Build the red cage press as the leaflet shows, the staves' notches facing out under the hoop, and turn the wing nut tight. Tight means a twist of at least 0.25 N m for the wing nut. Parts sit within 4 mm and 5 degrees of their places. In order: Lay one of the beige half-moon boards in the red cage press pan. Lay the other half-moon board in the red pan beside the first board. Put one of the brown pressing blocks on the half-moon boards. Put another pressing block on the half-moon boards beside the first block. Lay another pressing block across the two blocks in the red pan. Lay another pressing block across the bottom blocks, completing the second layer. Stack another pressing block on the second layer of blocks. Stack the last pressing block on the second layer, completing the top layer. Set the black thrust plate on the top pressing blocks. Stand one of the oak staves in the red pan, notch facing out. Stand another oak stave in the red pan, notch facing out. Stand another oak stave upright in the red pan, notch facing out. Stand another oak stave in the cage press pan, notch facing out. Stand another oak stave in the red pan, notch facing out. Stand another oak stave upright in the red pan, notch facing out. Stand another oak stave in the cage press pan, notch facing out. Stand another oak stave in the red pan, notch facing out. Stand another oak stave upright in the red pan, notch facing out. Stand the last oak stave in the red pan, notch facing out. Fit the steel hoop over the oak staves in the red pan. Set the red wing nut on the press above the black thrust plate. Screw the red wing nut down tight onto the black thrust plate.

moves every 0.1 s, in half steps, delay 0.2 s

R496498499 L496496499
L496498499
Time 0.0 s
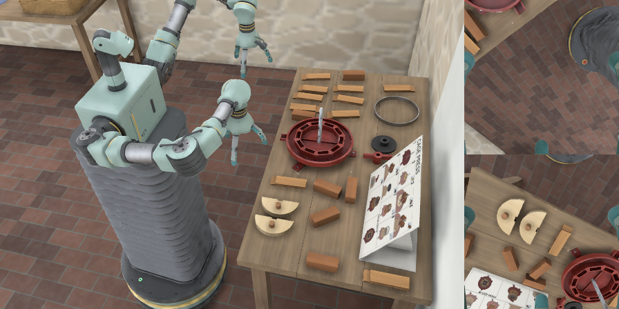C545 R480766523499600500535500594142t500418647i571541647m429541647e444714463 L491744617500600500466500406142t500582647i571459647m429459647e439680665

L497498503500498500500
L497502512500496500500
L497506522499492498500
L496514534497486497500
L496520544496482499500
L494526552496480499500e482532533
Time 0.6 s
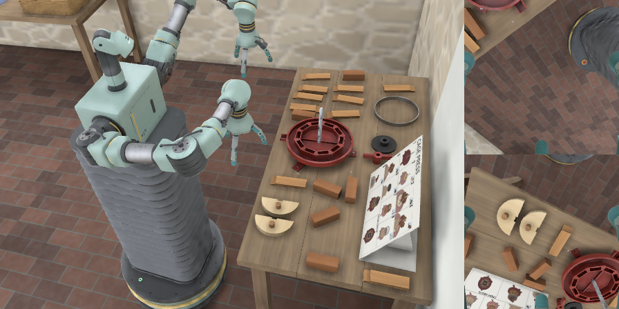C545 R480766523499600500534500594142t500418647i571541647m429541647e444714463 L491745619500600499469500405142t500582647i571459647m429459647e438682668

L493534556494478501500e479536536
L491544557494476501500
L490554559491474502500
L489566557491474502500
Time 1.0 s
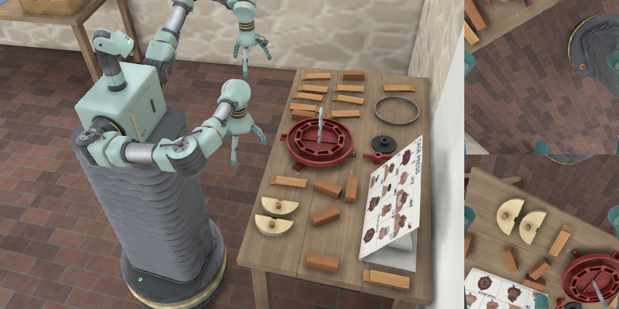C545 R480766524499600500534500594142t500418647i571541647m429541647e444714463 L491749626501600497478497403142t500582647i571459647m429459647e435686672

L486578550491474504500
L484588542490474506500
L483596529488476507500e493596539
L482604514488478509500e503604533
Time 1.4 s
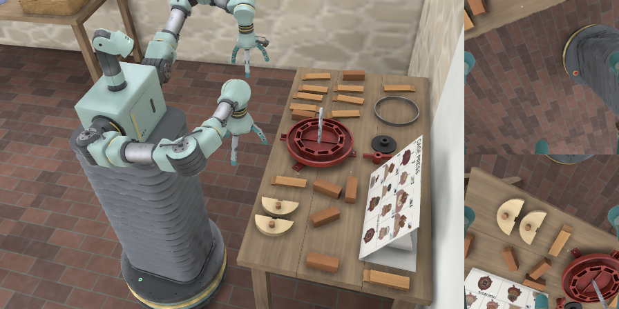C545 R480766524499600500534500594142t500418647i571541647m429541647e444714463 L490760636500600491493491401142t500582647i571459647m429459647e431697680

L483610494488482509500e510610527
L485614478490488510500e523614516
L487614458490492510500e533618508
L489612442491498510500e544616496
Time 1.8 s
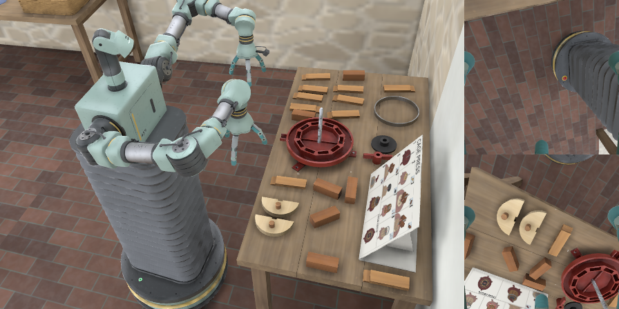C545 R480766524499600500534500594142t500418647i571541647m429541647e444714463 L487779639497599483507483402142t500582647i571459647m429459647e430716687

L491606424491502510500e555612486
L490598411494506509500e564604474
L492590402496510507500e570596463
L494578394499514504500e574580455
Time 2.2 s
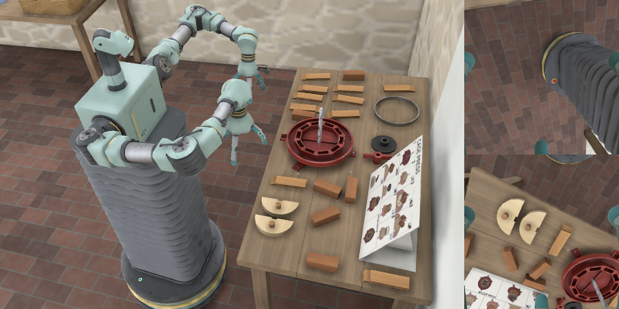C545 R480766524499600500534500594142t500418647i571541647m429541647e444714463 L486797629491597478510479403142t500582647i571459647m429459647e438734686

L495568390502516500500e583566443
L494556392504518499500e584552437
L495546396507520497500e583538435
L496536403508522494500e582526429
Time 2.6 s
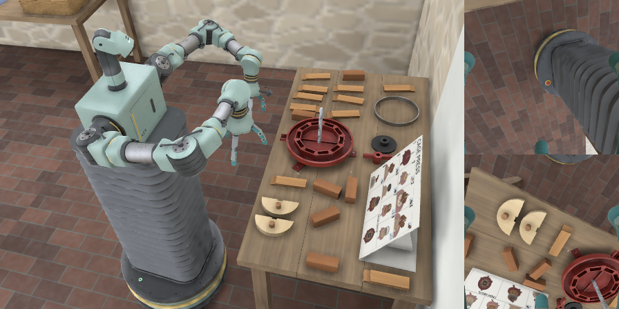C545 R480766523499600500534500594142t500418647i571541647m429541647e444714463 L485811612486597478503478402142t500582647i571459647m429459647e450746678

L498528411510524492500e578514430
L498522420510522490500e574502429
L500516430511522488500e567496431
L502512439511520486500e560490436
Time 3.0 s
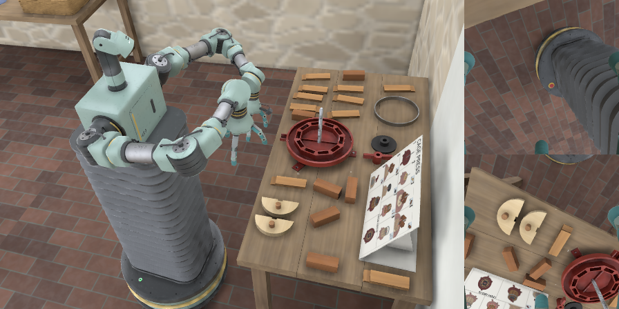C545 R480766523499600500534500594142t500418647i571541647m429541647e444714463 L485817599486598483492482402142t500582647i571459647m429459647e460749670

L503508449513518487500e556484437
L504504458513516487500e548482443
L504500466511514488500e541478448
L504498472509514490500e532480458
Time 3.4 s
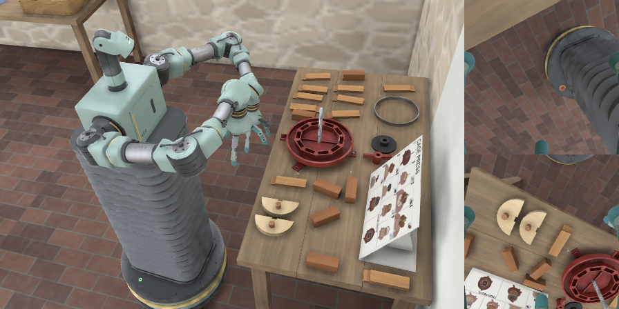C545 R480766523499600500534500594142t500418647i571541647m429541647e444714463 L486820587492599492479491403142t500582647i571459647m429459647e472747657

L505498479509512490500e527482465
L504498484e521484470
L500496490506506493500
L501496494
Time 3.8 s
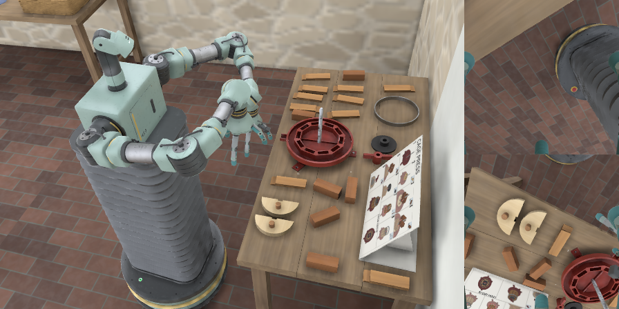C545 R480766523499600500534500594142t500418647i571541647m429541647e444714464 L488820583498600498471498404142t500582647i571459647m429459647e477744651

hold
hold
hold
hold
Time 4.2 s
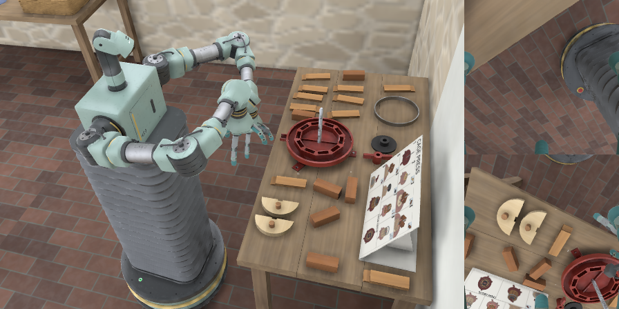C545 R480766524499600500534500594142t500418647i571541647m429541647e444714464 L488820583500600500469500405142t500582647i571459647m429459647e478743650

hold
L494494499
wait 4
R488504483
R478512464
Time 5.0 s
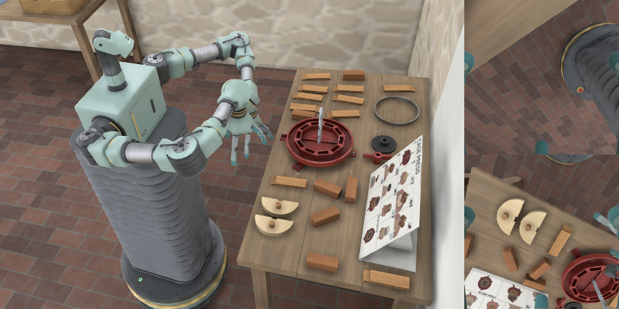C545 R480766524499600500534500594142t500418647i571541647m429541647e444714464 L488820583500600500469500405142t500582647i571459647m429459647e478742650

R460528433
R445540409 L497496497
R434554394
R431560388
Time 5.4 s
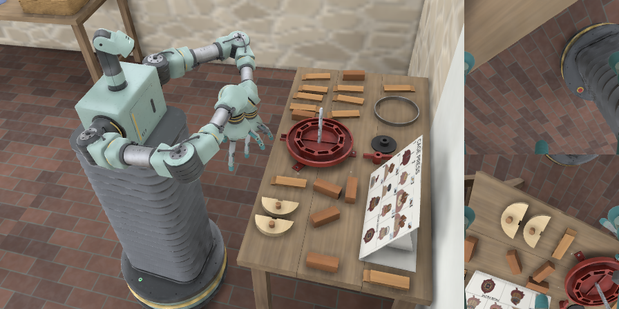C545 R477769517499600500534500594142t500418647i571541647m429541647e442715459 L488820583500600500469500405142t500582647i571459647m429459647e478742650

R431564388
R431564388
R431562390
R433556392
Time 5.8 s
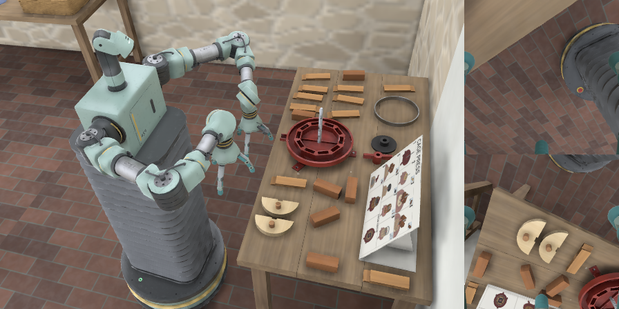C545 R465781497499600500534500594142t500418647i571541647m429541647e428724437 L488820582500600500469500405142t500582647i571459647m429459647e478742650

R441544408
R455530428
R473516459
R486506480
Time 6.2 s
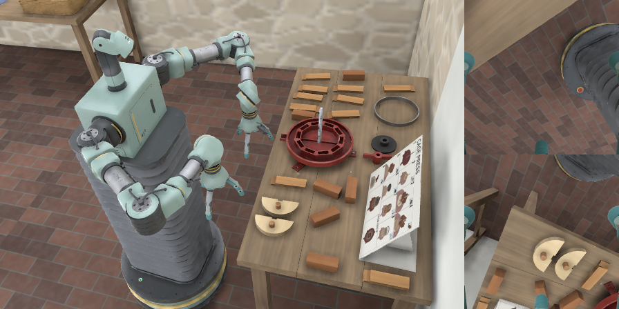C545 R456789481500600500535500594142t500418647i571541647m429541647e414729425 L488820582500600500469500405142t500582647i571459647m429459647e478742650

R495500495
hold
hold
hold
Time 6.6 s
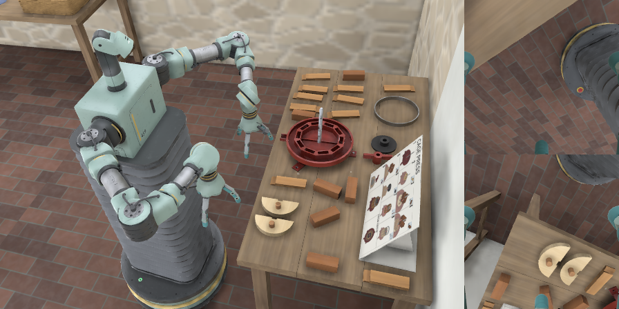C545 R454790479499600500534500594142t500418647i571541647m429541647e411730423 L488820582500600500469500405142t500582647i571459647m429459647e478742650

hold
hold
R496496501
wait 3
L502500482500500498500t500496500i496502500m504502500
L509504459501500496500t500488500i489506500m511506500
L522510421502498492500t500488500
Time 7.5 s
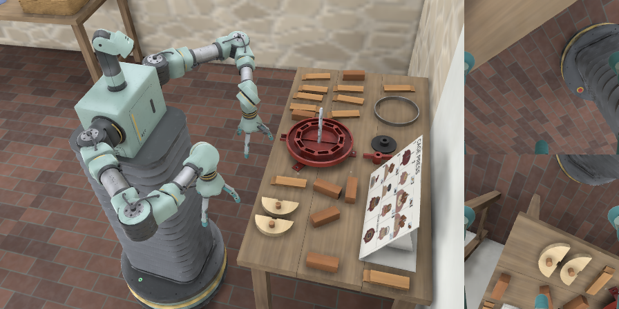C545 R454790479499600500534500594142t500418647i571541647m429541647e411730423 L488820582500600500469500405142t500581647i570459647m430459647e478742649

L532516388503498488500t500490500i491506500m509506500
L539522365503498486500t500493500i491506500m509506500
L541526356504498484500t500495500i490506500m510506500
L542528352504498484500t500495500i490505500m510505500
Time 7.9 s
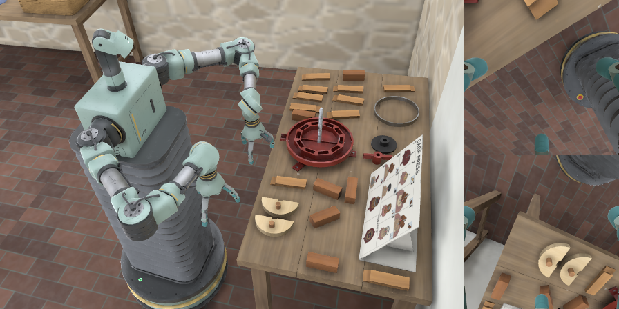C545 R454790479499600500534500594142t500418647i571541647m429541647e411730423 L493823567505600502470503405118t500567647i558467647m442467647e485745634

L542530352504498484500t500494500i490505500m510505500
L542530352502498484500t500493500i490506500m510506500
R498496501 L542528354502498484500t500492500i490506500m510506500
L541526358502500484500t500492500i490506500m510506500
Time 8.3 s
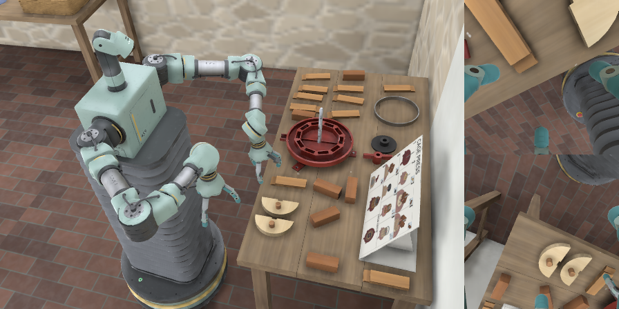C545 R454790478499600500534500594142t500418647i571541647m429541647e411730423 L500827546512599504472507404098t500561647i547472647m453472647e489748614

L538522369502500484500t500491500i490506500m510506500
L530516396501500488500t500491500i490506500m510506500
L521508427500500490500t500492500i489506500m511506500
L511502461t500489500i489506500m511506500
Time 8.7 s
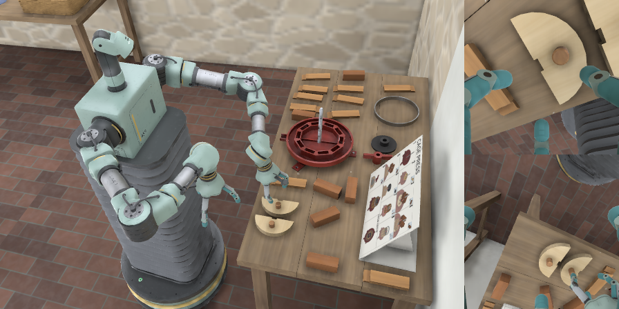C545 R454790478499600500534500594142t500418647i571541647m429541647e411730423 L507832523520598506473511404073t500551647i536479647m464479647e488752589

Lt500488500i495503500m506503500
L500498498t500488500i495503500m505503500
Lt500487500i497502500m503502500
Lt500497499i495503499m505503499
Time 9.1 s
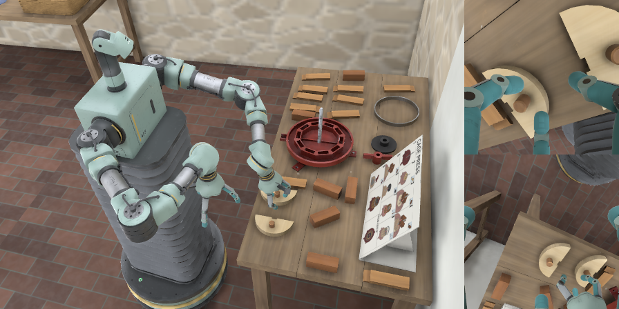C545 R454790478499600500534500594142t500418647i571541647m429541647e411730423 L510833516523597506473512404048t500537647i526485647m475485647e486753579

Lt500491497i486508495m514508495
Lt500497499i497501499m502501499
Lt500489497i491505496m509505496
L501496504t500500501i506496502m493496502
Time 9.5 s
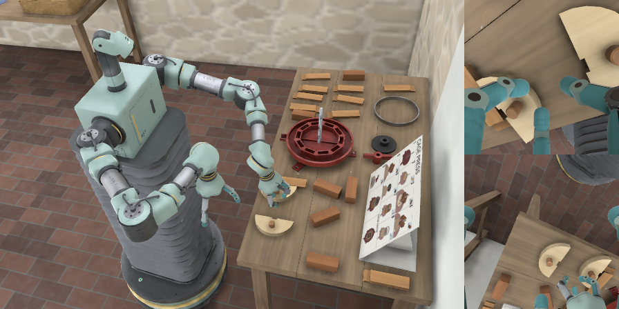C545 R454790478499600500534500594142t500418647i571541647m429541647e411730423 L510833515523597506473512404027t500527645i516491644m484491644e486753579

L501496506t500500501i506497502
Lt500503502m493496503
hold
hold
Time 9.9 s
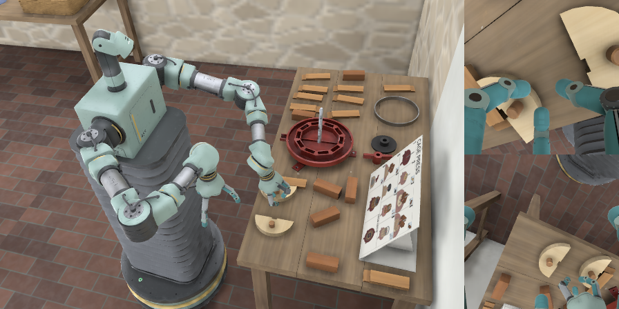C545 R454790478499600500534500594142t500418647i571541647m429541647e411730423 L510833516523597506473512404033t500526646i520488646m479488646e486753579

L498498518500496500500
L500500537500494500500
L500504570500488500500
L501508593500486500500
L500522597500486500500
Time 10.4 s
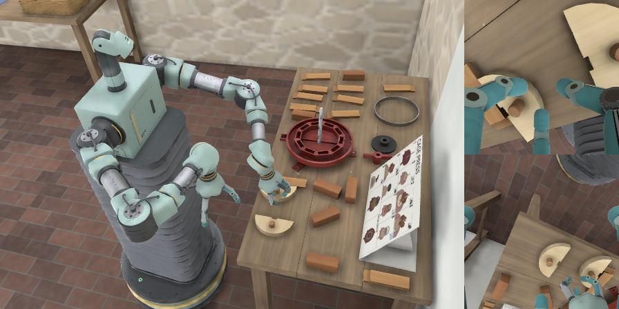C545 R454790478499600500534500594142t500418647i571541647m429541647e411730423 L510833519523597506475512404036t500526646i522487646m478487647e487753583

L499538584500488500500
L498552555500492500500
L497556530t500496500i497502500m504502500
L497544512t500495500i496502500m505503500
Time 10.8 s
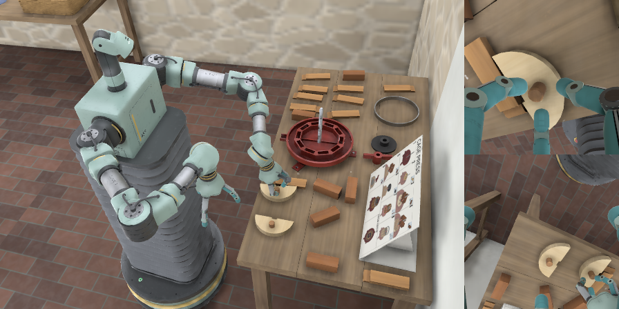C545 R454790479499600500534500594142t500418647i571541647m429541647e411730423 L510837533523597508483512402036t500526646i522487646m478487647e488756595

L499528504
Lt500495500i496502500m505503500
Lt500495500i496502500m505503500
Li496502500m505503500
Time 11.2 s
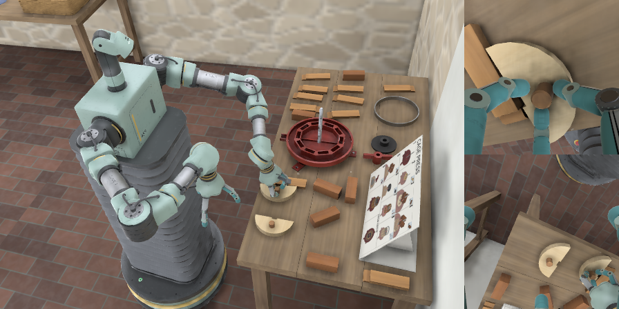C545 R454790478499600500534500594142t500418647i571541647m429541647e411730423 L510844535523597508484512402028t500522646i519489646m481489647e487759595

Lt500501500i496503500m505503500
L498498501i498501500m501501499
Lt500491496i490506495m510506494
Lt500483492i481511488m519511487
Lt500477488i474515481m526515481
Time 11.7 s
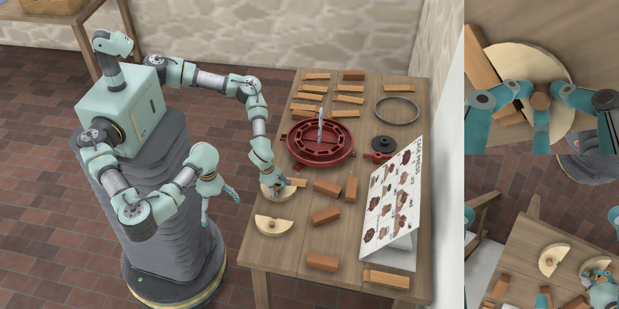C545 R454790478499600500534500594142t500418647i571541647m429541647e411730423 L510845535523597508484512402020t500520647i516491647m486492647e487760595

Lt500479489i475515482
Lm524515483
Li476515483
hold
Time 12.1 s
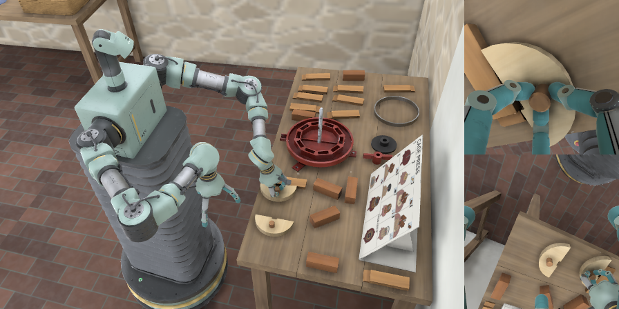C545 R454790478499600500534500594142t500418647i571541647m429541647e411730423 L510845535523597508484512402016t500517646i514491646m488492646e487760595

hold
L498486501498494500500
L496468501496486501500
L492432500491464502500
L488398499487440505500
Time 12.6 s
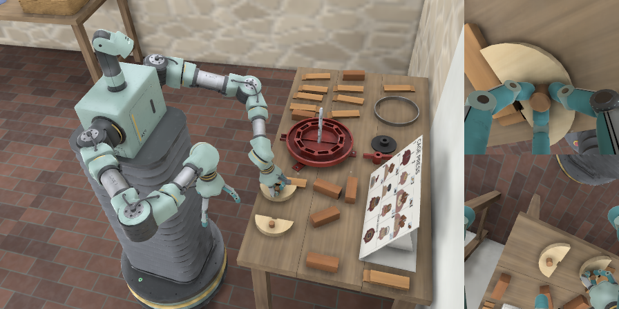C545 R454790478499600500534500594142t500418647i571541647m429541647e411730423 L510843535522597508486511402016t500517646i514491646m488492646e487759595

L484368496480416506500e513452522
L481350496477398509500e512452519
L480342497479388510500
L478338497481386512500
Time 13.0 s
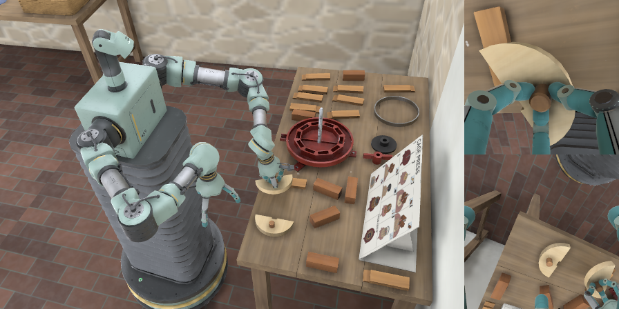C545 R454790478499600500534500594142t500418647i571541647m429541647e411730423 L508825534517598506526502403016t500517646i514491646m488492646e489752599

L478338497485384513500
L477338495487388513500
L477338495491400512500
L475340494494418509500
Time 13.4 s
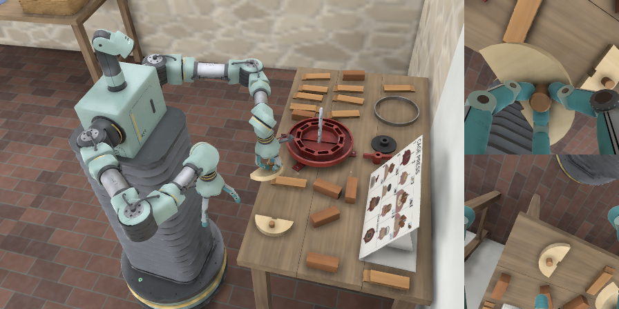C545 R454790478499600500534500594142t500418647i571541647m429541647e411730423 L505803534508600504574497433016t500517646i514491646m488492646e491744601

L472342496496446507500
L472350496499470504500
L476376497
L481406496
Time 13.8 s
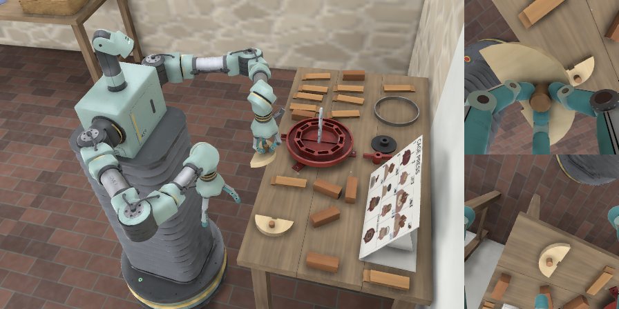C545 R454790478499600500534500594142t500418647i571541647m429541647e411730423 L501777532501600502596499471016t500517646i514491646m488492646e491732601

L488444499
hold
hold
L498496501
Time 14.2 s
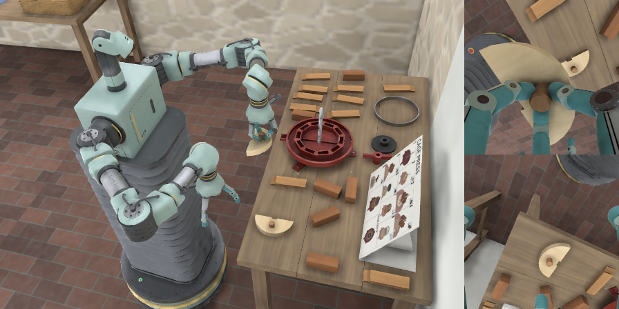C545 R454790478499600500534500594142t500418647i571541647m429541647e411730423 L498763532501600502596500474016t500517646i514491646m488492646e490719599

hold
hold
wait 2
B502504500
B506512501
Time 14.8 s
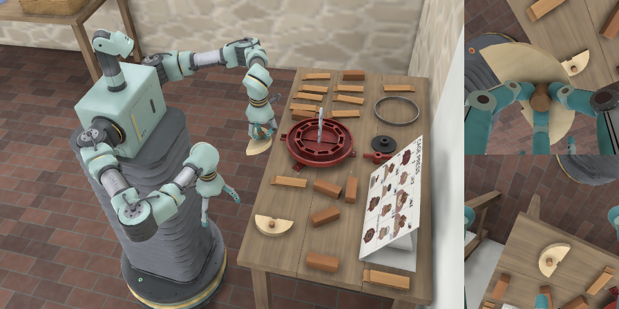C545 R454790478499600500534500594142t500418647i571541647m429541647e411730423 L498762532501600502596500474016t500517646i514491646m488492646e490719599

B510521502
B514529503
B518537503
B522544504
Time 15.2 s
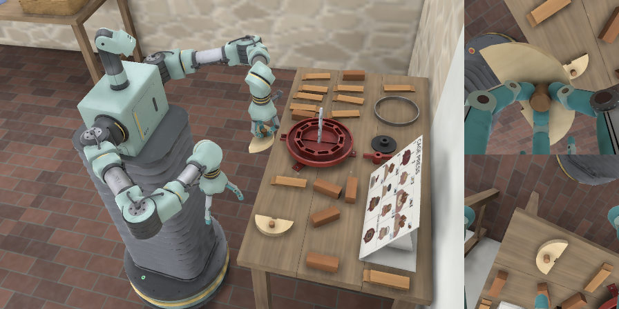C545 R460790484499600500534500594142t500418647i571541647m429541647e418730430 L504762537501600503597500474016t500517646i514491646m488492646e496719606

B525550504
B527555505
B529559505
B530562505
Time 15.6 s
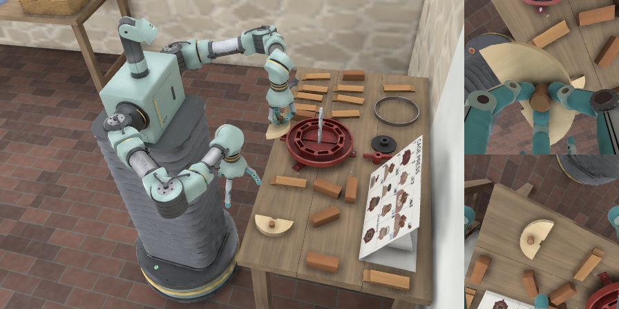C545 R478790501499600500533500594142t500418647i571541647m429541647e436730446 L521763555501600502597500475016t500517646i514491646m488492646e512719622

B531564506
B532565506
B532565506
B531563505
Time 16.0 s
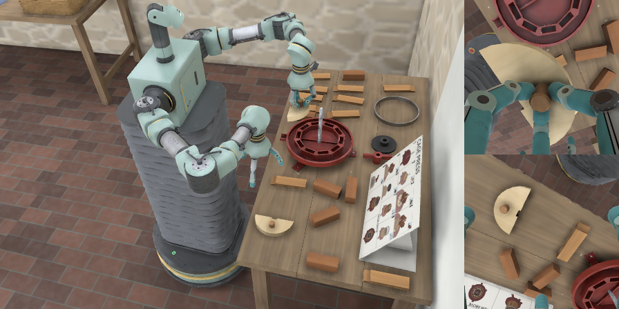C545 R500790524499600500531500595142t500418647i571541647m429541647e459730467 L542762579501600502597500477016t500517646i514491646m488492646e532719645

B529560505
B527555505
B524550505
B521544504
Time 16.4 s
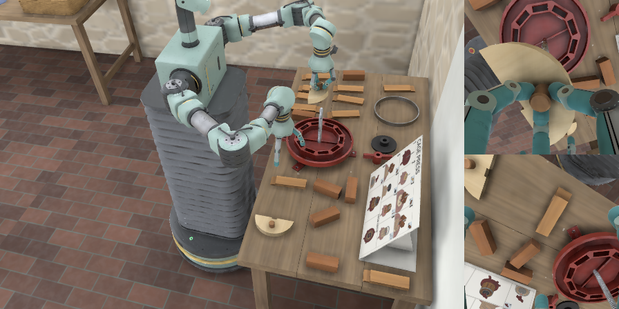C545 R521790546499600500530500595142t500418647i571541647m429541647e480730488 L562763601500600502598500478016t500517646i514491646m488492646e551719667

B518537503
Lt500479488i477515484m524514484 B515530502
B511522502
B506513501
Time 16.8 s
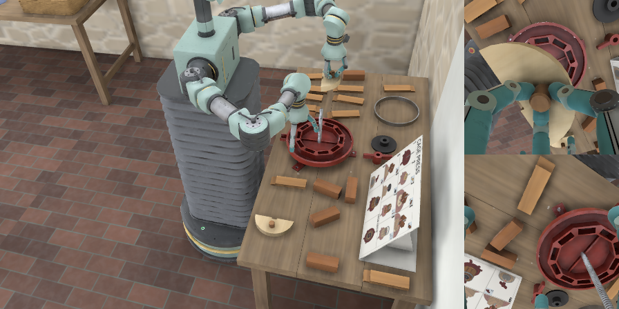C545 R534790560499600500529501596142t500418647i571541647m429541647e494730502 L575763616500600502598500479016t500517646i514491646m488492646e562719682

hold
hold
hold
hold
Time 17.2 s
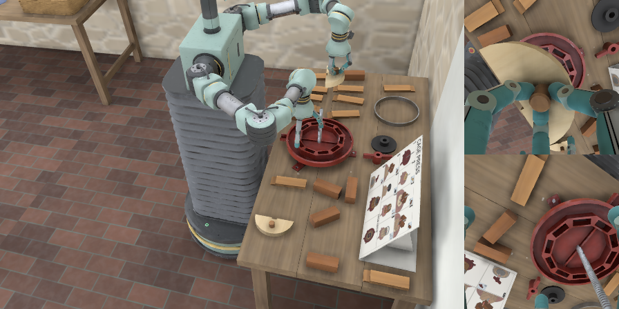C545 R536790563499600500529500596142t500418647i571541647m429541647e496730504 L577763619500600502598500479016t500517646i514491646m488492646e565719685

hold
hold
hold
hold
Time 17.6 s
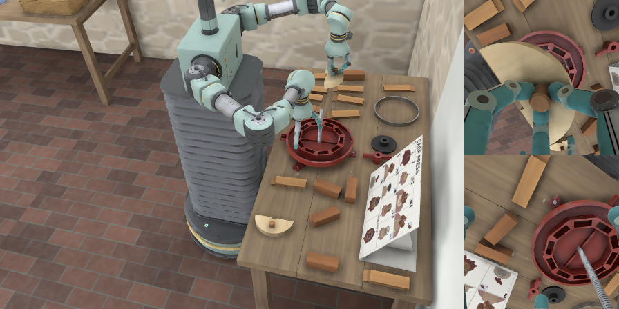C545 R536790562499600500529500596142t500418647i571541647m429541647e496730504 L577762618500600502598500479016t500517646i514491646m488492646e565719684

hold
hold
hold
hold
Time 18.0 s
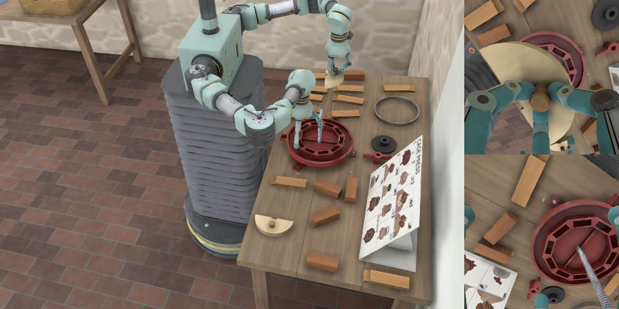C545 R536790562499600500529500596142t500418647i571541647m429541647e496730504 L577762618501600502598500479016t500517646i514491646m488492646e565719684

hold
R489504485500490498500t500506500i495497500m505497500 L493512503500486502500
R478514464503478497500t500512500i490494500m510494500 L487528501499466504500
R460532431503456495500i490494500m510494500 L480560499498436508500
R448550404506440491500t500509499i491495499m509495499 L474584496499412512500
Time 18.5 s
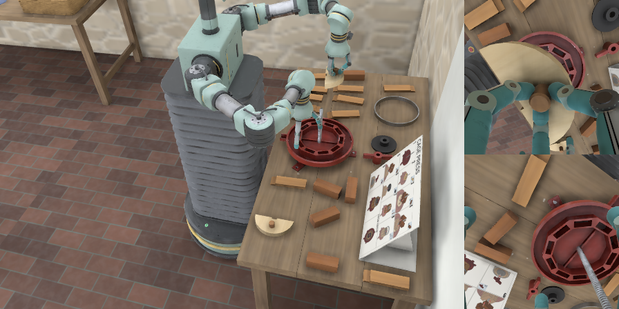C545 R535791560500600500525500597136t500424647i566538647m434538647e494730503 L576764618499600502599501486016t500517646i514491646m488492646e565721684

R440564386505426489500t500506500i491495500m509495500 L470604495500394516500
R436574378505420487500t500506500i490495500m510495500 L472614496502384517500
R434578378503418486500t500506500i490494500m510494500 L472618496506380518500
R433580380501418486500t500507500i490494500m510494500 L474618496508380518500
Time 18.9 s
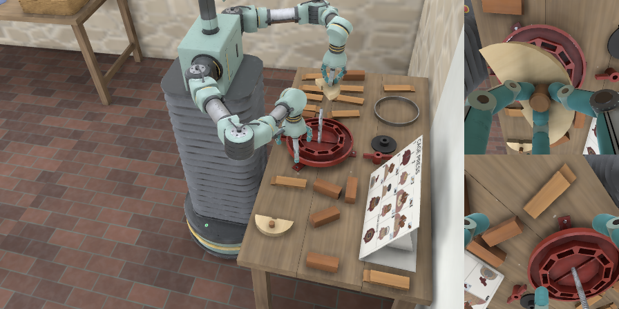C545 R528799546504600504494496600114t500433647i556532647m444532647e479733495 L573777617493600500595507530016t500517646i514491646m488492646e566732685

R433580380500418484500t500507500i490494500m510494500 L475618492510388519500e481610496
R436582378500418484500t500508500i490494500m510494500 L478618491512398519500e477598495
R434582376498418481500t500508500i490494500m510494500 L478614487509424514500e476586490
R434580376496418481500t500509500i490494500m510494500 L479608485506450510500
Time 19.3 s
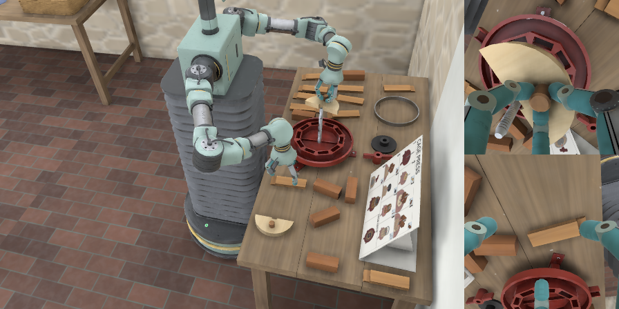C545 R517814523510599510445497583088t500443647i543525647m457525647e449738488 L568799615482598496550512586016t500517646i514491646m488492646e563756685

R434576376497418479500t500509500i489494500m511494500 L481596483503474505500
R437568381494422480500t500510500i489494500m511494500 L483580486
R447552400494436482500t500512500i489494500m511494500 L488556489e489528487
R460534425495452487500t500512500i495497500m505497500 L491534494e496510491
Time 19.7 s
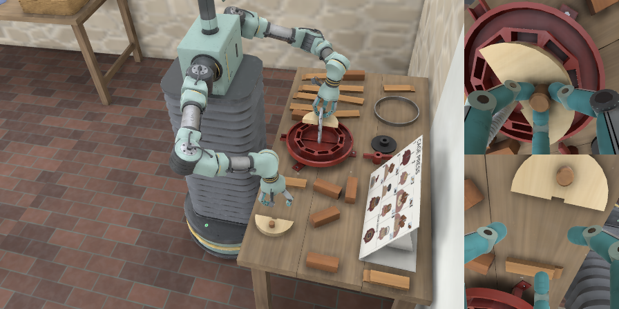C545 R506827503515598515414505551062t500454647i531518647m469518647e434739488 L565816612478598495529511595016t500517646i514491646m488492646e559768683

R475518457496472491500t500512500i495497500m505497500 L497516497e501498494
R488506481t500512500
R495500495499494498500t500503499i494496498m506496498
Rt500509497i486492494m514492494
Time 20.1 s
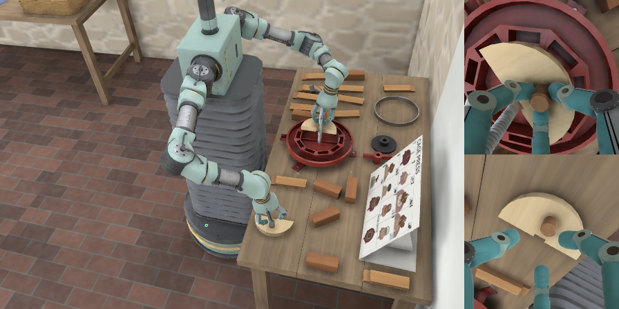C545 R501832493518597516406512531041t500468647i524514647m476514647e430739489 L564821611479598495529511595016t500517646i514491646m488492646e558770682

Rt500503499i497498499m503498499
Rt500510498i492495497m508495497
Rt500499502i507504503m493504503
Rt500499501
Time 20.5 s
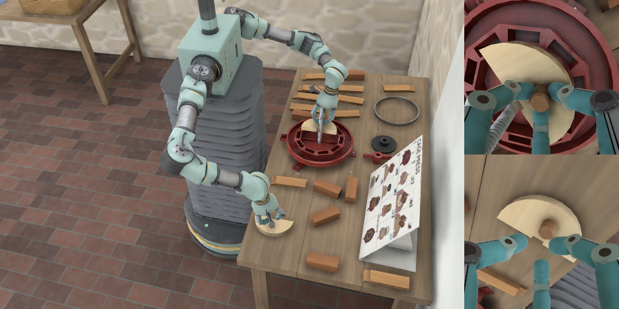C545 R501832493518597517405512530025t500475645i516509644m484509644e430739489 L564821611479598495529511595016t500517646i514491646m488492646e558770682

R499496504
R501494506
hold
R501496506
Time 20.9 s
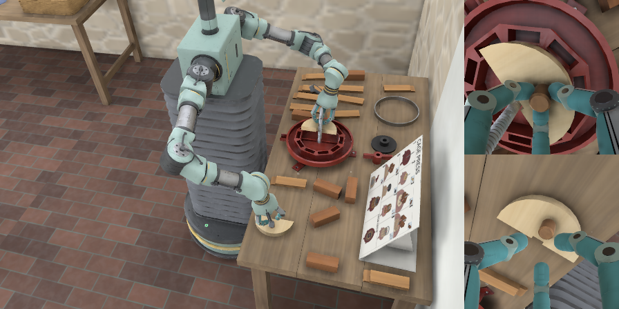C545 R501832493518597517405512530034t500474646i522512646m479512646e430739489 L564821611479598495529511595016t500517646i514491646m488492646e558770682

hold
hold
hold
R499512504 L499498498500500498500
R499528504 L496498493501502496500
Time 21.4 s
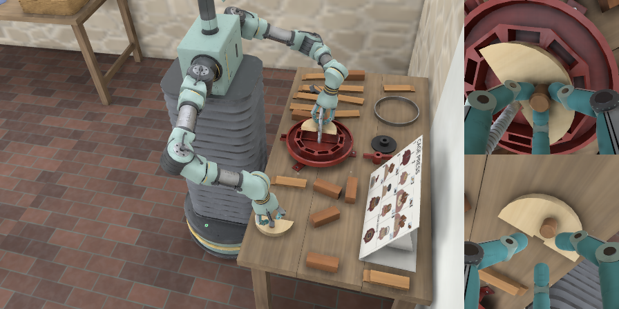C545 R502832493518597517405512530034t500474646i522512646m478512646e430739489 L564821611479598495529511595016t500517646i514491646m488492646e558770682

R499548504 L494506488503504497500
R500560502t500503500i497498500m503498500 L495514487503504497500
R500554502i496498500m504498500 L496524491
R500538502t500504500 L497530497500502498500
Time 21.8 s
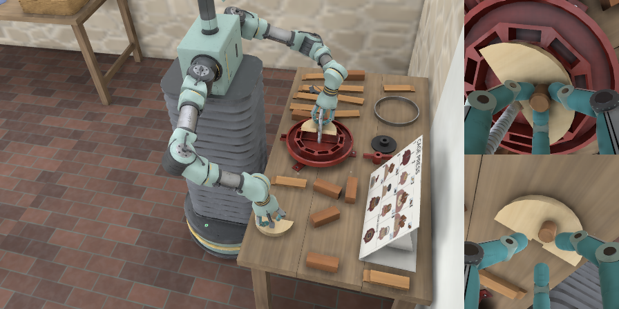C545 R502837493518597517405512530034t500474646i522512646m478512646e433741488 L564822610480598496530510595016t500517646i514491646m488492646e558770680

R499518504t500504500i496498500m504498500 L498534501
Ri496498500m504498500 L497534503
Rt500504500i496498500m504498500 L496526501t500478488i478515485
R498498501t500504501i496498500m504498500 L494520501
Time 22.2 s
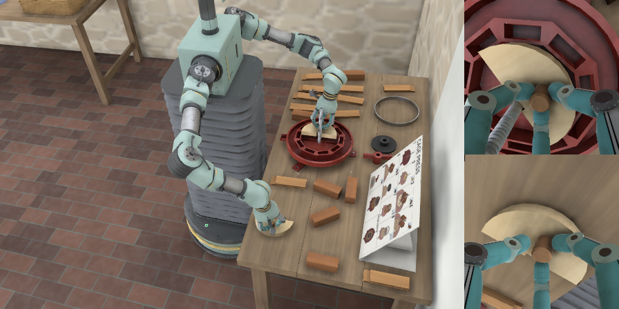C545 R502844493518597517405512530026t500479646i518510646m482510646e436743488 L564826609481598497531509595015t500517646i513491646m488492646e557771679

Ri498499500m504497500 Lt500480489i481517486m526515481
Rt500502499i495497498m505497498
Rt500510494i486492491m515492491
Rt500517490i477487485m523487484
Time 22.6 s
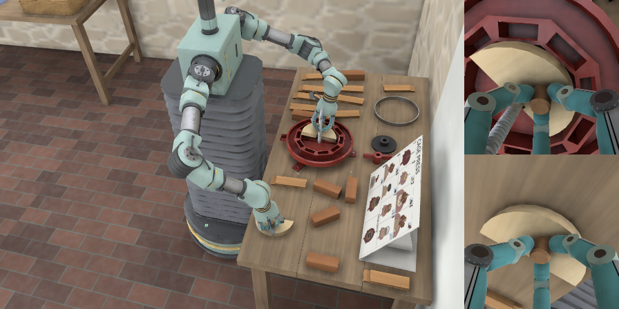C545 R502844494518597516405512530019t500482647i515509647m485509647e436743488 L564829609481598497531509595015t500515645i512489645m487492647e557773679

Rt500514493i482490489m518490489
Rm518490489
Rt500514493i482490489
Ri481490489m519490488
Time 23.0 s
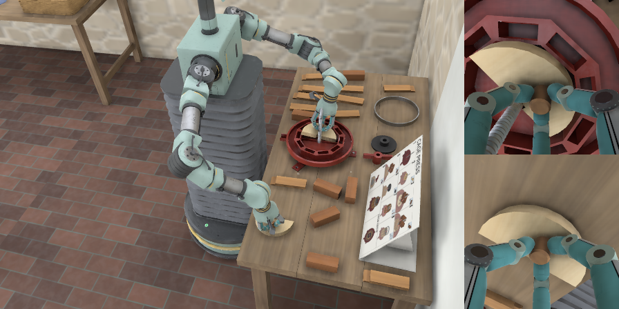C545 R502844493518597516405512530016t500483646i514508646m486508646e436743488 L564829609481598497531509595015t500515645i512490645m487492647e557773678

Rm519489488 Li482518487m527514481
Rt500515492i480489488m520489487
Rt500516492 L493510503
Rt500516491i479489487m521488486 L493506503
Rt500517491i479488487 L493496504
Rm522488486 L492484506
Ri478488486m522487485 L493470511
L496456518i482519486m528514480
Rt500518490i477487485m523487484 L497452520
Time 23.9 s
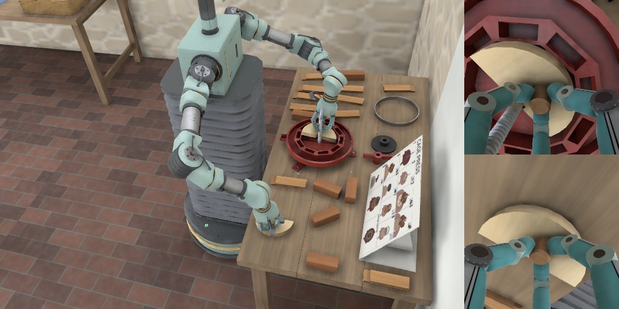C545 R502844493518597517405512530016t500483646i514508646m486508646e436743488 L564828609481598497531509595015t500516645i512490645m487492647e557772679

Rm524487484 L500460518
Rt500519489i477487484m524487483 L502472511i477516484m523515482
Ri476487484
hold
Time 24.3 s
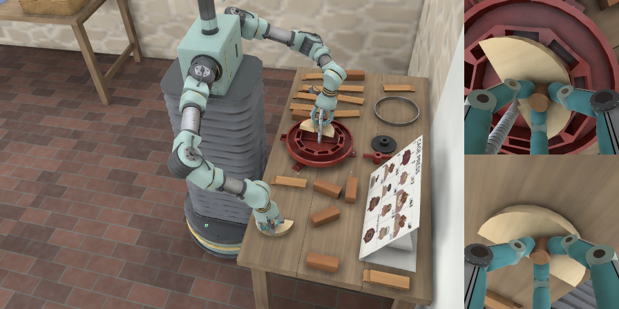C545 R502844493518597516405512530016t500483645i514508646m486508646e436743488 L564821611481598497531509595016t500516645i516492646m491490646e559768682

Li475515484m521516483
hold
hold
L499498498500496500500
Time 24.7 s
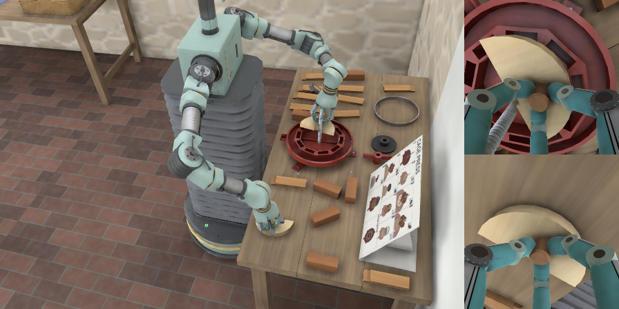C545 R502844493518597517405512530016t500484645i514508645m486508646e436743488 L564821611481598497531509595015t500516645i516492646m490490646e559768682

L498502491502490500500i475514484m521517483
L495510487504486501500
L495518485504486501500
L496528491502490500500
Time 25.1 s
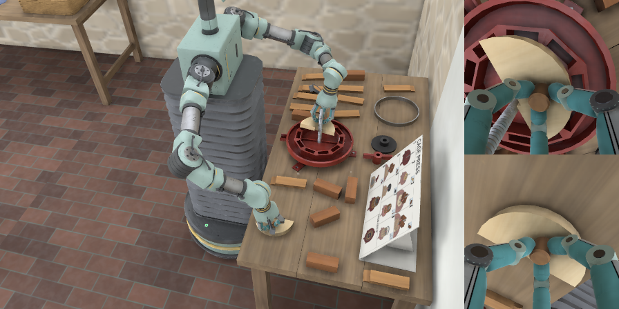C545 R502844493518597516405512530016t500484645i514508646m486508646e436743488 L564821611481598497529509595015t500516645i516492646m490491646e559768681

L497534495
L496536499e494514492
L498534500e496510493
L496528499e496508493
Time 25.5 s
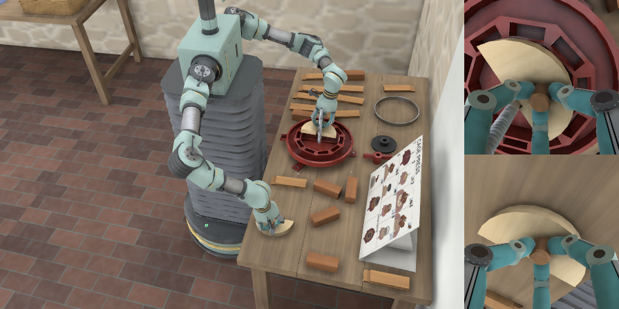C545 R502844493518597516405512530016t500484645i514508646m486508646e436743488 L564826609480598497523507597015t500517645i515492646m489492646e557771679

L496524501t500481490m524518481e495510495
Li477516483m525516481
L496514501
hold
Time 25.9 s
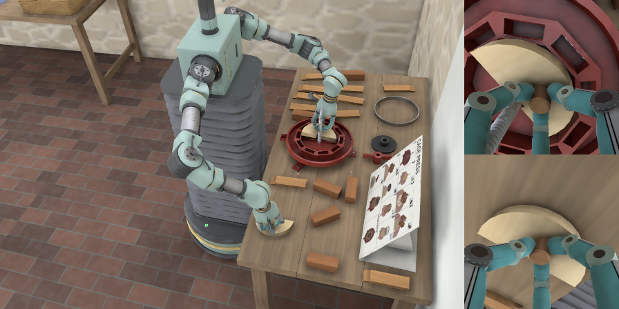C545 R502844493518597516405512530016t500484645i514508646m486508646e436743488 L564829608481598497523507597015t500516645i513490646m488492646e557772678

hold
L496510501
L496504501
L495492503
L497478505
L497462512
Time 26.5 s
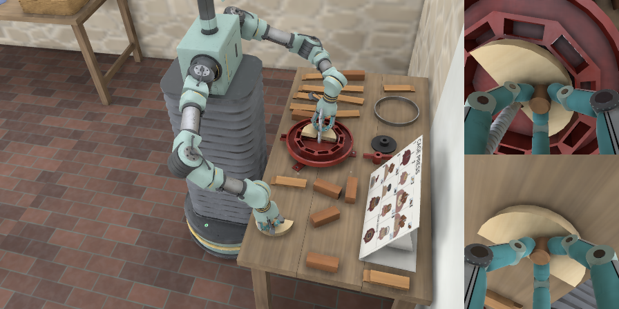C545 R502844493518597516405512530016t500484645i514508646m486508646e436743488 L564829608481598497523507597015t500516645i513490645m488492646e557771678

L500452516
Ri477486485m525486483 L502454517
L503466515
hold
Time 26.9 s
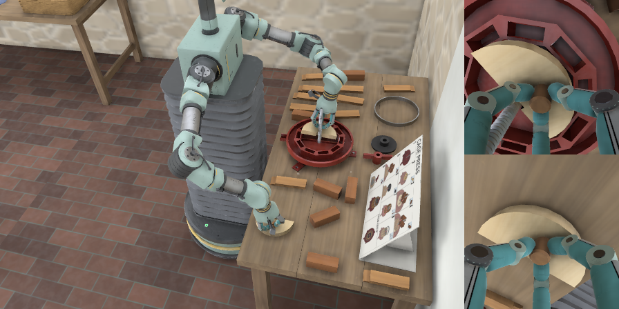C545 R502844493518597516405512530016t500484645i513508646m486508646e436743488 L564824610481598497523507597015t500516645i513490645m488492646e559768681

L501488506
hold
hold
hold
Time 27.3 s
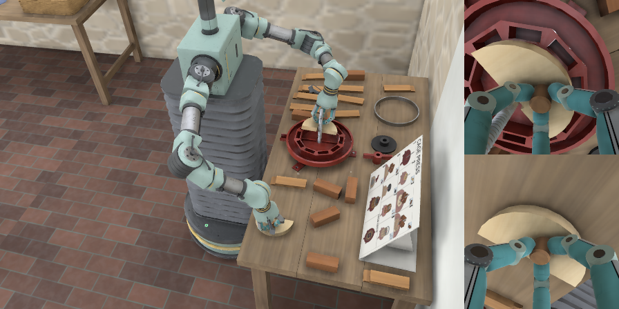C545 R502844493518597516405512530016t500484645i514508646m487508646e436743488 L564821611481598497523507597015t500516645i513490645m488492646e559767681

L494500499496506493500
L491504496489512487500m524515482
L487512493486518480500
L487520493485520478500
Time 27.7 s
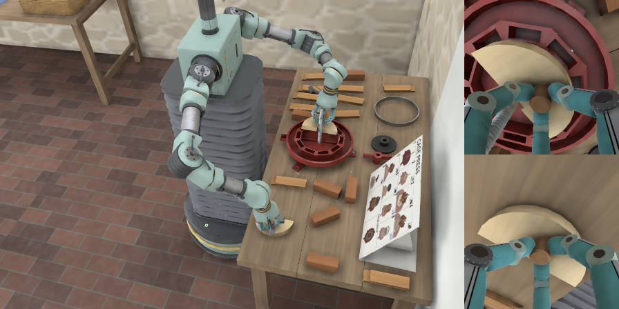C545 R502844493518597516405512530016t500484645i514508646m487508646e436743488 L564821611483598496526509596015t500516645i513490645m488492646e559767682

L491528496490516483500
L494536501
L498536501
L496534501
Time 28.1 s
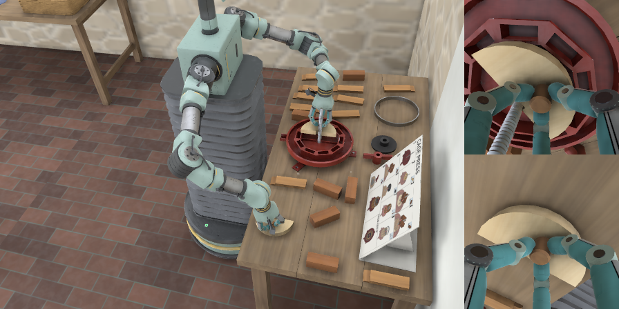C545 R502844493518597516405512530016t500484645i514508646m487508646e436743488 L563825609493599490535512593015t500516645i513490645m487493646e558771685

L496532501
L494532501t500482491i479518484m526515481
hold
hold
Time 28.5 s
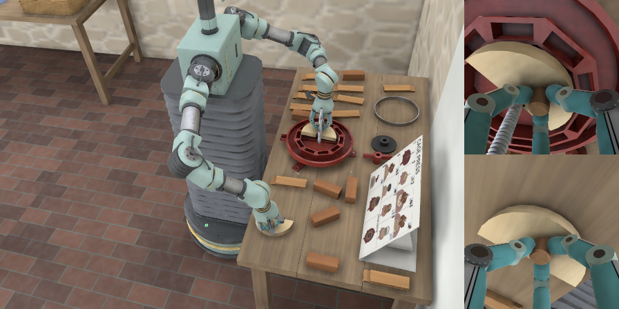C545 R502844493518597517405512530016t500484645i514508646m487508646e436743488 L564829609493599491536511593015t500514644i510488644m485492647e557773684

hold
hold
L493512503
L495506503
L497496503499502498500
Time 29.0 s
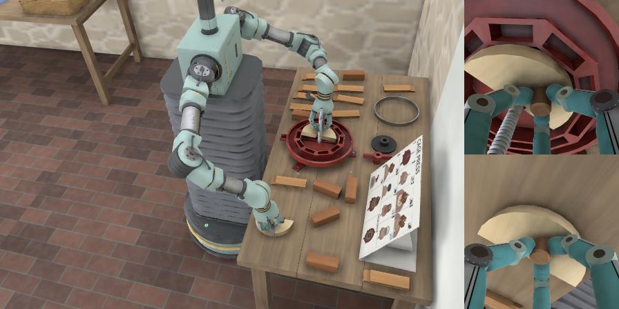C545 R502844493518597516405512530016t500484645i514508646m487508646e436743488 L564829609493599490536512593015t500514644i510488644m485492647e557773684

L499488506496504493500
L500480508491508484500
L502472511489510477500e507480530
L503470515487512475500t500481490i480517485m527515481e508476535
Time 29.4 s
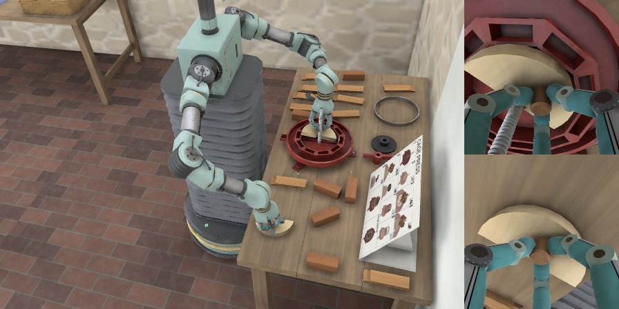C545 R502844493518597517405512530016t500484645i514508646m486508646e436743488 L564828609494599490537512592015t500515645i510488644m485492647e557773686

L502472517489512477500
L502478517m526514482
L503480513496506491500
hold
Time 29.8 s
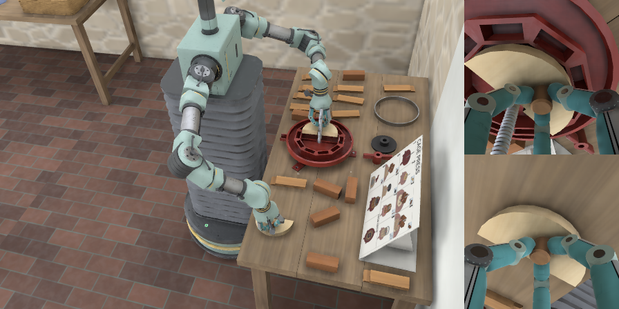C545 R502844493518597516405512530016t500484645i514508646m487508646e436743488 L564825611506599484543512589015t500516645i511489645m486493646e558770691

hold
hold
hold
L497498497503498503500t500480489m525514483
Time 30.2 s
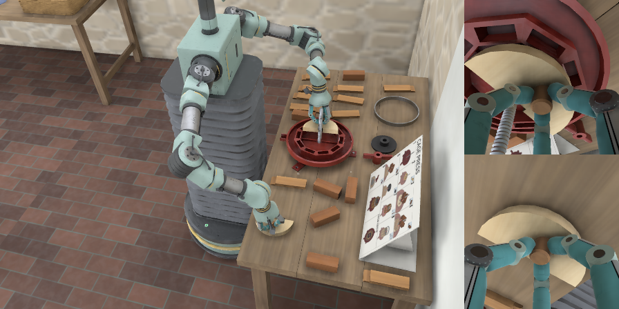C545 R502844493518597516405512530016t500484645i514508646m487508646e436743488 L565822612509598483546511588015t500516645i511489645m486493646e558768693

L496502493507496506500
L495510485510494509500
L496518483510494510500
L496526489508494508500
L497532495
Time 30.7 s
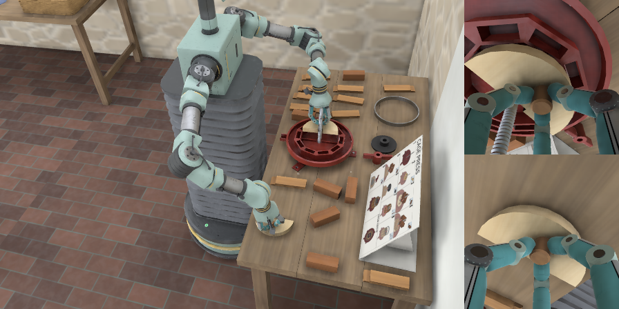C545 R502844493518597516405512530016t500484645i514508646m487508646e436743488 L565824610506599487544509589015t500516645i511489645m486493647e559768688

L498536501
L498534501e495512495
L500526502e499502496
L498518501t500479488i480516485e503494495
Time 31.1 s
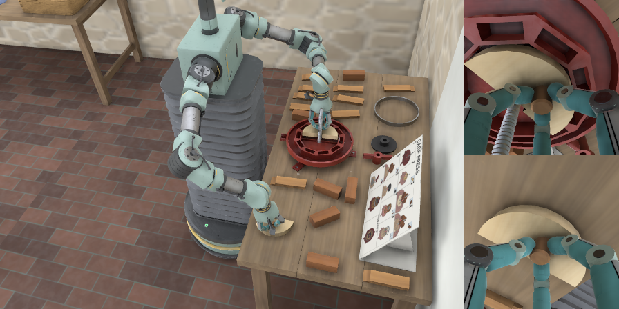C545 R502844493518597516405512530016t500484645i514508646m487508646e436743488 L564829609503599490542508590015t500516645i511489645m486493647e558770686

hold
hold
L500496502m524514484
hold
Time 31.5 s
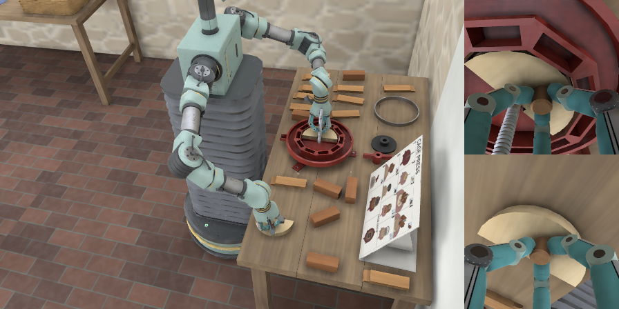C545 R502844493518597516405512530016t500484645i514508646m487508646e436743488 L564833609504599490542508590015t500516645i511489645m486493647e558770686

hold
R502490509t500518490i478488486m523487484 L500498502t500489495i489508494m513508493
R508482518t500517491i479488487m522487485 Lt500499500i499500500m501500500
R526468547i480488488 Lt500502500i501499500m499499500
R545456574t500516491i480489488m521488486e531492497 Lt500503500i502499500m498499500
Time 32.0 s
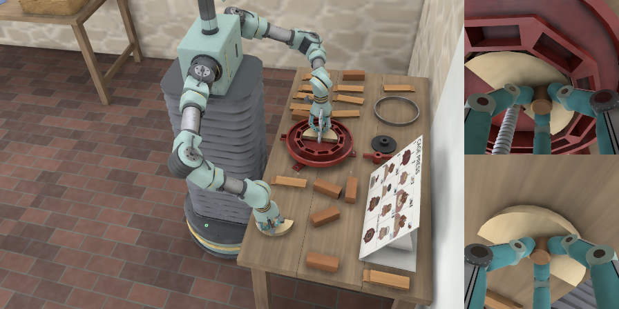C545 R502843494518597516405512530016t500484645i514508646m487508646e436743488 L564833609504599490542508590017t500516645i511488645m485492647e558770686

R564444603 L497498503t500504499i503499499m498499499
R573440619t500516492 Lt500503500i503499500m497499500
R579436629t500515492i481489489m520488487 L499494504i503499500m498499500
R581436631 L499490504i503500501m496498500
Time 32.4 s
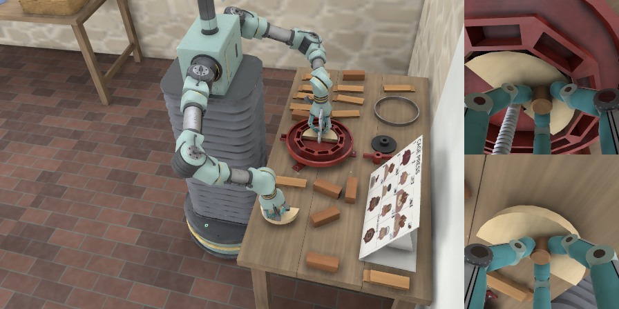C545 R511836508518597516405512530016t500484645i514508646m487508646e441742488 L564833609504599490542508590023t500520645i514487645m482491647e558770686

R581436631 L497474503t500502501i504501501m498498500
R580438633e618500515 L499458506t500505501i507500501m496497500
R580442633e627494521 L504442519500502498500t500513501i514496501m490493500
R580444635 L511438540t500518501i517492501m485491500
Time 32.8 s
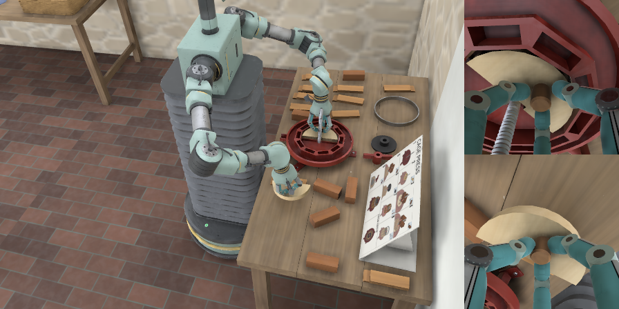C545 R524827529518597516405512530016t500484645i514508646m487508646e456742489 L564830609504599490542508590029t500523646i518487646m479489647e559768686

R580450635 L526450574501504496500t500515500
R581454638 L541472608501506496500
R581466640 L551494633501508494500i504498500
R582474642e646502581 L558508647501508494500
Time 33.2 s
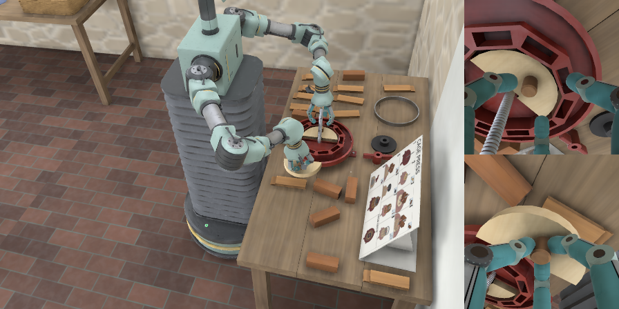C545 R538819551517597516405512530016t500484645i514508646m487508646e478741495 L568822619505599490544507590063t500540647i534480647m466480647e560762695

R577492637 L560514651502508492500i501500500
R571508627 L561518652502508492500
R556522603 L561518652502508492500
R539528579 L560518651502508492500
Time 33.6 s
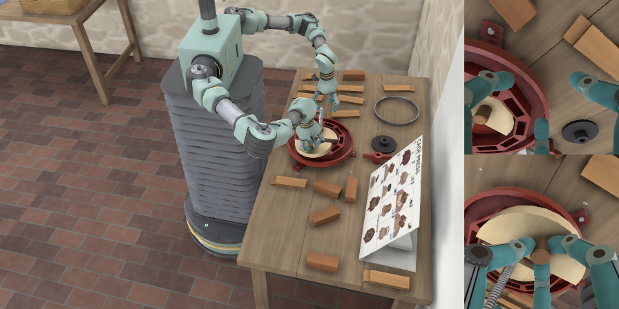C545 R551817573517597516405512530016t500484645i514508646m487508646e500743508 L578824643508599490548505588066t500541647i535479647m464480647e555760716

R524522549i480490488m519487487 L560516649502508492500
R511514525 L560516649502508492500
R504504509 L560516649502508492500
L560518649502508492500
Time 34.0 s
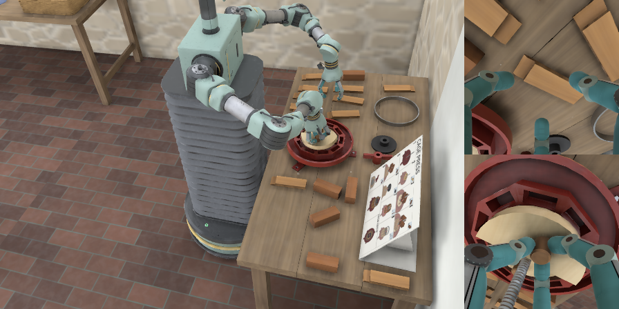C545 R557821584517597516405512530016t500484645i514508646m487508646e509747517 L588827667512599490552502585066t500541647i535480647m464480647e547758733

L562516650502508492500
L562516650504508493500
L560516649504508493500
L560514647504508491500
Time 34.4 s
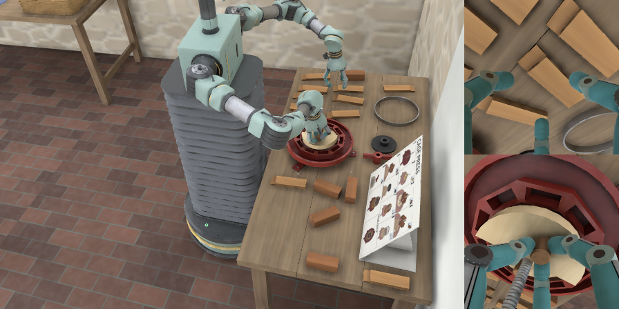C545 R557821584518597516405512530016t500484645i514508646m487508646e509747517 L599831692515598491556499583066t500541647i535480647m464480647e539755744

L558514647502508490500e486492517
L556512640502508490500
L547508618502506492500
L536504586503504495500
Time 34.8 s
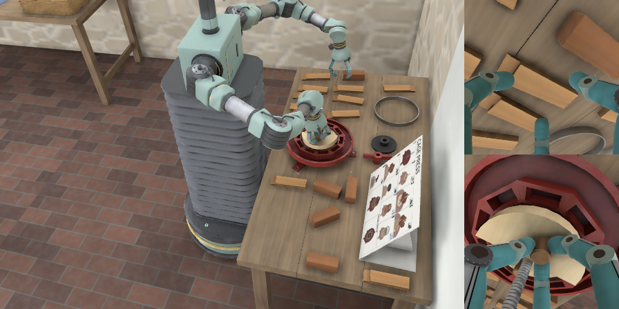C545 R557821584518597516405512530016t500484645i514508646m487508646e509747517 L609834716519598491560496580066t500541647i535480647m464480647e535754748

L519500550
L507496522502502499500
hold
hold
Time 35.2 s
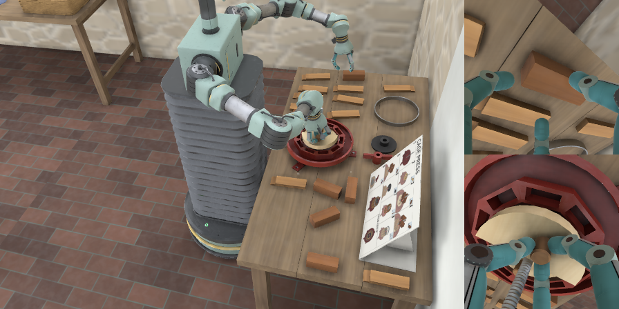C545 R557821584518597516405512530016t500484645i514508646m487508646e509747517 L614835728521598492561494579066t500541647i535480647m464480647e536754748

hold
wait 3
R495498497 L497496495
R495498495
L497496495
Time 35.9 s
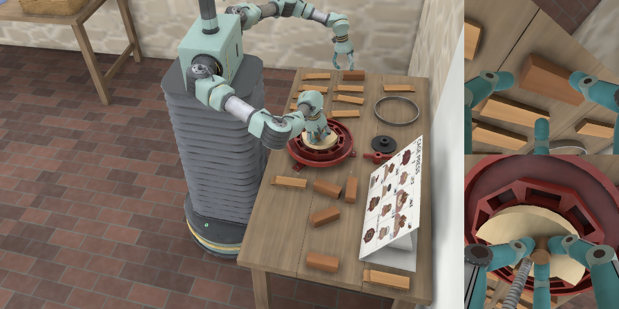C545 R557821584518597516405512530016t500484645i514508646m487508646e509747517 L614835728521597492562493579066t500541647i535480647m464480647e536754748

hold
hold
hold
R499498504497498503500 L497510497
R502502509497498505500 L497526495
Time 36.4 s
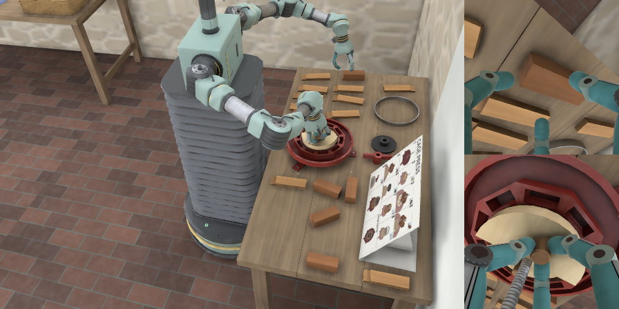C545 R557822583518597516405512530016t500484645i514508646m487508646e509747516 L614835727521597492562493579066t500541647i535480647m464480647e536754748

R503508515496498509500 L497548495
R505516515496500509500 L499558496500498498500t500496500i496502500m504502500
R503524513496500507500 L499554498t500488500i490506500m511506500
R501530506 L499538498t500488500i490506500
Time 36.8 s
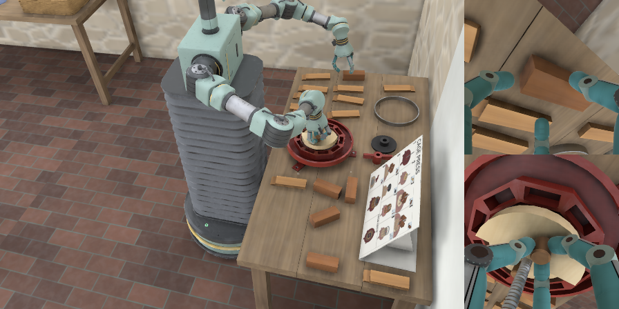C545 R557823585514598515405509529016t500484645i514508646m487508646e511747519 L614840727521598492562494579066t500541647i535480647m464480647e536756746

R498534501 L496518499t500488500i489506500m511506500
R496534499 Lt500488500i489506500m509505500
R496528499 Lt500499500m502502499
R498520500 Lt500494497i494504497m510507495
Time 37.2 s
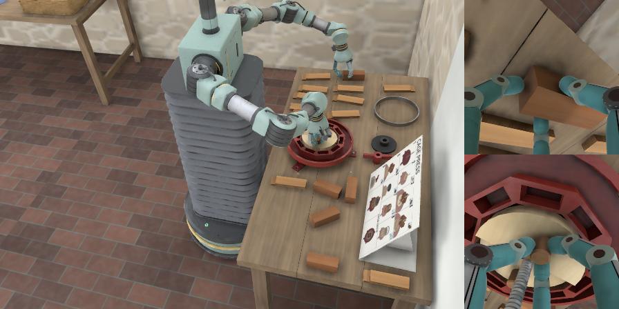C545 R558829586511598513405507529016t500484645i514508646m487508646e513750522 L614846727522597492561493579041t500529647i523487647m474484648e537760744

R498510500 Lt500487493i488507492m519513490
R498504500 L499498498t500486494i490506493m518512491
Li490505495m516512493
Lt500487495i489505495m516513492
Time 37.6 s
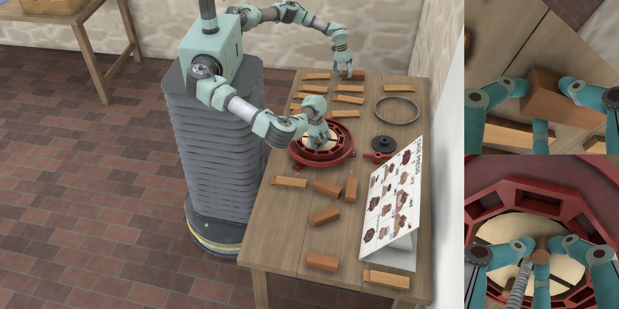C545 R558832586512598513405507529016t500484645i514508646m487508646e513752523 L614847727522597492561493579037t500528646i520489645m476484647e537760744

Lt500485494i487506494m517515491
Lt500483493i485508492m519517489
Li484508492m520518489
R498498500 Lt500483493
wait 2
Rt500507497i489495495m510494495 L496486493500504500500
Rt500501500i499500500m501500500 L492474482501508502500
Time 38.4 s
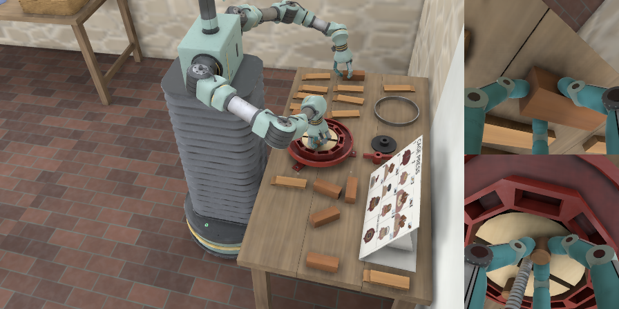C545 R558832586512598513405507529016t500484645i514508646m486508646e513753523 L614847726522597492561493579037t500528646i520489645m476484646e537761744

Rt500498500i501501500m499501500 L483456451501520502500i485507493m520519489
Rt500497500i502501500m498501500 L474442418503532503500
Rt500496499i503502499m497501499 L465432385505546503500
Rt500497500i503502500 L461430368505554505500
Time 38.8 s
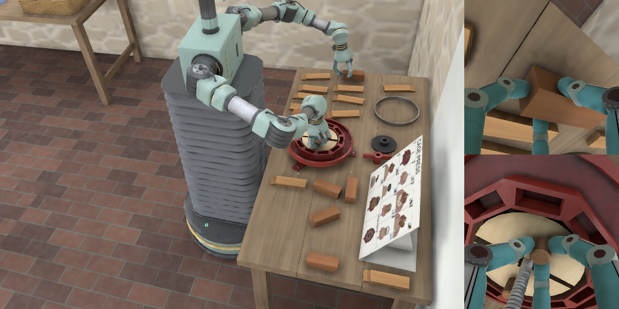C545 R558832586512598513405507529020t500482646i515509646m485509647e513752523 L613843722520598491566493575037t500528646i519489645m475485647e537758745

R497494497t500499500m498501500 L458432355505558505500
R496488499t500499501i503501501m497502501 L457436350503558505500
R497472497t500499501 L453438348503560505500
R495454495t500495501i505503500m495503500 L453442348501560504500
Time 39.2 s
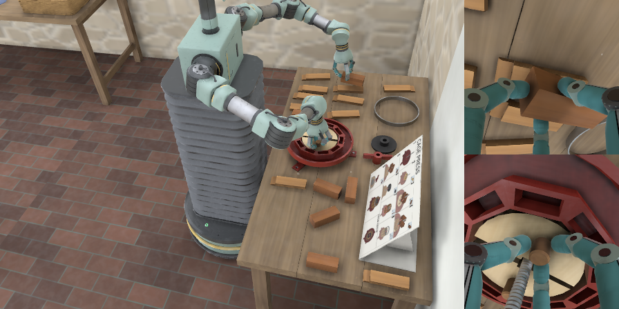C545 R558832586512598513405507529025t500479645i518511646m482510646e513752522 L607832701515598489585493552037t500528646i519488645m475485647e541753742

R491440475500504500500t500487500i512507500m488507500 L453444348501560504500t500482493i487507494m520519488
R485438449500510500500t500482500i516509500m485509500 L454448346499560504500
R479454411498520501500m487508500 L452450343498560501500
R473478377498528501500e432474429 L450454343498560501500e556482408
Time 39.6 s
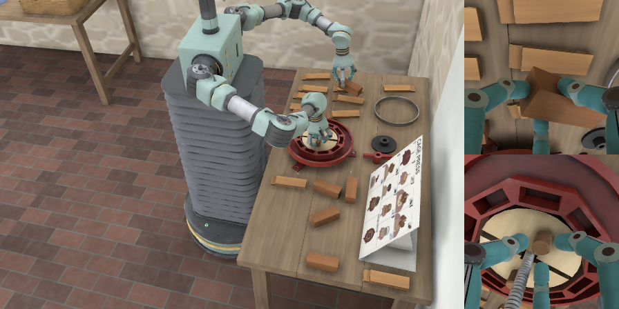C545 R557825585512598513405507530042t500470646i525515647m475514646e511747519 L600824676508599486598495521037t500528646i519488645m475485647e548751734

R471498352496534501500 L450458343498560501500
R469510341496536501500 L450462343496560501500
R468516337496538501500 L446468344494560501500
R468518337496538499500 L445476346494558501500
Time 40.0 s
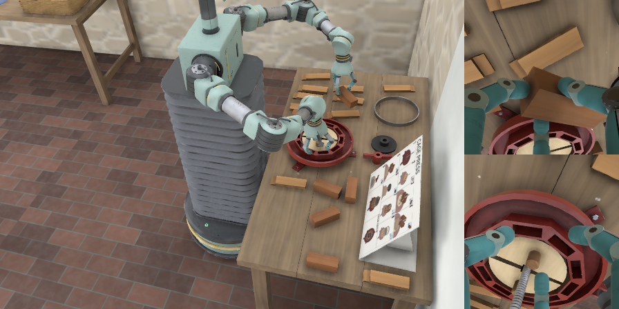C545 R554821565513599510411507544065t500459646i535520647m465521646e499744507 L592817651502599484599496487037t500528646i519488645m475485647e557748719

R468518337496538499500 L443486347492558500500
R470516337496538499500 L444496352492556500500
R470516337496540499500 L444512368492552500500i488507495m520520488
R469518339497540497500e431500472 L448524387492546500500
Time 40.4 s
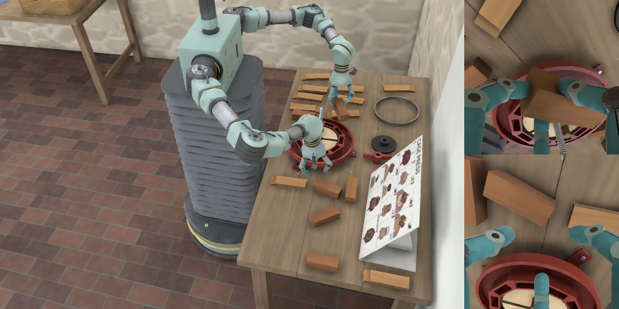C545 R549825538515599505422508562066t500459646i536520647m464521646e483744497 L584814625495598481589496456037t500528646i519488645m475485647e563748700

R469518339497538497500 L457530418492536500500
R469516339497538497500 L467528445494526499500
R469516339497538497500 L480518473494516499500
R471516341497540495500 L488510489i490507495
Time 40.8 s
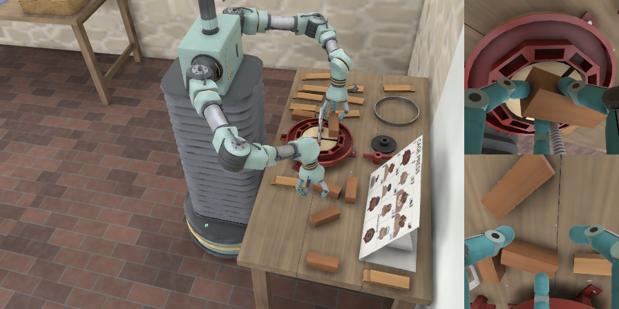C545 R545828511516599500438510578066t500459646i536520647m464521646e470744492 L576818607490597479575494435037t500528646i519489645m474486647e564752687

R471516339495538495500
R469514339495538495500
R469514341495538495500
R470512347497536493500 L500496502
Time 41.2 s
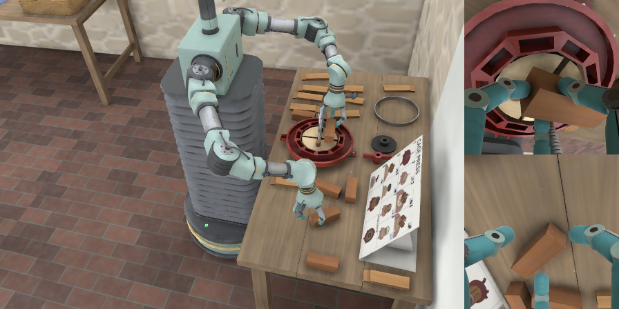C545 R540831484518598495456512589066t500459646i536520647m464521646e464746491 L574820604489597478572492431037t500528646i519489645m475486647e564753685

R476508373497530493500 Lt499481492i490506496
R481504405497522495500
R488500446497514497500 L499496504500500500500
hold
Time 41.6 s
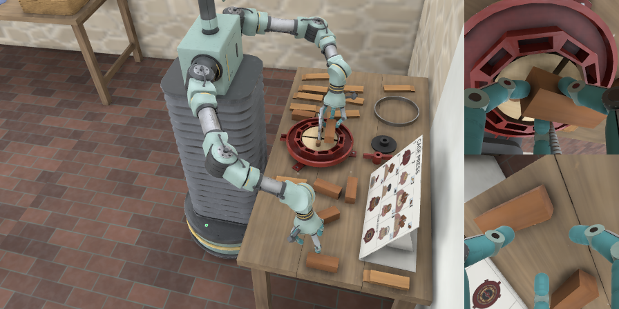C545 R536834460519598491474514596066t500459646i536520647m464521646e465749491 L574820604489597478572492431037t500528646i519489645m475486647e564753685

hold
hold
R499496504500500500500 L498496501t499481492i491506496
hold
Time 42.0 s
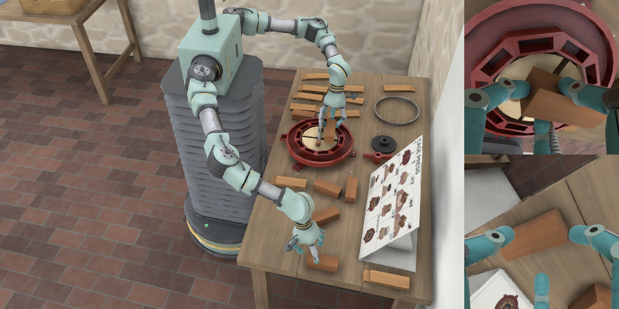C545 R535834455520597489479515596066t500459646i536520647m464521646e465749492 L574820604489597478572492431037t500528646i519489645m475486647e564753685

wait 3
Lt499481492i492506497
R499494506 L499498506
R499492506 L498498508
hold
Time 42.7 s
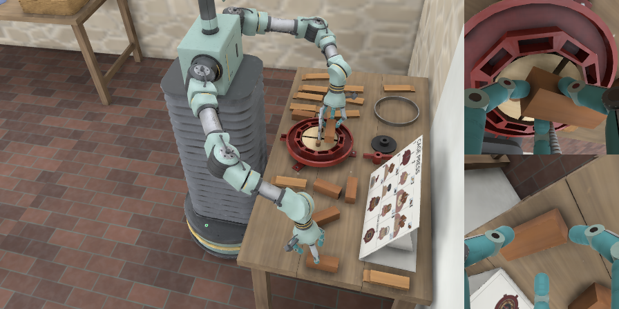C545 R535834455519597489479515597066t500459646i536520647m464521646e465749492 L574820604489597478572492431037t500528646i519489645m475486647e564753685

R499494506
hold
hold
hold
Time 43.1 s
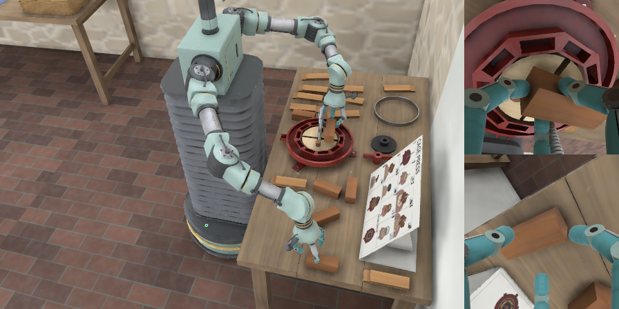C545 R536834455519597489479515597066t500459646i536520647m464521646e465749492 L574820605489597478572492431037t500528646i519489646m475486647e564753686

R497510503 L495500503500502500500t499481492i493505497
R495526503 L493506504500506500500
R495548503 L489520504499508498500
R495562503t500504500i496498500m503498500 L489532504499508498500
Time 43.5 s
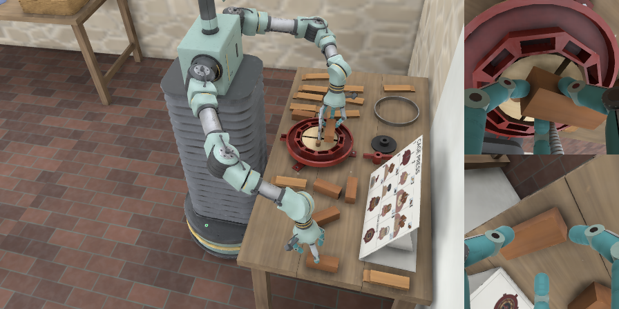C545 R536835455520597489479515596066t500459646i536520647m464521646e465750492 L574820605489597479571492430037t500528646i519489646m475486647e564753686

R495556503t500511500i489494500m510494500 L491538504
R497542503t500511500 L495536505
R497520503t500511500i489494500m510494500 L497526503
Rt500511500i489494500m510494500 Lt499481492i494505497m520521487
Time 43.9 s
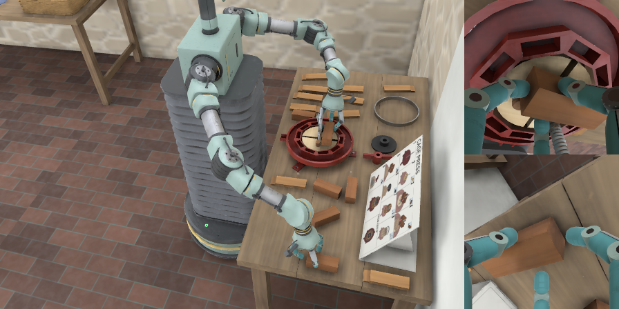C545 R535845455519598489479515597049t500468646i528516647m471517646e468755494 L573826605489597479569492428037t500528646i519489646m475486647e563756686

R497500503t500501500i494497500m501499500
Rt500506497i494496496m508494496
Rt500513494i488493492m517489491 L500498502
Rt500515494i486492492m519488491
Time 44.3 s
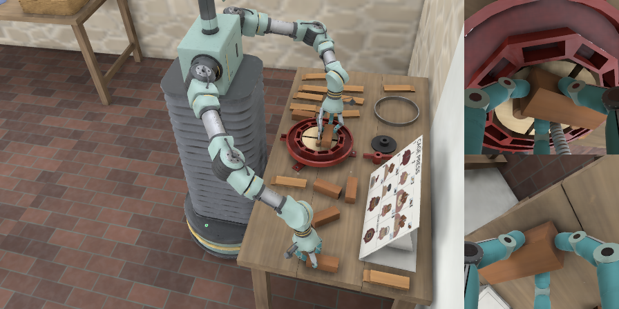C545 R535846455520597489479515597040t500470647i520512647m474516647e469756494 L573828605490597478569491428037t500528646i519489646m475486647e562758685

Rt500513495i490495495m515489493
Rt500514494i488494494m516487492
Rt500516494i486493493m518485491
Ri485492493m519485490
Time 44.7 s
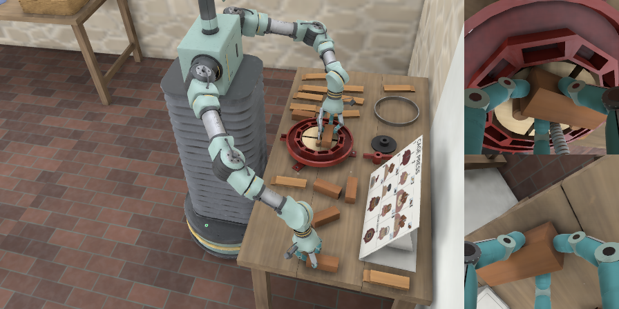C545 R535847455520597489479515597037t500472646i519511645m476516646e469757494 L573828605489597479569492428037t500528646i519489646m475486647e562758685

Rt500516494m519484490
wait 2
R496486509500498500500 Lt500490497i497502499m511510495
R490474516500492500500 Lt500499500i499500500m501500500
R476454540500480502500 Lt500502500i501499500m499499500
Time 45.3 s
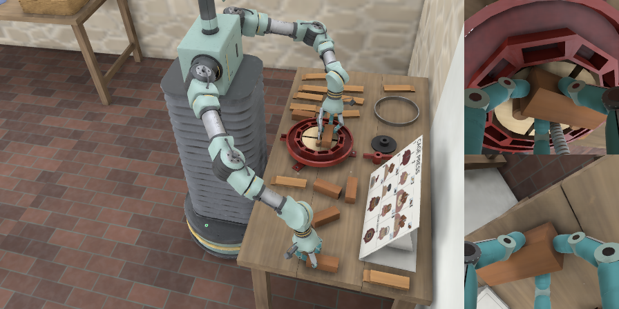C545 R535847455519597489479515597037t500472646i519511645m475516646e469757494 L573828605489597479569491428037t500528646i519489646m475486647e562758685

R462438565499464504500t500517493i487493493m519483489e438446473 Lt500503500i502499500m497499500
R455430598501448506500 Lt500504500i504498500m497499500
R453430625500438508500 Lt500505499i508495500m495499499
R459438642502434509500 L497494503t500504500i508495501m497499500
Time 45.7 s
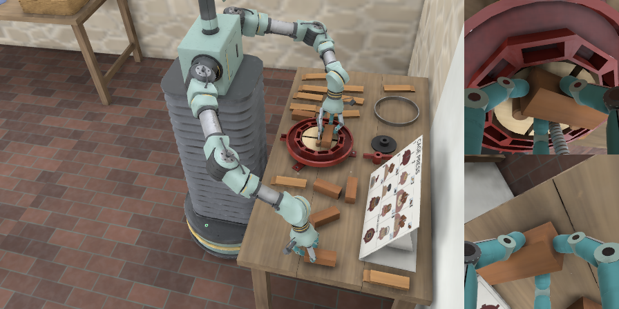C545 R532840462519598491466515593036t500472646i519511644m475515646e459749490 L573828605489597478569491428042t500532647i521488646m473484647e562758686

R469444651503432507500 L499488504t500501500
R479454655503430507500i488493494m519483489 L499472504i504498500
R488460657501428504500 L500454508t500503500i506497500m497498500
R494466659501430502500 L499436524505494505500t500506500i507497500m495497500
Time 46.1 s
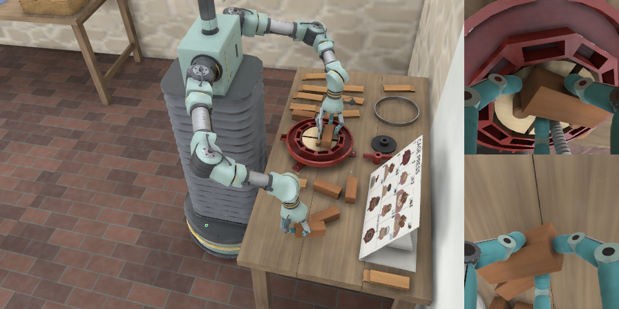C545 R525831484517599498435512575036t500472646i518511644m475515646e450743488 L573827605489597478569491428053t500535647i529483647m469483647e563757686

R500468660504430501500e534490502 L494426546510486510500
R504472661504430501500i488493495m518482489 L482444578518474519500i503498500
R508474662504430499500 L469472606525464526500
R512478661505430497500 L461512626534456530500
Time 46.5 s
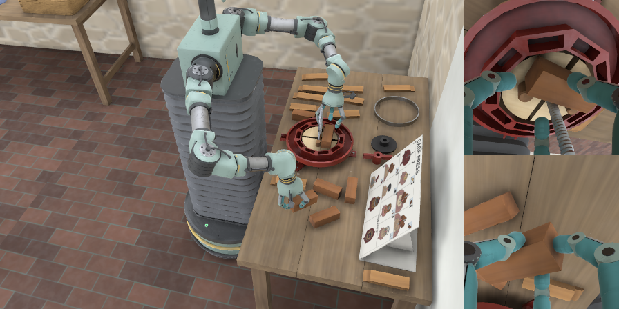C545 R525826510515599506411511544036t500472646i518511644m475515646e454741488 L572818609487597481572496431064t500540647i535480646m465480647e564750690

R518480660505432497500 L457540632536454531500
R522482655505434495500 L458564630535460527500
R525484649505440495500 L460576620528468521500
R529486642505452495500i489494495m518482489 L466578603520480513500
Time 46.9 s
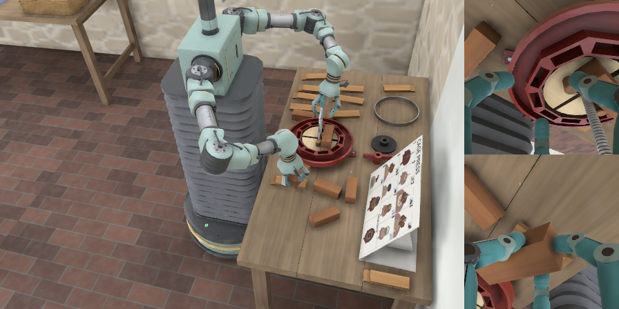C545 R527822536512598513401511506036t500472646i518511645m475515646e467742491 L566820629475597493585519451066t500541647i535479646m464480647e562751702

R532488637505464495500e614510549 L471570582511488507500
R535490633 L481550555
R540490628502490499500 L489530530
R547492626 L495512513
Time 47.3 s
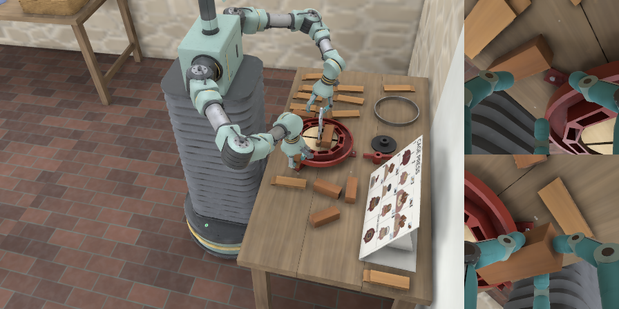C545 R531821556510598518403513482036t500472646i518511645m474515646e479744496 L561831644468595500588530464066t500541647i535479646m464480647e559756709

R555494619i490494496
R559494608
R560494594
R550494569
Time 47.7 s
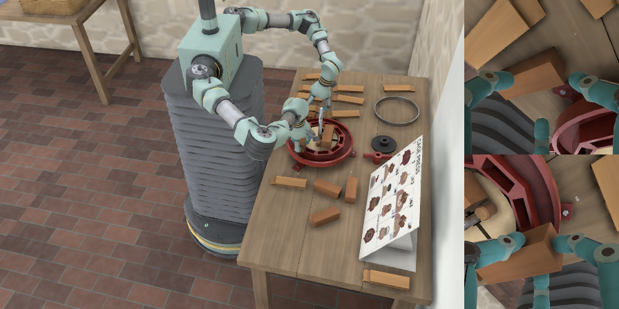C545 R540820579510598519404514477037t500472646i518511645m474515646e502746510 L560835648468595500588530465066t500541647i535479646m464480647e558758712

R537496545
R521496523i491494496m518481489
hold
hold
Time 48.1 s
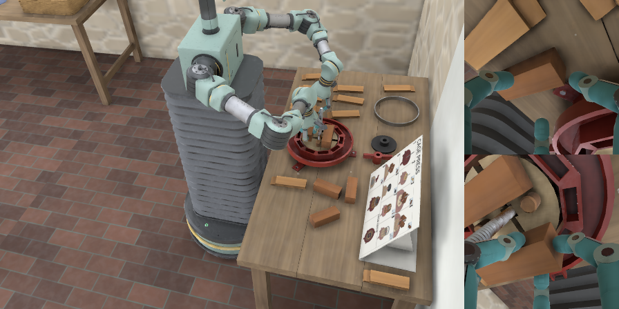C545 R548820590510598519404514477037t500472646i518511645m474515646e510747518 L560835648468595500588530465066t500541647i535479646m464480647e558758712

hold
hold
Ri492495497
R497498497 L498498500
R497500495 L497498497
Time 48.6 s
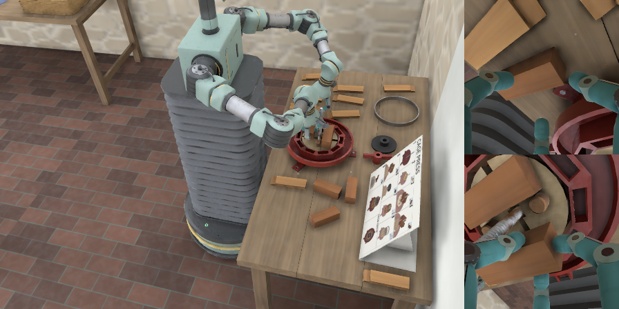C545 R549820591510598519404514478037t500472646i518511645m474514646e511747519 L560835648468595500588530465066t500541647i535479646m464480647e558758712

hold
R497498497
hold
hold
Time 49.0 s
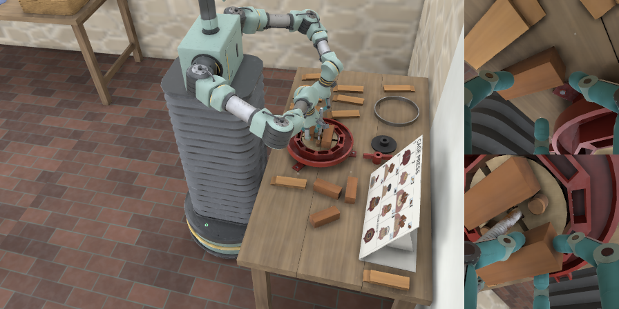C545 R549820591510598519404514478037t500472646i519511645m474514646e511748519 L560835648468595500588530465066t500541647i535479646m464480647e558758711

hold
R500502500500498500500t499518492i493495497 L498512501
R502508499500496500500 L498528501
R504522499 L498548501
R507534497500496500500 L498560500502500500500t500496500i497502500m504502500
R504538499 L498554500t500488500i490506500m511506500
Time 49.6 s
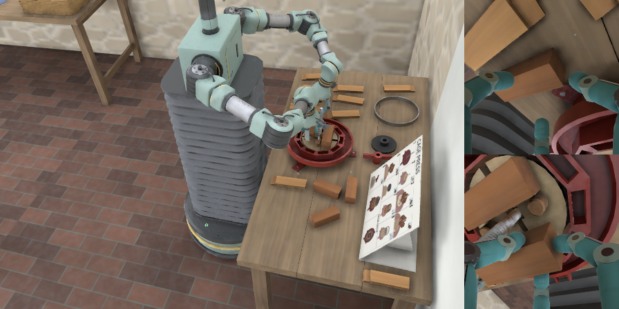C545 R549821590510598519404514477037t500472646i519511645m474515646e511748519 L560837648468595500588530465066t500541647i535479646m464480647e558759711

R500534498 L498540500t500488500i490506500
R498524500500498498500t499518492i494495497m518481488 L498522501t500488500i490506500m511506500
R498512500 Lt500488500i490506500m511506500
R498504501 Lt500498500i498501500m503501499
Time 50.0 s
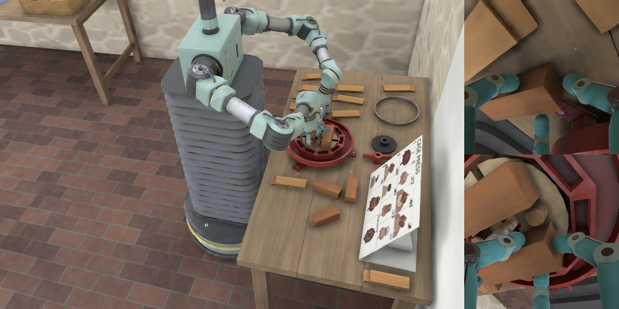C545 R550827590509598519404514475037t500472646i519511645m474515646e511751520 L560846648467594501588531465049t500532647i529483647m472484647e557764709

Lt500497498i491504497m510505496
Lt500492495i483508492m518509491
R498498500 Lt500486493i478512489m523512488
Li478511489
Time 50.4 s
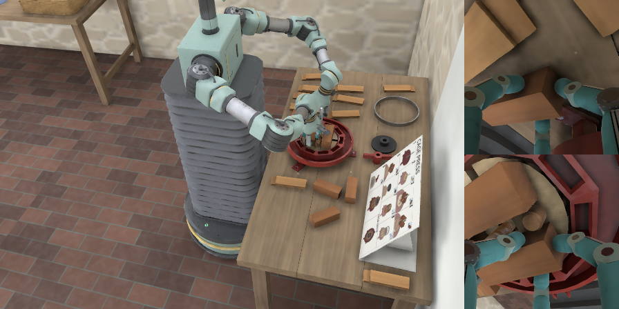C545 R550829590510598519404514474037t500472646i519511645m475514646e510753520 L560847648467594501588531465039t500524646i526486647m474487647e556764709

L498496500t500488495m522510489
Lt500489495i478509490m522508490
hold
hold
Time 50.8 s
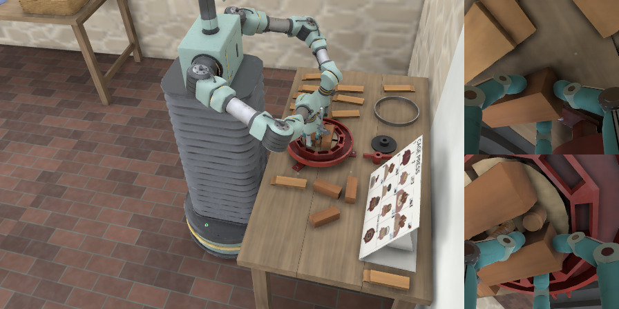C545 R550829590510598519404514474037t500472646i519511645m475514646e510753520 L560847648467595501588531465036t500522645i525488646m475489646e556765709

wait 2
Rt500509497i497498499m510491496 L504486499
Rt500500501i499500500m501500500 L513470499
Rt500499500i501501500m499501500 L539442492500498500500
Rt500498500i502501500m498501500 L563418484
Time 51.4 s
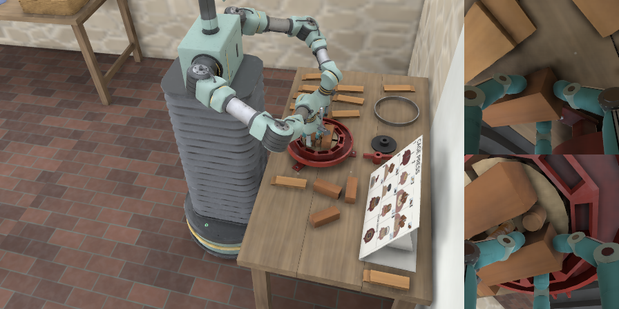C545 R550829590510598519404514474038t500471646i519511645m474515646e510753520 L561846648467595501588531465035t500522644i525488646m475489646e557764709

Rt500497499i504502500m497501500 L586400464502496500500t500490496i477508490m523507490
Rt500497500m497501500 L593394443
R498492500t500497500 L587396415504496499500
R496482499t500499500i506504500m499500500 L572404393502496499500
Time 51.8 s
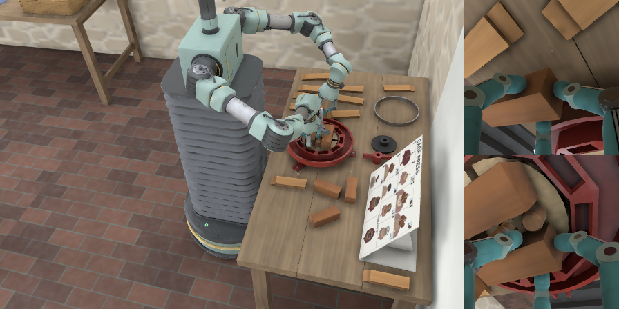C545 R550829590510598519404514474045t500467646i522513646m471517646e510753520 L573832643467595501589531466035t500522644i526488646m475488646e561755703

R495462495t500499500i506504501 L546416373502496499500
R493444486500502500500t500497500i508505501m497502500 L517428362502496499500
R491440461500510500500t500493501i509505501m494503501 L484446363502496499500i477507490
R489450430502520500500m495503500 L459460376502496499500
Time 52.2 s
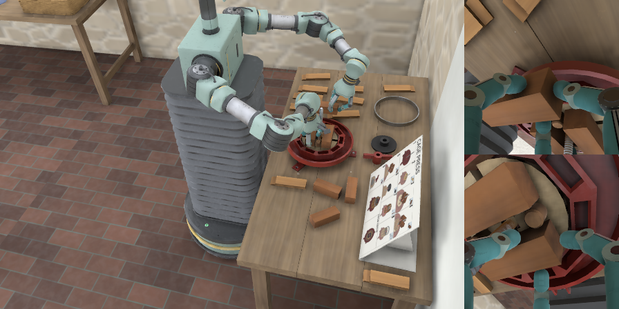C545 R550826590510598520404514474050t500466646i527516646m470517646e510752519 L583820628468595501590531469035t500522644i526488646m475488646e565748688

R488476393504532501500e428480430 L448476404502496500500
R486502363506540501500t500498500 L450486433
R486522345508546502500m499501500 L463492463
R486532339508548502500 L477496484500498500500
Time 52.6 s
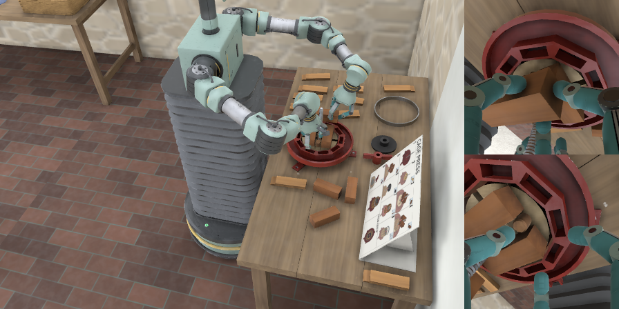C545 R549819575512597520402515489064t500459647i535520647m465520646e500746508 L577814607468595502590532471035t500522644i525488646m475488646e564744668

R488534337508548502500 Li476506490m524506490
R488536337508548502500
R488536337508548502500
R487536335510548502500 L499496504
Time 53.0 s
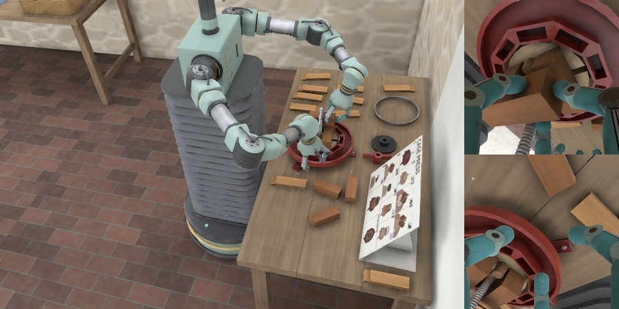C545 R547825548516596521402513516065t500459647i535520647m465520646e482748497 L574814604468595502591531472035t500522644i525487646m475488646e564745667

R486534337510548502500
R486532339510548502500
R488530347510546502500
R489524360510542500500
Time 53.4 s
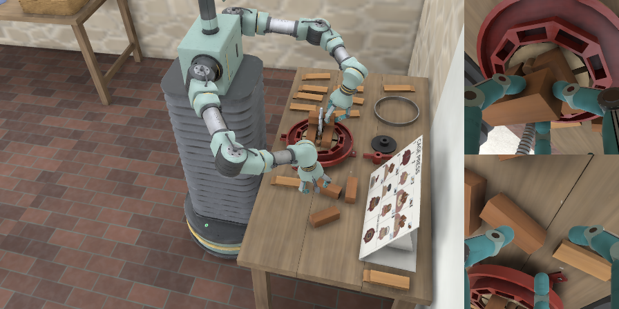C545 R546831521520596521410510543065t500459647i535520647m465520646e469750493 L574813604468595502591531472035t500521644i525487646m475488646e564745667

R491518387508534500500e492506498
R492510418506524499500
R495504452502514500500 Lt500492497i476507489m525507489
hold
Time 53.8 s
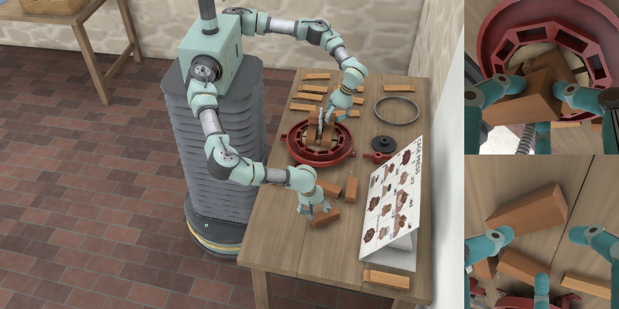C545 R545835501524594522421506561065t500459647i535520647m465520646e465751492 L574813604468595502591531472035t500521644i525487646m475488646e564745667

hold
hold
hold
hold
R499496504 Li475506489
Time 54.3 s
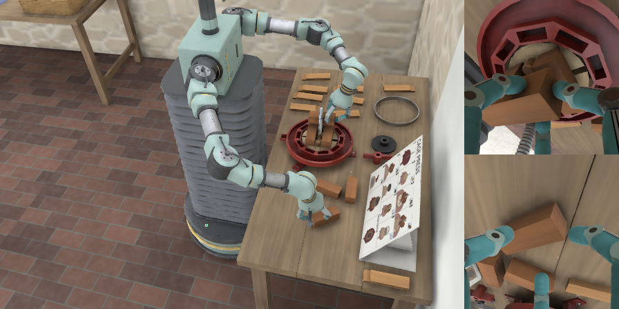C545 R544835498525594522423506563065t500459647i535520647m465520646e465751492 L574813604468595502591531472035t500522644i525487646m475488646e564745667

R499496506 L497498503m525506489
R500494508 Lt500493497
Li476506489m524506489
R499496504 L497496505
hold
L497496503i475507488m525506489
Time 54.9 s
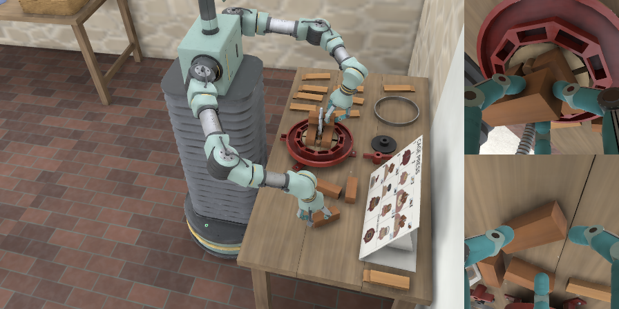C545 R545835498525595521423506563065t500459647i535520647m465520646e465751492 L574814604468595502591531472036t500521644i525487646m475488646e564745667

R497496503
R497504503 L498498501i475506489
R498516501 L497504497
R498536500 L497512495
R498554500 L497524493500498502500
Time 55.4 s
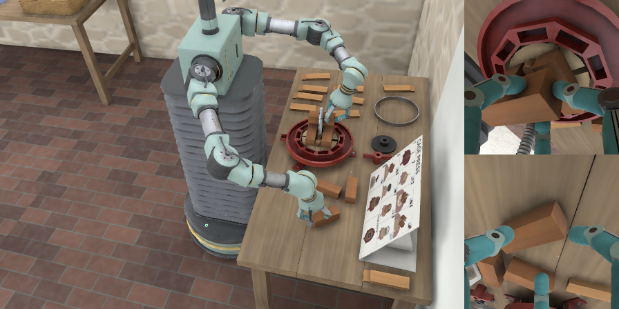C545 R544836498525595521423506563065t500459647i535520647m465520646e465752492 L574814605468595502591531472036t500521644i525487646m475488646e564745667

R498558500t500509500i493496500m507496500 L497528495
R497548503t500512500i490494500m510494500 L497526497
R497528503t500513500i489494500m510494500 L498518501t500494497
R499512504t500513500i489494500m510494500
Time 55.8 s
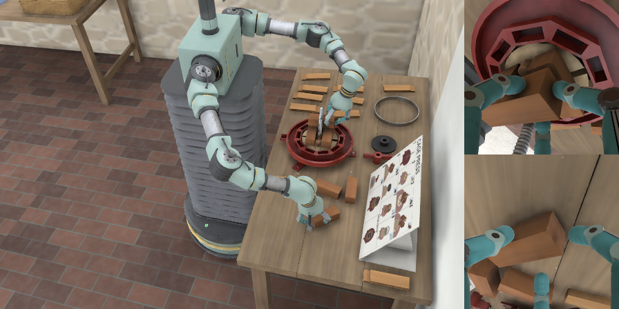C545 R544844498524594522423506563059t500463647i532519647m467519647e467757494 L574818603467594502591532473036t500521644i525487646m475488646e563748665

Rt500504500i489494500m501499500 Lt500494498
Rt500504498i497498498m505497498 Lm525505489
Rt500510495i491495495m513490494
Rt500517492i485491490m522486489
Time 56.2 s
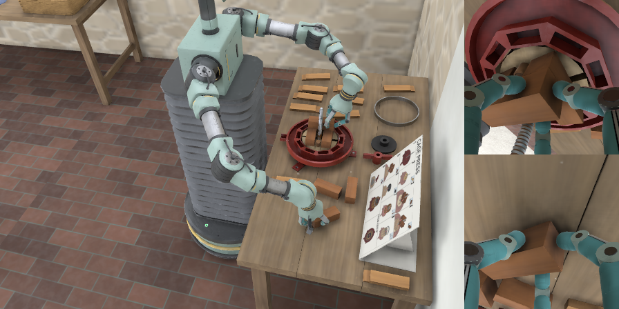C545 R545847498525594521423506563040t500471648i521512647m473517647e468758494 L574820603467594502591532473036t500522644i525487646m475488646e563749665

Rt500516494i486492493m519487491
R498496501t500516494i485492493m521485490
Rt500517493i485492492m520484489
Rm520483489
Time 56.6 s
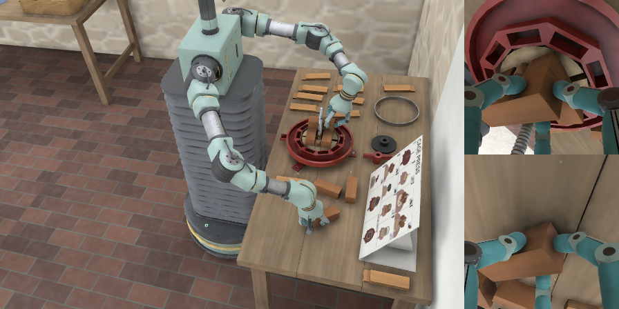C545 R545847498525595522423506563037t500473646i519511645m475517646e468758494 L574820603467594502591532473036t500522645i525487646m475487646e563749665

hold
Lt500495498i475505489
hold
Ri485493493m519482490
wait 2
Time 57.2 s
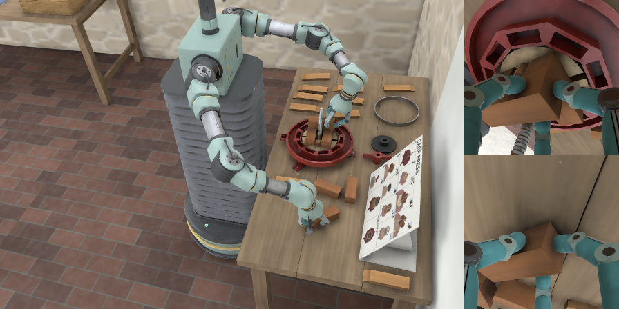C545 R544847498525595521423506563036t500473646i519511644m475517646e468758494 L574820603467594502591532473036t500522645i525487646m475487646e563749665

R500484508 Lt500497499i487504495m513504495
R500470518500502500500 Lt500499500i499500500m501500500
R503444548i487493494m520481489 Lt500502500i501499500m499499500
R506424579500504500500 Lt500503500i502499500m498499500
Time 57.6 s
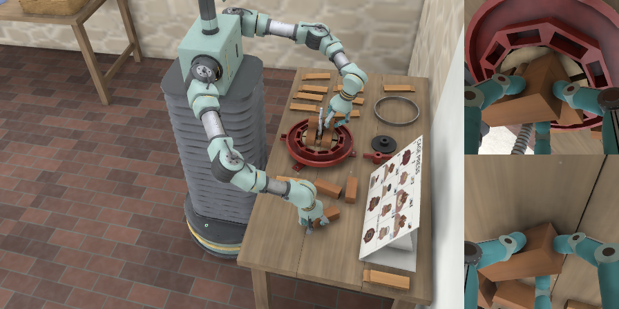C545 R545847498525595521423506563036t500473646i518511644m475516646e467757494 L574820603467594502591532473036t500522645i526487646m475487646e563749665

R512408609 Lt500504500i503498500m497498500
R513404630500504500500 L497496503t500508501i505497500m495497500
R514406643500504500500m519482489 L497492503t500509501i504496500m496496500
R515410649500504500500 L500482502t500508501i501498500m498498500
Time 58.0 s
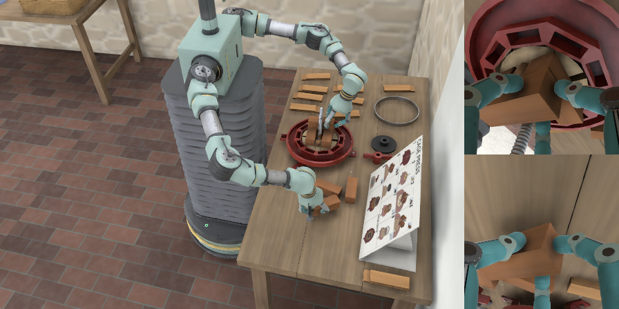C545 R546837508525595521424506565036t500473646i518511644m474516646e466753492 L574820603467594502591532473042t500524645i528486646m473486647e563749665

R516414652500506500500 L504462501m500499500
R516416652 L512446503500496498500t500506501i502498500m497498500
R516420654500506498500e580480527 L527444506504478493500t500507501i504497500m495497500
R514426653 L544456512507454487500
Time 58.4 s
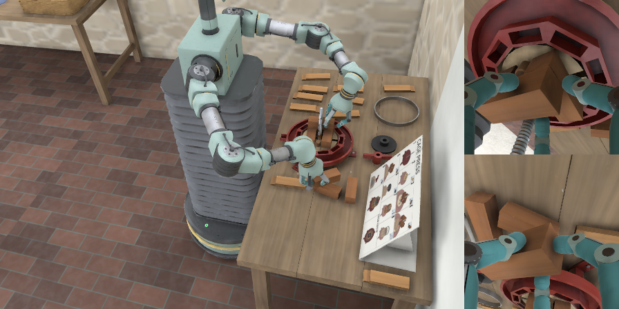C545 R549821534525595520426506567036t500473646i518511644m474515646e473748494 L574816603467594502591532473054t500534646i531482646m469483647e563746665

R513436640500504500500i488494495m519481489 L560484518510424482500t500504500m497498500
R511450622500504500500 L571512521511400480500
R509466584 L577534522509384479500e499542531
R503482548 L579542522505378479500e496554534
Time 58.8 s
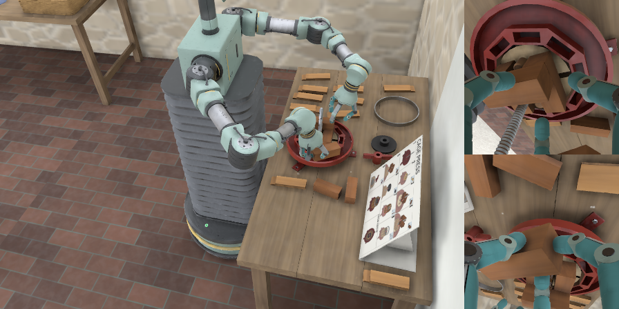C545 R551810558526595519427506568036t500473646i518512644m474515646e487745499 L582811604474596498597526500065t500541647i535480646m465480647e564744668

R501490521 L579546524500376482500
Ri490494496 L579546524495374485500
L577548524489374487500
L579548524484374490500
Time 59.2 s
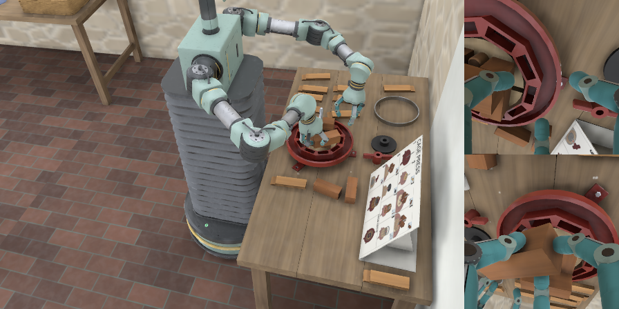C545 R552807566526595518428506569036t500472646i518512645m474515646e491744502 L594817607488599489582516555066t500541647i535480646m464480647e564750673

L579546524479376493500
L577540524474382496500
L563532519476402499500
L548522515480426499500
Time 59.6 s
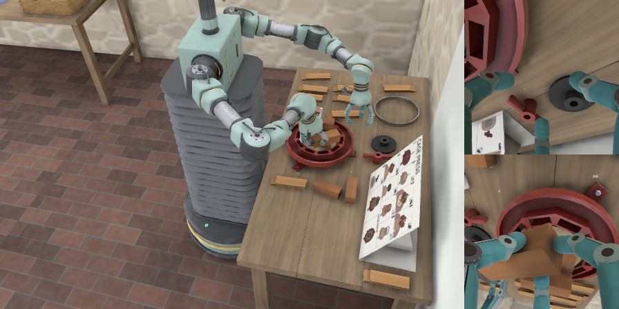C545 R552807566526595519428506569036t500472646i518511645m474515646e491744502 L610826611507597478520520596066t500541647i535480646m464480647e561762680

L527510508488456499500
hold
Ri491494496m520481488 L501498502
L500498502498498500500
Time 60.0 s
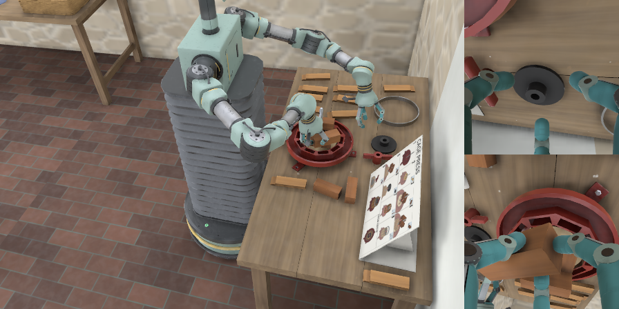C545 R552807566526595519428506569036t500472646i518511645m474515646e491744502 L618830613517595473481530594066t500541647i535480646m464480647e560766681

hold
hold
hold
Rt499518492i492495496
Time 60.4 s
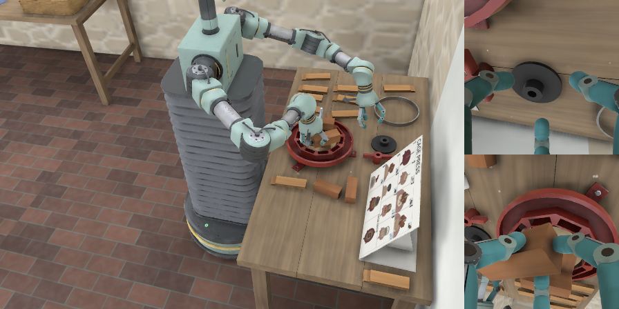C545 R552807566526595519428506569036t500472646i518511645m474515646e491744502 L618830613518594473480531593066t500541647i535480646m464480647e560766681

hold
R496498499 L496494501
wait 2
R498496501t499518492i493495497
hold
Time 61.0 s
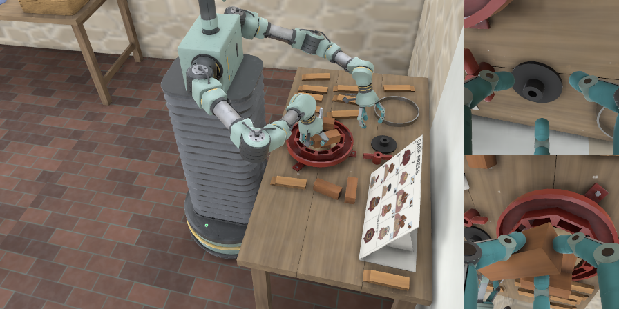C545 R552807566526595519428506569037t500472646i518511645m474515646e491744502 L618830613518594473480531593066t500541647i535480646m464480647e560766681

hold
B500501497
B499502487
B499504472
Rt499518493i494496498m519480488 B499506457
B498508444
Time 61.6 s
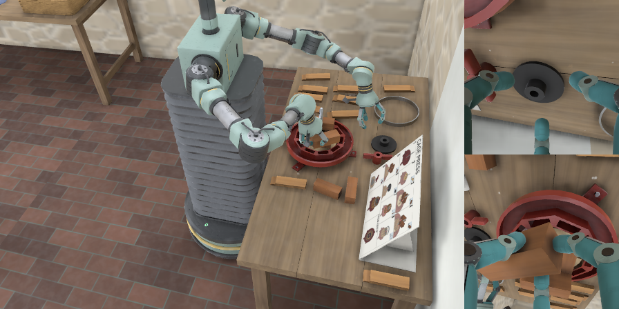C545 R551807565526595518429506570037t500472646i518511645m474515646e489744502 L618830611518594472481531593066t500541647i535480646m464480647e560766680

B497510435
B497511429
B498511425
Rt499519492 B498511425
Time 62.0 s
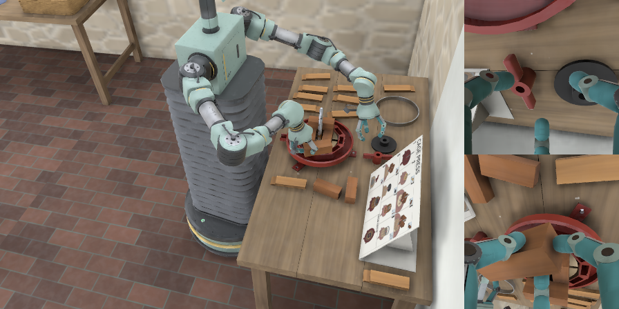C545 R540807553529595514440506580037t500472646i519511645m474515646e469744500 L613830588513594470495531595066t500541647i535480646m464480647e566766666

B498511428
B498510435
B498508445
B498506457
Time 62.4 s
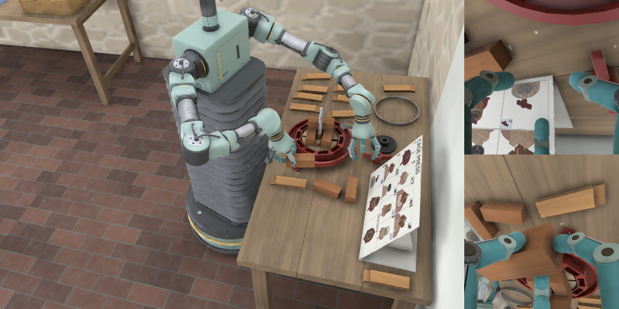C545 R519807539531595507461506592037t500472646i519511645m474515646e434744505 L598830556506594468518531593066t500541647i535480646m464480647e571766640

B499504471
B499502486
hold
hold
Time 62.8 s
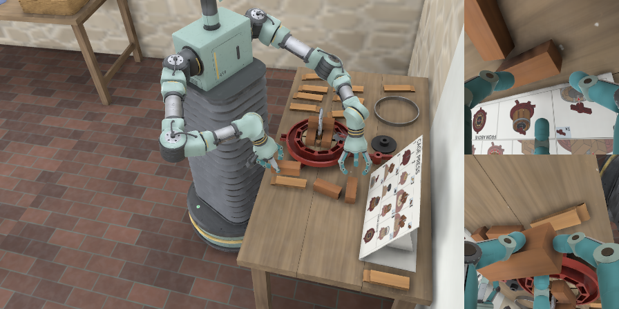C545 R508807534532595503472506596037t500472646i519511645m474515646e422744509 L588829542502594467529531591066t500541647i535480646m464480647e571766631

hold
hold
R510498519 L499510504
R524500538500502500500 L499528504
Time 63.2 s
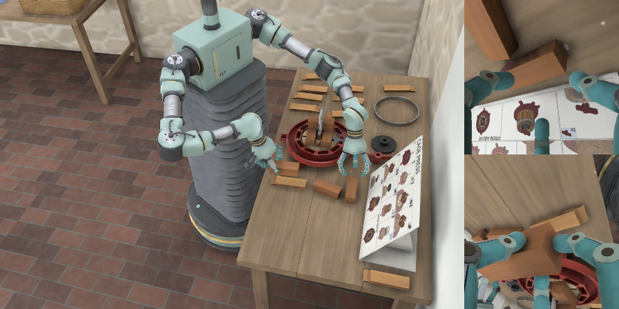C545 R508807534532595503472506596037t500472646i519511645m474515646e423744509 L588830542502594467529531591066t500541647i535480646m464480647e571766631

R549502571 L499554504
R570506596500504500500 L497572503
R584508616498504500500 L499576506
R590510625498506500500 L499568506t500496500i497502500m504502500
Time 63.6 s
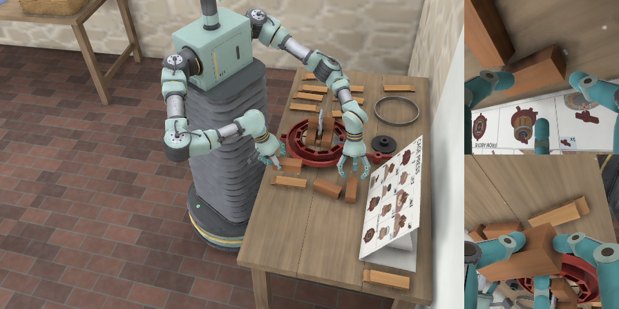C545 R514808543532595503473506596037t500472646i519511645m474515646e432746510 L588837542502594467529531591066t500541647i535480646m464480647e569770630

R593510630e650520551 L499546504t500488500i490506500m511506500
R593510632500506498500e648520563 L497526503t500488500i490506500
R591512630e643518574 L497510503t500488500i490506500m511506500
R590510627500506498500 Lt500488500i501500500m511506500
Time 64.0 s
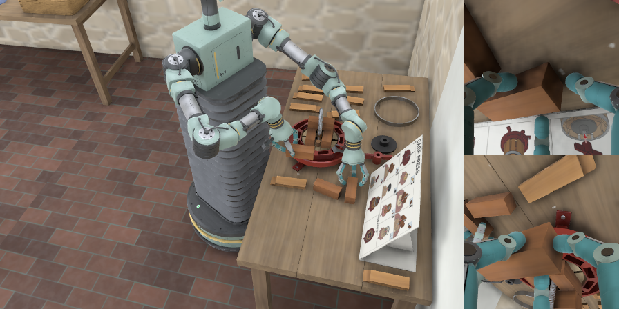C545 R529810563532595501476507597037t500472646i519511645m474515646e457750518 L588846543502594467529531591049t500532647i529484647m472484647e565774628

R582510617 Lt500495499i498501499m502501499
R574506605498504500500 Lt500498498i492504497m507503496
R555504580 Lt500495496i483509494m514507493
R538500556500502498500 Lt500490495i479511492m519510491
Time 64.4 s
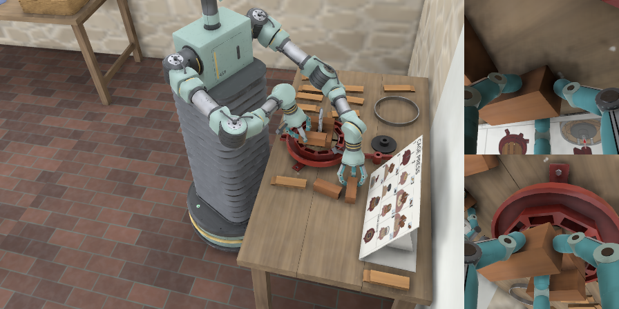C545 R542812581532595501478507597037t500472646i519511645m474515646e473752528 L588847543502594467529531591040t500523646i528484647m475487647e565774628

R518498529500502498500 Lt500492496i483508493m516507493
L496496501t500491496i481509492m518507492
R499496504 Lt500489495i479510491m520508491
Li478510490m521508490
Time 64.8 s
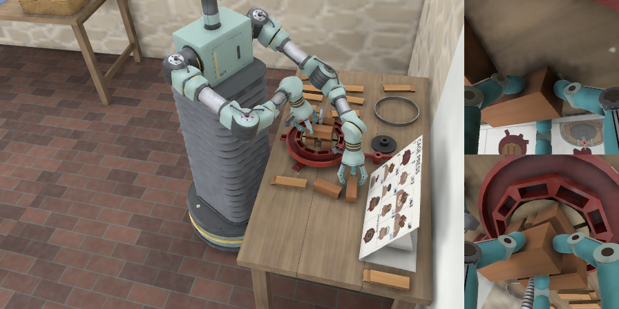C545 R548813590532595500480507598037t500472646i519511645m474515646e483753537 L588847543502594467529531591037t500523645i526487646m475489646e565774628

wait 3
Lm521507491
hold
R494498499 L494496501
hold
hold
R496496499
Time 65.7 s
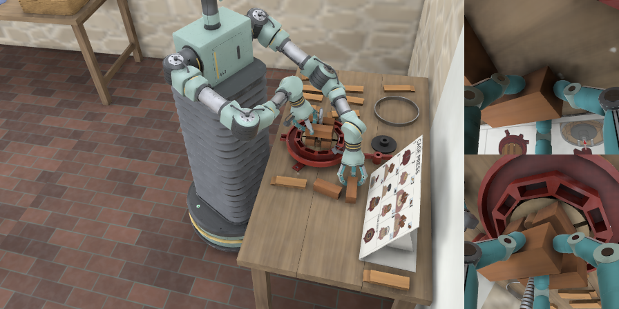C545 R548813590532595500480507598037t500472646i519511645m474515646e483753537 L588847543502594467529531591036t500523644i526487646m476489645e565774628

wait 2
R499498504500498500500
R499502506500496502500
R500512510498494501500
R499520512498494501500 Lm522506491
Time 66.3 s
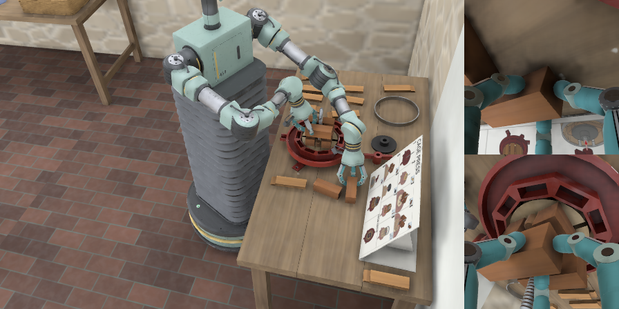C545 R548813590532595500479507598037t500472646i519511645m474515646e483753537 L588847543502594467529531591036t500523644i526487646m476489645e565775628

R500526510498494501500
R500526508
R499520504
R498512501
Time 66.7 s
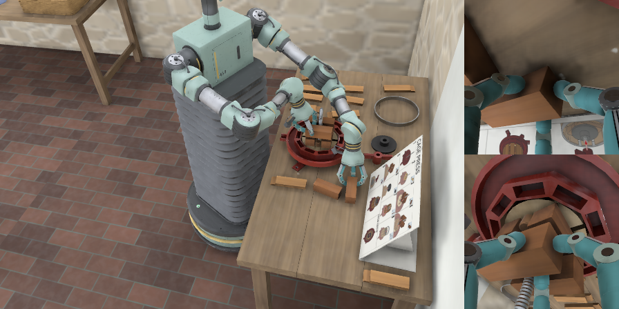C545 R548817591531595500476508597037t500472646i519511645m474515646e484755539 L588847543502594467529531591036t500522644i526487646m476489645e565775628

hold
hold
hold
R498498501t499514495i496497499m515485492 L499482504503506497500
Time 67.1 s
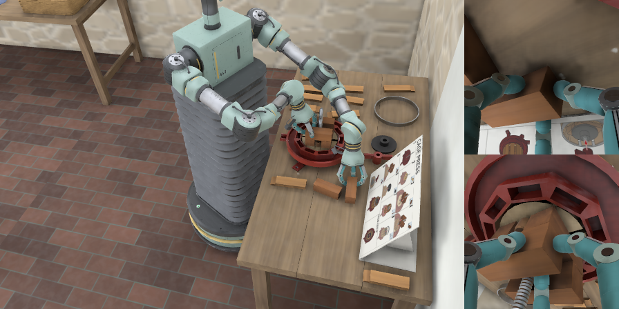C545 R549819592530595500475508597037t500472646i519511645m474515646e484757540 L588847543502594467529531591036t500522644i526487646m476489645e565775628

Rt500505499i499499500m505494498 L501464506505516495500
Rt500499500i501500500m499500500 L510426510509540486500t500490496i477510489
Rt500498500i502501500m498501500 L516394518515568479500
Rt500497500i503502500m497501500 L524364528520596474500
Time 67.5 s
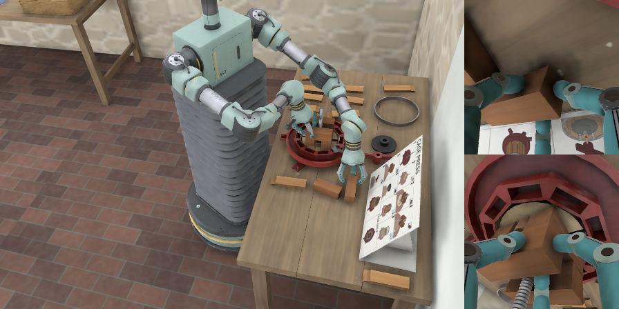C545 R549819592530595500475508597038t500471647i519511646m474515646e484757540 L588845543502595469534529590036t500522644i526487646m476488646e565773628

R498496501t500496500i504503500m497502500 L528352537527612473500
R496490501t500495500i508505501m496502500 L529346544528620476500
R494480501t500497500i508504501m498501500 L526346547530624478500
R488458499m500500501 L523346552528628484500i476509489
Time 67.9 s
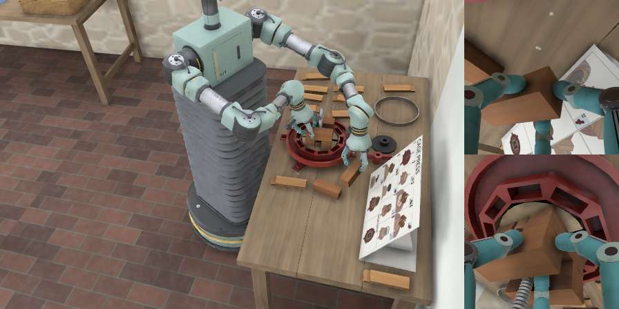C545 R549820592530595500475508597046t500467647i522513646m470517646e484757540 L593825548502598479577512563036t500522644i526487646m476488646e572760628

R479442495500502500500t500497500i506503500m498501500 L519350560529628488500
R456440476500506502500t500494500i507504500m496502500 L512356573528630494500
R433454452499510506500 L503366585529630498500
R423486417496514507500m497502500 L483390599528630502500
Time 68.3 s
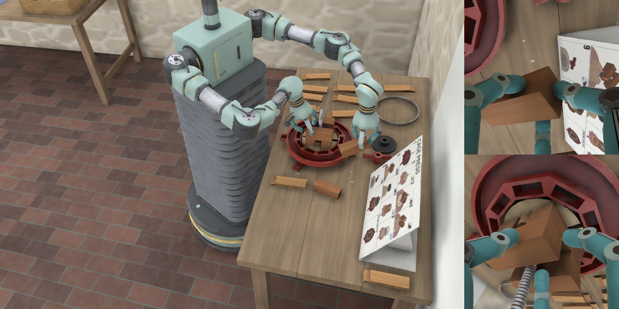C545 R546812591530595500476508597058t500463647i531518646m468519647e484752537 L597798558502600496599498489036t500522644i526487646m476488646e577734629

R426518386496518509500 L459420606529628507500
R449544365494522509500 L433470602530628513500i475508489
R476560355494524509500 L411516590529626517500
R511570355494524509500 L398558569530624521500
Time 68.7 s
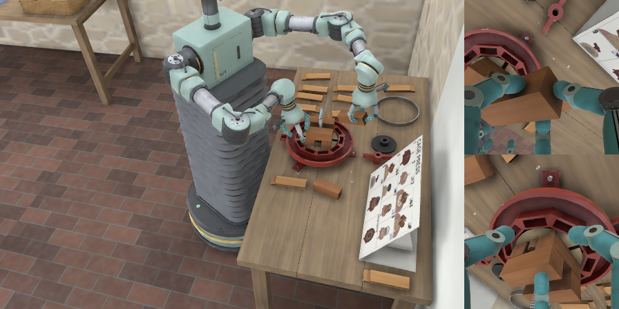C545 R535813575526596495485509598065t500459647i535520646m465520647e472750527 L593783575502599510567506426036t500522644i526487646m476488646e581719639

R538576361494524509500 L394580549527618525500
R569576378494522509500 L403586529525606526500
R587574397492522506500 L416578516521592525500
R588560430493518504500 L437560508516570520500
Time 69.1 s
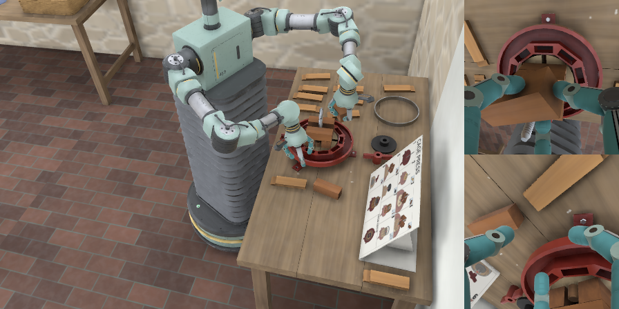C545 R539825552520597489498512599065t500459647i535520646m465520647e467755525 L577794584502597525505525403036t500522644i526486646m476488646e581721639

R572544455493514503500 L455540506511548515500
R546522480 L473520502506526510500
R522508495 Lt500492497m523507490
hold
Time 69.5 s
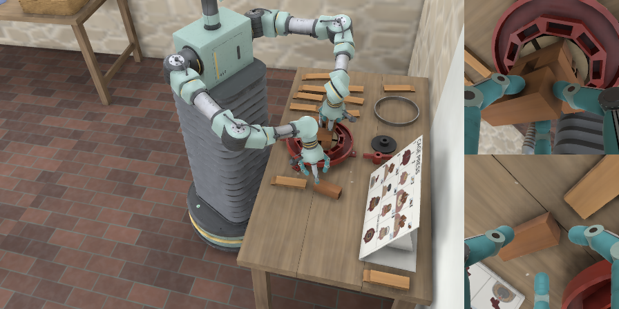C545 R552834542516598485506515599065t500459647i535520646m465520647e476759533 L569803585502595532471531409036t500522644i526487646m476488646e579725633

hold
hold
hold
Li475508488
R500498502 L500498502
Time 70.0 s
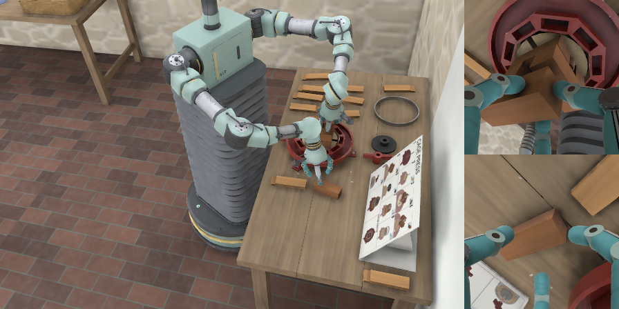C545 R553834542516597484506515599065t500459647i535520646m465520647e477760534 L568803585501595532469531410036t500522644i526487646m476488646e579725633

hold
R500498502
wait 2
R498510501 L494500501502500499500
R496526501 L491506502
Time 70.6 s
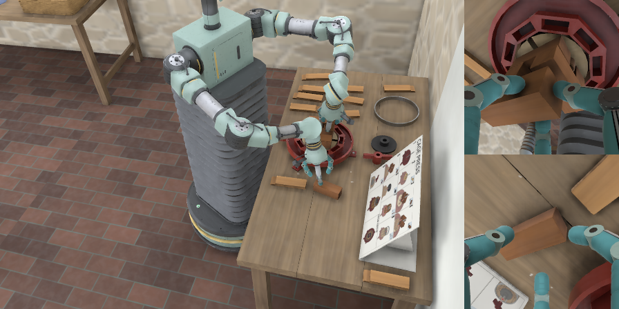C545 R554834542516597484506515599065t500459647i535520646m465520647e477760534 L568803585501595532469531410036t500522644i526487646m476488646e579725633

R495548503 L487518501503498497500
R496560501t500504500i497498500m504498500 L487526501503498497500
R496554501t500512500i490494500m510494500 L489528502
R496540501t500512500i490494500m510494500 L493524503
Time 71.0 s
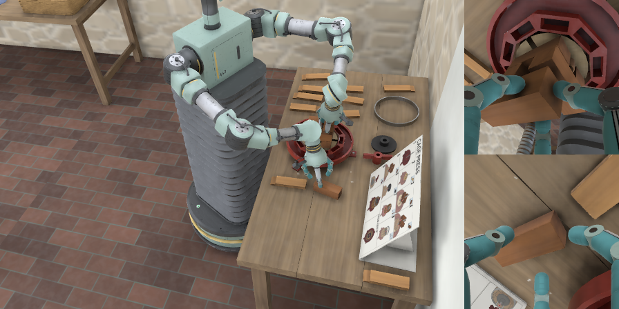C545 R553839542516597484506515599065t500459647i535520646m465520647e477762535 L567805585502594533470532410036t500522644i526487646m476488646e579726632

R498520501500500500500t500513500i490494500m510494500
R498508501t500510500i490494500m511494500 L496504501
Rt500499499i490494500m500500499 Li474508488
Rt500507497i494497497m509493496 Lt500493498
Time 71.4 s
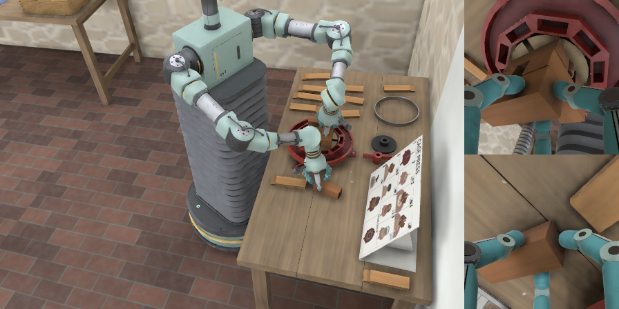C545 R553846542516597484506515599041t500471648i523513647m474516648e478767538 L567809585502594534471533410036t500522644i526487646m476488646e578729631

Rt500514494i488494493m517488491
Rt500518493i488494492m520486490
Rt500514495i492496496m515488493 L498498501
Rm515487493
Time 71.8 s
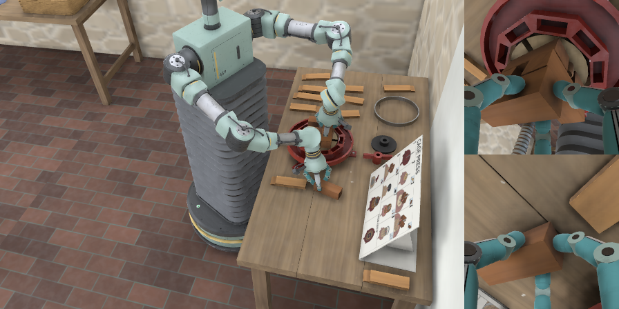C545 R553847542516597484506515599037t500472647i519511645m476516646e478768538 L567810585502594534471533410036t500522645i526486646m476488646e578729631

Rt500514495i491495496m515486493
Rt500516494i489494494m517484491
Rt500517493i487493493m519483489
Rt500516494i489494495m517484491
Rt500517493i487493494m519483490
Rt500518493i486493493m520482489
Rm520481489
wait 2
Lt500496499i486505495m513504496
Lt500499500i499500500m501500500
Ri487493494m519480489 Lt500502500i501499500m499499500
Lt500503500i502499500m498499500
Lt500504500i502498500m497498500
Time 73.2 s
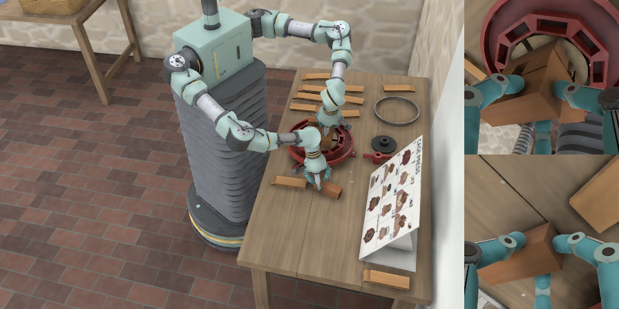C545 R553847542516597484506515599036t500472646i519511645m475516646e478768538 L567809585502594534471533410039t500523645i528486646m474487646e578729631

Rt500516494i491495496m516482491 Lt500508501i504497500m496497500
Rt500513495i495498498m513484493 Lt500508501i504497500m496496500
Lt500507501i502498500m498497500
Rt500514495m514483492 Lt500504501i499500500
Rt500515494i494497497m515483491
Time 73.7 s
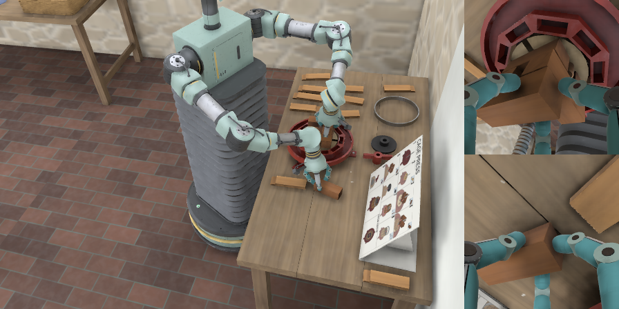C545 R553847542516597484506515599036t500472646i518511645m475515646e478768538 L567810586502594534471533410050t500530646i531483646m471485646e578729631

Rt500517493i491495496m517481490 Lt500502500i499500500
R498494501t500519492i489494495m519480488 Lt500501500
R493480503500492502500i489493495m520480488
R487458503501478504500m519480488
R474428506503452507500t499516494i493496497m516482490 L498494501
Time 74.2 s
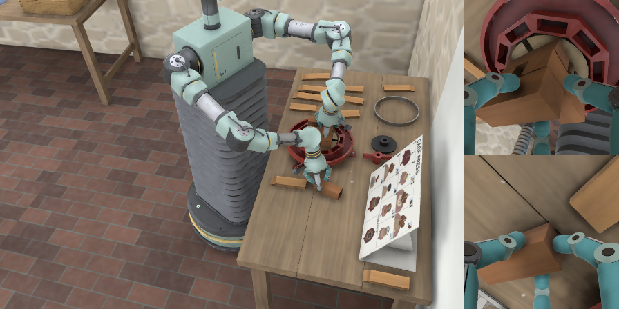C545 R553847542516597484506515599036t500472646i518511645m475515646e478768538 L567810585502594534471533410053t500535646i530483646m470483646e578729631

R460402511504424511500t499513495i497498499m513484492 L498490501
R450384519504400511500 L497476497e497496495
R444374528504386511500t499517493i495497498m517482490 L496458493
R442376540504378509500t499519492i492495496m519481488 L506444481499494498500
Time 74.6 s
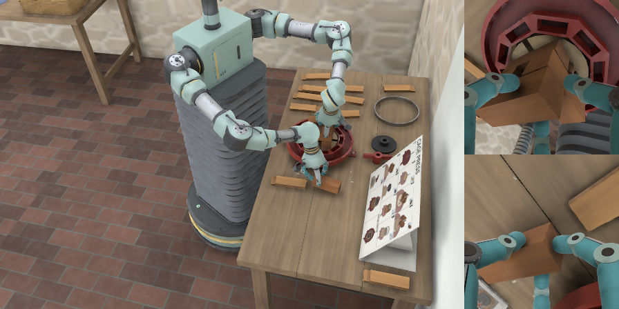C545 R551838543515598488484514598036t500472646i518511645m474515646e475761533 L567809585502594534471533410053t500535646i530483646m470483646e578729631

R441378552507376506500t499520491i490494495m521479487 L525438465496484493500
R445388567508376502500t499520492 L554454451489468485500
R452400583509376498500t499519492i491494496m520480488 L587480442483452478500
R464418603508380494500t499519492i492494496 L618510451478438472500
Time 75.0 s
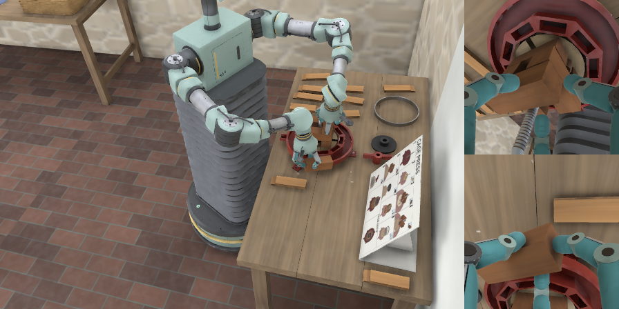C545 R542818549514599500427510568036t500472646i518511645m474515646e469745524 L568802583503594533474533409053t500535646i530483646m470483646e577725630

R479436618508386492500 L639530468474430471500
R501456630509406490500 L650544491472426471500
R525476633506434491500 L651552512471424473500
R547490624503462495500t499519492i493495497 L649562532471424475500
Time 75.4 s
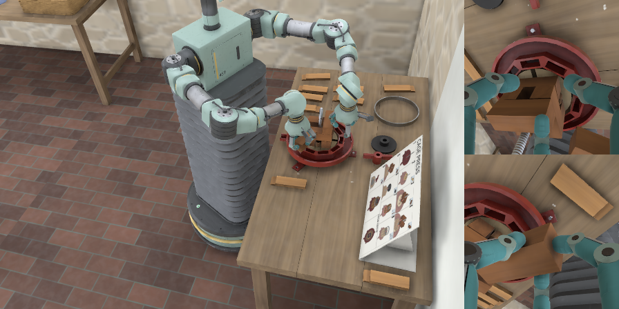C545 R535803566511598515401511500036t500472646i518511644m474515646e470734523 L588802573507597523512522403053t500535646i530483646m470483646e577729629

R564500607 L641568547468424478500
R564502578 L632576561468424480500
R552502551 L621582573465422482500
R531500526 L604588583464424486500
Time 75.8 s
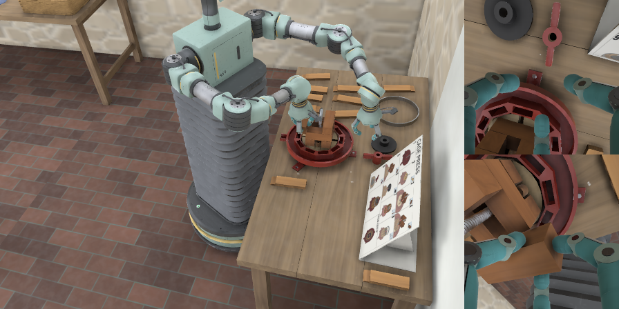C545 R543802586510598519403514478036t500472646i518511645m474515646e483734534 L612813577513599511553503415053t500535646i530483646m470483646e582739638

R514498511 L583590593464426488500
L561582590467434490500
Rt499519492i494495497 L538568576475446492500
L521544552482464496500
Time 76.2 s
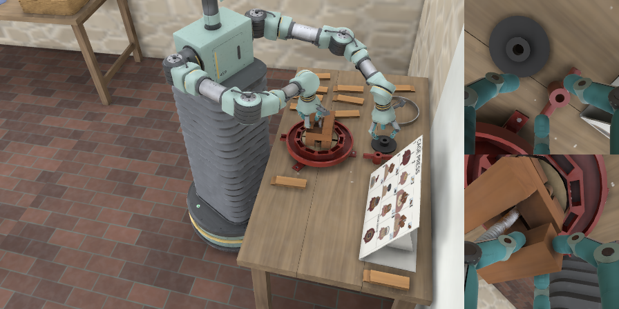C545 R549802591509598519403514478036t500472646i518511645m474515646e487735538 L629828590518598498583484447053t500535646i530483646m470483646e586750653

L508522528490480498500
Rt499519492i495496498m520479487
hold
hold
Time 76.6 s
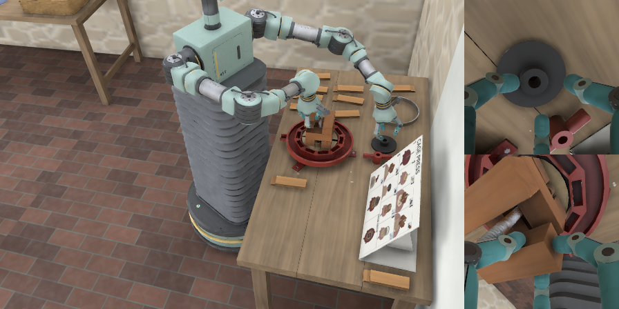C545 R549802591510598519403514478036t500472646i518511645m475515646e487735538 L634835599521597493591477466053t500535646i530483646m470483646e586754661

hold
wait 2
R496496499 L496496501
R494496499 L494496501
hold
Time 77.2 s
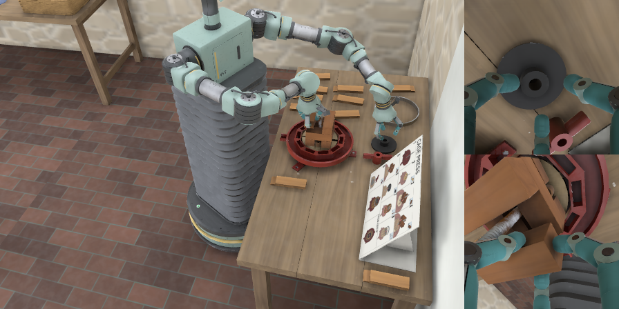C545 R549802591510598519403514478036t500472646i518511645m475515646e487735538 L634836599522597493592477467053t500535646i530483646m470483646e586754661

hold
hold
R500502500502496499500 L496510501
R502508499 L496524501
R505518497504494499500 L494546499
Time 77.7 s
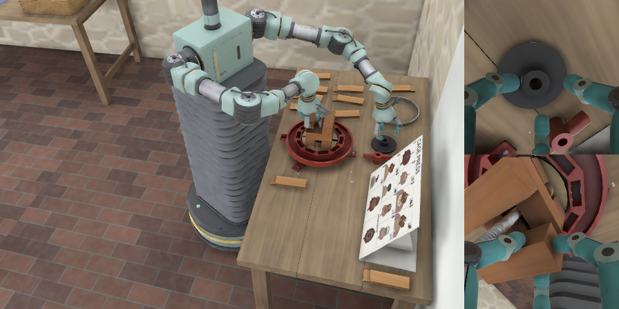C545 R549802591510598519403514478036t500472646i518511645m475515646e487735538 L634836599522597493592477467053t500535646i530483646m470483646e586754661

R505526497502494499500 L496558499t500496500i497502500m503502500
R502528499 L494556499t500488500i490506500m510505500
R500524500t499519492i496496498 L496542501498502500500m510505500
R498514500 L496522501t500488500i490506500m510506500
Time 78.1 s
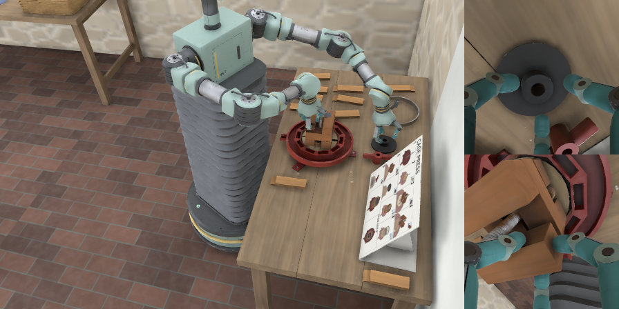C545 R550806590510597521404515475036t500472646i518511645m475515646e487738538 L633844599521597493592477467050t500533646i529483646m471484646e584760658

Lt500496500i490506500m510506500
L494502501500500500500t500496498i495502498m505503498
Lt500489495i487506493m513507493
R498498500 Lt500482491i479510487m521511487
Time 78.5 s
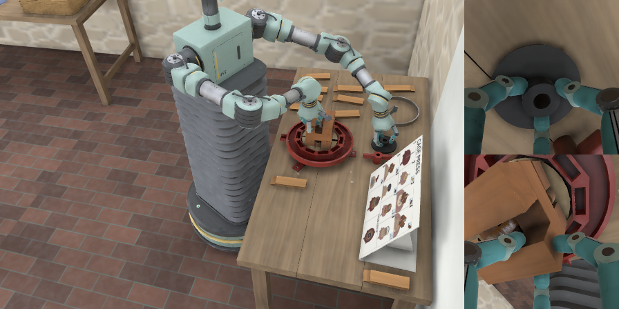C545 R550809590510597521405515474036t500472646i519511645m475515646e487739538 L634848599521597492591477467034t500525648i522488648m478488648e583762657

Lt500481491i478510488m522511488
Lt500482492i479510489m521511489
hold
hold
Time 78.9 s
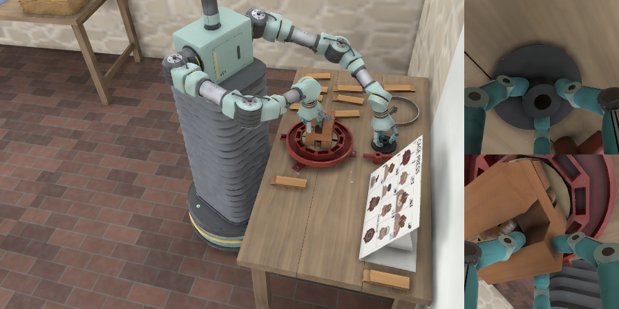C545 R550809590510597521404515475036t500472646i519511645m475515646e487739538 L634848599521597492592477467032t500524646i521489646m479488646e583762657

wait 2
Rt499510497i498498500m511490495 L492484500502506500500t500476488i471514483m529516482
Rt500501500i499500500m501500500 L488466499504514501500t500474487i469515481m530517480
Rt500498500i501501500m499501500 L477428501508538502500t500474486i469515480m531517479
Rt500497500i502501500m497500500 L467388501511562505500m531519479
Rt500496500i504502500m497501500 L447354500515586507500
Rt500495500i508504501m496501500 L430342500516602510500
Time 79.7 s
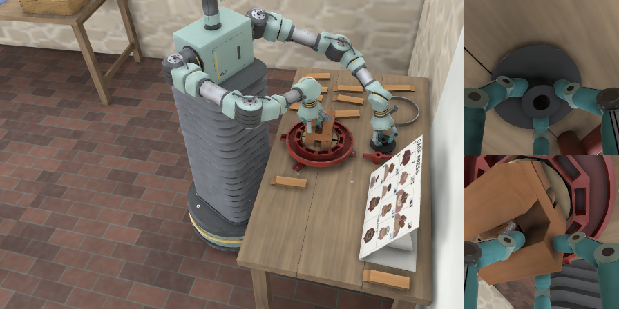C545 R550809590510597522404515475040t500470647i519512645m473517647e487739538 L632843599519598492587479456031t500522646i521488646m479487646e586757660

R496492501i508505501m496502500 L416342501514610509500
R496484499t500498500i507504501m499500500 L407348501512614511500
R495464497 L397356501510616510500
R490444490500498500500t500496500i506503501m498501500 L391360500507618512500t500477488i469516480
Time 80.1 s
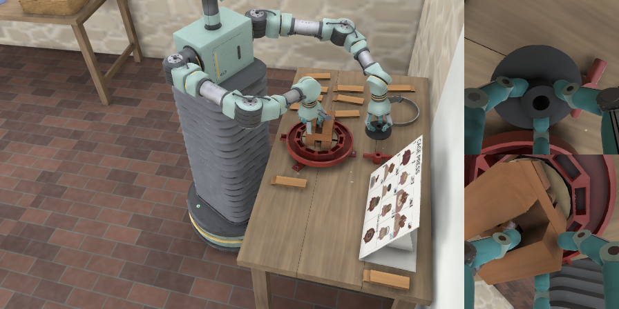C545 R550808590510597521404515475051t500465647i526515646m469518647e487739538 L621820599510599492551488415031t500522646i521488646m479487646e589740668

R480438471497486497500t500488500i512507500m490506500 L383366500506618512500
R465448447493474496500i511506500 L377372498501616513500
R451488421487456495500 L369382499497616514500m532519478
R440534402482442496500 L365392500495614513500
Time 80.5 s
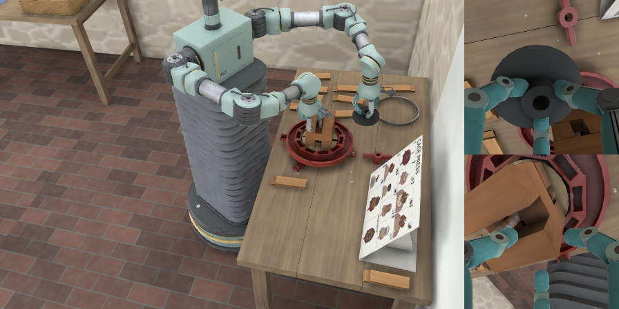C545 R549801588510597521406516471066t500458647i535520647m465520647e484733535 L604799598499600493489493401031t500522646i521488646m479487646e589727671

R436576395481430496500 L359408498491614512500
R436600395480426497500 L356428500489612512500
R437614401480424497500 L363462499487604513500
R440620404480424499500 L377494500487594511500
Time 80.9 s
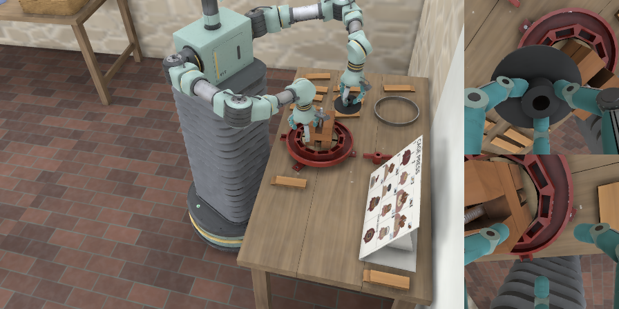C545 R540806572507599515420514441077t500453647i540523646m460524647e476733528 L582783598488599494432488428031t500522646i521488646m479487646e589719672

R443622409482424500500 L410512500488570509500
R448620416483428502500 L442518501490548506500
R456600432485440503500 L471512500495524505500
R468576452489454504500
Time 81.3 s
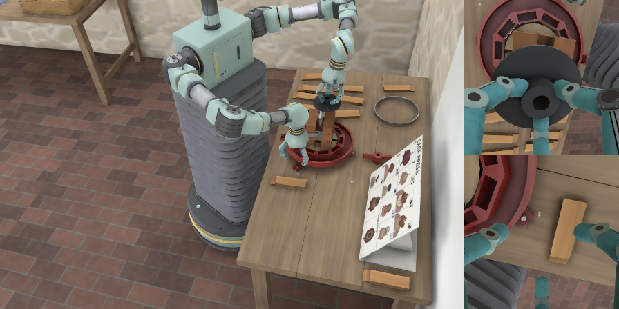C545 R531826556503600506452507413077t500453647i540523646m460524647e470740524 L564782598480598495407479470031t500522646i521488646m479487646e589720670

R480544473493472503500
R489520487 Li468515479m532520477
hold
hold
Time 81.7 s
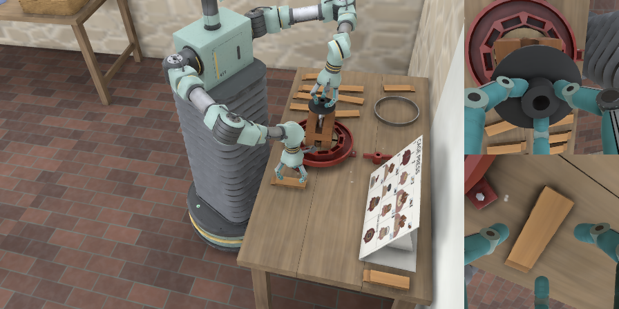C545 R526839548500600501475501403077t500453647i540523646m460524647e469744524 L562784598478597495405477477031t500522646i521488646m479487646e589721670

hold
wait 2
R498510501 L496496501501500496500
R496524501499502498500 L494500499501502494500
R496546501 L492506498504502493500
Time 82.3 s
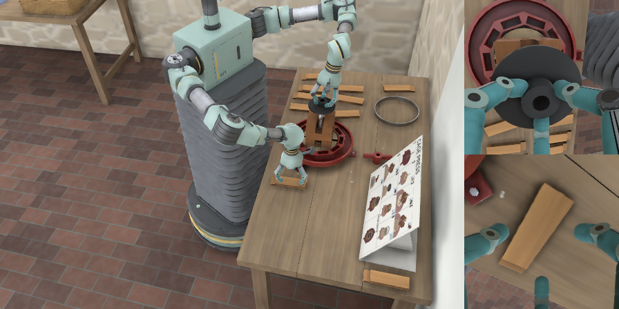C545 R526839547500600501476501403077t500453647i540523646m460524647e469745524 L561784598478597495405477477031t500522646i521488646m479487646e589721670

R494556501t500504500i496498500m504498500 L493512496504500493500
R496552499t500512500i490494500m510494500 L495518497
R496540499t500512500i490494500m510494500 L496524499501500496500
R498522501t500512500i490494500m510494500 L498532501
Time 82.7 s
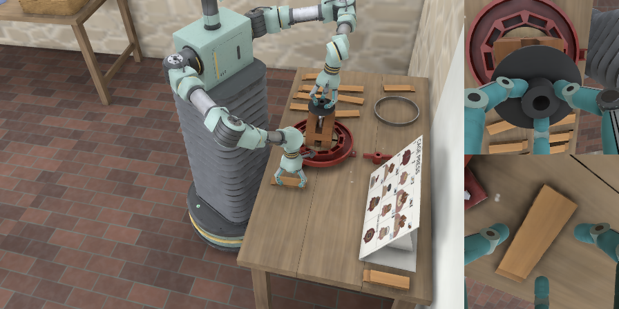C545 R526847547500600500475500403074t500455647i539522646m461523647e470751525 L561786597481598497405481477031t500522646i521488646m478487646e589722667

R496510501t500499500i490494500m507496500 L498540501
Rt500506498i495496498m505496498 L496544501
Rt500517494i484488493m516488493 L496544499m532518477
Rt500529489i476483486m526482486 L496536499
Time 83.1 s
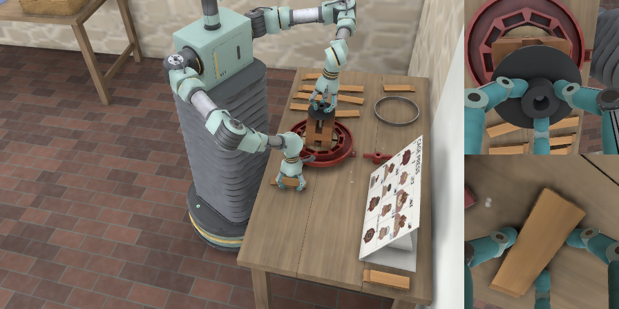C545 R526851547501600500475500403055t500461647i528518647m471519647e470753526 L561793597482598497404482477031t500522646i521488646m478487646e589726667

Rt500531488i475481486m527480485 L498526501
Rt500533486i481480488m520480488 L498512501t500478489i468515480m533519477
Rt500532487i491480492m509480492
Ri496479494m503479494
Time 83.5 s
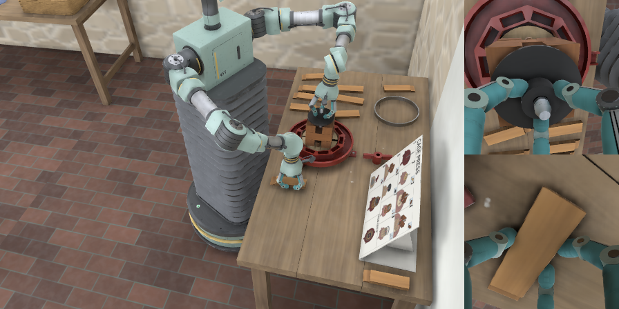C545 R526851547501600500475500403038t500463646i515517642m486517642e470753526 L561799597482598497404482477031t500522645i521487646m479487646e589729666

Ri497478495m502478495
Ri498478495m501478495
Ri499477494m500477494
Rt500532488i487483489m513483489
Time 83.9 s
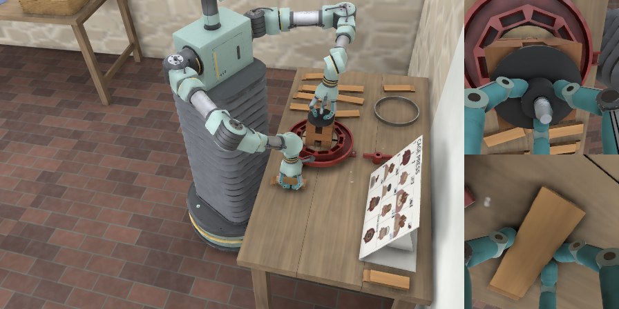C545 R526851547501600500475500403035t500462646i511516642m489516641e470753526 L561800597482598497404482477031t500522646i521487646m479487646e589729666

hold
hold
L498492501
Ri492483492m508483492
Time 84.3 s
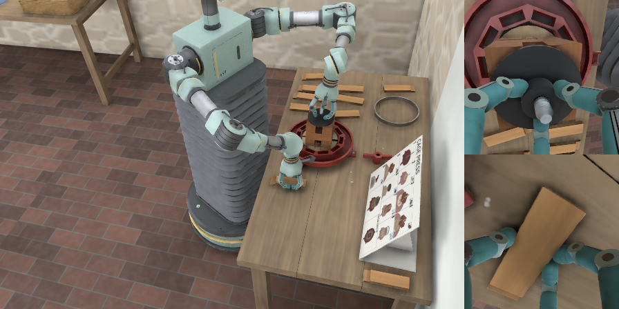C545 R526851547501600500475500403032t500463646i507516640m493516640e470753526 L561800597482598497404482477031t500522646i521487646m479487646e589729666

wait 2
R496486499502506499500 L496500499t500486494i479509490m522512488
R493470494507514497500 Lt500498499i496502499m504502499
R489438485517536496500 Lt500501500i501500500m499500500
R482410473528558496500 Lt500502500i502499500m498499500
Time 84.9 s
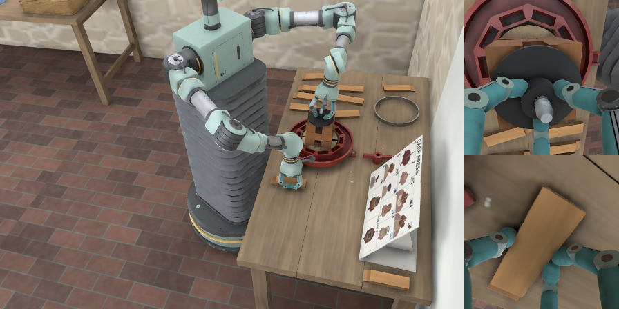C545 R526850547501600501473501404032t500463646i507516640m493516640e469752525 L561800597482598497404482477032t500522646i521487646m478487647e589729666

R476384460540582497500 Lt500503500i503498500m498499500
R472372454549596501500 Lt500506500i505497500m496497500
R469364448556604507500 L496496501t500508500i506497500m495497500
R467364447560604514500 L496492501
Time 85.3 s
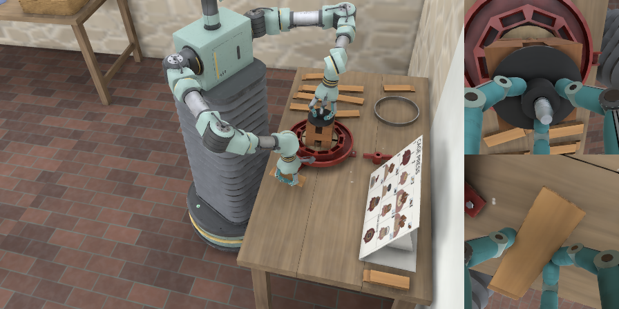C545 R524836543505599515444516419032t500463646i507516640m493516640e460748520 L561800597482598497404482477038t500525646i524486646m475486647e589729666

R467364445565602521500 L498478501
R467366445567598528500 L498462501t500497501i497502500m504503500
R467370445568592534500 L497438497496506499500t500491501i492505500
R467380445565584538500 L488424489490518500500i495503500
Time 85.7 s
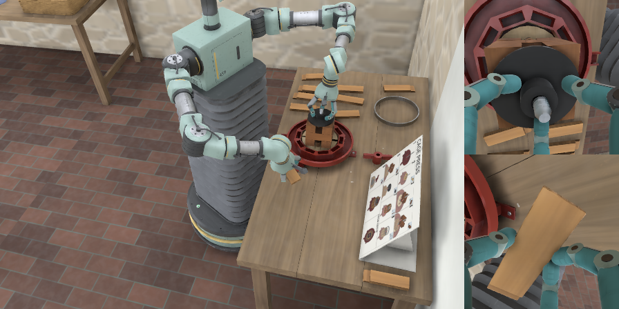C545 R518812534516588545406527480032t500463646i507516640m493516640e440743511 L561798597483598497404482477049t500532646i528484646m472483647e589728666

R472402454556566533500 L474418471478542497500i496502500m505503500
R477430466541546526500 L456422451464566494500t500499500m503501500
R486458480525526516500 L440434433453588489500t500494497i492504497m508504497
L431446418444600485500t500499500i498502500m503501500
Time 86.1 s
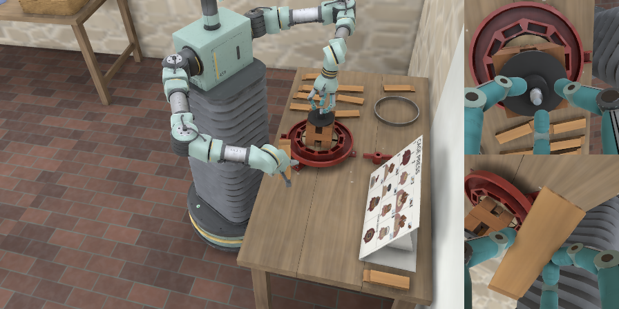C545 R515796527522575562403510523032t500463646i507516640m493516640e434740510 L559787594483598492402482491035t500524647i523487646m477487647e589723667

R496492499 L426458411441604478500t500495498i495503498m506504498
L423466408441606472500t500493497i492505496m510506496
L421472406438604465500t500502501i501499501m499500501
L419474405438602459500
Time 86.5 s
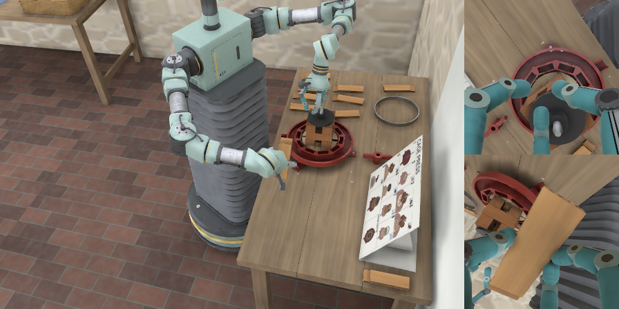C545 R513792525524571566405503531032t500463646i507516640m493516640e433739510 L547778578482594470416501554022t500519645i517490644m484491645e588721659

L419478405437600455500
L419480407438596449500
L421484408439592443500
L424486413442584441500
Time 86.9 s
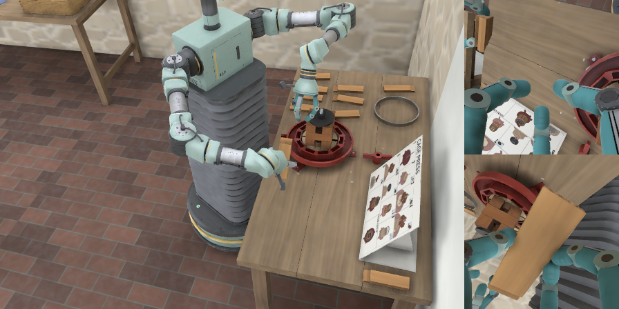C545 R513792525524571566405503531032t500463646i507516640m493516640e433739510 L534775562481584450463541583029t500523647i519489646m481489647e585722649

L435488427450568449500
L451492446462550460500
L470494470477528476500
hold
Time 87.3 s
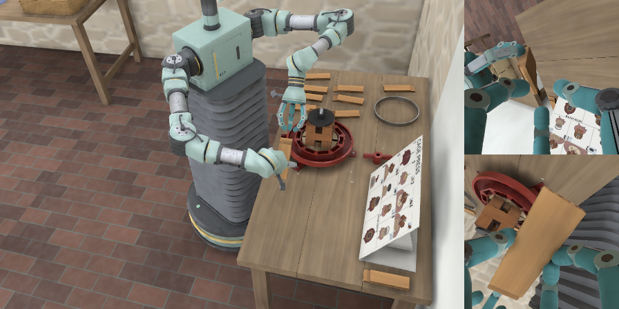C545 R513792525524571566405503531032t500463646i507516640m493516640e433739510 L523773548480573435513568572029t500523647i520488646m481489647e581722639

L496498499
hold
hold
hold
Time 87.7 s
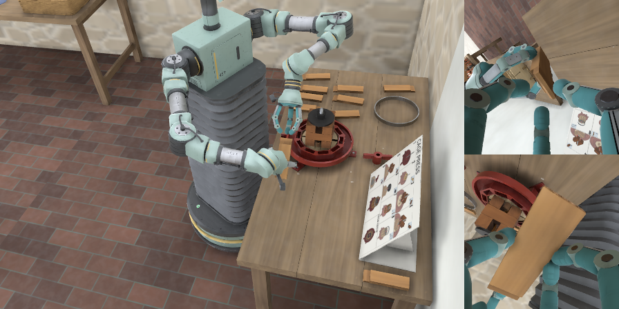C545 R513792525524571566405503531032t500463646i507516640m493516640e433739510 L521772546480571432520571568029t500523647i520488646m481489647e581722637

hold
hold
R501498506 L503498505
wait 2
R501496504
hold
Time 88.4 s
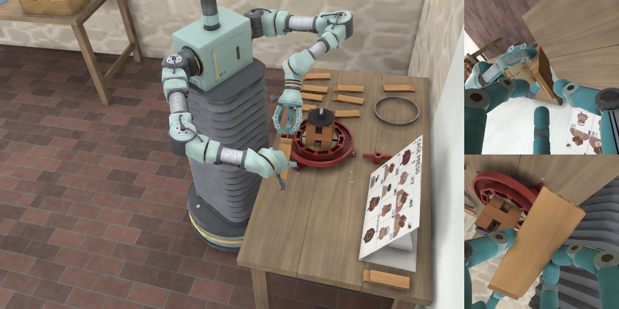C545 R513793525524571566405503531032t500463646i507516640m493516640e433739510 L522773546480571432520571568029t500523647i520488646m481489647e581722637

L499498504
hold
L498500501
L497504497
L492512490500498502500
L490522483
L487526478t500494500i496502500m505503500
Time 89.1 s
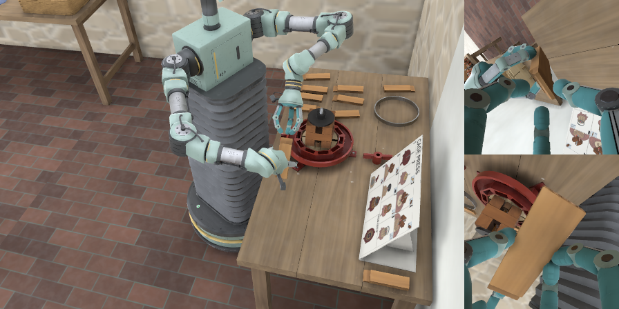C545 R514792525524571566405503531032t500463646i507516640m493516640e433739510 L522773546480571432520571568029t500523647i520488646m481489647e580723636

L488526479
L491518484t500494500i496503500m505503500
Lt500494500i496503500m505503500
Lt500494500i496503500m505503500
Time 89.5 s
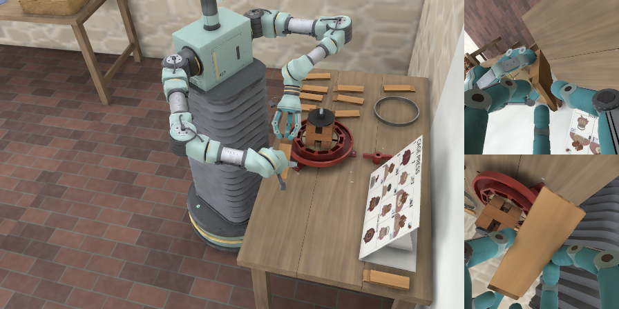C545 R514793525524571566405503531032t500463646i507516640m493516640e433739510 L520777542480571432519571568023t500519647i518490647m483491647e579725633

Lt500494500i496502500m505503500
L500498502t500500499i495503500m500500499
Li495503500
Li495504500
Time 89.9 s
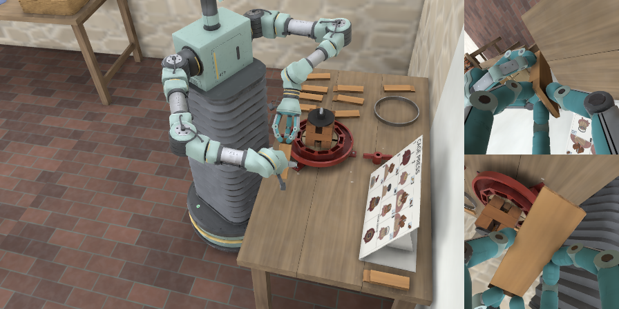C545 R514793525524571566405503531032t500463646i507516640m493516640e433739510 L520778541480571432519571568013t500514648i513491647m488492648e579727632

Li494504499
L499498504i494505499
hold
Lt500490496i488509492m511507494
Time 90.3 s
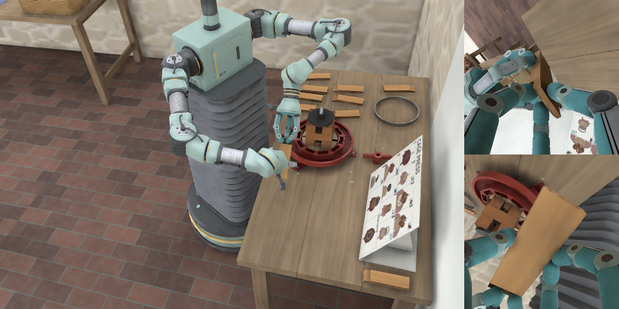C545 R514793525524571566405503531032t500463646i507516640m493516640e433739510 L520779541480571432519571568012t500516647i509493648m487492646e579727632

Lt500481490i477515481m522513485
Lt500473484i470519471m529517476
Li474519474m525516478
Lt500474484i474519475m525516479
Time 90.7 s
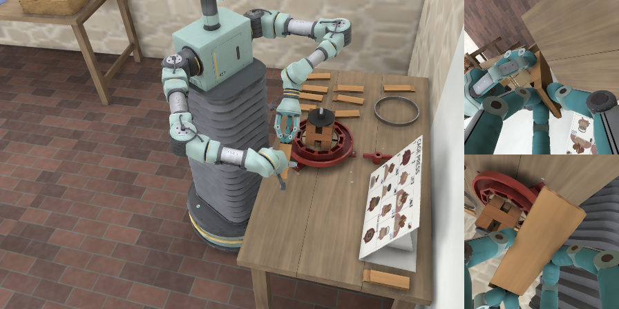C545 R514792525524571566405503531032t500463646i507516640m493516640e433739510 L520779541480571432519571568004t500514646i503495646m492495644e579727632

Lt500475484i474519474
Rt500526491i492488493m509488493
Rt500510498i497495498m503495498
Rt500499500i501500500m499500500
Rt500498500i502500500m498501500
Rt500497500i503501501m497501501
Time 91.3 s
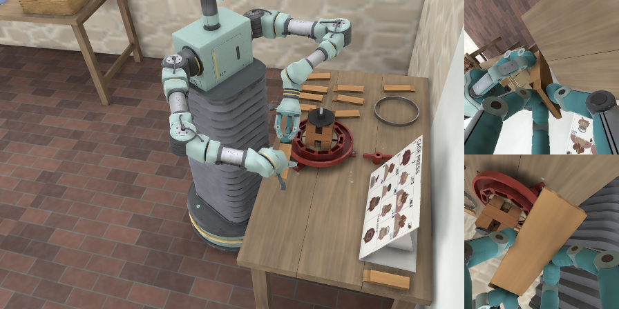C545 R514792525524571566405503531033t500463646i507517640m493517640e434739510 L520779541480571432519571568003t500513646i503495645m493494643e579727632

Rt500497500i504502501m496502501
Rt500489500i522509505m478507505
Ri526506505m475505505
Rt500495500i524503505m477504505
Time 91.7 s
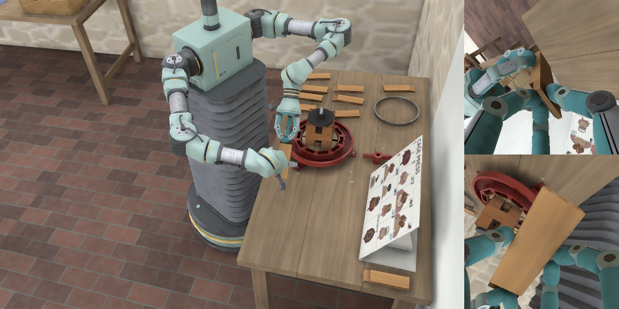C545 R514792525524571566405503531040t500458647i510519641m490519641e433739510 L520779541480571432519571568003t500513646i503495645m493495643e579727632

Rt500502500i514500502m486501502
Rt500505500i507499501m493500501
hold
Rm498500501
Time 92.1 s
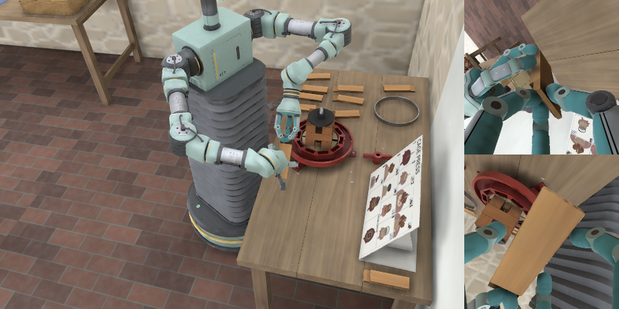C545 R514792525524571566405503531072t500452647i536523646m464523646e433739510 L520779541480571432519571568003t500513646i503495645m493495643e579727632

Ri501500500m498500500
R498494501
R496486493
R490474483 L499496504
R473464475 L502490511
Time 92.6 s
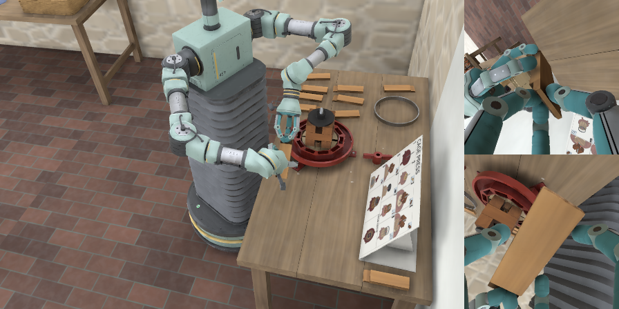C545 R514792525524571566405503531073t500455647i538522646m461522647e433739510 L520779541480571432519571568003t500513646i503495645m493495643e579727632

R450458476 L506482518500498502500
R419462485 L526476520506490510500
R391470502 L550474522514482520500
R371478515 L588482518529466533500
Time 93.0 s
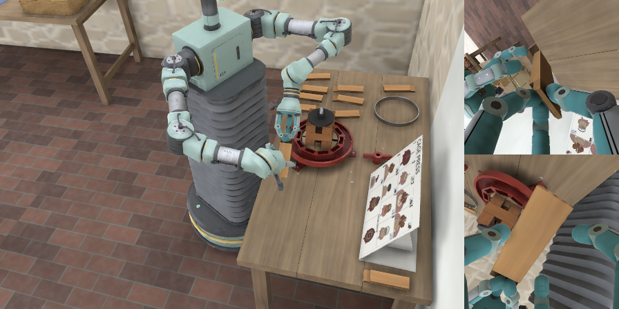C545 R509787521524571566405503531073t500455647i538522646m461522646e428735509 L520777542480571432518571568003t500513646i503495645m493495643e580726634

R364482522 L623494520541450546500
R372486522 L643506529549438554500
R386488521 L652514543552430557500
R418490516 L648520561553426553500t500476485
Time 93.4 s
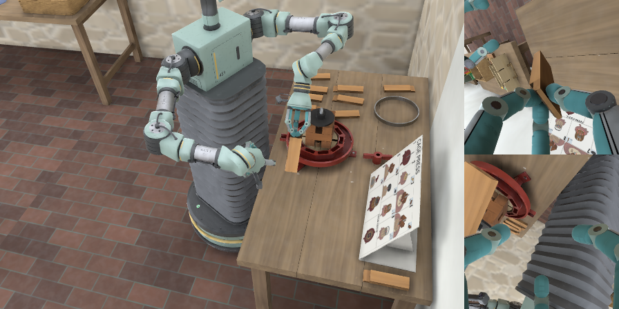C545 R488784522524571566405503531073t500455647i538522646m461522646e406734510 L535776545479577440491559580003t500513646i503495645m493495643e583724642

R450492513 L645522574556422550500
R476496507 L638526585557422546500
L633528592558420542500
R497498503 L625530599559418538500
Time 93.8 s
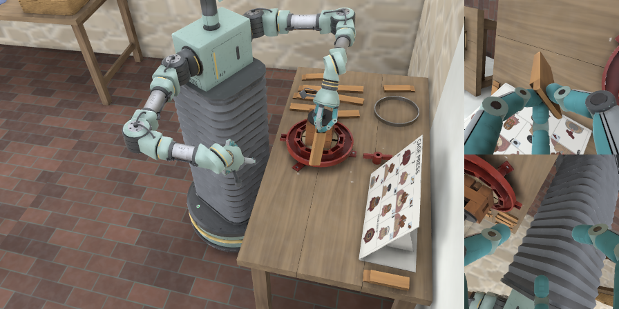C545 R475783524524571566405503531073t500455647i538522646m461522646e396734512 L559779555476587456443524579003t500513646i503495645m493495643e586725651

L616530603558418532500
L604530608557420528500
L596532610557422521500
L580536615556422517500
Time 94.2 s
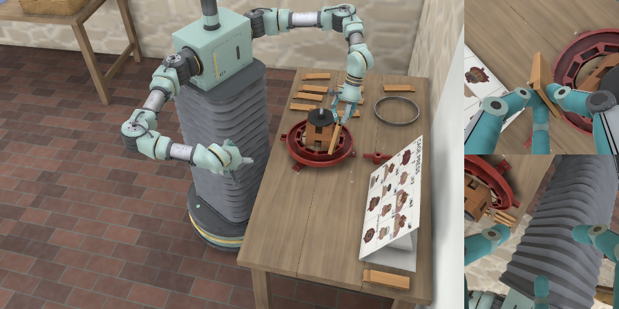C545 R475783524524571566405503531073t500455647i538522646m461522646e395734512 L580785571472593474412487546003t500513646i503495645m493495643e588724657

L568538616554424515500
L548538614551430510500
L530534603546438506500
L512526583536454504500
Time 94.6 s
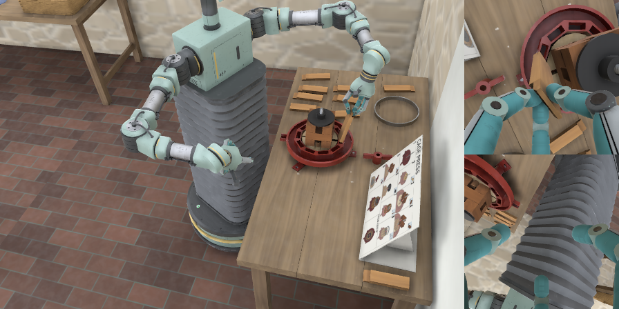C545 R475783524524571566405503531073t500455647i538522646m461522646e395734512 L593791590470595491405470498003t500513646i503495645m493495643e588725663

L501518560526468502500
L496510534514482501500
hold
hold
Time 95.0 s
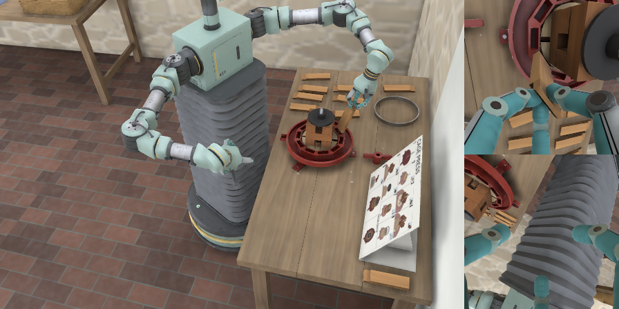C545 R475783524524571566405503531073t500455647i538522646m461522646e395734512 L595796603468595501410470468003t500513646i503495645m493495643e589725667

L497498503
hold
hold
L496504501500502500500
L494510501501504502500
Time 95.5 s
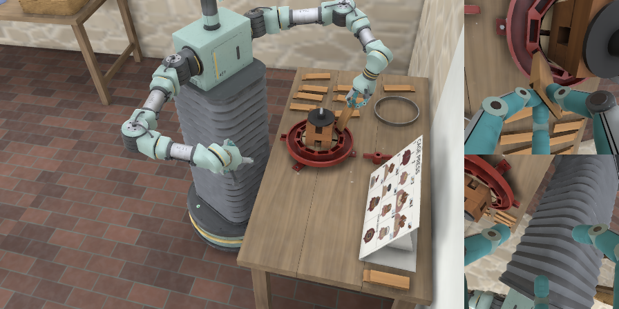C545 R475783524524571566405503531073t500455647i538522646m461522646e395734512 L595796604468595502411471465003t500513646i503495645m493495643e589725668

L494516501
L496516501
L500514500500502502500
L504510499
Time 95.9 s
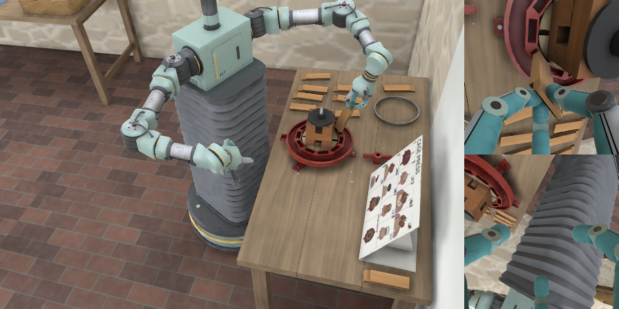C545 R475783524524571566405503531073t500455647i538522646m461522646e395734512 L594799604467594503411470466003t500513646i503495645m493495643e589726667

L509506498498500500500
L509502498499500496500
L497498497498502489500
L484498500500502482500
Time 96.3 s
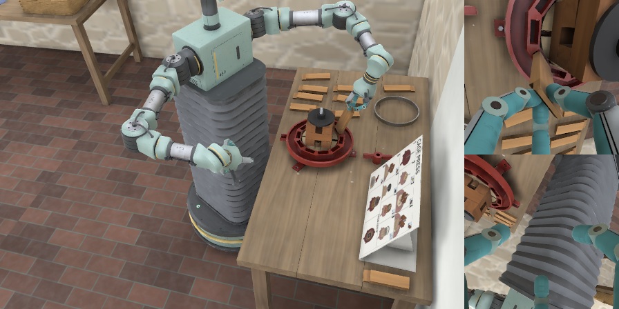C545 R475783524524571566405503531073t500455647i538522646m461522646e395734512 L595801603467594503411470467003t500513646i503495645m493495643e589727666

L471498502499502477500
L464500504500502475500
L464502504500502475500e499482506
L464502506498502475500
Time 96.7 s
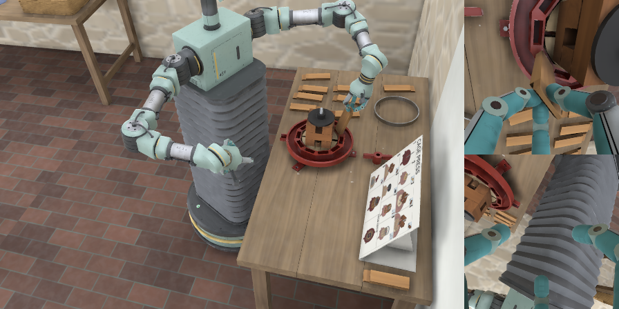C545 R475783524524571566405503531073t500455647i538522646m461522646e395734512 L592801603478597503407480468003t500513646i503495645m493495643e589726668

L465506508497502477500
L465508508495502478500
L471512510495500485500
L477514511494500488500
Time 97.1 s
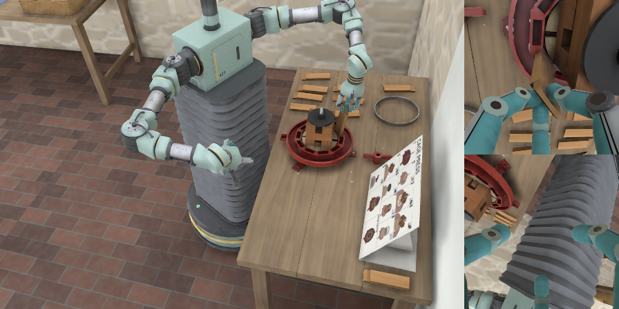C545 R475783524524571566405503531073t500455647i538522646m461522646e395734512 L587802603491600502405492469003t500513646i503495645m493495643e589723670

L486518509
L492518506496500499500
L497512503
hold
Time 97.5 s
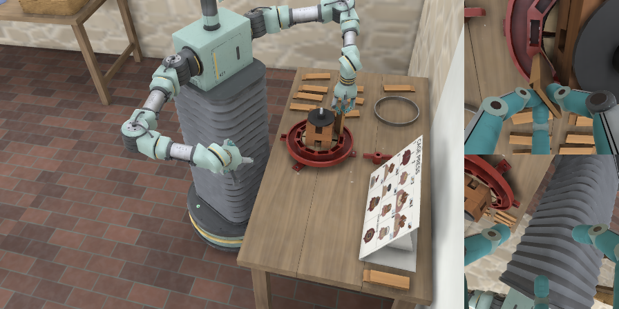C545 R475783524524571566405503531073t500455647i538522646m461522646e395734512 L584805604496600500405496470003t500513646i503495645m493495643e589725672

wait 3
Lt500481490i479515482m519512486
Lt500493497i492506495m507504496
Lt500501500i501500500m499500500
Lt500502500i502499500m498499500
Lt500503500i503499500m498499500
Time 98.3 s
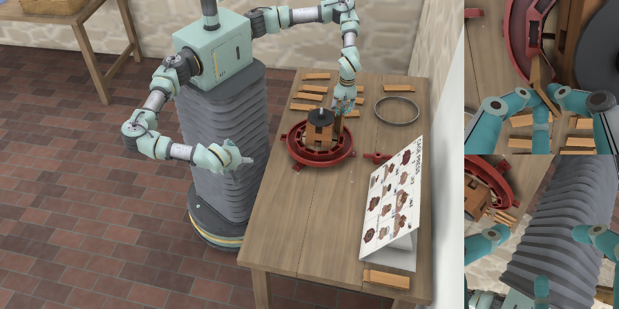C545 R475783524524571566405503531073t500455647i538522646m461522646e395734512 L584806604495600499405495470005t500515647i504494646m492494644e589725673

Lt500503499i503498499m497498499
Lt500503499m499499499
hold
Lt500499500i508497501m498499502
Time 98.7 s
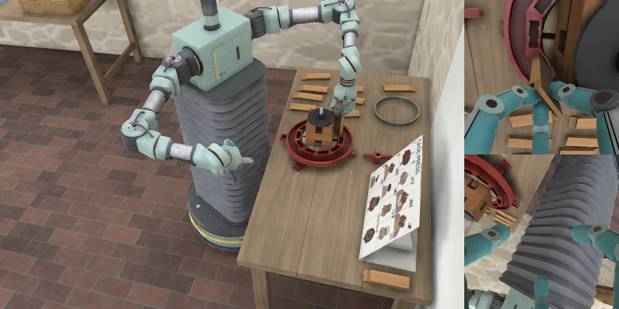C545 R475783524524571566405503531073t500455647i538522646m461522646e395734512 L585806605495600499405495470012t500519646i507492645m489493643e589725673

Lt500499501i508498502m496499503
L500496502i508499501m495499503
L500492502m496499502
L499484504
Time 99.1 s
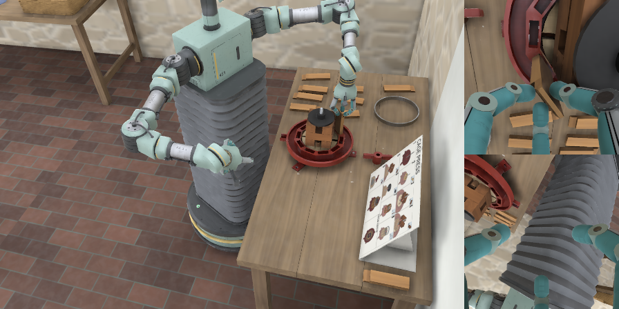C545 R475783524524571566405503531073t500455647i538522646m461522646e395734512 L584806605495600499405495470018t500518647i514490646m486492646e589725673

L503466507500498498500
L507450516502496499500t500495500i497502500m503502500
L525446545505488495500m504502500
L544452576508480492500t500495500
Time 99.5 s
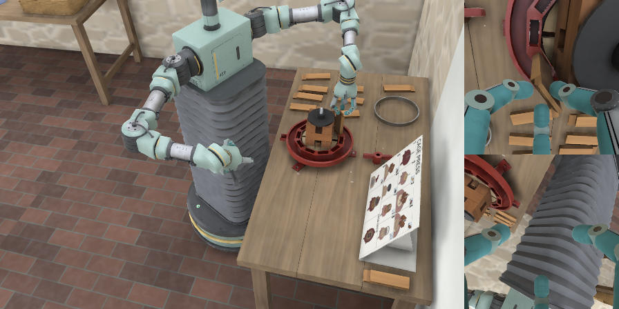C545 R475783524524571566405503531073t500455647i538522646m461522646e395734512 L585802605496600499405496469020t500518647i516491646m484491647e589723674

L565466609509472488500t500495500i497502500m504502500
L579476631512466484500t500496500i497502500m504502500
L586484643512462482500i497502500m504502500
L587486647513460480500i496502500
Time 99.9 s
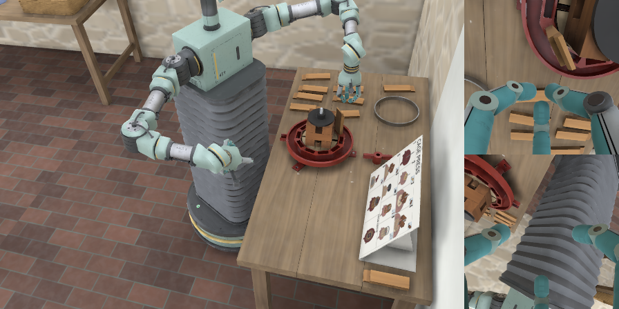C545 R475783524524571566405503531073t500455647i538522646m461522646e395734512 L592796617500600503409502459010t500512647i512493646m488493647e588720682

L587486647513460480500t500495498i495503498m505503497
L588486645511462478500t500499500i498501500m501501500
L588486645511462478500
L585488641509464478500
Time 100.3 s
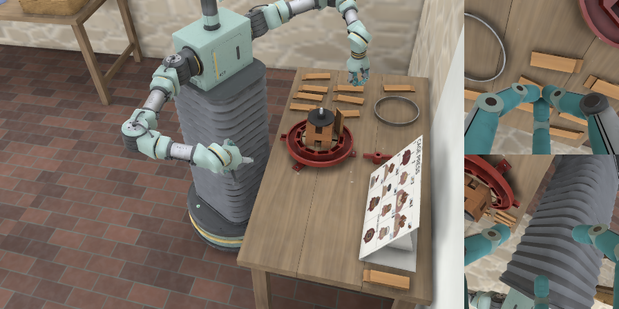C545 R475783524524571566405503531073t500455647i538522646m461522646e395734512 L609794644510599512423515438001t500508646i508495646m493496646e584720704

L569490619508468481500t500501500
L551494590506476485500
L529494552
hold
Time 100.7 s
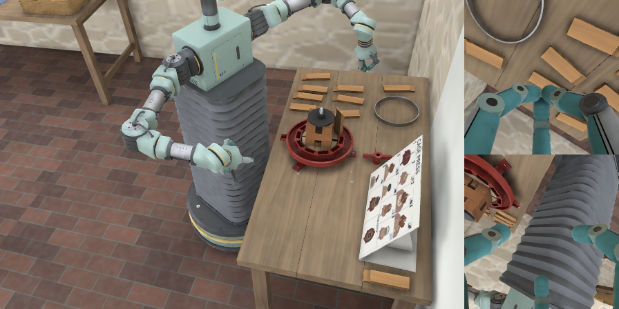C545 R475783525524571566405503531073t500455647i538522646m461522646e395734512 L621792664518597518438526426003t500509647i508495646m492495647e580724716

hold
hold
L498498501
hold
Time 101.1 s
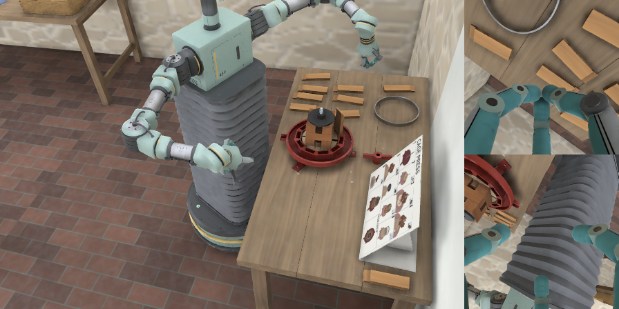C545 R475783524524571566405503531073t500455647i538522646m461522646e396734512 L623792667519596520440527425003t500510647i508495646m492495647e579724717

hold
hold
L496496499
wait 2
B502498498
B507491491
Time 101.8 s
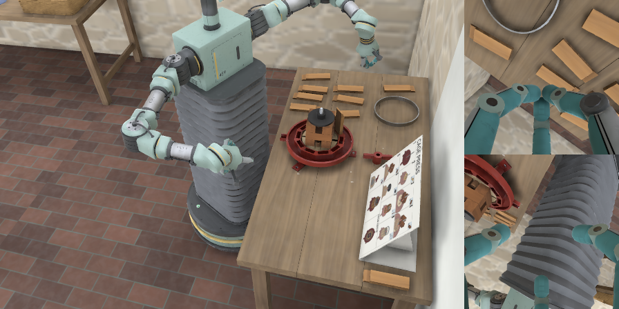C545 R475783524524571566405503531073t500455647i538522646m461522646e396734512 L623792667519596520440528425003t500510647i508495646m492495647e579724717

B515481480
B523471470
B529462461
B534454454
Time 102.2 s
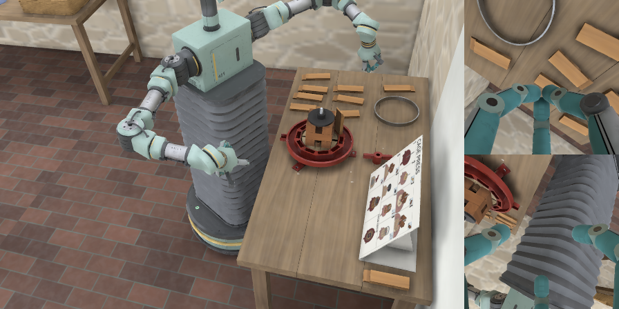C545 R468782516527572564407503536073t500455647i538522646m461522646e388734506 L623793651520596518436527428003t500510647i508495646m492495647e581724701

B538449449
B540447446
B539447446
B537449448
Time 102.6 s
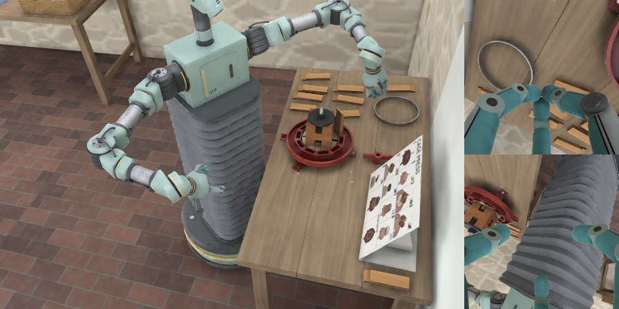C545 R444783488536571561413503549073t500455647i538522646m461522646e363734492 L617792599523596516427528438003t500510647i508495646m492495647e583724658

B535453452
B531458457
B526466465
B519475474
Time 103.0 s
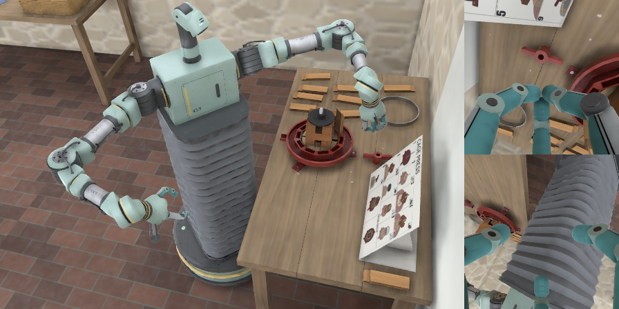C545 R419783469544571555420503560073t500455647i538522646m461522646e343734484 L605792557525596513419528448003t500510647i508495646m492495647e580724624

B511486485
B505494493
B507496493
B515492486
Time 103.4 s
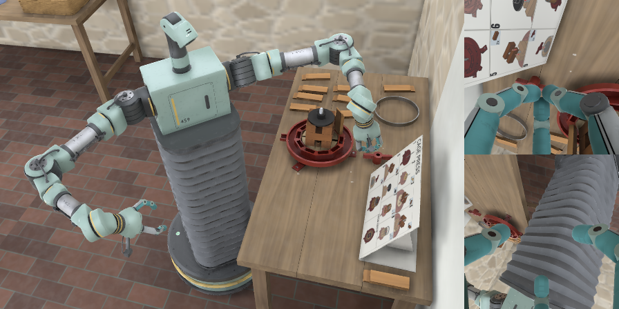C545 R405783459547571553424503565073t500455647i538522646m461522646e327734479 L597792535526596511416528453003t500510647i508495646m492495647e575725600

B526486476
L494498482502500499500 B535481467
B542476460
L494496492 B547472455
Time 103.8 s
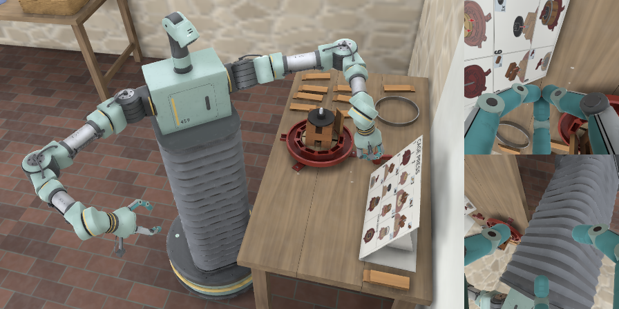C545 R398782453550571549428503569073t500455647i538522646m461523646e321734475 L594792516526596509413527458003t500510647i508495646m492495647e575724578

B550470451
B552469449
B552469449
B550470451
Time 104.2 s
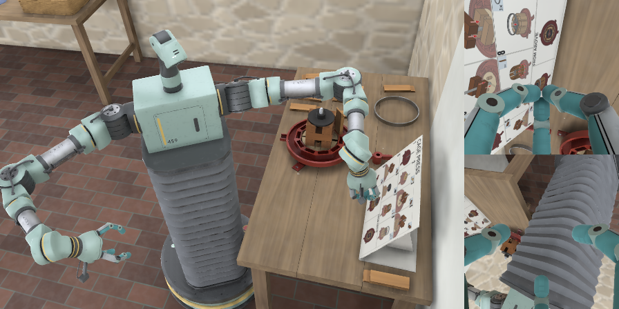C545 R375783433557571542438503579073t500455647i538522646m461523646e302734468 L578792469527596506408528471003t500510647i508495646m492495647e569724536

B546472454
B541476459
B534480466
B526485474
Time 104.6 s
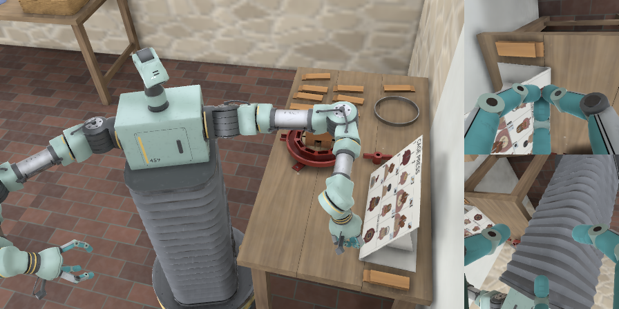C545 R351783419562571534450503586073t500455647i538522646m461522646e284734464 L557792427528596502405528484003t500510647i508495646m492495647e558724495

B517490483
B508496492
hold
hold
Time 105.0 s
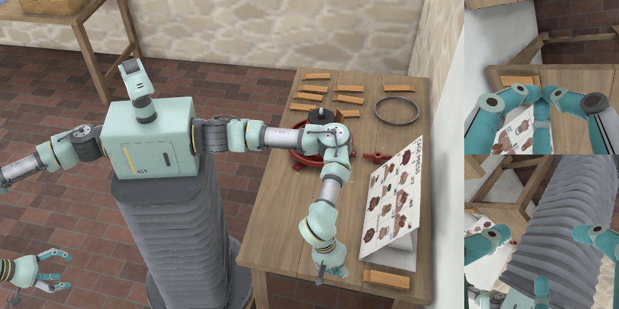C545 R341783415564571530455503589073t500455647i538522646m461523646e276734464 L546792412528596501405528489003t500510647i508495646m492495647e551725480

hold
hold
hold
hold
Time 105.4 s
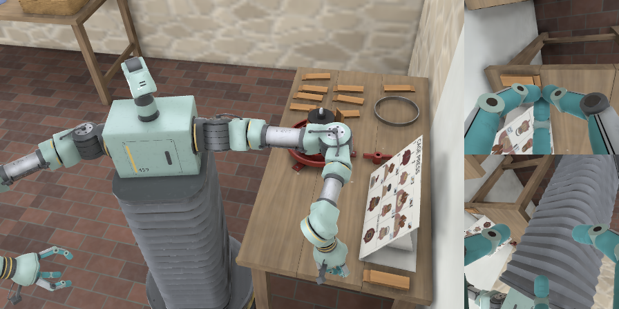C545 R342782416563571530454503589073t500455647i538522646m461523646e277734463 L548792413528596500405528489003t500510647i508495646m492495647e551724479

hold
hold
hold
hold
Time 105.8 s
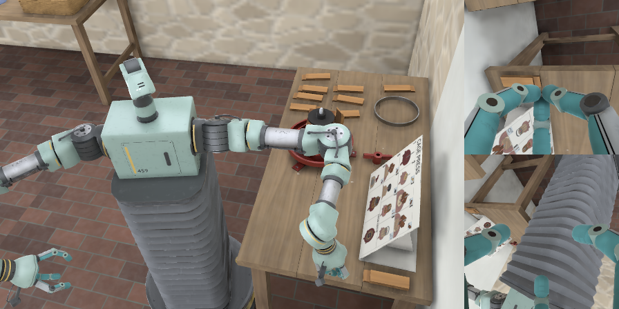C545 R342783416564571530454503589073t500455647i538522646m461523646e276734463 L547792412528596500405528489003t500510647i508495646m492495647e551724479

hold
hold
L515504506499496498500
L535514510497492495500e504520507
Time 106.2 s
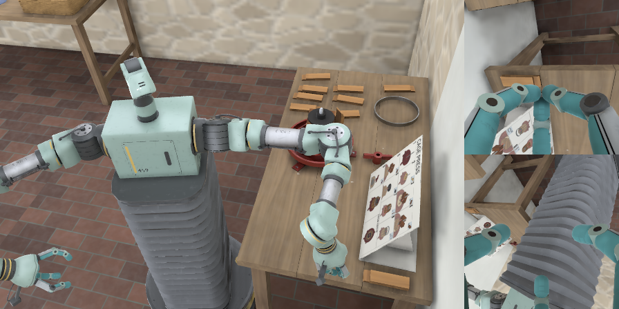C545 R342783416564571530454503589073t500455647i538522646m461523646e277734463 L548792412528596500405528489003t500510647i508495646m492495647e551724479

L568534518494486492500e508530518
L593554524493480488500
L613570528491476486500
L619580527489474485500
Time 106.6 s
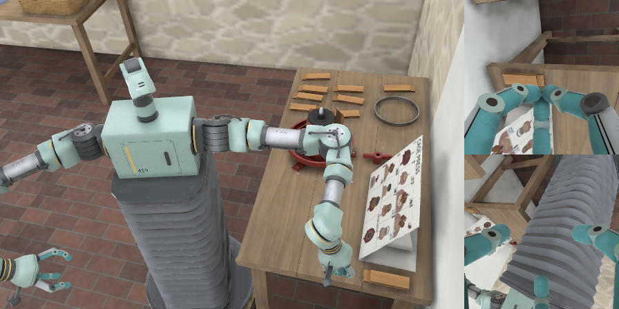C545 R342783416564571530454503589073t500455647i538522646m461523646e277734463 L554796414530595500406530484003t500510647i508495646m492495647e552727481

L621586528487474485500
L621588528486474482500
L620588530486474482500
L620588530486474482500
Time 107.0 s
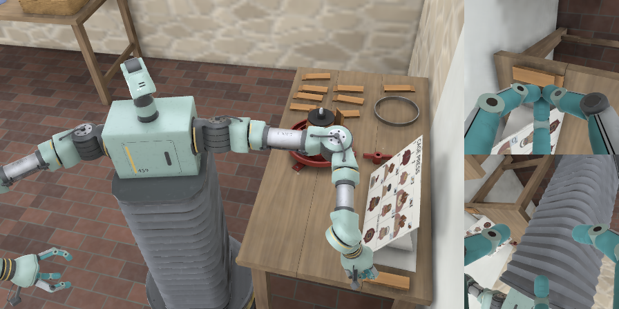C545 R342783416563571530454503589073t500455647i538522646m461523646e277734463 L576811418539592500413537466003t500510647i508495646m492495647e554733485

L621588528485474484500
L619588527483474484500
L615582527483476484500
L611576526483478484500
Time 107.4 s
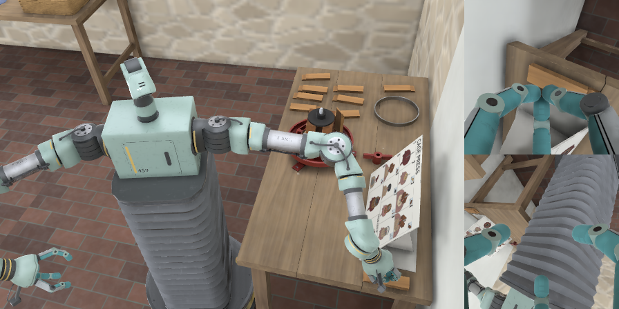C545 R342783416564571530454503589073t500455647i538522646m461523646e277734463 L594824422546589500422541453003t500510647i508495646m492495647e553736483

L599564523485480486500
L586552520486484489500
L564534515490488491500
L545520510493492494500
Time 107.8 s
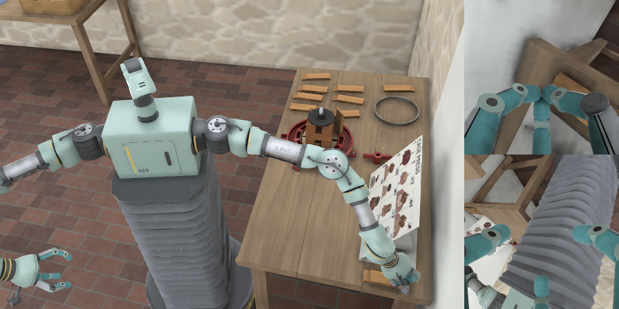C545 R342783416563571530454503589073t500455647i538522646m461523646e277734463 L614838427554584499433542439003t500510647i508495646m492495647e549746474

L525508508
L511500505
hold
hold
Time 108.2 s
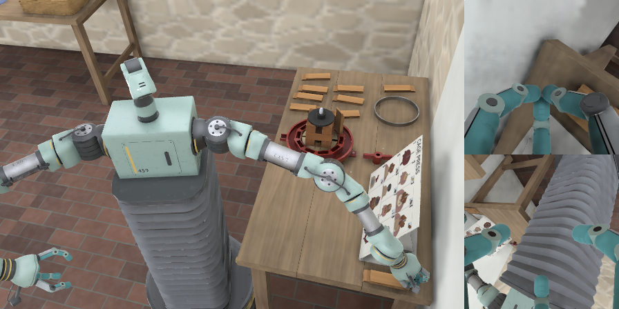C545 R342783416563571530454503589073t500455647i538522646m461523646e277734463 L620841428556583498436542435003t500510647i508495646m492495647e547751471

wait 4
L495494503
hold
hold
hold
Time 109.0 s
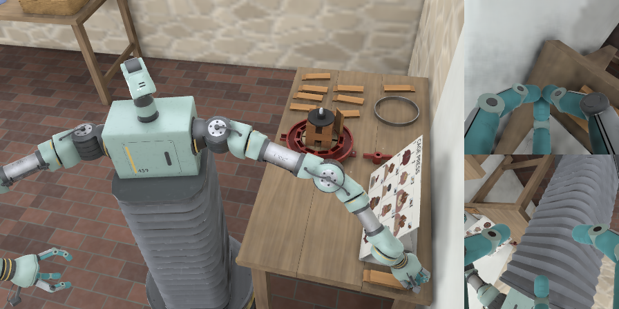C545 R342783416563571530454503589073t500455647i538522646m461523646e277734463 L620841428556583498436542435003t500510647i508495646m492495647e547751472

hold
L498502501496496501500
L500508502489490502500
L500520502485486503500
L500530502483484502500
L499538504487486503500
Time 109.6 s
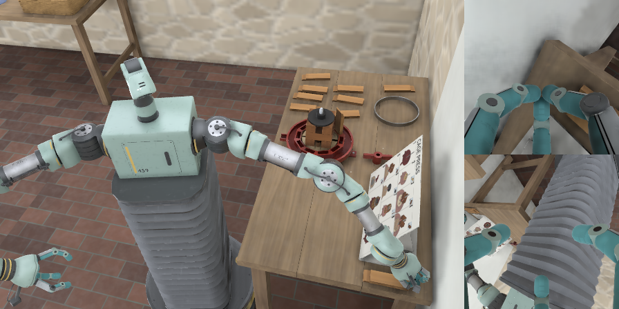C545 R342783416563571530454503589073t500455647i538522646m461523646e277734463 L620842428556583497438539432003t500510647i508495646m492495647e547753471

L497538503491490502500
L487530505
L473518510
L451506517
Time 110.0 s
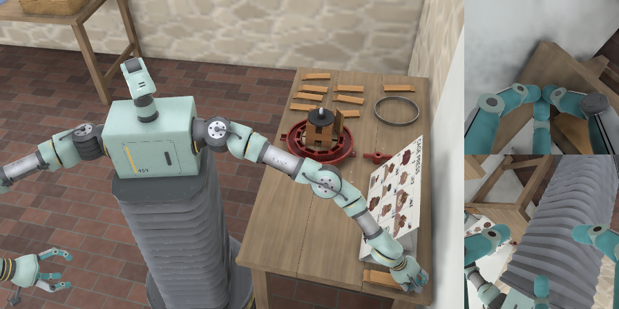C545 R342783416563571530454503589073t500455647i538522646m461523646e277734463 L620848428555584496443534425003t500510647i508495646m492495647e544759469

L431502525
L413500529m496501501
L405500531m496502501
L401500530m495502501
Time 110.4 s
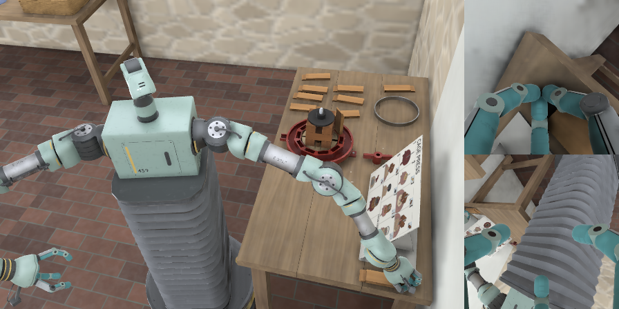C545 R342783416564571530454503589073t500455647i538522646m461523646e277734463 L614850430555583496443534425002t500510647i509495647m495494646e547754473

L399500530
L399500530m494503501
L401500530m493503501
L409498528
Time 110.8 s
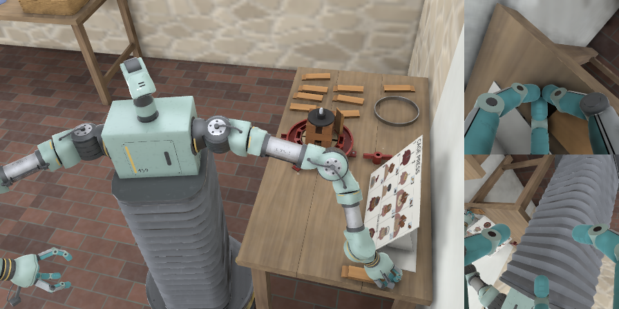C545 R342783416564571530454503589073t500455647i538522646m461523646e277734463 L599850434555583496443534425002t500509646i509495647m495494646e551747480

L422492525m492503502
L445480518496496501500m492503502
L464466512491490502500t500505500i504498500m489500502
L480460508480470508500t500513500i511494500m485494500
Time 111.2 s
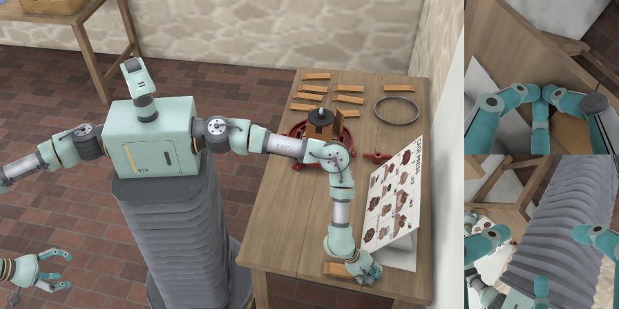C545 R342783416564571530454503589073t500455647i538522646m461523646e277734463 L583849439555584496443534425003t500509646i509495647m492496646e553744486

L485464505468446513500t500521500i518490500m485488499
L483472504455422518500t500525500i523487500m482485499
L480482506448404523500t500526500i524486500m481485500
L478488505445394524500
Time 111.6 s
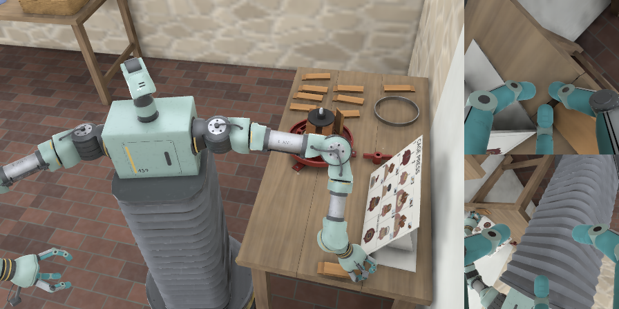C545 R342783416563571530454503589073t500455647i538522646m461523646e277734463 L580845440553585495453525415026t500521647i517490646m479492647e554742490

L478490505447390525500m491494500
L478490505449388523500
L476492505451386524500m497498500
L476492505456384523500m499499500
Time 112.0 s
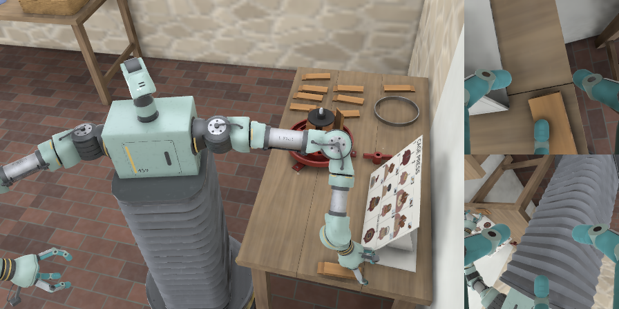C545 R342783416564571530454503589073t500455647i538522646m461523646e277734463 L576842440542591496513490401075t500546647i540477646m461478647e555741494

L476492507458382523500
L478490507462382524500
L478490505466382523500
L478490505468380523500
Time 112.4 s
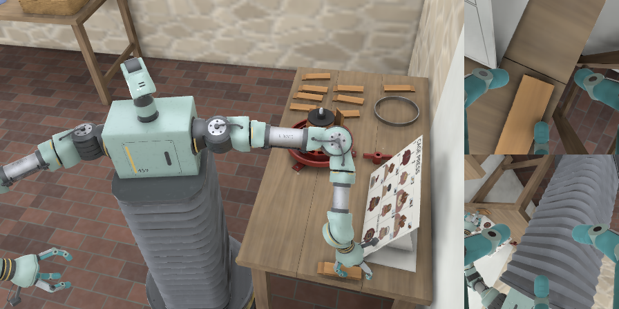C545 R342783416563571530454503589073t500455647i538522646m461523646e277734463 L572842441533594497565475428078t500547647i540477646m459476647e555740496

L478490505472378522500
L478492507477378521500
L478490505479378522500
L476492505483378521500
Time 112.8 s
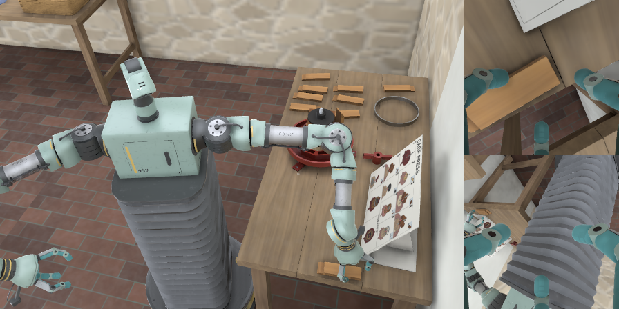C545 R342783416563571530454503589073t500455647i538522646m461523646e277734463 L568841442521598498598479499078t500547647i540477646m459476647e555739498

L478490505485376521500
L476492505489378520500
L478492505494382519500
L483492504496402516500
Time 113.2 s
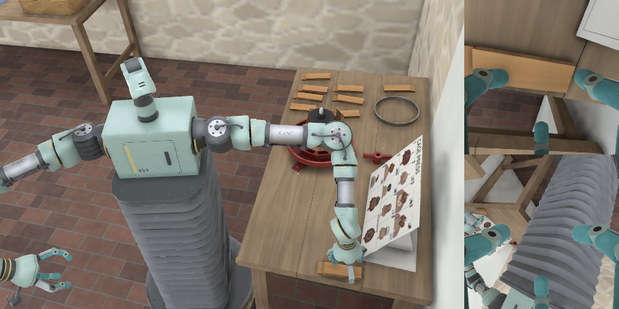C545 R342783416563571530454503589073t500455647i538522646m461522646e277734463 L564840442510599499577493564078t500547647i540477646m459476647e556738499

L487494505499426512500
L491496504498456508500
L495496503499478504500
hold
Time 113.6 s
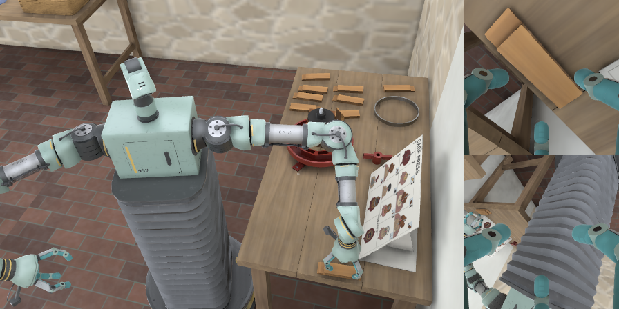C545 R342783416563571530454503589073t500455647i538522646m461523646e277734463 L561839443501600500534499594078t500547647i540477646m459476647e556738499

hold
hold
L500510500500496500500
L502524499500492500500
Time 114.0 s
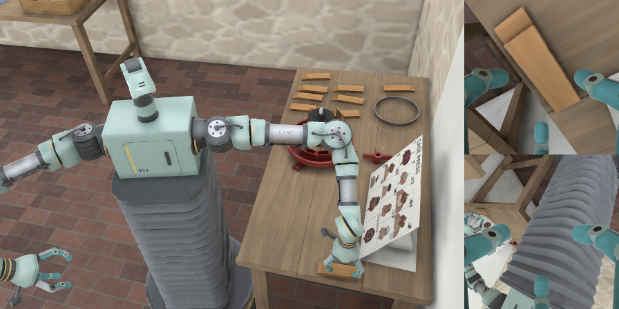C545 R342783416563571530454503589073t500455647i538522646m461523646e277734463 L561839443500600500528500596078t500547647i540477646m459476647e556738499

L503546497500490500500
L503556497500492500500t500496500i496502500m504502500
L500554500t500488500i490506500m510506500
L500540502t500488500i490506500m510506500
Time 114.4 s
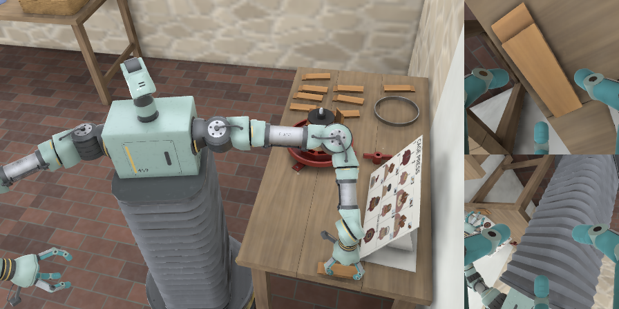C545 R342783416564571530454503589073t500455647i538522646m461523646e277734463 L562845442500600500524500597077t500546647i540477646m460477647e555740496

L500522502t500488500i490506500m510506500
Lt500501500i497502500m511506500
Lt500494498i495504498m506505498
Lt500482494i483512493m516512493
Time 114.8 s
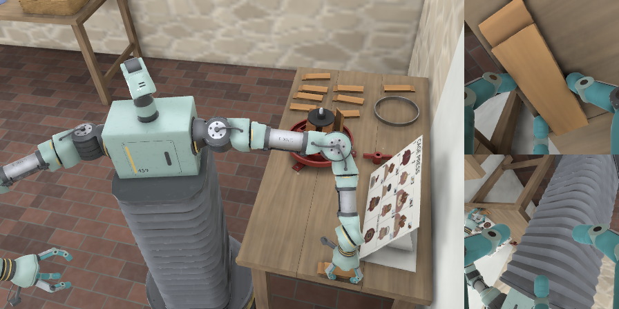C545 R342783416563571530454503589073t500455647i538522646m461523646e277734463 L562850442500600500523500597056t500538647i530481647m470481647e555743493

Lt500471489i472518486m524517486
Lt500469488i473519486m525519485
Lt500466486i481520488m519520487
Lt500468487i492520493m510521492
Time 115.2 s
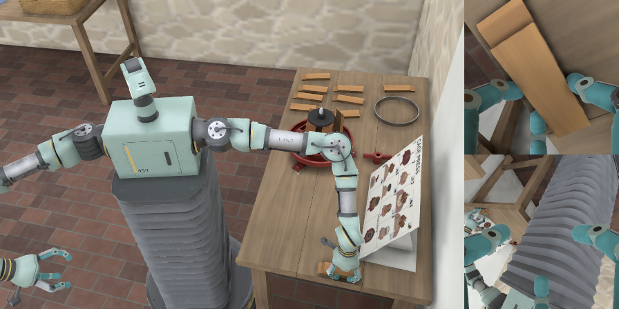C545 R342783416563571530454503589073t500455647i538522646m461523646e277734463 L562851442500600500523500597038t500537646i514483642m485483642e554743493

Li497521495m504521495
Li498522495m502522495
hold
Lt500468488i487517489m513517489
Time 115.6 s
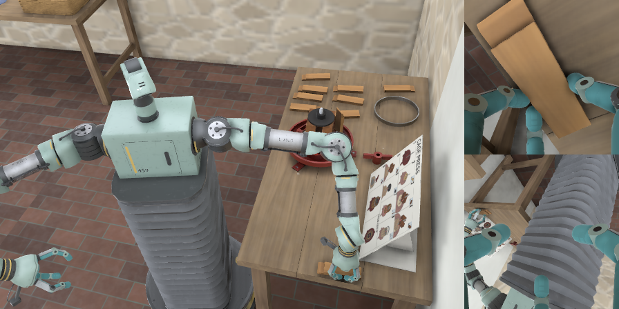C545 R342783416563571530454503589073t500455647i538522646m461523646e277734463 L562851442500600500523500597035t500537646i511484641m489484641e554743493

hold
hold
L492488500500502500500i490517491m510518491
L482476498500506500500i493517493m507518493
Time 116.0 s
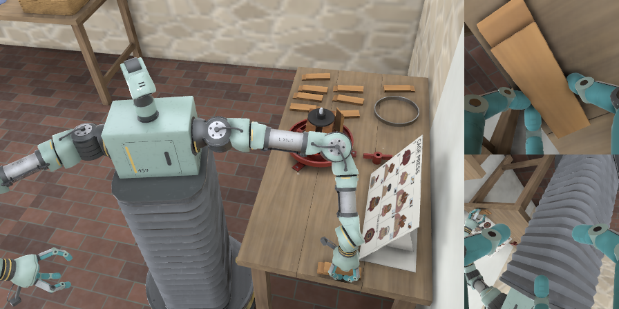C545 R342783416563571530454503589073t500455647i538522646m461522646e277734463 L562851442500600500523500597033t500537646i507484640m493484640e554743493

L455452490500518500500
L430428482500530500500
L403406474500542500500
L392390471500550500500i493518492m506519492
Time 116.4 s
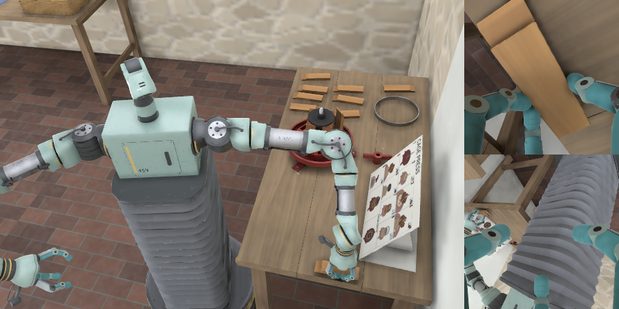C545 R342783416563571530454503589073t500455647i538522646m461522646e277734463 L556845440500600500531500595032t500537646i507484640m493484640e555741495

L386382468500554500500
L386378468500556500500i494519492
L388378470500556500500
L388378470500556500500
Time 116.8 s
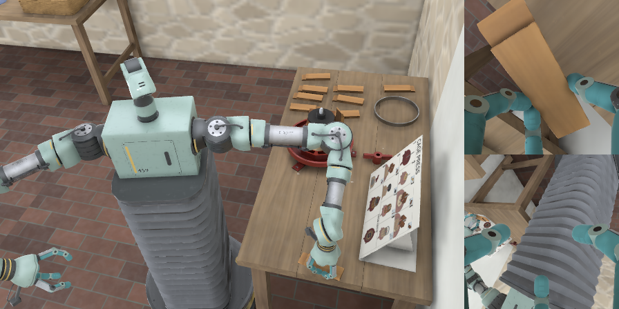C545 R342783416564571530454503589073t500455647i538522646m461523646e277734463 L539827435500600500557500582032t500537647i508484640m493484640e555738496

L388378470500556500500i494519493m505520493
L386378470500556500500
L386380470500556500500e486490419
L386382470502554500500i495520493e480482407
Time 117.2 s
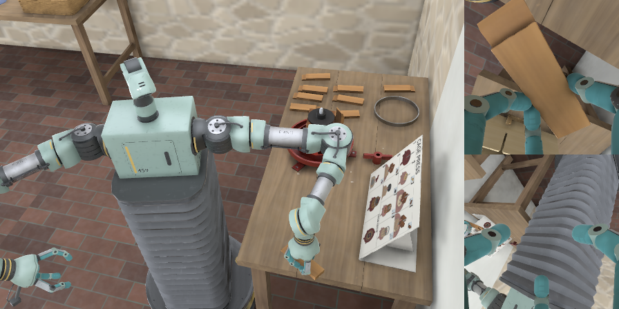C545 R342783416563571530454503589073t500455647i538522646m461523646e277734463 L523810430501600500577500564032t500537647i507484640m493484640e555737493

L390390470502552500500e472476399
L393396473502550500500e464472397
L391404473500550500500e457464394
L387410472500550502500
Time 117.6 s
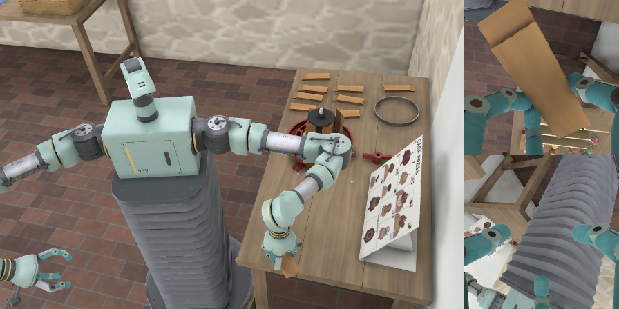C545 R342783416563571530454503589073t500455647i538522646m461523646e277734463 L502790424500600500594500534032t500538647i507484640m493484640e551734475

L380426468500550500500t500467487i496520493m504521493
L376446467500550500500
L394476471500542500500
L419496479500532502500
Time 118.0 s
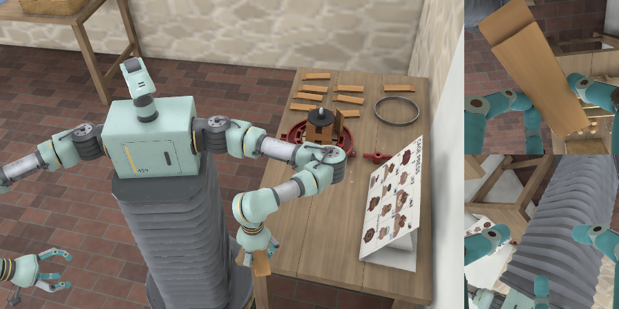C545 R342783416563571530454503589073t500455647i538522646m461523646e277734463 L486778419500600500600500510032t500538647i507484640m493484640e545729462

L453506489500520502500
hold
Li497520494m503521494
hold
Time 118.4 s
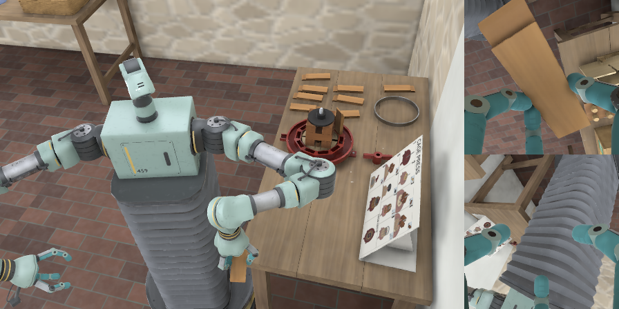C545 R341783416564571530454503589073t500455647i538522646m461522646e276734463 L473777415500600500600500492032t500538647i507484640m493484640e535727448

hold
L500498502
hold
hold
L501498502i498521493m502521493
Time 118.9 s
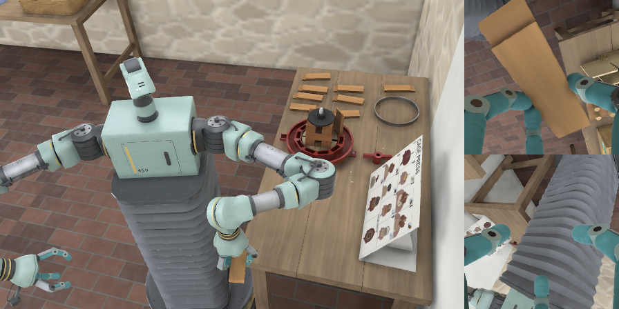C545 R341783416564571530454503589073t500455647i538522646m461523646e276734463 L473777415500600500600500491032t500538647i508484640m493484640e535727448

L503500503
hold
hold
Li498521494m501522494
hold
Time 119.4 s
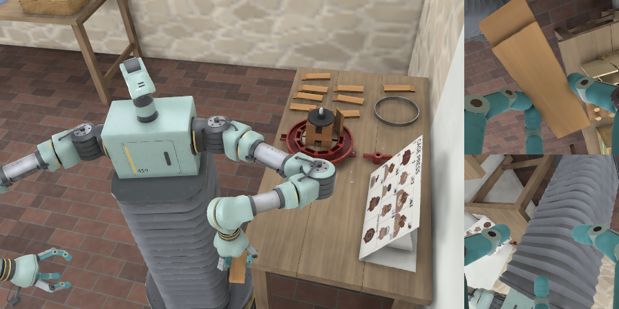C545 R341783416564571530454503589073t500455647i538522646m461523646e276734463 L473778415500600500600500491032t500538647i508484640m493484640e535727448

hold
B499501503
B495503512
Lt500466486i499521494m500522494 B490506526
L504496507500500500500 B484510540
B479513552
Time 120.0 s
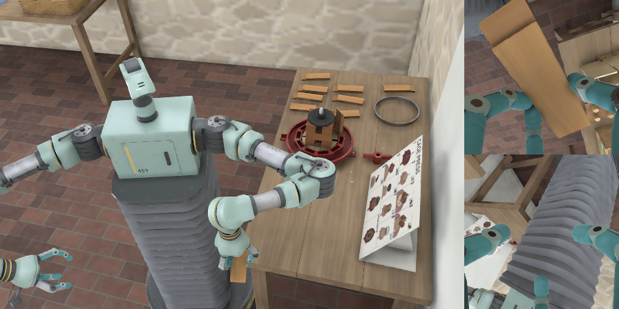C545 R344783415563571532453503588073t500455647i538522646m461523646e280734460 L475778417500600500600500493032t500538647i508485640m493485640e539727455

B475516561
B472517569
Li500521494 B470518575
B469518578
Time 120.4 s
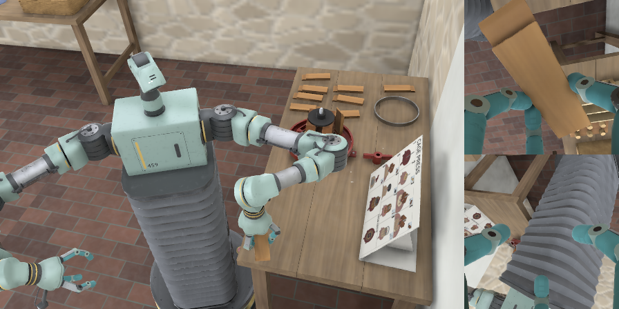C545 R363783415558571540441503581073t500455647i538522646m461523646e292734452 L493778435500600500600500507032t500538647i508485640m493485640e550727477

B469518578
Li501521495m499522495 B470517575
B472516569
B476515561
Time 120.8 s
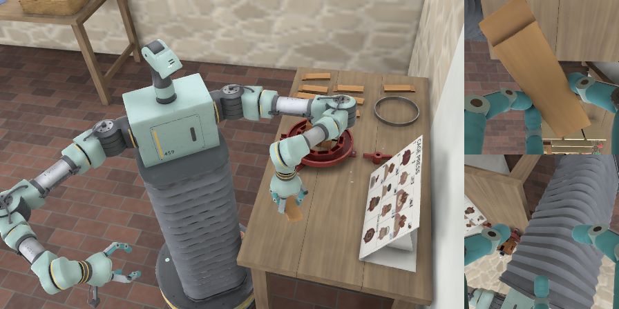C545 R398783421546571553423503564073t500455647i538522646m461522646e323734438 L519778473500600500595500531032t500538647i508485640m493485640e564727533

B480513552
B484510540
B489507527
B495503513
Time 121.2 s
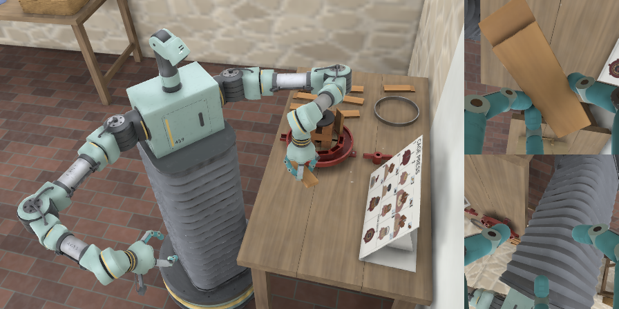C545 R421782431537571560413503550073t500455647i538522646m461522646e342734434 L531778503500600500588500547032t500538647i508485641m492485641e565727566

Li502522495m498523495 B499503508
B498506515
B495512529
B492518543
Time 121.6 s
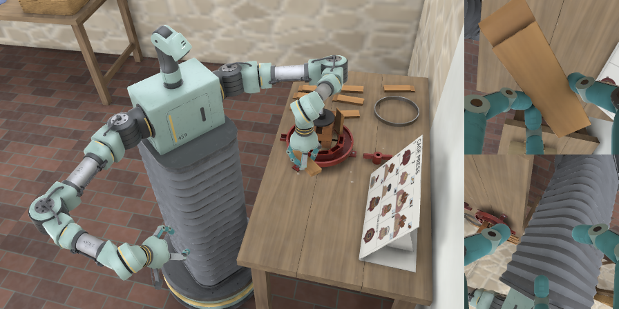C545 R426783433534571561411503546073t500455647i538522646m461523646e346734434 L533778509500600500586500550032t500538647i508485641m492485641e565727571

B490523555
B488527564
B486530571
B485532576
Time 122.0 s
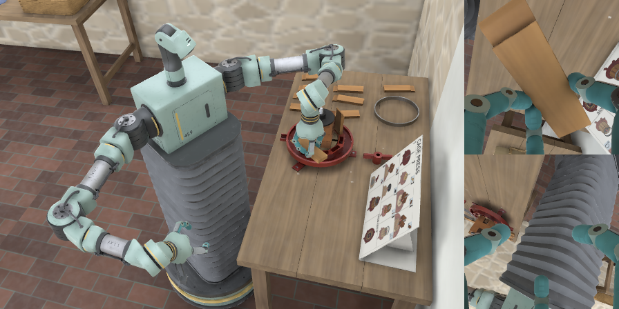C545 R447783442526571566406503534073t500455647i538522646m461522646e371734432 L543778532500600500579500562032t500538647i508485641m492485641e565727604

B485532578
Li503522496m497523495 B486531577
B486530574
B487528568
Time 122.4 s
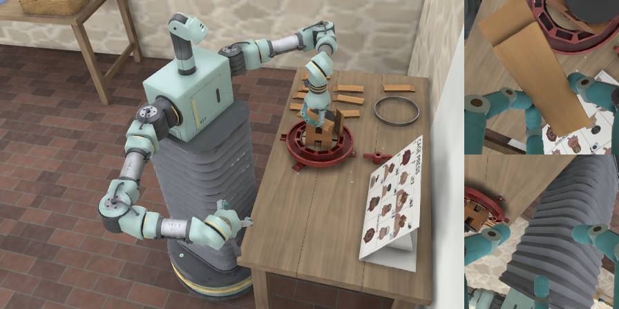C545 R475783460512571569401503515073t500455647i538522646m461522646e398734435 L552778567500600500565500576032t500538647i508485641m492485641e561727636

B489524560
B491520549
B493515537
B496510523
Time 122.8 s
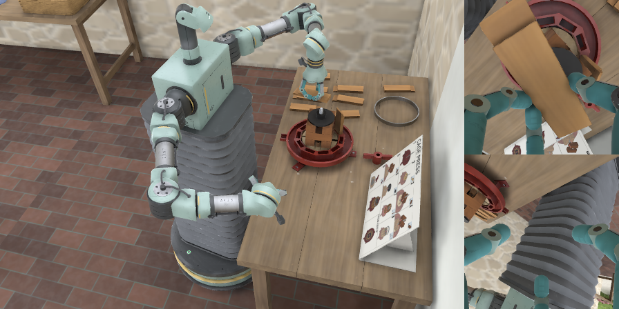C545 R501782487497571570400503493073t500455647i538522646m461522646e434734445 L553778607500600500547500588032t500538647i509485641m492485641e546727679

B498504511
B501504509
B502508518
B504515533
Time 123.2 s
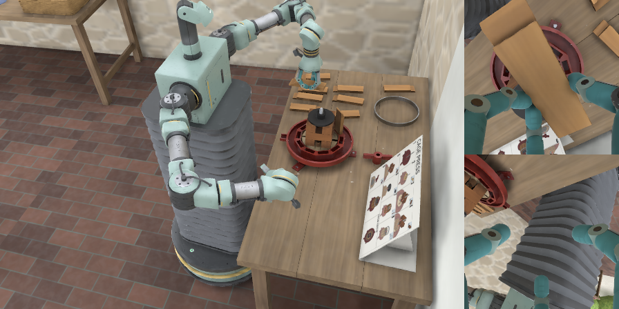C545 R507783494493571570401503487073t500455647i538522646m461522646e441734449 L552778618500600500542500591032t500538647i509485641m492485641e542727687

B505522546
B506527558
B506531567
B507534573
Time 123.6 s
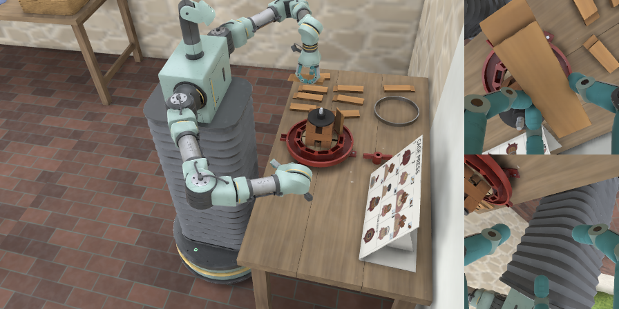C545 R521783507486571569403503477073t500455647i538522646m461523646e464734458 L552777635500600500532499595032t500538647i509485641m492485641e533727708

B507536576
B507536577
B506535576
B506533571
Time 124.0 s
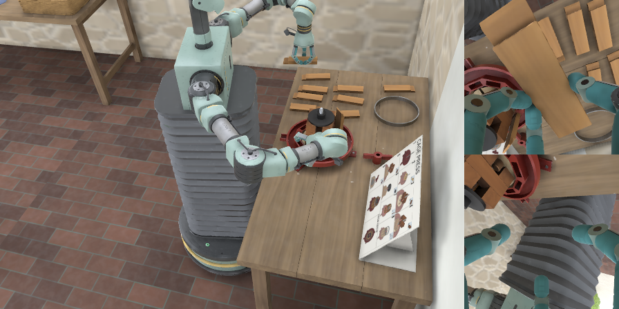C545 R545783541471571564410503456073t500455647i538522646m461523646e500734480 L548778672500600500511500599032t500538647i509485641m492485641e514727739

B506530564
B505525554
B504520543
B503513530
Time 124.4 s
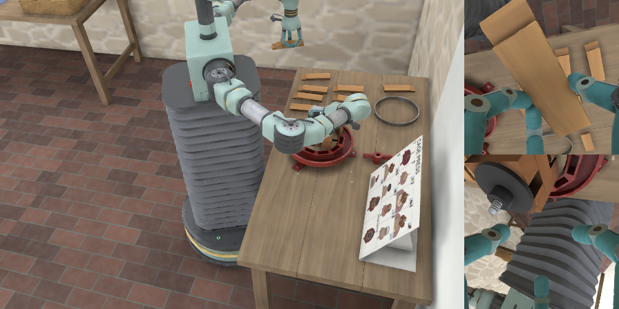C545 R559783576459571557421503439073t500455647i538522646m461522646e526734506 L536778706500600500491500600032t500538647i509485641m492485641e491727762

B502507516
hold
hold
hold
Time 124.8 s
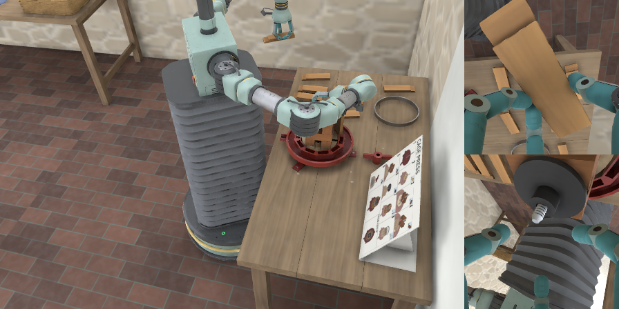C545 R563783590455571554425503433073t500455647i538522646m461522646e533734515 L530778717500600500484500599032t500538647i509485641m492485641e483727768

hold
hold
hold
hold
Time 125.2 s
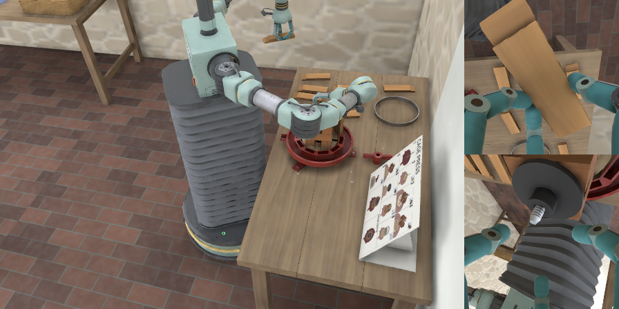C545 R563783589455571554425503434073t500455647i538522646m461523646e533734514 L530777716500600500484500599032t500538647i509485641m492485641e483727768

hold
hold
R497496512507490489500t500505499i496497500m504498500 L514502491493488504500
R496494528516478475500t500512499i490494500m510494500 L535508483482472508500
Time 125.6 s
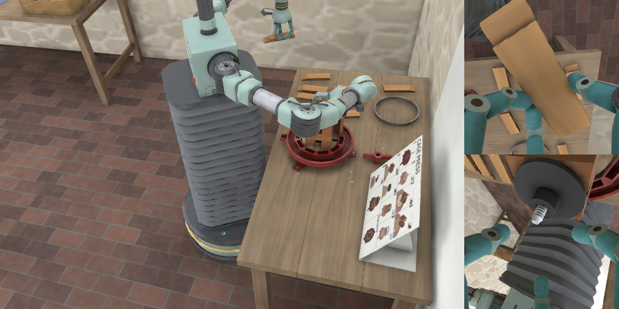C545 R563783589455571554425503434073t500455647i538522646m461522646e533734514 L530778717500600500484500599032t500538647i509485641m492485641e483727768

R496492554529458453500t500512500m510494500 L567520468467448519500i502522495m496523496
R495490575538440435500t500511500i490494500m510494500 L594532456454426528500
R494488589543428420500t500511500i490494500m510494500 L615542446449412542500
R494486595545420412500t500505500i496498500m505497500 L623548440447408551500
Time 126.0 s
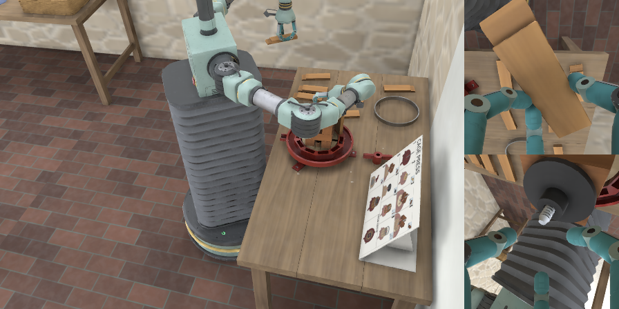C545 R563782593457572555433516427056t500464646i531518646m468518647e534734515 L535779714496600492471507596032t500538647i509485641m492485641e487730767

R492484597543418409500t500507498i491495497m509495497 L623550440451410561500
R493482595541418411500t500502500i498499500m502499500 L618548441455416563500
R493482595537418410500t500505499i494496498m507496498 L602540448464430559500t500467487i490516490m510516489
R492482597534416407500t500513495i484491492m517490492e537500545 L580530457472446551500
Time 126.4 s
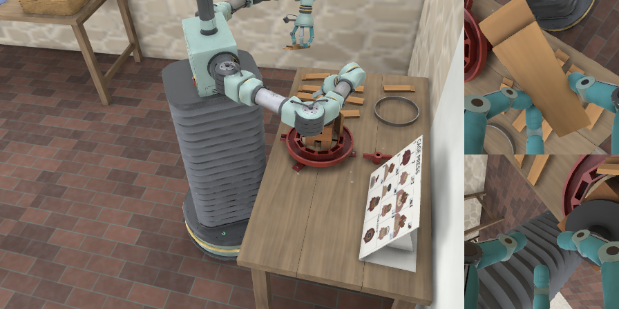C545 R563781610470576557493558419034t500475646i522513645m478513645e538736520 L557787703481587455422515561032t500538647i508485641m492485641e504745754

R492482599530416404500t500500501i499500500m501500500e537496545 L550516470482466535500
R492482599528414404500t500508497i490494496m510495496 L524508485490480518500m508517492
R492482599522414403500t500494503i508505505m492505505 Li492517492
R492482599519414402500t500496502
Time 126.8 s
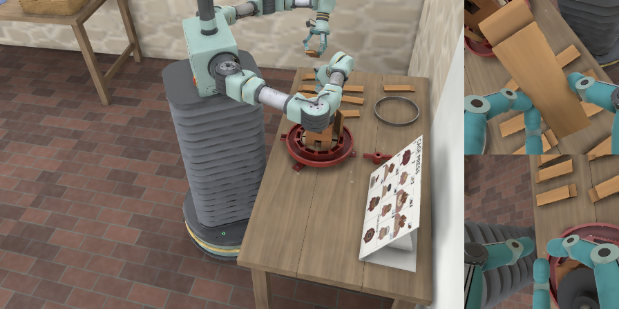C545 R562779625482577561559558444017t500481644i513508642m487508643e544736527 L570792695475572436406498534032t500538647i507484640m493484640e514750743

R492482599515414401500m492504504
R492484599512414402500i504502502
R494482599508414401500
R492484599504416400500
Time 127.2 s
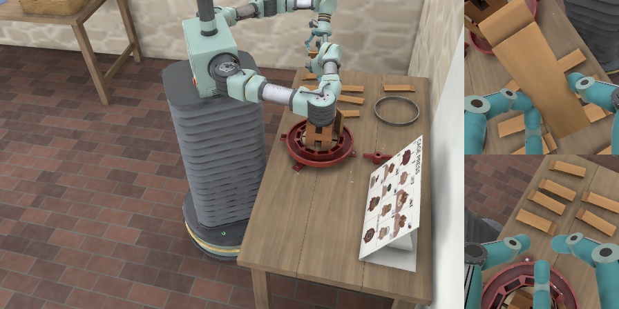C545 R562776642495577563598516489028t500477646i519511646m481511646e550734537 L570792695476571434405497531032t500538647i507484640m493484640e514751743

R492484599501416400500
R492484597497418399500 L496496499
R492486597493420398500
R491486592490422401500
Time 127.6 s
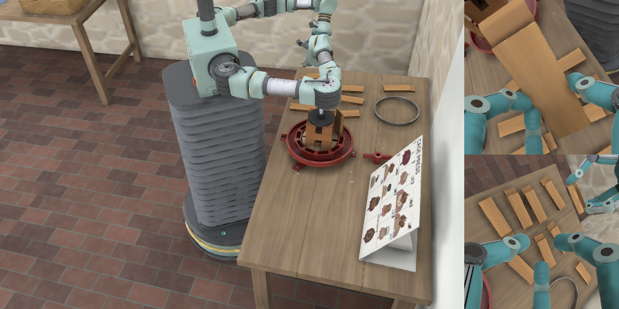C545 R561774658506575566586462535030t500477647i520512647m480511647e556729551 L570792695476571434405497532032t500538647i507484640m493484640e514751744

R492488578491436416500
R495492558492452437500
R496496534494472462500
hold
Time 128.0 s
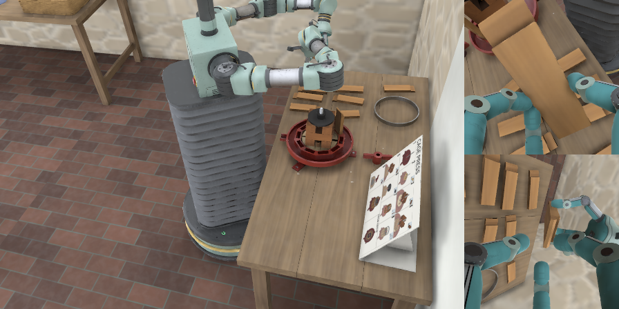C545 R561772673518572567535431564030t500477647i520512647m480511647e559722564 L570792696476571434405497532032t500538647i507484640m493484640e514751744

hold
R499496498500498498500
hold
hold
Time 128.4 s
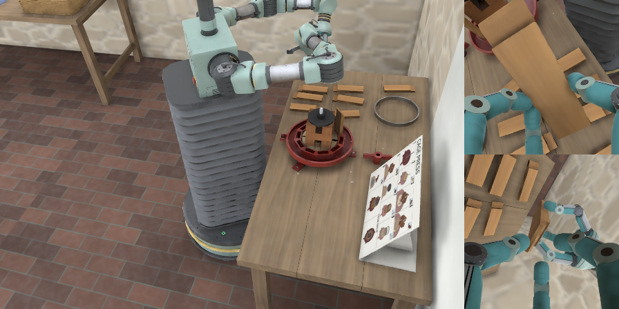C545 R561772676520571568521429568030t500477647i520512647m480511647e559721567 L570792696476571434405497532032t500538647i507484640m493484640e514751744

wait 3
R497498497 L495496497
R497498495
hold
L497496497
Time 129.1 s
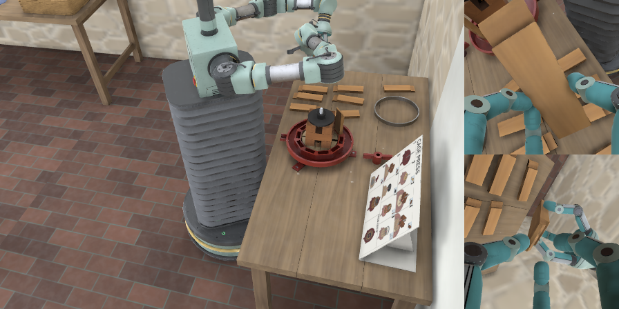C545 R561772676520571568520429568030t500477647i520512647m480511647e559721567 L570792695476571434405497532032t500538647i507484640m493484640e514751744

hold
hold
R500504502500500498500
R501512506501498496500
R501524513
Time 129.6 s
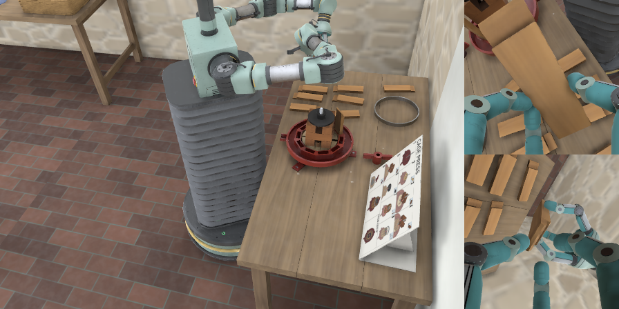C545 R561772675520571568520429568030t500477647i520512647m480511647e559721566 L570792695476571434405497532032t500538647i507484640m493484640e514751744

R504530517501498496500t500504500i496498500m504498500
R504528519t500505500
R504522519t500505500i495497500m505497500
R501514513500500498500t500505500i495497500m505497500
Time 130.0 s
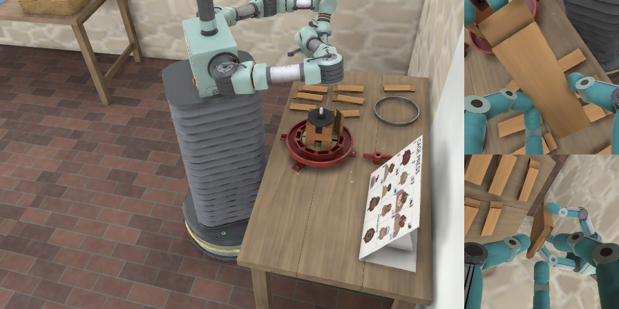C545 R562776678521570568518429568027t500478647i519511647m481511647e560724568 L570792695476571434405497532032t500538647i507484640m493484640e514751744

Rt500505500i495497500m505497500
Rt500505500i495497500m505497500
Rt500505500i495497500m505497500
Rt500499500i495497500m500500499
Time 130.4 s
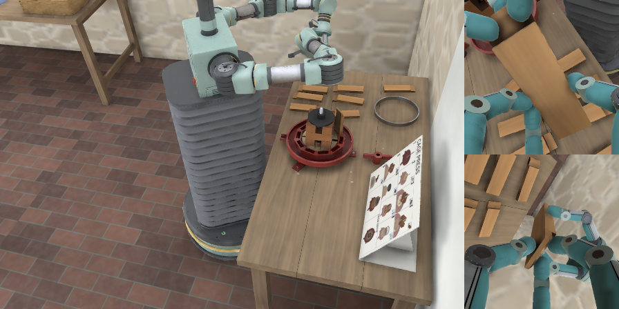C545 R563779680522570568517428567014t500485647i513508647m487508647e560726571 L570792695476571434405497532032t500538647i507484640m493484640e514751744

Rt500499499i494496499
Ri494495499m499500499
Ri494495499
Rt500511495i488491491m512493493
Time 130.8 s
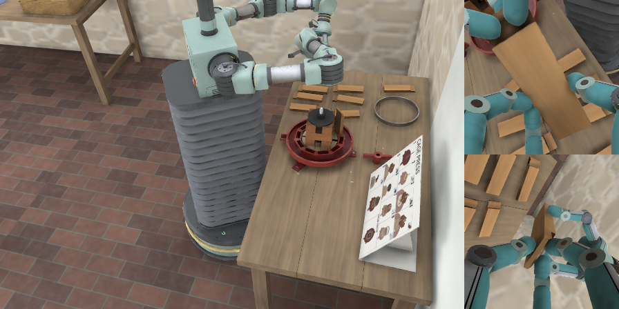C545 R562779680522570569517428567011t500483647i508506648m488508646e560726571 L570792695476571434405497531032t500538647i507484640m493484640e514751744

Rt500521489i477486481m523486484
Rt500528483i471481471m529482475
Rt500526484i474482474m526484478
Ri474482475
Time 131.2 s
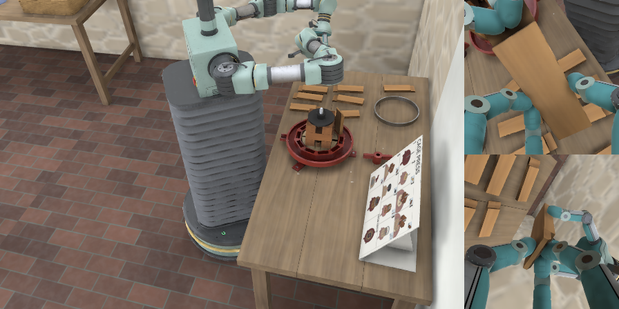C545 R562779680522570568517428567003t500486646i503505645m493505643e560726571 L570792695476571434405497532032t500538647i507484640m494484640e514751744

Rm525484479
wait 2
Lt500471489i492511493m508511493
Lt500484496i505503501m495503501
Lt500501500i521494506m478494506
Lt500508500i528490506m470490507
Lt500509500i530490505m468490505
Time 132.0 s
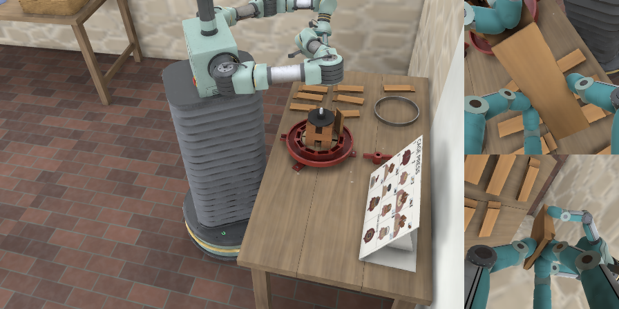C545 R563779680522570568517428567003t500486646i503505645m493505643e560726571 L570792695476571434405497532037t500537646i511481642m490481641e514751744

Lt500508500i522497502m477497502
Lt500503500i509502500m491502500
Li502504500m499504500
Lt500499500i498502500
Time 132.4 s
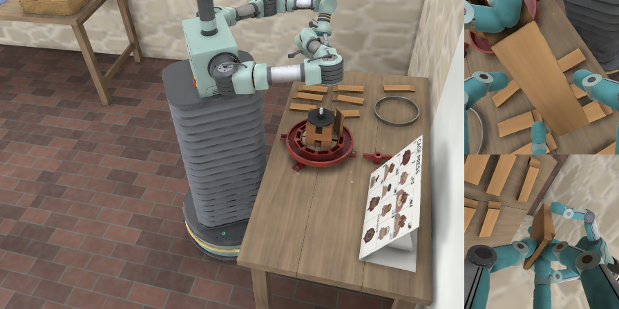C545 R562779680521570568517428568002t500486646i503505645m493505643e560726571 L570792695476571434405497532079t500546646i541476647m458475647e514751744

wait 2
L497496497m501500500
L499488504
L503478515
R496492493 L507466524t500502500i501499500m499499500
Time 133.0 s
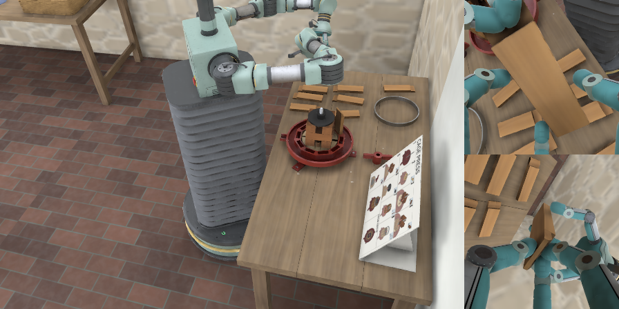C545 R562779680522570568517428568002t500486646i503505645m493505643e560726571 L570792695476571434405497532074t500545647i539478647m461477647e514751744

R495486487 L509460531
R504474474499504506500 L508464527500502498500
R524464460499510514500 L503476515499506496500
R556456445495520530500 L494492499498518483500
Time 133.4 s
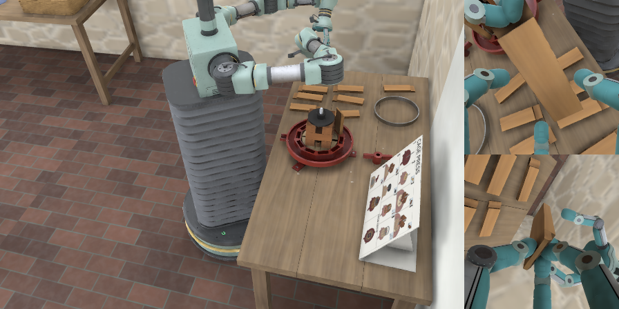C545 R562778679521570568517428568002t500486646i503505645m493505643e560726570 L572787700476571434405497531076t500547646i540477647m460477647e515747744

R588450432494534546500 L487508485495536466500
R609442418492548560500 L481520475494558447500
R616434408492562570500 L476532470493576433500
R610430398490572578500 L475538467493588424500
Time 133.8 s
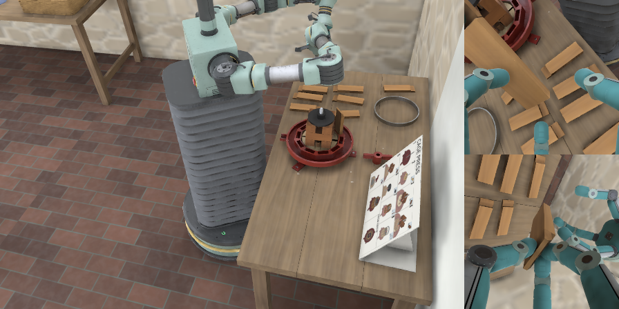C545 R575770669516576562543438565002t500486646i503505645m493505643e558719562 L571787700476574437413512547077t500547646i540477647m460477647e514746744

R603428392488580579500 L472542469491594422500
R594430386484582576500 L473542467491600422500
R589432379481582572500 L474544469493602424500
R585438372478584569500 L476544470494604429500
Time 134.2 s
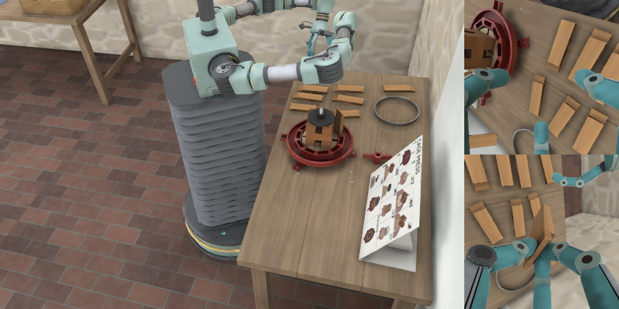C545 R592760651505585552587471539003t500486646i503505645m493505643e556713558 L567794695479581445459544580077t500547646i540477647m460477647e511749747

R580446367475588566500 L476546470495606431500
R571458362471590563500 L476546470496606436500
R559472362470594559500 L476544472497606440500
R544490360467592556500 L478542472498604444500
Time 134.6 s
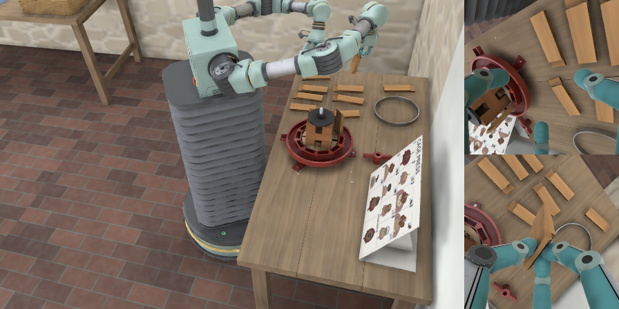C545 R606751630493591540599510494003t500486646i503505645m493505643e555706562 L564802690483587454528549582077t500547646i540477647m460477647e510751748

R528514359464588551500 L478544472500608445500
R509542363466568541500 L478546472502612447500
R486572372473536529500 L478546472501614449500
R464598387482500514500 L478546472503616453500
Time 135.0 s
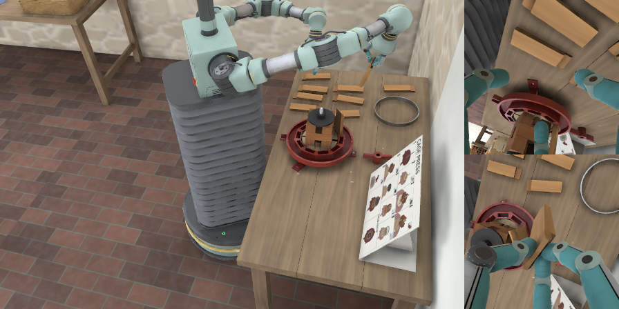C545 R613751610483594530581530450003t500486646i503505645m493505643e555705567 L561809687486592462577534554077t500547646i540477647m460477647e510752747

R448614406496468501500 L476546470504618456500
R439620428504452493500 L478546470506620458500
R434618450510448490500 L478548472507620461500
R436610467510456490500e480548417 L477548474508622465500
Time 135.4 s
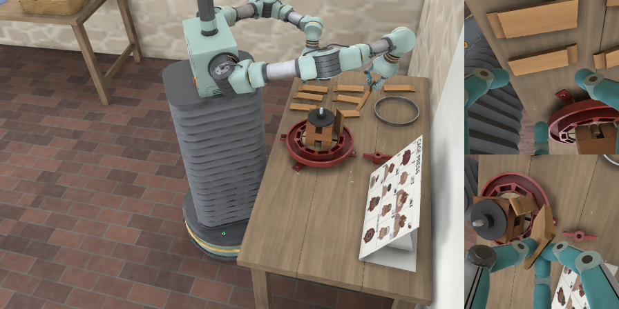C545 R607770590476595521580532450003t500486646i503505645m493505643e554712552 L558818682490596474599506485077t500547646i540477647m460477647e512752745

R439600478508466492500 L477550476509622469500
R446588485508476494500 L479548477511622472500
R449578490505482497500 L479550475512622476500
R459562493504488499500 L479550475513622478500
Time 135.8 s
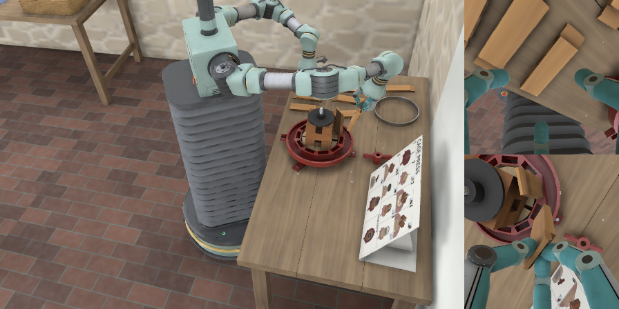C545 R597787585476595521591529470003t500486646i503505645m493505643e550719539 L555827678494599485567493426077t500547646i540477647m460477647e516751741

R470540495502492499500 L479548477514622483500
R482522496 L480544479513614487500
L485536484512592491500
L488524489510566494500
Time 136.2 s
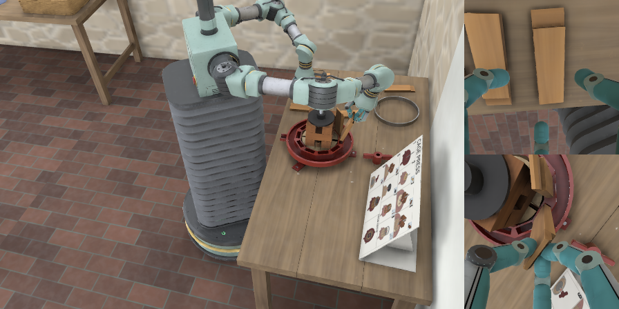C545 R592796584476595521593529476003t500486646i503505645m493505643e548724534 L552835674498600496504496400077t500547646i540477647m460477647e521750734

L493512496505536497500
hold
hold
hold
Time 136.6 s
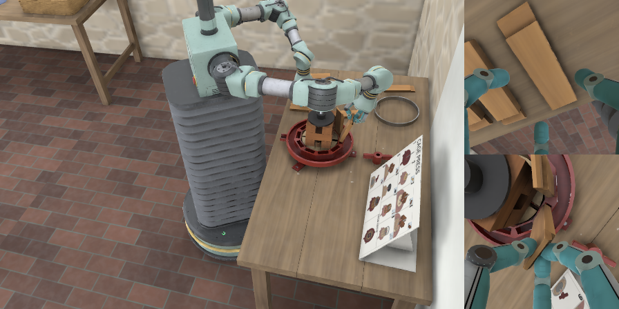C545 R592797584476595521593529476003t500486646i503505645m493505643e548724534 L551839673500600500475500403077t500547646i540477647m460477647e523749730

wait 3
R497496505 L497498503
hold
hold
R495496503
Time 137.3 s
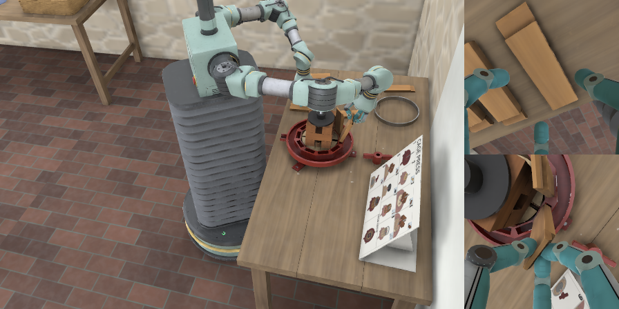C545 R592797584476595521593529476003t500486646i503505645m493505643e548724534 L551839673500600500475500403077t500547646i540477647m460477647e523749730

L498498501
hold
hold
R495500503500498500500 L498524501
R495506505500496498500 L500548502
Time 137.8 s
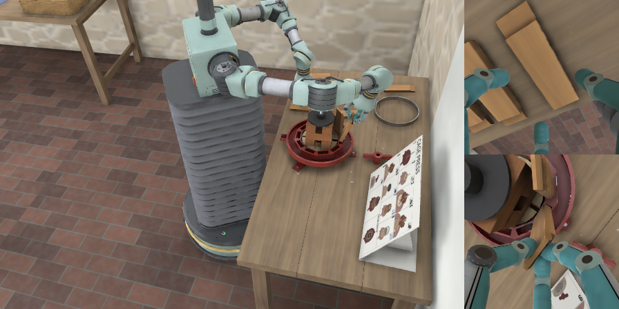C545 R592797584476595521593529476003t500486646i503505645m493505643e548724534 L551839673500600500475500403077t500547646i540477647m460477647e523749730

R495512505 L498564501
R495514503499496498500 L500562502500500498500t500496500i496502500m503502500
R498510500 L498544501t500488500i490506500m510506500
R501506496 L498526501t500488500i490506500m510506500
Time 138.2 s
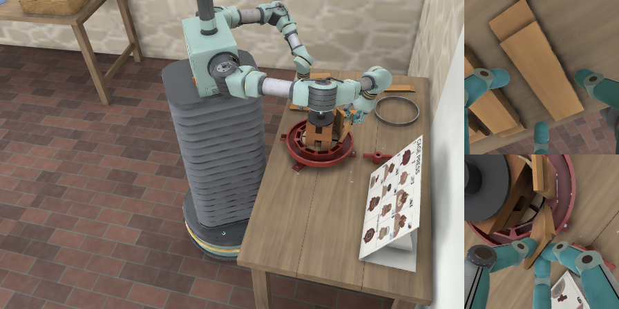C545 R592798585476595521593529478003t500486646i503505645m493505643e548725534 L551846673499600500475500403077t500547646i540477647m460477647e523753729

R504502493 Lt500488500i489506500m510506500
R502500492499500498500 Lt500502500i496502500m510506500
R492500498494502492500 Lt500494498i494505498m506505498
R482498508491502486500 Lt500483495i483512493m516512493
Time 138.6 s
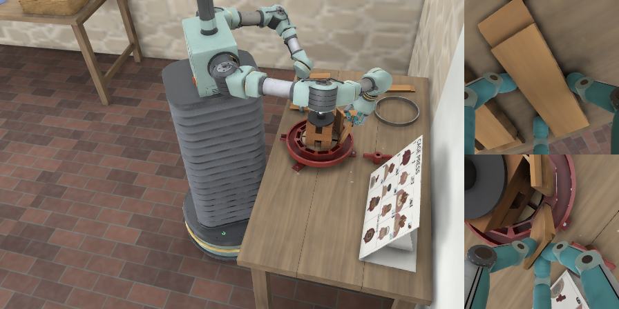C545 R592800584476595520594528478002t500486646i503505645m493505643e548725534 L551851673500600500475500403057t500537647i530481647m469481647e523757728

R473498518488502481500 Lt500471489i473518485m524517486
R470498524485502478500 Lt500469487i473519484m525519485
R469502526484502480500 Lt500466486i481520488m519520488
R469504526484502482500 Lt500468488i492521493m510520493
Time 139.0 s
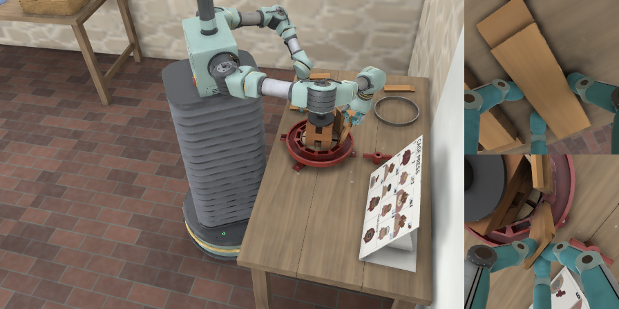C545 R590801585485598514595518476002t500486646i503505645m493505643e547724531 L551851673500600500475500403038t500537646i514483641m485484642e523757728

R471506526483502484500 Li498522495m504521494
R473506527485502486500 Li499523495m503522494
R480510524486502489500
R485514521489500493500 Li487517489m513517489
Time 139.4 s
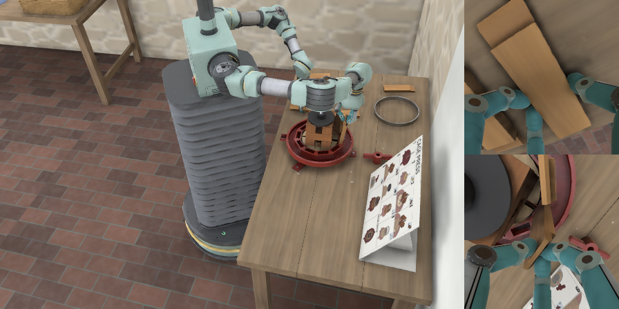C545 R585802589495600505596507474002t500486646i503505645m493505643e547722532 L551851673500600500475500403034t500538647i510484641m489484641e523757728

R491518514
R496518507
R498512501 Li490517491m510517491
Li492518492m508517492
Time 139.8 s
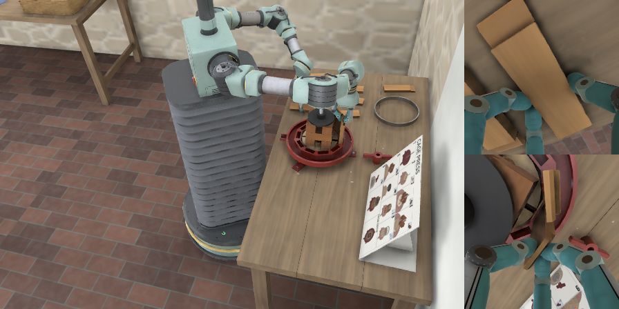C545 R584805591497600501596503473002t500486646i503505645m493505643e549722535 L551851673500600500475500403032t500538647i507484640m492484640e523757728

hold
hold
Rt500513493i486490489m514491491 L500486498497504497500
Rt500501500i499500500m501500500 L501468494491510494500
Rt500498500i501501500m499501500 L510432484479526485500i493519492m507518492
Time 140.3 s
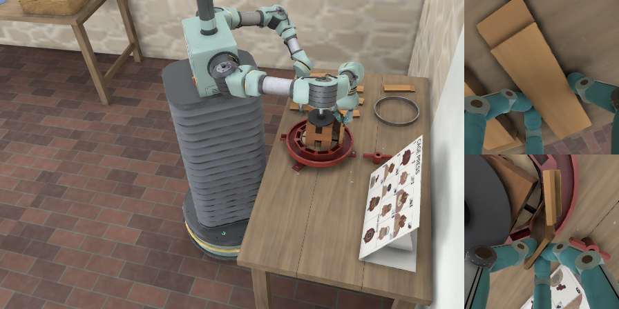C545 R584806591497600501596503473003t500486646i503505645m493505644e549723535 L551851673500600500475500403032t500538647i507484640m492484640e523757728

R498496501t500497500i502501500m498501500 L517400471465542475500
R498494501t500497499i503501499m497501499 L524374456454558461500
R498486501t500497499 L529362447448568451500
R497468503500502500500 L532356440446570438500
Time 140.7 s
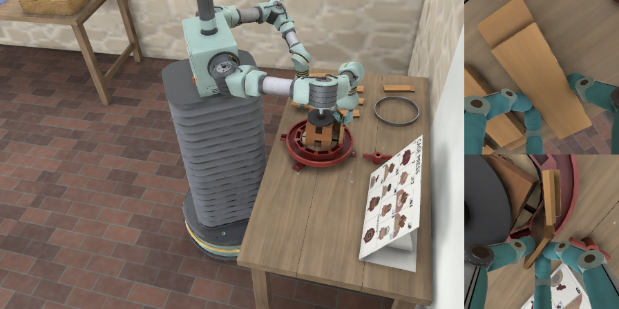C545 R584806591497600501596503473009t500482646i506507646m491507644e549723535 L554838668511598483456489411032t500538647i507484640m492484640e519751736

R495452503500508502500t500496500i508504500m496502501 L537354437449568435500i494520492m507519492
R494444509503528505500t500496501i511505501m493504502 L538356435457556437500
R494446517506552508500t500497501i511504501m492504502 L540358433467544447500
R494454525509582512500m493503502 L539370431478526464500
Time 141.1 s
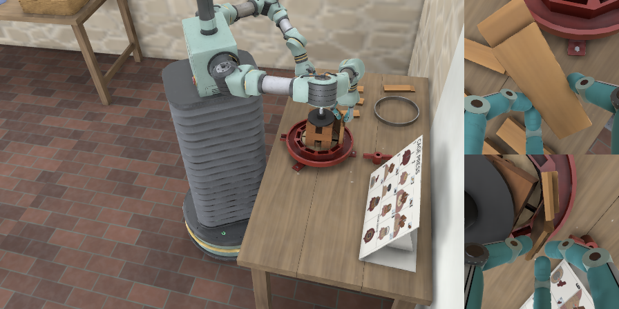C545 R584800592496600501595504469019t500478646i512510645m487509644e548720535 L561814657529581450422489438032t500538647i507484640m492484640e512747747

R493462529510602517500 L538386433488514481500m506520492
R490468533510616521500e503504505 L527418447
R490470533509620525500i501500500 L518450465
R490470535505622530500 L506476483
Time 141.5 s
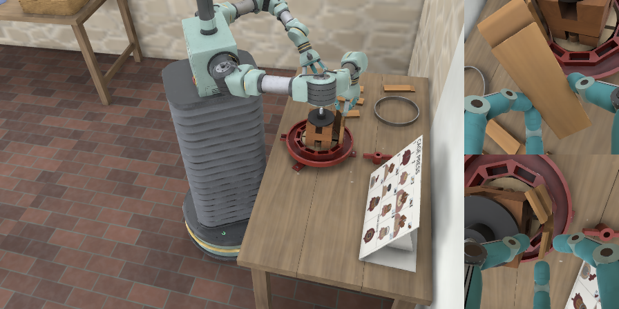C545 R583793596491599510567513427029t500477646i519512646m481511646e548720534 L568795646534571439414497449032t500538647i507484640m492484640e515741744

R490468535505622534500
R490468535502622537500 Lt500467487i495520493m505520493
R490468535501620541500
R490470535498618545500
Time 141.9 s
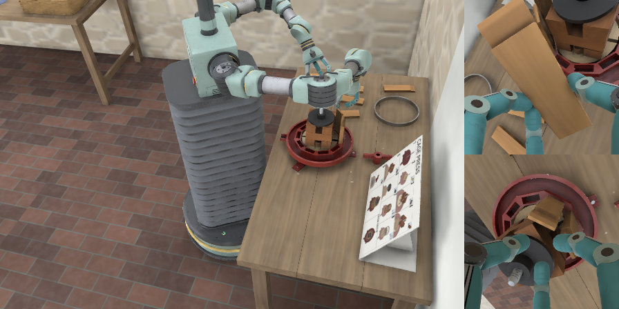C545 R582789602484596521503522402029t500477646i520512646m481511646e548721534 L569792644534571439414497449032t500538647i507484640m492484640e516740742

R490470533496618546500
R490468533493616550500
R490470533492614554500
R490470535490612559500 Li496521493
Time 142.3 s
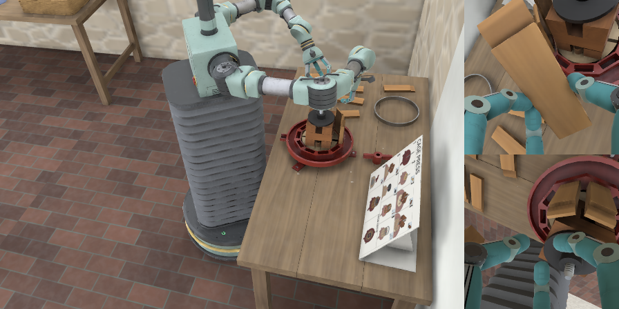C545 R580784608477592532438512423029t500477646i520512646m481511646e548723535 L569792644534571439414497449032t500538647i507484640m492484640e516740742

R490470535488610561500e509502514
R490468535485608564500
R490470535482606568500
R490470535481602572500 Li497521493m504521493
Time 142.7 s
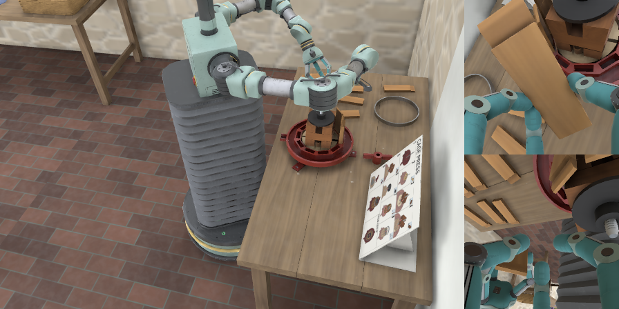C545 R579780613471586542407485467029t500477646i520512646m481511646e549724535 L569792644534571439414497448032t500538647i507484640m492484640e516740742

R490472537481600574500
R490472537479596575500
R490476535477590575500
R491480529481574563500
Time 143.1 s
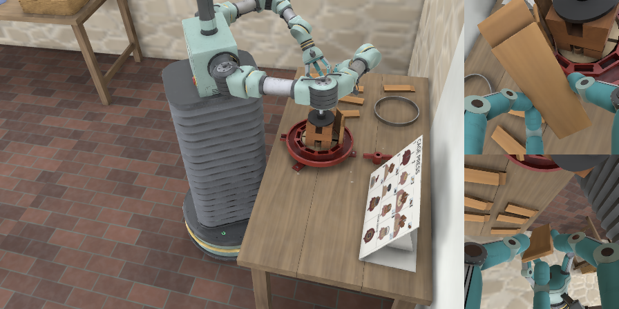C545 R578775618465578551418448523029t500477646i520512646m481511646e550724537 L569792644534571439414497448032t500538647i507484640m492485640e516740742

R493486523484556550500
R494490515491534529500 Li498521494m503521494
hold
hold
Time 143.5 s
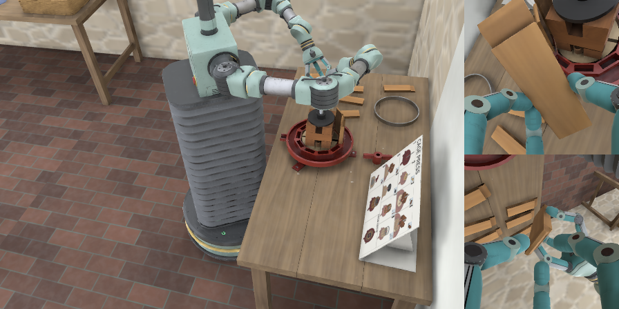C545 R577772623461571558458430558029t500477646i520512646m481511646e551725538 L569792644534571439414497448032t500538647i507485640m492485640e516740742

hold
R496498501500500500500
hold
R495502503
R494508507
R491518514501500502500
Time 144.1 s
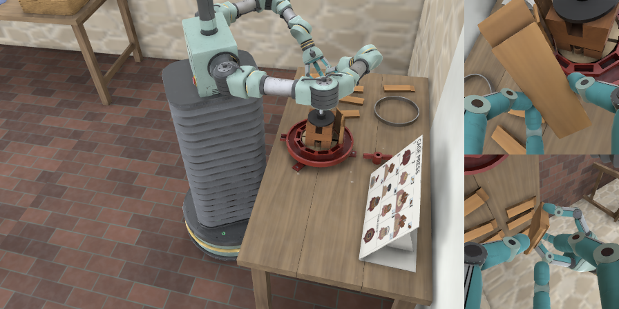C545 R577772624461571559461429559029t500477646i520512646m481511646e550725538 L569792644534571439414497448032t500538647i507485640m492485641e516740742

R487528522 Lt500467486i498522493m502521493
R484530523t500504500i497498500m503498500
R485524521
R489514514t500504500i497498500
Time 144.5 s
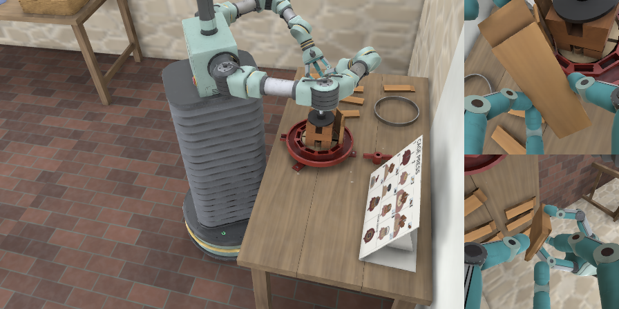C545 R576776626460570559462429559029t500477646i520512646m481511646e551727539 L569792644534571439414497448032t500538647i507485640m492485641e516740742

Rt500504500i496498500m503498500
R495500503t500504500i496498500m503498500 Li499522494m501521494
Rt500504500i496498500m503498500
Rt500504500i496497500m504498500
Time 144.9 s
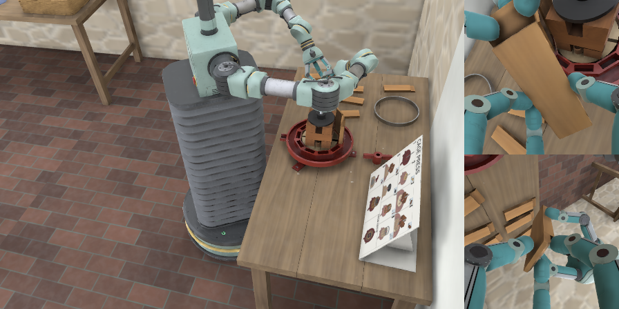C545 R574778628460570560462428559020t500482646i516509646m484509646e552729540 L569792644534571439414497448032t500538647i507485640m492485640e516740742

Rt500504500i496497500
Rt500499500i496497500m504498500
Ri495497500m499500500
Ri495496499
Ri495496499
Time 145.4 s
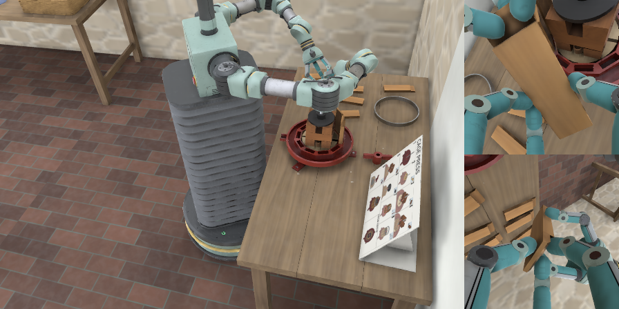C545 R574778628460570560462428559012t500484647i511507647m488508647e552729540 L569792644534571439414497448032t500539647i507485640m492485641e516740742

Ri495496499 Lm500521494
Rt500502499i498498499m501499500
Rt500511495i488492491m513492493
Rt500521489i477486481m524486484
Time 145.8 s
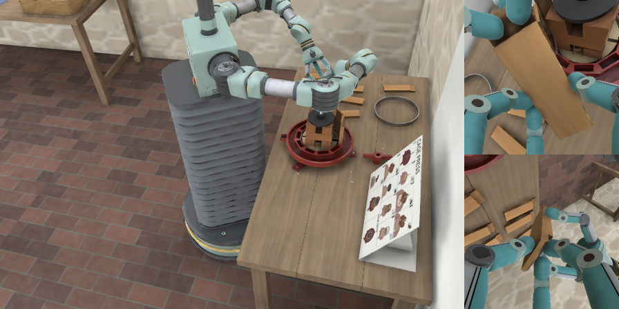C545 R574778628460570560462428559012t500483647i507505647m486508647e552729540 L569792644534571439414497448032t500539647i507485641m492485641e516740742

Rt500526484i471481473m529483476 Lt500474491i498515495m502514496
Ri474482476m525485479 Lt500491498i499504499m501504499
Ri474482475 Lt500501500i501500500m499500500
Lt500502500i502499500m498499500
Lt500503500i503499500m497499500
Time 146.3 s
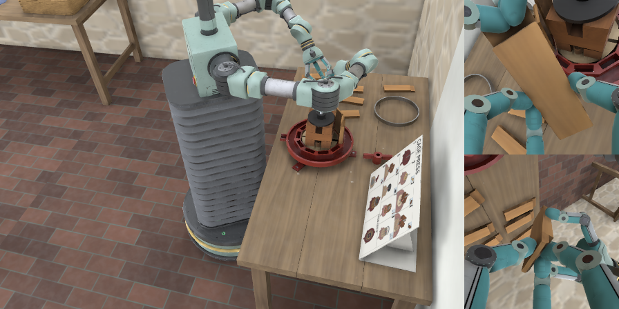C545 R574779628460570560462428559003t500486646i503505645m493505644e552729540 L569792644534571439414497448033t500539647i507485641m492485641e516740742

Lt500503500i504498501m496498501
Lt500511499i524490504m477490504
Lt500510500i526493505m475493505
Lt500505500i523496504m478496504
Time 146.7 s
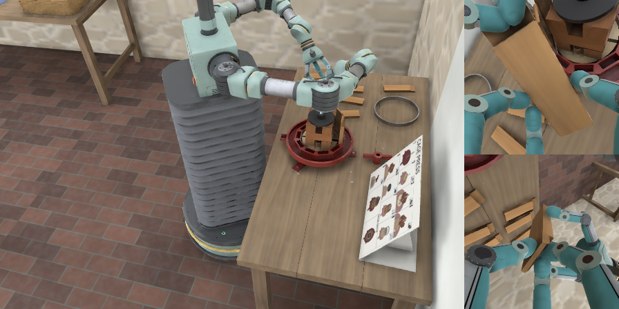C545 R574779628460570560462428559003t500486645i503505644m493505644e552729540 L569792644534571438414497448040t500543647i511483641m488483641e516740742

Lt500497500i513500502m487500502
Lt500494500
Lt500495500
L498496501t500497500i502500500m498500500
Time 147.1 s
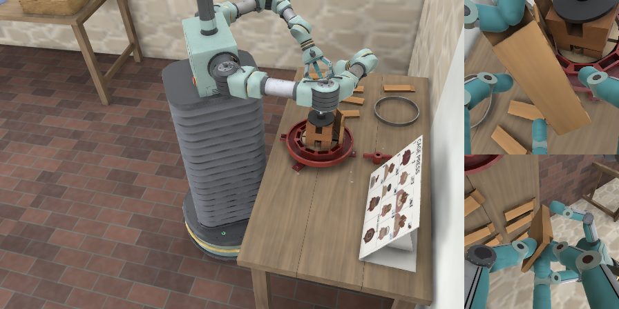C545 R574779628460570559462429559003t500486645i503505644m493505644e552729540 L569792644534571438414497448073t500549647i536478646m464478646e516740742

hold
L495492505
R496496499 L491482514
R499494498 L484470527500496502500t500502500i502499500m498499500
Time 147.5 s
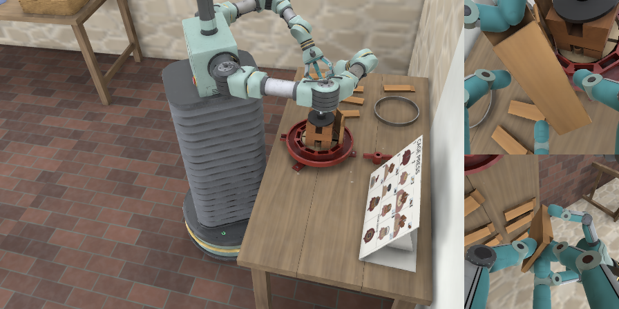C545 R574779628460570559462429559003t500486645i503505644m493505644e552729540 L569792644534571439414497448073t500545647i538478646m462478646e516740743

R502484490 L483468547497484514500
R508470483503496497500 L485476564493468531500
R511440470508482483500 L494498579486444550500
R514412458514466466500 L503522585484424568500
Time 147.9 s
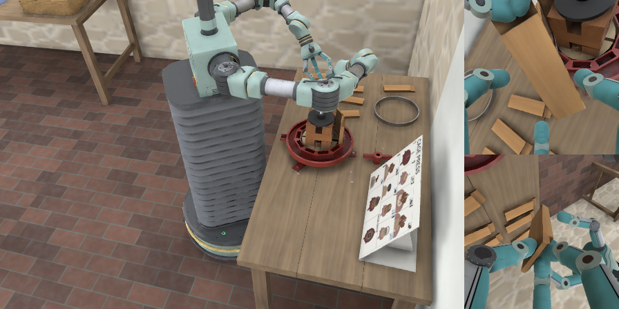C545 R575777627460570560461428558003t500486645i503505644m493505644e551728539 L567788651534572440419491443077t500547647i540477646m460477646e512737747

R515382442521444445500 L509542586482410576500
R519366426526428432500 L511552585482402578500
R521364408528416422500 L514556583484396576500
R522372394527410420500e472424481 L514556581487394575500
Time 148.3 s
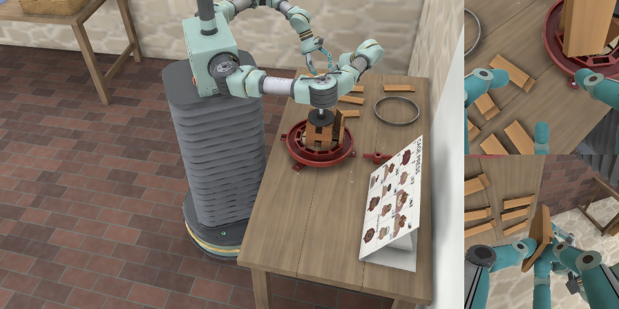C545 R578761618463574557432437538003t500486645i503505644m493505644e548720535 L568794665530580447462459417077t500547647i540477646m460477646e508739752

R525390383526408424500 L513556579488394569500
R527408373523408427500 L511556576490396563500
R527436367520408431500 L511556576493396558500
R526460362518408432500 L514554575495396556500e503514495
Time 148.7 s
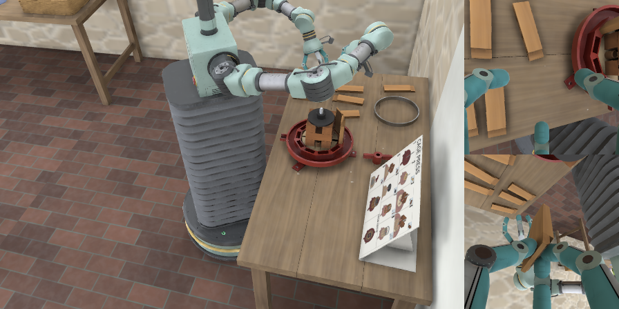C545 R583744603469579553406467494003t500486645i503505644m493505644e544711532 L570802677525586456524451417077t500547647i540477646m460477646e507742753

R521500363518404432500 L513556577496392554500e509514490
R514540368516400432500 L513556577498388553500
R501584387514396431500 L513558579499382549500
R491620414511394433500 L512560581501380548500
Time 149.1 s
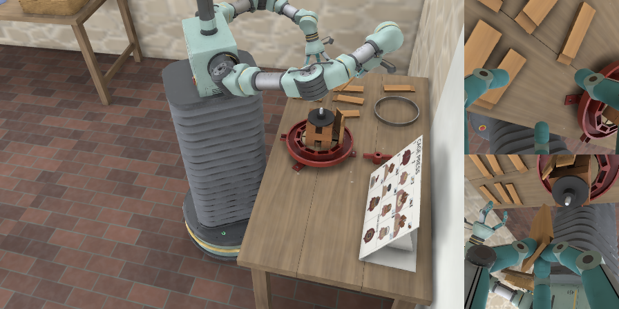C545 R588740578476585546421510440003t500486645i503505644m493505644e537706525 L573813691518593467584468457077t500547647i540477646m460477646e506745752

R482640446510396437500 L512560581502378544500
R475642474507400442500 L514558583505376540500
R473632494506408448500 L514560583508374535500
R472618506504418454500 L513558585511374531500
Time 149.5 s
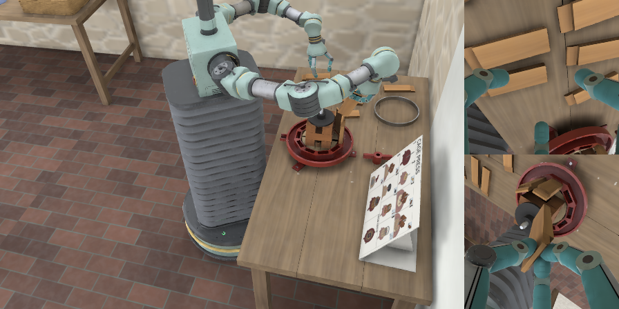C545 R587762566483590540475535410003t500486645i503505644m493505644e531716515 L575823704512597479597493522077t500547647i540477646m460477646e508749750

R473604512503426460500 L513556585512374527500
R474594515502432466500 L513554585513372524500
R476588517501436467500 L512546581514382520500
R475584519500440471500 L510538572513396515500
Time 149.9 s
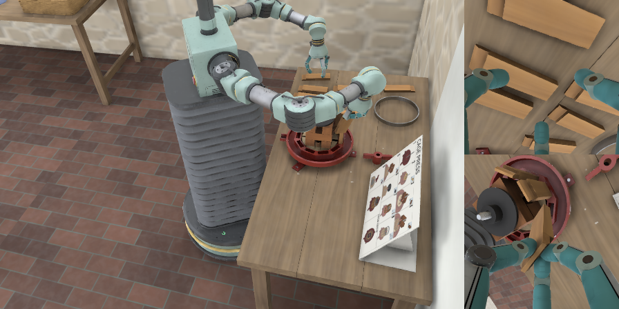C545 R583781566488593535525537411003t500486645i503505644m493505644e528725510 L577833718506599491560504580077t500547647i540477646m460477646e510754747

R478572517500448475500 L508524555512424509500
R482556514499458479500 L503512533507454504500
R488534509499472485500 L498504516504478501500
hold
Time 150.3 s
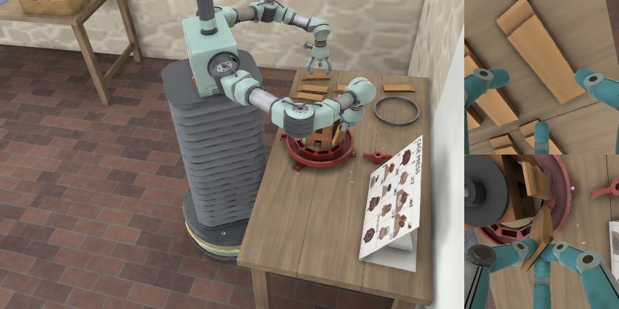C545 R580794569491594532556531423003t500486645i503505644m493505644e527729509 L579838729501600499514501599077t500547647i540477646m460477646e512757743

R495504503 L498498501
hold
hold
hold
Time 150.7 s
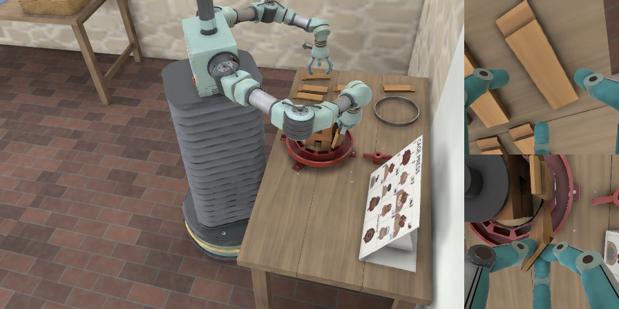C545 R579796569493595531562529427003t500486645i503505644m493505644e527730509 L579839729501600500511500599077t500547647i540477646m460477646e512757743

R497502503500496500500 L496522501500500502500
R495508505500492500500 L494546501501500502500
R494512507499492498500 L494564501
R497514505499494498500 L496562501t500496500i496502500m504502500
R498512501 L496544499t500488500i490506500m510506500
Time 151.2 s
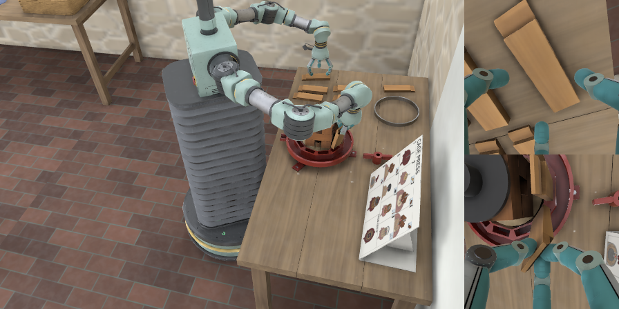C545 R579797569492595531563529428003t500486645i503505644m493505644e527730509 L579842729500600500511500599077t500547647i540477646m460477646e513759741

R497508495500498500500 L496524501t500488500i490506500m510506500
R496504489 Lt500488500i490506500m510506500
R496500489498500500500 Lt500501500i497502500m510506500
R494498501491500496500e508488508 Lt500494499i495504499m505504499
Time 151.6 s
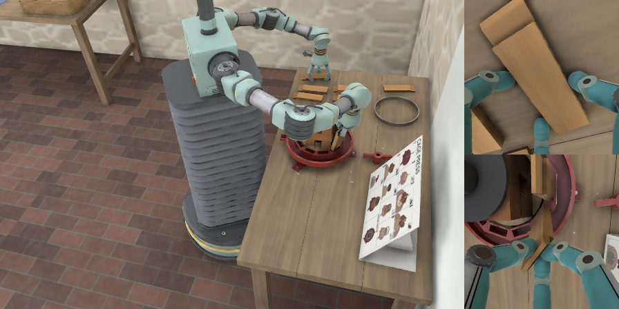C545 R579800570492595531565528430003t500486645i503505644m493505644e528731509 L579850729499600500511500599061t500538647i533481646m467481646e514764738

R490498516483502494500 Lt500483494i483512493m516511493
R489498530477502493500 Lt500471489i472518486m524516486
R488500536475502492500 Lt500469487i472519484m526519484
R488502536475502494500 Lt500469488i476519486m524519486
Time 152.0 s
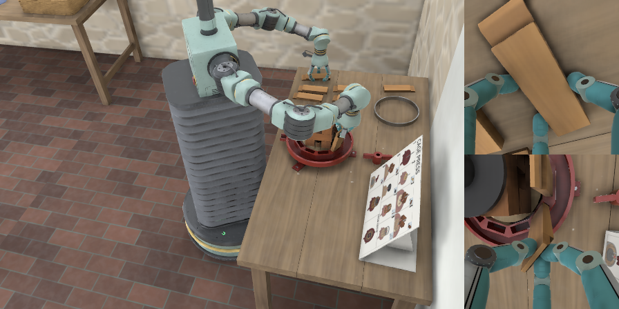C545 R578800569493596527565525429003t500486645i503505644m493505644e528730509 L579851729500600501511499599052t500538647i527482646m474483646e514764737

R490504537477502495500 Li484518489m517518489
R492506535479502495500 Li490518492m510518492
R494508536478500497500 Li492517493m508517493
R495512530482500500500
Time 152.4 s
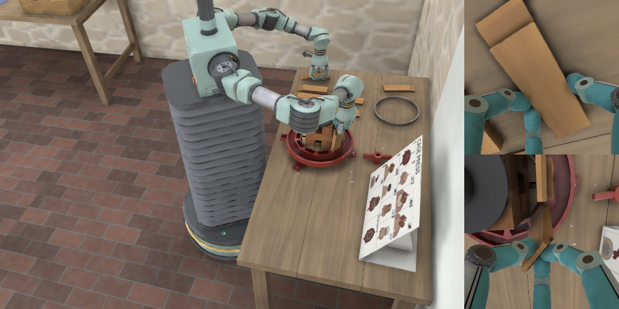C545 R577801575497599512565511425003t500486645i503505644m493505644e534727516 L579851729500600500511500599032t500537646i507483639m493483639e514764738

R499514524487500501500
R499518514
R499516506498500501500
R498510501
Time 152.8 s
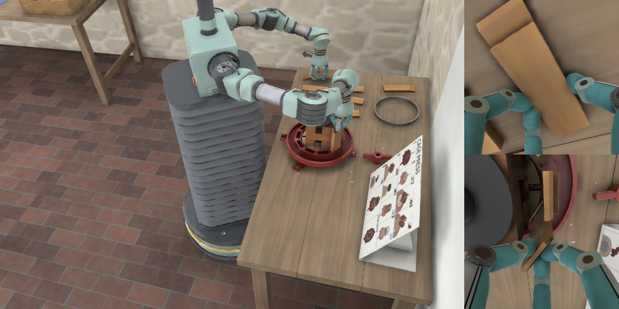C545 R577804579498600503565503424003t500486645i503505644m493505644e539727521 L579851729500600500511500599032t500537646i507483640m493483640e514764738

R498504500
hold
hold
hold
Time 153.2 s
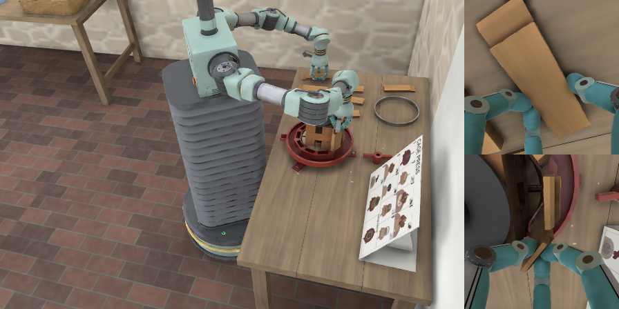C545 R577806579497600502565503424003t500486645i503505644m493505644e540727522 L579851729500600501511500599032t500537646i507483640m493483640e514764738

Rt500513494i486490490m513492491 L497484497496496501500
Rt500501500i499500500m501500500 L496466491493486503500
Rt500498500i501501500m499501500 L491430475482466508500
R498496501t500498500i502501500m498501500 L489398458472442516500
R498492500t500497499i503501499m497501499 L484370443463422526500
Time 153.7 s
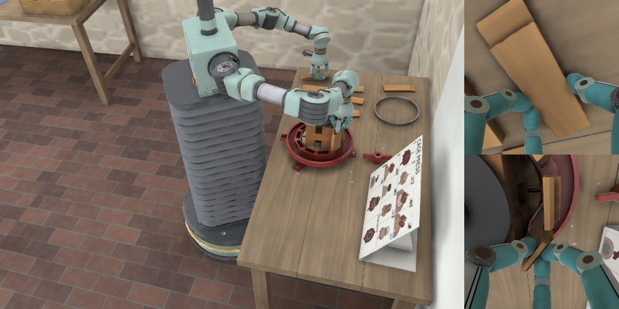C545 R577806580497600502565503424006t500484646i504506645m491506645e540727522 L578847728498600497504503600032t500537646i507483640m493483640e514762739

R498484501t500497499 L481356432459410536500
R497464503502498500500 L478350425457406545500
R495444513504492499500t500497500i506503501m497502501 L477350421459404552500
R491428541510472494500t500497501i511505502m494503502 L476350417461408561500
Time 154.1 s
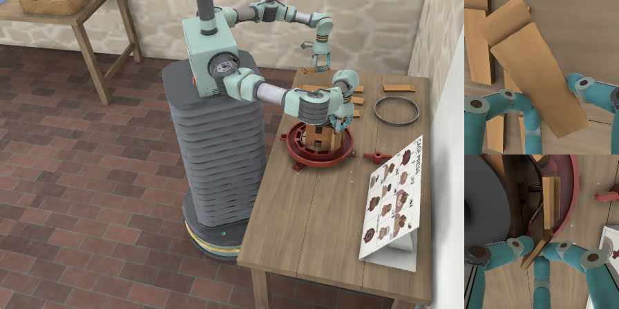C545 R577805579497600502565503424011t500481645i506507644m489507644e540727522 L576828719490597476463519591032t500537646i507483640m493483640e513756742

R485420573517450490500i512504501m493504502 L476356417464412566500
R479424610524426483500t500498501i509502501m494503502 L476370418468424567500
R475432636530410476500 L478394427473436562500
R469442651531400470500m498501501 L484426447481456545500
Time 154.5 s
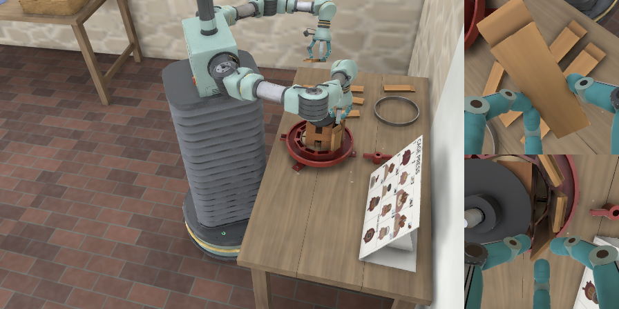C545 R576792589500600510581506441026t500478646i517511646m482510645e540722523 L573802703479581445415512550032t500537646i507483640m493483640e514749744

R470448657530398466500 L489458467487474528500
R467452659528400459500 L491480484
R469456661527402455500i501500500e543492571
R469460663526402449500
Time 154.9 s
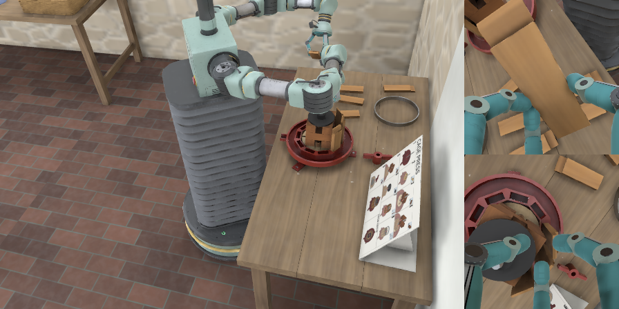C545 R572785611506596526599497487028t500477646i519511646m481511646e544721528 L571793696476572435405498532032t500537646i507483640m493483640e514748743

R469462663525404444500m499500500
R467464663522408439500
R467466661521410435500
R467468661520414433500
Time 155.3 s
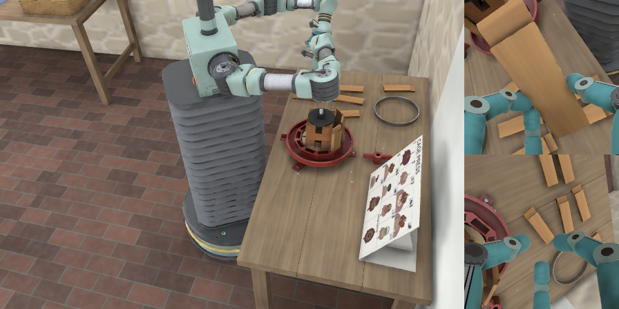C545 R567778642514587547583464543029t500477646i520511646m480511646e553719544 L571792695476571434405497532032t500537646i507483640m493483640e514749743

R468472655518420432500
R474478630514436440500
R478486597511452453500
R485492556507472471500
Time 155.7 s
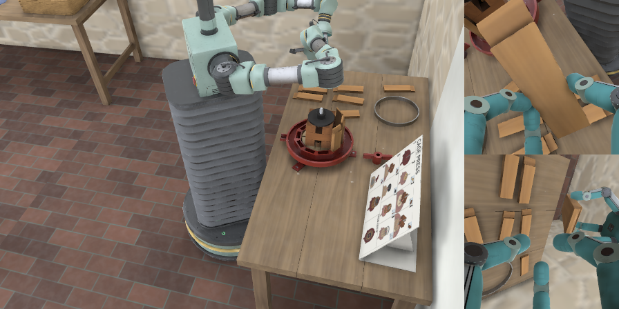C545 R563773668519575563538435566029t500477647i520511646m480511646e558719561 L571792695476571434405497532032t500537646i507483640m493483640e514749743

hold
R497496505
hold
hold
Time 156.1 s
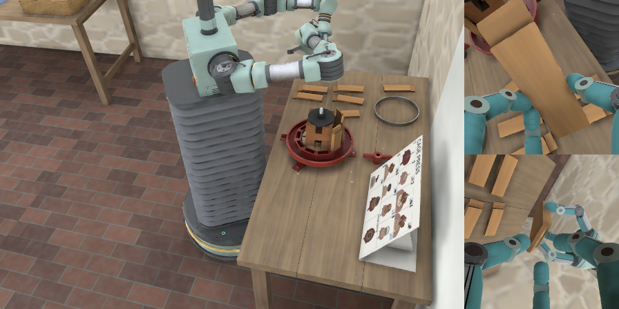C545 R561772675520571567521430568029t500477647i520511646m480511646e559719567 L571792696476571434405497532032t500537646i507483640m493483640e514749743

hold
hold
hold
R499498496 L497498495
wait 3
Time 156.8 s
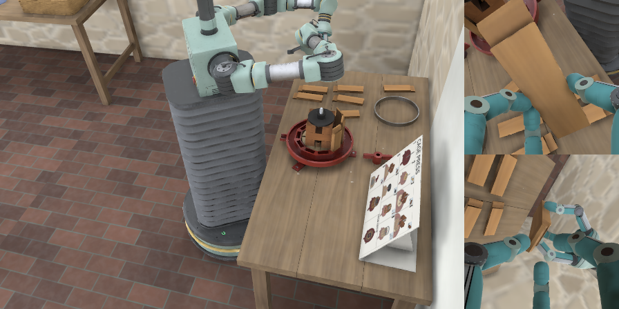C545 R561772675520571568521430568029t500477647i520511646m480511646e559719567 L571792695476571434405497532032t500537646i507483640m493483640e514749743

hold
R500504500500500498500
R501512504
R505522513501498496500
R508528520t500504500i497499500m503498500 L497496497
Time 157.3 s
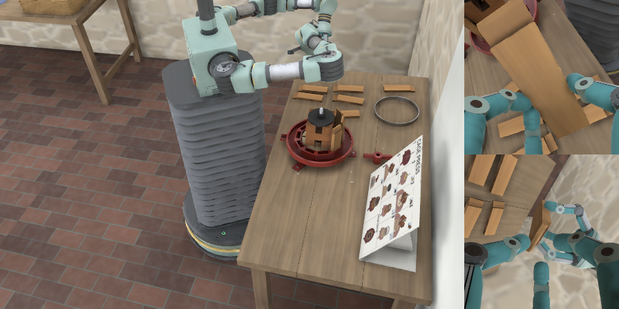C545 R562773675520571568520429568029t500477647i520511646m480511646e559720567 L571792695476571434405497532032t500537646i507483640m493483640e514749743

R507528522t500505500i496498500m504498500
R504524519500500498500t500505500
R501514513t500505500i496498500m504498500
Rt500505500i496498500m504498500
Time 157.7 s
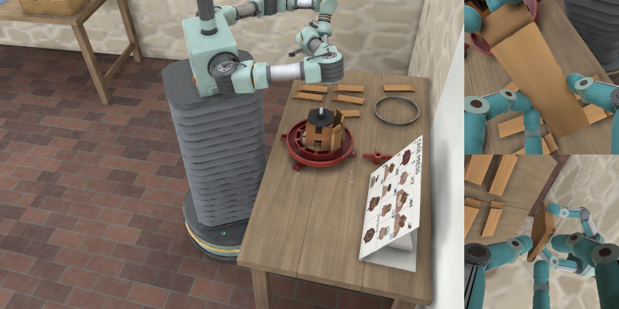C545 R563777678521570568519429568023t500481647i517510646m482510646e560723569 L571792695476571434405497532032t500537646i507483640m493483640e514749743

Rt500505500m504498500
Rt500505500i496498500m504498500
Rt500499500i496497500m500499500
Rm499500500
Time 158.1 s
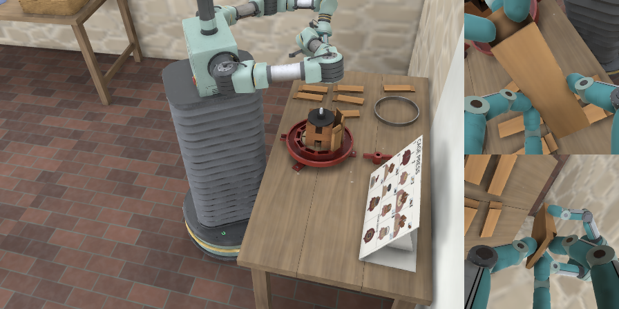C545 R563779680521570568519429568014t500486647i514509647m486509647e560724571 L571792695476571434405497532032t500537646i507483640m493483640e514749743

R498498500i496496499
Ri495496500
hold
Ri495496500
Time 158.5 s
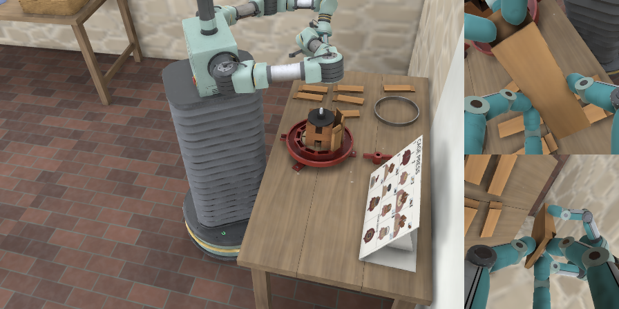C545 R563779680521570568519429568014t500484647i510507647m486509647e560724571 L571792695476571434405497532032t500537646i507483640m493483640e514749743

Rm501499500
Rt500511495i487491491m513492493
Rt500521488i477485480m524486483
Rt500527483i471481471m530483475
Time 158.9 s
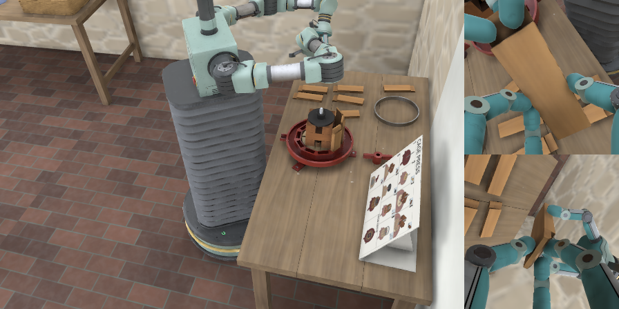C545 R563779680521570568519429568009t500484647i506506647m488507646e560724571 L571792695476571434405497532032t500537646i507483640m493483640e514749743

Ri474482475m525485479
Ri475482476
Rt500525485i474482475 Lt500484495i494507496m505507496
Lt500501500i499500500m501500500
Lt500502500i501499500m499499500
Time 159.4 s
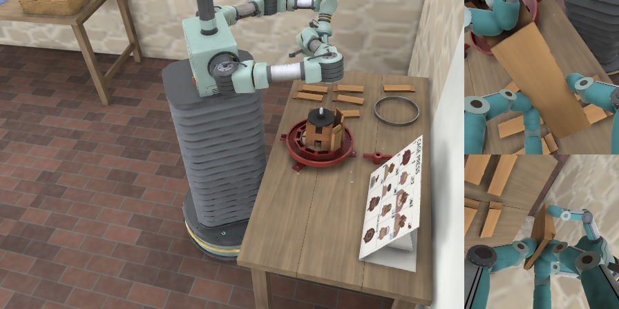C545 R563779680521570568519429568003t500486646i503505645m493505643e560724571 L571792695475571434405497532033t500537646i507483640m493483640e514749743

Lt500503500i503499500m497499500
Lt500503500i504499500m496499500
Lt500507500i515495503m485495503
Lt500511500i525494505m476495505
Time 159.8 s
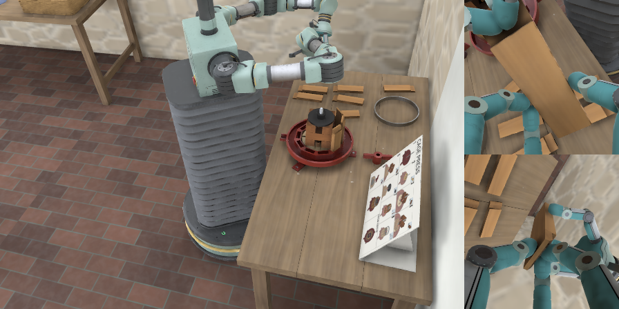C545 R563779680521570568519429568003t500486646i502505645m492505643e560724571 L571792695476571434405497532039t500541647i509481640m491481640e514749743

Lt500507500i524496505m476496505
Lt500501500i518499504m483498504
Lt500496500m490500502
Li505500501
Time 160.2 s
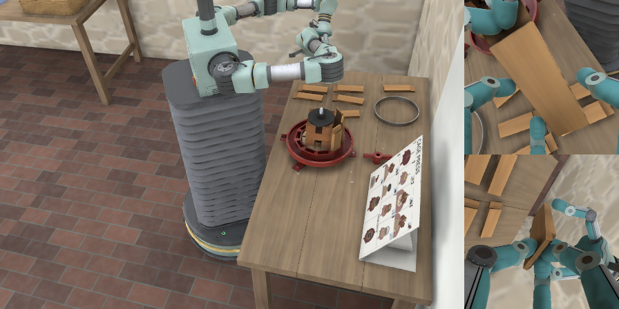C545 R563779680521570568519429568003t500487646i502505645m492505643e560724571 L571792695476571434405497532068t500549647i531477645m469477645e514749743

hold
Li502500500m498500500
hold
L499490504
L501478513
R496494493 L507468524t500501500i501499500m499499500
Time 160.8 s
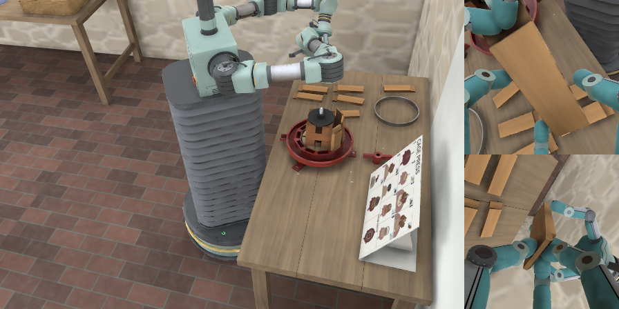C545 R563779680521570568519429568003t500487646i502505645m492505643e560724571 L571792695476571434405497532073t500545647i538477647m462478646e514749743

R493486486 L509460531
R485470474501506504500 L508466528
R476448460503516515500 L504476517503504497500i501500500
R462426444503534531500 L500506508505514487500
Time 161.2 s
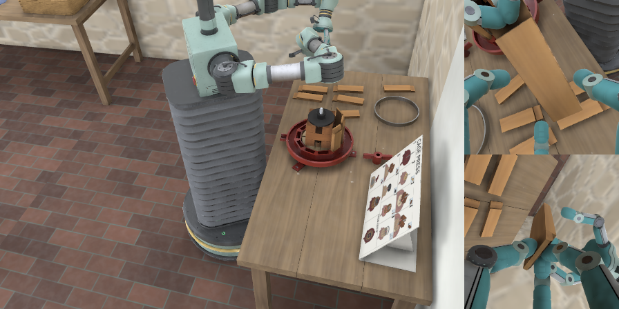C545 R563777678521570568520429568003t500487646i502505645m492505643e560723570 L572787700476571434405497532075t500546647i539477647m461477646e516744743

R447406426505554550500 L498538500511532470500
R439400408506570565500 L497572495517552453500
R439402390506580573500 L497600493522572439500
R445412374506586573500 L497614493527586434500
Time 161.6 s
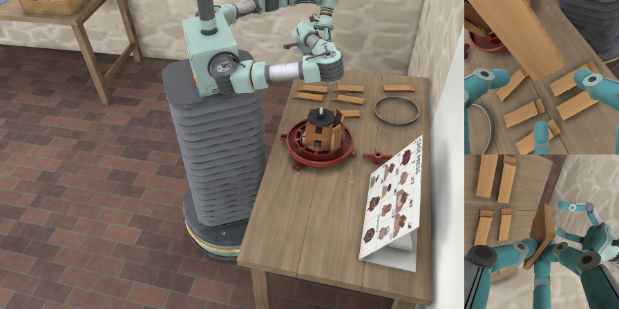C545 R556764668521574564551436557003t500487646i502505645m492505643e557716561 L573792701476577441411507545075t500546647i540477647m461477646e516744742

R452422362504590573500 L499624494529596435500
R458436353504594571500 L500626492532602442500
R463448348503596568500e437482381 L500626492534606448500
R470460343503596566500e428494377 L498624491537606457500
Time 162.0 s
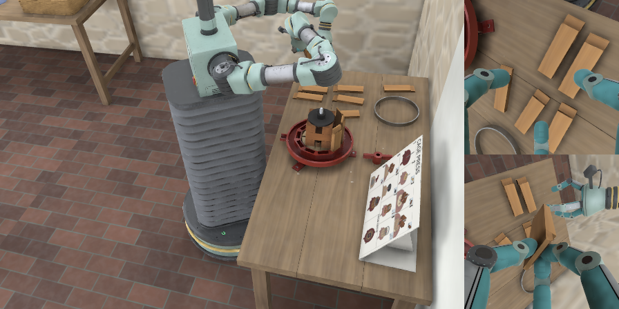C545 R548751646519581556592465519003t500487646i502505645m492505643e551710545 L573812701483592465451523584075t500546647i540477647m461477646e516749742

R475470340502598564500 L497618493539604466500
R482482338502600562500 L497602495534590477500
R486494337501602560500 L499574496526568485500
R492506338502604556500 L499544498516542491500
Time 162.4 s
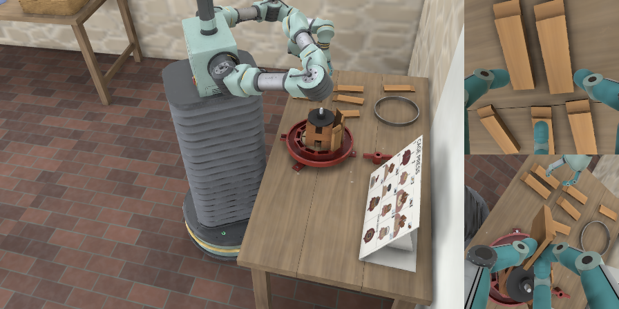C545 R544746621517587547594500466003t500487646i502505645m492505643e538709524 L574832701491599493510508599075t500546647i540477647m461477646e518754736

R496520341500606553500 L498520500
R503534345499604549500
R508550350498602545500
R515570362497590538500
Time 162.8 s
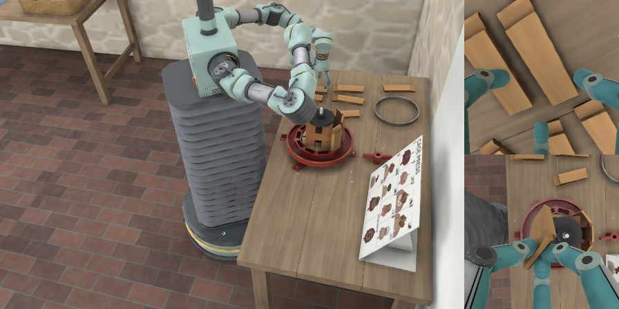C545 R544749594515591538556524421003t500487646i502505645m492505643e522717507 L574838701494600502528500596075t500546647i540477647m461477646e520756734

R521588375498570528500
R527604393498546518500
R530616413498526508500
R533622436
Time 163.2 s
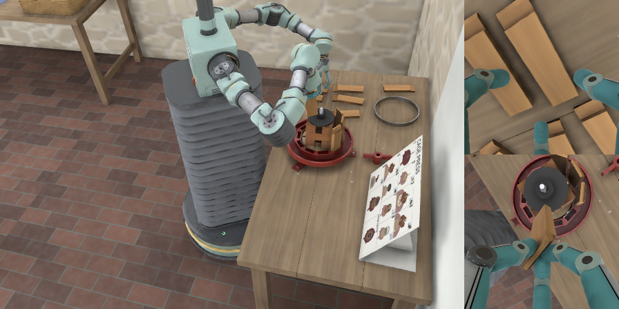C545 R547762572513594531512530405003t500487646i502506645m492505643e506727496 L574838701494600502528500596075t500546647i540477647m461477646e520756734

R535626457
R534620477498500500500
R532610493
R526588502
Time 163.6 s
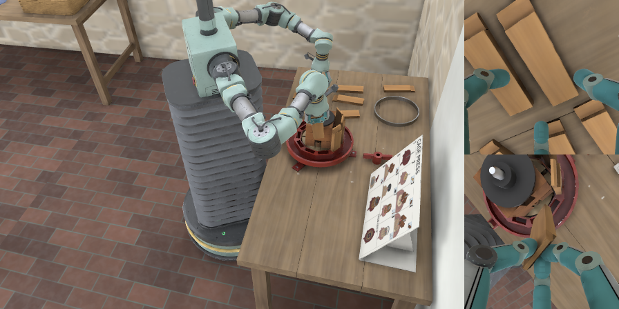C545 R554783563513594530507530405003t500487646i502506645m492505643e499733493 L574838701494600502528500596075t500546647i540477647m461477646e520756734

R517566506
R511540505
R503520503
hold
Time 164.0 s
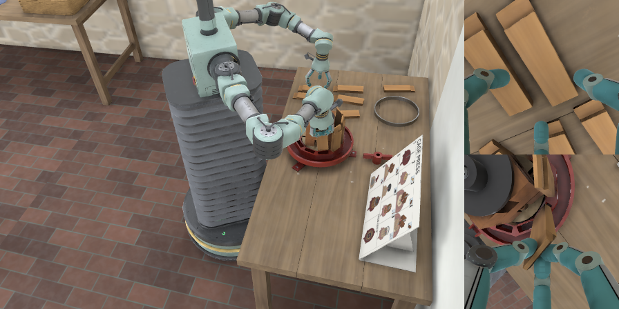C545 R558796564512595530507529405003t500487646i502506645m492505643e502734494 L574838701494600502528500596075t500546647i540477647m461477646e520756734

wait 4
R497496503 L498498501
R497494505 L497498503
hold
hold
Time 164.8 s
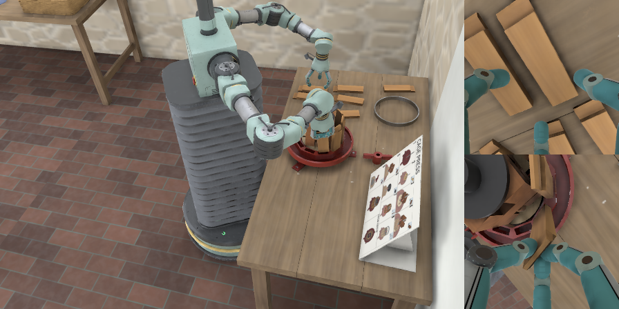C545 R558797564513595530507529405003t500487646i502506645m492505643e502734495 L574838701494600502528500596075t500546647i540477647m461477646e520756734

hold
hold
R499500504499494498500 L497522503
R499504506499490496500 L499548504
R498510508499488496500 L499564504
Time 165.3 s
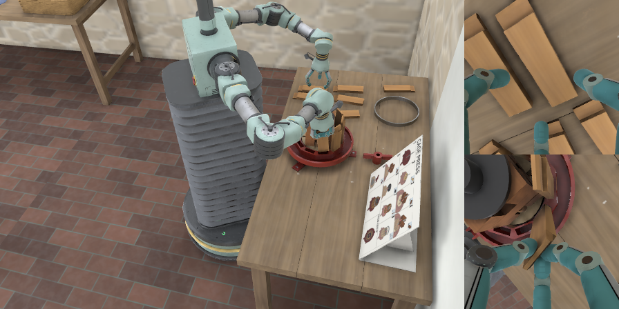C545 R558797564513595530507529405003t500487646i502506645m492505643e503734495 L574838701494600502528500596075t500546647i540477647m461477646e519756734

R499512506 L499562504t500496500i496502500m503502500
R498510501 L497544503500500498500t500488500i490506500m510506500
R495508497 L496526501t500488500i490506500
R490504491498498500500 Lt500488500i489506500m510506500
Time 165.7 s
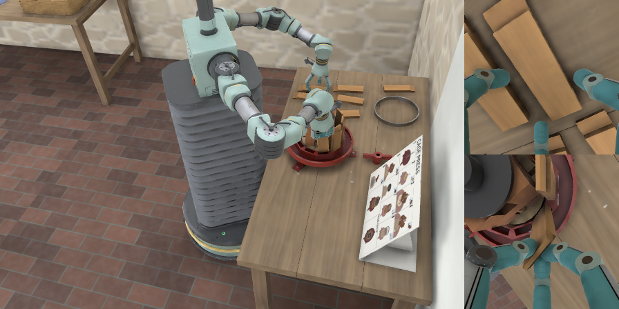C545 R558799565513595530513528405003t500487646i502506645m492505643e503735495 L574848702493600502528500596073t500544647i538478647m462478646e519763730

R489502493496500499500 Lt500501500i501500500m510506500
R493498504489500502500 Lt500493498i494505498m505505498
R500498518485502505500e550492522 Lt500482494i482513492m516512493e501506494
R507498530478502507500i475481475 Lt500470489i470519485m524517486
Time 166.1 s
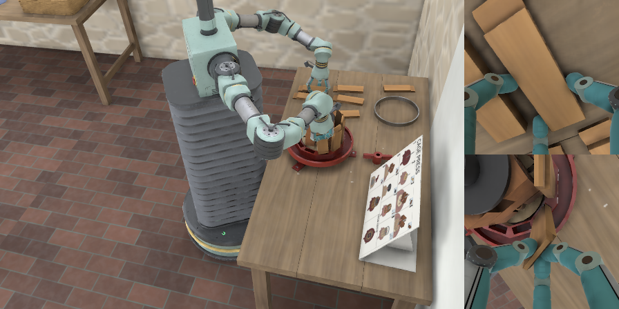C545 R557800564513595529513527405003t500487646i502506645m492505643e503735495 L574850702494600502528500596056t500538647i531481647m472482647e519764730

R511500533475502509500 Lt500470488i471519483m528519483
R511502533475502509500 Lt500467487i480519488m522519487
R513504534477502509500 Li491519493m511519492
R513504532479502510500 Lt500468487i498520495m503520495
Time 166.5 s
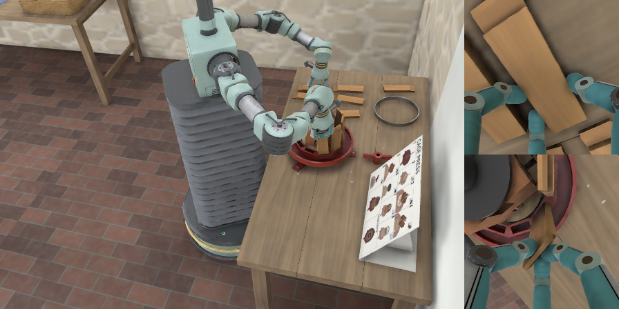C545 R558801568509598518512517402003t500487646i502506645m492505643e515733500 L574851702494600502528500596035t500537647i510483640m489483640e519764730

R514506530481502510500 Li499521495m500521496
R513512525486500509500
R512516521490500508500 Li501522495m499522495
R507518512
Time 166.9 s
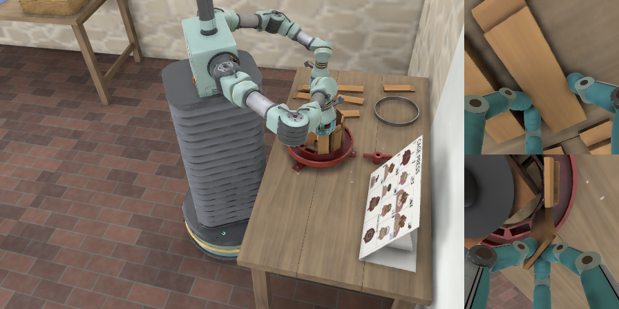C545 R560802572505600508510507401003t500487646i502506645m492505643e524732506 L574850702494600502528500596033t500537647i508484640m492484640e519764730

R503516505 Li502523495m498523495
Li503523496m497523496
R498504500502500500500 Lt500467486i504523496m496523496
Lt500466486i505523496m495523496
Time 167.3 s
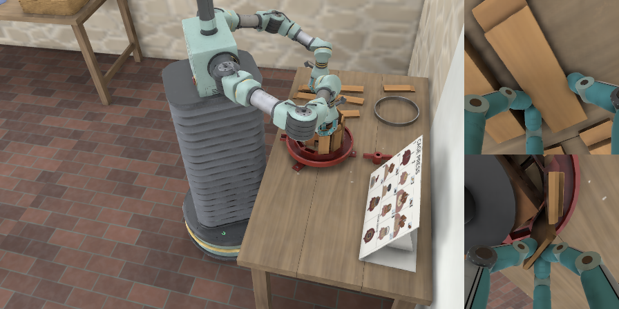C545 R562805574501600503510503401003t500487646i502506645m492505643e529733511 L574850702494600502528500596033t500538647i509485640m492485640e519764730

Li505524496m494524496
Li506524496m493524496
hold
Rt500513493i486490489m513492491 L498492501498498500500
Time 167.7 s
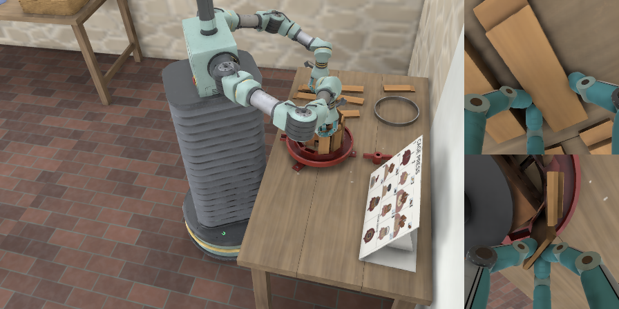C545 R562806574500600504510504401003t500487646i502506645m492505643e529733510 L574850702494600502528500596033t500539647i510486642m490486641e519764730

Rt500501500i499500500m501500500 L498482501496492499500
Rt500498500i501501500m499501500 L494462501486474499500
Rt500497500i502501500m498501500 L490440498471448500500
R496494501t500497499i503501499m497501499 L486420497456424502500
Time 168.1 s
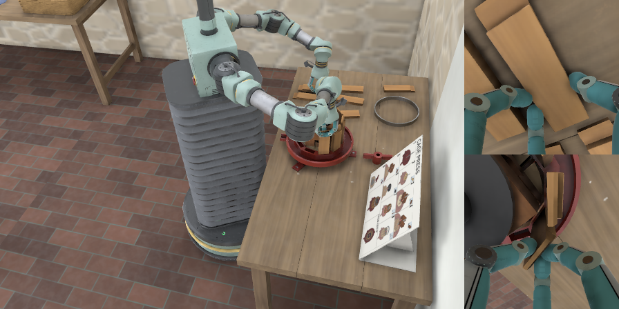C545 R562806574500600504510504401007t500485646i503507646m491506644e529733510 L574848702494600500524502597033t500539647i510486641m490486641e518763732

R496488501t500497499m499500499 L482410496447406508500
R497472503500502500500 L481404496440396519500
R496452507500506500500t500499500i505502501m499501501 L479404495436394528500
R499430524502524500500t500500501i509503501m497502502 L479404493434396538500
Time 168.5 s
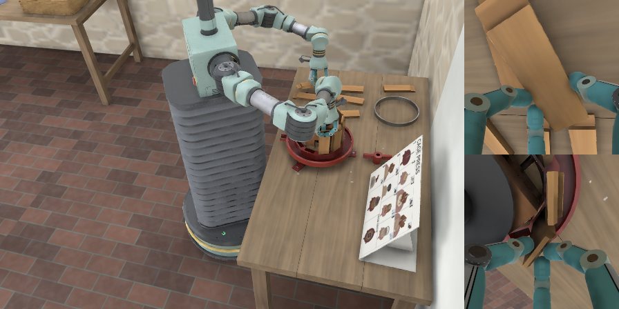C545 R562805574500600504510504401011t500481645i506508645m489507643e529733510 L572835700498596471477527593033t500540647i510486641m490486641e509763744

R499412551505550503500i509502502m496502503 L479406493432402548500
R499408586510580509500i507501501m496502502 L478406491429408558500
R500414617514604511500e565478564 L478408491427414565500t500464485i506523496m494522496
R501428640515620516500m498501501e579484586 L478410491428422572500
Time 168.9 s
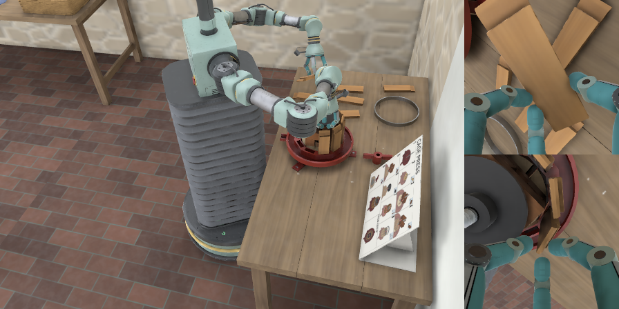C545 R562792580500600507487507401019t500481646i514510646m486509646e532729513 L569820697503578438425543550033t500540647i510486641m490486641e499767752

R500442652516626518500i501500500 L476412488429432576500
R499460656515628522500 L476424488436446572500
R499478656515628524500m499500500 L480440489450462558500
R499496637513614524500 L485458493466476539500
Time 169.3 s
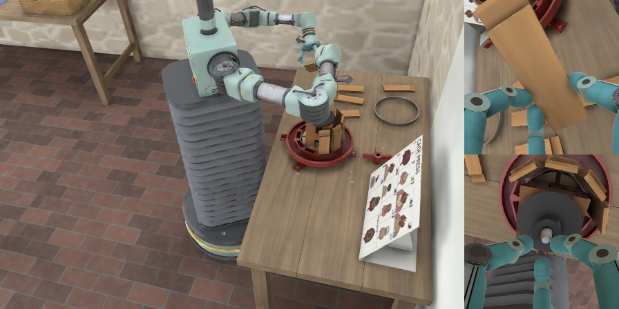C545 R563782604499599515427509432022t500481646i516510646m484510647e544727527 L566805695508551414401516500033t500539647i510486642m490486641e491772755

R498512608512592521500
R498516571509564514500 L495488495492496508500
hold
L497496495
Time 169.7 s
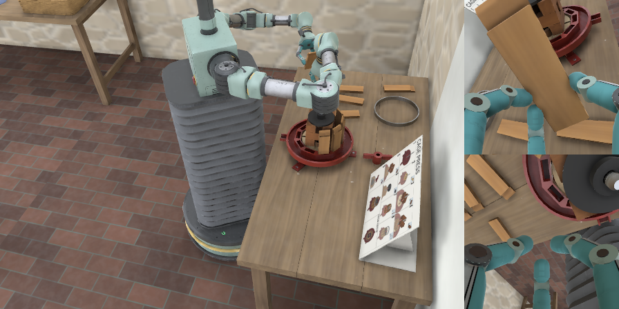C545 R563783623497598521403502477022t500481646i516510646m483510646e552731540 L564800694509539408401498489033t500539647i510486642m490486641e488774756

R498498501
hold
R498498500500500500500
R498498500
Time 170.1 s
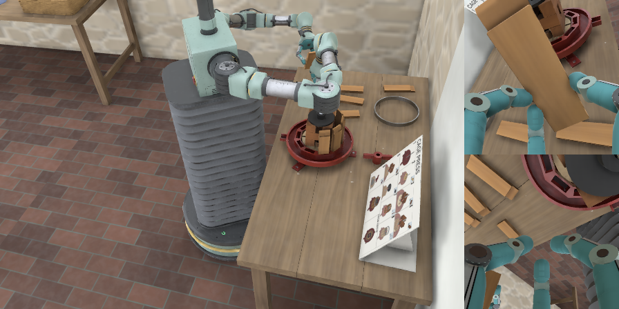C545 R562784626497597523401500488022t500481646i516510646m483510646e553734543 L564800694509538408401498489033t500539647i510486642m490486641e488774755

hold
R497498497
R497498495 L497496495
hold
hold
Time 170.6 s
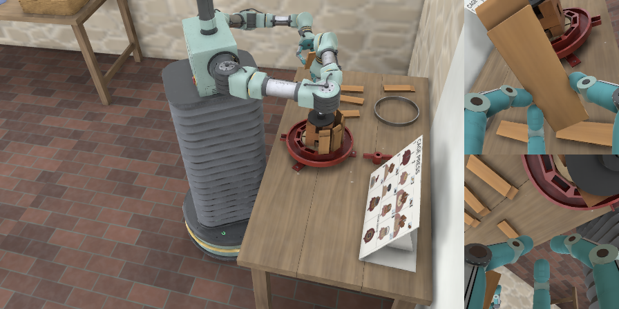C545 R562784626497597523401500488022t500481646i516510646m483510646e553734543 L564800694509538408401498489033t500539647i510486642m490486641e488774755

R499498498
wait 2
B500502497
B501509490
B503518478
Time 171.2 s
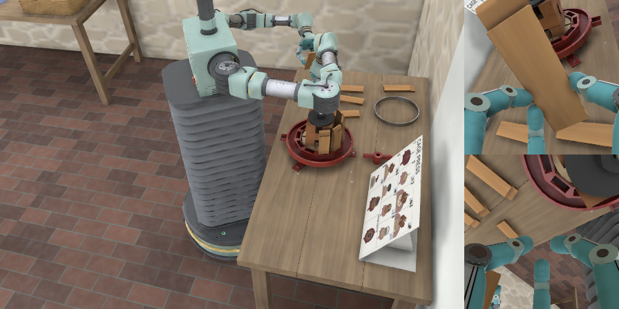C545 R563784626497597523401500488022t500481646i516510646m483510646e553734543 L564800693509538408401498489033t500539647i510486642m490486641e488774755

B505528466
B507538454
B508546445
B510552436
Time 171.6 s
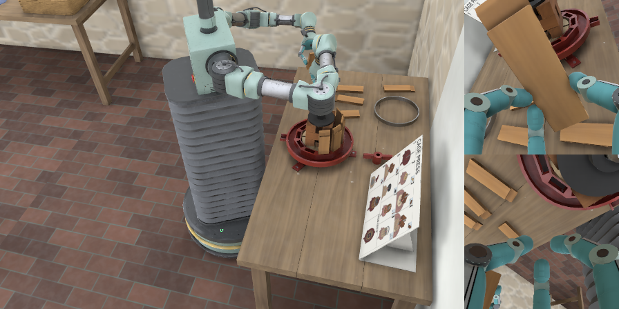C545 R561784625499597524400500495022t500481646i516510646m483510646e544734545 L568800692502539408400498497033t500539647i510486642m490486641e499774762

B511557430
B513562424
B514564420
B514566419
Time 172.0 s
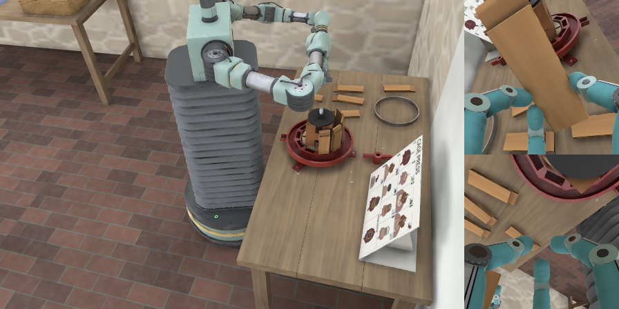C545 R559784627503597523401500511022t500481646i516510646m483510646e530734549 L576800692487538409401498513033t500539647i510486642m490486641e517774770

B514565420
B513564422
B512560426
B511555432
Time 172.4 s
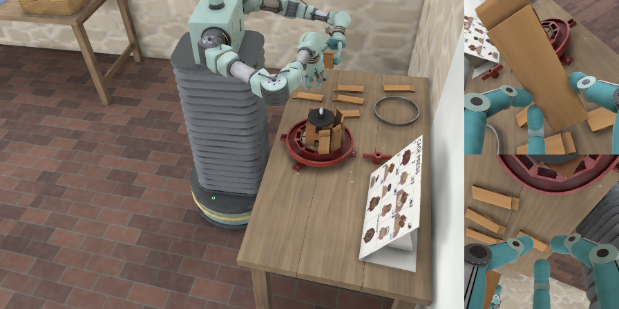C545 R555784630509597522407500537022t500481646i516510646m483510646e505734563 L589800688464538415408498538033t500539647i510486642m490486641e556774779

B510549440
B508542448
B506533459
B504524470
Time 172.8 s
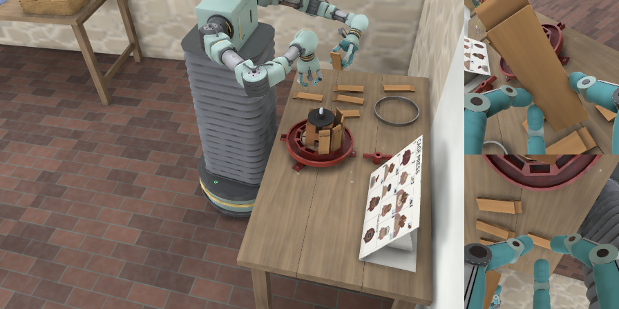C545 R553784632512597520415500552022t500481646i516510646m483510646e494734572 L597800684450538422416498554033t500539647i510486642m490486641e576774779

B502515482
hold
R494498499
hold
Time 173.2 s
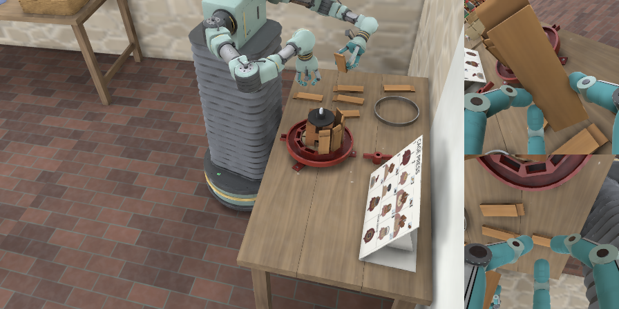C545 R552784633514597519420500560022t500481646i516510646m483510646e487734579 L601800680442538428421498562033t500539647i510486642m490486641e589774777

hold
hold
hold
hold
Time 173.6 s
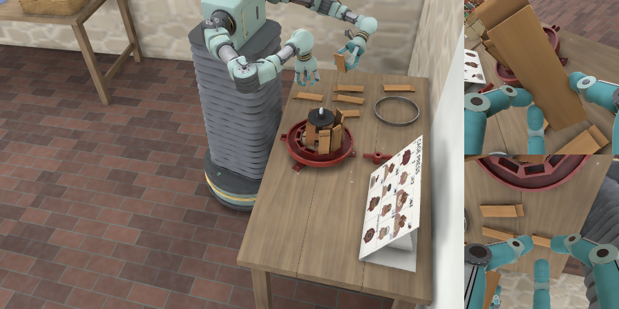C545 R552784632514597519420500560022t500481646i516510646m483510646e487734579 L600800680443539428421498561033t500539647i510486642m490486641e589774777

hold
hold
R507494512504514501500t500498500i502501500m498501500
R525490526507530504500t500496500i504502500m497502500
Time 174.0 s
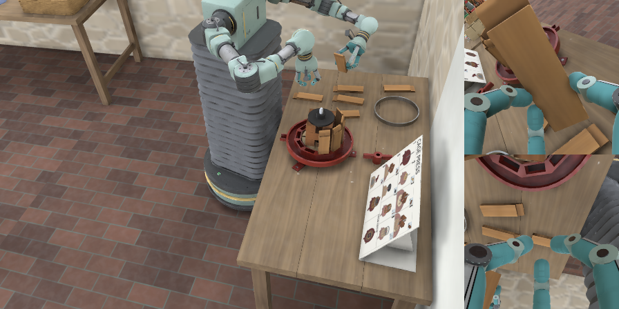C545 R552784633514597519420500560022t500481646i516510646m483510646e488734580 L601800680443538428421498561033t500539647i510486642m490486641e589774778

R549482552517558508500
R570474571524582512500
R583468587529600515500
R590462592533608518500
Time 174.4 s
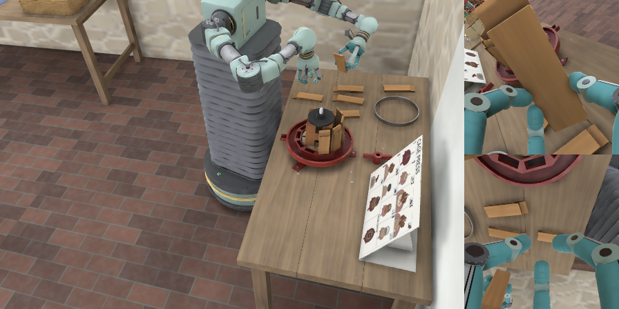C545 R557782637515597521434495575029t500477646i519512646m481511646e495736583 L600800680443538428421498561033t500539647i510486642m490486641e589774777

R593460597534610520500
R593458597536610523500
R591460597537608525500
R586464590537604525500
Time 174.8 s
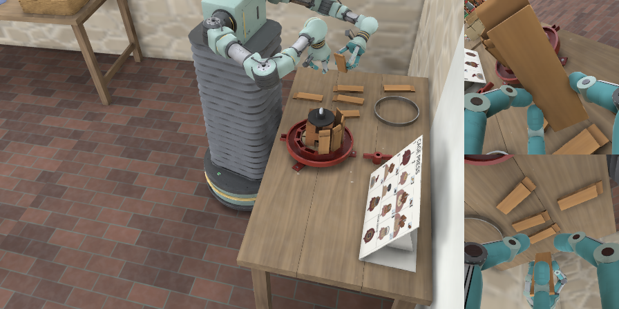C545 R572777653520594527488475596030t500477646i520512646m480512646e511739593 L600800680443538428421498561033t500539647i510486642m490486641e589774778

R571472574532586522500
R551478555525564516500
R528488531514538509500
R511494515
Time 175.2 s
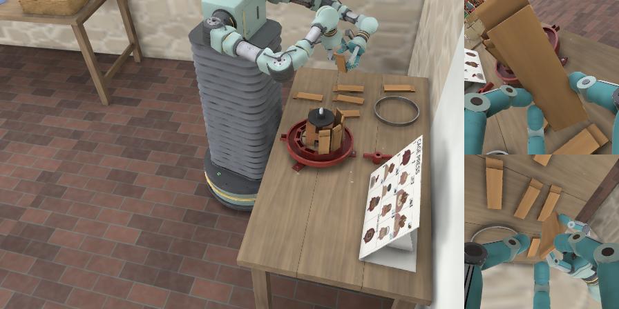C545 R585772666523592532538461584030t500477646i520512646m480512646e521741603 L601800680443538428421498561033t500539647i510486642m490486641e589774778

hold
hold
hold
hold
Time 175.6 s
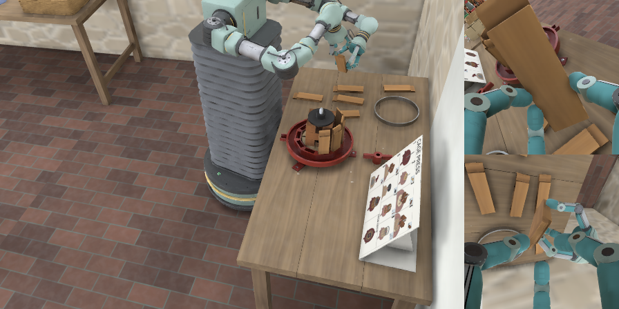C545 R589771670524591534553458574030t500477646i520512646m480512646e524742607 L600800680443538428421498561033t500539647i510486642m490486641e589774778

R496504501502500499500
R495512503503502497500
R497524505
R500532508503502497500t500504500i497498500m503498500
R502534509502502499500t500505500i496497500m504497500
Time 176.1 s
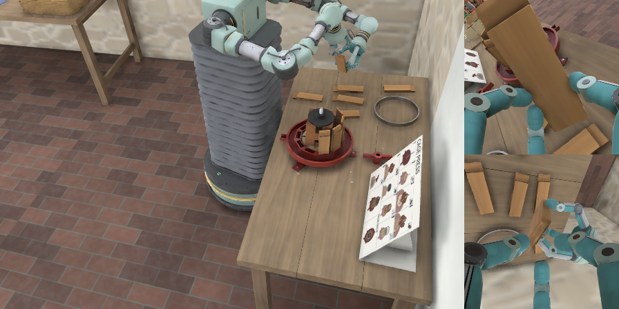C545 R589772670525590535553457573030t500477646i520512646m480512646e524744607 L600800680443538428421498561033t500539647i510486642m490486641e589774778

R504530509
R503518507t500505500i496498500m504497500
Rt500505500i496498500m504498500
R498500501t500505500i496498500m504498500
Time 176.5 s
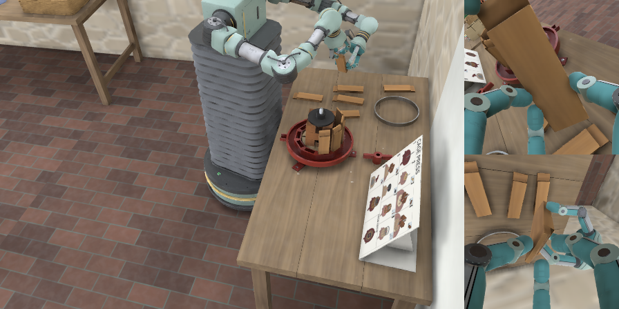C545 R590777672526590536554456572022t500481646i517510647m483509647e524748608 L600800680443538428421498561033t500539647i510486642m490486641e589774778

Rt500503500i496497500m505498500
Rt500499500i496497500m500499500
Ri495497500
Ri495497499
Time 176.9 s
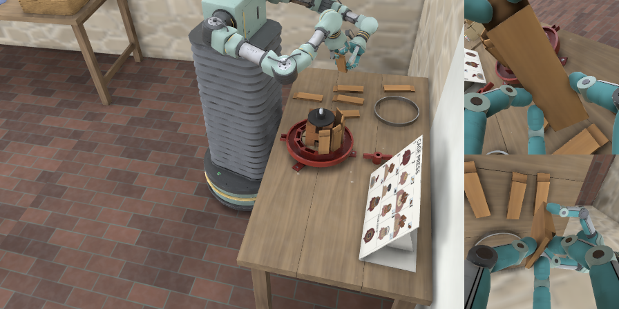C545 R590778672526590536554456572013t500485647i513508647m488508647e524749608 L600800680443538428421498561034t500540647i512486642m488486642e589774778

Ri495496500m499500500
Ri495496500
Ri495496500
Rt500506497i493495495m507497496
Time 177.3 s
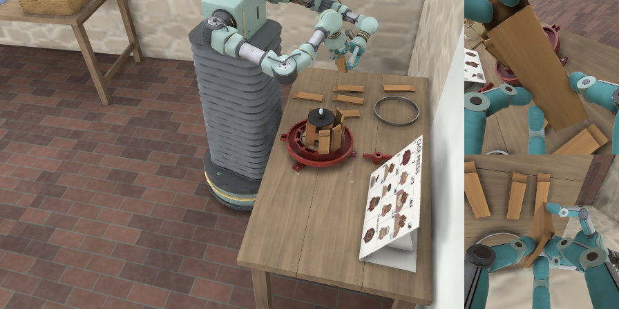C545 R590778672526590536554456572013t500483647i509506647m487507647e524749608 L600800680443538428421498561034t500540647i512486642m488486642e589774778

Rt500516492i482488486m519490489
Rt500525485i473483474m528484478
Rt500526484i473482474m527484478
hold
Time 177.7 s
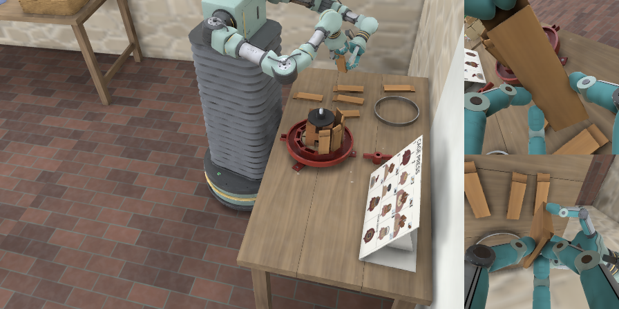C545 R590779672526590536554456572004t500485646i504505646m492505644e524749608 L600800680443538428421498561034t500540647i512486642m488486642e589774778

hold
hold
hold
R495494497
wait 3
Lt500472490i502516497m498515498
Lt500490498i500504500m500504500
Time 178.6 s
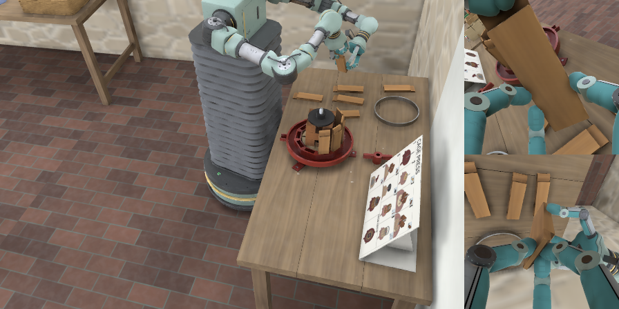C545 R590778672526590536554456572002t500486646i503505645m493505643e524749608 L600800680442538428421497561034t500540647i512486642m489486642e589774777

Lt500501500i501500500m499500500
Lt500502500i502499500m498499500
Lt500503500i503499500m496499500
Lt500503500i504499500m495499500
Lt500510500i522491503m478491504
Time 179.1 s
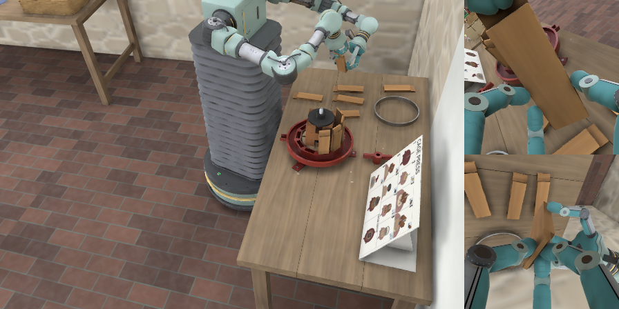C545 R590778672526590536554456572002t500486646i503505645m493505643e524749608 L600800680443538428421498561039t500543647i513484643m488485642e589774777

Li522493503m478493504
Lt500504500i519494503m481494504
Lt500497499i510498501m490498501
Lt500494500i505500501m495500501
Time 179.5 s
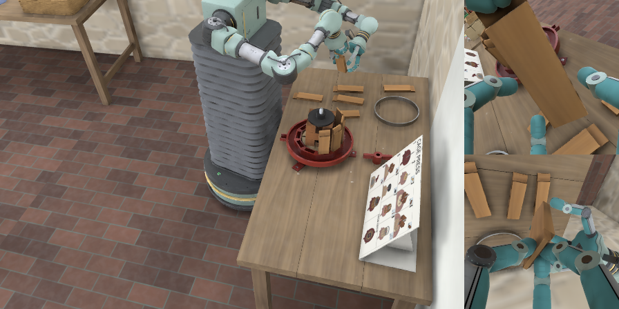C545 R590778672526590536554456572002t500486646i503505645m493505643e524749608 L600800680443538428421498561069t500551647i531478646m469478645e589774778

Lt500495500m497500500
hold
hold
L500494502m499500500
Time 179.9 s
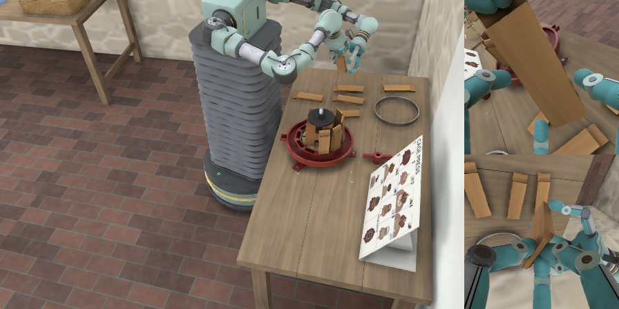C545 R590778672526590536554456572002t500486646i503505645m493505643e524749608 L600800680443538428421498561073t500545647i538478647m462477646e589774778

L507488512
R496494499 L515484524499502498500t500501500i501499500m498500500
R493486496 L517482535495506487500
R491478488 L512486538487514468500
R485478466492498506500 L495498532476528443500
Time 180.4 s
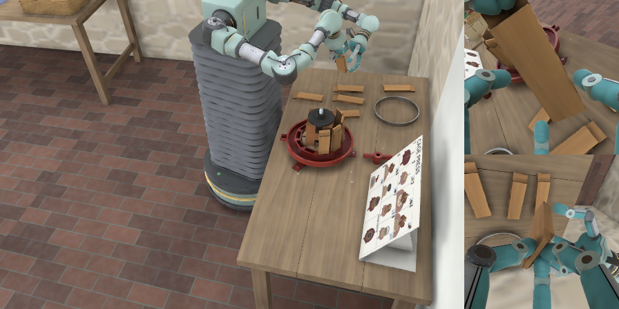C545 R590778672526590536554456572002t500486646i503505645m493505643e524748608 L603798683442539428422499562075t500546647i539477647m461478646e590772779

R483486441484498515500 L479512520469542423500i501500500
R482512408471496526500 L465524508463554409500
R484538381463494537500 L460530503461562403500
R486560365455492545500 L459534501461568403500
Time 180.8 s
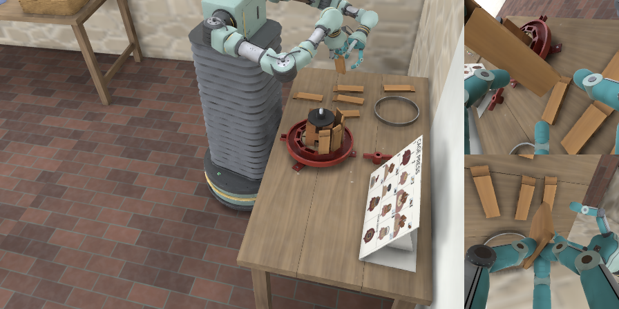C545 R588776664520594529555465575002t500486646i503505645m493505643e523742605 L601800688445549432442536573076t500546647i539477647m460477646e589770783

R487570361452492548500 L460536503462572405500
R488572364452492548500 L460536503464578408500
R487566370455492545500 L460536503465582410500
R487552386460494538500 L461536501468586415500
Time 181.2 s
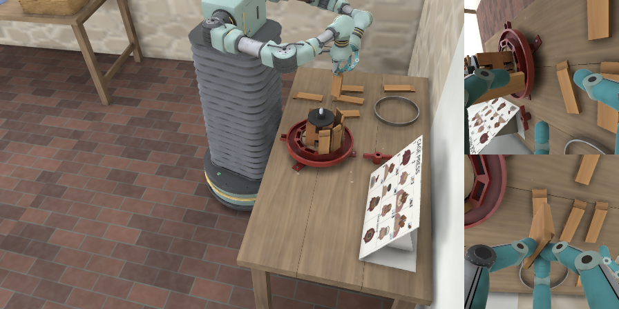C545 R586786644497600508557495582002t500486646i503505645m493505643e524734606 L596806688450562440493566575076t500546647i540477647m460477646e589769785

R489538407469494530500 L461538501470590417500
R492522439479496520500 L461538501473592422500
R494510466 L459536501474596424500
R495502487495500505500 L459536501478600427500
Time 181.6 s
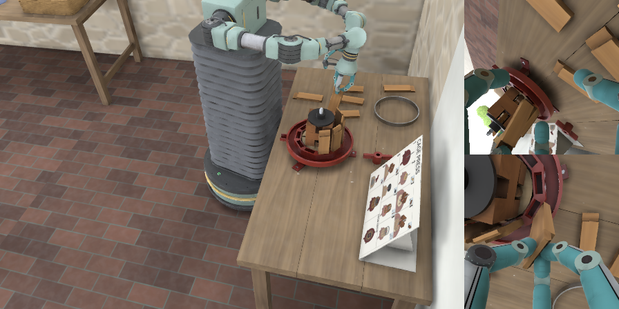C545 R584795626476596487551524582002t500486646i503505645m493505643e529730613 L590813689457575450557565549076t500546647i540477647m460477646e590768784

R495498497498500501500 L459538501481604430500
R496498499 L461538501484606435500
L461538501485608439500
L461538501488610444500
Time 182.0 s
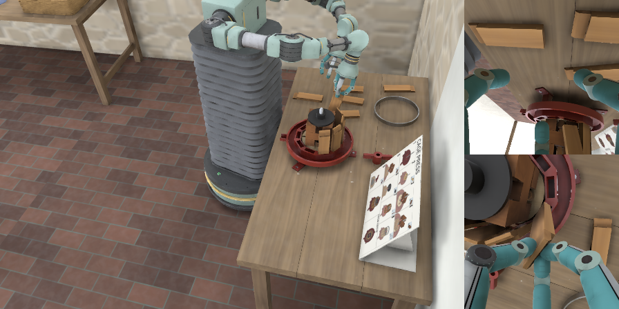C545 R583796623473595483550529582002t500486646i503505645m493505643e531730615 L584821689467587464594532491076t500546647i540477647m460477646e592765780

L461538501491614449500
L461538501495616452500
L459538501498618456500
L459538501501618459500
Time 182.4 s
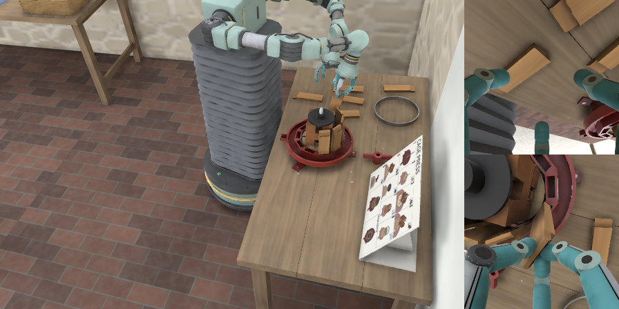C545 R584796623473595483550529582002t500486646i503505645m493505643e531730616 L578828690476594477575503434076t500546647i540477647m460477646e595763773

L459536501504620464500
L459534501507620469500
L458532503510614474500
L465524502510596482500
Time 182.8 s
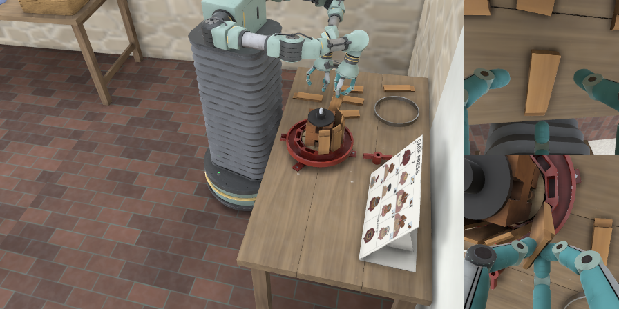C545 R584796623473595483550529582002t500486646i503505645m493505643e531730616 L572834690486599492516494402076t500546647i540477647m460477646e597759761

L470516503509572488500
L483508502506544493500
L489502502
hold
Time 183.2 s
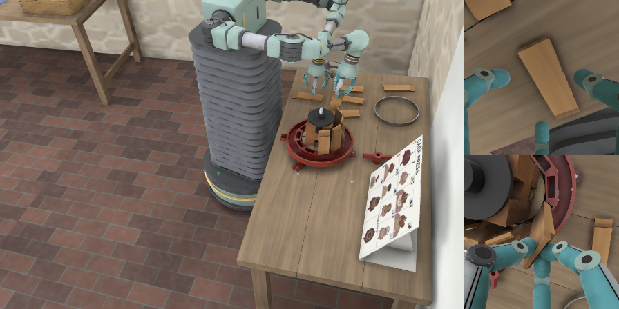C545 R583796623473595483550529582002t500486646i503505645m493505643e531730616 L567838691493600502470500405076t500546647i540477647m460477646e598756751

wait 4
R496498501
hold
hold
R493504503500498500500 L500524502
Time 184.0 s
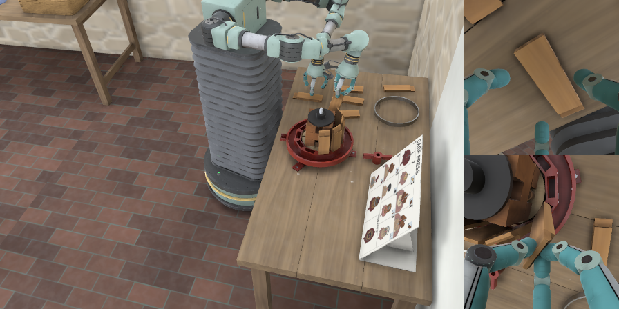C545 R583796623473595483550529582002t500486646i503505645m493505643e531730616 L567838691494600502467500406076t500546647i540477647m460477646e598756750

R491512502502496500500 L500548502
R491516504 L498564501
R493516503502496499500 L498562500t500496500i496502500m504502500
R499512504 L498544500t500488500i490506500m510506500
R503510503 L498526500t500488500i490506500m510506500
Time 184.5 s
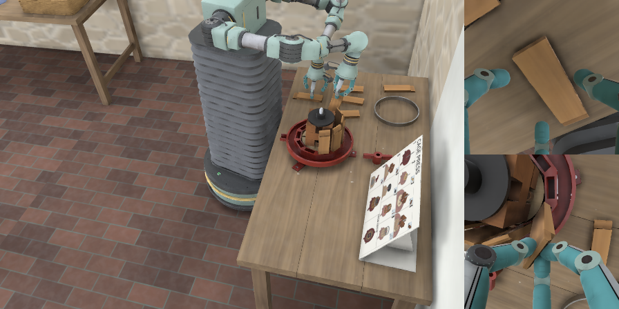C545 R583798623473595483549528583002t500486646i503505645m493505643e531731615 L567844691494600502467500405076t500546647i540477647m460477646e597759750

R507506504 Lt500488500i489506500m510506500
R507502504500500498500 L498502501t500501500i490506500m499499500
R497500497506500493500 Lt500489497i489508496m511507497
R484498488511502486500 Lt500478492i479515490m523515490
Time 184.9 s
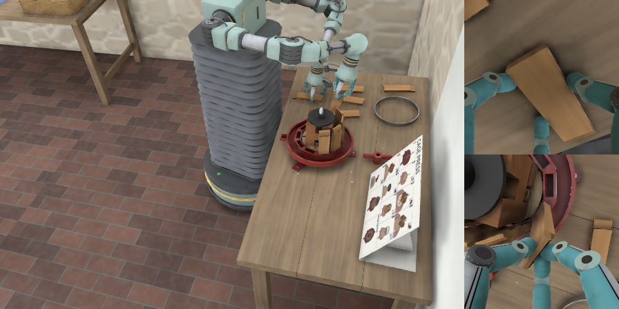C545 R584800623474595484548527583002t500486646i503505645m493505643e531733616 L567850691494600502467500406057t500537648i530481647m469481647e595763749

R473498482515502481500 Lt500468487i473519483m532520483
R468500478515502479500 Li478519486m523519486
R466502480513502478500 Lt500465485i485521489m514520490
R465504484513502478500 Lt500468487i494522493m504521494
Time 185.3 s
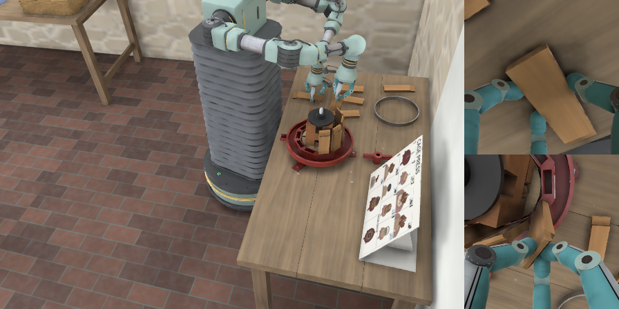C545 R582801622481598489550519584002t500486646i503505645m493505643e525734607 L567851691494600502467500406038t500537647i514483642m486483641e595763749

R464506486511502480500 Li498522495m502522495
R466508488509502479500
R471512491506502483500 Lt500467487i500523495m501523495
R477516495503500486500 Lt500467486i501524494m500524494
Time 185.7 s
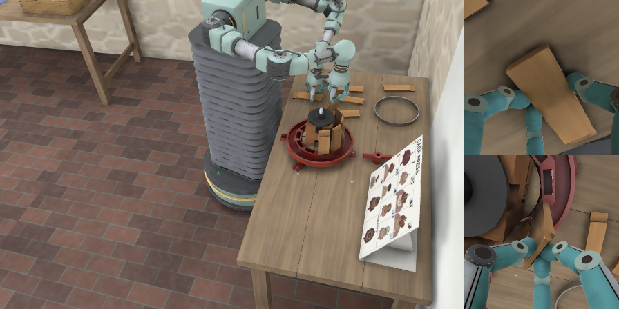C545 R577802619492600496553507585002t500486646i503505645m493505643e514738596 L567851691494600502467500406035t500537647i510484641m489484641e595763749

R484518500 Lm499524494
R491516502 Li502524495m498524495
R495510503498500500500 Li503524495m496524495
Lt500465486i505524495m495524495
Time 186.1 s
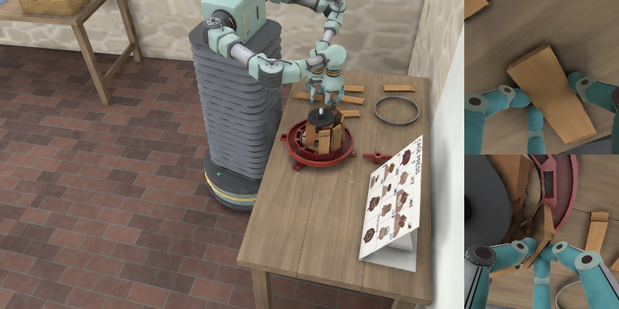C545 R574804618499600498553502585002t500486646i503505645m493505643e509741592 L567851691494600502467500406034t500538647i511485642m489485641e595763749

hold
R498500501
hold
hold
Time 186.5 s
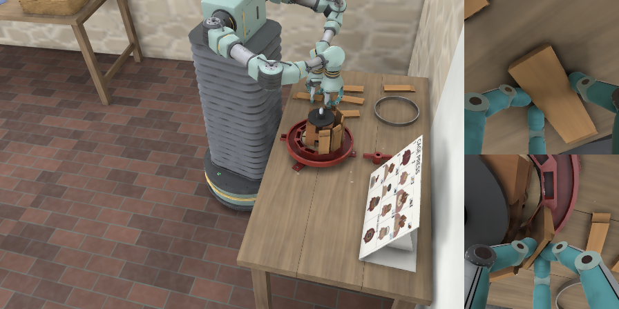C545 R574806618500600497553502585002t500486646i503505645m493505643e509742592 L567851691494600502467500406035t500539647i512486642m488486642e595763749

Rt500513494i485490489m514492491
Rt500499500i499500500m501500500
Rt500498500i501501500m499501500
Rt500498500i502501500m498501500
Rt500497499i503501499m497501499
Ri503501499
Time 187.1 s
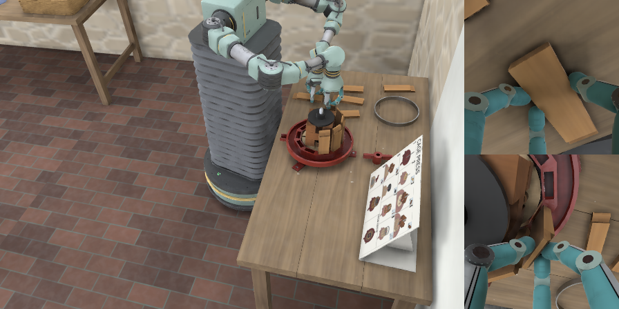C545 R574806618500600497553503584008t500483646i505506646m491506644e509742592 L567851691494600502467500406035t500539647i512486642m487486642e595763749

hold
Rt500499500i504502500m498501501
Rt500501501i508503501m497502502 L498496501
Rt500501501i508503501m496502502 L498494500500498500500
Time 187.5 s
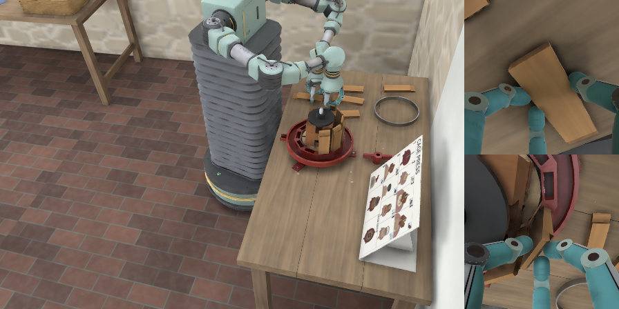C545 R574806618499600497553503584013t500480645i508507645m489507643e509742592 L567850691494600502467500406035t500539647i512486642m487486642e595763749

R498494501m496502502 L503480495495490503500
R498488501i504501501 L513456487485476511500t500464485i504523496m496523496
R499474504t500499500m498501501 L526428477472456524500
R498454508502500499500 L536404467458434540500
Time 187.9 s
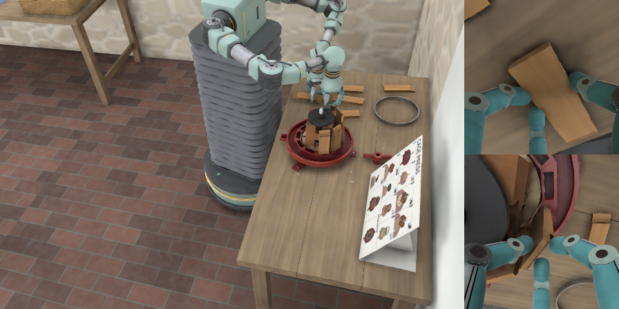C545 R574806618499600497553503585020t500481646i515510646m485509646e509742592 L568848690492600499472497404035t500539647i512486642m487486642e596763751

R502434527507502496500t500496500i504502500m496503500 L544388461452420555500
R503416556517504490500 L549378458451412569500
R509404586527504482500m496502500 L551374456455414580500
R512398609534504477500 L552372454459418589500
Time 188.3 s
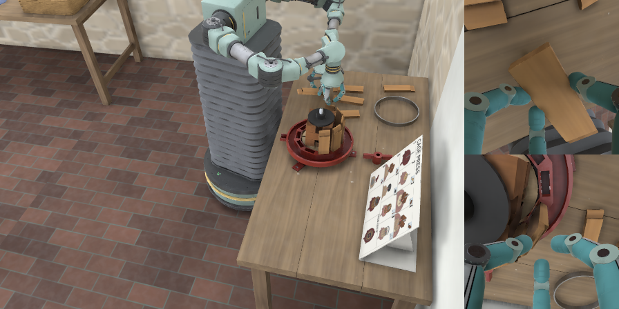C545 R575797622502600501554498584027t500478646i518511646m482511646e509738592 L574832683473591469516472405035t500539647i512486642m487486643e595764770

R513396622539504474500e510514509 L550374452463426596500
R514396628541506473500e515526514 L549380450468434601500
R512410616538506476500 L545396455474448595500
R509428594533504481500 L535420463481464576500
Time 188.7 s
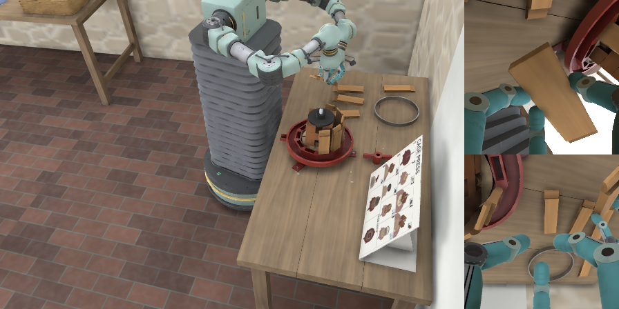C545 R577783638514598517555478581030t500477646i520512646m480512646e509737592 L581814676456566439562474426035t500539647i512486642m487486643e592767780

R504454564524502487500 L522448476486478550500
R500474535 L509472486492490527500
L499488494
L497494497
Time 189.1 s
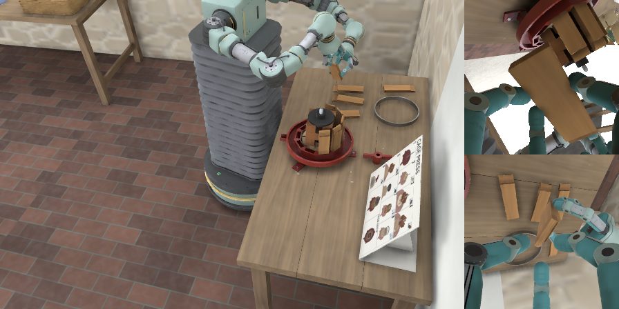C545 R579771654524591534553459574030t500477646i520512646m480512646e512742595 L587800670448537423583498444035t500539647i512486642m487486643e588774780

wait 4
R498498501
R500504502
R503512505
R508524508
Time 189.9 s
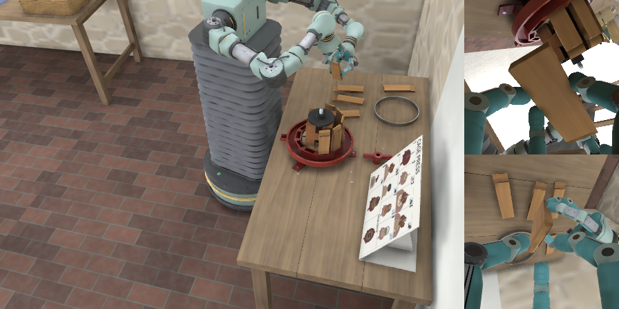C545 R579771655525591534553458573030t500477646i520512646m480512646e512742595 L587800669448536423583498444035t500539647i512486643m487486643e588774780

R509532512t500504500i497498500m503498500
R509532512
R506528512t500504500i497497500m503498500
R503516507t500504500i496497500m504498500
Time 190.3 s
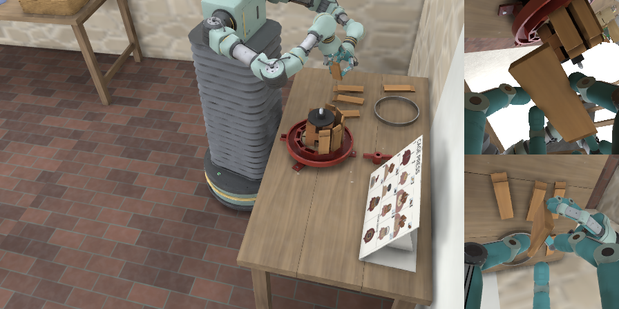C545 R581775656525591534553458574027t500479646i519511646m481511646e514745596 L587800669448536423583498444035t500539647i512486643m487486643e588774779

R499508504t500504500i496498500
Rt500504500i496498500m504498500
Rt500504500i496498500m504498500
Rt500504500i496498500m504498500
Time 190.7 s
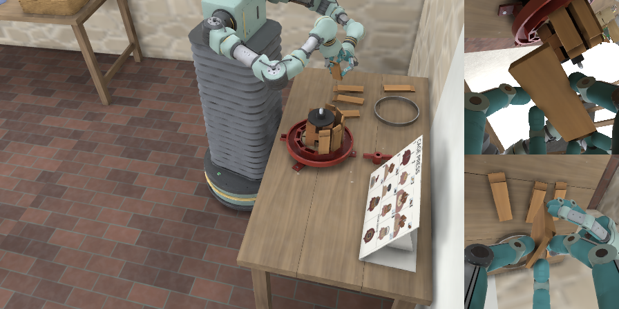C545 R582778657525591534553458573018t500484646i515509646m485509646e514747597 L587800669448536423583498444035t500539647i512486642m487486643e588774780

Rt500499500i500499500m504497500
Ri501500500m504497500
Rm505496500
Rm505496500
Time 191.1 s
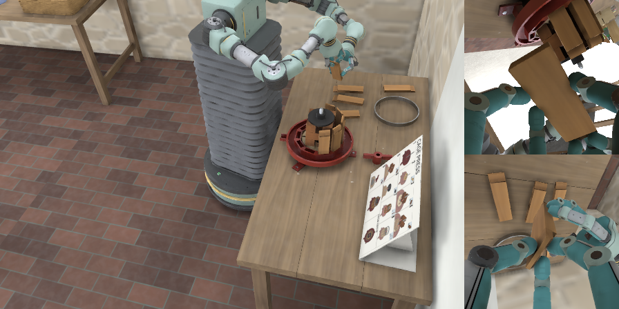C545 R582778657525591534553458573013t500485647i512508647m488508647e514747597 L587800669448536423583498444035t500539647i513486643m487486643e588774780

Rm505496500
Rm506496499
Rt500511495i487493493m513492491
Rt500520489i476486483m523485480
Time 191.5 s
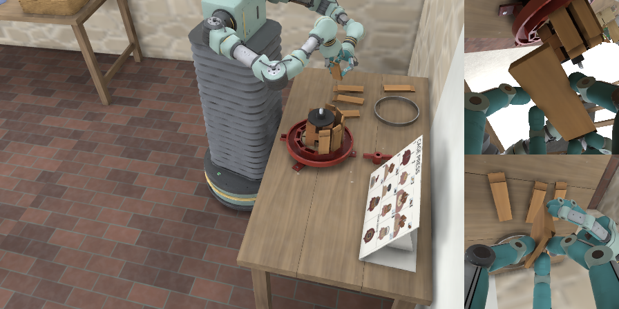C545 R582778657525591534553458574012t500483647i514508647m492506648e514747597 L587800669448536423583498444035t500539647i513486643m487486643e588774779

Rt500527483i470482475m529481471
Rt500525484i474484478m526482474
Rt500525485i475485479m525482475
Rm526482475 Lt500481494i500509498m500509498
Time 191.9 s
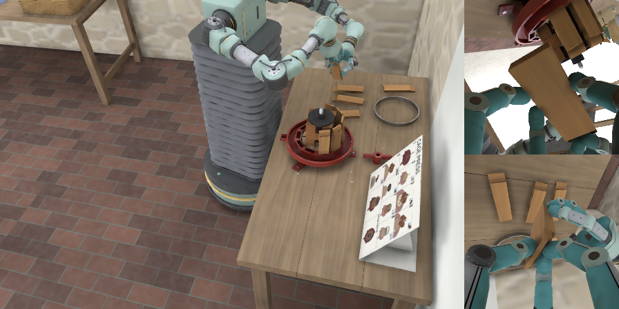C545 R582778657525591534553458573003t500486645i507505643m497505645e514747597 L587800669448536423583498444036t500540647i512486642m487486643e588774779

Lt500499500i499500500m501500500
Lt500502500i501499500m499499500
Lt500503500i503499500m497499500
Lt500503500i505499500m495499500
Lt500507500i515495502m485495502
Lt500510499i522493503m477492503
Lt500506499i520494503m480494503
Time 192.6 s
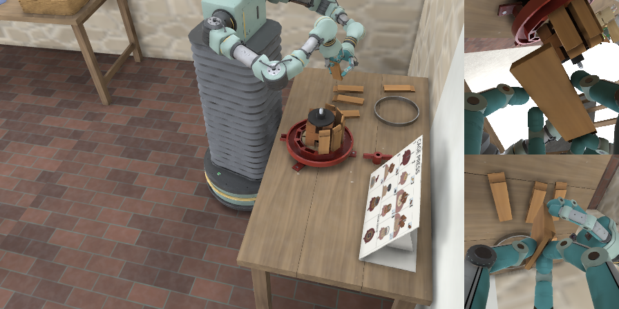C545 R582778657525591534553458573003t500486645i507505643m497505645e514747597 L587800669448536422583498444043t500544647i515484643m484484643e588774780

Lt500500499
Lt500495500i507499501m494499501
Lt500494501
hold
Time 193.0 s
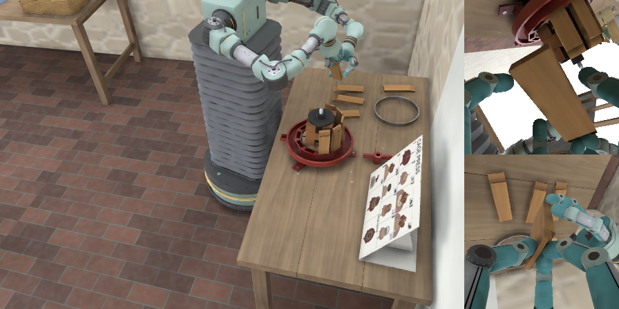C545 R582778657525591534553458574003t500486645i507505643m497505645e514747597 L587800669448536423583498444074t500550646i536478646m464477646e588774780

Lt500498500
hold
L501492506
L510486519
R495490497 L524486538502502490500t500502500i502499500m497499500
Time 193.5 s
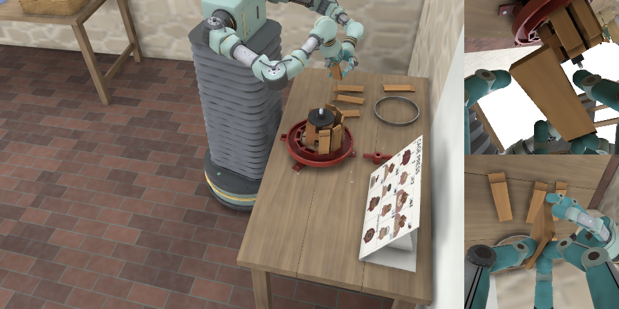C545 R582778657525591534553458574003t500486645i507505643m497505645e514747597 L587800669448536423583498444073t500545647i538478646m462477647e588774780

R493482494 L539496554505506477500
R486478482491494502500 L549518565513516454500
R475486467478484505500 L555548566521528429500m499500500
R461510448458466511500 L557574564529542410500
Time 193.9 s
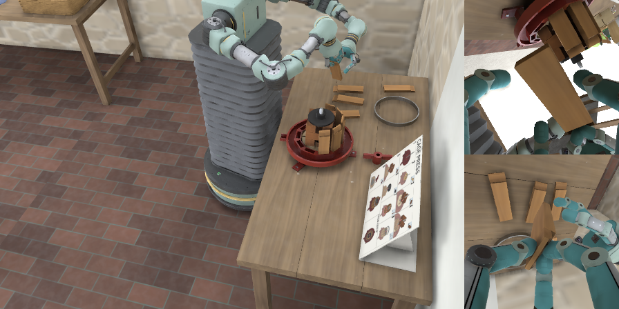C545 R582778657525591534553458573003t500486645i507505643m497505645e514746597 L590799674449539423582495443075t500546646i539477646m460477647e589772783

R447546428438448521500 L557592563535554401500
R439574416425434530500 L558602561541564403500
R438590414423428540500 L556606558546572408500
R443584419430432543500 L557604556550578415500
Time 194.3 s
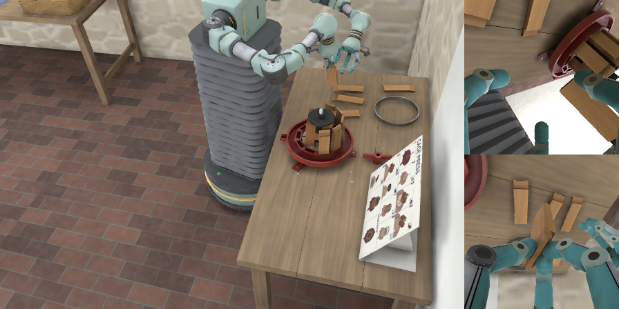C545 R575781648513598515538481590003t500486645i507505643m497505645e514734596 L601812687462573444556470423077t500547646i540477646m459477647e593761783

R450570431443442542500 L557602556554580424500
R463546448460458532500 L553588553554574436500
R476526470477476519500 L543566545546560453500
R487510485488488509500 L528540531534542469500
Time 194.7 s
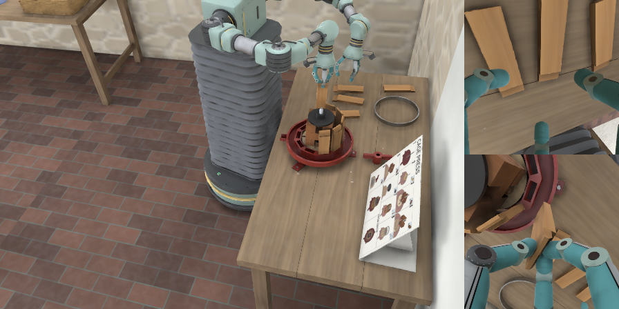C545 R567793636494598482506519598003t500486645i507505643m497505645e518727600 L610829696482595475511477403077t500547646i540477646m459477647e596756775

R493502494495496503500 L515518516
hold
hold
hold
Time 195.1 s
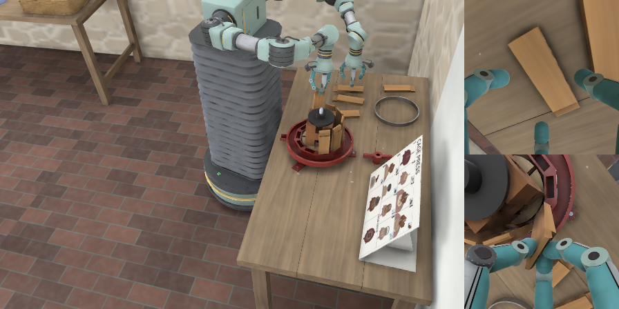C545 R564797631488595470493529595003t500486645i507505643m497505645e520725602 L616838703499600499480499402077t500547646i540477646m459477647e598754767

hold
hold
hold
L494496499
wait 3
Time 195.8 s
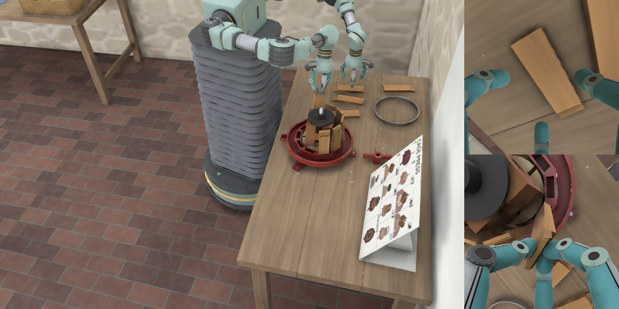C545 R564797631488595470493529595003t500486645i507505643m497505645e520725602 L617838703500600500479500402077t500547646i540477646m459477647e598754766

R496502499500504500500 L498522500
R495508497500506498500 L498548500
R495514495500506498500 L498566500
R497516495500506498500 L498564500t500496500i496502500m504502500
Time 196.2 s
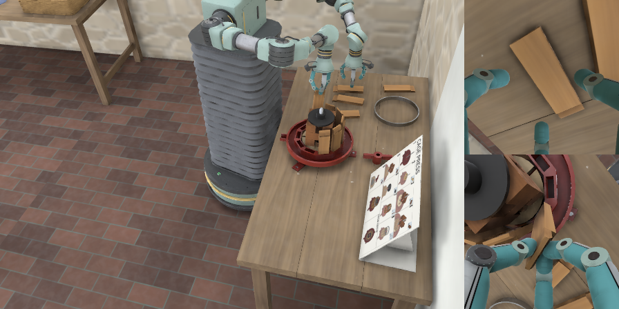C545 R564797631487595471495529596003t500486645i507505643m497505645e520726602 L617841703500600500479500402077t500547646i540477646m459477647e598756766

R500514502 L498544500t500488500i490506500m510506500
R501510506 L498524500t500488500i490506500m510506500
R504504511 Lt500488500i490506500m511506500
R504500509502500499500 Lt500501500i501500500m511506500
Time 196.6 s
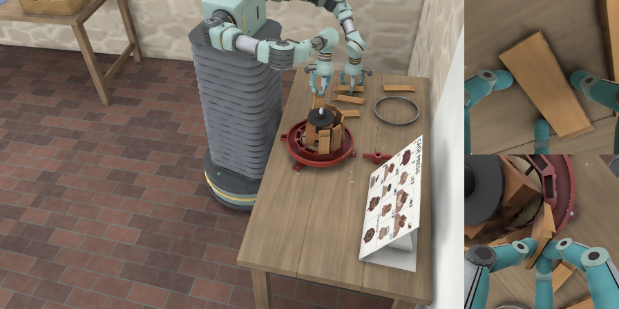C545 R564800631487595471497529596003t500486645i507505643m497505645e520728602 L617850703500600500479500402064t500540647i535480646m465480647e597760764

R500498498509500496500 Lt500494498i495504498m505504498
R496498483516502493500 Lt500483494i482512493m515512493
R488500471522502493500 Lt500472489i470519485m524517486
R485502466525502491500 Lt500470488i472520485m526519485
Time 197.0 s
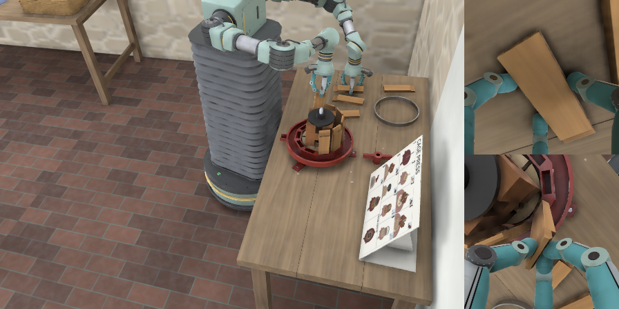C545 R565800631489596475498525597003t500486645i507505643m497505645e519729601 L617851703500600500479500402052t500538646i528482645m474482646e596761763

R483502465525502491500 L496496499t500467487i481520489m520520488
R483504467523502489500 Lt500469488i492520493m510520492
R481506469521502490500 Li498521495m503521494
R480508473519500490500 Li500522495m501522495
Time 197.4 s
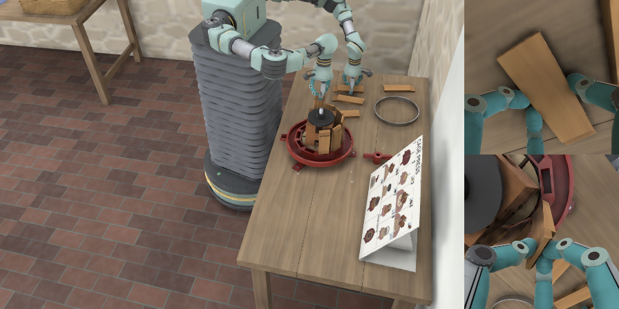C545 R564801627492599486500514599003t500486645i507505643m497505645e513732595 L617851702500600500479500402034t500537646i510484640m490484641e596761763

R481512477515500489500
R481516483510500490500 Lt500468487i501523495m500522495
R488518491 Li502523495m498523495
R493516496501500496500
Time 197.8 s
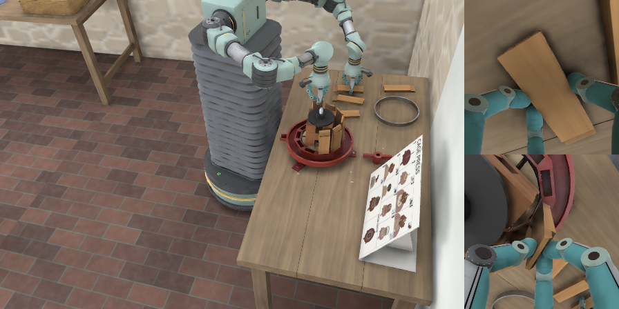C545 R561804622499600497501503600003t500486645i507505643m497505645e502737587 L617851703500600500479500402034t500538646i510485641m489485641e596761763

R498510501 Lt500468488i488516490m513516490
R498504501498500500500
R498500501
hold
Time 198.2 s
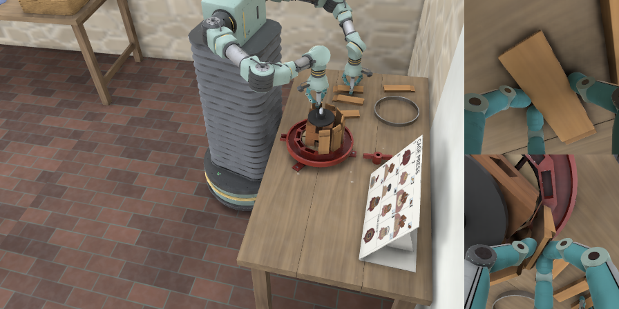C545 R560806622500600498501502600003t500486645i507505643m497505645e500739586 L617851703500600500479500402034t500538646i510485641m490485641e596761763

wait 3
L498498501
hold
hold
Rt500513494i486492491m514490489 L498484500497496503500
Rt500501500i499500500m501500500 L497466497494490509500
Rt500499500i501501500m499501500 L491430488486474524500
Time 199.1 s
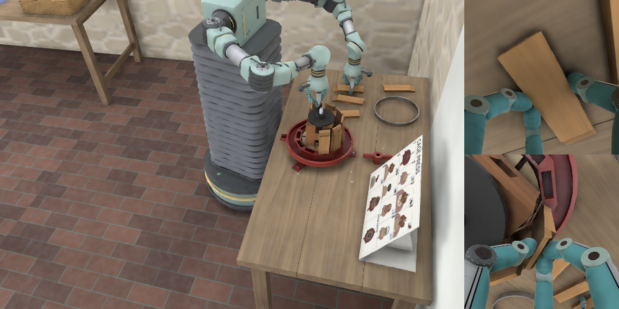C545 R560806622500600497501503600003t500486645i507505643m497505645e501739586 L617851703500600500479500402032t500538646i507484640m493484640e596761763

Rt500498500i502501500m498501500 L485398478480458541500
R496496501t500497499i503501499m497501499 L479370468476442560500
R498488501t500497499i502500499 L475356459477432575500
R498470501500498500500 L472348454481430584500
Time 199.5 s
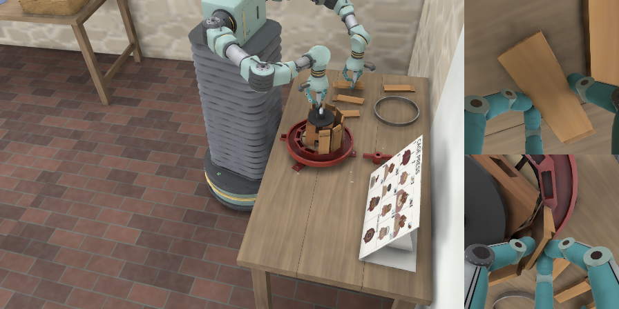C545 R560806622500600497501503600009t500483646i510507644m495507646e501739586 L614837700483598489500489401032t500538646i507484640m493484640e597757768

R500454502500494500500t500496500i503502501m494503500 L470346452486434587500
R502446509501474496500t500496501i506504502m488505501 L467346447491448576500
R505448515501452494500t500497501i507504502 L464350444495462558500
R509458525502422490500i506503502m491502501 L463368448498478536500
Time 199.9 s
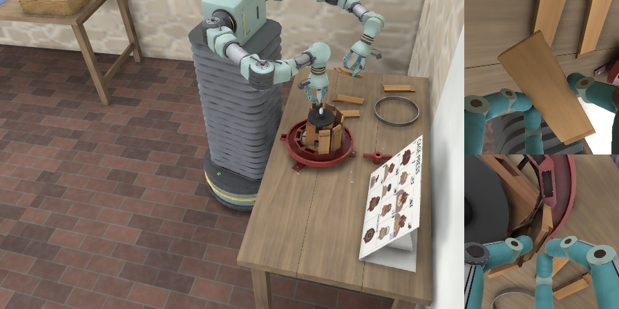C545 R561801622501600497497503600017t500479646i513508644m490509645e501735586 L609813691449580467542490410032t500538646i507484640m493484640e598753767

R513468532503398488500i504502502m495501501 L465394457
R514476538501384486500t500499500i503501501 L474428469
R516478539500378484500 L486460482
R516478539496378481500
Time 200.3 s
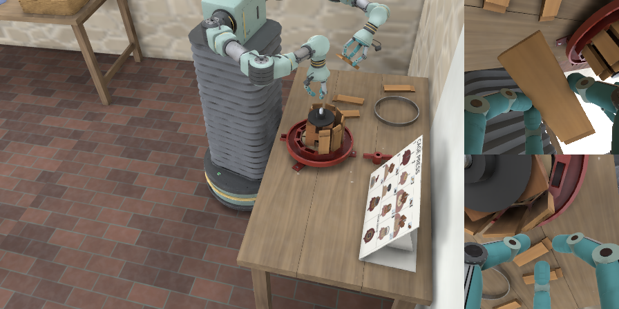C545 R563795627507600501449503586029t500477646i519511646m481512646e501731586 L604794683441571461552497415032t500538646i507484640m493484640e599749765

R518476539493378478500
R518476539489378477500
R516476539487378475500 L496498501
R516476539485378474500
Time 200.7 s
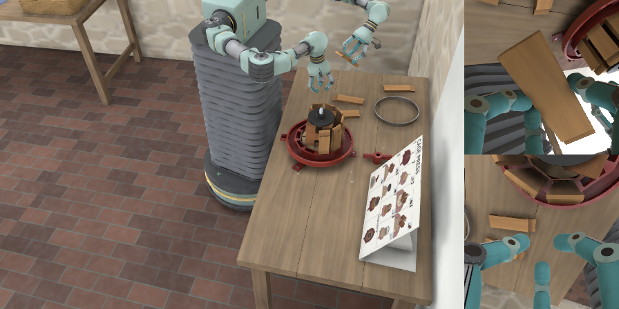C545 R566792632515599506410511542030t500477646i520512646m480512646e501728586 L604792682440570461552497415032t500538646i507484640m493484640e599748765

R514476538482378471500 Li492517492m507517492
R516476539478380470500
R516476537477382468500
R516476537475382467500
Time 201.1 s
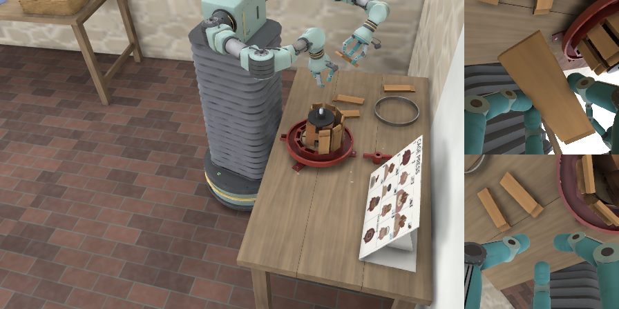C545 R570788640525596512410528467030t500477646i520512646m480512646e501725587 L604792682440570461552497414032t500538646i507484640m493484640e599748765

R514476536471384467500
R516476537467384464500
R516476539466386461500
R516476539464386461500
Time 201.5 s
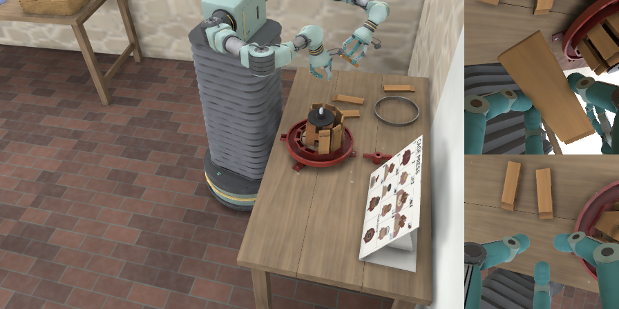C545 R573785646534593517456531416030t500477646i520512646m480512646e502721588 L604792682440570461552497414032t500538646i507484640m493484640e599748765

R516476537460388460500
R516476537458390458500
R514476536457392457500
R514478538453394454500
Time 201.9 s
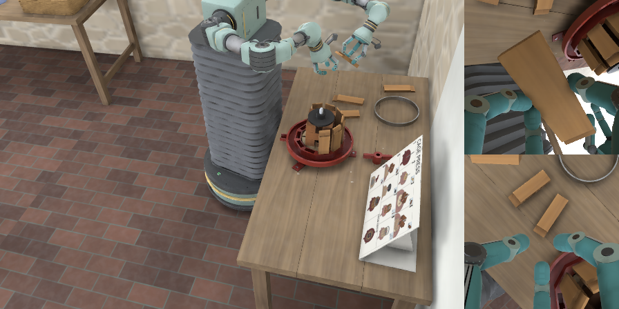C545 R576781652542588522521514403030t500477646i520512646m480512646e503718589 L604792682440570461552497414032t500538646i507484640m493484640e599748765

R516476539452396452500e511470515
R516478539448398451500e511470515
R516476537446398451500e512470517
R516478539444400450500e514470520
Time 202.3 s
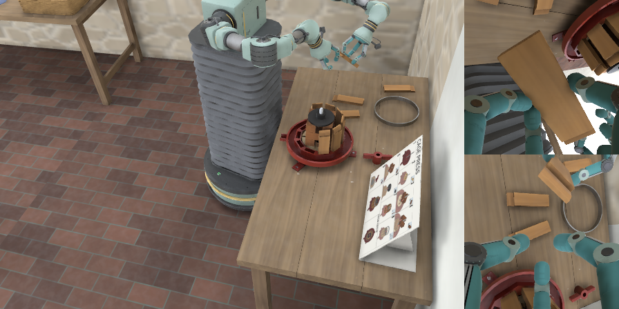C545 R580777658550582527571478433030t500477646i520512646m480512646e504713591 L604792682440570461552497414032t500538646i507484640m493484640e599748765

R516478539442402448500
R516482539440406447500
R514484538442412448500
R511486531451428456500
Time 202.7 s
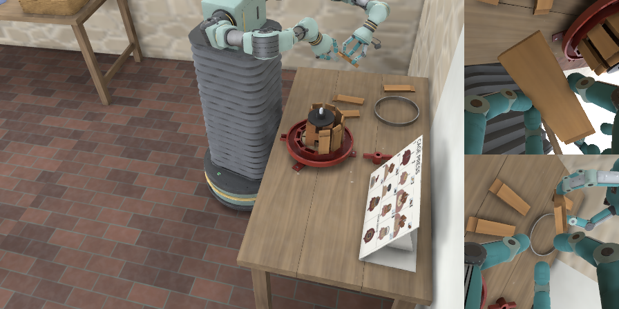C545 R583774664557576531581443490030t500477646i520512646m480512646e506708594 L604792682440570461552497414032t500538646i507484640m493484640e599748765

R507490524463448467500
R503494513476470480500
hold
hold
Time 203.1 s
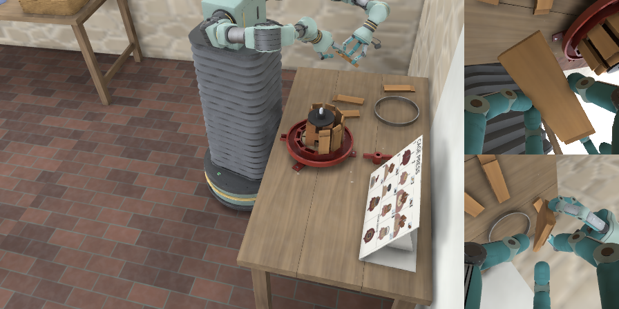C545 R585772669562571534564430531030t500477646i520512646m480512646e508705597 L604792683440570461552497414032t500538646i507484640m493484640e599748765

hold
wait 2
R501502502
R509508504500498500500
R519518508
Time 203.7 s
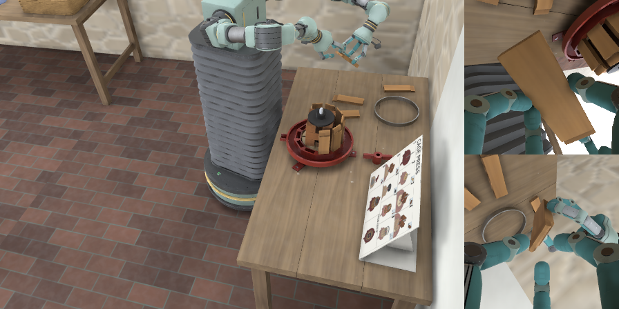C545 R586772669562571534562429534030t500477646i520512646m480512646e509704597 L604792682440570461552497414032t500538646i507484640m493484640e599748765

R524526512500498502500t500503500i497498500m503498500
R524526514t500504500i496498500m504497500
R520522513i496498500
R511514507t500504500i496498500m504497500
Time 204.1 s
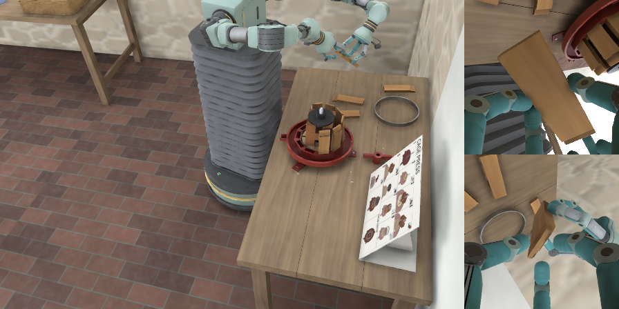C545 R589776671561571535562430535026t500479646i518511646m482511647e512707600 L604792682440570461552497415032t500538646i507484640m493484640e599748765

R503506503t500504500i496498500m504498500
Rt500504500i496498500m504498500
Rt500504500i496497500m504498500
Rt500504500i496497500m504497500
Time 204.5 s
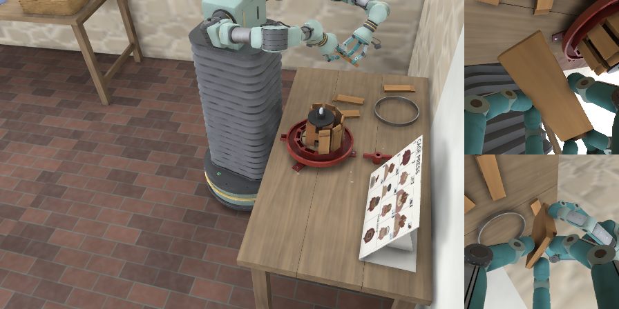C545 R591778672561572534562430535016t500484646i514508647m486508647e514709601 L604792683440570461552497414032t500538646i507484640m493484640e599748765

Rt500499500i496497500m504497500
Ri495497500m500500499
Ri495496499m499500499
Ri495496500
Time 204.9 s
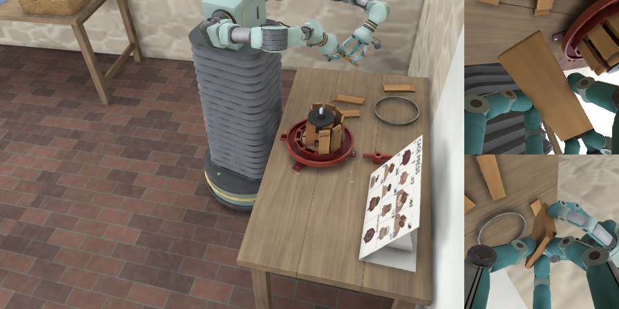C545 R591778672561572534562430535012t500484647i511507647m489507647e514709601 L604792683440570461552497415032t500538646i507484640m493484640e599748765

R496498501i494496499
Rt500510496i488492492m512493494
Rt500520490i477486481m523486484
Rt500526484i472482471m530483475
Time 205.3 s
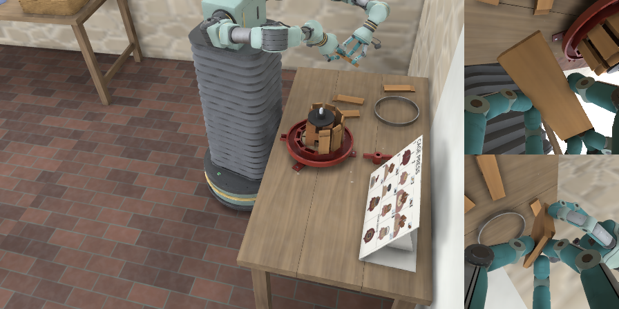C545 R591778672561572534562430535008t500483647i505505647m490506646e514709601 L604792682440570461552497415032t500538646i507484640m493484640e599748765

Ri474483474m527484477
R496498499t500525485i473482474
hold
Lt500483495i495507496m505507496
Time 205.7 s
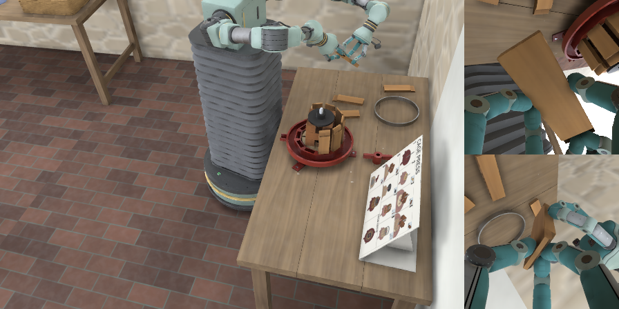C545 R591778672561572535562430535002t500485646i503504645m493505644e514709601 L604792682440570461552497414032t500538646i507484640m493484640e599748765

Lt500499500i499500500m501500500
Lt500502500i501499500m499499500
Lt500503500i503499500m498499500
Lt500503499i504499500m496499500
Lt500507500i515495503m485495503
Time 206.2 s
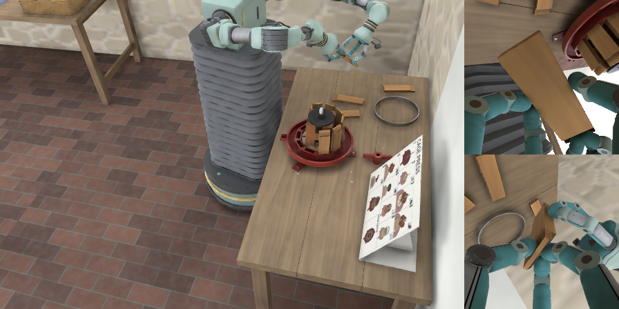C545 R591779672561572534562430535002t500485646i503504645m493504644e514709601 L604792682440570461552497414036t500540647i507483640m493483640e599748765

Lt500511500i524494506m476494505
Lt500507500i524495505m476495505
Lt500501500i518498504m482498504
Lt500495500m490499502
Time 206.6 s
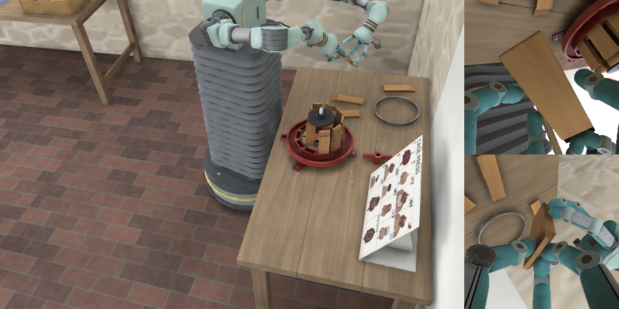C545 R591779672561572534563430535002t500486646i503504645m493504644e514709601 L604792683440570461552497415065t500550647i528478645m472478645e599748765

Li505500501m495500501
Lm497500500
L496496499i502500500
L496494499
L503486505
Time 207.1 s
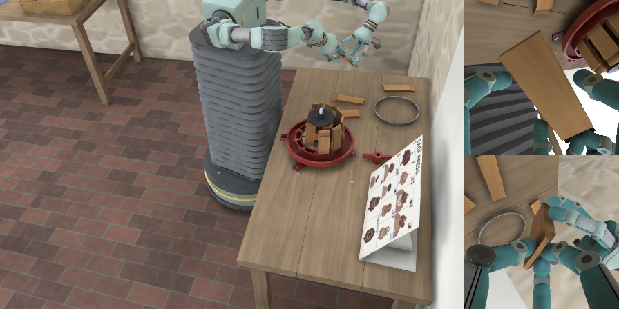C545 R591779672561572534563430535002t500486646i503504645m493504644e514709601 L604792683440570461552497415073t500545647i538478646m462478647e599748765

R496496499 L514474511
R491490496502500500500 L525464518t500502500i502499500m498499500
R482480490502502500500 L528460521
R467468472509510506500 L523472516499502496500
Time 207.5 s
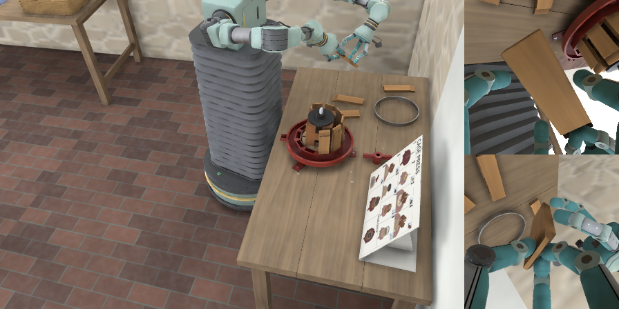C545 R591778672561572535563430535002t500486646i503504645m493504644e514709601 L606789684440570461552497415074t500545647i539478646m461477647e600746765

R453458446519526517500 L513492507500506492500
R440448414532546530500 L505530497500516475500
R430442387544566541500 L501576488498532456500
R423436371550580549500 L502616482498548436500
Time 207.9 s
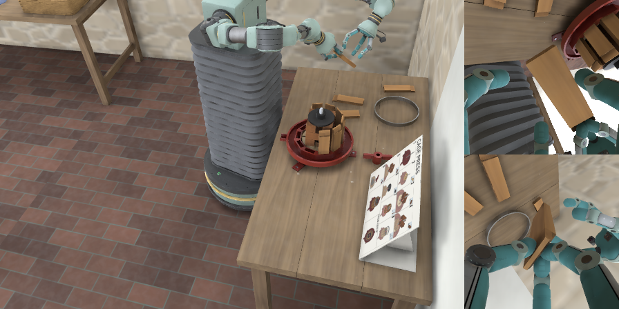C545 R587774666560573534569432526002t500486646i503504645m493504644e509706598 L609787686442572462550495414077t500547647i540477646m460477647e600743765

R421434363554588551500e375478445 L503644480501562426500
R421434363554592551500e379482454 L503656478506572421500
R421436361554594551500e383486463 L503662478512578423500
R421438361552598551500 L503656480517578428500
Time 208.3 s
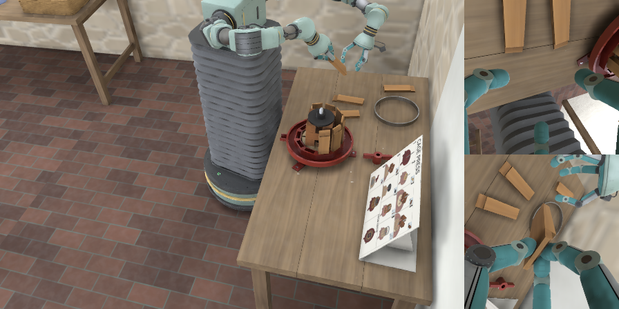C545 R573763642553580529584457467002t500486646i503504645m493504644e486700586 L611810683464591478515482403077t500547647i540477646m460477647e600747759

R420442358548600550500 L502642484520572439500
R420448358544602549500 L501608488519556453500
R420454356542602549500 L499568494513536470500
R421464354539604546500e433490497 L500532498
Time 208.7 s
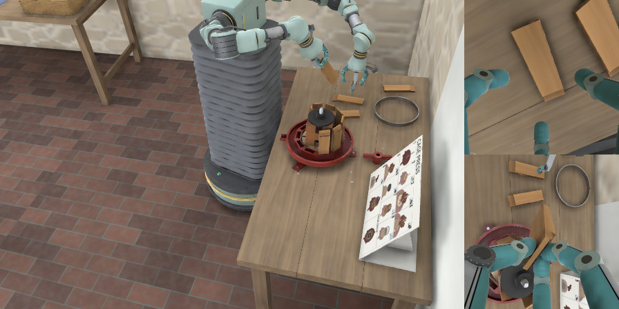C545 R562755622545585526563490423002t500486646i503504645m493504644e471699582 L612832681491599495474493404077t500547647i540477646m460477647e599752751

R421476354537606545500 L500510502
R423496355531606542500 L497502503500502498500
R426520358529606542500e467520490
R432550367522594536500e479538485 L498498501
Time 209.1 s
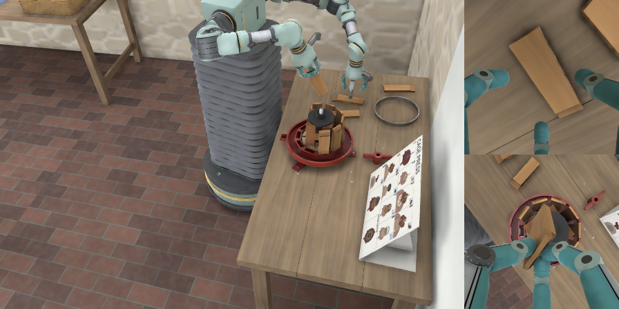C545 R548750595535591522501523403002t500486646i503504645m493504644e456698580 L613839680500600500463500407077t500547647i540477646m460477647e598755745

R445582385516574526500e484556480
R459608411509548516500e491570477
R475624441504526509500
R487628468
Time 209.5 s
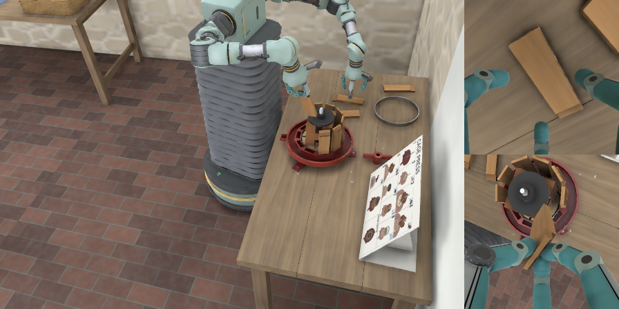C545 R538761575529594518454530416002t500486646i503504645m493504644e451706577 L613839680500600500463500407077t500547647i540477646m460477647e597755745

R498624489
R505616503
R509608512
R509592514
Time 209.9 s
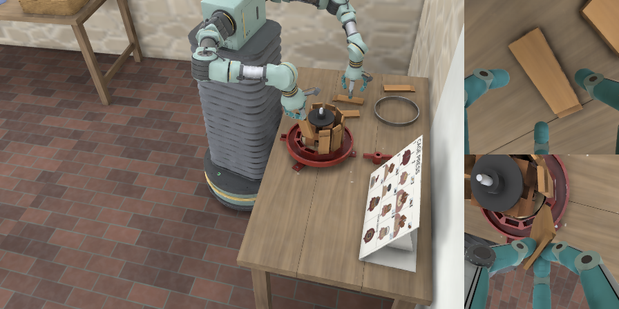C545 R537782570527595517450529419002t500486646i503504645m493504644e452716575 L613839680500600500463500407077t500547647i540477646m460477647e597755745

R507570514
R504544509
hold
hold
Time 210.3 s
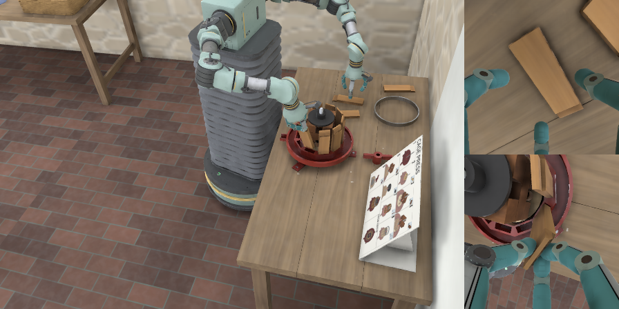C545 R538796572527595517450529419002t500486646i503504645m493504644e454722574 L613839680500600500463500407077t500547647i540477646m460477647e598755745

R499498504
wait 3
R499496504 L499498504
R503496507
L501498506
hold
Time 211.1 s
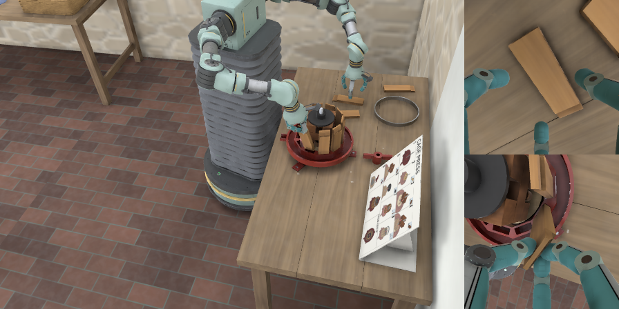C545 R539797572528595517450529419002t500486646i503504645m493504644e455722574 L613839680500600500463500407077t500547647i540477646m460477647e598755745

hold
hold
hold
R499500504499498498500 L500522502
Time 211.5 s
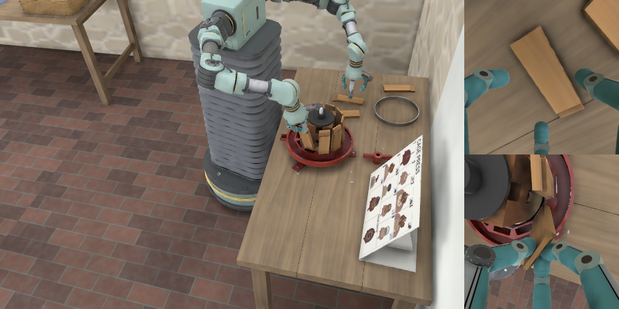C545 R539797572528595517450529419002t500486646i503504645m493504644e455722574 L613839681500600500463500407077t500547647i540477646m460477647e598755745

R501504506497494497500 L500546502
R500510508 L500564502
R498512508497496497500 L500564502t500496500i496502500m504502500
R495510505 L499544504t500488500i490506500m510506500
R491506502 L500524502t500488500i490506500m510506500
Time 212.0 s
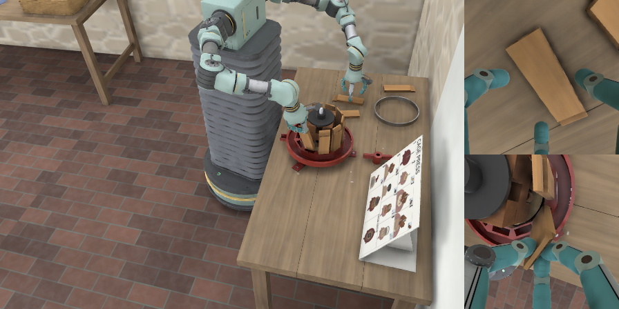C545 R539798573528595517452529417002t500486646i503504645m493504644e455723574 L613846680500600500463500407077t500547647i540477646m460477647e596760743

R488502499 L499508504t500488500i490506500m510506500
R487500501497500503500 Lt500501500i490506500m507504500
R499498506494500509500e526486502 Lt500494498i495504498m506505498
R511498515489502514500 Lt500483494i484512493m517512493
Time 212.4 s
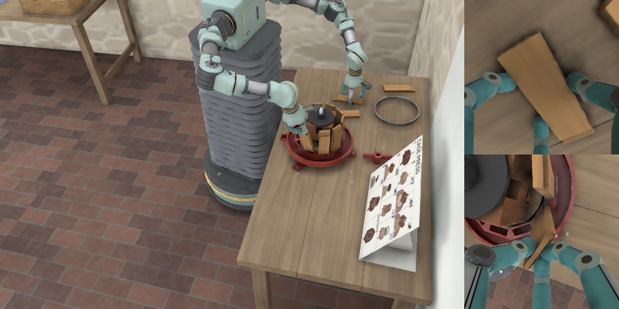C545 R538800572529594516453529417002t500486646i503504645m493504644e453724574 L613851680500600500463500407057t500537647i531481647m469481647e595762743

R522498521485502519500 Lt500471489i476517486m526518486
R527500525485502521500 Lt500469488i475519485m526519485
R530502521485502521500 Lt500469488i476519485m523519485
R530502519487502520500 Li483518489m516518489
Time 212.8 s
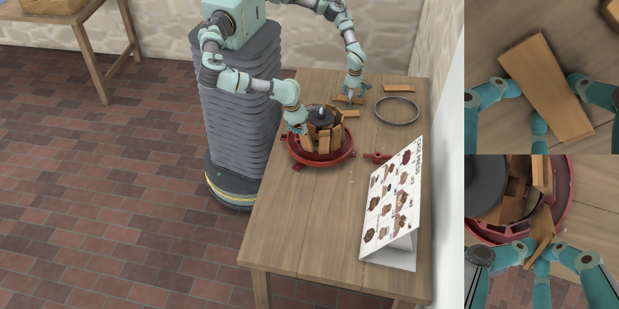C545 R539800574523597511451522416002t500486645i503504645m493504644e458721574 L613851681500600500463500407044t500537646i521483644m480483644e595762743

R529504517489502520500e579496514 Li488517491m512517491
R529508517491502521500e576504516
R525512514494500517500
R522516511497500514500
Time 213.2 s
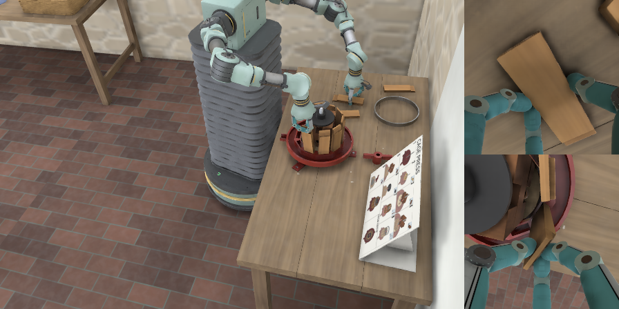C545 R544801576512599504448510415002t500486646i503504645m493504644e470718576 L613851681500600500463500407032t500537646i507484639m493484639e595762743

R513516505
R505516503
R498510501500500500500
R498504501500500498500
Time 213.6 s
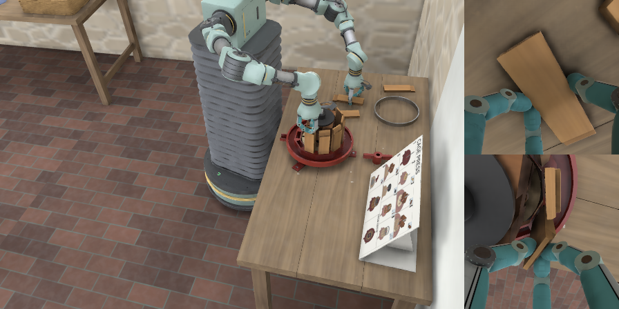C545 R548805578503600502447503415002t500486646i503504645m493504644e480719578 L613851681500600500463500407032t500537646i507484639m493484640e595762743

hold
hold
hold
Rt500513494i485490489m515491491 L495486503498494500500
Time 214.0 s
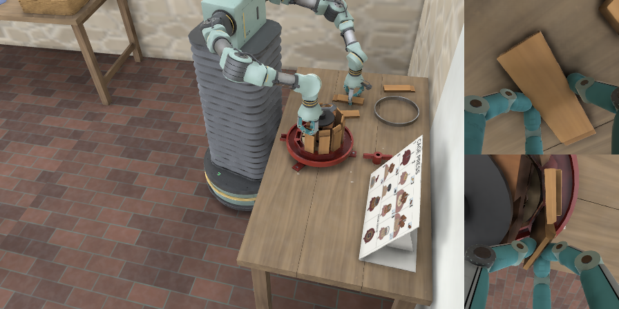C545 R548806578503600502447503415002t500486646i503504645m493504644e480720578 L613851681500600500463500407032t500537646i507484639m493484640e595762743

Rt500501500i499500500m501500500 L493470504494486501500
Rt500499500i501501500m499501500 L486440509485462505500
Rt500498499i502501499m498501499 L476412513473438508500
R497492503t500497499i503501499m497501499 L467390519463412516500
R497484503t500497499 L458378521458398523500
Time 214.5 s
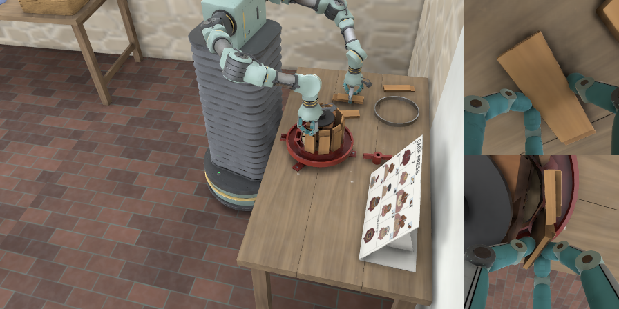C545 R548806578503600502447504415007t500483646i505506646m491506645e479720578 L612846681499600495474495404032t500537646i507484639m493484640e597760750

R499466506500502500500 L456374523455392533500
R502448509502508500500t500499500i505502500m498501501 L454372522454390541500
R510426527508528500500t500501501i508503501m496502502 L451374524456392549500
R522412548516550502500i508503501m496502502 L451374524456394556500
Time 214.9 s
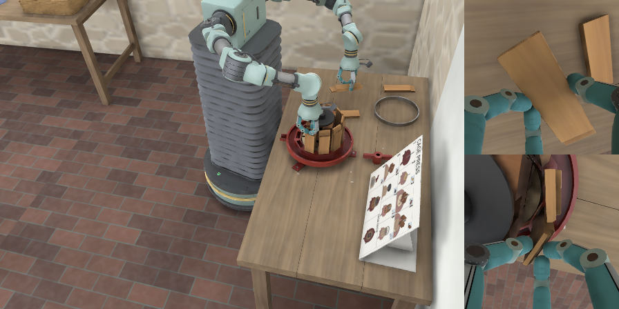C545 R548804578503600502447503415012t500480645i507507645m489507644e479719578 L606829683497597474522475406032t500537646i507484639m493484640e597758767

R537410580526580504500m496502502 L449376523458400564500
R547418607533600508500i503501501 L448382523460406569500
R557434628538612513500 L452400522464422566500
R561448637539616517500 L459420519471440555500
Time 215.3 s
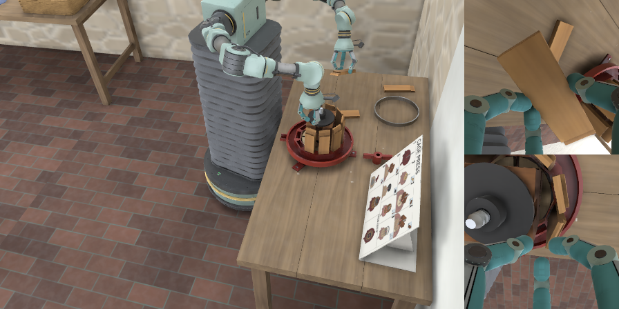C545 R552790586504599510424510436020t500481646i515510646m485509646e481713580 L598806686494583445582473450032t500537646i507484639m493484640e591761790

R563470638540616524500e564506523 L473448512481462537500
R560488631539612527500 L482472506489480520500
R549506608533592526500
R535516580526570520500
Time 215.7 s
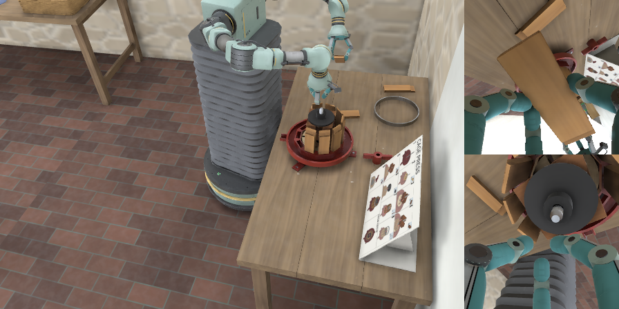C545 R562782609507596528400508496021t500481646i516510647m484509647e490713583 L592794688492571430598494483032t500537646i507484639m493484640e586762798

R518514547518542512500
hold
hold
hold
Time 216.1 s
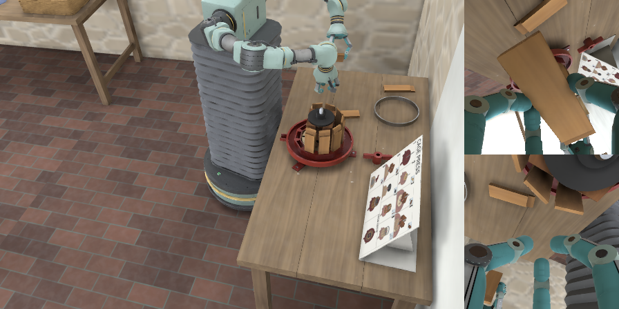C545 R568784622509592538406495534021t500481646i516510647m484509647e495716584 L591793688492570429599496485032t500537646i507484639m493484640e586762799

hold
hold
hold
hold
R497498497 L496496499
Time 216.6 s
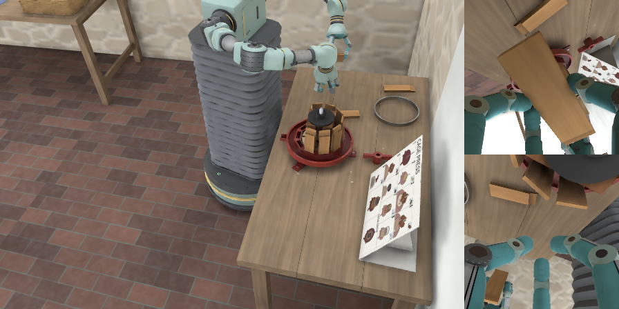C545 R568785622509592539407494535021t500481646i516510647m484509647e495717584 L591793688492570429599496485032t500537646i507484639m493484640e586762799

L497496497
hold
R496498499
hold
hold
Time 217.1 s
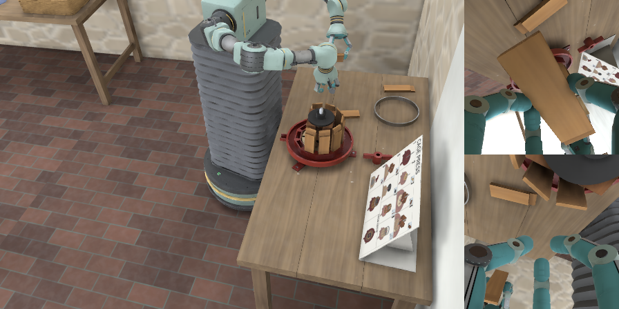C545 R568785622509592539407494535021t500481646i516510647m484509647e494717584 L591793688492570429599496485032t500537646i507484639m493484640e586762798

B500500497
B500500487
B500500472
R496498499 B500501457
B500501444
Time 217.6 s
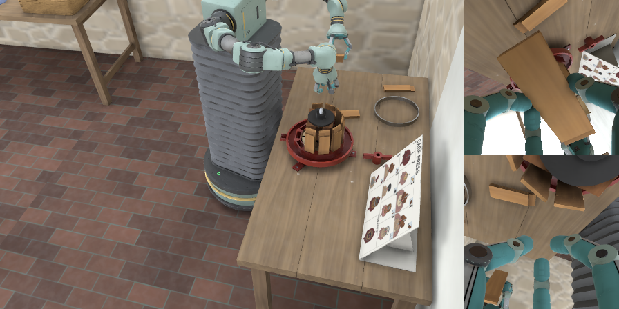C545 R567785621509592539407494537021t500481646i516510647m484509647e493717584 L591793686491570429599496484032t500537646i507484639m493484640e587762797

B500500434
B500500428
B500501425
B500501425
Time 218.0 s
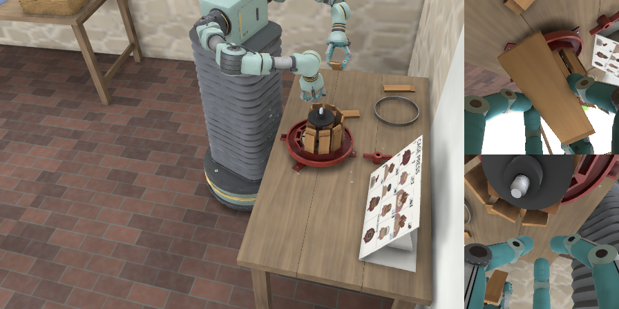C545 R551785608515592537414494550021t500481646i516510647m484509647e472717583 L585793669480570431595496469032t500537646i507484639m493484640e598762779

B500501428
B500500434
B500500443
B500500455
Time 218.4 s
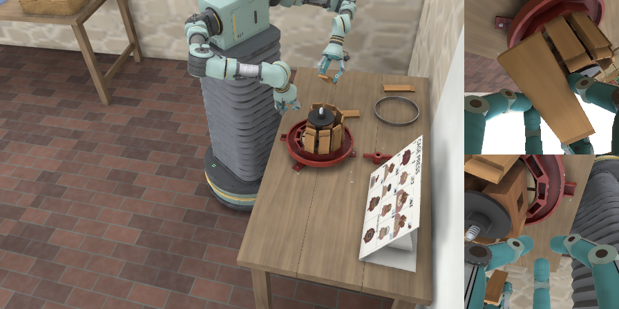C545 R523785592524592532428494569021t500481646i516510647m484509647e438717588 L570793644465570438585496447032t500537646i507484639m493484640e610762744

B500501469
B500500485
L501498504
hold
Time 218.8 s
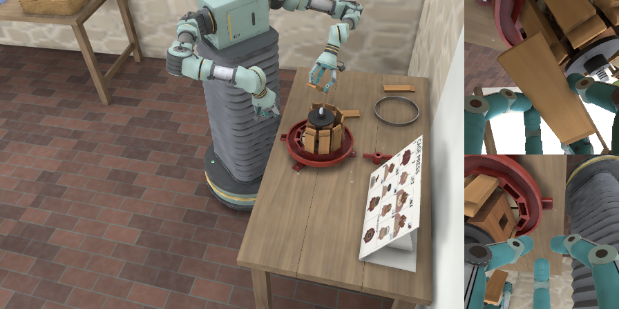C545 R508785587528592529437494578021t500481646i516510647m484509647e425717592 L561793632458570443578496437032t500537646i507484639m493484640e613762730

hold
hold
hold
R510494510506512501500t500496500i504502500m496502500
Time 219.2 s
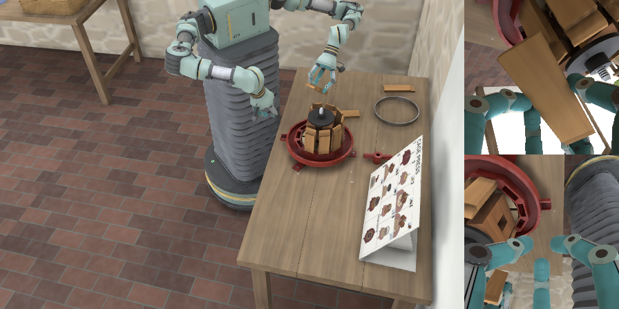C545 R508785587527592529437494578021t500481646i516510647m484509647e425717592 L561793633458570443578496437032t500537646i507484639m493484640e612762731

R526490522514526503500
R553482539527548508500m496502500
R574476554539566511500
R592468564550580516500i501500500
R598464572557586519500
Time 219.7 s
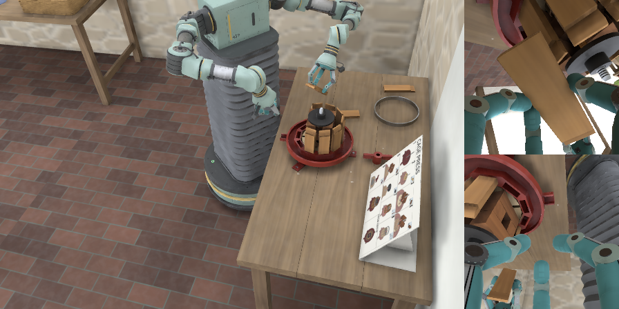C545 R513783591530590533451485586029t500477646i519512647m481511647e429717592 L561793633458570443578496437032t500537646i507484639m493484640e612762731

R602462575562588525500
R602462575564588527500
R600464572565584529500
R595468569563578529500
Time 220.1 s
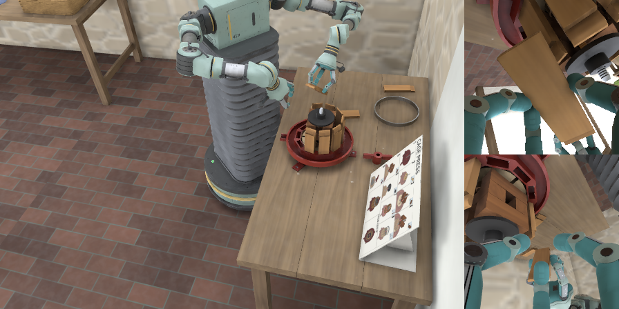C545 R530778602538582543497454589030t500477646i520512647m480511647e440719592 L561793633458570443578496437032t500537646i507484639m493484640e612762731

R577474557554562525500
R556480544541544520500
R531486526524526512500
hold
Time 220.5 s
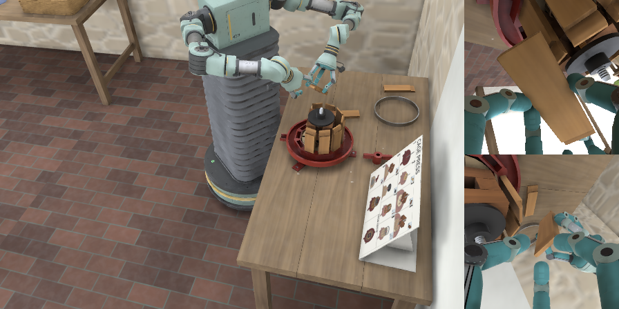C545 R544773612545573551536433565030t500477646i520512647m480511647e448720593 L561793633458570443578496437032t500537646i507484639m493484640e612762731

hold
hold
hold
hold
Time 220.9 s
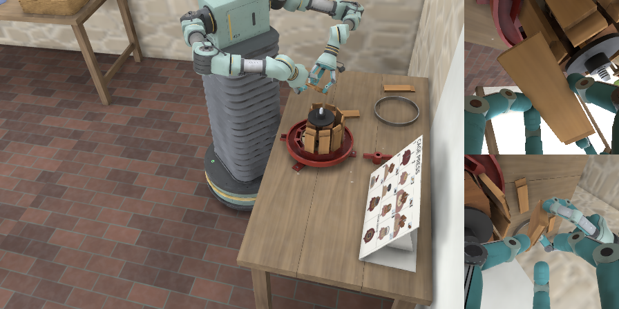C545 R548772616547570554546429553030t500477646i520512647m480511647e451721593 L561793633458570443578496437032t500537646i507484639m493484640e612762731

R499506504
R501514506
R505524513
R510530517t500504500i496498500m504498500
R512530519500500502500i495497500
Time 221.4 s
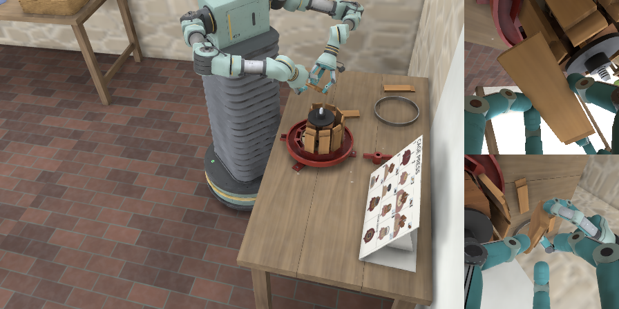C545 R549774616547570554546429553030t500477646i520512647m480511647e451722593 L561793633458570443578496437032t500537646i507484639m493484640e612762731

R512524519t500505500m505497500
R507516514t500505500i495497500m505497500
Rt500504500i495497500m505497500
Rt500505500i495497500m505497500
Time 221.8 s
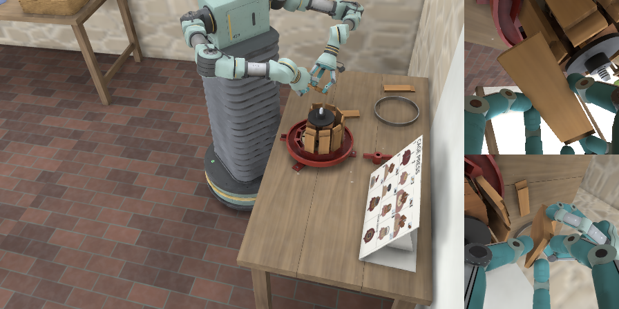C545 R551778619546571554547429553019t500483646i515509647m485509647e454724594 L561793633458570443578496437032t500537646i507484639m493484640e612762731

Rt500505500i495497499m505497499
Rt500499500i494496499m500500499
hold
Rt500499499i495496499
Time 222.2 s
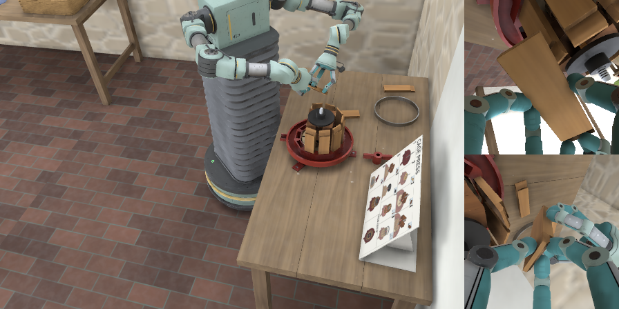C545 R551779619546571553547429553011t500485647i511507647m489508647e454724594 L561793633458570443578496437032t500537646i507484639m493484640e612762731

Ri495496499
Rt500505498i494496497m504497498
Rt500515493i483489488m517490490
Rt500524486i474483476m527484480
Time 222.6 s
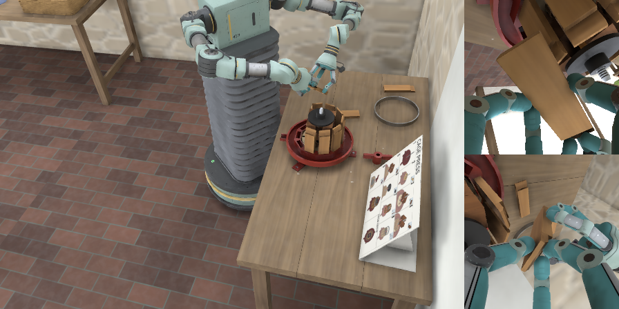C545 R551779619546571553547429553010t500483647i506505647m488507646e454724594 L561793633458570443578496437032t500537646i507484639m493484640e612762731

Rt500526484i473481474m526484478
Rm525485479
hold
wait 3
R496496501
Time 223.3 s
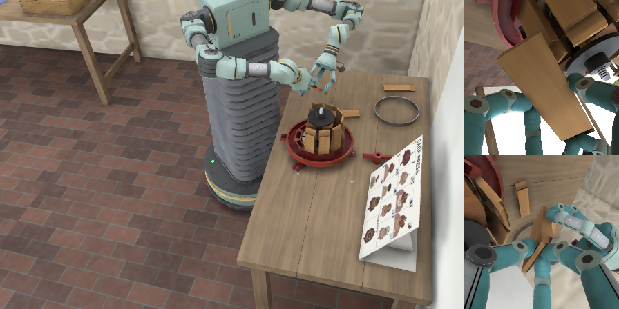C545 R551779619546571554547429553003t500486646i503505645m493505644e454724594 L561793633458570443578496437032t500537646i507484639m493484640e612762731

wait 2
Lt500483495i495507496m506507496
Lt500501500i499500500m501500500
Lt500502500i501499500m499499500
Lt500503500i503499500m497499500
R496496501 Lt500503499i504499500m496499500
Lt500507500i515495503m485495503
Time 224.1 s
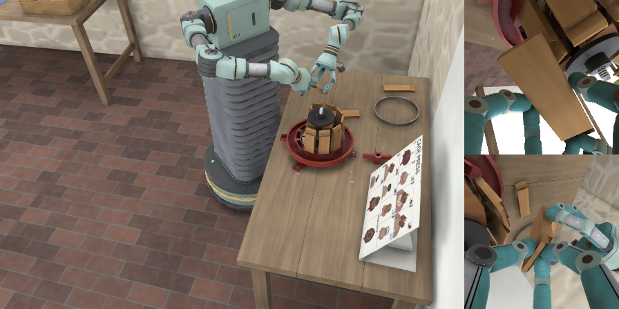C545 R551779619546571553547429553003t500486646i503505645m493505644e454724594 L561793633458570443578496437037t500540646i508482640m492482640e612762731

Lt500510500i524494506m476494505
Lt500506501i524496506m476496506
Lt500501500i518498504m483498504
Lt500496500i510500502m490500502
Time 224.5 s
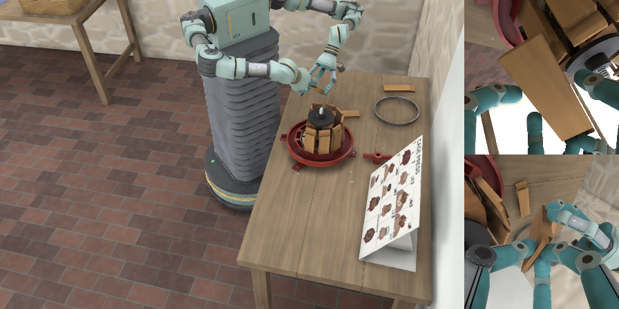C545 R551779619546571553547429553003t500486646i503505645m493505644e454724594 L561793633458570443578496437064t500549646i528478645m472478645e612762731

hold
Li503500500m497500500
hold
L498496501i501500500
R496496501 L502488509
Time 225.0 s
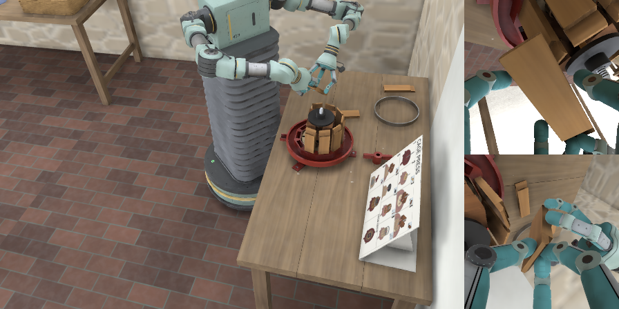C545 R551779619546571553547429553003t500486646i503505645m493505644e454724594 L561793633458570443578496437073t500545646i538478646m462478646e612762731

L510476519
R493492496 L524474530501504494500t500502500i502499500m498499500
R486482491 L542486540504512482500
R473470484488494497500e484468500 L560520545509524469500t500501500
R455458479472484496500 L574562544515536452500
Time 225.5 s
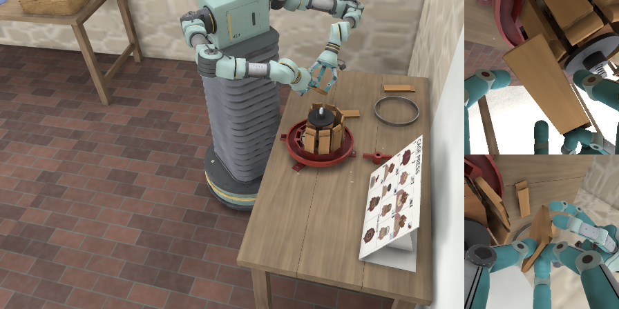C545 R551779619546571553547429553003t500486646i503505645m493505644e454724594 L564790636458571443577495437075t500546646i539477646m461477646e614758735

R438458486448466494500 L581598541519548443500
R422470500424446493500 L583620540522556439500
R421496521408430497500 L584630538526562440500
R437528541401418502500 L584634538530564443500
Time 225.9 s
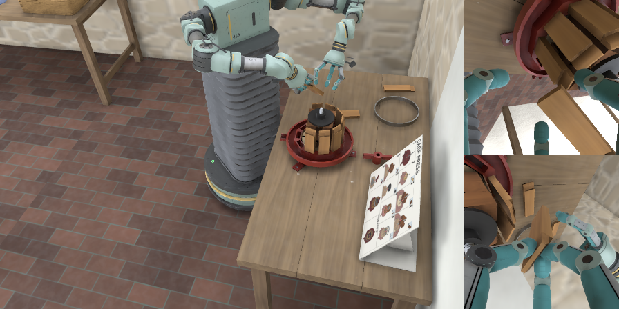C545 R544773616543578545538439570003t500486646i503505645m493505644e448712594 L576801643468584457560483422077t500547646i540477646m460477646e614755735

R466558552401412512500 L584632538533566446500
R499578551405408521500 L586630538536566451500
R525586545411408529500 L578612534534560459500
R541588536418410536500 L563586529530548470500
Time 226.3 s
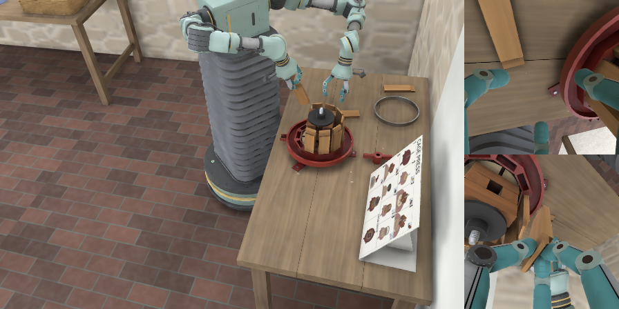C545 R534779621528595512499488599003t500486646i503505645m493505644e457696602 L590824650485597481523485404077t500547646i540477646m460477646e614757728

R543576526432422538500 L543554520521532480500
R537556519447440533500
R524532510466460523500 L507506506
R511514505e544516531
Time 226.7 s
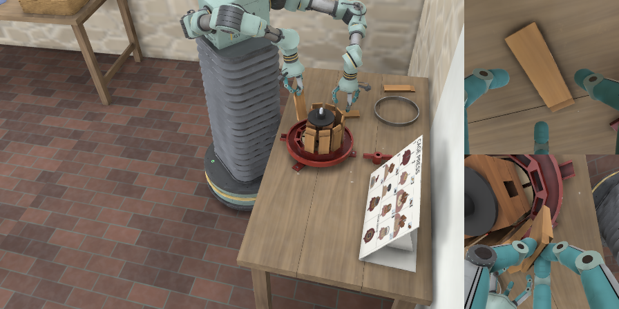C545 R541793625511597478451524583003t500486646i503505645m493505644e484692620 L601838655498600499495499400077t500547646i540477646m460477646e613758722

hold
L496496499
hold
hold
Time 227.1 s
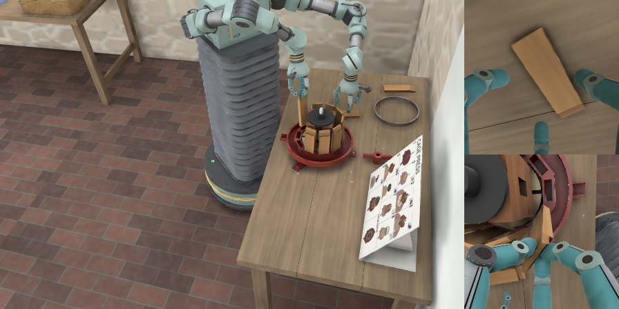C545 R543796626507595469438529573003t500486646i503505645m493505644e489694624 L602839655500600500494500400077t500547646i540477646m460477646e613758721

R497498503
hold
R496500501498498500500 L496510501
R498506501e502516490 L496534501
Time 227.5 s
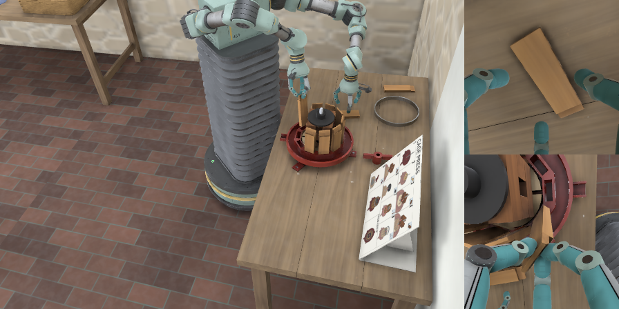C545 R543796626507595469438529573003t500486646i503505645m493505644e489694624 L602839655500600500494500400077t500547646i540477646m460477646e613758721

R498512500498496500500e503524486 L496556501
R498516501e502530482 L498564501
R498516501e502530484 L498554501t500492500i493504500m507504500
R496512507e501528486 L500534502t500488500i490506500m510506500
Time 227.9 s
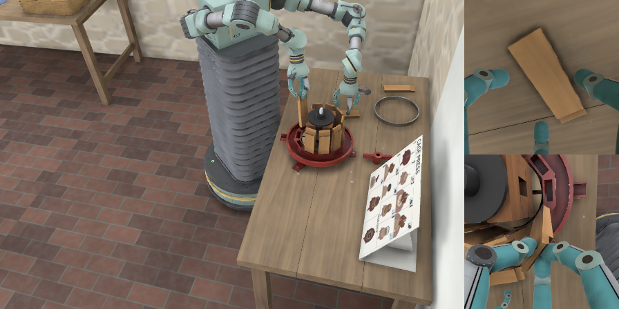C545 R543797626507595468438529572003t500486646i503505645m493505644e490695623 L602843655500600500494500400077t500547646i540477646m460477646e612760721

R497506512e501524488 L498514501499502498500t500488500i490506500m510506500
R497502514e501522488 Lt500488500i490506500m510506500
R501500506506500501500 Lt500502500i490506500m499500500
R504500493514500503500 L498500501500500500500t500490497i489508496m511508496
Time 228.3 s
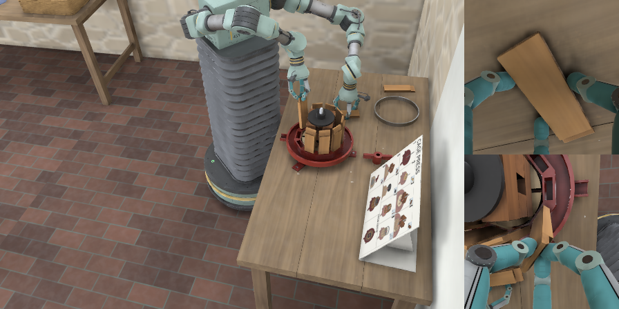C545 R543800626508594468437529572003t500486646i503505645m493505644e490699621 L602851655500600500494500400060t500538647i533481647m468481647e611764720

R507498479519502506500 Lt500479492i479515490m522515490
R507500471523502507500 Lt500468487i474519484m531520483
R506500466525502506500 Li479519486m524519486
R504504466525502506500 Lt500466486i486520490m515520490
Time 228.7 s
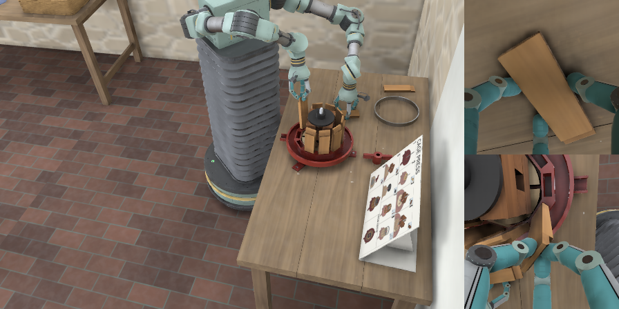C545 R544801625505597475437523574003t500486645i503505645m493505644e487703616 L602851655500600500493500400044t500537646i520483644m479483644e610764720

R504506466524502503500 L498496501t500469488i486518490m513518490
R501508467522502503500
R499510469518500500500
R496516474515500497500
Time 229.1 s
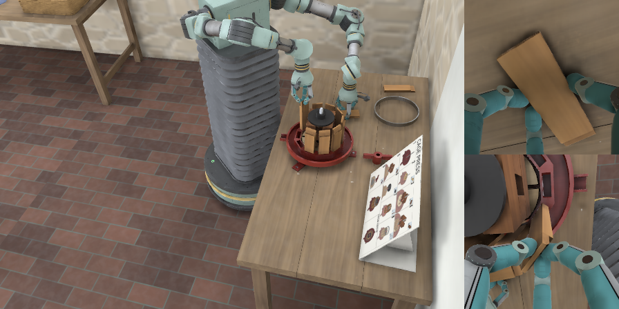C545 R545802620502599488437510577003t500486645i503505645m493505644e484709611 L602851655500600500493500400034t500537646i510483641m491483640e610764720

R496518483
R494518492
R496514499500500498500
hold
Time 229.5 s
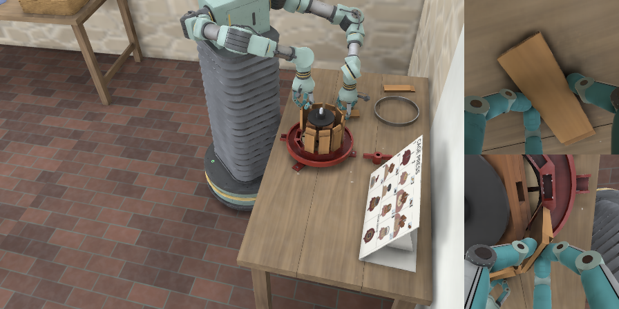C545 R545805616502600496437504578003t500486646i503505645m493505644e481713608 L602851655500600500493500400032t500537646i507484640m493484639e610764720

hold
hold
Rt500513494i485490489m513492491
Rt500500501i499500500m501500500
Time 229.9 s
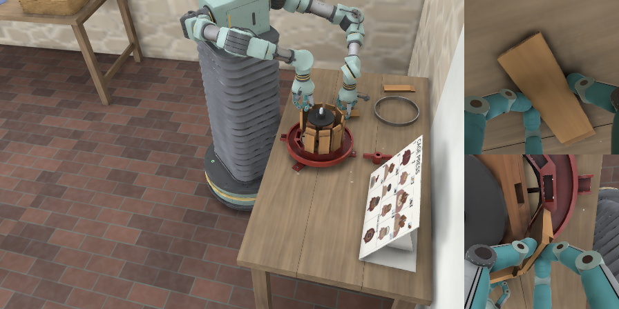C545 R545806616503600496437505578003t500486646i503505645m493505644e481714608 L602851655500600500493500400032t500537646i507484640m493484639e610764720

Rt500498500i501501500m499501500
Rt500498500i502501500m498501500
Rt500497499i503501500m497501500
Rt500497499i503501499
hold
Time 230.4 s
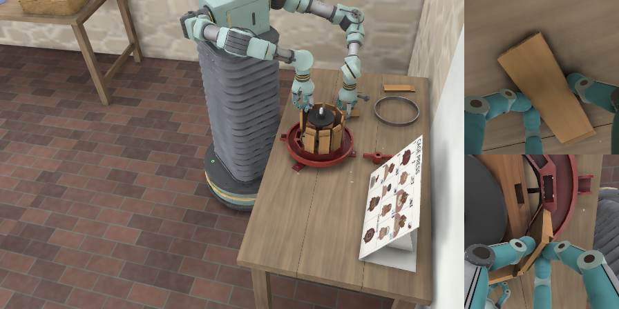C545 R545806616503600496437505578008t500483646i505507646m491507644e481714608 L602851655500600500493500400032t500537646i507484640m493484639e610764720

Rt500499500i505502500m498501500
Rt500501500i508503501m497502501
Rt500501501m496502502
Ri506501501m496502502
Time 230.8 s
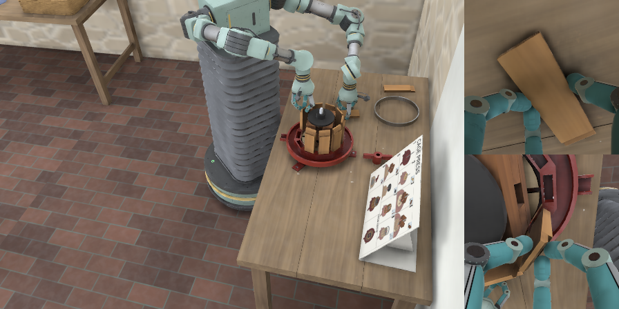C545 R545806616503600496437505578013t500480646i508508645m489507644e481714608 L602851655500600500493500400032t500537646i507484640m493484639e610764720

Rt500500501
R496494501m498501501
R496490501
R496476501500502498500 L496490499498498501500
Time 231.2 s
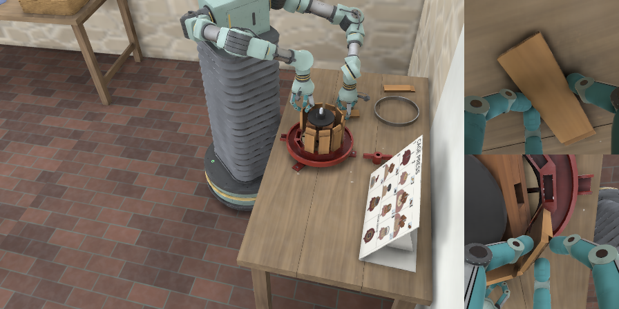C545 R545806616503600496437505578021t500481647i516509646m485509646e481714608 L602851655500600500493500400032t500537646i507484640m493484639e610764720

R498458501502504499500m499500500 L492478498495494503500
R498438500510518494500t500496500i504502501m496502500 L481452494488480509500
R501426496520538486500 L462420485477462521500
R501422494535564481500 L444392477467442536500
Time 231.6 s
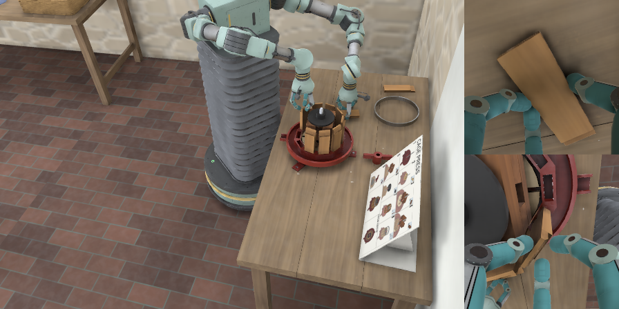C545 R545802616504600497438505579021t500481647i516509646m484510647e480711608 L601849655499600498495498400032t500537646i507484640m493484639e611764721

R504424493551584477500i502501500 L427374469462430551500
R504428491562598479500 L418366463461422561500
R504432491572602484500 L415366460463422570500
R504432491578602491500 L413366459469426573500e500498555
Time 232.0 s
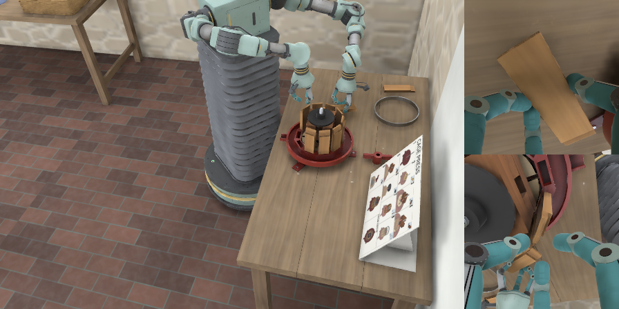C545 R547790616516598513469492595029t500477647i520511647m480512647e468711601 L592833650483596478528483406032t500537646i507484640m493484639e613761733

R506432491583598497500 L411370459473436572500
R506436491583588503500 L408372456480452561500
R506444491577574505500 L404376453488468542500
R503458495560554508500 L410390455494482525500
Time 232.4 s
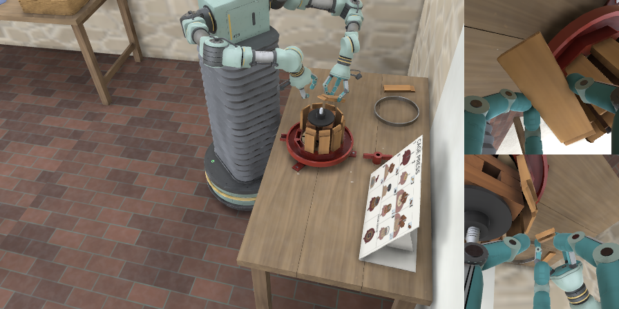C545 R549779615536585539522452585030t500477647i520512647m480512647e456719595 L578811642463579450569487429032t500537646i507484640m493484639e613761741

R501474496538532505500 L423416462497492512500
L444444475
hold
L486486497
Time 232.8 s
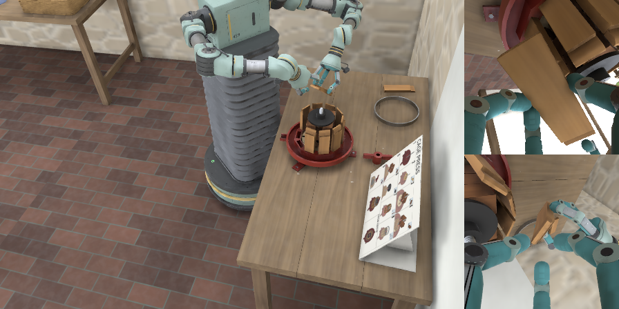C545 R550773614546572552545431557030t500477647i520512647m480512647e453723593 L565796635458571443577495437032t500537646i507484640m493484639e613761735

R497496503500500500500
hold
hold
hold
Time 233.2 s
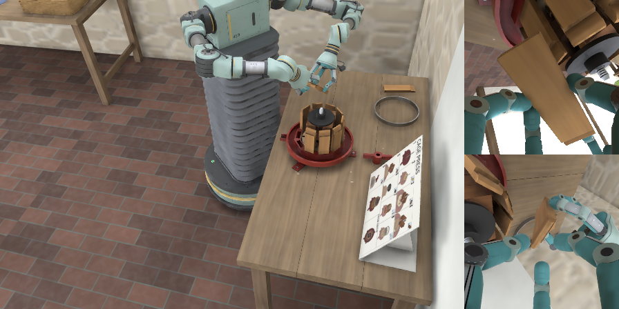C545 R550772614547571553546429553030t500477647i520512647m480512647e452724593 L562792634458570443578496437032t500537646i507484640m493484639e613761732

hold
L496496501
hold
L496498501
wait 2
R501504506
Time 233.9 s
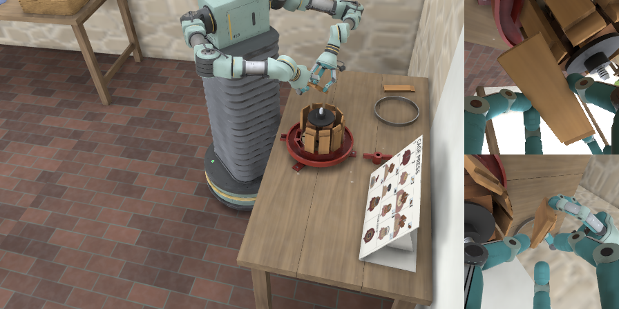C545 R550772614547571553546429554030t500477647i520512647m480512647e452724593 L562793633458570443578496437032t500537646i507484640m493484639e613762732

R506512512 L496496501
R512524521
R515528524t500505500i496498500m504497500
R513524522i495497500
R509518516t500506500m504497500
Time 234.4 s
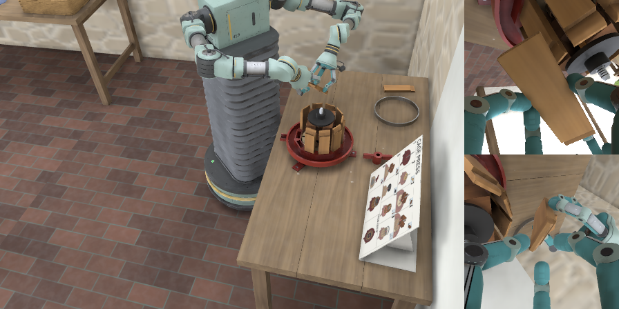C545 R552775616547571553546429554030t500477647i520512647m480512647e454725594 L561793633458570443578496437032t500537646i507484640m493484639e613762731

Rt500506500i495497500m505497500
Rt500505500i495497500m505497500
R497498503t500506500i495497500m505497500
Rt500500499i495497499m501500499
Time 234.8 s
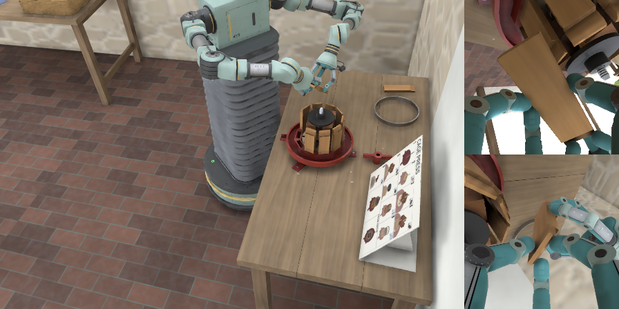C545 R554778618547571553546429554017t500485647i515509647m485508647e456727594 L561793633458570443578496437032t500537646i507484640m493484639e613762731

Rt500500499i494496499m500500499
Ri494496499
Ri495496499
Ri495496499
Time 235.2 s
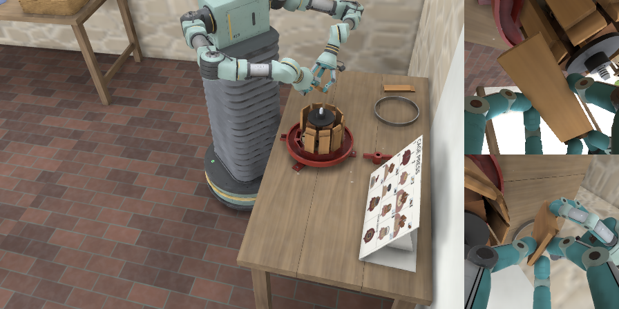C545 R554778618547571553546429554012t500484647i510507647m487508646e456727594 L561792633458570443578496437032t500537646i507484640m493484639e613762731

Rt500505498i494495496m505497498
Rt500515492i482488486m517490489
Rt500524486i473482476m527484480
Rt500526483i473481474m526484478
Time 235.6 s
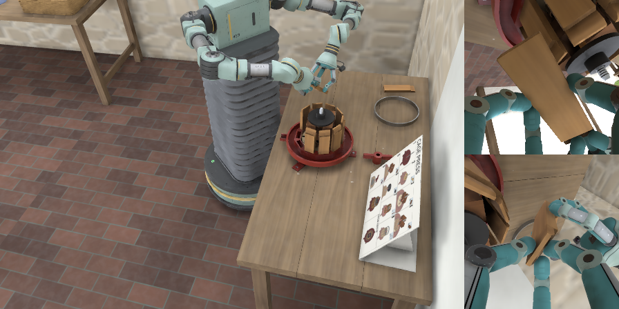C545 R554778619547571553546429554008t500485647i506506647m489507646e456727594 L561792633458570443578496437032t500537646i507484640m493484639e613762731

Ri474482476
Rt500525484
Rt500525485m524485480 L498498501t500483495i495507496m505507496
Ri474482475 Lt500499500i499500500m501500500
Lt500502500i501499500m499499500
Lt500503500i503500500m498499500
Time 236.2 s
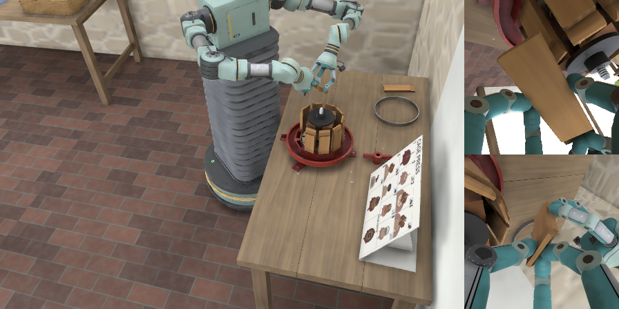C545 R554778619547571553546429554003t500486646i503505645m493505643e456727594 L561792633458570443578496437033t500537646i507483640m493483639e613762731

Lt500503499i504499500m496499500
Lt500507499i515495503m485495503
Lt500511500i525494506m476494506
Lt500507501i524496506m476496506
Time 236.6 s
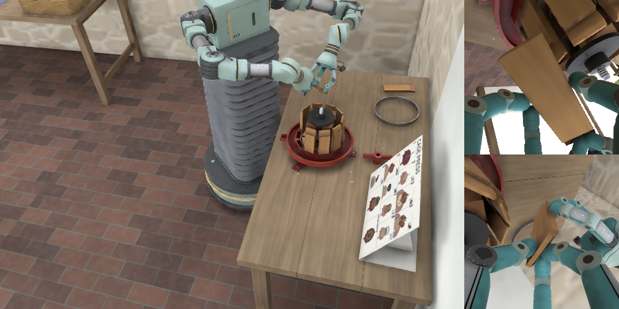C545 R554778618547571553546429554003t500487646i503505645m493505643e456727594 L561793633458570443578496437039t500541646i510482640m490482640e613762731

Lt500501501i518498504m482498504
Lt500496500
Lt500496500i505500501m495500501
Li503500500
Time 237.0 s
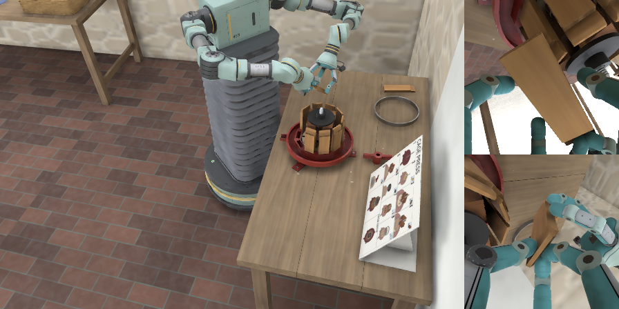C545 R554778618547571553546429554003t500487646i503505645m493505643e456727594 L561793633458570443578496437071t500548647i535477646m465477646e613762731

Lm498500500
L498496501
L501490506m499500500
L507480514
R494492499 L522470528500502498500t500501500i501500500m499500500
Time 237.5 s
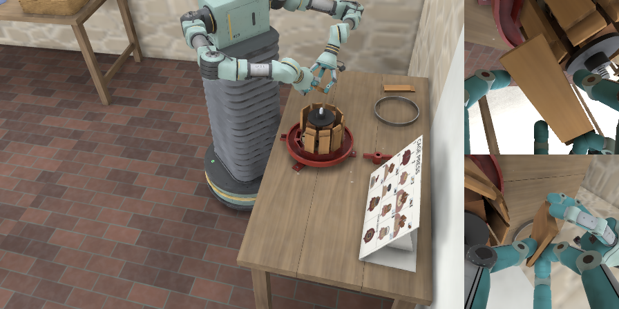C545 R554778618547571553546429554003t500487646i503505645m493505643e456727594 L562792634458570443578496437074t500545647i539477647m462477647e613761732

R489486493 L543466543502504492500m499500500
R479476483495496497500 L569480557504510484500
R467466474484486490500 L593504567505516477500
R453458463468468480500 L610530573507522469500
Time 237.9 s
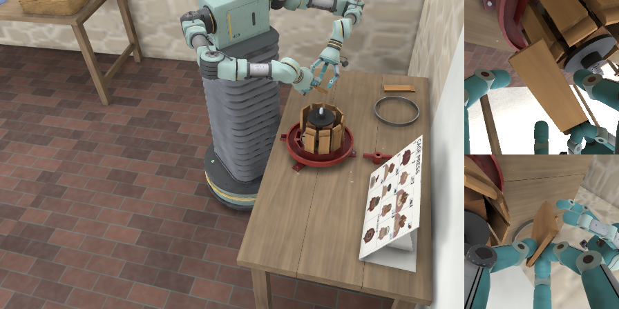C545 R553777617547571553546430554003t500487646i503505645m493505643e455726594 L568788639459572444576494436075t500546647i539477647m461477647e614756738

R439456455448446469500 L621550573510524465500
R430458449433428462500 L623560573510528463500
R424462448425416460500 L625564572510528463500
R422468445423410462500 L625566574512530464500
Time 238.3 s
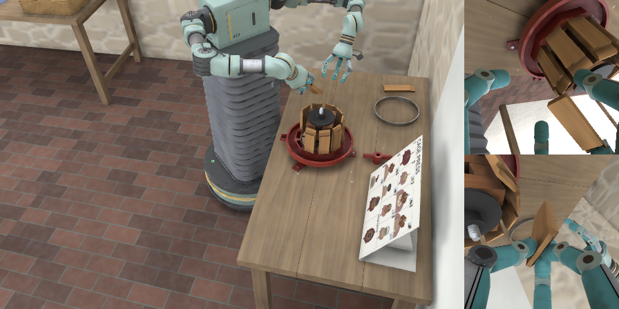C545 R546771611546575547526438574003t500487646i503505645m493505643e450722593 L585794650465580451567485427075t500546647i539477647m461477647e614751747

R420476445422406464500 L625568572512530466500
R425492444421402467500 L623570573514532466500
R429510445422400472500 L623570571516532467500
R442536450423398476500 L623570571516532467500
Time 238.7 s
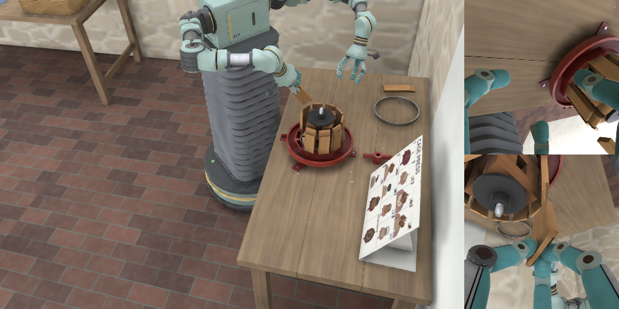C545 R532767601542584533466481592003t500487646i503506645m493505643e437715592 L608807663475590463548479415075t500546647i539477647m461477647e614747755

R456558459424396481500 L623570571517532469500
R476576472425394485500e500512498 L623570571517534469500
R491586484427394489500 L623570571519534472500
R506590493430394494500 L625568572519534472500
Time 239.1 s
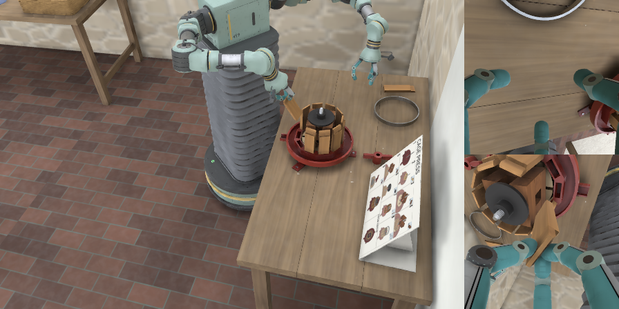C545 R524775593538591519421522557003t500487646i503506645m493505643e432716592 L629819675486596476528480406075t500546647i539477647m461477647e614748755

R515588499433396497500 L625566572520534474500
R518580504440404501500 L625562574522534474500
R515566506450420503500 L623556571522534476500
R509546504464444504500 L610546564521532478500
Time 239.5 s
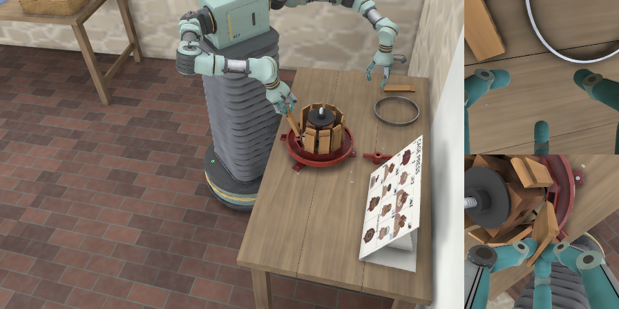C545 R526790591534594504406534493003t500487646i503506645m493505643e437718592 L650831687496599488507489401075t500546647i539477647m461477647e614751750

R503526503479468501500 L587532551516526483500
L555518535511518488500
L528506519
R497498503500498500500
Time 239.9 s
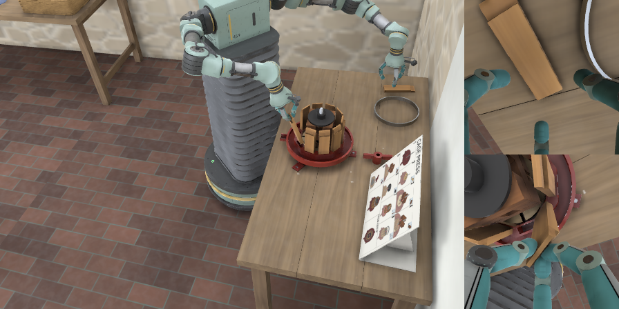C545 R528797591532595497411529464003t500487646i503506645m493505643e441719592 L666838697504600498491499400075t500546647i539477647m461477647e614755743

hold
L498496501500500498500
hold
hold
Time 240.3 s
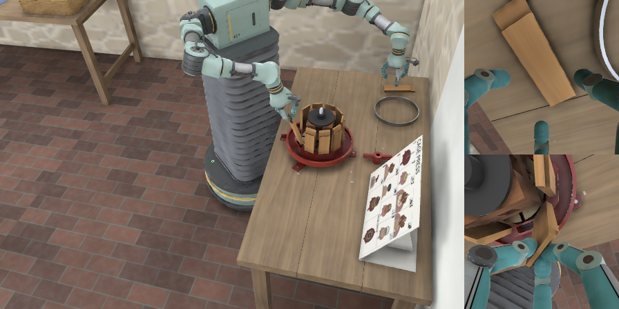C545 R528797592532595498412529464003t500487646i503506645m493505643e441719592 L668838698506600499490500401075t500546647i539477647m461477647e614755742

R498502500498498500500 L498522501
R500508500496496499500 L500546502
R502512500496494499500 L498562501
R501514502 L498562501t500496500i496502500m504502500
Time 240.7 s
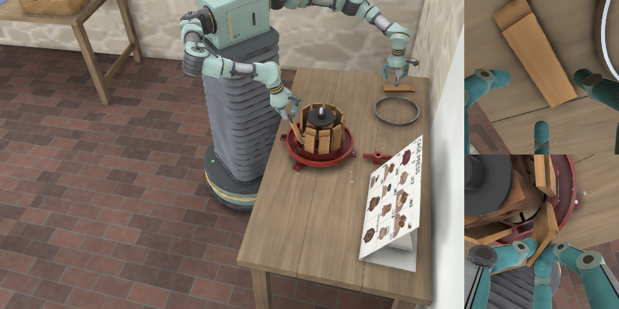C545 R528797592532595497412529463003t500487646i503506645m493505643e441719592 L668840698506600499490500401075t500546647i539477647m461477647e614756742

R496512501 L498542501500498498500t500488500i490506500m510506500
R489510504 L498524501t500488500i490506500m510506500
R485504505500500500500 L496506501t500487500i490506500m510506500
R486500507500500502500 Lt500498500i500501500m507505500
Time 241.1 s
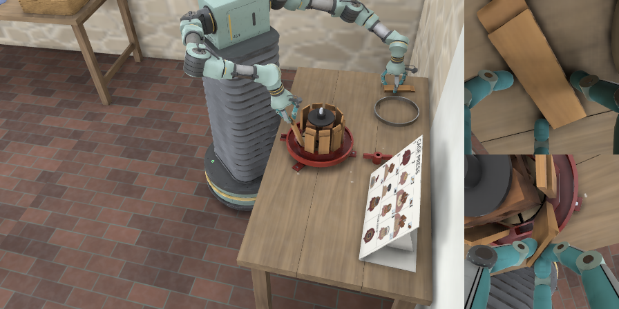C545 R528800591532595497413529461003t500487646i503506645m493505643e442721592 L669850698506600500490500400060t500538647i532481647m467481647e612762737

R499498506500500510500 Lt500488496i489508496m511508496
R516498504500502518500t500524485 Lt500478491i477516489m522516489
R528500502500502525500 Lt500469487i468520482m529520483
R533502501500502527500 Li476520486m523520486
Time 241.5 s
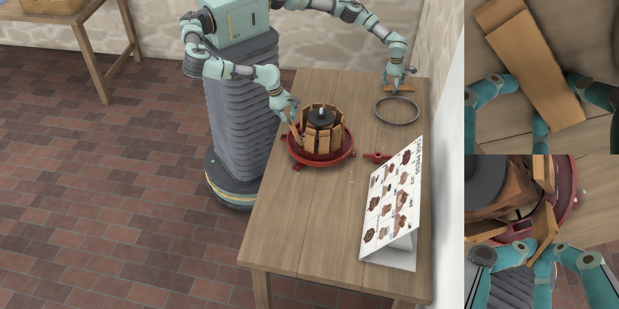C545 R528800592528596497411525461003t500487646i503506645m493505643e444720592 L668850698507600500490500400049t500537647i525482645m476482645e612763737

R531504499500502525500 Lt500466486i486521490m515521490
R531504497501502523500 Lt500468487i496522494m506522493
R530504495503502521500 Li499522495m502522494
R530508495503502521500 Li500523495m500523495
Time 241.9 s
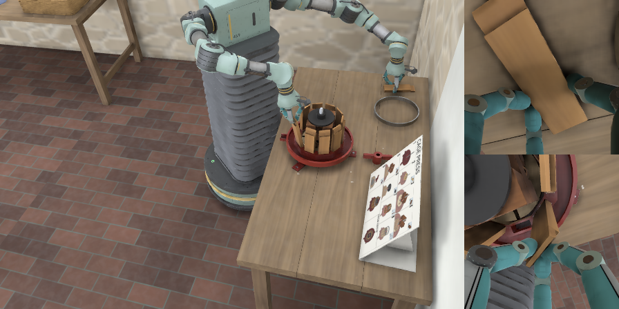C545 R533801592516599497409514462003t500487646i503506645m493505643e454719595 L669851698507600499490500400034t500537647i509483640m490483640e612762737

R524512493504502517500
R520516494506500512500 Li502524495m498524495
R509516496
R502516499 Lt500467486i504524495m497524495
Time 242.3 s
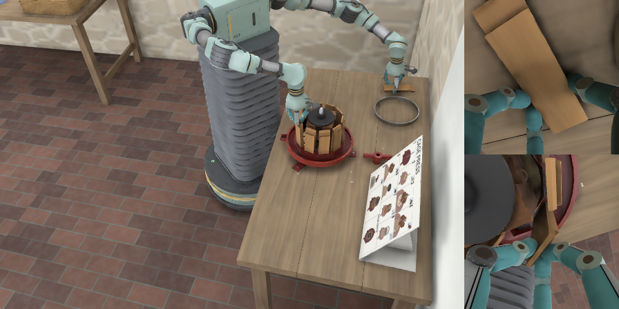C545 R538804591504600500407503463003t500487646i503506645m493505643e468721599 L669851698507600499490500400034t500538647i510484641m490484641e612762737

R496510499 Li505524496m496524495
R496504499500500498500 Li506525496m494525496
R496500501
hold
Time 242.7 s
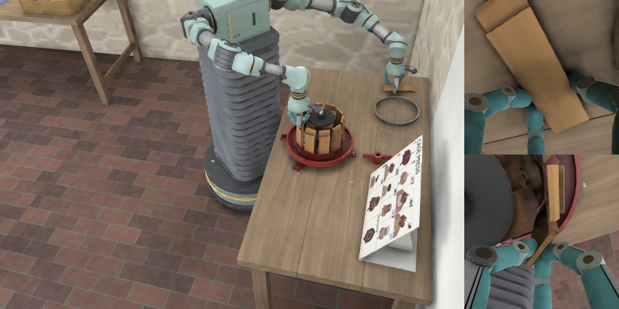C545 R538806590503600501407503463003t500487646i503506645m493505643e470723600 L668851698507600500490500400034t500539647i511486642m489486642e612762737

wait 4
L496494501
hold
hold
hold
Rt500513493i486490489m513492491
Rt500500499i499500500m501500500
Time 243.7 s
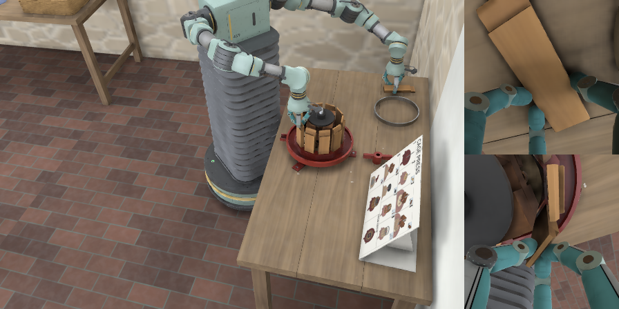C545 R538806590504600501407504463003t500487646i503506645m493505643e469723599 L668850698507600500490500400034t500540647i512487642m488487642e612762737

Rt500498500i501501500m499501500
Rt500498500i502501500m498501500
Rt500497500i503501500m497501500 Lt500464485i505522496m494523496
Rm498501500
Rt500498500i502501500
Ri505502500m498501500
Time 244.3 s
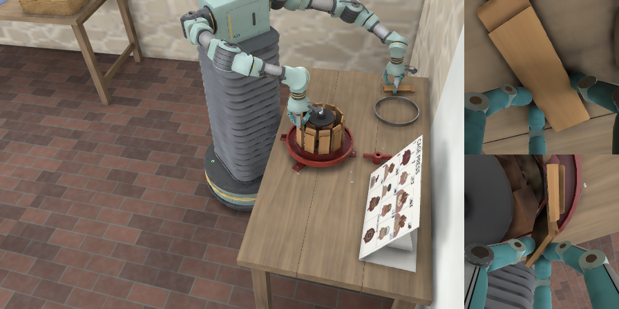C545 R538806590504600501407504463009t500483646i506507645m490507644e469723599 L668850698507600500490500400034t500540647i512487642m488486642e612762737

Ri508502500m497501501
Ri508502501m496502502
Ri506501501m496501502
L496492501
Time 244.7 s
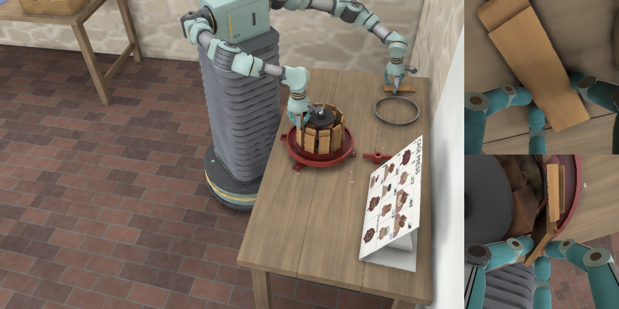C545 R538806590504600501407504463016t500481646i511509645m488508644e469723599 L668850698507600500490500400034t500540647i512487642m488486642e612762737

R498494501i502500501m498501501 L489482495500506502500
R498490501t500500501 L475464486497516505500
R498478501500502500500 L449446470492534508500
R497462503m499500500 L419430451487552511500
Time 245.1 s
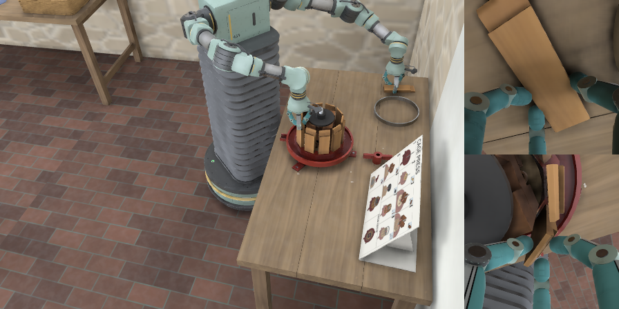C545 R538806590504600501407504463021t500481646i516510646m484509646e469723599 L668849697506600499489500401034t500540647i512487642m488486642e613761738

R498448508505516497500t500496500i504502500m496502500 L396422437480566514500
R501440515510538494500 L381420427476574515500
R505442522518564492500 L376420424474578515500
R507450530527590490500 L374420422471580512500
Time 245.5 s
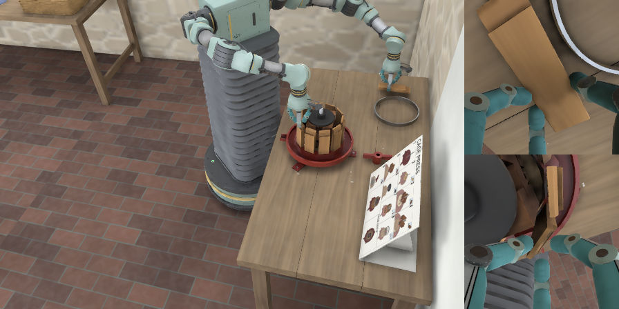C545 R539800591504600502406505467025t500479647i518510647m482510646e468719599 L656839689499600491462491408034t500540647i512487642m488486642e614754747

R511454533535606492500 L375422420469578509500
R510458535541614493500 L372424421466578506500
R512458536546616498500 L373426419464576504500e503486495
R512458536549616501500 L372426421460576503500
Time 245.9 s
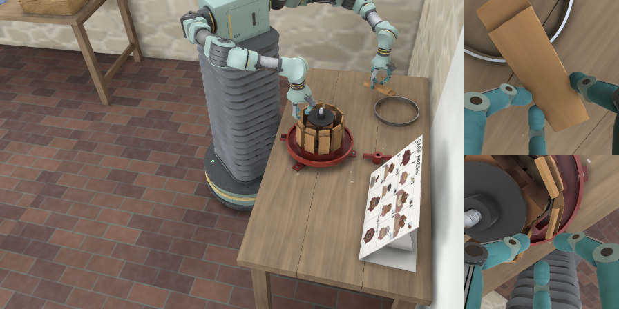C545 R541792596513598512402511516030t500477647i520512647m480512647e463718598 L635827676486597479427475436034t500540647i512487642m488486642e614750750

R512458536554616506500e478510491 L373428419459574501500
R510458535557614511500 L372430421455574498500
R510458535560610514500 L373430419454572496500
R512458536563608519500 L373432419452570493500
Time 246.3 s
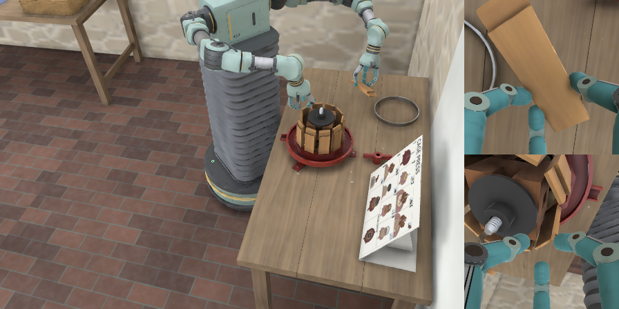C545 R543786602525593527433497574030t500477647i520512647m480512647e459719596 L615815662474591467409465478034t500540647i512487642m488486642e615749749

R512458538566606524500 L371432419448566492500
R512458538570602526500 L371434419447564490500
R512460536571598529500 L371438419445562487500
R512464536573590531500 L371444419444560485500
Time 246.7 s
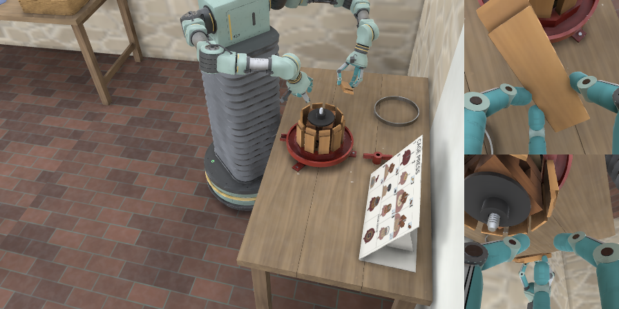C545 R546780607534586539480466592030t500477647i520512647m480512647e456721595 L597806650463583458407469519034t500540647i512487642m488486642e615751745

R509470531563576529500 L383454428448552486500
R507478524550556524500 L405466441458540488500
R504488517531534515500 L437478463471526491500
L464486479
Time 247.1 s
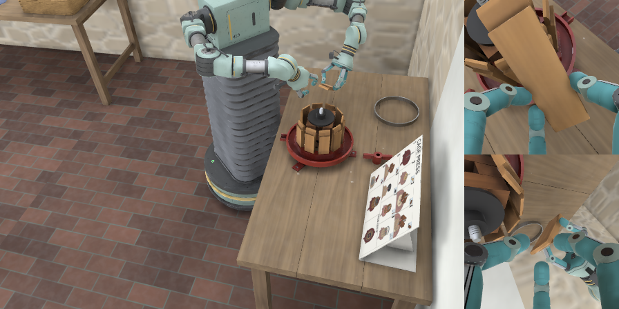C545 R549773613545574551537433565030t500477647i520512647m480512647e452724593 L574796635452570447420490559034t500540647i512487642m488486642e614756734

R499496506 L485492493492506498500
hold
hold
hold
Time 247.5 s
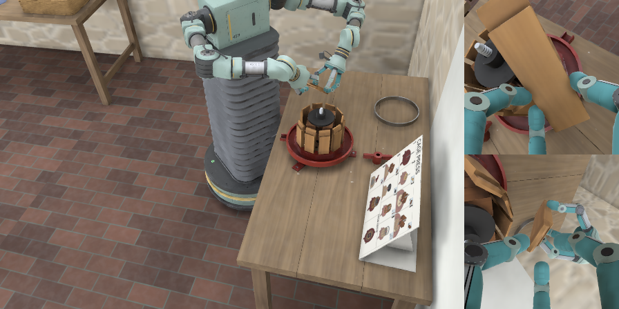C545 R550773615547571553547429553030t500477647i520512647m480512647e452724593 L568794631450567445425498566034t500540647i512487642m488486642e614758732

R499504506500500498500
R504512509
R510524517
R515528522500498498500t500505500i496498500m503498500
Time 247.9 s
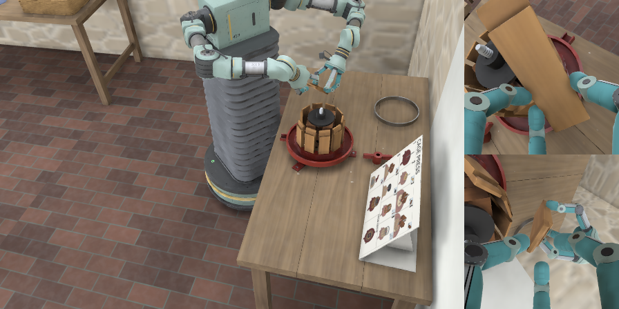C545 R550773615547570553546429553030t500477647i520512647m480512647e452725593 L568794631450567445425498566034t500540647i512487642m488486642e614758732

R513526522i495497500m504498500
R509518516t500505500m504498500
R504508509500500498500t500505500i495497500m504497500
R499502504t500505500i495497500m504497500
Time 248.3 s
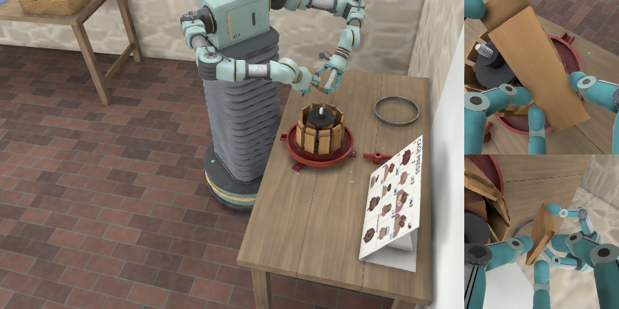C545 R553778618547570554545429553022t500482647i516510647m483510647e455728594 L569794631450567445425498566034t500540647i512487642m488486642e614758732

Rt500505500i495497500m504497500
Ri495497500m505498500
Rt500500499i494496499m500500499
Rt500500499i494496499m500500499
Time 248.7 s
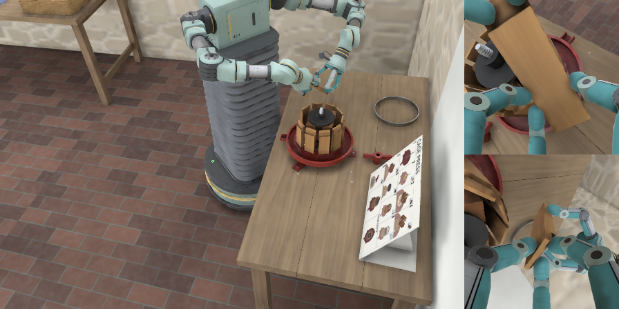C545 R553778619547570554545428553013t500485647i512508648m487508647e455728594 L568794631450567445425498566034t500540647i512487642m488486642e614758732

Ri494495499
Ri494495499
Rt500506497i493494495m505497497
Rt500516492i482488486m517490490
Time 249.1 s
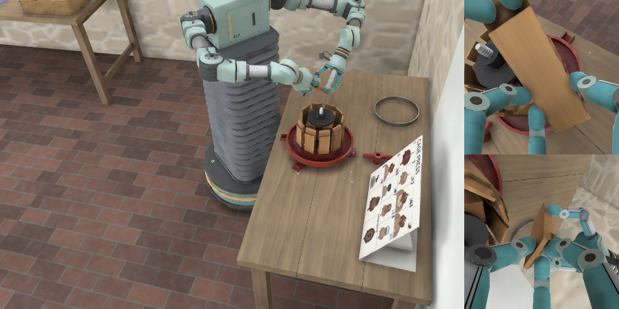C545 R553778619547570554545428553011t500484647i508506648m487508646e455729594 L569794631450567445425498566034t500540647i512487642m488486642e614758732

Rt500525486i473482475m527484480
Rt500526484i473481474m526484479
Ri474481475
Rt500525484
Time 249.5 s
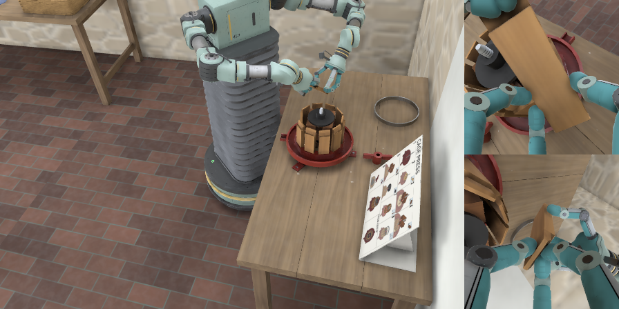C545 R553778619547570554545428553003t500487646i503505645m493506643e455729594 L568794631450567445425498566035t500540647i512486642m488486642e614758732

Lt500480495i500509499m499508499
Lt500499500i499500500m501500500
Lt500502500i501499500m499499500
Lt500503500i503500500m497500500
Lt500503499i505499500m495499500
Lt500507500i515495502m485495502
Lt500510499i524492503m478492503
Lt500506500i521493503m480494503
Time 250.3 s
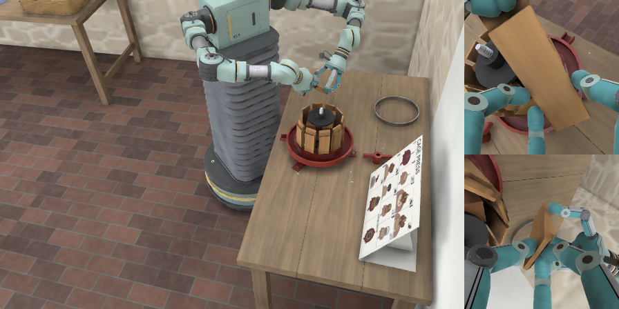C545 R553778619547570554545428553003t500487646i503505645m493505643e455729594 L569794631450567445425498566042t500544647i515484643m486484642e614758732

Lt500500499i514496502m486496502
Lt500495500m493499501
Lt500494501m496499501
Lt500496501
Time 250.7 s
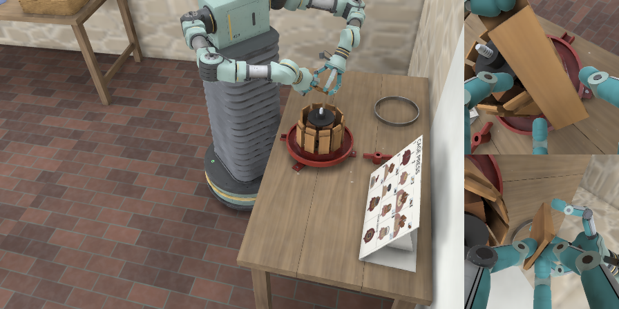C545 R553778618547570554545428553003t500487646i503505645m493505643e455728594 L569794631450567445425498566074t500550646i537477646m464478646e614758732

Li501500500
Rt500525484i475481476 L497496503t500499500
L502488509
L512476519
R492490498 L524464538
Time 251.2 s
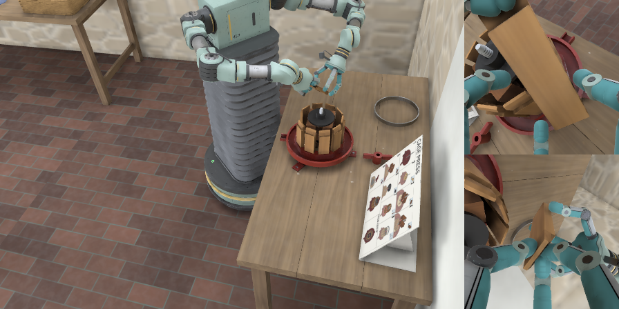C545 R553778618547570554545428553003t500487646i503505645m493505643e455728594 L569794631450567445425498566073t500545647i538477646m462477647e614758732

R486480491498500500500 L537456562
R473466485489492495500 L545456588
R456452486470478487500 L549460606
R441442490449458480500 L542470604
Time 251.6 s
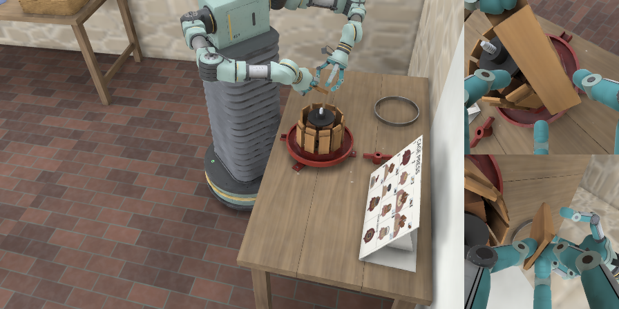C545 R552777618547570554545429554003t500487646i503505645m493505643e453727593 L573789637450567445425498566073t500545647i538477646m462477647e615752742

R431434498426438473500 L532478583
R423432505414422472500 L518486554
R419432506407412475500 L508492527
R414444507406404482500i476480477e453396524
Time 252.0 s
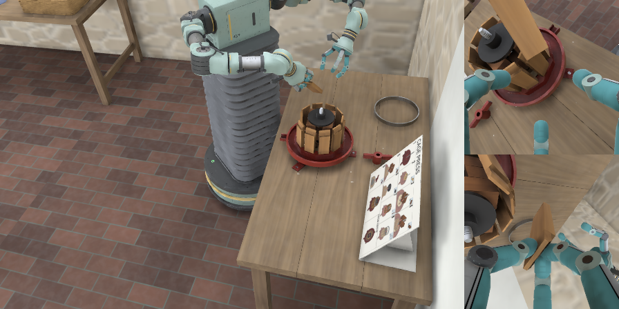C545 R543768616544579543521445581003t500487646i503505645m493505643e445715593 L580784653450566445425499566073t500545647i538477646m462477647e613745757

R413460505406402489500e454402528
R419490504409398495500
R436524500411396502500
R460558497415396511500
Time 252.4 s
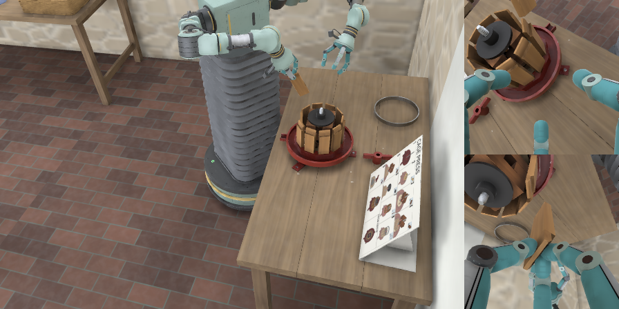C545 R530761616537591518468494595003t500487646i503505645m493505643e437699597 L581784655449566445425498566073t500545647i538477646m462477647e613744758

R485582494420398518500
R506598493431408521500
R519608490446426520500
R525610489463450516500e591532505
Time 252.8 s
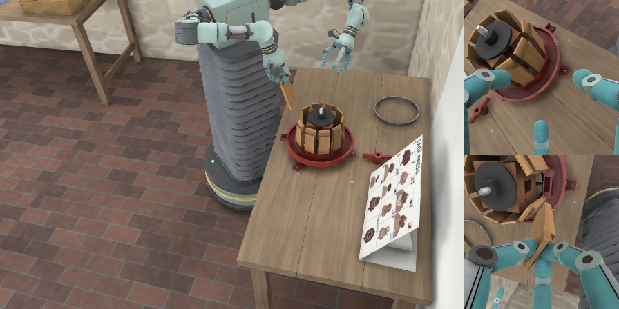C545 R523770614529596492422528555003t500487646i503505645m493505643e444693600 L581784655450567445425498566073t500545647i538477646m462477647e613744758

R525606489477470509500e580546500
R523590491
R518570494
R511546496
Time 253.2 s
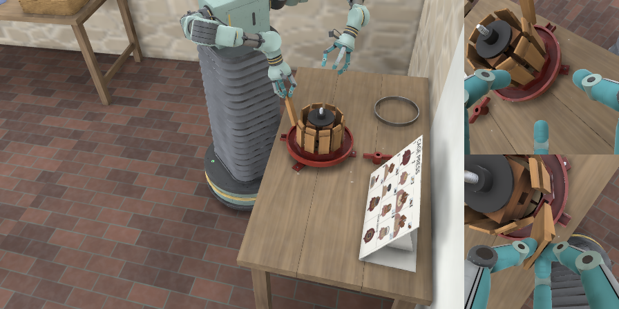C545 R528788612524595480407528524003t500487646i503505645m493505643e457699601 L581784655450566445425498566073t500545647i538477646m462477647e613744758

hold
hold
hold
R498498501
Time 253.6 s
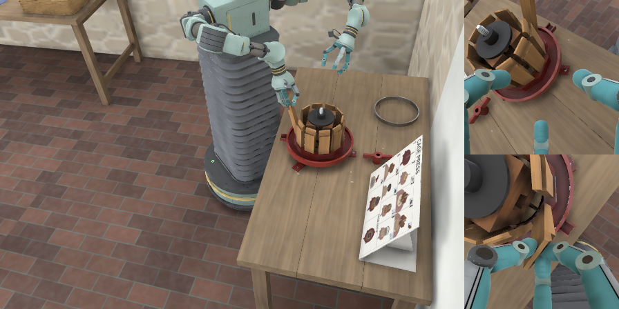C545 R530796611524595479407529523003t500487646i503505645m493505643e460704600 L581784655450567445425498566073t500545647i538477646m462477647e613744758

hold
Rt500526483i477480477
R498504500500496500500
R500510498
R501516496500494500500
R500516498
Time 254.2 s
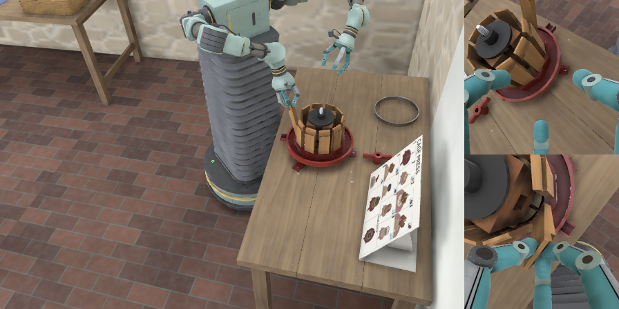C545 R530796611524595479407529523003t500487646i503505645m493506643e460704600 L581784655450567445425498566073t500545647i538477646m462477647e613744758

R498512501
R494508507
R491504510500500500500
R491502510501500502500
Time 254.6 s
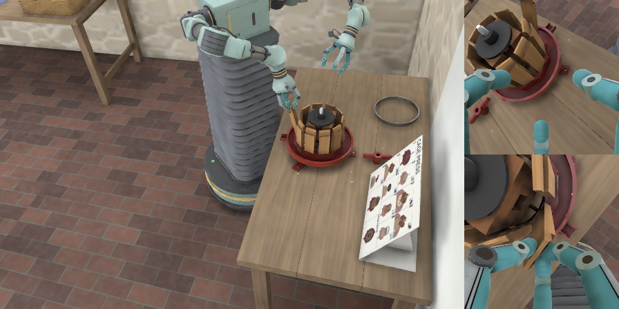C545 R531800611525595480406529520003t500487646i503505645m493506643e460706599 L581784655450567445425498566073t500545647i538477646m462477647e613744758

R500500502506502510500
R510500492511502515500
R520500484514502520500
R525500481514502520500
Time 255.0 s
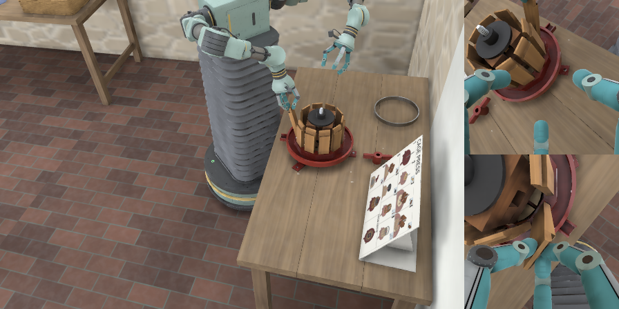C545 R530800611522596481406526521003t500487646i503505645m493506643e462707600 L581784655450566445425498566073t500545647i538477646m462477647e613744758

R525502479514502518500
R524504477515502516500i477479478
R522508476517502516500
R520510476517502514500
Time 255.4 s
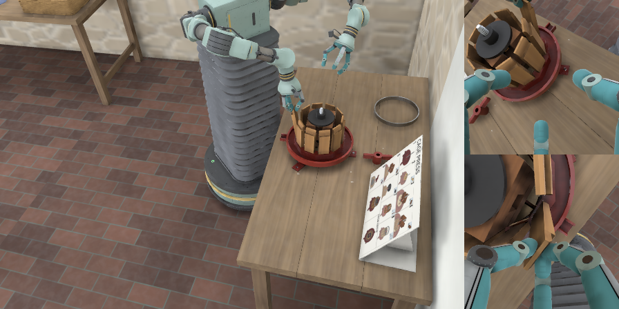C545 R534801608511599489404514524003t500487646i503505645m493506643e467709601 L581784655450567445425498566073t500545647i538477646m462477647e613744758

R515512479514500509500
R510516484511500505500
R503516488
R497516495
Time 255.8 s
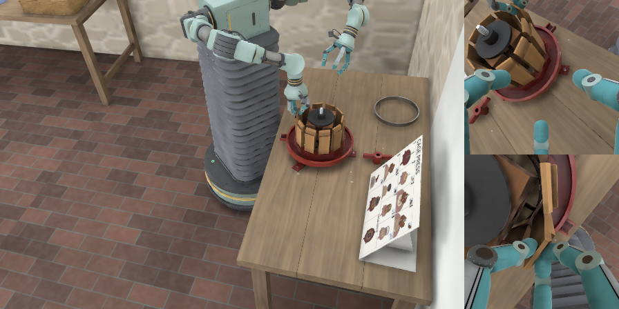C545 R537803605504600497403505525003t500487646i503505645m493506643e471713602 L581784655450567445425498566073t500545647i538477646m462477647e613744758

R496510499
hold
L498498501
hold
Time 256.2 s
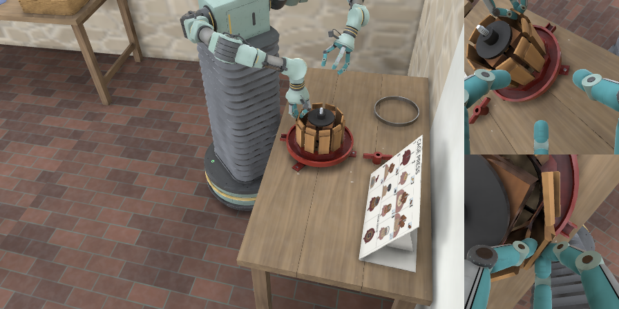C545 R538806604503600500403503525003t500487646i503505645m493506643e472716602 L581784655450566445425498566073t500545647i538477646m462477647e613744758

hold
Rt500514492i488489490m513492491 L514506501507492504500t500491500i493504500m507505500
Rt500501500i499500500m501500500 L535518500515482507500t500488500i490506500m510506500
Rt500498500i501501500m499501500 L569542502525466514500t500487500i490506500m510506500
Rt500498500i502501500m498501500 L594562501534452520500t500494500i491506500m509505500
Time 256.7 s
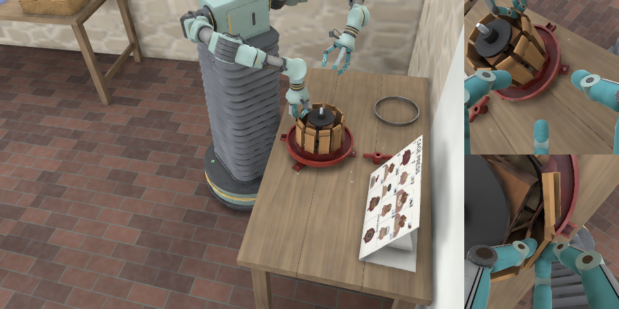C545 R538806604503600500403503525004t500486646i504506646m493506643e472716602 L583785655450567445423495564062t500539647i534480646m466480647e613744758

R496498501t500497499i503501499m497501499 L613582501542440524500t500494500i496502500m504503500
R498490501t500497499m499500499 L619592501544434524500t500499500i499501500m501501500
R495472503i502501500m499500500 L621598501544430524500t500492498i493504498m507504498
R494456509500496498500t500496500i506503500m497501501 L621600501542428524500t500499500i498501500m501501500
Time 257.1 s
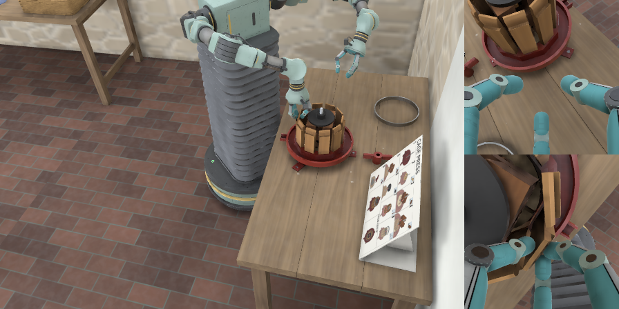C545 R538806604503600500403503525010t500482646i507508645m490507643e472716602 L601797655458573446410474535045t500530647i527485646m474485647e613747756

R487444530504482493500t500489501i516507501m488506503 L618602503539426525500t500494498i494504498m507504498
R483444558507464487500t500491501i516506501m487506503 L618600503537426525500t500502501i502499501m498499501e502536445
R487462593511442480500i513505501m489506502 L618600503533424524500
R497488620512426474500m493503501 L621596501532424522500t500503501m497498501
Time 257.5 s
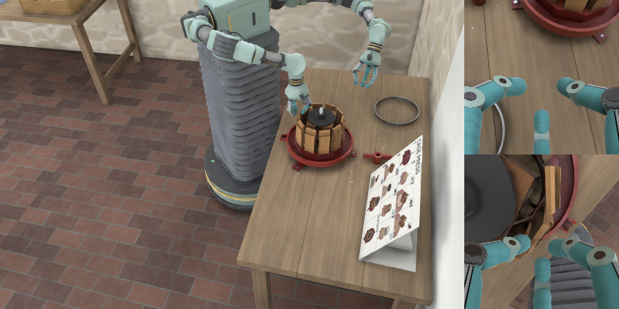C545 R537800606505600501402505521025t500475646i515511646m485510645e470713602 L618812655466579448409458496036t500526646i522487645m478487646e614751752

R518518634510414467500t500499500i503501500e502534492 L619592501528424521500
R539542632509410463500e525556498 L615582500527428518500
R558560620505412460500e539580501 L595562499519442515500
R568570606504416458500e550592507 L568540499514458509500
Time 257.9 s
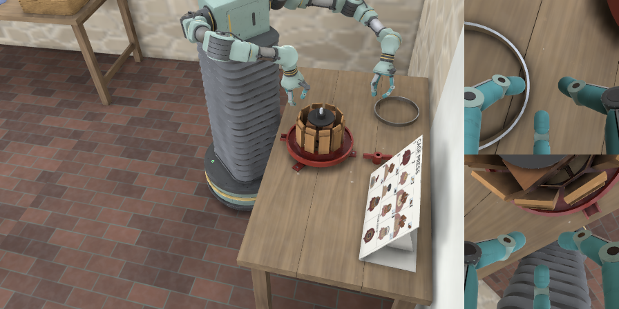C545 R539799627519597513406522475041t500471646i525515646m476514646e466714600 L641830656478584451430451448041t500529647i525486646m475486647e613759739

R576578589500422457500e549602511 L537518500507476504500
R579584574498428456500
R588592561494438462500
R596598547495452468500 L498496501
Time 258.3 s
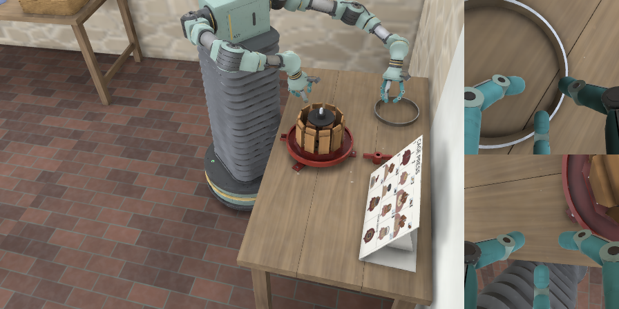C545 R552812643532591526434541437041t500471646i525515646m475514646e474729601 L650836655483586453444452433041t500529647i525486646m475486647e612762731

R601602532497470479500
R599600515
R583582503
R561560495499500498500
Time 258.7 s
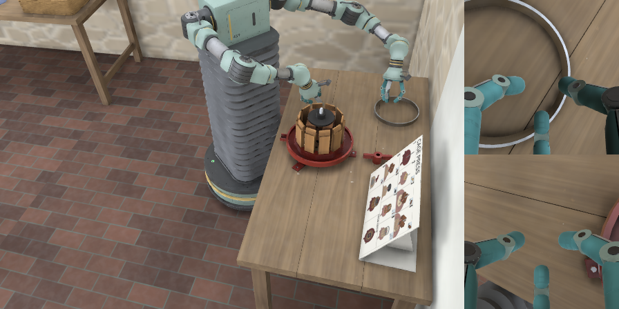C545 R569828650538587532456548424041t500471646i525515646m475514646e485748610 L651836656483586453444452433041t500529647i525486646m475486647e612762731

R532534495
hold
hold
R498498501
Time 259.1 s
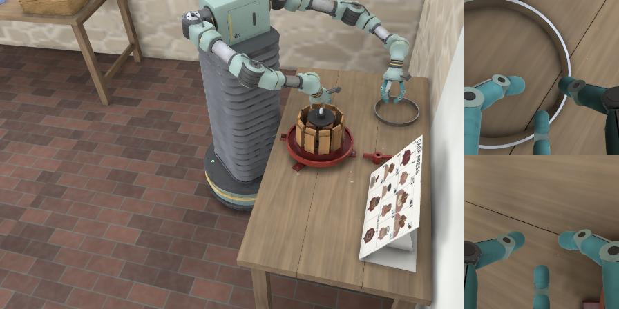C545 R577837649539586532456548424041t500471646i525515646m475514646e491756616 L651836655483586453444452433041t500529647i525486646m475486647e613762731

hold
hold
hold
L496510501
L494528501
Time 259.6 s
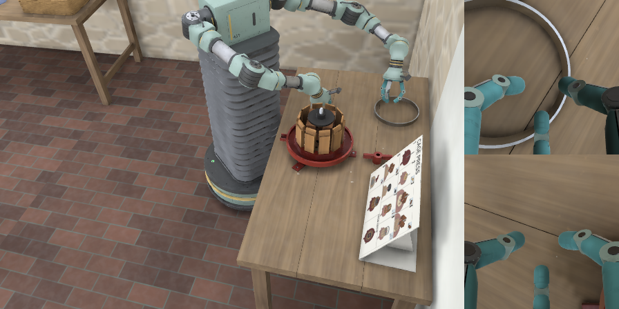C545 R577837649539586532456548424041t500471646i525515646m475514646e491756616 L651836655483586453444452433041t500529647i525486646m475486647e613762731

L491548502
L485560503
L472552506
L458536513
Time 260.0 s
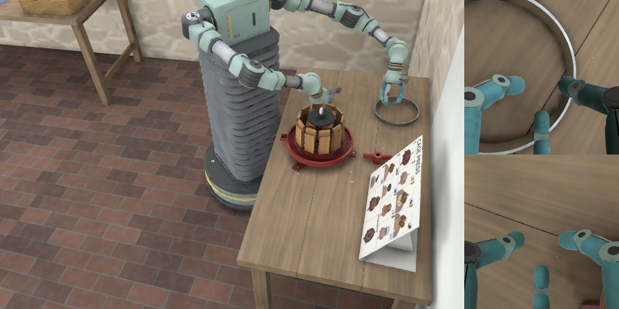C545 R577837649539586532456548424041t500471646i525515646m475514646e491756616 L650843655483586453444452433041t500529647i525486646m475486647e611766728

L436516520
L416504528
L396502533500498500500
L386500533m495499501
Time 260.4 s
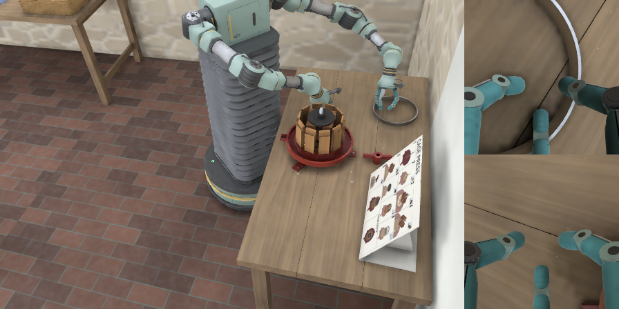C545 R577837649539586532456548424041t500471646i525515646m475514646e491756616 L642848658483587453443452433039t500529647i525486646m479486646e611767736

L381498534m494499501
L379498534
L379496534m494499501
L381496534m494499501
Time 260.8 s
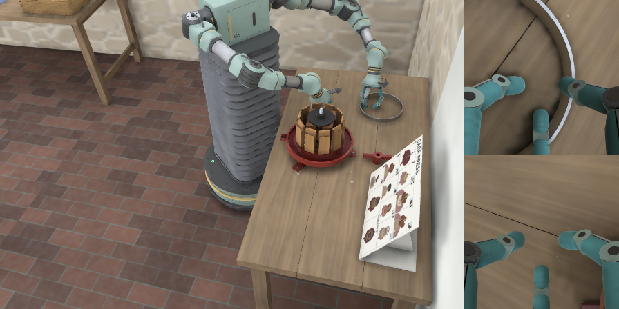C545 R577837649539586532456548424041t500471646i525515646m475514646e491756616 L624848663484587453444453432040t500529647i525486646m477486646e611763749

L381496534
L383498535m494499501
L383496535
L384496533m495499501
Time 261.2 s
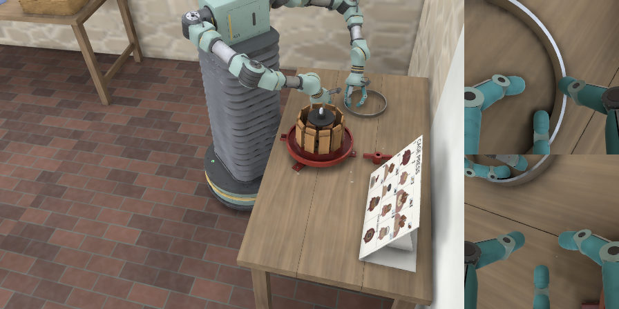C545 R577837649539586532456548424041t500471646i525515646m475514646e491756616 L608848667484587453444453432041t500529647i525486646m475485646e611761755

L386496533
L392496531
L412492525m497501501
L436484518m498501501
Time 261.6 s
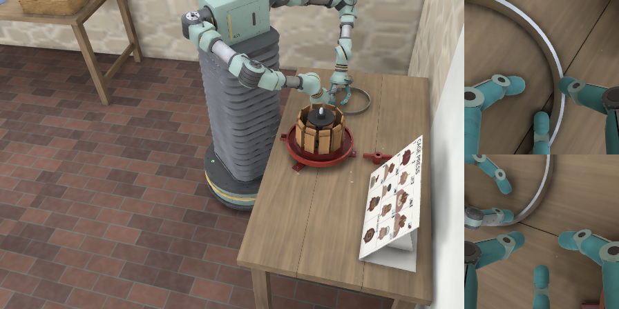C545 R577837649539586532456548424041t500471646i525515646m475514646e491756616 L588848673484587453444452432043t500529647i525486646m473484647e609760760

L474470516
L510460521m500501500
L555456539
L589458558m502500499
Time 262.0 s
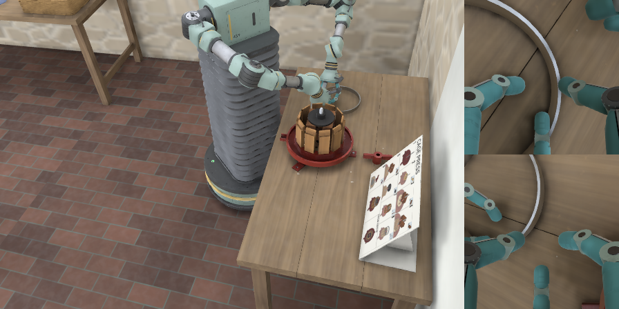C545 R577837649539586532456548424041t500471646i525515646m475514646e491756617 L581846676484586452444452432043t500529647i525486646m472485648e608761762

L610462573m503500499
L617466578
L602472567
L580478553
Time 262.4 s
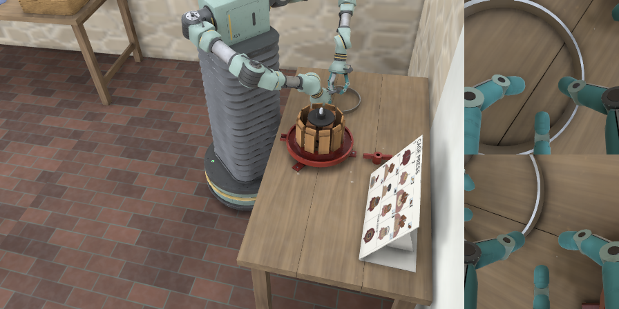C545 R577837649539586532456548424041t500471646i525515646m475514646e491756617 L597839687483587453444452432042t500529647i525486646m474485647e609745771

L546486531
L523492516
hold
hold
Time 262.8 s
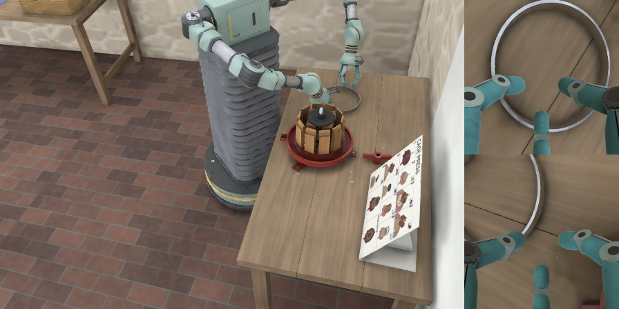C545 R577837649539586532456548424041t500471646i525515646m475514646e491756617 L608837693484586452444452432042t500529647i525486646m475485647e608739774

hold
hold
R503498513 L501498513
R510502527 L508502527
R520512546 L519514543
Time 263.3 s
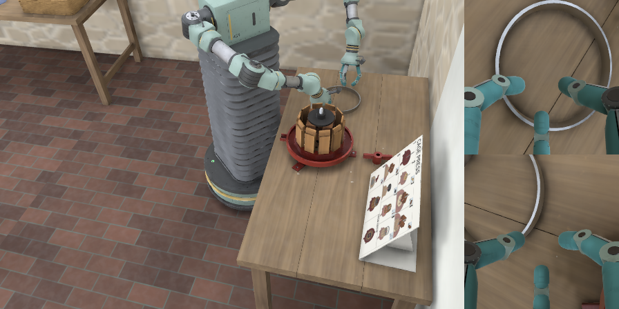C545 R577837649539586532456548424041t500471646i525515646m475514646e491756616 L608837694484586452444452432042t500529647i525486646m475485647e608738774

R526524555 L523526551500502498500
R525540551 L519542541
R518552539 L507552522
R513550525 L495550503
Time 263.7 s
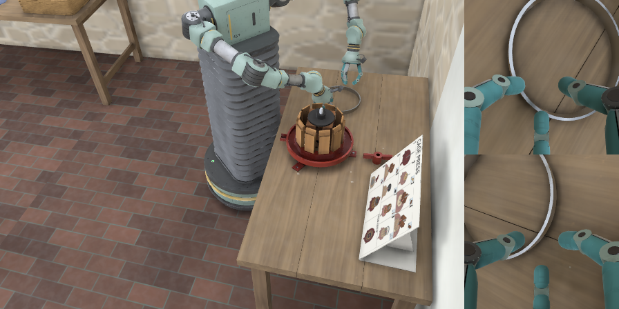C545 R581840657539586532456548424041t500471646i525515646m475514646e496760623 L612841701484587453444452433042t500529647i525486646m475485647e607737775

R508538520 L490538491
R508522518 L487522487
R508508518 L485508484
R507500516 L487500487
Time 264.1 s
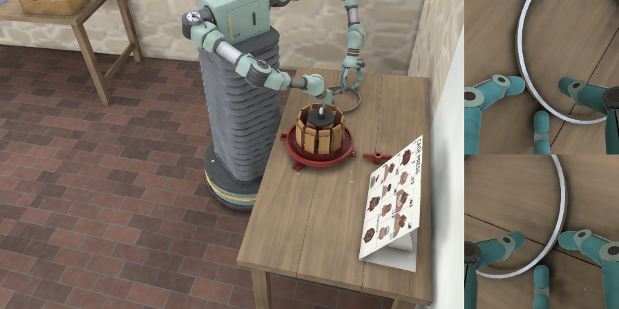C545 R584848661539586532456548424041t500471646i525515646m475514646e498766629 L611848701484587453443452433042t500529647i525486646m475485647e608743773

R507496516 L487498487
Ri500498500
Ri500496500m500496500 L488500489498500501500i499504500m500504500
Ri499495500m500495500 Li499505500m500505500
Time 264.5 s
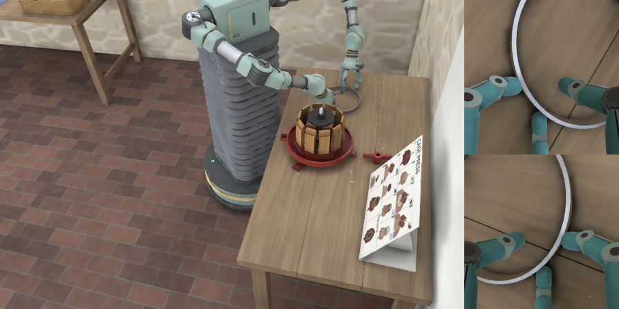C545 R584848662539587531456547424044t500471646i526518647m475519646e499766630 L611848700484587453443453432045t500529647i526482647m475482647e608743772

Ri499494500m500494500 Li499506500m500506500
Ri499493500m500493500 Li498507499m500507500
Rm500492500 Li498508499
R499490512i498492499 L490490490i498509499m500508500
R498474510i498492499m499491500 L489476485498502501500m500508500
R495446503503500497500i498491499m499490500 L487448478i497510499m500509500
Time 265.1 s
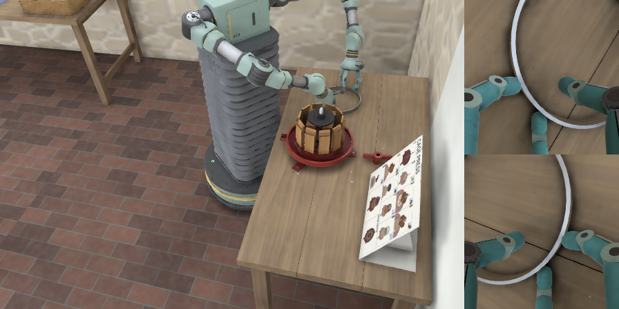C545 R584848661538587531455547424044t500471646i526518647m475518647e499766630 L611848700484587453443453432045t500529647i526482647m475482647e608743772

R490412498503502497500i498490498m500489499 L484414472498504501500i498510498m500510499
R486386491503504497500m501489498 L478388462498506501500i498511498
R481372483i499489498m502488498 L475374455i498512498m502511498
R479370477502504499500i499489498 L473372449496506501500i498512498m502511498
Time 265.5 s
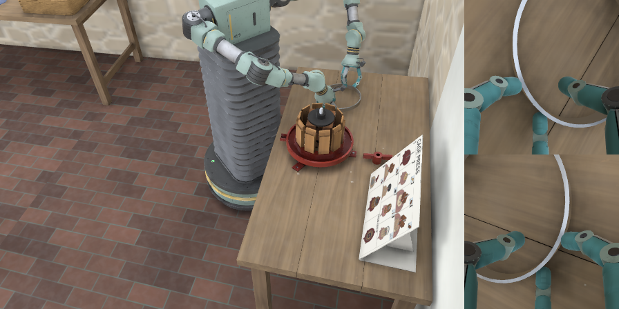C545 R583838659539587530454547424045t500471646i525517647m473518648e498757624 L610838697484587454442453433045t500529647i525483647m473482648e608737774

R478370472502504499500m503487497 L470372442496506501500m503512497
R475374466502504499500i499488498 L468376435496508501500i498513497m503512497
R472378461503504497500m504486497 L465378428498508501500m504513497
R470382454503504497500m504486497 L460384423498508501500i498513497m504513497
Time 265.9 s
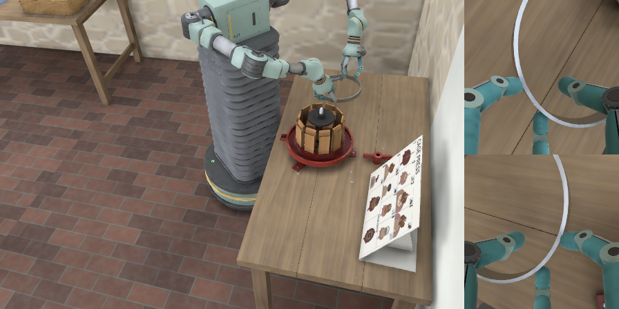C545 R579819652540587528452546426044t500471646i525516647m473517648e493742615 L608819690483587454440454434045t500529647i525483647m473483647e607730777

R467386447503504497500 L458388416i498514497
R464392440503504497500i498488497m505485496 L455394410495506503500
R461398436i498487497 L452400405495508503500m505514496
R459404429503504497500m505484496 L450406398495508503500i497514497e532564415
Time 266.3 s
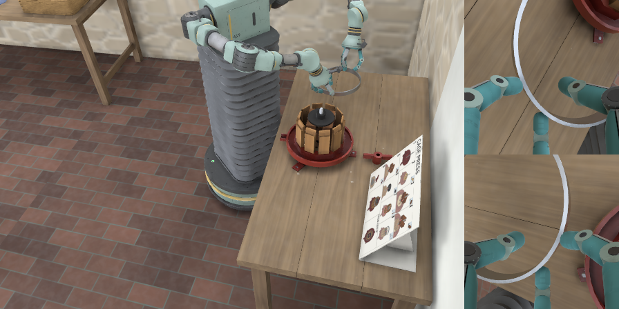C545 R574802642541587527449546427044t500471646i525516647m473517647e484730607 L603801679481588455438454436044t500529647i526484647m473484647e608733773

R458412423m505484496 L447414393495508503500i497515497m505514496
R455422418503504497500i497487497m505484496 L444422387496508501500m506514496
R454432414503504497500 L441432382498508501500i496515496
R451442409503504497500i497486497m506484495 L438444377498508501500m506515496
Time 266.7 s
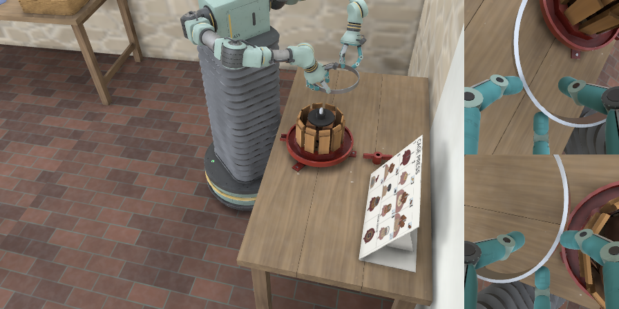C545 R567788627542587526447546429044t500471646i526516647m474516647e473722601 L597788663480587455437454438044t500529647i526484647m474484647e613743760

R450454404503504497500m506483495 L437456375i496515496
R451468402i496486497 L435470372495508503500i495516496
R451484402503502497500 L435484372495508503500
R450502404503504497500m506483495 L435502372496508501500m506515496
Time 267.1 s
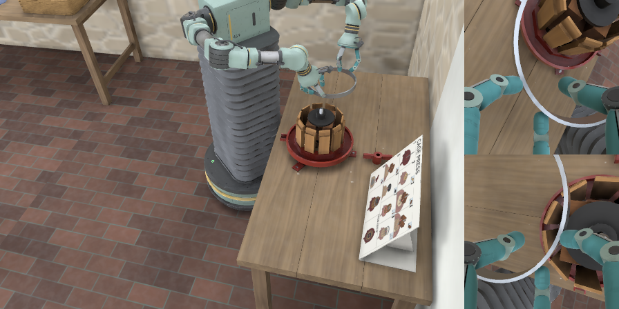C545 R558781609542587524445546431043t500471646i527515647m474516647e462719597 L590781644478587457435454440044t500529647i526484647m474484647e616749737

R452520407i495486496 L436520376496508501500
R456542416503504497500 L440542386496508501500i494516496m507516496
R463562428503504497500i494486496m507483495 L446560397496508501500
R471568446m507483495 L454566415i493517495m507516495
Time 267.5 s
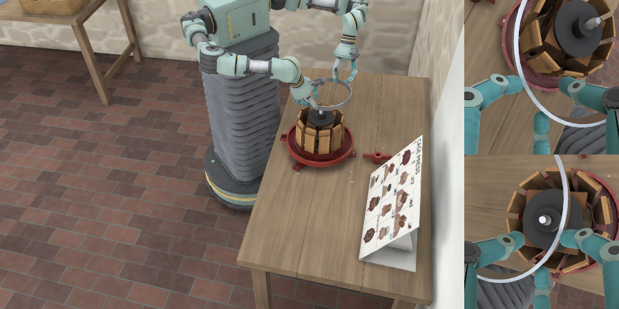C545 R549784591543587523443546432043t500471646i527515647m474515646e455723594 L582784626477587457433454442043t500529647i527485647m474485647e613752716

R483560467 L461560438496506501500
R493542488503500497500 L471542458
Ri493487496m507483495 L477522476495504503500i492516495
hold
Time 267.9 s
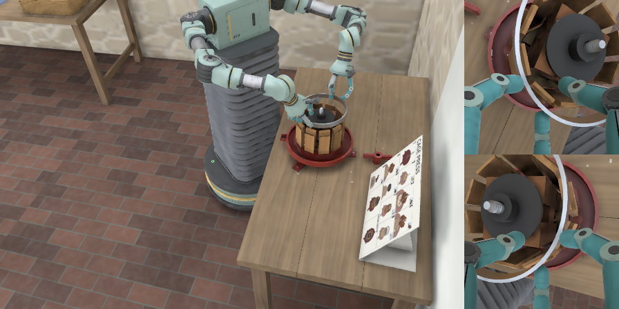C545 R544795581544587522442546433043t500471646i527514647m474515646e452730593 L578795615476588458432454443043t500529647i527486647m474486647e609758707

Rm508482495
Ri492487496 Li491515495m507514495
R510494519
Rm508482495
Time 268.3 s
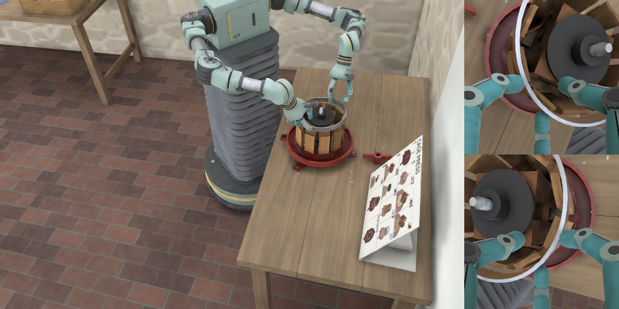C545 R544796581544587522441546434043t500471646i526514647m474515647e452731593 L578796614476587457432454444043t500529647i527486647m474486647e609759706

R510496521504498499500i492487496 L483494494497504503500i490515495m508514495
R512496521506498499500 L483496494499504504500
R511500523508498500500m509483495 L482500496501502506500
R511504523508498500500 L482506496501502506500
R511510523i492488495m510483494 L482512496i489514494
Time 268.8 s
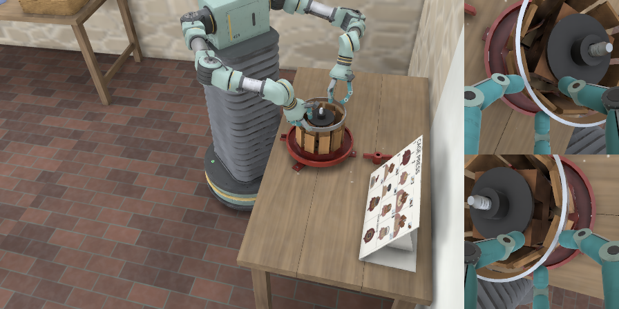C545 R543797581543587523441546434043t500471646i526514647m474514647e453732593 L578797614475588458432454443043t500529647i526486647m474486647e609759706

R512514521 L483516494
R512518521 L483518494
R510522521i491488496m511483494 L483520494m509514495
R510520521 L483520494i489514494
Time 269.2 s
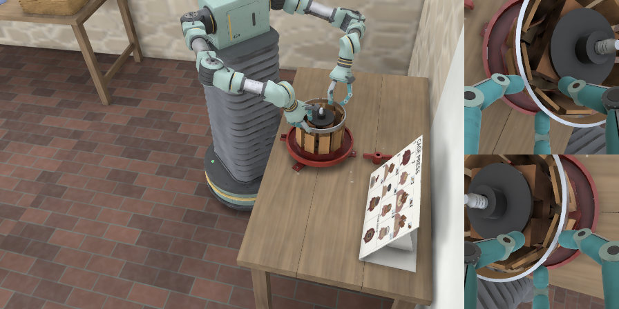C545 R543800581542588524440546435042t500471646i526514647m474514647e454733593 L578800615474588459432454443043t500529647i526486647m474486647e609761707

R510518519m511483493 L483518494
R507510516 L486512497
R504504511 L490504500i488514494m510514495
R498500508i491489495m511484493 L495500505
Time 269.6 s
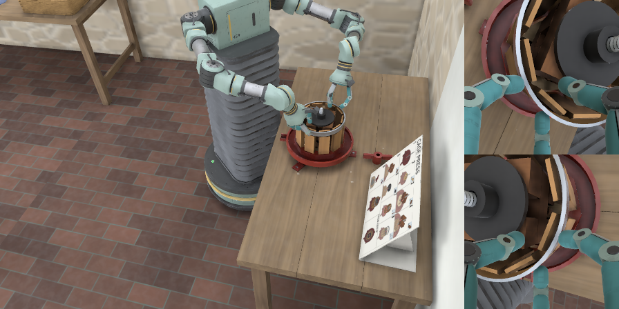C545 R543804581542588524440547435042t500471646i526514647m474514647e454736593 L578804615474588459432454443042t500529647i526486647m474486646e608763707

R493498503 L500498508m510512496
R490494498m511487494 L504496511i489511495m509510496
R489492495i494494497m509489495 L506494512i492509496
R489490495i496497499m505492497 L506492512i495506497m504505498
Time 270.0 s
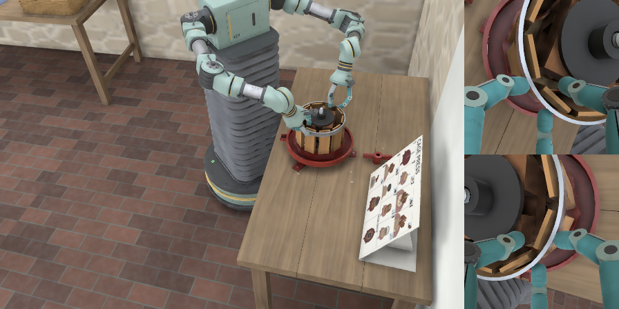C545 R542805581542587525441547435035t500471646i522509645m478508645e454737593 L579804616474587459432453443035t500529647i521491645m478492645e608763709

R490490498i500499500m501495498 L504492511i498503498m500502499
R492492498i505506503m498497500 Li501500500m497495502
Ri507509503m497503502 L501496504i506493503m494490503
Rm494510504 Li508490504m494489503
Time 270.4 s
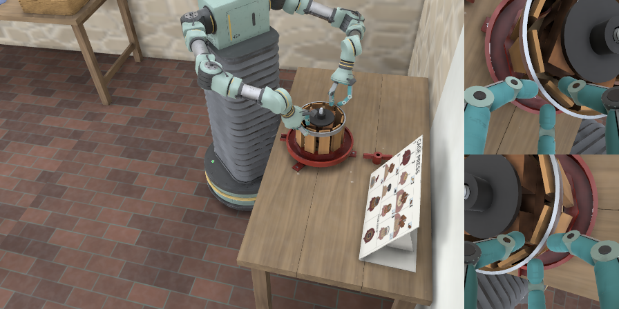C545 R541804580543587526441548435027t500471646i518505643m483501642e452737593 L580804618473587458432452444026t500529647i516496642m482497643e609763711

Rm494512504 Li507491504
Ri502502501m495510503 Lm497496501
L498496501
R496494501 L498494501i501499500
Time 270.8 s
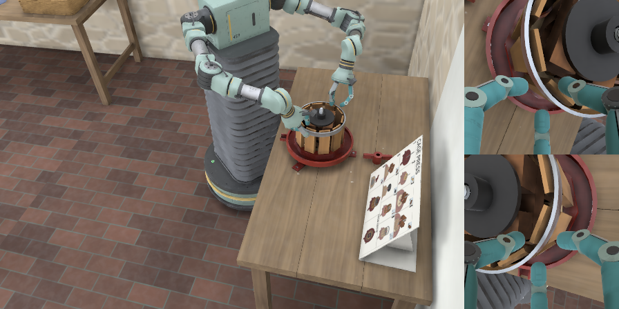C545 R541804579543587526441548435038t500471646i524513646m478510646e452737593 L580804618473587458432452444039t500529647i523487646m476487646e609763711

R496490501 L497488503
R494476499m499501500 L499474504
R492456498 L501456506
R492440498 L512444511504494501500t500508500i507496500m493496500
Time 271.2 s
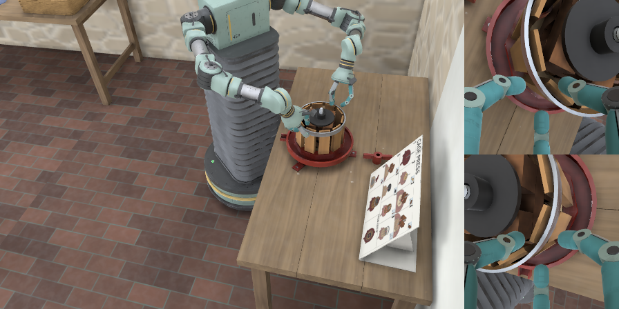C545 R541803579543587526441548435041t500471646i525514647m476514647e452737593 L580803618473587458432452444041t500529647i524486647m475486646e609762711

R492432500 L527442516509482504500t500510500i509495500m491495500
R494442501 L554464525517462508500
R496458501 L582498535524440510500i505497500
L605532543530422513500
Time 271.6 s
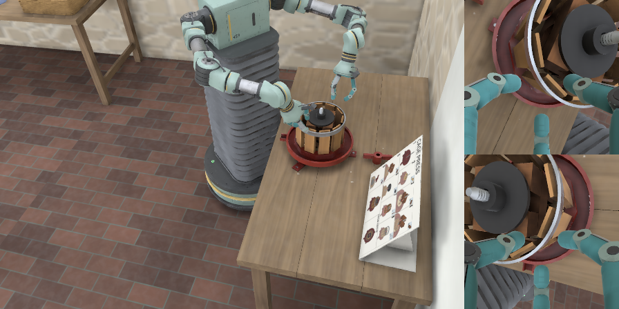C545 R540794579543587526442548435041t500471646i525514647m475514647e451732592 L583795620474588459436453439055t500536647i531482647m469482646e611758712

L620554548534410514500
L624568551532402513500
L626574552530400511500
L624574551527398508500e494526515
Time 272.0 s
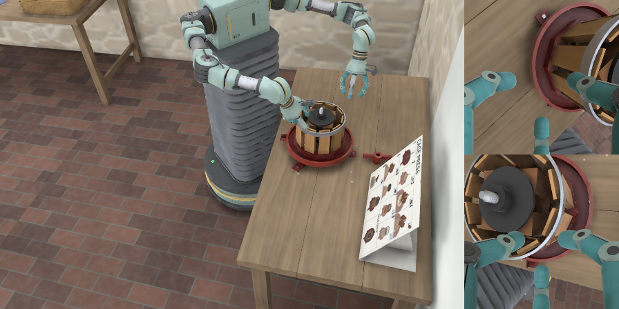C545 R540791578543587526441548435041t500471646i525514647m475514647e450729592 L603802628485593466479464409061t500539647i534481647m466481646e613757718

L623574553523398505500
L623574553520396503500
L624574551516396500500
L624572551511396496500
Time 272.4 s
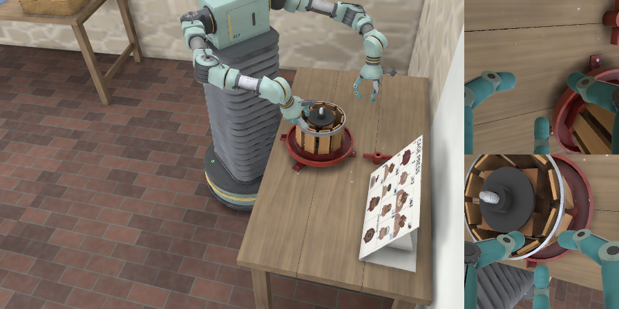C545 R540791579543587526441548435041t500471646i525514647m475514647e450729592 L624815636498597475534477409061t500539647i534481647m466481646e612760721

L624566549507398496500
L609556546505410495500
L586540538503428495500
L555522527501452494500
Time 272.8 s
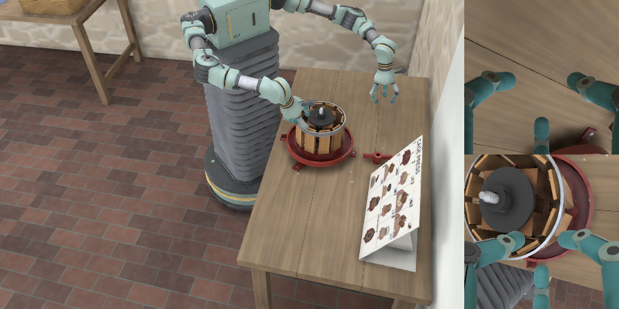C545 R540791579543587526441548435041t500471646i525514647m475514647e450729592 L643825643509598482575481436061t500539647i534481647m466481646e611764721

L529508515501474496500
hold
hold
hold
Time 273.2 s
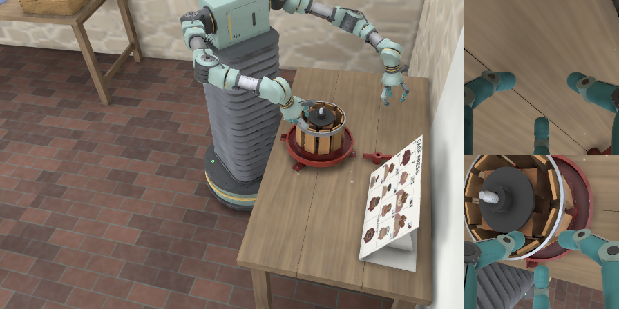C545 R540791579543587526441548435041t500471646i525514647m475514647e450729592 L653830648516598487589480458061t500539647i534481647m466481646e610766719

hold
hold
L496496501
R497498503
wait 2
B503498495
B511491482
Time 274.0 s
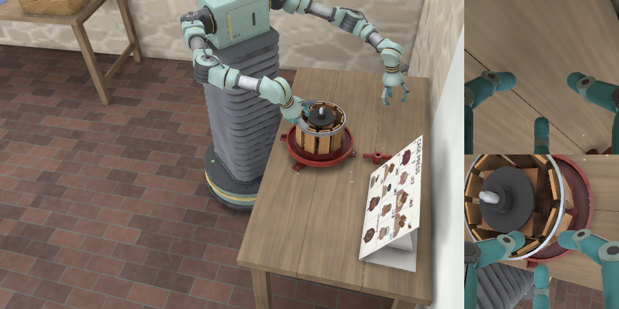C545 R540791579543587526441548435041t500471646i525514647m475514647e450729592 L653830648516598487589480459061t500539647i534481647m466481646e610766718

B522482464
B531473449
B536468439
B537467438
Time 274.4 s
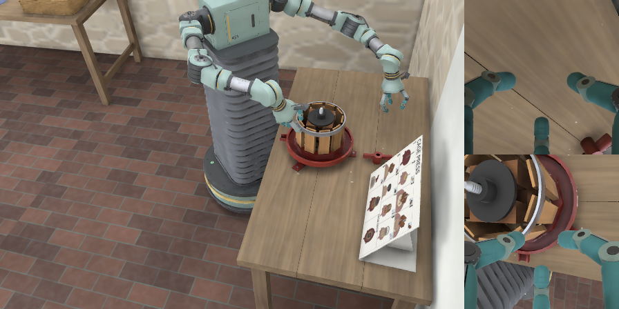C545 R530790569544587522437548439041t500471646i525514647m475514647e443729588 L647830629515598485586480453062t500539647i534481647m466481646e609766706

B534471444
B526478457
B514488475
hold
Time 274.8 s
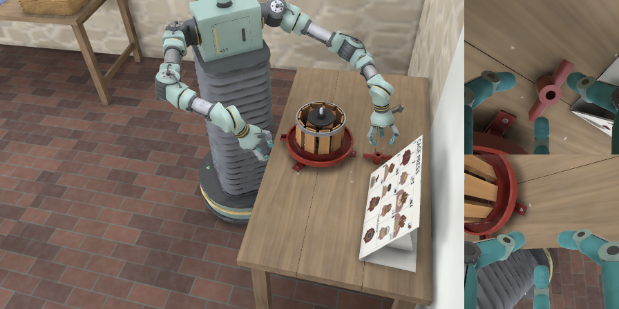C545 R497792538548586516428549451041t500471646i525514647m475514647e416729576 L623830579513598484576480438062t500539647i534481647m466481646e600765663

L507498512
hold
R499502498
hold
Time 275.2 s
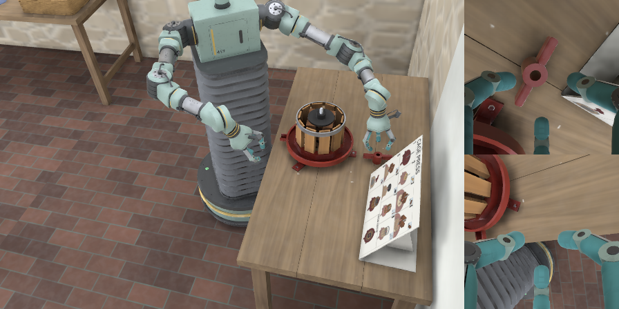C545 R493790539548587513426548452041t500471646i525514647m475514647e409729574 L620829576512598483575480437062t500539647i534481647m466481646e597765655

hold
hold
hold
hold
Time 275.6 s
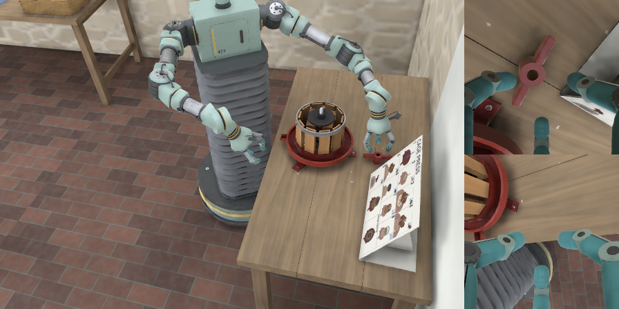C545 R492791537548586514426549453041t500471646i525514647m475514647e410729574 L619830573512598483575480437062t500539647i534481647m466481646e597766653

hold
hold
hold
hold
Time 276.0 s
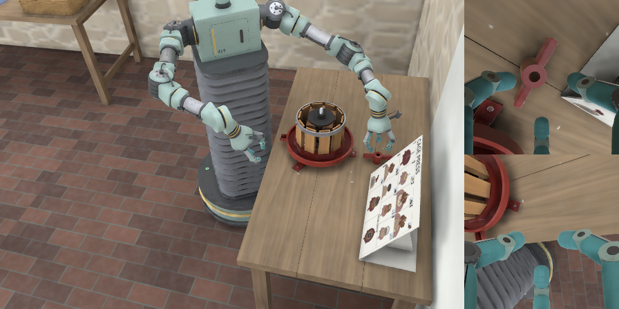C545 R493791538548587514426548453041t500471646i525514647m475514647e410729574 L620830575512598483575480437062t500539647i534481647m466481646e597766654

L497510503
L501526504
L501554504
L501572502
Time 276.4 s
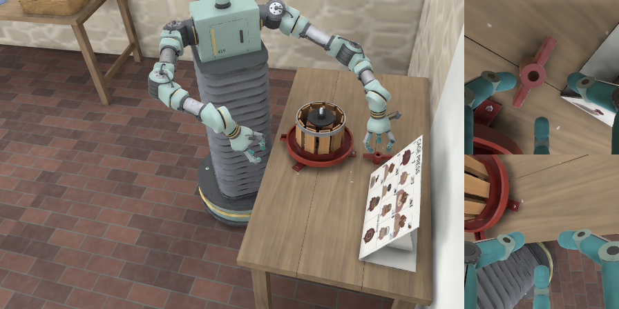C545 R493791537548587514426549453041t500471646i525514647m475514647e410729574 L620832574512598483575480437062t500539647i534481647m466481646e596766653

L499574504
L499562504t500495500i496502500m503502500
L499540504t500488500i489506500m510506500
L497522503t500488500m510506500
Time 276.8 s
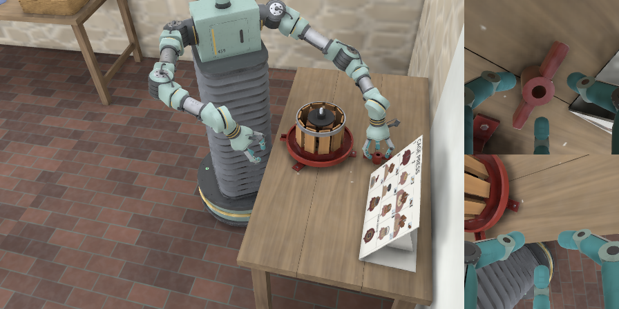C545 R493791537548587514426548453041t500471646i525514647m475514647e410729574 L620843574512598483575480437061t500538647i533481647m467481646e593772651

Lt500487500i489506500m510506500
R497496503 Lt500487500i489506500m510506500
Lt500488500i492505500m510506500
Lt500497499i498502499m506503500
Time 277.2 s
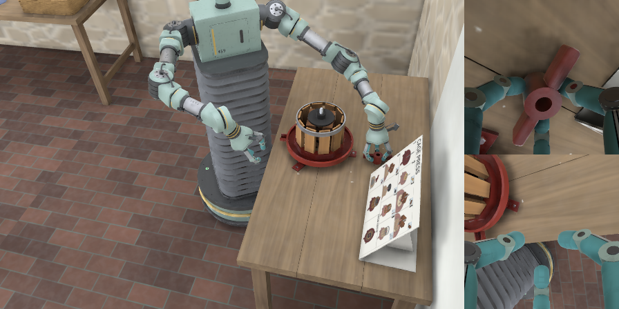C545 R493791537548587514426548453041t500471646i525514647m475514647e410729574 L620846574512598483575480437037t500525647i523486647m477487647e592773651

Lt500488494i486510492m514506493
L497500503t500479488i474517483m525513484
Lt500471483i466521476m532516477
Li467520477
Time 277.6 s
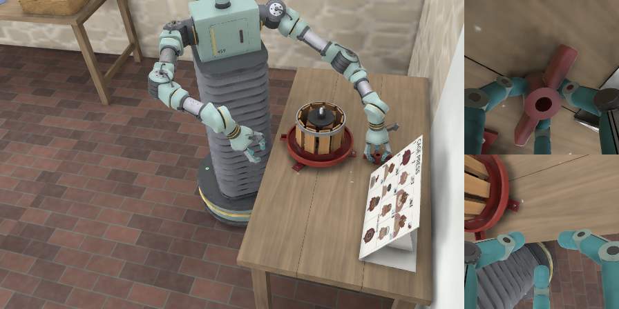C545 R493791537548587514426548453041t500471646i525514647m475514647e410729574 L620846574512598483575480437031t500523647i522487647m479490647e592773651

Lt500473485
Lt500474485
hold
hold
hold
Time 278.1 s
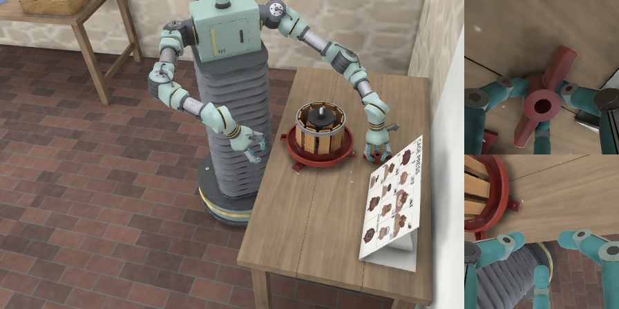C545 R493791537548587514426548453041t500471646i525514647m475514647e410729574 L620847574512598483575480437030t500521646i521488646m480489646e592773651

L497484503500502500500
L495468505500508500500
L488434506502522499500
L480398508504540499500
L471366512508556500500
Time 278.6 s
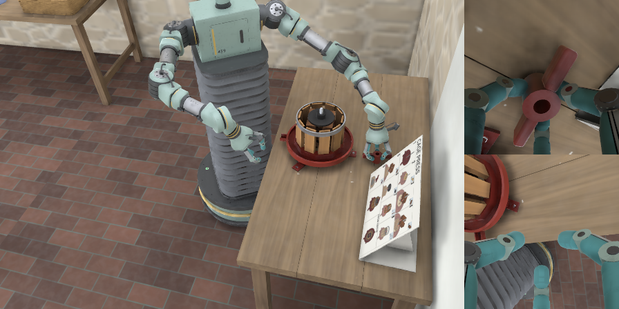C545 R493791537548587514426548453041t500471646i525514647m475514647e410729574 L620844575511598483572481434030t500521646i521487646m480489646e593771652

L459352517508568500500
L448348523508576500500t500475487m532516478
L436350526508578502500
L427356530508578502500
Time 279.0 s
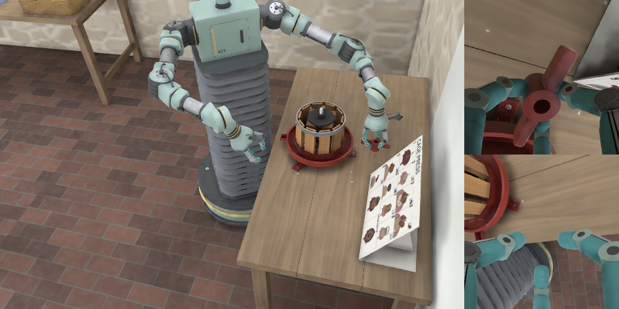C545 R493791537548587514426548453041t500471646i525514647m475514647e409729574 L614822577506599484545483412030t500521646i521487646m480489646e600760656

L418362534505578503500
L407372538503580503500
L396382542501580504500
L387392546501580504500
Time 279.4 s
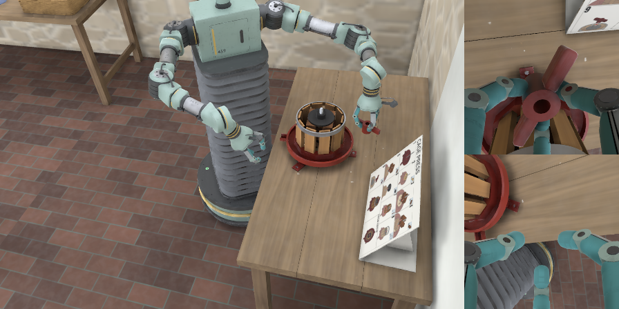C545 R493791537548587514426548453041t500471646i525514647m475514647e409729574 L602801582499599487503487401030t500521646i521487646m480489646e605748660

L380404548499578504500
L373420553499578504500
L371438552497576505500e498488491
L376462549497570505500e496500489
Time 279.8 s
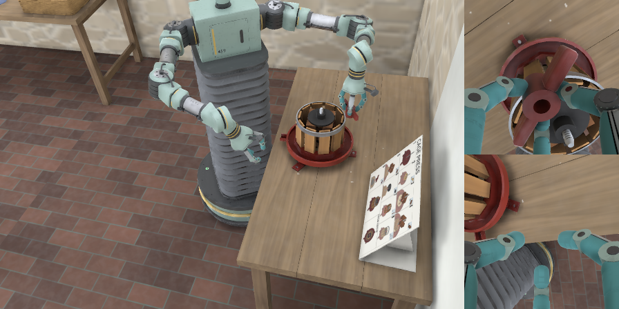C545 R493791537548587514426548453041t500471646i525514647m475514647e409729574 L583785589491599489461486409030t500521646i521487646m480489646e606740663

L389482544495562505500
L414500534497548503500i467519478m533515478
L441506523497532503500
L466506513500518502500
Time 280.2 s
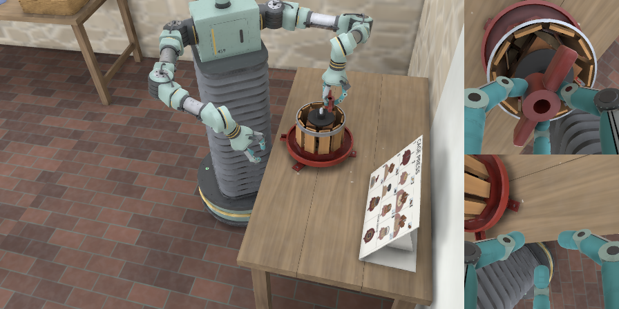C545 R493791537548587514426548453041t500471646i525514647m475514647e410729574 L565781596485598491431483430030t500521646i521487646m480489646e606741662

L484500509500508502500
L493496504
hold
hold
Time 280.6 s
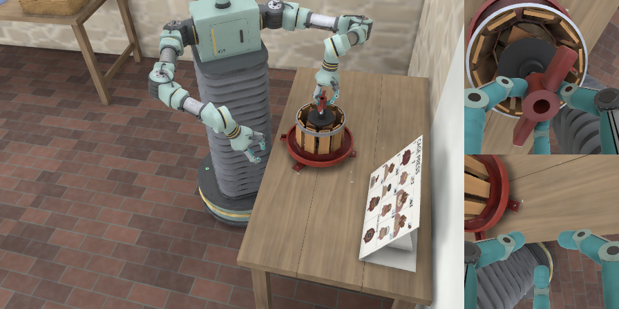C545 R493791537548587514426548453041t500471646i525514647m475514647e410729574 L561783598484598492426482435030t500521646i521487647m480488646e606742661

L498498501500500498500
L498504500
L498512500503500497500
L498516501503500497500
L498516501501508496500
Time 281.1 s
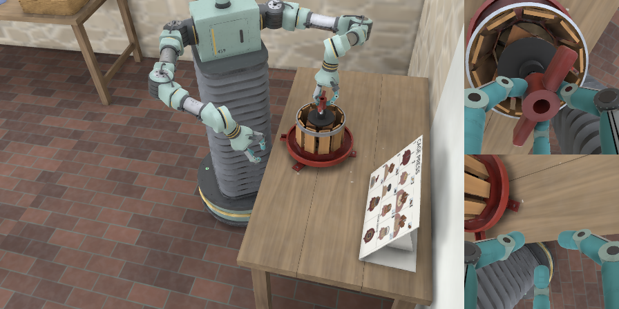C545 R493791538548587514426548453041t500471646i525514647m475514647e410729574 L561784597484598492426483435030t500521646i521487647m480488646e606742661

L498514501500520498500
L498508501500548498500
L498504501500576498500
L498500501500602500500
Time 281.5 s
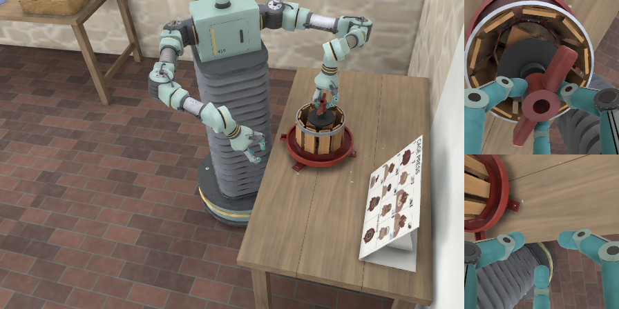C545 R493791537548587514426548453041t500471646i525514647m475514647e410729574 L561787597485599494422485440030t500521646i521487647m480488646e605743660

L498500500500616500500
L498500500500622500500
L498500500500620500500t500477487i466518477m534515477
L498500501500600500500
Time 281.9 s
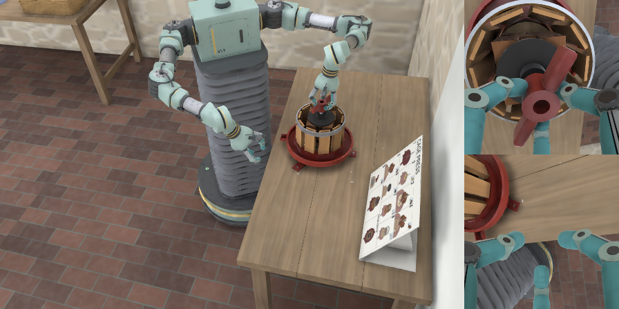C545 R493791538548587514426548453041t500471646i525514647m475514647e410729574 L561787598485599504401485498030t500520646i521487646m480488646e604738656

L498500501500576500500
L498498501500546500500
L498498501500524500500
hold
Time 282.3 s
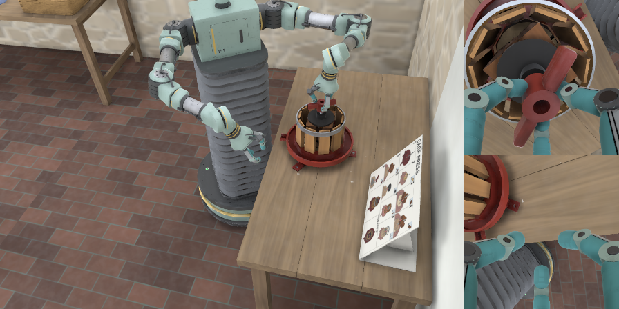C545 R493791538548587514426548453041t500471646i525514647m475514647e410729574 L561787598488599510410485542030t500520646i521487646m480488646e603735653

hold
hold
hold
L498494501
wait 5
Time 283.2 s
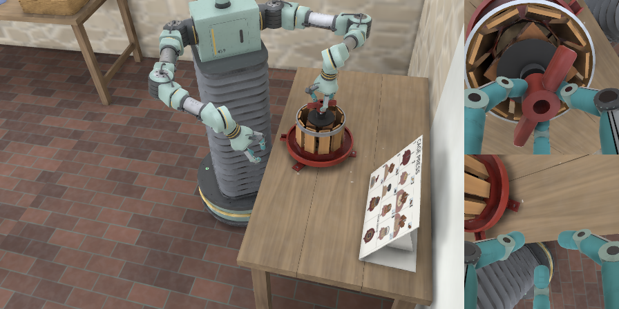C545 R493791537548587514426548453041t500471646i525514647m475514647e410729574 L561787598489599511413485548030t500520646i521487646m480488646e603734652

Lt500477488m535514476
hold
L498498501t500484493i475514486m525511486
L498500501t500495498i492504497m508503497
Lt500501500i501500500m499500500
L498502501t500502500i502499500m498499500
Lt500503500i502499500m498498500
Lt500505500i503498500m497498500
Lt500509500i506496500m494496500
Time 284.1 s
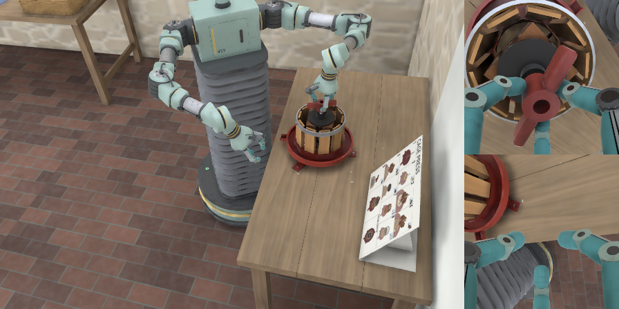C545 R493791538548587514426548453041t500471646i525514647m475514647e410729574 L561788598489599511413485548036t500524646i524486647m477487647e603734653

Lt500508500i504498500m494495500
L498496501t500505500i502499500m496497500
Lt500501500m500499500
Lm501501500
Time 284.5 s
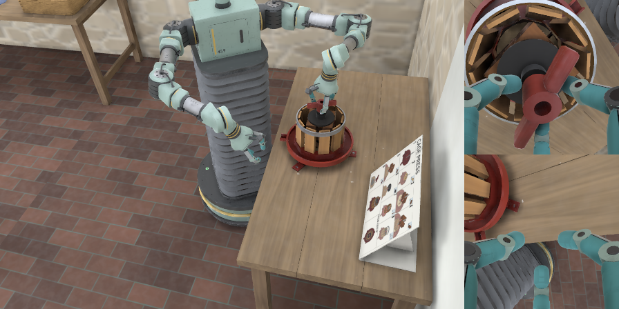C545 R493791537548587514426548453041t500471646i525514647m475514647e410729574 L561788598489599511413485548049t500532647i528483647m472484647e603735652

L498490501
L498482501t500495500i495503500m504503500
L497462503498498500500m505503500
L498448508499494498500t500495500i495503500
L501452513499484496500t500495500i495503500m505502500
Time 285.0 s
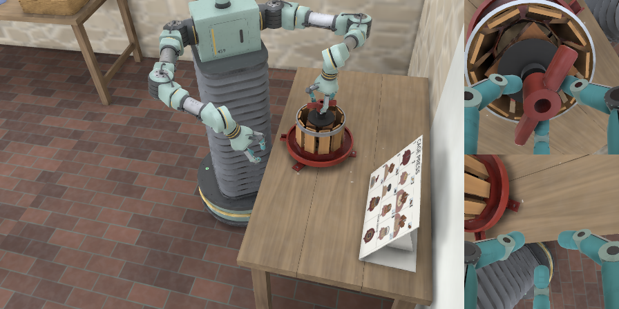C545 R493791537548587514426548453041t500471646i525514647m475514647e410729574 L561786598489599511413485548042t500529647i525485647m474485647e603733652

L504468519497474493500t500495500i498502500m505502500
L507486524498468491500t500495500i499501499m505503500
L508494527496464491500t500495500m505503500
L508498527496462489500t500495500m505503500
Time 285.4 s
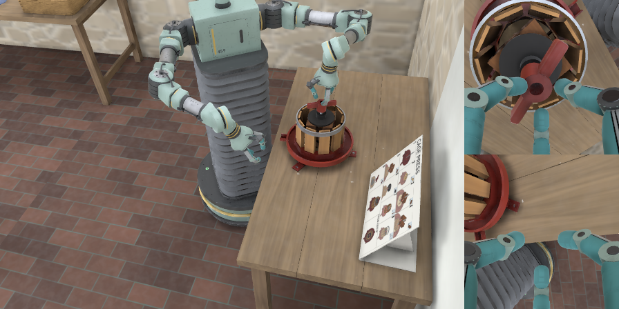C545 R493791537548587514426548453041t500471646i525514647m475514647e410729574 L562780599490599509409487539033t500524647i522487647m479488647e603731654

L506498526496460491500t500495500m505503500
L506498526496460491500t500495500m505503500
L506498526496462491500t500495500m505503499
L506498526496462491500t500495500m505503499
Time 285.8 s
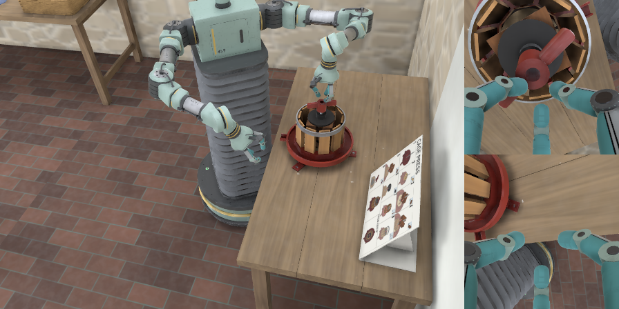C545 R493791538548587514426548453041t500471646i525514647m475514647e410729574 L564780604495600505402494517024t500517647i522487646m485491647e605731659

L506498526494462492500t500495500m505503500
L507498524494466492500t500495500
L506498520495472495500t500495500m504502500
L501498513t500495500m505503500
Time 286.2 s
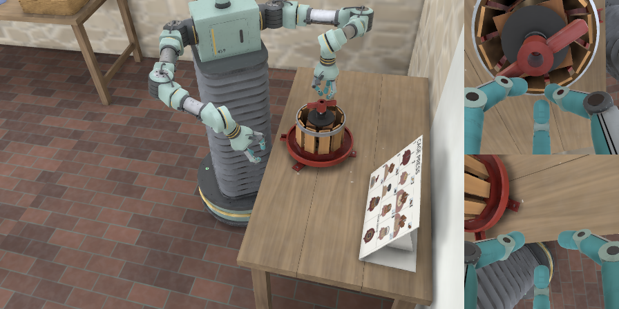C545 R493791538548587514426548453041t500471646i525514647m475514647e410729574 L565780608499600501400499495016t500511647i522487646m490494647e607732664

Lt500495500m505503500
Lt500499499m501501499
Lt500492495i490506496m510506493
Lt500497499i497502500m503503499
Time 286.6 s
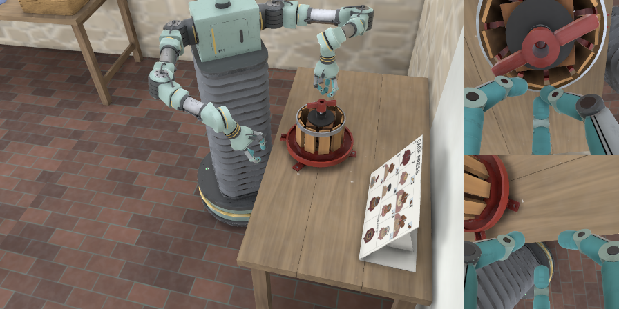C545 R493791538548587514426548453041t500471646i525514647m475514647e410729574 L566780609500600500401500488011t500507647i522487646m493495648e607733665

Li497501501
Li500500502m502503500
L497498503500498500500i498501501
L498506501500488500500i496502500
L498516501500478500500i496502500
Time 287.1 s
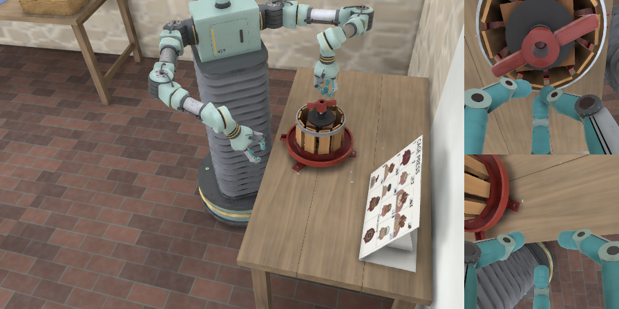C545 R493791538548587514426548453041t500471646i525514647m475514647e410729574 L566780609500600500401500488007t500507647i518490646m494495648e607733665

L502524500500468500500i496503500
L509526496500460500500i496503500
L531520470500456500500i496503500
L549512439500454500500t500498499i495502500m502502499
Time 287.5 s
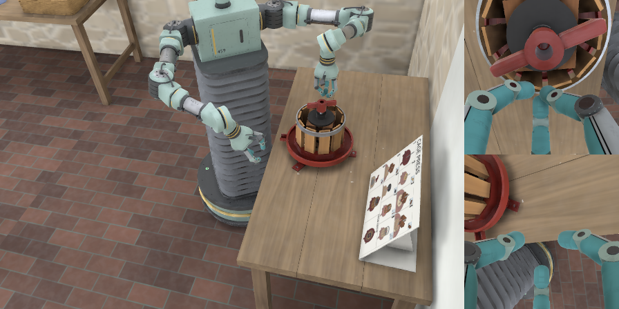C545 R493791538548587514426548453041t500471646i525514647m475514647e410729574 L566783609500600500403500476004t500506647i514492647m494495648e607735665

L536504406500452500500i495502500
L505502388500452498500i496502500
L455500393499452498500i496503500
L415498417499452498500i495503499
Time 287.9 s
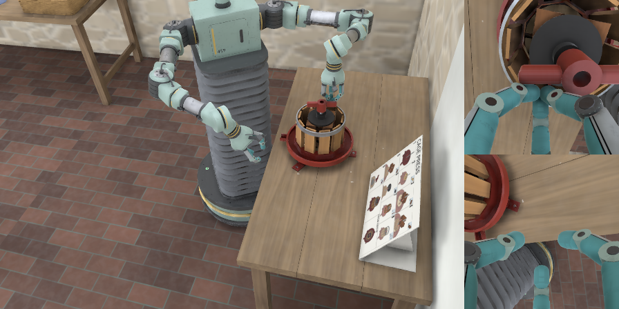C545 R493791538548587514426548453041t500471646i525514647m475514647e410729574 L572786599499600500412499452000t500506647i509494647m494495648e605736658

L387498466499450498500t500496498i496503497m506505496e452528415
L379498515500450500500i495503497m507505496
L398500569500450500500t500486492i484509488m517514487
L431500603498450500500t500477485i473515478m527519476
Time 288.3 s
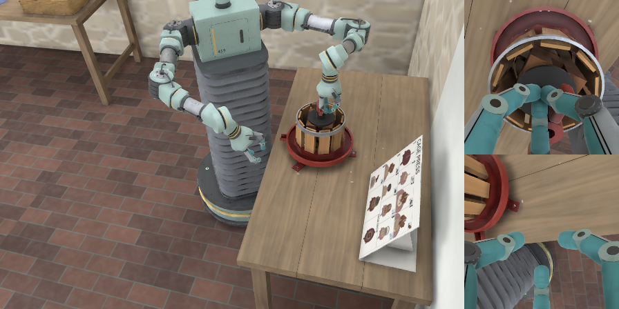C545 R493791537548587514426549453041t500471646i525514647m475514647e410729574 L561786586500600500429500430000t500506647i509496648m496493648e598739644

L485498618498450500500t500473481i468517472m531521470
L535500615500450502500
L581502586501450502500i469515473
L610504550501450502500
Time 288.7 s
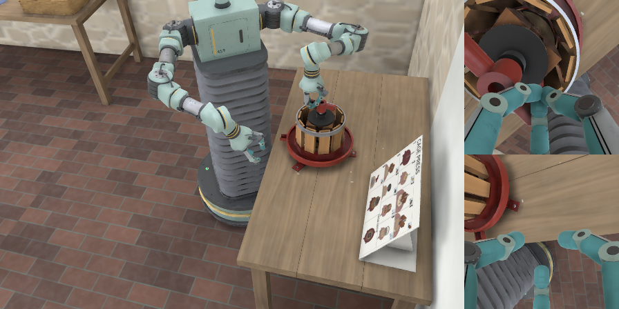C545 R492791537548586514426549453041t500471646i525514647m475514647e409729574 L550786600501600498451499413000t500505647i508500646m498495646e601743650

L616502494502450500500t500479487i475511481m523518479
L603500446502452500500t500486491i482507488m516514486
L563500406500452500500t500492495i490502494m507509493
L519498383500452498500t500498498i496498498m501505497
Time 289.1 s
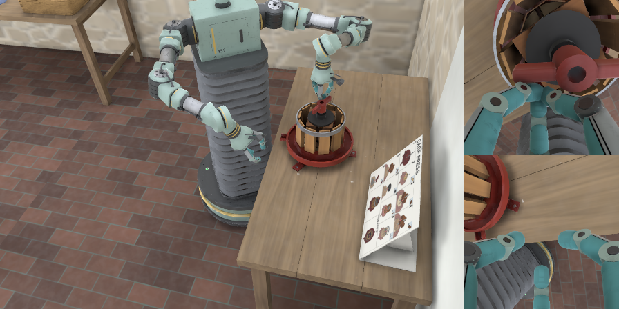C545 R493791538548587514426548453041t500471646i525514647m475514647e410729574 L567787607499600500477500403000t500505646i508499646m498495646e606743664

L462498389499450498500i497498498
L419498414500450498500
L388498460499450498500t500493496i490503495m508508494e454506415
L377500507498452500500t500483490i478510486m519516484e466508443
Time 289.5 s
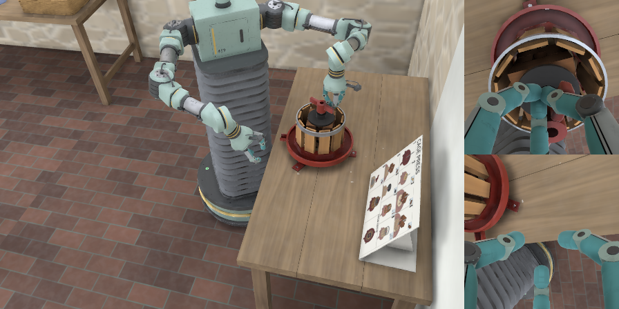C545 R493791537548587514426548453041t500471646i525514647m475514647e410729574 L570787590499600500505500400000t500506646i510496646m498493646e600743649

L396498560498452500500t500475482i469516474m529520472
L426500598500452500500t500475482i469516474m529520472e509512516
L476502620502450500500e532510557
L525504623501450502500t500475483i469513475e547510591
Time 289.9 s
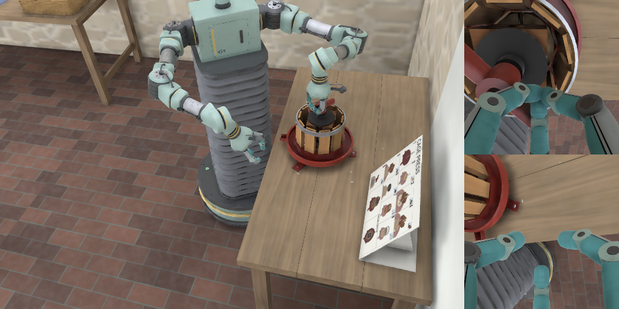C545 R492791537548587514426549453041t500471646i525514647m475514647e410729574 L554787588500600499528499404000t500505646i508499645m498495645e597744643

L575502593500450502500t500477485i472511479m524519477e552506611
L606500555500450502500t500484490i479507486m517516485
L615500500502450500500t500490494i486503492m510511491
L605500452502450500500i487503493m510511492
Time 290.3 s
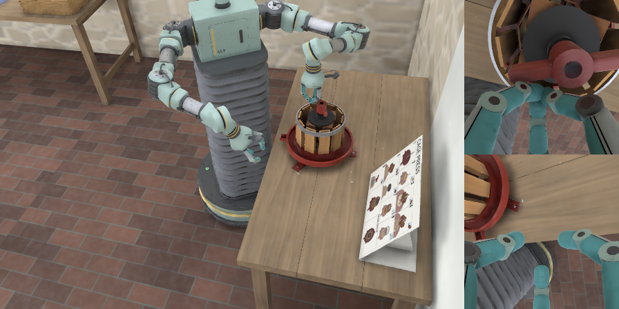C545 R492791538548587514426548453041t500471646i525514647m475514647e410729574 L556787608500600499556499417000t500505646i508499645m499494645e605745659

L568500409502450500500t500482488i476510483m520517481
L526500387500452498500t500475483i469514475m528522472
L470498388500452498500i469514474e453502393
L425500405499452498500e445504391
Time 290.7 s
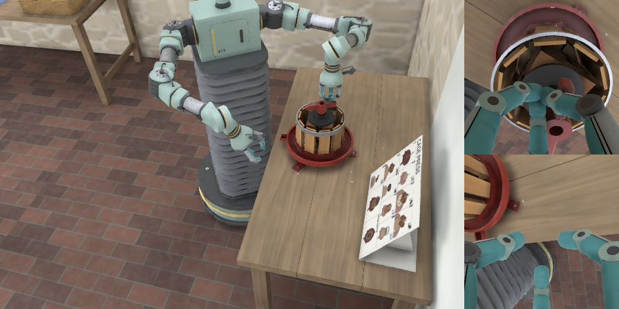C545 R493791538548587514426548453041t500471646i525514647m475514647e410729574 L572788603499600500575501434000t500505646i509498645m498494646e606745662

L392498451499450498500e451502411
L379498499499450498500t500475483i468514474e463506438
L393498553498450500500i468513475e483510476
L418502596500452500500t500475483m525522474e506514512
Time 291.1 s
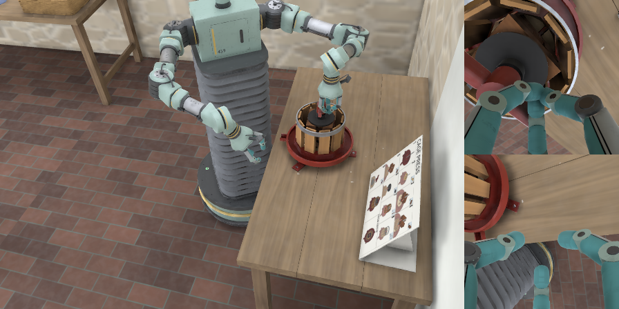C545 R493791537548587514426548453041t500471646i525514647m475514647e410729574 L564788586500600500590500456000t500504645i509500645m501494645e598745646

L467504618500450500500i467511475m522521475e526518549
L517502621500450500500t500481488i473508482m516519483
L568502596500450502500t500487492i480503489m509515490
L601500560500450502500t500494496i488499495m501510496
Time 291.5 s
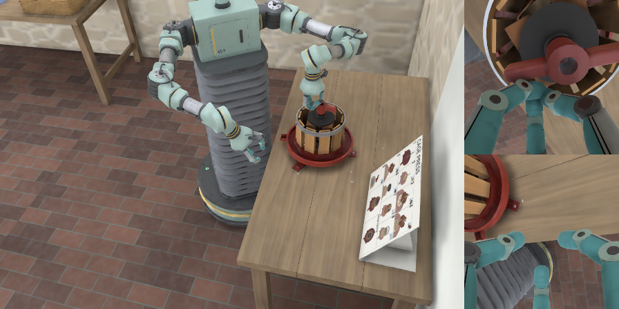C545 R492791538548586514426549453041t500471646i525514647m475514647e409729574 L550788599501600500599499486000t500503645i510502645m505493643e600747649

L615500508500452502500t500486491i478505487m510516488
L607498461500452500500t500477483i468511475m521522476
L575498417500452500500t500475483i467512474m523522475
L534498389500450498500t500476483
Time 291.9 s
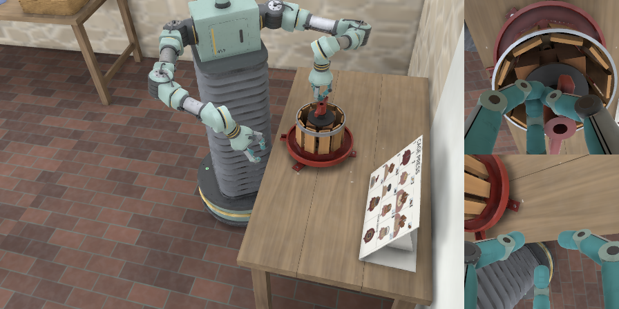C545 R493791538548587514426548453041t500471646i525514647m475514647e410729574 L566789608500600499599501514000t500504646i510501645m503493644e606746664

L479500384500450498500m519522477e456496396
L441498400500454498500t500483487i468504478m512521483e451486392
L439482437500466498500t500488492i476498486m506519489
L458470476t500490492i478499486m506517489
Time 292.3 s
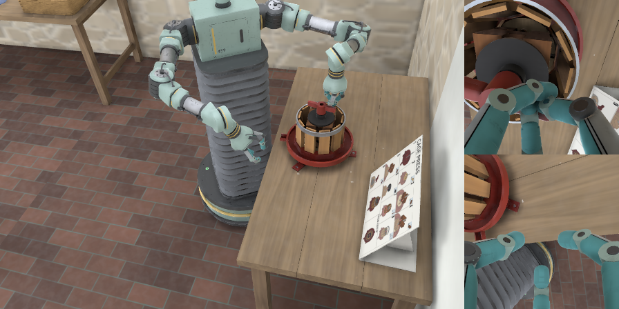C545 R493791537548587514426548453041t500471646i525514647m475514647e410729574 L571789591500600500591500541009t500494640i504514639m516494636e601746651

L479462518498494500500t500501498i486495492m497512497
L484468550498504500500t500523505i506484502m477499507
L482478570498510500500t500541508i523474505m459487510
L479490571500512500500t500538507i524472505m459486511
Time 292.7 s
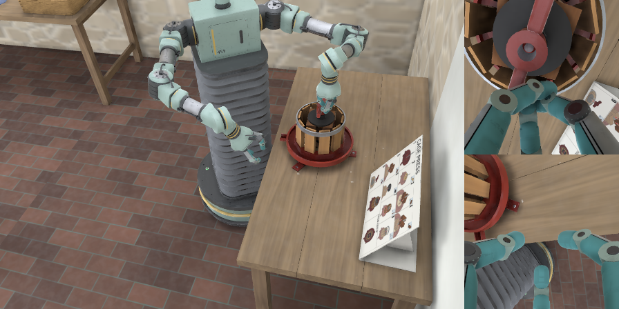C545 R492791537548587514426549453041t500471646i525514647m475514647e409729574 L564785587500600500586500551010t500493640i507513642m516493636e599742647

L484496554t500527503m465490507
Lt500514501i509489501
Lt500505499
hold
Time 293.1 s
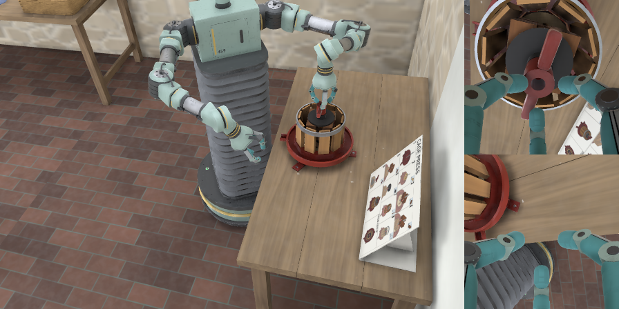C545 R493791538548587514426548453041t500471646i525514647m475514647e410729574 L562784597500600499589500546048t500532648i530486647m475482647e602742652

hold
hold
hold
L498498501500492500500
L496500501500480500500
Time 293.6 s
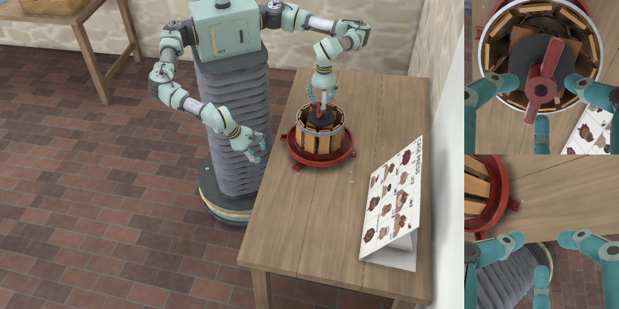C545 R493791538548587514426548453041t500471646i525514647m475514647e410729574 L562784598500600500589500546055t500536647i531482647m469482647e602742652

L496502501500470500500
L496506501500466500500
L498514501500472500500e498510500
L497522503t500496500i496503500m504502500e500508502
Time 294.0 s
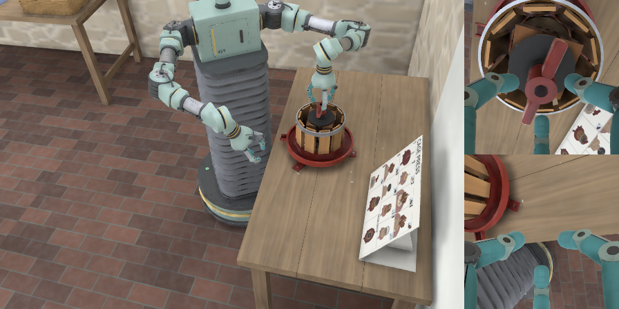C545 R493791537548587514426548453041t500471646i525514647m475514647e410729574 L561784598500600500583500555055t500536647i531482647m469482647e602744652

L497526503500492500500t500488500i489507500m511506500e500508502
L497528503t500488500
L498520501t500488500i489507500m511506500
Lt500501500i489506500m512506500
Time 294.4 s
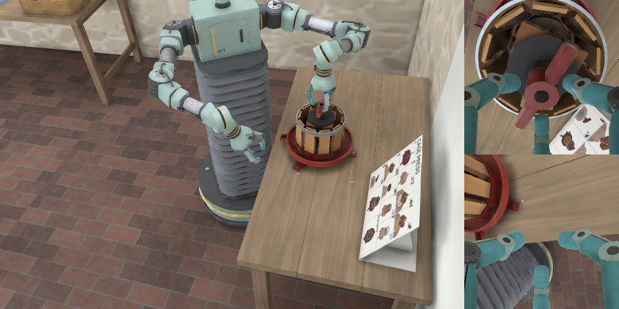C545 R493791538548587514426548453041t500471646i525514647m475514647e410729574 L561788598500600500578500563042t500529647i525486647m474485647e602745653

L498504501t500495498i491505496m507503497
Lt500485493i478512487m518509489
Lt500474487i468517477m529514480
Lt500473486i466518475m531515478
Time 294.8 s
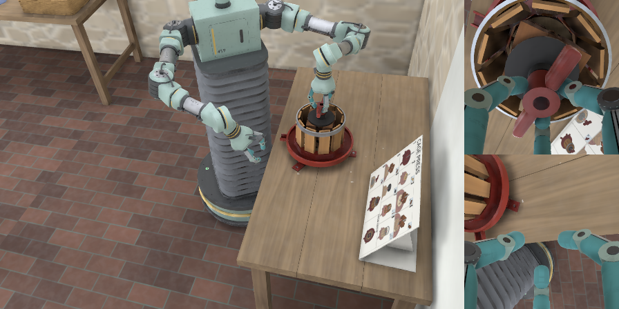C545 R493791538548587514426548453041t500471646i525514647m475514647e410729574 L561790597500600500577500563033t500525647i522489648m479490648e602746653

Lt500475487m530515480
hold
Li467519477m531514480
hold
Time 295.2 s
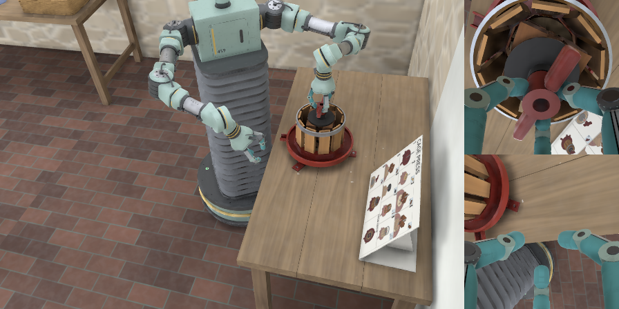C545 R493791538548587514426548453041t500471646i525514647m475514647e410729574 L561790598500600500578500563030t500523646i521488647m480490646e602746653

hold
Lt500482491i473515483m525510486
Lt500484493i476514486m522509488
Li475514485
Lm523508488
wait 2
L498498501498538500500
L498500501498576500500
L498500501498606500500t500482492i473516483m525509487
L498500501500616500500
L498500501500620500500t500480490i470518480m528510484
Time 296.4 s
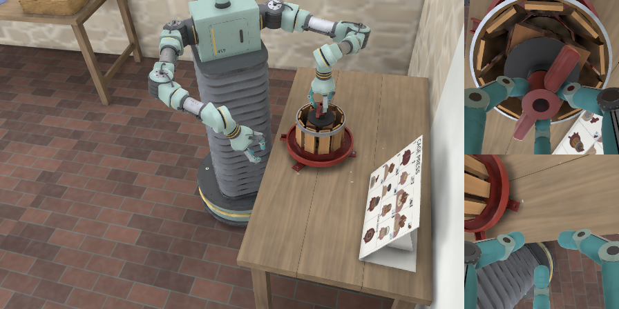C545 R493791538548587514426548453041t500471646i525514647m475514647e410729574 L561790598500600500590500544030t500523646i521488647m480490646e603744654

L498500501500622500500t500478488i468519477m531512481
L498498501500622498500t500477488i467520476m532512480
L498498501500622498500
L497498503500620500500
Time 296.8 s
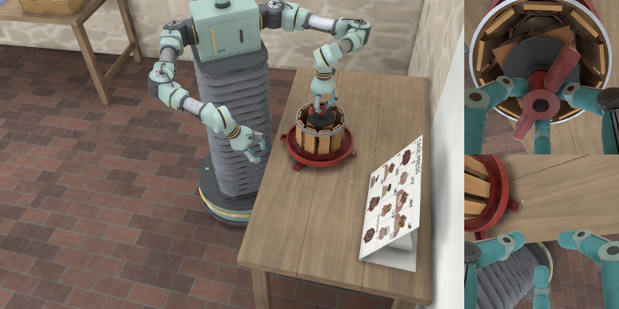C545 R493791537548587514426548453041t500471646i525514647m475514647e410729574 L561791597500600500598500478030t500522645i521488646m480490646e603740654

L499498504500620500500t500483492i472516483m526508486
L499498504500620500500t500485493i474514485m524507488
L499498504498622500500t500482492i472516482m527509486
L499498504498622500500t500480490i469518479m530510483
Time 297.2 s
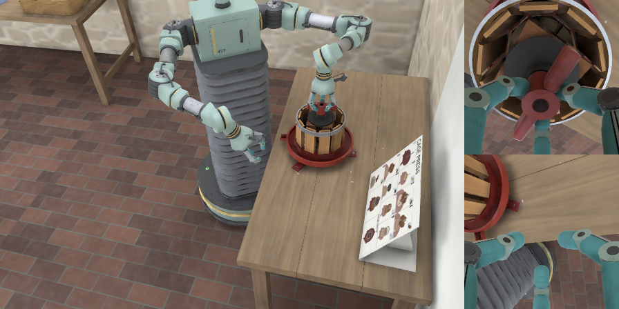C545 R493791537548587514426548453041t500471646i525514647m475514647e410729574 L561791597500600500563500422030t500522645i521489647m480489646e603736654

L499498504498622500500t500477489i466519476m533512480
L500498502500620500500
L500498502500620498500
L500498502500620498500
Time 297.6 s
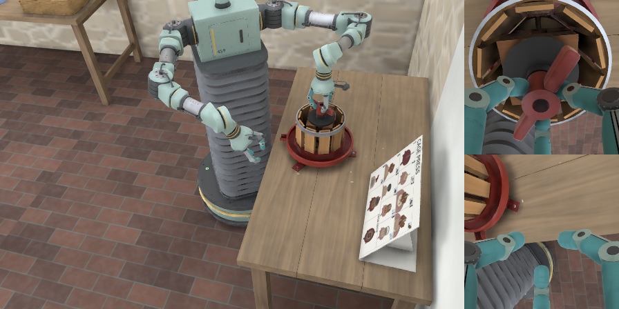C545 R492791537548587514426549453041t500471646i525514647m475514647e410729574 L561791597500600499499499400030t500522645i521488646m480489646e604733655

L500498502500622500500
L501498502500622500500
L501498502500622500500i466520475m533511480
L501498502498620500500
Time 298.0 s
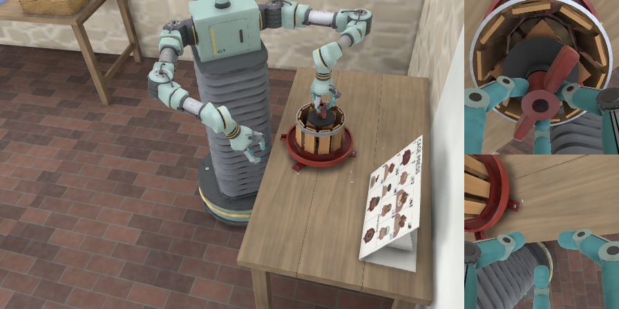C545 R492791537548587514426549453041t500471646i525514647m475514647e410729574 L561791597500600500444500417030t500522645i521488646m480489646e603730654

L501498502498620500500
L501498502498620500500
L501498502500622500500
L500498502500622500500
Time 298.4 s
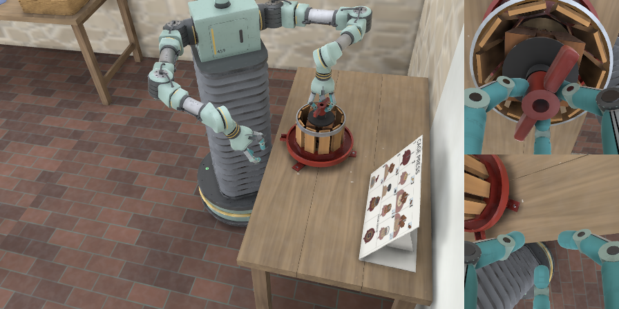C545 R492791537548587514426549453041t500471646i525514647m475514647e410729574 L561791598500600500402500479030t500522646i520488646m479491646e603727655

L501498502500620498500t500478489i469523475m536507480
L499498504500474500500i472525475m539503480
L501496504i476527478m540499480
Lt500479489i476530477m538495482
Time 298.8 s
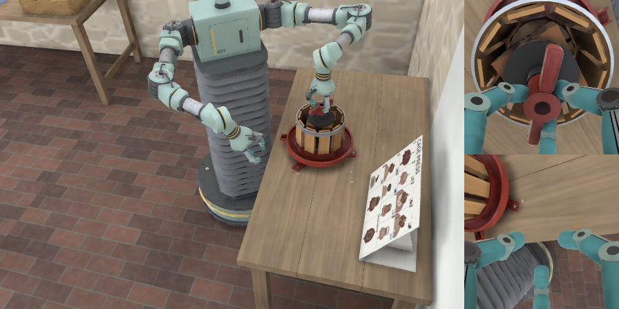C545 R492791537548586514426549453041t500471646i525514647m475514647e410729574 L561791598500600501409500542030t500521645i515483645m476499645e603725654

hold
Li468525477m533501483
Lt500487494i478515488m520505490
Lt500498499i495502499m503501499
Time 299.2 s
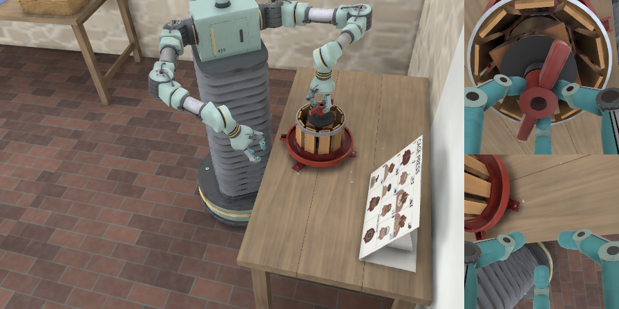C545 R493791538548587514426548453041t500471646i525514647m475514647e410729574 L561791599499600500401499510029t500522646i524488646m482491645e603726655

Lt500501500i500499500m499500500
Lt500502500i501498500m498499500
Lt500502500i503498500m498498500
Lt500506500i505496500m496495500
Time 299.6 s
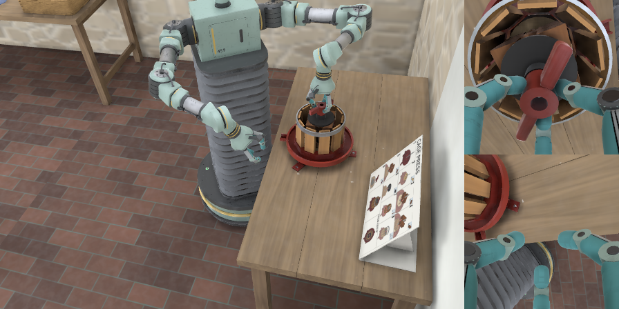C545 R493791538548587514426548453041t500471646i525514647m475514647e410729574 L561791598499600500400499510034t500524646i524487647m479492646e603726654

Lt500508500i504497500m494492500
Lt500506500m494491500
Lm495491500
Lm497493501
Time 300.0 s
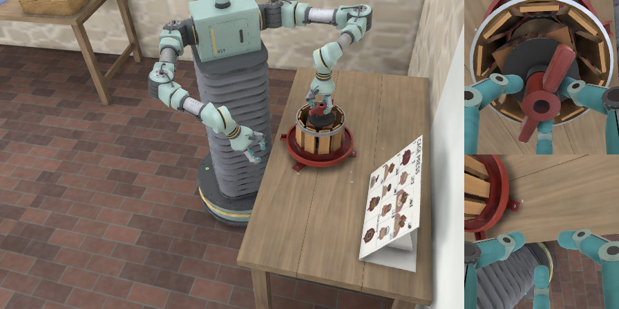C545 R493791537548587514426548453041t500471646i525514647m475514647e410729574 L561791597499600500400499509046t500531646i528484647m473488646e603726654

Lm499495501
L500496502m500496501
L500488502
L499474504m502498500
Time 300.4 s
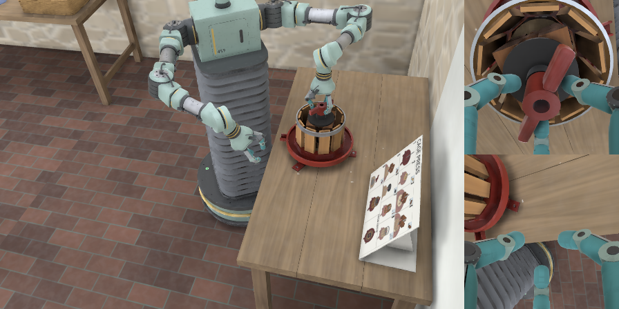C545 R493791537548587514426548453041t500471646i525514647m475514647e410729574 L561791598499600500400499509052t500532646i529484647m468481647e603726654

L503460515500496500500t500509501i507496500m495495500
L513452540500492500500t500517500i514492500m487490499
L525452571500486500500t500516500i514492500m484489498
L538458601500482500500m491497500
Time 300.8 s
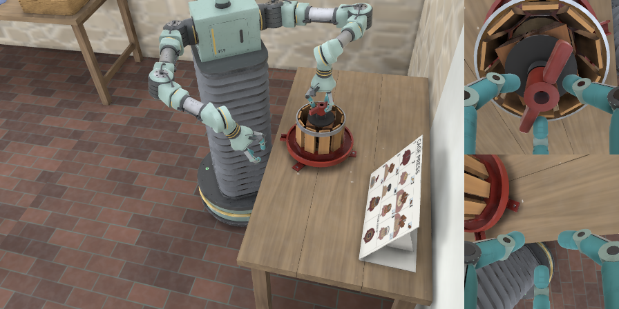C545 R493791537548587514426548453041t500471646i525514647m475514647e410729574 L562787598499600500400499508059t500536647i532482647m467478647e603725655

L546464621500478498500t500504500m498501500
L550468631500476498500m501504501
L545472623500476498500m502502500
L536478601500480500500
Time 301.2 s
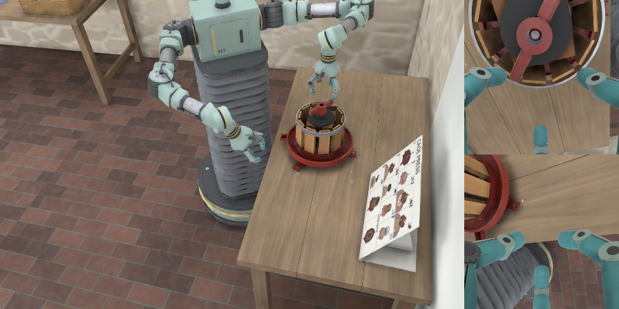C545 R493791538548587514426548453041t500471646i525514647m475514647e410729574 L569780617500600499400500496085t500550646i543475647m456474647e609724675

L523486571502486500500
L511492540
hold
hold
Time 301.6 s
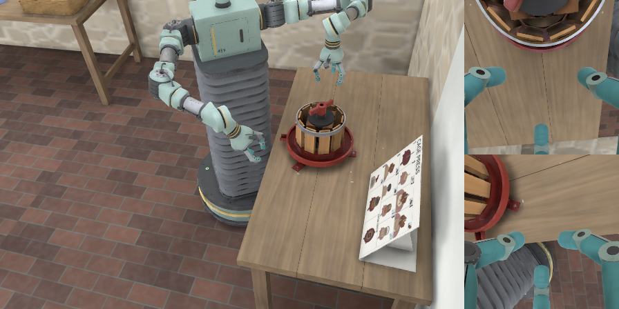C545 R493791538548587514426548453041t500471646i525514647m475514647e410729574 L574778631500600499401500487084t500550646i543475647m457475646e611726691

hold
hold
L509494498500486500500
L523492491500468500500
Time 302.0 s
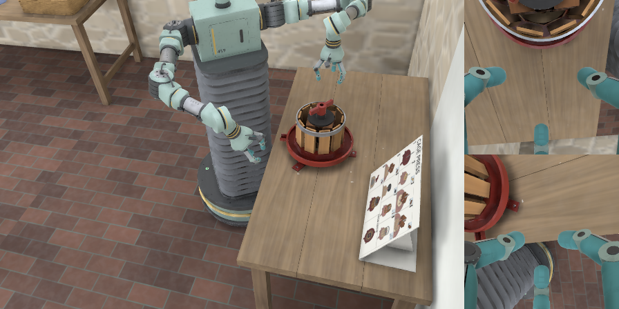C545 R493791537548587514426548453041t500471646i525514647m475514647e410729574 L575778631500600500401500486084t500550646i543475647m457475646e611727691

L546490480500440500500
L566486472500416500500
L579482467500398498500
L589480463499388498500
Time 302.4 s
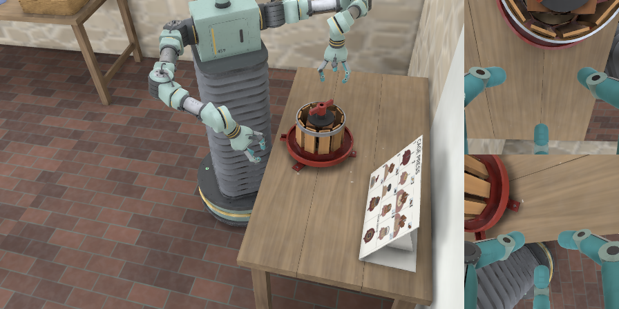C545 R493791538548587514426548453041t500471646i525514647m475514647e410729574 L579777629499600500406500467084t500550646i543475647m457475646e611727691

L589478463500384498500
L591478461499382498500
L591478461500382500500e498488473
L591478461500382500500
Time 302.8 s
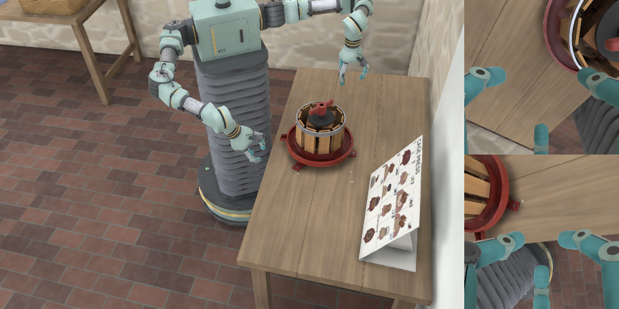C545 R493791538548587514426548453041t500471646i525514647m475514647e410729574 L596774622500600500450500413084t500550646i543475647m457475646e611727690

L589478463500386498500
L584480466500392498500
L568484473499410498500
L550488481499432498500
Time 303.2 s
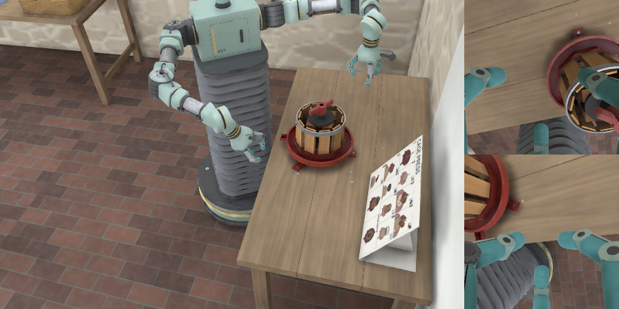C545 R493791538548587514426548453041t500471646i525514647m475514647e410729574 L611771616500600500513500401084t500550646i543475647m457475646e611725685

L527492488499460498500
hold
hold
hold
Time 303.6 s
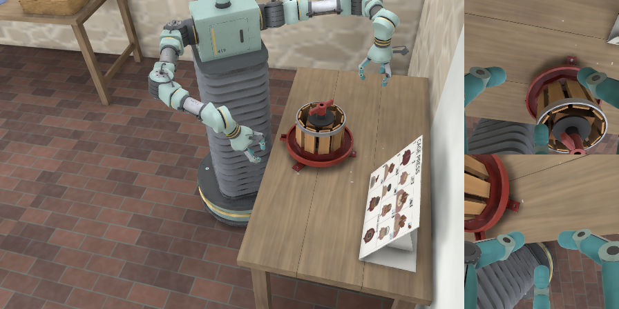C545 R493791538548587514426548453041t500471646i525514647m475514647e410729574 L618770613500600500541500409084t500550646i543475647m457475646e610724683

hold
hold
hold
hold
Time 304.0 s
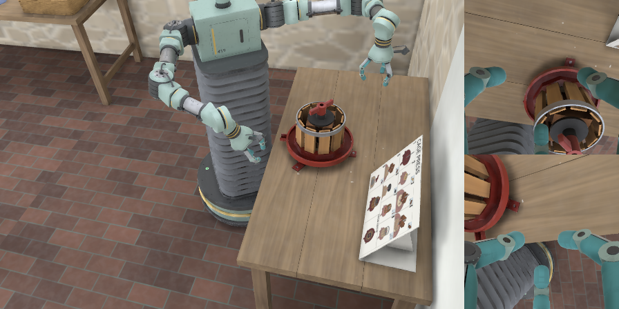C545 R493791538548587514426548453041t500471646i525514647m475514647e410729574 L618770613501600500542499409084t500550646i543475647m457475646e610724682

hold
hold
hold
hold
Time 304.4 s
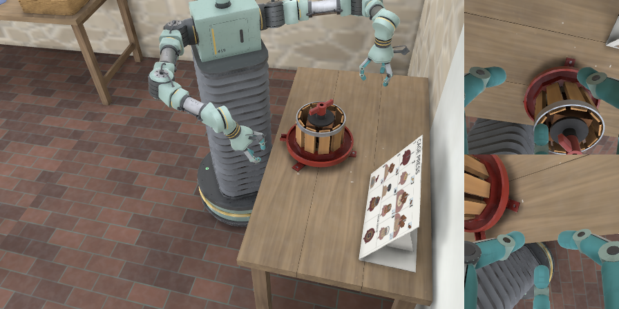C545 R493791538548587514426548453041t500471646i525514647m475514647e410729574 L618770613501600500542499409084t500550646i543475647m457475646e610724682

done
